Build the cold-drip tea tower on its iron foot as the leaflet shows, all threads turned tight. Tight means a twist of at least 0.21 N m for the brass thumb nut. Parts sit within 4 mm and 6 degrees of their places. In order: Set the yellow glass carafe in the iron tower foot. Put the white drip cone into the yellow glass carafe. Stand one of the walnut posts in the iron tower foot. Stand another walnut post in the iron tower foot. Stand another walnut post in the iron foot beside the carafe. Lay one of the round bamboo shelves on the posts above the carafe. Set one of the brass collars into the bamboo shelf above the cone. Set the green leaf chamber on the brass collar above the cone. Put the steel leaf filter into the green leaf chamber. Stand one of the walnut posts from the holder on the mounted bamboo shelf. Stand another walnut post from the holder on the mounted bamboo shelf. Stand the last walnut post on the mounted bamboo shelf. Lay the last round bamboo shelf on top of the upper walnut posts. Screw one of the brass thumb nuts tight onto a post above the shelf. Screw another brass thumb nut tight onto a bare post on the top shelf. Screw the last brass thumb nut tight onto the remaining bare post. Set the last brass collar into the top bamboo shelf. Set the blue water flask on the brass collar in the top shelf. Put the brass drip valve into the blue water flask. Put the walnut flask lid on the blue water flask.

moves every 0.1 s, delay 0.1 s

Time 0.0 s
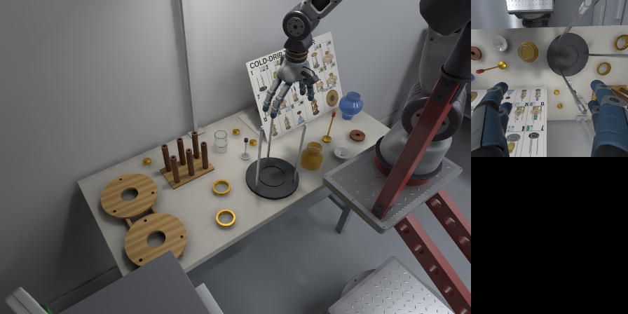C546 R541656463499600500417500444126t518426647i518574647m482574647r482426647e596523431

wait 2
R501500501 B500500501
R502500502 B500500502
R502500503500501500500 B500500503
R503500503 B500500504
R504500504500501500500 B500500505
R504500505500501500500 B500500506
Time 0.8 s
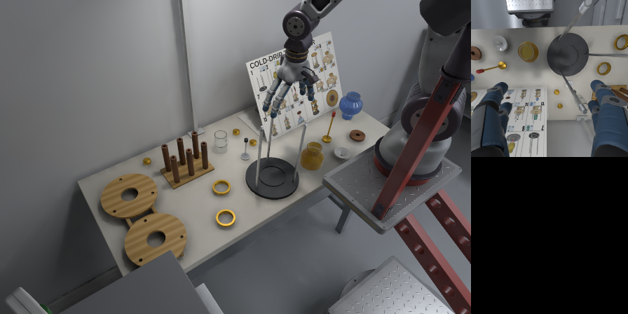C546 R542656463499600500417500444126t518426647i518574647m482574647r482426647e595522431

R504500506500502500500 B500500506
R506500506 B500500507
R507500507500502500500 B500500509
R507500508500502500500 B500500510
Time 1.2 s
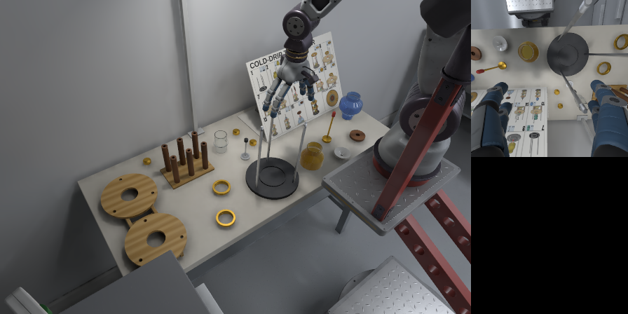C546 R542656463499600500417499444126t518426647i518574647m482574647r482426647e595522430

R507500509500502500500 B500500510
R508500509500502500500 B500500511
R509500510500502500500 B500500512
R510500511500503500500 B500500513
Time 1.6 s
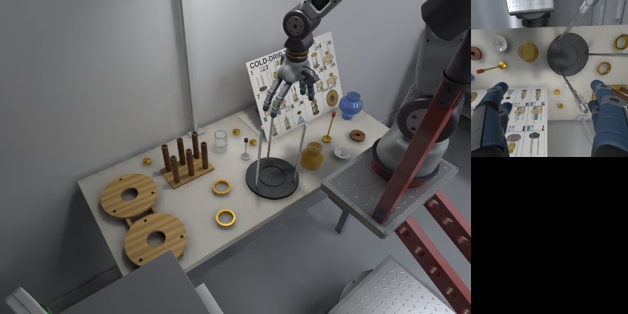C546 R542656463499600500417499444126t518426647i518574647m482574647r482426647e594522429

R510500512500503500500 B500500514
R510500512501503500500 B500500515
R511500513501503500500 B500500516
R512500513500503500500 B500500516
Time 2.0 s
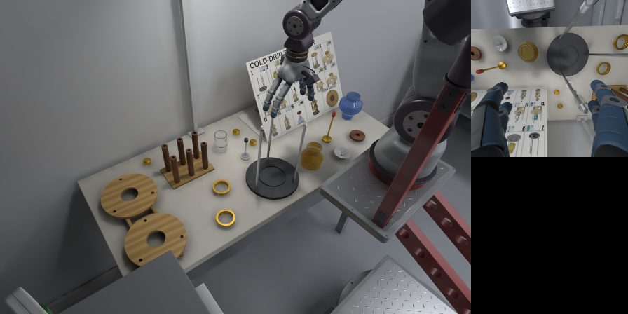C546 R542656464499600500417499444126t518426647i518574647m482574647r482426647e593522428

R513500513500503499500 B500500517
R513500514500504499500 B500500517
R513500515500504500500 B500500518
R514500516500504500500 B500500519
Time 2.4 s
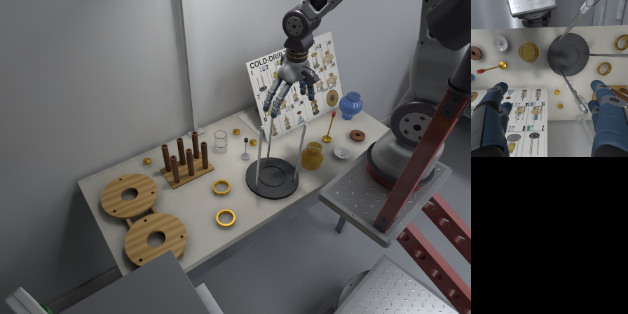C546 R542656463500600500417500444126t518426647i518574647m482574647r482426647e591522426

R515500516500504500500 B500500520
R515500517500504500500 B500500521
R516500517500504500500 B500500521
R516500517501505500500 B500500521
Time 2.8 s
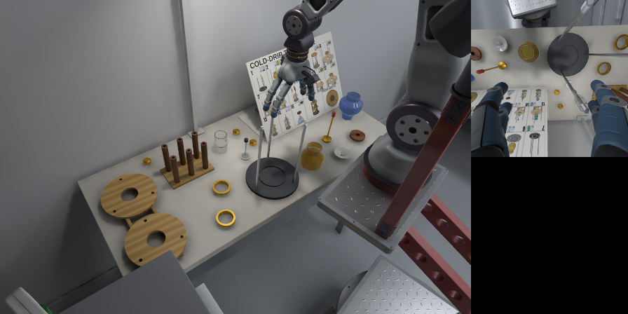C546 R542656464499600500417499444126t518426647i518574647m482574647r482426647e589522424

R516500518501505500500 B500500522
R517500519500505499500 B500500523
R517500519500504499500 B500500523
R517500519500504500500 B500500523
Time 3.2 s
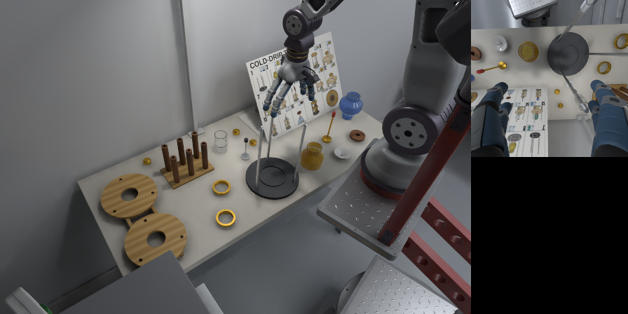C546 R542656464499600500417499445126t518426647i518574647m482574647r482426647e587522422

R517500519500505500500 B500500524
R518500520500505500500 B500500524
R518500520501505500500 B500500525
R519500520501505500500 B500500525
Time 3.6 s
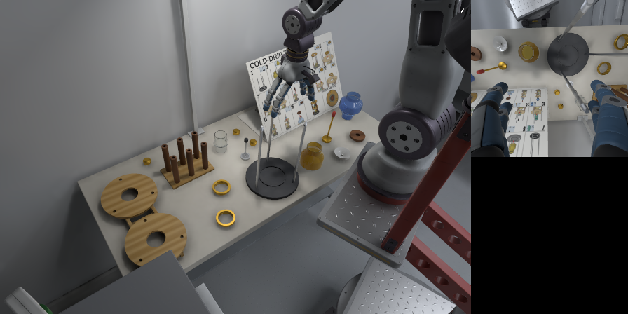C546 R542656464499600500417499444126t518426647i518574647m482574647r482426647e585522419

R519500520500505500500 B500500525
R519500521500505500500 B500500525
R519500521500505499500 B500500526
R519500521500505499500 B500500526
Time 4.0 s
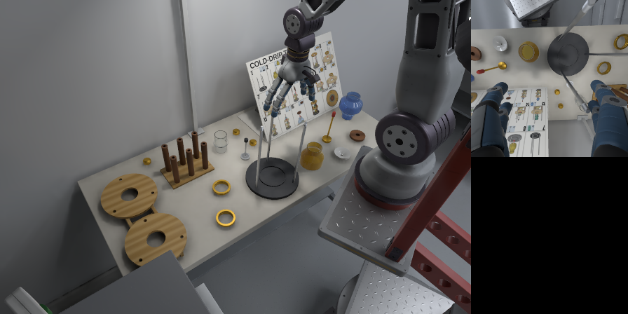C546 R542656464499600500417499444126t518426647i518574647m482574647r482426647e583522417

R519500521500506500500 B500500526
R519500521500506500500 B500500526
R519500521501505500500 B500500526
R519500521501505500500 B500500526
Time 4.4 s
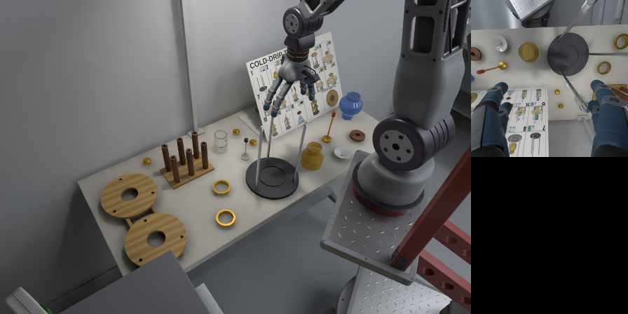C546 R542656464499600500417499445126t518426647i518574647m482574647r482426647e580523414

R520500521500505500500 B500500526
R520500521500505499500 B500500526
R519500521500505499500 B500500526
R519500521500506500500 B500500526
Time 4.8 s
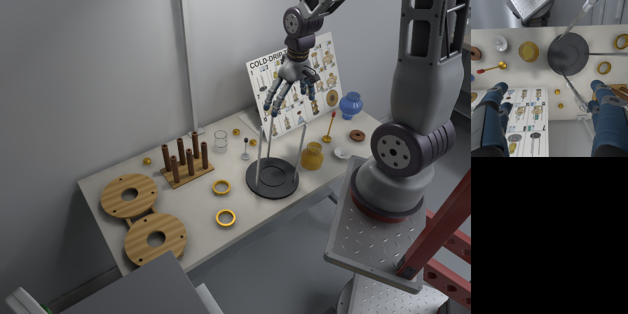C546 R543656464499600500417499444126t518426647i518574647m482574647r482426647e578523412

R519500521500506500500 B500500526
R519500520501505500500 B500500526
R519500520501505500500 B500500525
R519500521500505500500 B500500525
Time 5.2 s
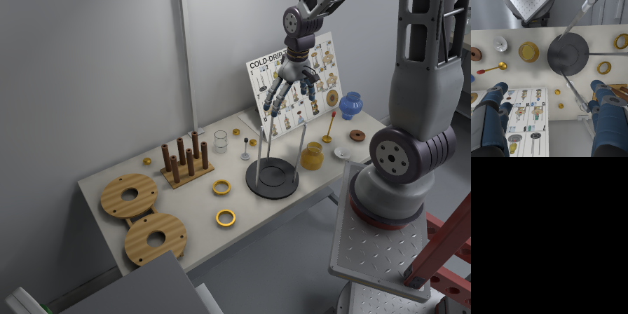C546 R542656464499600500417499445126t518426647i518574647m482574647r482426647e576524410

R518500521500505499500 B500500525
R518500520500505499500 B500500524
R518500519500505500500 B500500524
R517500519500505500500 B500500523
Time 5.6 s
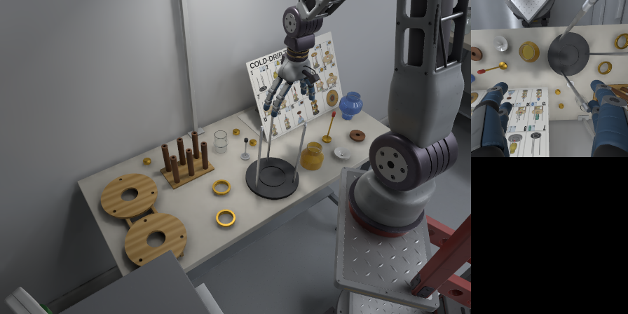C546 R543656465499600500417499445126t518426647i518574647m482574647r482426647e575525408

R517500518501504500500 B500500523
R517500518501504500500 B500500523
R517500518500505500500 B500500523
R516500518500505499500 B500500522
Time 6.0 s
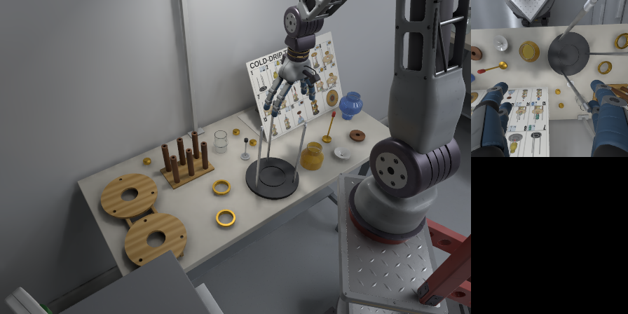C546 R543656465499600500417499445126t518426647i518574647m482574647r482426647e574526406

R515500517500504499500 B500500521
R515500517500504500500 B500500520
R515500516500504500500 B500500520
R514500515500504500500 B500500519
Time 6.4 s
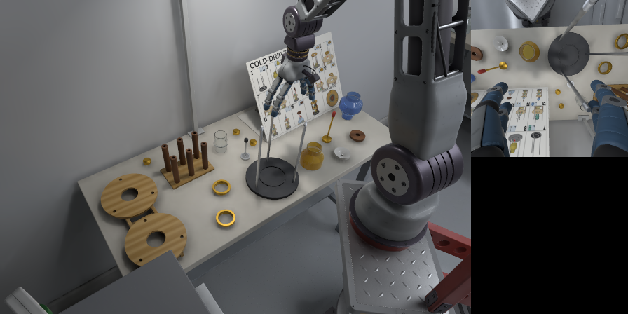C546 R543656465499600500417499445126t518426647i518574647m482574647r482426647e573527405

R513500515500504500500 B500500519
R514500515500504500500 B500500518
R513500514501503500500 B500500517
R512500514501503500500 B500500516
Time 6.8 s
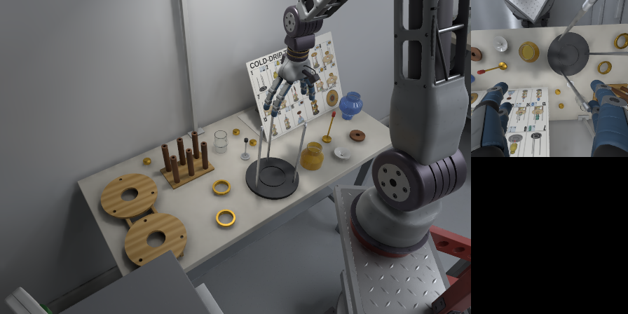C546 R543656465499600500416499445126t518426647i518574647m482574647r482426647e572528403

R511500513500503500500 B500500516
R511500512500503500500 B500500515
R511500511500503500500 B500500514
R510500511500503500500 B500500513
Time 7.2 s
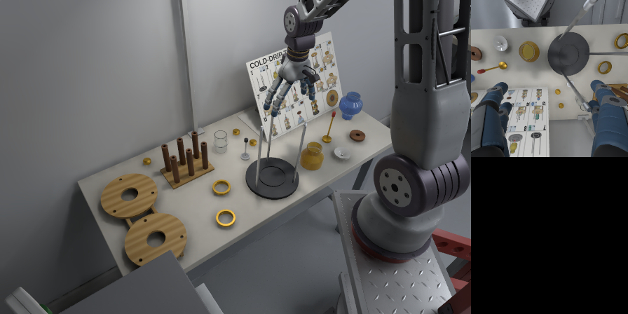C546 R543656465499600500417499445126t518426647i518574647m482574647r482426647e571529402

R509500510500503500500 B500500513
R509500509 B500500512
R508500508500502499500 B500500511
R507500508500502499500 B500500510
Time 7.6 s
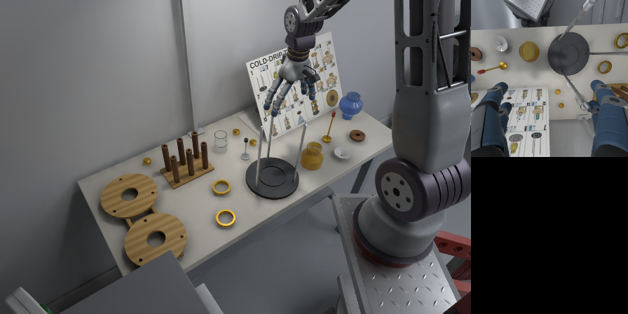C546 R543656465499600500417499445126t518426647i518574647m482574647r482426647e571529401

R506500508500502500500 B500500509
R506500507 B500500508
R505501505500501500500 B500500507
R504500505 B500500506
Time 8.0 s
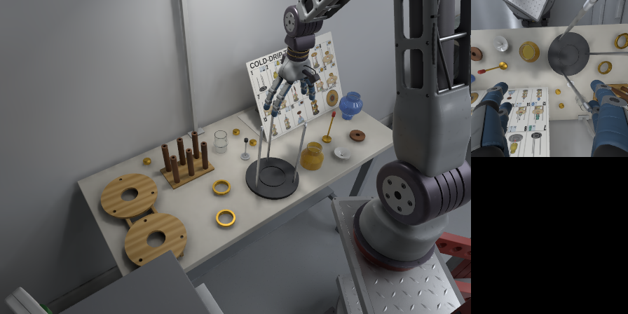C546 R543656465499600500417499445126t518426647i518574647m482574647r482426647e571530400

R503500504500501500500 B500500505
R503500504 B500500504
R502500503500501500500 B500500503
R502500502
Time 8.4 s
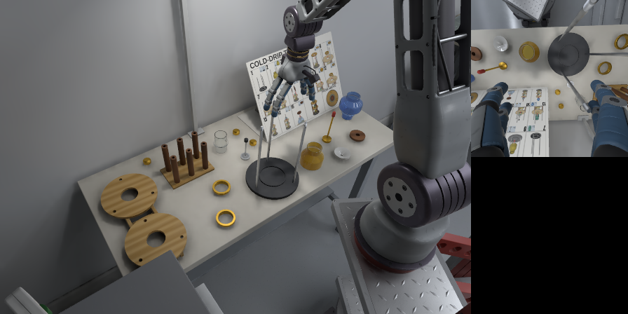C546 R543656465499600500417499444126t518426647i518574647m482574647r482426647e571530400

B500500501
hold
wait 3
R500499500
Re500504496
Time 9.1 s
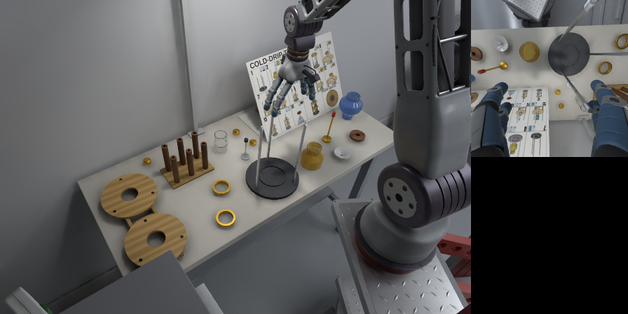C546 R543656465499600500417499445126t518426647i518574647m482574647r482426647e571531400

Re500507493
R500500500e500510491
Re501511489
Re500513489
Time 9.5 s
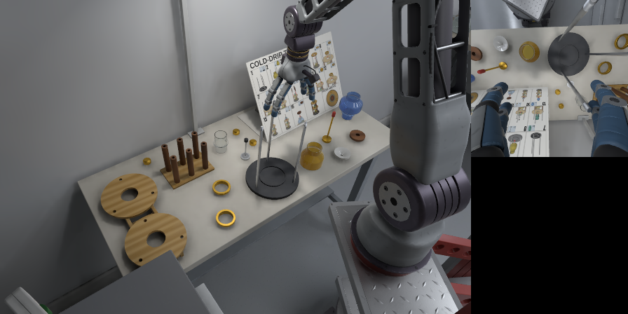C546 R543656465499600500417499445126t518426647i518574647m482574647r482426647e571533398

Re500514488
Re500515488
Re500516488
Re500516489
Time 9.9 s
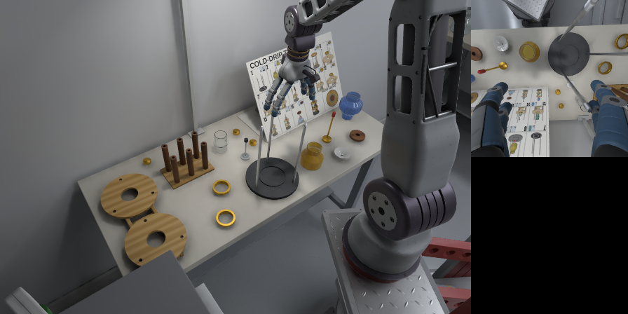C546 R543656465499600500417499445126t518426647i518574647m482574647r482426647e571539393

R500500500e500515490
Re500514491
Re500512493
Re500510495
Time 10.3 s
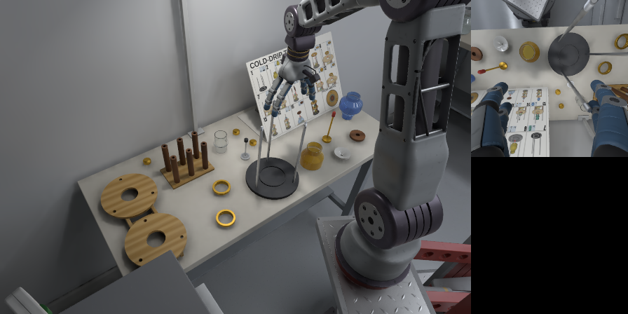C546 R543656465499600500417499445126t518426647i518574647m482574647r482426647e571545388

R500501500
Re500504499
hold
hold
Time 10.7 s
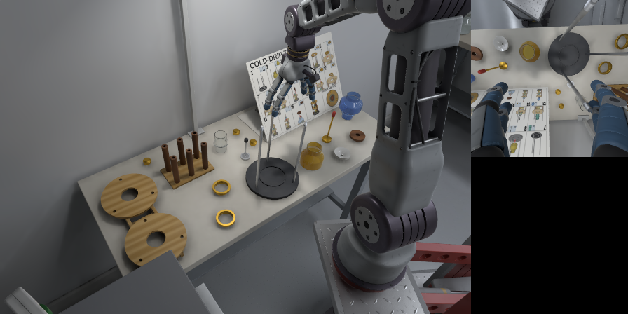C546 R543656465499600500417499445126t518426647i518574647m482574647r482426647e571548387

hold
hold
R500486500t500501500i500499500m500498500r500501500
R501471500500501500500t500505500i500495500m500495500r500505500
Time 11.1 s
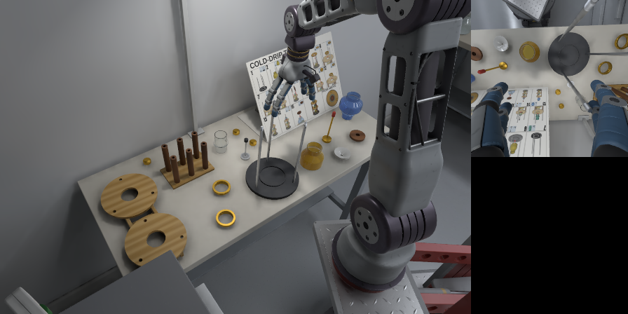C546 R543656465499600500417499445126t518426647i518574647m482574647r482426647e571548387

R508462499500504500500t500508500i500492500m500492500r500508500
R516464497500508500500t500510500i500490500m500491500r500510500
R526476495500513500500t500510500i500490500m500490500r500510500
R533492493500518499500t500508500i500490500m500490500r500510500
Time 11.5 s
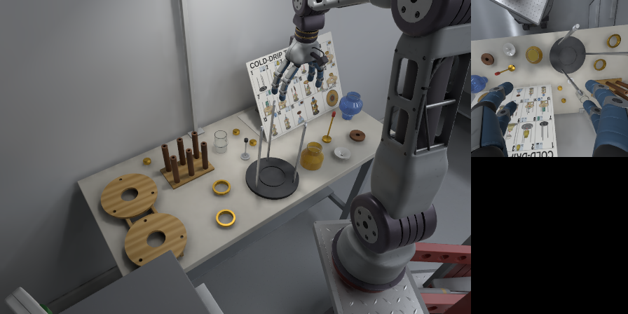C546 R548641464499600500412499452111t518436647i518563647m482564647r482437647e574546380

R538500493500520499500t500506500i500490500m500489500r500510500
R537502493500519499500t500505500i500489500m500489500r500511500
R532513494500517500500t500506500i500489500m500489500r500511500
R524526495500514500500t500507500i500489500m500489500r500511500
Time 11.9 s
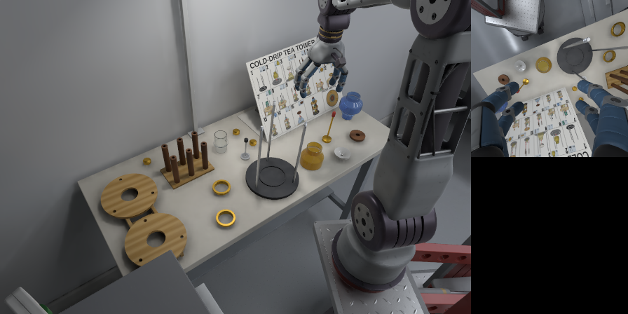C546 R563641461500600500403500477090t518445647i518551647m482551647r482449647e578545374

R514541497t500508500i500490500m500490500r500510500
R506551499500502499500t500508500i500496500m500495500r500504500
R502557500t500508500i500496500m500496500r500504500
R500557500t500497500
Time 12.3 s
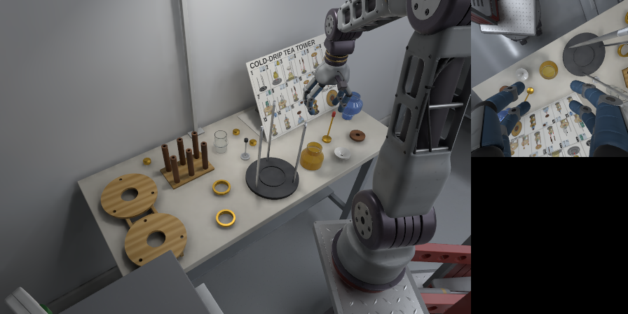C546 R568659460500600500401500487070t518455647i518541647m482541647r482459647e579546379

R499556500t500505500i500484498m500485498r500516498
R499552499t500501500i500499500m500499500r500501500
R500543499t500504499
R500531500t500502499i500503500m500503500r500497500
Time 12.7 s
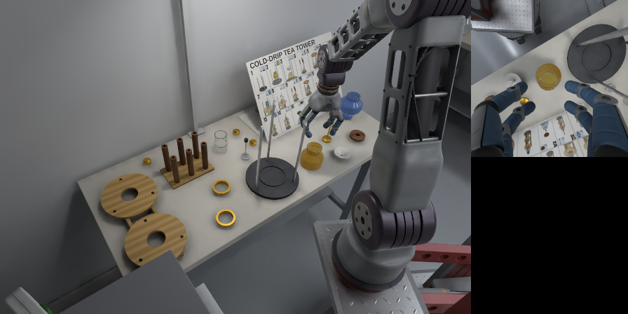C546 R568682460500600500401500487060t518458647i518534647m482534646r482466647e577550394

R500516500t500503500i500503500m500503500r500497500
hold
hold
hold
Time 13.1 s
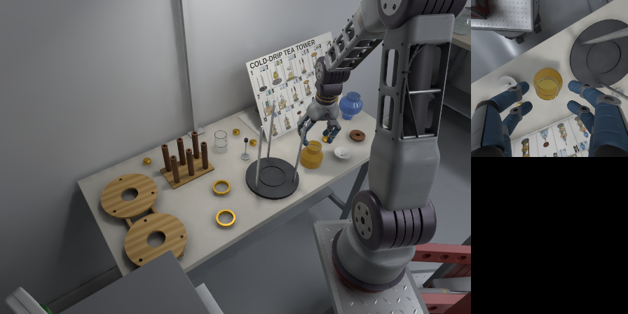C546 R568688460500600500401500487061t518461647i518538647m482538647r482462647e576553400

R500500500
hold
R501503502
R502510507
R502516511
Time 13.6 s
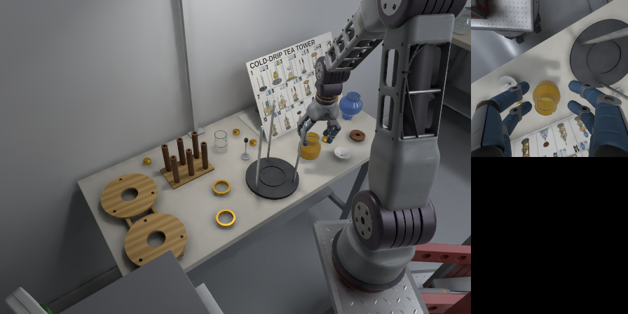C546 R568689460500600500401500487061t518461647i518538647m482538647r482462647e576553400

R502520509
R501520504
R500519501
R500516500
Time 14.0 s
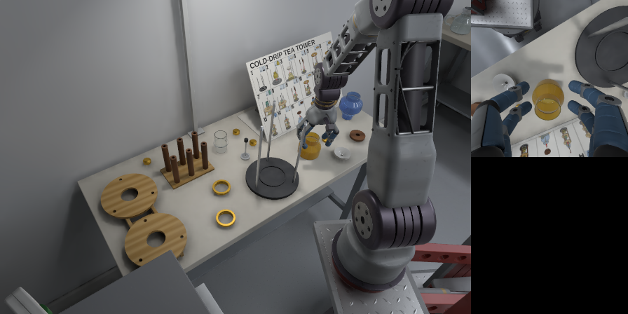C546 R569696463500600500401500487061t518461647i518538647m482538647r482462647e576557408

R500509500
R500503500
hold
hold
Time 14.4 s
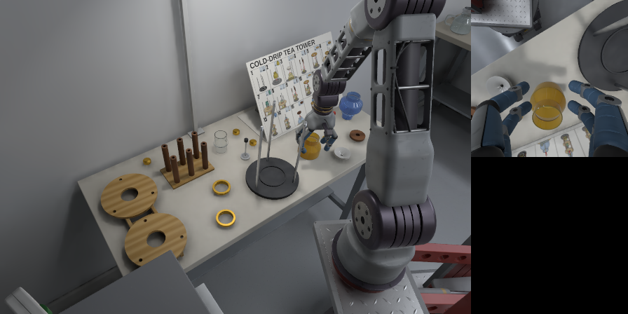C546 R569701463500600500401500487061t518461647i518538647m482538647r482462647e575559411

Rt500503500i500498500m500498500r500502500
Rt500506500i500494500m500494500r500506500
Rt500509500i500491500m500491500r500509500
Rt500510500i500489500m500489500r500511500
Rt500511500i500488500m500488500r500512500
Rt500511500i500488500m500488500r500499500
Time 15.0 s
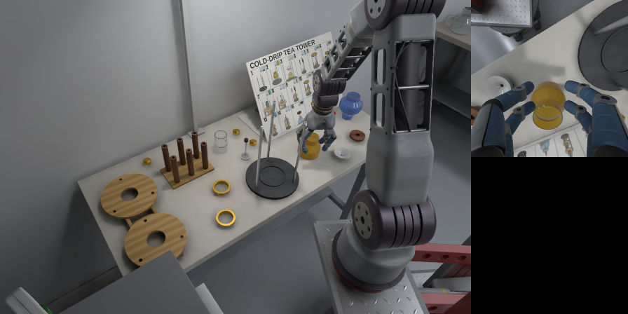C546 R569701463500600500401500487044t518470647i518530647m482530647r482469647e575559411

Rt500501499i500498499m500498499r500503499
Rt500502498i500494497m500493497r500509497
Rt500506497i500489495m500487495r500519495
Rt500510496i500486494m500484494r500519493
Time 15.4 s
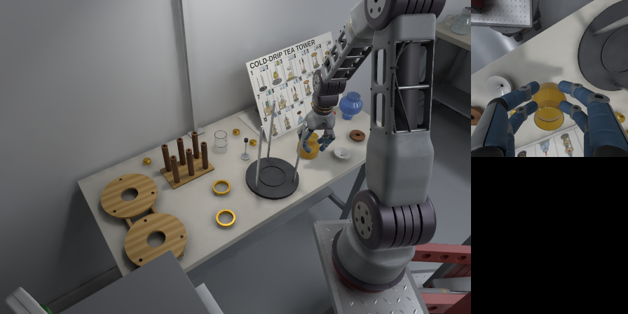C546 R569701463500600500401500487028t518477646i518521646m482523646r482474646e575559411

Rt500510497i500487496m500485495r500516495
Rt500509498i500490497m500489497r500511497
Rt500507499i500493499r500507499
Rt500492504i500513506m500512506r500488506
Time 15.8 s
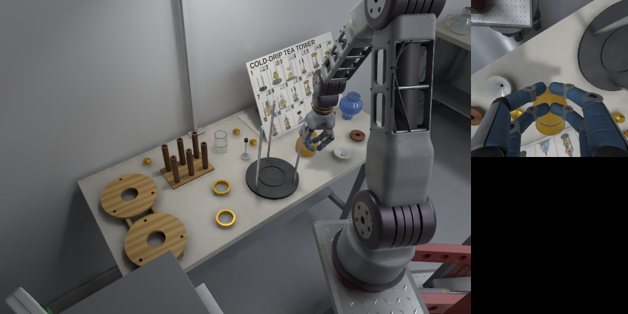C546 R569701463500600500401500487001t518489642i518506640m482507641r482493641e575559411

Rt500491504i500513506m500512505r500488505
Rm500510504r500490504
hold
Ri500502501
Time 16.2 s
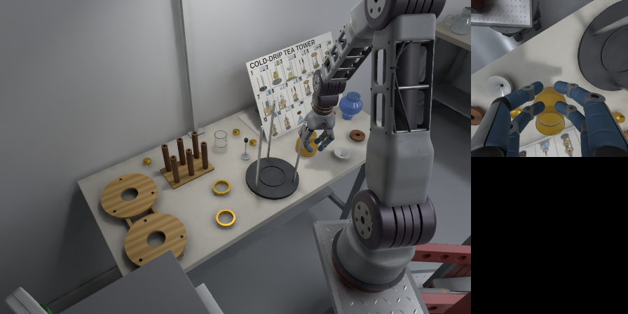C546 R569701463500600500401500487018t518483646i518516646m482517646r482483646e575559411

hold
Rt500497500i500504500m500503500r500496500
Rt500493500i500507500m500507500r500493500
Rt500490500i500510500m500510500r500490500
Rt500489500i500511500m500511500r500489500
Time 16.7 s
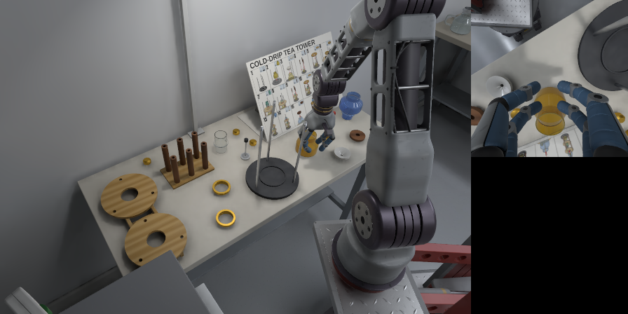C546 R569701463500600500401500487029t518477646i518522646m482522646r482478646e575559411

Rt500489500i500511500m500512500r500489500
Rt500490500i500511500m500512500r500489500
Rt500493500i500509500r500491500
Rt500496500
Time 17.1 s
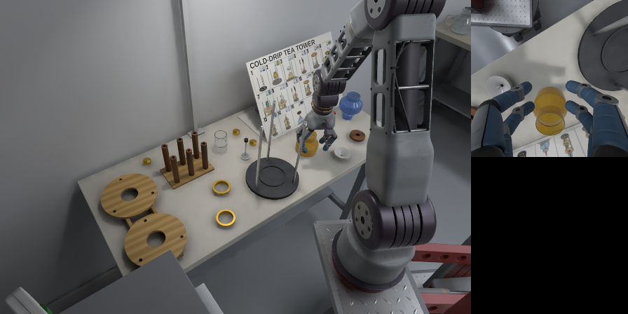C546 R569701463500600500401500487055t518464646i518535647m482536646r482465646e575559411

hold
Ri500501500r500499500
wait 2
R500486500
R500470500
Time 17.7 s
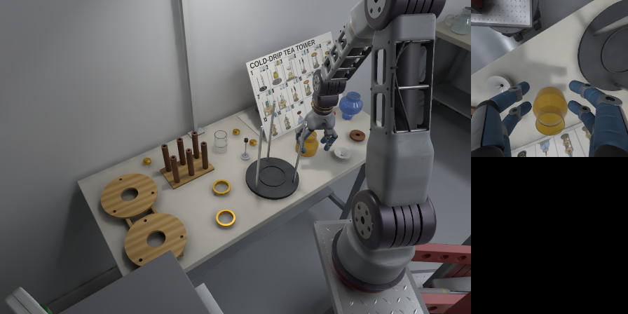C546 R569701463500600500401500487062t518461646i518539647m482539646r482461646e575559411

R500455500
R500449500
R500444500
R500444500
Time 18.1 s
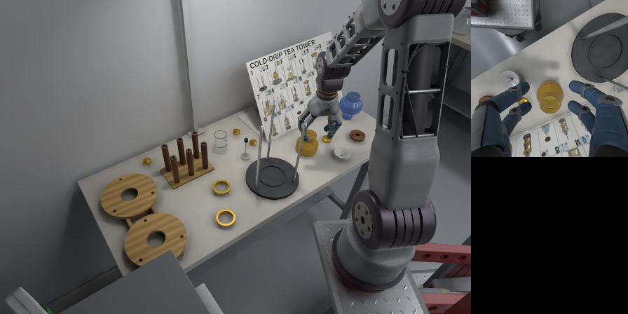C546 R569684463500600500401500487062t518461646i518539647m482539646r482461646e577552398

R500443500
R500444501
R500447501
R500457500
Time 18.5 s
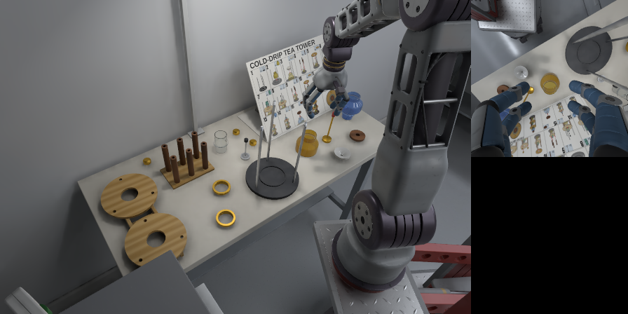C546 R569660463500600501401500487062t518461646i518539647m482539646r482461646e579547383

R500494500
R500535500
R499557500
R500558500
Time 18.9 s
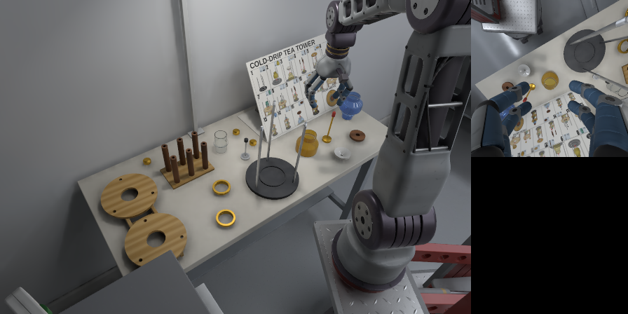C546 R569656463500600500401500487062t518461646i518539647m482539646r482461646e579546382

R500556500
R500553500
R500543499
R500531499
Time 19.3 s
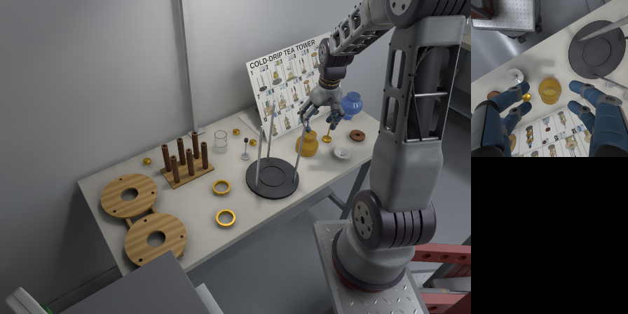C546 R569680463500600500401500487062t518461646i518539647m482539646r482461646e577551396

R500516500
R500506500
hold
hold
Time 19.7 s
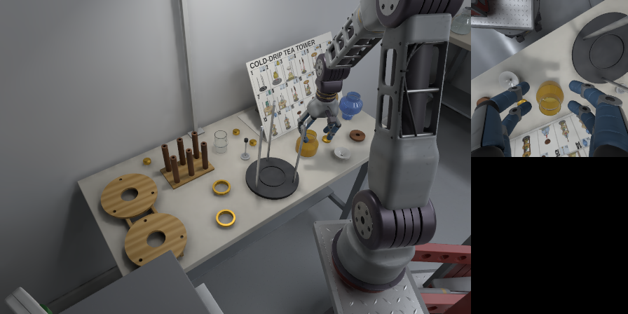C546 R569688463500600500401500487062t518461646i518539647m482539646r482461646e576554402

R500486500
R500471501
R500457500
R500451500
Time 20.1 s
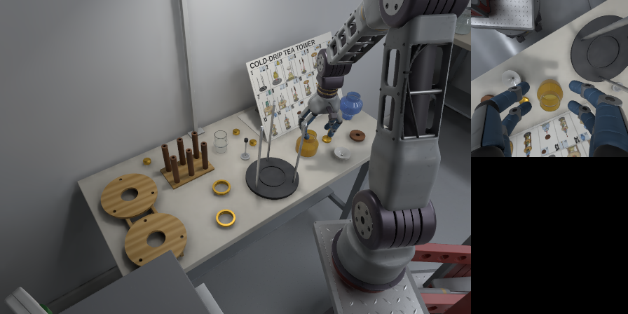C546 R569683463500600500401500487062t518461646i518539647m482539646r482461646e577552398

R500446500
R500447502
R499452504
R499465508
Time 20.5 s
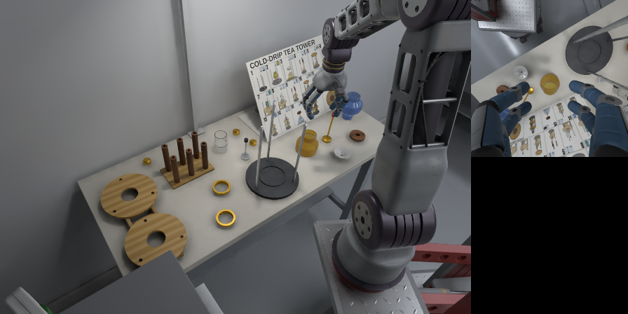C546 R569661463500600501401500487062t518461646i518539647m482539646r482461646e579547384

R498499513
R498532517499501500500
R497551519
R498552518
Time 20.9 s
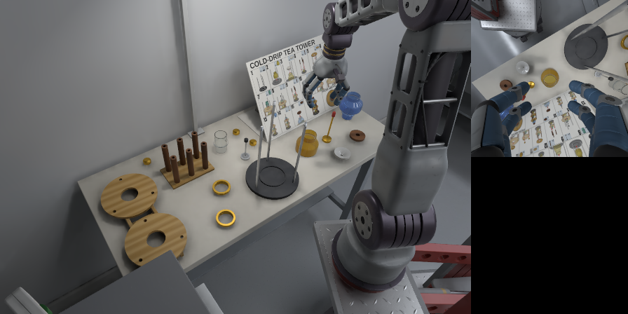C546 R568658468500600500401500487062t518461646i518539647m482539646r482461646e578548388

R498552515
R498549512
R498541508
R499530504
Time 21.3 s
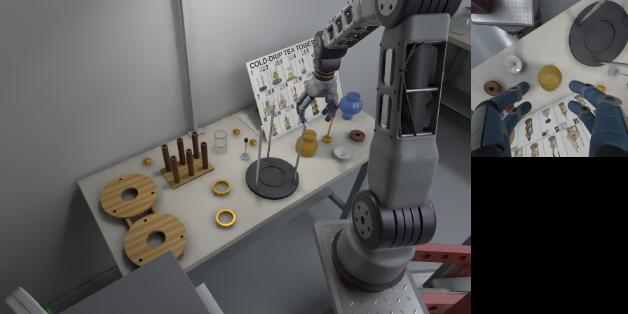C546 R567680475500600499401500488062t518461646i518539647m482539646r482461646e576555405

R500516501
hold
hold
R500500500
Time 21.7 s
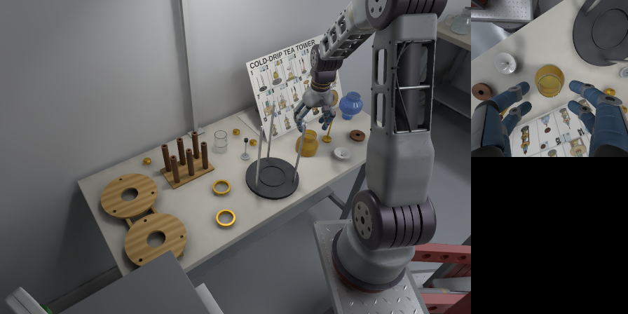C546 R567688476500600500401500488062t518461646i518539647m482539646r482461646e575559410

R500502500
R500509500
R500517500
R500521500
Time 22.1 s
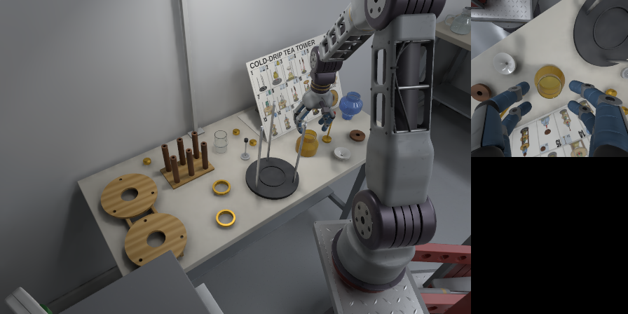C546 R567691476500600500401500488062t518461646i518539647m482539646r482461646e575559411

R500520500
R500518500
R500515500
R500509500
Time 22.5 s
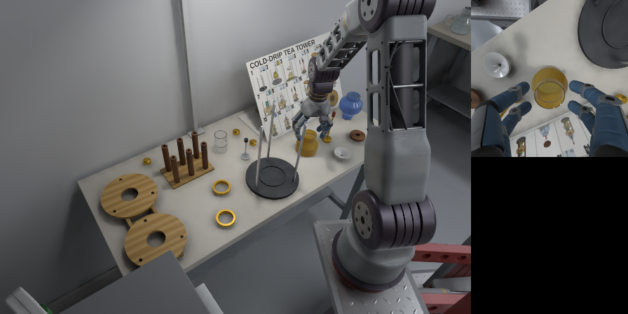C546 R567699476500600499401500488062t518461646i518539647m482539646r482461646e574563416

hold
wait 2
Rt500503500i500497500m500497500r500503500
Rt500507500i500493500m500493500r500507500
Rt500510500i500490500m500490500r500510500
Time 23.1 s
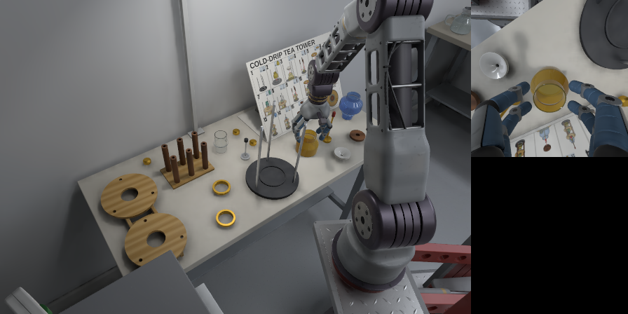C546 R567701476500600500401500488059t518463646i518538647m482537646r482462646e574564418

Rt500511500i500488500m500489500r500511500
Rt500511500i500488500m500488500r500512500
Rt500511500i500488500m500488500r500512500
Rt500503499i500494499m500495499r500504499
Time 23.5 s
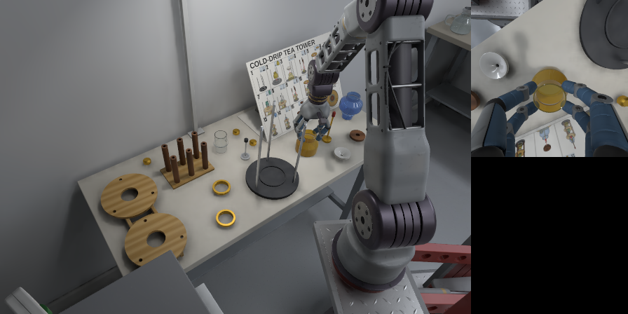C546 R567700476500600500401500488037t518474647i518527647m482527647r482474647e574564418

Rt500507497i500488496m500489496r500509497
Rt500509496i500486495m500487495r500510496
Ri500488496m500488496
hold
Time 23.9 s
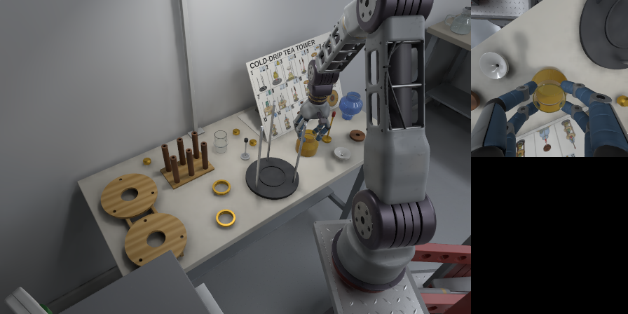C546 R567701476500600500401500488035t519474646i518525647m482525646r482475646e574564418

Rm500490497
hold
R500492500
R500478500
R499462499
R497450498i500487495m500488496r500511496
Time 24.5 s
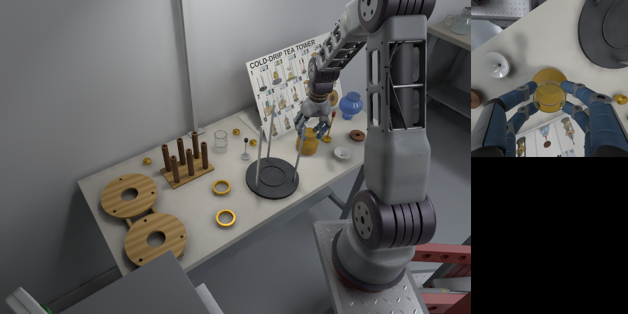C546 R567697476500600500401500488035t519474646i518526647m482525646r482476646e575562415

R496444496t499511497i500485495m500486496r500513496
R495443495t499512496i500483494m500484495r500515495
R494443494t500513496m500483495r500516495
R493444493t500513496
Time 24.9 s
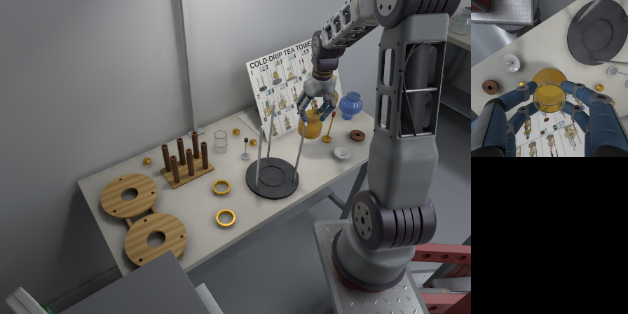C546 R566674475500600500401500488035t519474646i518525646m482525646r482476646e576553401

R492444493
R492444492500500500500
R492444492
R491444491
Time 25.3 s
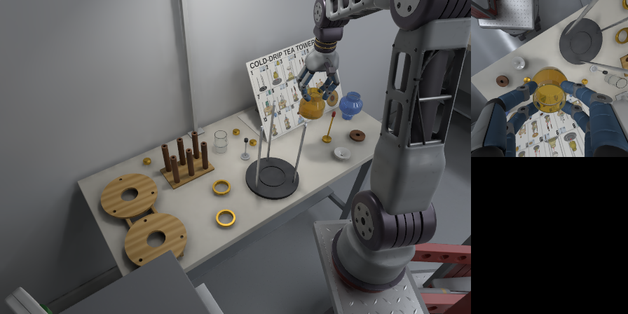C546 R562650471500600500401500488035t519474646i518525646m482525646r482476646e577548387

R486449486
R478456478
R470469470499499500500
R464482464
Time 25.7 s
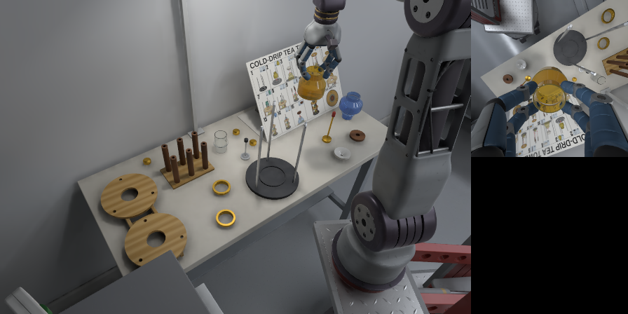C546 R556629465500600500401500488035t519474646i518525646m482525646r482476646e577545375

R462496461500499500500
R462507460500499500500
R466520465
R474534473
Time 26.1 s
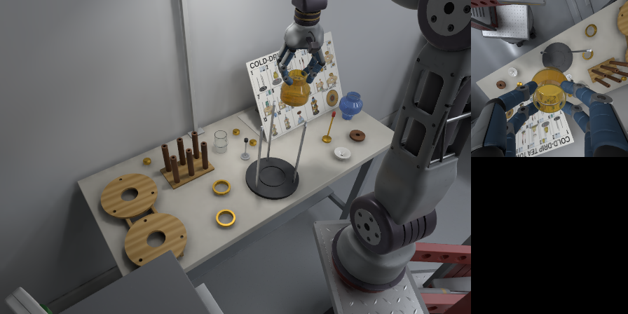C546 R540626449501600500401501486035t519474646i518525646m482525646r482476646e578543365

R484540484500499501500
R493536492
R498524498
R500511499
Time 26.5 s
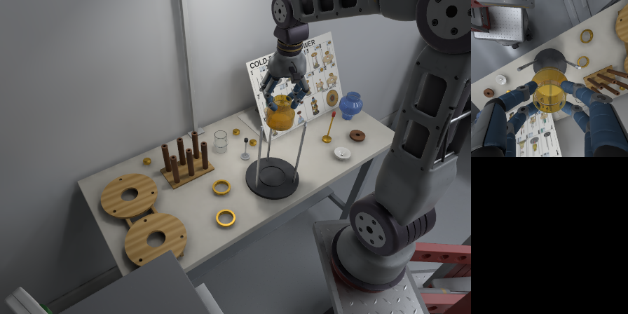C546 R533641441500600500401500485035t519474646i518525646m482525646r482476646e576543365

R500502500
hold
hold
hold
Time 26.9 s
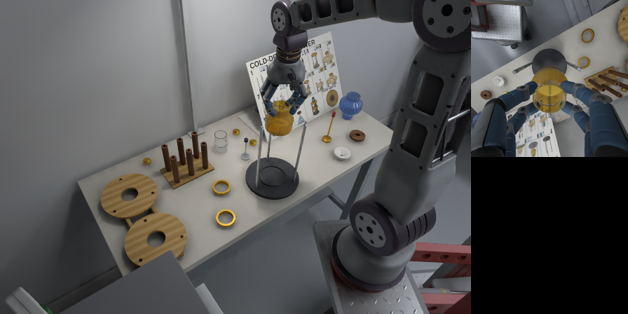C546 R532643441500600500401500485035t519474646i518525646m482525646r482476646e576543366

R501510500
R501522499
R501533499
R501540500
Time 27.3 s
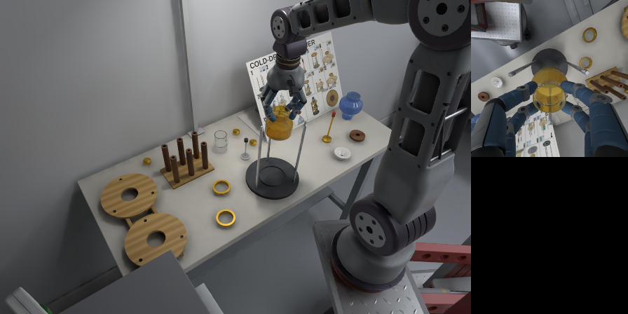C546 R533649441500600500401500485035t519474646i518525646m482525646r482476646e575544367

R500545500
R500546500
R500546499
R500546500
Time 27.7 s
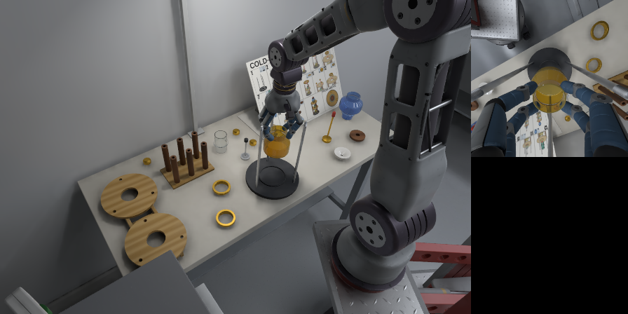C546 R533668441500600500401500485035t519474646i518525646m482525646r482476646e570546376

R500546500
R500544500
R500536499
R500526499
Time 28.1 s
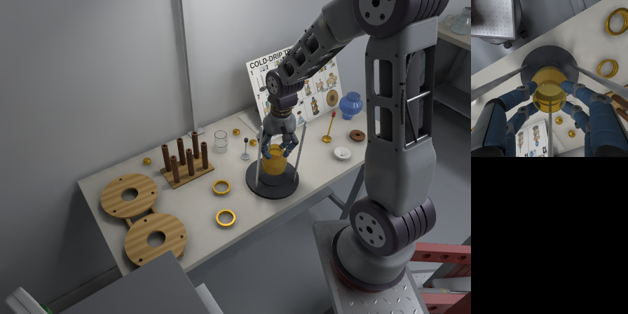C546 R533688441500600500401500485035t519474646i518525646m482525646r482476646e563550389

R500513500
Ri501483495m501484495r501515495
Ri501483495m501484495r501515495
Ri501483495m501484495r501515496
R500500500i501483495m501484495r501515496
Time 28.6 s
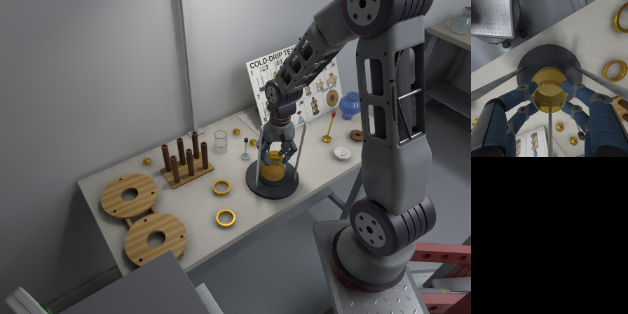C546 R533693441500600500401500485035t519474646i518525646m482525646r482476646e560553394

R500505500i501483495m501484495r501515496
R501510501i501483495m501484495r501515495
R501511501i501483495m501484495r501515495
R500509500i501483495m501484495r501515495
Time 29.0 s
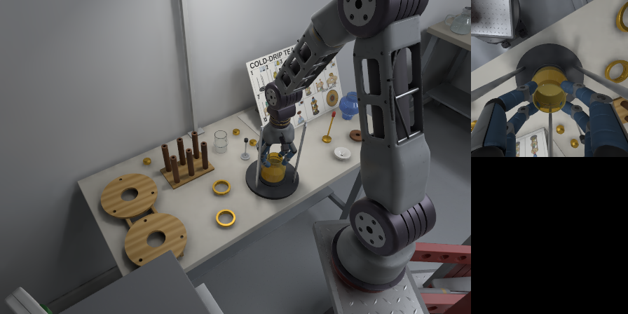C546 R533696441500600500401500485035t519474646i518525646m482525646r482476646e559554395

Ri501483495m501484495r501515495
R500501500i501483495m501484495r501515495
Rt499513496i501483495m501483495r501515495
Ri501483495m501483495r501515495
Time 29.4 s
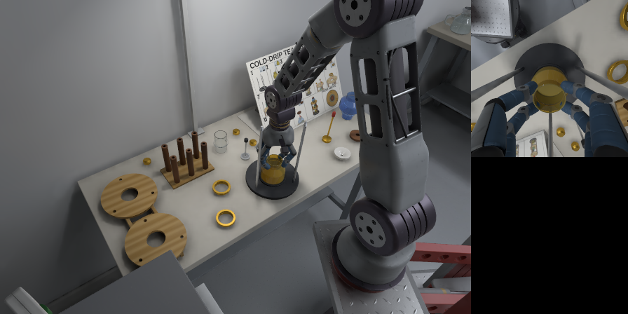C546 R533697441500600500401500485035t519475646i518525646m482525646r482476646e558555397

R500501500t499510497i501487496m501487496r501511496
Rt500503499i500496499m500496499r500504499
Rt501500500i500501500m500501500r500499500
Rt500499500
Rr500499500
Rt500499500i500501500m500501500
Rt500497500i500503500m500503500r500497500
Rt500493500i500508500m500508500r500492500
Rt500489500i500512500m500512500r500487500
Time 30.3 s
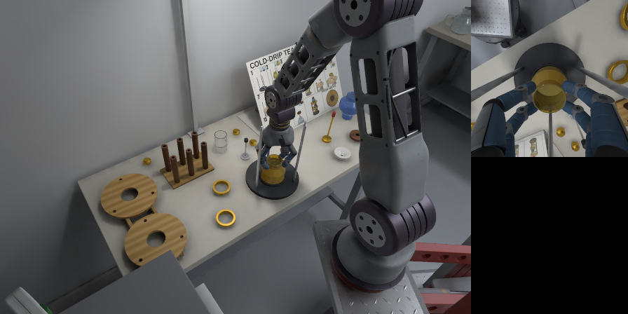C546 R533697441500600500401500485041t519471646i518528646m482528646r482473646e558555397

Ri500509500
Rm500505500r500494500
hold
hold
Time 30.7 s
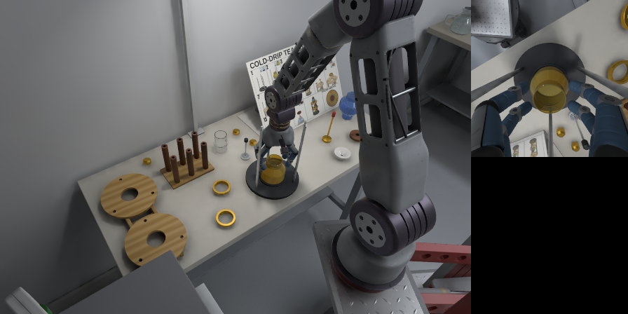C546 R533698441500600500401500485062t519461646i518539646m482539646r482461646e558555397

hold
R500486500t499498500i500502500m500502500r500498500
R500470500
R500456500
R500449500
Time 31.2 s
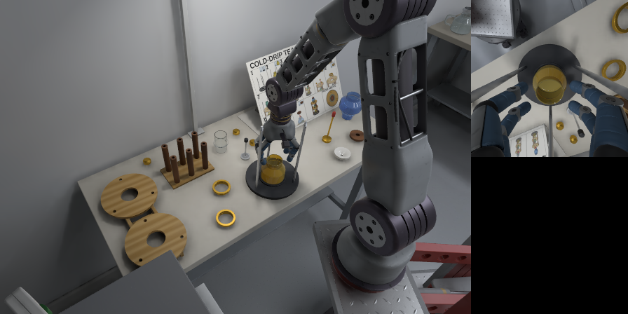C546 R533689441500600500401500485065t518459646i518540646m482540646r482460646e560552393

R500444500
R500444500
R500444501
R500444501
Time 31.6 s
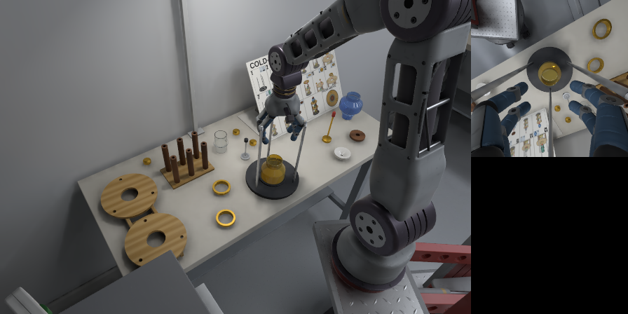C546 R533666441500600501401500485065t518459646i518540646m482540646r482460646e569546377

R500444501
R502446502
R515455507
R529466513
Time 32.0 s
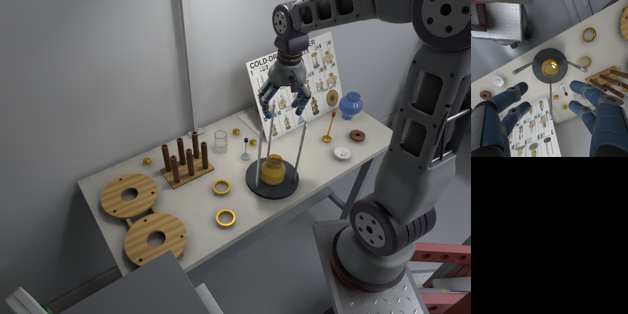C546 R534643442500600501401500485065t518459646i518540646m482540646r482460646e576543366

R541484518
R547500521
R551509522
R551511522500499499500
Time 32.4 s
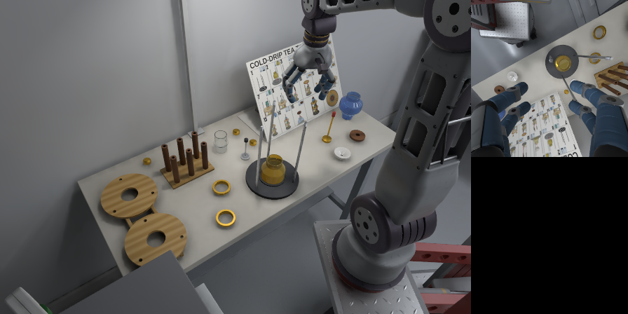C546 R552637449499600500401499485066t518459646i518540646m482540646r482460646e579543364

R548516521
R544523520500499500500
R536535516
R528545512
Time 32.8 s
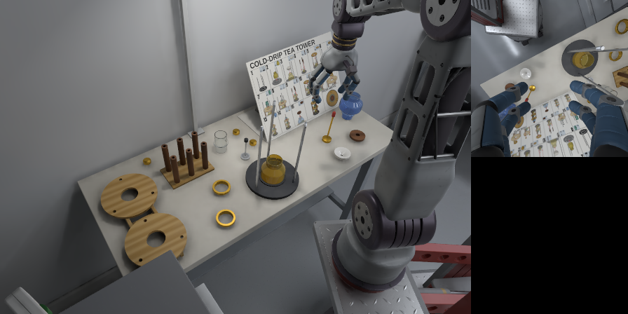C546 R572645458499600500401499484066t518459646i518540646m482540646r482460646e580544371

R523550510
R522550510
R522551510
R522550510
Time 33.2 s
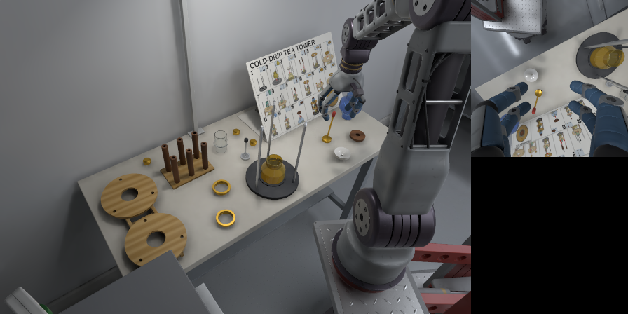C546 R582666462499600500401499484066t518459646i518540646m482540646r482460646e582547384

R523550509500499499500
R523550509
R522549510
R520546509501500500500
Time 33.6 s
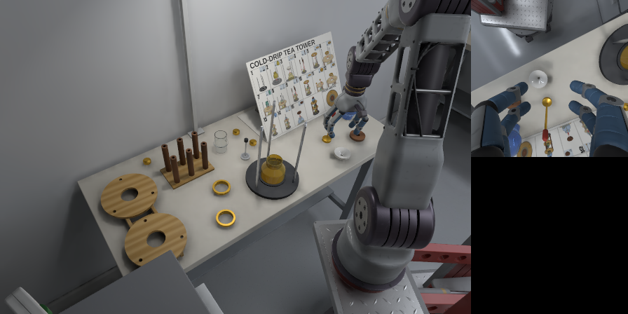C546 R591688466500600499401500483066t518459646i518540646m482540646r482460646e586554401

R517538507
R512527505
R507514503
hold
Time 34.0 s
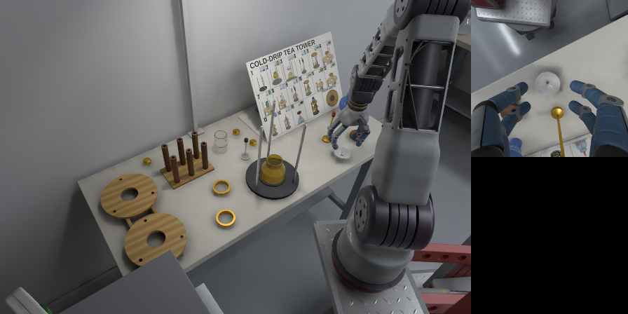C546 R598702469500600500401500483066t518459646i518540646m482540646r482460646e590562414

hold
hold
R500509500
R501519500
R502523500
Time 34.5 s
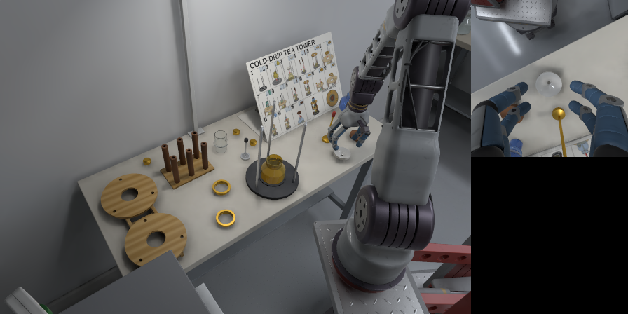C546 R598703469500600500401500483066t518459646i518540646m482540646r482460646e591563416

R501520500
R500517500
R500515500
R500509500
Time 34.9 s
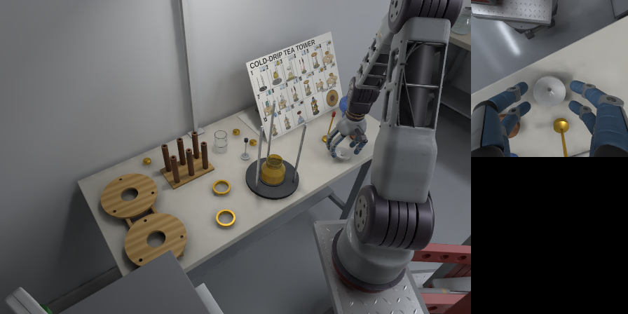C546 R599712469500600500401500483066t518459646i518540646m482540646r482460646e592568422

R500504500
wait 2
Rt500502500i500498500m500498500r500502500
Rt500505500i500495500m500495500r500505500
Rt500509500i500491500m500491500r500509500
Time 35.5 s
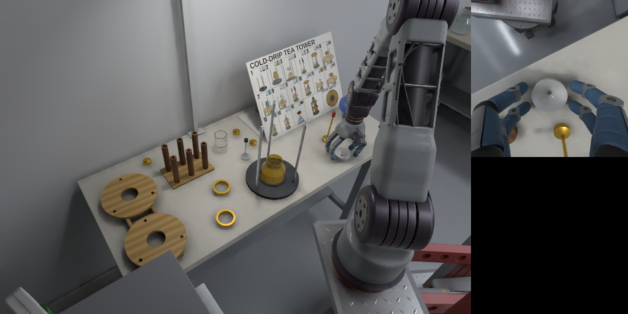C546 R599715469500600500401500483065t518459646i518540646m482540646r482460646e592569424

Rt500510500i500489500m500489500r500511500
Rt500511500i500488500m500488500r500512500
Rt500504500i500497500m500497500r500503500
Rt500504499i500493499m500494499r500505499
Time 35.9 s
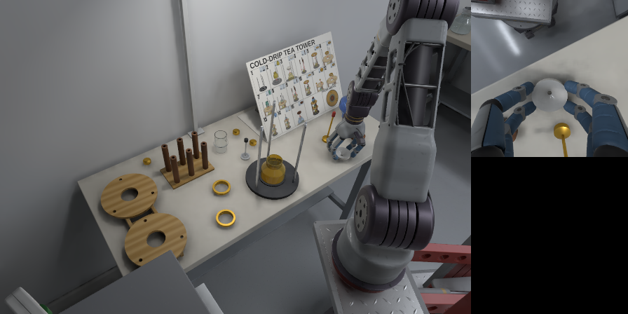C546 R599715469500600500401500483046t518469647i518531647m482530646r482471646e592569424

Rt500509497i500485496m500486496r500512497
Rt500513496i500480494m500481494r500518495
Rm500483495
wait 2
R500486500
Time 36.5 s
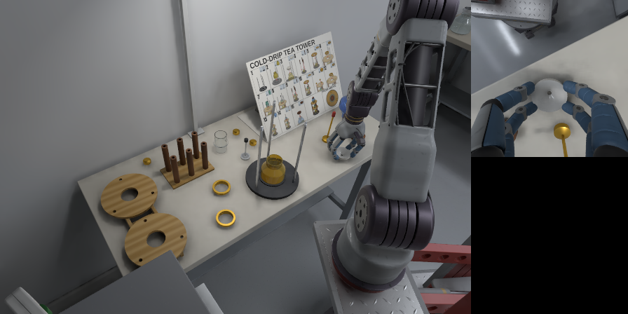C546 R599715469500600500401500483042t518470646i518529646m482527646r482472646e592569424

R499470500
R495457498
R490452495
R484449493
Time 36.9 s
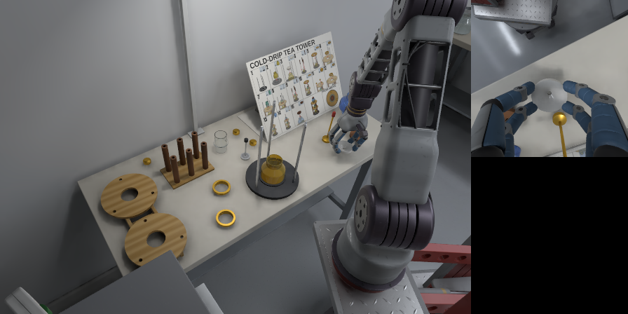C546 R598704469500600500401500483042t518470646i518529646m482527646r482472646e591563416

R479450491
R476452490
R475453489
R475453489
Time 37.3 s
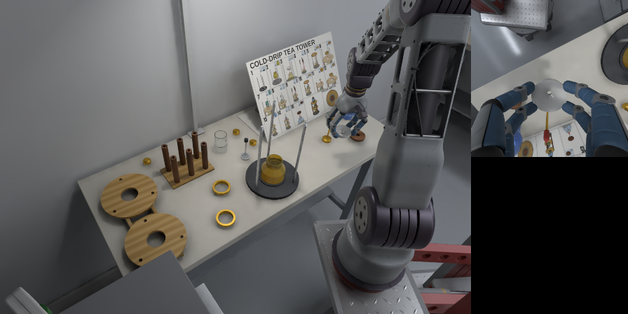C546 R590683465500600500401500483042t518470646i518529646m482527646r482472646e585553399

R476453490
R476453490
R475452490500501500500
R475452489
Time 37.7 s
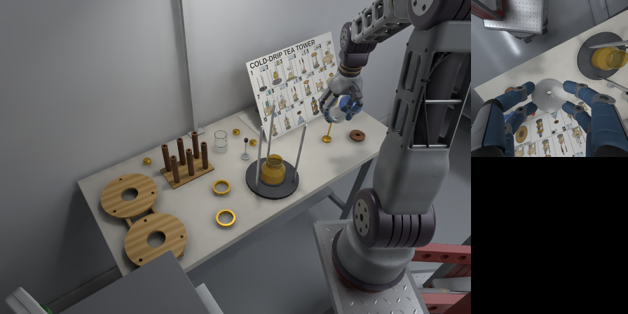C546 R579663461500600500401500483042t518470646i518529646m482527646r482472646e581546383

R474454489
R471458488
R467464486
R460474483
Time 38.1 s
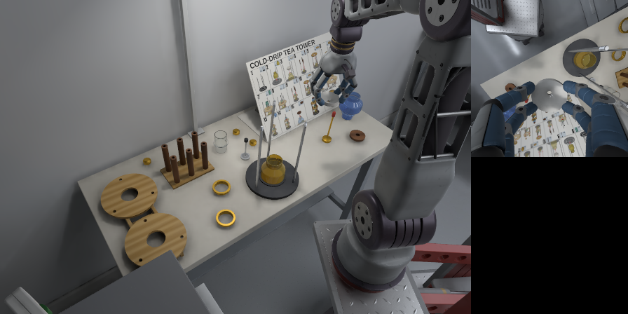C546 R568643456501600501401501484042t518470646i518529646m482527646r482472646e580544369

R454483481499501500500
R451488479
R452491479500501501500
R456503481
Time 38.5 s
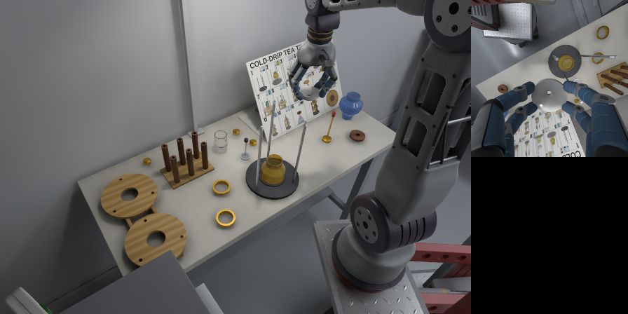C546 R549635448501600500401501485042t518470646i518529646m482527646r482472646e579543363

R462516484
R476524490
R490524496
R498516499
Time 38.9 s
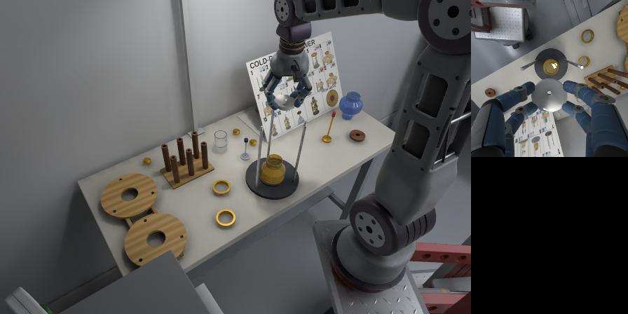C546 R533639441501600500401501485042t518470646i518529646m482527646r482472646e577543364

hold
R501500500
hold
hold
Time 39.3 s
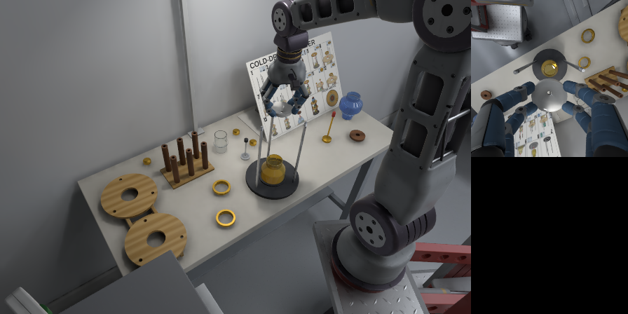C546 R533644441500600500401500485042t518470646i518529646m482527646r482472646e576543366

hold
R500511500
R500525500
R499538500
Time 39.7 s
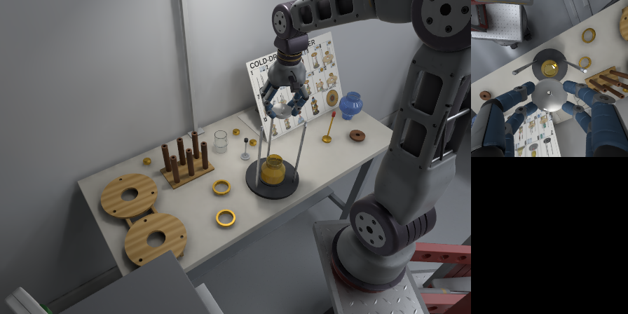C546 R533647441500600500401500485042t518470646i518529646m482527646r482472646e575544366

R500545499
R500549499
R500550500
R500551500
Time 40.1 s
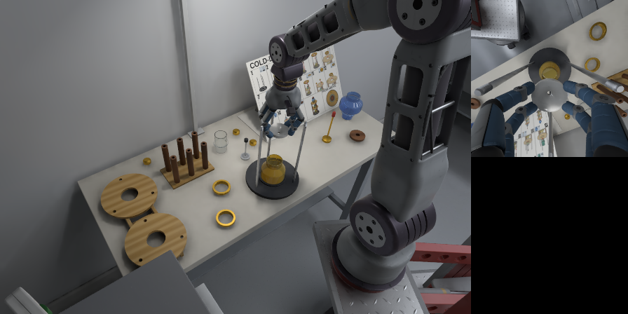C546 R533666441500600500401500485042t518470646i518529646m482527646r482472646e571545375

R500549499
R500540499
R500530500
R501516500
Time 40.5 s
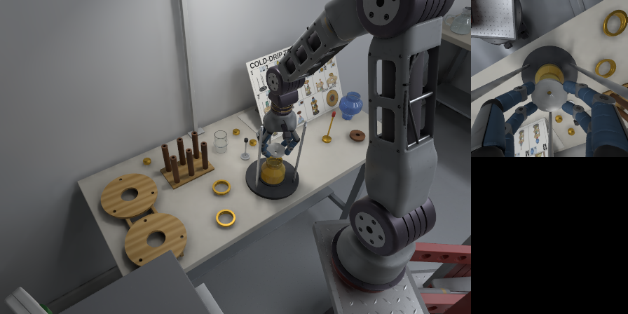C546 R533685441500600500401500485042t518470646i518529646m482527646r482472646e564550387

hold
hold
hold
R499507500
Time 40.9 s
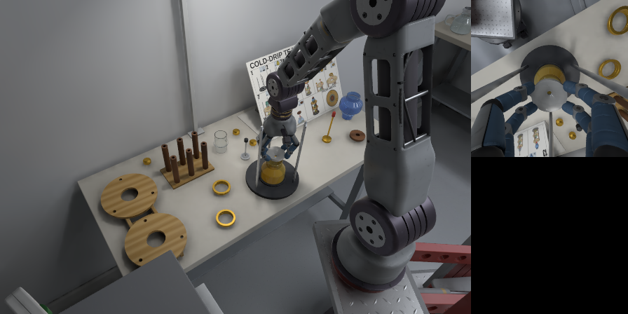C546 R533688441500600500401500485042t518470646i518529646m482527646r482472646e562551390

R499514501
R499515501
R500511500i501482495m501485496r501517495
R500506499
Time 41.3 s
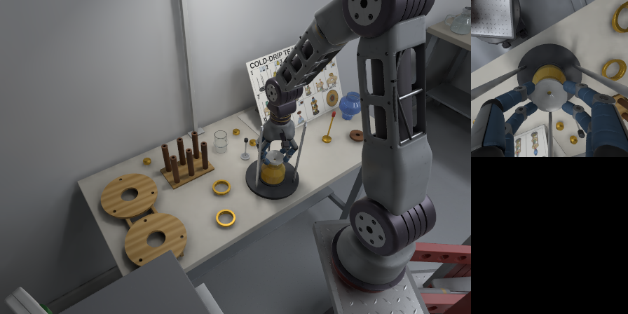C546 R533692441500600500401500485042t518470646i518529646m482527646r482472646e560552393

R500502500
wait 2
Rt500509498i501486497m501488498r501513497
Rt500503499i500495499m500496499r500504499
Rt500499500i500501500m500500499r500499500
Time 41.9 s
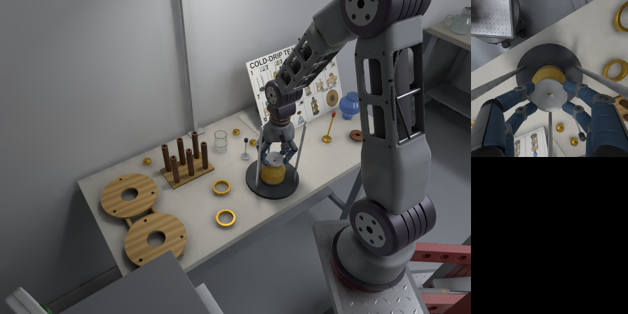C546 R533694441500600500401500485043t518470646i518529646m482528646r482472646e559553395

Rm500501500
Rt500499500
Ri500501500m500501500r500499500
Rt500497500i500502500m500502500r500497500
Rt500493500i500507500m500508500r500491500
Rt500490500i500510500m500511500r500489500
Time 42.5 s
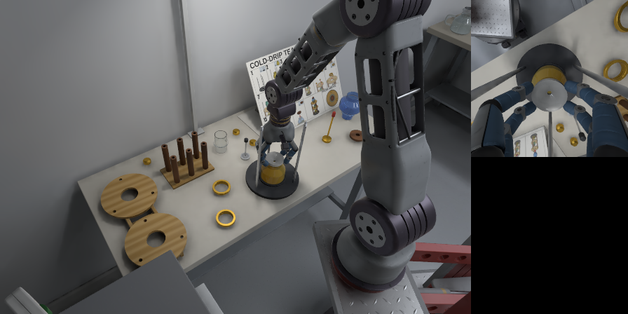C546 R533694441500600500401500485048t518467646i518532646m482530646r482469646e559553394

Rt500494500i500508500r500492500
Rm500505500
hold
hold
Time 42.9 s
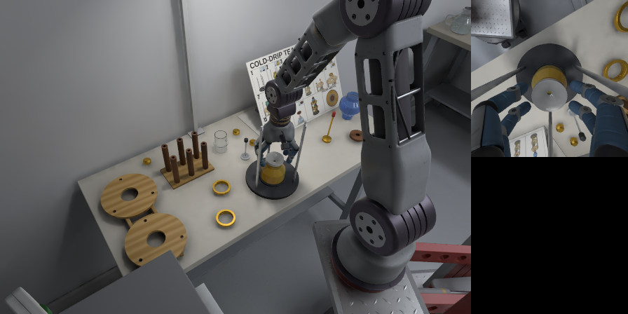C546 R533694441500600500401500485066t518459646i518541646m482541646r482460646e559553394

hold
R500487500t500504500i500496500m500496500r500504500
R500472500t500507500i500493500m500493500r500507500
R500457500t500510500i500490500m500490500r500510500
R500451501t500511500i500489500m500489500r500511500
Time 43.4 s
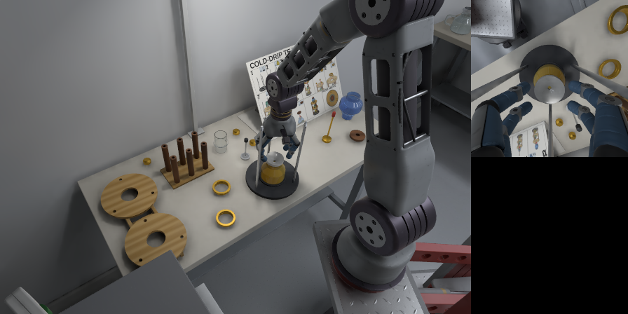C546 R533686441500600500401500485056t518464646i518536646m482536646r482464646e562551390

R500446500t500502500i500496500m500497500r500503500
R500446500t500506499i500490498m500490498r500510498
R500446500t500501500i500498500m500499500r500501500
R499446501t500500501
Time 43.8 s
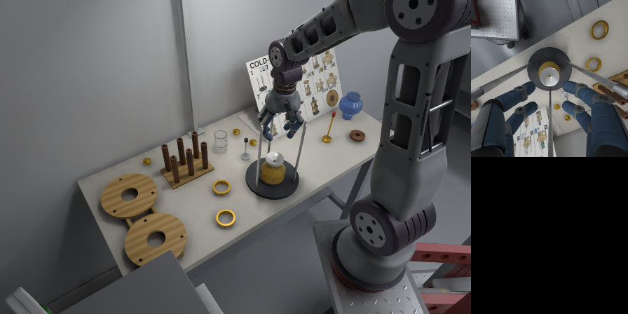C546 R533663441500600500401500485038t518472646i518526646m482527645r482474645e570546376

R498446500t500505499i500493499m500493499r500507499
R495449500t500501501i500500501m500500501r500500501
R480460498502500500500t500502500i500497500m500498500r500502500
R464473495504500500500t500499501i500503501m500502501r500498501
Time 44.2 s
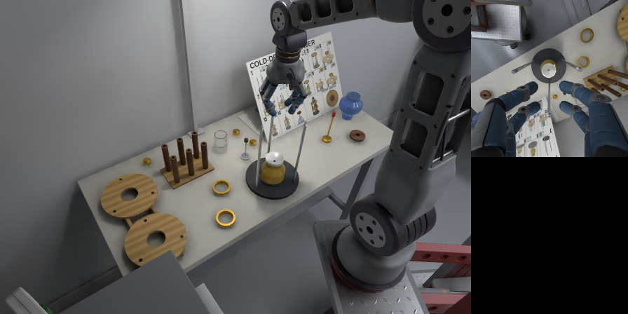C546 R531641441500600501401500485034t518474646i518524646m482525646r482476646e576543366

R453490493505500501500
R448502493505500501500
R446509493505499501500r500499500
R447511493506499501500
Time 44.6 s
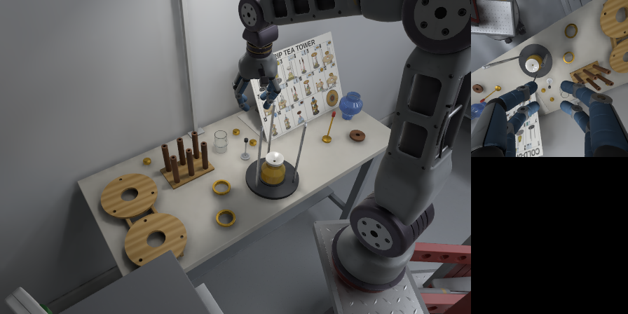C546 R511637439499600508401501485036t518474647i518526647m482526646r482475646e572544366

R449516493506500502500
R451522493506500502500
R455529494505499502500
R458533494504499501500
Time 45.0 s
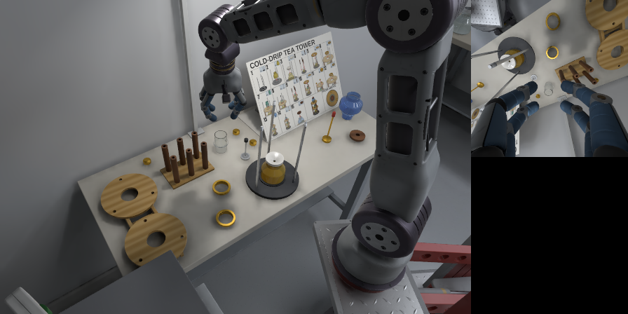C546 R489645436498599516401501485036t519474647i518526647m482526647r482474646e561546372

R460537494504500501500
R461538494504500501500
R462538495504500502500
R463539495504499502500
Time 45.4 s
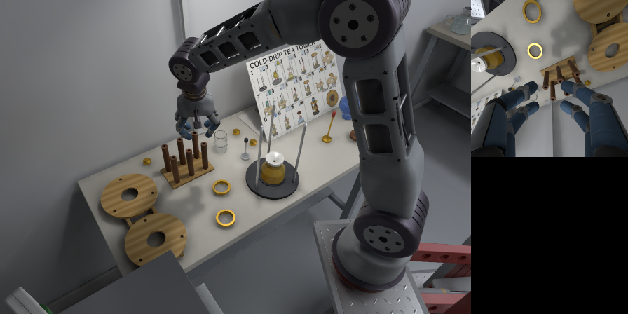C546 R472661434497598522401501484036t519474647i518526647m482526647r482474646e546552377

R464539495505499501500
R465537495505500501500
R472531496503500501500
R481523497
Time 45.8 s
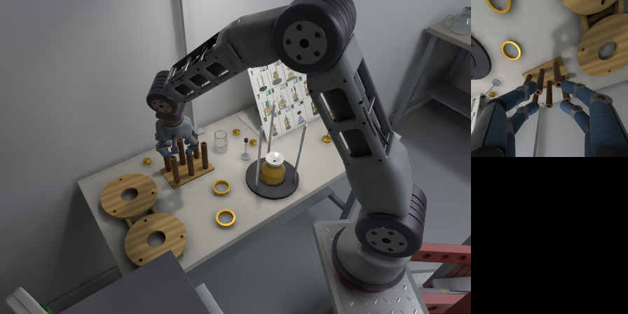C546 R457677432496596528401501484036t518474647i518526647m482526647r482474646e530560381

R491513499
hold
hold
hold
R500510499
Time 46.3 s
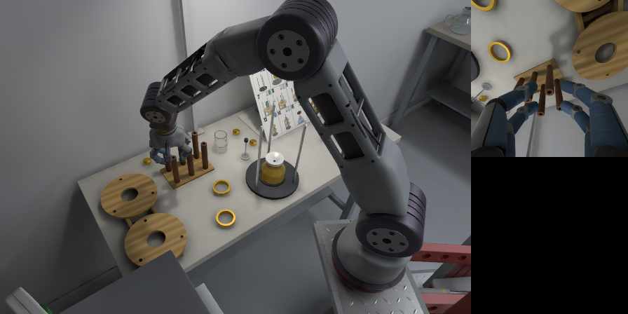C546 R454681432496596528401500484036t518474647i518526647m482526647r482474646e524564382

R500521498
R500525498
R500522499
R500520500
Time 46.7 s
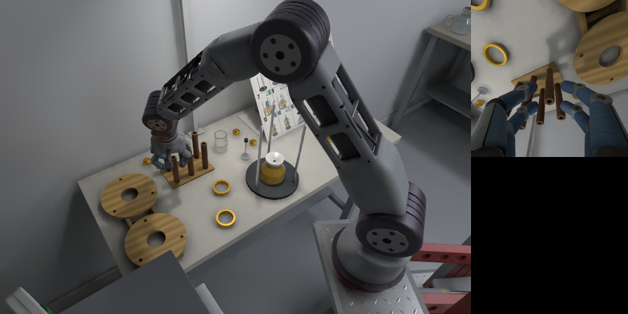C546 R454688431496596528401500484036t519474647i518526647m482526647r482474646e522566383

R500517500
R500510500
hold
R500500500
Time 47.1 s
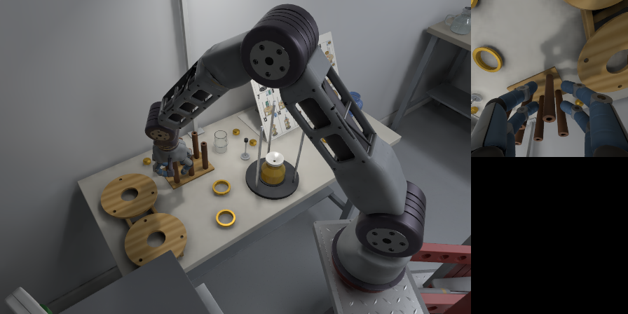C546 R454695431496596528401500484036t518474647i518526647m482526647r482474646e518569385

hold
Rm500491500r500510500
Rm500484495r500516496
Rm500484495r500516495
Rm500485494r500516494
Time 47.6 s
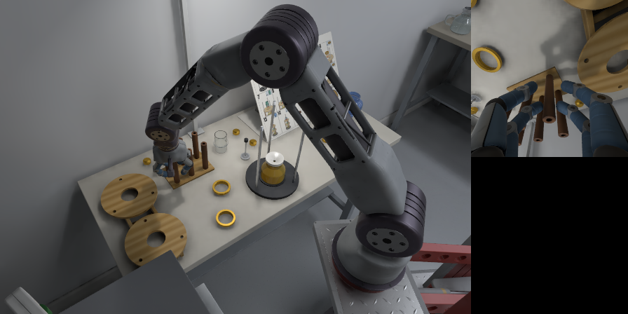C546 R454695431496596528401500484036t519474647i518526647m482516645r482484645e518570385

Rm500485493r500515493
Rr500515493
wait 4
R500486500
R500472500
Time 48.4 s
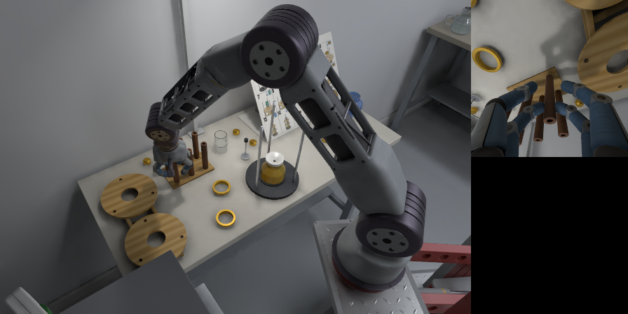C546 R454695431496596528401500484036t518474647i518526647m482515644r482486644e518570385

R501458500
R502453501
R504447501
R507448502
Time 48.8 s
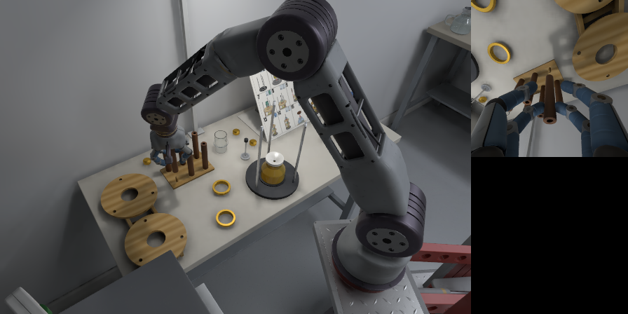C546 R454679431495596528401500484036t519474647i518526647m482515644r482486644e526563381

R515451505
R523455507
R531460510
R537464511
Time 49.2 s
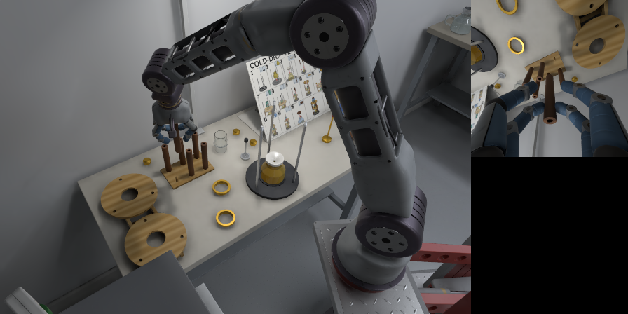C546 R460659433495596528401500484036t518474647i518526647m482515644r482486644e538555377

R540468512
R541469512501501500500
R541469513
R541469513
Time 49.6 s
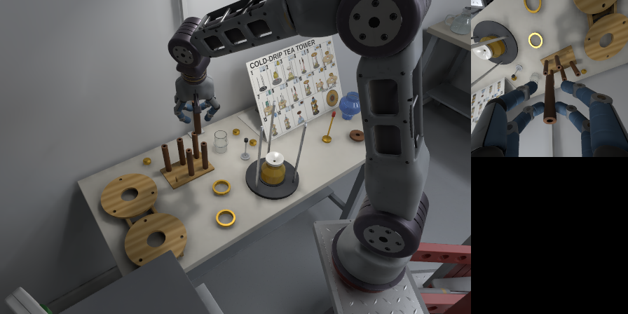C546 R476644438495596529401500484036t519474647i518526647m482515644r482486644e553548373

R541470513
R541470513
R542471513
R543474513
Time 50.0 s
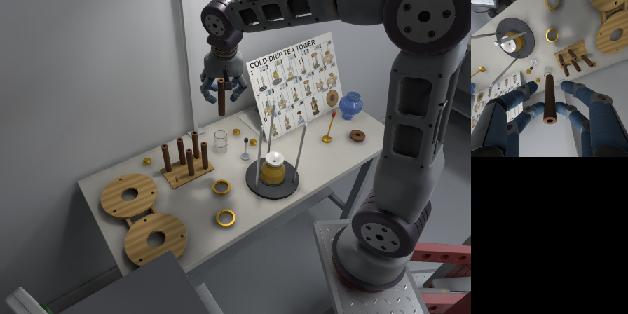C546 R494631443495596529401500484036t519474647i518526647m482515644r482486644e567544367

R546479514
R548485514499501499500
R549492514
R546497514500501500500
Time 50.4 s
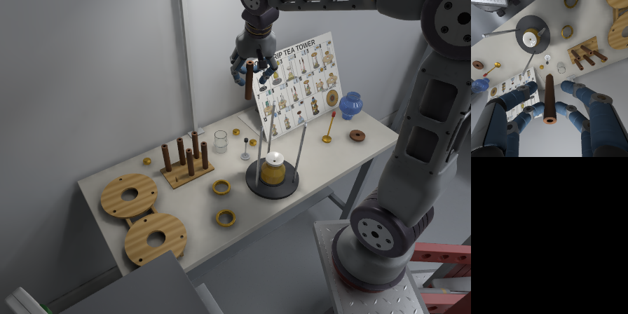C546 R514622449495596529401500485036t519474647i518526647m482515644r482486644e577543361

R538500512
R528502509
R515502504
R505501501
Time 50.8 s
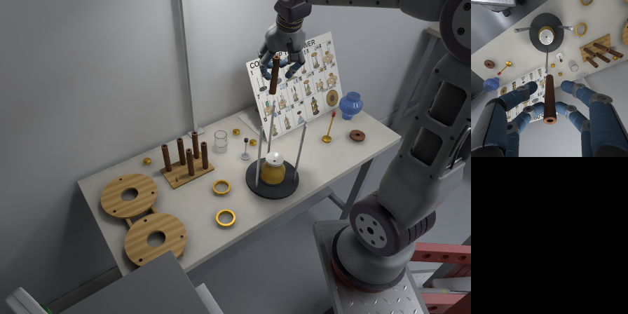C546 R530622454495596529401499485036t519474647i518526647m482515644r482486644e581543356

hold
hold
R499508501500500499500
R499514501
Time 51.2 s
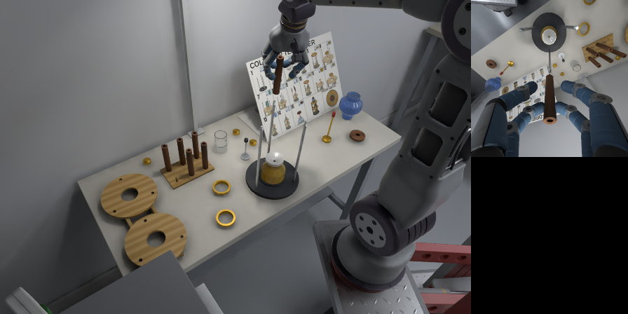C546 R531622454496596529401500486036t519474647i518526647m482515644r482486644e581543356

R499515501
R500511500499500500500
R499510500
R500508500
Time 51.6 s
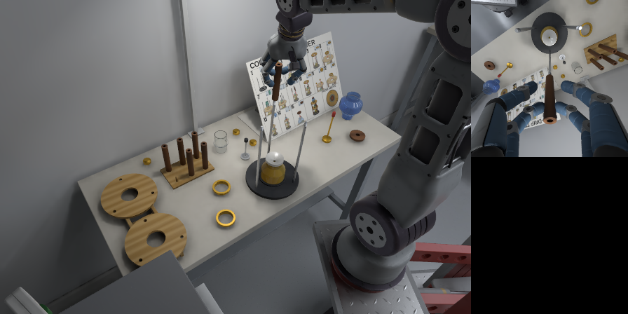C546 R531628454496596528401500485036t519474647i518526647m482515644r482486644e580543358

R500508500
R500508500
hold
hold
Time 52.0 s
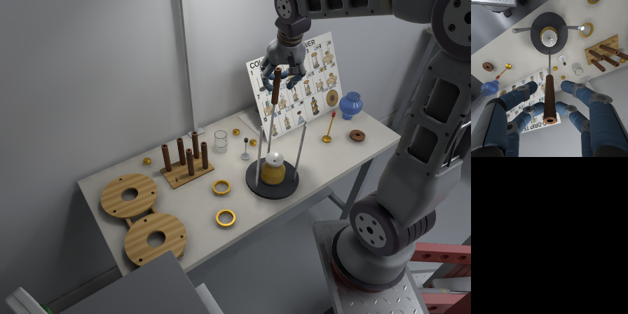C546 R531631454496596528401500485036t519474647i518526647m482515644r482486644e579543359

hold
R500506500
R500514499
R500523499
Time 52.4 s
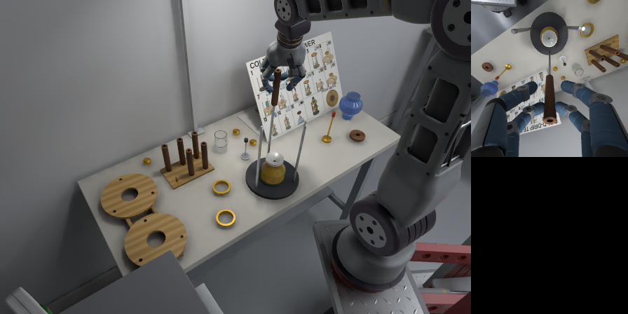C546 R531633454496596528401500485036t519474647i518526647m482515644r482486644e579543359

R501529500
R500533500
R500535500500500501500
R500536499
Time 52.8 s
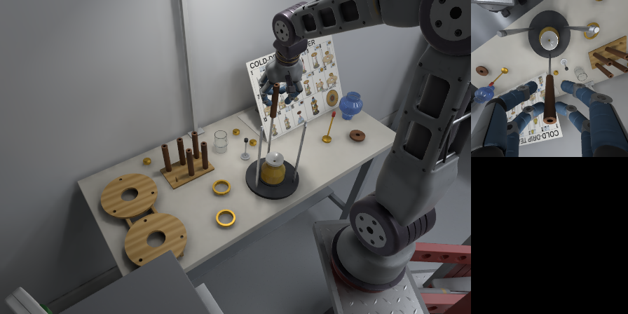C546 R531646454496596528401500485036t519474647i518526647m482515644r482486644e577543363

R501536500
R500535500
R500535500
R500536499
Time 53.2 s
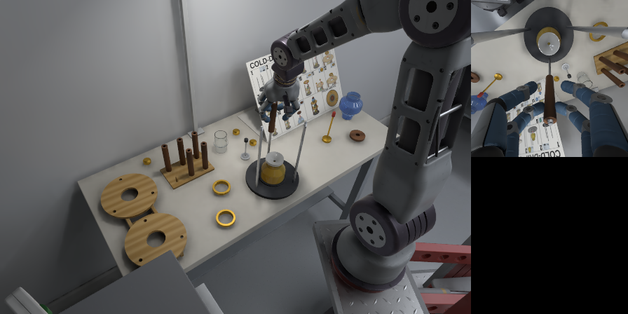C546 R531661454496596528401500486036t519474647i518526647m482515644r482486644e573544370

R500536499
R500535500
R500535500
R500535500
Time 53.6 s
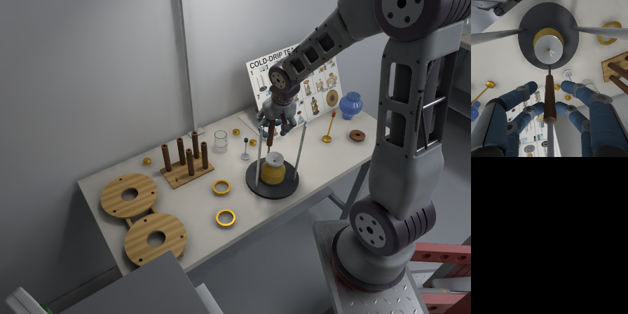C546 R531676454496596528401500486036t518474647i518526647m482515644r482486644e567547379

R500535499
R500531500
R500526499
R500519500
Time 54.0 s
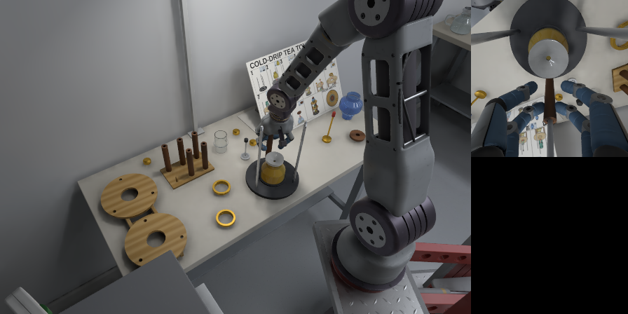C546 R531690454496596528401500486036t518474647i518526647m482515644r482486644e561551390

R500513500
R500507500
hold
hold
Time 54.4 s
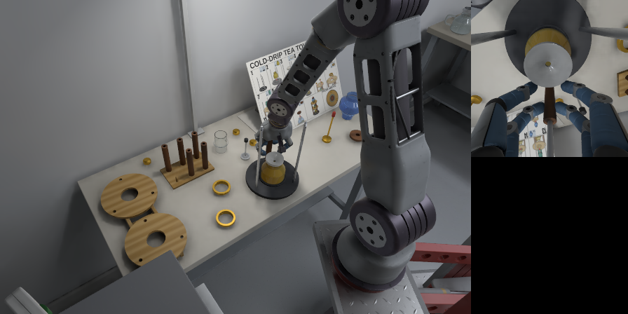C546 R531694454495596528401500486036t519474647i518526647m482515643r482486643e558553394

Rm500506500r500494500
Rm500507498r500493498
Rm500507498r500493498
Rm500509499r500491499
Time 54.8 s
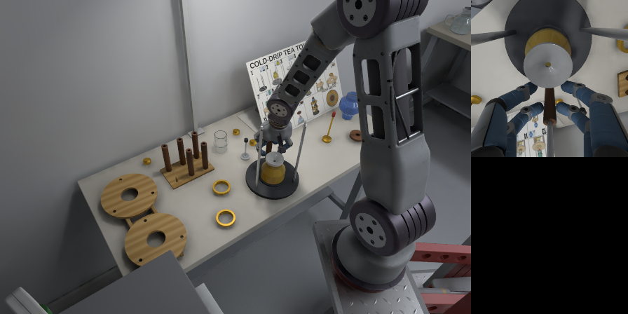C546 R531695454496596528401500485036t519474647i518526647m482519642r482481642e558553395

Rm500508503r500492503
Rm500503503r500497503
Rm500500503r500500503
Rm500499502r500501502
Rm500500502r500500502
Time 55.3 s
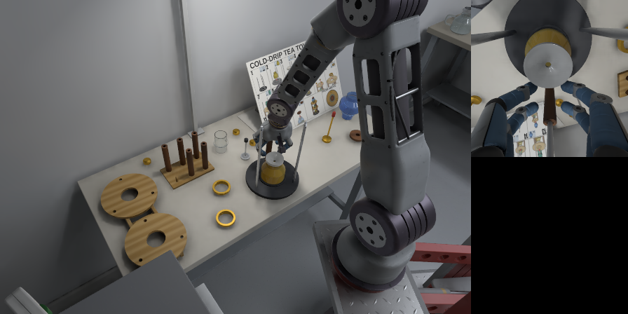C546 R531695454496596528401500486036t518474647i518526647m482526645r482474645e558553395

hold
hold
R500486500
R500470500
R501455500
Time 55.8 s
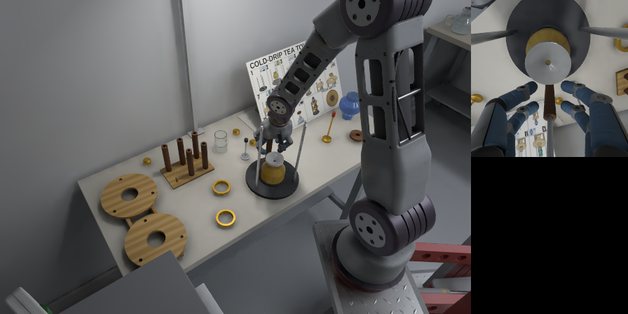C546 R531691454496596528401500486036t519474647i518526647m482526646r482474647e559553393

R500449500
R500444500
R499443500
R500443500
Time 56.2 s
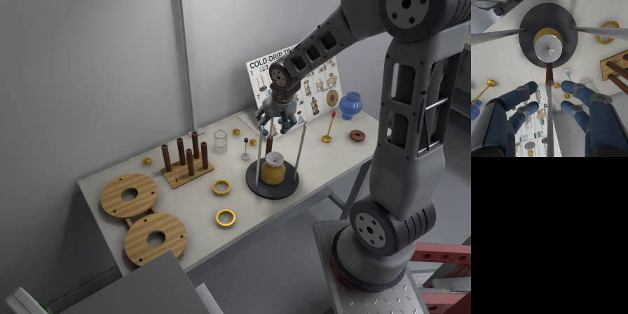C546 R531669454495596528401499485036t518474647i518526647m482526646r482474647e568546378

R500444500
R499444501
R495446500
R481458496
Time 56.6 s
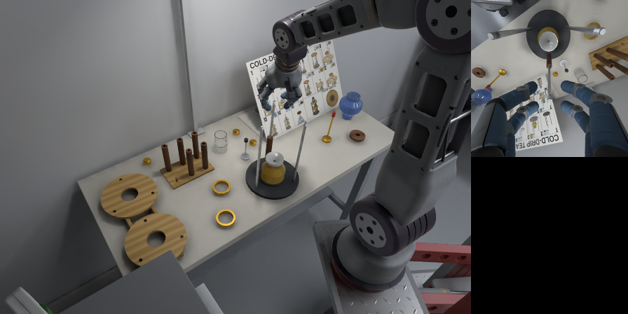C546 R530645454495596528401499485036t519474647i518526647m482526646r482474647e576543365

R464473492
R452492490
R448505489501501500500
R446513488
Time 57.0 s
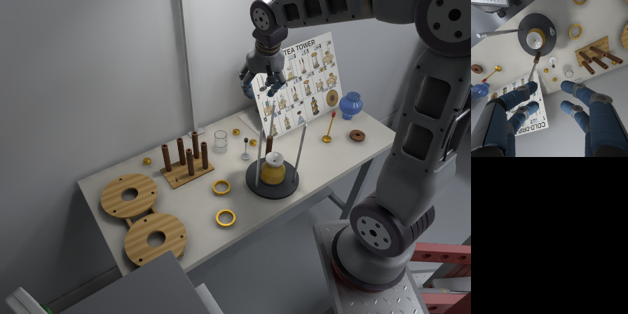C546 R515636451496596528401500486036t519474647i518526647m482526646r482474647e575543363

R447516488
R451525489
R457533490
R460539491
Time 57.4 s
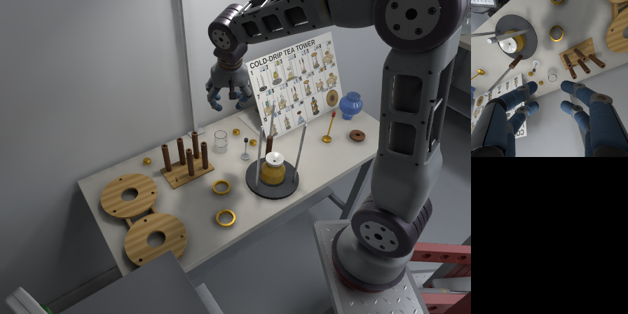C546 R493644446496596529401500487036t518474647i518526647m482526646r482474647e563546371

R463541491
R464543492500500500500
R465543492
R466544492
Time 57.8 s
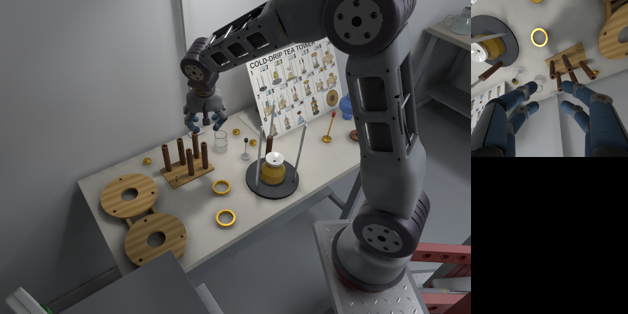C546 R477662442497596529401501487036t519474647i518526647m482526646r482474647e548551378

R469543493
R477537495
R486528497
R494515498
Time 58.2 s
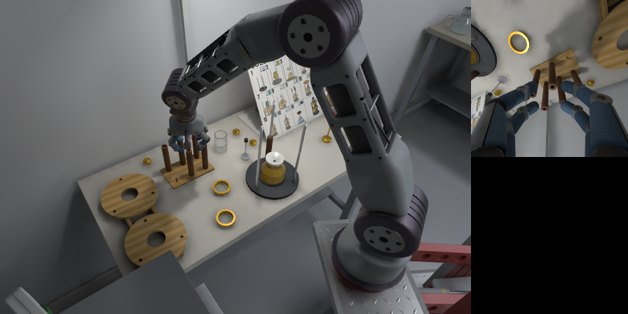C546 R466679440497596529401501487036t519474647i518526647m482526646r482474647e533559384

hold
R500500500
R500500500
R500502500
R501510499
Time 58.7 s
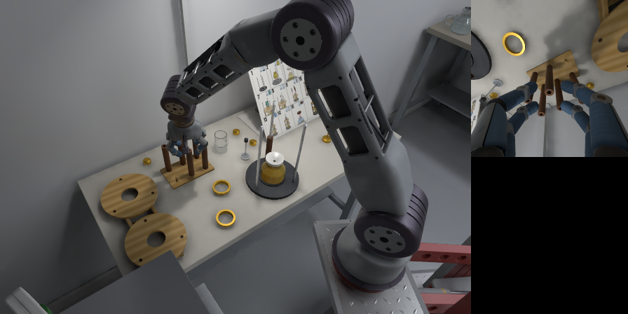C546 R465681440496596529401500487036t519474647i518526647m482526646r482474647e530561385

R500520499
R500524499
R500523499
R500520499
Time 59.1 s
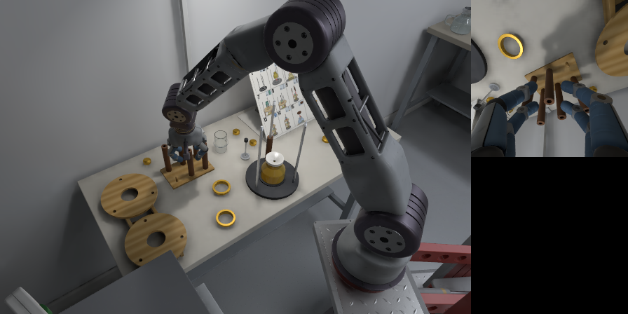C546 R465688439496596529401500487036t518474647i518526647m482526646r482474647e527564386

R500517499
R500510500
hold
hold
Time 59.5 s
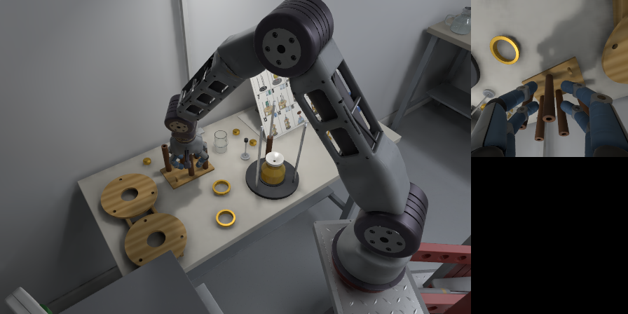C546 R465695439496596529401500487036t519474647i518526647m482526646r482474647e524567388

hold
Rm500492501r500507502
Rm500484495r500516495
Rm500484495r500516495
Rm500484494r500516494
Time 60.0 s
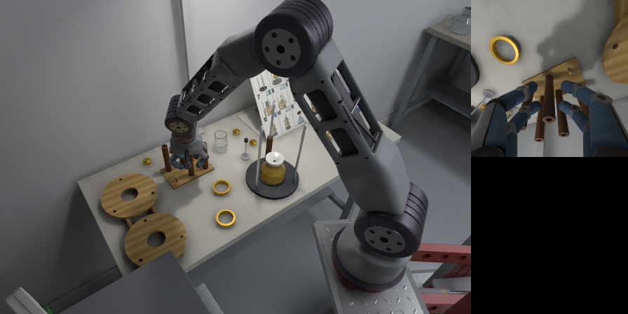C546 R465695439496596529401500487036t519474647i518526647m482519646r482480647e524567388

Rm500485493r500515493
hold
hold
hold
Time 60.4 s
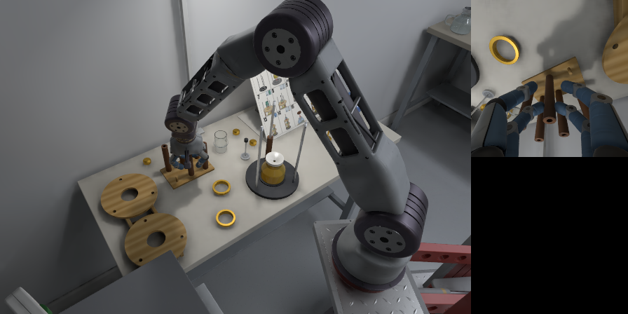C546 R465695439496596529401500487036t519474647i518526647m482514643r482485644e524567388

hold
R500487500
R500472500
R501458500
R502452500
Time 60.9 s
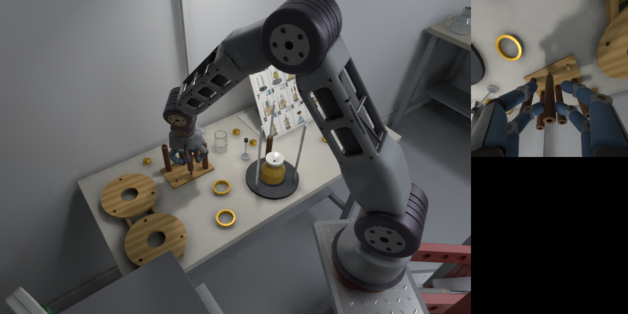C546 R465687439496596529401500487036t519474647i518526647m482514643r482485644e527564387

R504447499500501500500
R507447498
R514449496500502500500
R521452495500503500500
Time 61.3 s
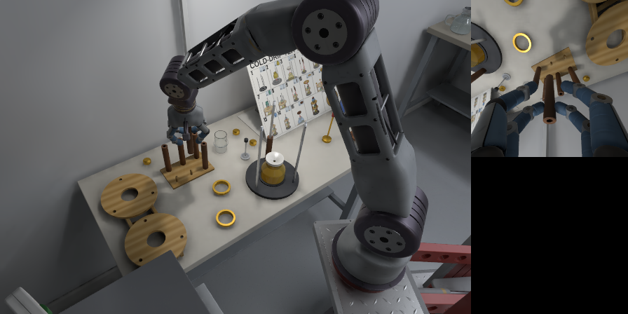C546 R467665438496596529401500487036t519474647i518526647m482514643r482485644e537556381

R527456493500504500500
R531459492500505499500
R534461491500506499500
R535461491500506500500
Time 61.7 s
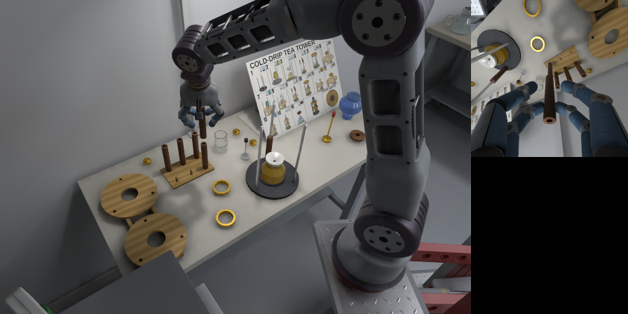C546 R479647435498596529400500494036t519474647i518526647m482514643r482485644e552549373

R536462490500505500500
R536462490500505499500
R537464490500506499500
R539467490500506499500
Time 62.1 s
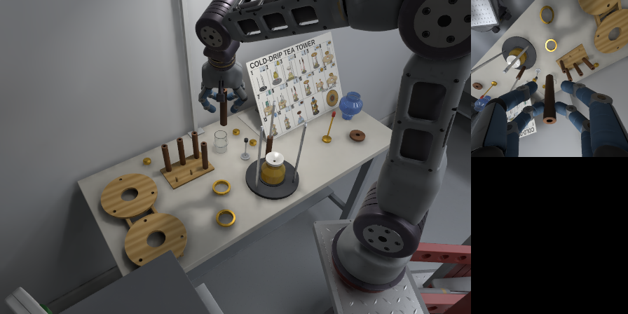C546 R495631431500596529400500502036t519474647i518526647m482514643r482485644e568544364

R543475489500506500500
R544485488500506500500
R537495490500506499500
R527501493500504499500
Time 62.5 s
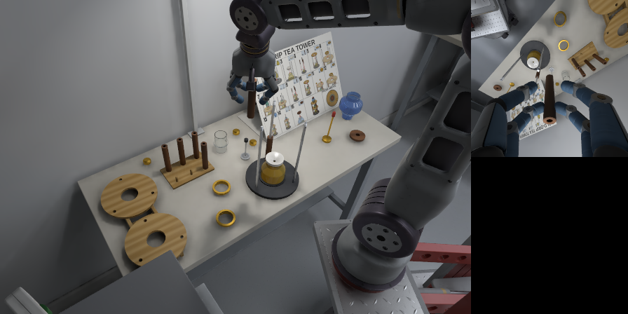C546 R513622426502596529401499510036t519474647i518526647m482514643r482485644e584543353

R515502496
R505501499500501500500
R499501500
hold
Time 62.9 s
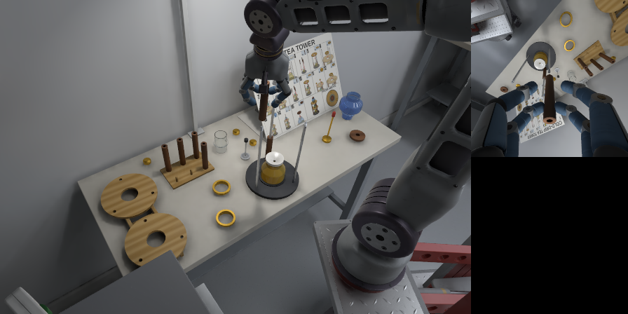C546 R518622424503596529401500513036t518474647i518526647m482514643r482485644e589543349

hold
hold
R501507500499500499500
R501513500
R501514500
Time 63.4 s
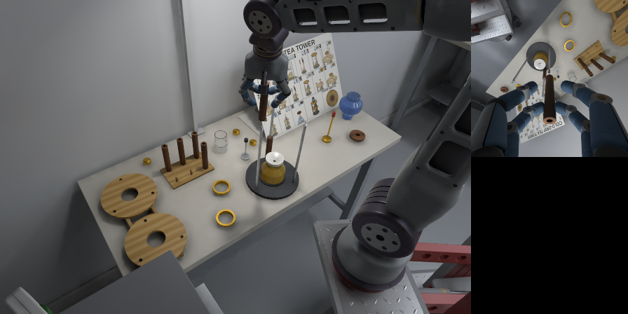C546 R518623424504596529401500513036t518474647i518526647m482514643r482485644e588543350

R501510500
R500509500
R500508500
R500508500
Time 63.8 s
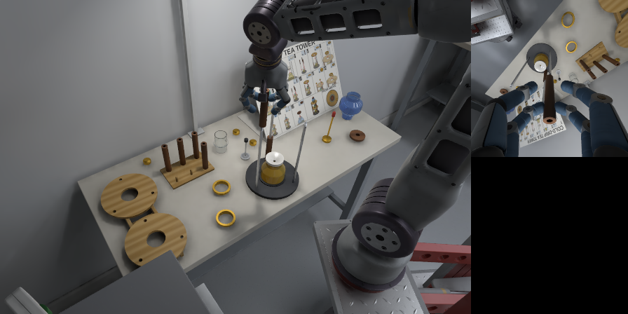C546 R518628424504596528401501513036t519474647i518526647m482514643r482485644e587543351

R500507500
hold
R500501500
hold
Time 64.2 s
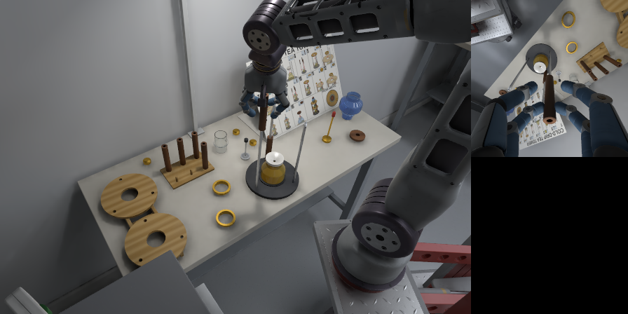C546 R518631424504596528401501513036t519474647i518526647m482514643r482485644e587543351

hold
R500507500500500501500
R500514500
R500523500
R500530500
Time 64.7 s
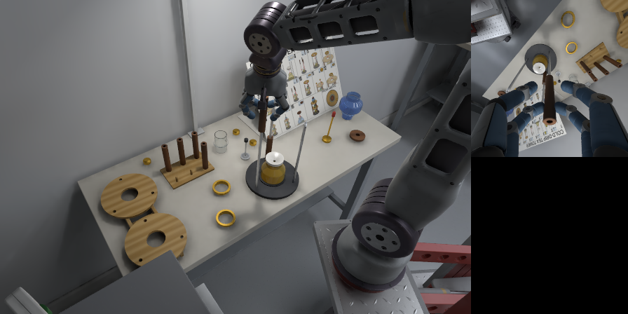C546 R518633424504596529401500513036t518474647i518526647m482514643r482485644e586543351

R500536499
R500537499
R500536500
R500536500
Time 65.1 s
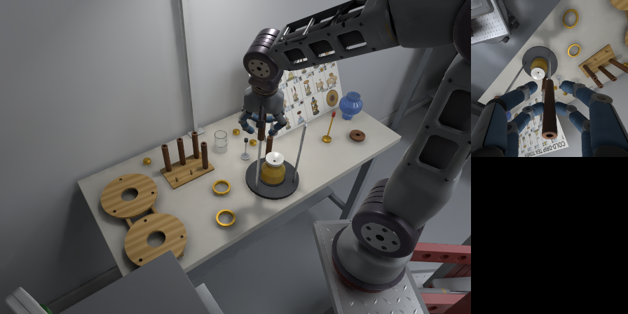C546 R518647424504596529401500513036t519474647i518526647m482514643r482485644e581543355

R500537499
R501537498
R500536498
R500536499
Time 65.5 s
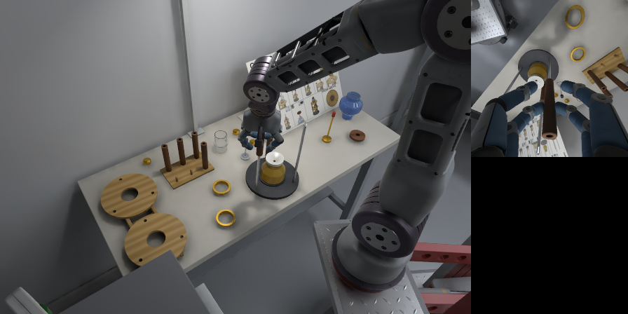C546 R518662425504596529401500513036t519474647i518526647m482514643r482485644e574543361

R500536499
R500536499
R500536498
R500536498
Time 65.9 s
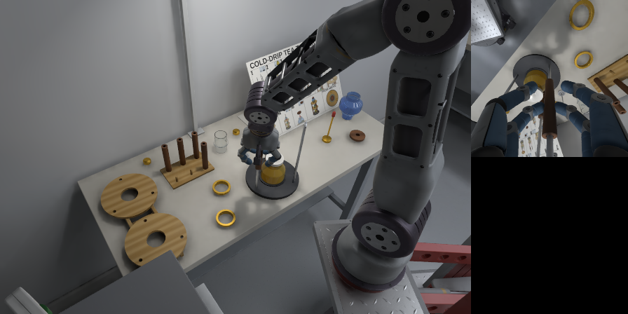C546 R518677425504596528401500513036t518474647i518526647m482514643r482485644e564545369

R500532498
R500527499
R501520499
R500514498
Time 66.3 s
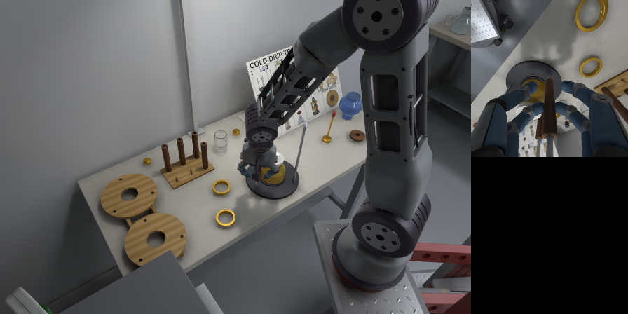C546 R518691425504596528401500513036t519474647i518526647m482514643r482485644e553549377

R500507498
R500503499
hold
hold
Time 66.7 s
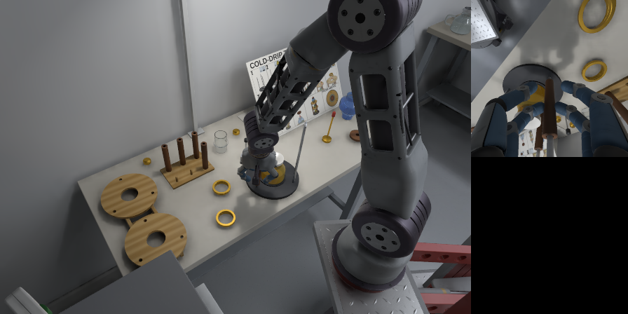C546 R518695425504596528401500513036t519474647i518526647m482514643r482485644e550551380

R500503499
R500505499
R500504499
hold
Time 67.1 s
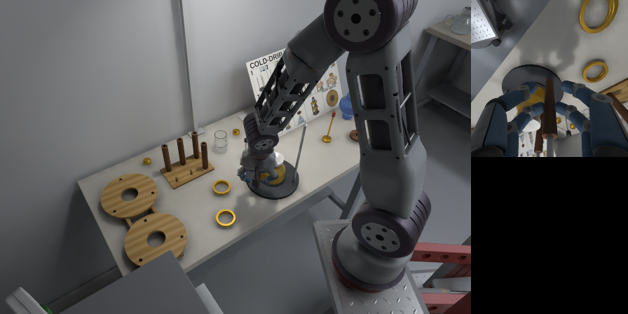C546 R518696425504596528401500513036t519474647i518526647m482514643r482485644e549551380

hold
R500503499
R500506499
R500508499
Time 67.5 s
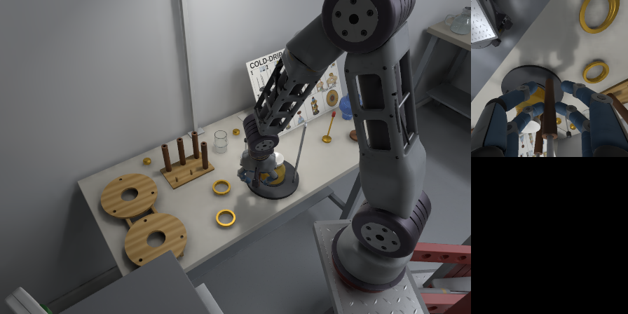C546 R518697425504596528401500513036t518474647i518526647m482514643r482485644e549552381

R500508499
hold
hold
hold
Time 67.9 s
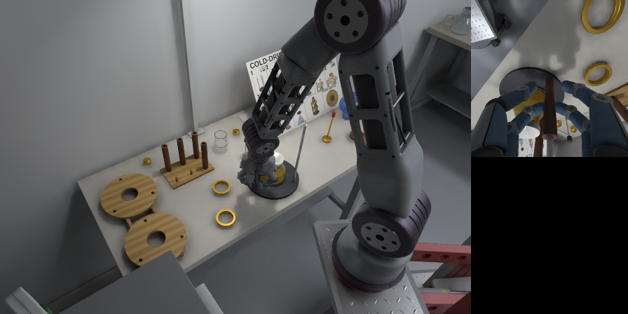C546 R518699425504596528401500513036t519474647i518526647m482514643r482485643e546553383

R500501499m500506500r500494500
Rm500507498r500493498
Rm500507498r500493498
Rm500509500r500490500
Rm500508503r500492503
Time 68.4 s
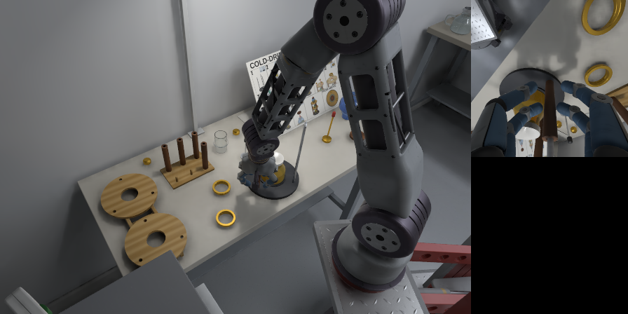C546 R518700424504596528401500513036t518474647i518526647m482520641r482480642e546553383

Rm500503503r500497503
Rm500500503r500500503
Rm500500503r500501502
Rm500500502
hold
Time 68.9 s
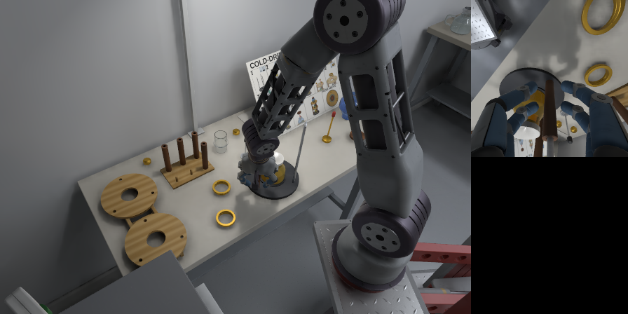C546 R518699424504596528401500513036t519474647i518526647m482526646r482474646e546553383

hold
R500487500
R500473500
R500459500
R500453500
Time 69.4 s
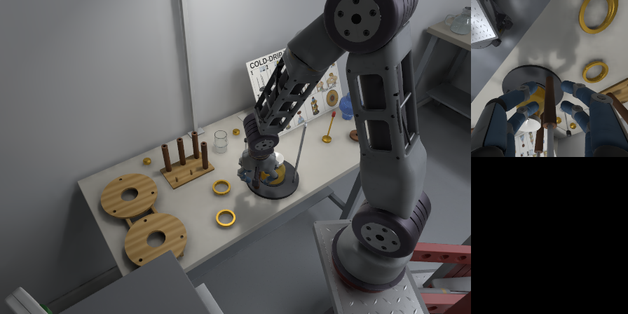C546 R518694424504596529401500513036t519474647i518526647m482526646r482474646e551550379

R500448500
R500448500
R500447500
R500447501
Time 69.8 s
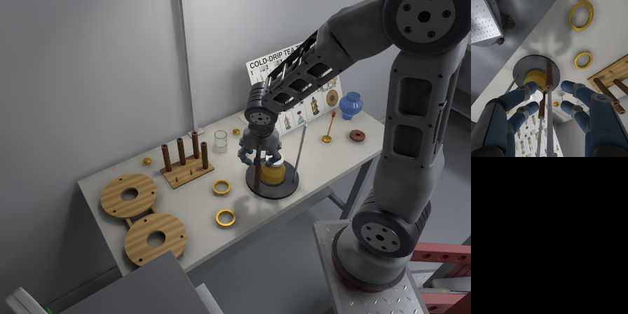C546 R518673424503596529401500513036t518474647i518526647m482526646r482474646e567544366

R500448501
R499448501
R497448501
R493452504500501500500
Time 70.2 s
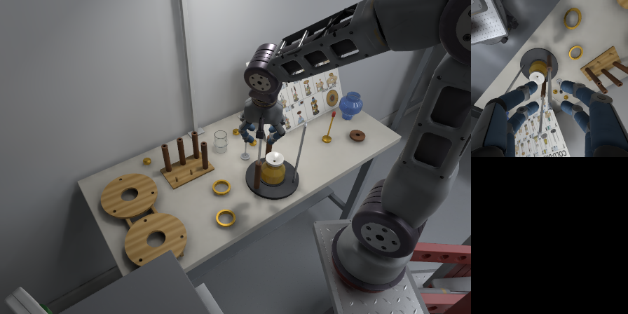C546 R518650424503596528401500513036t519474647i518526647m482526646r482474646e580543356

R479469511500505500500
R464490519500510499500
R456508523500512499500
R457518523501511500500
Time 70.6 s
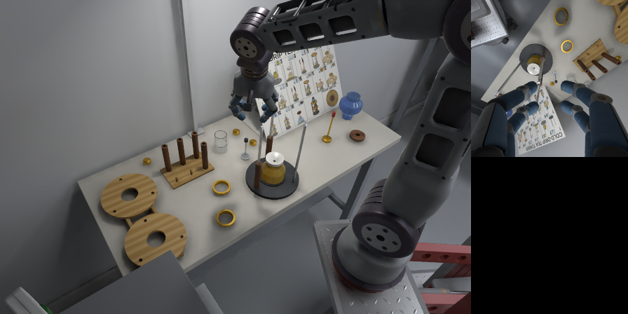C546 R510637429506596528402500520036t518474647i518526647m482526646r482474646e577543358

R460528520501510500500
R465536518501509500500
R469541516500508501500
R470541515500507501500
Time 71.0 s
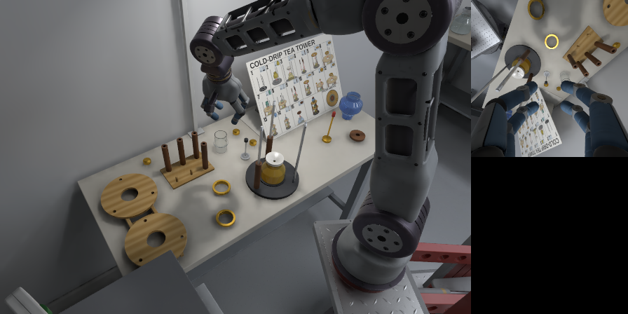C546 R493647437511596527406501535036t519474647i518526647m482526646r482474646e557547372

R471542515501507500500
R471542515501507500500
R473542514500507501500
R476541513500507501500
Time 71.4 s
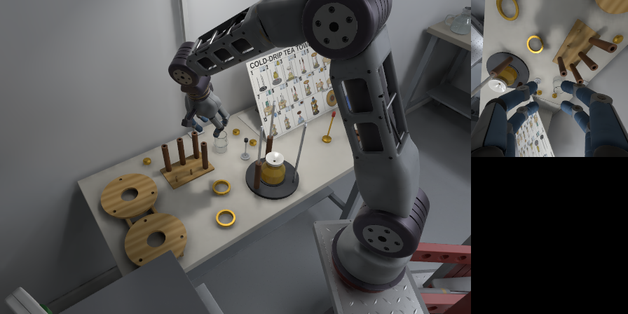C546 R481665444514596526411501545036t518474647i518526647m482526646r482474646e539556383

R483535509
R489527505
R495513502
R499505501500500500500
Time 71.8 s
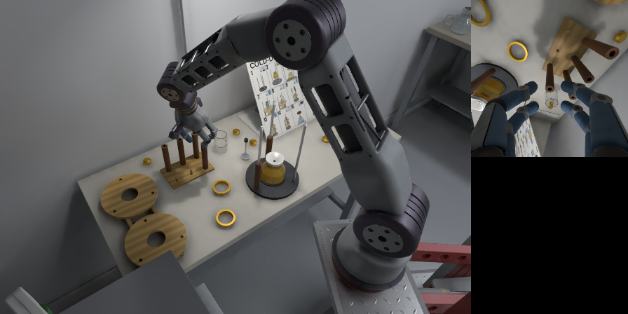C546 R473680448515596525414500551036t519474647i518526647m482526646r482474646e528565390

hold
hold
R501510499
R501521498
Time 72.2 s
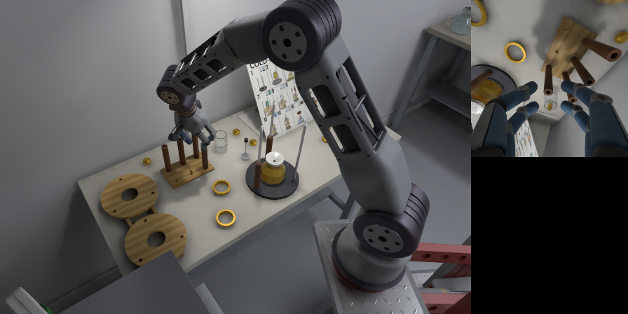C546 R473681448515596525414500551036t519474647i518526647m482526646r482474646e527565391

R501525498
R500522498
R500520499
R500518500
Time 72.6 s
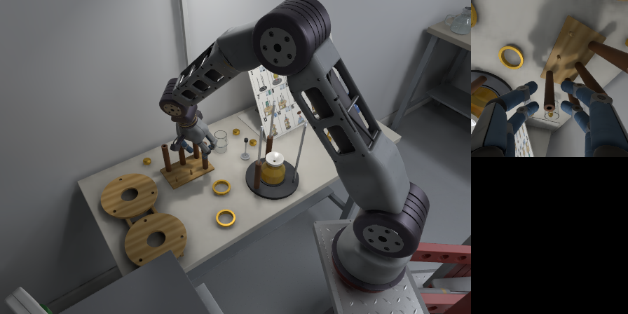C546 R473691447515596525414500551036t519474647i518526647m482526646r482474646e524569393

R501510500
hold
hold
hold
Rm500490500r500509501
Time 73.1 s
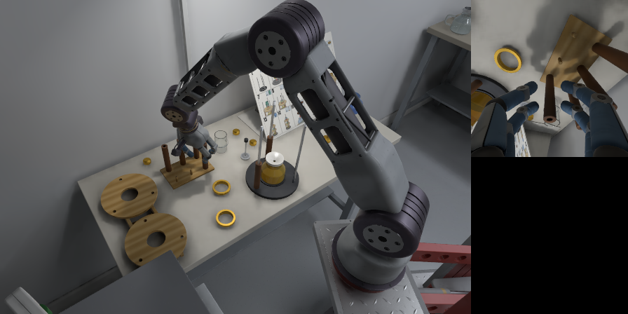C546 R473695447515596525414500551036t519474647i518526647m482526646r482474646e522571394

Rm500484496r500515496
Rm500484495r500516495
Rm500484494r500516494
Rm500485493r500515493
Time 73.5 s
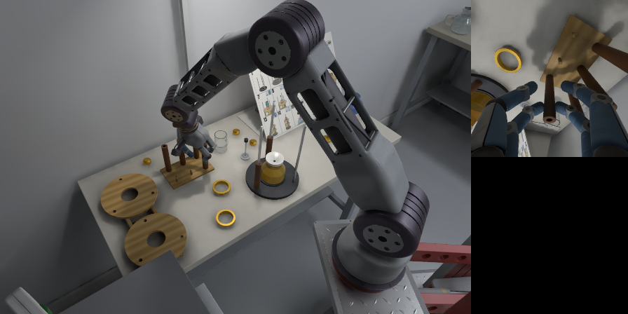C546 R473695447515596525414500551036t518474647i518526647m482515644r482484644e522571394

hold
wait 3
R500487500
R500472500
R502458500
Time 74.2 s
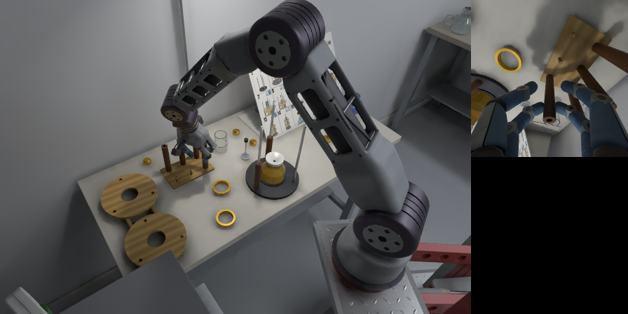C546 R473693447515596525414500551036t519474647i518526647m482514644r482485644e523570393

R505453499500501500500
R510449498500502500500
R515450497500502500500
R520451496500503500500
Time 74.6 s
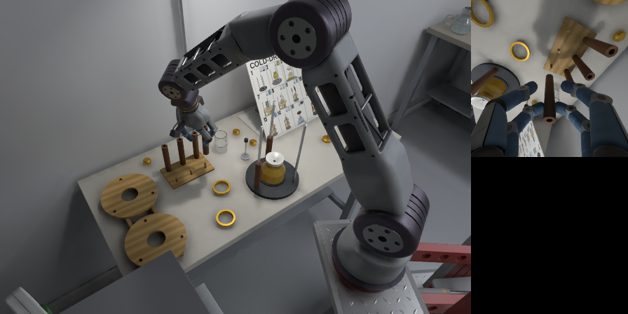C546 R475674447515596525414500552036t518474647i518526647m482514644r482485644e532562388

R522453495500503499500
R523453495500503499500
R523453495500503500500
R523453495500504500500
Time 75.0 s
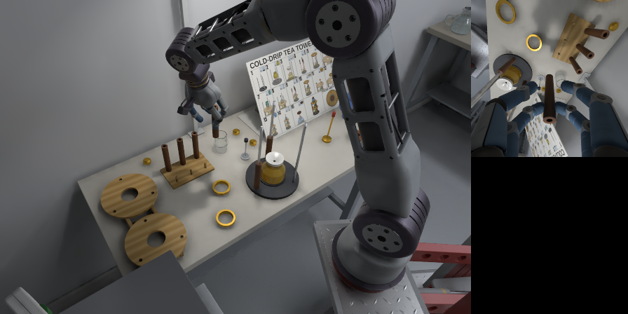C546 R484654445516596524416500555036t519474647i518526647m482514644r482485644e544553381

R523453495
R525454495500503499500
R528457494500504499500
R534464492500505499500
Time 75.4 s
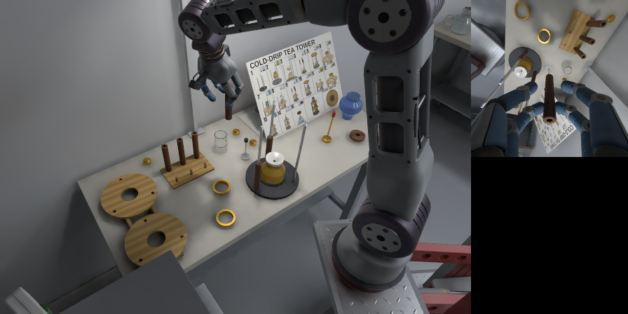C546 R495634443517596524419500559036t518474647i518526647m482514644r482485644e557547373

R541472491500506500500
R547483490500506500500
R550492489500507500500
R551497488500507499500
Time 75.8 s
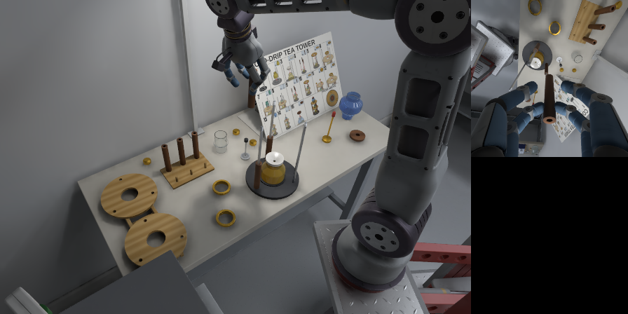C546 R511622439518596523424499565036t519474647i518526647m482514644r482485644e571544364

R551499488500507499500
R551501489499507499500
R548501490499507500500
R539502491500506500500
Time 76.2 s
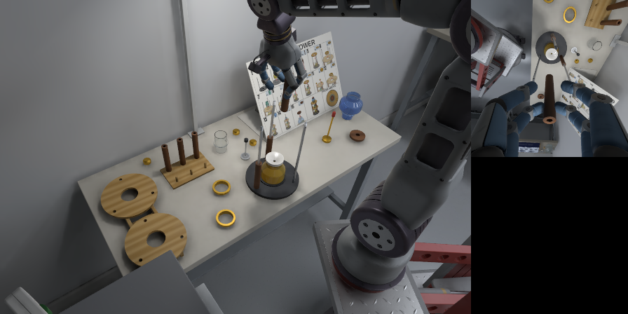C546 R533621433521596520431500572036t519474647i518526647m482514644r482485644e583543353

R528503493
R514503497500501499500
hold
R500500500
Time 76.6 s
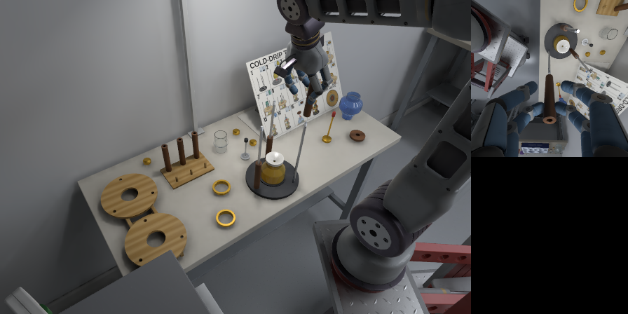C546 R546622431521596519435499576036t519474647i518526647m482514644r482485644e589543346

hold
R500501500
R501507502
R501513503
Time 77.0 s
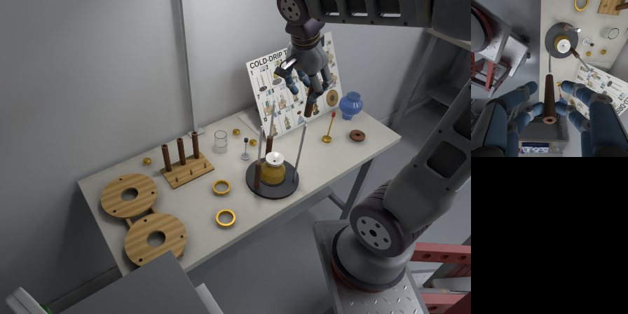C546 R546623431522596519435500576036t518474647i518526647m482514644r482485644e589543346

R501513502
R501510501
R501508500
R500508500
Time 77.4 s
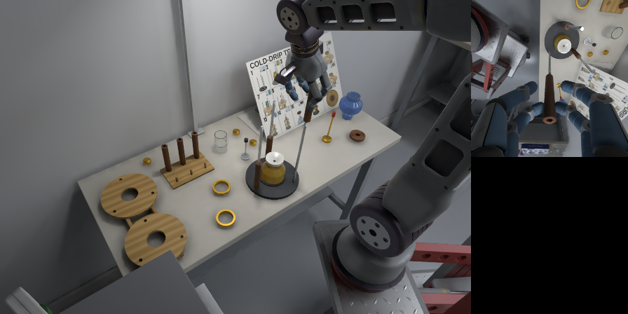C546 R546628431522596519435500576036t518474647i518526647m482514644r482485644e588543347

R499507500
R500507500
hold
R500502500
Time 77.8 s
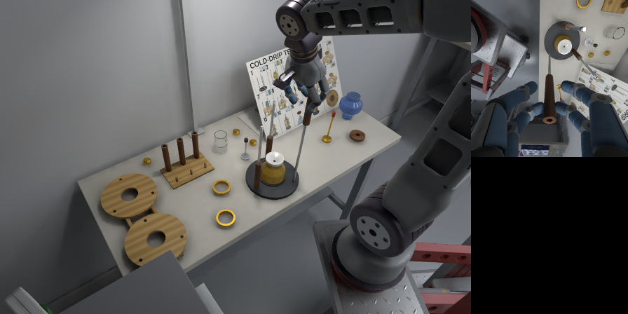C546 R546631431522596519435500576036t518474647i518526647m482514644r482485644e587543348

hold
hold
R500506501499500501500
R500514501
R500523500
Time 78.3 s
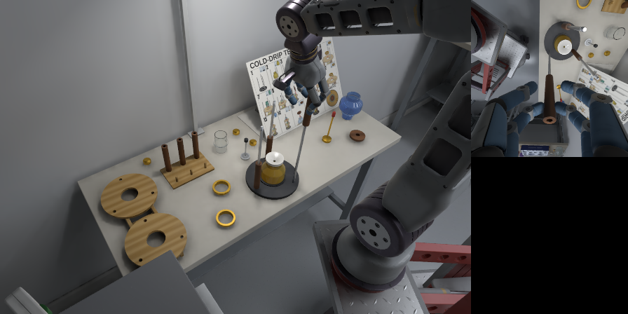C546 R546632432522596519435500576036t518474647i518526647m482514644r482485644e587543348

R500529500
R500533500
R500535500
R500535500
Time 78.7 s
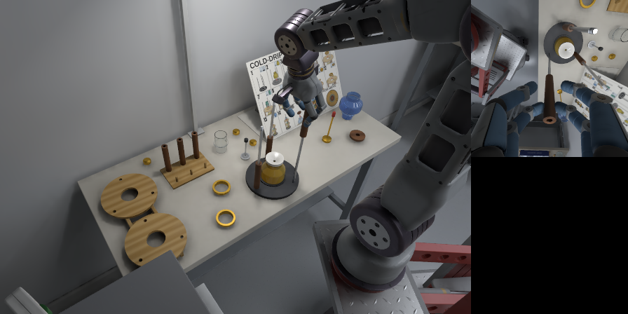C546 R546643432521596518435500576036t518474647i518526647m482514644r482485644e584543352

R500535500
R500535500
R500536500
R501536500
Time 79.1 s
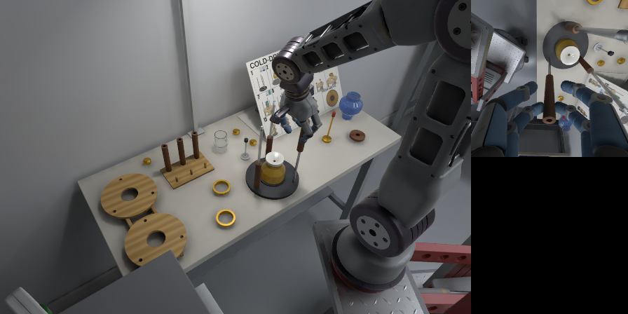C546 R546658432521596518435500576036t519474647i518526647m482514643r482485644e579543359

R501536500
R500535500
R500535500
R501536500
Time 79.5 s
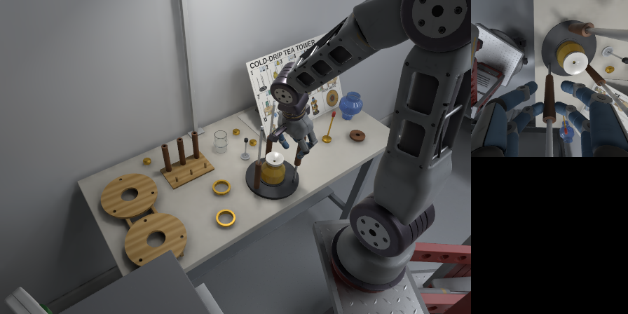C546 R546674432522596518435500576036t519474647i518526647m482514644r482485644e571544369

R500535500
R500531500
R500526500
R501519499
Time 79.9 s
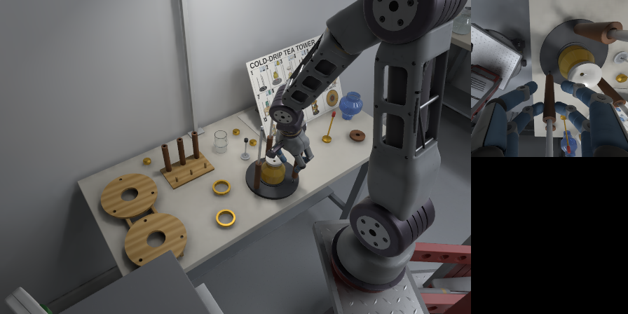C546 R546688432522596518435500576036t519474647i518526647m482514644r482485644e563548380

R501513499
R500507500
Ri500505501r500513494
Ri500507502m500486494
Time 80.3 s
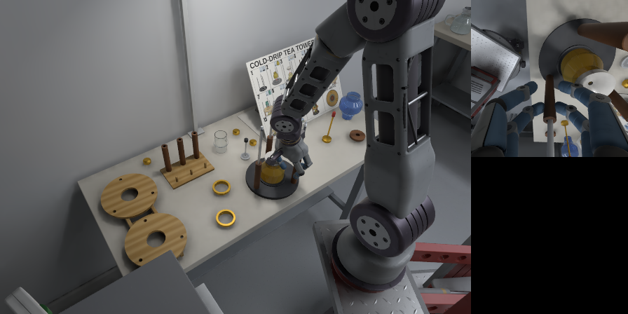C546 R546694431521596518435500576032t519474647i518522646m482514644r482485643e559550385

Ri500508502
Ri500500499m500506500r500494500
Rm500507498r500493498
Rm500507498r500493498
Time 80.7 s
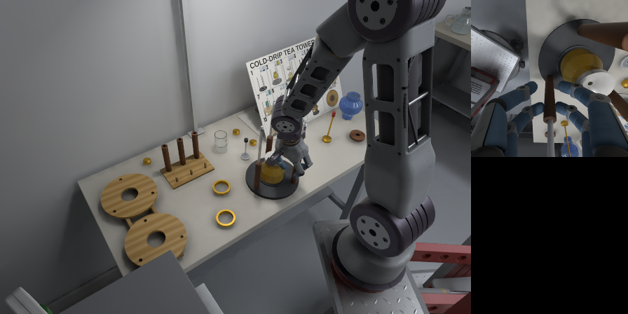C546 R546694431520596519435499576031t518474647i518521645m482516643r482483643e560550385

Ri500501501m500509499r500491499
Rm500508501r500492501
hold
Rm500502501r500498501
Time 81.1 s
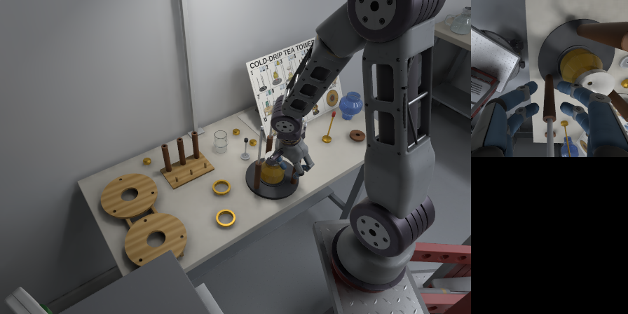C546 R546694432520596519435499576030t519474647i518520645m482526642r482474642e559550385

hold
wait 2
R500488500t500495500i500513502m500504504r500496504
R500473501t500492500i500519502m500507504r500493504
R500457501t500489500i500517501m500510503r500491503
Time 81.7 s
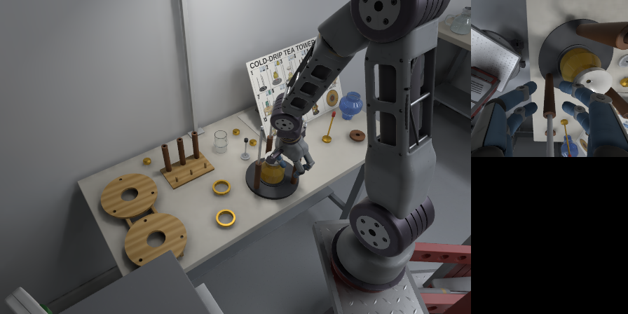C546 R546690432521596518435499576039t519471647i518527646m482530645r482470645e560549383

R500449500t500489500i500512500m500510501r500490501
R500444500t500489500i500509500m500511500r500489500
R500445500t500489500i500510500m500512500r500488500
R500444500t500491500i500508500r500491500
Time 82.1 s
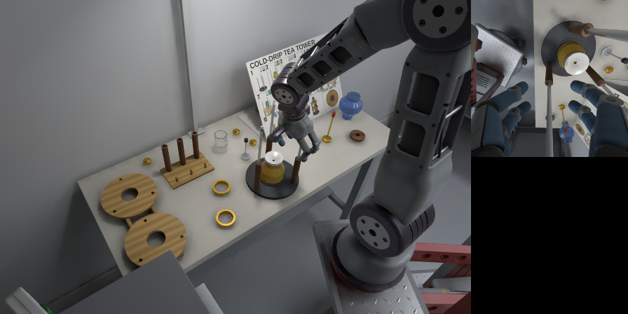C546 R546669432521596518435500576069t519457647i518543647m482542647r482458647e572544367

R500444500
R500445501
R498447503
R490458508498497501500r500499500
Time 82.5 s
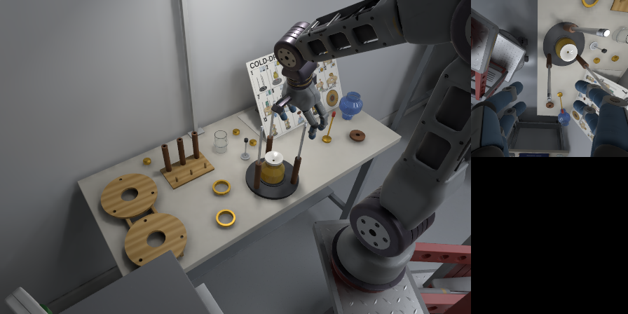C546 R546645432521596518435500576083t519450647i518549647m482548647r482451647e583543354

R480472514496494503500
R469491521493490505500
R463504526491487507500
R462513527490485508500
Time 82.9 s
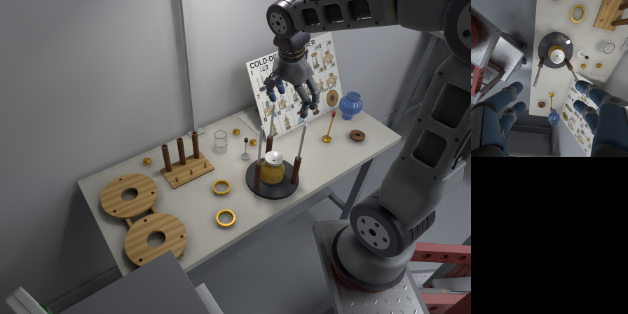C546 R536636438514598513427501568083t519450647i518549647m482549647r482451647e581543356

R467515523491486509500
R475517517495491506500
R483517511
R491512505
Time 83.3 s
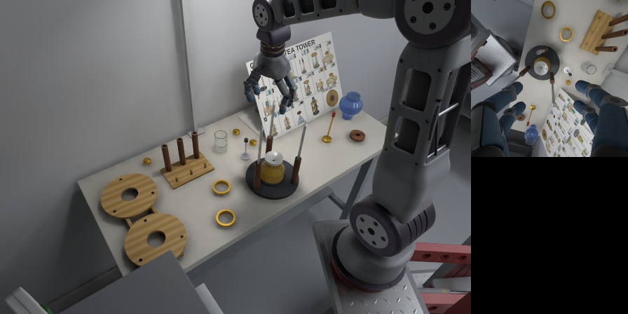C546 R523642447503600504417500555083t519450647i518549647m482549647r482451647e571544371

hold
R500500500
hold
R498499500
R490493497500499500500
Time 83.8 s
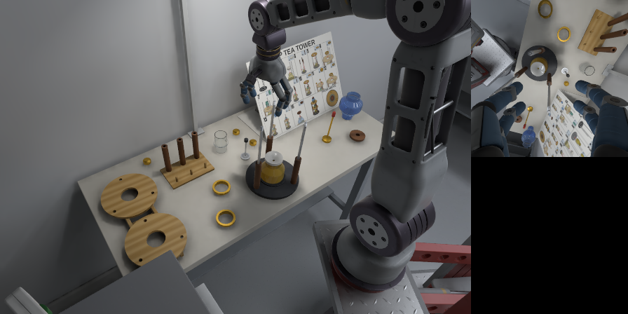C546 R522644448503600505417500555083t519450647i518549647m482549647r482451647e569545373

R479488495500498500500
R465489491500496500500
R453495489500494500500
R448499487500494500500
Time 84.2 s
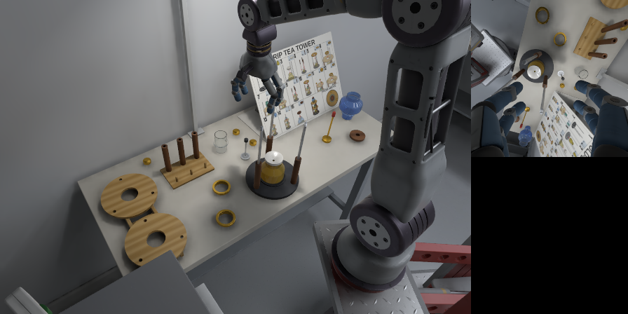C546 R513641446503600505415500553083t519450647i518549647m482549647r482451647e567545373

R447502487500494500500
R450511487499494501500
R452521488499495501500
R455527489500495501500
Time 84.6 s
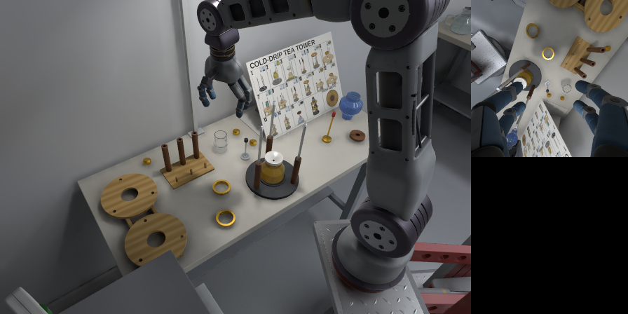C546 R491642440503600505411500545083t519450647i518549647m482549647r482451647e556549378

R455529489500495500500
R456529489500495500500
R456530489500495501500
R456529489500495501500
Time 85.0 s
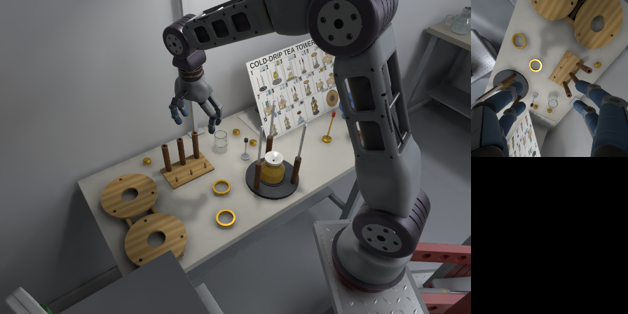C546 R472654436503600505408501538083t519450647i518549647m482549647r482451647e542555383

R456529489500495501500
R456530489500495501500
R456530489500495501500
R455530489500495500500
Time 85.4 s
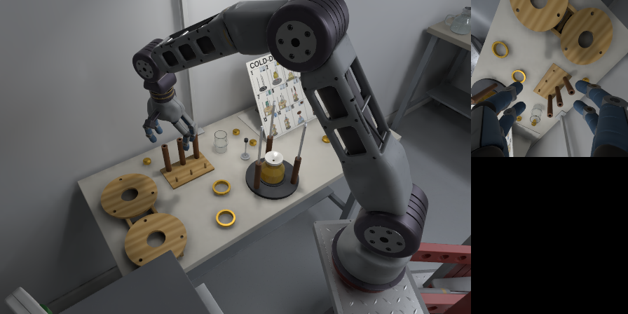C546 R454666431502600505405500531083t519450647i518549647m482549647r482451647e527564386

R456529489500495500500
R456529489500495501500
R456529489500495501500
R456529489500495501500
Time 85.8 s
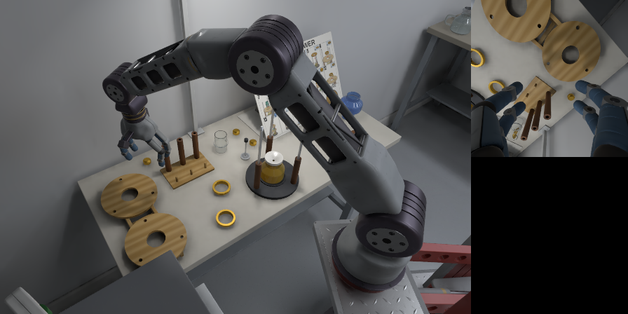C546 R435679427502600505403501525083t519450647i518549647m482549647r482451647e511577388

R456530490500495501500
R457529489500495501500
R459527490500496500500
R467521492500496500500
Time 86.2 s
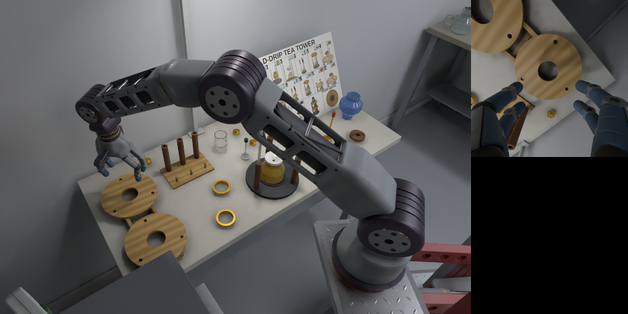C546 R416691423501600505402500517083t519450647i518549647m482549647r482451647e497594388

R478515495
R489507497
R496503499
hold
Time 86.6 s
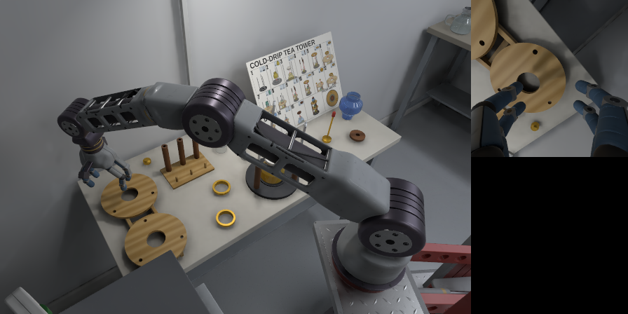C546 R406698420501600505401501514083t519450647i518549647m482549647r482451647e490607387

hold
R501509500
R501519500
R500524500
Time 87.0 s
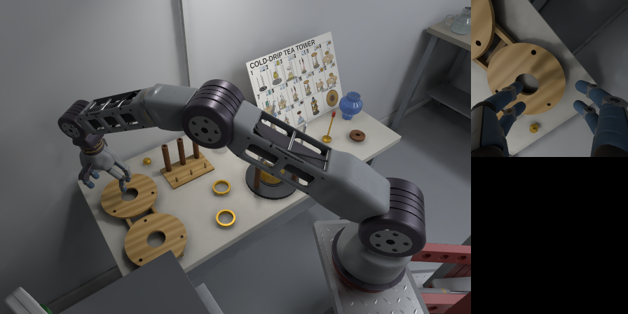C546 R406700420501600505401501514083t519450647i518549647m482549647r482451647e490607387

R500522500
R500518500
R500514500
R500512500
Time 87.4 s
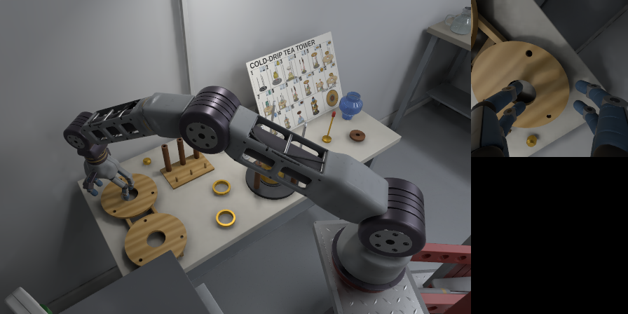C546 R406709420501600505401500514083t519450647i518549647m482549647r482451647e488612388

R500510500
R500506500
hold
hold
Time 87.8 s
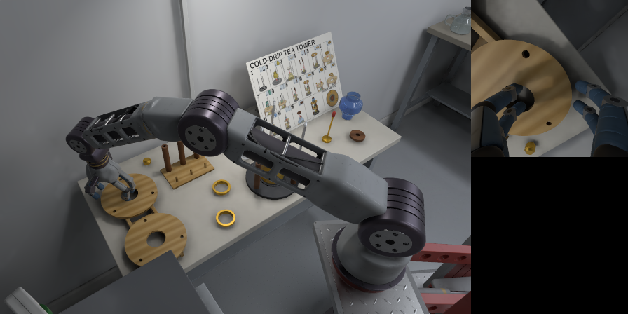C546 R406712420501600505401500514083t519450647i518549647m482549647r482451647e487614388

hold
Rt500504500i500497500m500498500r500503500
Rt500507500i500493500m500494500r500507500
Rt500510500i500490500m500491500r500510500
Rt500509500i500489500m500489500r500511500
Rt500507500i500488500m500489500r500511500
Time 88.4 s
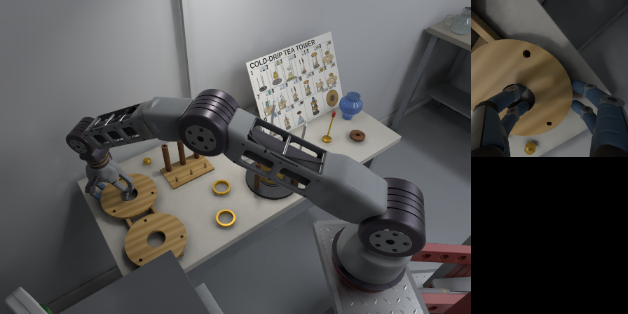C546 R406712420501600505401500514068t518458647i518542647m482542647r482458647e487614388

Rt500508500i500501500m500501500r500506500
Rt500501499i500499499m500499499r500502499
Rt500505498i500490498m500490498r500510498
Rt500509498i500478496m500478496r500516497
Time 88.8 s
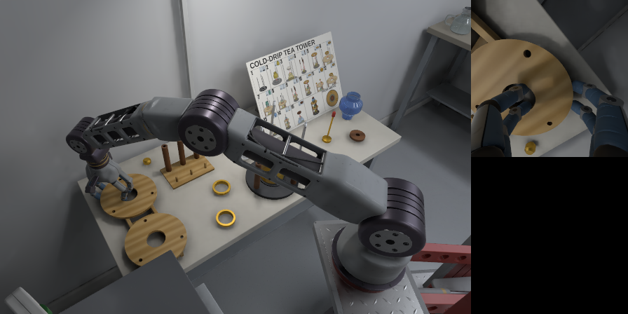C546 R406712420501600505401500514064t518462647i518542646m482542647r482461647e488614388

Rt500514497i500477496m500477496r500522496
Ri500480497m500480497
Rt501515498
Rt501514498
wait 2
R500486500
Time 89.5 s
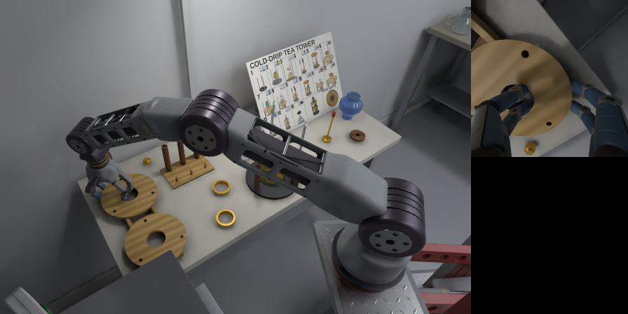C546 R406712420501600505401500514060t518462646i518538646m482539646r482461646e487614388

R501471500
R505457501500501501500
R512453503500502500500
R521451506500502500500
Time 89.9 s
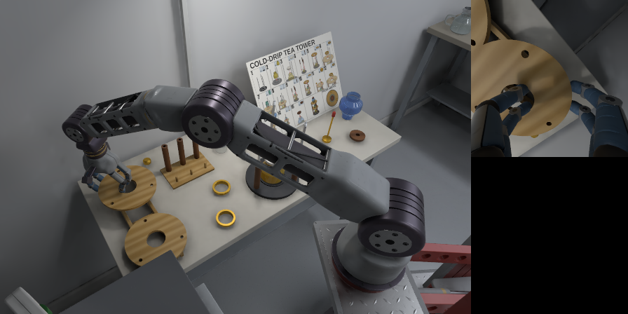C546 R407700420500600505401500515060t518462646i518538646m482539646r482461646e490607387

R529456507500503499500
R535459508500504499500
R538462510500504499500
R541465511500504499500
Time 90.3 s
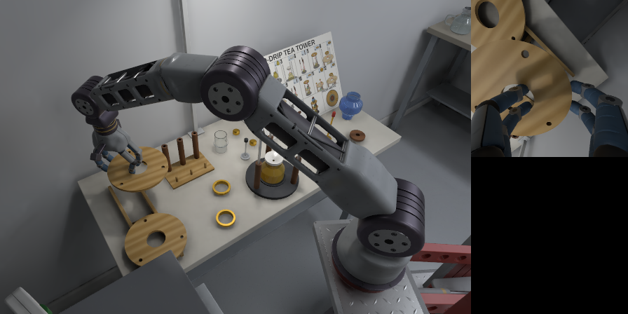C546 R420681423501600505402500519060t518462646i518538646m482539646r482461646e500589387

R542467510500505499500
R543468510500505500500
R543469510500505500500
R543469511500505499500
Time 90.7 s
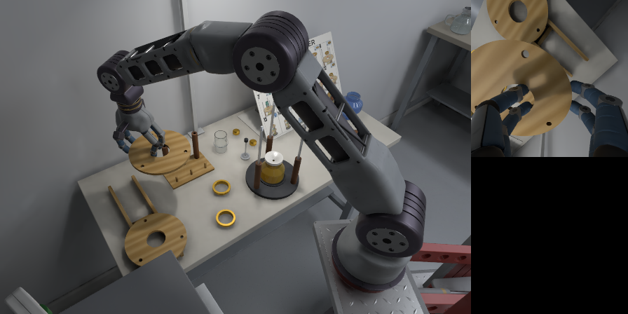C546 R438667428500600505403499526060t518462646i518538646m482539646r482461646e515573386

R543469511500505499500
R543469511500505499500
R544469511499505499500
R544470511499505499500
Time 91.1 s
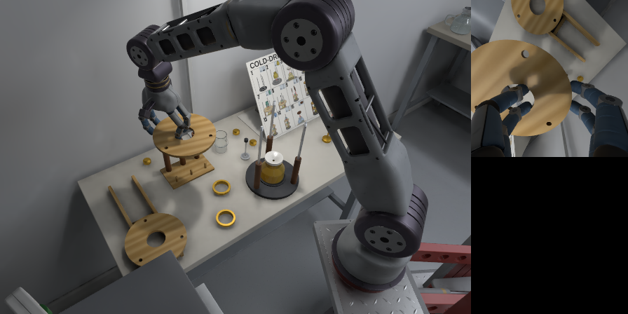C546 R456655432501600505406499533060t518462646i518538646m482539646r482461646e530561384

R545472511500505499500
R546475511500505499500
R548478512500505499500
R549483513500505499500
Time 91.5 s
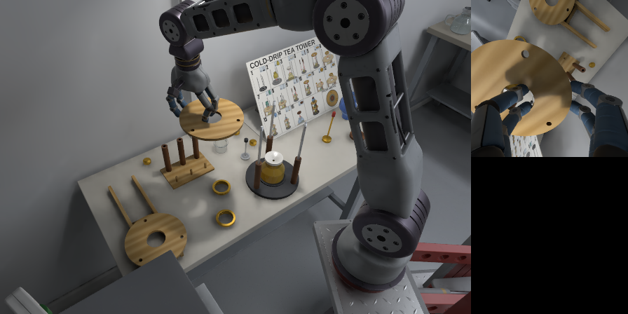C546 R476643436502600505408500540060t518462646i518538646m482539646r482461646e545553381

R550487513500506499500
R551490513500506499500
R552491512500506500500
R552491513500506500500
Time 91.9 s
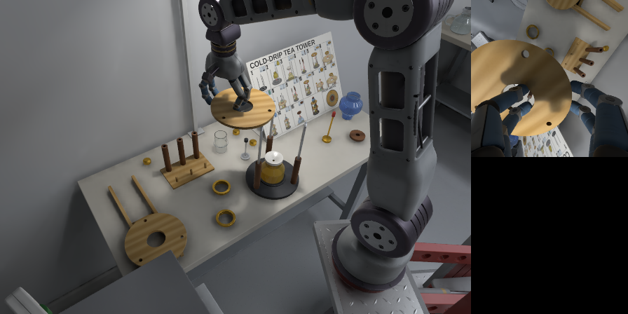C546 R497638442502600505412500547060t518462646i518538646m482539646r482461646e559548377

R551493513500506499500
R546505512500505499500
R539517509500504499500
R525524506
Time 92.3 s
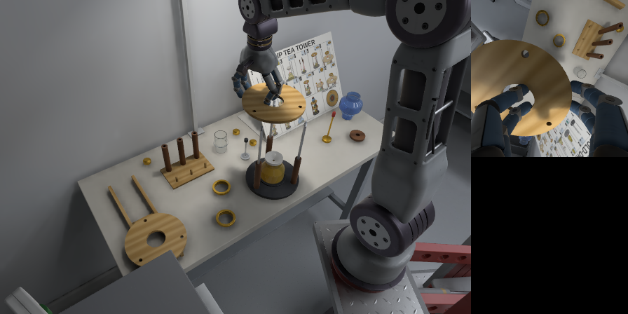C546 R518638447502600504416499554060t518462646i518538646m482539646r482461646e569545372

R510524502500501499500
R502515501
R500505500
hold
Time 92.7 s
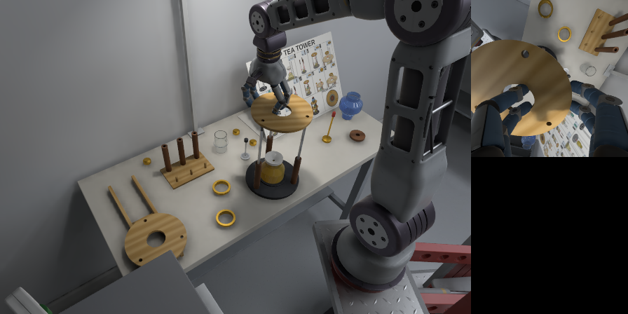C546 R522646448503600504417500555060t518462646i518538646m482539646r482461646e569545374

hold
R499503500
R499507500
R500509500
R500508500
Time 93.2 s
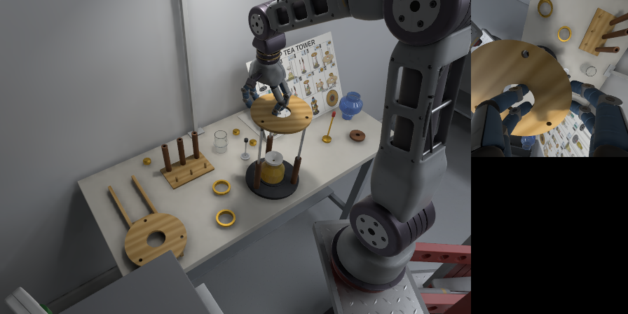C546 R522648448503600504417500555060t518462646i518538646m482539646r482461646e569545374

R500508500i499480497m499480497r499521496
R500507500
hold
Ri499480497m499480497r499521496
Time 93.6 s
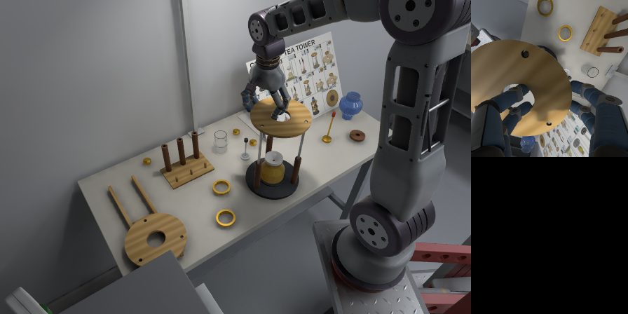C546 R522651448503600504417500555060t518462646i518539646m482539646r482461646e568546375

Ri499480497m499480497r499521496
R500500500i499480497m499480497r499521496
R500502500i499480497m499480497r499521496
R500510500i499480497m499480497r499521496
R500519500i499480497m499480497r499521496
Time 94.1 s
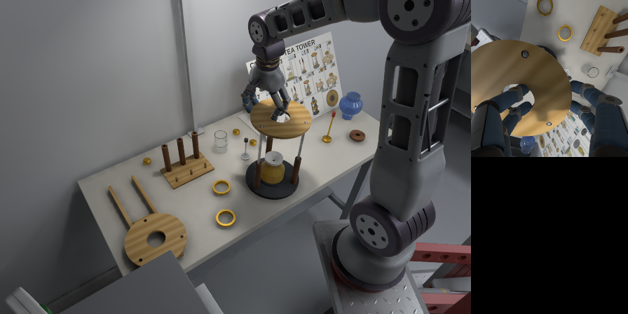C546 R522652448503600504417500555060t518462646i518539646m482539647r482461646e568546376

R500526500i499480497m499480497r499521496
R500527500i499480497m499480497r499521496
R500527499i499480497m499480497r499521496
R500527499i499480497m499480497r499521496
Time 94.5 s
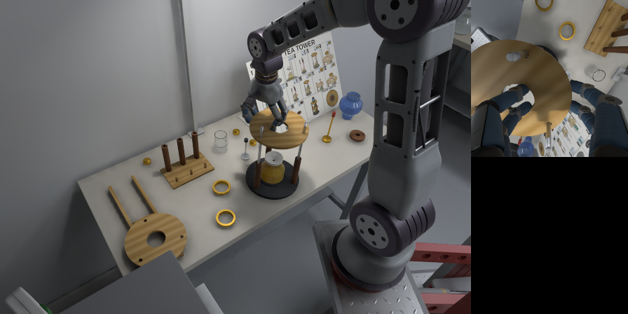C546 R522663448503600504417500556060t518462646i518539646m482539647r482461646e565547380

R500528500i499480497m499480497r499521496
R501527500i499480496m498480496r499521496
R501527500i498480496m498480496r498521496
R500526500i498480496m498480496r498521496
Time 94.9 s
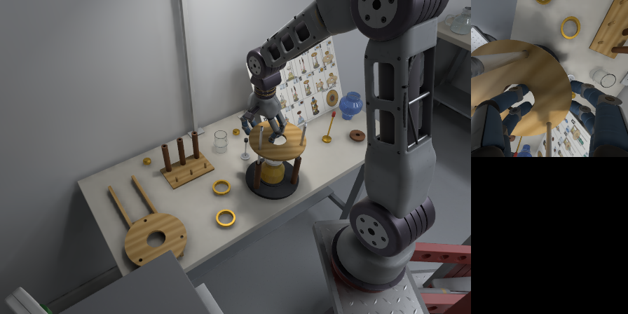C546 R522675448503600504417500556060t518462646i518539646m482539647r482461646e561550386

R500523500i498480497m498480497r498521496
R500519500i498480497m498480497r498521496
R500514500i498480497m498480497r498521496
R500510500i498480496m498480496r498521496
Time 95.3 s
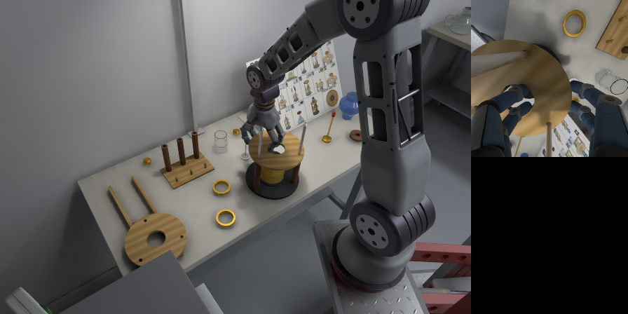C546 R522684448503600504417500556060t518462646i518538646m482539647r482461646e557552391

R500505500i498480496m498480496r498521496
Ri498480496m498480496r498521496
Ri498480497m498480497r498521496
Ri498480497m498480497r498521496
Rt501510499i499485498m499485498r499516498
Rt500503500i500495500m500495500r500506500
Rt500499500i500501500m500501500r500499500
hold
R500501500t500499500
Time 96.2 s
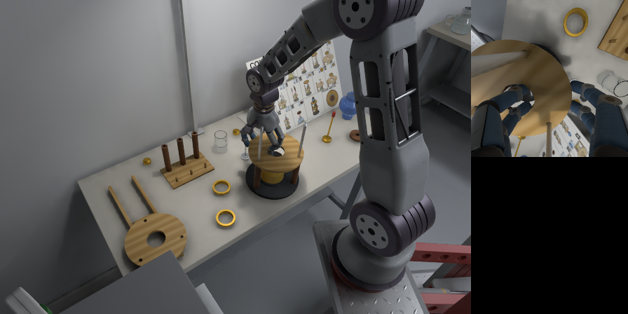C546 R522686448503600504417500556063t517461647i518540647m482541647r482460647e556553393

Ri500501500m500501500r500499500
Rt500497500i500503500m500503500r500497500
Rt501492500i500507500m500507500r500493500
Rt501488500i500509500m500509500r500489500
Rt501488500i500508500r500488500
Rt500495500r500495500
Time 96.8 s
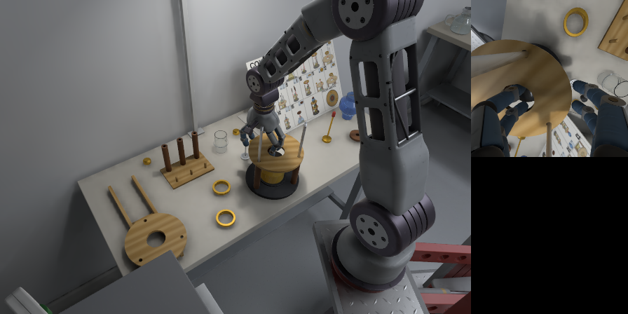C546 R522686448503600504417500556078t518453647i518546647m482547647r482453647e556553393

Rt501500500i500502500
Rt500502500r500502500
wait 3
R500486500t500503500i500497500m500497500r500503500
R500470500t500507500i500495500m500495500r500507500
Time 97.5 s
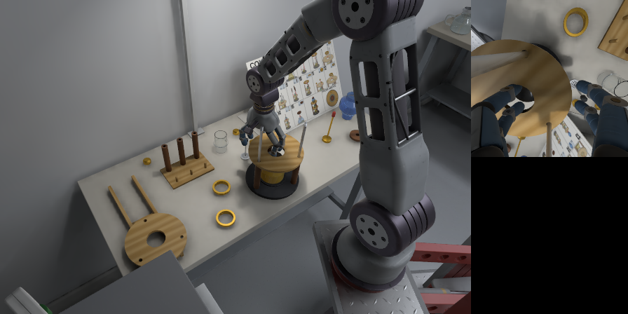C546 R522686448503600504417500556086t518449647i518551647m482551647r482449647e556553393

R500456500t500510500r500505500
R500449500t500502500i500495500m500495500r500505500
R500444500t500499500i500495500m500495500r500505500
R500444500t500499500i500495500m500495500
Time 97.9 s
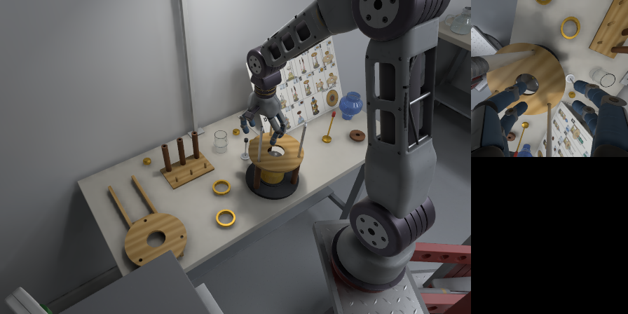C546 R522669448503600504417500556073t518457647i518546647m482546647r482454647e562549384

R500445500t500502500r500503500
R499447500t500504500
R494456497500499500500t500503500i500495500m500496500r500505500
R488467494500497500500t500507500i500488499m500488499r500512499
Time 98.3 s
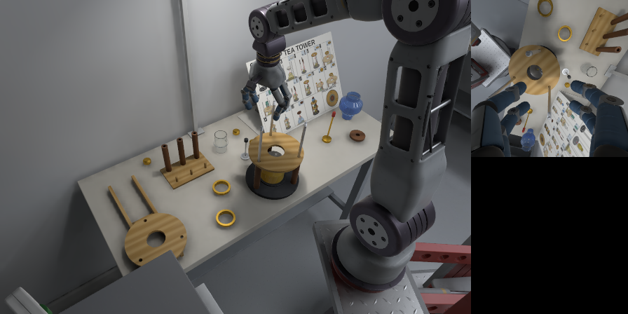C546 R522646448503600504417500555068t518457647i518541647m482541647r482458647e569545374

R484481491499490500500t500502500i500498500m500498500r500502500
R480491489498484500500t500499500i500504500m500504500r500496500
R476499487498481500500
R473504485498481501500
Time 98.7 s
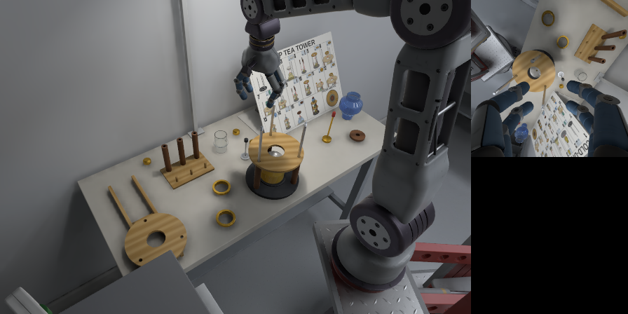C546 R516636444502600504410500544060t518461647i518537647m482537647r482463646e570545371

R472506484498481501500
R472506484499480501500
R474506485499480501500
R476506487498481500500
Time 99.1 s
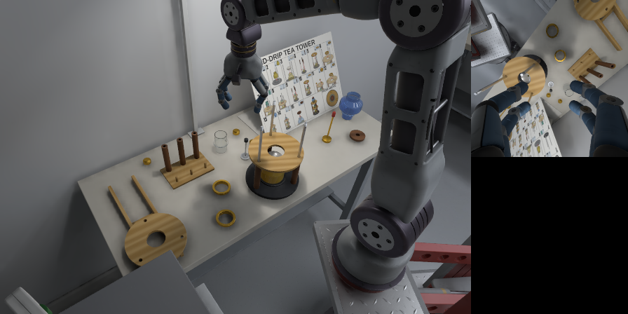C546 R504638438501600502401500517066t518459647i518541646m482541647r482459646e566545372

R478507488498484500500
R480510489499486501500
R483522490499490501500
R485536491499493500500
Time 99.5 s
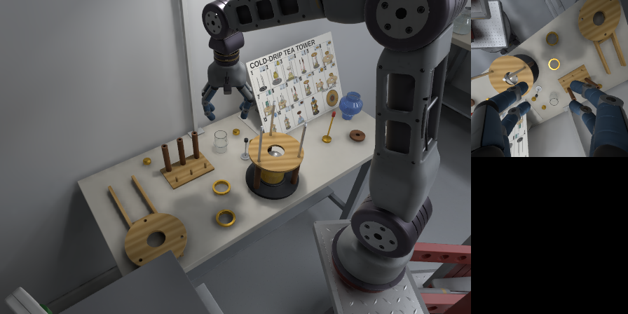C546 R494641432500600501400500492066t518459647i518541646m482541647r482459646e561546373

R490547494500496500500
R496553497
R500556500
R500556500
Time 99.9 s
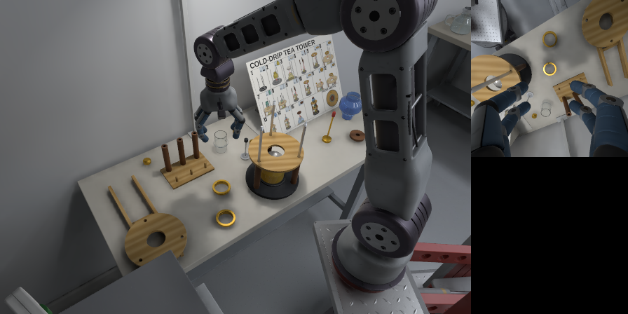C546 R490660430500600500401500485066t518459647i518541646m482541647r482459646e553549378

R500555500
R500555500
R501555500
R501552500
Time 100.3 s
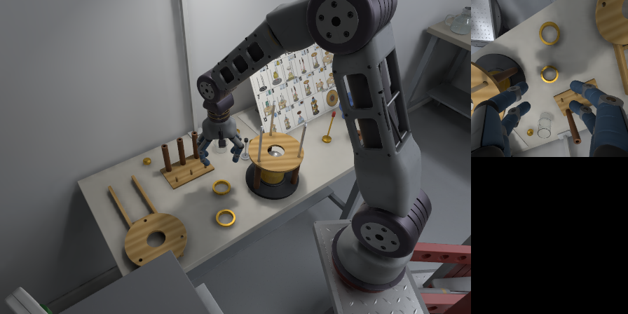C546 R490683430500600500401500485066t518459647i518541646m482541647r482459646e543556387

R501542499
R500530500
R500516500
hold
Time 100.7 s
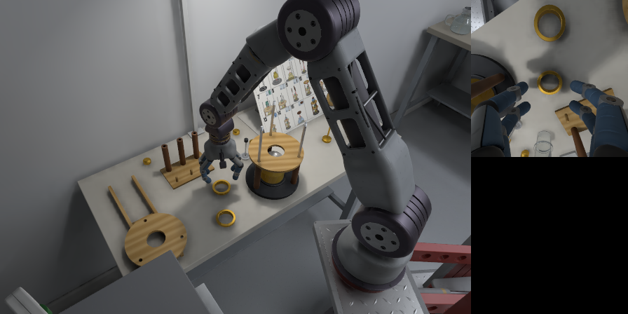C546 R490702430500600500401500485066t518459647i518541646m482541647r482459646e534563394

hold
hold
R499509500
R499518500
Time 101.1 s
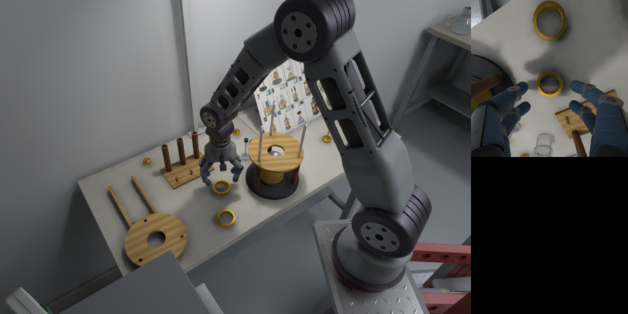C546 R490703430500600500401500485066t518459647i518541646m482541647r482459646e533564395

R499522500
R500519500
R500518500
R501516500
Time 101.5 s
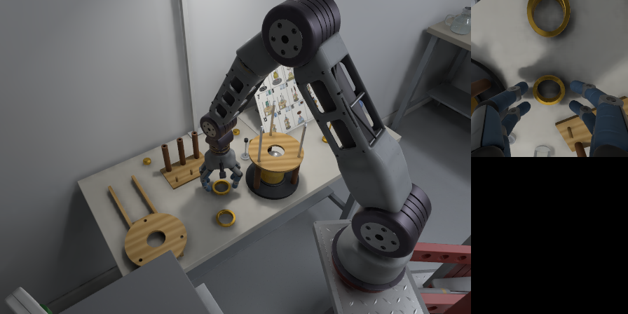C546 R490712430500600500401500485066t518459647i518541646m482541647r482459646e529568398

R500510500
hold
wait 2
Rt500504500i500496500m500496500r500504500
Rt500507500i500493500m500493500r500507500
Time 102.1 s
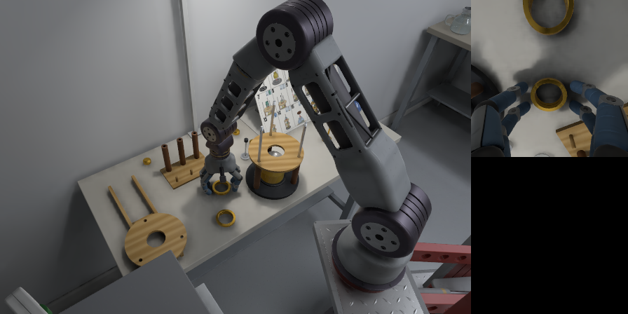C546 R490715430500600500401500485066t518459647i518541646m482541647r482459646e526571400

Rt500510500i500490500m500490500r500510500
Rt500511500i500489500m500489500r500511500
Rt500511500i500488500m500488500r500512500
Rt500502499i500496499m500496499r500504499
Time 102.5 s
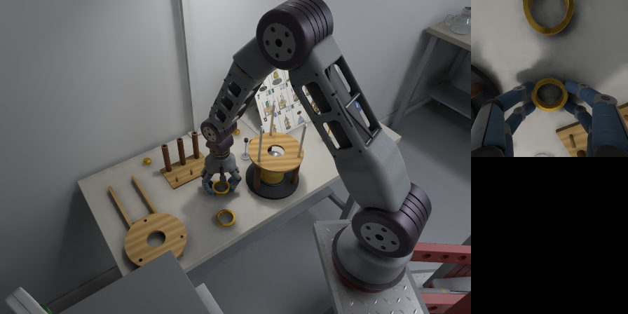C546 R490715430500600500401500485046t518469647i518531647m482531647r482470647e526571400

Rt500508497i500487496m500489497r500511497
Rt500514495i500478493m500480493r500519494
Rt500515495i500478493m500480493r500521493
Rm500481494r500520494
hold
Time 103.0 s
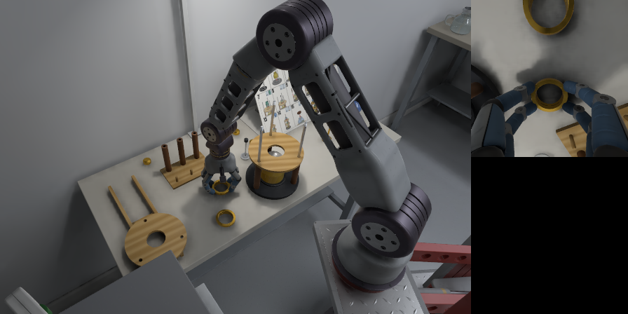C546 R490715430500600500401500485043t519471646i518529646m482528646r482471646e526571400

hold
R500485500
R500469500
R500455500
R500448500
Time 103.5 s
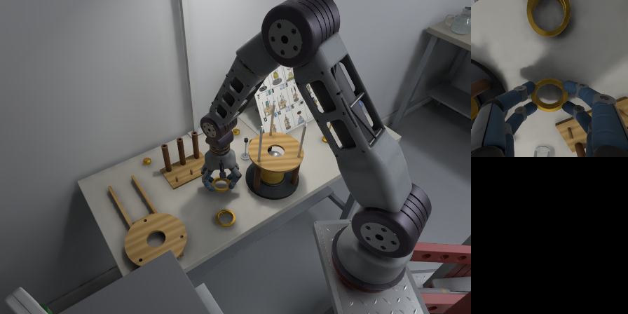C546 R490709430500600500401500485043t519471646i518529646m482528646r482471646e530567397

R500442500
R500442500
R500443501
R500443501
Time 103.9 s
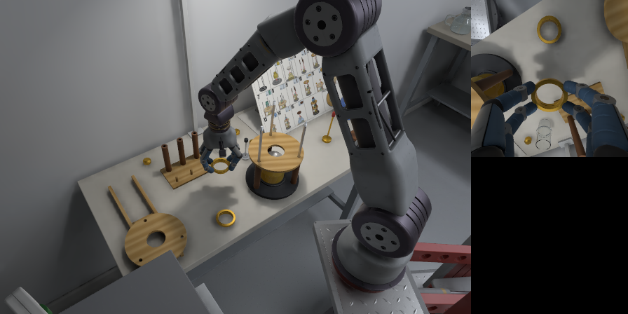C546 R490686430500600500401500485043t519471646i518529646m482528646r482471646e542556387

R501443500
R502443500
R504444502
R509445503
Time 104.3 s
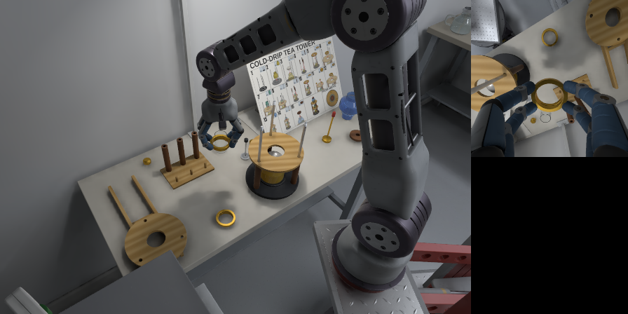C546 R490662430500600500401500485043t519471646i518529646m482528646r482471646e553550379

R520450506
R531458509
R542471512
R549481513
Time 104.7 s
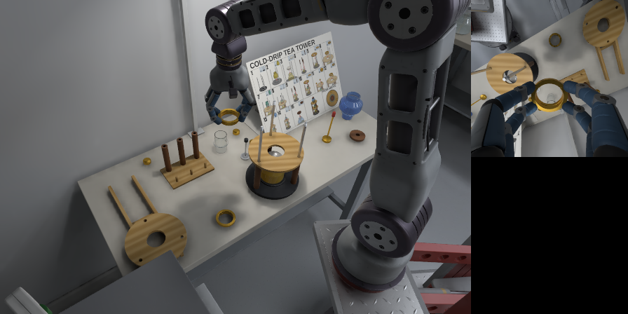C546 R498641432500600500401500485043t519471646i518529646m482528646r482471646e564546372

R554487514
R553489514
R550500513
R544513512
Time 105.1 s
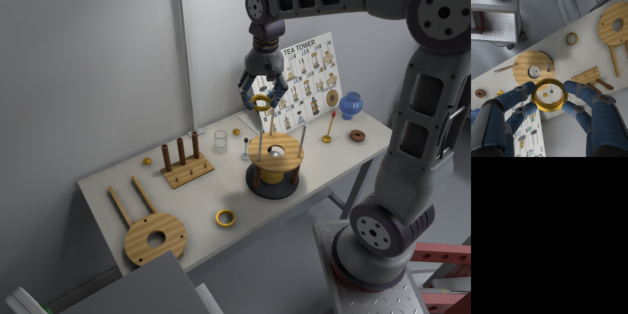C546 R520634438499600500401499485043t519471646i518529646m482528646r482471646e574543365

R528523508
R511525503
R502517500
R500506500
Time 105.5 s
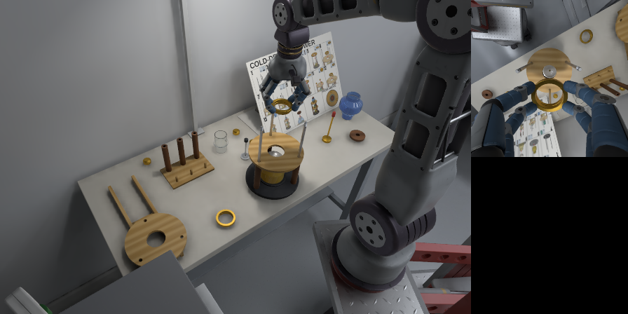C546 R533642441500600500401500485043t519471646i518529646m482528646r482471646e576543365

hold
hold
R500508500
R500519501
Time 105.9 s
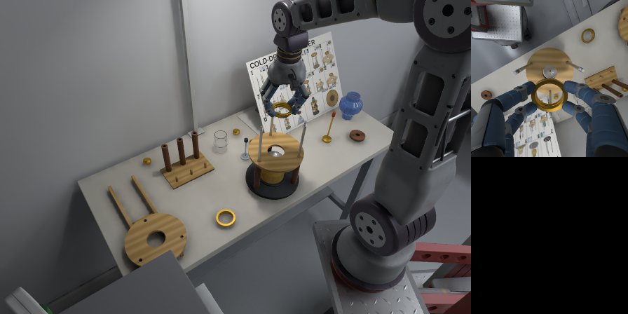C546 R533644441500600500401500485043t519471646i518529646m482528646r482471646e576543365

R499529501
R500534500
R500538499
R500540500
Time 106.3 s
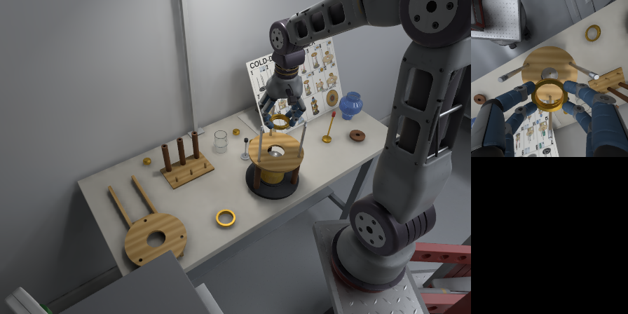C546 R533656441500600500401500485043t519471646i518529646m482528646r482471646e573544370

R500541500
R500539500
R500531499
R500522499
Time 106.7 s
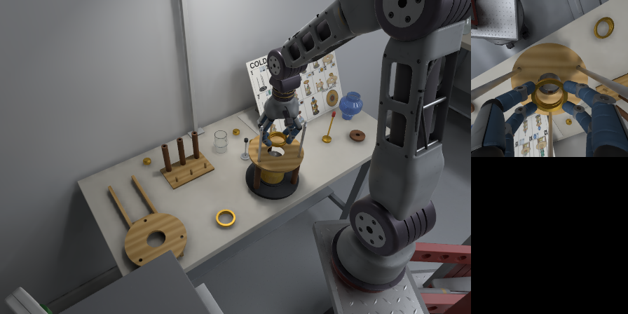C546 R533673441500600500401500485043t519471646i518529646m482528646r482471646e568547379

R501511500
hold
R500499500
hold
hold
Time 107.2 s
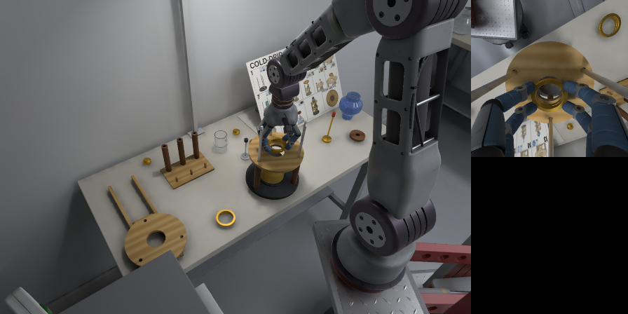C546 R533678441500600500401500485043t519471646i518529646m482528646r482471646e566548383

hold
R500505500
R500511500
R500512500
R500509500
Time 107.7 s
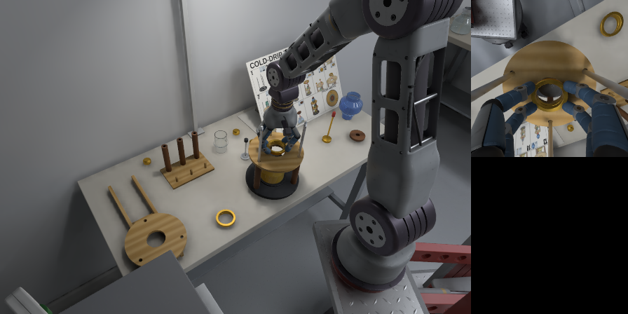C546 R533681441500600500401500485043t519471646i518529646m482528646r482471646e565548385

R500505500
hold
hold
R500501500499500500500t500507499i501489498m501491498r501510498
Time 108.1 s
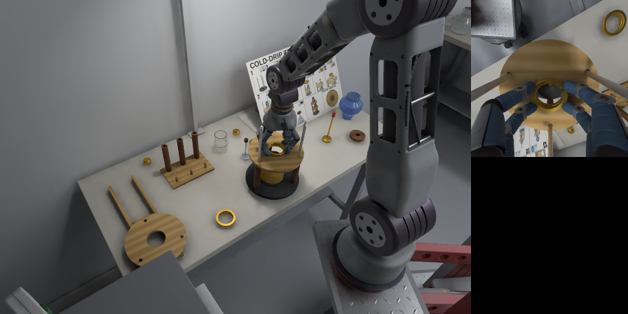C546 R533682441500600500401500485043t519471646i518529646m482528646r482471646e564549386

Rt500501500i500499500m500499500r500501500
Rt500499500i500501500m500501500r500499500
hold
Rt500499500i500501500m500501500r500499500
Rm500501500r500499500
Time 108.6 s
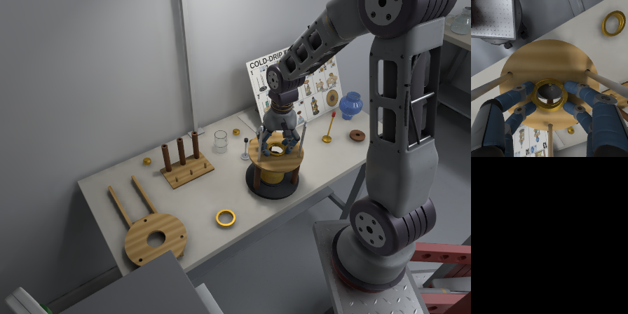C546 R533682441500600500401500485046t519469646i518531646m482530646r482470646e564549386

Rt500496500i500505500m500505500r500495500
Rt500491500i500510501m500511501r500489501
Rt500490500i500512501m500514501r500487501
Rt500495500i500512500m500513500r500487500
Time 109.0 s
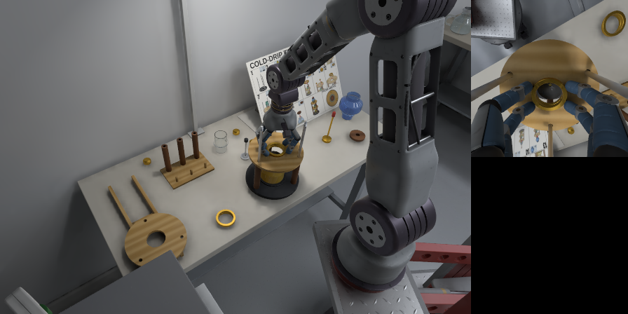C546 R533682441500600500401500485054t519464646i518534646m482533646r482466646e564549386

Ri500509500m500510500
Ri500506500m500507500r500494500
hold
Ri500502500m500502500r500502500
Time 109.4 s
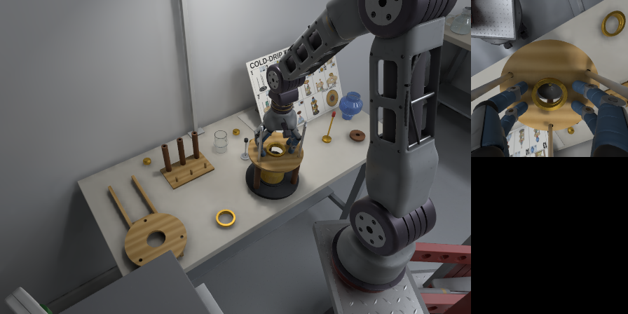C546 R533682441500600500401500485070t519459646i518545646m482546646r482454646e564549386

Ri500501500
Ri500499500m500499500r500504500
Rm500498501r500504501
R500493500t500503500i500497500m500497500
R500480500t500505500i500495500m500493500r500505500
R500463500i500495500m500490500r500505500
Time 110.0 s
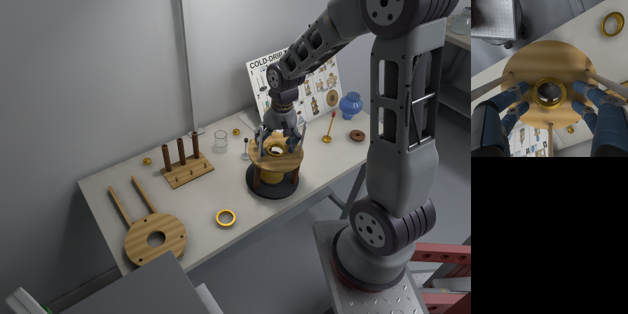C546 R533680441500600500401500485067t519461646i518544646m482544646r482458647e564549386

R500451500t500503500i500495500m500495500r500505500
R500445500i500495500m500495500r500505500
R500443501i500495500
R499443502t500504499i500494499m500493499r500506499
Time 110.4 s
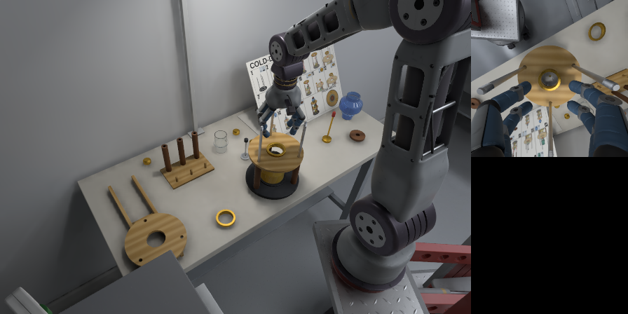C546 R533659441500600500401500485058t519464646i518538646m482537646r482463647e571545374

R496444503t500501500i500499500m500499500r500501500
R486455510i500500501
R472472522
R461490531
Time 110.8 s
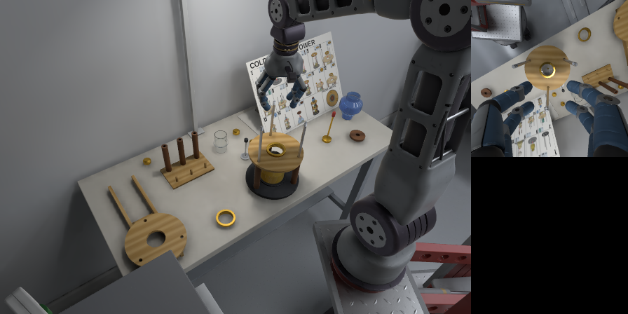C546 R529638444500600500401500485054t519466646i518536647m482535646r482465647e575544367

R456502535500501500500i500499500
R455510535
R455513535
R460521531
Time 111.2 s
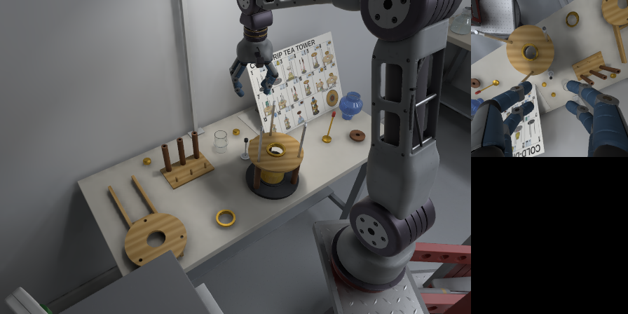C546 R511639459500600499401500486054t519465646i518535647m482535646r482465647e563548382

R468534525
R476546519
R480551515
R482553514501501500500
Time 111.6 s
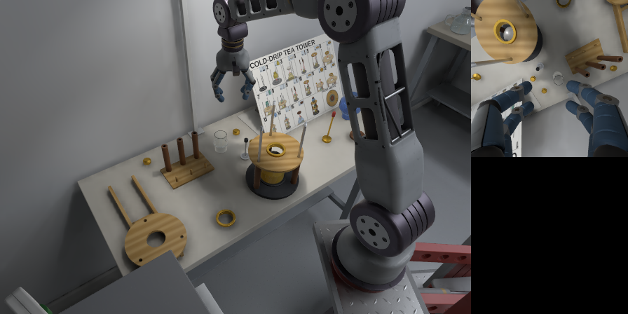C546 R498654469500600499401500486054t519465646i518535647m482535646r482465647e551556397

R483553514
R484553513
R486553511
R489548508
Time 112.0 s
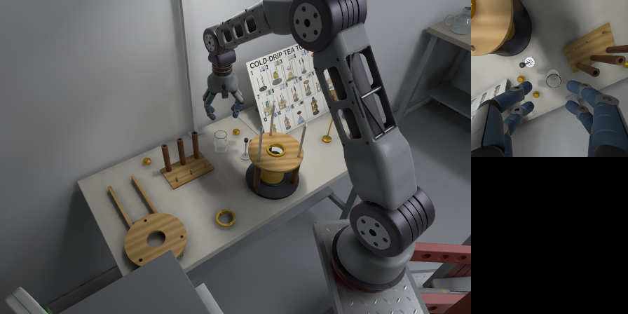C546 R491677475501600500401501487054t519465646i518535647m482535646r482465647e542566408

R493538505
R497524502
R499511501
hold
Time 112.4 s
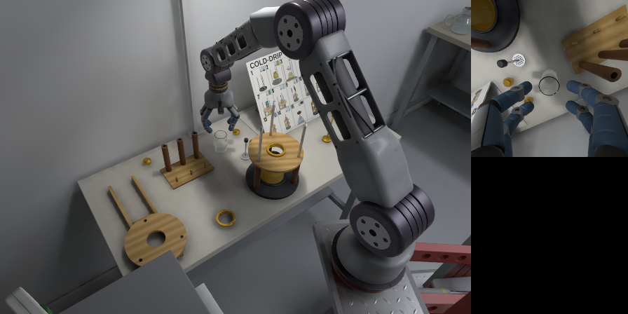C546 R488691477501600500401501487054t519465646i518535647m482535646r482465647e536575415

hold
hold
R501509499
R501518499
R500522499
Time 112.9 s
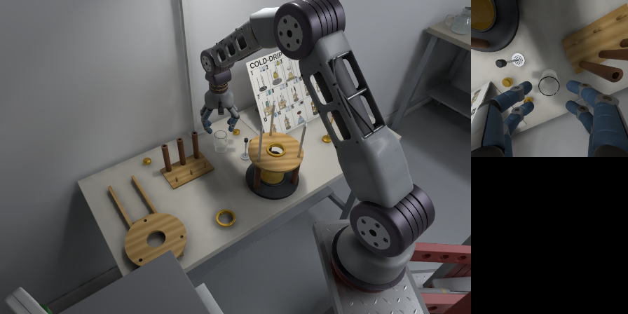C546 R488692477500600500401500487054t519465646i518535647m482535646r482465647e535575415

R500519499
R500517500
R500515500
R500509500
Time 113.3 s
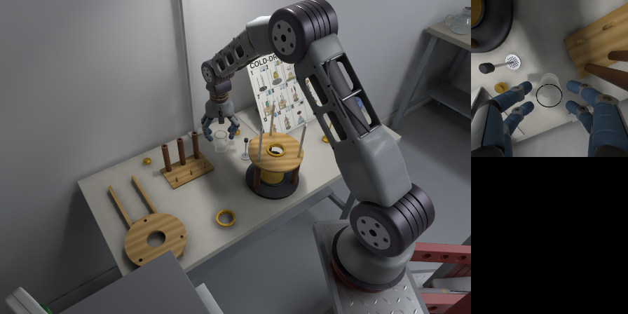C546 R489701476500600500401500487054t519465646i518535647m482535646r482465647e533579418

hold
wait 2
Rt500503500i500496500m500497500r500503500
Rt500507500i500493500m500493500r500507500
Rt500509500i500490500m500490500r500510500
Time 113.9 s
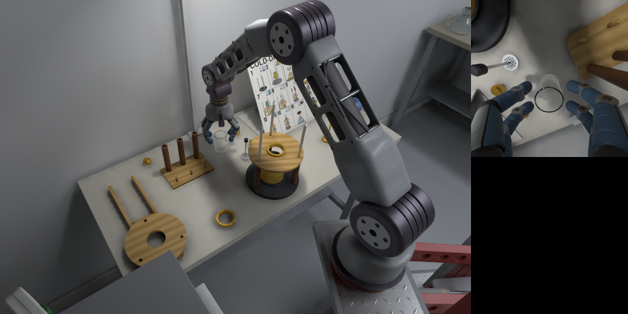C546 R489703476500600500401500487052t519466646i518534647m482535646r482466647e533580419

Rt500511500i500489500m500489500r500512500
Rt500511500i500488500m500489500r500512500
Rt500511500i500488500m500489500r500512500
Rt500499500i500499499m500493500r500505500
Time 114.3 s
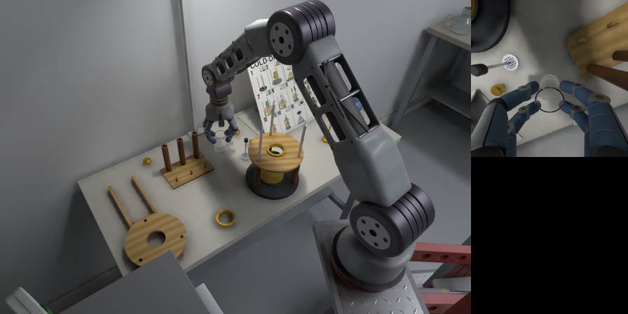C546 R489703476500600500401500487028t519478647i518523647m482523646r482478647e533580419

Rt499503498i500494497m500495498r500505498
R500501500t499509496i500486494m500488495r500512494
Rt500511496i500484495m500487495r500515494
Ri500486495
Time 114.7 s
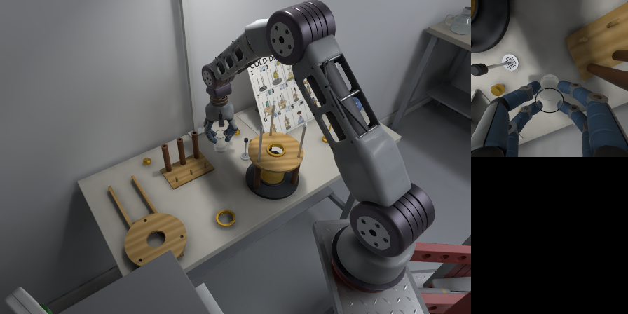C546 R489703476500600500401500487024t518480646i518520646m482520647r482480647e533580419

Rt500509497
Ri500486495
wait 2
R500485500
R501469499
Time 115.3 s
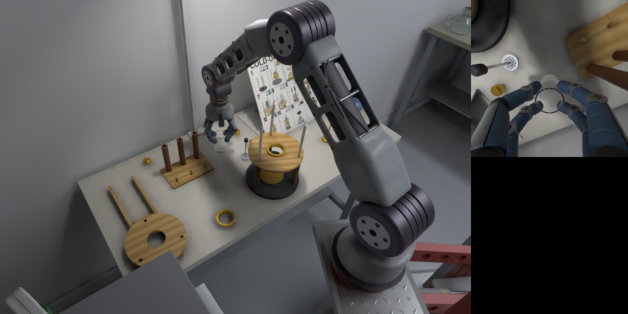C546 R489703476500600500401500487023t519481646i518520646m482520646r482481646e533580419

R503454498
R506449495t499509497i500485495m500486495
R510445492t499511496i500483494m500484494r500516494
R513445490t500512496i500481493m500482493r500518493
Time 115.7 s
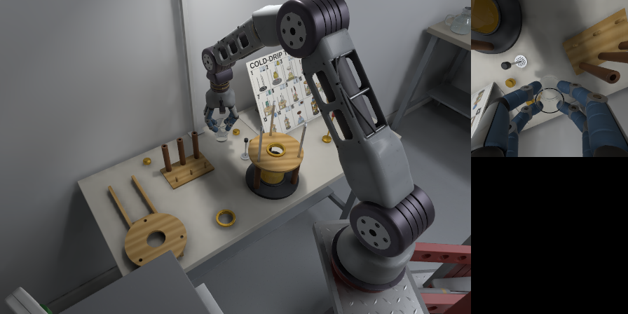C546 R490686475500600500401500487023t519481646i518520646m482520646r482481646e538572412

R515446489t500513496i500480493r500519493
R515446489r500519492
R515446489
R515446489
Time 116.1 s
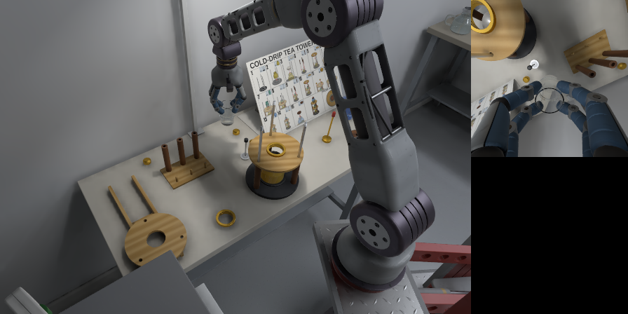C546 R496663471500600500401500487022t519481646i518519646m482519646r482481646e547560402

R515447489
R516448488
R521452484499499500500
R527458478
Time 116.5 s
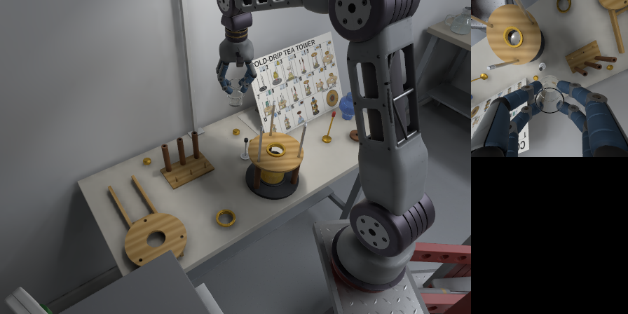C546 R502641466500600501401500487022t519481646i518519647m482519646r482481646e556553391

R535470473
R541483469
R543496467
R542506466500499500500
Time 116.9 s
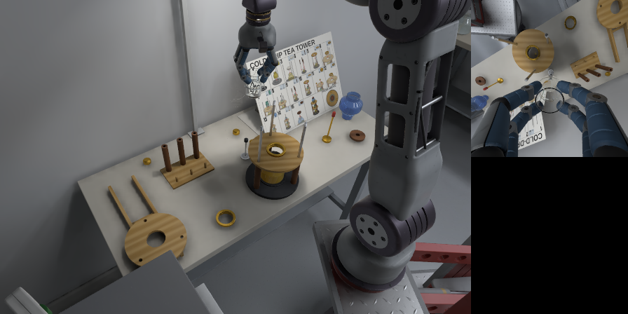C546 R516627455500600500401500486022t519481646i518519647m482519646r482481646e567546377

R536521472
R528534479
R515537488
R506529494
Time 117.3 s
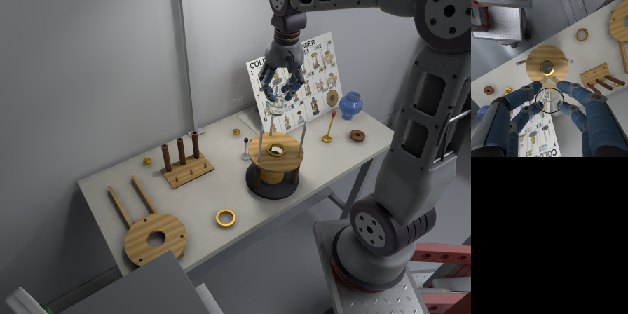C546 R531635443499600500401499485022t519481646i518519647m482519646r482481646e576543365

R501517499
hold
Rt499508497i500486495m500488496r500513496
hold
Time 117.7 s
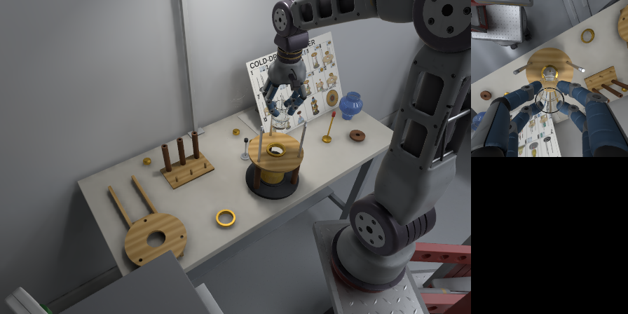C546 R533644441500600500401500485022t519481646i518519647m482519646r482481646e576543366

R500501500
R500510500
R500522499
R500533499
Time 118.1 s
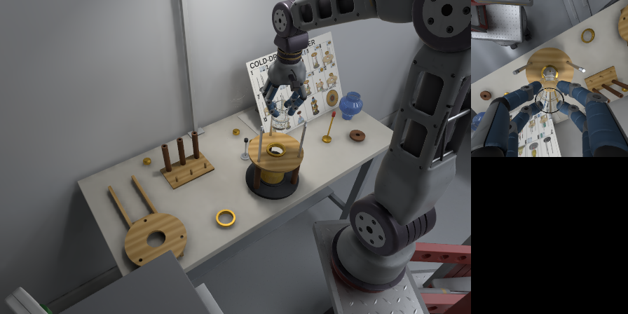C546 R533645441500600500401500485023t519481646i518520647m482520646r482481646e576543366

R501538499
R501535500t500511496i500484494m500486495r500515494
R500527500t500512495i500482493m500484494r500517493
R500515500t500513495i500481492m500482493r500519492
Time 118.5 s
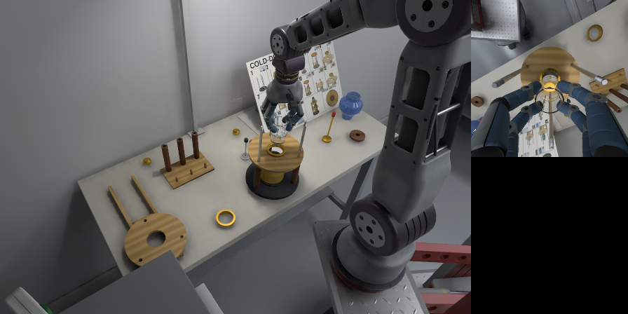C546 R533660441500600500401500485023t519481646i518519647m482520646r482481646e572545372

hold
Ri500480492r500519493
hold
R499500500
R499504500498500500500
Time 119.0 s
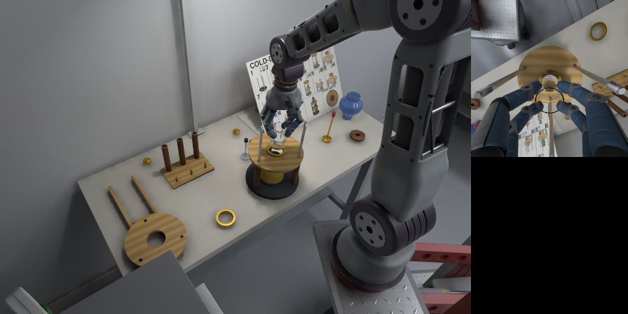C546 R533664441500600500401500485022t519481646i518519646m482519646r482481646e571545374

R499509500496500499500
R500510500
R500508499
R501507499
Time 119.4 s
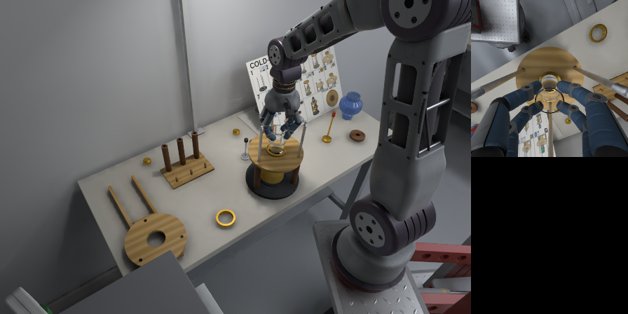C546 R533667441501600496401500485022t519481646i518519646m482519646r482481646e569546378

R500508500
R500508500t499511496i500484494m500485495r500516494
R500509499499500500500t499512496i500482494m500483494r500518494
Rt499512495i500482493m500482493r500519492
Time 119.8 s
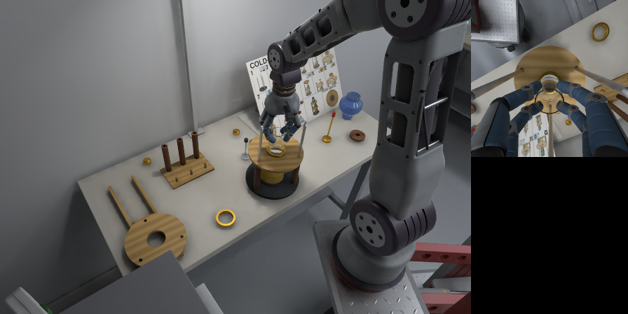C546 R533669441500600497401500485021t519482646i518519646m482519646r482481646e568546379

Ri500481493
Rt499512496
hold
hold
R501500498
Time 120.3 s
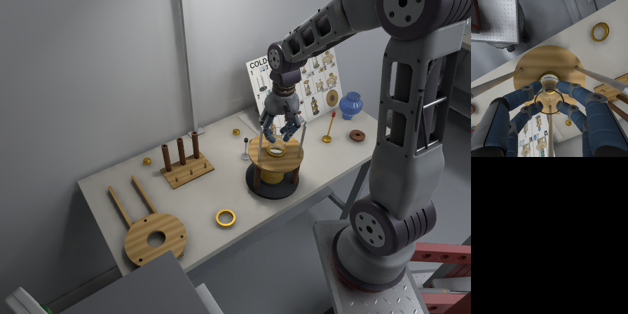C546 R533669441500600496401500486021t519482646i518518645m482519645r482481646e568547380

R501494498
R500489498
R500485499t499508497i500486495m500489496r500513496
R500489500
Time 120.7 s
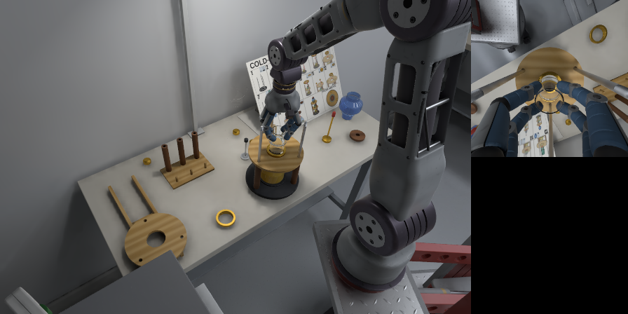C546 R533666440500600496401500485021t519481646i518519646m482519645r482481646e569546378

hold
Rt499509497m500487496r500515495
Rt499511496i500484494m500485495r500517494
R500501500t499513495i500481493m500482494r500520493
R500505500503500501500
R499509500506500501500
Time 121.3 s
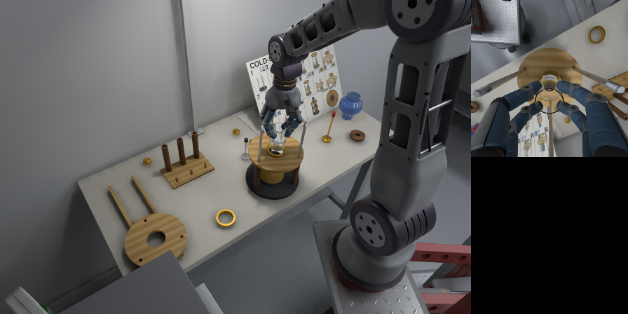C546 R533664441500600496401500485022t519481646i518519646m482519646r482481646e570546377

R499510499
R500509500
R500508500
R500507500
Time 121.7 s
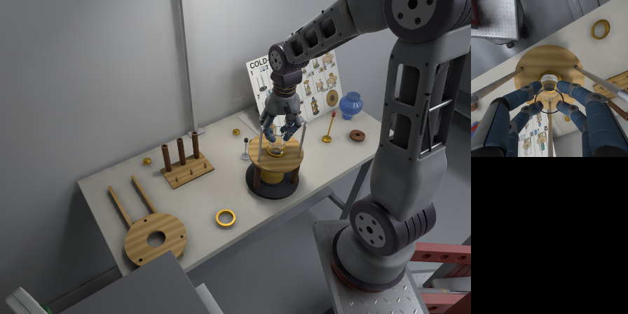C546 R533668441500600501401500485022t519481646i518519646m482519646r482481646e570546376

R500507500
R500507500
R500505500
Rt500510496i500483494m500485495r500516494
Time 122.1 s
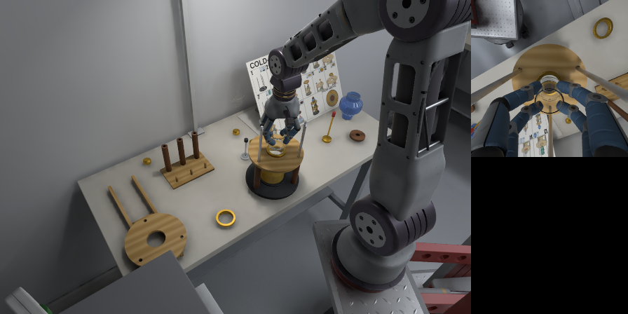C546 R533671441500600501401500485022t519481646i518519646m482519646r482481646e568546378

Rt500508497i500486495m500488496r500513495
hold
R500501500
R500505500r500514495
R500509500
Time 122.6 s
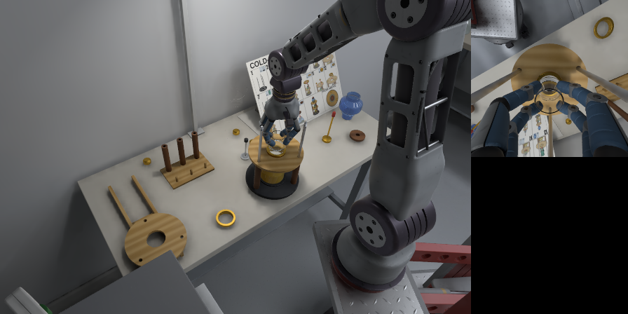C546 R533672441500600501401500485022t519481646i518519646m482519646r482480646e568546379

R500509500
R500507500
R500504500
hold
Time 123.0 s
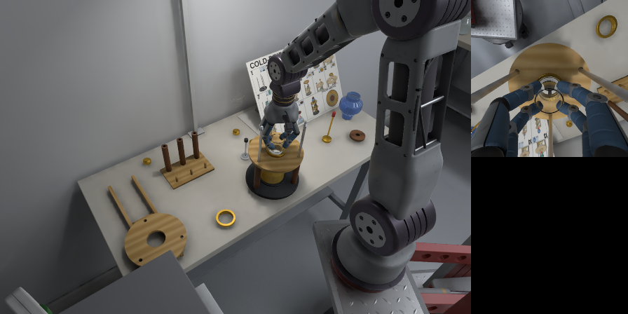C546 R533675441500600501401500485022t519481646i518519646m482519646r482480646e567547381

hold
R500500500t499506498i500490497m500491497r500511497
Rt500502499i500496499m500497499r500504499
Rt500499500i500501500m500501500r500499500
hold
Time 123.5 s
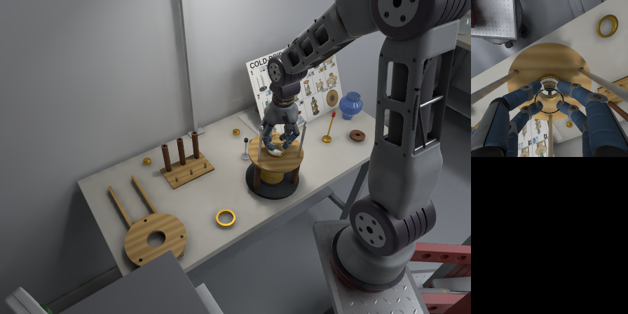C546 R533676441500600501401500485023t520480646i518520646m482520646r482480646e567547381

Rt500499500m500501500r500499500
Ri500501500
Rt500497500i500503500m500503500r500497500
Rt499492500i500508500m500507500r500493500
Rt499487500i500512500m500512500r500488500
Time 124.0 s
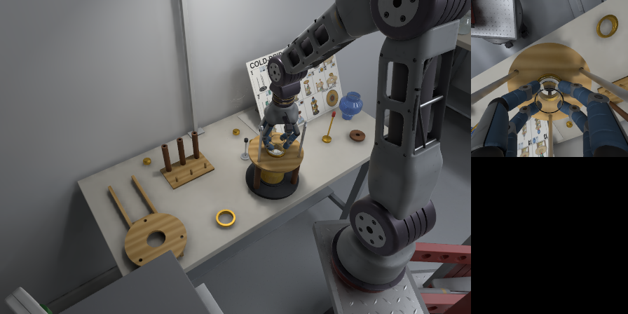C546 R533676441500600501401500485028t520478646i518522646m482522646r482478647e567547381

Rt499491500r500491500
Ri500505500m500506500
Rm500502500
hold
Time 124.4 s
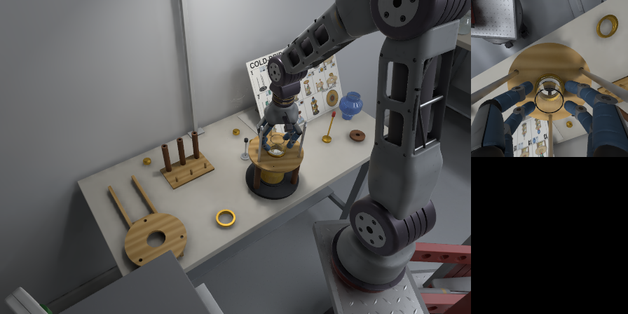C546 R533676441500600501401500485050t519467646i518533646m482533646r482467647e567547381

hold
R500494500
R500488500
R500485500
R500486500
R500491500
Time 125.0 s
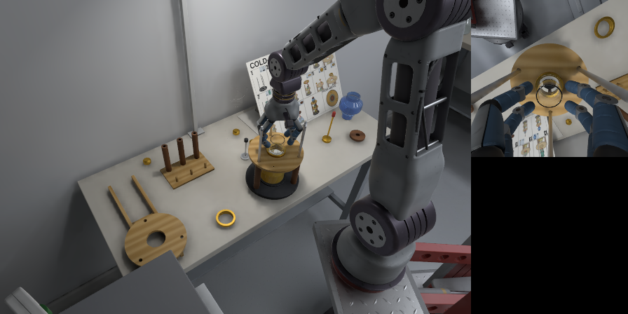C546 R533672441500600501401500485050t519467646i518533646m482533646r482467647e568546379

hold
hold
hold
R500488500t500503500i500497500m500497500r500504500
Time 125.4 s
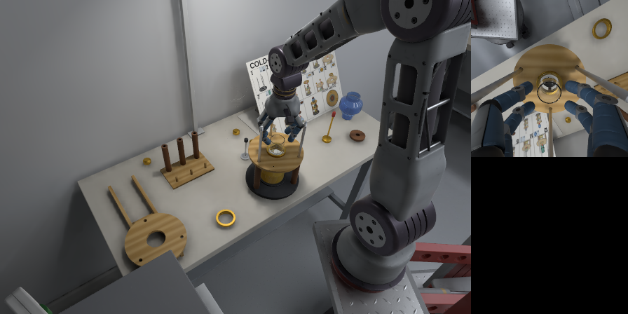C546 R533669441500600501401500485050t519467646i518533646m482533646r482467647e569546377

R500473500t500506500i500495500m500493500r500507500
R500459500t500509500m500490500r500505500
R500453500t500504500i500495500m500495500r500505500
R499449501t500504500i500495500m500496500r500505500
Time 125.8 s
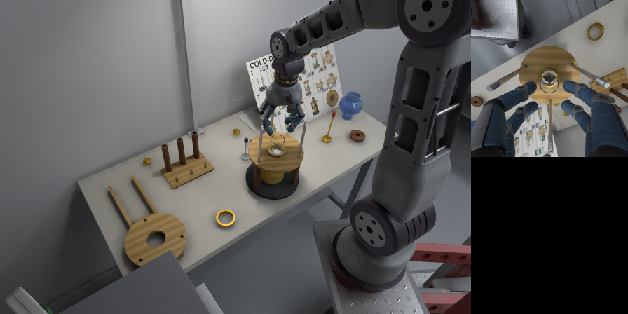C546 R533657441500600501401500485038t519474646i518528646m482526646r482472647e572545372

R497451504i500495500
R489460515t500503500i500496499m500495499r500505499
R479473528t500500501i500499500m500499500r500501500
R472491537t500502499i500496499m500496499r500504499
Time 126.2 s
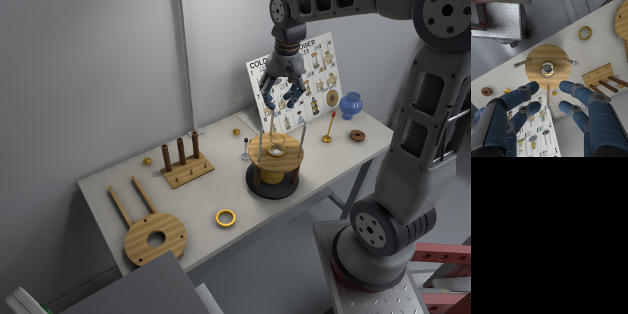C546 R530638445499600501401500485030t519477646i518523646m482522646r482478646e576543366

R470503540499500500500t500501500i500500501m500501500r500499500
R469510542t500501500m500501501
R470513540t500499501m500502501
R474522535500500500500
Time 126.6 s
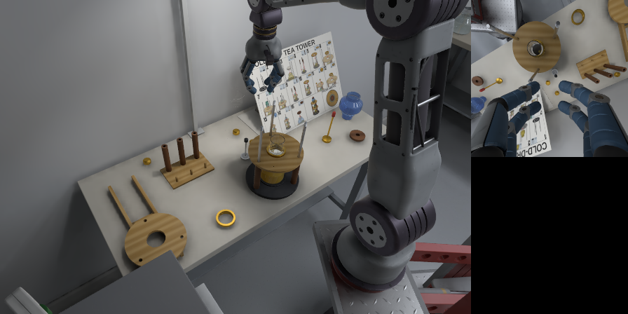C546 R517639462500600500401500485029t519478646i518523647m482522646r482478646e566548382

R480531527
R488542516
R495548507
R499552502
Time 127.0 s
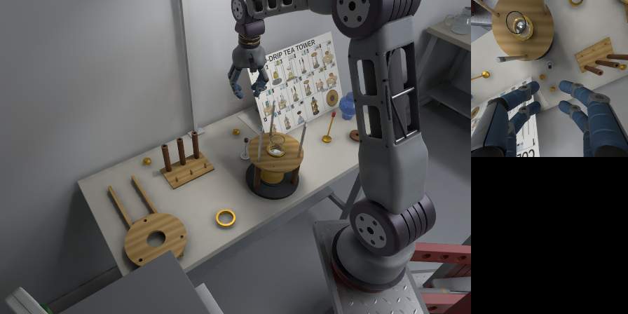C546 R510653472500600499401500485030t519477647i518523647m482523647r482477646e556555396

R500552500
R501551499
R500548499
R500539500
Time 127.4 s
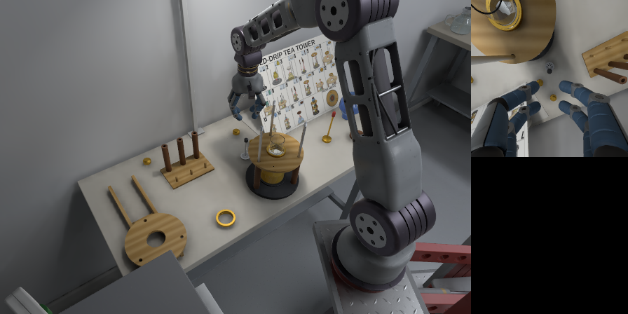C546 R510675472500600500401500485030t519477647i518523647m482523647r482477646e552560404

R500528500
R501514499
hold
R500500500
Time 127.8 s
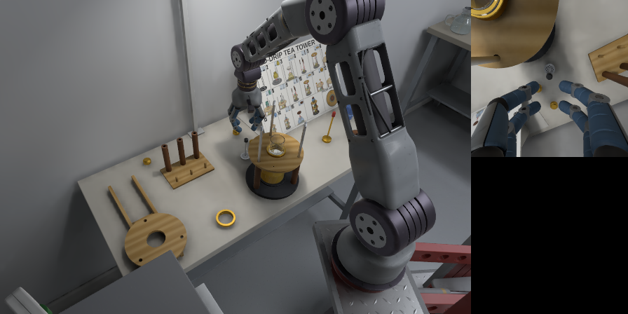C546 R510685472500600500401500485030t519477647i518523647m482523647r482477646e549564409

hold
R500501500
R500509499
R499518498
R499521498
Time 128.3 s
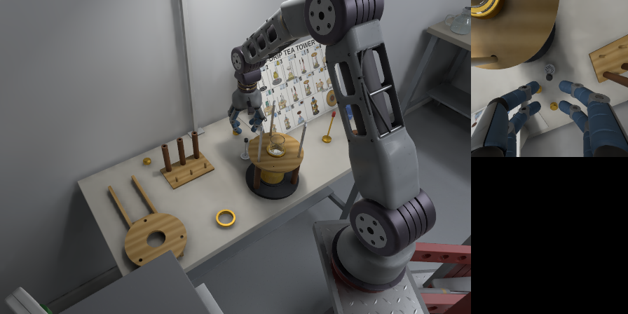C546 R510688471500600500401500485030t519477647i518523647m482523647r482477646e549564409

R500519499
R500518500
R500516500
R500509500
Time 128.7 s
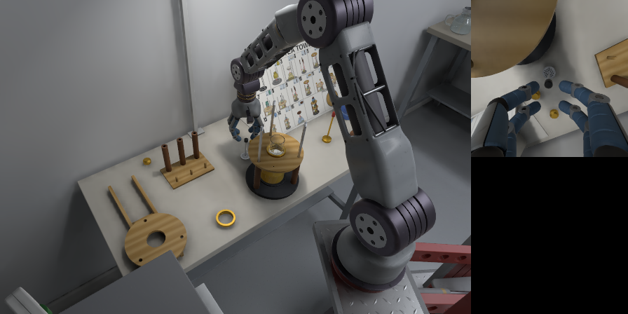C546 R510696471500600500401500485030t519477647i518523647m482523647r482477646e546568413

hold
R500500500
hold
Rt500503500i500498500m500498500r500501501
Rt500506500i500494500m500495500r500504501
Rt500506500
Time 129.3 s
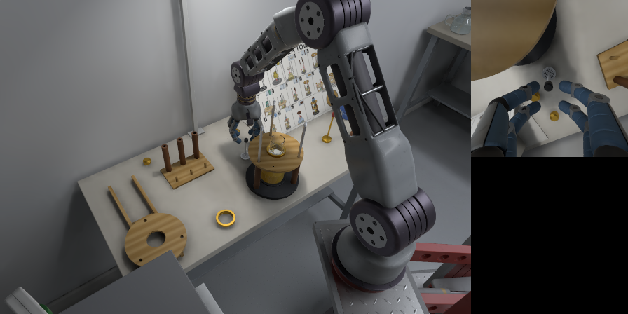C546 R510698471500600500401500485028t519479647i518522647m482522647r482477647e545569414

Rt500506500i500494500m500495500r500506500
Rt500506500i500494500m500495500r500506500
Rt500506500i500494500m500495500r500506500
Rt500506500i500494500m500495500r500506500
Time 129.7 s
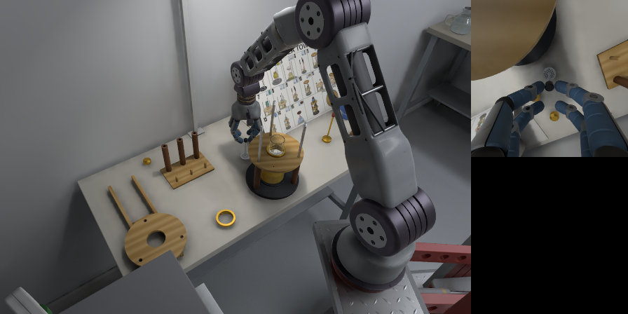C546 R510698471500600500401500485013t519486647i518515647m482516647r482484647e545569414

Rt500501499i500499499m500495500r500506499
Rt500500499m500495500r500506499
Rm500495500r500506500
Rm500495500r500505500
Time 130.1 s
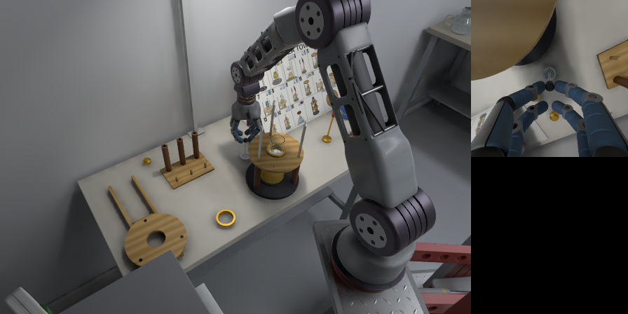C546 R510698471500600500401500485012t519487647i518515647m482510647r482491646e545569414

Rm500495500r500504500
Rt500505498i500494498m500495497r500504497
Rt500508497i500490496m500492495r500508495
Rt500506498i500492497m500494496r500506496
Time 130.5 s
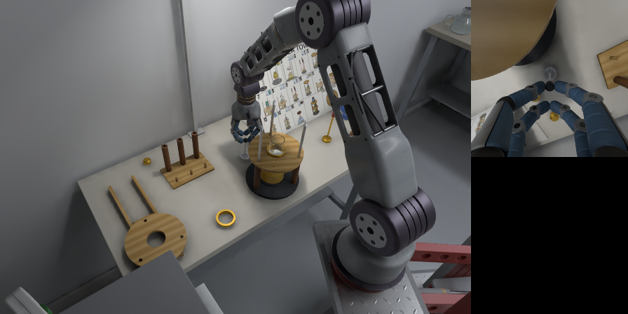C546 R510698471500600500401500485010t519488647i518514647m482506646r482494646e545569414

Ri500491497
Rm500494498r500506498
Rt500506498
Ri500491497m500493497r500507497
R500497500m500492497
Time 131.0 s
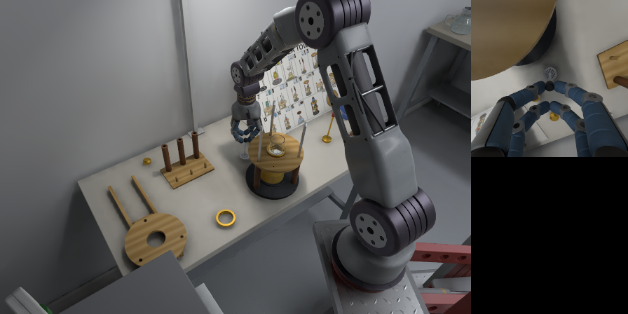C546 R510698471500600500401500485009t519488647i518514646m482506646r482494646e545569414

R500486500t500507497i500490496r500508496
R500472500m500492496
R500459500i500489496
R500450500t500507497m500491496r500509496
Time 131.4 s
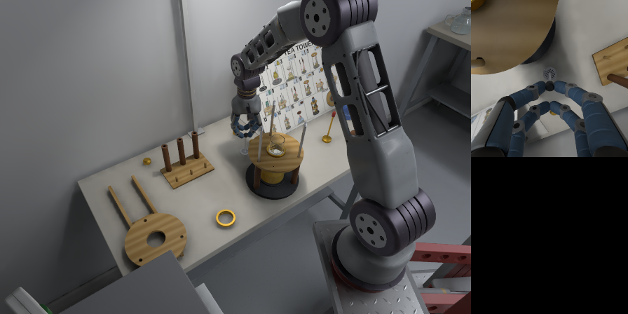C546 R510690471500600500401500485009t519488647i518514646m482506646r482494646e547566411

R500445500
R500445501t500508497i500488496m500490496r500510496
R500445500t500509496i500487495m500489495r500511495
R500445500t500510496i500485494m500487494r500512494
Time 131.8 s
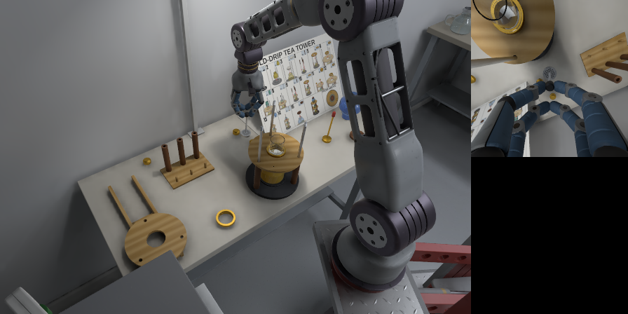C546 R510667471500600500401500485009t519489647i518513647m482506646r482494646e553558402

R501445499t500511495i500483493m500486493r500514493
R501446499
R502446498m500486493
R504446496
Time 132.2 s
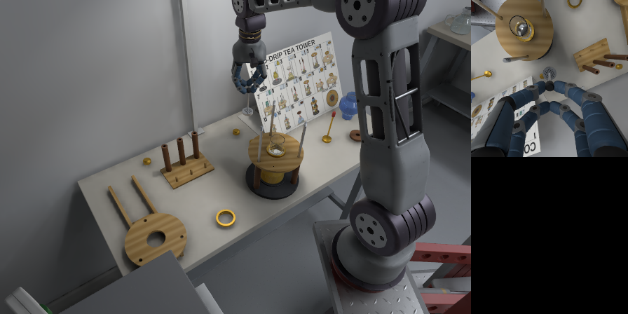C546 R510643471500600500401500485008t519489646i518513646m482506646r482495645e558553394

R510450489
R518457480
R527471471
R532486464
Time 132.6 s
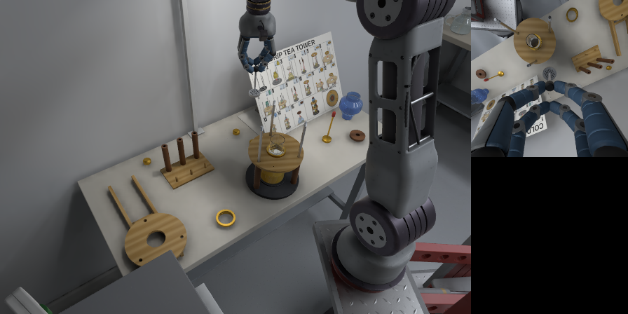C546 R516624464500600500401500485008t519489646i518513646m482506646r482495645e563549386

R533503462
R532517464
R524533473
R516542482
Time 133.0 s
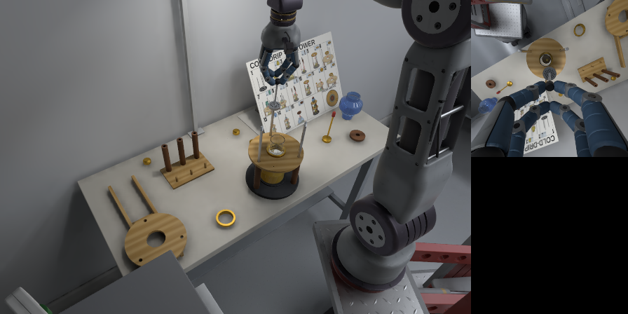C546 R529627449499600500401500485008t519489646i518513646m482506646r482495645e574544370

R507540491
R503529497
R500516500
hold
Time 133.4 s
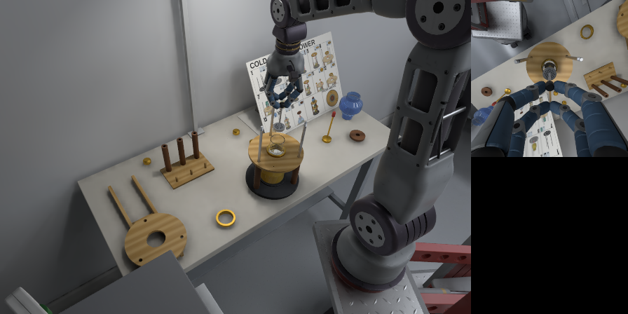C546 R532642446500600500401500485008t519489646i518513646m482506646r482495645e575544368

hold
hold
hold
R501511500
R502521500500500501500
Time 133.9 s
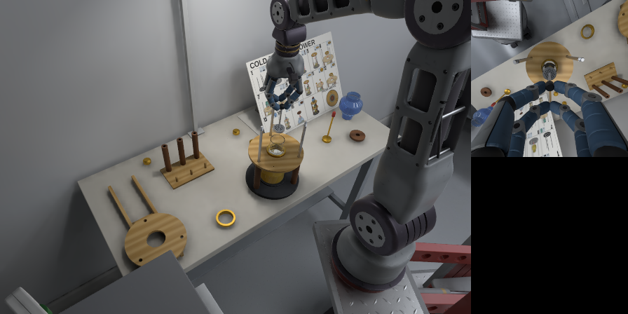C546 R532642446500600500401500485008t519489646i518513646m482506646r482495645e574544369

R501523500
R500519500
R500519500
R500520500
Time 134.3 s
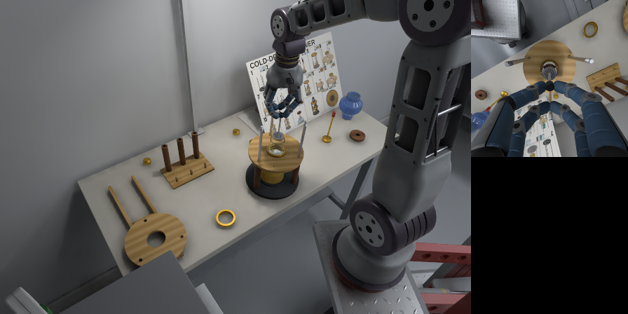C546 R532651446499600500401499485008t519489646i518513646m482506646r482495645e573544372

R500524500
R500527500
R500526500
R500524500
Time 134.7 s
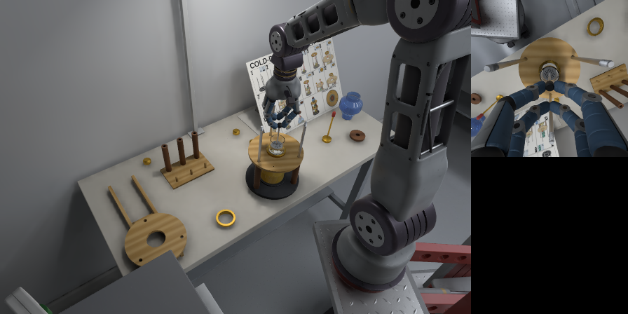C546 R532660446499600500401499485008t519489646i518513646m482506646r482495645e570546376

R500518500
R500512500
R500505500
hold
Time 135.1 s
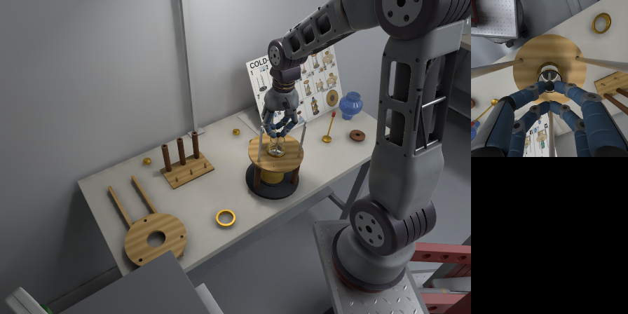C546 R532669446499600500401499485008t519489646i518513646m482506646r482495645e568547381

hold
R500500500
Rt500508497i500487495m500489495r500511495
Rt500503499i500496499m500496499r500504499
Rt500499500i500501500m500501500r500499500
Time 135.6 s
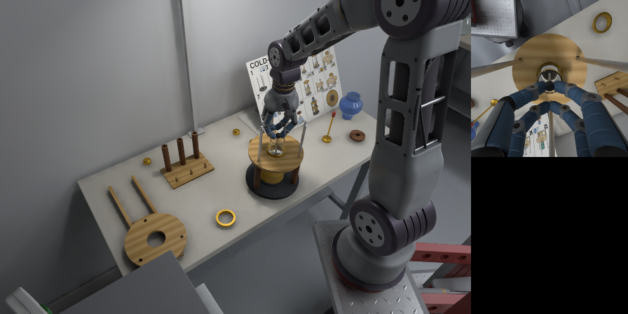C546 R532669446499600500401499485009t519489646i518513646m482506646r482495645e568547381

hold
Rm500501499r500499499
Rt500499500i500501500
Rt500497500i500503500m500503500r500497500
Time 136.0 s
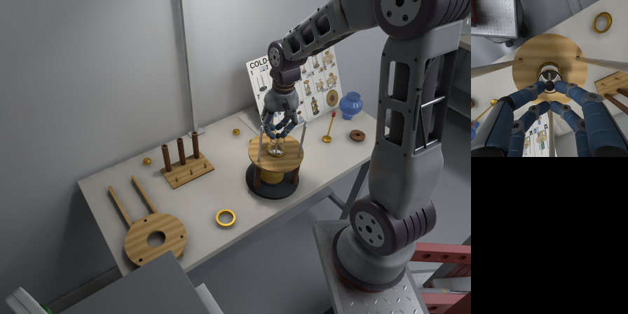C546 R532669446499600500401499485012t519487647i518515647m482508646r482493646e568547381

Rt500493500i500506500m500509501r500491501
Rt500491500i500509500m500513501r500487501
Rm500512501r500488501
Ri500504499
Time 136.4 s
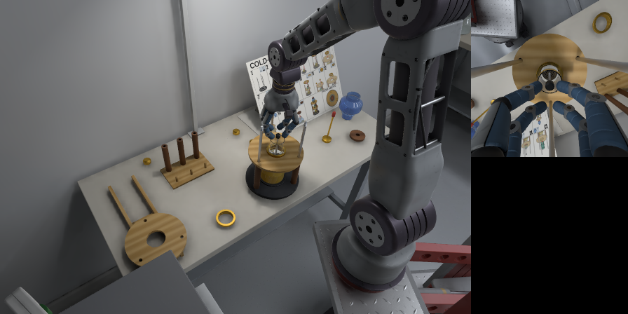C546 R532669446499600500401499485024t519480647i518520647m482515646r482485646e568547381

Ri500500499m500504500r500496500
Ri500499500
hold
hold
R500486500t500497500i500503500m500503500r500496500
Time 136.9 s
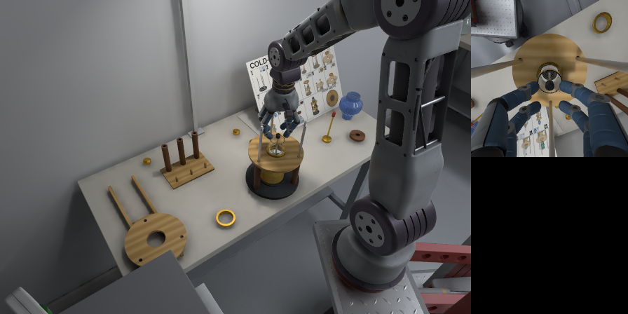C546 R532669446499600500401499485030t519477647i518523647m482523647r482478646e568547381

R500470500
R500455500r500497500
R499449500i500501500
R496445500
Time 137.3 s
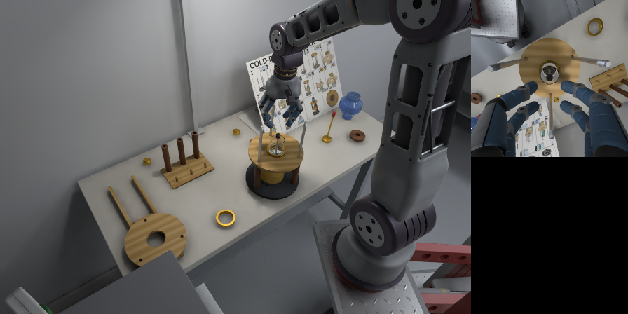C546 R532655446499600500401499485036t519474647i518526647m482525647r482474647e571545375

R490449500501500500500
R473465500503500500500
R456483499504500500500
R446499498505500500500
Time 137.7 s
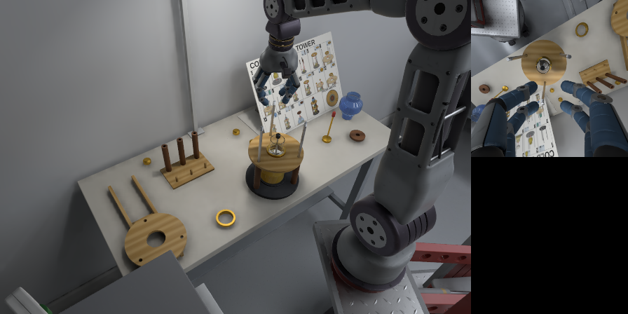C546 R524637446499600503401499485036t519474647i518526647m482526647r482474647e574544368

R445506498505500501500
R445513498505500501500
R446516498506501501500
R448521498505501502500
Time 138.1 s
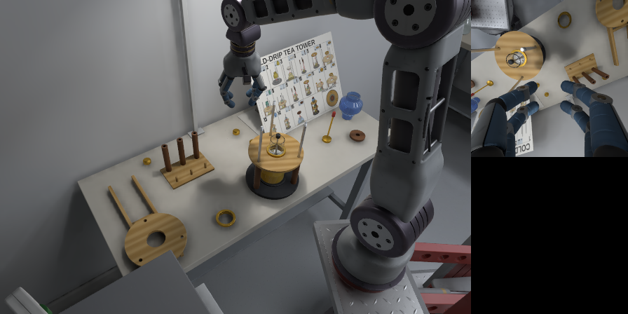C546 R501640445499599510401501486036t519474647i518526647m482526647r482474647e565546373

R450526498505500502500
R452530498505500501500
R454532498504500501500
R455533499504500501500
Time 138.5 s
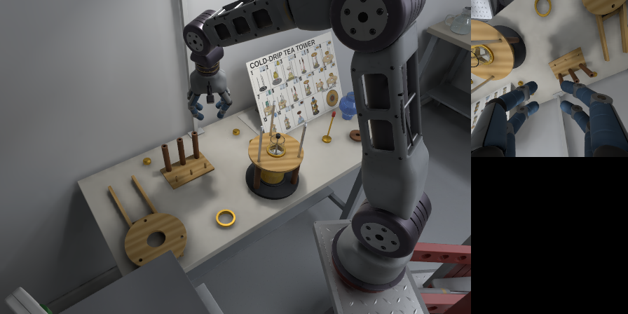C546 R480651445498598518401500487036t519474647i518526647m482526647r482474647e551550380

R455533498505500501500
R454533497505500501500
R455533498504500502500
R456534499505500502500
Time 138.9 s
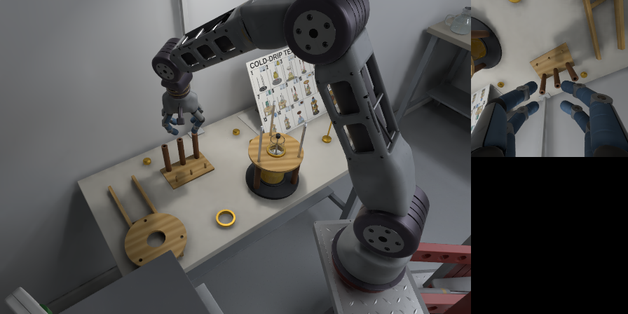C546 R461665444497597524401501487036t519474647i518526647m482526647r482474647e535558385

R460534499505500501500
R470531498
R482525499
R492514500501500501500
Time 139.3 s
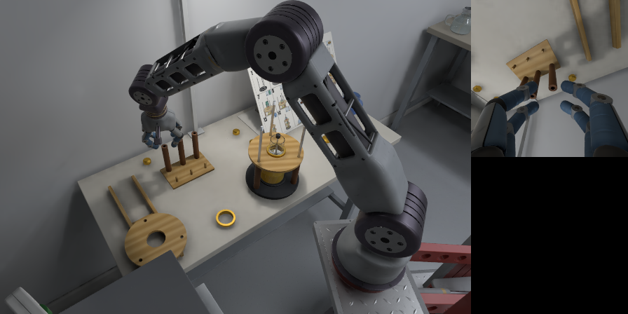C546 R446679444497596528401501487036t519474647i518526647m482526647r482474647e520569388

hold
hold
hold
R500510500
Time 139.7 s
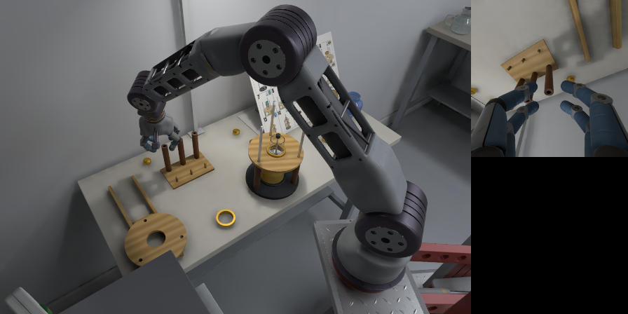C546 R445681444496596529401500487036t519474647i518526647m482526647r482474647e518571388

R501521499
R501525499
R501522499
R501520499
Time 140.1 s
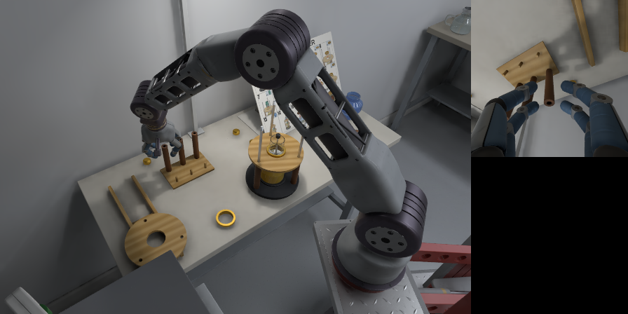C546 R445689444496596529401500487036t519474647i518526647m482526647r482474647e516573389

R500517499
R500511500
hold
hold
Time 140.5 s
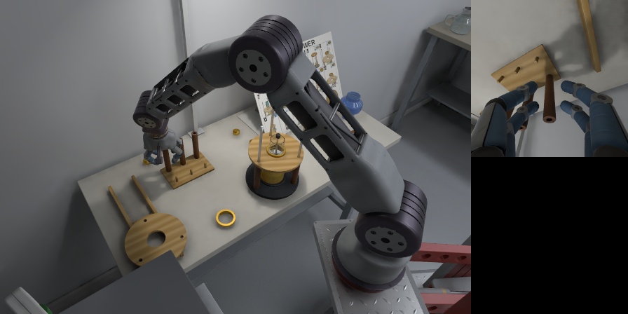C546 R445695444496596529401500487036t519474647i518526647m482526647r482474647e513576391

hold
Rm500491500r500510500
Rm500484495r500516495
Rm500484495r500516495
Rm500484494r500516494
Rm500485493r500515493
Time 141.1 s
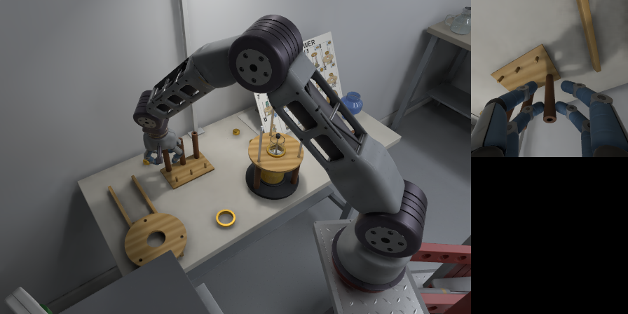C546 R445695444496596529401500487036t519474647i518526647m482515644r482485644e513576391

hold
hold
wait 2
R500486500
R500470500
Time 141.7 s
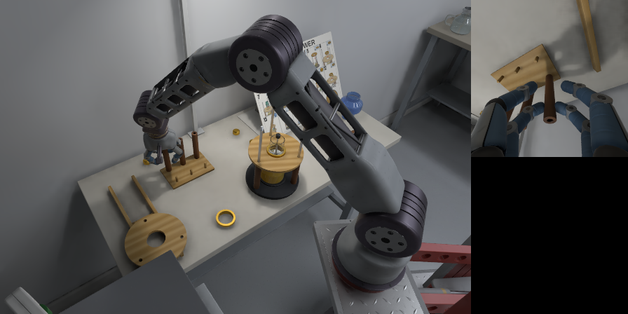C546 R445695444496596529401500487036t519474647i518526647m482515644r482485644e513576391

R501455500
R502450500
R505446501
R509447502500499500500
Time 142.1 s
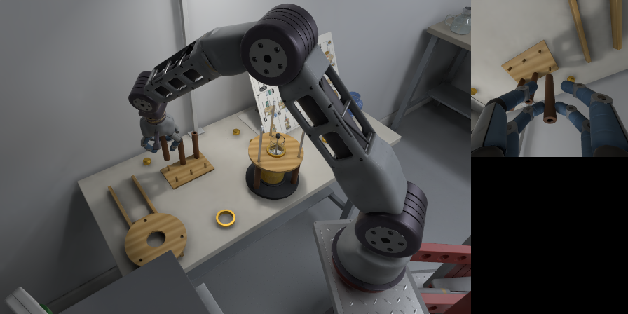C546 R446678444496596529401500487036t519474647i518526647m482515644r482485644e520569387

R519450503500498500500
R530455504500497499500
R538462505499496499500
R543467506500495500500
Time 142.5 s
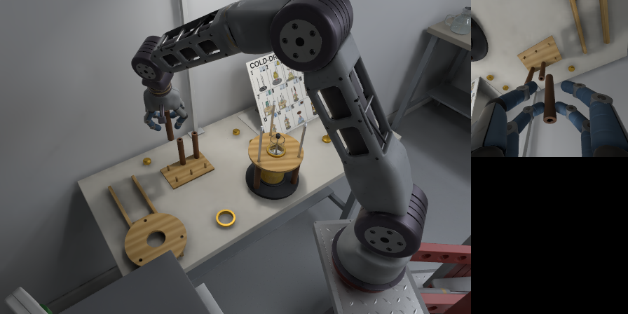C546 R453657445495596529401500484036t519474647i518526647m482515644r482485644e532560383

R546470506500495500500
R546470506500495500500
R546471507500495499500
R547471506500495499500
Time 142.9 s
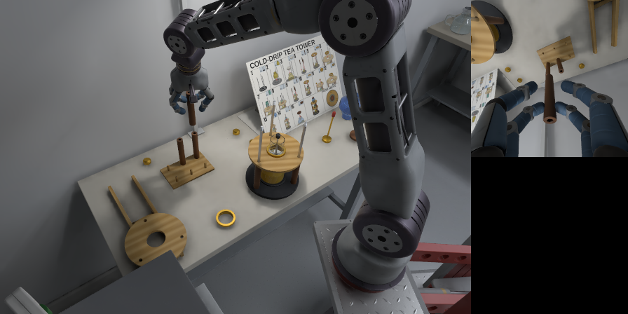C546 R472644447493596529403499477036t519474647i518526647m482515644r482485644e549551378

R547471506500495499500
R547470506499495500500
R547472507499495500500
R548474507500495499500
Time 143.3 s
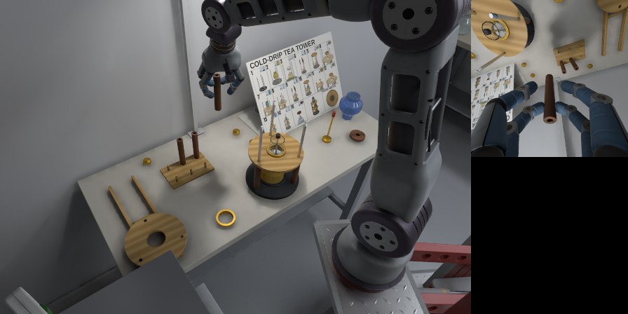C546 R492631449491596528405500470036t519474647i518526647m482515644r482485644e565545371

R549479507500495499500
R552484507500494500500
R553491507500494500500
R551496506500494499500
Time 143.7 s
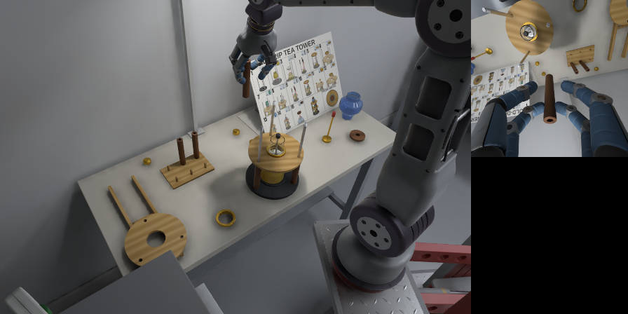C546 R513622452488596527408499462036t519474647i518526647m482515644r482485644e577543362

R542500505500496499500
R531501504500497499500
R516501502
R505501501
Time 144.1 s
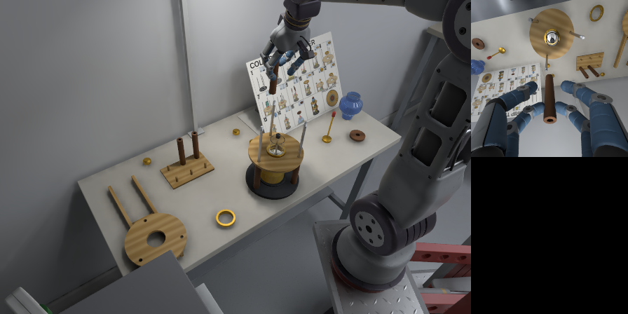C546 R531621454487596526410500456036t519474647i518526647m482515644r482485644e582543355

hold
hold
R500507500
R500514501500500501500
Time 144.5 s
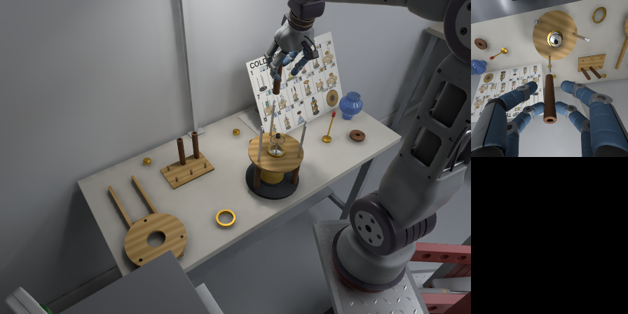C546 R532622454487596526411500455036t519474647i518526647m482515644r482485644e582543355

R499515501
R500512500
R500509500
R500509500
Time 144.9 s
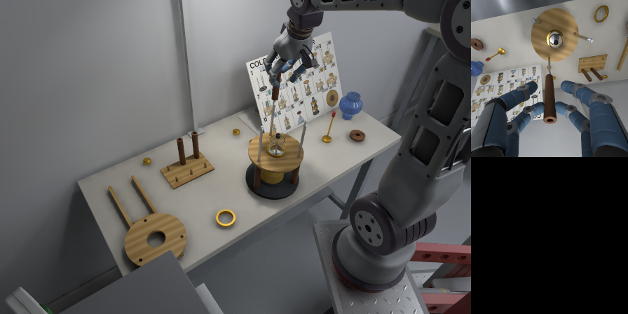C546 R532628455486596526411499455036t519474647i518526647m482515644r482485644e581543356

R500508500
R500507500
R500504500
hold
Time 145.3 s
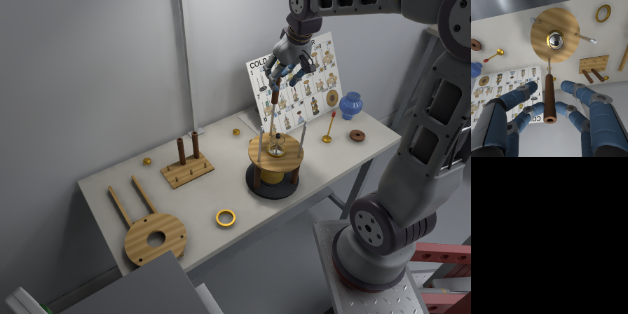C546 R532631455486596526411499455036t519474647i518526647m482515644r482485644e581543357

hold
R500507499
R500514499
R500523499
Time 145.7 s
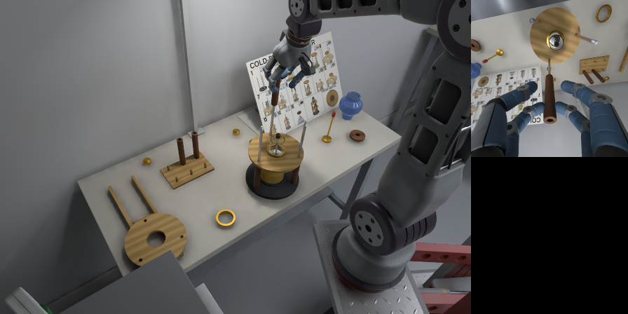C546 R532633454486596526411499455036t519474647i518526647m482515644r482485644e581543358

R500528500
R500533500
R500535500
R500535500
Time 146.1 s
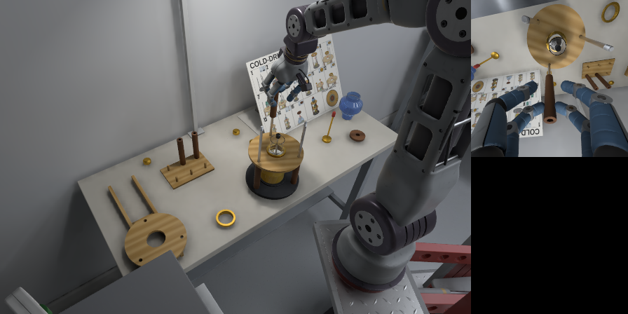C546 R532645455486596526410499455036t519474647i518526647m482515644r482485644e579543362

R500535500
R500531499
R500526499
R500518500
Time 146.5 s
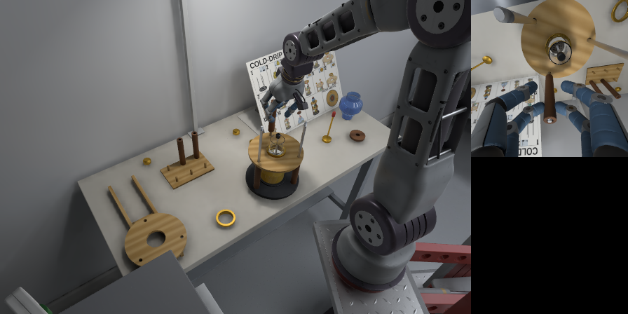C546 R532659454487596526410499455036t519474647i518526647m482515644r482485644e575544369

R500512500
R500506500
hold
hold
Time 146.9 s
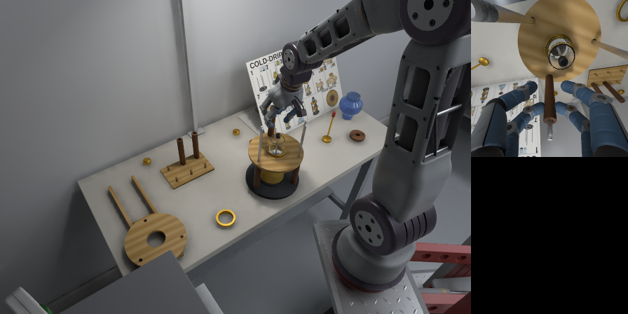C546 R532663455486595526410500455036t519474647i518526647m482515643r482485643e574544372

R500502500500500500500m500508499r500492499
Rm500507498r500493498
R500501499m500507498r500493498
Rm500511501r500489501
Rm500507503r500493503
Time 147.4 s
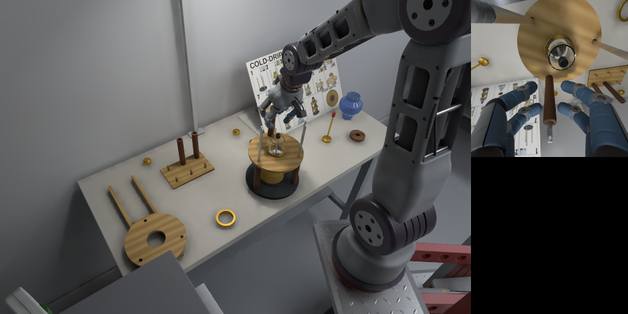C546 R532664454486595526410500455036t519474647i518526647m482521641r482479641e573544372

Rm500502503r500498503
Rm500499503r500501503
Rm500499502r500501502
Rr500500502
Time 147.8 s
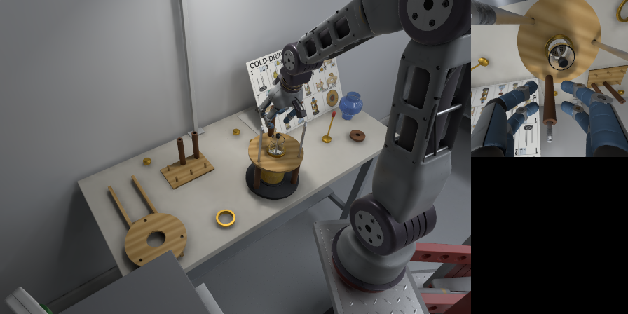C546 R532664454486595526410500455036t519474647i518526647m482526646r482474645e573544372

Rm500500501
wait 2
R500485501
R500469501
R500455500
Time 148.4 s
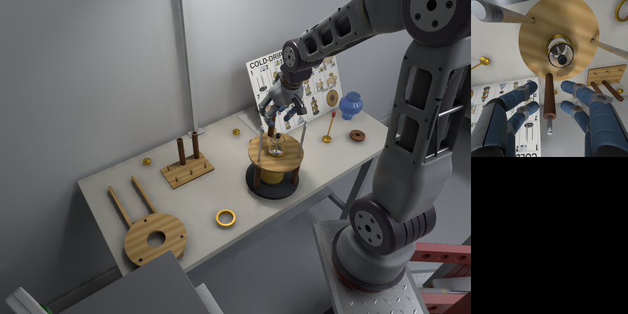C546 R532659455486595526410500455036t519474647i518526647m482526647r482474647e574544371

R499449500
R492449501500498500500
R481457503500496500500
R465477505500491500500
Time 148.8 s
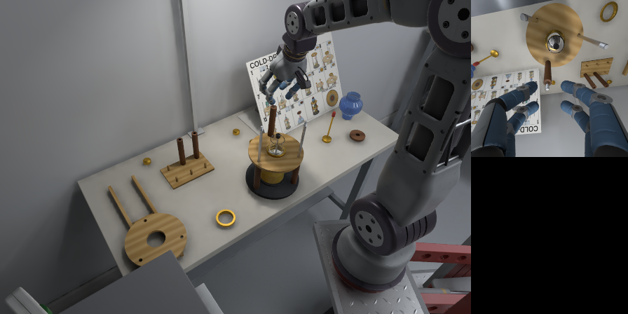C546 R530639455486595526411500454036t519474647i518526647m482526647r482474647e579543361

R453497506500486500500
R448514507499483500500
R448520507500483500500
R450526507500485500500
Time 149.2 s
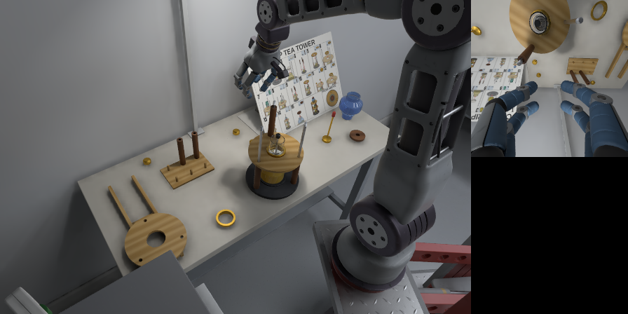C546 R511639457482596522422500437036t519474647i518526647m482526647r482474647e573544368

R452530506500487501500
R455535506500487501500
R457537505500487501500
R460540505500488500500
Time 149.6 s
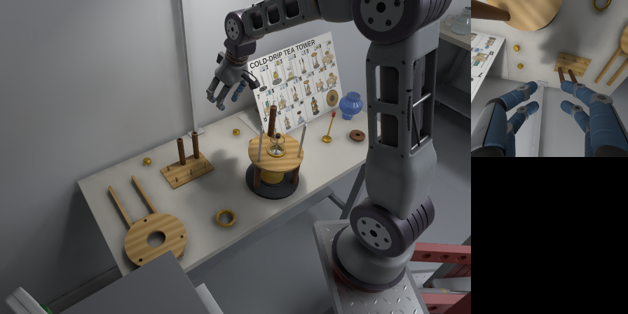C546 R490652460478596518436500423036t519474647i518526647m482526647r482474647e560549382

R463542505500489500500
R468546504500491501500
R474546503501492501500
R482540502501495500500
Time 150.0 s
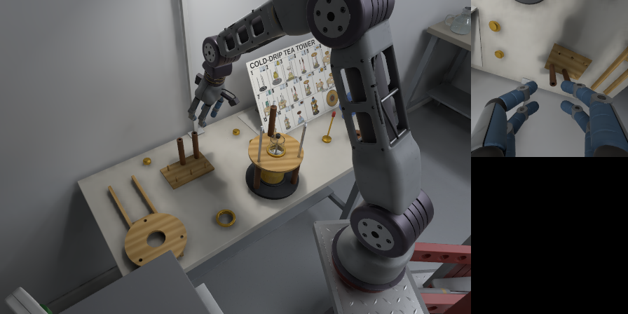C546 R475670462475596514449500414036t519474647i518526647m482526647r482474647e546557394

R490530501500498500500
R496516501
R499506500500500501500
hold
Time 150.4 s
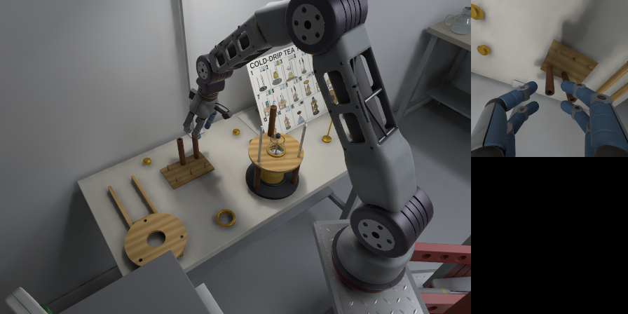C546 R471681462475596514451500413036t519474647i518526647m482526647r482474647e539563400

hold
R501510500
R502521499
R501525499
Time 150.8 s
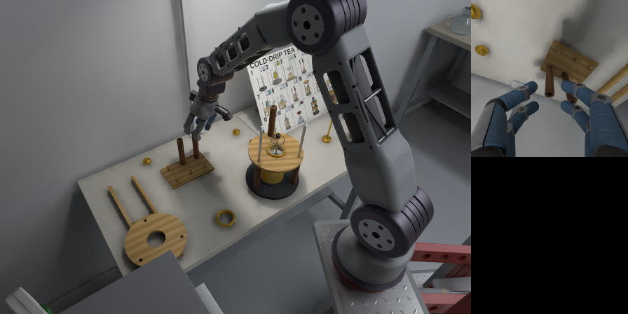C546 R472684462474596514452500413036t519474647i518526647m482526647r482474647e539563400

R501522499
R500520499
R500518500
R500510500
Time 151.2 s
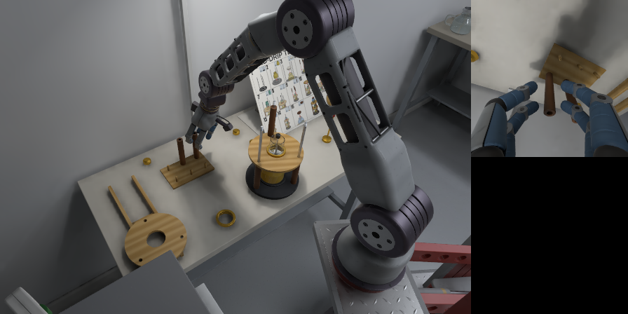C546 R472693462474596514451500413036t519474647i518526647m482526647r482474647e535567404

hold
R500500500
hold
Rm500492500r500508500
Rm500485496r500515496
Rm500484495r500516495
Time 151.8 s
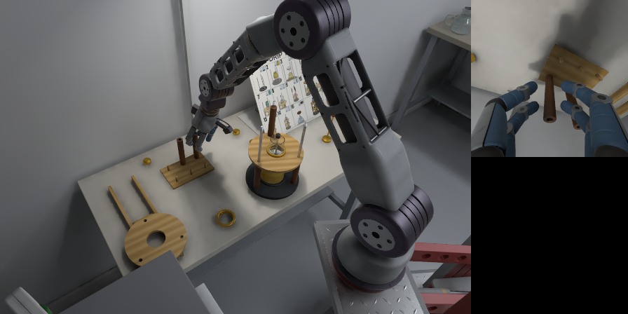C546 R472695462474596514451500413036t519474647i518526647m482525647r482475647e534568405

Rm500484494r500516494
Rm500485493r500515493
Rm500485493
hold
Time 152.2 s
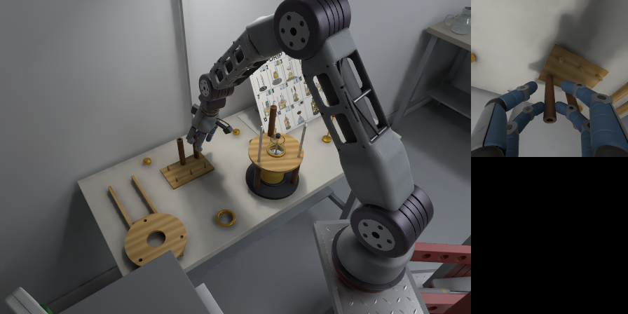C546 R472695462474596514451500413036t519474647i518526647m482515644r482485644e534568405

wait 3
R500486500
R500470500
R502456499
R504450497
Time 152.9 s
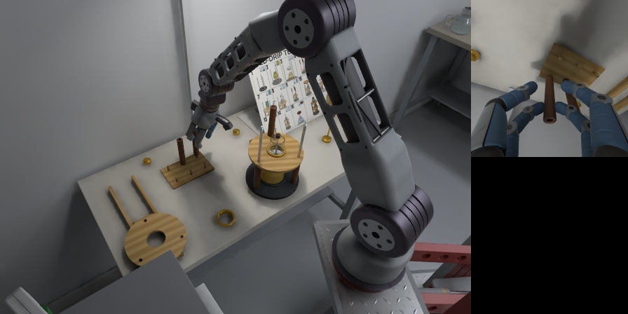C546 R472689462474596514451500413036t519474647i518526647m482515644r482485644e536566402

R508446495500501500500
R512447491500503500500
R518450487500504500500
R523454483500505499500
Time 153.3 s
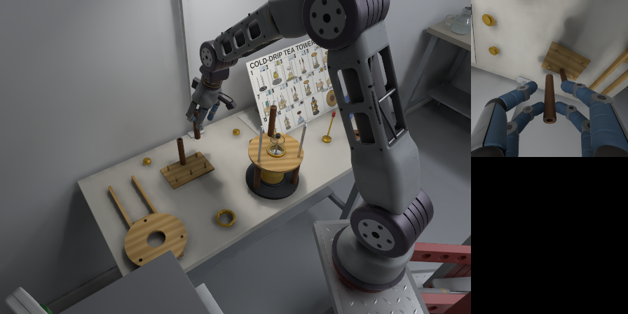C546 R475667460474595515450500414036t519474647i518526647m482515644r482485644e546556393

R527457481500506499500
R529458479500506500500
R530459479499506500500
R531460478499506500500
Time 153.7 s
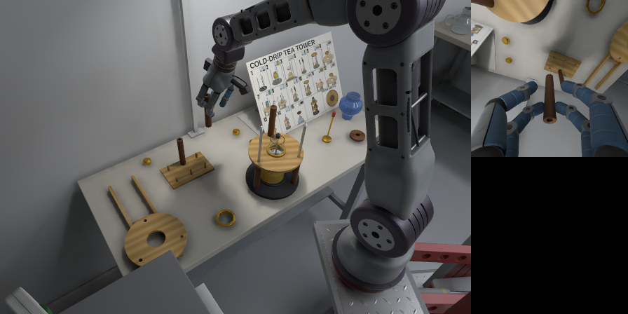C546 R486648452476595517443500418036t519474647i518526647m482515644r482485644e560548379

R531460478500507499500
R531460477500507499500
R532464476500507500500
R536468475500507500500
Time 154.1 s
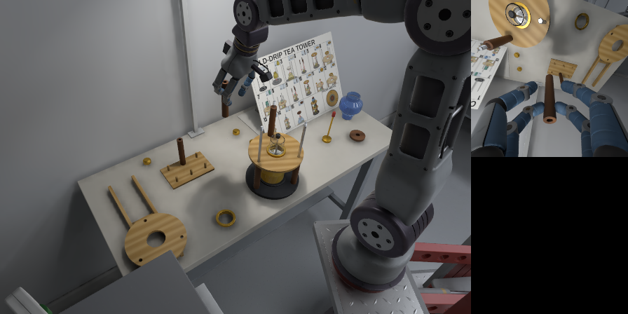C546 R499631442478596519435500424036t519474647i518526647m482515644r482485644e574543363

R539478473499508499500
R539488472499509499500
R533497476500507500500
R525501482500505500500
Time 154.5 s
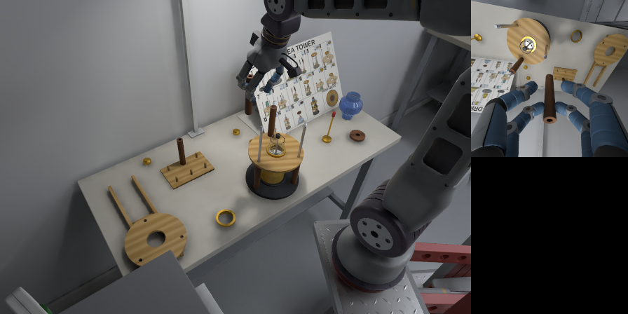C546 R515621431480596521427500432036t519474647i518526647m482515644r482485644e588543347

R513503490
hold
hold
hold
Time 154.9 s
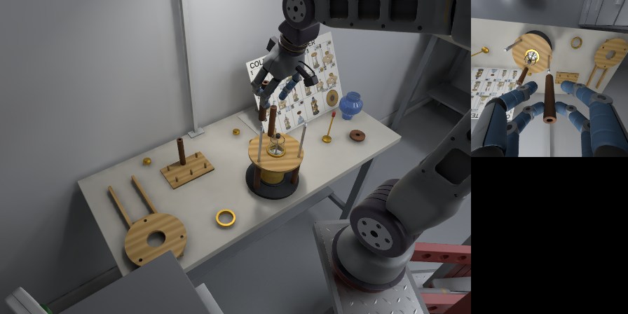C546 R522622426481595522424500435036t519474647i518526647m482515644r482485644e594544341

R501507501
R501514501
R501515500
R501511500
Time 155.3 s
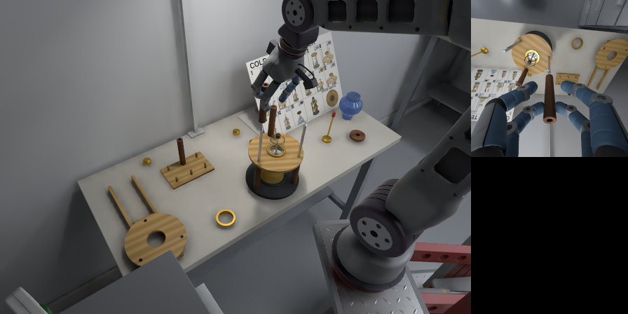C546 R522625426481596522424500435036t519474647i518526647m482515644r482485644e593544341

R501509500
R500508500
R500508500
R500508500
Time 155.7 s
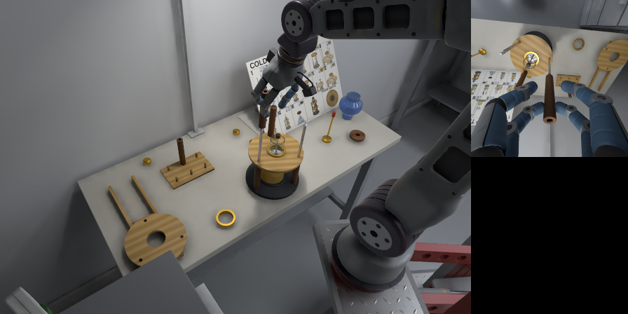C546 R522629426481596522424500435036t519474647i518526647m482515644r482485644e593544342

R500505500
hold
hold
R500506500
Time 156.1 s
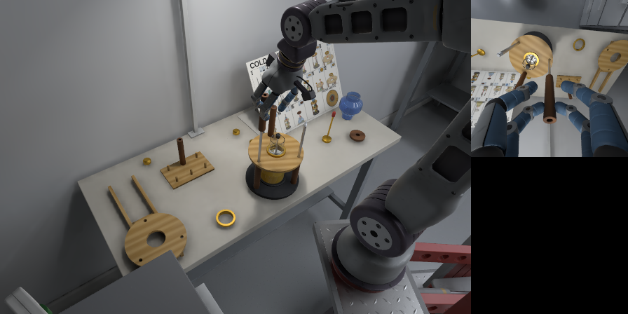C546 R522631426481596522424500435036t519474647i518526647m482515644r482485644e592544343

R500514500501500500500
R500522500
R500528499
R500532499
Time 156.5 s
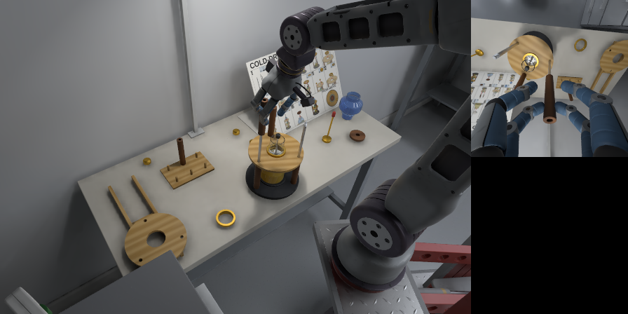C546 R522636426481595523424500435036t519474647i518526647m482515644r482485644e591544344

R500534500
R500535500
R500534500
R500530500
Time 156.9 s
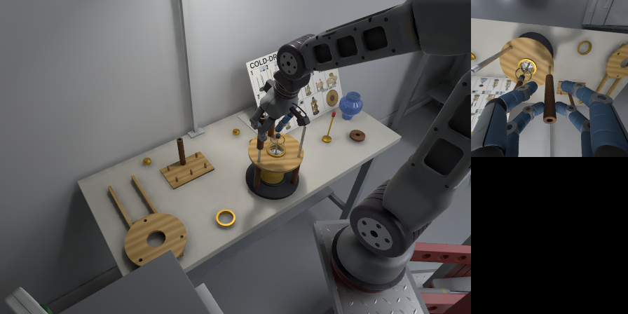C546 R522651426481595523424500435036t519474647i518526647m482515644r482485644e587543349

R501525500
R501518500
R500513499
R500506499
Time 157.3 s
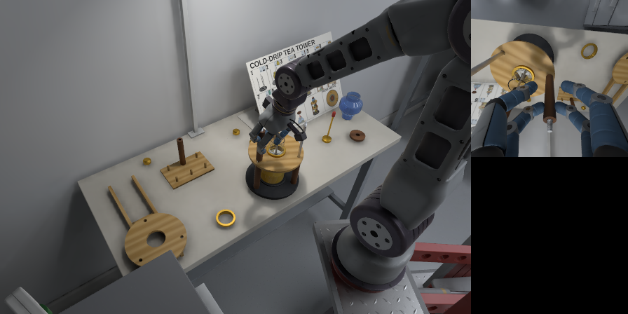C546 R522662426481595523424500435036t519474647i518526647m482515644r482485644e582543355

R500502500
hold
hold
Rm500506500r500494500
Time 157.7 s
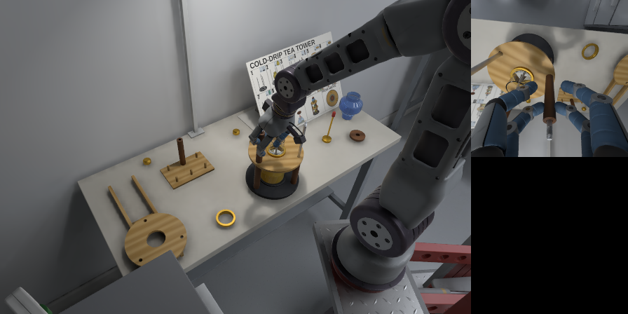C546 R522663426481595523424500435036t519474647i518526647m482514643r482485644e581543356

Rm500507498r500493498
Rm500507498r500493498
Rm500510500r500490500
Rm500508503r500492503
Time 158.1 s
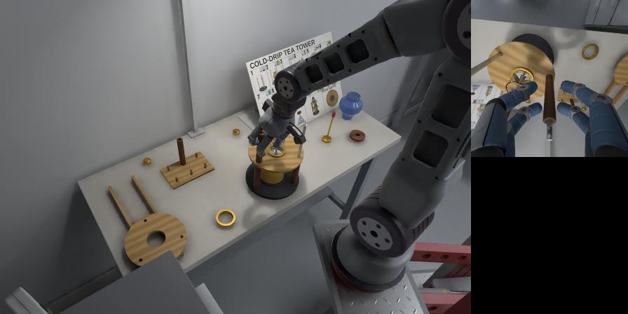C546 R522663426481595523424500435036t519474647i518526647m482521642r482479642e581543356

Rm500503503r500497503
Rm500500503r500500503
Rm500499502r500501502
hold
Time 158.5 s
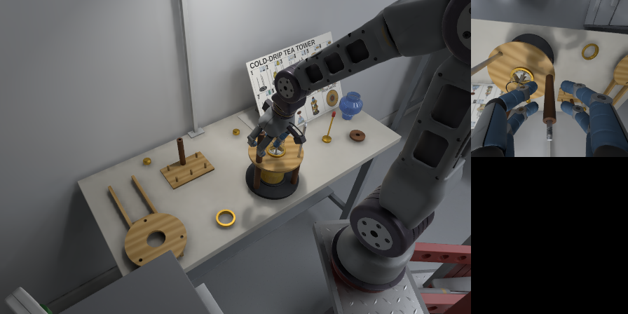C546 R522663426481595523424500435036t519474647i518526647m482526646r482473646e581543356

Rm500500501
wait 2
R500487500
R500472500
R500458500
R499452501
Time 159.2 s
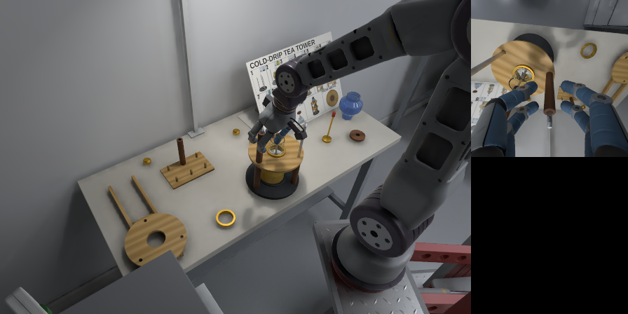C546 R522658426481595523424500435036t519474647i518526647m482526647r482473646e584543353

R493450503500501500500
R485455506499502500500
R471474512499505500500
R458494517500509500500
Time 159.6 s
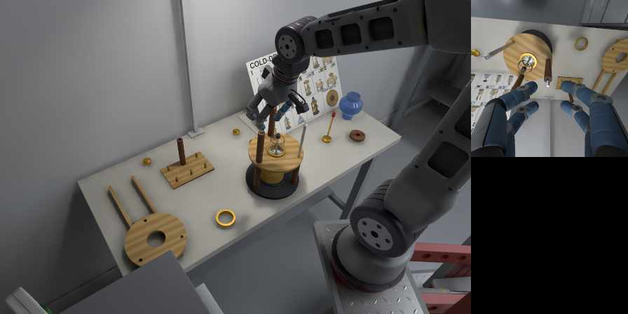C546 R519638427481595523423500436036t519474647i518526647m482526647r482473646e589543346

R451509519500511500500
R451514518500511500500
R454522517500509500500
R458528516500506500500
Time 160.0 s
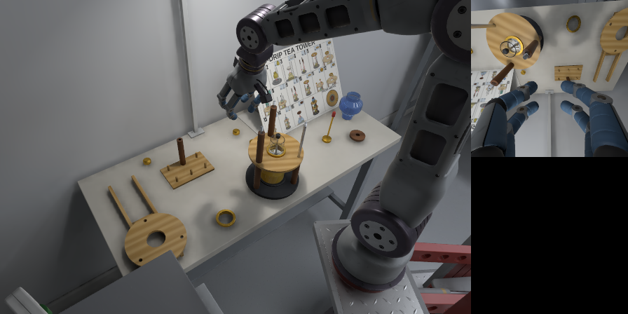C546 R501638435485596525415500448036t519474647i518526647m482526647r482473646e575543361

R461532516500506501500
R462534515501507501500
R462535515501508501500
R462536514500508501500
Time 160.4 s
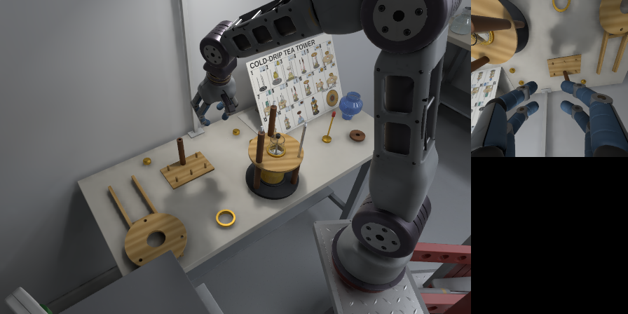C546 R484651441488596526410500457036t519474647i518526647m482526647r482473646e557547374

R463536515500507500500
R463536514500507500500
R464536514500508501500
R468535513501508501500
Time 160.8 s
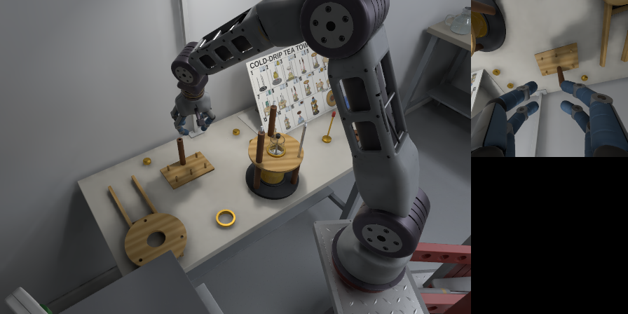C546 R468667448491596527406501467036t519474647i518526647m482526647r482473646e539557385

R476531509
R486525505
R494514503
hold
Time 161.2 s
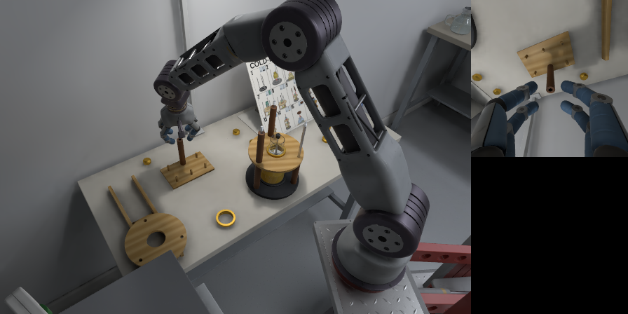C546 R457680452493596528403500474036t519474647i518526647m482526647r482473646e527566391

hold
hold
R501510499
R501521498
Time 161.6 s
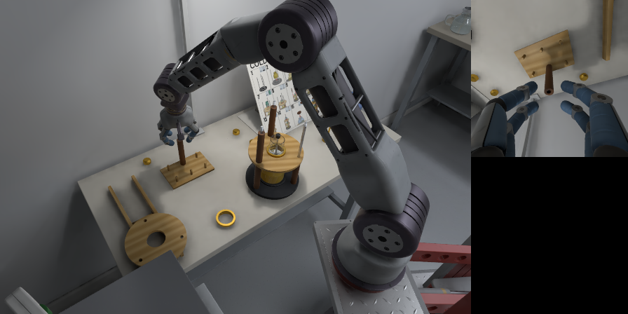C546 R457681452492596529403500474036t519474647i518526647m482526647r482473646e526567392

R501525498
R501522499
R501520500
R500517500
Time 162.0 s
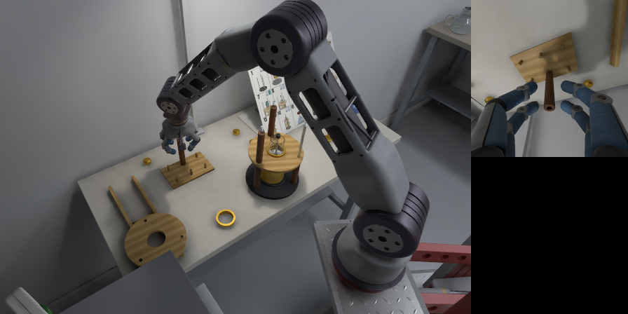C546 R457691452492596529403500474036t519474647i518526647m482526647r482473646e523570394

R500510500
hold
R500500500
hold
Rm500490500r500509500
Rm500484495r500514497
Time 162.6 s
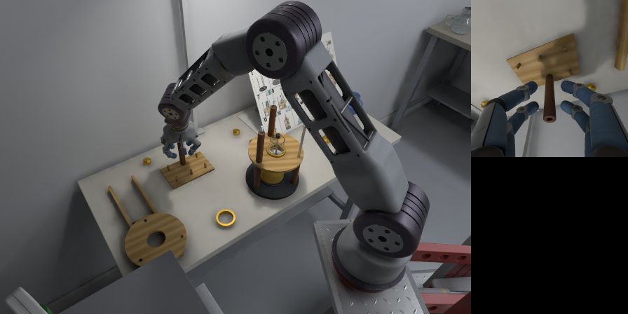C546 R457695452492596528403500474036t519474647i518526647m482526647r482473646e521572395

Rm500484495r500516495
Rm500484494r500516494
Rm500485493r500515494
Rr500515493
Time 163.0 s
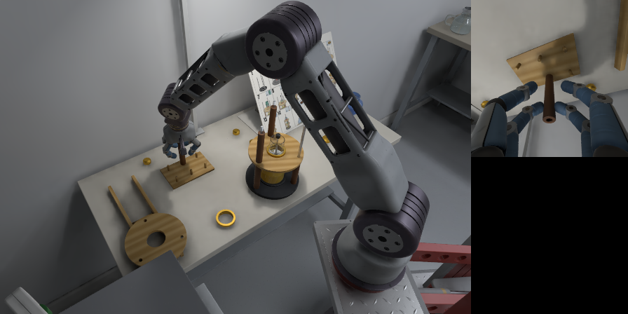C546 R457695452492596528403500474036t519474647i518526647m482514644r482484644e521572395

hold
hold
hold
hold
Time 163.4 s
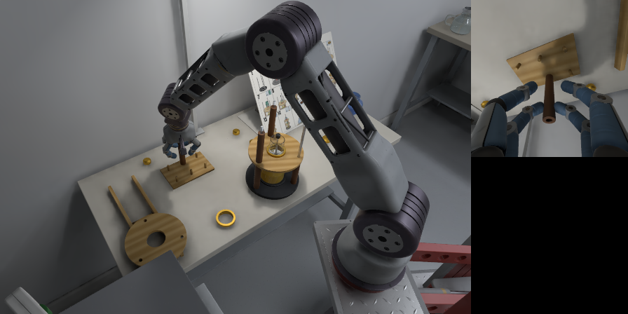C546 R457695452492596528403500474036t519474647i518526647m482514643r482485644e521572395

R500485500
R501469500
R505454499500501500500
R510450497499502500500
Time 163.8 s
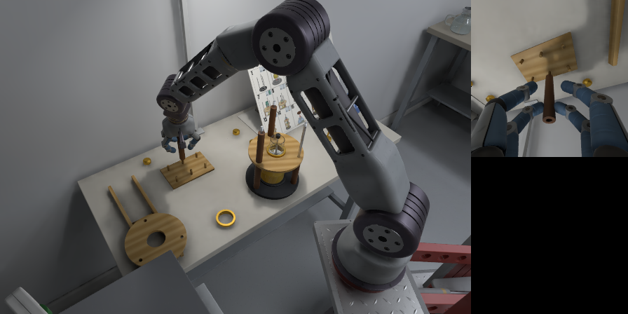C546 R458686452492596529403500474036t519474647i518526647m482514643r482485644e524569393

R519448495500504500500
R527452494500507499500
R532454493500508499500
R534456492500508500500
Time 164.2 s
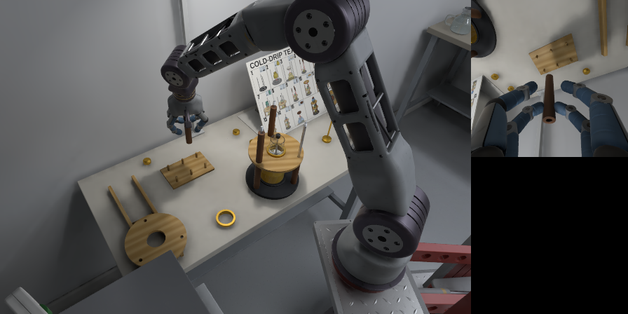C546 R467665449494596529402500481036t519474647i518526647m482514643r482485644e536559386

R535456491500508500500
R536456492499509499500
R536456492500509499500
R536457492500508500500
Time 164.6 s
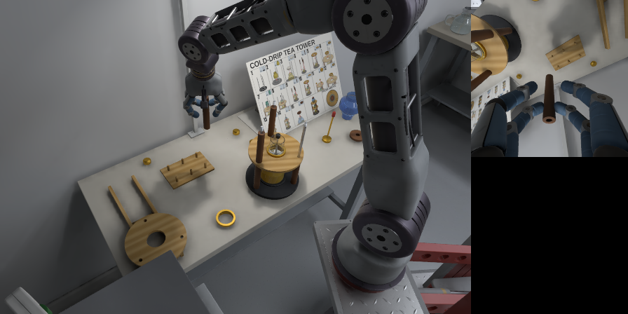C546 R482646446498596529400500493036t519474647i518526647m482514643r482485644e551550377

R536457492500508500500
R537458492500509499500
R540463490500509499500
R545470489500510499500
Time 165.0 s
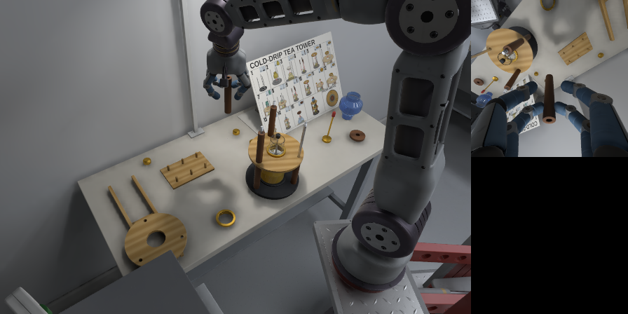C546 R497628442501596530400500505036t519474647i518526647m482514643r482485644e566545367

R550480488500512500500
R553489488500513500500
R555495488499513499500
R555499487499513499500
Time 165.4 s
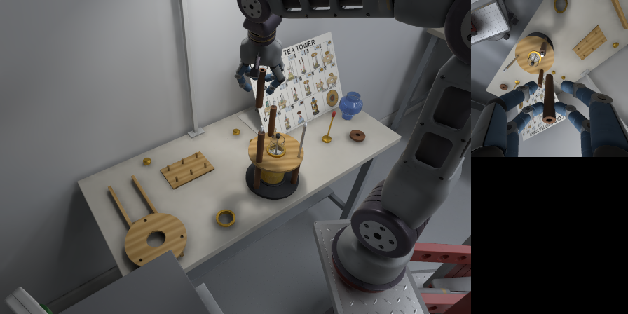C546 R519621437506596529403499522036t519474647i518526647m482514643r482485644e581543356

R554500487500513499500
R552501488500513499500
R543502490500510499500
R531503493500507500500
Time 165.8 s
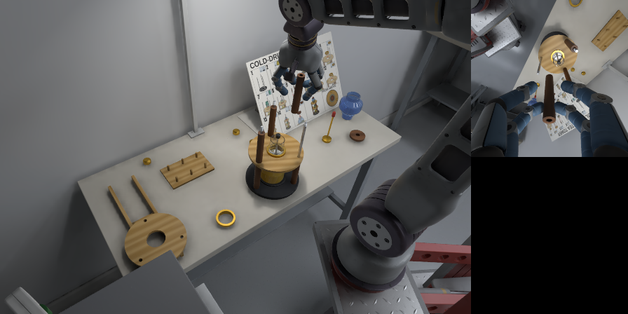C546 R541621431511596527408500540036t519474647i518526647m482514643r482485644e592544343

R516502496
R506501499
hold
R499500500500500499500
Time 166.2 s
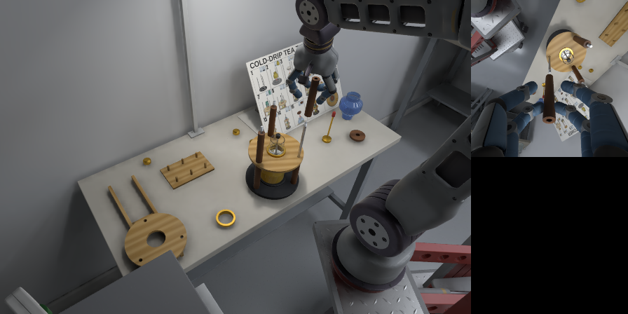C546 R548622430512596526410499543036t519474647i518526647m482514643r482485644e594545338

hold
hold
R500506502
R500513503
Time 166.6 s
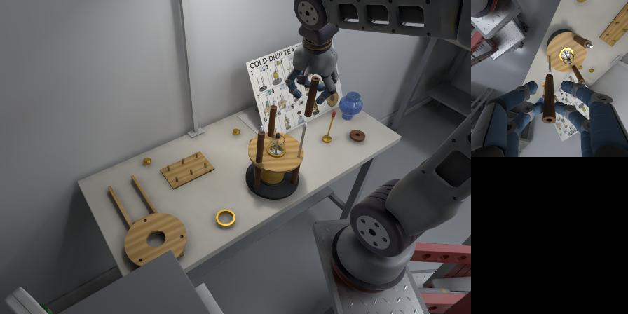C546 R547622430513596526410500543036t519474647i518526647m482514643r482485644e594545338

R500514502
R500511500
R500509500
R500508500
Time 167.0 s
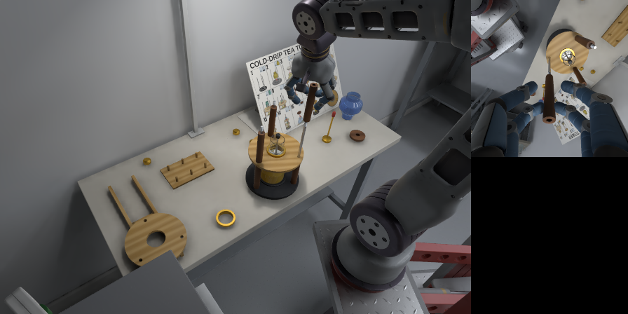C546 R547627430513596526410500544036t519474647i518526647m482514643r482485644e593544339

R500508500
R500508500
hold
R500501500
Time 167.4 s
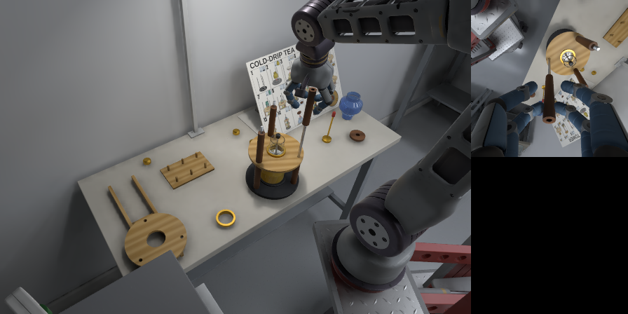C546 R547631430513596526410500544036t519474647i518526647m482514643r482485644e592544340

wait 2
R500506500499500500500
R500514501
R500523501
R500528500
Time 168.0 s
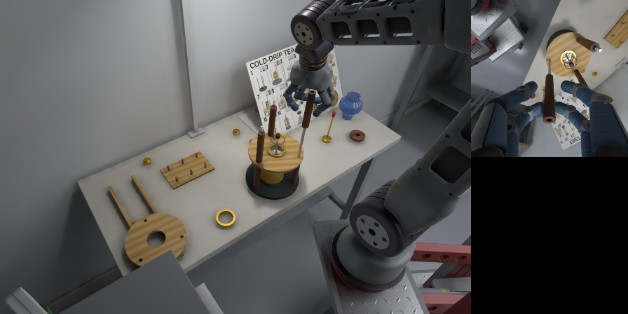C546 R547634430513596525410501544036t519474647i518526647m482514643r482485644e591544341

R500532500
R500534500
R500535500
R500535499
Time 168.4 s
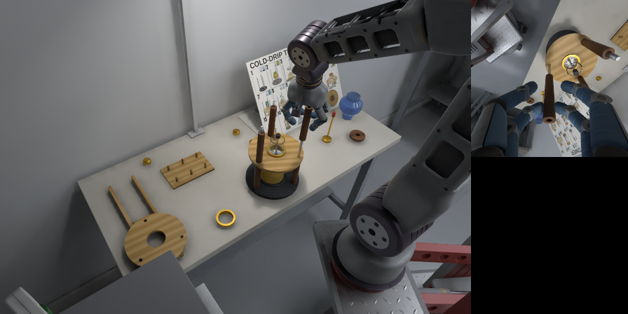C546 R547647431513596525410501544036t519474647i518526647m482514643r482485644e588543346

R500531499
R500525500
R500518500
R500513500
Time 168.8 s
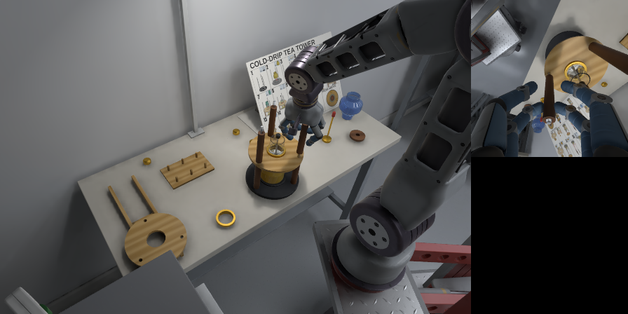C546 R547660430513596525410501544036t519474647i518526647m482514643r482484644e583543353

hold
R500502500
hold
hold
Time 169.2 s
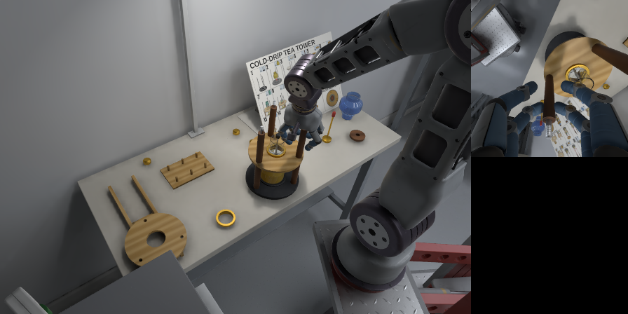C546 R547663430513596526410501544036t519474647i518526647m482514643r482484644e582543355

Rm500506500r500494500
Rm500507498r500493498
Rm500507498r500493498
Rm500509500r500490500
Rm500509503r500493503
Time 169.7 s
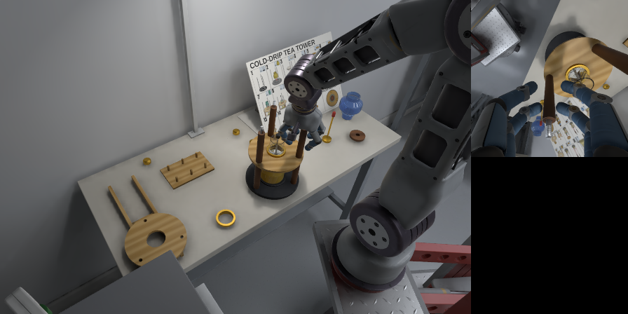C546 R547663430513596526410501544036t519474647i518526647m482519642r482479642e582543355

Rm500504503r500498503
Rm500501503r500501503
Rm500500502r500501502
Rm500500502
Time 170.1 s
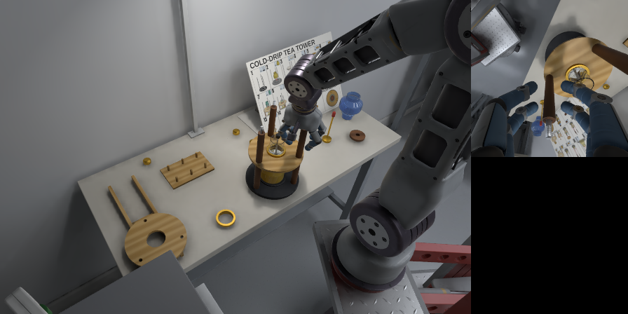C546 R547663430513596525410501544036t519474647i518526647m482526645r482473645e582543355

hold
hold
R500486500t500496500i500504500m500503500r500497500
R500471500t500493500i500507500m500507500r500494500
R500456500t500490500i500510500m500510500r500490500
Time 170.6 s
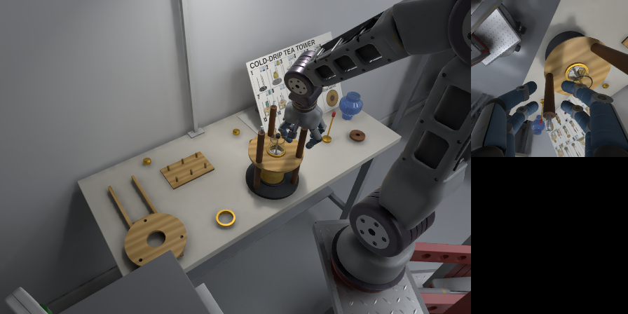C546 R547659430513596526410501544040t519472647i518528647m482528647r482472647e582543354

R499450501t500490500i500511500m500511500r500489500
R493449506499501501500t500489500i500512500m500512500r500488500
R484457511497502502500t500489500i500512500m500512500r500488500
R471477520493504503500t500490500i500511500m500511500r500489500
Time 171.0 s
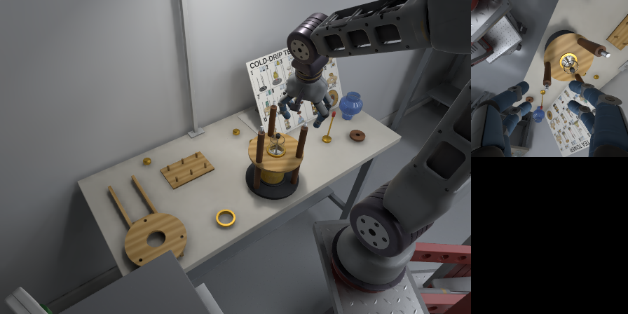C546 R545639432512596525410500544066t519459647i518541647m482541647r482459647e589543345

R461498528490506505500i500507500r500493500
R457512532488508507500
R460515530489508507500
R469518522492505505500
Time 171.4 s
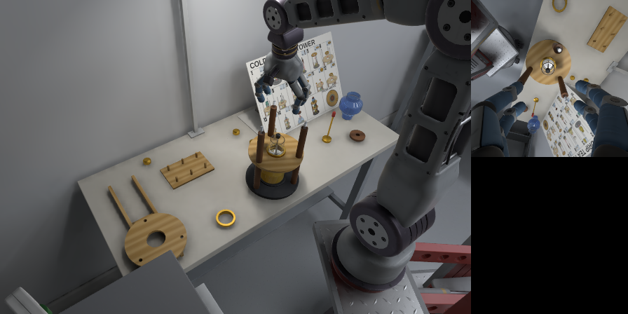C546 R530638443506599509415500552082t519451647i518549647m482549647r482451647e578543361

R480518514
R490511506
hold
hold
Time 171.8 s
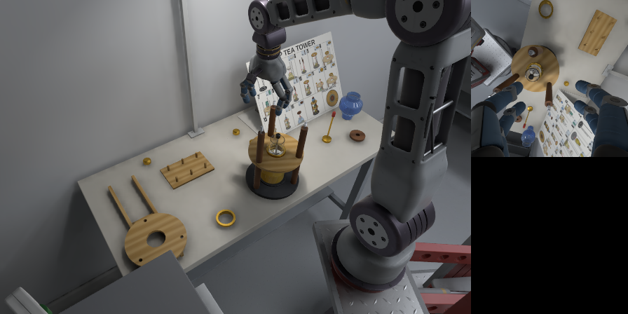C546 R522644448503600504416500555083t519451647i518549647m482550647r482451647e569545373

R501501500
R499500499
R491493493500499500500
R481487485500498500500
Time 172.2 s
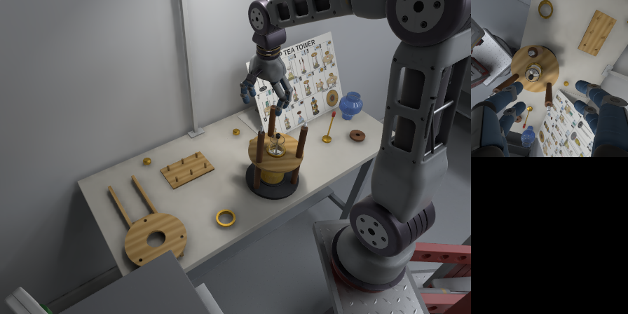C546 R521644447503600504416500555083t519451647i518549647m482550647r482451647e569545373

R469490476500496500500
R460496470500494500500
R456499466500493500500
R456502466499493500500
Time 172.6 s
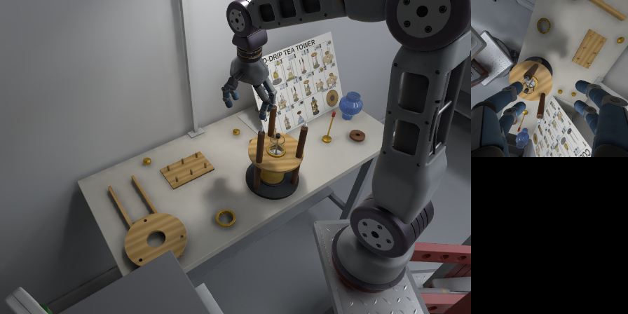C546 R507640437503600505413500549083t519451647i518549647m482550647r482451647e568545370

R458512467499494500500
R459522469500495501500
R461528471500495501500
R463531472500494501500
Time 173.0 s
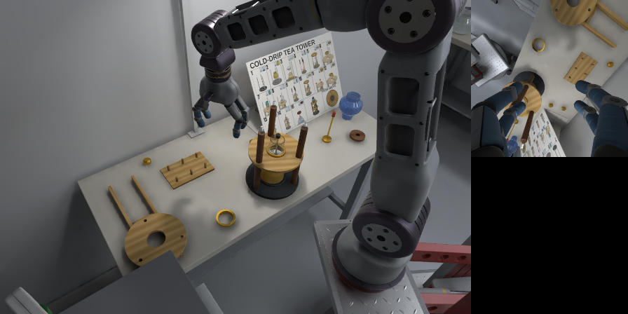C546 R489646423503600505409500541083t519451647i518549647m482550647r482451647e560546370

R464533472499494501500
R464533472499495501500
R464533473500495500500
R464533472500494500500
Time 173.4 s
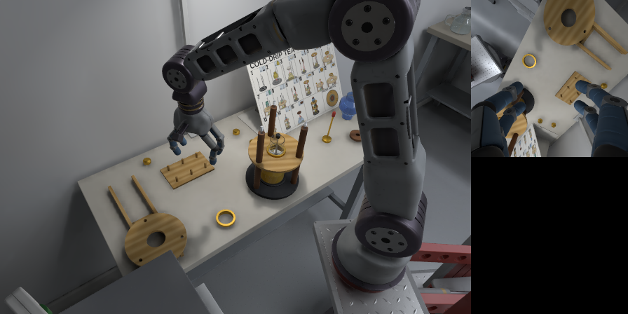C546 R474660412502600505406500534083t519451647i518549647m482550647r482451647e548550372

R464533472500494501500
R464533473500495501500
R464533473500495501500
R464533472499495500500
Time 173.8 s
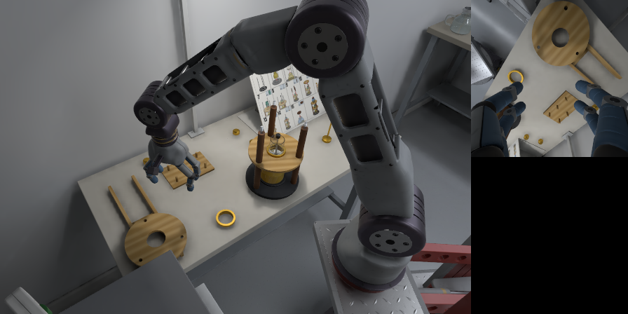C546 R458674400502600506403500526083t519451647i518549647m482550647r482451647e533556372

R464533472499495500500
R464533472500495501500
R465532473500495501500
R467530475500495501500
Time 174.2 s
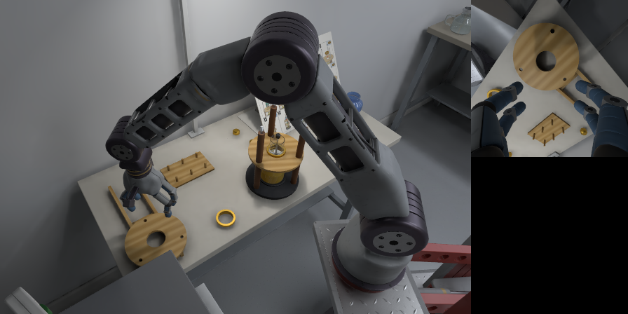C546 R443688388501600505402500519083t519451647i518549647m482550647r482451647e517566370

R473525480500496500500
R481517485500497501500
R490509493
hold
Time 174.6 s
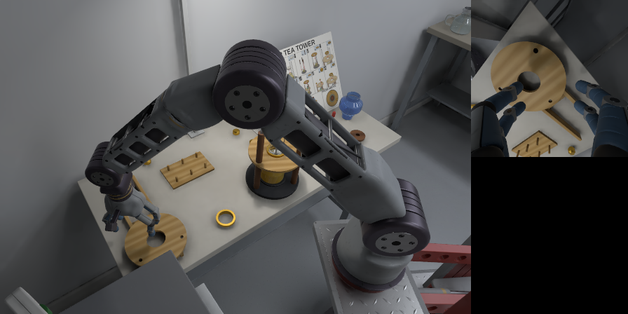C546 R433698381501600505401500514083t519451647i518549647m482550647r482451647e506576366

hold
hold
R500509500
R500519500
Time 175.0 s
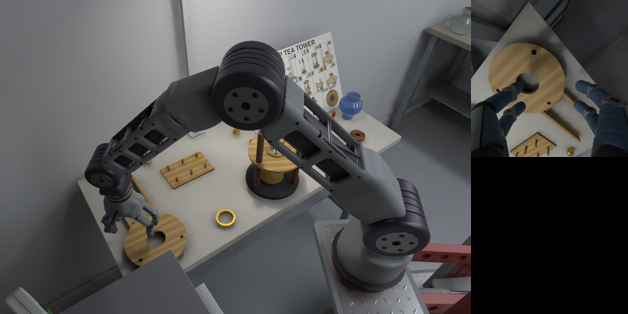C546 R432698381500600505401500514083t519451647i518549647m482550647r482451647e505576366

R501524500
R501522500500501500500
R500518500
R500515500
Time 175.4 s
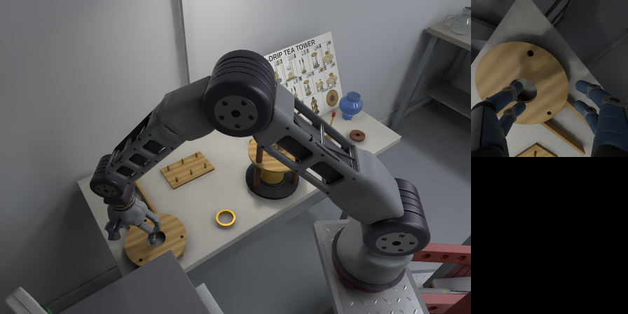C546 R433707381501600505401500515083t519451647i518549647m482550647r482451647e502580367

R500512500
R501511500
R500506500
hold
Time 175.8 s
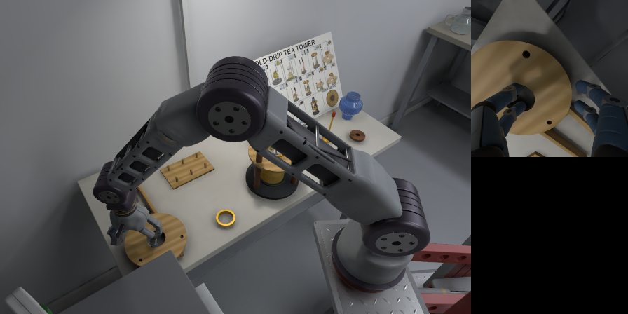C546 R433712381501600505401500515083t519451647i518549647m482550647r482451647e499583367

R500500500
hold
Rt500503500i500499500m500499500r500501500
Rt500506500i500495500m500495500r500505500
Rt500509500i500492500m500492500r500508500
Rt500510500i500489500m500489500r500511500
Ri500489500m500489500r500511500
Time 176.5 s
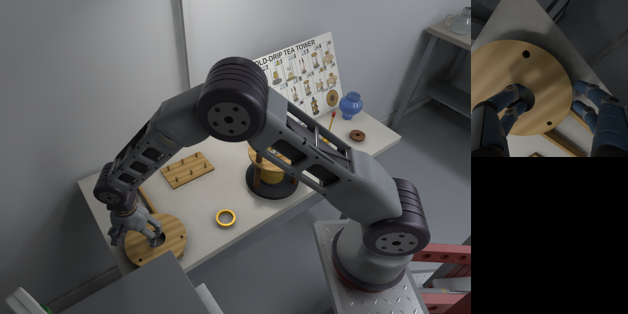C546 R433712381501600505401500515073t519456647i518545647m482546647r482455647e499584367

Rt500507500i500498500m500501500r500512500
Rt500505500i500502500m500502500r500500499
Rt500501499i500498499m500498499r500501499
Rt500505499i500488499m500487499r500508499
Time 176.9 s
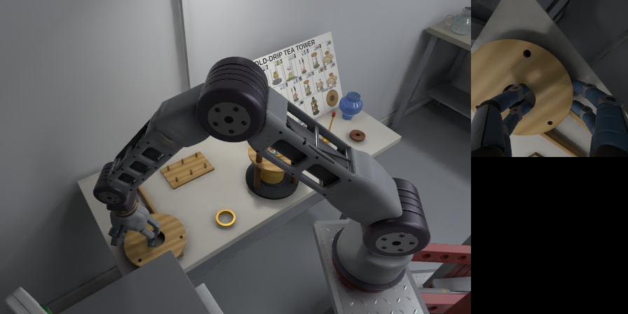C546 R433712381501600505401500515064t518463647i518543647m482544647r482462647e499584367

Rt500511497i500480497m500480497r500517497
Rt500515497i500477496m500477496r500522496
Rr500522496
hold
hold
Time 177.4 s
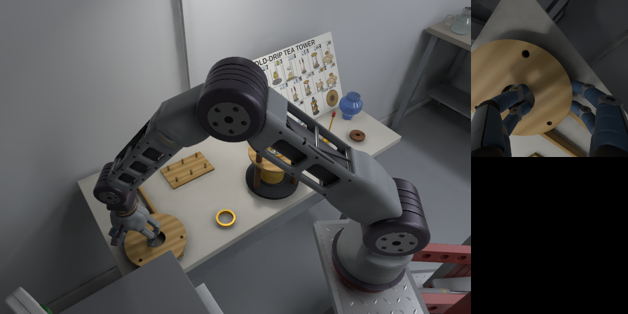C546 R433712381500600505401500515060t518463646i518539646m482540646r482462646e499584367

R500485500
R501470501
R506456505
R512452509500501499500
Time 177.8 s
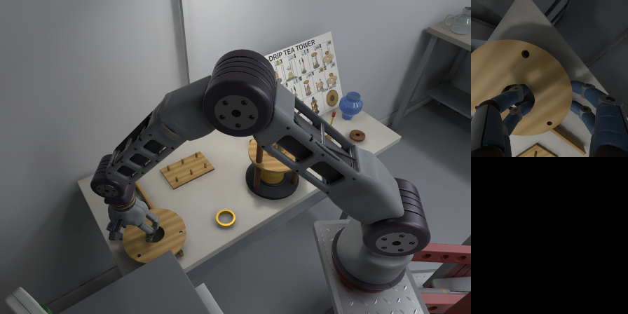C546 R433704381500600505401499515060t518463646i518539646m482540646r482462646e502580367

R520452516500503499500
R527458521500504500500
R532461524500505500500
R533461524500505499500
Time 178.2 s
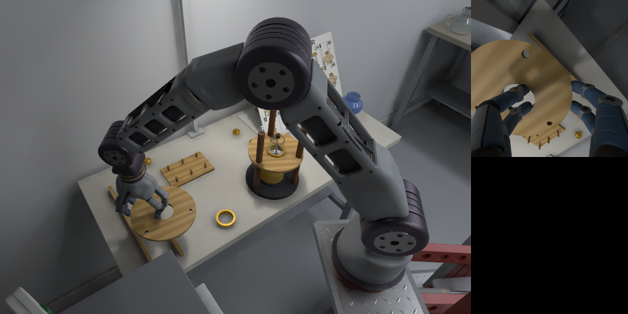C546 R442685388500600505402499519060t518463646i518539646m482540646r482462646e515568368

R533462525500505499500
R533462526500505499500
R533463525500505499500
R532463525500504499500
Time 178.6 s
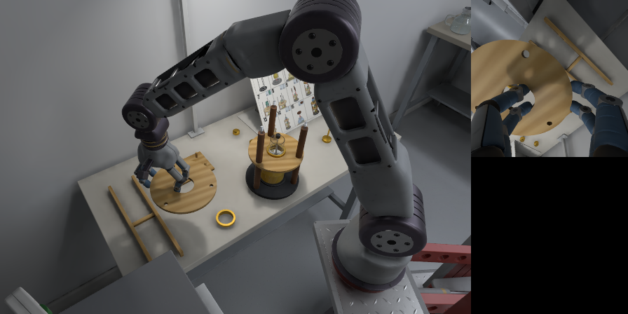C546 R457669399501600505403500526060t518463646i518539646m482540646r482462646e530557371

R533462525500504500500
R533463525500505500500
R533464526500505499500
R534466527500505499500
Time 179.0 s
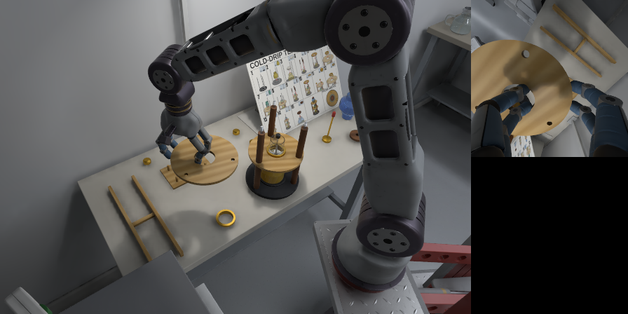C546 R471654409501600505405499532060t518463646i518539646m482540646r482462646e546550371

R537469528500505499500
R539474529500505499500
R541482531500506499500
R542486533500506499500
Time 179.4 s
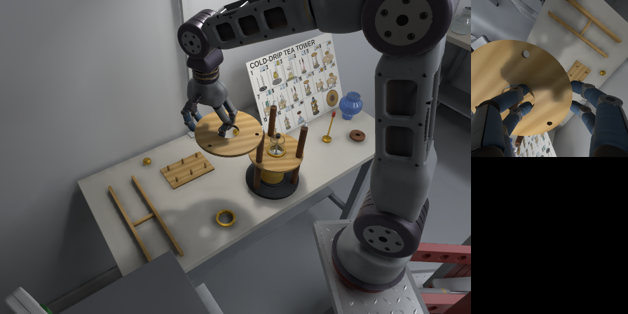C546 R487641421502600504408500539060t518463646i518539646m482540646r482462646e558546369

R543489534501506499500
R543491533501506499500
R544491533500507500500
R543494533500507500500
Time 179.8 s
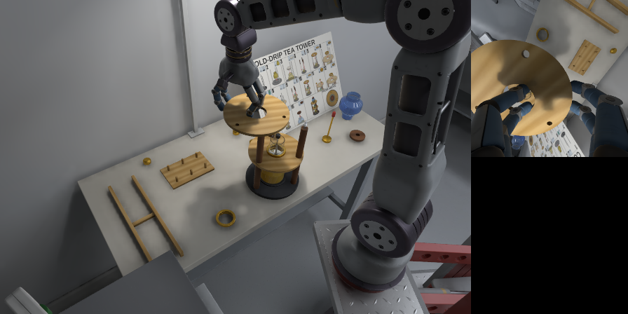C546 R505637435502600504412500547060t518463646i518539646m482540646r482462646e567545369

R540504531500506499500
R534516526500504499500
R521524516500503499500
R509525506
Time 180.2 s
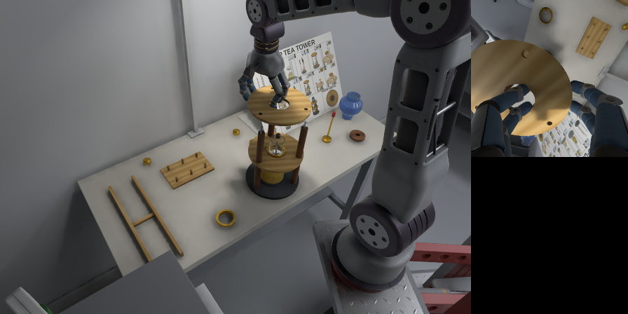C546 R521640447502600504416500554060t518463646i518539646m482540646r482462646e570545371

R501517501
hold
hold
R500499500i499479497m499479497r499521496
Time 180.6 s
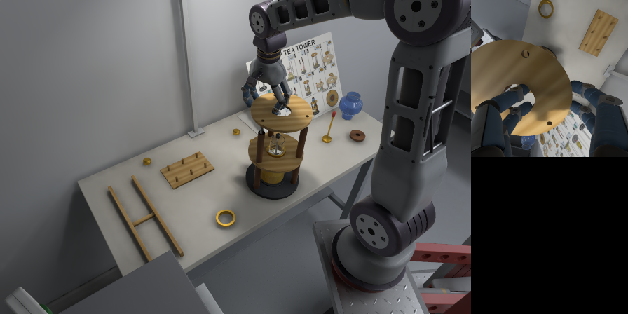C546 R522646448503600504416500555060t518463646i518539646m482540646r482462646e569545374

R500500500i499479497m499479497r499521496
R500503501i499479497m499479497r499521496
R500507501i499479497m499479497r499521496
R500508500i499479497m499479497r499521496
R500508500t501514497i499479496m499479496r499521496
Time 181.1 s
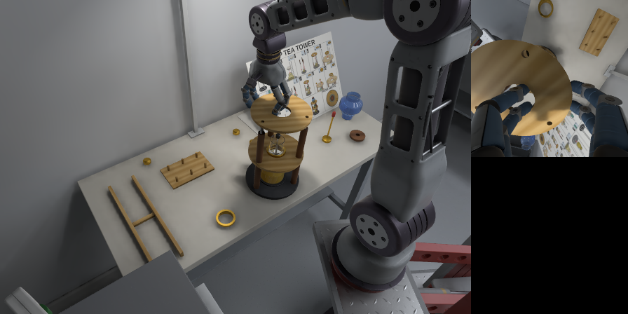C546 R522648448503600504416500555060t517463646i518539646m482540646r482462646e569545374

R500508500i498479496m498479496r499521496
R501507500i498479496m498479496r498521496
R500504500i498479496m498479496r498521495
R500501500i498479497m498479497r498521496
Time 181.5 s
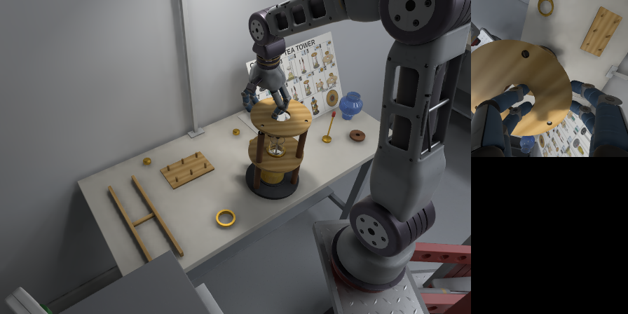C546 R522651448503600504416500555060t518463646i518539647m482540646r482462646e568546375

Ri498479496m498479496r498521496
Ri498479496m498479496r498521496
R500500500i498479496m498479496r498521496
R500503500i498479496m498479496r498521496
R500507500i498479496m498479496r498521496
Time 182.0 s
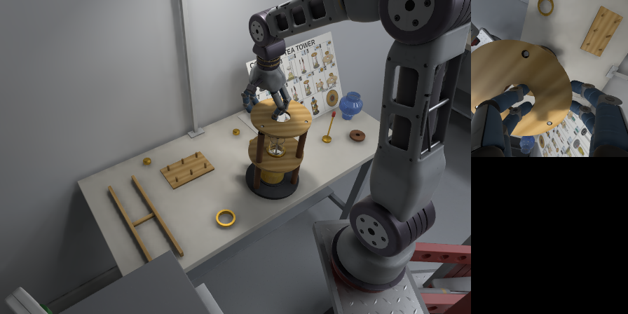C546 R522651448503600504416500555060t518463646i518539647m482540646r482462646e568546376

R500509500i498479496m498479496r498521496
R500508500i498479496m498479496r498521496
R500505500i498479496m498479496r498521496
Rt501513498i498479496m498479496r498520496
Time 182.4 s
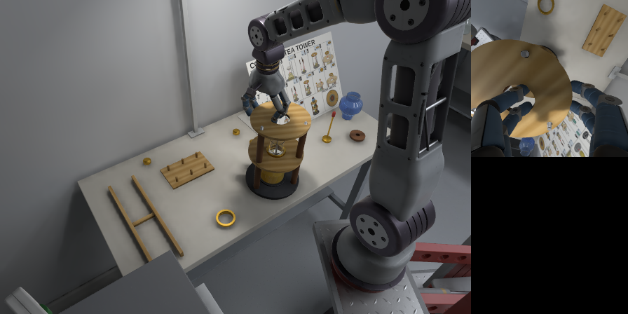C546 R522655448504600504416501555060t518463646i518539647m482540646r482463646e567546377

Ri498479496m498479496r498520496
Ri498479496m498479496r498520496
R500502500i498479496m498479496r498520496
R500503500i498479496m498479496r498520496
R500505500i498479496m498479496r498520497
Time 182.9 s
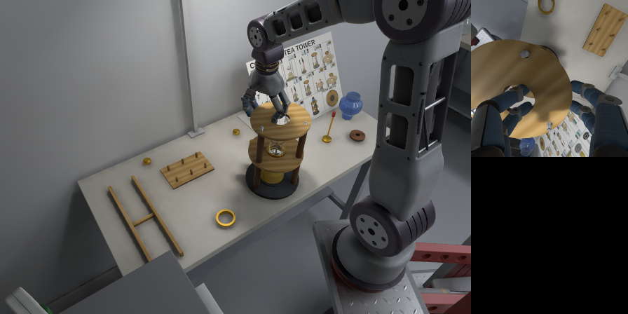C546 R522655448504600503417502555060t518463646i518539647m482540646r482463646e566546377

Ri498479496m498479496r498520497
Ri498479496m498479496r498520497
Ri498479496m498479496r498520497
Ri498479496m498479496r498520497
R500503500t501510499i498484498m498484498r498515498
Rt500503500i499495500m499494500r499505500
Rt500499500i500501500m500501500r500500501
Rr500499500
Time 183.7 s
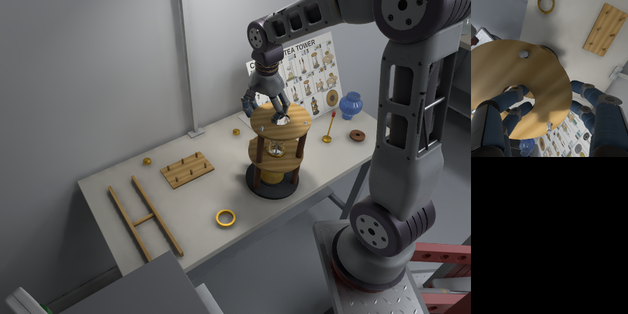C546 R522655448504600504417501555061t517463646i518539647m482540647r482462646e566546378

Rt500499500i500501500m500501500
hold
Rt500497500i500503500m500503500r500498500
Rt501492500i500507500m500507500r500493500
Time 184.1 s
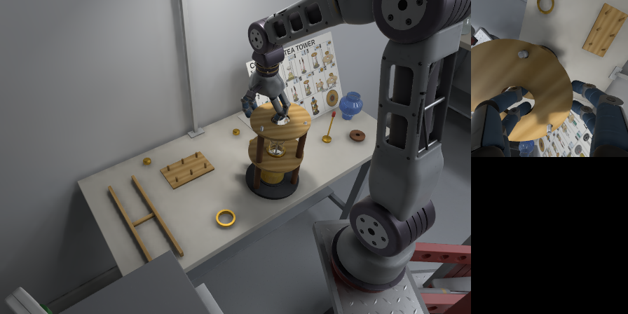C546 R522656448503600504416501555064t517461646i518541647m482542647r482460646e566546378

Rt501487500i500509500m500509500r500488501
Rt501489500i500508500m500508500
Rt500495500i500504500m500504500
Rm500501500r500499500
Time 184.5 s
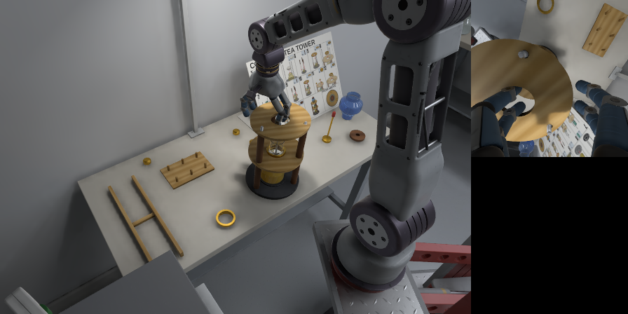C546 R522656448503600504416500555086t518448646i518550647m482551647r482449647e566546378

Rt500501500
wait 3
R500486500t500504500i500497500m500497500r500503500
R500471500t500507500i500494500m500493500r500507500
R499460502t500510500i500491500m500490500r500510500
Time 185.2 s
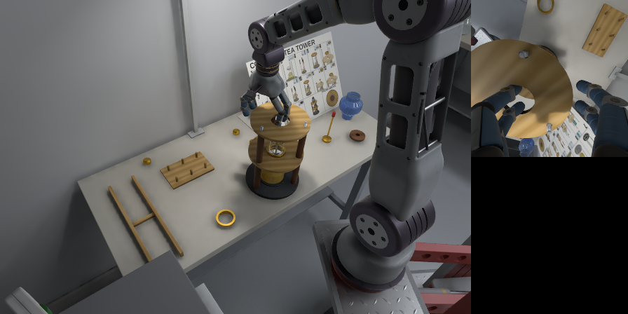C546 R522654448503600504416500555085t518450646i518550647m482551647r482450647e567546377

R498459505500499500500t500509500i500489500m500489500r500511500
R498468510500490500500t500506500i500489500m500489500r500511500
R497480513500480500500t500505500i500488500m500489500r500511500
R496491516499469500500t500507500i500488500m500488500r500511500
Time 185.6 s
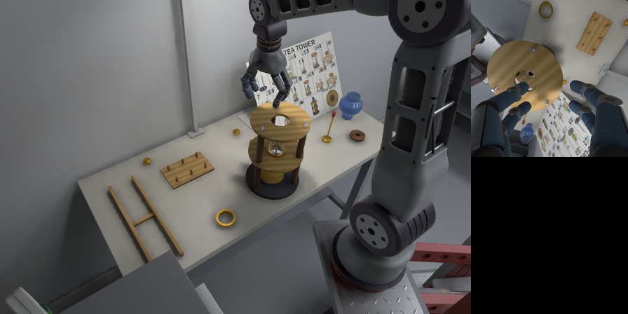C546 R522638450502600504414500550062t518461646i518539647m482539647r482462647e570545373

R496495518499460500500t500509500i500495500m500495500r500505500
R495499521499456499500t500505500i500495500m500495500r500505500
R494502523499456499500t500505500
R493504524498456500500t500502500i500496499m500496499r500504499
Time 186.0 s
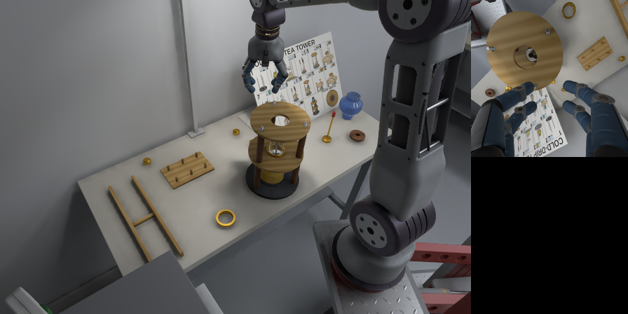C546 R520636457501600504400501499044t518469647i518529647m482530647r482471647e568546378

R494504524498456500500t500507498i500489497m500490497r500510497
R494504522499456500500t500502500i500500499m500499500r500501500
R494504520499456500500i500503501m500502501r500498501
R495504519499456500500
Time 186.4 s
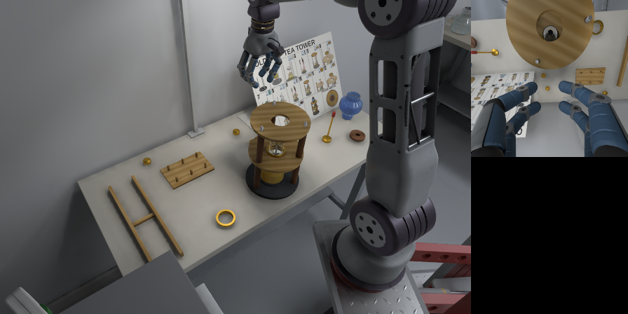C546 R517637467499600502420501440031t518475646i518522645m482523645r482478645e563550387

R496504518499457500500i500502501
R495507519500466500500
R494513521500475500500r500499500
R494527521500474499500
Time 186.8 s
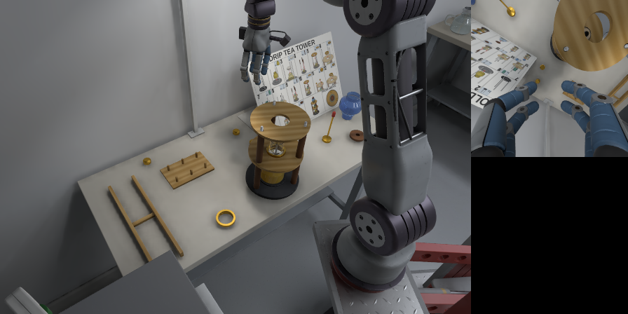C546 R515639475499600500467500406038t518473646i518527647m482526647r482474647e560553395

R495541519500470499500
R497551512500478500500
R499554506
R500555501500498500500
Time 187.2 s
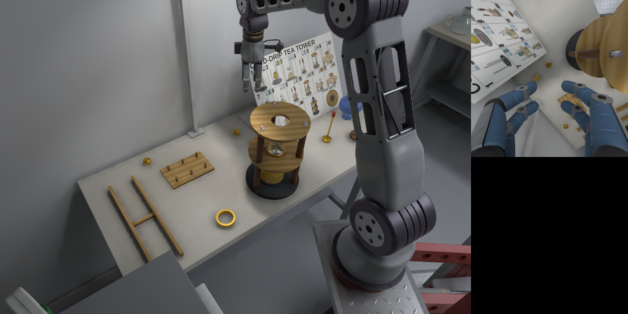C546 R514655483500600500503500400038t518473647i518527647m482527647r482473647e555559405

R500555500
R500555499
R500555500
R500554500
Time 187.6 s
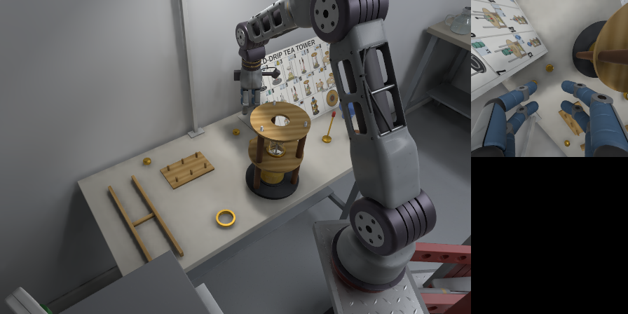C546 R513678483500600499505499400038t518473647i518527647m482527647r482473647e551566413

R500552500
R500542499
R500530499
R500515500
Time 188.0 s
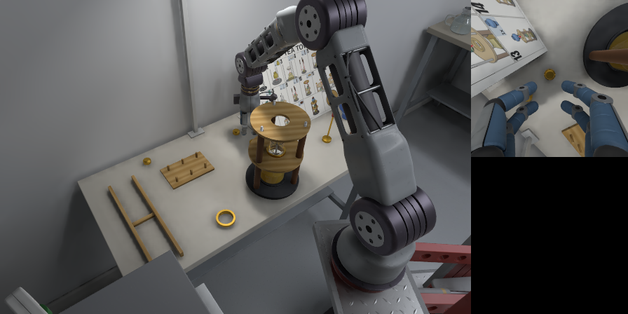C546 R513700483500600499504499400038t518473647i518527647m482527647r482473647e547574421

hold
hold
hold
R500509499
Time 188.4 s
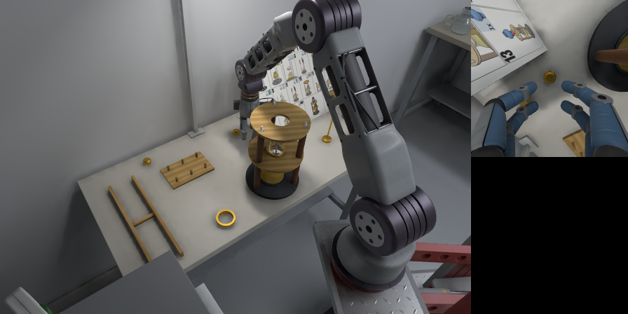C546 R513703483500600500504500400038t518473647i518527647m482527647r482473647e546576423

R501518499
R501522499
R501520499
R500518500
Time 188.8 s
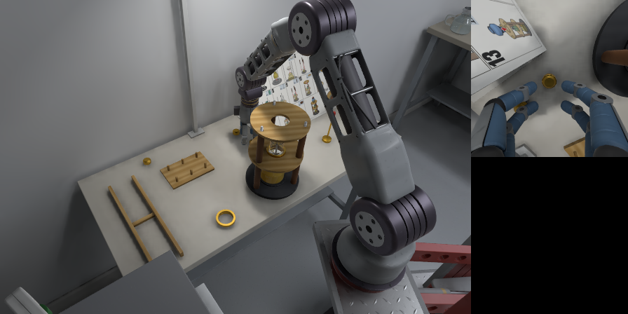C546 R514710483500600500504499400038t518473647i518527647m482527647r482473647e545579425

R500515500
R500509500
hold
hold
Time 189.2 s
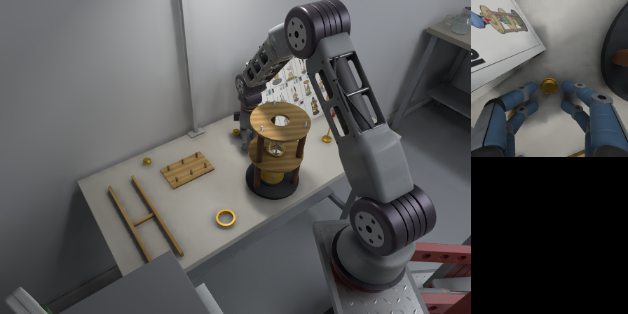C546 R514716483500600500504500400038t518473647i518527647m482527647r482473647e543582428

hold
Rt500503500i500496500m500496500r500504500
Rt500507500i500493500m500493500r500507500
Rt500510500i500490500m500490500r500510500
Rt500505500i500498500m500499500r500504500
Rt500504499i500493498m500493498r500507498
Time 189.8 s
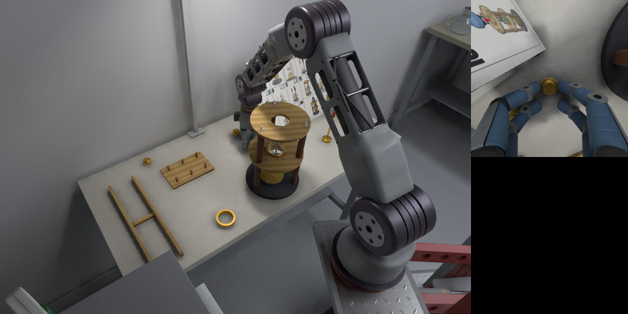C546 R514716483500600500504500400024t518481647i518520647m482519647r482480647e543582428

Rt500506498i500489496m500490497r500509497
Rm500490497r500508497
Rt500507498i500488497m500493498r500507498
Rm500496499
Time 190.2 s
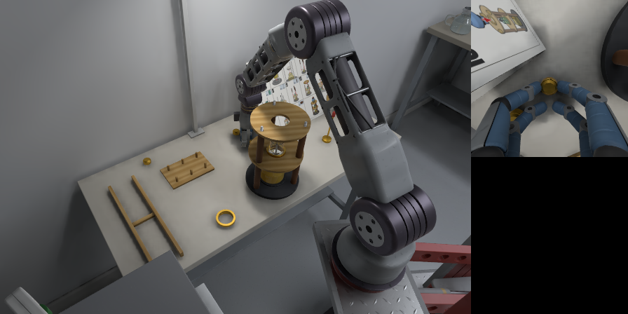C546 R514716483500600500504500400022t518481647i518519646m482511644r482489644e543582428

hold
Rt500508497
R500493500
R500479500
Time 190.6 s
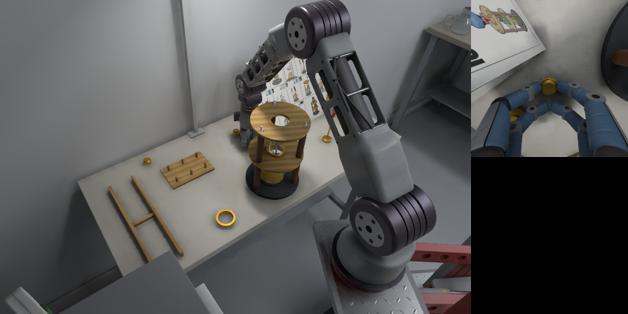C546 R514715483500600500504500400021t518481647i518518647m482508643r482492643e543582428

R500463500
R500451500
R500445500
R500443500
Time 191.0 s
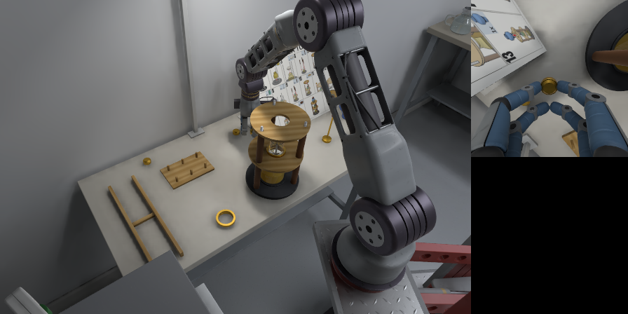C546 R514699483500600500504500400021t518481646i518519647m482508643r482492643e546575422

R500444499500500500500
R501444498
R502444497500499500500
R502443497
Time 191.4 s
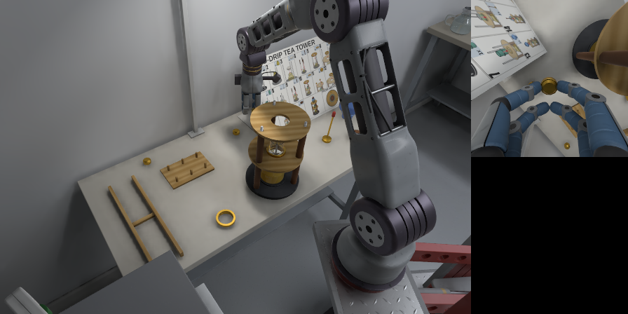C546 R514675482500600500504500400021t518481646i518519647m482508643r482492643e552565412

R502444495500498500500
R503445493
R507448487499497500500
R511452478499495500500
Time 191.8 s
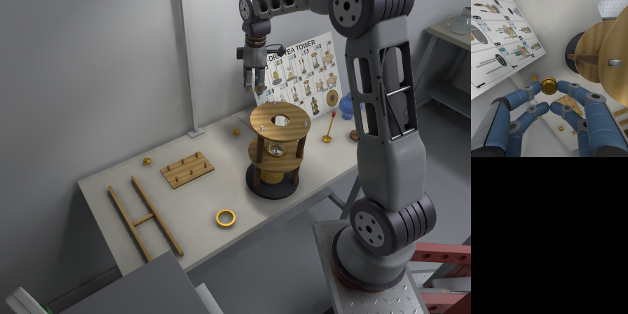C546 R515651479500600501507501400021t518481646i518519647m482508643r482492643e557557402

R516461468500492499500
R520471460500490499500
R520480460499490500500
R516486468499491500500
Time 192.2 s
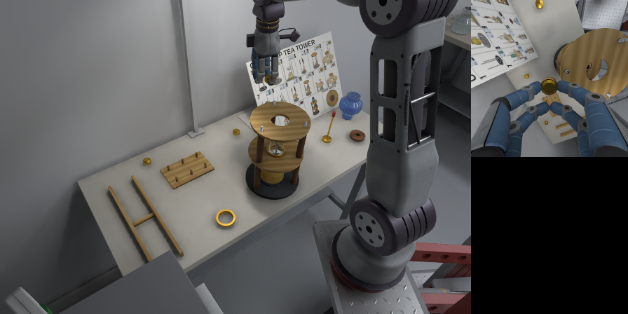C546 R522636465500600501519501402021t518481646i518519647m482508643r482492643e565549387

R510492480499494500500
R504497491
hold
R500500500
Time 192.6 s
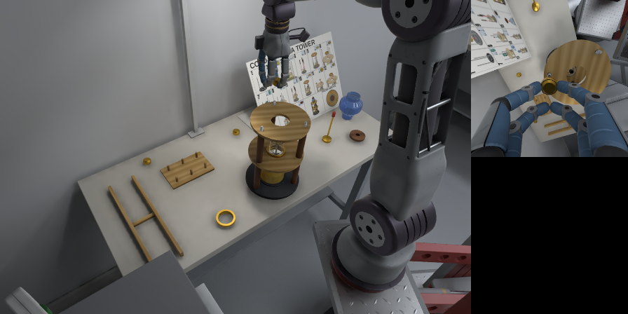C546 R526633458500600500526500403021t518481646i518519647m482508643r482492643e570546378

hold
R500505500t500511496i500484494m500496498r500504498
R500515500t500512496i500482493m500494498r500506498
R500523500t500513495i500481492m500493497r500507497
R500525500r500506498
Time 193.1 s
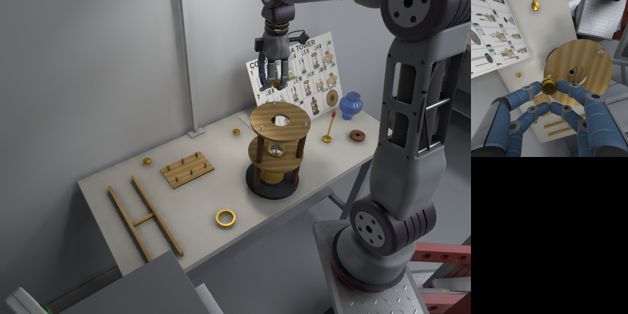C546 R526636458500600500526500403021t518482646i518518647m482506643r482493643e569546378

R500522499
R499515499i500481493
R500510500
R500508500
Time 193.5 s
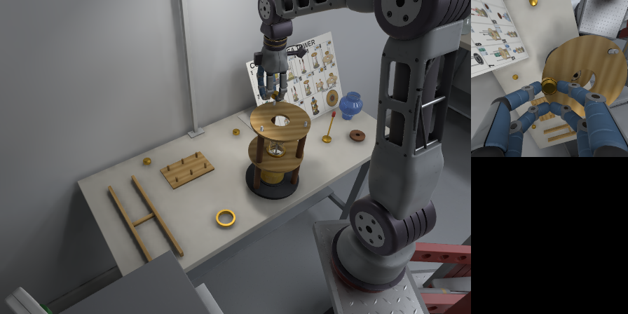C546 R526645457500600499526500403020t518482646i518518647m482506643r482494643e568547381

R500508500
R500508500
R500506500
R500503500
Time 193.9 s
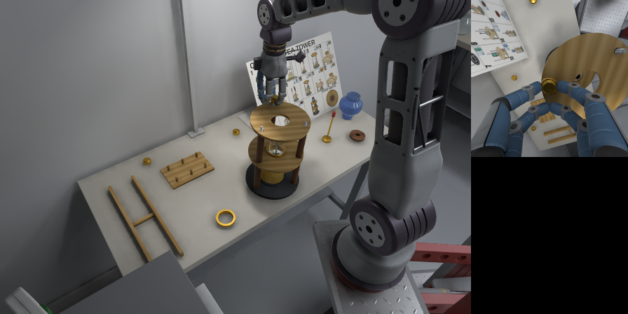C546 R526649458500600500526500403020t518482646i518518647m482506643r482494643e567547382

hold
hold
R500500504501525500500
R501501507501550499500
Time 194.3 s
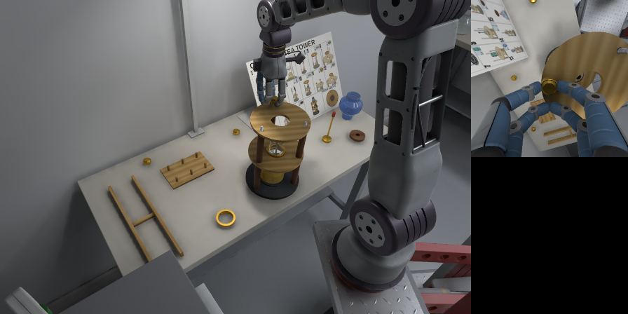C546 R526649458500600500523500403020t518482646i518518647m482506643r482494643e567547382

R502501509500561499500
R504500509500562500500
R506500508500562500500
R508501506500562500500
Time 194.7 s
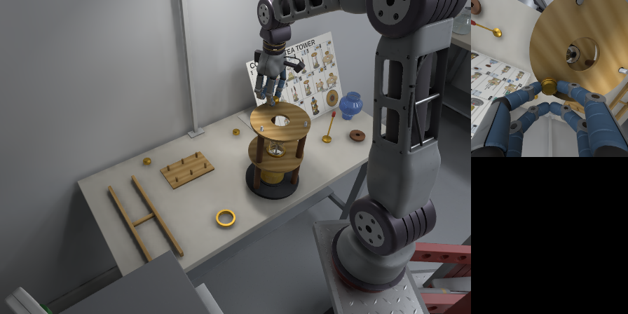C546 R526649461500600500440500420020t518482646i518518647m482506643r482494643e566548385

R509501504500563500500
R510500502501563499500
R510500500500562499500
R510501498500562500500
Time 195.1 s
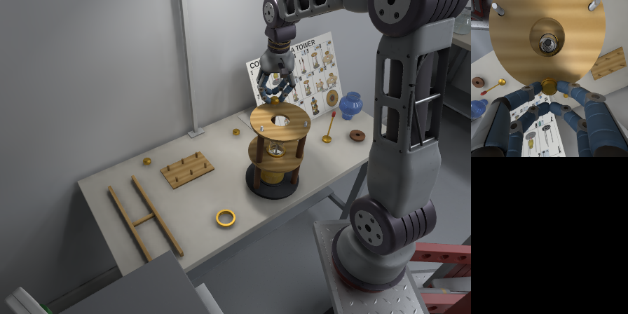C546 R530649463500600500400500497020t518482646i518518647m482506643r482494643e567548385

R509501495500563500500
R508500493500563499500
R507500492500562499500
R505501491500562500500
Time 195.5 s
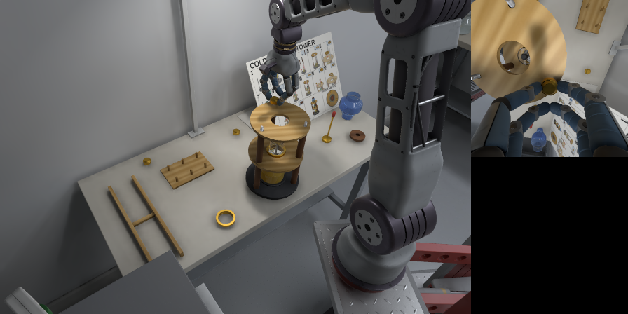C546 R533649462500600500435500576020t518482646i518518647m482506643r482494643e569548384

R503501490500562500500
R500501489500562500500
R498500490500562499500
R496500490500563499500
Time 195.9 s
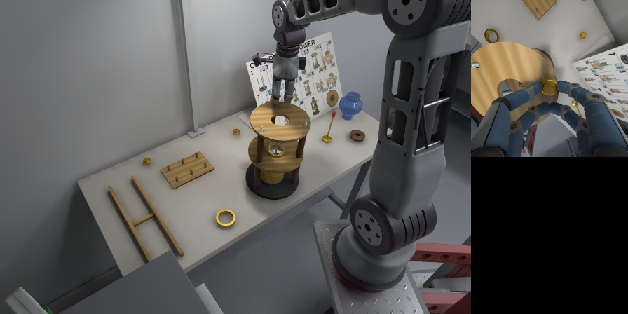C546 R534649458500600500519500598020t518482646i518518647m482506643r482494643e570547380

R494501491500563500500
R493501493500562500500
R492501495500562500500
R491501497500562500500
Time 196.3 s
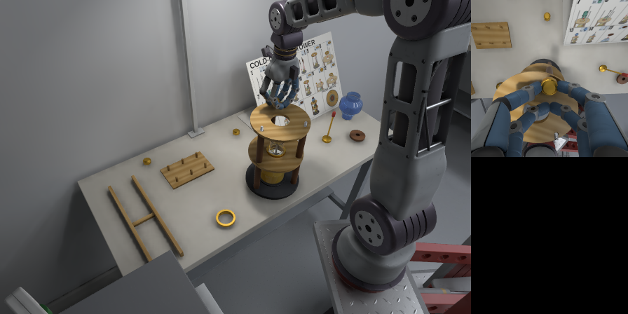C546 R532650455500600500589500545020t518482646i518518647m482506643r482494643e570546378

R490500499500562500500
R490501502500562499500
R491501504500562499500
R493501505500558500500
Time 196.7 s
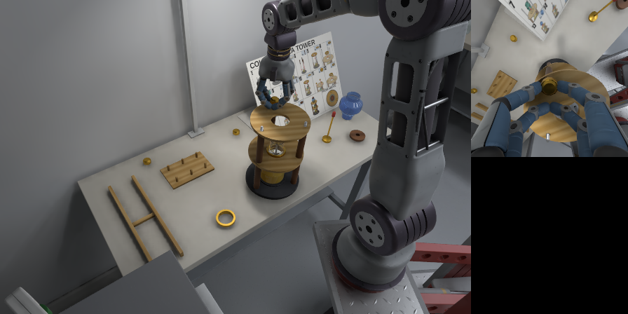C546 R528650455500600500591500459020t518482646i518518647m482506643r482494643e569546379

R496500503500537500500
R499500501500514500500
hold
hold
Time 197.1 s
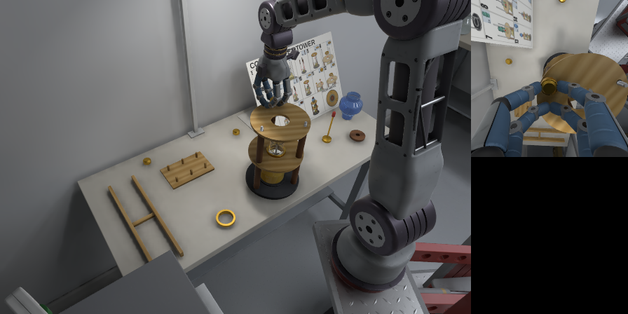C546 R527650456500600500565500424020t518482646i518518647m482506643r482494643e568547381

R500501500500498500500t501510497i499486495m500496498r500504498
R501501500500496500500t500503499i500495498m500499499r500501499
R502501499500489500500t500499500i500501500m500501500r500499500
R503501498500479500500
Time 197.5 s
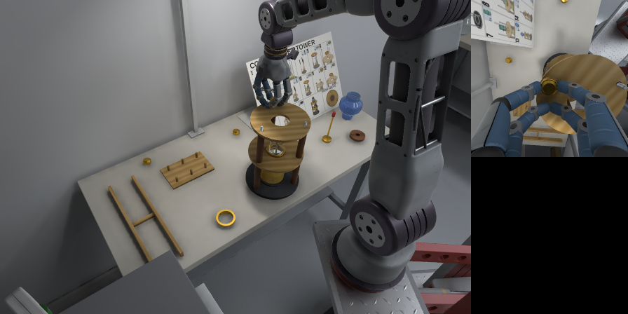C546 R527650456500600500568500427022t518481647i518519647m482507643r482493643e568547381

R505500497500463500500t500499500i500501500m500501500r500499500
R507500496500448501500m500501500r500499500
R508500497499440501500t500498500i500502500m500503500r500497500
R509500499499438500500t500494500i500506500m500510502r500489502
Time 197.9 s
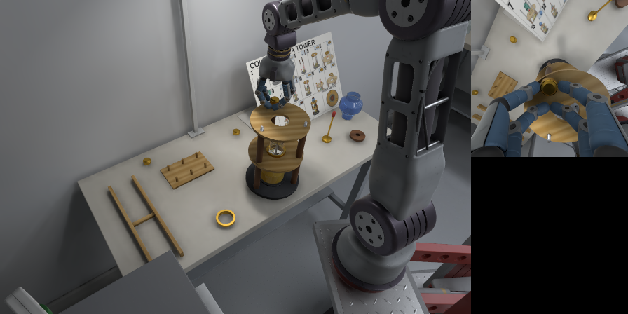C546 R529650454500600500597500478026t518479647i518521647m482508643r482492643e569546379

R509500502500438500500m500514503r500486503
R509500504500438501500t500497500i500503500m500513503r500487503
R507500505500438500500m500509502
R506500507500438500500t500501500r500496501
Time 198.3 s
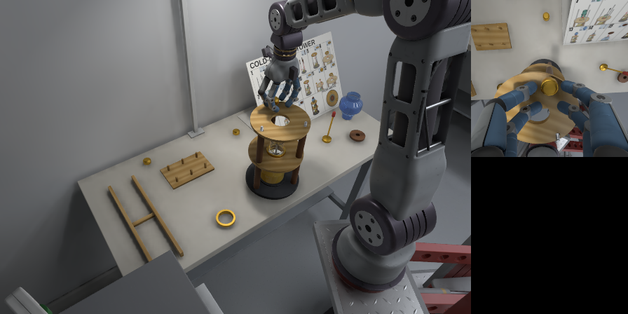C546 R533650455500600500578500562036t518473647i518526647m482522646r482478646e570546379

R505500508500438500500r500498500
R503500509499438500500r500498500
R500501509499438500500m500501500
R499501509499442500500
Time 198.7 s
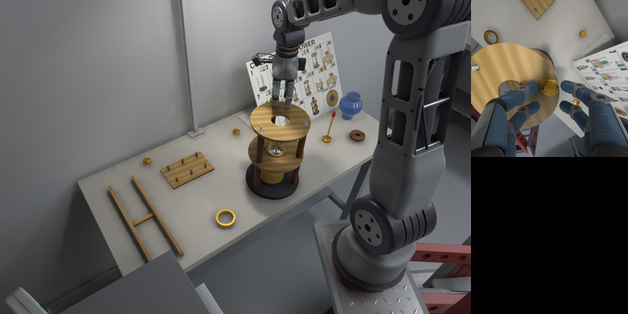C546 R534650459500600500500500600036t518474647i518526647m482524647r482475646e570547380

R499500505500463501500
R500500502500486500500
R500500500
R500500500500500500500
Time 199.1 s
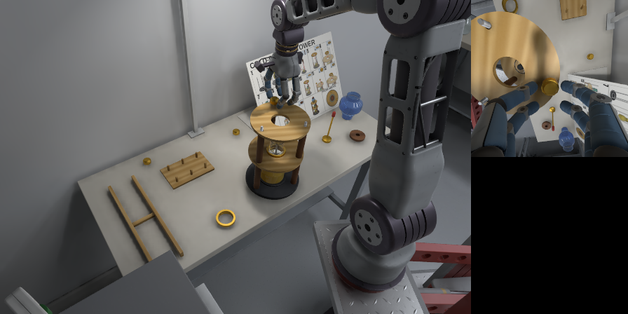C546 R534650461500600500457500590036t518474647i518526647m482525647r482475646e569547383

hold
R500500500
R499500500500496500500
R497500503500475500500
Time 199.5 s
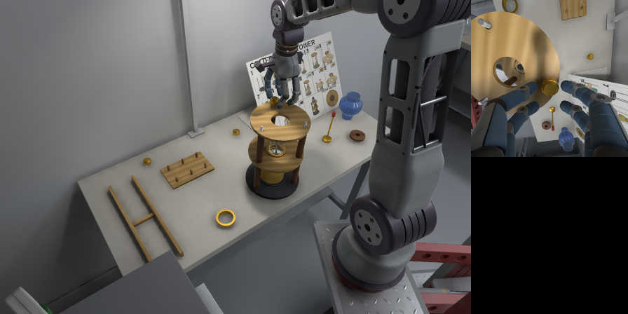C546 R534650460500600500456500590036t518474647i518526647m482525647r482475646e570547382

R495500506500452500500
R493500506500441500500
R492500505500439500500
R491500502499438500500
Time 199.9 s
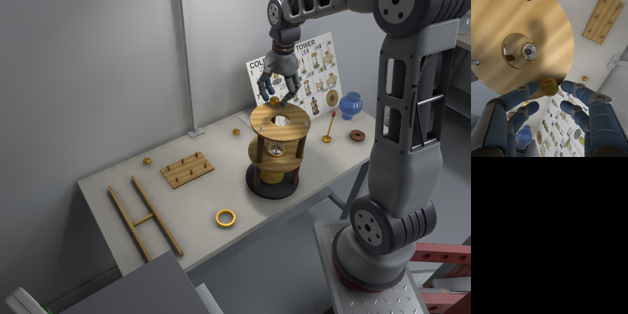C546 R532650463500600500410500543036t518474647i518526647m482525647r482474646e568548384

R491500501499438500500
R491500499500438501500
R492500497500438501500
R492500494500438500500
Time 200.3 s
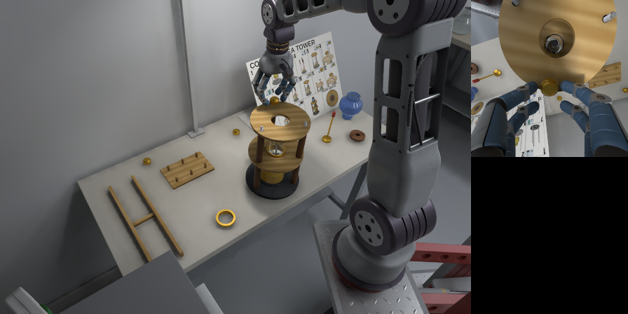C546 R528650463500600500410500456036t518474647i518526647m482525647r482474646e567548386

R493500493499438500500
R495500492499438500500
R498500492500442500500
R499500494500463501500
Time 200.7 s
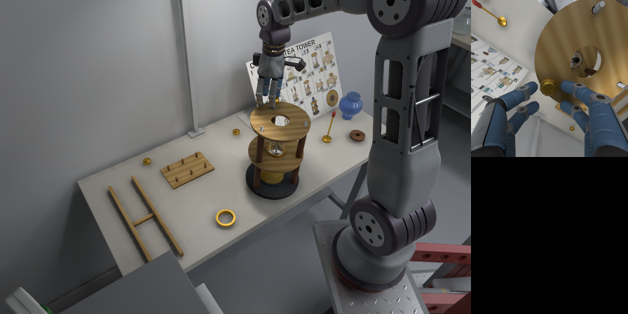C546 R526650460500600500478500402036t518474647i518526647m482525647r482474646e566548384

hold
R500500500500498500500
hold
Rt500502500i500497499m500498500r500501500
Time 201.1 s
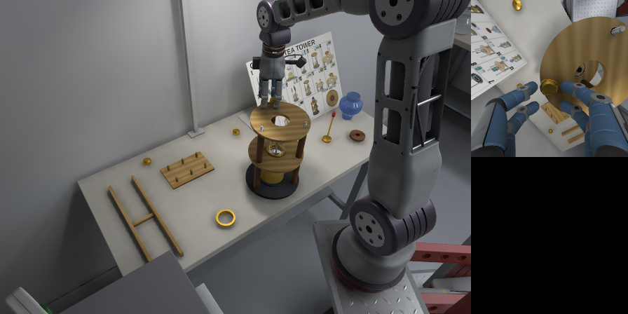C546 R526650459500600500501500400036t518474647i518526647m482525647r482474646e567548383

Rt500506500i500494499m500495500r500505500
Rr500508500
Rt500506500i500495500m500495500r500504500
Rt500505500i500496500m500495500r500505500
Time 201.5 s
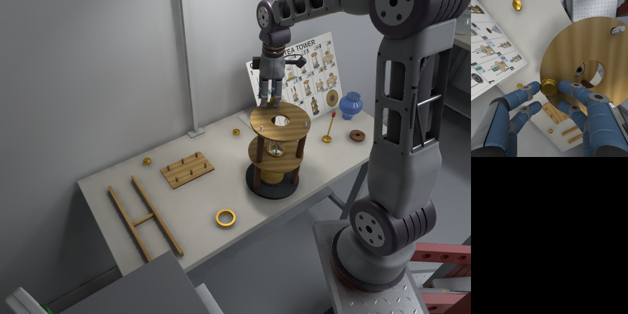C546 R526650459500600500500500400025t518479647i518521646m482521647r482480646e567548383

Rt500501499i500496500m500495500r500504500
Rt500504498i500497499m500497499r500503499
Rt500508497i500491497m500493497r500507497
Rt500512496i500486495m500488495r500512495
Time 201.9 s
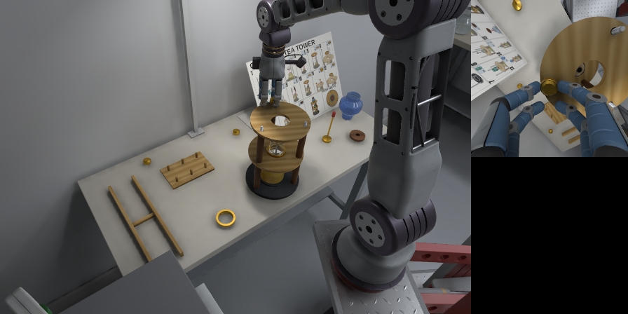C546 R526650459500600500500500400023t518480647i518519647m482516646r482484646e567548383

Ri500486495
R500500500500504500500t500512496i500485494m500493497r500507497
R501500504500524500500m500497499r500503499
R502500507500546500500
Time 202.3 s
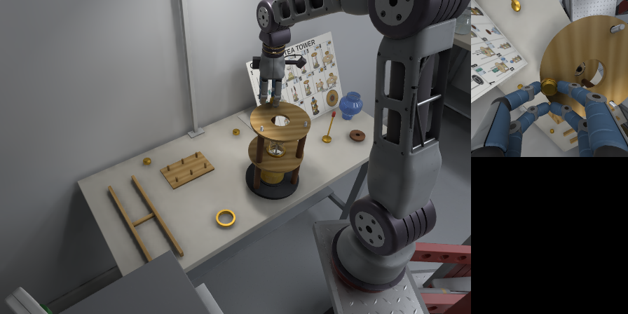C546 R526650459500600500495500400021t518481647i518518646m482507642r482493642e567548383

R503500509500557500500
R505500508500559500500
R506500507500559499500
R507500505500559499500
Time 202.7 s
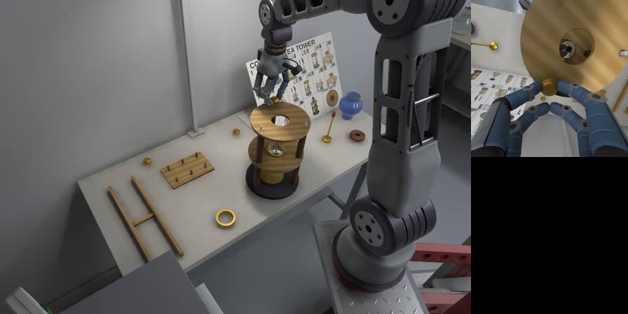C546 R527650462500600500424500435021t518482647i518519646m482507642r482493642e566548385

R508500503501559500500
R509500502501560500500
R509500500500560500500
R509500498500559500500
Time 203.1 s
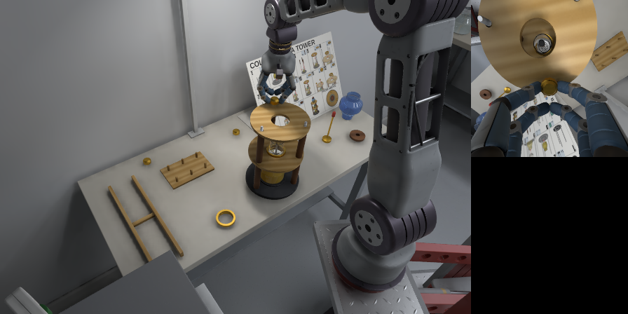C546 R531650463500600500401500516021t518482647i518518646m482507642r482493642e567548385

R508500496500559500500
R507500494500559499500
R506500493500560499500
R504500492501560500500
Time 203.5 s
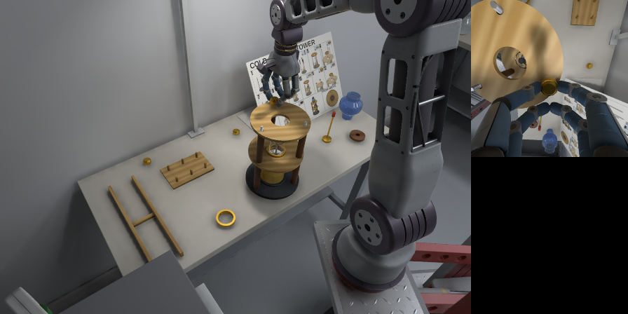C546 R534650461500600500447500585021t518482647i518518646m482507642r482493642e569548384

R502500492501559500500
R500500491500559500500
R498500491500560500500
R497500492500560499500
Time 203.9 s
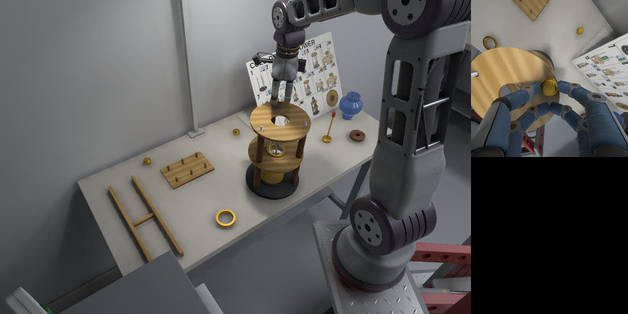C546 R534650458500600500530500595021t518482647i518518646m482507642r482493642e570547380

R495500493500559499500
R494500494500559500500
R493500496501560500500
R492500498501560499500
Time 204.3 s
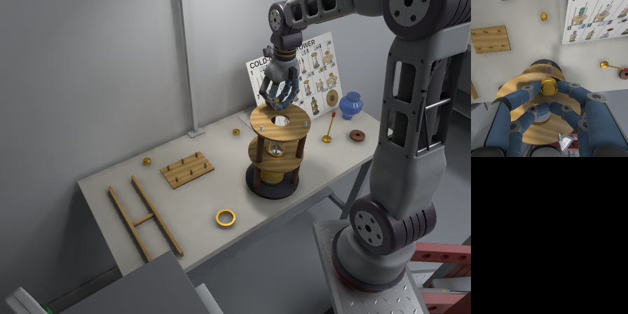C546 R532650455500600500592500540021t518481647i518518646m482507642r482493642e570546379

R491500500500560499500
R491500501500560500500
R492500503500559500500
R493500504500555500500
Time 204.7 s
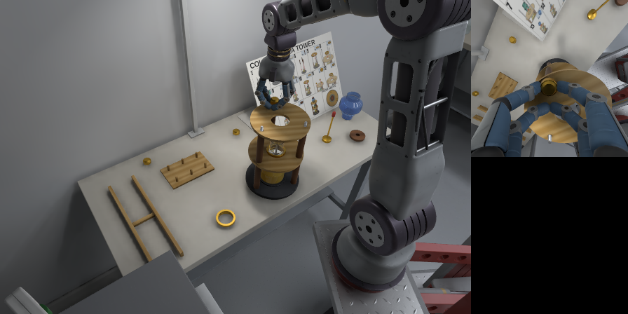C546 R528650455500600500590500456021t518481647i518518646m482507642r482493642e569546379

R496500503500536500500
hold
R500500500
R500500500500500499500
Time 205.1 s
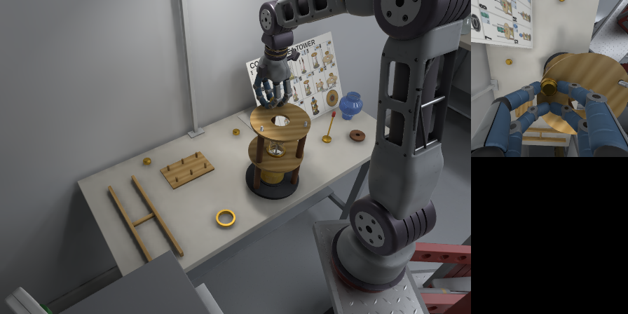C546 R527650456499600500564500423021t518481647i518518646m482507642r482493642e568547381

hold
hold
R500500500500498500500t500509497i500489497
R501500499500495500500t500503499i500496499m500499500r500501500
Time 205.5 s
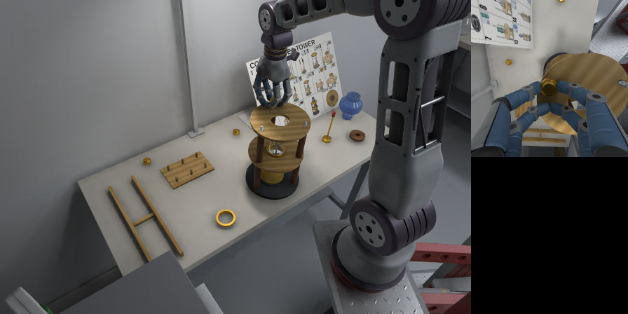C546 R527650456500600500564500423021t518481647i518518646m482507642r482493642e568547381

R502500498500489500500t500499500i500500499m500501500r500499500
R503500498500480500500i500501500
R505500497500463500500t500499500m500501500r500499500
R507500496499448500500i500501500m500501500r500499500
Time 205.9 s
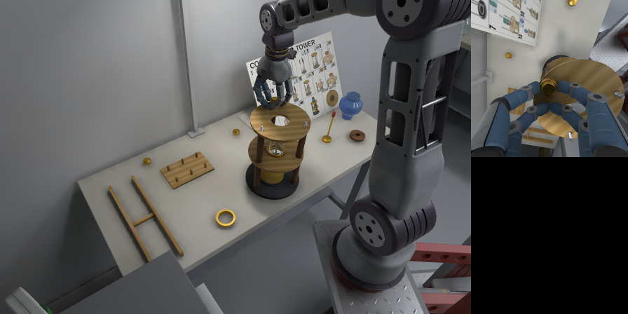C546 R528650455500600500580500440025t518479647i518520646m482508643r482492642e568547380

R509500497499440500500t500498499i500502499m500503500r500497500
R510500500499438501500t500494499i500507500m500511502r500489502
R510500502500438501500t500495500m500514503r500487503
R509500504500438500500t500498500i500504501m500512503r500488503
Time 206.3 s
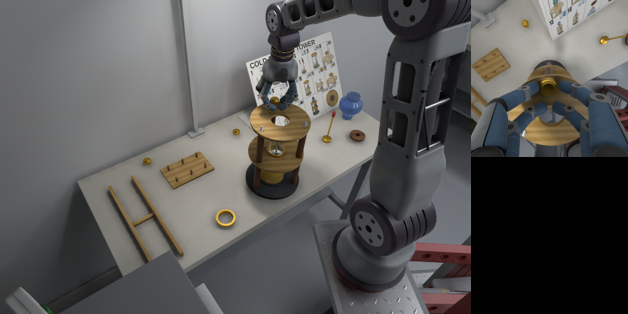C546 R531650454500600500598500521033t518475646i518524646m482514644r482486643e570546379

R507500506500438500500i500500501m500508502r500492502
R506500508499438500500i500499500m500505501
R505500509500438500500r500497501
R503500509500438500500
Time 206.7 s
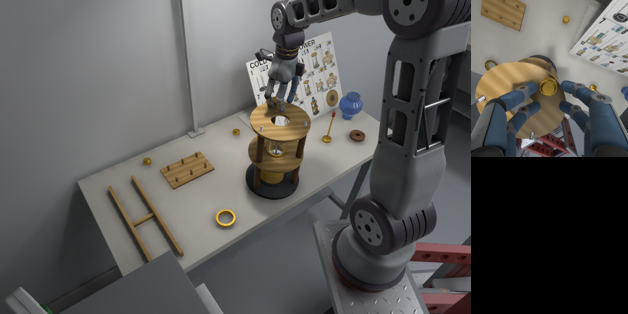C546 R534650457500600500544500590035t518474647i518526647m482524646r482476646e570546380

R500500509499438500500
R498500509499438500500
R496499509500438501500
R494500508500438501500
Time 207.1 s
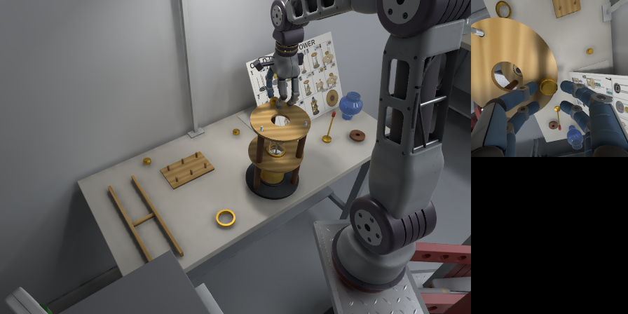C546 R534650461500600500457500590035t518474647i518525646m482525646r482475647e569547383

R493500506500438500500
R492500504500438500500
R491500502499438500500
R490500501499438500500
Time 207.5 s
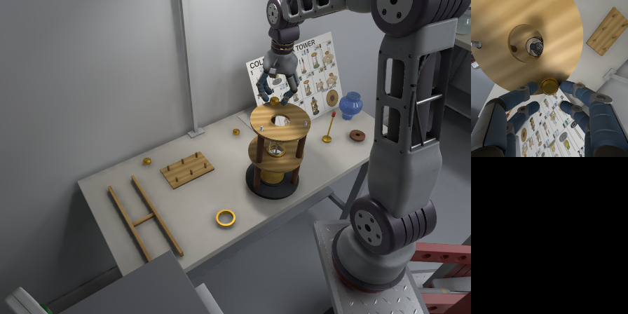C546 R531650463500600500403500523035t518474647i518525646m482525646r482475647e568548385

R490500499500438500500
R491500496500438501500
R492500494500438501500
R494500492500438500500
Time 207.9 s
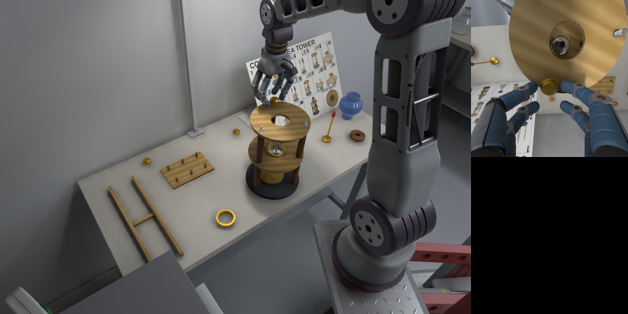C546 R527650462500600500422500438035t518474647i518525646m482525646r482475647e566549386

R496500491500438500500
R497500492499443500500
R499499495499464500500
R500500498500486500500
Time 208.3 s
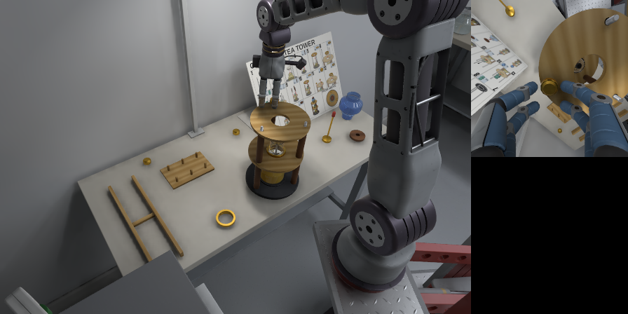C546 R525650459500600500494500400035t518474647i518525646m482525646r482475647e566548384

R500500499
hold
R500500500500500500500
hold
Rt500503500i500497500m500497500r500503500
Rt500507500i500493500m500494500r500505500
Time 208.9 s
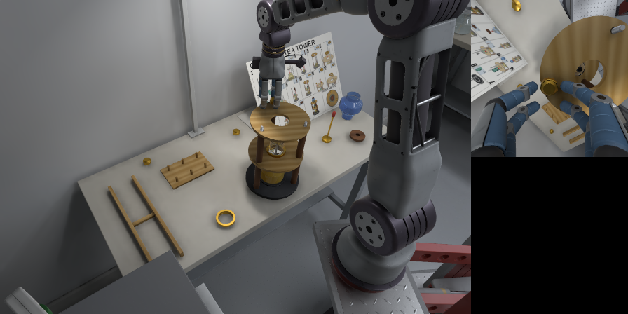C546 R526650459500600500499500400035t518474647i518525646m482525646r482475647e566548383

Rt500505500i500495500
Rt500505500i500495500m500496500r500505500
Rt500505500i500495500m500496500r500505500
Rt500501500i500499500m500500501r500501500
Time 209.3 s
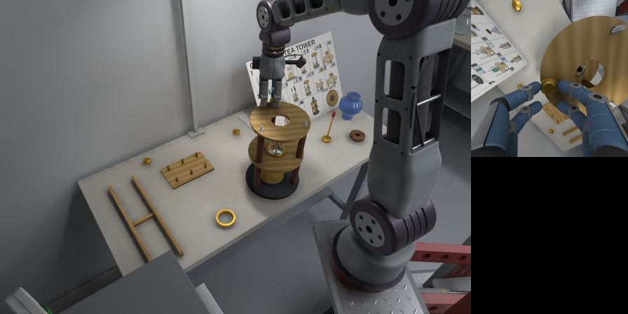C546 R526650459500600500499500400024t518480647i518520647m482520646r482480647e567548383

Rt500504498i500493497m500495498r500505498
Rt500508496i500488495m500490496r500510496
Rt500510496i500485494m500487495r500513495
hold
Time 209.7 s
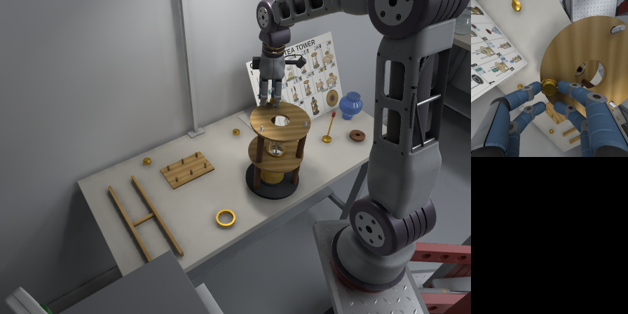C546 R526650459500600500499500400021t518481646i518519646m482512644r482488644e566548383

R500499502500513500500t500511497i500485495m500494498
R501499505500536500500
R502500508500552500500
R504500508500558500500
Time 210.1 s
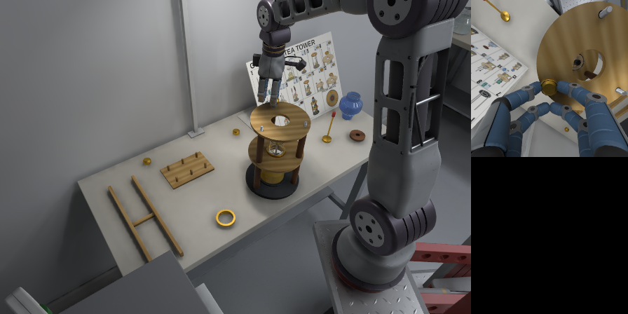C546 R526650460500600500466500406021t518482647i518518646m482507642r482493642e566548384

R505500507500559499500
R507500506500559499500
R508500504501559500500
R509500502501560500500
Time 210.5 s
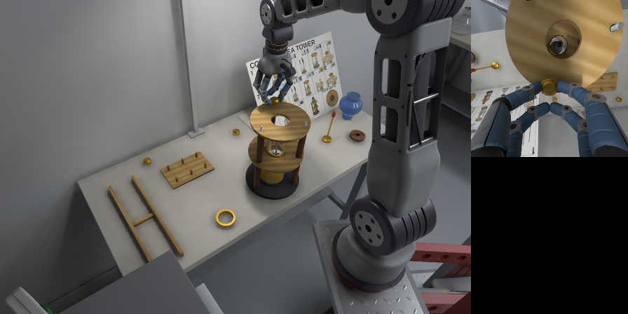C546 R528650463500600500407500463021t518482647i518519646m482507642r482493642e566549386

R509500501500560500500
R509500499500559500500
R508500497500559500500
R507500495500559499500
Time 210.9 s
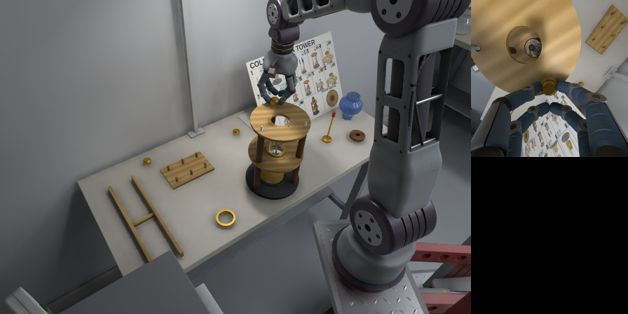C546 R532650463500600500411500546021t518482647i518518646m482507642r482493642e568548385

R506500493500559499500
R505500492501559500500
R503500492501559500500
R501500491500559500500
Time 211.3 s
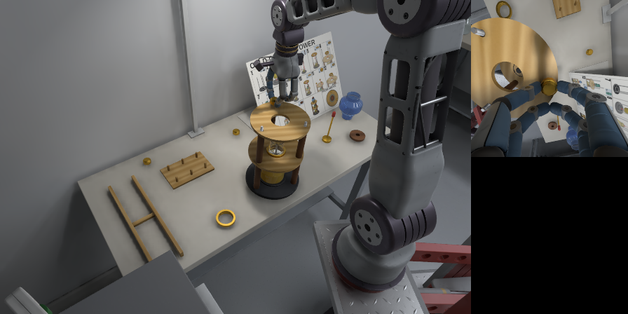C546 R534650460500600500477500597021t518482647i518518646m482507642r482493642e570547382

R499500491500560500500
R498500491500560500500
R496500492500559499500
R494500493500559499500
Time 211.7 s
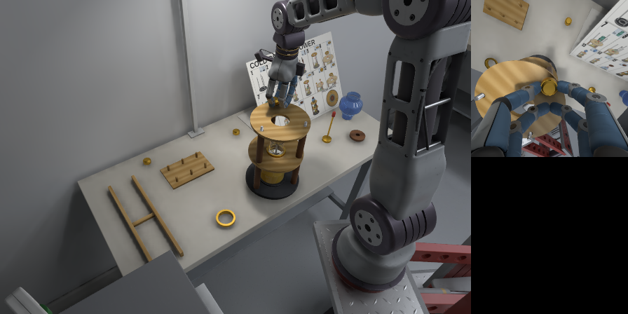C546 R534650456500600500559500581021t518482647i518518646m482507642r482493642e570546379

R493500495500559500500
R492500497501559500500
R491500498500559499500
R491500500500560499500
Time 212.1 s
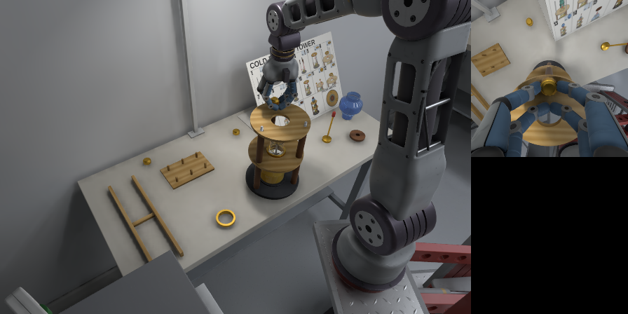C546 R530650454500600500600500509021t518481647i518518646m482507642r482493642e570546379

R492500502500560500500
R492500504501559500500
R494500504500546500500
R497500502500524500500
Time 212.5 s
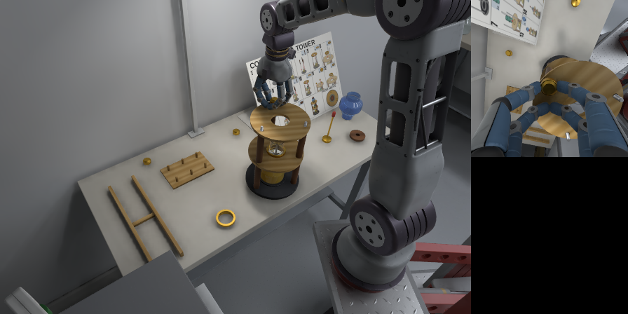C546 R527650455500600500573500431021t518481647i518518646m482507642r482493642e568547380

hold
hold
hold
R500500499500498500500t500506498i500493498m500499500r500501500
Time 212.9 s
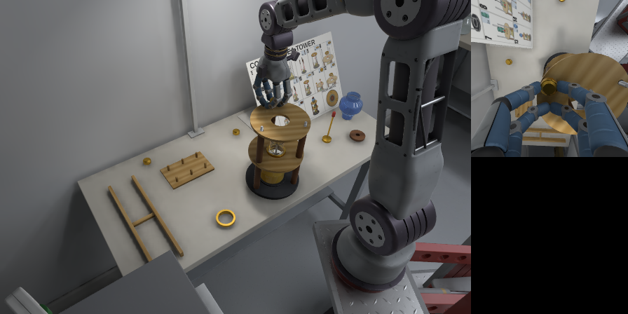C546 R527650456500600500564500423021t518481647i518518646m482507642r482493642e568547381

R500500499500495500500t500499500i500499500m500499500r500501500
R501500498500489500500i500501500m500501500r500499500
R503500498500480500500
R505500497500463500500t500499500i500501500m500501500r500499500
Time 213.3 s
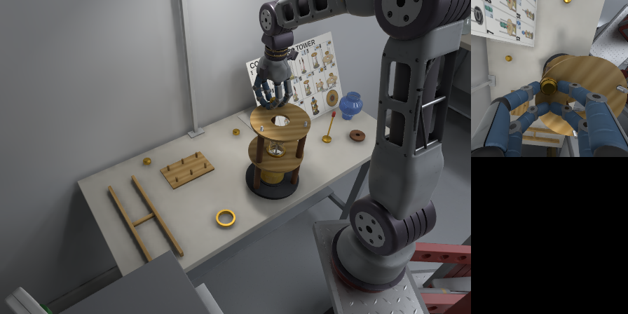C546 R527650455500600500573500431024t518479647i518520647m482508643r482493643e568547380

R508500497500447500500i500501500m500502500r500498500
R509500497499440500500t500496499i500504499m500506500r500494500
R510500499499438500500t500494499i500507499m500513502r500488502
R509500502500438500500t500496499i500505500m500513503r500487503
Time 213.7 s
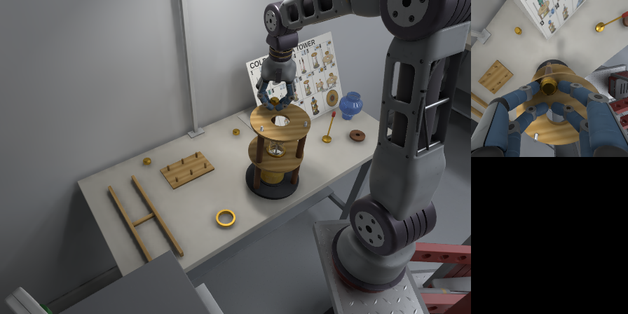C546 R530650454500600500600500499030t518477647i518522646m482511643r482489642e569546379

R509500504500438501500t500499500i500502500m500511503r500489503
R507500506500438500500r500493502
R506500508500438500500m500504501
R504500509500438500500r500498501
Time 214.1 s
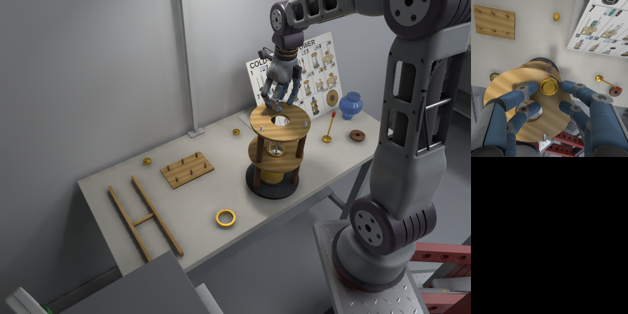C546 R534650456500600500563500578036t518474646i518526646m482524646r482476646e570546379

R503500509499438500500
R500500509499438500500
R498500510500438500500
R496499509500438501500
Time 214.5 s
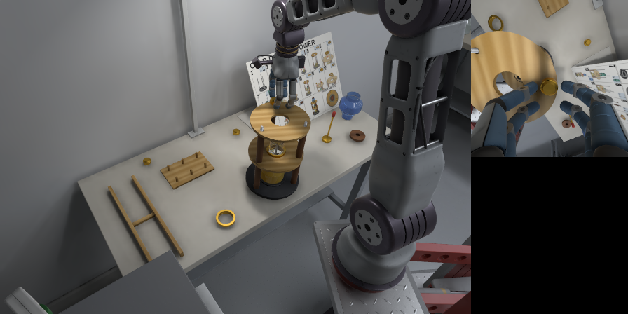C546 R534650460500600500478500598036t518474647i518526646m482525646r482475647e570547382

R495500507499438500500
R493500506500438500500
R491500505500438500500
R491500502500438500500
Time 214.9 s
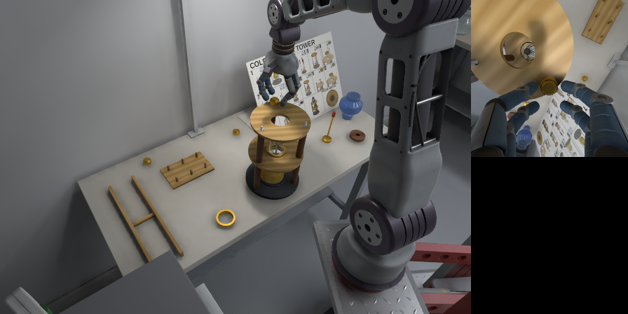C546 R532650463500600500410500543036t518474647i518526646m482525646r482475647e568548385

R490500500499438500500
R491500498499438501500
R491500497500439501500
R493500494500439500500
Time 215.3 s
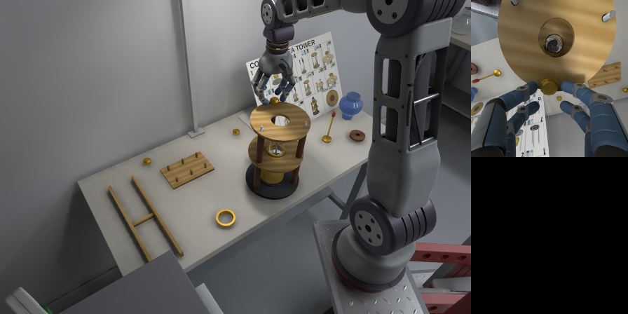C546 R528650463500600500410500456036t518474647i518526646m482525646r482475647e567549386

R494500492500438500500
R496500491499438500500
R497499492500442500500
R498500495500463500500
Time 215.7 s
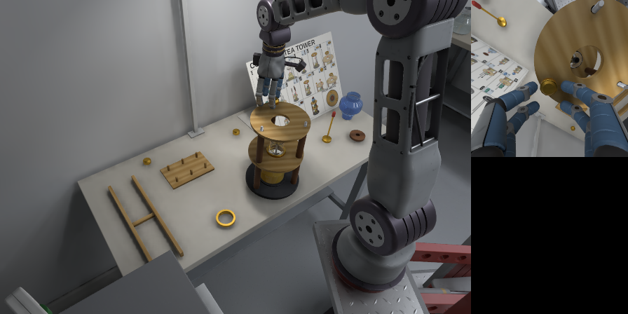C546 R526650460500600500477500403036t518474647i518526646m482525646r482475647e566548384

R500500498500486500500
hold
hold
Rt500502500m500499500r500502500
R501500500t500505500i500496500m500496500r500505500
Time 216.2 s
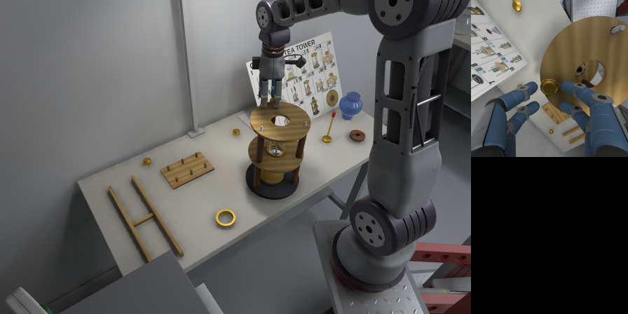C546 R525650459500600500499500400036t518474647i518526646m482525646r482475647e566548383

Rt500505500i500492500m500492500r500505500
R500500500500501500500t500505500i500490500m500496500r500505500
Rt500505500i500496500m500496500r500505500
R500500500t501500500i500501500m500499500r500502500
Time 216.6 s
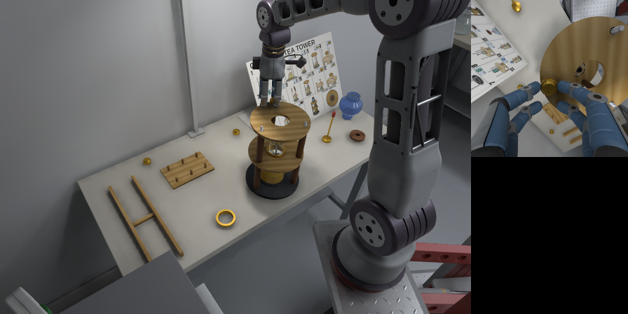C546 R526650459500600500498500400024t518480647i518519647m482520646r482480647e567548383

R500500500500501500500t500504498i500495498m500495498r500505498
R500500500500505500500t500508497i500488496m500490497r500510496
R501500504500523500500t500510496i500484494m500487495r500513494
R502500507500543500500i500486495r500509496
R503500509500555500500t500511496i500485495m500494498r500506498
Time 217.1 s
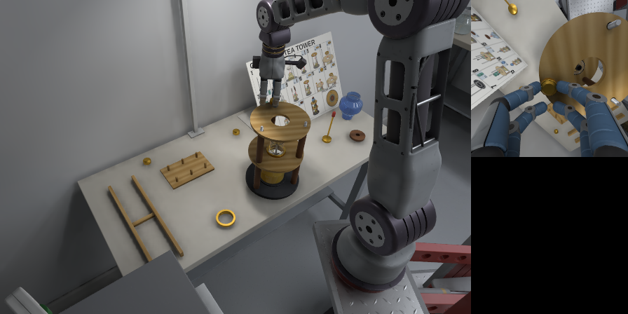C546 R526650459500600500485500401021t518481646i518518646m482510643r482490643e566548384

R505500508500558500500r500503500
R507500507501559500500
R508500506501559500500t500510497
R508500504500559499500
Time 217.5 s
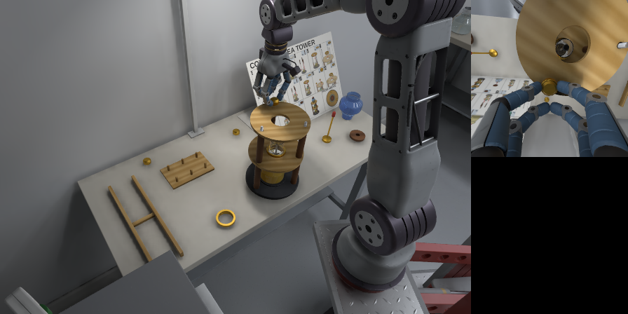C546 R528650462500600500417500444021t518482646i518519646m482507642r482494642e567548386

R509500502500559499500
R510500500501560500500
R510500498501560500500
R508500496500559500500
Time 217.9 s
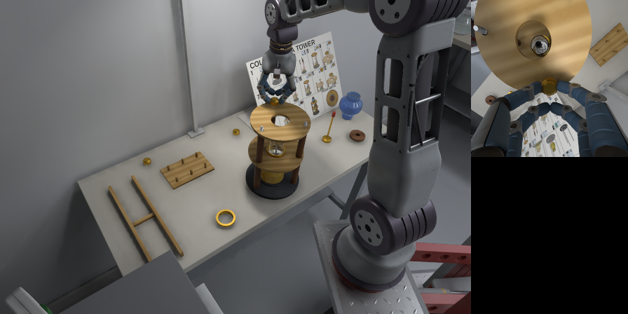C546 R531650463500600500404500526021t518482646i518519646m482507642r482494642e568548385

R507500495500559499500
R506500493500559499500
R505500492500559499500
R503500491500559500500
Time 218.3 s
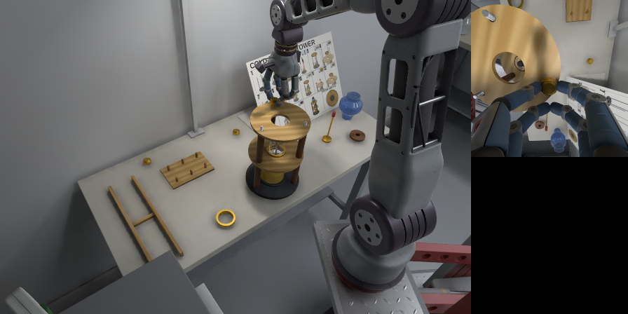C546 R534650461500600500457500590021t518481647i518518646m482507642r482494642e569547383

R501500491501559500500
R499500491501559499500
R498500492500559499500
R496500492500559500500
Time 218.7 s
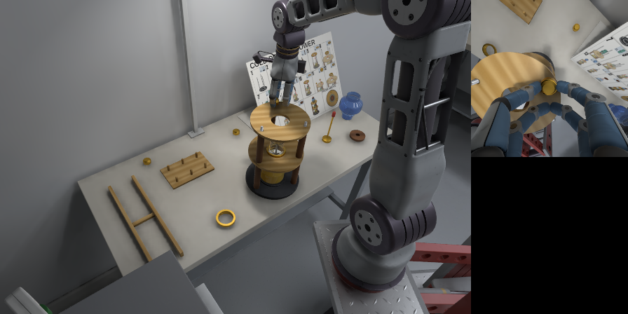C546 R534650457500600500540500592021t518481647i518518646m482507642r482494642e570546380

R494500493500560500500
R493500495500560500500
R492501497500559499500
R491500499500559499500
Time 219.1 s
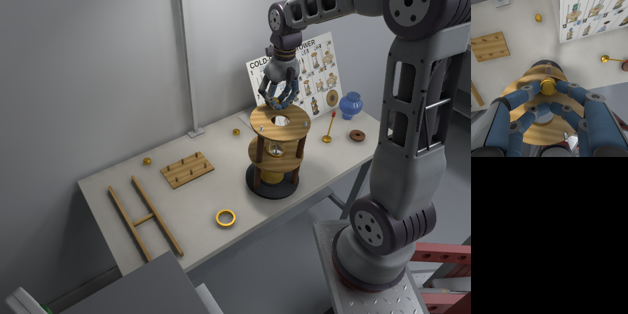C546 R532650455500600500596500529021t518480647i518517646m482507642r482494642e570546379

R491500501500559500500
R492501503501559500500
R493501504500556499500
R495500503500536499500
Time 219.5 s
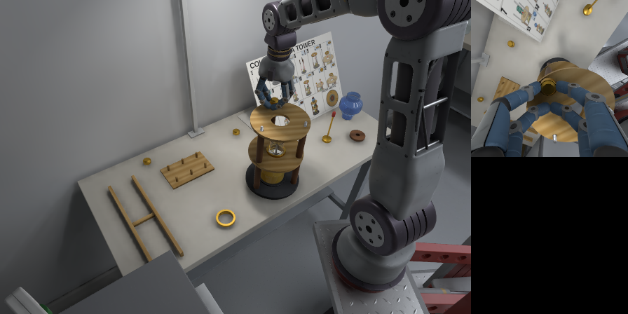C546 R528650455500600500585500447021t518480647i518517646m482507642r482494642e569547380

R498500501500514500500
hold
hold
R500500500500498500500t500509497i500489496m500498499r500502499
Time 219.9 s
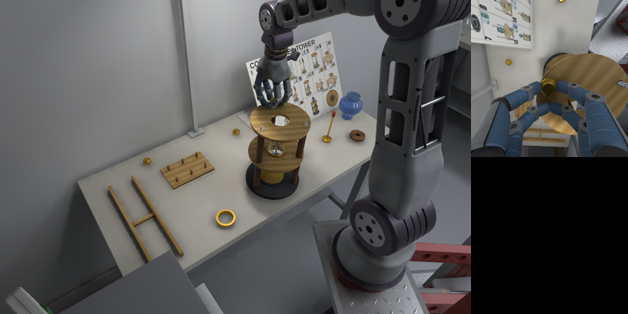C546 R527650456500600500564500423021t518481647i518517646m482507642r482494642e568547381

R501500499500495500500t500503499i500496499m500499500r500501500
R501500498500488500500t500499500i500501500m500501500r500499500
R503500498500479500500
R505500497500463500500t500499500i500501500m500501500r500499500
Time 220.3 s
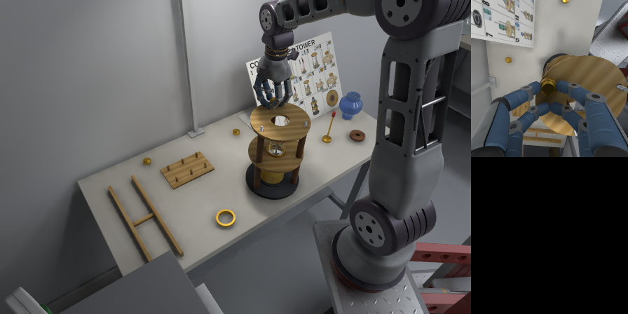C546 R527650455500600500570500429023t518480647i518518647m482508643r482493643e568547380

R508500497500448500500m500501500r500498500
R509500498499440500500t500498500i500502500m500503500r500497500
R510500499499438500500t500494500i500506500m500511502r500489502
R509500502499438501500t500494499m500513503r500486503
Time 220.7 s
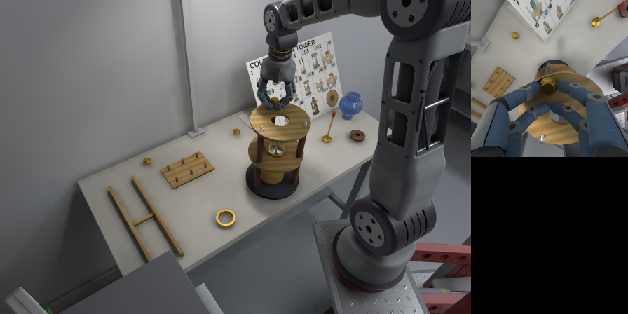C546 R530650454500600500599500489026t518477647i518520647m482509643r482491643e569546379

R509500504500438501500t500498500i500504500m500512503r500487503
R507500506500438500500t500501500m500508502
R506500507500438500500t500502500r500495501
R504500509500438500500
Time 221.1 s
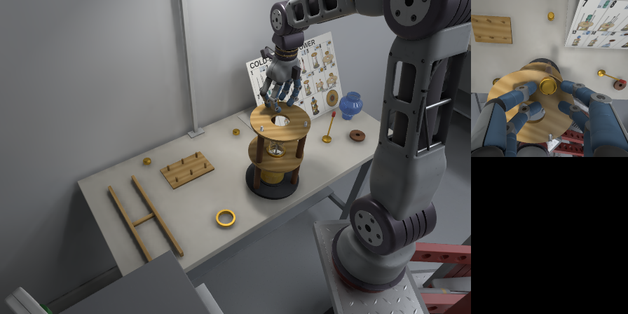C546 R534650456500600500571500571036t518473647i518525647m482523646r482477646e570546379

R503500509500438500500
R500500509499438500500
R498500510499438500500m500501500
R496500509500438501500
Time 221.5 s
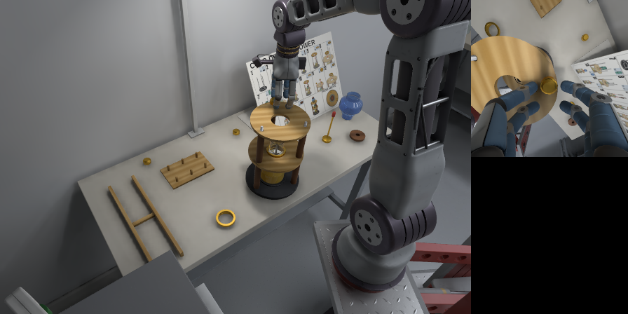C546 R535650459500600500489500599035t518474647i518526647m482525646r482475646e570547382

R495500507500438501500
R493500506500438500500
R491500505500438500500
R490500502500438500500
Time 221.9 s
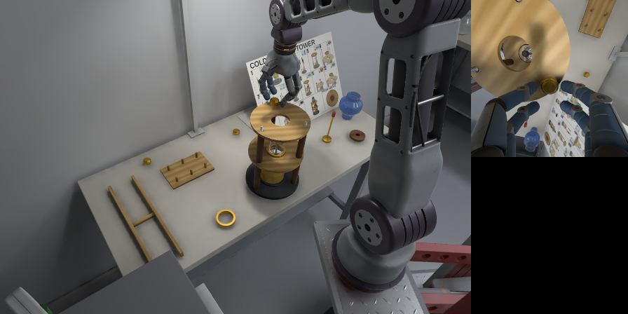C546 R533650463500600500415500553035t518474647i518526647m482525646r482475646e568548385

R490500500500438500500
R490500498500438500500
R492500496499439500500
R493500494499439500500
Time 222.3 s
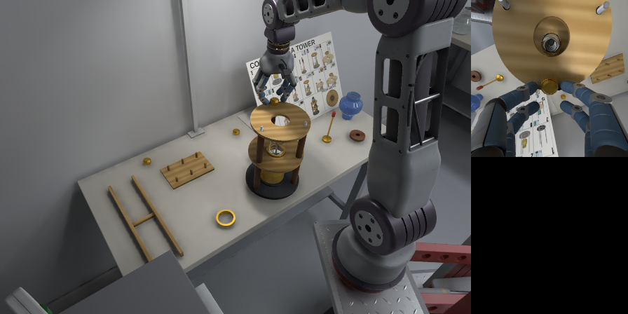C546 R529650463500600500406500466035t518474647i518526647m482525646r482475646e567548386

R494500493500438500500
R495500491500438501500
R497499491500442501500
R499499495500463500500
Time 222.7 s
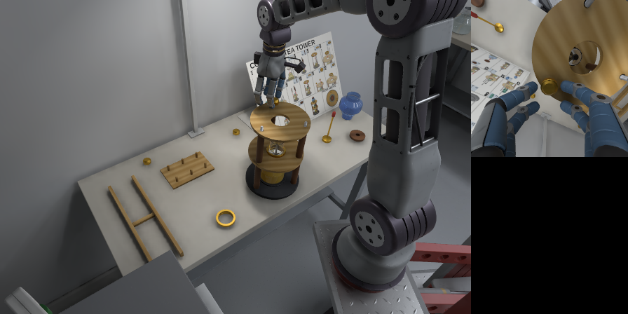C546 R526650460500600500467500405035t518474647i518526647m482525646r482475646e566548384

R500500498500486500500
hold
hold
Rt500502500i500498500m500499500r500501500
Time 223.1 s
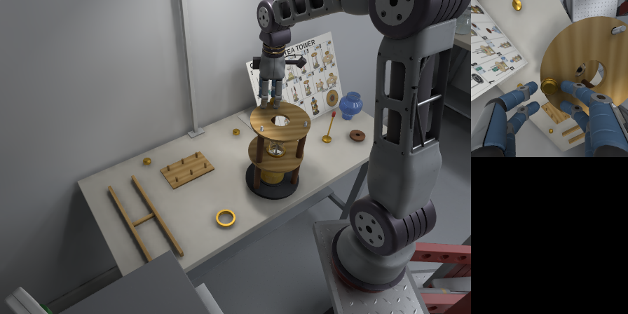C546 R526650459500600500500500400035t518474647i518526647m482525646r482475646e567548383

Rt500505500i500494500m500495500r500504500
Rt500508500i500491500m500492500r500508500
Rt500510500i500489500m500490500r500510500
Rt500505500i500494500m500496500r500504500
Rt500499499i500500499m500495500r500504500
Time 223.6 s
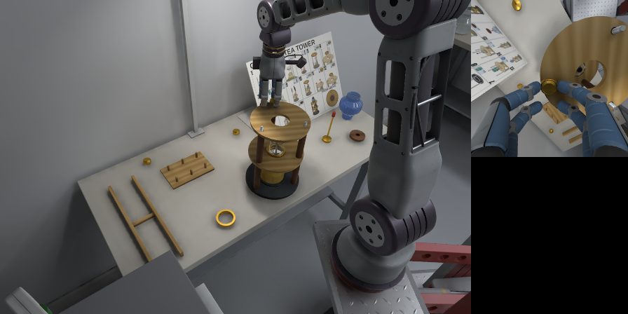C546 R526650459500600500499500400023t518481647i518519647m482518646r482482646e567548383

Rt500508497i500489496m500493498r500507498
Rt500520491i500472487m500477489r500523489
Rt500531485i500459477m500465479r500535479
Rt500533482i500456472m500468478r500531478
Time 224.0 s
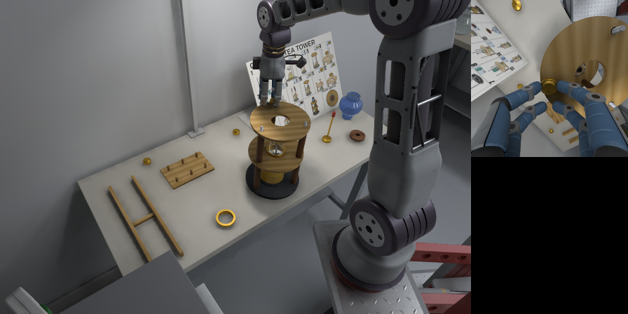C546 R526650459500600500499500400021t518482647i518518647m482508643r482492643e567548383

R500500500500503500500i500456472m500472481r500528481
R501500503500523500500
R501500507500544499500
R503500508500556499500
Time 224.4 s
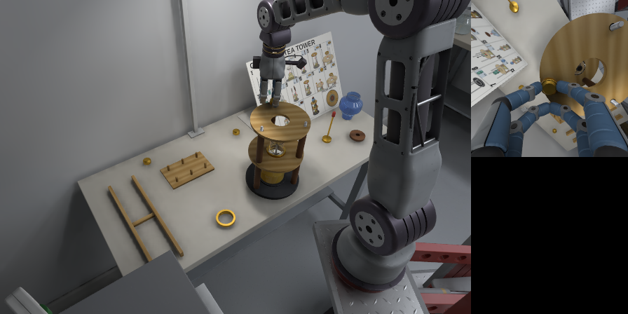C546 R526650459500600500487500401019t518483646i518518647m482505642r482495642e567548383

R505500508500558500500
R506500507500558500500
R507500505500558500500
R508500503501558499500
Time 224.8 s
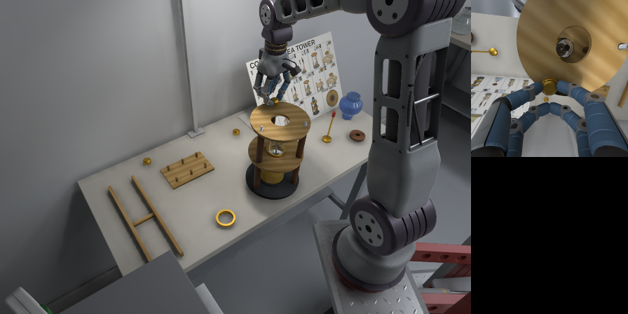C546 R528650462500600500418500442019t518483646i518518647m482505642r482495642e566549386

R509500502501558499500
R509500500500558500500
R509500499500558500500
R508500497500558499500
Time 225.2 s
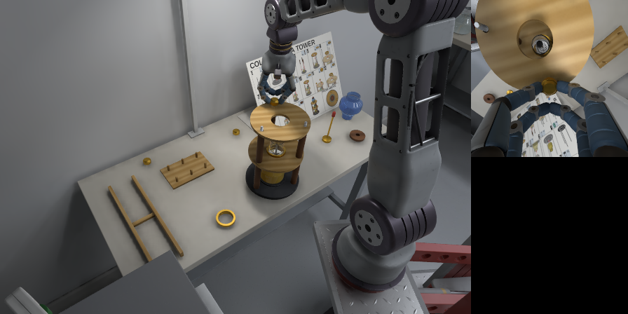C546 R531650463500600500403500522019t518483646i518518647m482505642r482495642e568548385

R507500495501558499500
R506500493501558500500
R505500493500558500500
R503501492500558500500
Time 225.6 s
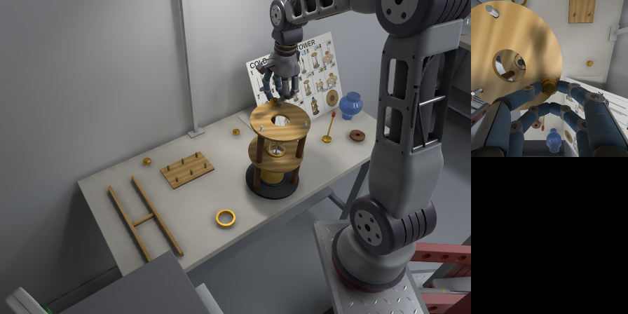C546 R534650461500600500452500588019t518483646i518518647m482505642r482495642e569547383

R502500491500558499500
R500500491500558499500
R498501492500558499500
R496501492500558500500
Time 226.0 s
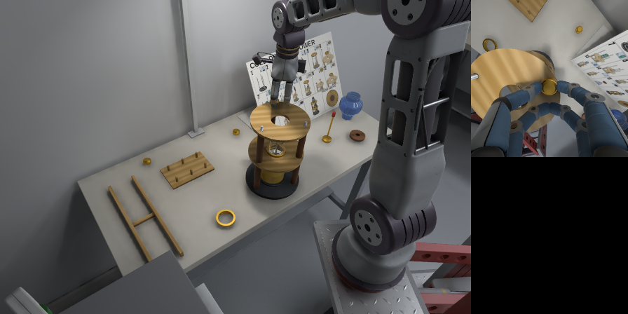C546 R534650457500600500533500594019t518483646i518518647m482505642r482495642e570546380

R495501493500559500500
R494501495500559499500
R494501496500555499500
R496501498500535500500
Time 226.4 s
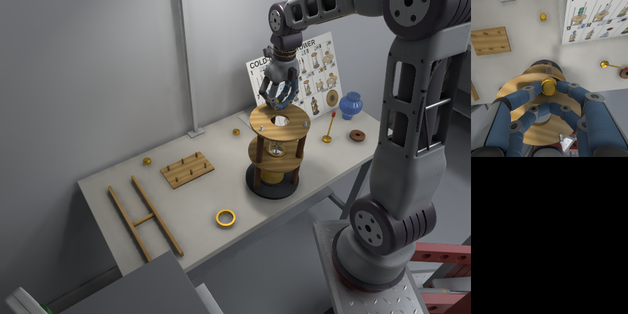C546 R532650455500600500592500539019t517483646i518517647m482505642r482495642e570546379

R499501499500514500500
hold
hold
R498501499500512500500
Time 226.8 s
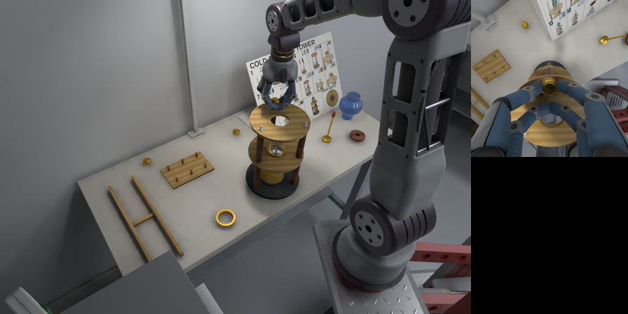C546 R531650454500600501600500509019t517483646i518518647m482505642r482495642e570546379

R497501499500522500500
R497501499499518500500
Rt503531483i499456472
Ri498456472
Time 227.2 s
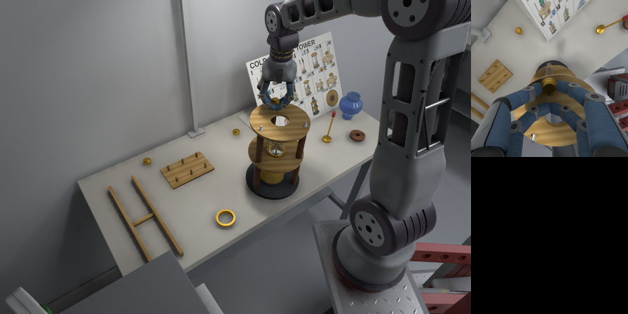C546 R530650454500600500599500489019t516483646i518518647m482505642r482495642e569546379

R499501499500501500500i498456472
Rt502531483i498456472
Rt501524489i498465482m500478487r500522487
Rt500509497i499487496m500492496r500508496
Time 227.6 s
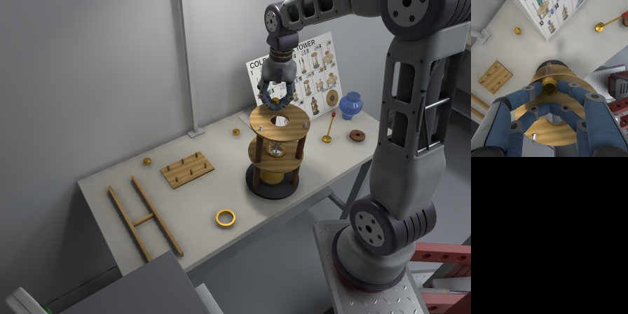C546 R530650454500600500599500488019t517483646i518518647m482505642r482495642e569546379

Rt500499500i500499500m500500501r500500501
Ri500499500m500501500r500499500
Rt501499500i500499500
Rt500499500i500500499m500500499r500500499
R500500500t500497499i500501499m500502499r500498499
Rt500493500i500505499m500510502r500490502
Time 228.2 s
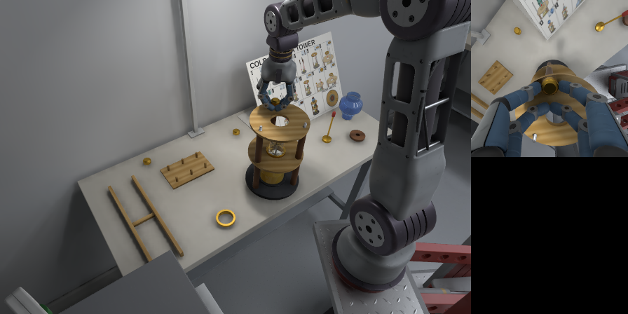C546 R530651454500600500599500487025t517480646i518521647m482507643r482493642e569546379

Rt501492500i500508499m500516503r500485503
Rt501495501i500506500m500515504r500485504
Ri500502500m500511502r500489502
Rm500506501r500494501
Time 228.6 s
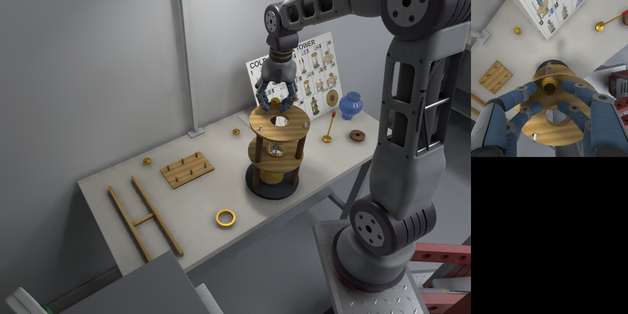C546 R530651454500600500599500487039t518473647i518528646m482522646r482478646e569546379

Rr500497501
hold
hold
R500486500m500501500r500499500
R499472501
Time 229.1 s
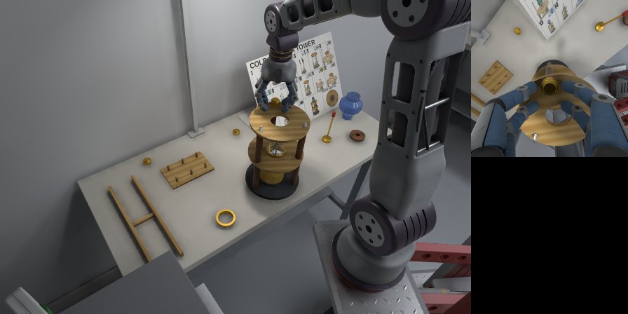C546 R530650454500600500599500487039t518473647i518527646m482526646r482473647e569546379

R497466504
R495470507500498500500
R494480509500485500500
R494490510500470500500
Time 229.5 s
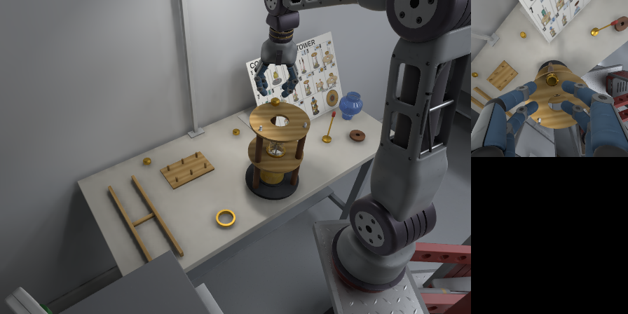C546 R528637456500600500600500491039t518473647i518527646m482527646r482473647e571546376

R493496511499461500500
R492498512500458500500
R490501513500456500500
R489503514500456500500
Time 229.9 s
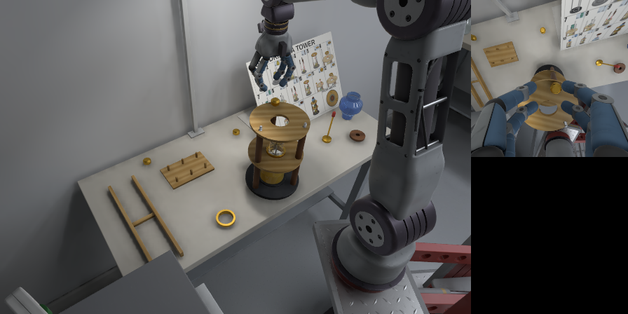C546 R525635461500600500589500546039t518473647i518527646m482527646r482473647e569547380

R489504515500456500500
R490505516500456500500
R490505516500456500500
R489505515499456501500
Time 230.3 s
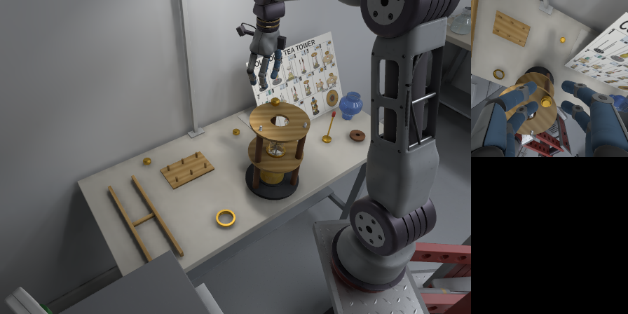C546 R521637467500600500544500590039t518473647i518527646m482527646r482473647e565549386

R489505515499457501500
R489505516500457500500
R489505516500457500500
R488506517500456500500
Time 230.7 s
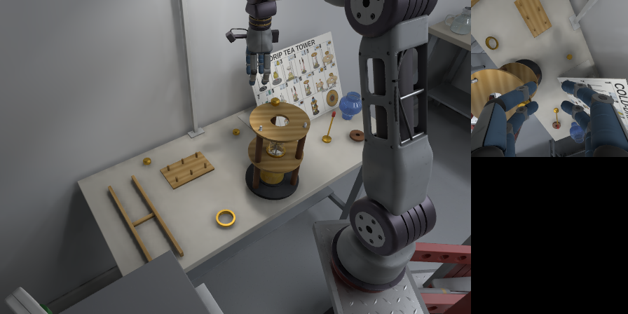C546 R516639474500600500482500598039t518473647i518527646m482527646r482473647e561552393

R488506517500456501500
R488506517500456501500
R489505516500456500500
R489505516500456500500
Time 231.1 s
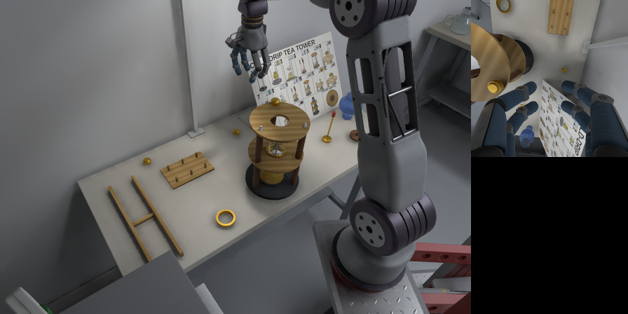C546 R511641481500600500427500568039t518473647i518527646m482527646r482473647e557556400

R489505516500456500500
R490506516500456500500
R489506516500456501500
R489506516500457501500
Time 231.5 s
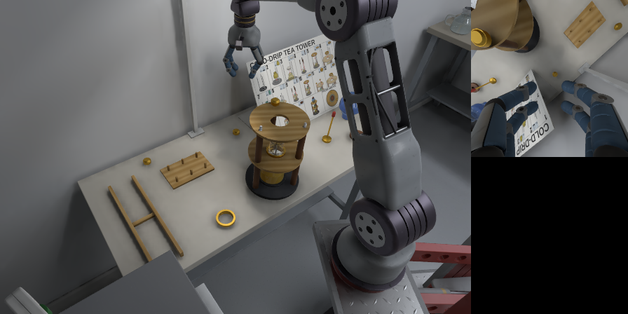C546 R507644488500600500401500511039t518473647i518527646m482527646r482473647e553561407

R489506516500457500500
R489506516500456500500
R490508514500456500500
R491511513500457500500
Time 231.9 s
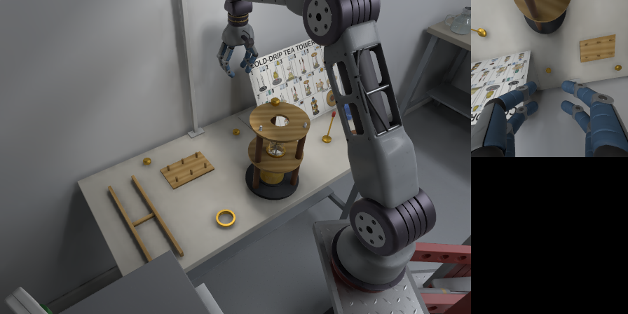C546 R502646495500600500414500450039t518473647i518527646m482527646r482473647e549567413

R492515511500463500500
R494521510500472500500
R495532507500484500500
R497544505
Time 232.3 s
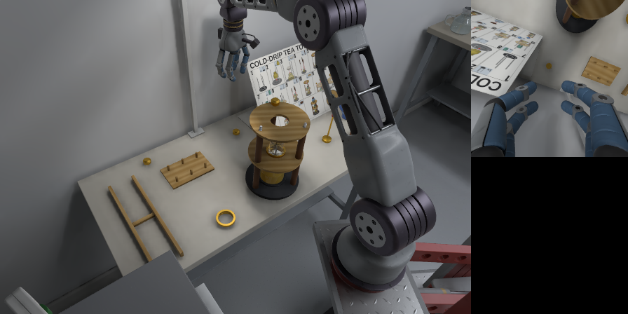C546 R499654499500600500447500415039t518473647i518527646m482527646r482473647e546572418

R498552502
R500553501
R500555500
R500555500
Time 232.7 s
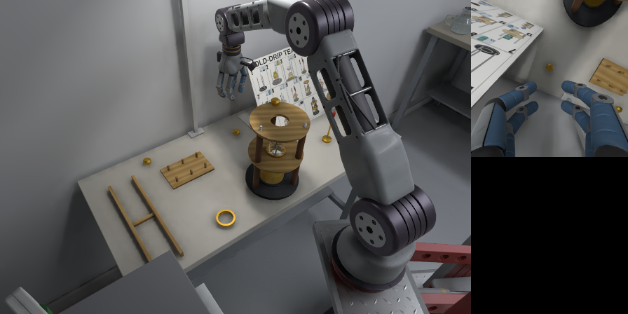C546 R499675500501600500448500414039t518473647i518527646m482527646r482473647e543578423

R500554499
R500551499
R500542500
R500530500
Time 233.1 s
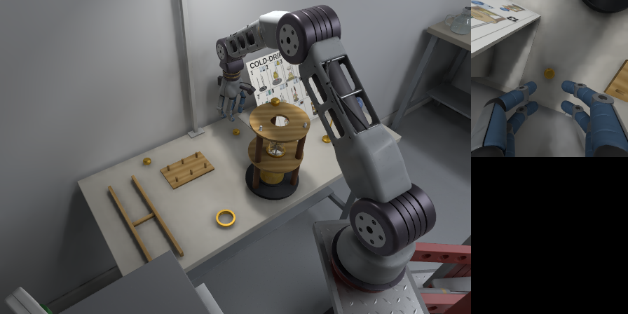C546 R499698500501600500448500414039t518473647i518527646m482527646r482473647e539586429

R500515500
hold
hold
hold
R501509499
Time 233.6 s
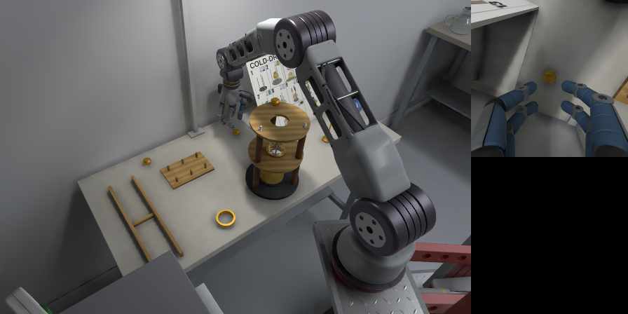C546 R499703500501600500448500414039t518473647i518527646m482527646r482473647e538590431

R501519499
R500523499
R500519500
R500517500
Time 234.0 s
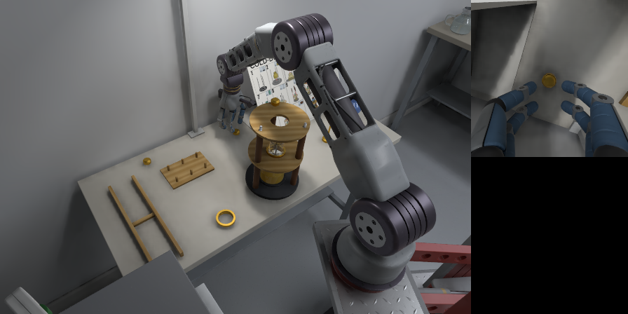C546 R499710500501600500448500414039t518473647i518527646m482527646r482473647e537593433

R500516500
R500510500
hold
hold
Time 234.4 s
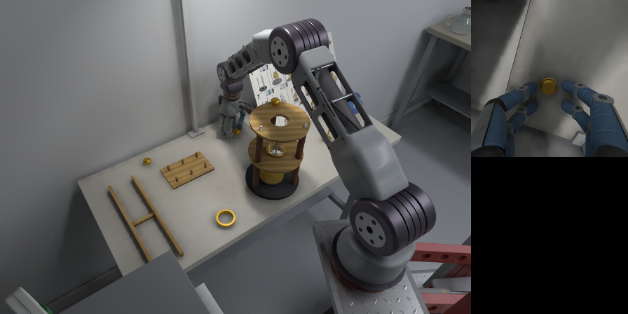C546 R499716500501600500448500414039t518473647i518527646m482527646r482473647e536596434

Rt500503500i500499500m500499500r500502500
Rt500506500i500495500m500496500r500505500
Rt500509500i500492500m500492500r500509500
Rt500506500i500489500m500490500r500511500
Rt500506500i500495500m500491500r500505500
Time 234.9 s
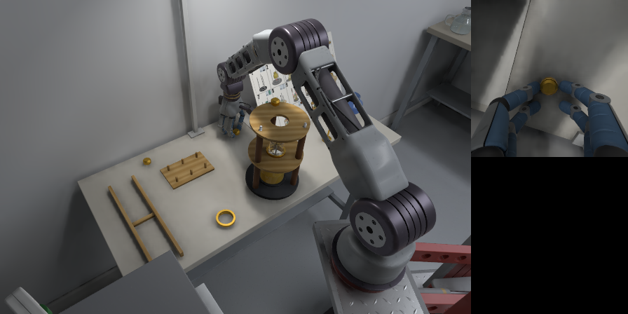C546 R499716500501600500448500414026t518480647i518522646m482522646r482479647e536596434

Rt500501499i500501500m500496500r500505500
Rt500503499i500497499r500502499
Rt500506498i500491497m500496498r500507498
Rt500508498i500486496m500492497r500509497
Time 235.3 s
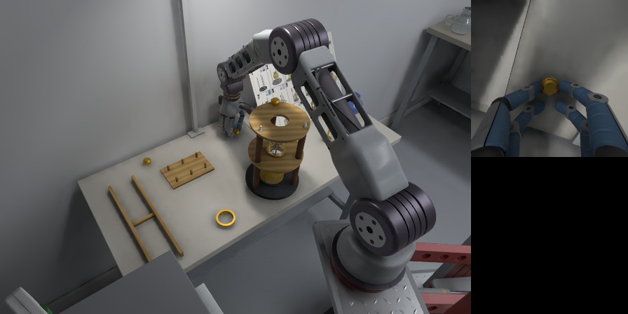C546 R499716500501600500448500414023t518481647i518521647m482516646r482485646e536596434

Rt500508497r500508497
hold
hold
R500486500
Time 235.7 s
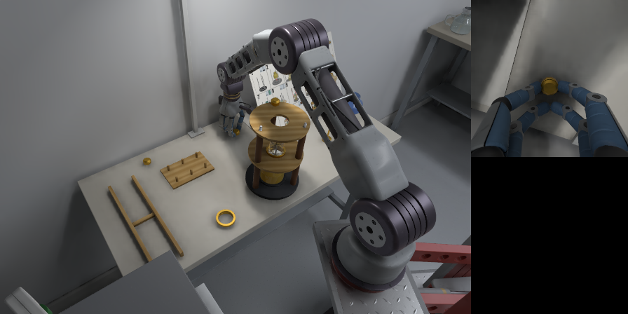C546 R499716500501600500448500414021t518482647i518519647m482509644r482493643e536596434

R500470500
R500455500
R500449500
R500444500
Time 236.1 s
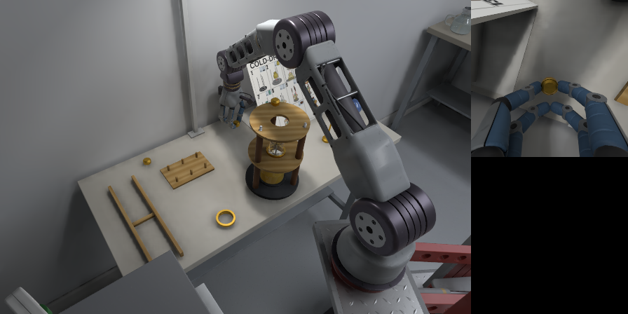C546 R499702500500600500448500414021t518482647i518519647m482508644r482493643e538590431

R500444500
R500444499
R501444498
R501444493
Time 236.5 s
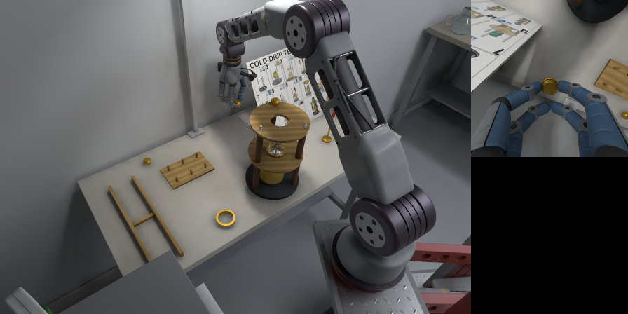C546 R499678500500600500448500414021t518482647i518519647m482508644r482493643e542580425

R503446488500499500500
R504450481500493500500
R506456475499488500500
R507463468499484500500
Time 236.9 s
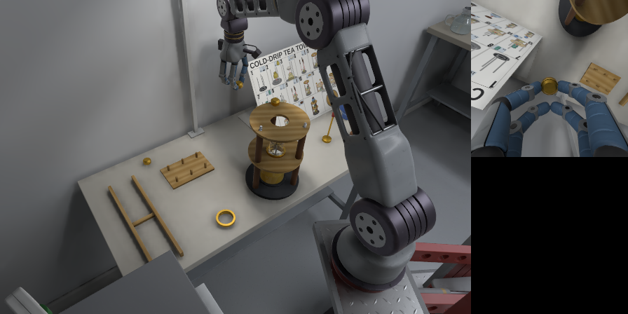C546 R500656493500600501454501411021t518482647i518519647m482508644r482493643e546570416

R508469463499481500500
R509474458500480500500
R510478455500480500500
R511481453499481500500
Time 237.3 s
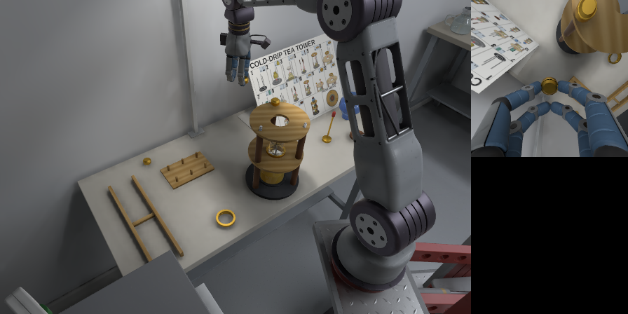C546 R504644477500600501479501402021t518482647i518519647m482508644r482493643e552559402

R511484453499481500500
R511487454499481500500
R510489454500480500500
R510492455500480499500
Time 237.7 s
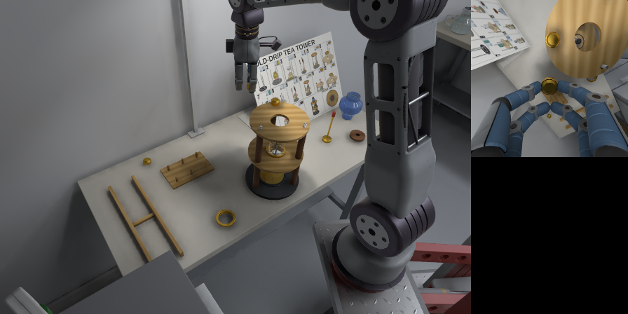C546 R508638457500600500507500400021t518482647i518519647m482508644r482493643e560550385

R510493454499481499500
R511495454499481500500
R511495455499481500500
R509496462499484500500
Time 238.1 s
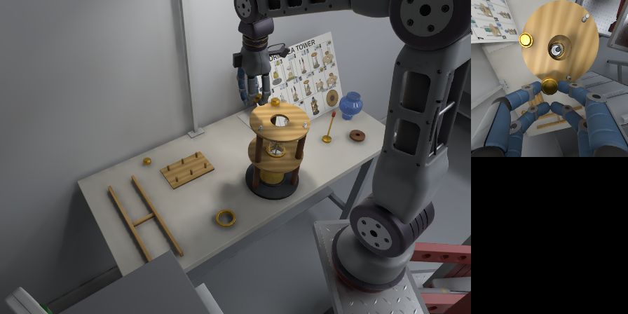C546 R512635438500600501536501407021t518482647i518519647m482508644r482493643e569545370

R506497472499488500500
R503498484500493500500
R501499495
hold
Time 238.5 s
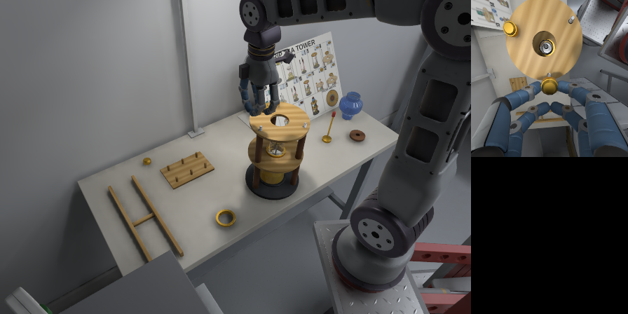C546 R514634427500600501549501413021t518482647i518519647m482508644r482493643e576543361

hold
R499510500t500509497i500486495m500497499r500502499
R499520500t500512495i500482493m500494497r500506497
R499525500i500481493m500493497r500507497
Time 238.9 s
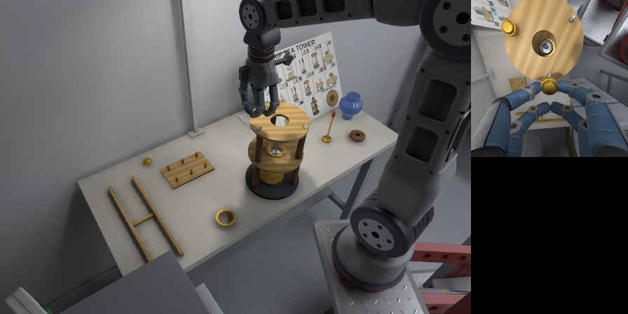C546 R514637428500600500549500413021t518482647i518519647m482508643r482493643e576543362

R499523500t500513496
R499518500i500481493
R500512500
R500508500t500513495
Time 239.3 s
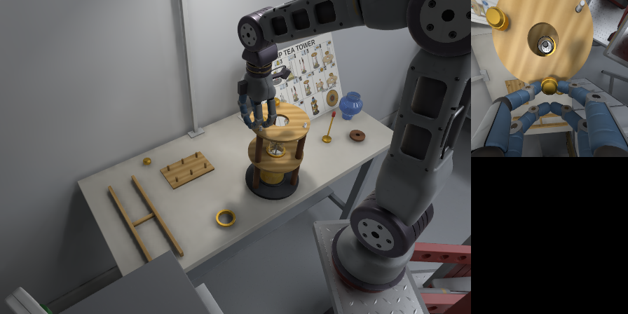C546 R514645428500600500549500413021t518482647i518519647m482507643r482495642e573544365

R500508500
R500508499
R500508500
hold
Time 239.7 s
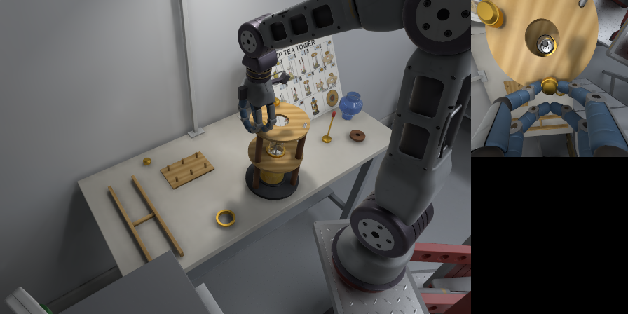C546 R514649427500600500549500413021t518482647i518519647m482507643r482495642e572544366

hold
hold
hold
R498500504500525500500
R498500508500550500500
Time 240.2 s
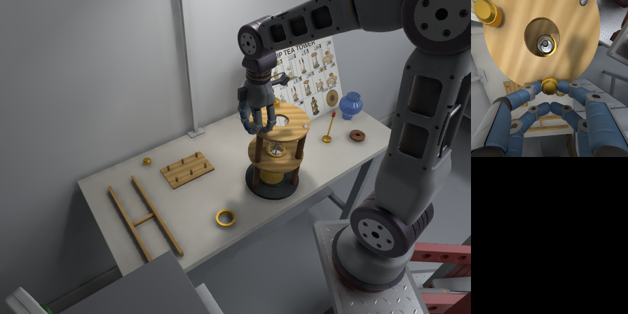C546 R514649428500600500549500413021t518482647i518519647m482507643r482495642e571544366

R499500510500561500500
R501500510500562500500
R503501509500562500500
R505501509500562499500
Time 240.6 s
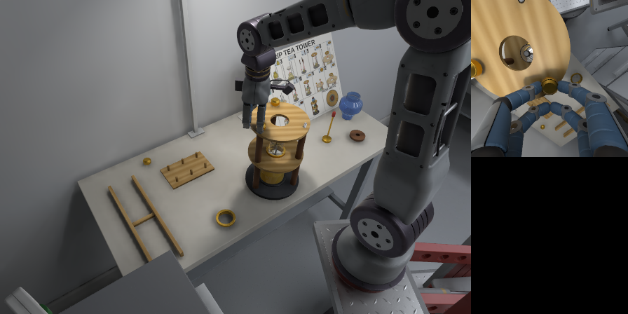C546 R514649431500600500472500404021t518482647i518519647m482507643r482495642e570544368

R506500507500562499500
R508500505501562500500
R509500503501562500500
R509500502501562500500
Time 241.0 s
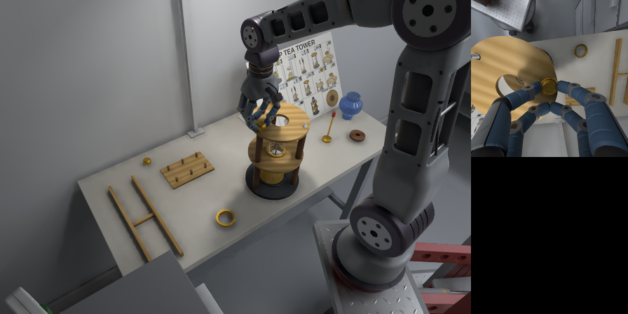C546 R516650434500600500408500462020t518482647i518518647m482507643r482495642e570544369

R509501499500562500500
R509500497500562500500
R508500495500562500500
R507500493501562499500
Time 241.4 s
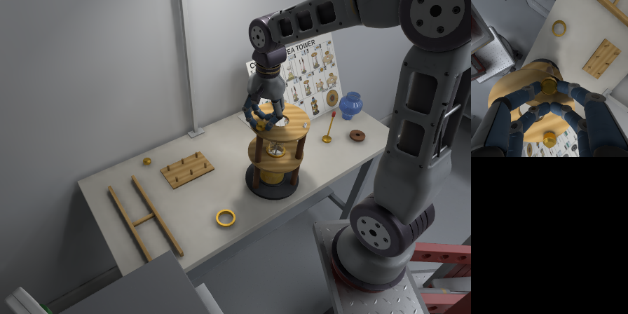C546 R520650434500600500413500548020t518482647i518518647m482507643r482495642e572544368

R505500492501563499500
R503501491500563500500
R501501490500562500500
R499500490501562500500
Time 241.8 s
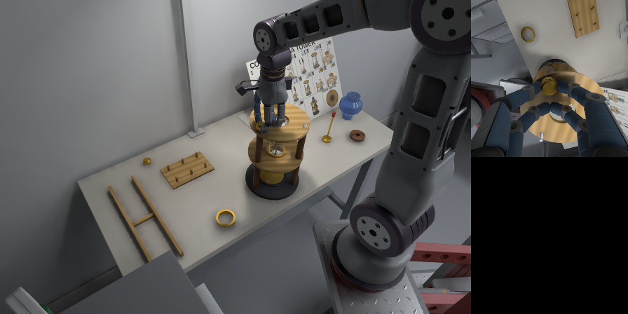C546 R523650431500600500484500599020t518482647i518518646m482507643r482495642e574543365

R496501491501562500500
R495501492500562500500
R493500493500561500500
R492500495500560500500
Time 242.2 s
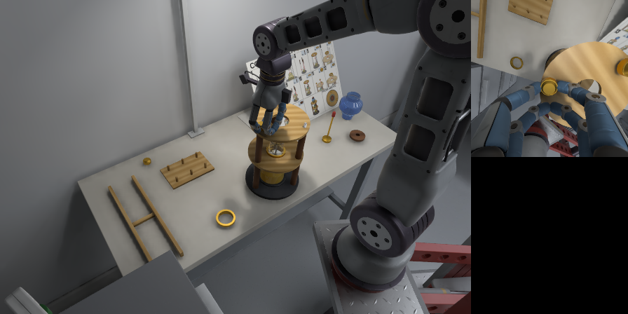C546 R522650427500600500567500574020t518482647i518518647m482507643r482495642e576543362

R490501497500560500500
R490501499500561499500
R490500501500562499500
R491501503501560500500
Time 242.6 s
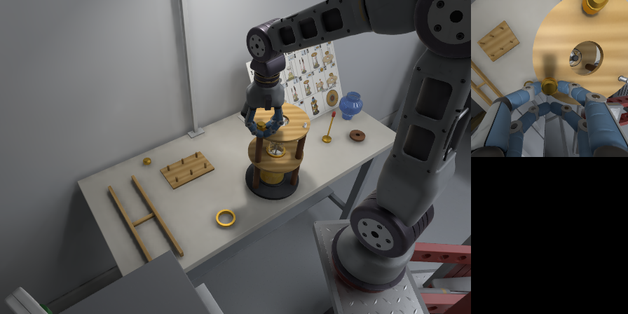C546 R518650425500600500600500496020t518482647i518518647m482507643r482495642e574543363

R494501503501540500500
R497500501500516500500
hold
hold
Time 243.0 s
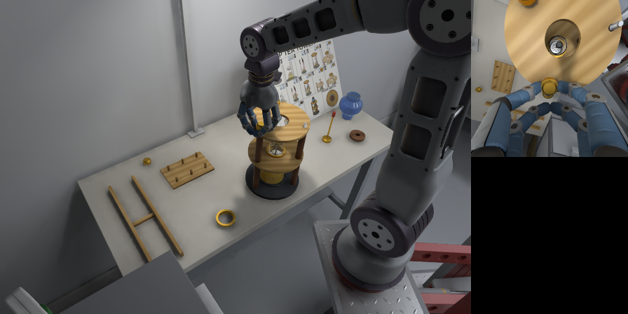C546 R515650426500600500581500442020t518482647i518518647m482507643r482495642e573544365

R500500500500498500500t501511496i499485494m500495498r500505498
R501501500500495500500t500504498i500494498m500498499r500502499
R502501499500489500500t500499500i500500501m500501500r500499500
R503500499500480500500i500501500
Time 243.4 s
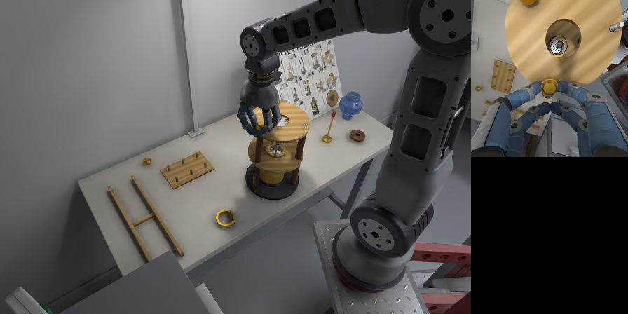C546 R515650426500600500583500444021t518482647i518519647m482507643r482494643e573544365

R506500498499463500500t500499500m500501500r500499500
R509500498499447500500i500500499m500501500r500499500
R510500500500440500500t500498500i500501499m500503500r500497500
R510500502500438501500t500495499i500505499m500509501r500490501
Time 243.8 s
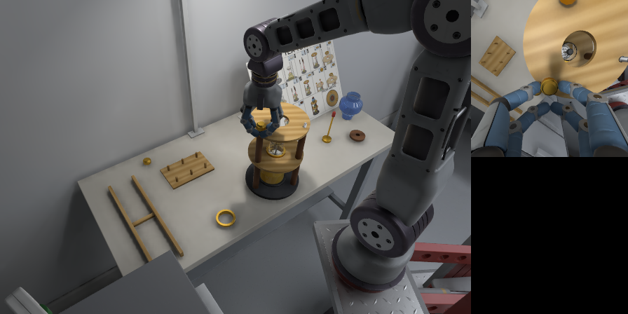C546 R518650425500600500600500491026t518479647i518521647m482509643r482493643e574543363

R509501504499439500500t500494500i500506500m500513503r500486503
R508500506499440500500t500497500i500504500m500512503r500487503
R506500508500440500500i500501500m500509502r500491502
R505500509500439501500r500495501
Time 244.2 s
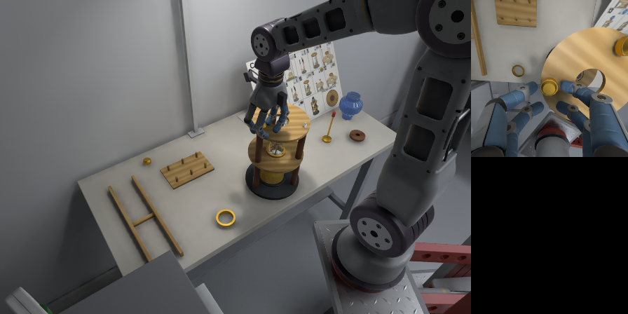C546 R522650427500600500570500571036t518474647i518526646m482520646r482481645e575543363

R502500509500438500500r500497501
R500500510500438500500r500498501
R498500510499438500500
R496500509499438500500
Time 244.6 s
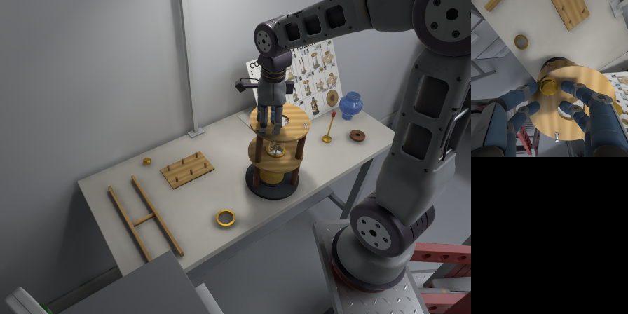C546 R523650431500600500488500599036t518474647i518526646m482525646r482475646e574543364

R494500508500438500500m500501500
R492500506500438500500
R491500505500438500500
R490500503500438500500
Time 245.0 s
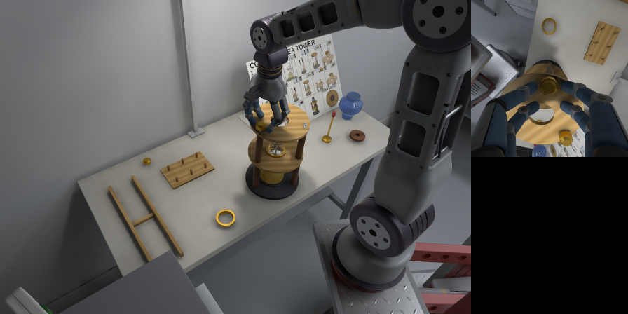C546 R521650434500600500415500553036t518474647i518526646m482525646r482475647e572544368

R490500500499438500500
R490500498499438500500
R491500496499438501500
R492500494500438501500
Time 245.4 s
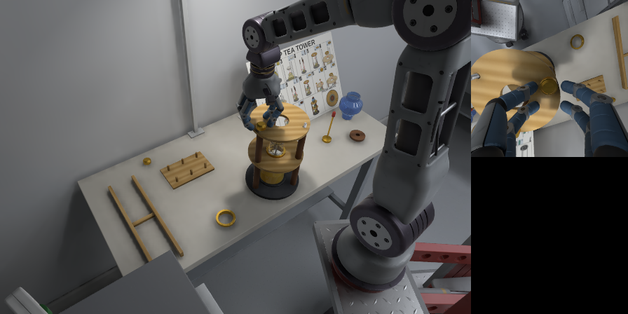C546 R516650434500600500406500466036t518474647i518526646m482525646r482475647e570544370

R494500492500438500500
R496500491500439500500
R498500491499439500500
R499500491499441500500
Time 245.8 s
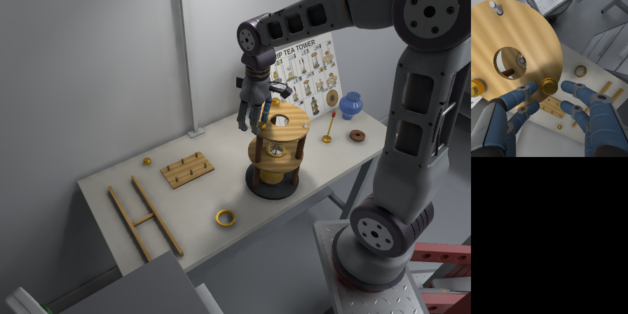C546 R514650431500600500468500405036t518474647i518526646m482525646r482475647e570544369

R500500493500460500500
hold
R500500500500497500500
hold
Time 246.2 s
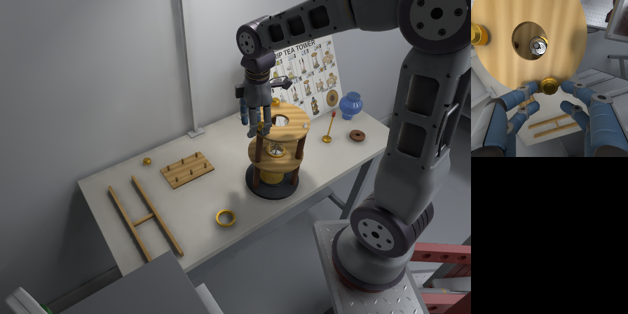C546 R513650429500600500524500403036t518474647i518526646m482525646r482475647e571544367

R500500500
Rt500502500i500499500m500499500r500502500
R501500500t500506500i500496500m500496500r500505500
Ri500492500m500492500r500505500
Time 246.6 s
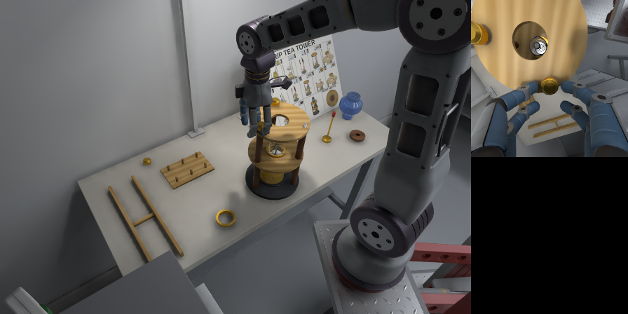C546 R513650429500600500525500403034t518476647i518525646m482525646r482476647e570544367

R501500500500501500500t500506500i500494500m500496500r500505500
Rt500505500i500496500m500496500r500505500
R500500500500501500500t500501500i500501500m500496500r500505500
Rt500504498i500494498m500495499r500505498
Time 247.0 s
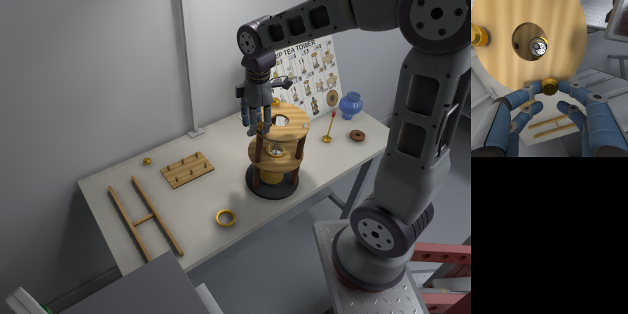C546 R514650429500600500524500403023t518481647i518520647m482519646r482482647e571544367

R500500500500501500500t500508497i500488496m500491497r500509496
R500500500500503500500t500511496i500484495m500488495r500512495
R500500503500521500500
R500500507500542500500t500512496i500485495m500493498r500506498
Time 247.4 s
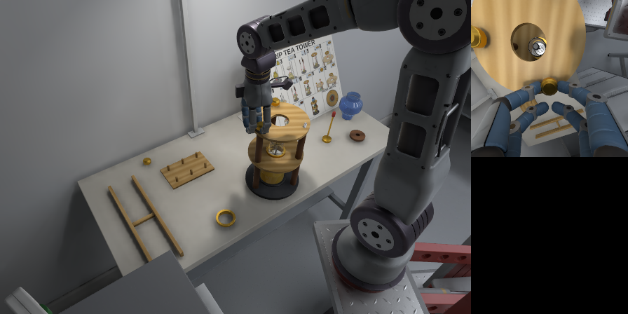C546 R514650429500600500519500402021t518482647i518518646m482508643r482493643e571544367

R501500509500555500500
R503500509500558500500m500497499
R504500508501559500500
R506500507501559500500
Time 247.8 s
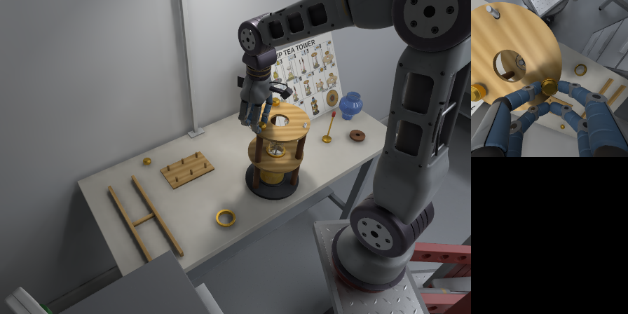C546 R514650432500600500444500417021t518482647i518519646m482507643r482494643e570544369

R507500506500560500500
R508500504500560500500
R508500502500559499500
R509500500501559499500
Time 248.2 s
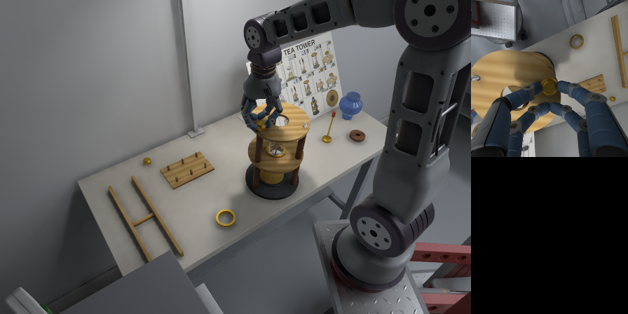C546 R518650434500600500401500489021t518482647i518519646m482507643r482494643e570544369

R509500498501559500500
R508500497501559500500
R507500495500560500500
R506500494500560500500
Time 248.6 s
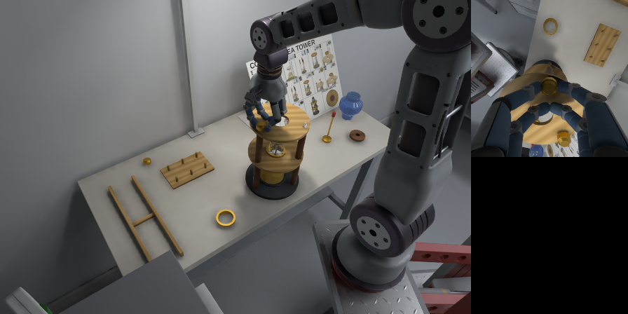C546 R521650433500600500426500568021t518482647i518518646m482507643r482494643e572544367

R504500492500559500500
R502500492501559500500
R500500491501560499500
R499500491500560500500
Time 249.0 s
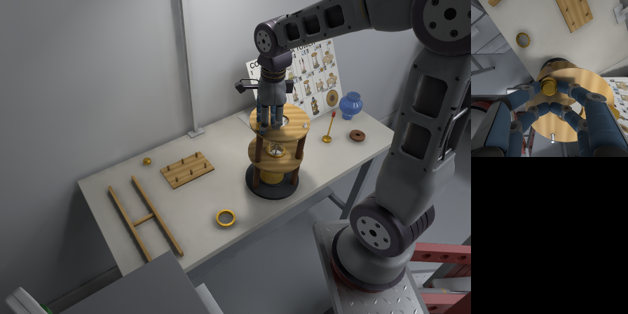C546 R523650430500600500503500600021t518481647i518518646m482507643r482494643e574543364

R497501492500559500500
R495500493501559500500
R493500494501559499500
R492500496500560500500
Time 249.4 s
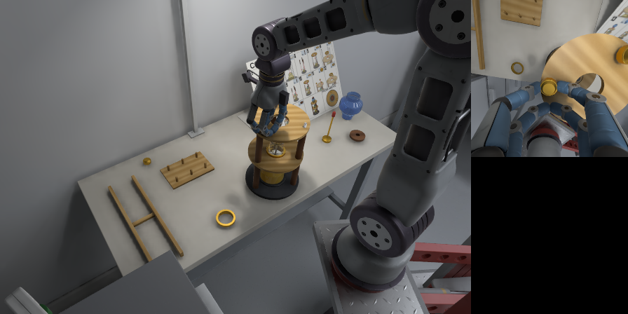C546 R521650426500600500578500563021t518481647i518518646m482507643r482494643e575543363

R491500498500560500500
R491500499500559500500
R491501501500559499500
R491501503501557499500
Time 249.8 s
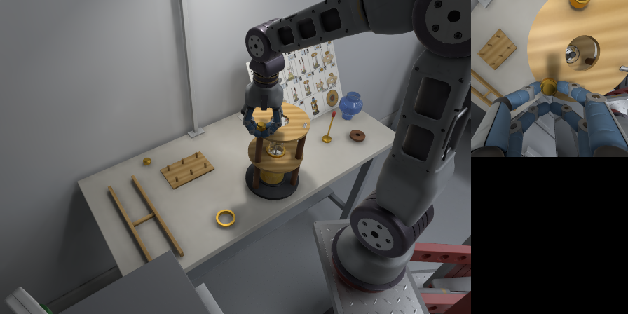C546 R517650425500600500598500482021t518481647i518518646m482507643r482494643e574543363

R494500503501538500500
R498500501500516500500
hold
R500500500500500500500
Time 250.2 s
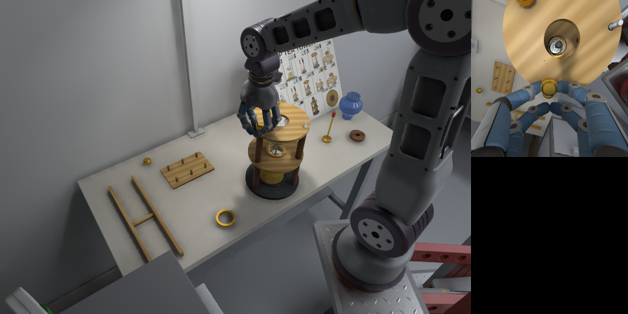C546 R515650426500600500580500441021t518482647i518518646m482507643r482494643e573544365

Rt501510496i499488496
R501500500500498500500t500504499i500495499m500499500r500501500
R501500500500495500500t500499500i500501500m500501500r500499500
R502500499500489500500
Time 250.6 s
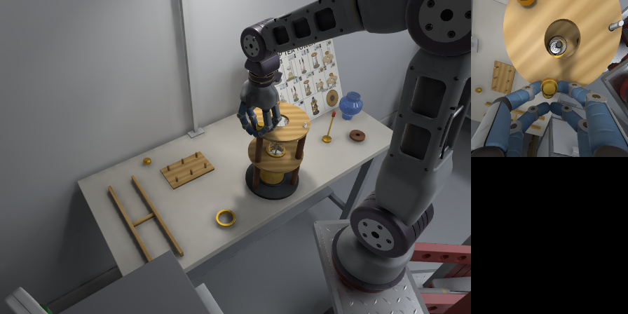C546 R516650426500600500582500442022t518481647i518519647m482507643r482493643e573544365

R503500499500481500500t500499500i500501500m500501500r500499500
R505500499500465500500m500501500r500499500
R508500498499449500500t500498500i500502500m500503500r500497500
R510500499499440500500t500494499i500506499m500510501r500490501
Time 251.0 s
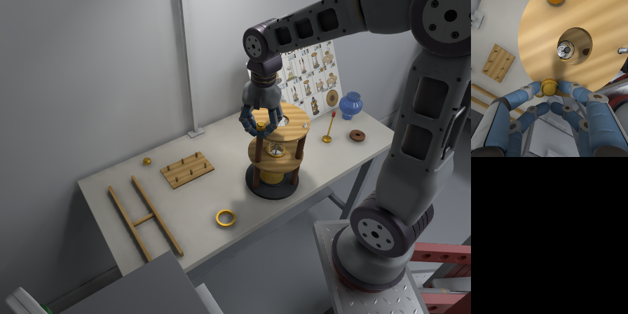C546 R517650426500600500597500478026t518479647i518521647m482508643r482492643e573543364

R510500502500438500500t500493499i500507500m500513503r500486503
R509500504500438501500t500496499i500504500m500512503r500487503
R508500506499438500500t501500500i500501500m500509502r500491502
R506500507499438500500i500499500m500505501r500495501
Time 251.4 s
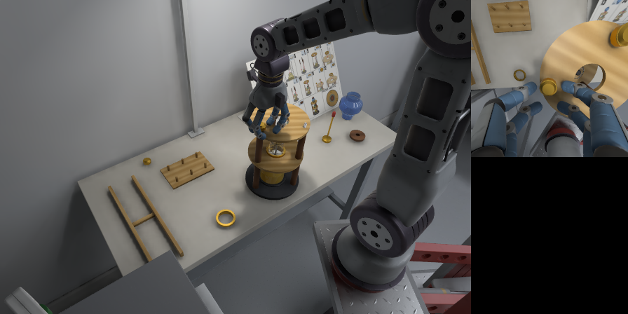C546 R521650427500600500578500562038t518473646i518527647m482521646r482478646e575543363

R504500509500438500500t500501500
R502500509500438500500
R500500510500438500500
R498500510499438500500
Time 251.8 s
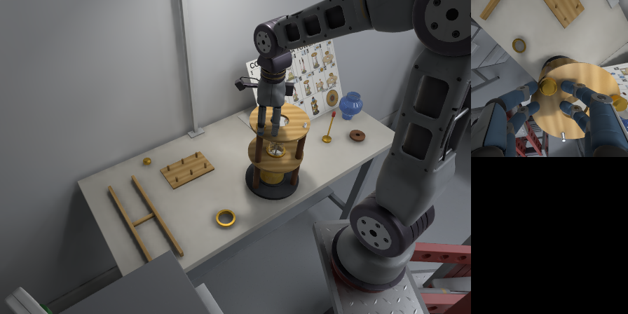C546 R523650430500600500500500600036t518474646i518526647m482525646r482475646e575543364

R496500509499438500500m500501500
R494500507500438500500
R493500506500438501500
R491500504499438500500
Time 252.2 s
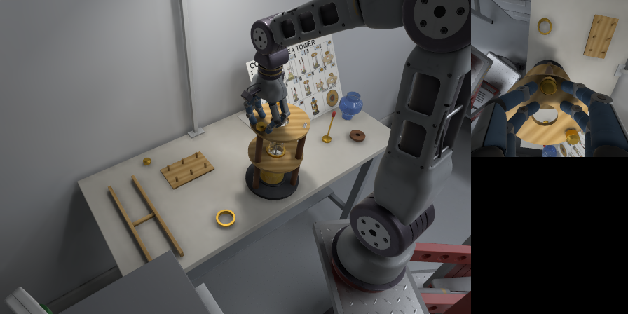C546 R521650434500600500422500562036t518474646i518526647m482525646r482475646e573544367

R490500503499438500500
R490500500500438500500
R491500498500439501500
R492500496500438500500
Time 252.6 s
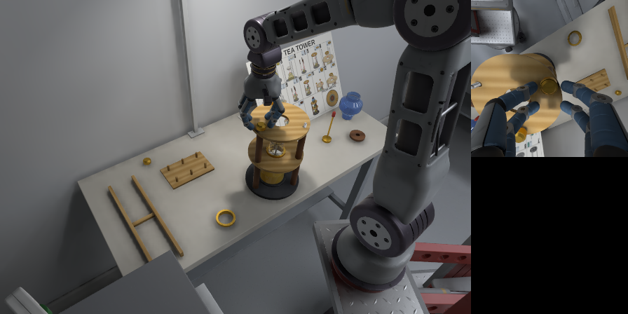C546 R517650434500600500403500478036t518474646i518526647m482525646r482475646e570544369

R492500495499438500500
R494500493499438500500
R496500491500438501500
R498499490500438501500
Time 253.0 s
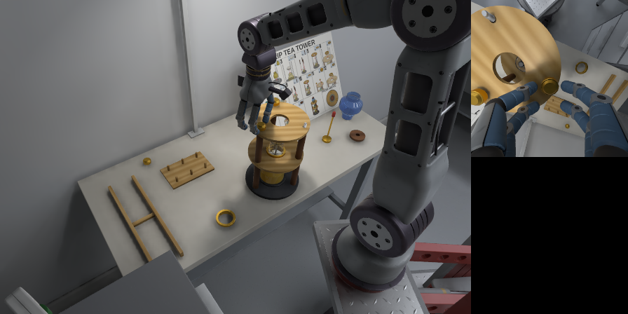C546 R514650432500600500457500410036t518474646i518526647m482525646r482475646e569544369

R499499491500441500500
R500500494500461500500
R500500497500484500500
hold
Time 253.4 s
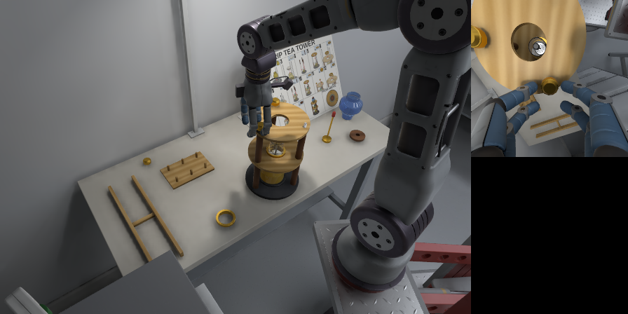C546 R514650429500600500523500403036t518474646i518526647m482525646r482475646e571544367

R500500500
Rt500501500i500499500m500499500r500501500
Rt500504500i500495500m500496500r500504500
R500500500500501500500t500508500i500492500m500492500r500507500
Rt500504500i500495500m500496500r500504500
Rt500505500i500495500m500496500r500504500
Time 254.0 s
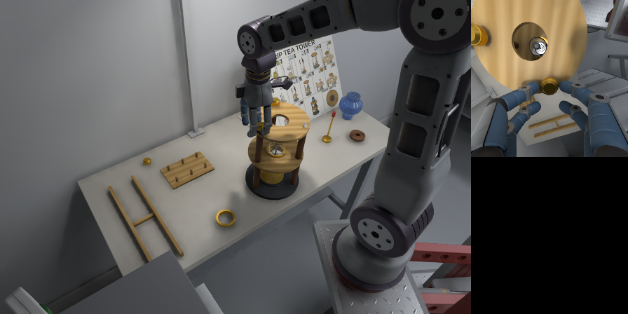C546 R514650429500600500524500403028t518478646i518522647m482522646r482478646e571544367

R500500500500501500500t500499500i500500499m500496500r500504500
Rt500504499i500494498m500495499r500504499
Rt500508497i500488496m500491497r500509497
R500500500500503500500t500511496i500484495m500488495r500512495
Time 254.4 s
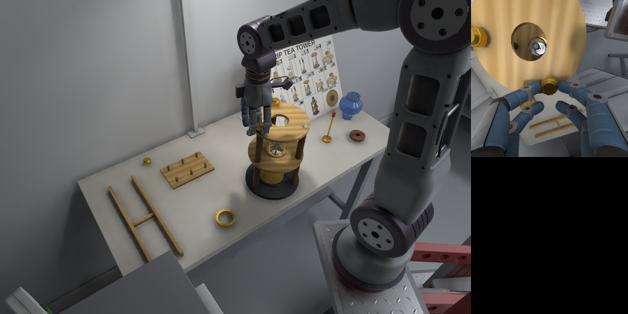C546 R514650429500600500523500403024t518480647i518520646m482517646r482483646e571544367

R500500503500521500500
R500500507500542500500t500511496i500485495m500493498r500507498
R501500509500555500500m500497499r500503499
R503500509500558500500
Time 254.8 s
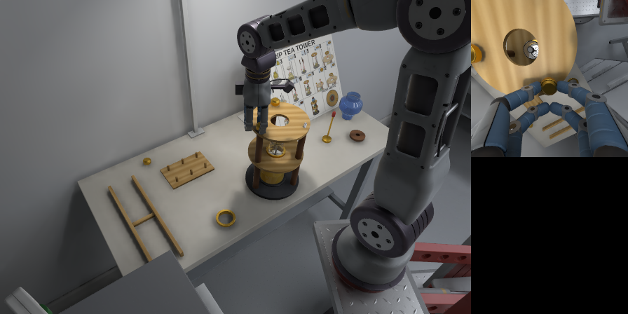C546 R514650430500600500493500400021t518481646i518518646m482507642r482493642e570544368

R505500508500559500500
R506500507500559499500
R507500505500560499500
R508500504501560500500
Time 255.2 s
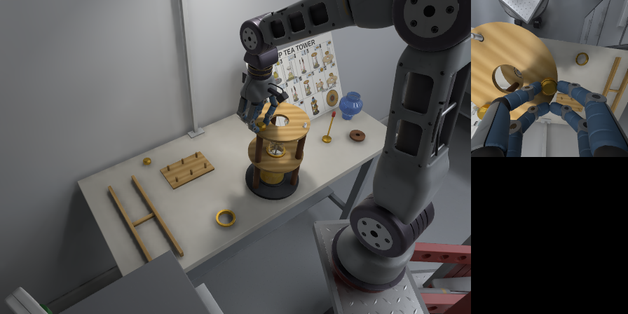C546 R515650433500600500420500440021t518482646i518518646m482507642r482493642e570544369

R509500502501559500500
R509500500500559500500
R509500498500559500500
R508500496500559500500
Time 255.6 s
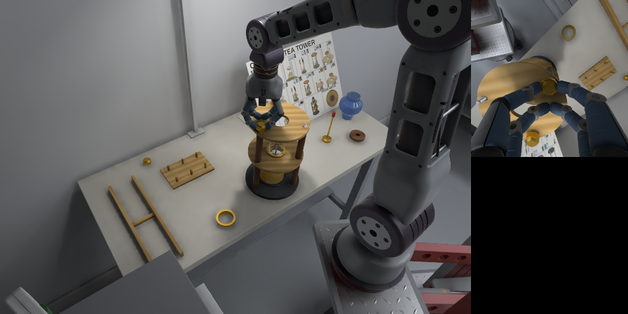C546 R519650434500600500402500521021t518481646i518518646m482507642r482493642e571544368

R507500494500559499500
R506500493500560499500
R504500492501560500500
R502500491501559500500
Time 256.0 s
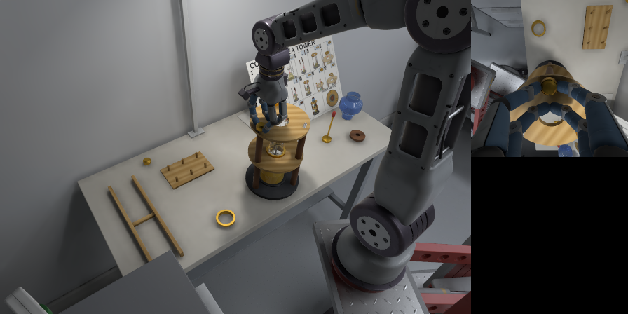C546 R522650432500600500452500588021t518481646i518518646m482507642r482493642e573544366

R500500491500559500500
R499500491500559500500
R497500492500560500500
R495500493500560500500
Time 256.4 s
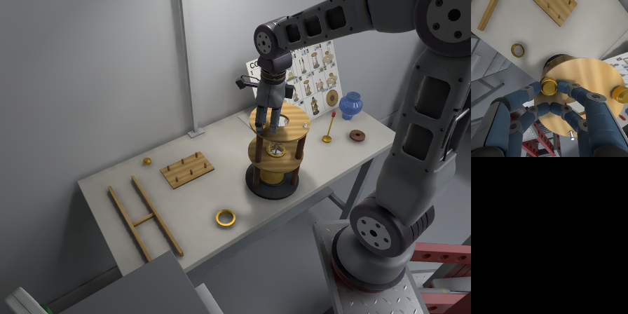C546 R523650428500600500535500594021t518481646i518518646m482507642r482493642e575543363

R493500494500559500500
R492500495500559499500
R491500497500560499500
R491500499501560500500
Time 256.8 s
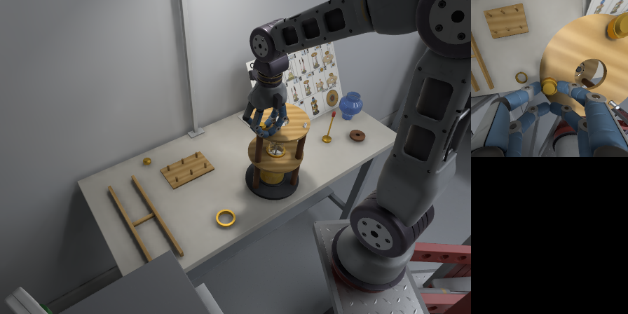C546 R520650426500600500594500534021t518481646i518518646m482507642r482493642e575543363

R491500501501559500500
R492500503500556500500
R495500503500538500500
R498500501500516500500
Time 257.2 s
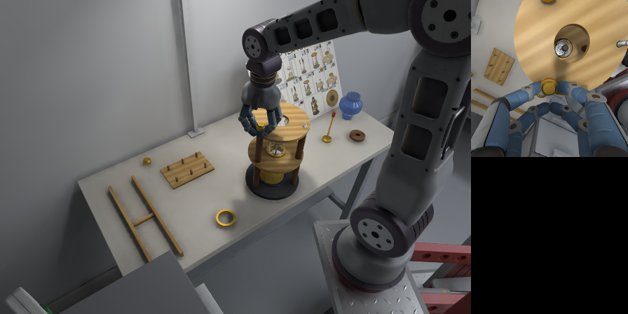C546 R516650426500600500588500452021t518481646i518518646m482507642r482493642e573544364

hold
hold
R500500500500498500500t501509497i499488496
R501500500500495500500t500503499i500495499m500499500r500501500
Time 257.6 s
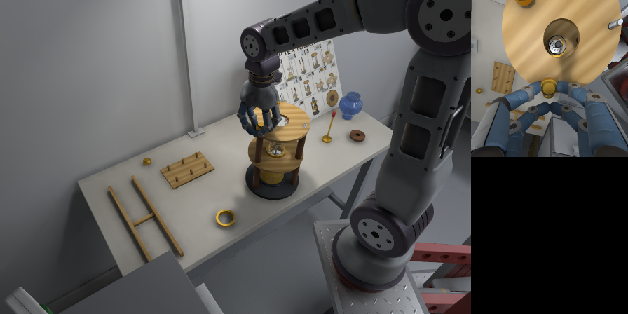C546 R515650426500600500580500441021t518481646i518518646m482507642r482493642e572544365

R502500499500488500500t500499500i500501500m500501500r500499500
R503500499500479500500
R506500498500463500500t500499500m500501500r500499500
R508500498500448500500i500501500m500501500r500499500
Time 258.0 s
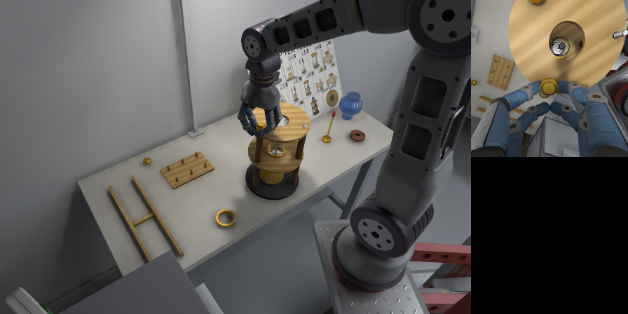C546 R516650426500600500589500455024t518480646i518520647m482508643r482492643e573544364

R510500500500440501500t500498500i500502500m500503500r500497500
R510500502499438500500t500494500i500506500m500510502r500490502
R509500504499438500500t500495500i500504500m500513503r500487503
R507500506500438500500t500498500m500512503r500488503
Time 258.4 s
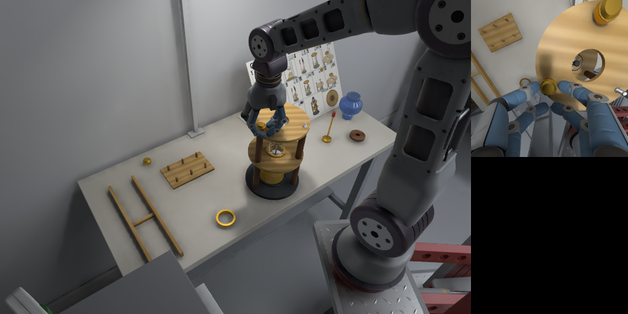C546 R520650426500600500594500534030t518477647i518523647m482511643r482489643e575543363

R506500508500438500500m500509502r500491502
R504500508499438500500
R502500509499438500500
R500499510500438500500
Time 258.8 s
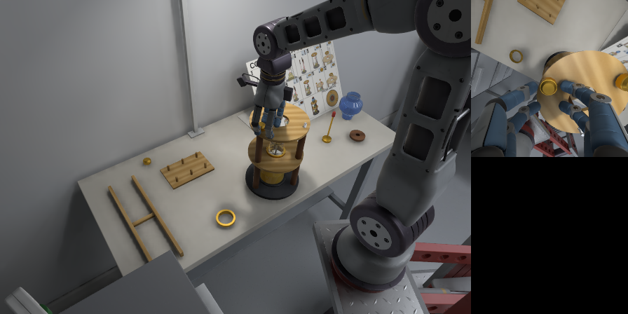C546 R523650429500600500532500595035t518474647i518525647m482524646r482476646e575543364

R498500510500438500500
R496500509499438500500
R494500507499438501500
R493500506500438501500
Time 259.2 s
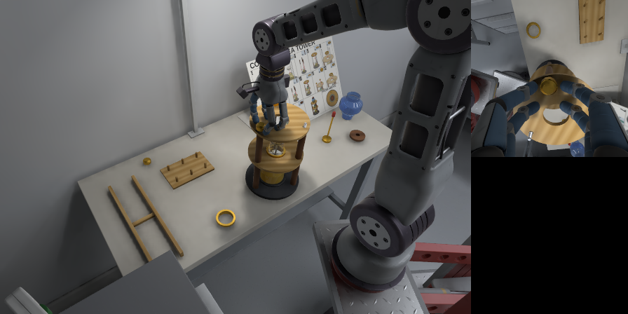C546 R522650433500600500445500584035t518474647i518525647m482525646r482476646e573544366

R491500504500438500500
R490500502500438500500r500499501
R490500500500438500500
R491500498500438500500m500501500r500499500
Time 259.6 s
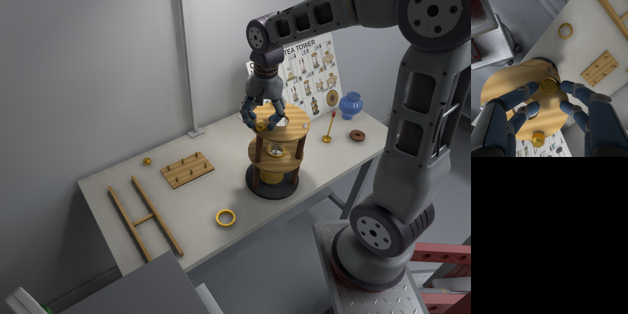C546 R518650434500600500400500509035t518474647i518525647m482525646r482475646e571544369

R491500496499438500500
R493500494499439500500
R494500493500439500500
R496499491500438501500
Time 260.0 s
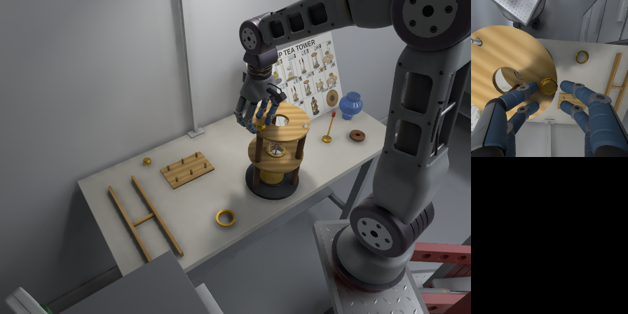C546 R515650433500600500431500428035t518474647i518525647m482525646r482474646e570544369

R498500490499438500500
R500500491499442500500
R500500495500463500500
R501500498500486500500
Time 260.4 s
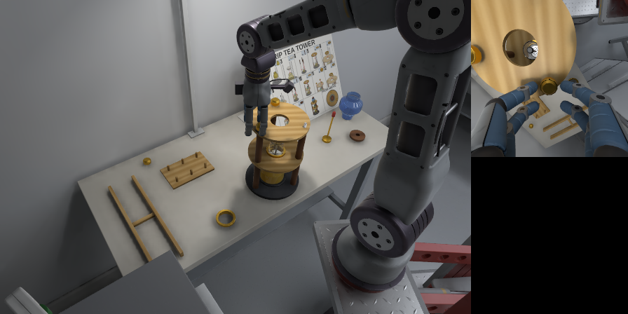C546 R514650429500600500511500401035t518474647i518525647m482525646r482474646e570544367

hold
R500500500
Rt500502500i500498500m500499500r500501500
Rt500505500i500494500m500496500r500505500
R501500500t500505500m500492500r500508500
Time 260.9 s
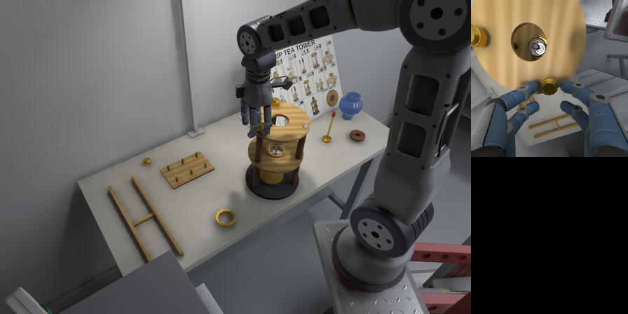C546 R514650429500600500523500403034t518475647i518525647m482525646r482474646e571544367

Rt500505500i500494500m500496500r500505500
R500500500500501500500t500505500i500495500m500496500r500505500
R500500500t500501500i500499500m500496500r500504500
R500500500500501500500t500504499i500494498m500496499r500504499
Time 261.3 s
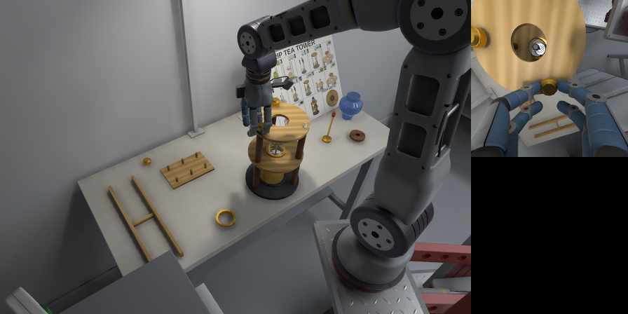C546 R514650429500600500523500403023t518480647i518519647m482520646r482481646e571544367

Rt500508497i500488496m500491497r500509497
R500500501500505500500t500511495i500483493m500488495r500512494
R500500504500523500500r500510496
R500500507500543500500t500512496i500483494m500493498r500507498
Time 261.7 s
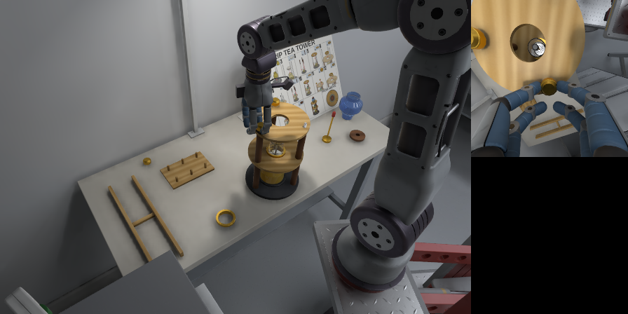C546 R514650429500600500520500402021t518481647i518518647m482511644r482490644e571544367

R501500509501555500500
R503500509501559500500
R505500508500559500500
R506500507500559500500
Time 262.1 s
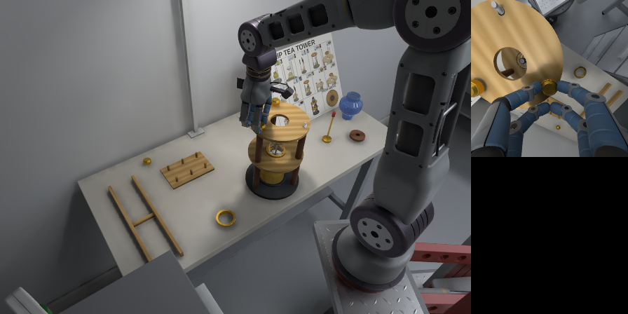C546 R514650432500600500450500413021t518482646i518518647m482507643r482494643e570544369

R507500506500559499500
R509500504501559499500
R509500502501559500500
R510500500501559500500
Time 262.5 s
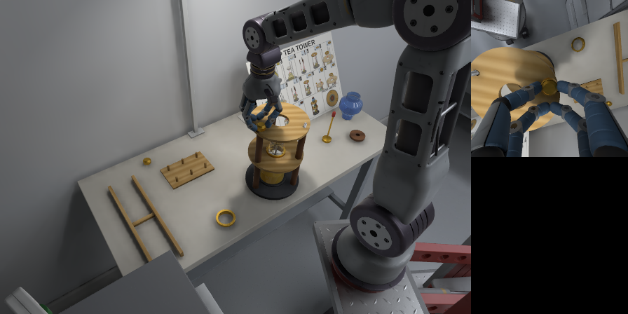C546 R517650434500600500402500481021t518482646i518519647m482507643r482494643e570544369

R509500498500559500500
R509500497500559499500
R508500495500559499500
R507500493501559500500
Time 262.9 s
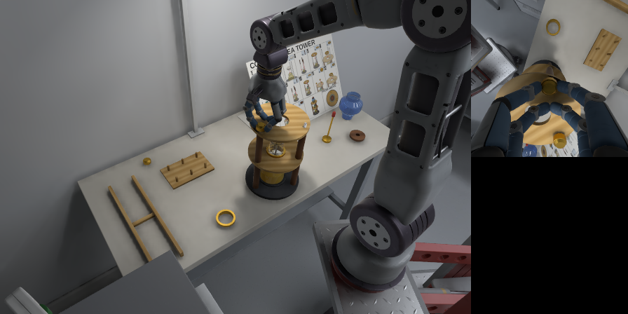C546 R521650433500600500421500562021t518482647i518518647m482507643r482494643e572544367

R505500492501559500500
R503500491500559499500
R501500491500559499500
R500500491500559500500
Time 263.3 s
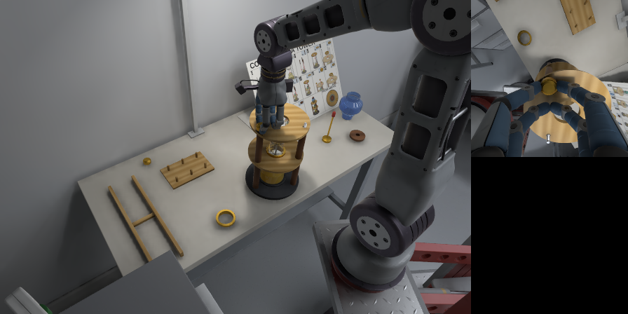C546 R523650430500600500495500600021t518481647i518518647m482507643r482494643e574543364

R498500491500559500500
R496500492500559500500
R494500493500559499500
R493500495500560499500
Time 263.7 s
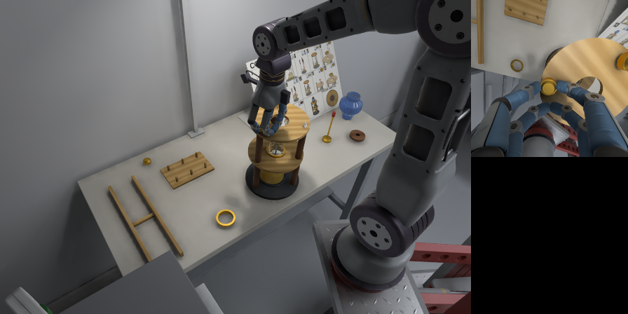C546 R521650427500600500572500569021t518481647i518517647m482507643r482494643e575543363

R492500497501560499500
R491500498501559500500
R491500500500559500500
R492500502500556500500
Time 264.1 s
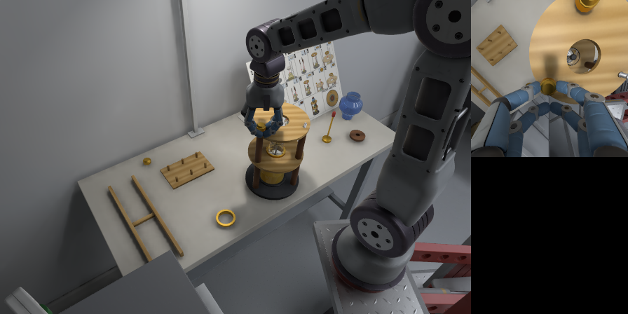C546 R518650425500600500600500490021t518480647i518517647m482507643r482494643e574543363

R495500502500536500500
hold
R500500500500502500500
hold
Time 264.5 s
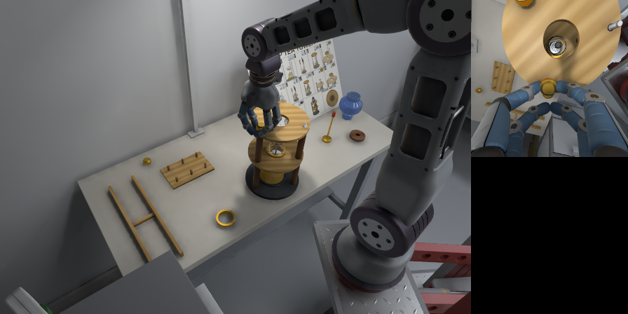C546 R516650426500600500581500441021t518480647i518517647m482507643r482494643e573544365

Rt500510497i500488496m500498499r500502499
R500500500500498500500t500503499i500496499m500499500r500501500
R500500499500495500500t500499500i500501500m500501500r500499500
R501500499500489500500
R503500498500480500500t500499500m500501500r500499500
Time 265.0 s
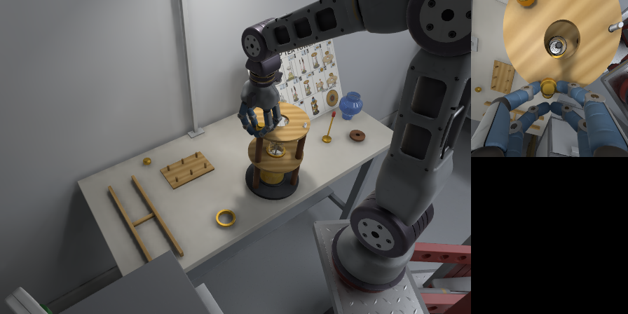C546 R516650426500600500583500444023t518480647i518518647m482508643r482493643e573544365

R506500498500463500500t500499500i500500499m500501500r500499500
R509500499500447500500t500497500i500502500m500503500r500497500
R510500500500440500500t500494499i500507499m500511501r500489501
R509500502499438500500t500494499m500513502r500486502
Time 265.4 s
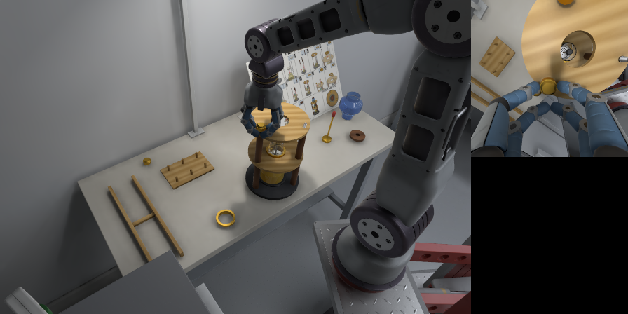C546 R518650425500600500600500490027t518477647i518520647m482509643r482492643e574543363

R508500504499438500500t500498500m500512503r500487503
R507500506500438500500t500501500i500501500m500508502r500491502
R506500507500438500500t500502500
R505500509499438500500r500497501
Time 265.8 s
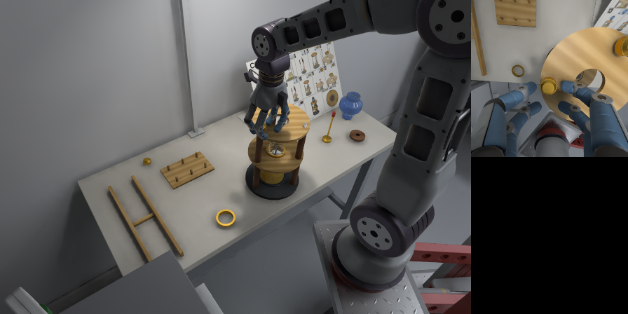C546 R522650427500600500570500572037t518473647i518526646m482523646r482477646e575543363

R502500510499438500500
R500500510500438501500
R498500509500438500500m500501501
R496500508500438500500t500501500
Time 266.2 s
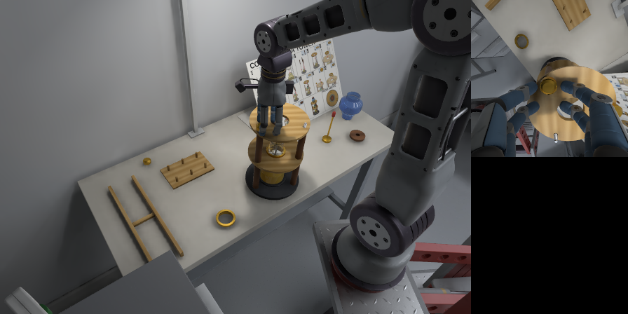C546 R523650431500600500487500599036t518474647i518525646m482524646r482475647e574543365

R494500507499438500500
R493499506499438500500
R491500504500438500500
R490500502500438501500
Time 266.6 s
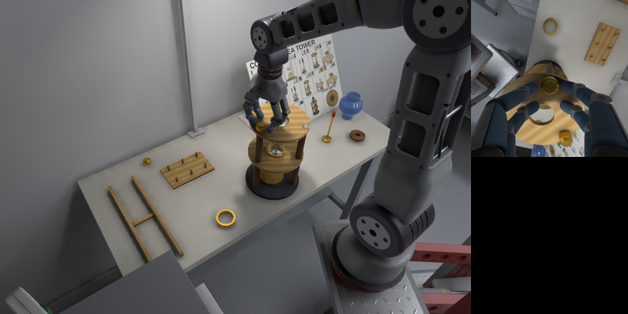C546 R521650434500600500414500552035t518475647i518525646m482526647r482474647e572544368

R490500500500438500500
R491500498499438500500
R492500496499438500500
R493500495500438500500
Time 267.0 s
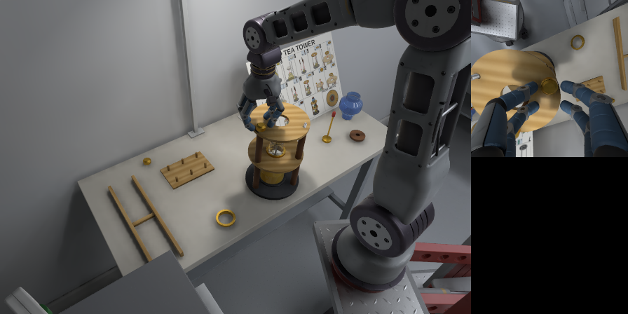C546 R517650434500600500406500465035t518475647i518525646m482526647r482474647e570544369

R494500493500438501500
R496500491499438500500
R498500490499439500500
R499500491500443500500
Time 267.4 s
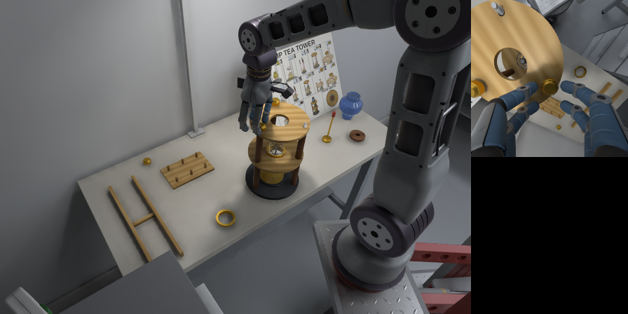C546 R514650431500600500469500405035t518475647i518525646m482526647r482474647e570544368

R500500494500463501500
R500500498500485500500
hold
hold
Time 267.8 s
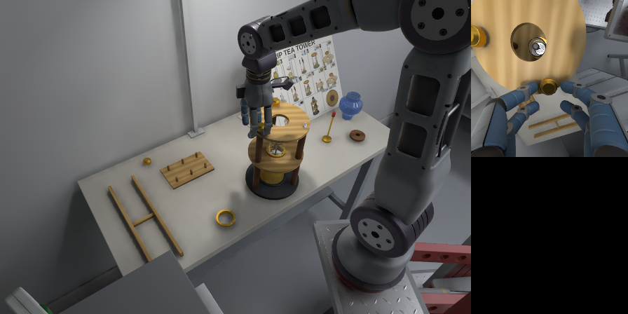C546 R514650429500600500524500403035t518475647i518525646m482525647r482474647e571544367

R500500500500501500500t500502500i500499500m500497500r500502500
R499500501t500505500i500495500m500494500r500505500
R499500501500501500500t500508500i500492500m500491500r500509500
Rt500510500i500489500m500494500r500511500
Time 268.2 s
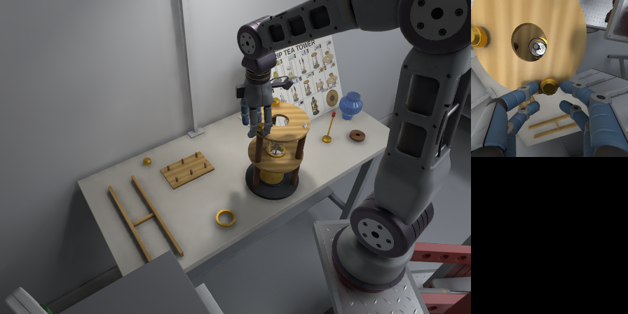C546 R514650429500600500524500403031t518477647i518524646m482523647r482476647e571544367

R500500500500501500500t500505500i500495500m500494500r500505500
Rt500501499i500498499m500498499
Rt500513494i500481492m500483492r500515493
R500500500500504500500t500524488i500466482m500469483r500530483
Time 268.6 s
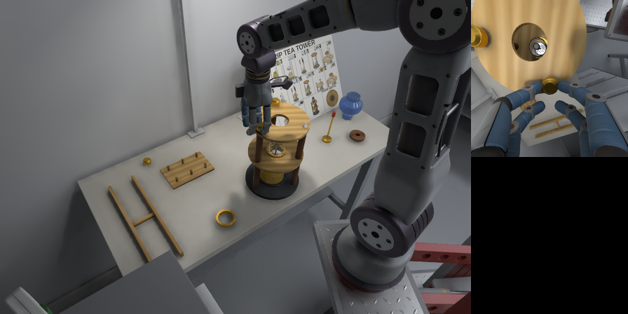C546 R514650429500600500522500403023t518481647i518520647m482516647r482484647e571544367

R500500503500523500500t500532483i500457473m500463475r500537475
R500500507500544500500i500458474m500471481r500529480
R501500509500555500500
R503500509500558500500t501531483i500458474
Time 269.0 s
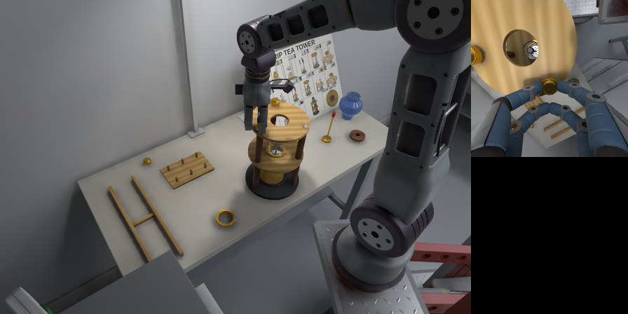C546 R514650430500600500491500400019t518483646i518518646m482504641r482495642e570544368

R504500508501558500500
R506500507501558500500
R507500505500559500500
R508500504500559500500
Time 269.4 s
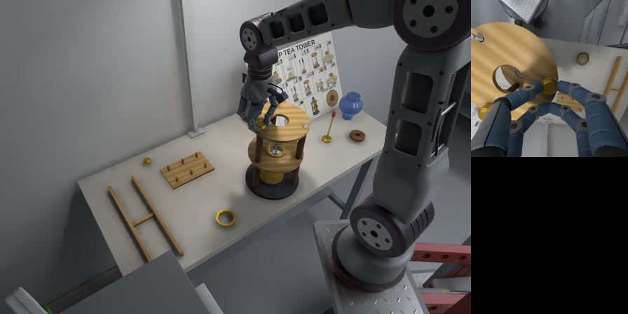C546 R516650434500600500420500440019t519483646i518518646m482504641r482495642e570544369

R508500502500558500500
R508500500501558500500
R508500498500559499500
R508500497500559500500
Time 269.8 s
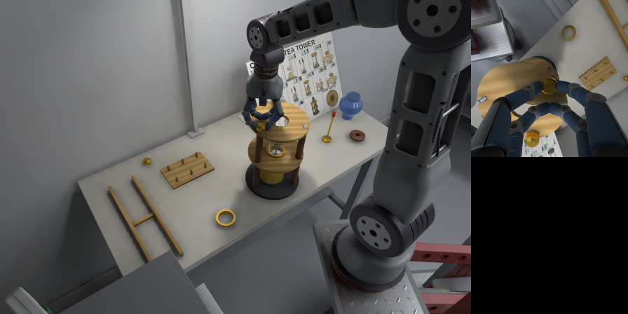C546 R519650434500600500402500521019t519483646i518518646m482504641r482495642e571544368

R506500495501559500500
R505500494501559500500
R504500493500559500500
R502500493500559500500
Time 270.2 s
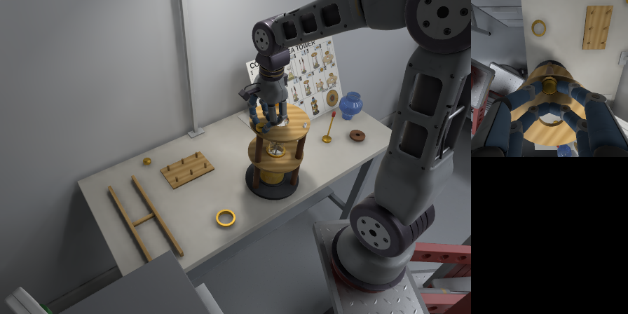C546 R522650432500600500451500587019t519483646i518518646m482504641r482495642e573544366

R500500492501559499500
R498501492501559499500
R497501493501559500500
R496501494501559500500
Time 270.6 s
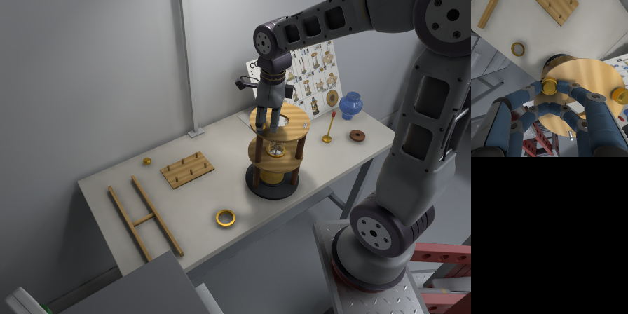C546 R522650428500600500533500594019t518483646i518518646m482504641r482495642e575543364

R494501495500559500500
R493501496500555500500
R496501498500536499500
hold
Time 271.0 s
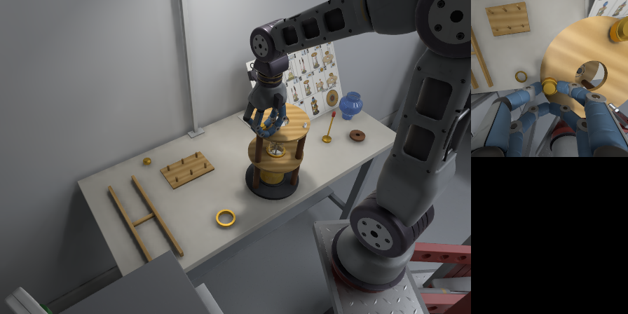C546 R520650426499600500592501540019t517483646i518518646m482504641r482495642e575543363

R501501501500503500500
R501501501
hold
Rt501524488i500467483m500478487r500523486
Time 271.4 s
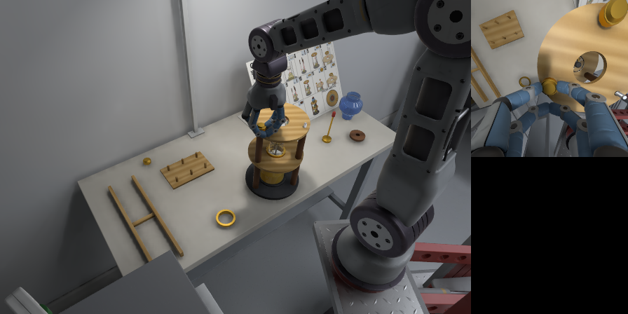C546 R519650426499600500596501528020t516482647i518518646m482505642r482494642e575543363

Rt500509497i500488496m500492496r500508496
Rt500499500i500500501m500499500r500500501
Ri500501500m500501500r500499500
Rt501500500
Ri500501499m500500499r500500499
Rt501499500i500503500m500502500r500498500
Rt501494499i500507500m500510502r500490501
Rt501491499i500508500m500516503r500485503
Ri500505500m500516503r500486503
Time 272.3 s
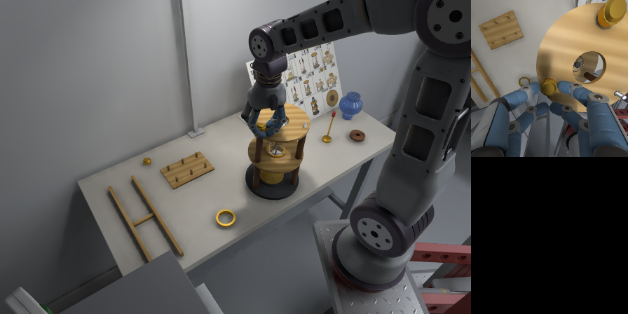C546 R520651426500600500596500528029t517478647i518522646m482509643r482489643e575543363

Rt501498500m500511502r500490502
Rt500502500m500507501r500494501
Rm500504501
hold
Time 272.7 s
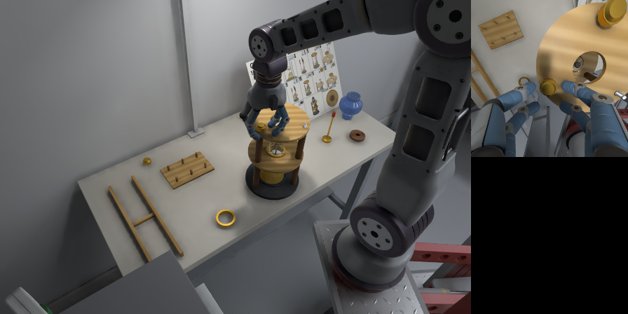C546 R520651426500600500596500528039t518472646i518527646m482525646r482475646e575543363

hold
R500486500
R499472500
R494465502500498500500
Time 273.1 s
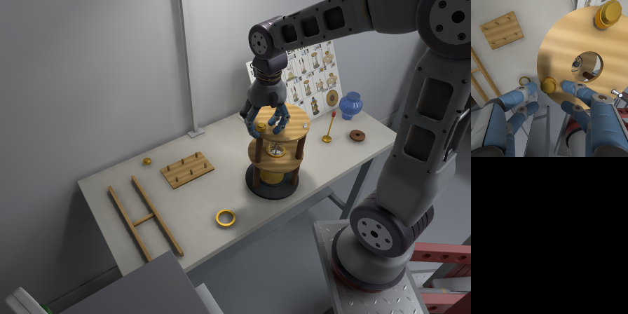C546 R520647426500600500596500528038t518473646i518527646m482527646r482474646e575543362

R487468505500494499500
R479479508499480499500
R471492510498466499500
R464503513498459498500
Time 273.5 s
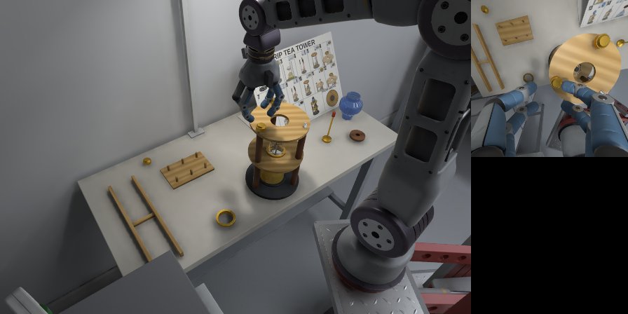C546 R513636428501600499589500546038t518473646i518527646m482527646r482474646e575543362

R461510514498457498500
R459517515498457498500
R459521515498457498500
R458526515499457498500
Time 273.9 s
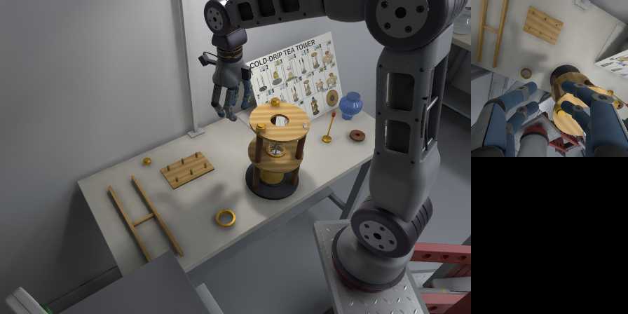C546 R497641434505600498545499589038t518473646i518527646m482527646r482474646e562546374

R459530514500458499500
R459533514501458499500
R460533514501458498500
R460534514501459498500
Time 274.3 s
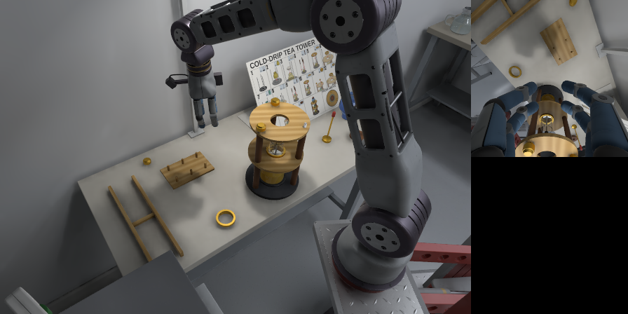C546 R479653441508600503485499599038t518473646i518527646m482527646r482474646e545554384

R460534514500459498500
R460534514500459498500
R460534513501458498500
R461533514502458499500
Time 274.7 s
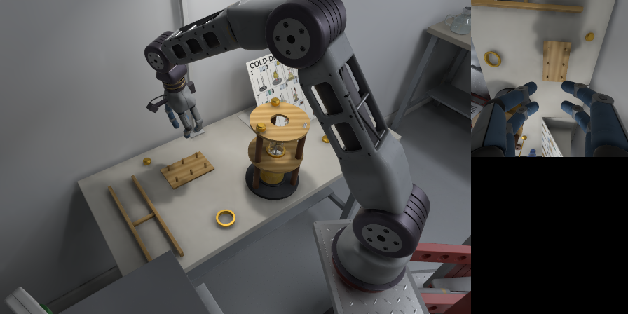C546 R462668447509599508431500573038t518473646i518527646m482527646r482474646e529565392

R461534514502458500500
R461534514502459501500
R461534514503459501500
R461533514503458501500
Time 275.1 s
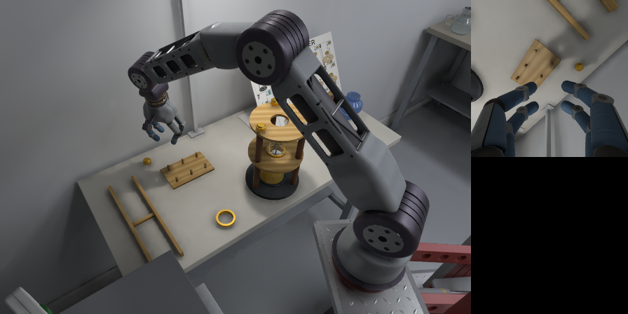C546 R446682453503599515402499521038t518473646i518527646m482527646r482474646e517577397

R461534514503458501500
R462533514502459501500
R464531513502462501500
R470525511502469501500
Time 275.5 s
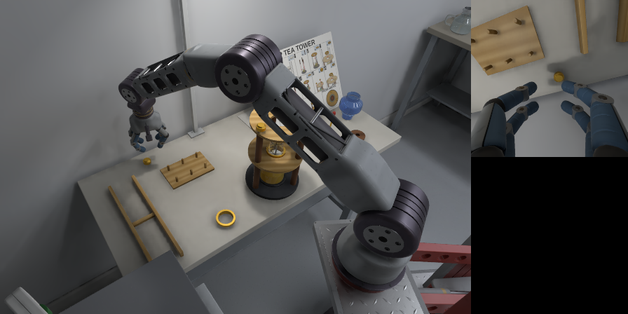C546 R429696459492598517408499462038t518473646i518527646m482527646r482474646e507591402

R479518508502477501500
R489509504501488500500
R496503501501496500500
hold
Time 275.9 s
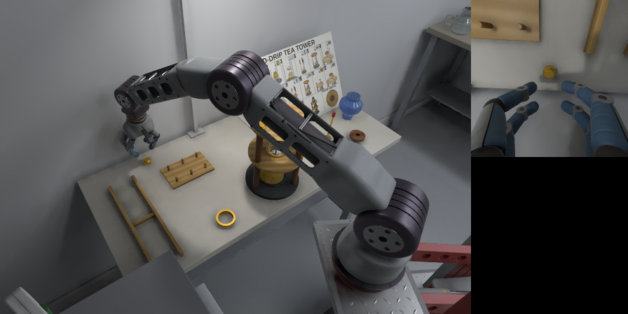C546 R421702462488598516422500438038t518473646i518527646m482527646r482474646e502602406

hold
R501510500
R501518499
R501522499
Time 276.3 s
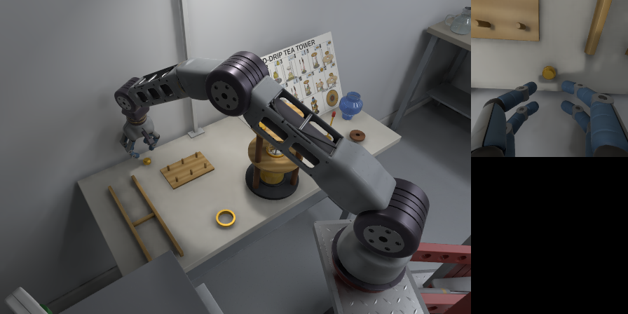C546 R422705462487598517422500438038t518473646i518527646m482527646r482474646e502602406

R501519499
R500518500
R500515500
R500509500
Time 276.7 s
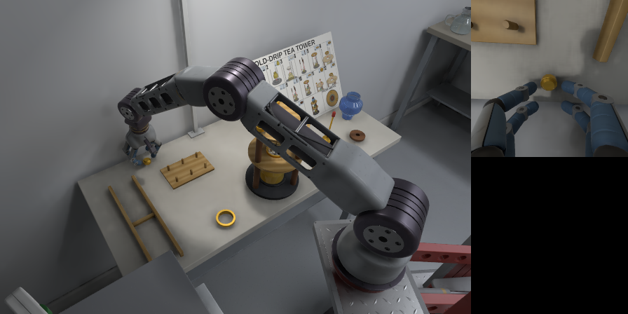C546 R422713462487598517422500438038t518473646i518527646m482527646r482474646e500606407

R500503500
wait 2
Rt500501500i500499500m500499500r500501500
Rt500504500i500496500m500495500r500504500
Rt500508500i500492500m500492500r500508500
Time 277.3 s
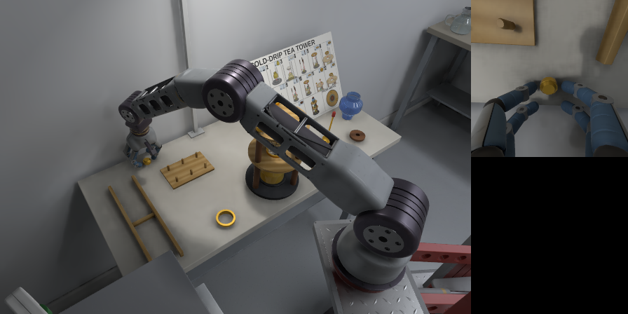C546 R422715462487598517422500438037t518474646i518526646m482526646r482474646e499607407

Rt500510500i500490500m500490500r500510500
Rt500501500i500498500m500498500r500502500
Rt500503499i500494498m500494498r500505498
Rt500505498i500492497m500493497r500506497
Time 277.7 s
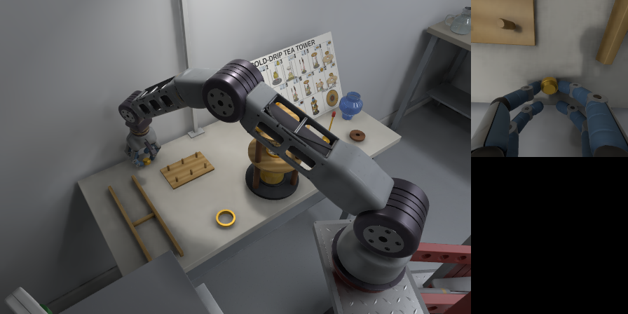C546 R422714462487598517422500438025t518480646i518521647m482519646r482481646e499607407

hold
Rt500507498i500491498m500494499r500506499
hold
Ri500490497
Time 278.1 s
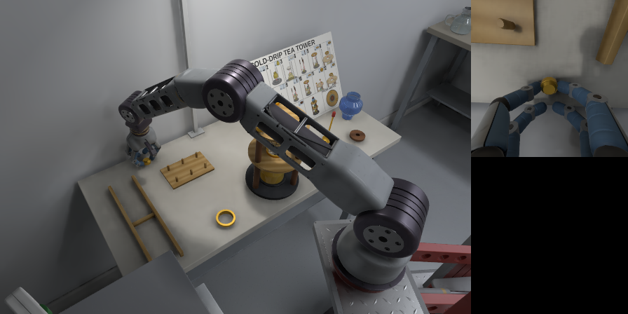C546 R422715462487598517422500438022t518481646i518519646m482511644r482488644e499607407

R500497500
R501486500r500501500
R503473499
R509460498499498500500
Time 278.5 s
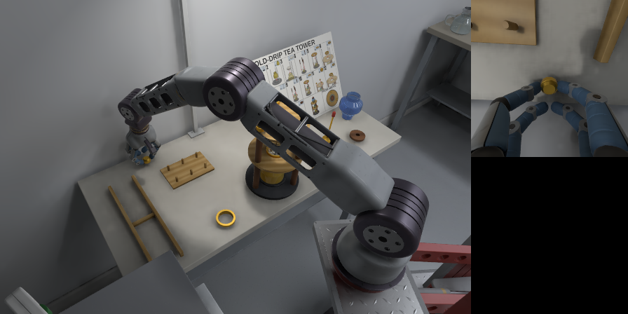C546 R422711462487598517422500438022t518481646i518519646m482509644r482490644e500606407

R518455496499496500500
R529456494500495500500
R536461492500493500500
R540464492500492500500
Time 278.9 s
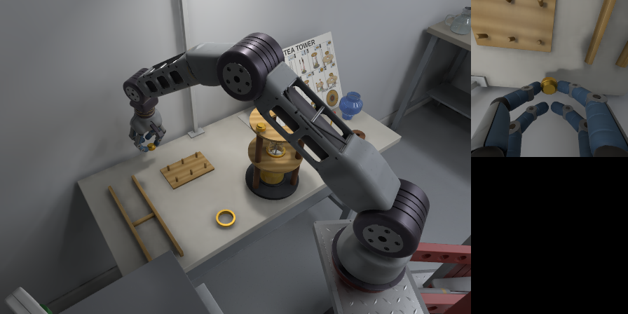C546 R431693459486598516426500433022t518481646i518519646m482509644r482491644e508591404

R541465492499492499500
R541466491499492499500
R542466491500492499500
R542466491500493500500
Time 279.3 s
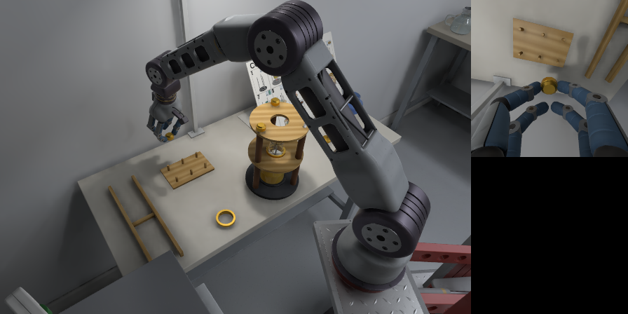C546 R448678456484598514434500425022t518481646i518519646m482509644r482491644e522573399

R541466491499493500500
R541465492499492499500
R541465491500492499500
R541466491500492499500
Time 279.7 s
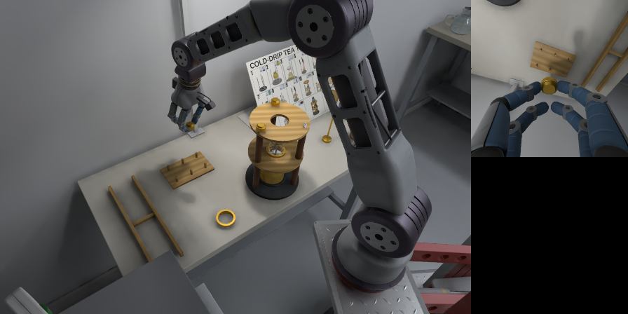C546 R466664452483598512443500418022t518481646i518519646m482509644r482491644e538559391

R541466491500492500500
R541466492499492500500
R541466492499493499500
R542469491500493499500
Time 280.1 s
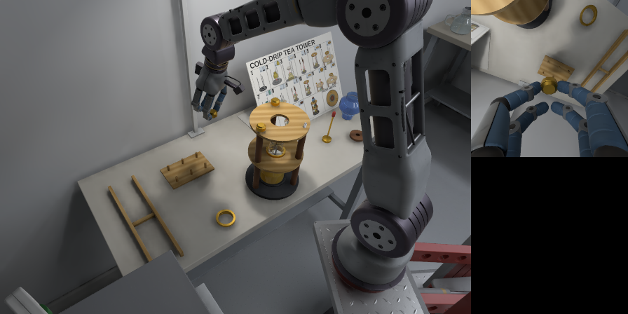C546 R483649448481598510453500412022t518481646i518519646m482509644r482491644e554550382

R544471490500492499500
R547475490500491500500
R549481490499490500500
R551487489499490499500
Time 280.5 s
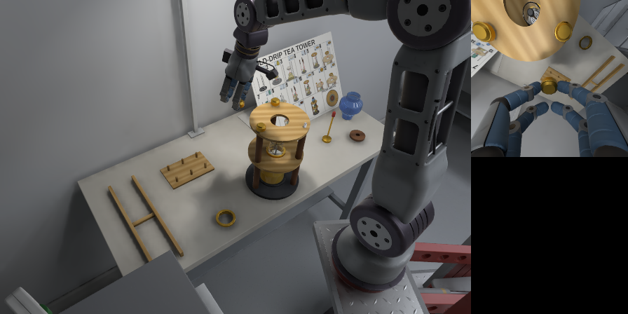C546 R502638443480598508464500407022t518481646i518519646m482509644r482491644e569545371

R552492489500490499500
R552494489500490499500
R552495489500490499500
R552496489500490499500
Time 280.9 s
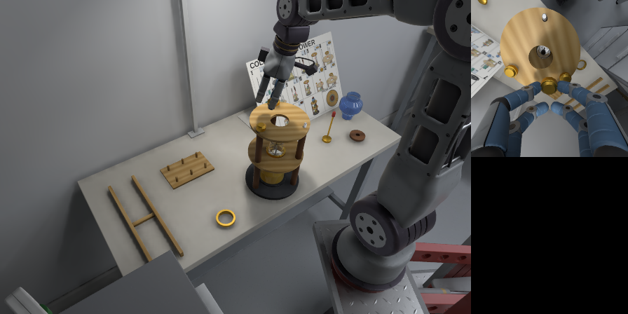C546 R524635438479598505478500402022t518481646i518519646m482509644r482491644e580543359

R549496489499491500500
R539497492499493500500
R528497495500495499500
R515499497500497499500
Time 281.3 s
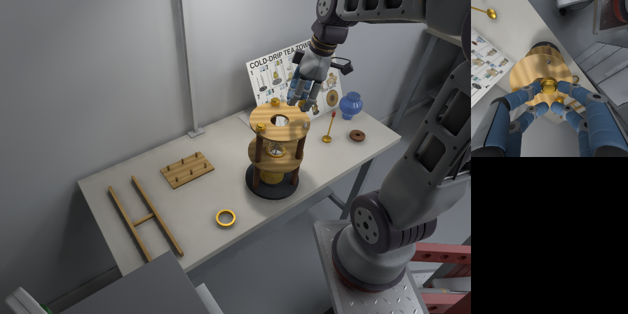C546 R543633434478598502490500401022t518481646i518519646m482509644r482491644e584543348

hold
R500500500
R500499500500500499500
hold
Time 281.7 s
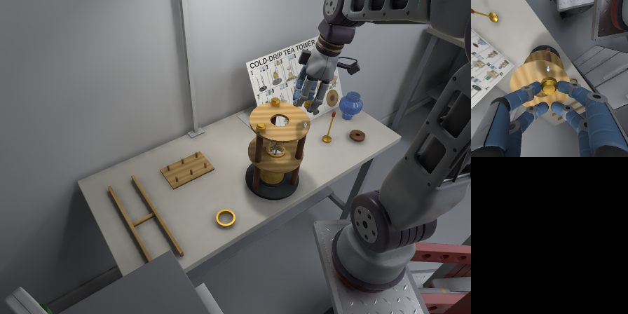C546 R545633433479598502492500400022t518481646i518519646m482509644r482491644e585543346

hold
R500511501t500508497i500488496m500498499r500502499
R500521501t500511496i500484494m500494497r500506497
R500525501m500493497
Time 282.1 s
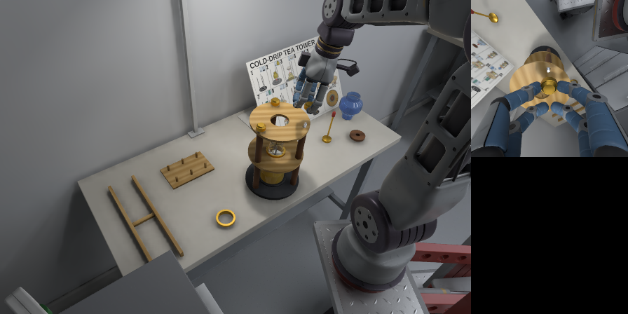C546 R545636434480598502492500400021t518481646i518519646m482508643r482491643e585543347

R500523501t500512496i500483494r500505498
R500518501
R501512500
R501508499
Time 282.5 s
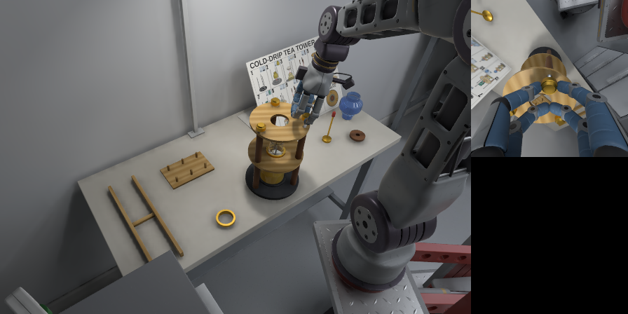C546 R545644434480598502492500400021t518482646i518519646m482506642r482493642e583543351

R500508500
R500508500
R500507500
R500504500
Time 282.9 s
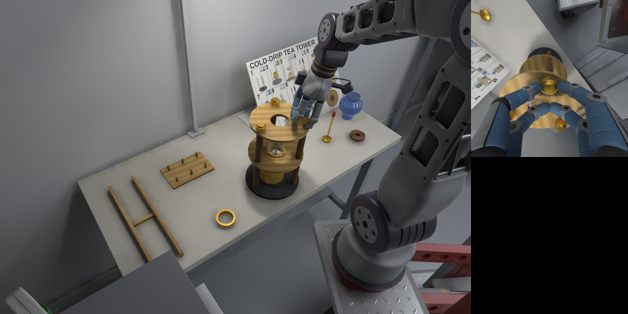C546 R545648434480598502492500400021t518482646i518519646m482506642r482493642e583543353

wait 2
Rt500506498i500491497m500498499r500502499
Rt500501500i500499500m500499500r500501500
Rt500499500i500501500m500501500r500499500
R500501500
Rt500499500i500501500m500501500r500499500
Rt500499500m500502500r500498500
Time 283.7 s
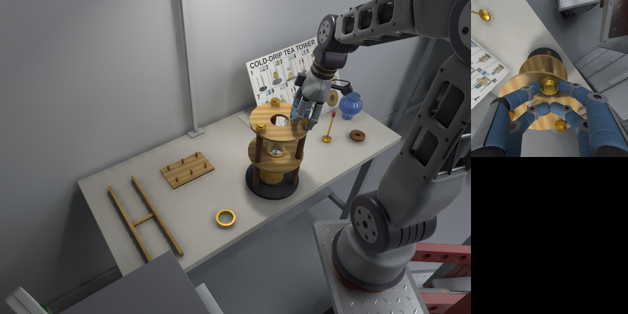C546 R545648434480598502492500400024t518480647i518520647m482507643r482492642e583543353

Rt500495500i500505500m500506501r500494501
Rt500493500i500507500m500514503r500487503
Rt500495500i500505500m500514503r500486503
Rt501499500i500502500m500511503r500489503
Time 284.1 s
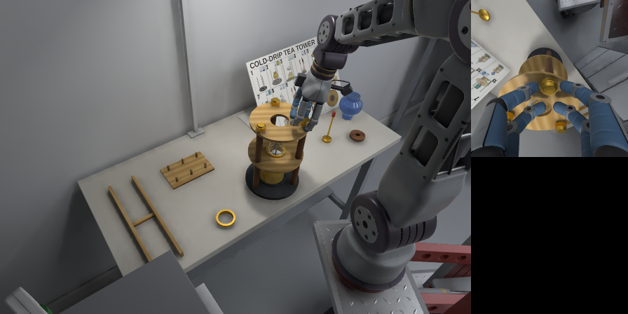C546 R545649434480598502492500400035t518474647i518525647m482516645r482484644e583543353

Rm500507501r500493501
Rr500496501
Rm500502500
hold
R500500500500500497500
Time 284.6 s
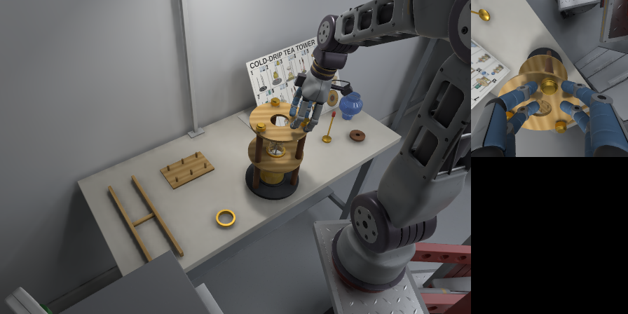C546 R545649434480598502492500400036t519474647i518526647m482525646r482475646e583543353

R499501500499500492500
R497502500499500487500
R497502501499500486500
R498501501499500489500
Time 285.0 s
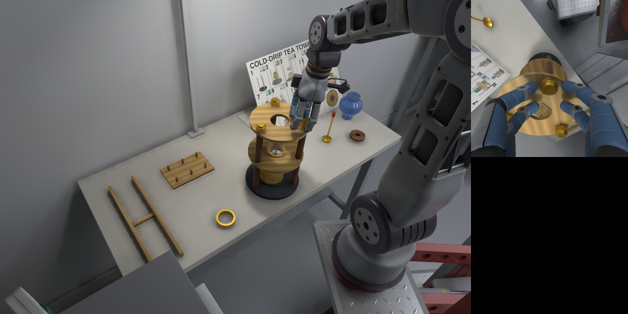C546 R545649434490599501491500400036t519474647i518526647m482525646r482474647e582543356

R500501500500500494500
hold
R500500500
hold
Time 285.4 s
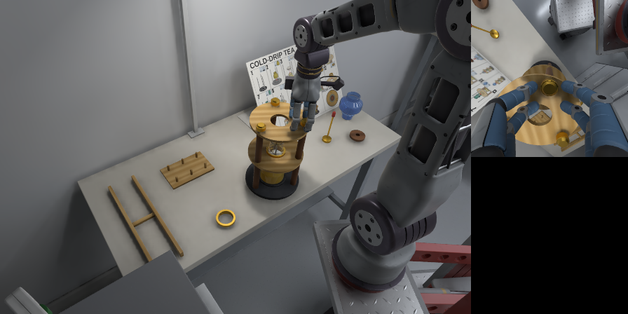C546 R545650434500600500491500400036t519474647i518526647m482525646r482474647e580543358

Rt500504500i500496500m500497500r500503500
R500500499t500507500i500493500m500494500r500507500
Rt500505500i500490500m500491500r500505500
R500500499500501500500t500505500i500495500m500496500r500505500
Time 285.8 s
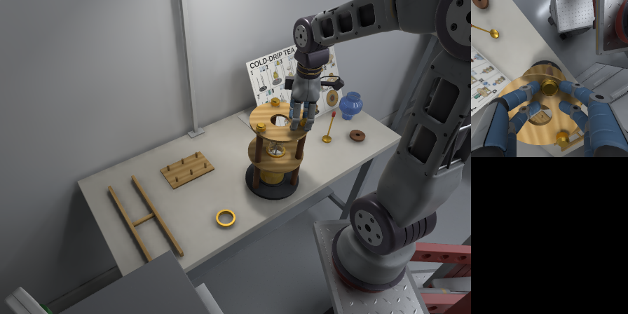C546 R545650434500600500491500400027t519479647i518522647m482522646r482478647e580543358

R500500500t499500500i500495500m500496500r500505500
Rt500503499i500496498m500498499r500503499
R500500500500501500500t500507497i500490496m500492497r500508497
Rt500511496i500485494m500488495r500512495
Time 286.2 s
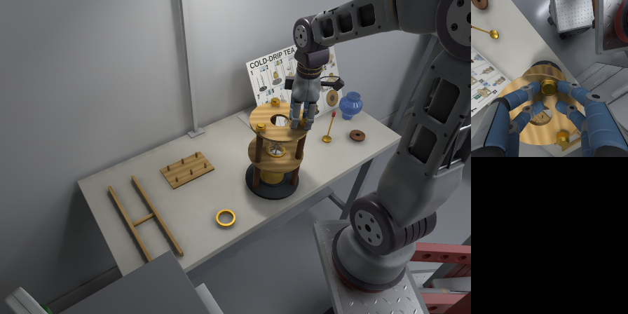C546 R545650434500600500490500400023t518480647i518519647m482517646r482483646e580543358

R500500502500513500500t500511496m500489496
R501500506500534500500t500512496i500485494r500507497
R503500508500550500500r500503499
R505500508500557500500
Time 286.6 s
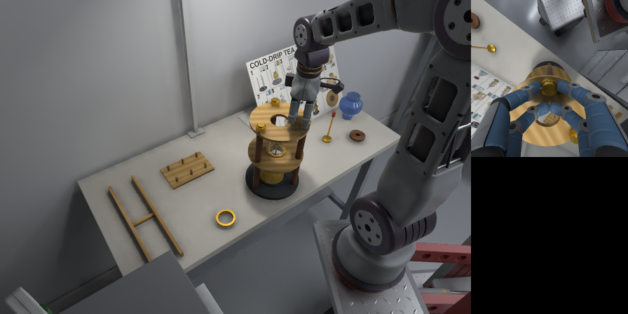C546 R545650435500600500459500409021t518481646i518518646m482507642r482493642e580543359

R506500507500559500500i500484494
R507500505500559500500
R508500504501559499500
R509500502501559499500
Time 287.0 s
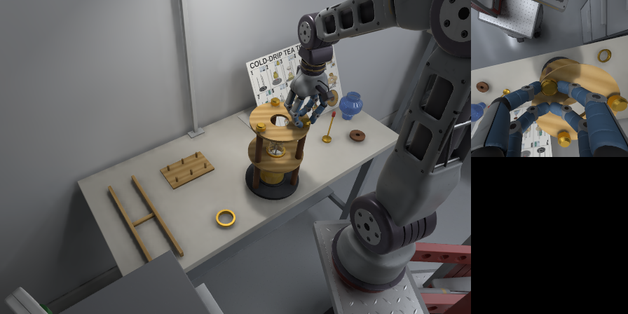C546 R548650438500600500405500470021t518482646i518518646m482507642r482493642e580543361

R509500500500559500500
R509500498500559500500
R508500497500559499500
R508500495500559499500
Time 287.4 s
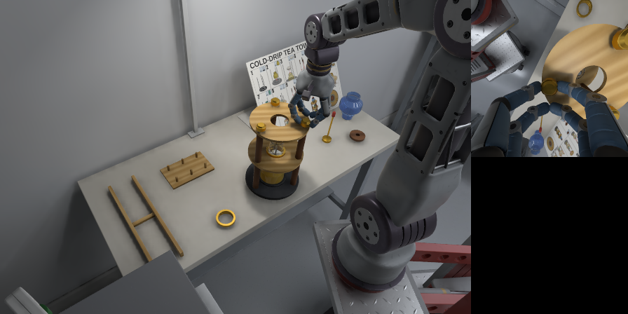C546 R552650437500600500415500553021t519482646i518518646m482507642r482493642e580543359

R506500493500559500500
R505500492501559500500
R503501492501559499500
R501501491500559499500
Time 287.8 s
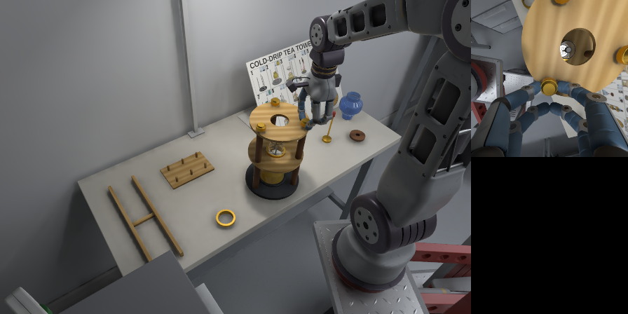C546 R554650434500600500484500599021t519481646i518518646m482507642r482493642e582543356

R499500491500558500500
R498500491500559500500
R496501492500559499500
R494501493500559499500
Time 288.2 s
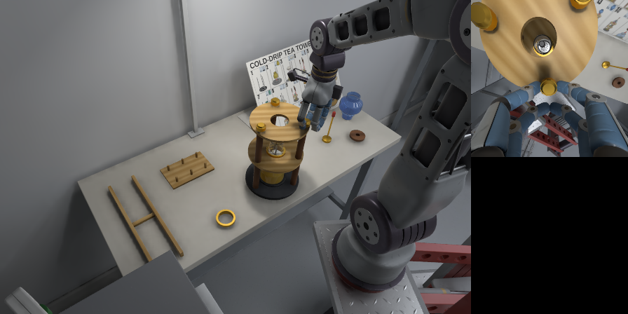C546 R553650431500600500564500577021t519481647i518518646m482507642r482493642e583543353

R493501495500559500500
R492501497500559500500
R491501498500559499500
R491501500500559499500i499486495
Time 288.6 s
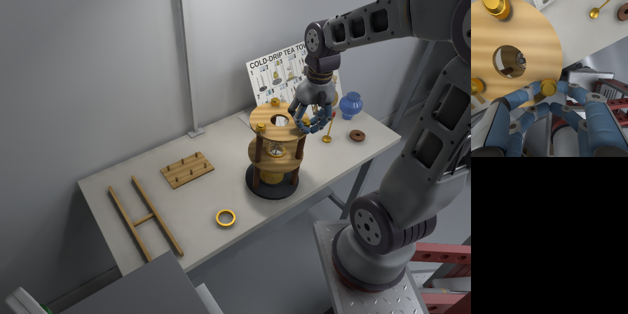C546 R550650429500600500600500503021t518481647i518518646m482507642r482493642e583543352

R492501502500559500500
R492501504500559500500
R494501504500547500500
R497501502500524500500
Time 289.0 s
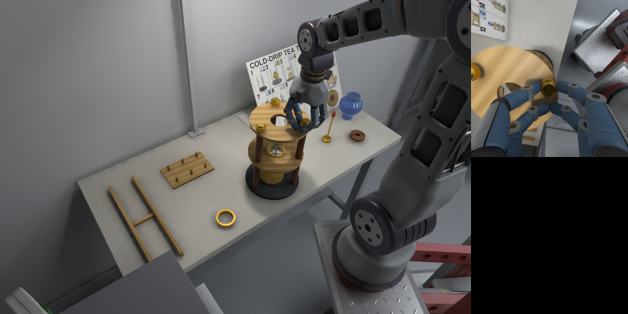C546 R546650430500600500569500427021t518481646i518518646m482507642r482493642e582543355

hold
hold
R500501499500498500500t500509497i499489496
R501501499500495500500t500503499i500496499m500499500r500501500
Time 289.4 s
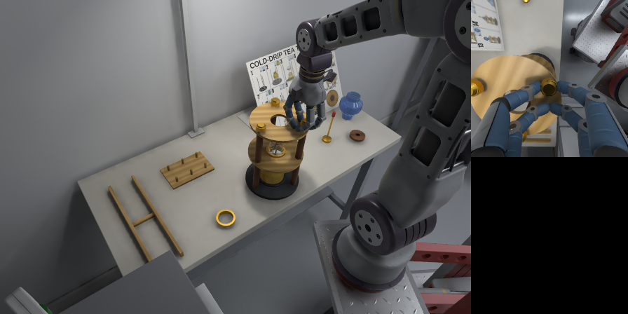C546 R546650431500600500560500420021t518481646i518518646m482507642r482493642e582543355

R501501498499488500500t500499500i500501500m500501500r500499500
R503501497499479500500
R505501497500463500500t500499500i500501500m500501500r500499500
R508500496500448500500i500501500m500502500r500499500
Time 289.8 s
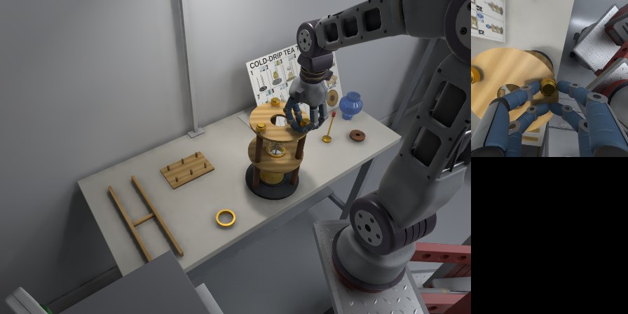C546 R547650430500600500576500436024t519479647i518519646m482508642r482492642e582543355

R509499497500441500500t500497500i500503500m500503500r500497500
R509499499499440500500t500494500i500506500m500511502r500489502
R509500501499440500500i500505500m500513503r500487503
R509500503500441500500t500498500i500503500m500512503r500488503
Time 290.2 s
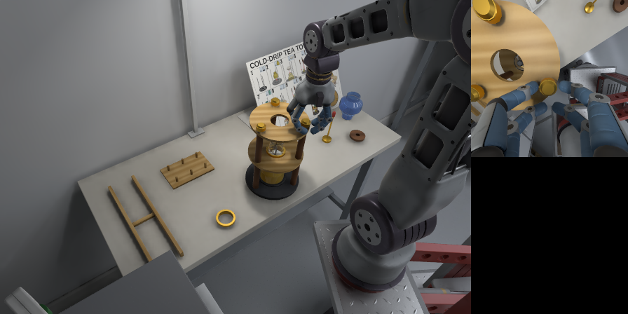C546 R550650429500600500599500514033t519474647i518524646m482514643r482486644e583543353

R508500505500440501500t500501500m500508502r500492502
R507500507499439501500
R505500508499438500500m500503501r500497501
R503500509500438500500
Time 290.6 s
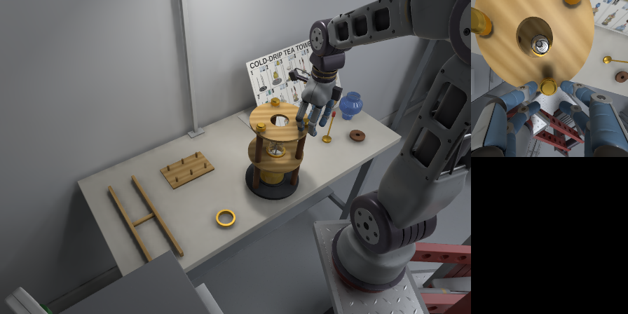C546 R554650431500600500553501585035t519474647i518525646m482524646r482476646e583543353

R501500509500438500500
R499500509500438500500
R497500509500438501500
R495500509500438501500
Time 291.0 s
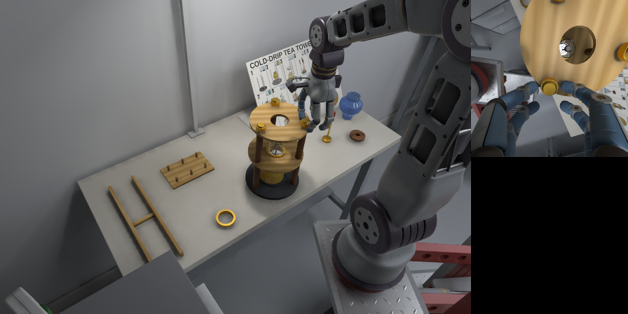C546 R554650435500600500466500594035t519474647i518525646m482525646r482475647e582543356

R493500507500438500500
R492500505500438500500
R491500503499438500500
R491500502499438500500
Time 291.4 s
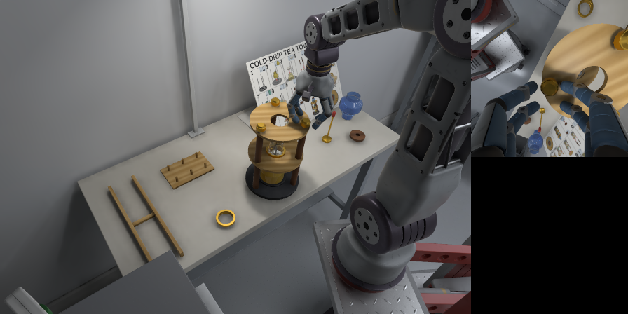C546 R551650438500600500405500532035t519474647i518525646m482525646r482475647e580543359

R490500499500438500500
R491500497500438501500
R492500495500439501500
R493500494500439500500
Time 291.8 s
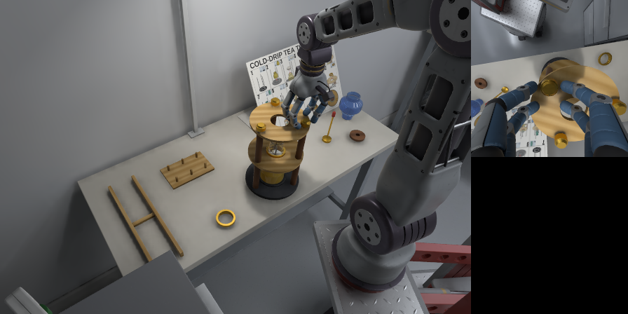C546 R547650437500600500416500445035t519474647i518525646m482525646r482475647e580543361

R495499491500438500500
R497499491499439500500
R498500494499458500500
R499501498500482500500
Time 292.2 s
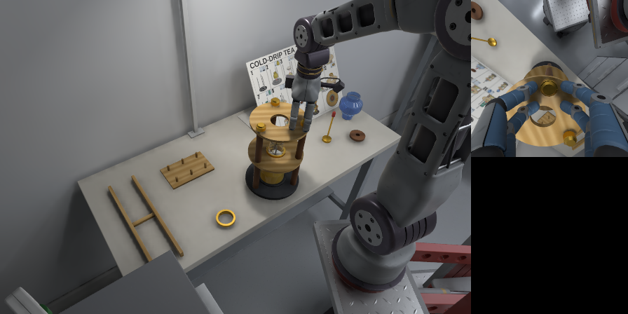C546 R545650434500600500487500401035t519474647i518525646m482525646r482475647e580543359

hold
hold
Rt500502500i500499500m500499500r500501500
Rt500505500i500496500m500496500r500505500
Rt500506500i500495500
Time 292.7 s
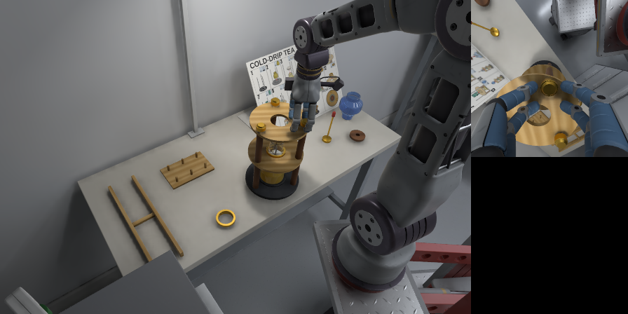C546 R545650434500600500494500400034t519475647i518525646m482525646r482475647e580543358

Rt500506500i500495500m500496500r500505500
Rt500506500i500495500m500496500r500505500
Rt500501500i500495500m500496500r500505500
Ri500500499m500496500
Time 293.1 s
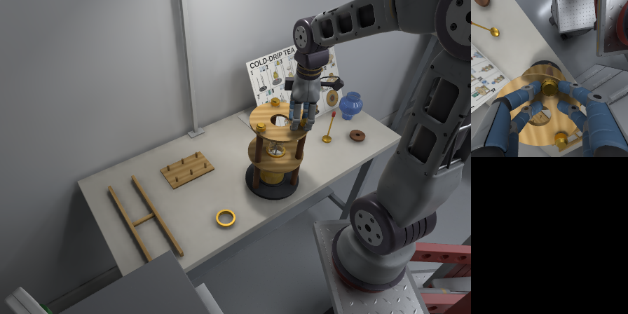C546 R545650434500600500494500400023t519481647i518520647m482520646r482482647e580543358

Rt500505498i500496498m500497499r500503498
Rt500510497i500490497m500493497r500508497
Rt500513495i500485495m500488495r500512495
R500500500500502500500i500484495r500511496
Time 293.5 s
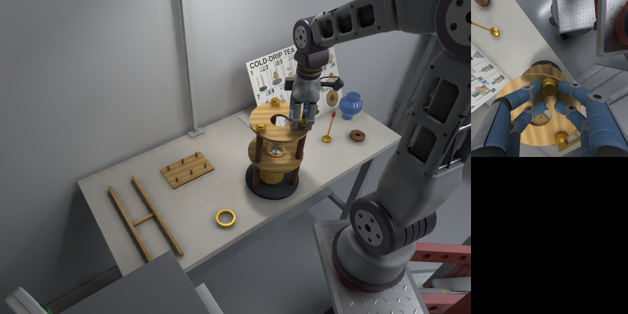C546 R545650434500600500494500400021t519482647i518519646m482514644r482488645e580543358

R501500503500519500500
R502499506500542500500r500503499
R503500508500556500500r500502499
R505500508500559500500
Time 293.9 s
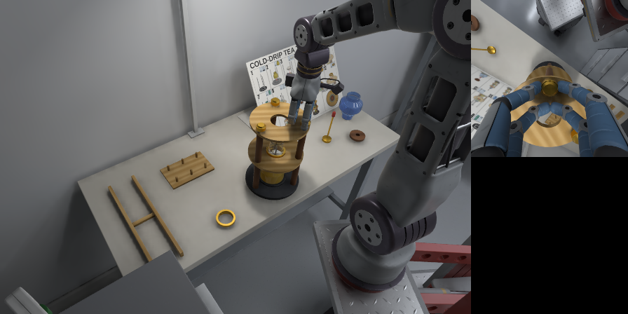C546 R545650436500600500456500410021t519482647i518519646m482508642r482494642e580543359

R506499507500559500500
R507500505501559500500
R508500503501559499500
R509499502500560499500
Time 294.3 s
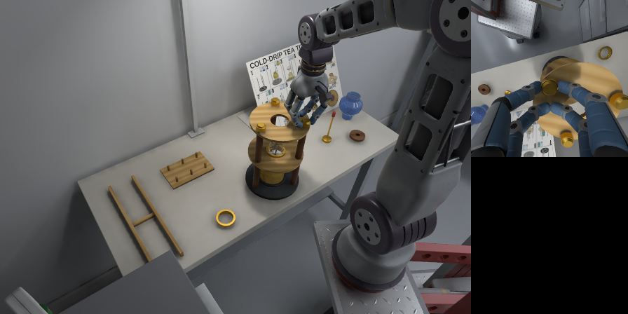C546 R548650438500600500403500474021t519482647i518519646m482508642r482494642e580543361

R509500500500560500500
R509500498501559500500
R508499496501559499500
R507500495500559499500
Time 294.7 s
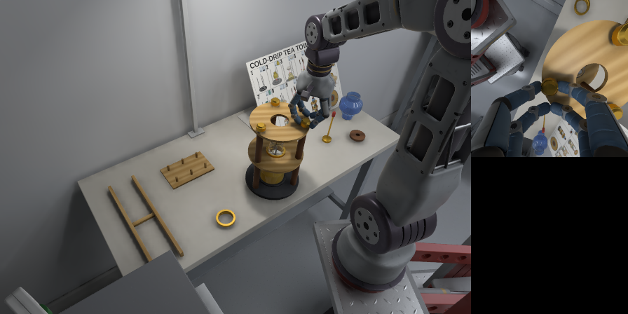C546 R552650437500600500417500557021t519482647i518519646m482508642r482494642e580543359

R506500494500559500500
R504500492500560500500
R502500491500560500500
R501500491500559499500
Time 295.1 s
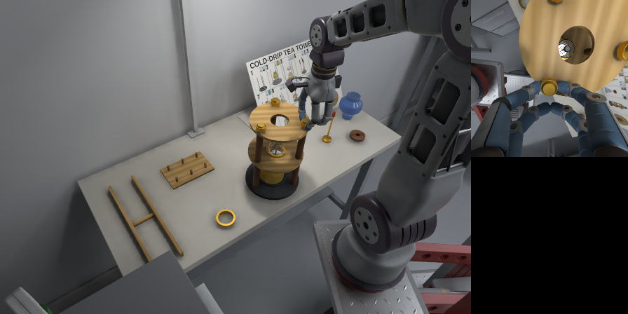C546 R554650434500600500489500599021t519482647i518518646m482508642r482494642e582543356

R499500492500559499500
R497500492501559499500
R495500493501560499500
R494500494500560500500
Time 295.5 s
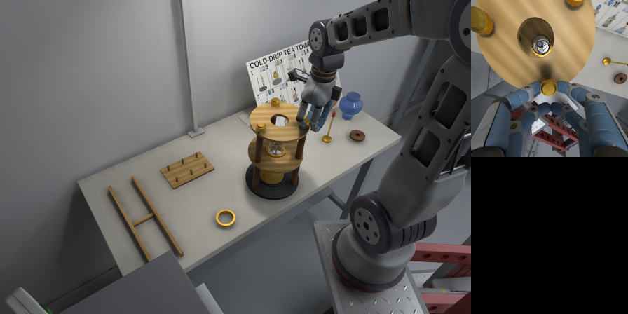C546 R553650431500600500568500573021t519481647i518518646m482508642r482494642e583543353

R493500496500559500500
R492500497500559500500
R491500499500560499500
R491500501500560499500
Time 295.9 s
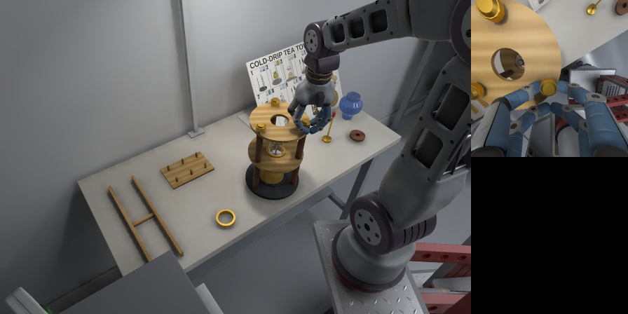C546 R549650429500600500600500496021t519481647i518518646m482508642r482494642e583543353

R492500503500559500500
R493500505501558500500
R495500504500540500500
R498500502500517500500
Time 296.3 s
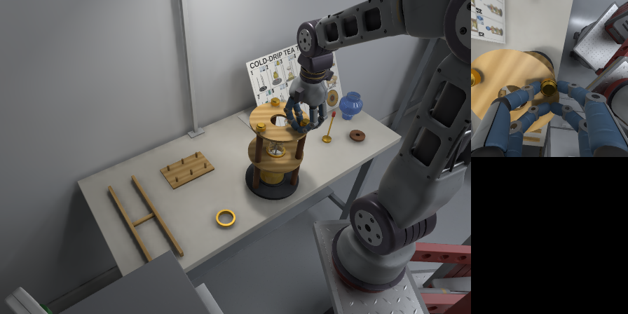C546 R546650431500600500565500424021t519481647i518518646m482508642r482494642e582543355

hold
hold
R500500499500498500500t500511496i500488495m500498499
R501500499500495500500t500504499i500495499m500499500r500501500
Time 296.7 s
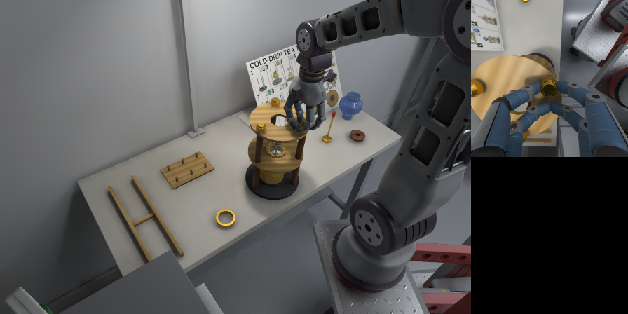C546 R546650431500600500559500420021t519481647i518518646m482508642r482494642e582543356

R501500499500489500500t500499500i500500501m500501500r500499500
R502500498500480500500i500501500
R505500496500463500500t500499500m500501500r500499500
R508500496500447500500t500499500i500500499m500501500r500499500
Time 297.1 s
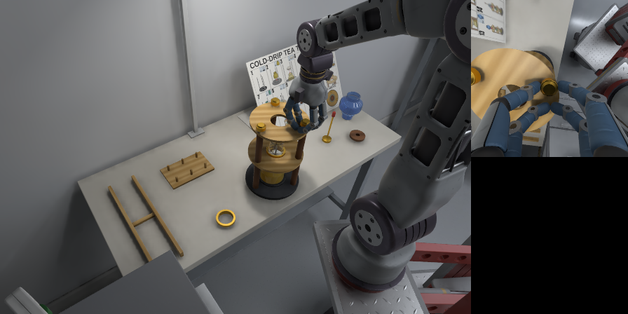C546 R546650430500600500576500435024t519480647i518520647m482509642r482493642e582543355

R509500497500441500500t500498499i500502499m500503500r500497500
R509500499499441500500t500495499i500505499m500509501r500491501
R509499501499441500500t500494500i500505500m500512503r500486503
R509500503500441500500t500497500m500512503r500487503
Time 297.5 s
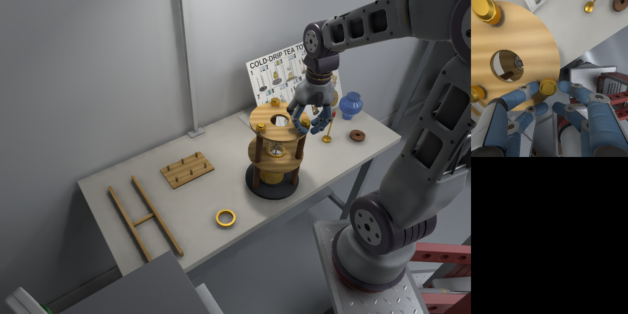C546 R550650429500600500599500513032t519475646i518523646m482514643r482488643e583543353

R508500505500441501500r500490502
R507500506500441500500t500501500m500505501r500494501
R505500508500440500500m500503501r500497501
R503500509500439500500r500498501
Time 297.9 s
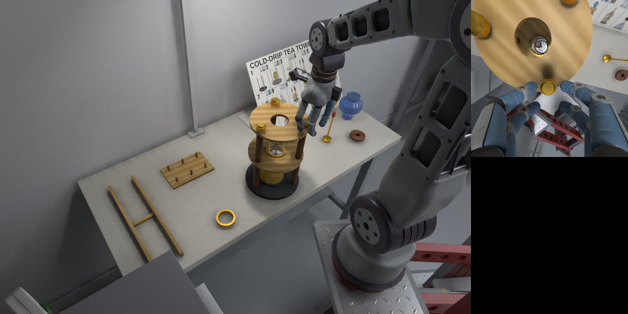C546 R553650431500600500555500584035t519474646i518525646m482524646r482476646e583543353

R501500510499438500500
R499499509499438500500
R497500509500438500500
R496500509500438501500
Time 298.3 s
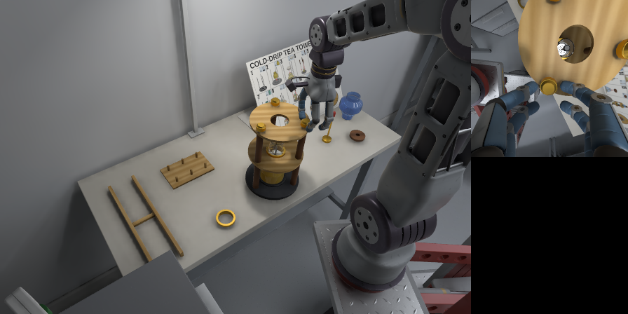C546 R554650435500600500469500595035t519474647i518525646m482525646r482475647e581543356

R494500507500438501500
R492500505500438500500
R490500503500438500500
R490500502499438500500
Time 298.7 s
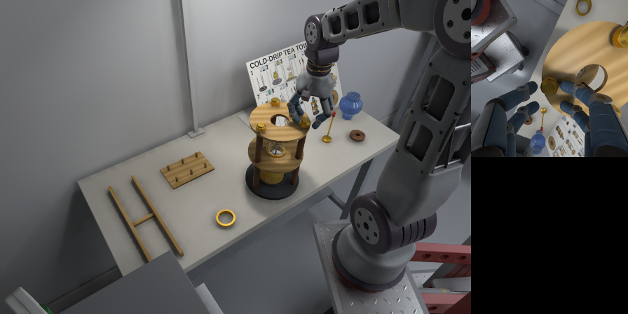C546 R551650438500600500406500535035t519474647i518525646m482525646r482475647e580543359

R491500499499438500500
R491500497500438500500
R492500495500438501500
R493500494500438501500
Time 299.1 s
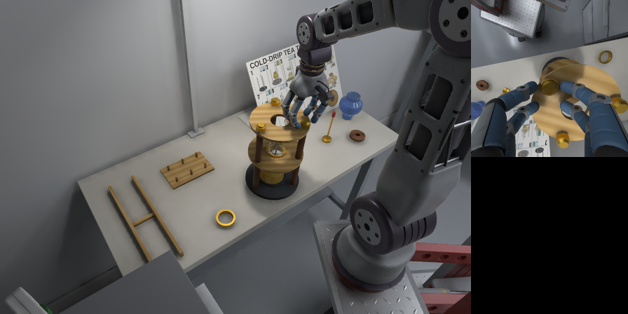C546 R547650438500600500415500448035t519474647i518525646m482525646r482475647e579543361

R495500492500438500500
R497499491500439500500
R498500493499456500500
R499500497499480500500
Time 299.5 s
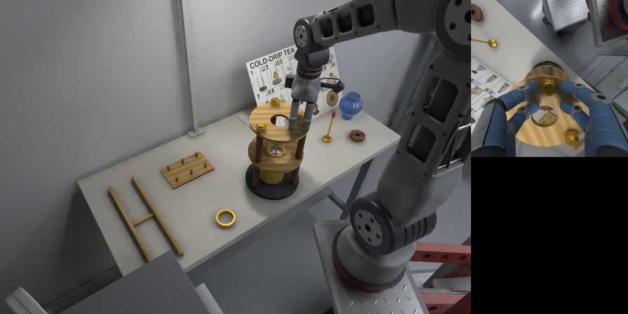C546 R545650434500600500485500401035t519474647i518525646m482525646r482475647e580543359

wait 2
Rt500501500r500501500
Rt500504500i500496500m500496500r500504500
Rt500507500i500493500m500493500r500507500
Rt500505500i500496500m500496500r500505500
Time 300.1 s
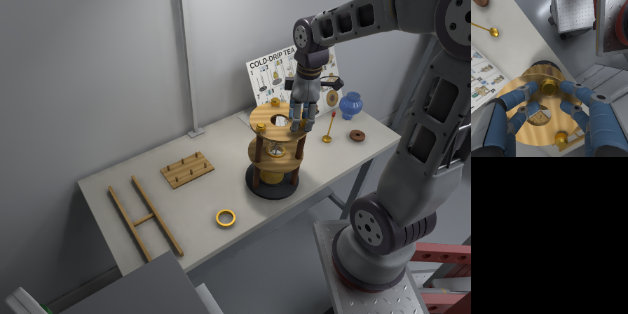C546 R545650434500600500494500400033t519476647i518524646m482524646r482476647e580543359

Rt500505500i500496500m500496500r500505500
Rt499500500i500501500m500496500r500505500
Rt500503499i500495499m500496499r500504499
Rt500507498i500489497m500491497r500508497
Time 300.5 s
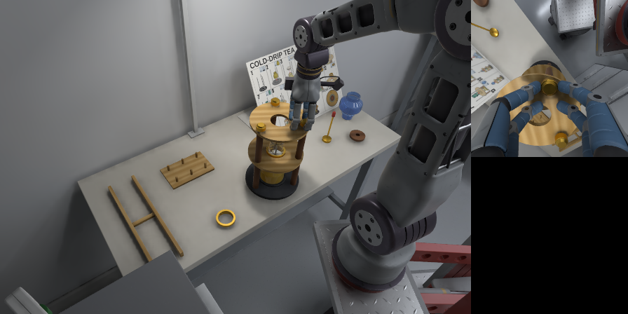C546 R545650434500600500494500400024t519480647i518520647m482519646r482482647e580543359

R500500500500501500500t500511496i500484495m500488495r500512495
R501500503500517500500i500486495
R501500507501540500500t500512496i500484494m500492497r500508497
R503500508501555500500m500496499r500504499
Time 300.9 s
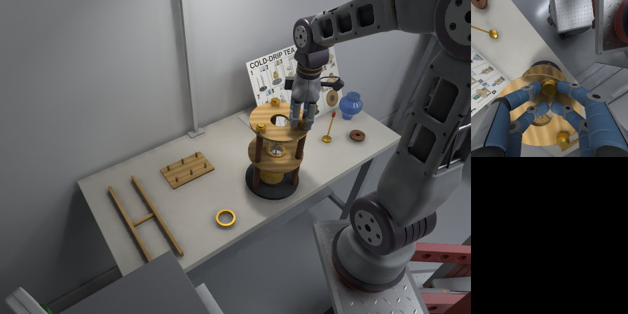C546 R545650434500600500485500401021t518482646i518518646m482508642r482493642e580543359

R505500508500559500500
R506500507500559500500
R507500506500559499500
R508500504501559499500
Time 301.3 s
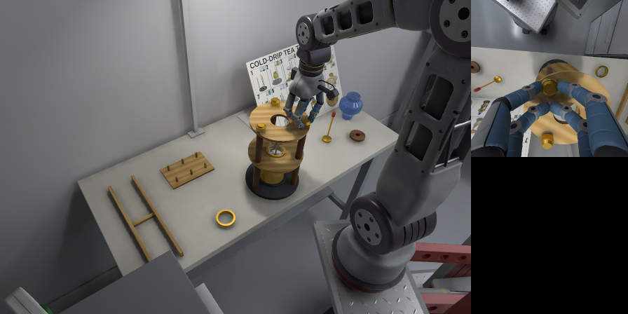C546 R547650437500600500417500444021t518482646i518519646m482507642r482494643e580543361

R509500502501559500500
R509500500501559500500
R509500498500559500500
R508500497500560500500
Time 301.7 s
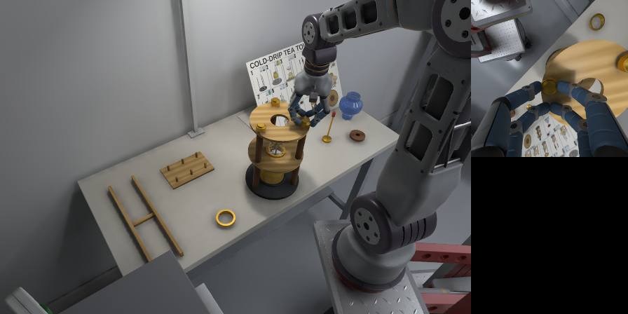C546 R550650438500600500403500526021t519482647i518519646m482507642r482494643e580543360

R507500495500560499500
R506500493500559499500
R505500492501559499500
R503500492501559500500
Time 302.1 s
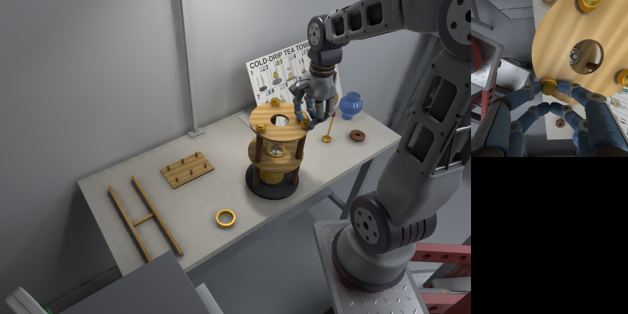C546 R553650436500600499457501590021t519482647i518518646m482507642r482494643e581543357

R501500491501559500500
R499500492500560500500
R497500492500560499500i500486495
R495500493500559499500
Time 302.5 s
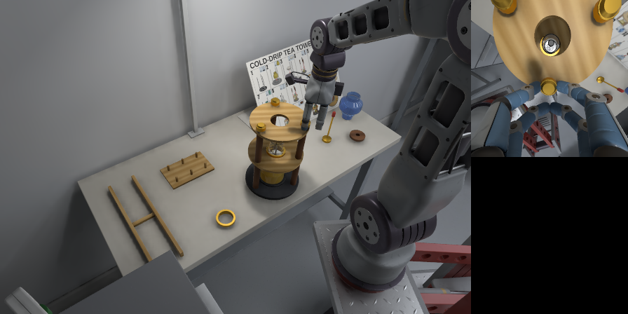C546 R554650432500600500540500592021t519481647i518518646m482507642r482494643e582543354

R494500494500559499500
R493500495500559500500
R492500497501560500500
R491500499501560499500
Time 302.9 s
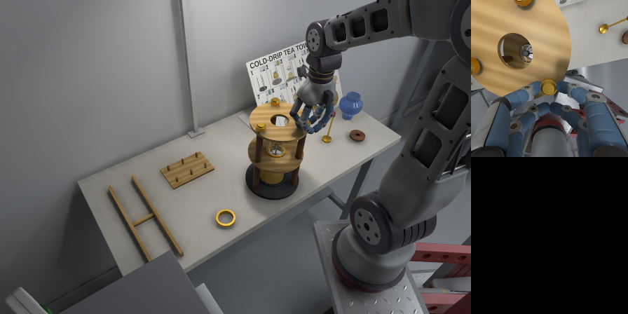C546 R551650430500600500595500530021t518481647i518517646m482507642r482494643e583543353

R491500501500559499500
R492500503500559500500
R492500505500559500500
R495500504500543500500
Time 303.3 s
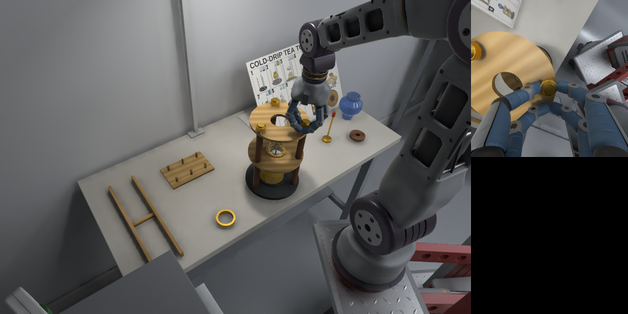C546 R547650430500600500585500447021t518481647i518518646m482507642r482494643e582543354

R498500502500519500500
hold
hold
R500500500500498500500t500508497i500490497m500498499r500502499
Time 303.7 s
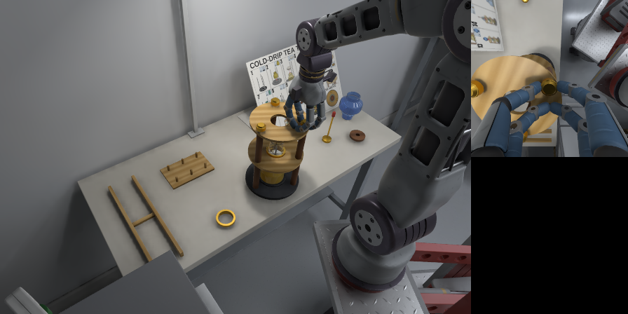C546 R546650431500600500559500419021t518482647i518518646m482507642r482494643e582543356

R501500499500495500500t500502500i500498500m500499500r500501500
R501500498500489500500t500499500i500501500m500501500r500499500
R502500498500480500500
R505501497500463500500t500499500m500501500r500499500
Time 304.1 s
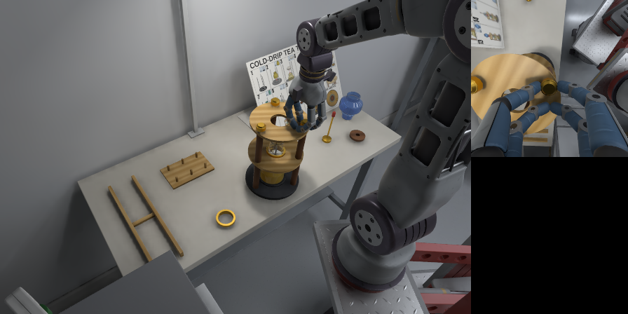C546 R546650431500600500565500424023t518480647i518519647m482507643r482493643e582543355

R508500496500448500500t500499500i500501500m500501500r500499500
R509500497500441500500t500496499i500503499m500504500r500496500
R509500498500440500500t500493499i500506500m500512502r500487502
R509500501500441500500t500495500i500505500m500514503r500486503
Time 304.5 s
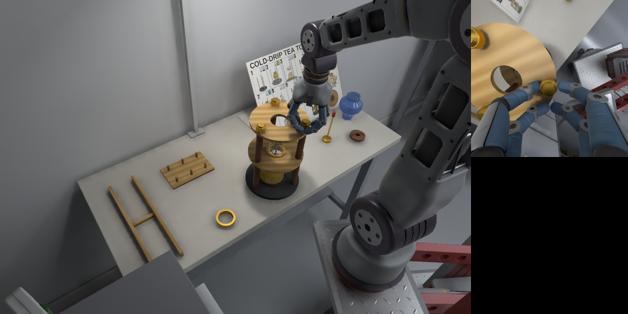C546 R549650429500600500598500481027t518478647i518521647m482509643r482491643e583543353

R509500503499441500500t500499500i500502500m500512503r500488503
R508500505499440500500m500507502r500493502
R507500506500439500500m500504501r500496501
R505500508500438501500
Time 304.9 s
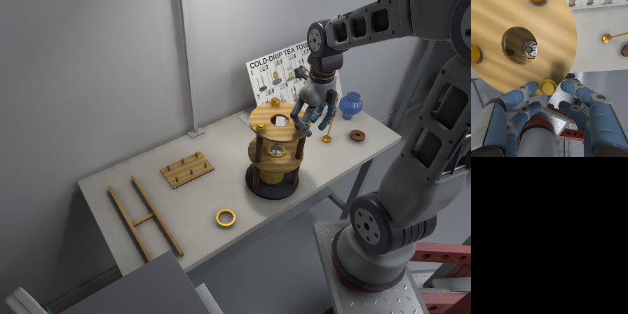C546 R552650430500600500578500562035t518474647i518525647m482523646r482477646e583543353

R503500509500438500500
R501500510500438500500r500499500
R499499509500438500500
R497500509499438500500
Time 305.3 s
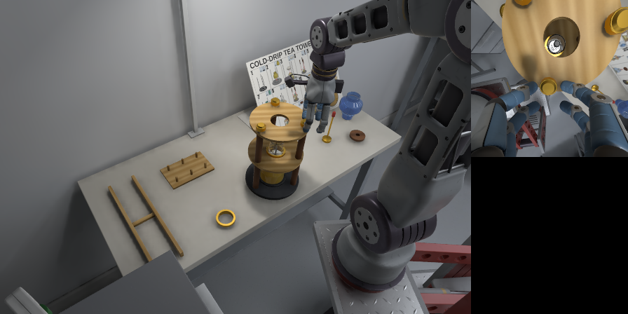C546 R554650434500600500500500600035t518474647i518525646m482525646r482475647e582543355

R495500508499438500500
R494500507500438500500
R492500506500438501500
R491500504500438501500
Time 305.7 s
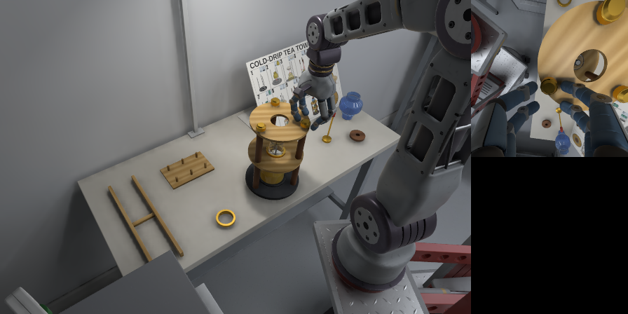C546 R552650437500600500422500562035t518474647i518525646m482525646r482475647e581543359

R491500502500438500500
R491500499500438500500
R490500497499438500500
R492500494499438500500
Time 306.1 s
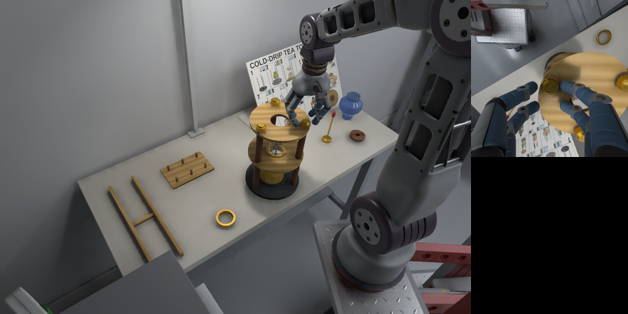C546 R548650438500600500403500477035t518474647i518525646m482525646r482475647e580543361

R493500493500438501500
R495500492500438501500
R497500492500440500500
R498500494500459500500
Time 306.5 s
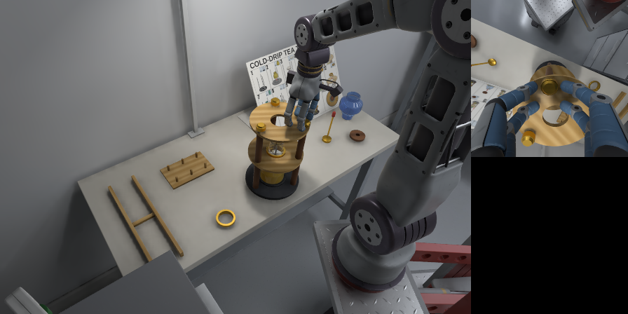C546 R545650436500600500457500410035t518474647i518525646m482525646r482475647e580543360

R499499497500482500500
hold
R500500500
Rt500501500i500499500m500499500r500501500
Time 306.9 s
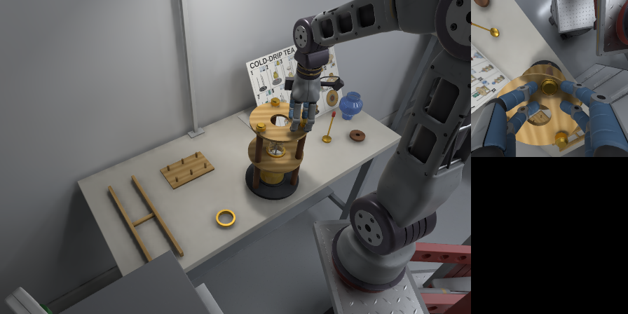C546 R545650434500600500494500400035t518474647i518525646m482525646r482475647e580543358

Rt500505500i500496500m500496500r500505500
R500500500500501500500i500495500
Rt500505500i500495500m500496500r500505500
R500500500500501500500t500505500i500495500m500496500r500505500
Rt500505500i500495500m500496500r500505500
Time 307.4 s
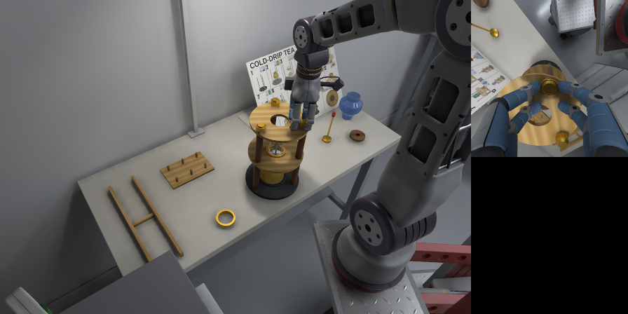C546 R545650434500600500493500400026t518479647i518521647m482521646r482479647e580543358

R500500500500501500500t500500499i500501500m500496500
Rt500504498i500495498m500496499r500504498
R500500500500502500500t500508497i500489496m500492497r500508496
R501500503500519500500t500512496i500484494m500488495r500513495
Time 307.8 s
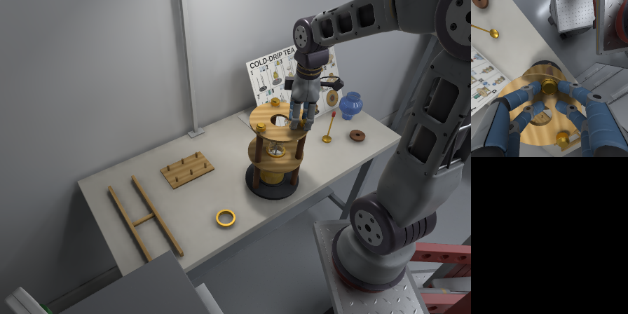C546 R545650434500600500491500400024t518481646i518520647m482517646r482484646e580543358

R502500506500540500500r500510496
R503500508500554500500i500485495
R505500508500558500500r500503499
R506500506500559500500
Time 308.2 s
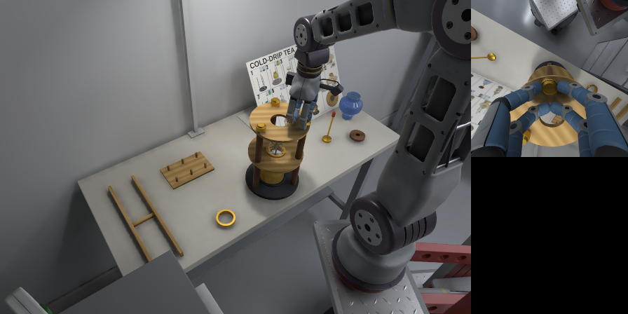C546 R546650436500600500446500416021t518482646i518519646m482507642r482494642e580543360

R507500505500559500500i500484494
R508500503500559499500
R509500502500559499500
R509500499501559499500
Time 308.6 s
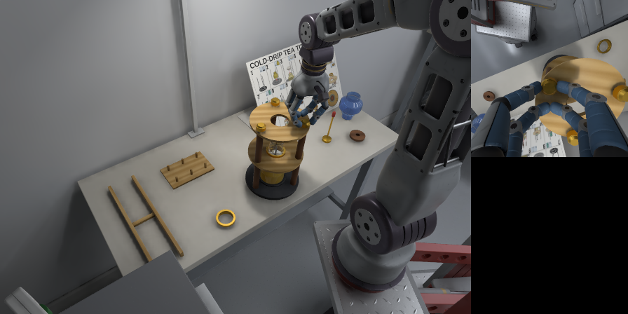C546 R549650438500600499401500486021t518482646i518518646m482507642r482494642e580543361

R509500498501560500500
R508500496501560500500
R507500494500559500500
R505500493500559499500
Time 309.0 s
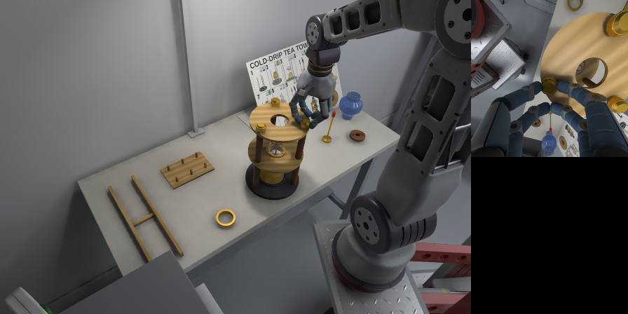C546 R552650437500600500425500566021t518482646i518518646m482507642r482494642e581543359

R504500492500559499500
R502500491500559500500
R500500491500559500500
R498500491500559499500
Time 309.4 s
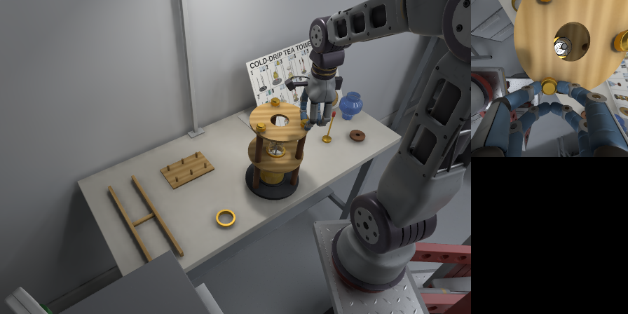C546 R554650434500600500500500600021t518482646i518518646m482507642r482494642e582543355

R496500492500559499500
R495500493501559500500
R494500494501560500500
R492500496500560500500
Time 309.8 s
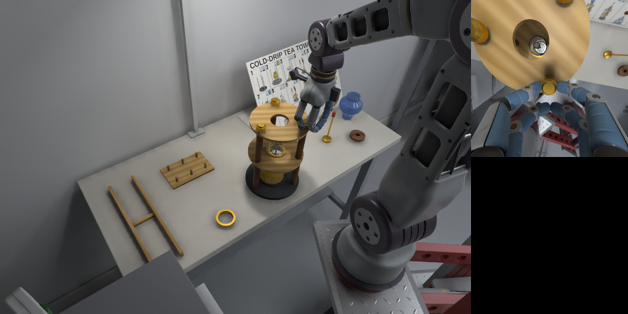C546 R552650430500600500576500565021t518481646i518518646m482507642r482494642e583543353

R491500498500559499500i500486495
R491500500500559499500
R491500501500559500500
R492500503500560500500
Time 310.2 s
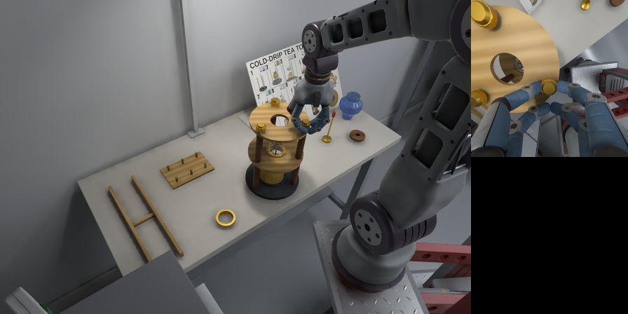C546 R549650429500600500599500485021t518481646i518518646m482507642r482494642e583543353

R493500505500558500500
R495500504500540500500
R498500502500517500500
hold
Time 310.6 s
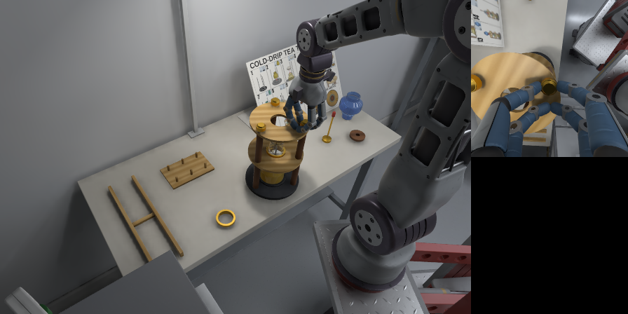C546 R546650431500600500562500421021t518481646i518518646m482507642r482494642e582543356

hold
R500500499500498500500t500510497i500487496r500502499
R501500499500495500500t500504499i500495499m500499500r500501500
R501500498500489500500t500499500i500501500m500501500r500499500
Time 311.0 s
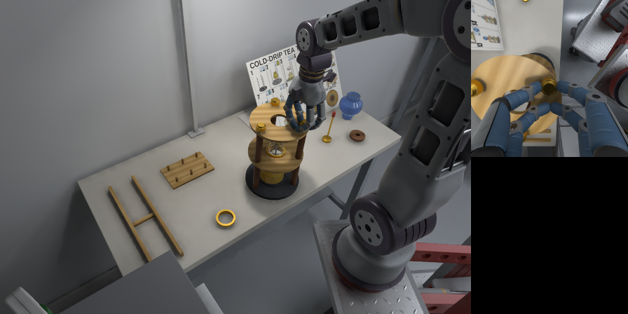C546 R546650431500600500560500420021t518481646i518518646m482507642r482494642e582543356

R502500498500480500500
R505500497500463500500t500499500m500501500r500499500
R508500496500448500500i500501500m500501500r500499500
R509500497500441500500t500498499i500501499m500503500r500497500
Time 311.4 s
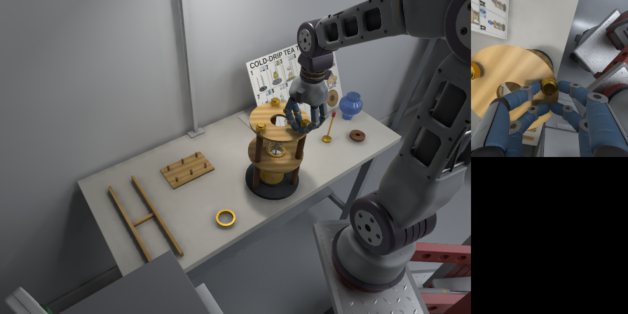C546 R547650430500600500582500442025t518480647i518521647m482509643r482493643e582543355

R509500498500440500500t500495499i500505499m500509501r500491501
R509500501500441500500t500494500i500505500m500512503r500486503
R509500503499441500500t500497500m500512503r500487503
R508500505499441500500r500490502
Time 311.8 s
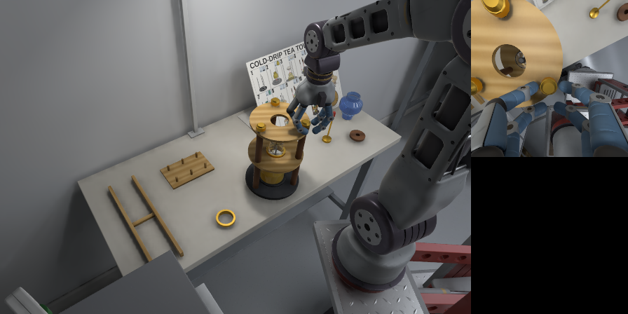C546 R551650429500600500597500524034t518475646i518524646m482516644r482485644e583543352

R507500506500441500500t500501500m500505501r500494501
R505500508500440501500m500503501r500497501
R503500509500439501500r500498501
R501500510500438500500
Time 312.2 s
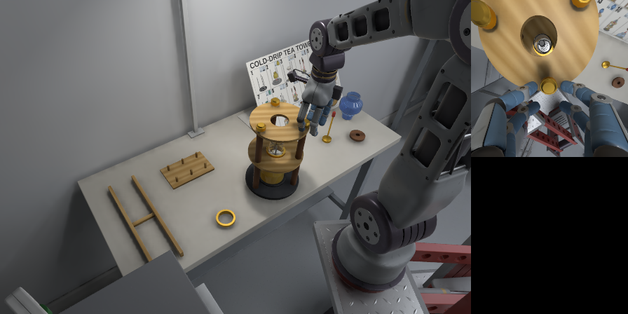C546 R554650432500600500545500589035t518474646i518525646m482524646r482476646e583543354

R499499509500438500500
R497500509499438500500
R496500508500438500500
R494500507500438500500
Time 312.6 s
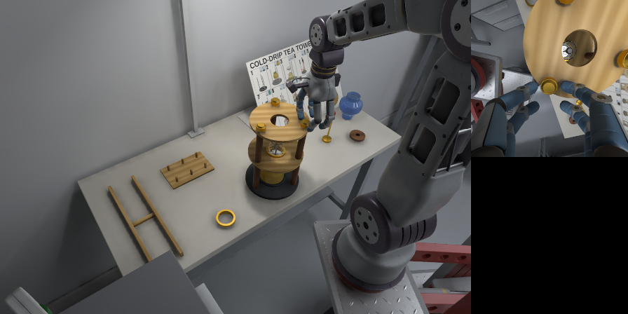C546 R553650436500600500458500591035t518475646i518525646m482525647r482475647e581543357

R492500505500438500500
R491500504499438500500
R491500502500438501500
R491500500500438501500
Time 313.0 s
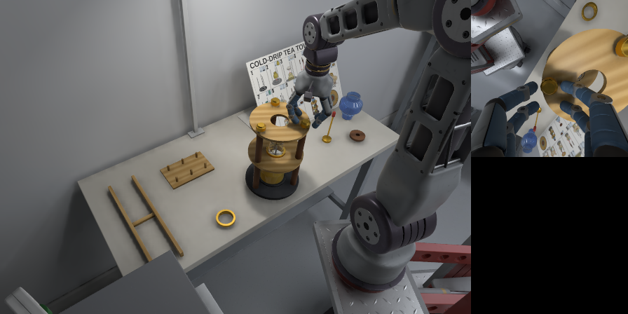C546 R550650438500600500403500524035t518475646i518525646m482525647r482475647e580543360

R490500497500438500500
R491500495500438500500
R493500493499439500500
R495500492499439500500
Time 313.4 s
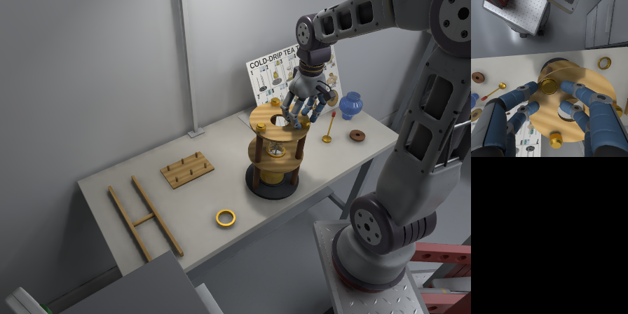C546 R546650437500600500421500439035t518475646i518525646m482525647r482475647e580543361

R497500491500439500500
R498499494500456501500
R499500497500480501500
R500500500500495500500
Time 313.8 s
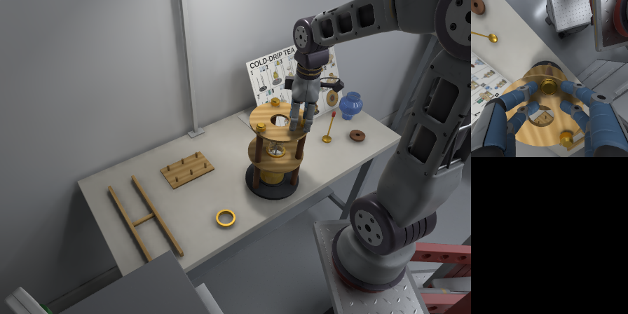C546 R545650434500600500489500401035t518475646i518525646m482525647r482475647e580543358

hold
Rm500499500r500501500
Rt500504500i500496500m500496500r500504500
Rt500507500i500493500m500493500r500508500
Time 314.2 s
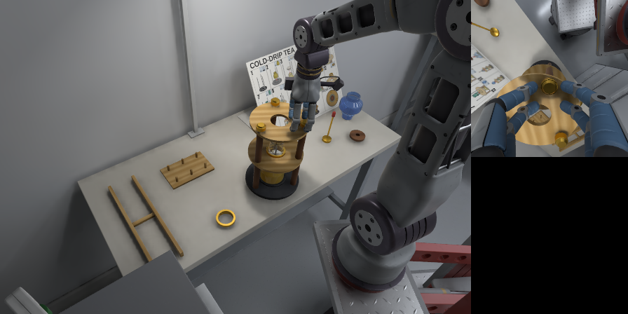C546 R545650434500600500494500400035t518475646i518525646m482525647r482475647e580543358

Rt500510500i500490500m500490500r500510500
Rt500501499i500498499m500497499r500503499
Rt500510496i500484494m500484494r500515494
Rt500522490i500468484m500471485r500529485
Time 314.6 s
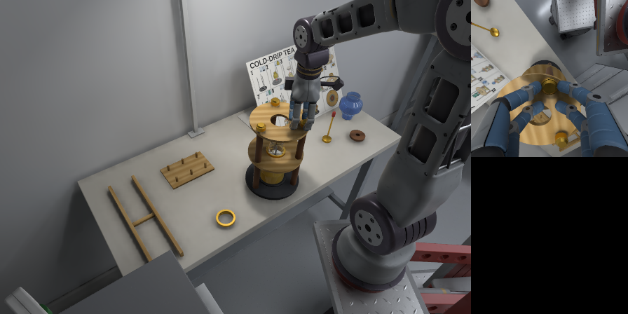C546 R545650434500600500493500400024t518480646i518520646m482516646r482483646e580543358

Rt500530485i500459476m500463477r500537477
R500500500500501500500t500528485i500460476m500474483r500527483
R501500502500518500500t500530484i500458475m500473482r500528482
R502500506500541500500
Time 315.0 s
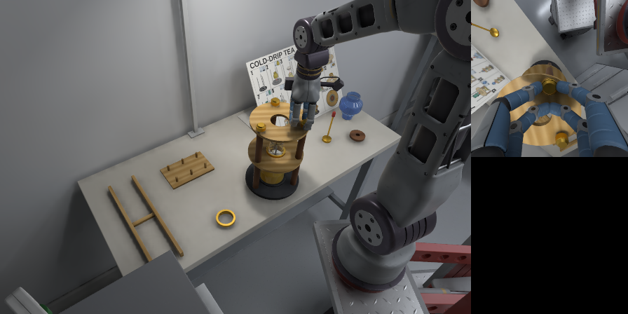C546 R545650434500600500490500400019t518483646i518518646m482505641r482495641e580543358

R504500508500556500500r500527482
R505500508500561500500
R507500507500562500500
R508500505500561499500
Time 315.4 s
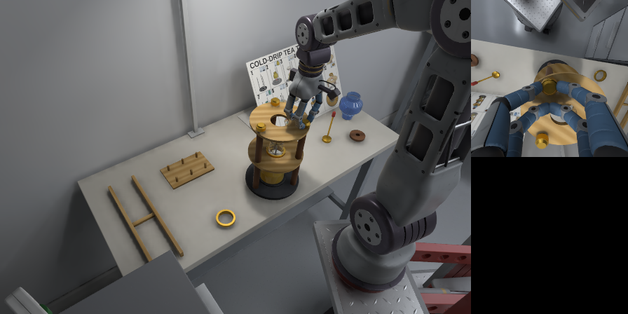C546 R547650437500600500422500438019t518483646i518518646m482505641r482495641e580543360

R509500503500561499500
R509500501500561500500
R509500499501561500500
R509500497501561499500
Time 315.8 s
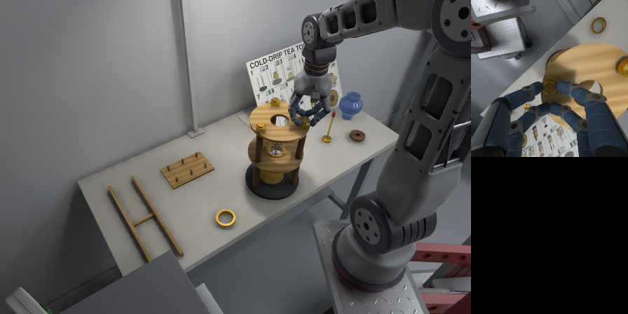C546 R550650438500600500402500521019t518483646i518518646m482505641r482495641e580543361

R508500496500562499500
R507501494500562500500
R505501493500561500500
R504500492500561499500
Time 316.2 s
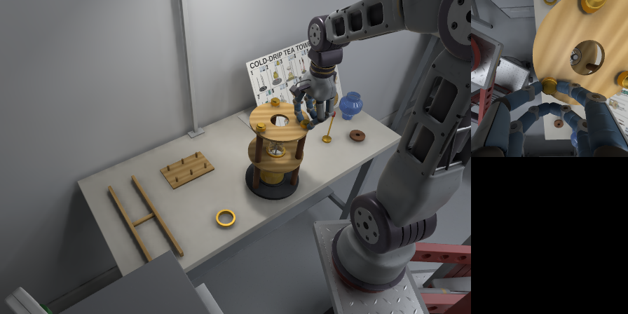C546 R553650436500600500455500589019t518483646i518518646m482505641r482495641e581543358

R502500491500561499500
R499501491501561499500
R497501491501561500500
R496501492500562500500
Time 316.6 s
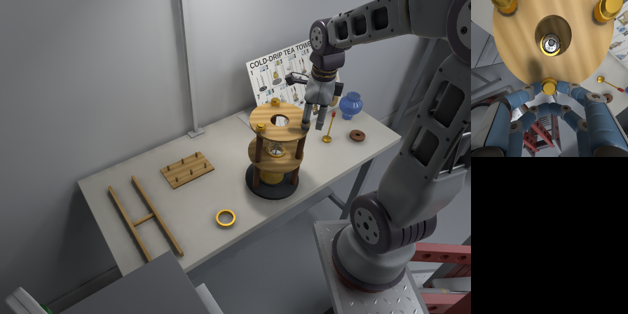C546 R553650432500600500540500592019t518483646i518518646m482505641r482495641e582543354

R495501494500562500500
R493501495500562499500
R492501497500561499500
R492501498500561500500
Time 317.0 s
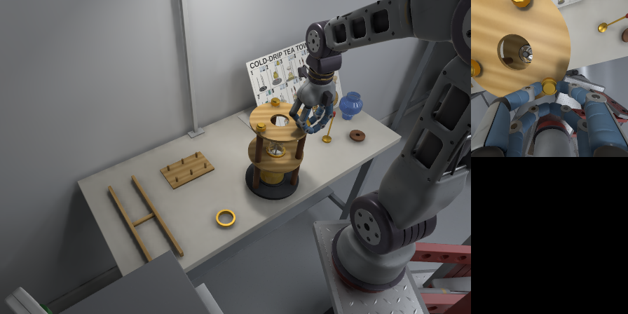C546 R550650429500600500596500526019t517483646i518517646m482505641r482495641e583543352

R494501499500544500500
R498501500499521500500
hold
hold
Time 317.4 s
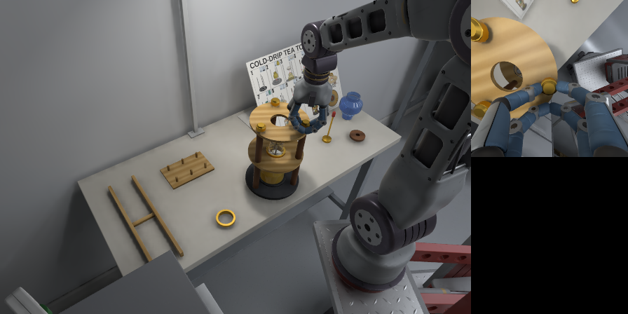C546 R548650429499600500597501477019t516482646i518518646m482505641r482495641e583543353

Rt502521491i499471486m500481489r500519489
Rt501505498i500492498m500495498r500505498
Rt500499500i500500501m500500501r500500501
Ri500501500m500500499r500499500
Rm500500499
Rt500500499i500501499m500500499r500500499
Rt500498500i500503500m500503500r500498500
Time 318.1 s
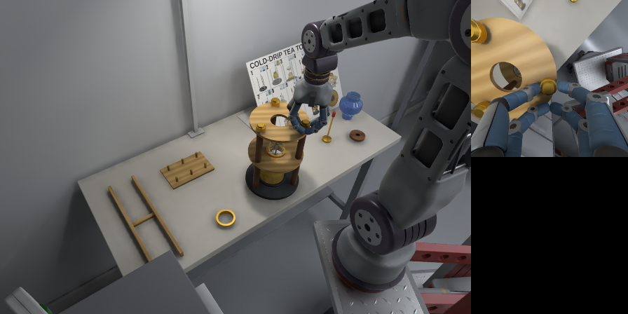C546 R549650429500600500597500477024t516479646i518519646m482507642r482493642e583543353

Rt501493500i500508500m500512502r500488502
Rt502491500m500516503r500484503
Rt502494500i500505500m500514503r500485503
Rt501499500m500510502r500490502
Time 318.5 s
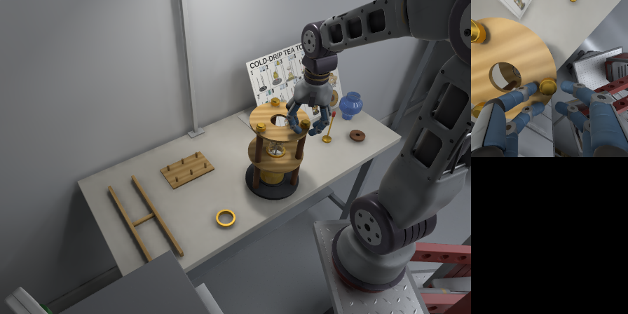C546 R549651429500600500597500476039t517471646i518526646m482519644r482481644e583543354

Rt501502501m500505502
Rm500503501r500497501
hold
hold
R500487500m500501500r500499500
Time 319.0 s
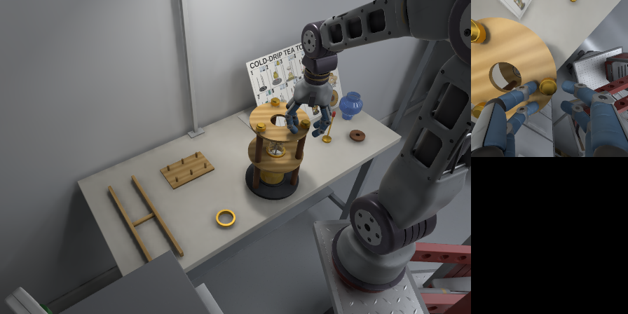C546 R549651429500600500597500476039t519473647i518527646m482526646r482473646e583543354

R499473499t500496499i500504500m500505500r500495500
R496466498t500493499i500507500m500508500r500492500
R492468496500498500500t500490499i500510500m500511500r500490500
R489477494500484500500t500490500i500511500m500511500r500490500
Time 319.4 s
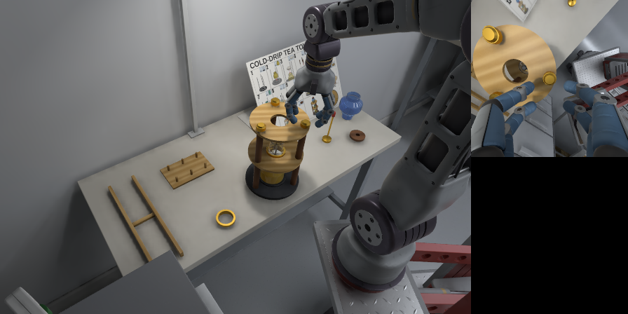C546 R547640429500600500597500477048t519468646i518532646m482532646r482468646e585543349

R486486493500470500500
R484494492500461500500
R481499490500458500500r500498500
R479502488499457500500
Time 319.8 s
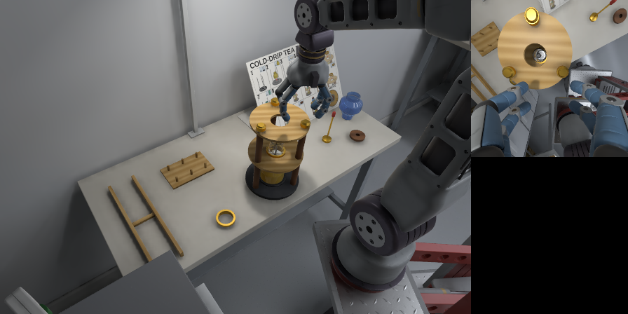C546 R541634425500600500598500521065t519459646i518541646m482541646r482460646e586543347

R478503488499458500500
R478503488500458500500
R478504488500458501500
R478504487499457501500
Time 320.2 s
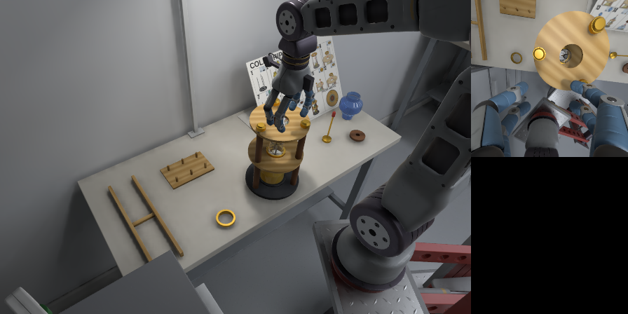C546 R532636420501600501567499574066t519459646i518541646m482541646r482459646e586543349

R477503488499457501500
R477503488500458500500
R478505488500458500500
R479508488499458500500
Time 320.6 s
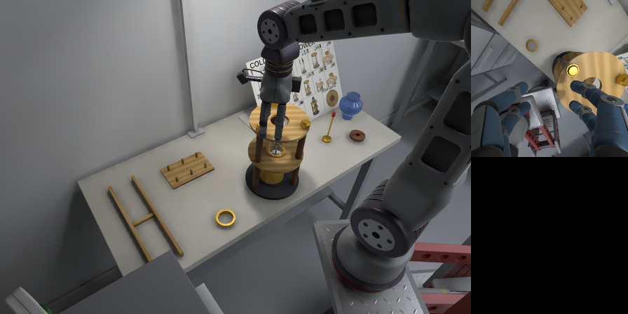C546 R522637415501600501512499599066t519459646i518541646m482541646r482459646e585543351

R480511489499458501500
R481516490499461501500
R482522490499465500500
R481533490500468500500
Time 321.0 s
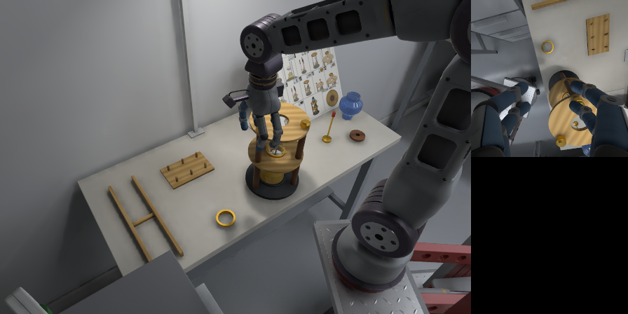C546 R514643411500600500455500589066t519459646i518541646m482541646r482459646e582543355

R482543490500469501500
R484549490500470501500
R485551491499471500500
R485551492499472500500
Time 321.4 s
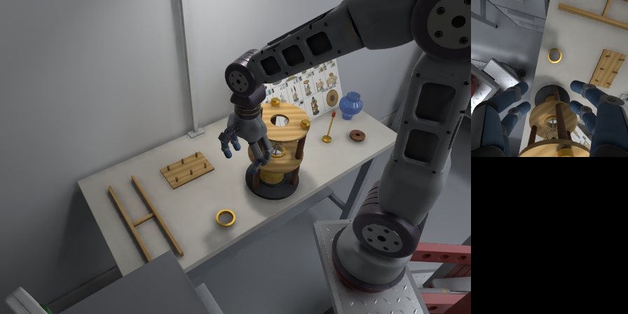C546 R506661406500600500420500560066t519459646i518541646m482541646r482459646e572543362

R485551492500472501500
R486550491500472501500
R485550491500472501500
R485549492500473500500
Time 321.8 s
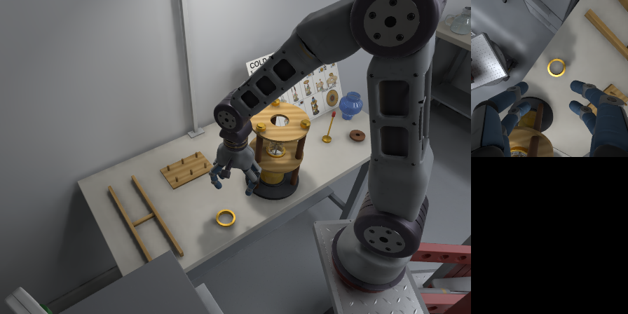C546 R500683403500600500403500523066t519459646i518541646m482541646r482459646e555547371

R486546492500474500500
R489537494500479501500
R492526496500485501500
R496514498500492500500
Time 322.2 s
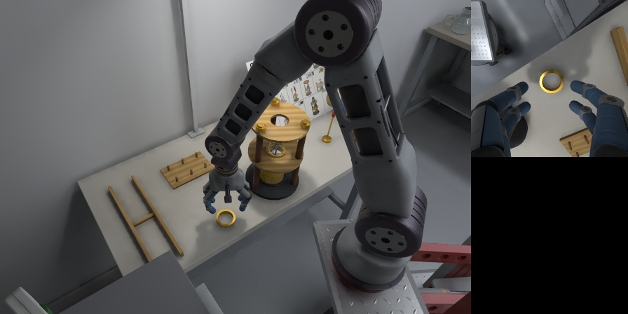C546 R495700400500600500401500489066t519459646i518541646m482541646r482459646e538555378

hold
hold
hold
R500509500
R499519500
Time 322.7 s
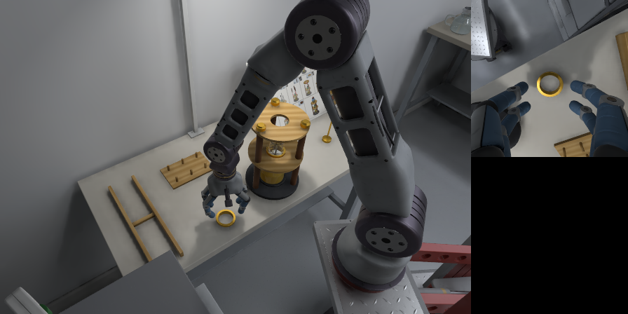C546 R494703400500600500401500485066t519459646i518541646m482541646r482459646e534557379

R499523501
R500520501
R500518500
R500515500
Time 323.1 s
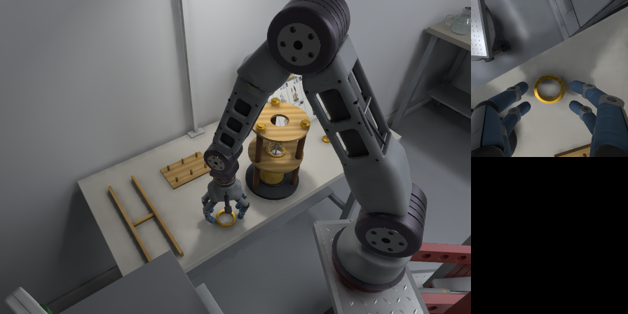C546 R494711400501600500401501485066t519459646i518541646m482541646r482459646e528562382

R500509500
hold
hold
hold
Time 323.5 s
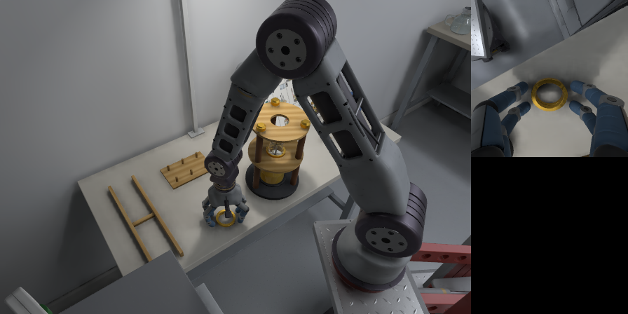C546 R494715400500600500401500485066t519459646i518541646m482541646r482459646e524565384

Rt500504500i500496500m500496500r500504500
Rt500507500i500493500m500493500r500507500
Rt500510500i500490500m500490500r500510500
Rt500511500i500489500m500489500r500511500
Rt500511500i500488500m500488500r500512500
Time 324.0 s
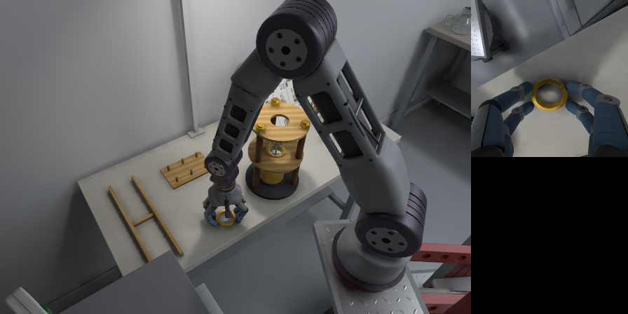C546 R494715400500600500401500485050t519468646i518533646m482533646r482467647e525565384

Rt500502499i500496499m500496499r500504499
Rt500508498i500487497m500488497r500511497
Rt500514495i500478493m500480493r500520493
Rt500515495m500479493r500521493
Rr500520494
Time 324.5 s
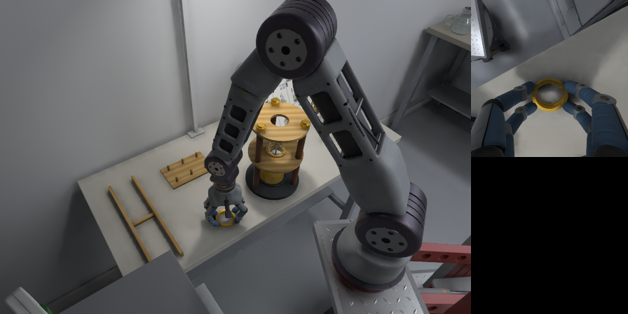C546 R494715400500600500401500485043t519470646i518530646m482529646r482471646e524565384

Rm500481495
hold
hold
R500486500
R500472500
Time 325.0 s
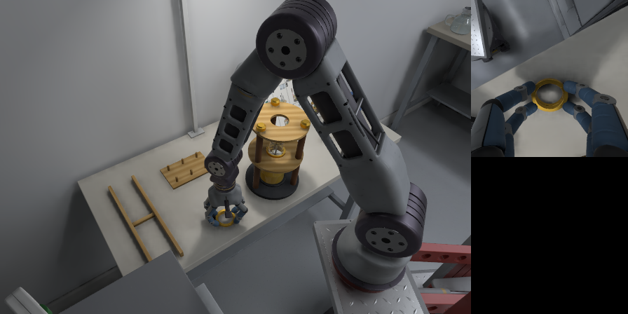C546 R494715400501600500401501485043t519471646i518530646m482529646r482472646e524565384

R502458502
R503451504
R506447507
R508448509
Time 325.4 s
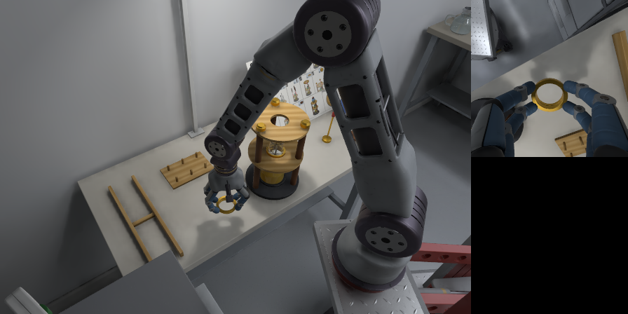C546 R495696401500600500401500485043t519471646i518530646m482529646r482472646e537555378

R509448510
R509449510
R509449511500501500500
R510449511
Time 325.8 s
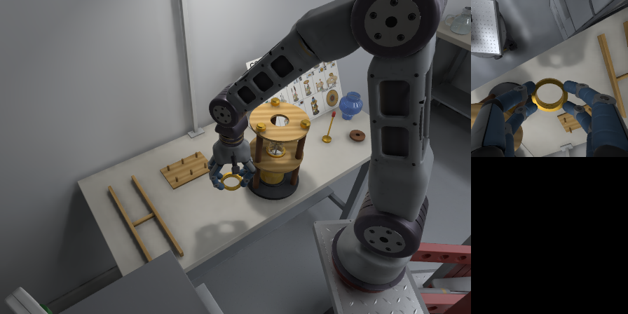C546 R499675405500600500401500485043t519471646i518530646m482529646r482472646e555547370

R510448511
R510449510
R510449511
R511451513
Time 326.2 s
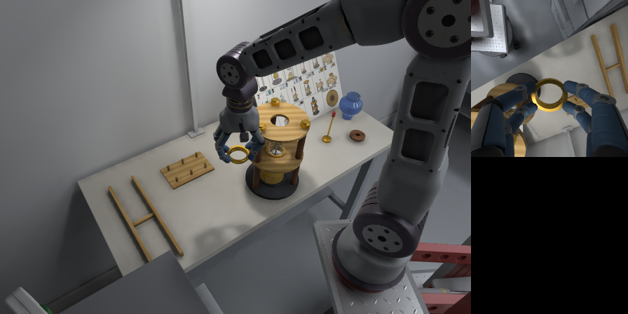C546 R503653410500600500401500486043t519471646i518530646m482529646r482472646e569544363

R518458520500501500500
R525468527
R531479533500501499500
R534487537500501499500
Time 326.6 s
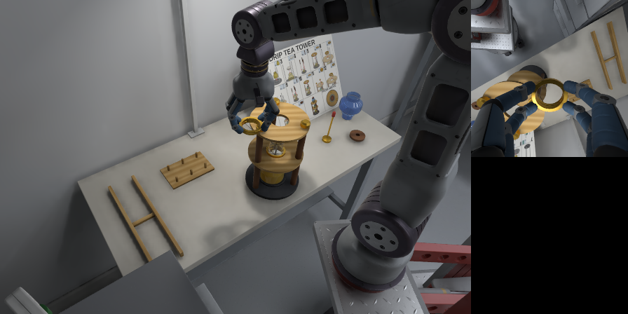C546 R512636419499600500401499486043t519471646i518530646m482529646r482472646e578543359

R536491538
R535494538500501500500
R532505534500502500500
R527518529
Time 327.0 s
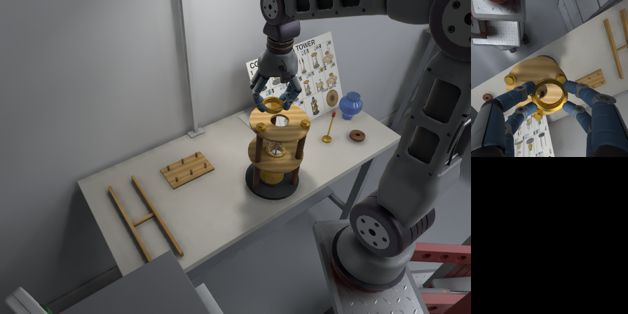C546 R527633435499600500401499488043t519471646i518530646m482529646r482472646e578543360

R516525518
R507525507
R501515501
R500506500
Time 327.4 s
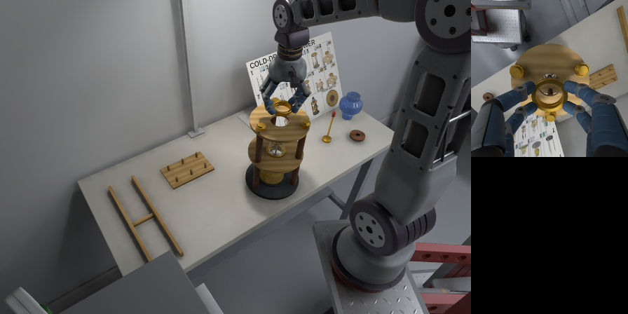C546 R533643441500600499401500489043t519471646i518530646m482529646r482472646e576543365

hold
hold
R499510500
R499520500
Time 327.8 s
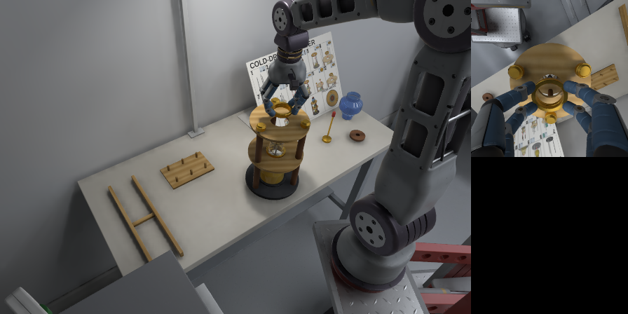C546 R533644441500600500401500489043t519471646i518530646m482529646r482472646e576543365

R499521500
R500514500
R500508500t499514496i501479493m501480494r501519494
hold
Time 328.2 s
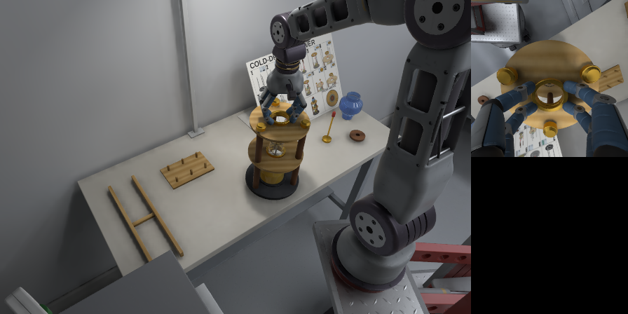C546 R533651441500600500401500489043t519471646i518530646m482529646r482472646e574544369

hold
Rt500510497i501484495m501485496r501515496
Rt500504499i500494499m500495499r500505499
Rt500499500i500500501m500501500r500499500
Ri500501500
Rm500501500
Rt500499500i500501500r500499500
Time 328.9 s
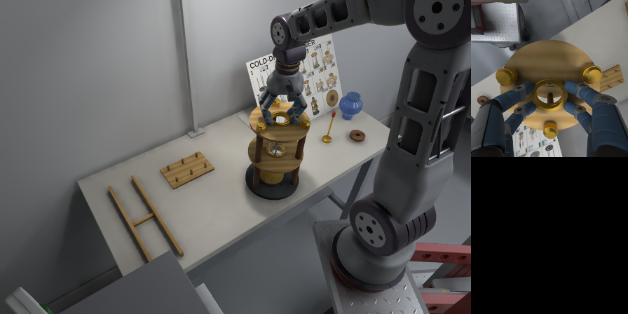C546 R533651441500600500401500489046t519469646i518531646m482531646r482470646e574544369

Rt500497500i500503500m500503500r500498500
Rt500493500i500507500m500508500r500492500
Rt500491500i500511500m500511500r500488500
Rm500508500r500489500
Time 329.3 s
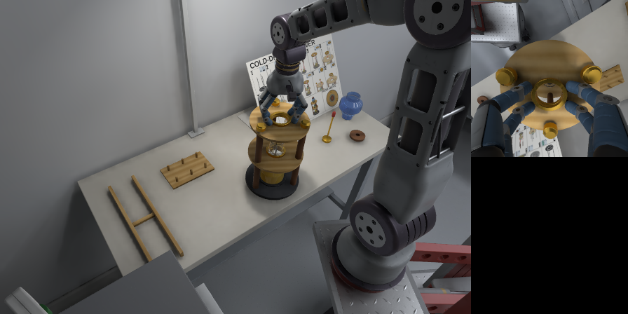C546 R533651441500600500401500489055t519464646i518535646m482535646r482465646e574544369

Ri500507501m500506501r500491501
Rt500499501i500505501m500502501r500497501
Rr500500501
Ri500502500r500502500
Ri500501500
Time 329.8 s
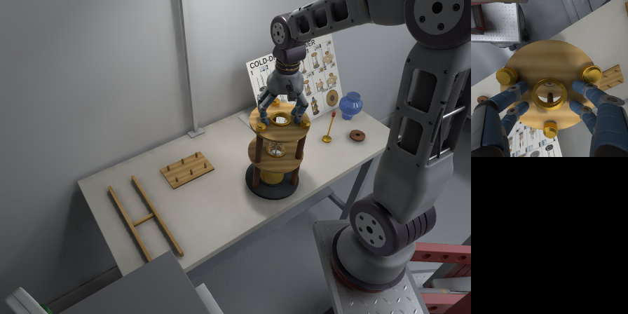C546 R533651441500600500401500489070t519459647i518544647m482542647r482458647e574544369

Ri500499500r500503500
hold
R500499500t500497500i500501500m500503500r500499500
R500487500t500494500i500505500m500507500r500494500
R502472502t500491500i500508500m500510500r500490500
R509463509t500490500i500510500m500510500r500489500
R518463518t500489500i500510500m500510500r500489500
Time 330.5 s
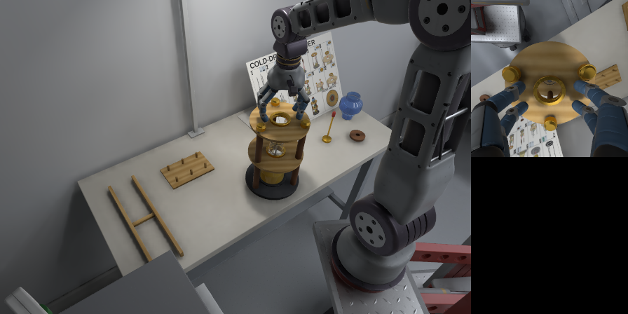C546 R533646441500600500401500489079t519453647i518548647m482547647r482453647e575544366

R528477529m500507500
R535494536
R538505540
R539506539
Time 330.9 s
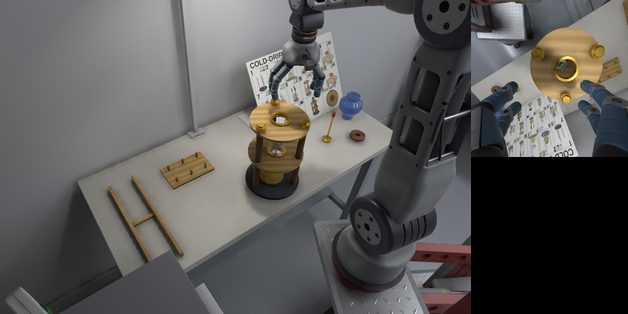C546 R544636452499600500401499489099t519442647i518557647m482557647r482443647e577544368

R538509539
R538511539
R537516539
R536520537
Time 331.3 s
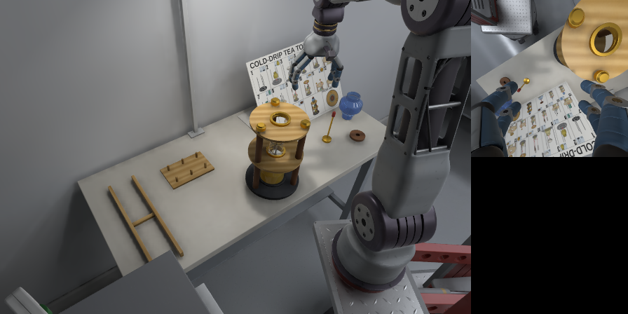C546 R560639468499600500401499489100t519442647i518558647m482557647r482443647e577546381

R535524535
R534526535
R534527535
R534528534
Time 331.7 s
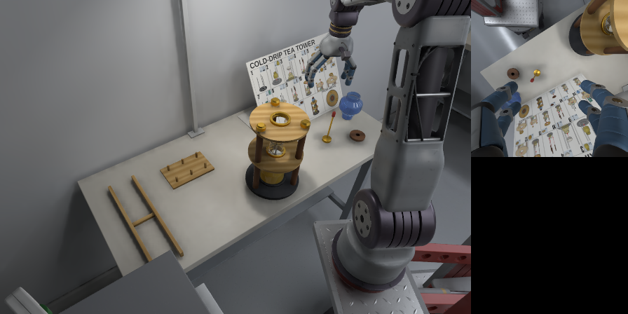C546 R576649484500600500401500489100t519442647i518558647m482557647r482443647e580551396

R534528534
R533528535
R534527535
R534527534
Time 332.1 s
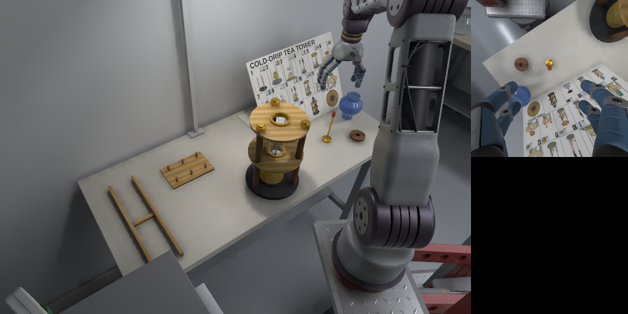C546 R590661498500600500401500489100t519442647i518558647m482557647r482442647e585560412

R534528534
R533528534
R533527534
R531525532
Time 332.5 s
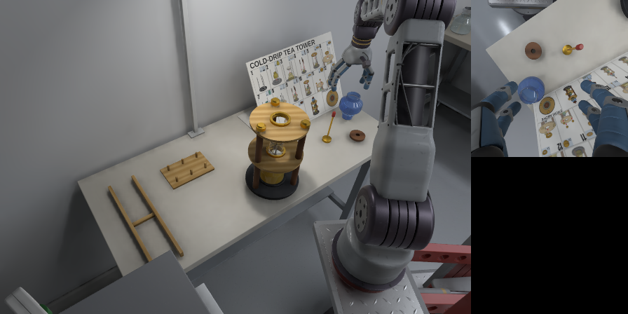C546 R605672513500600500401500489100t519442647i518558647m482557647r482442647e593572427

R525521526
R518515518
R509507509
R503502503
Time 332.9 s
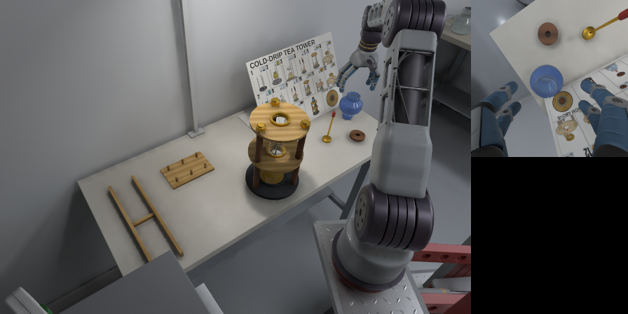C546 R616681524500600500401500489100t519442647i518558647m482557647r482442647e599584437

hold
hold
R500511500
R500523500
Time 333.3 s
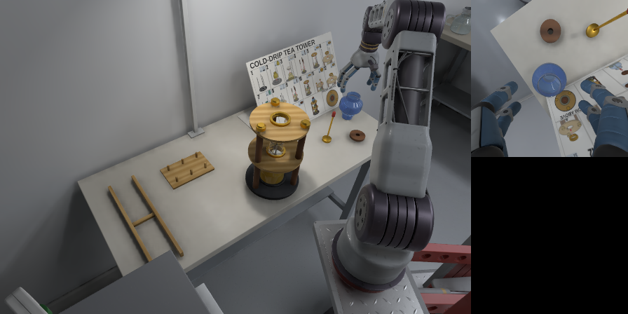C546 R617682524500600500401500489100t519442647i518558647m482557647r482442647e599585438

R500532500
R500532500
R500530500
R500525500
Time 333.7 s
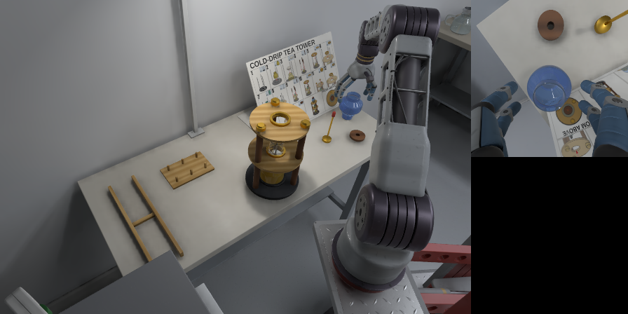C546 R617695524500600500401500489100t519442647i518558647m482557647r482442647e600590441

R500522499
R500518500
R500510500
R500504500
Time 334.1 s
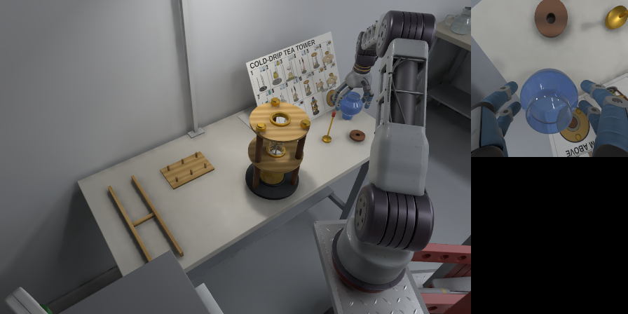C546 R617703524500600500401500489100t519442647i518558647m482557647r482442647e600594444

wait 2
Rt499503500i500499500m500499500r500501500
Rt499506500i500496500m500496500r500504500
Rt500509500i500492500m500492500r500508500
Rt500510500i500490500m500490500r500510500
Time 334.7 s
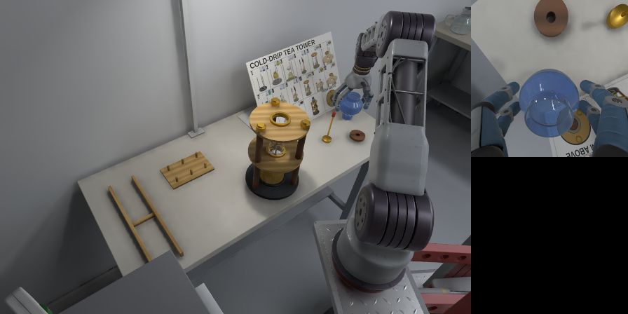C546 R617704524500600500401500489093t518446647i518555647m482555647r482445647e600594444

Ri500489500m500489500r500511500
Rt500505500i500489500m500489500r500511500
Rt500501500i500496500m500495500r500504500
Rt500496500i500497500r500504500
Rt500502500i500488499m500489499r500512499
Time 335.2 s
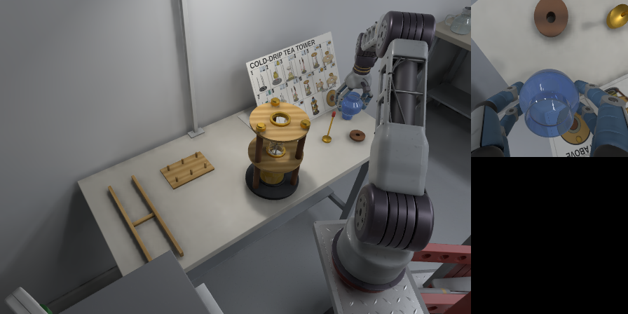C546 R617704524500600500401500489078t518452647i518546647m482545647r482454647e600594444

Rt500509500i500480498m500480498r500521498
Rt500511499i500479497m500479497r500523497
hold
Rr500524497
hold
Ri500481498
R500498500r500523497
R500486500
R499471499
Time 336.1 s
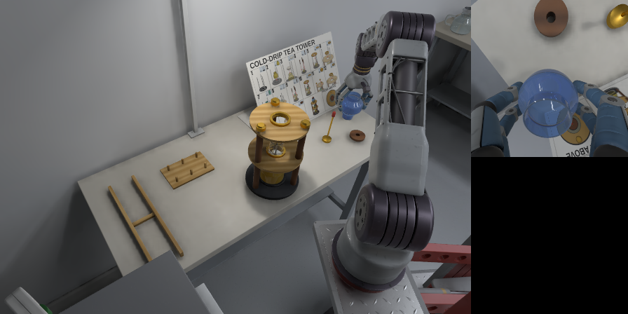C546 R617704524500600500401500489074t518453647i518543647m482542647r482454647e600594444

R497458497
R494450494
R488448488
R483451483
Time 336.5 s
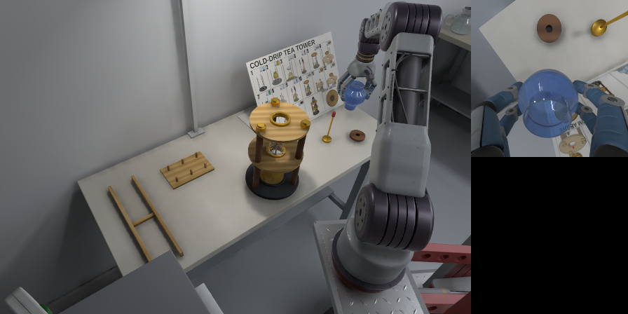C546 R615688523500600500401500489074t518453647i518543647m482542647r482454647e599586438

R477457477
R473462472
R470465470
R469467469
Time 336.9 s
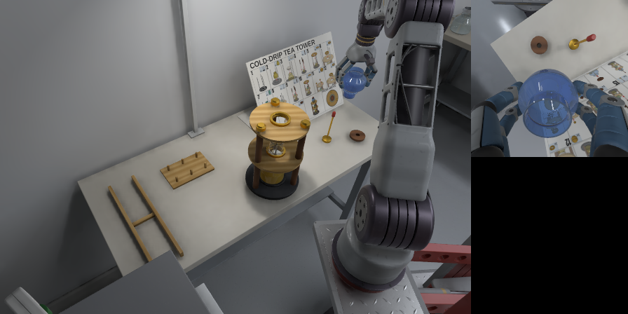C546 R606669514500600501401500489074t518453647i518543647m482542647r482454647e593572427

R469468468
R468469467
R468470467
R468470467
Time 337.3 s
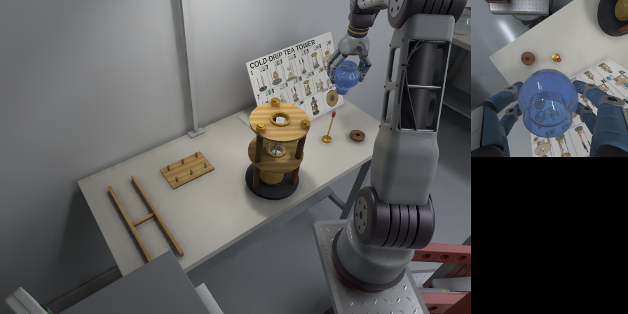C546 R593656500500600501401500489074t518453647i518543647m482542647r482454647e586559412

R468470468
R467471468
R467471467
R468471467
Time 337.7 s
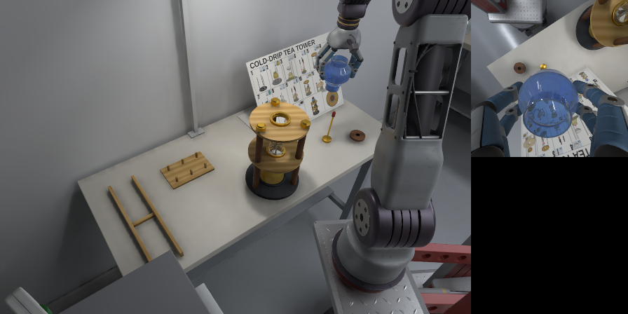C546 R579643487500600501401500489074t518453647i518543647m482542647r482454647e581551397

R468471467
R467472467
R466475465
R465479464
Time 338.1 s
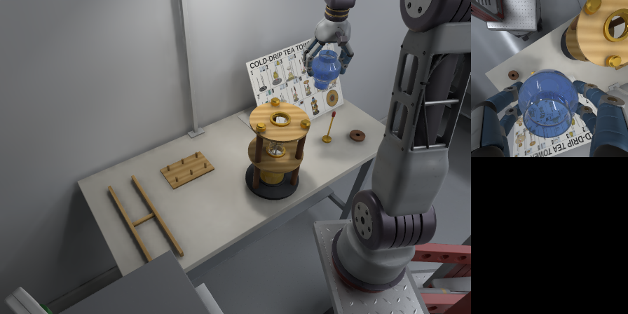C546 R565631473500600501401500489074t518453647i518543647m482542647r482454647e578546381

R464483463
R463487463
R462490462
R463494462
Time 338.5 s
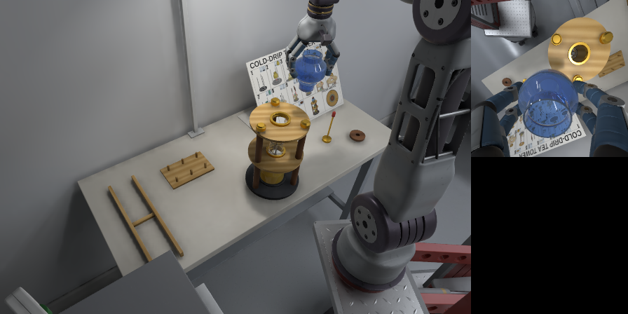C546 R549624457500600501401500489074t518453647i518543647m482542647r482454647e578544369

R466506465
R471519471
R482525483
R493524493
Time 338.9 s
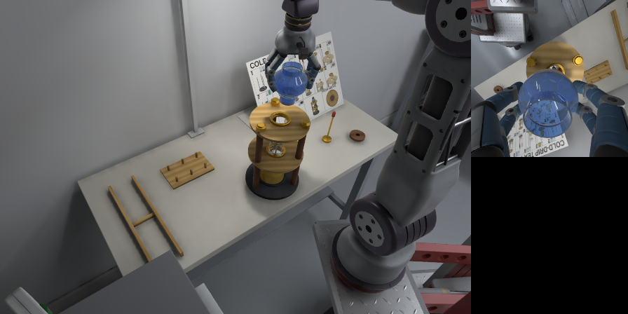C546 R535626443500600500401500489074t518453647i518543647m482542647r482454647e578543361

R499516499
R500506500500501500500
hold
hold
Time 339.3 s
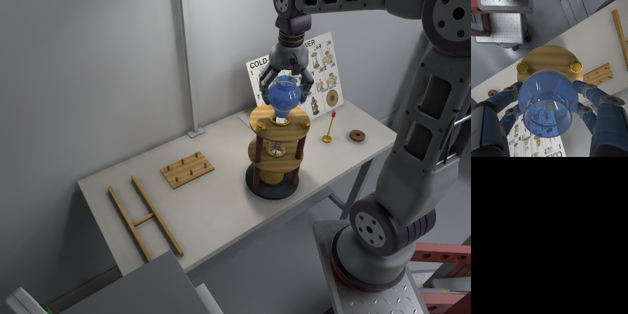C546 R533633441500600500401500490074t518453647i518543647m482542647r482454647e578543362

R499505499
R498510499
R498512499
R499510500
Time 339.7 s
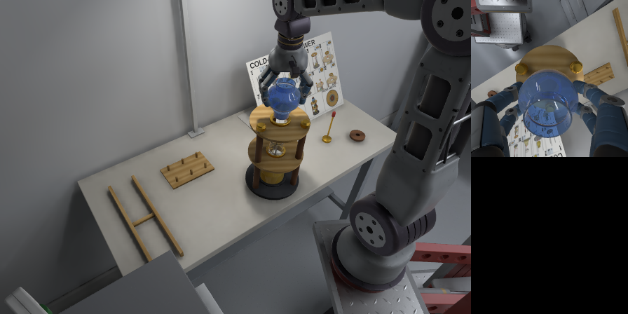C546 R532635441500600500401500490074t518453647i518543647m482542647r482454647e577543363

R500511500
R501513500
R500512500
R500509500
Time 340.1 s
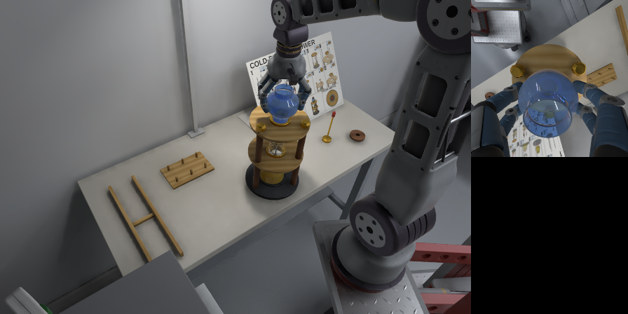C546 R532640441500600500401500490074t518453647i518543647m482542647r482454647e576543365

hold
hold
hold
R500500500t500505500i500490499m500490499r500512499
Rt500501500i500500501m500500501r500500501
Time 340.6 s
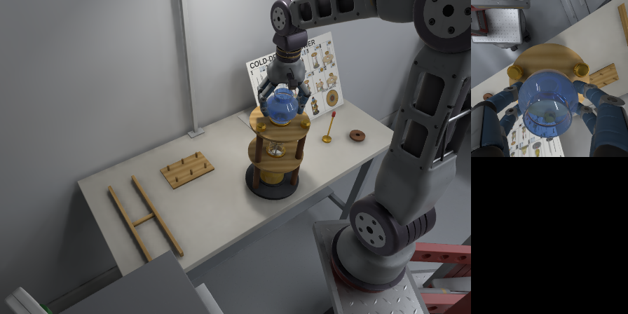C546 R532643441500600500401500490074t518453647i518543647m482542647r482454647e576543365

Rt500499500i500501500m500501500r500499500
hold
Rt500499500i500500499m500500499r500499500
Rt500499500i500501500m500501500
Rt500495500i500505500m500505500r500495500
Rt500492500i500510500m500511500r500492500
Rt500491500i500511500m500513500r500490500
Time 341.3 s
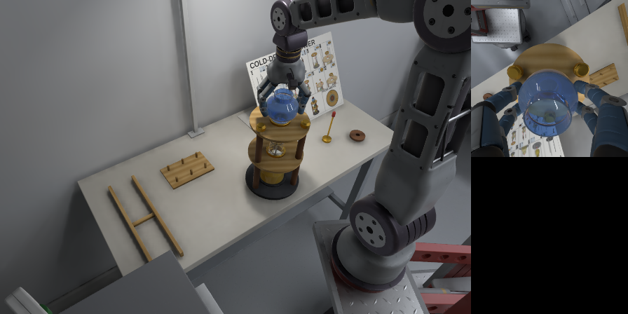C546 R532643441500600500401500490081t518450647i518547647m482546647r482451647e576543365

Rt500495500m500509500r500494500
hold
hold
hold
hold
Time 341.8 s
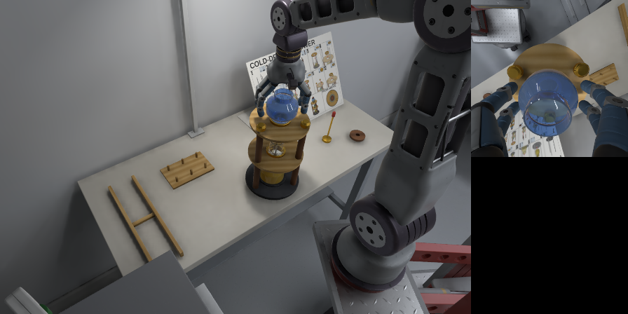C546 R532643441500600500401500490099t518442647i518557647m482558647r482442647e576543365

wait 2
R500487500t500506500i500497500m500497500r500502500
R500473500t500509500i500493500m500494500r500505500
R500459500t500512500i500490500m500491500r500508500
R502454503i500489500m500489500r500510500
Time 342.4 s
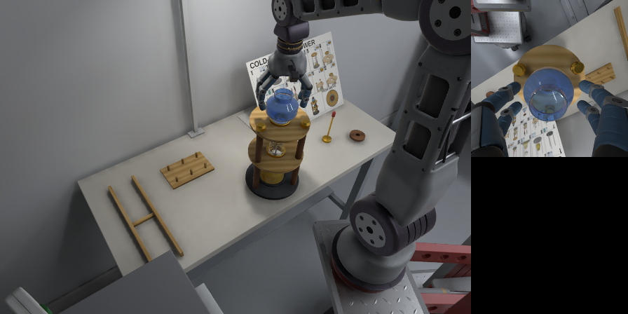C546 R532635441500600500401500490088t518449647i518553647m482554647r482445647e577543363

R511456511t500505500i500489500m500489500r500510500
R521467521t500503500i500489500m500489500r500510500
R530483530t500504500i500489500m500489500r500511500
R535499534500501500500t500506500i500488500m500488500r500511500
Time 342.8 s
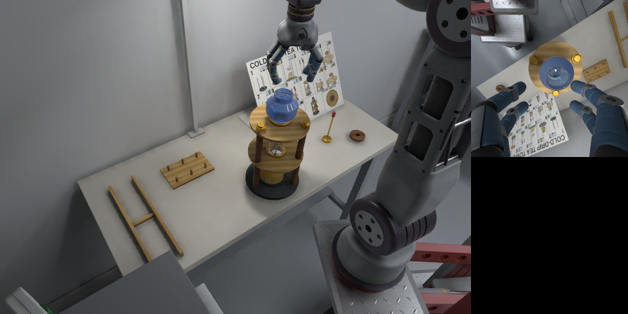C546 R538619447500600500401500490068t518456647i518540647m482541647r482457647e579543361

R537510536t500507500i500488500m500488500r500511500
R536516535500501500500t500508500i500488500m500488500r500511500
R533523533t500510500i500495500m500495500r500512500
R530529530500501499500t500511500i500495500m500495500r500506500
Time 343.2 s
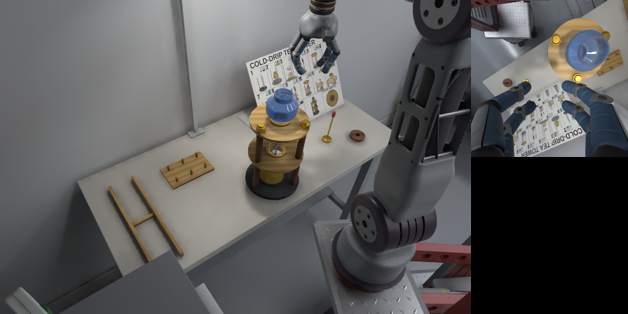C546 R554624461499600499400499491045t518465647i518526647m482527647r482470647e578544370

R528535527t500504500i500499500m500499500
R526538525501501500500t500504499i500492498m500491498r500508498
R525539524501501500500t500502500i500499500m500498500r500502500
R524540524t500502499i500498499m500498499r500503499
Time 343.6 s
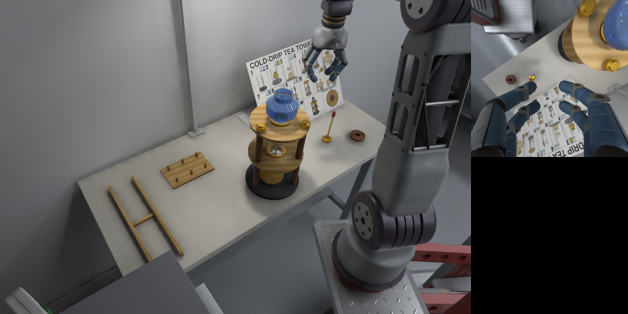C546 R566638473499600500400499492032t518473646i518521646m482521646r482478646e578546382

R524540524t500507498i500493498m500492498r500508497
R524540524t500503500i500502500m500502500r500499500
R524540524501501500500i500503501
R524540524
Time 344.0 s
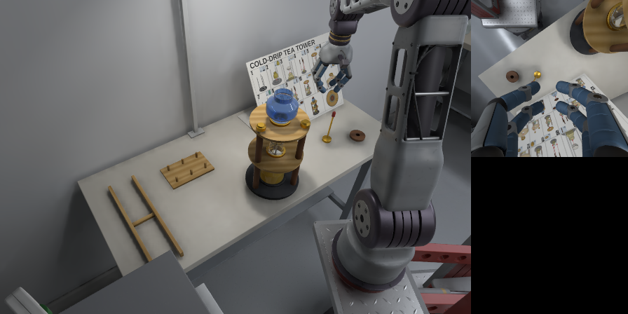C546 R576655483500600500400500493025t518478646i518519645m482519645r482481645e580551396

R524538523
R523536522500501499500
R518529517r500499500
R512521512
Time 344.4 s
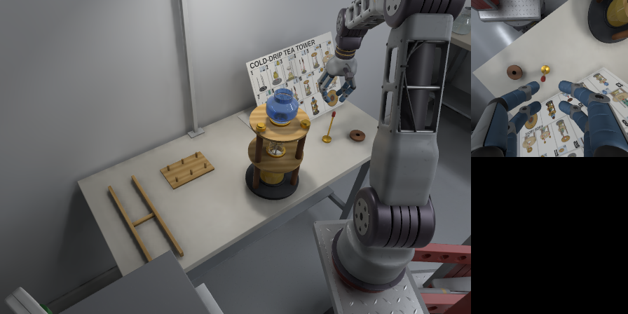C546 R586671492500600499400500494029t518477646i518522646m482523646r482478646e583558410

R506510507501500500500
hold
hold
R500500499
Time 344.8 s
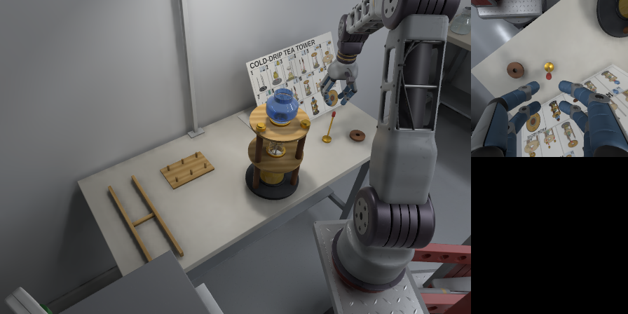C546 R588675495500600500400500495029t518477646i518522646m482523646r482477646e585562415

hold
hold
R500510499
R501519499
R501523499
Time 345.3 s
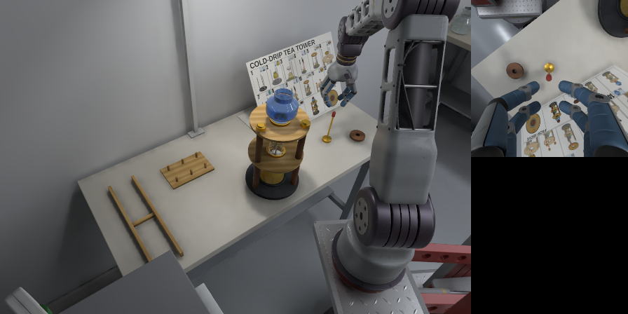C546 R588678494500600500400500495029t518477646i518522646m482523646r482477646e585562415

R500520499
R500518499
R500516500
R500510500
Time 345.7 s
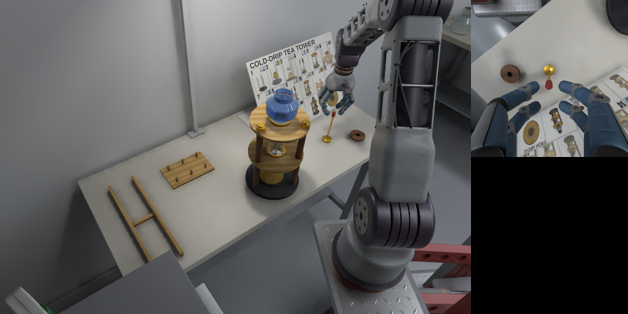C546 R589686494500600500400500495029t518477646i518522646m482523646r482477646e585565419

hold
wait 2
Rt500503500i500497500m500498500r500503500
Rt500505500i500496500m500496500r500505500
Ri500496500
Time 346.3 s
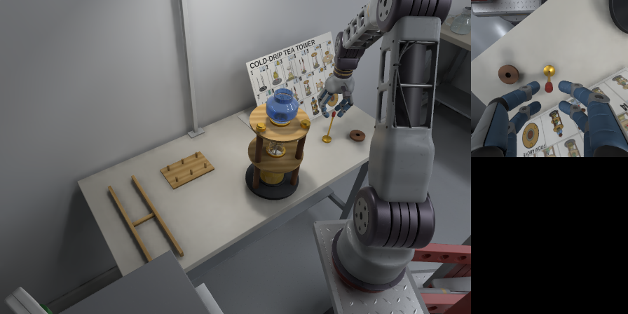C546 R589688494500600500400500495026t518479646i518521646m482522646r482478646e585566421

Rt500505500i500496500m500496500r500505500
Rt500505500i500496500m500496500r500505500
Rt500505500i500496500m500496500r500505500
Rt500505500i500496500m500496500r500505500
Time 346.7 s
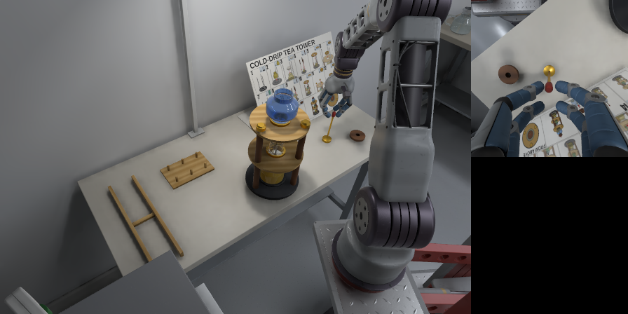C546 R589688494500600500400500495015t518485646i518516646m482517646r482484647e585566421

Rt500505500i500496500m500496500r500505500
Rt500505500i500496500m500496500r500505500
Rt500499500i500501500m500496500r500505500
Rm500496501r500505500
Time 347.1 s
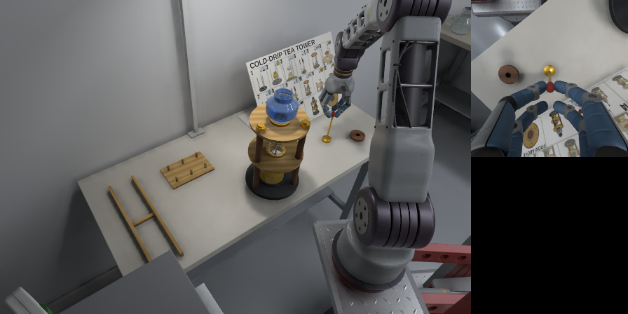C546 R589688494500600500400500495009t518489647i518514647m482513646r482490647e585566421

Rm500496501r500505500
Rm500495500
Rm500494500
Rt500505498i500494498m500494497r500506497
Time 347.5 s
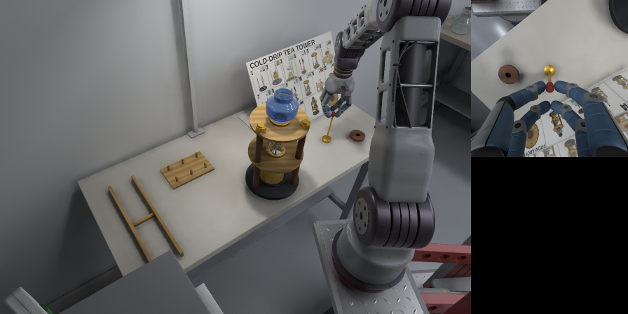C546 R589688494500600500400500495012t518487647i518515647m482509647r482494647e585566421

Rt500502500i500499500m500497499r500502499
Rt500501500
Rt500504499i500494498m500491497r500508497
Rt500508496i500487495m500485493r500514494
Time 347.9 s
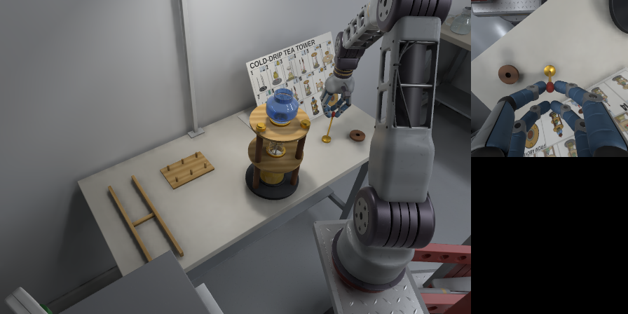C546 R589688494500600500400500495010t518488647i518515647m482508647r482494647e585566421

Rt500511495i500483493m500481491r500518491
hold
hold
R500486500t500511495
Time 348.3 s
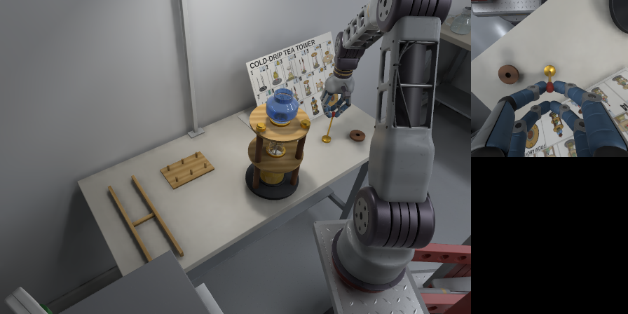C546 R589688494500600500400500495007t518490646i518512646m482506647r482495647e585566421

R499471499
R495457496
R491452492
R485449487
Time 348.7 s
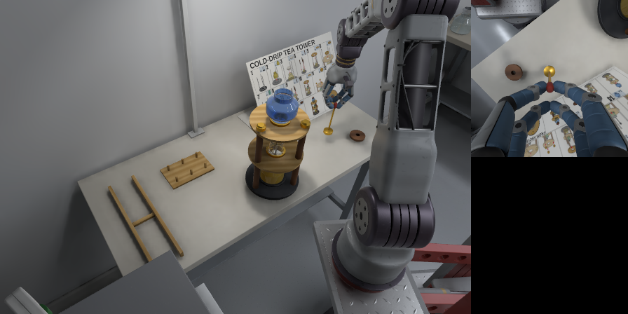C546 R587675493500600500400500495007t518490646i518513646m482506647r482495647e585562415

R481451484499499500500
R479453481
R479454481
R478454481
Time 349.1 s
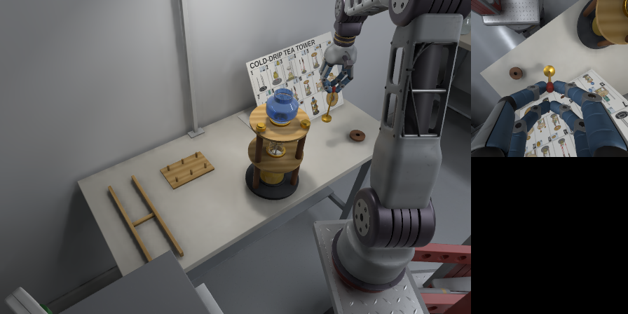C546 R579654486500600500400500494007t518490646i518513646m482506647r482495647e581554401

R478454481500499500500
R478454480
R478454481
R478454481
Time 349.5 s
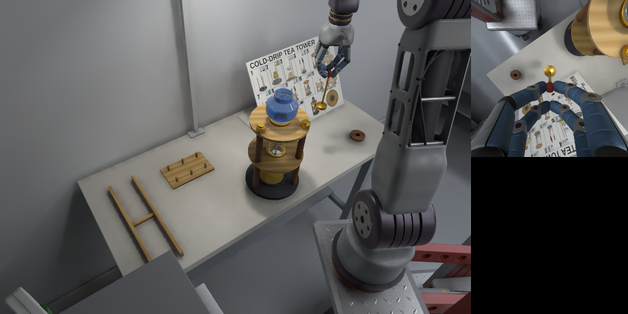C546 R570635478500600501400501493007t518490646i518513646m482506647r482495647e579548388

R478454481
R478454481499499500500
R478455481
R478455481
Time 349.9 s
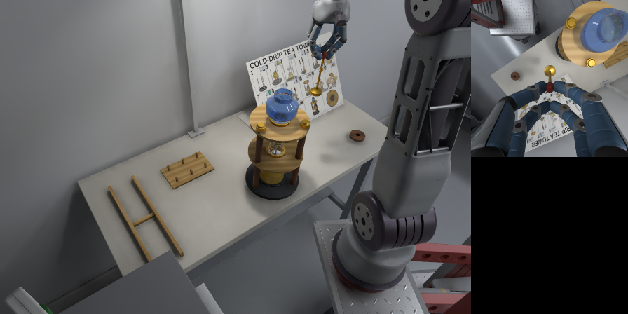C546 R560615469501600500400501492007t518490646i518513646m482506647r482495647e578545378

R477454480500499501500
R475457479
R473460476
R469466473
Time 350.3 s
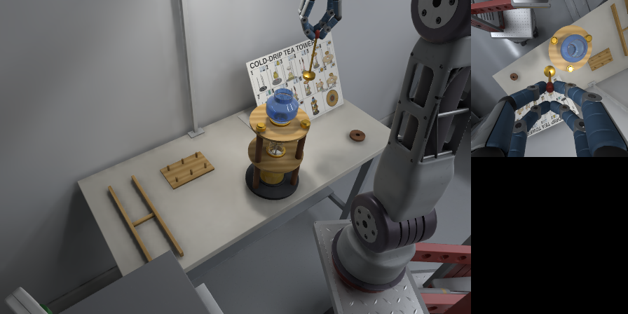C546 R550597461500600500400500491007t518490646i518513646m482506647r482495647e577544371

R467473470500499500500
R466491471
R469507473
R480519483
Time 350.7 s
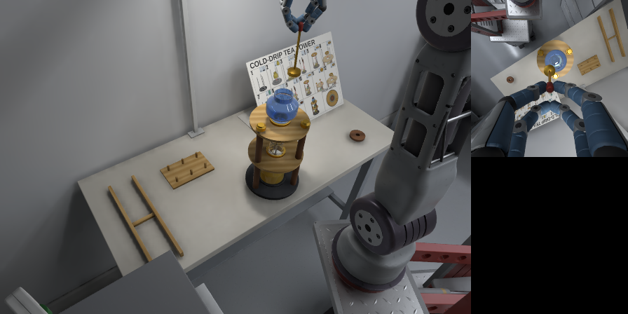C546 R536589449500600501400500490007t518490646i518513646m482506647r482495647e577543366

R492523493
R499516499
hold
hold
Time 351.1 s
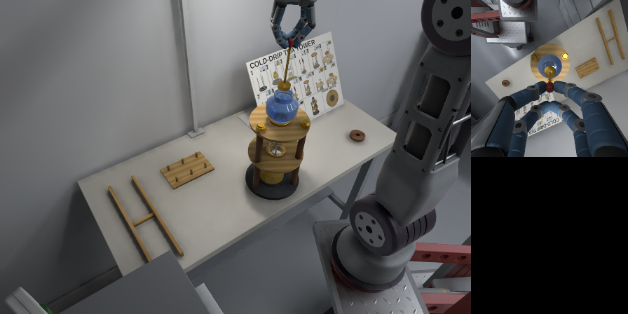C546 R532596445500600500400500490007t518490646i518513646m482506647r482495647e578543363

hold
R500506499498499500500
R501512499497499500500
R500514499
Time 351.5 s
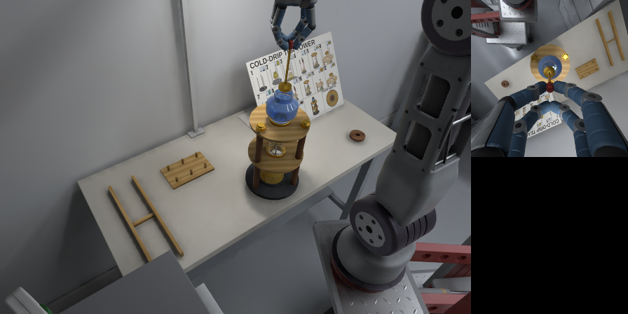C546 R533598445500600499401500489007t518490646i518513646m482506647r482495647e578543363

R500514499
R500519500
R501524500
R500527500
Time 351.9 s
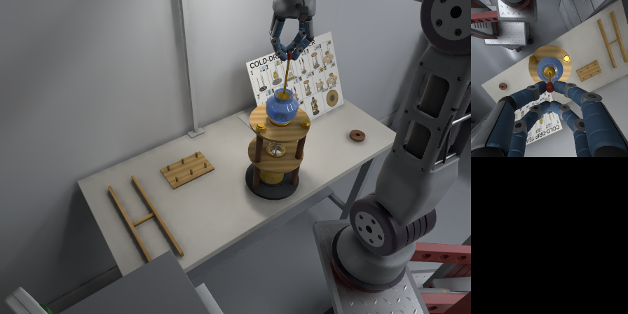C546 R533605445500600498401500489007t518490646i518513646m482506647r482495647e577543363

R500527500
R500527500
R500526500
R500524500
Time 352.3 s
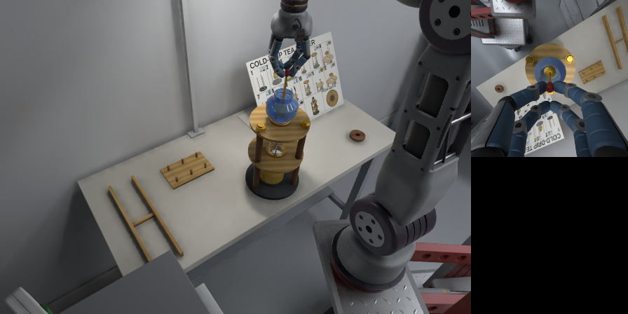C546 R533617445500600498401500489007t518490646i518513646m482506647r482495647e577543364

R500521500
R500516500
R500511500
R500506500
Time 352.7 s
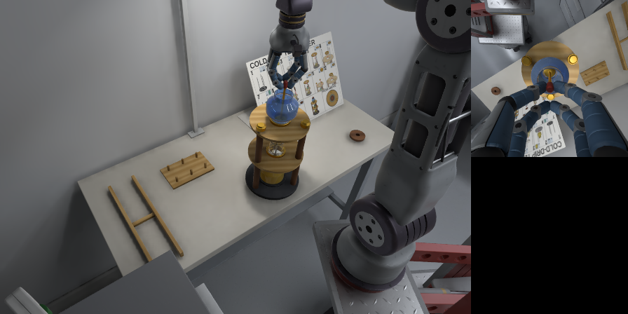C546 R533625445500600498401500489007t518490646i518513646m482506647r482495647e577543365

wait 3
Rt500505498i500492497m500491496r500509496
Rt500501500i500499500m500499500r500501500
Rt500499500i500501500m500501500r500499500
hold
Rt500499499i500501499m500500499r500499499
Rm500501499
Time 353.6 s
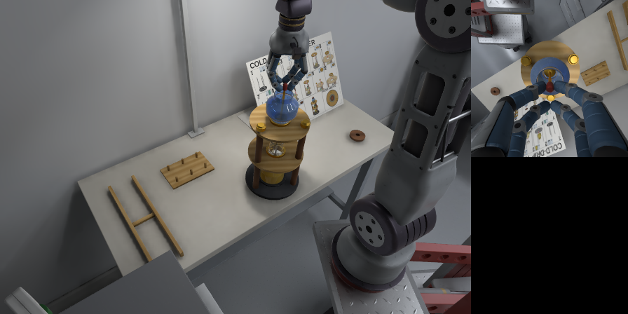C546 R533626445500600498401500489010t518488647i518514647m482508647r482494647e576543365

Rt500495500i500505500m500504500r500495500
Rt500492500i500508500m500511500r500489500
Rt500489501i500511501m500514500r500485500
Rt500493500i500507500
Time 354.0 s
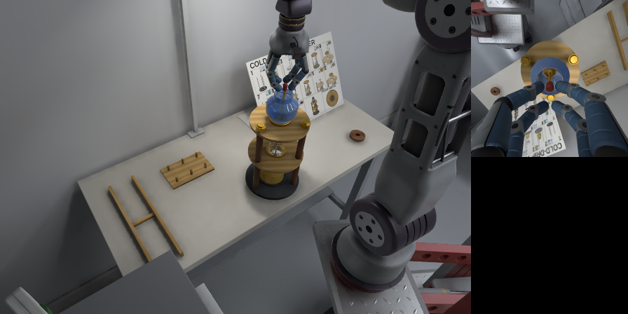C546 R533626445500600498401500489019t518483646i518518646m482512647r482489647e576543365

Rt500497500
Ri500499500
hold
hold
R500486500t500496500i500503500m500504500r500495500
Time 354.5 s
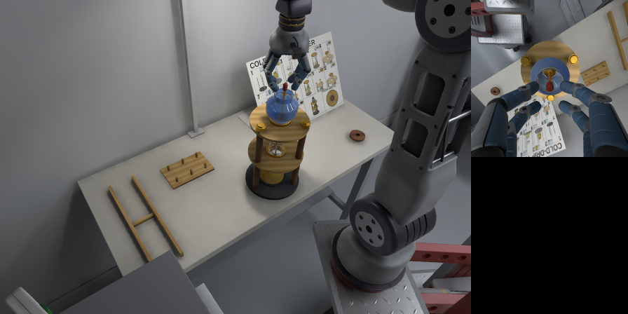C546 R533626445500600498401500489032t518477646i518524646m482523647r482478647e576543365

R501472501t500493500i500507500m500508500r500492500
R509462505t500490500i500510500m500510500r500489500
R519463511t500489500i500511500m500511500r500489500
R532480518500501500500t500489500i500511500m500511500r500489500
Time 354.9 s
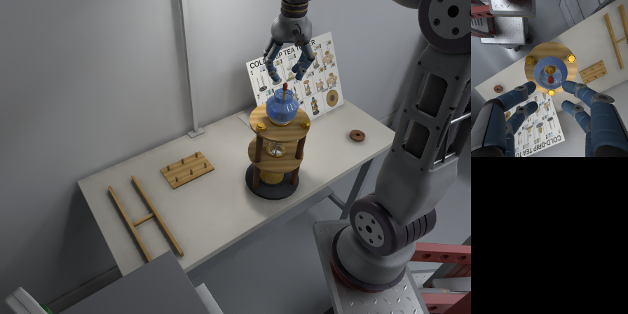C546 R534616446500600498401500489044t518470646i518530647m482530647r482470647e577543364

R540503523r500492500
R543521525
R540530523500501499500
R536536520
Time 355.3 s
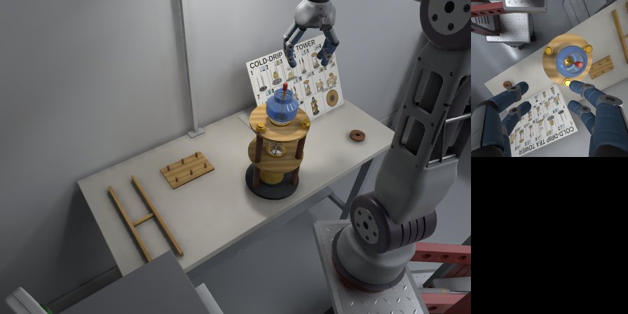C546 R549615454500600498401499490065t518459646i518540647m482540647r482460647e578543366

R533539518
R532541518501501500500
R532541518
R531541518
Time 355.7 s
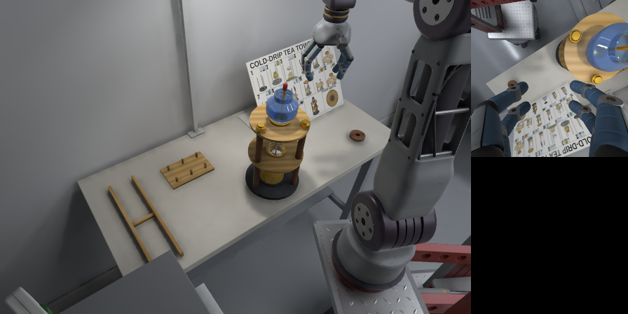C546 R564631463500600498400500491065t518459646i518540647m482540647r482459647e579544374

R531542518
R531542518
R531541517501501500500
R531541518
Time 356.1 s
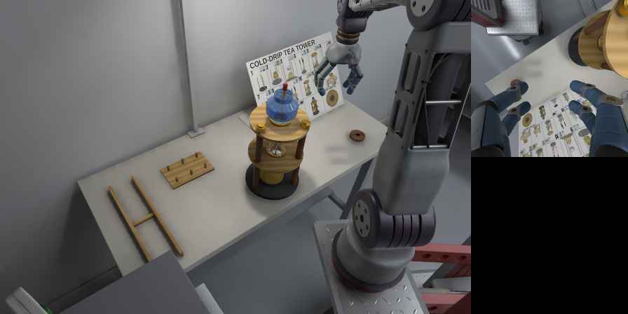C546 R578649470500600498400500492065t518459646i518540647m482540647r482459647e581547385

R532541518
R531542518
R531541517
R531541518501501499500
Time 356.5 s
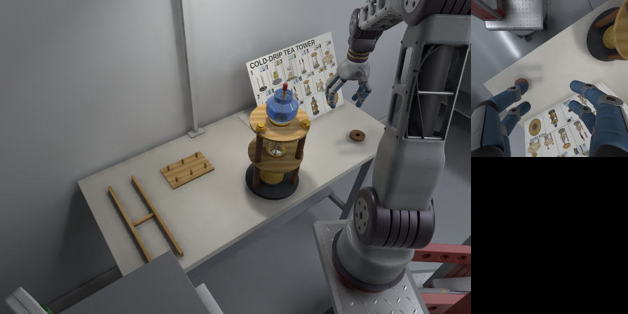C546 R591666478499600498400499493065t518459646i518540647m482540647r482459647e586553399

R531541518
R531542518
R531541518501500500500
R530540517
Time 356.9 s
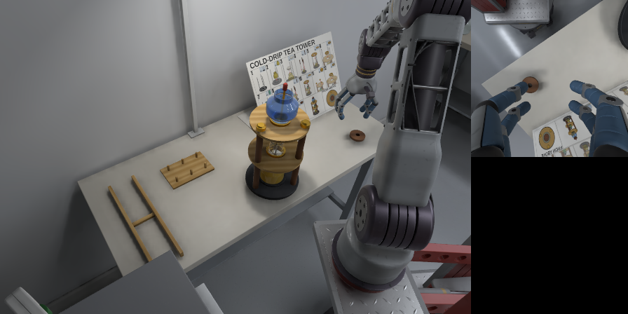C546 R604684485500600499400500493065t518459646i518540647m482540647r482459647e592561414

R529538516501501500500
R523531513
R516521509
R508510505
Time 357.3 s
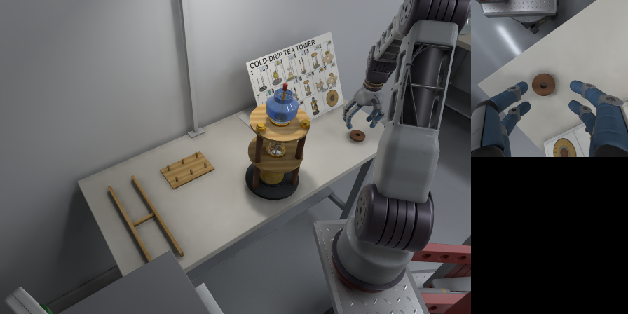C546 R616700492499600499400499494065t518459646i518540647m482540647r482459647e600572426

hold
R500500500
hold
R500501500
R500509500
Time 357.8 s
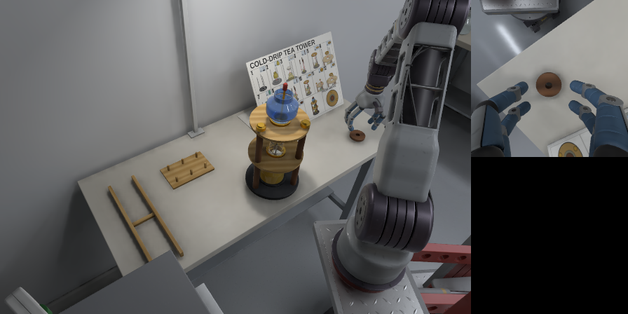C546 R618702493500600500400500494065t518459646i518540647m482540647r482459647e601574427

R501518501
R501522501
R500520500
R500518500
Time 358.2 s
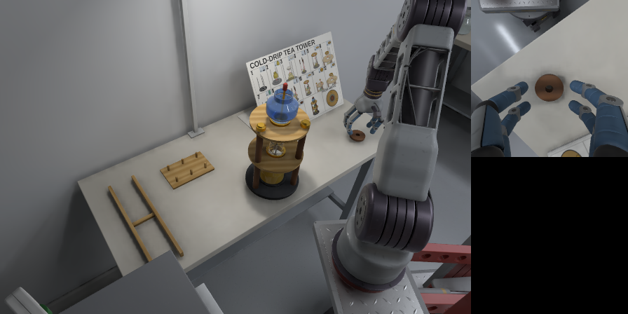C546 R619708493500600500400500494065t518459646i518540647m482540647r482459647e602577430

R500516500
R500510500
hold
hold
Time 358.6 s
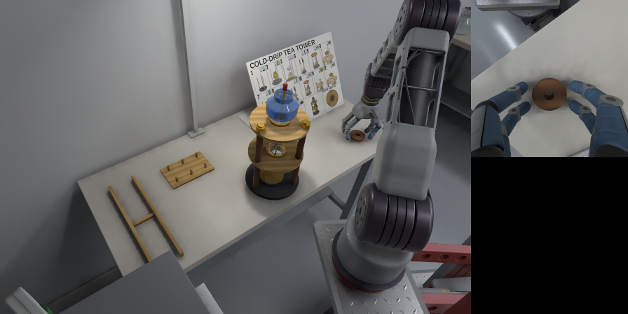C546 R619715493500600500400500494065t518459646i518540647m482540647r482459647e603581433

hold
Rt500504500i500496500m500497500r500503500
Rt500507500i500493500m500493500r500507500
Rt500510500i500490500m500490500r500510500
Rt500511500i500489500m500489500r500512500
Rt500511500i500489500m500488500r500512500
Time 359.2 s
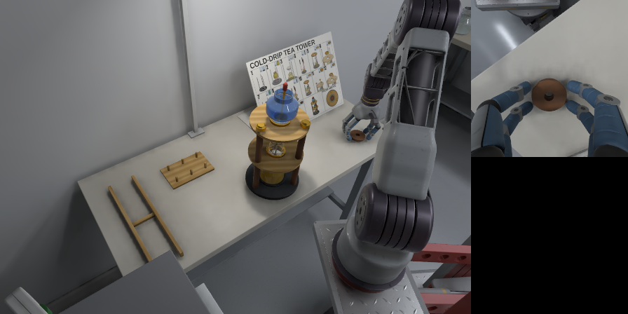C546 R619715493500600500400500494053t518466647i518534647m482535647r482465647e603581433

Rt500503499i500495499m500495499r500505499
Rt500507498i500489497m500489497r500509497
Rt500512496i500482494m500481494r500516495
Rt500514496i500481494m500480494r500519494
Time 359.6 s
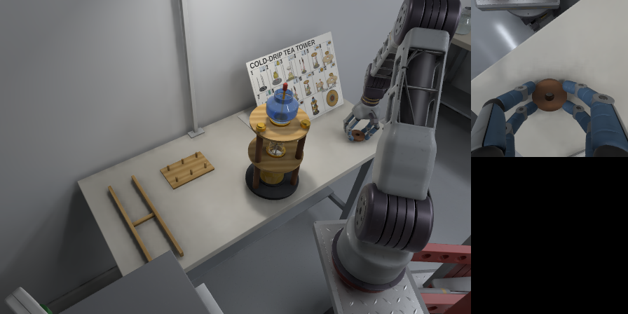C546 R619715493500600500400500494041t519471646i518528646m482528647r482472646e603581433

Rm500481494
hold
Rr500518495
hold
R500492500
R500479500
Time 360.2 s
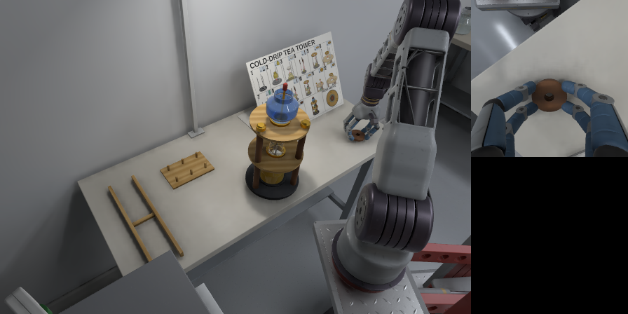C546 R619715493500600500400500494039t519472646i518527646m482527646r482473646e603581433

R496466498
R490457494
R483453489
R476454485
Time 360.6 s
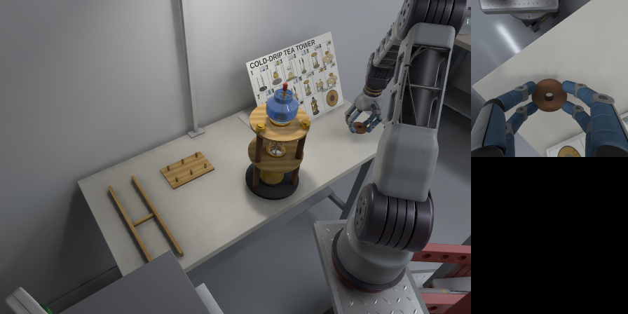C546 R617702492500600500400500494039t519472646i518527646m482527646r482473646e600573427

R472458482500499500500
R469460481
R469460481
R469460481
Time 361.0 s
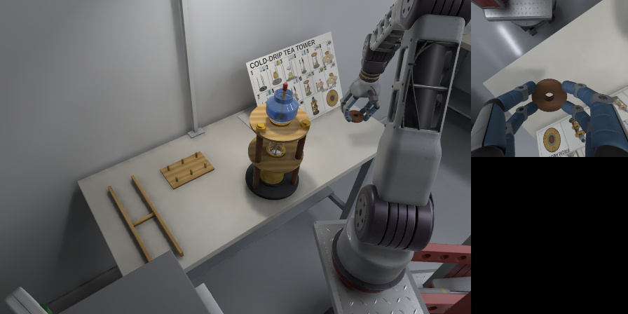C546 R605684485500600501400500493039t519472646i518527646m482527646r482473646e593561413

R470460481
R469460481499499500500
R469461481
R469461481
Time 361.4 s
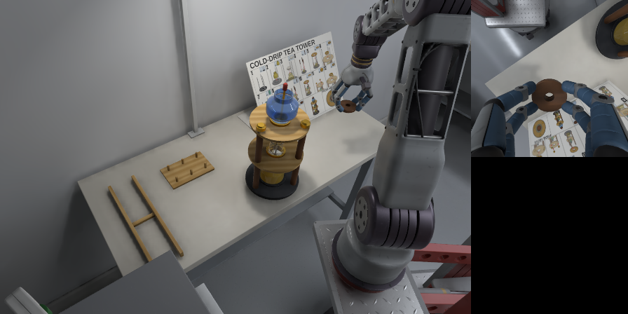C546 R592667477500600500400500493039t519472646i518527646m482527646r482473646e586552398

R469460481
R469460481
R469460481
R469460481500499500500
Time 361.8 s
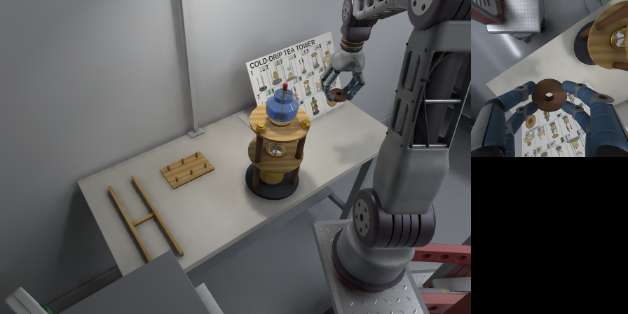C546 R579650469501600500400501492039t519472646i518527646m482527646r482473646e581547383

R469460481
R470461481
R469461481
R469461481499499501500
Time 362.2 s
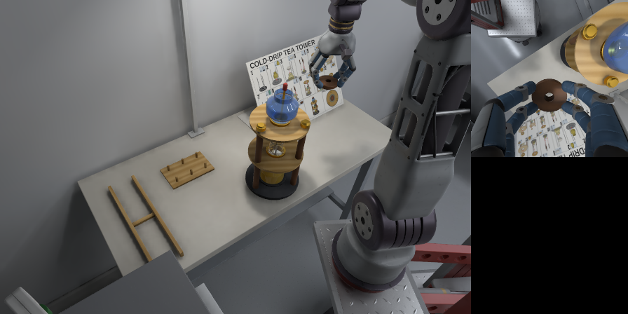C546 R566633461501600500400501492039t519472646i518527646m482527646r482473646e580544371

R468462481
R467463480
R465465479500499500500
R463469477
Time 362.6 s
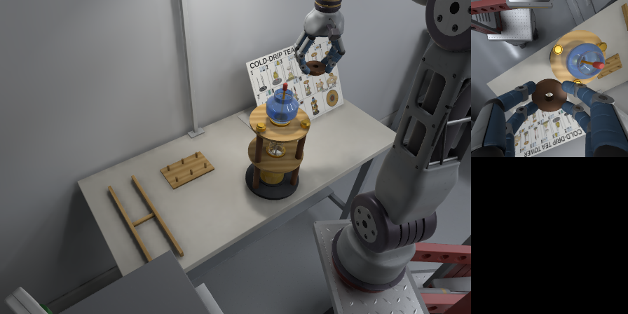C546 R552617453500600500400500491039t519472646i518527646m482527646r482473646e580543363

R462480477
R464496478
R473511484
R486521491
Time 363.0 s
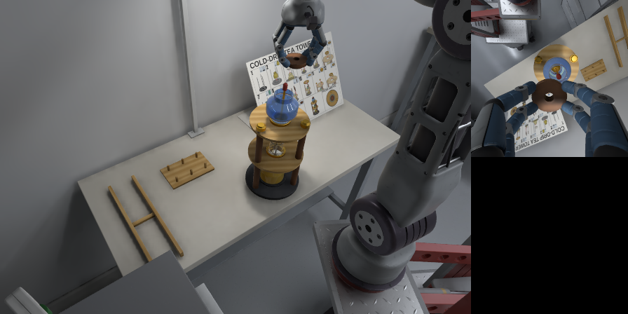C546 R536608443501600500401501490039t519472646i518527646m482527646r482473646e580543359

R496519497
R500510500
hold
hold
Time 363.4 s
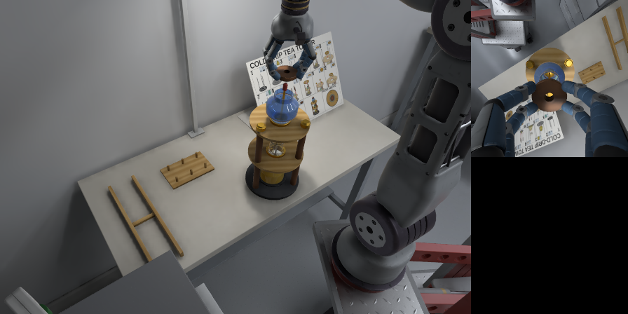C546 R533615441500600500401500490039t519472646i518527646m482527646r482473646e579543359

hold
R500506499
R500513498
R500516498
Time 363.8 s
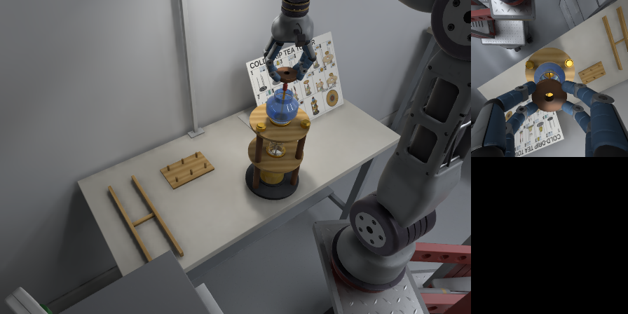C546 R533617441500600500401500490039t519472646i518527646m482527646r482473646e579543359

R501516499
R500520500
R500522500
R500518500
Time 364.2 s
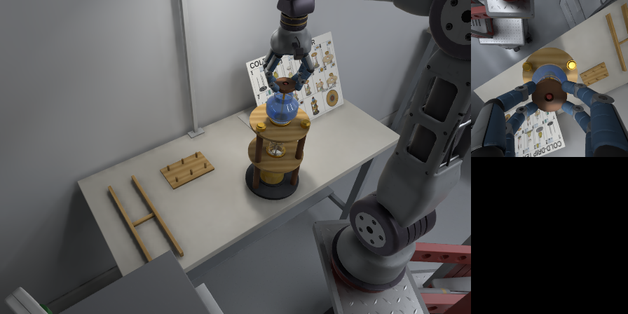C546 R533624440500600500401500490039t519472646i518527646m482527646r482473646e579543360

R500512500
R500506500
Ri501483495m501482495r501518495
hold
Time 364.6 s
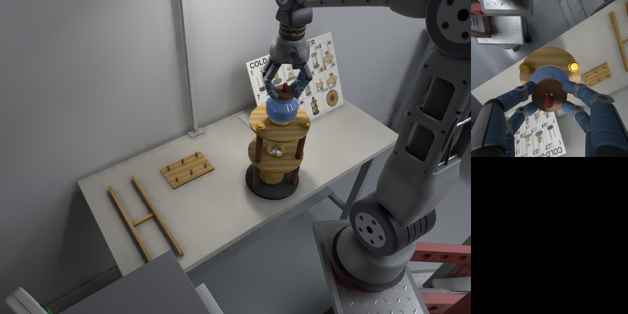C546 R533629440500600500401500490039t519472646i518527646m482527646r482473646e578543361

hold
Rt500507498i500491498m500491498r500509498
Rt500499500i500499500m500499500r500501500
Ri500501500m500501500r500499500
hold
Rt500499500i500501500m500501500r500499500
Ri500501500
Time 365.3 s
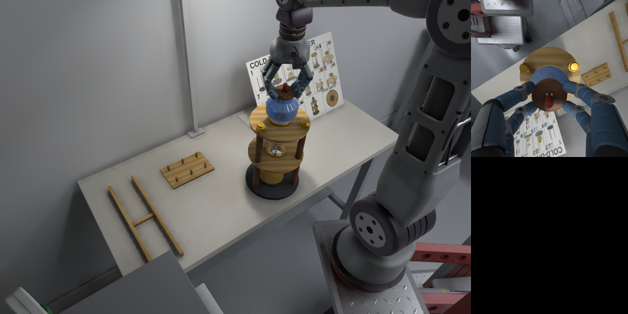C546 R533629440500600500401500490042t519470646i518529646m482529647r482471646e578543361

Rt500495500i500505500m500505500r500495500
Rt500492500i500509500m500509500r500491500
Rt500490500i500511500m500511500r500489500
hold
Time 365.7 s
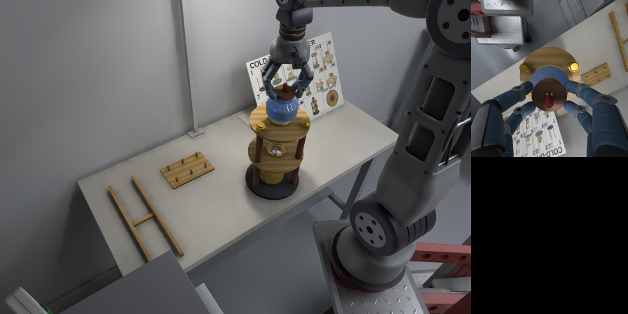C546 R533629440500600500401500490051t519466646i518533646m482533647r482467646e578543361

Rr500496500
hold
hold
hold
R500490500
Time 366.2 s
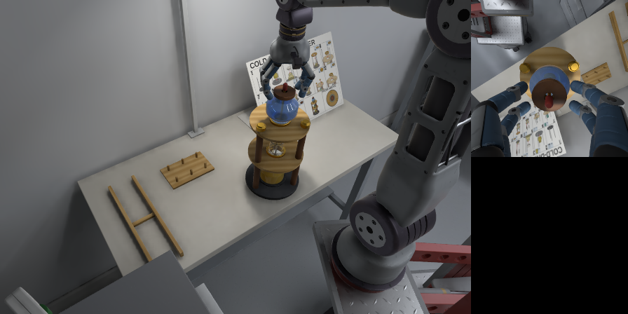C546 R533629440500600500401500490066t519459646i518541646m482541647r482460646e578543361

R500479500
R501468499
R503464495
R509469485
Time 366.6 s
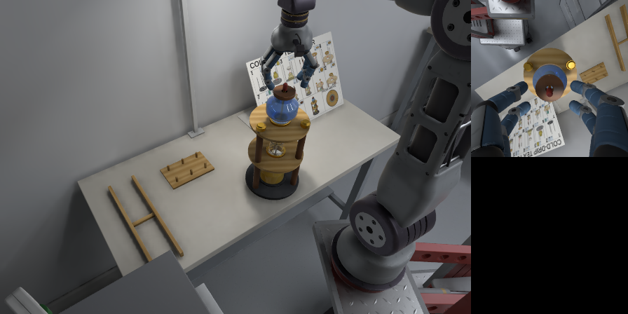C546 R533619440500600500401500490066t519459646i518541646m482541647r482460646e579543359

R514479476
R514487476
R511493482
R506497490
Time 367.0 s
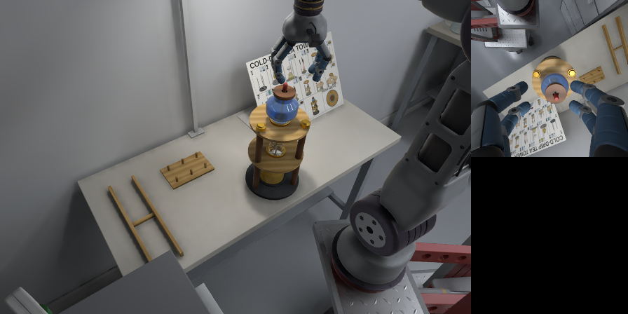C546 R538611431500600500401500490066t519459646i518541646m482541647r482460646e585543350

hold
hold
hold
hold
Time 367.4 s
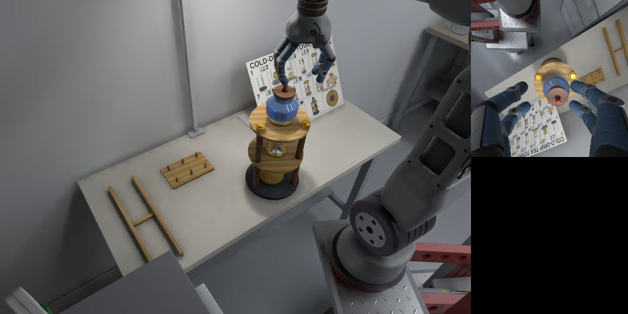C546 R539610429500600500401500490066t519459646i518541646m482541647r482460646e586543348

hold
hold
hold
hold
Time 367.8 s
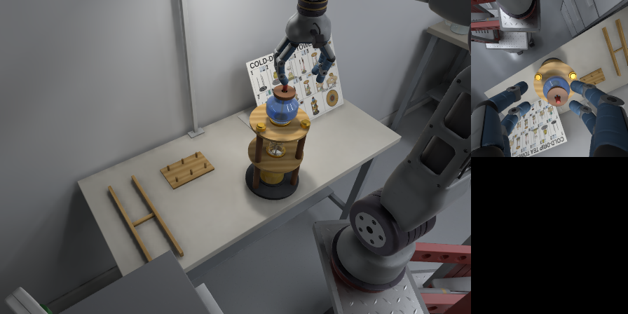C546 R539610429500600500401500490066t519459646i518541646m482541647r482460646e586543348

hold
hold
hold
hold
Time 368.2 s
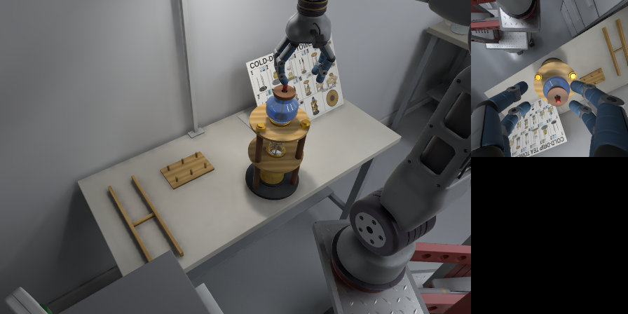C546 R539610429500600500401500490066t519459646i518541646m482541647r482460646e586543348

done
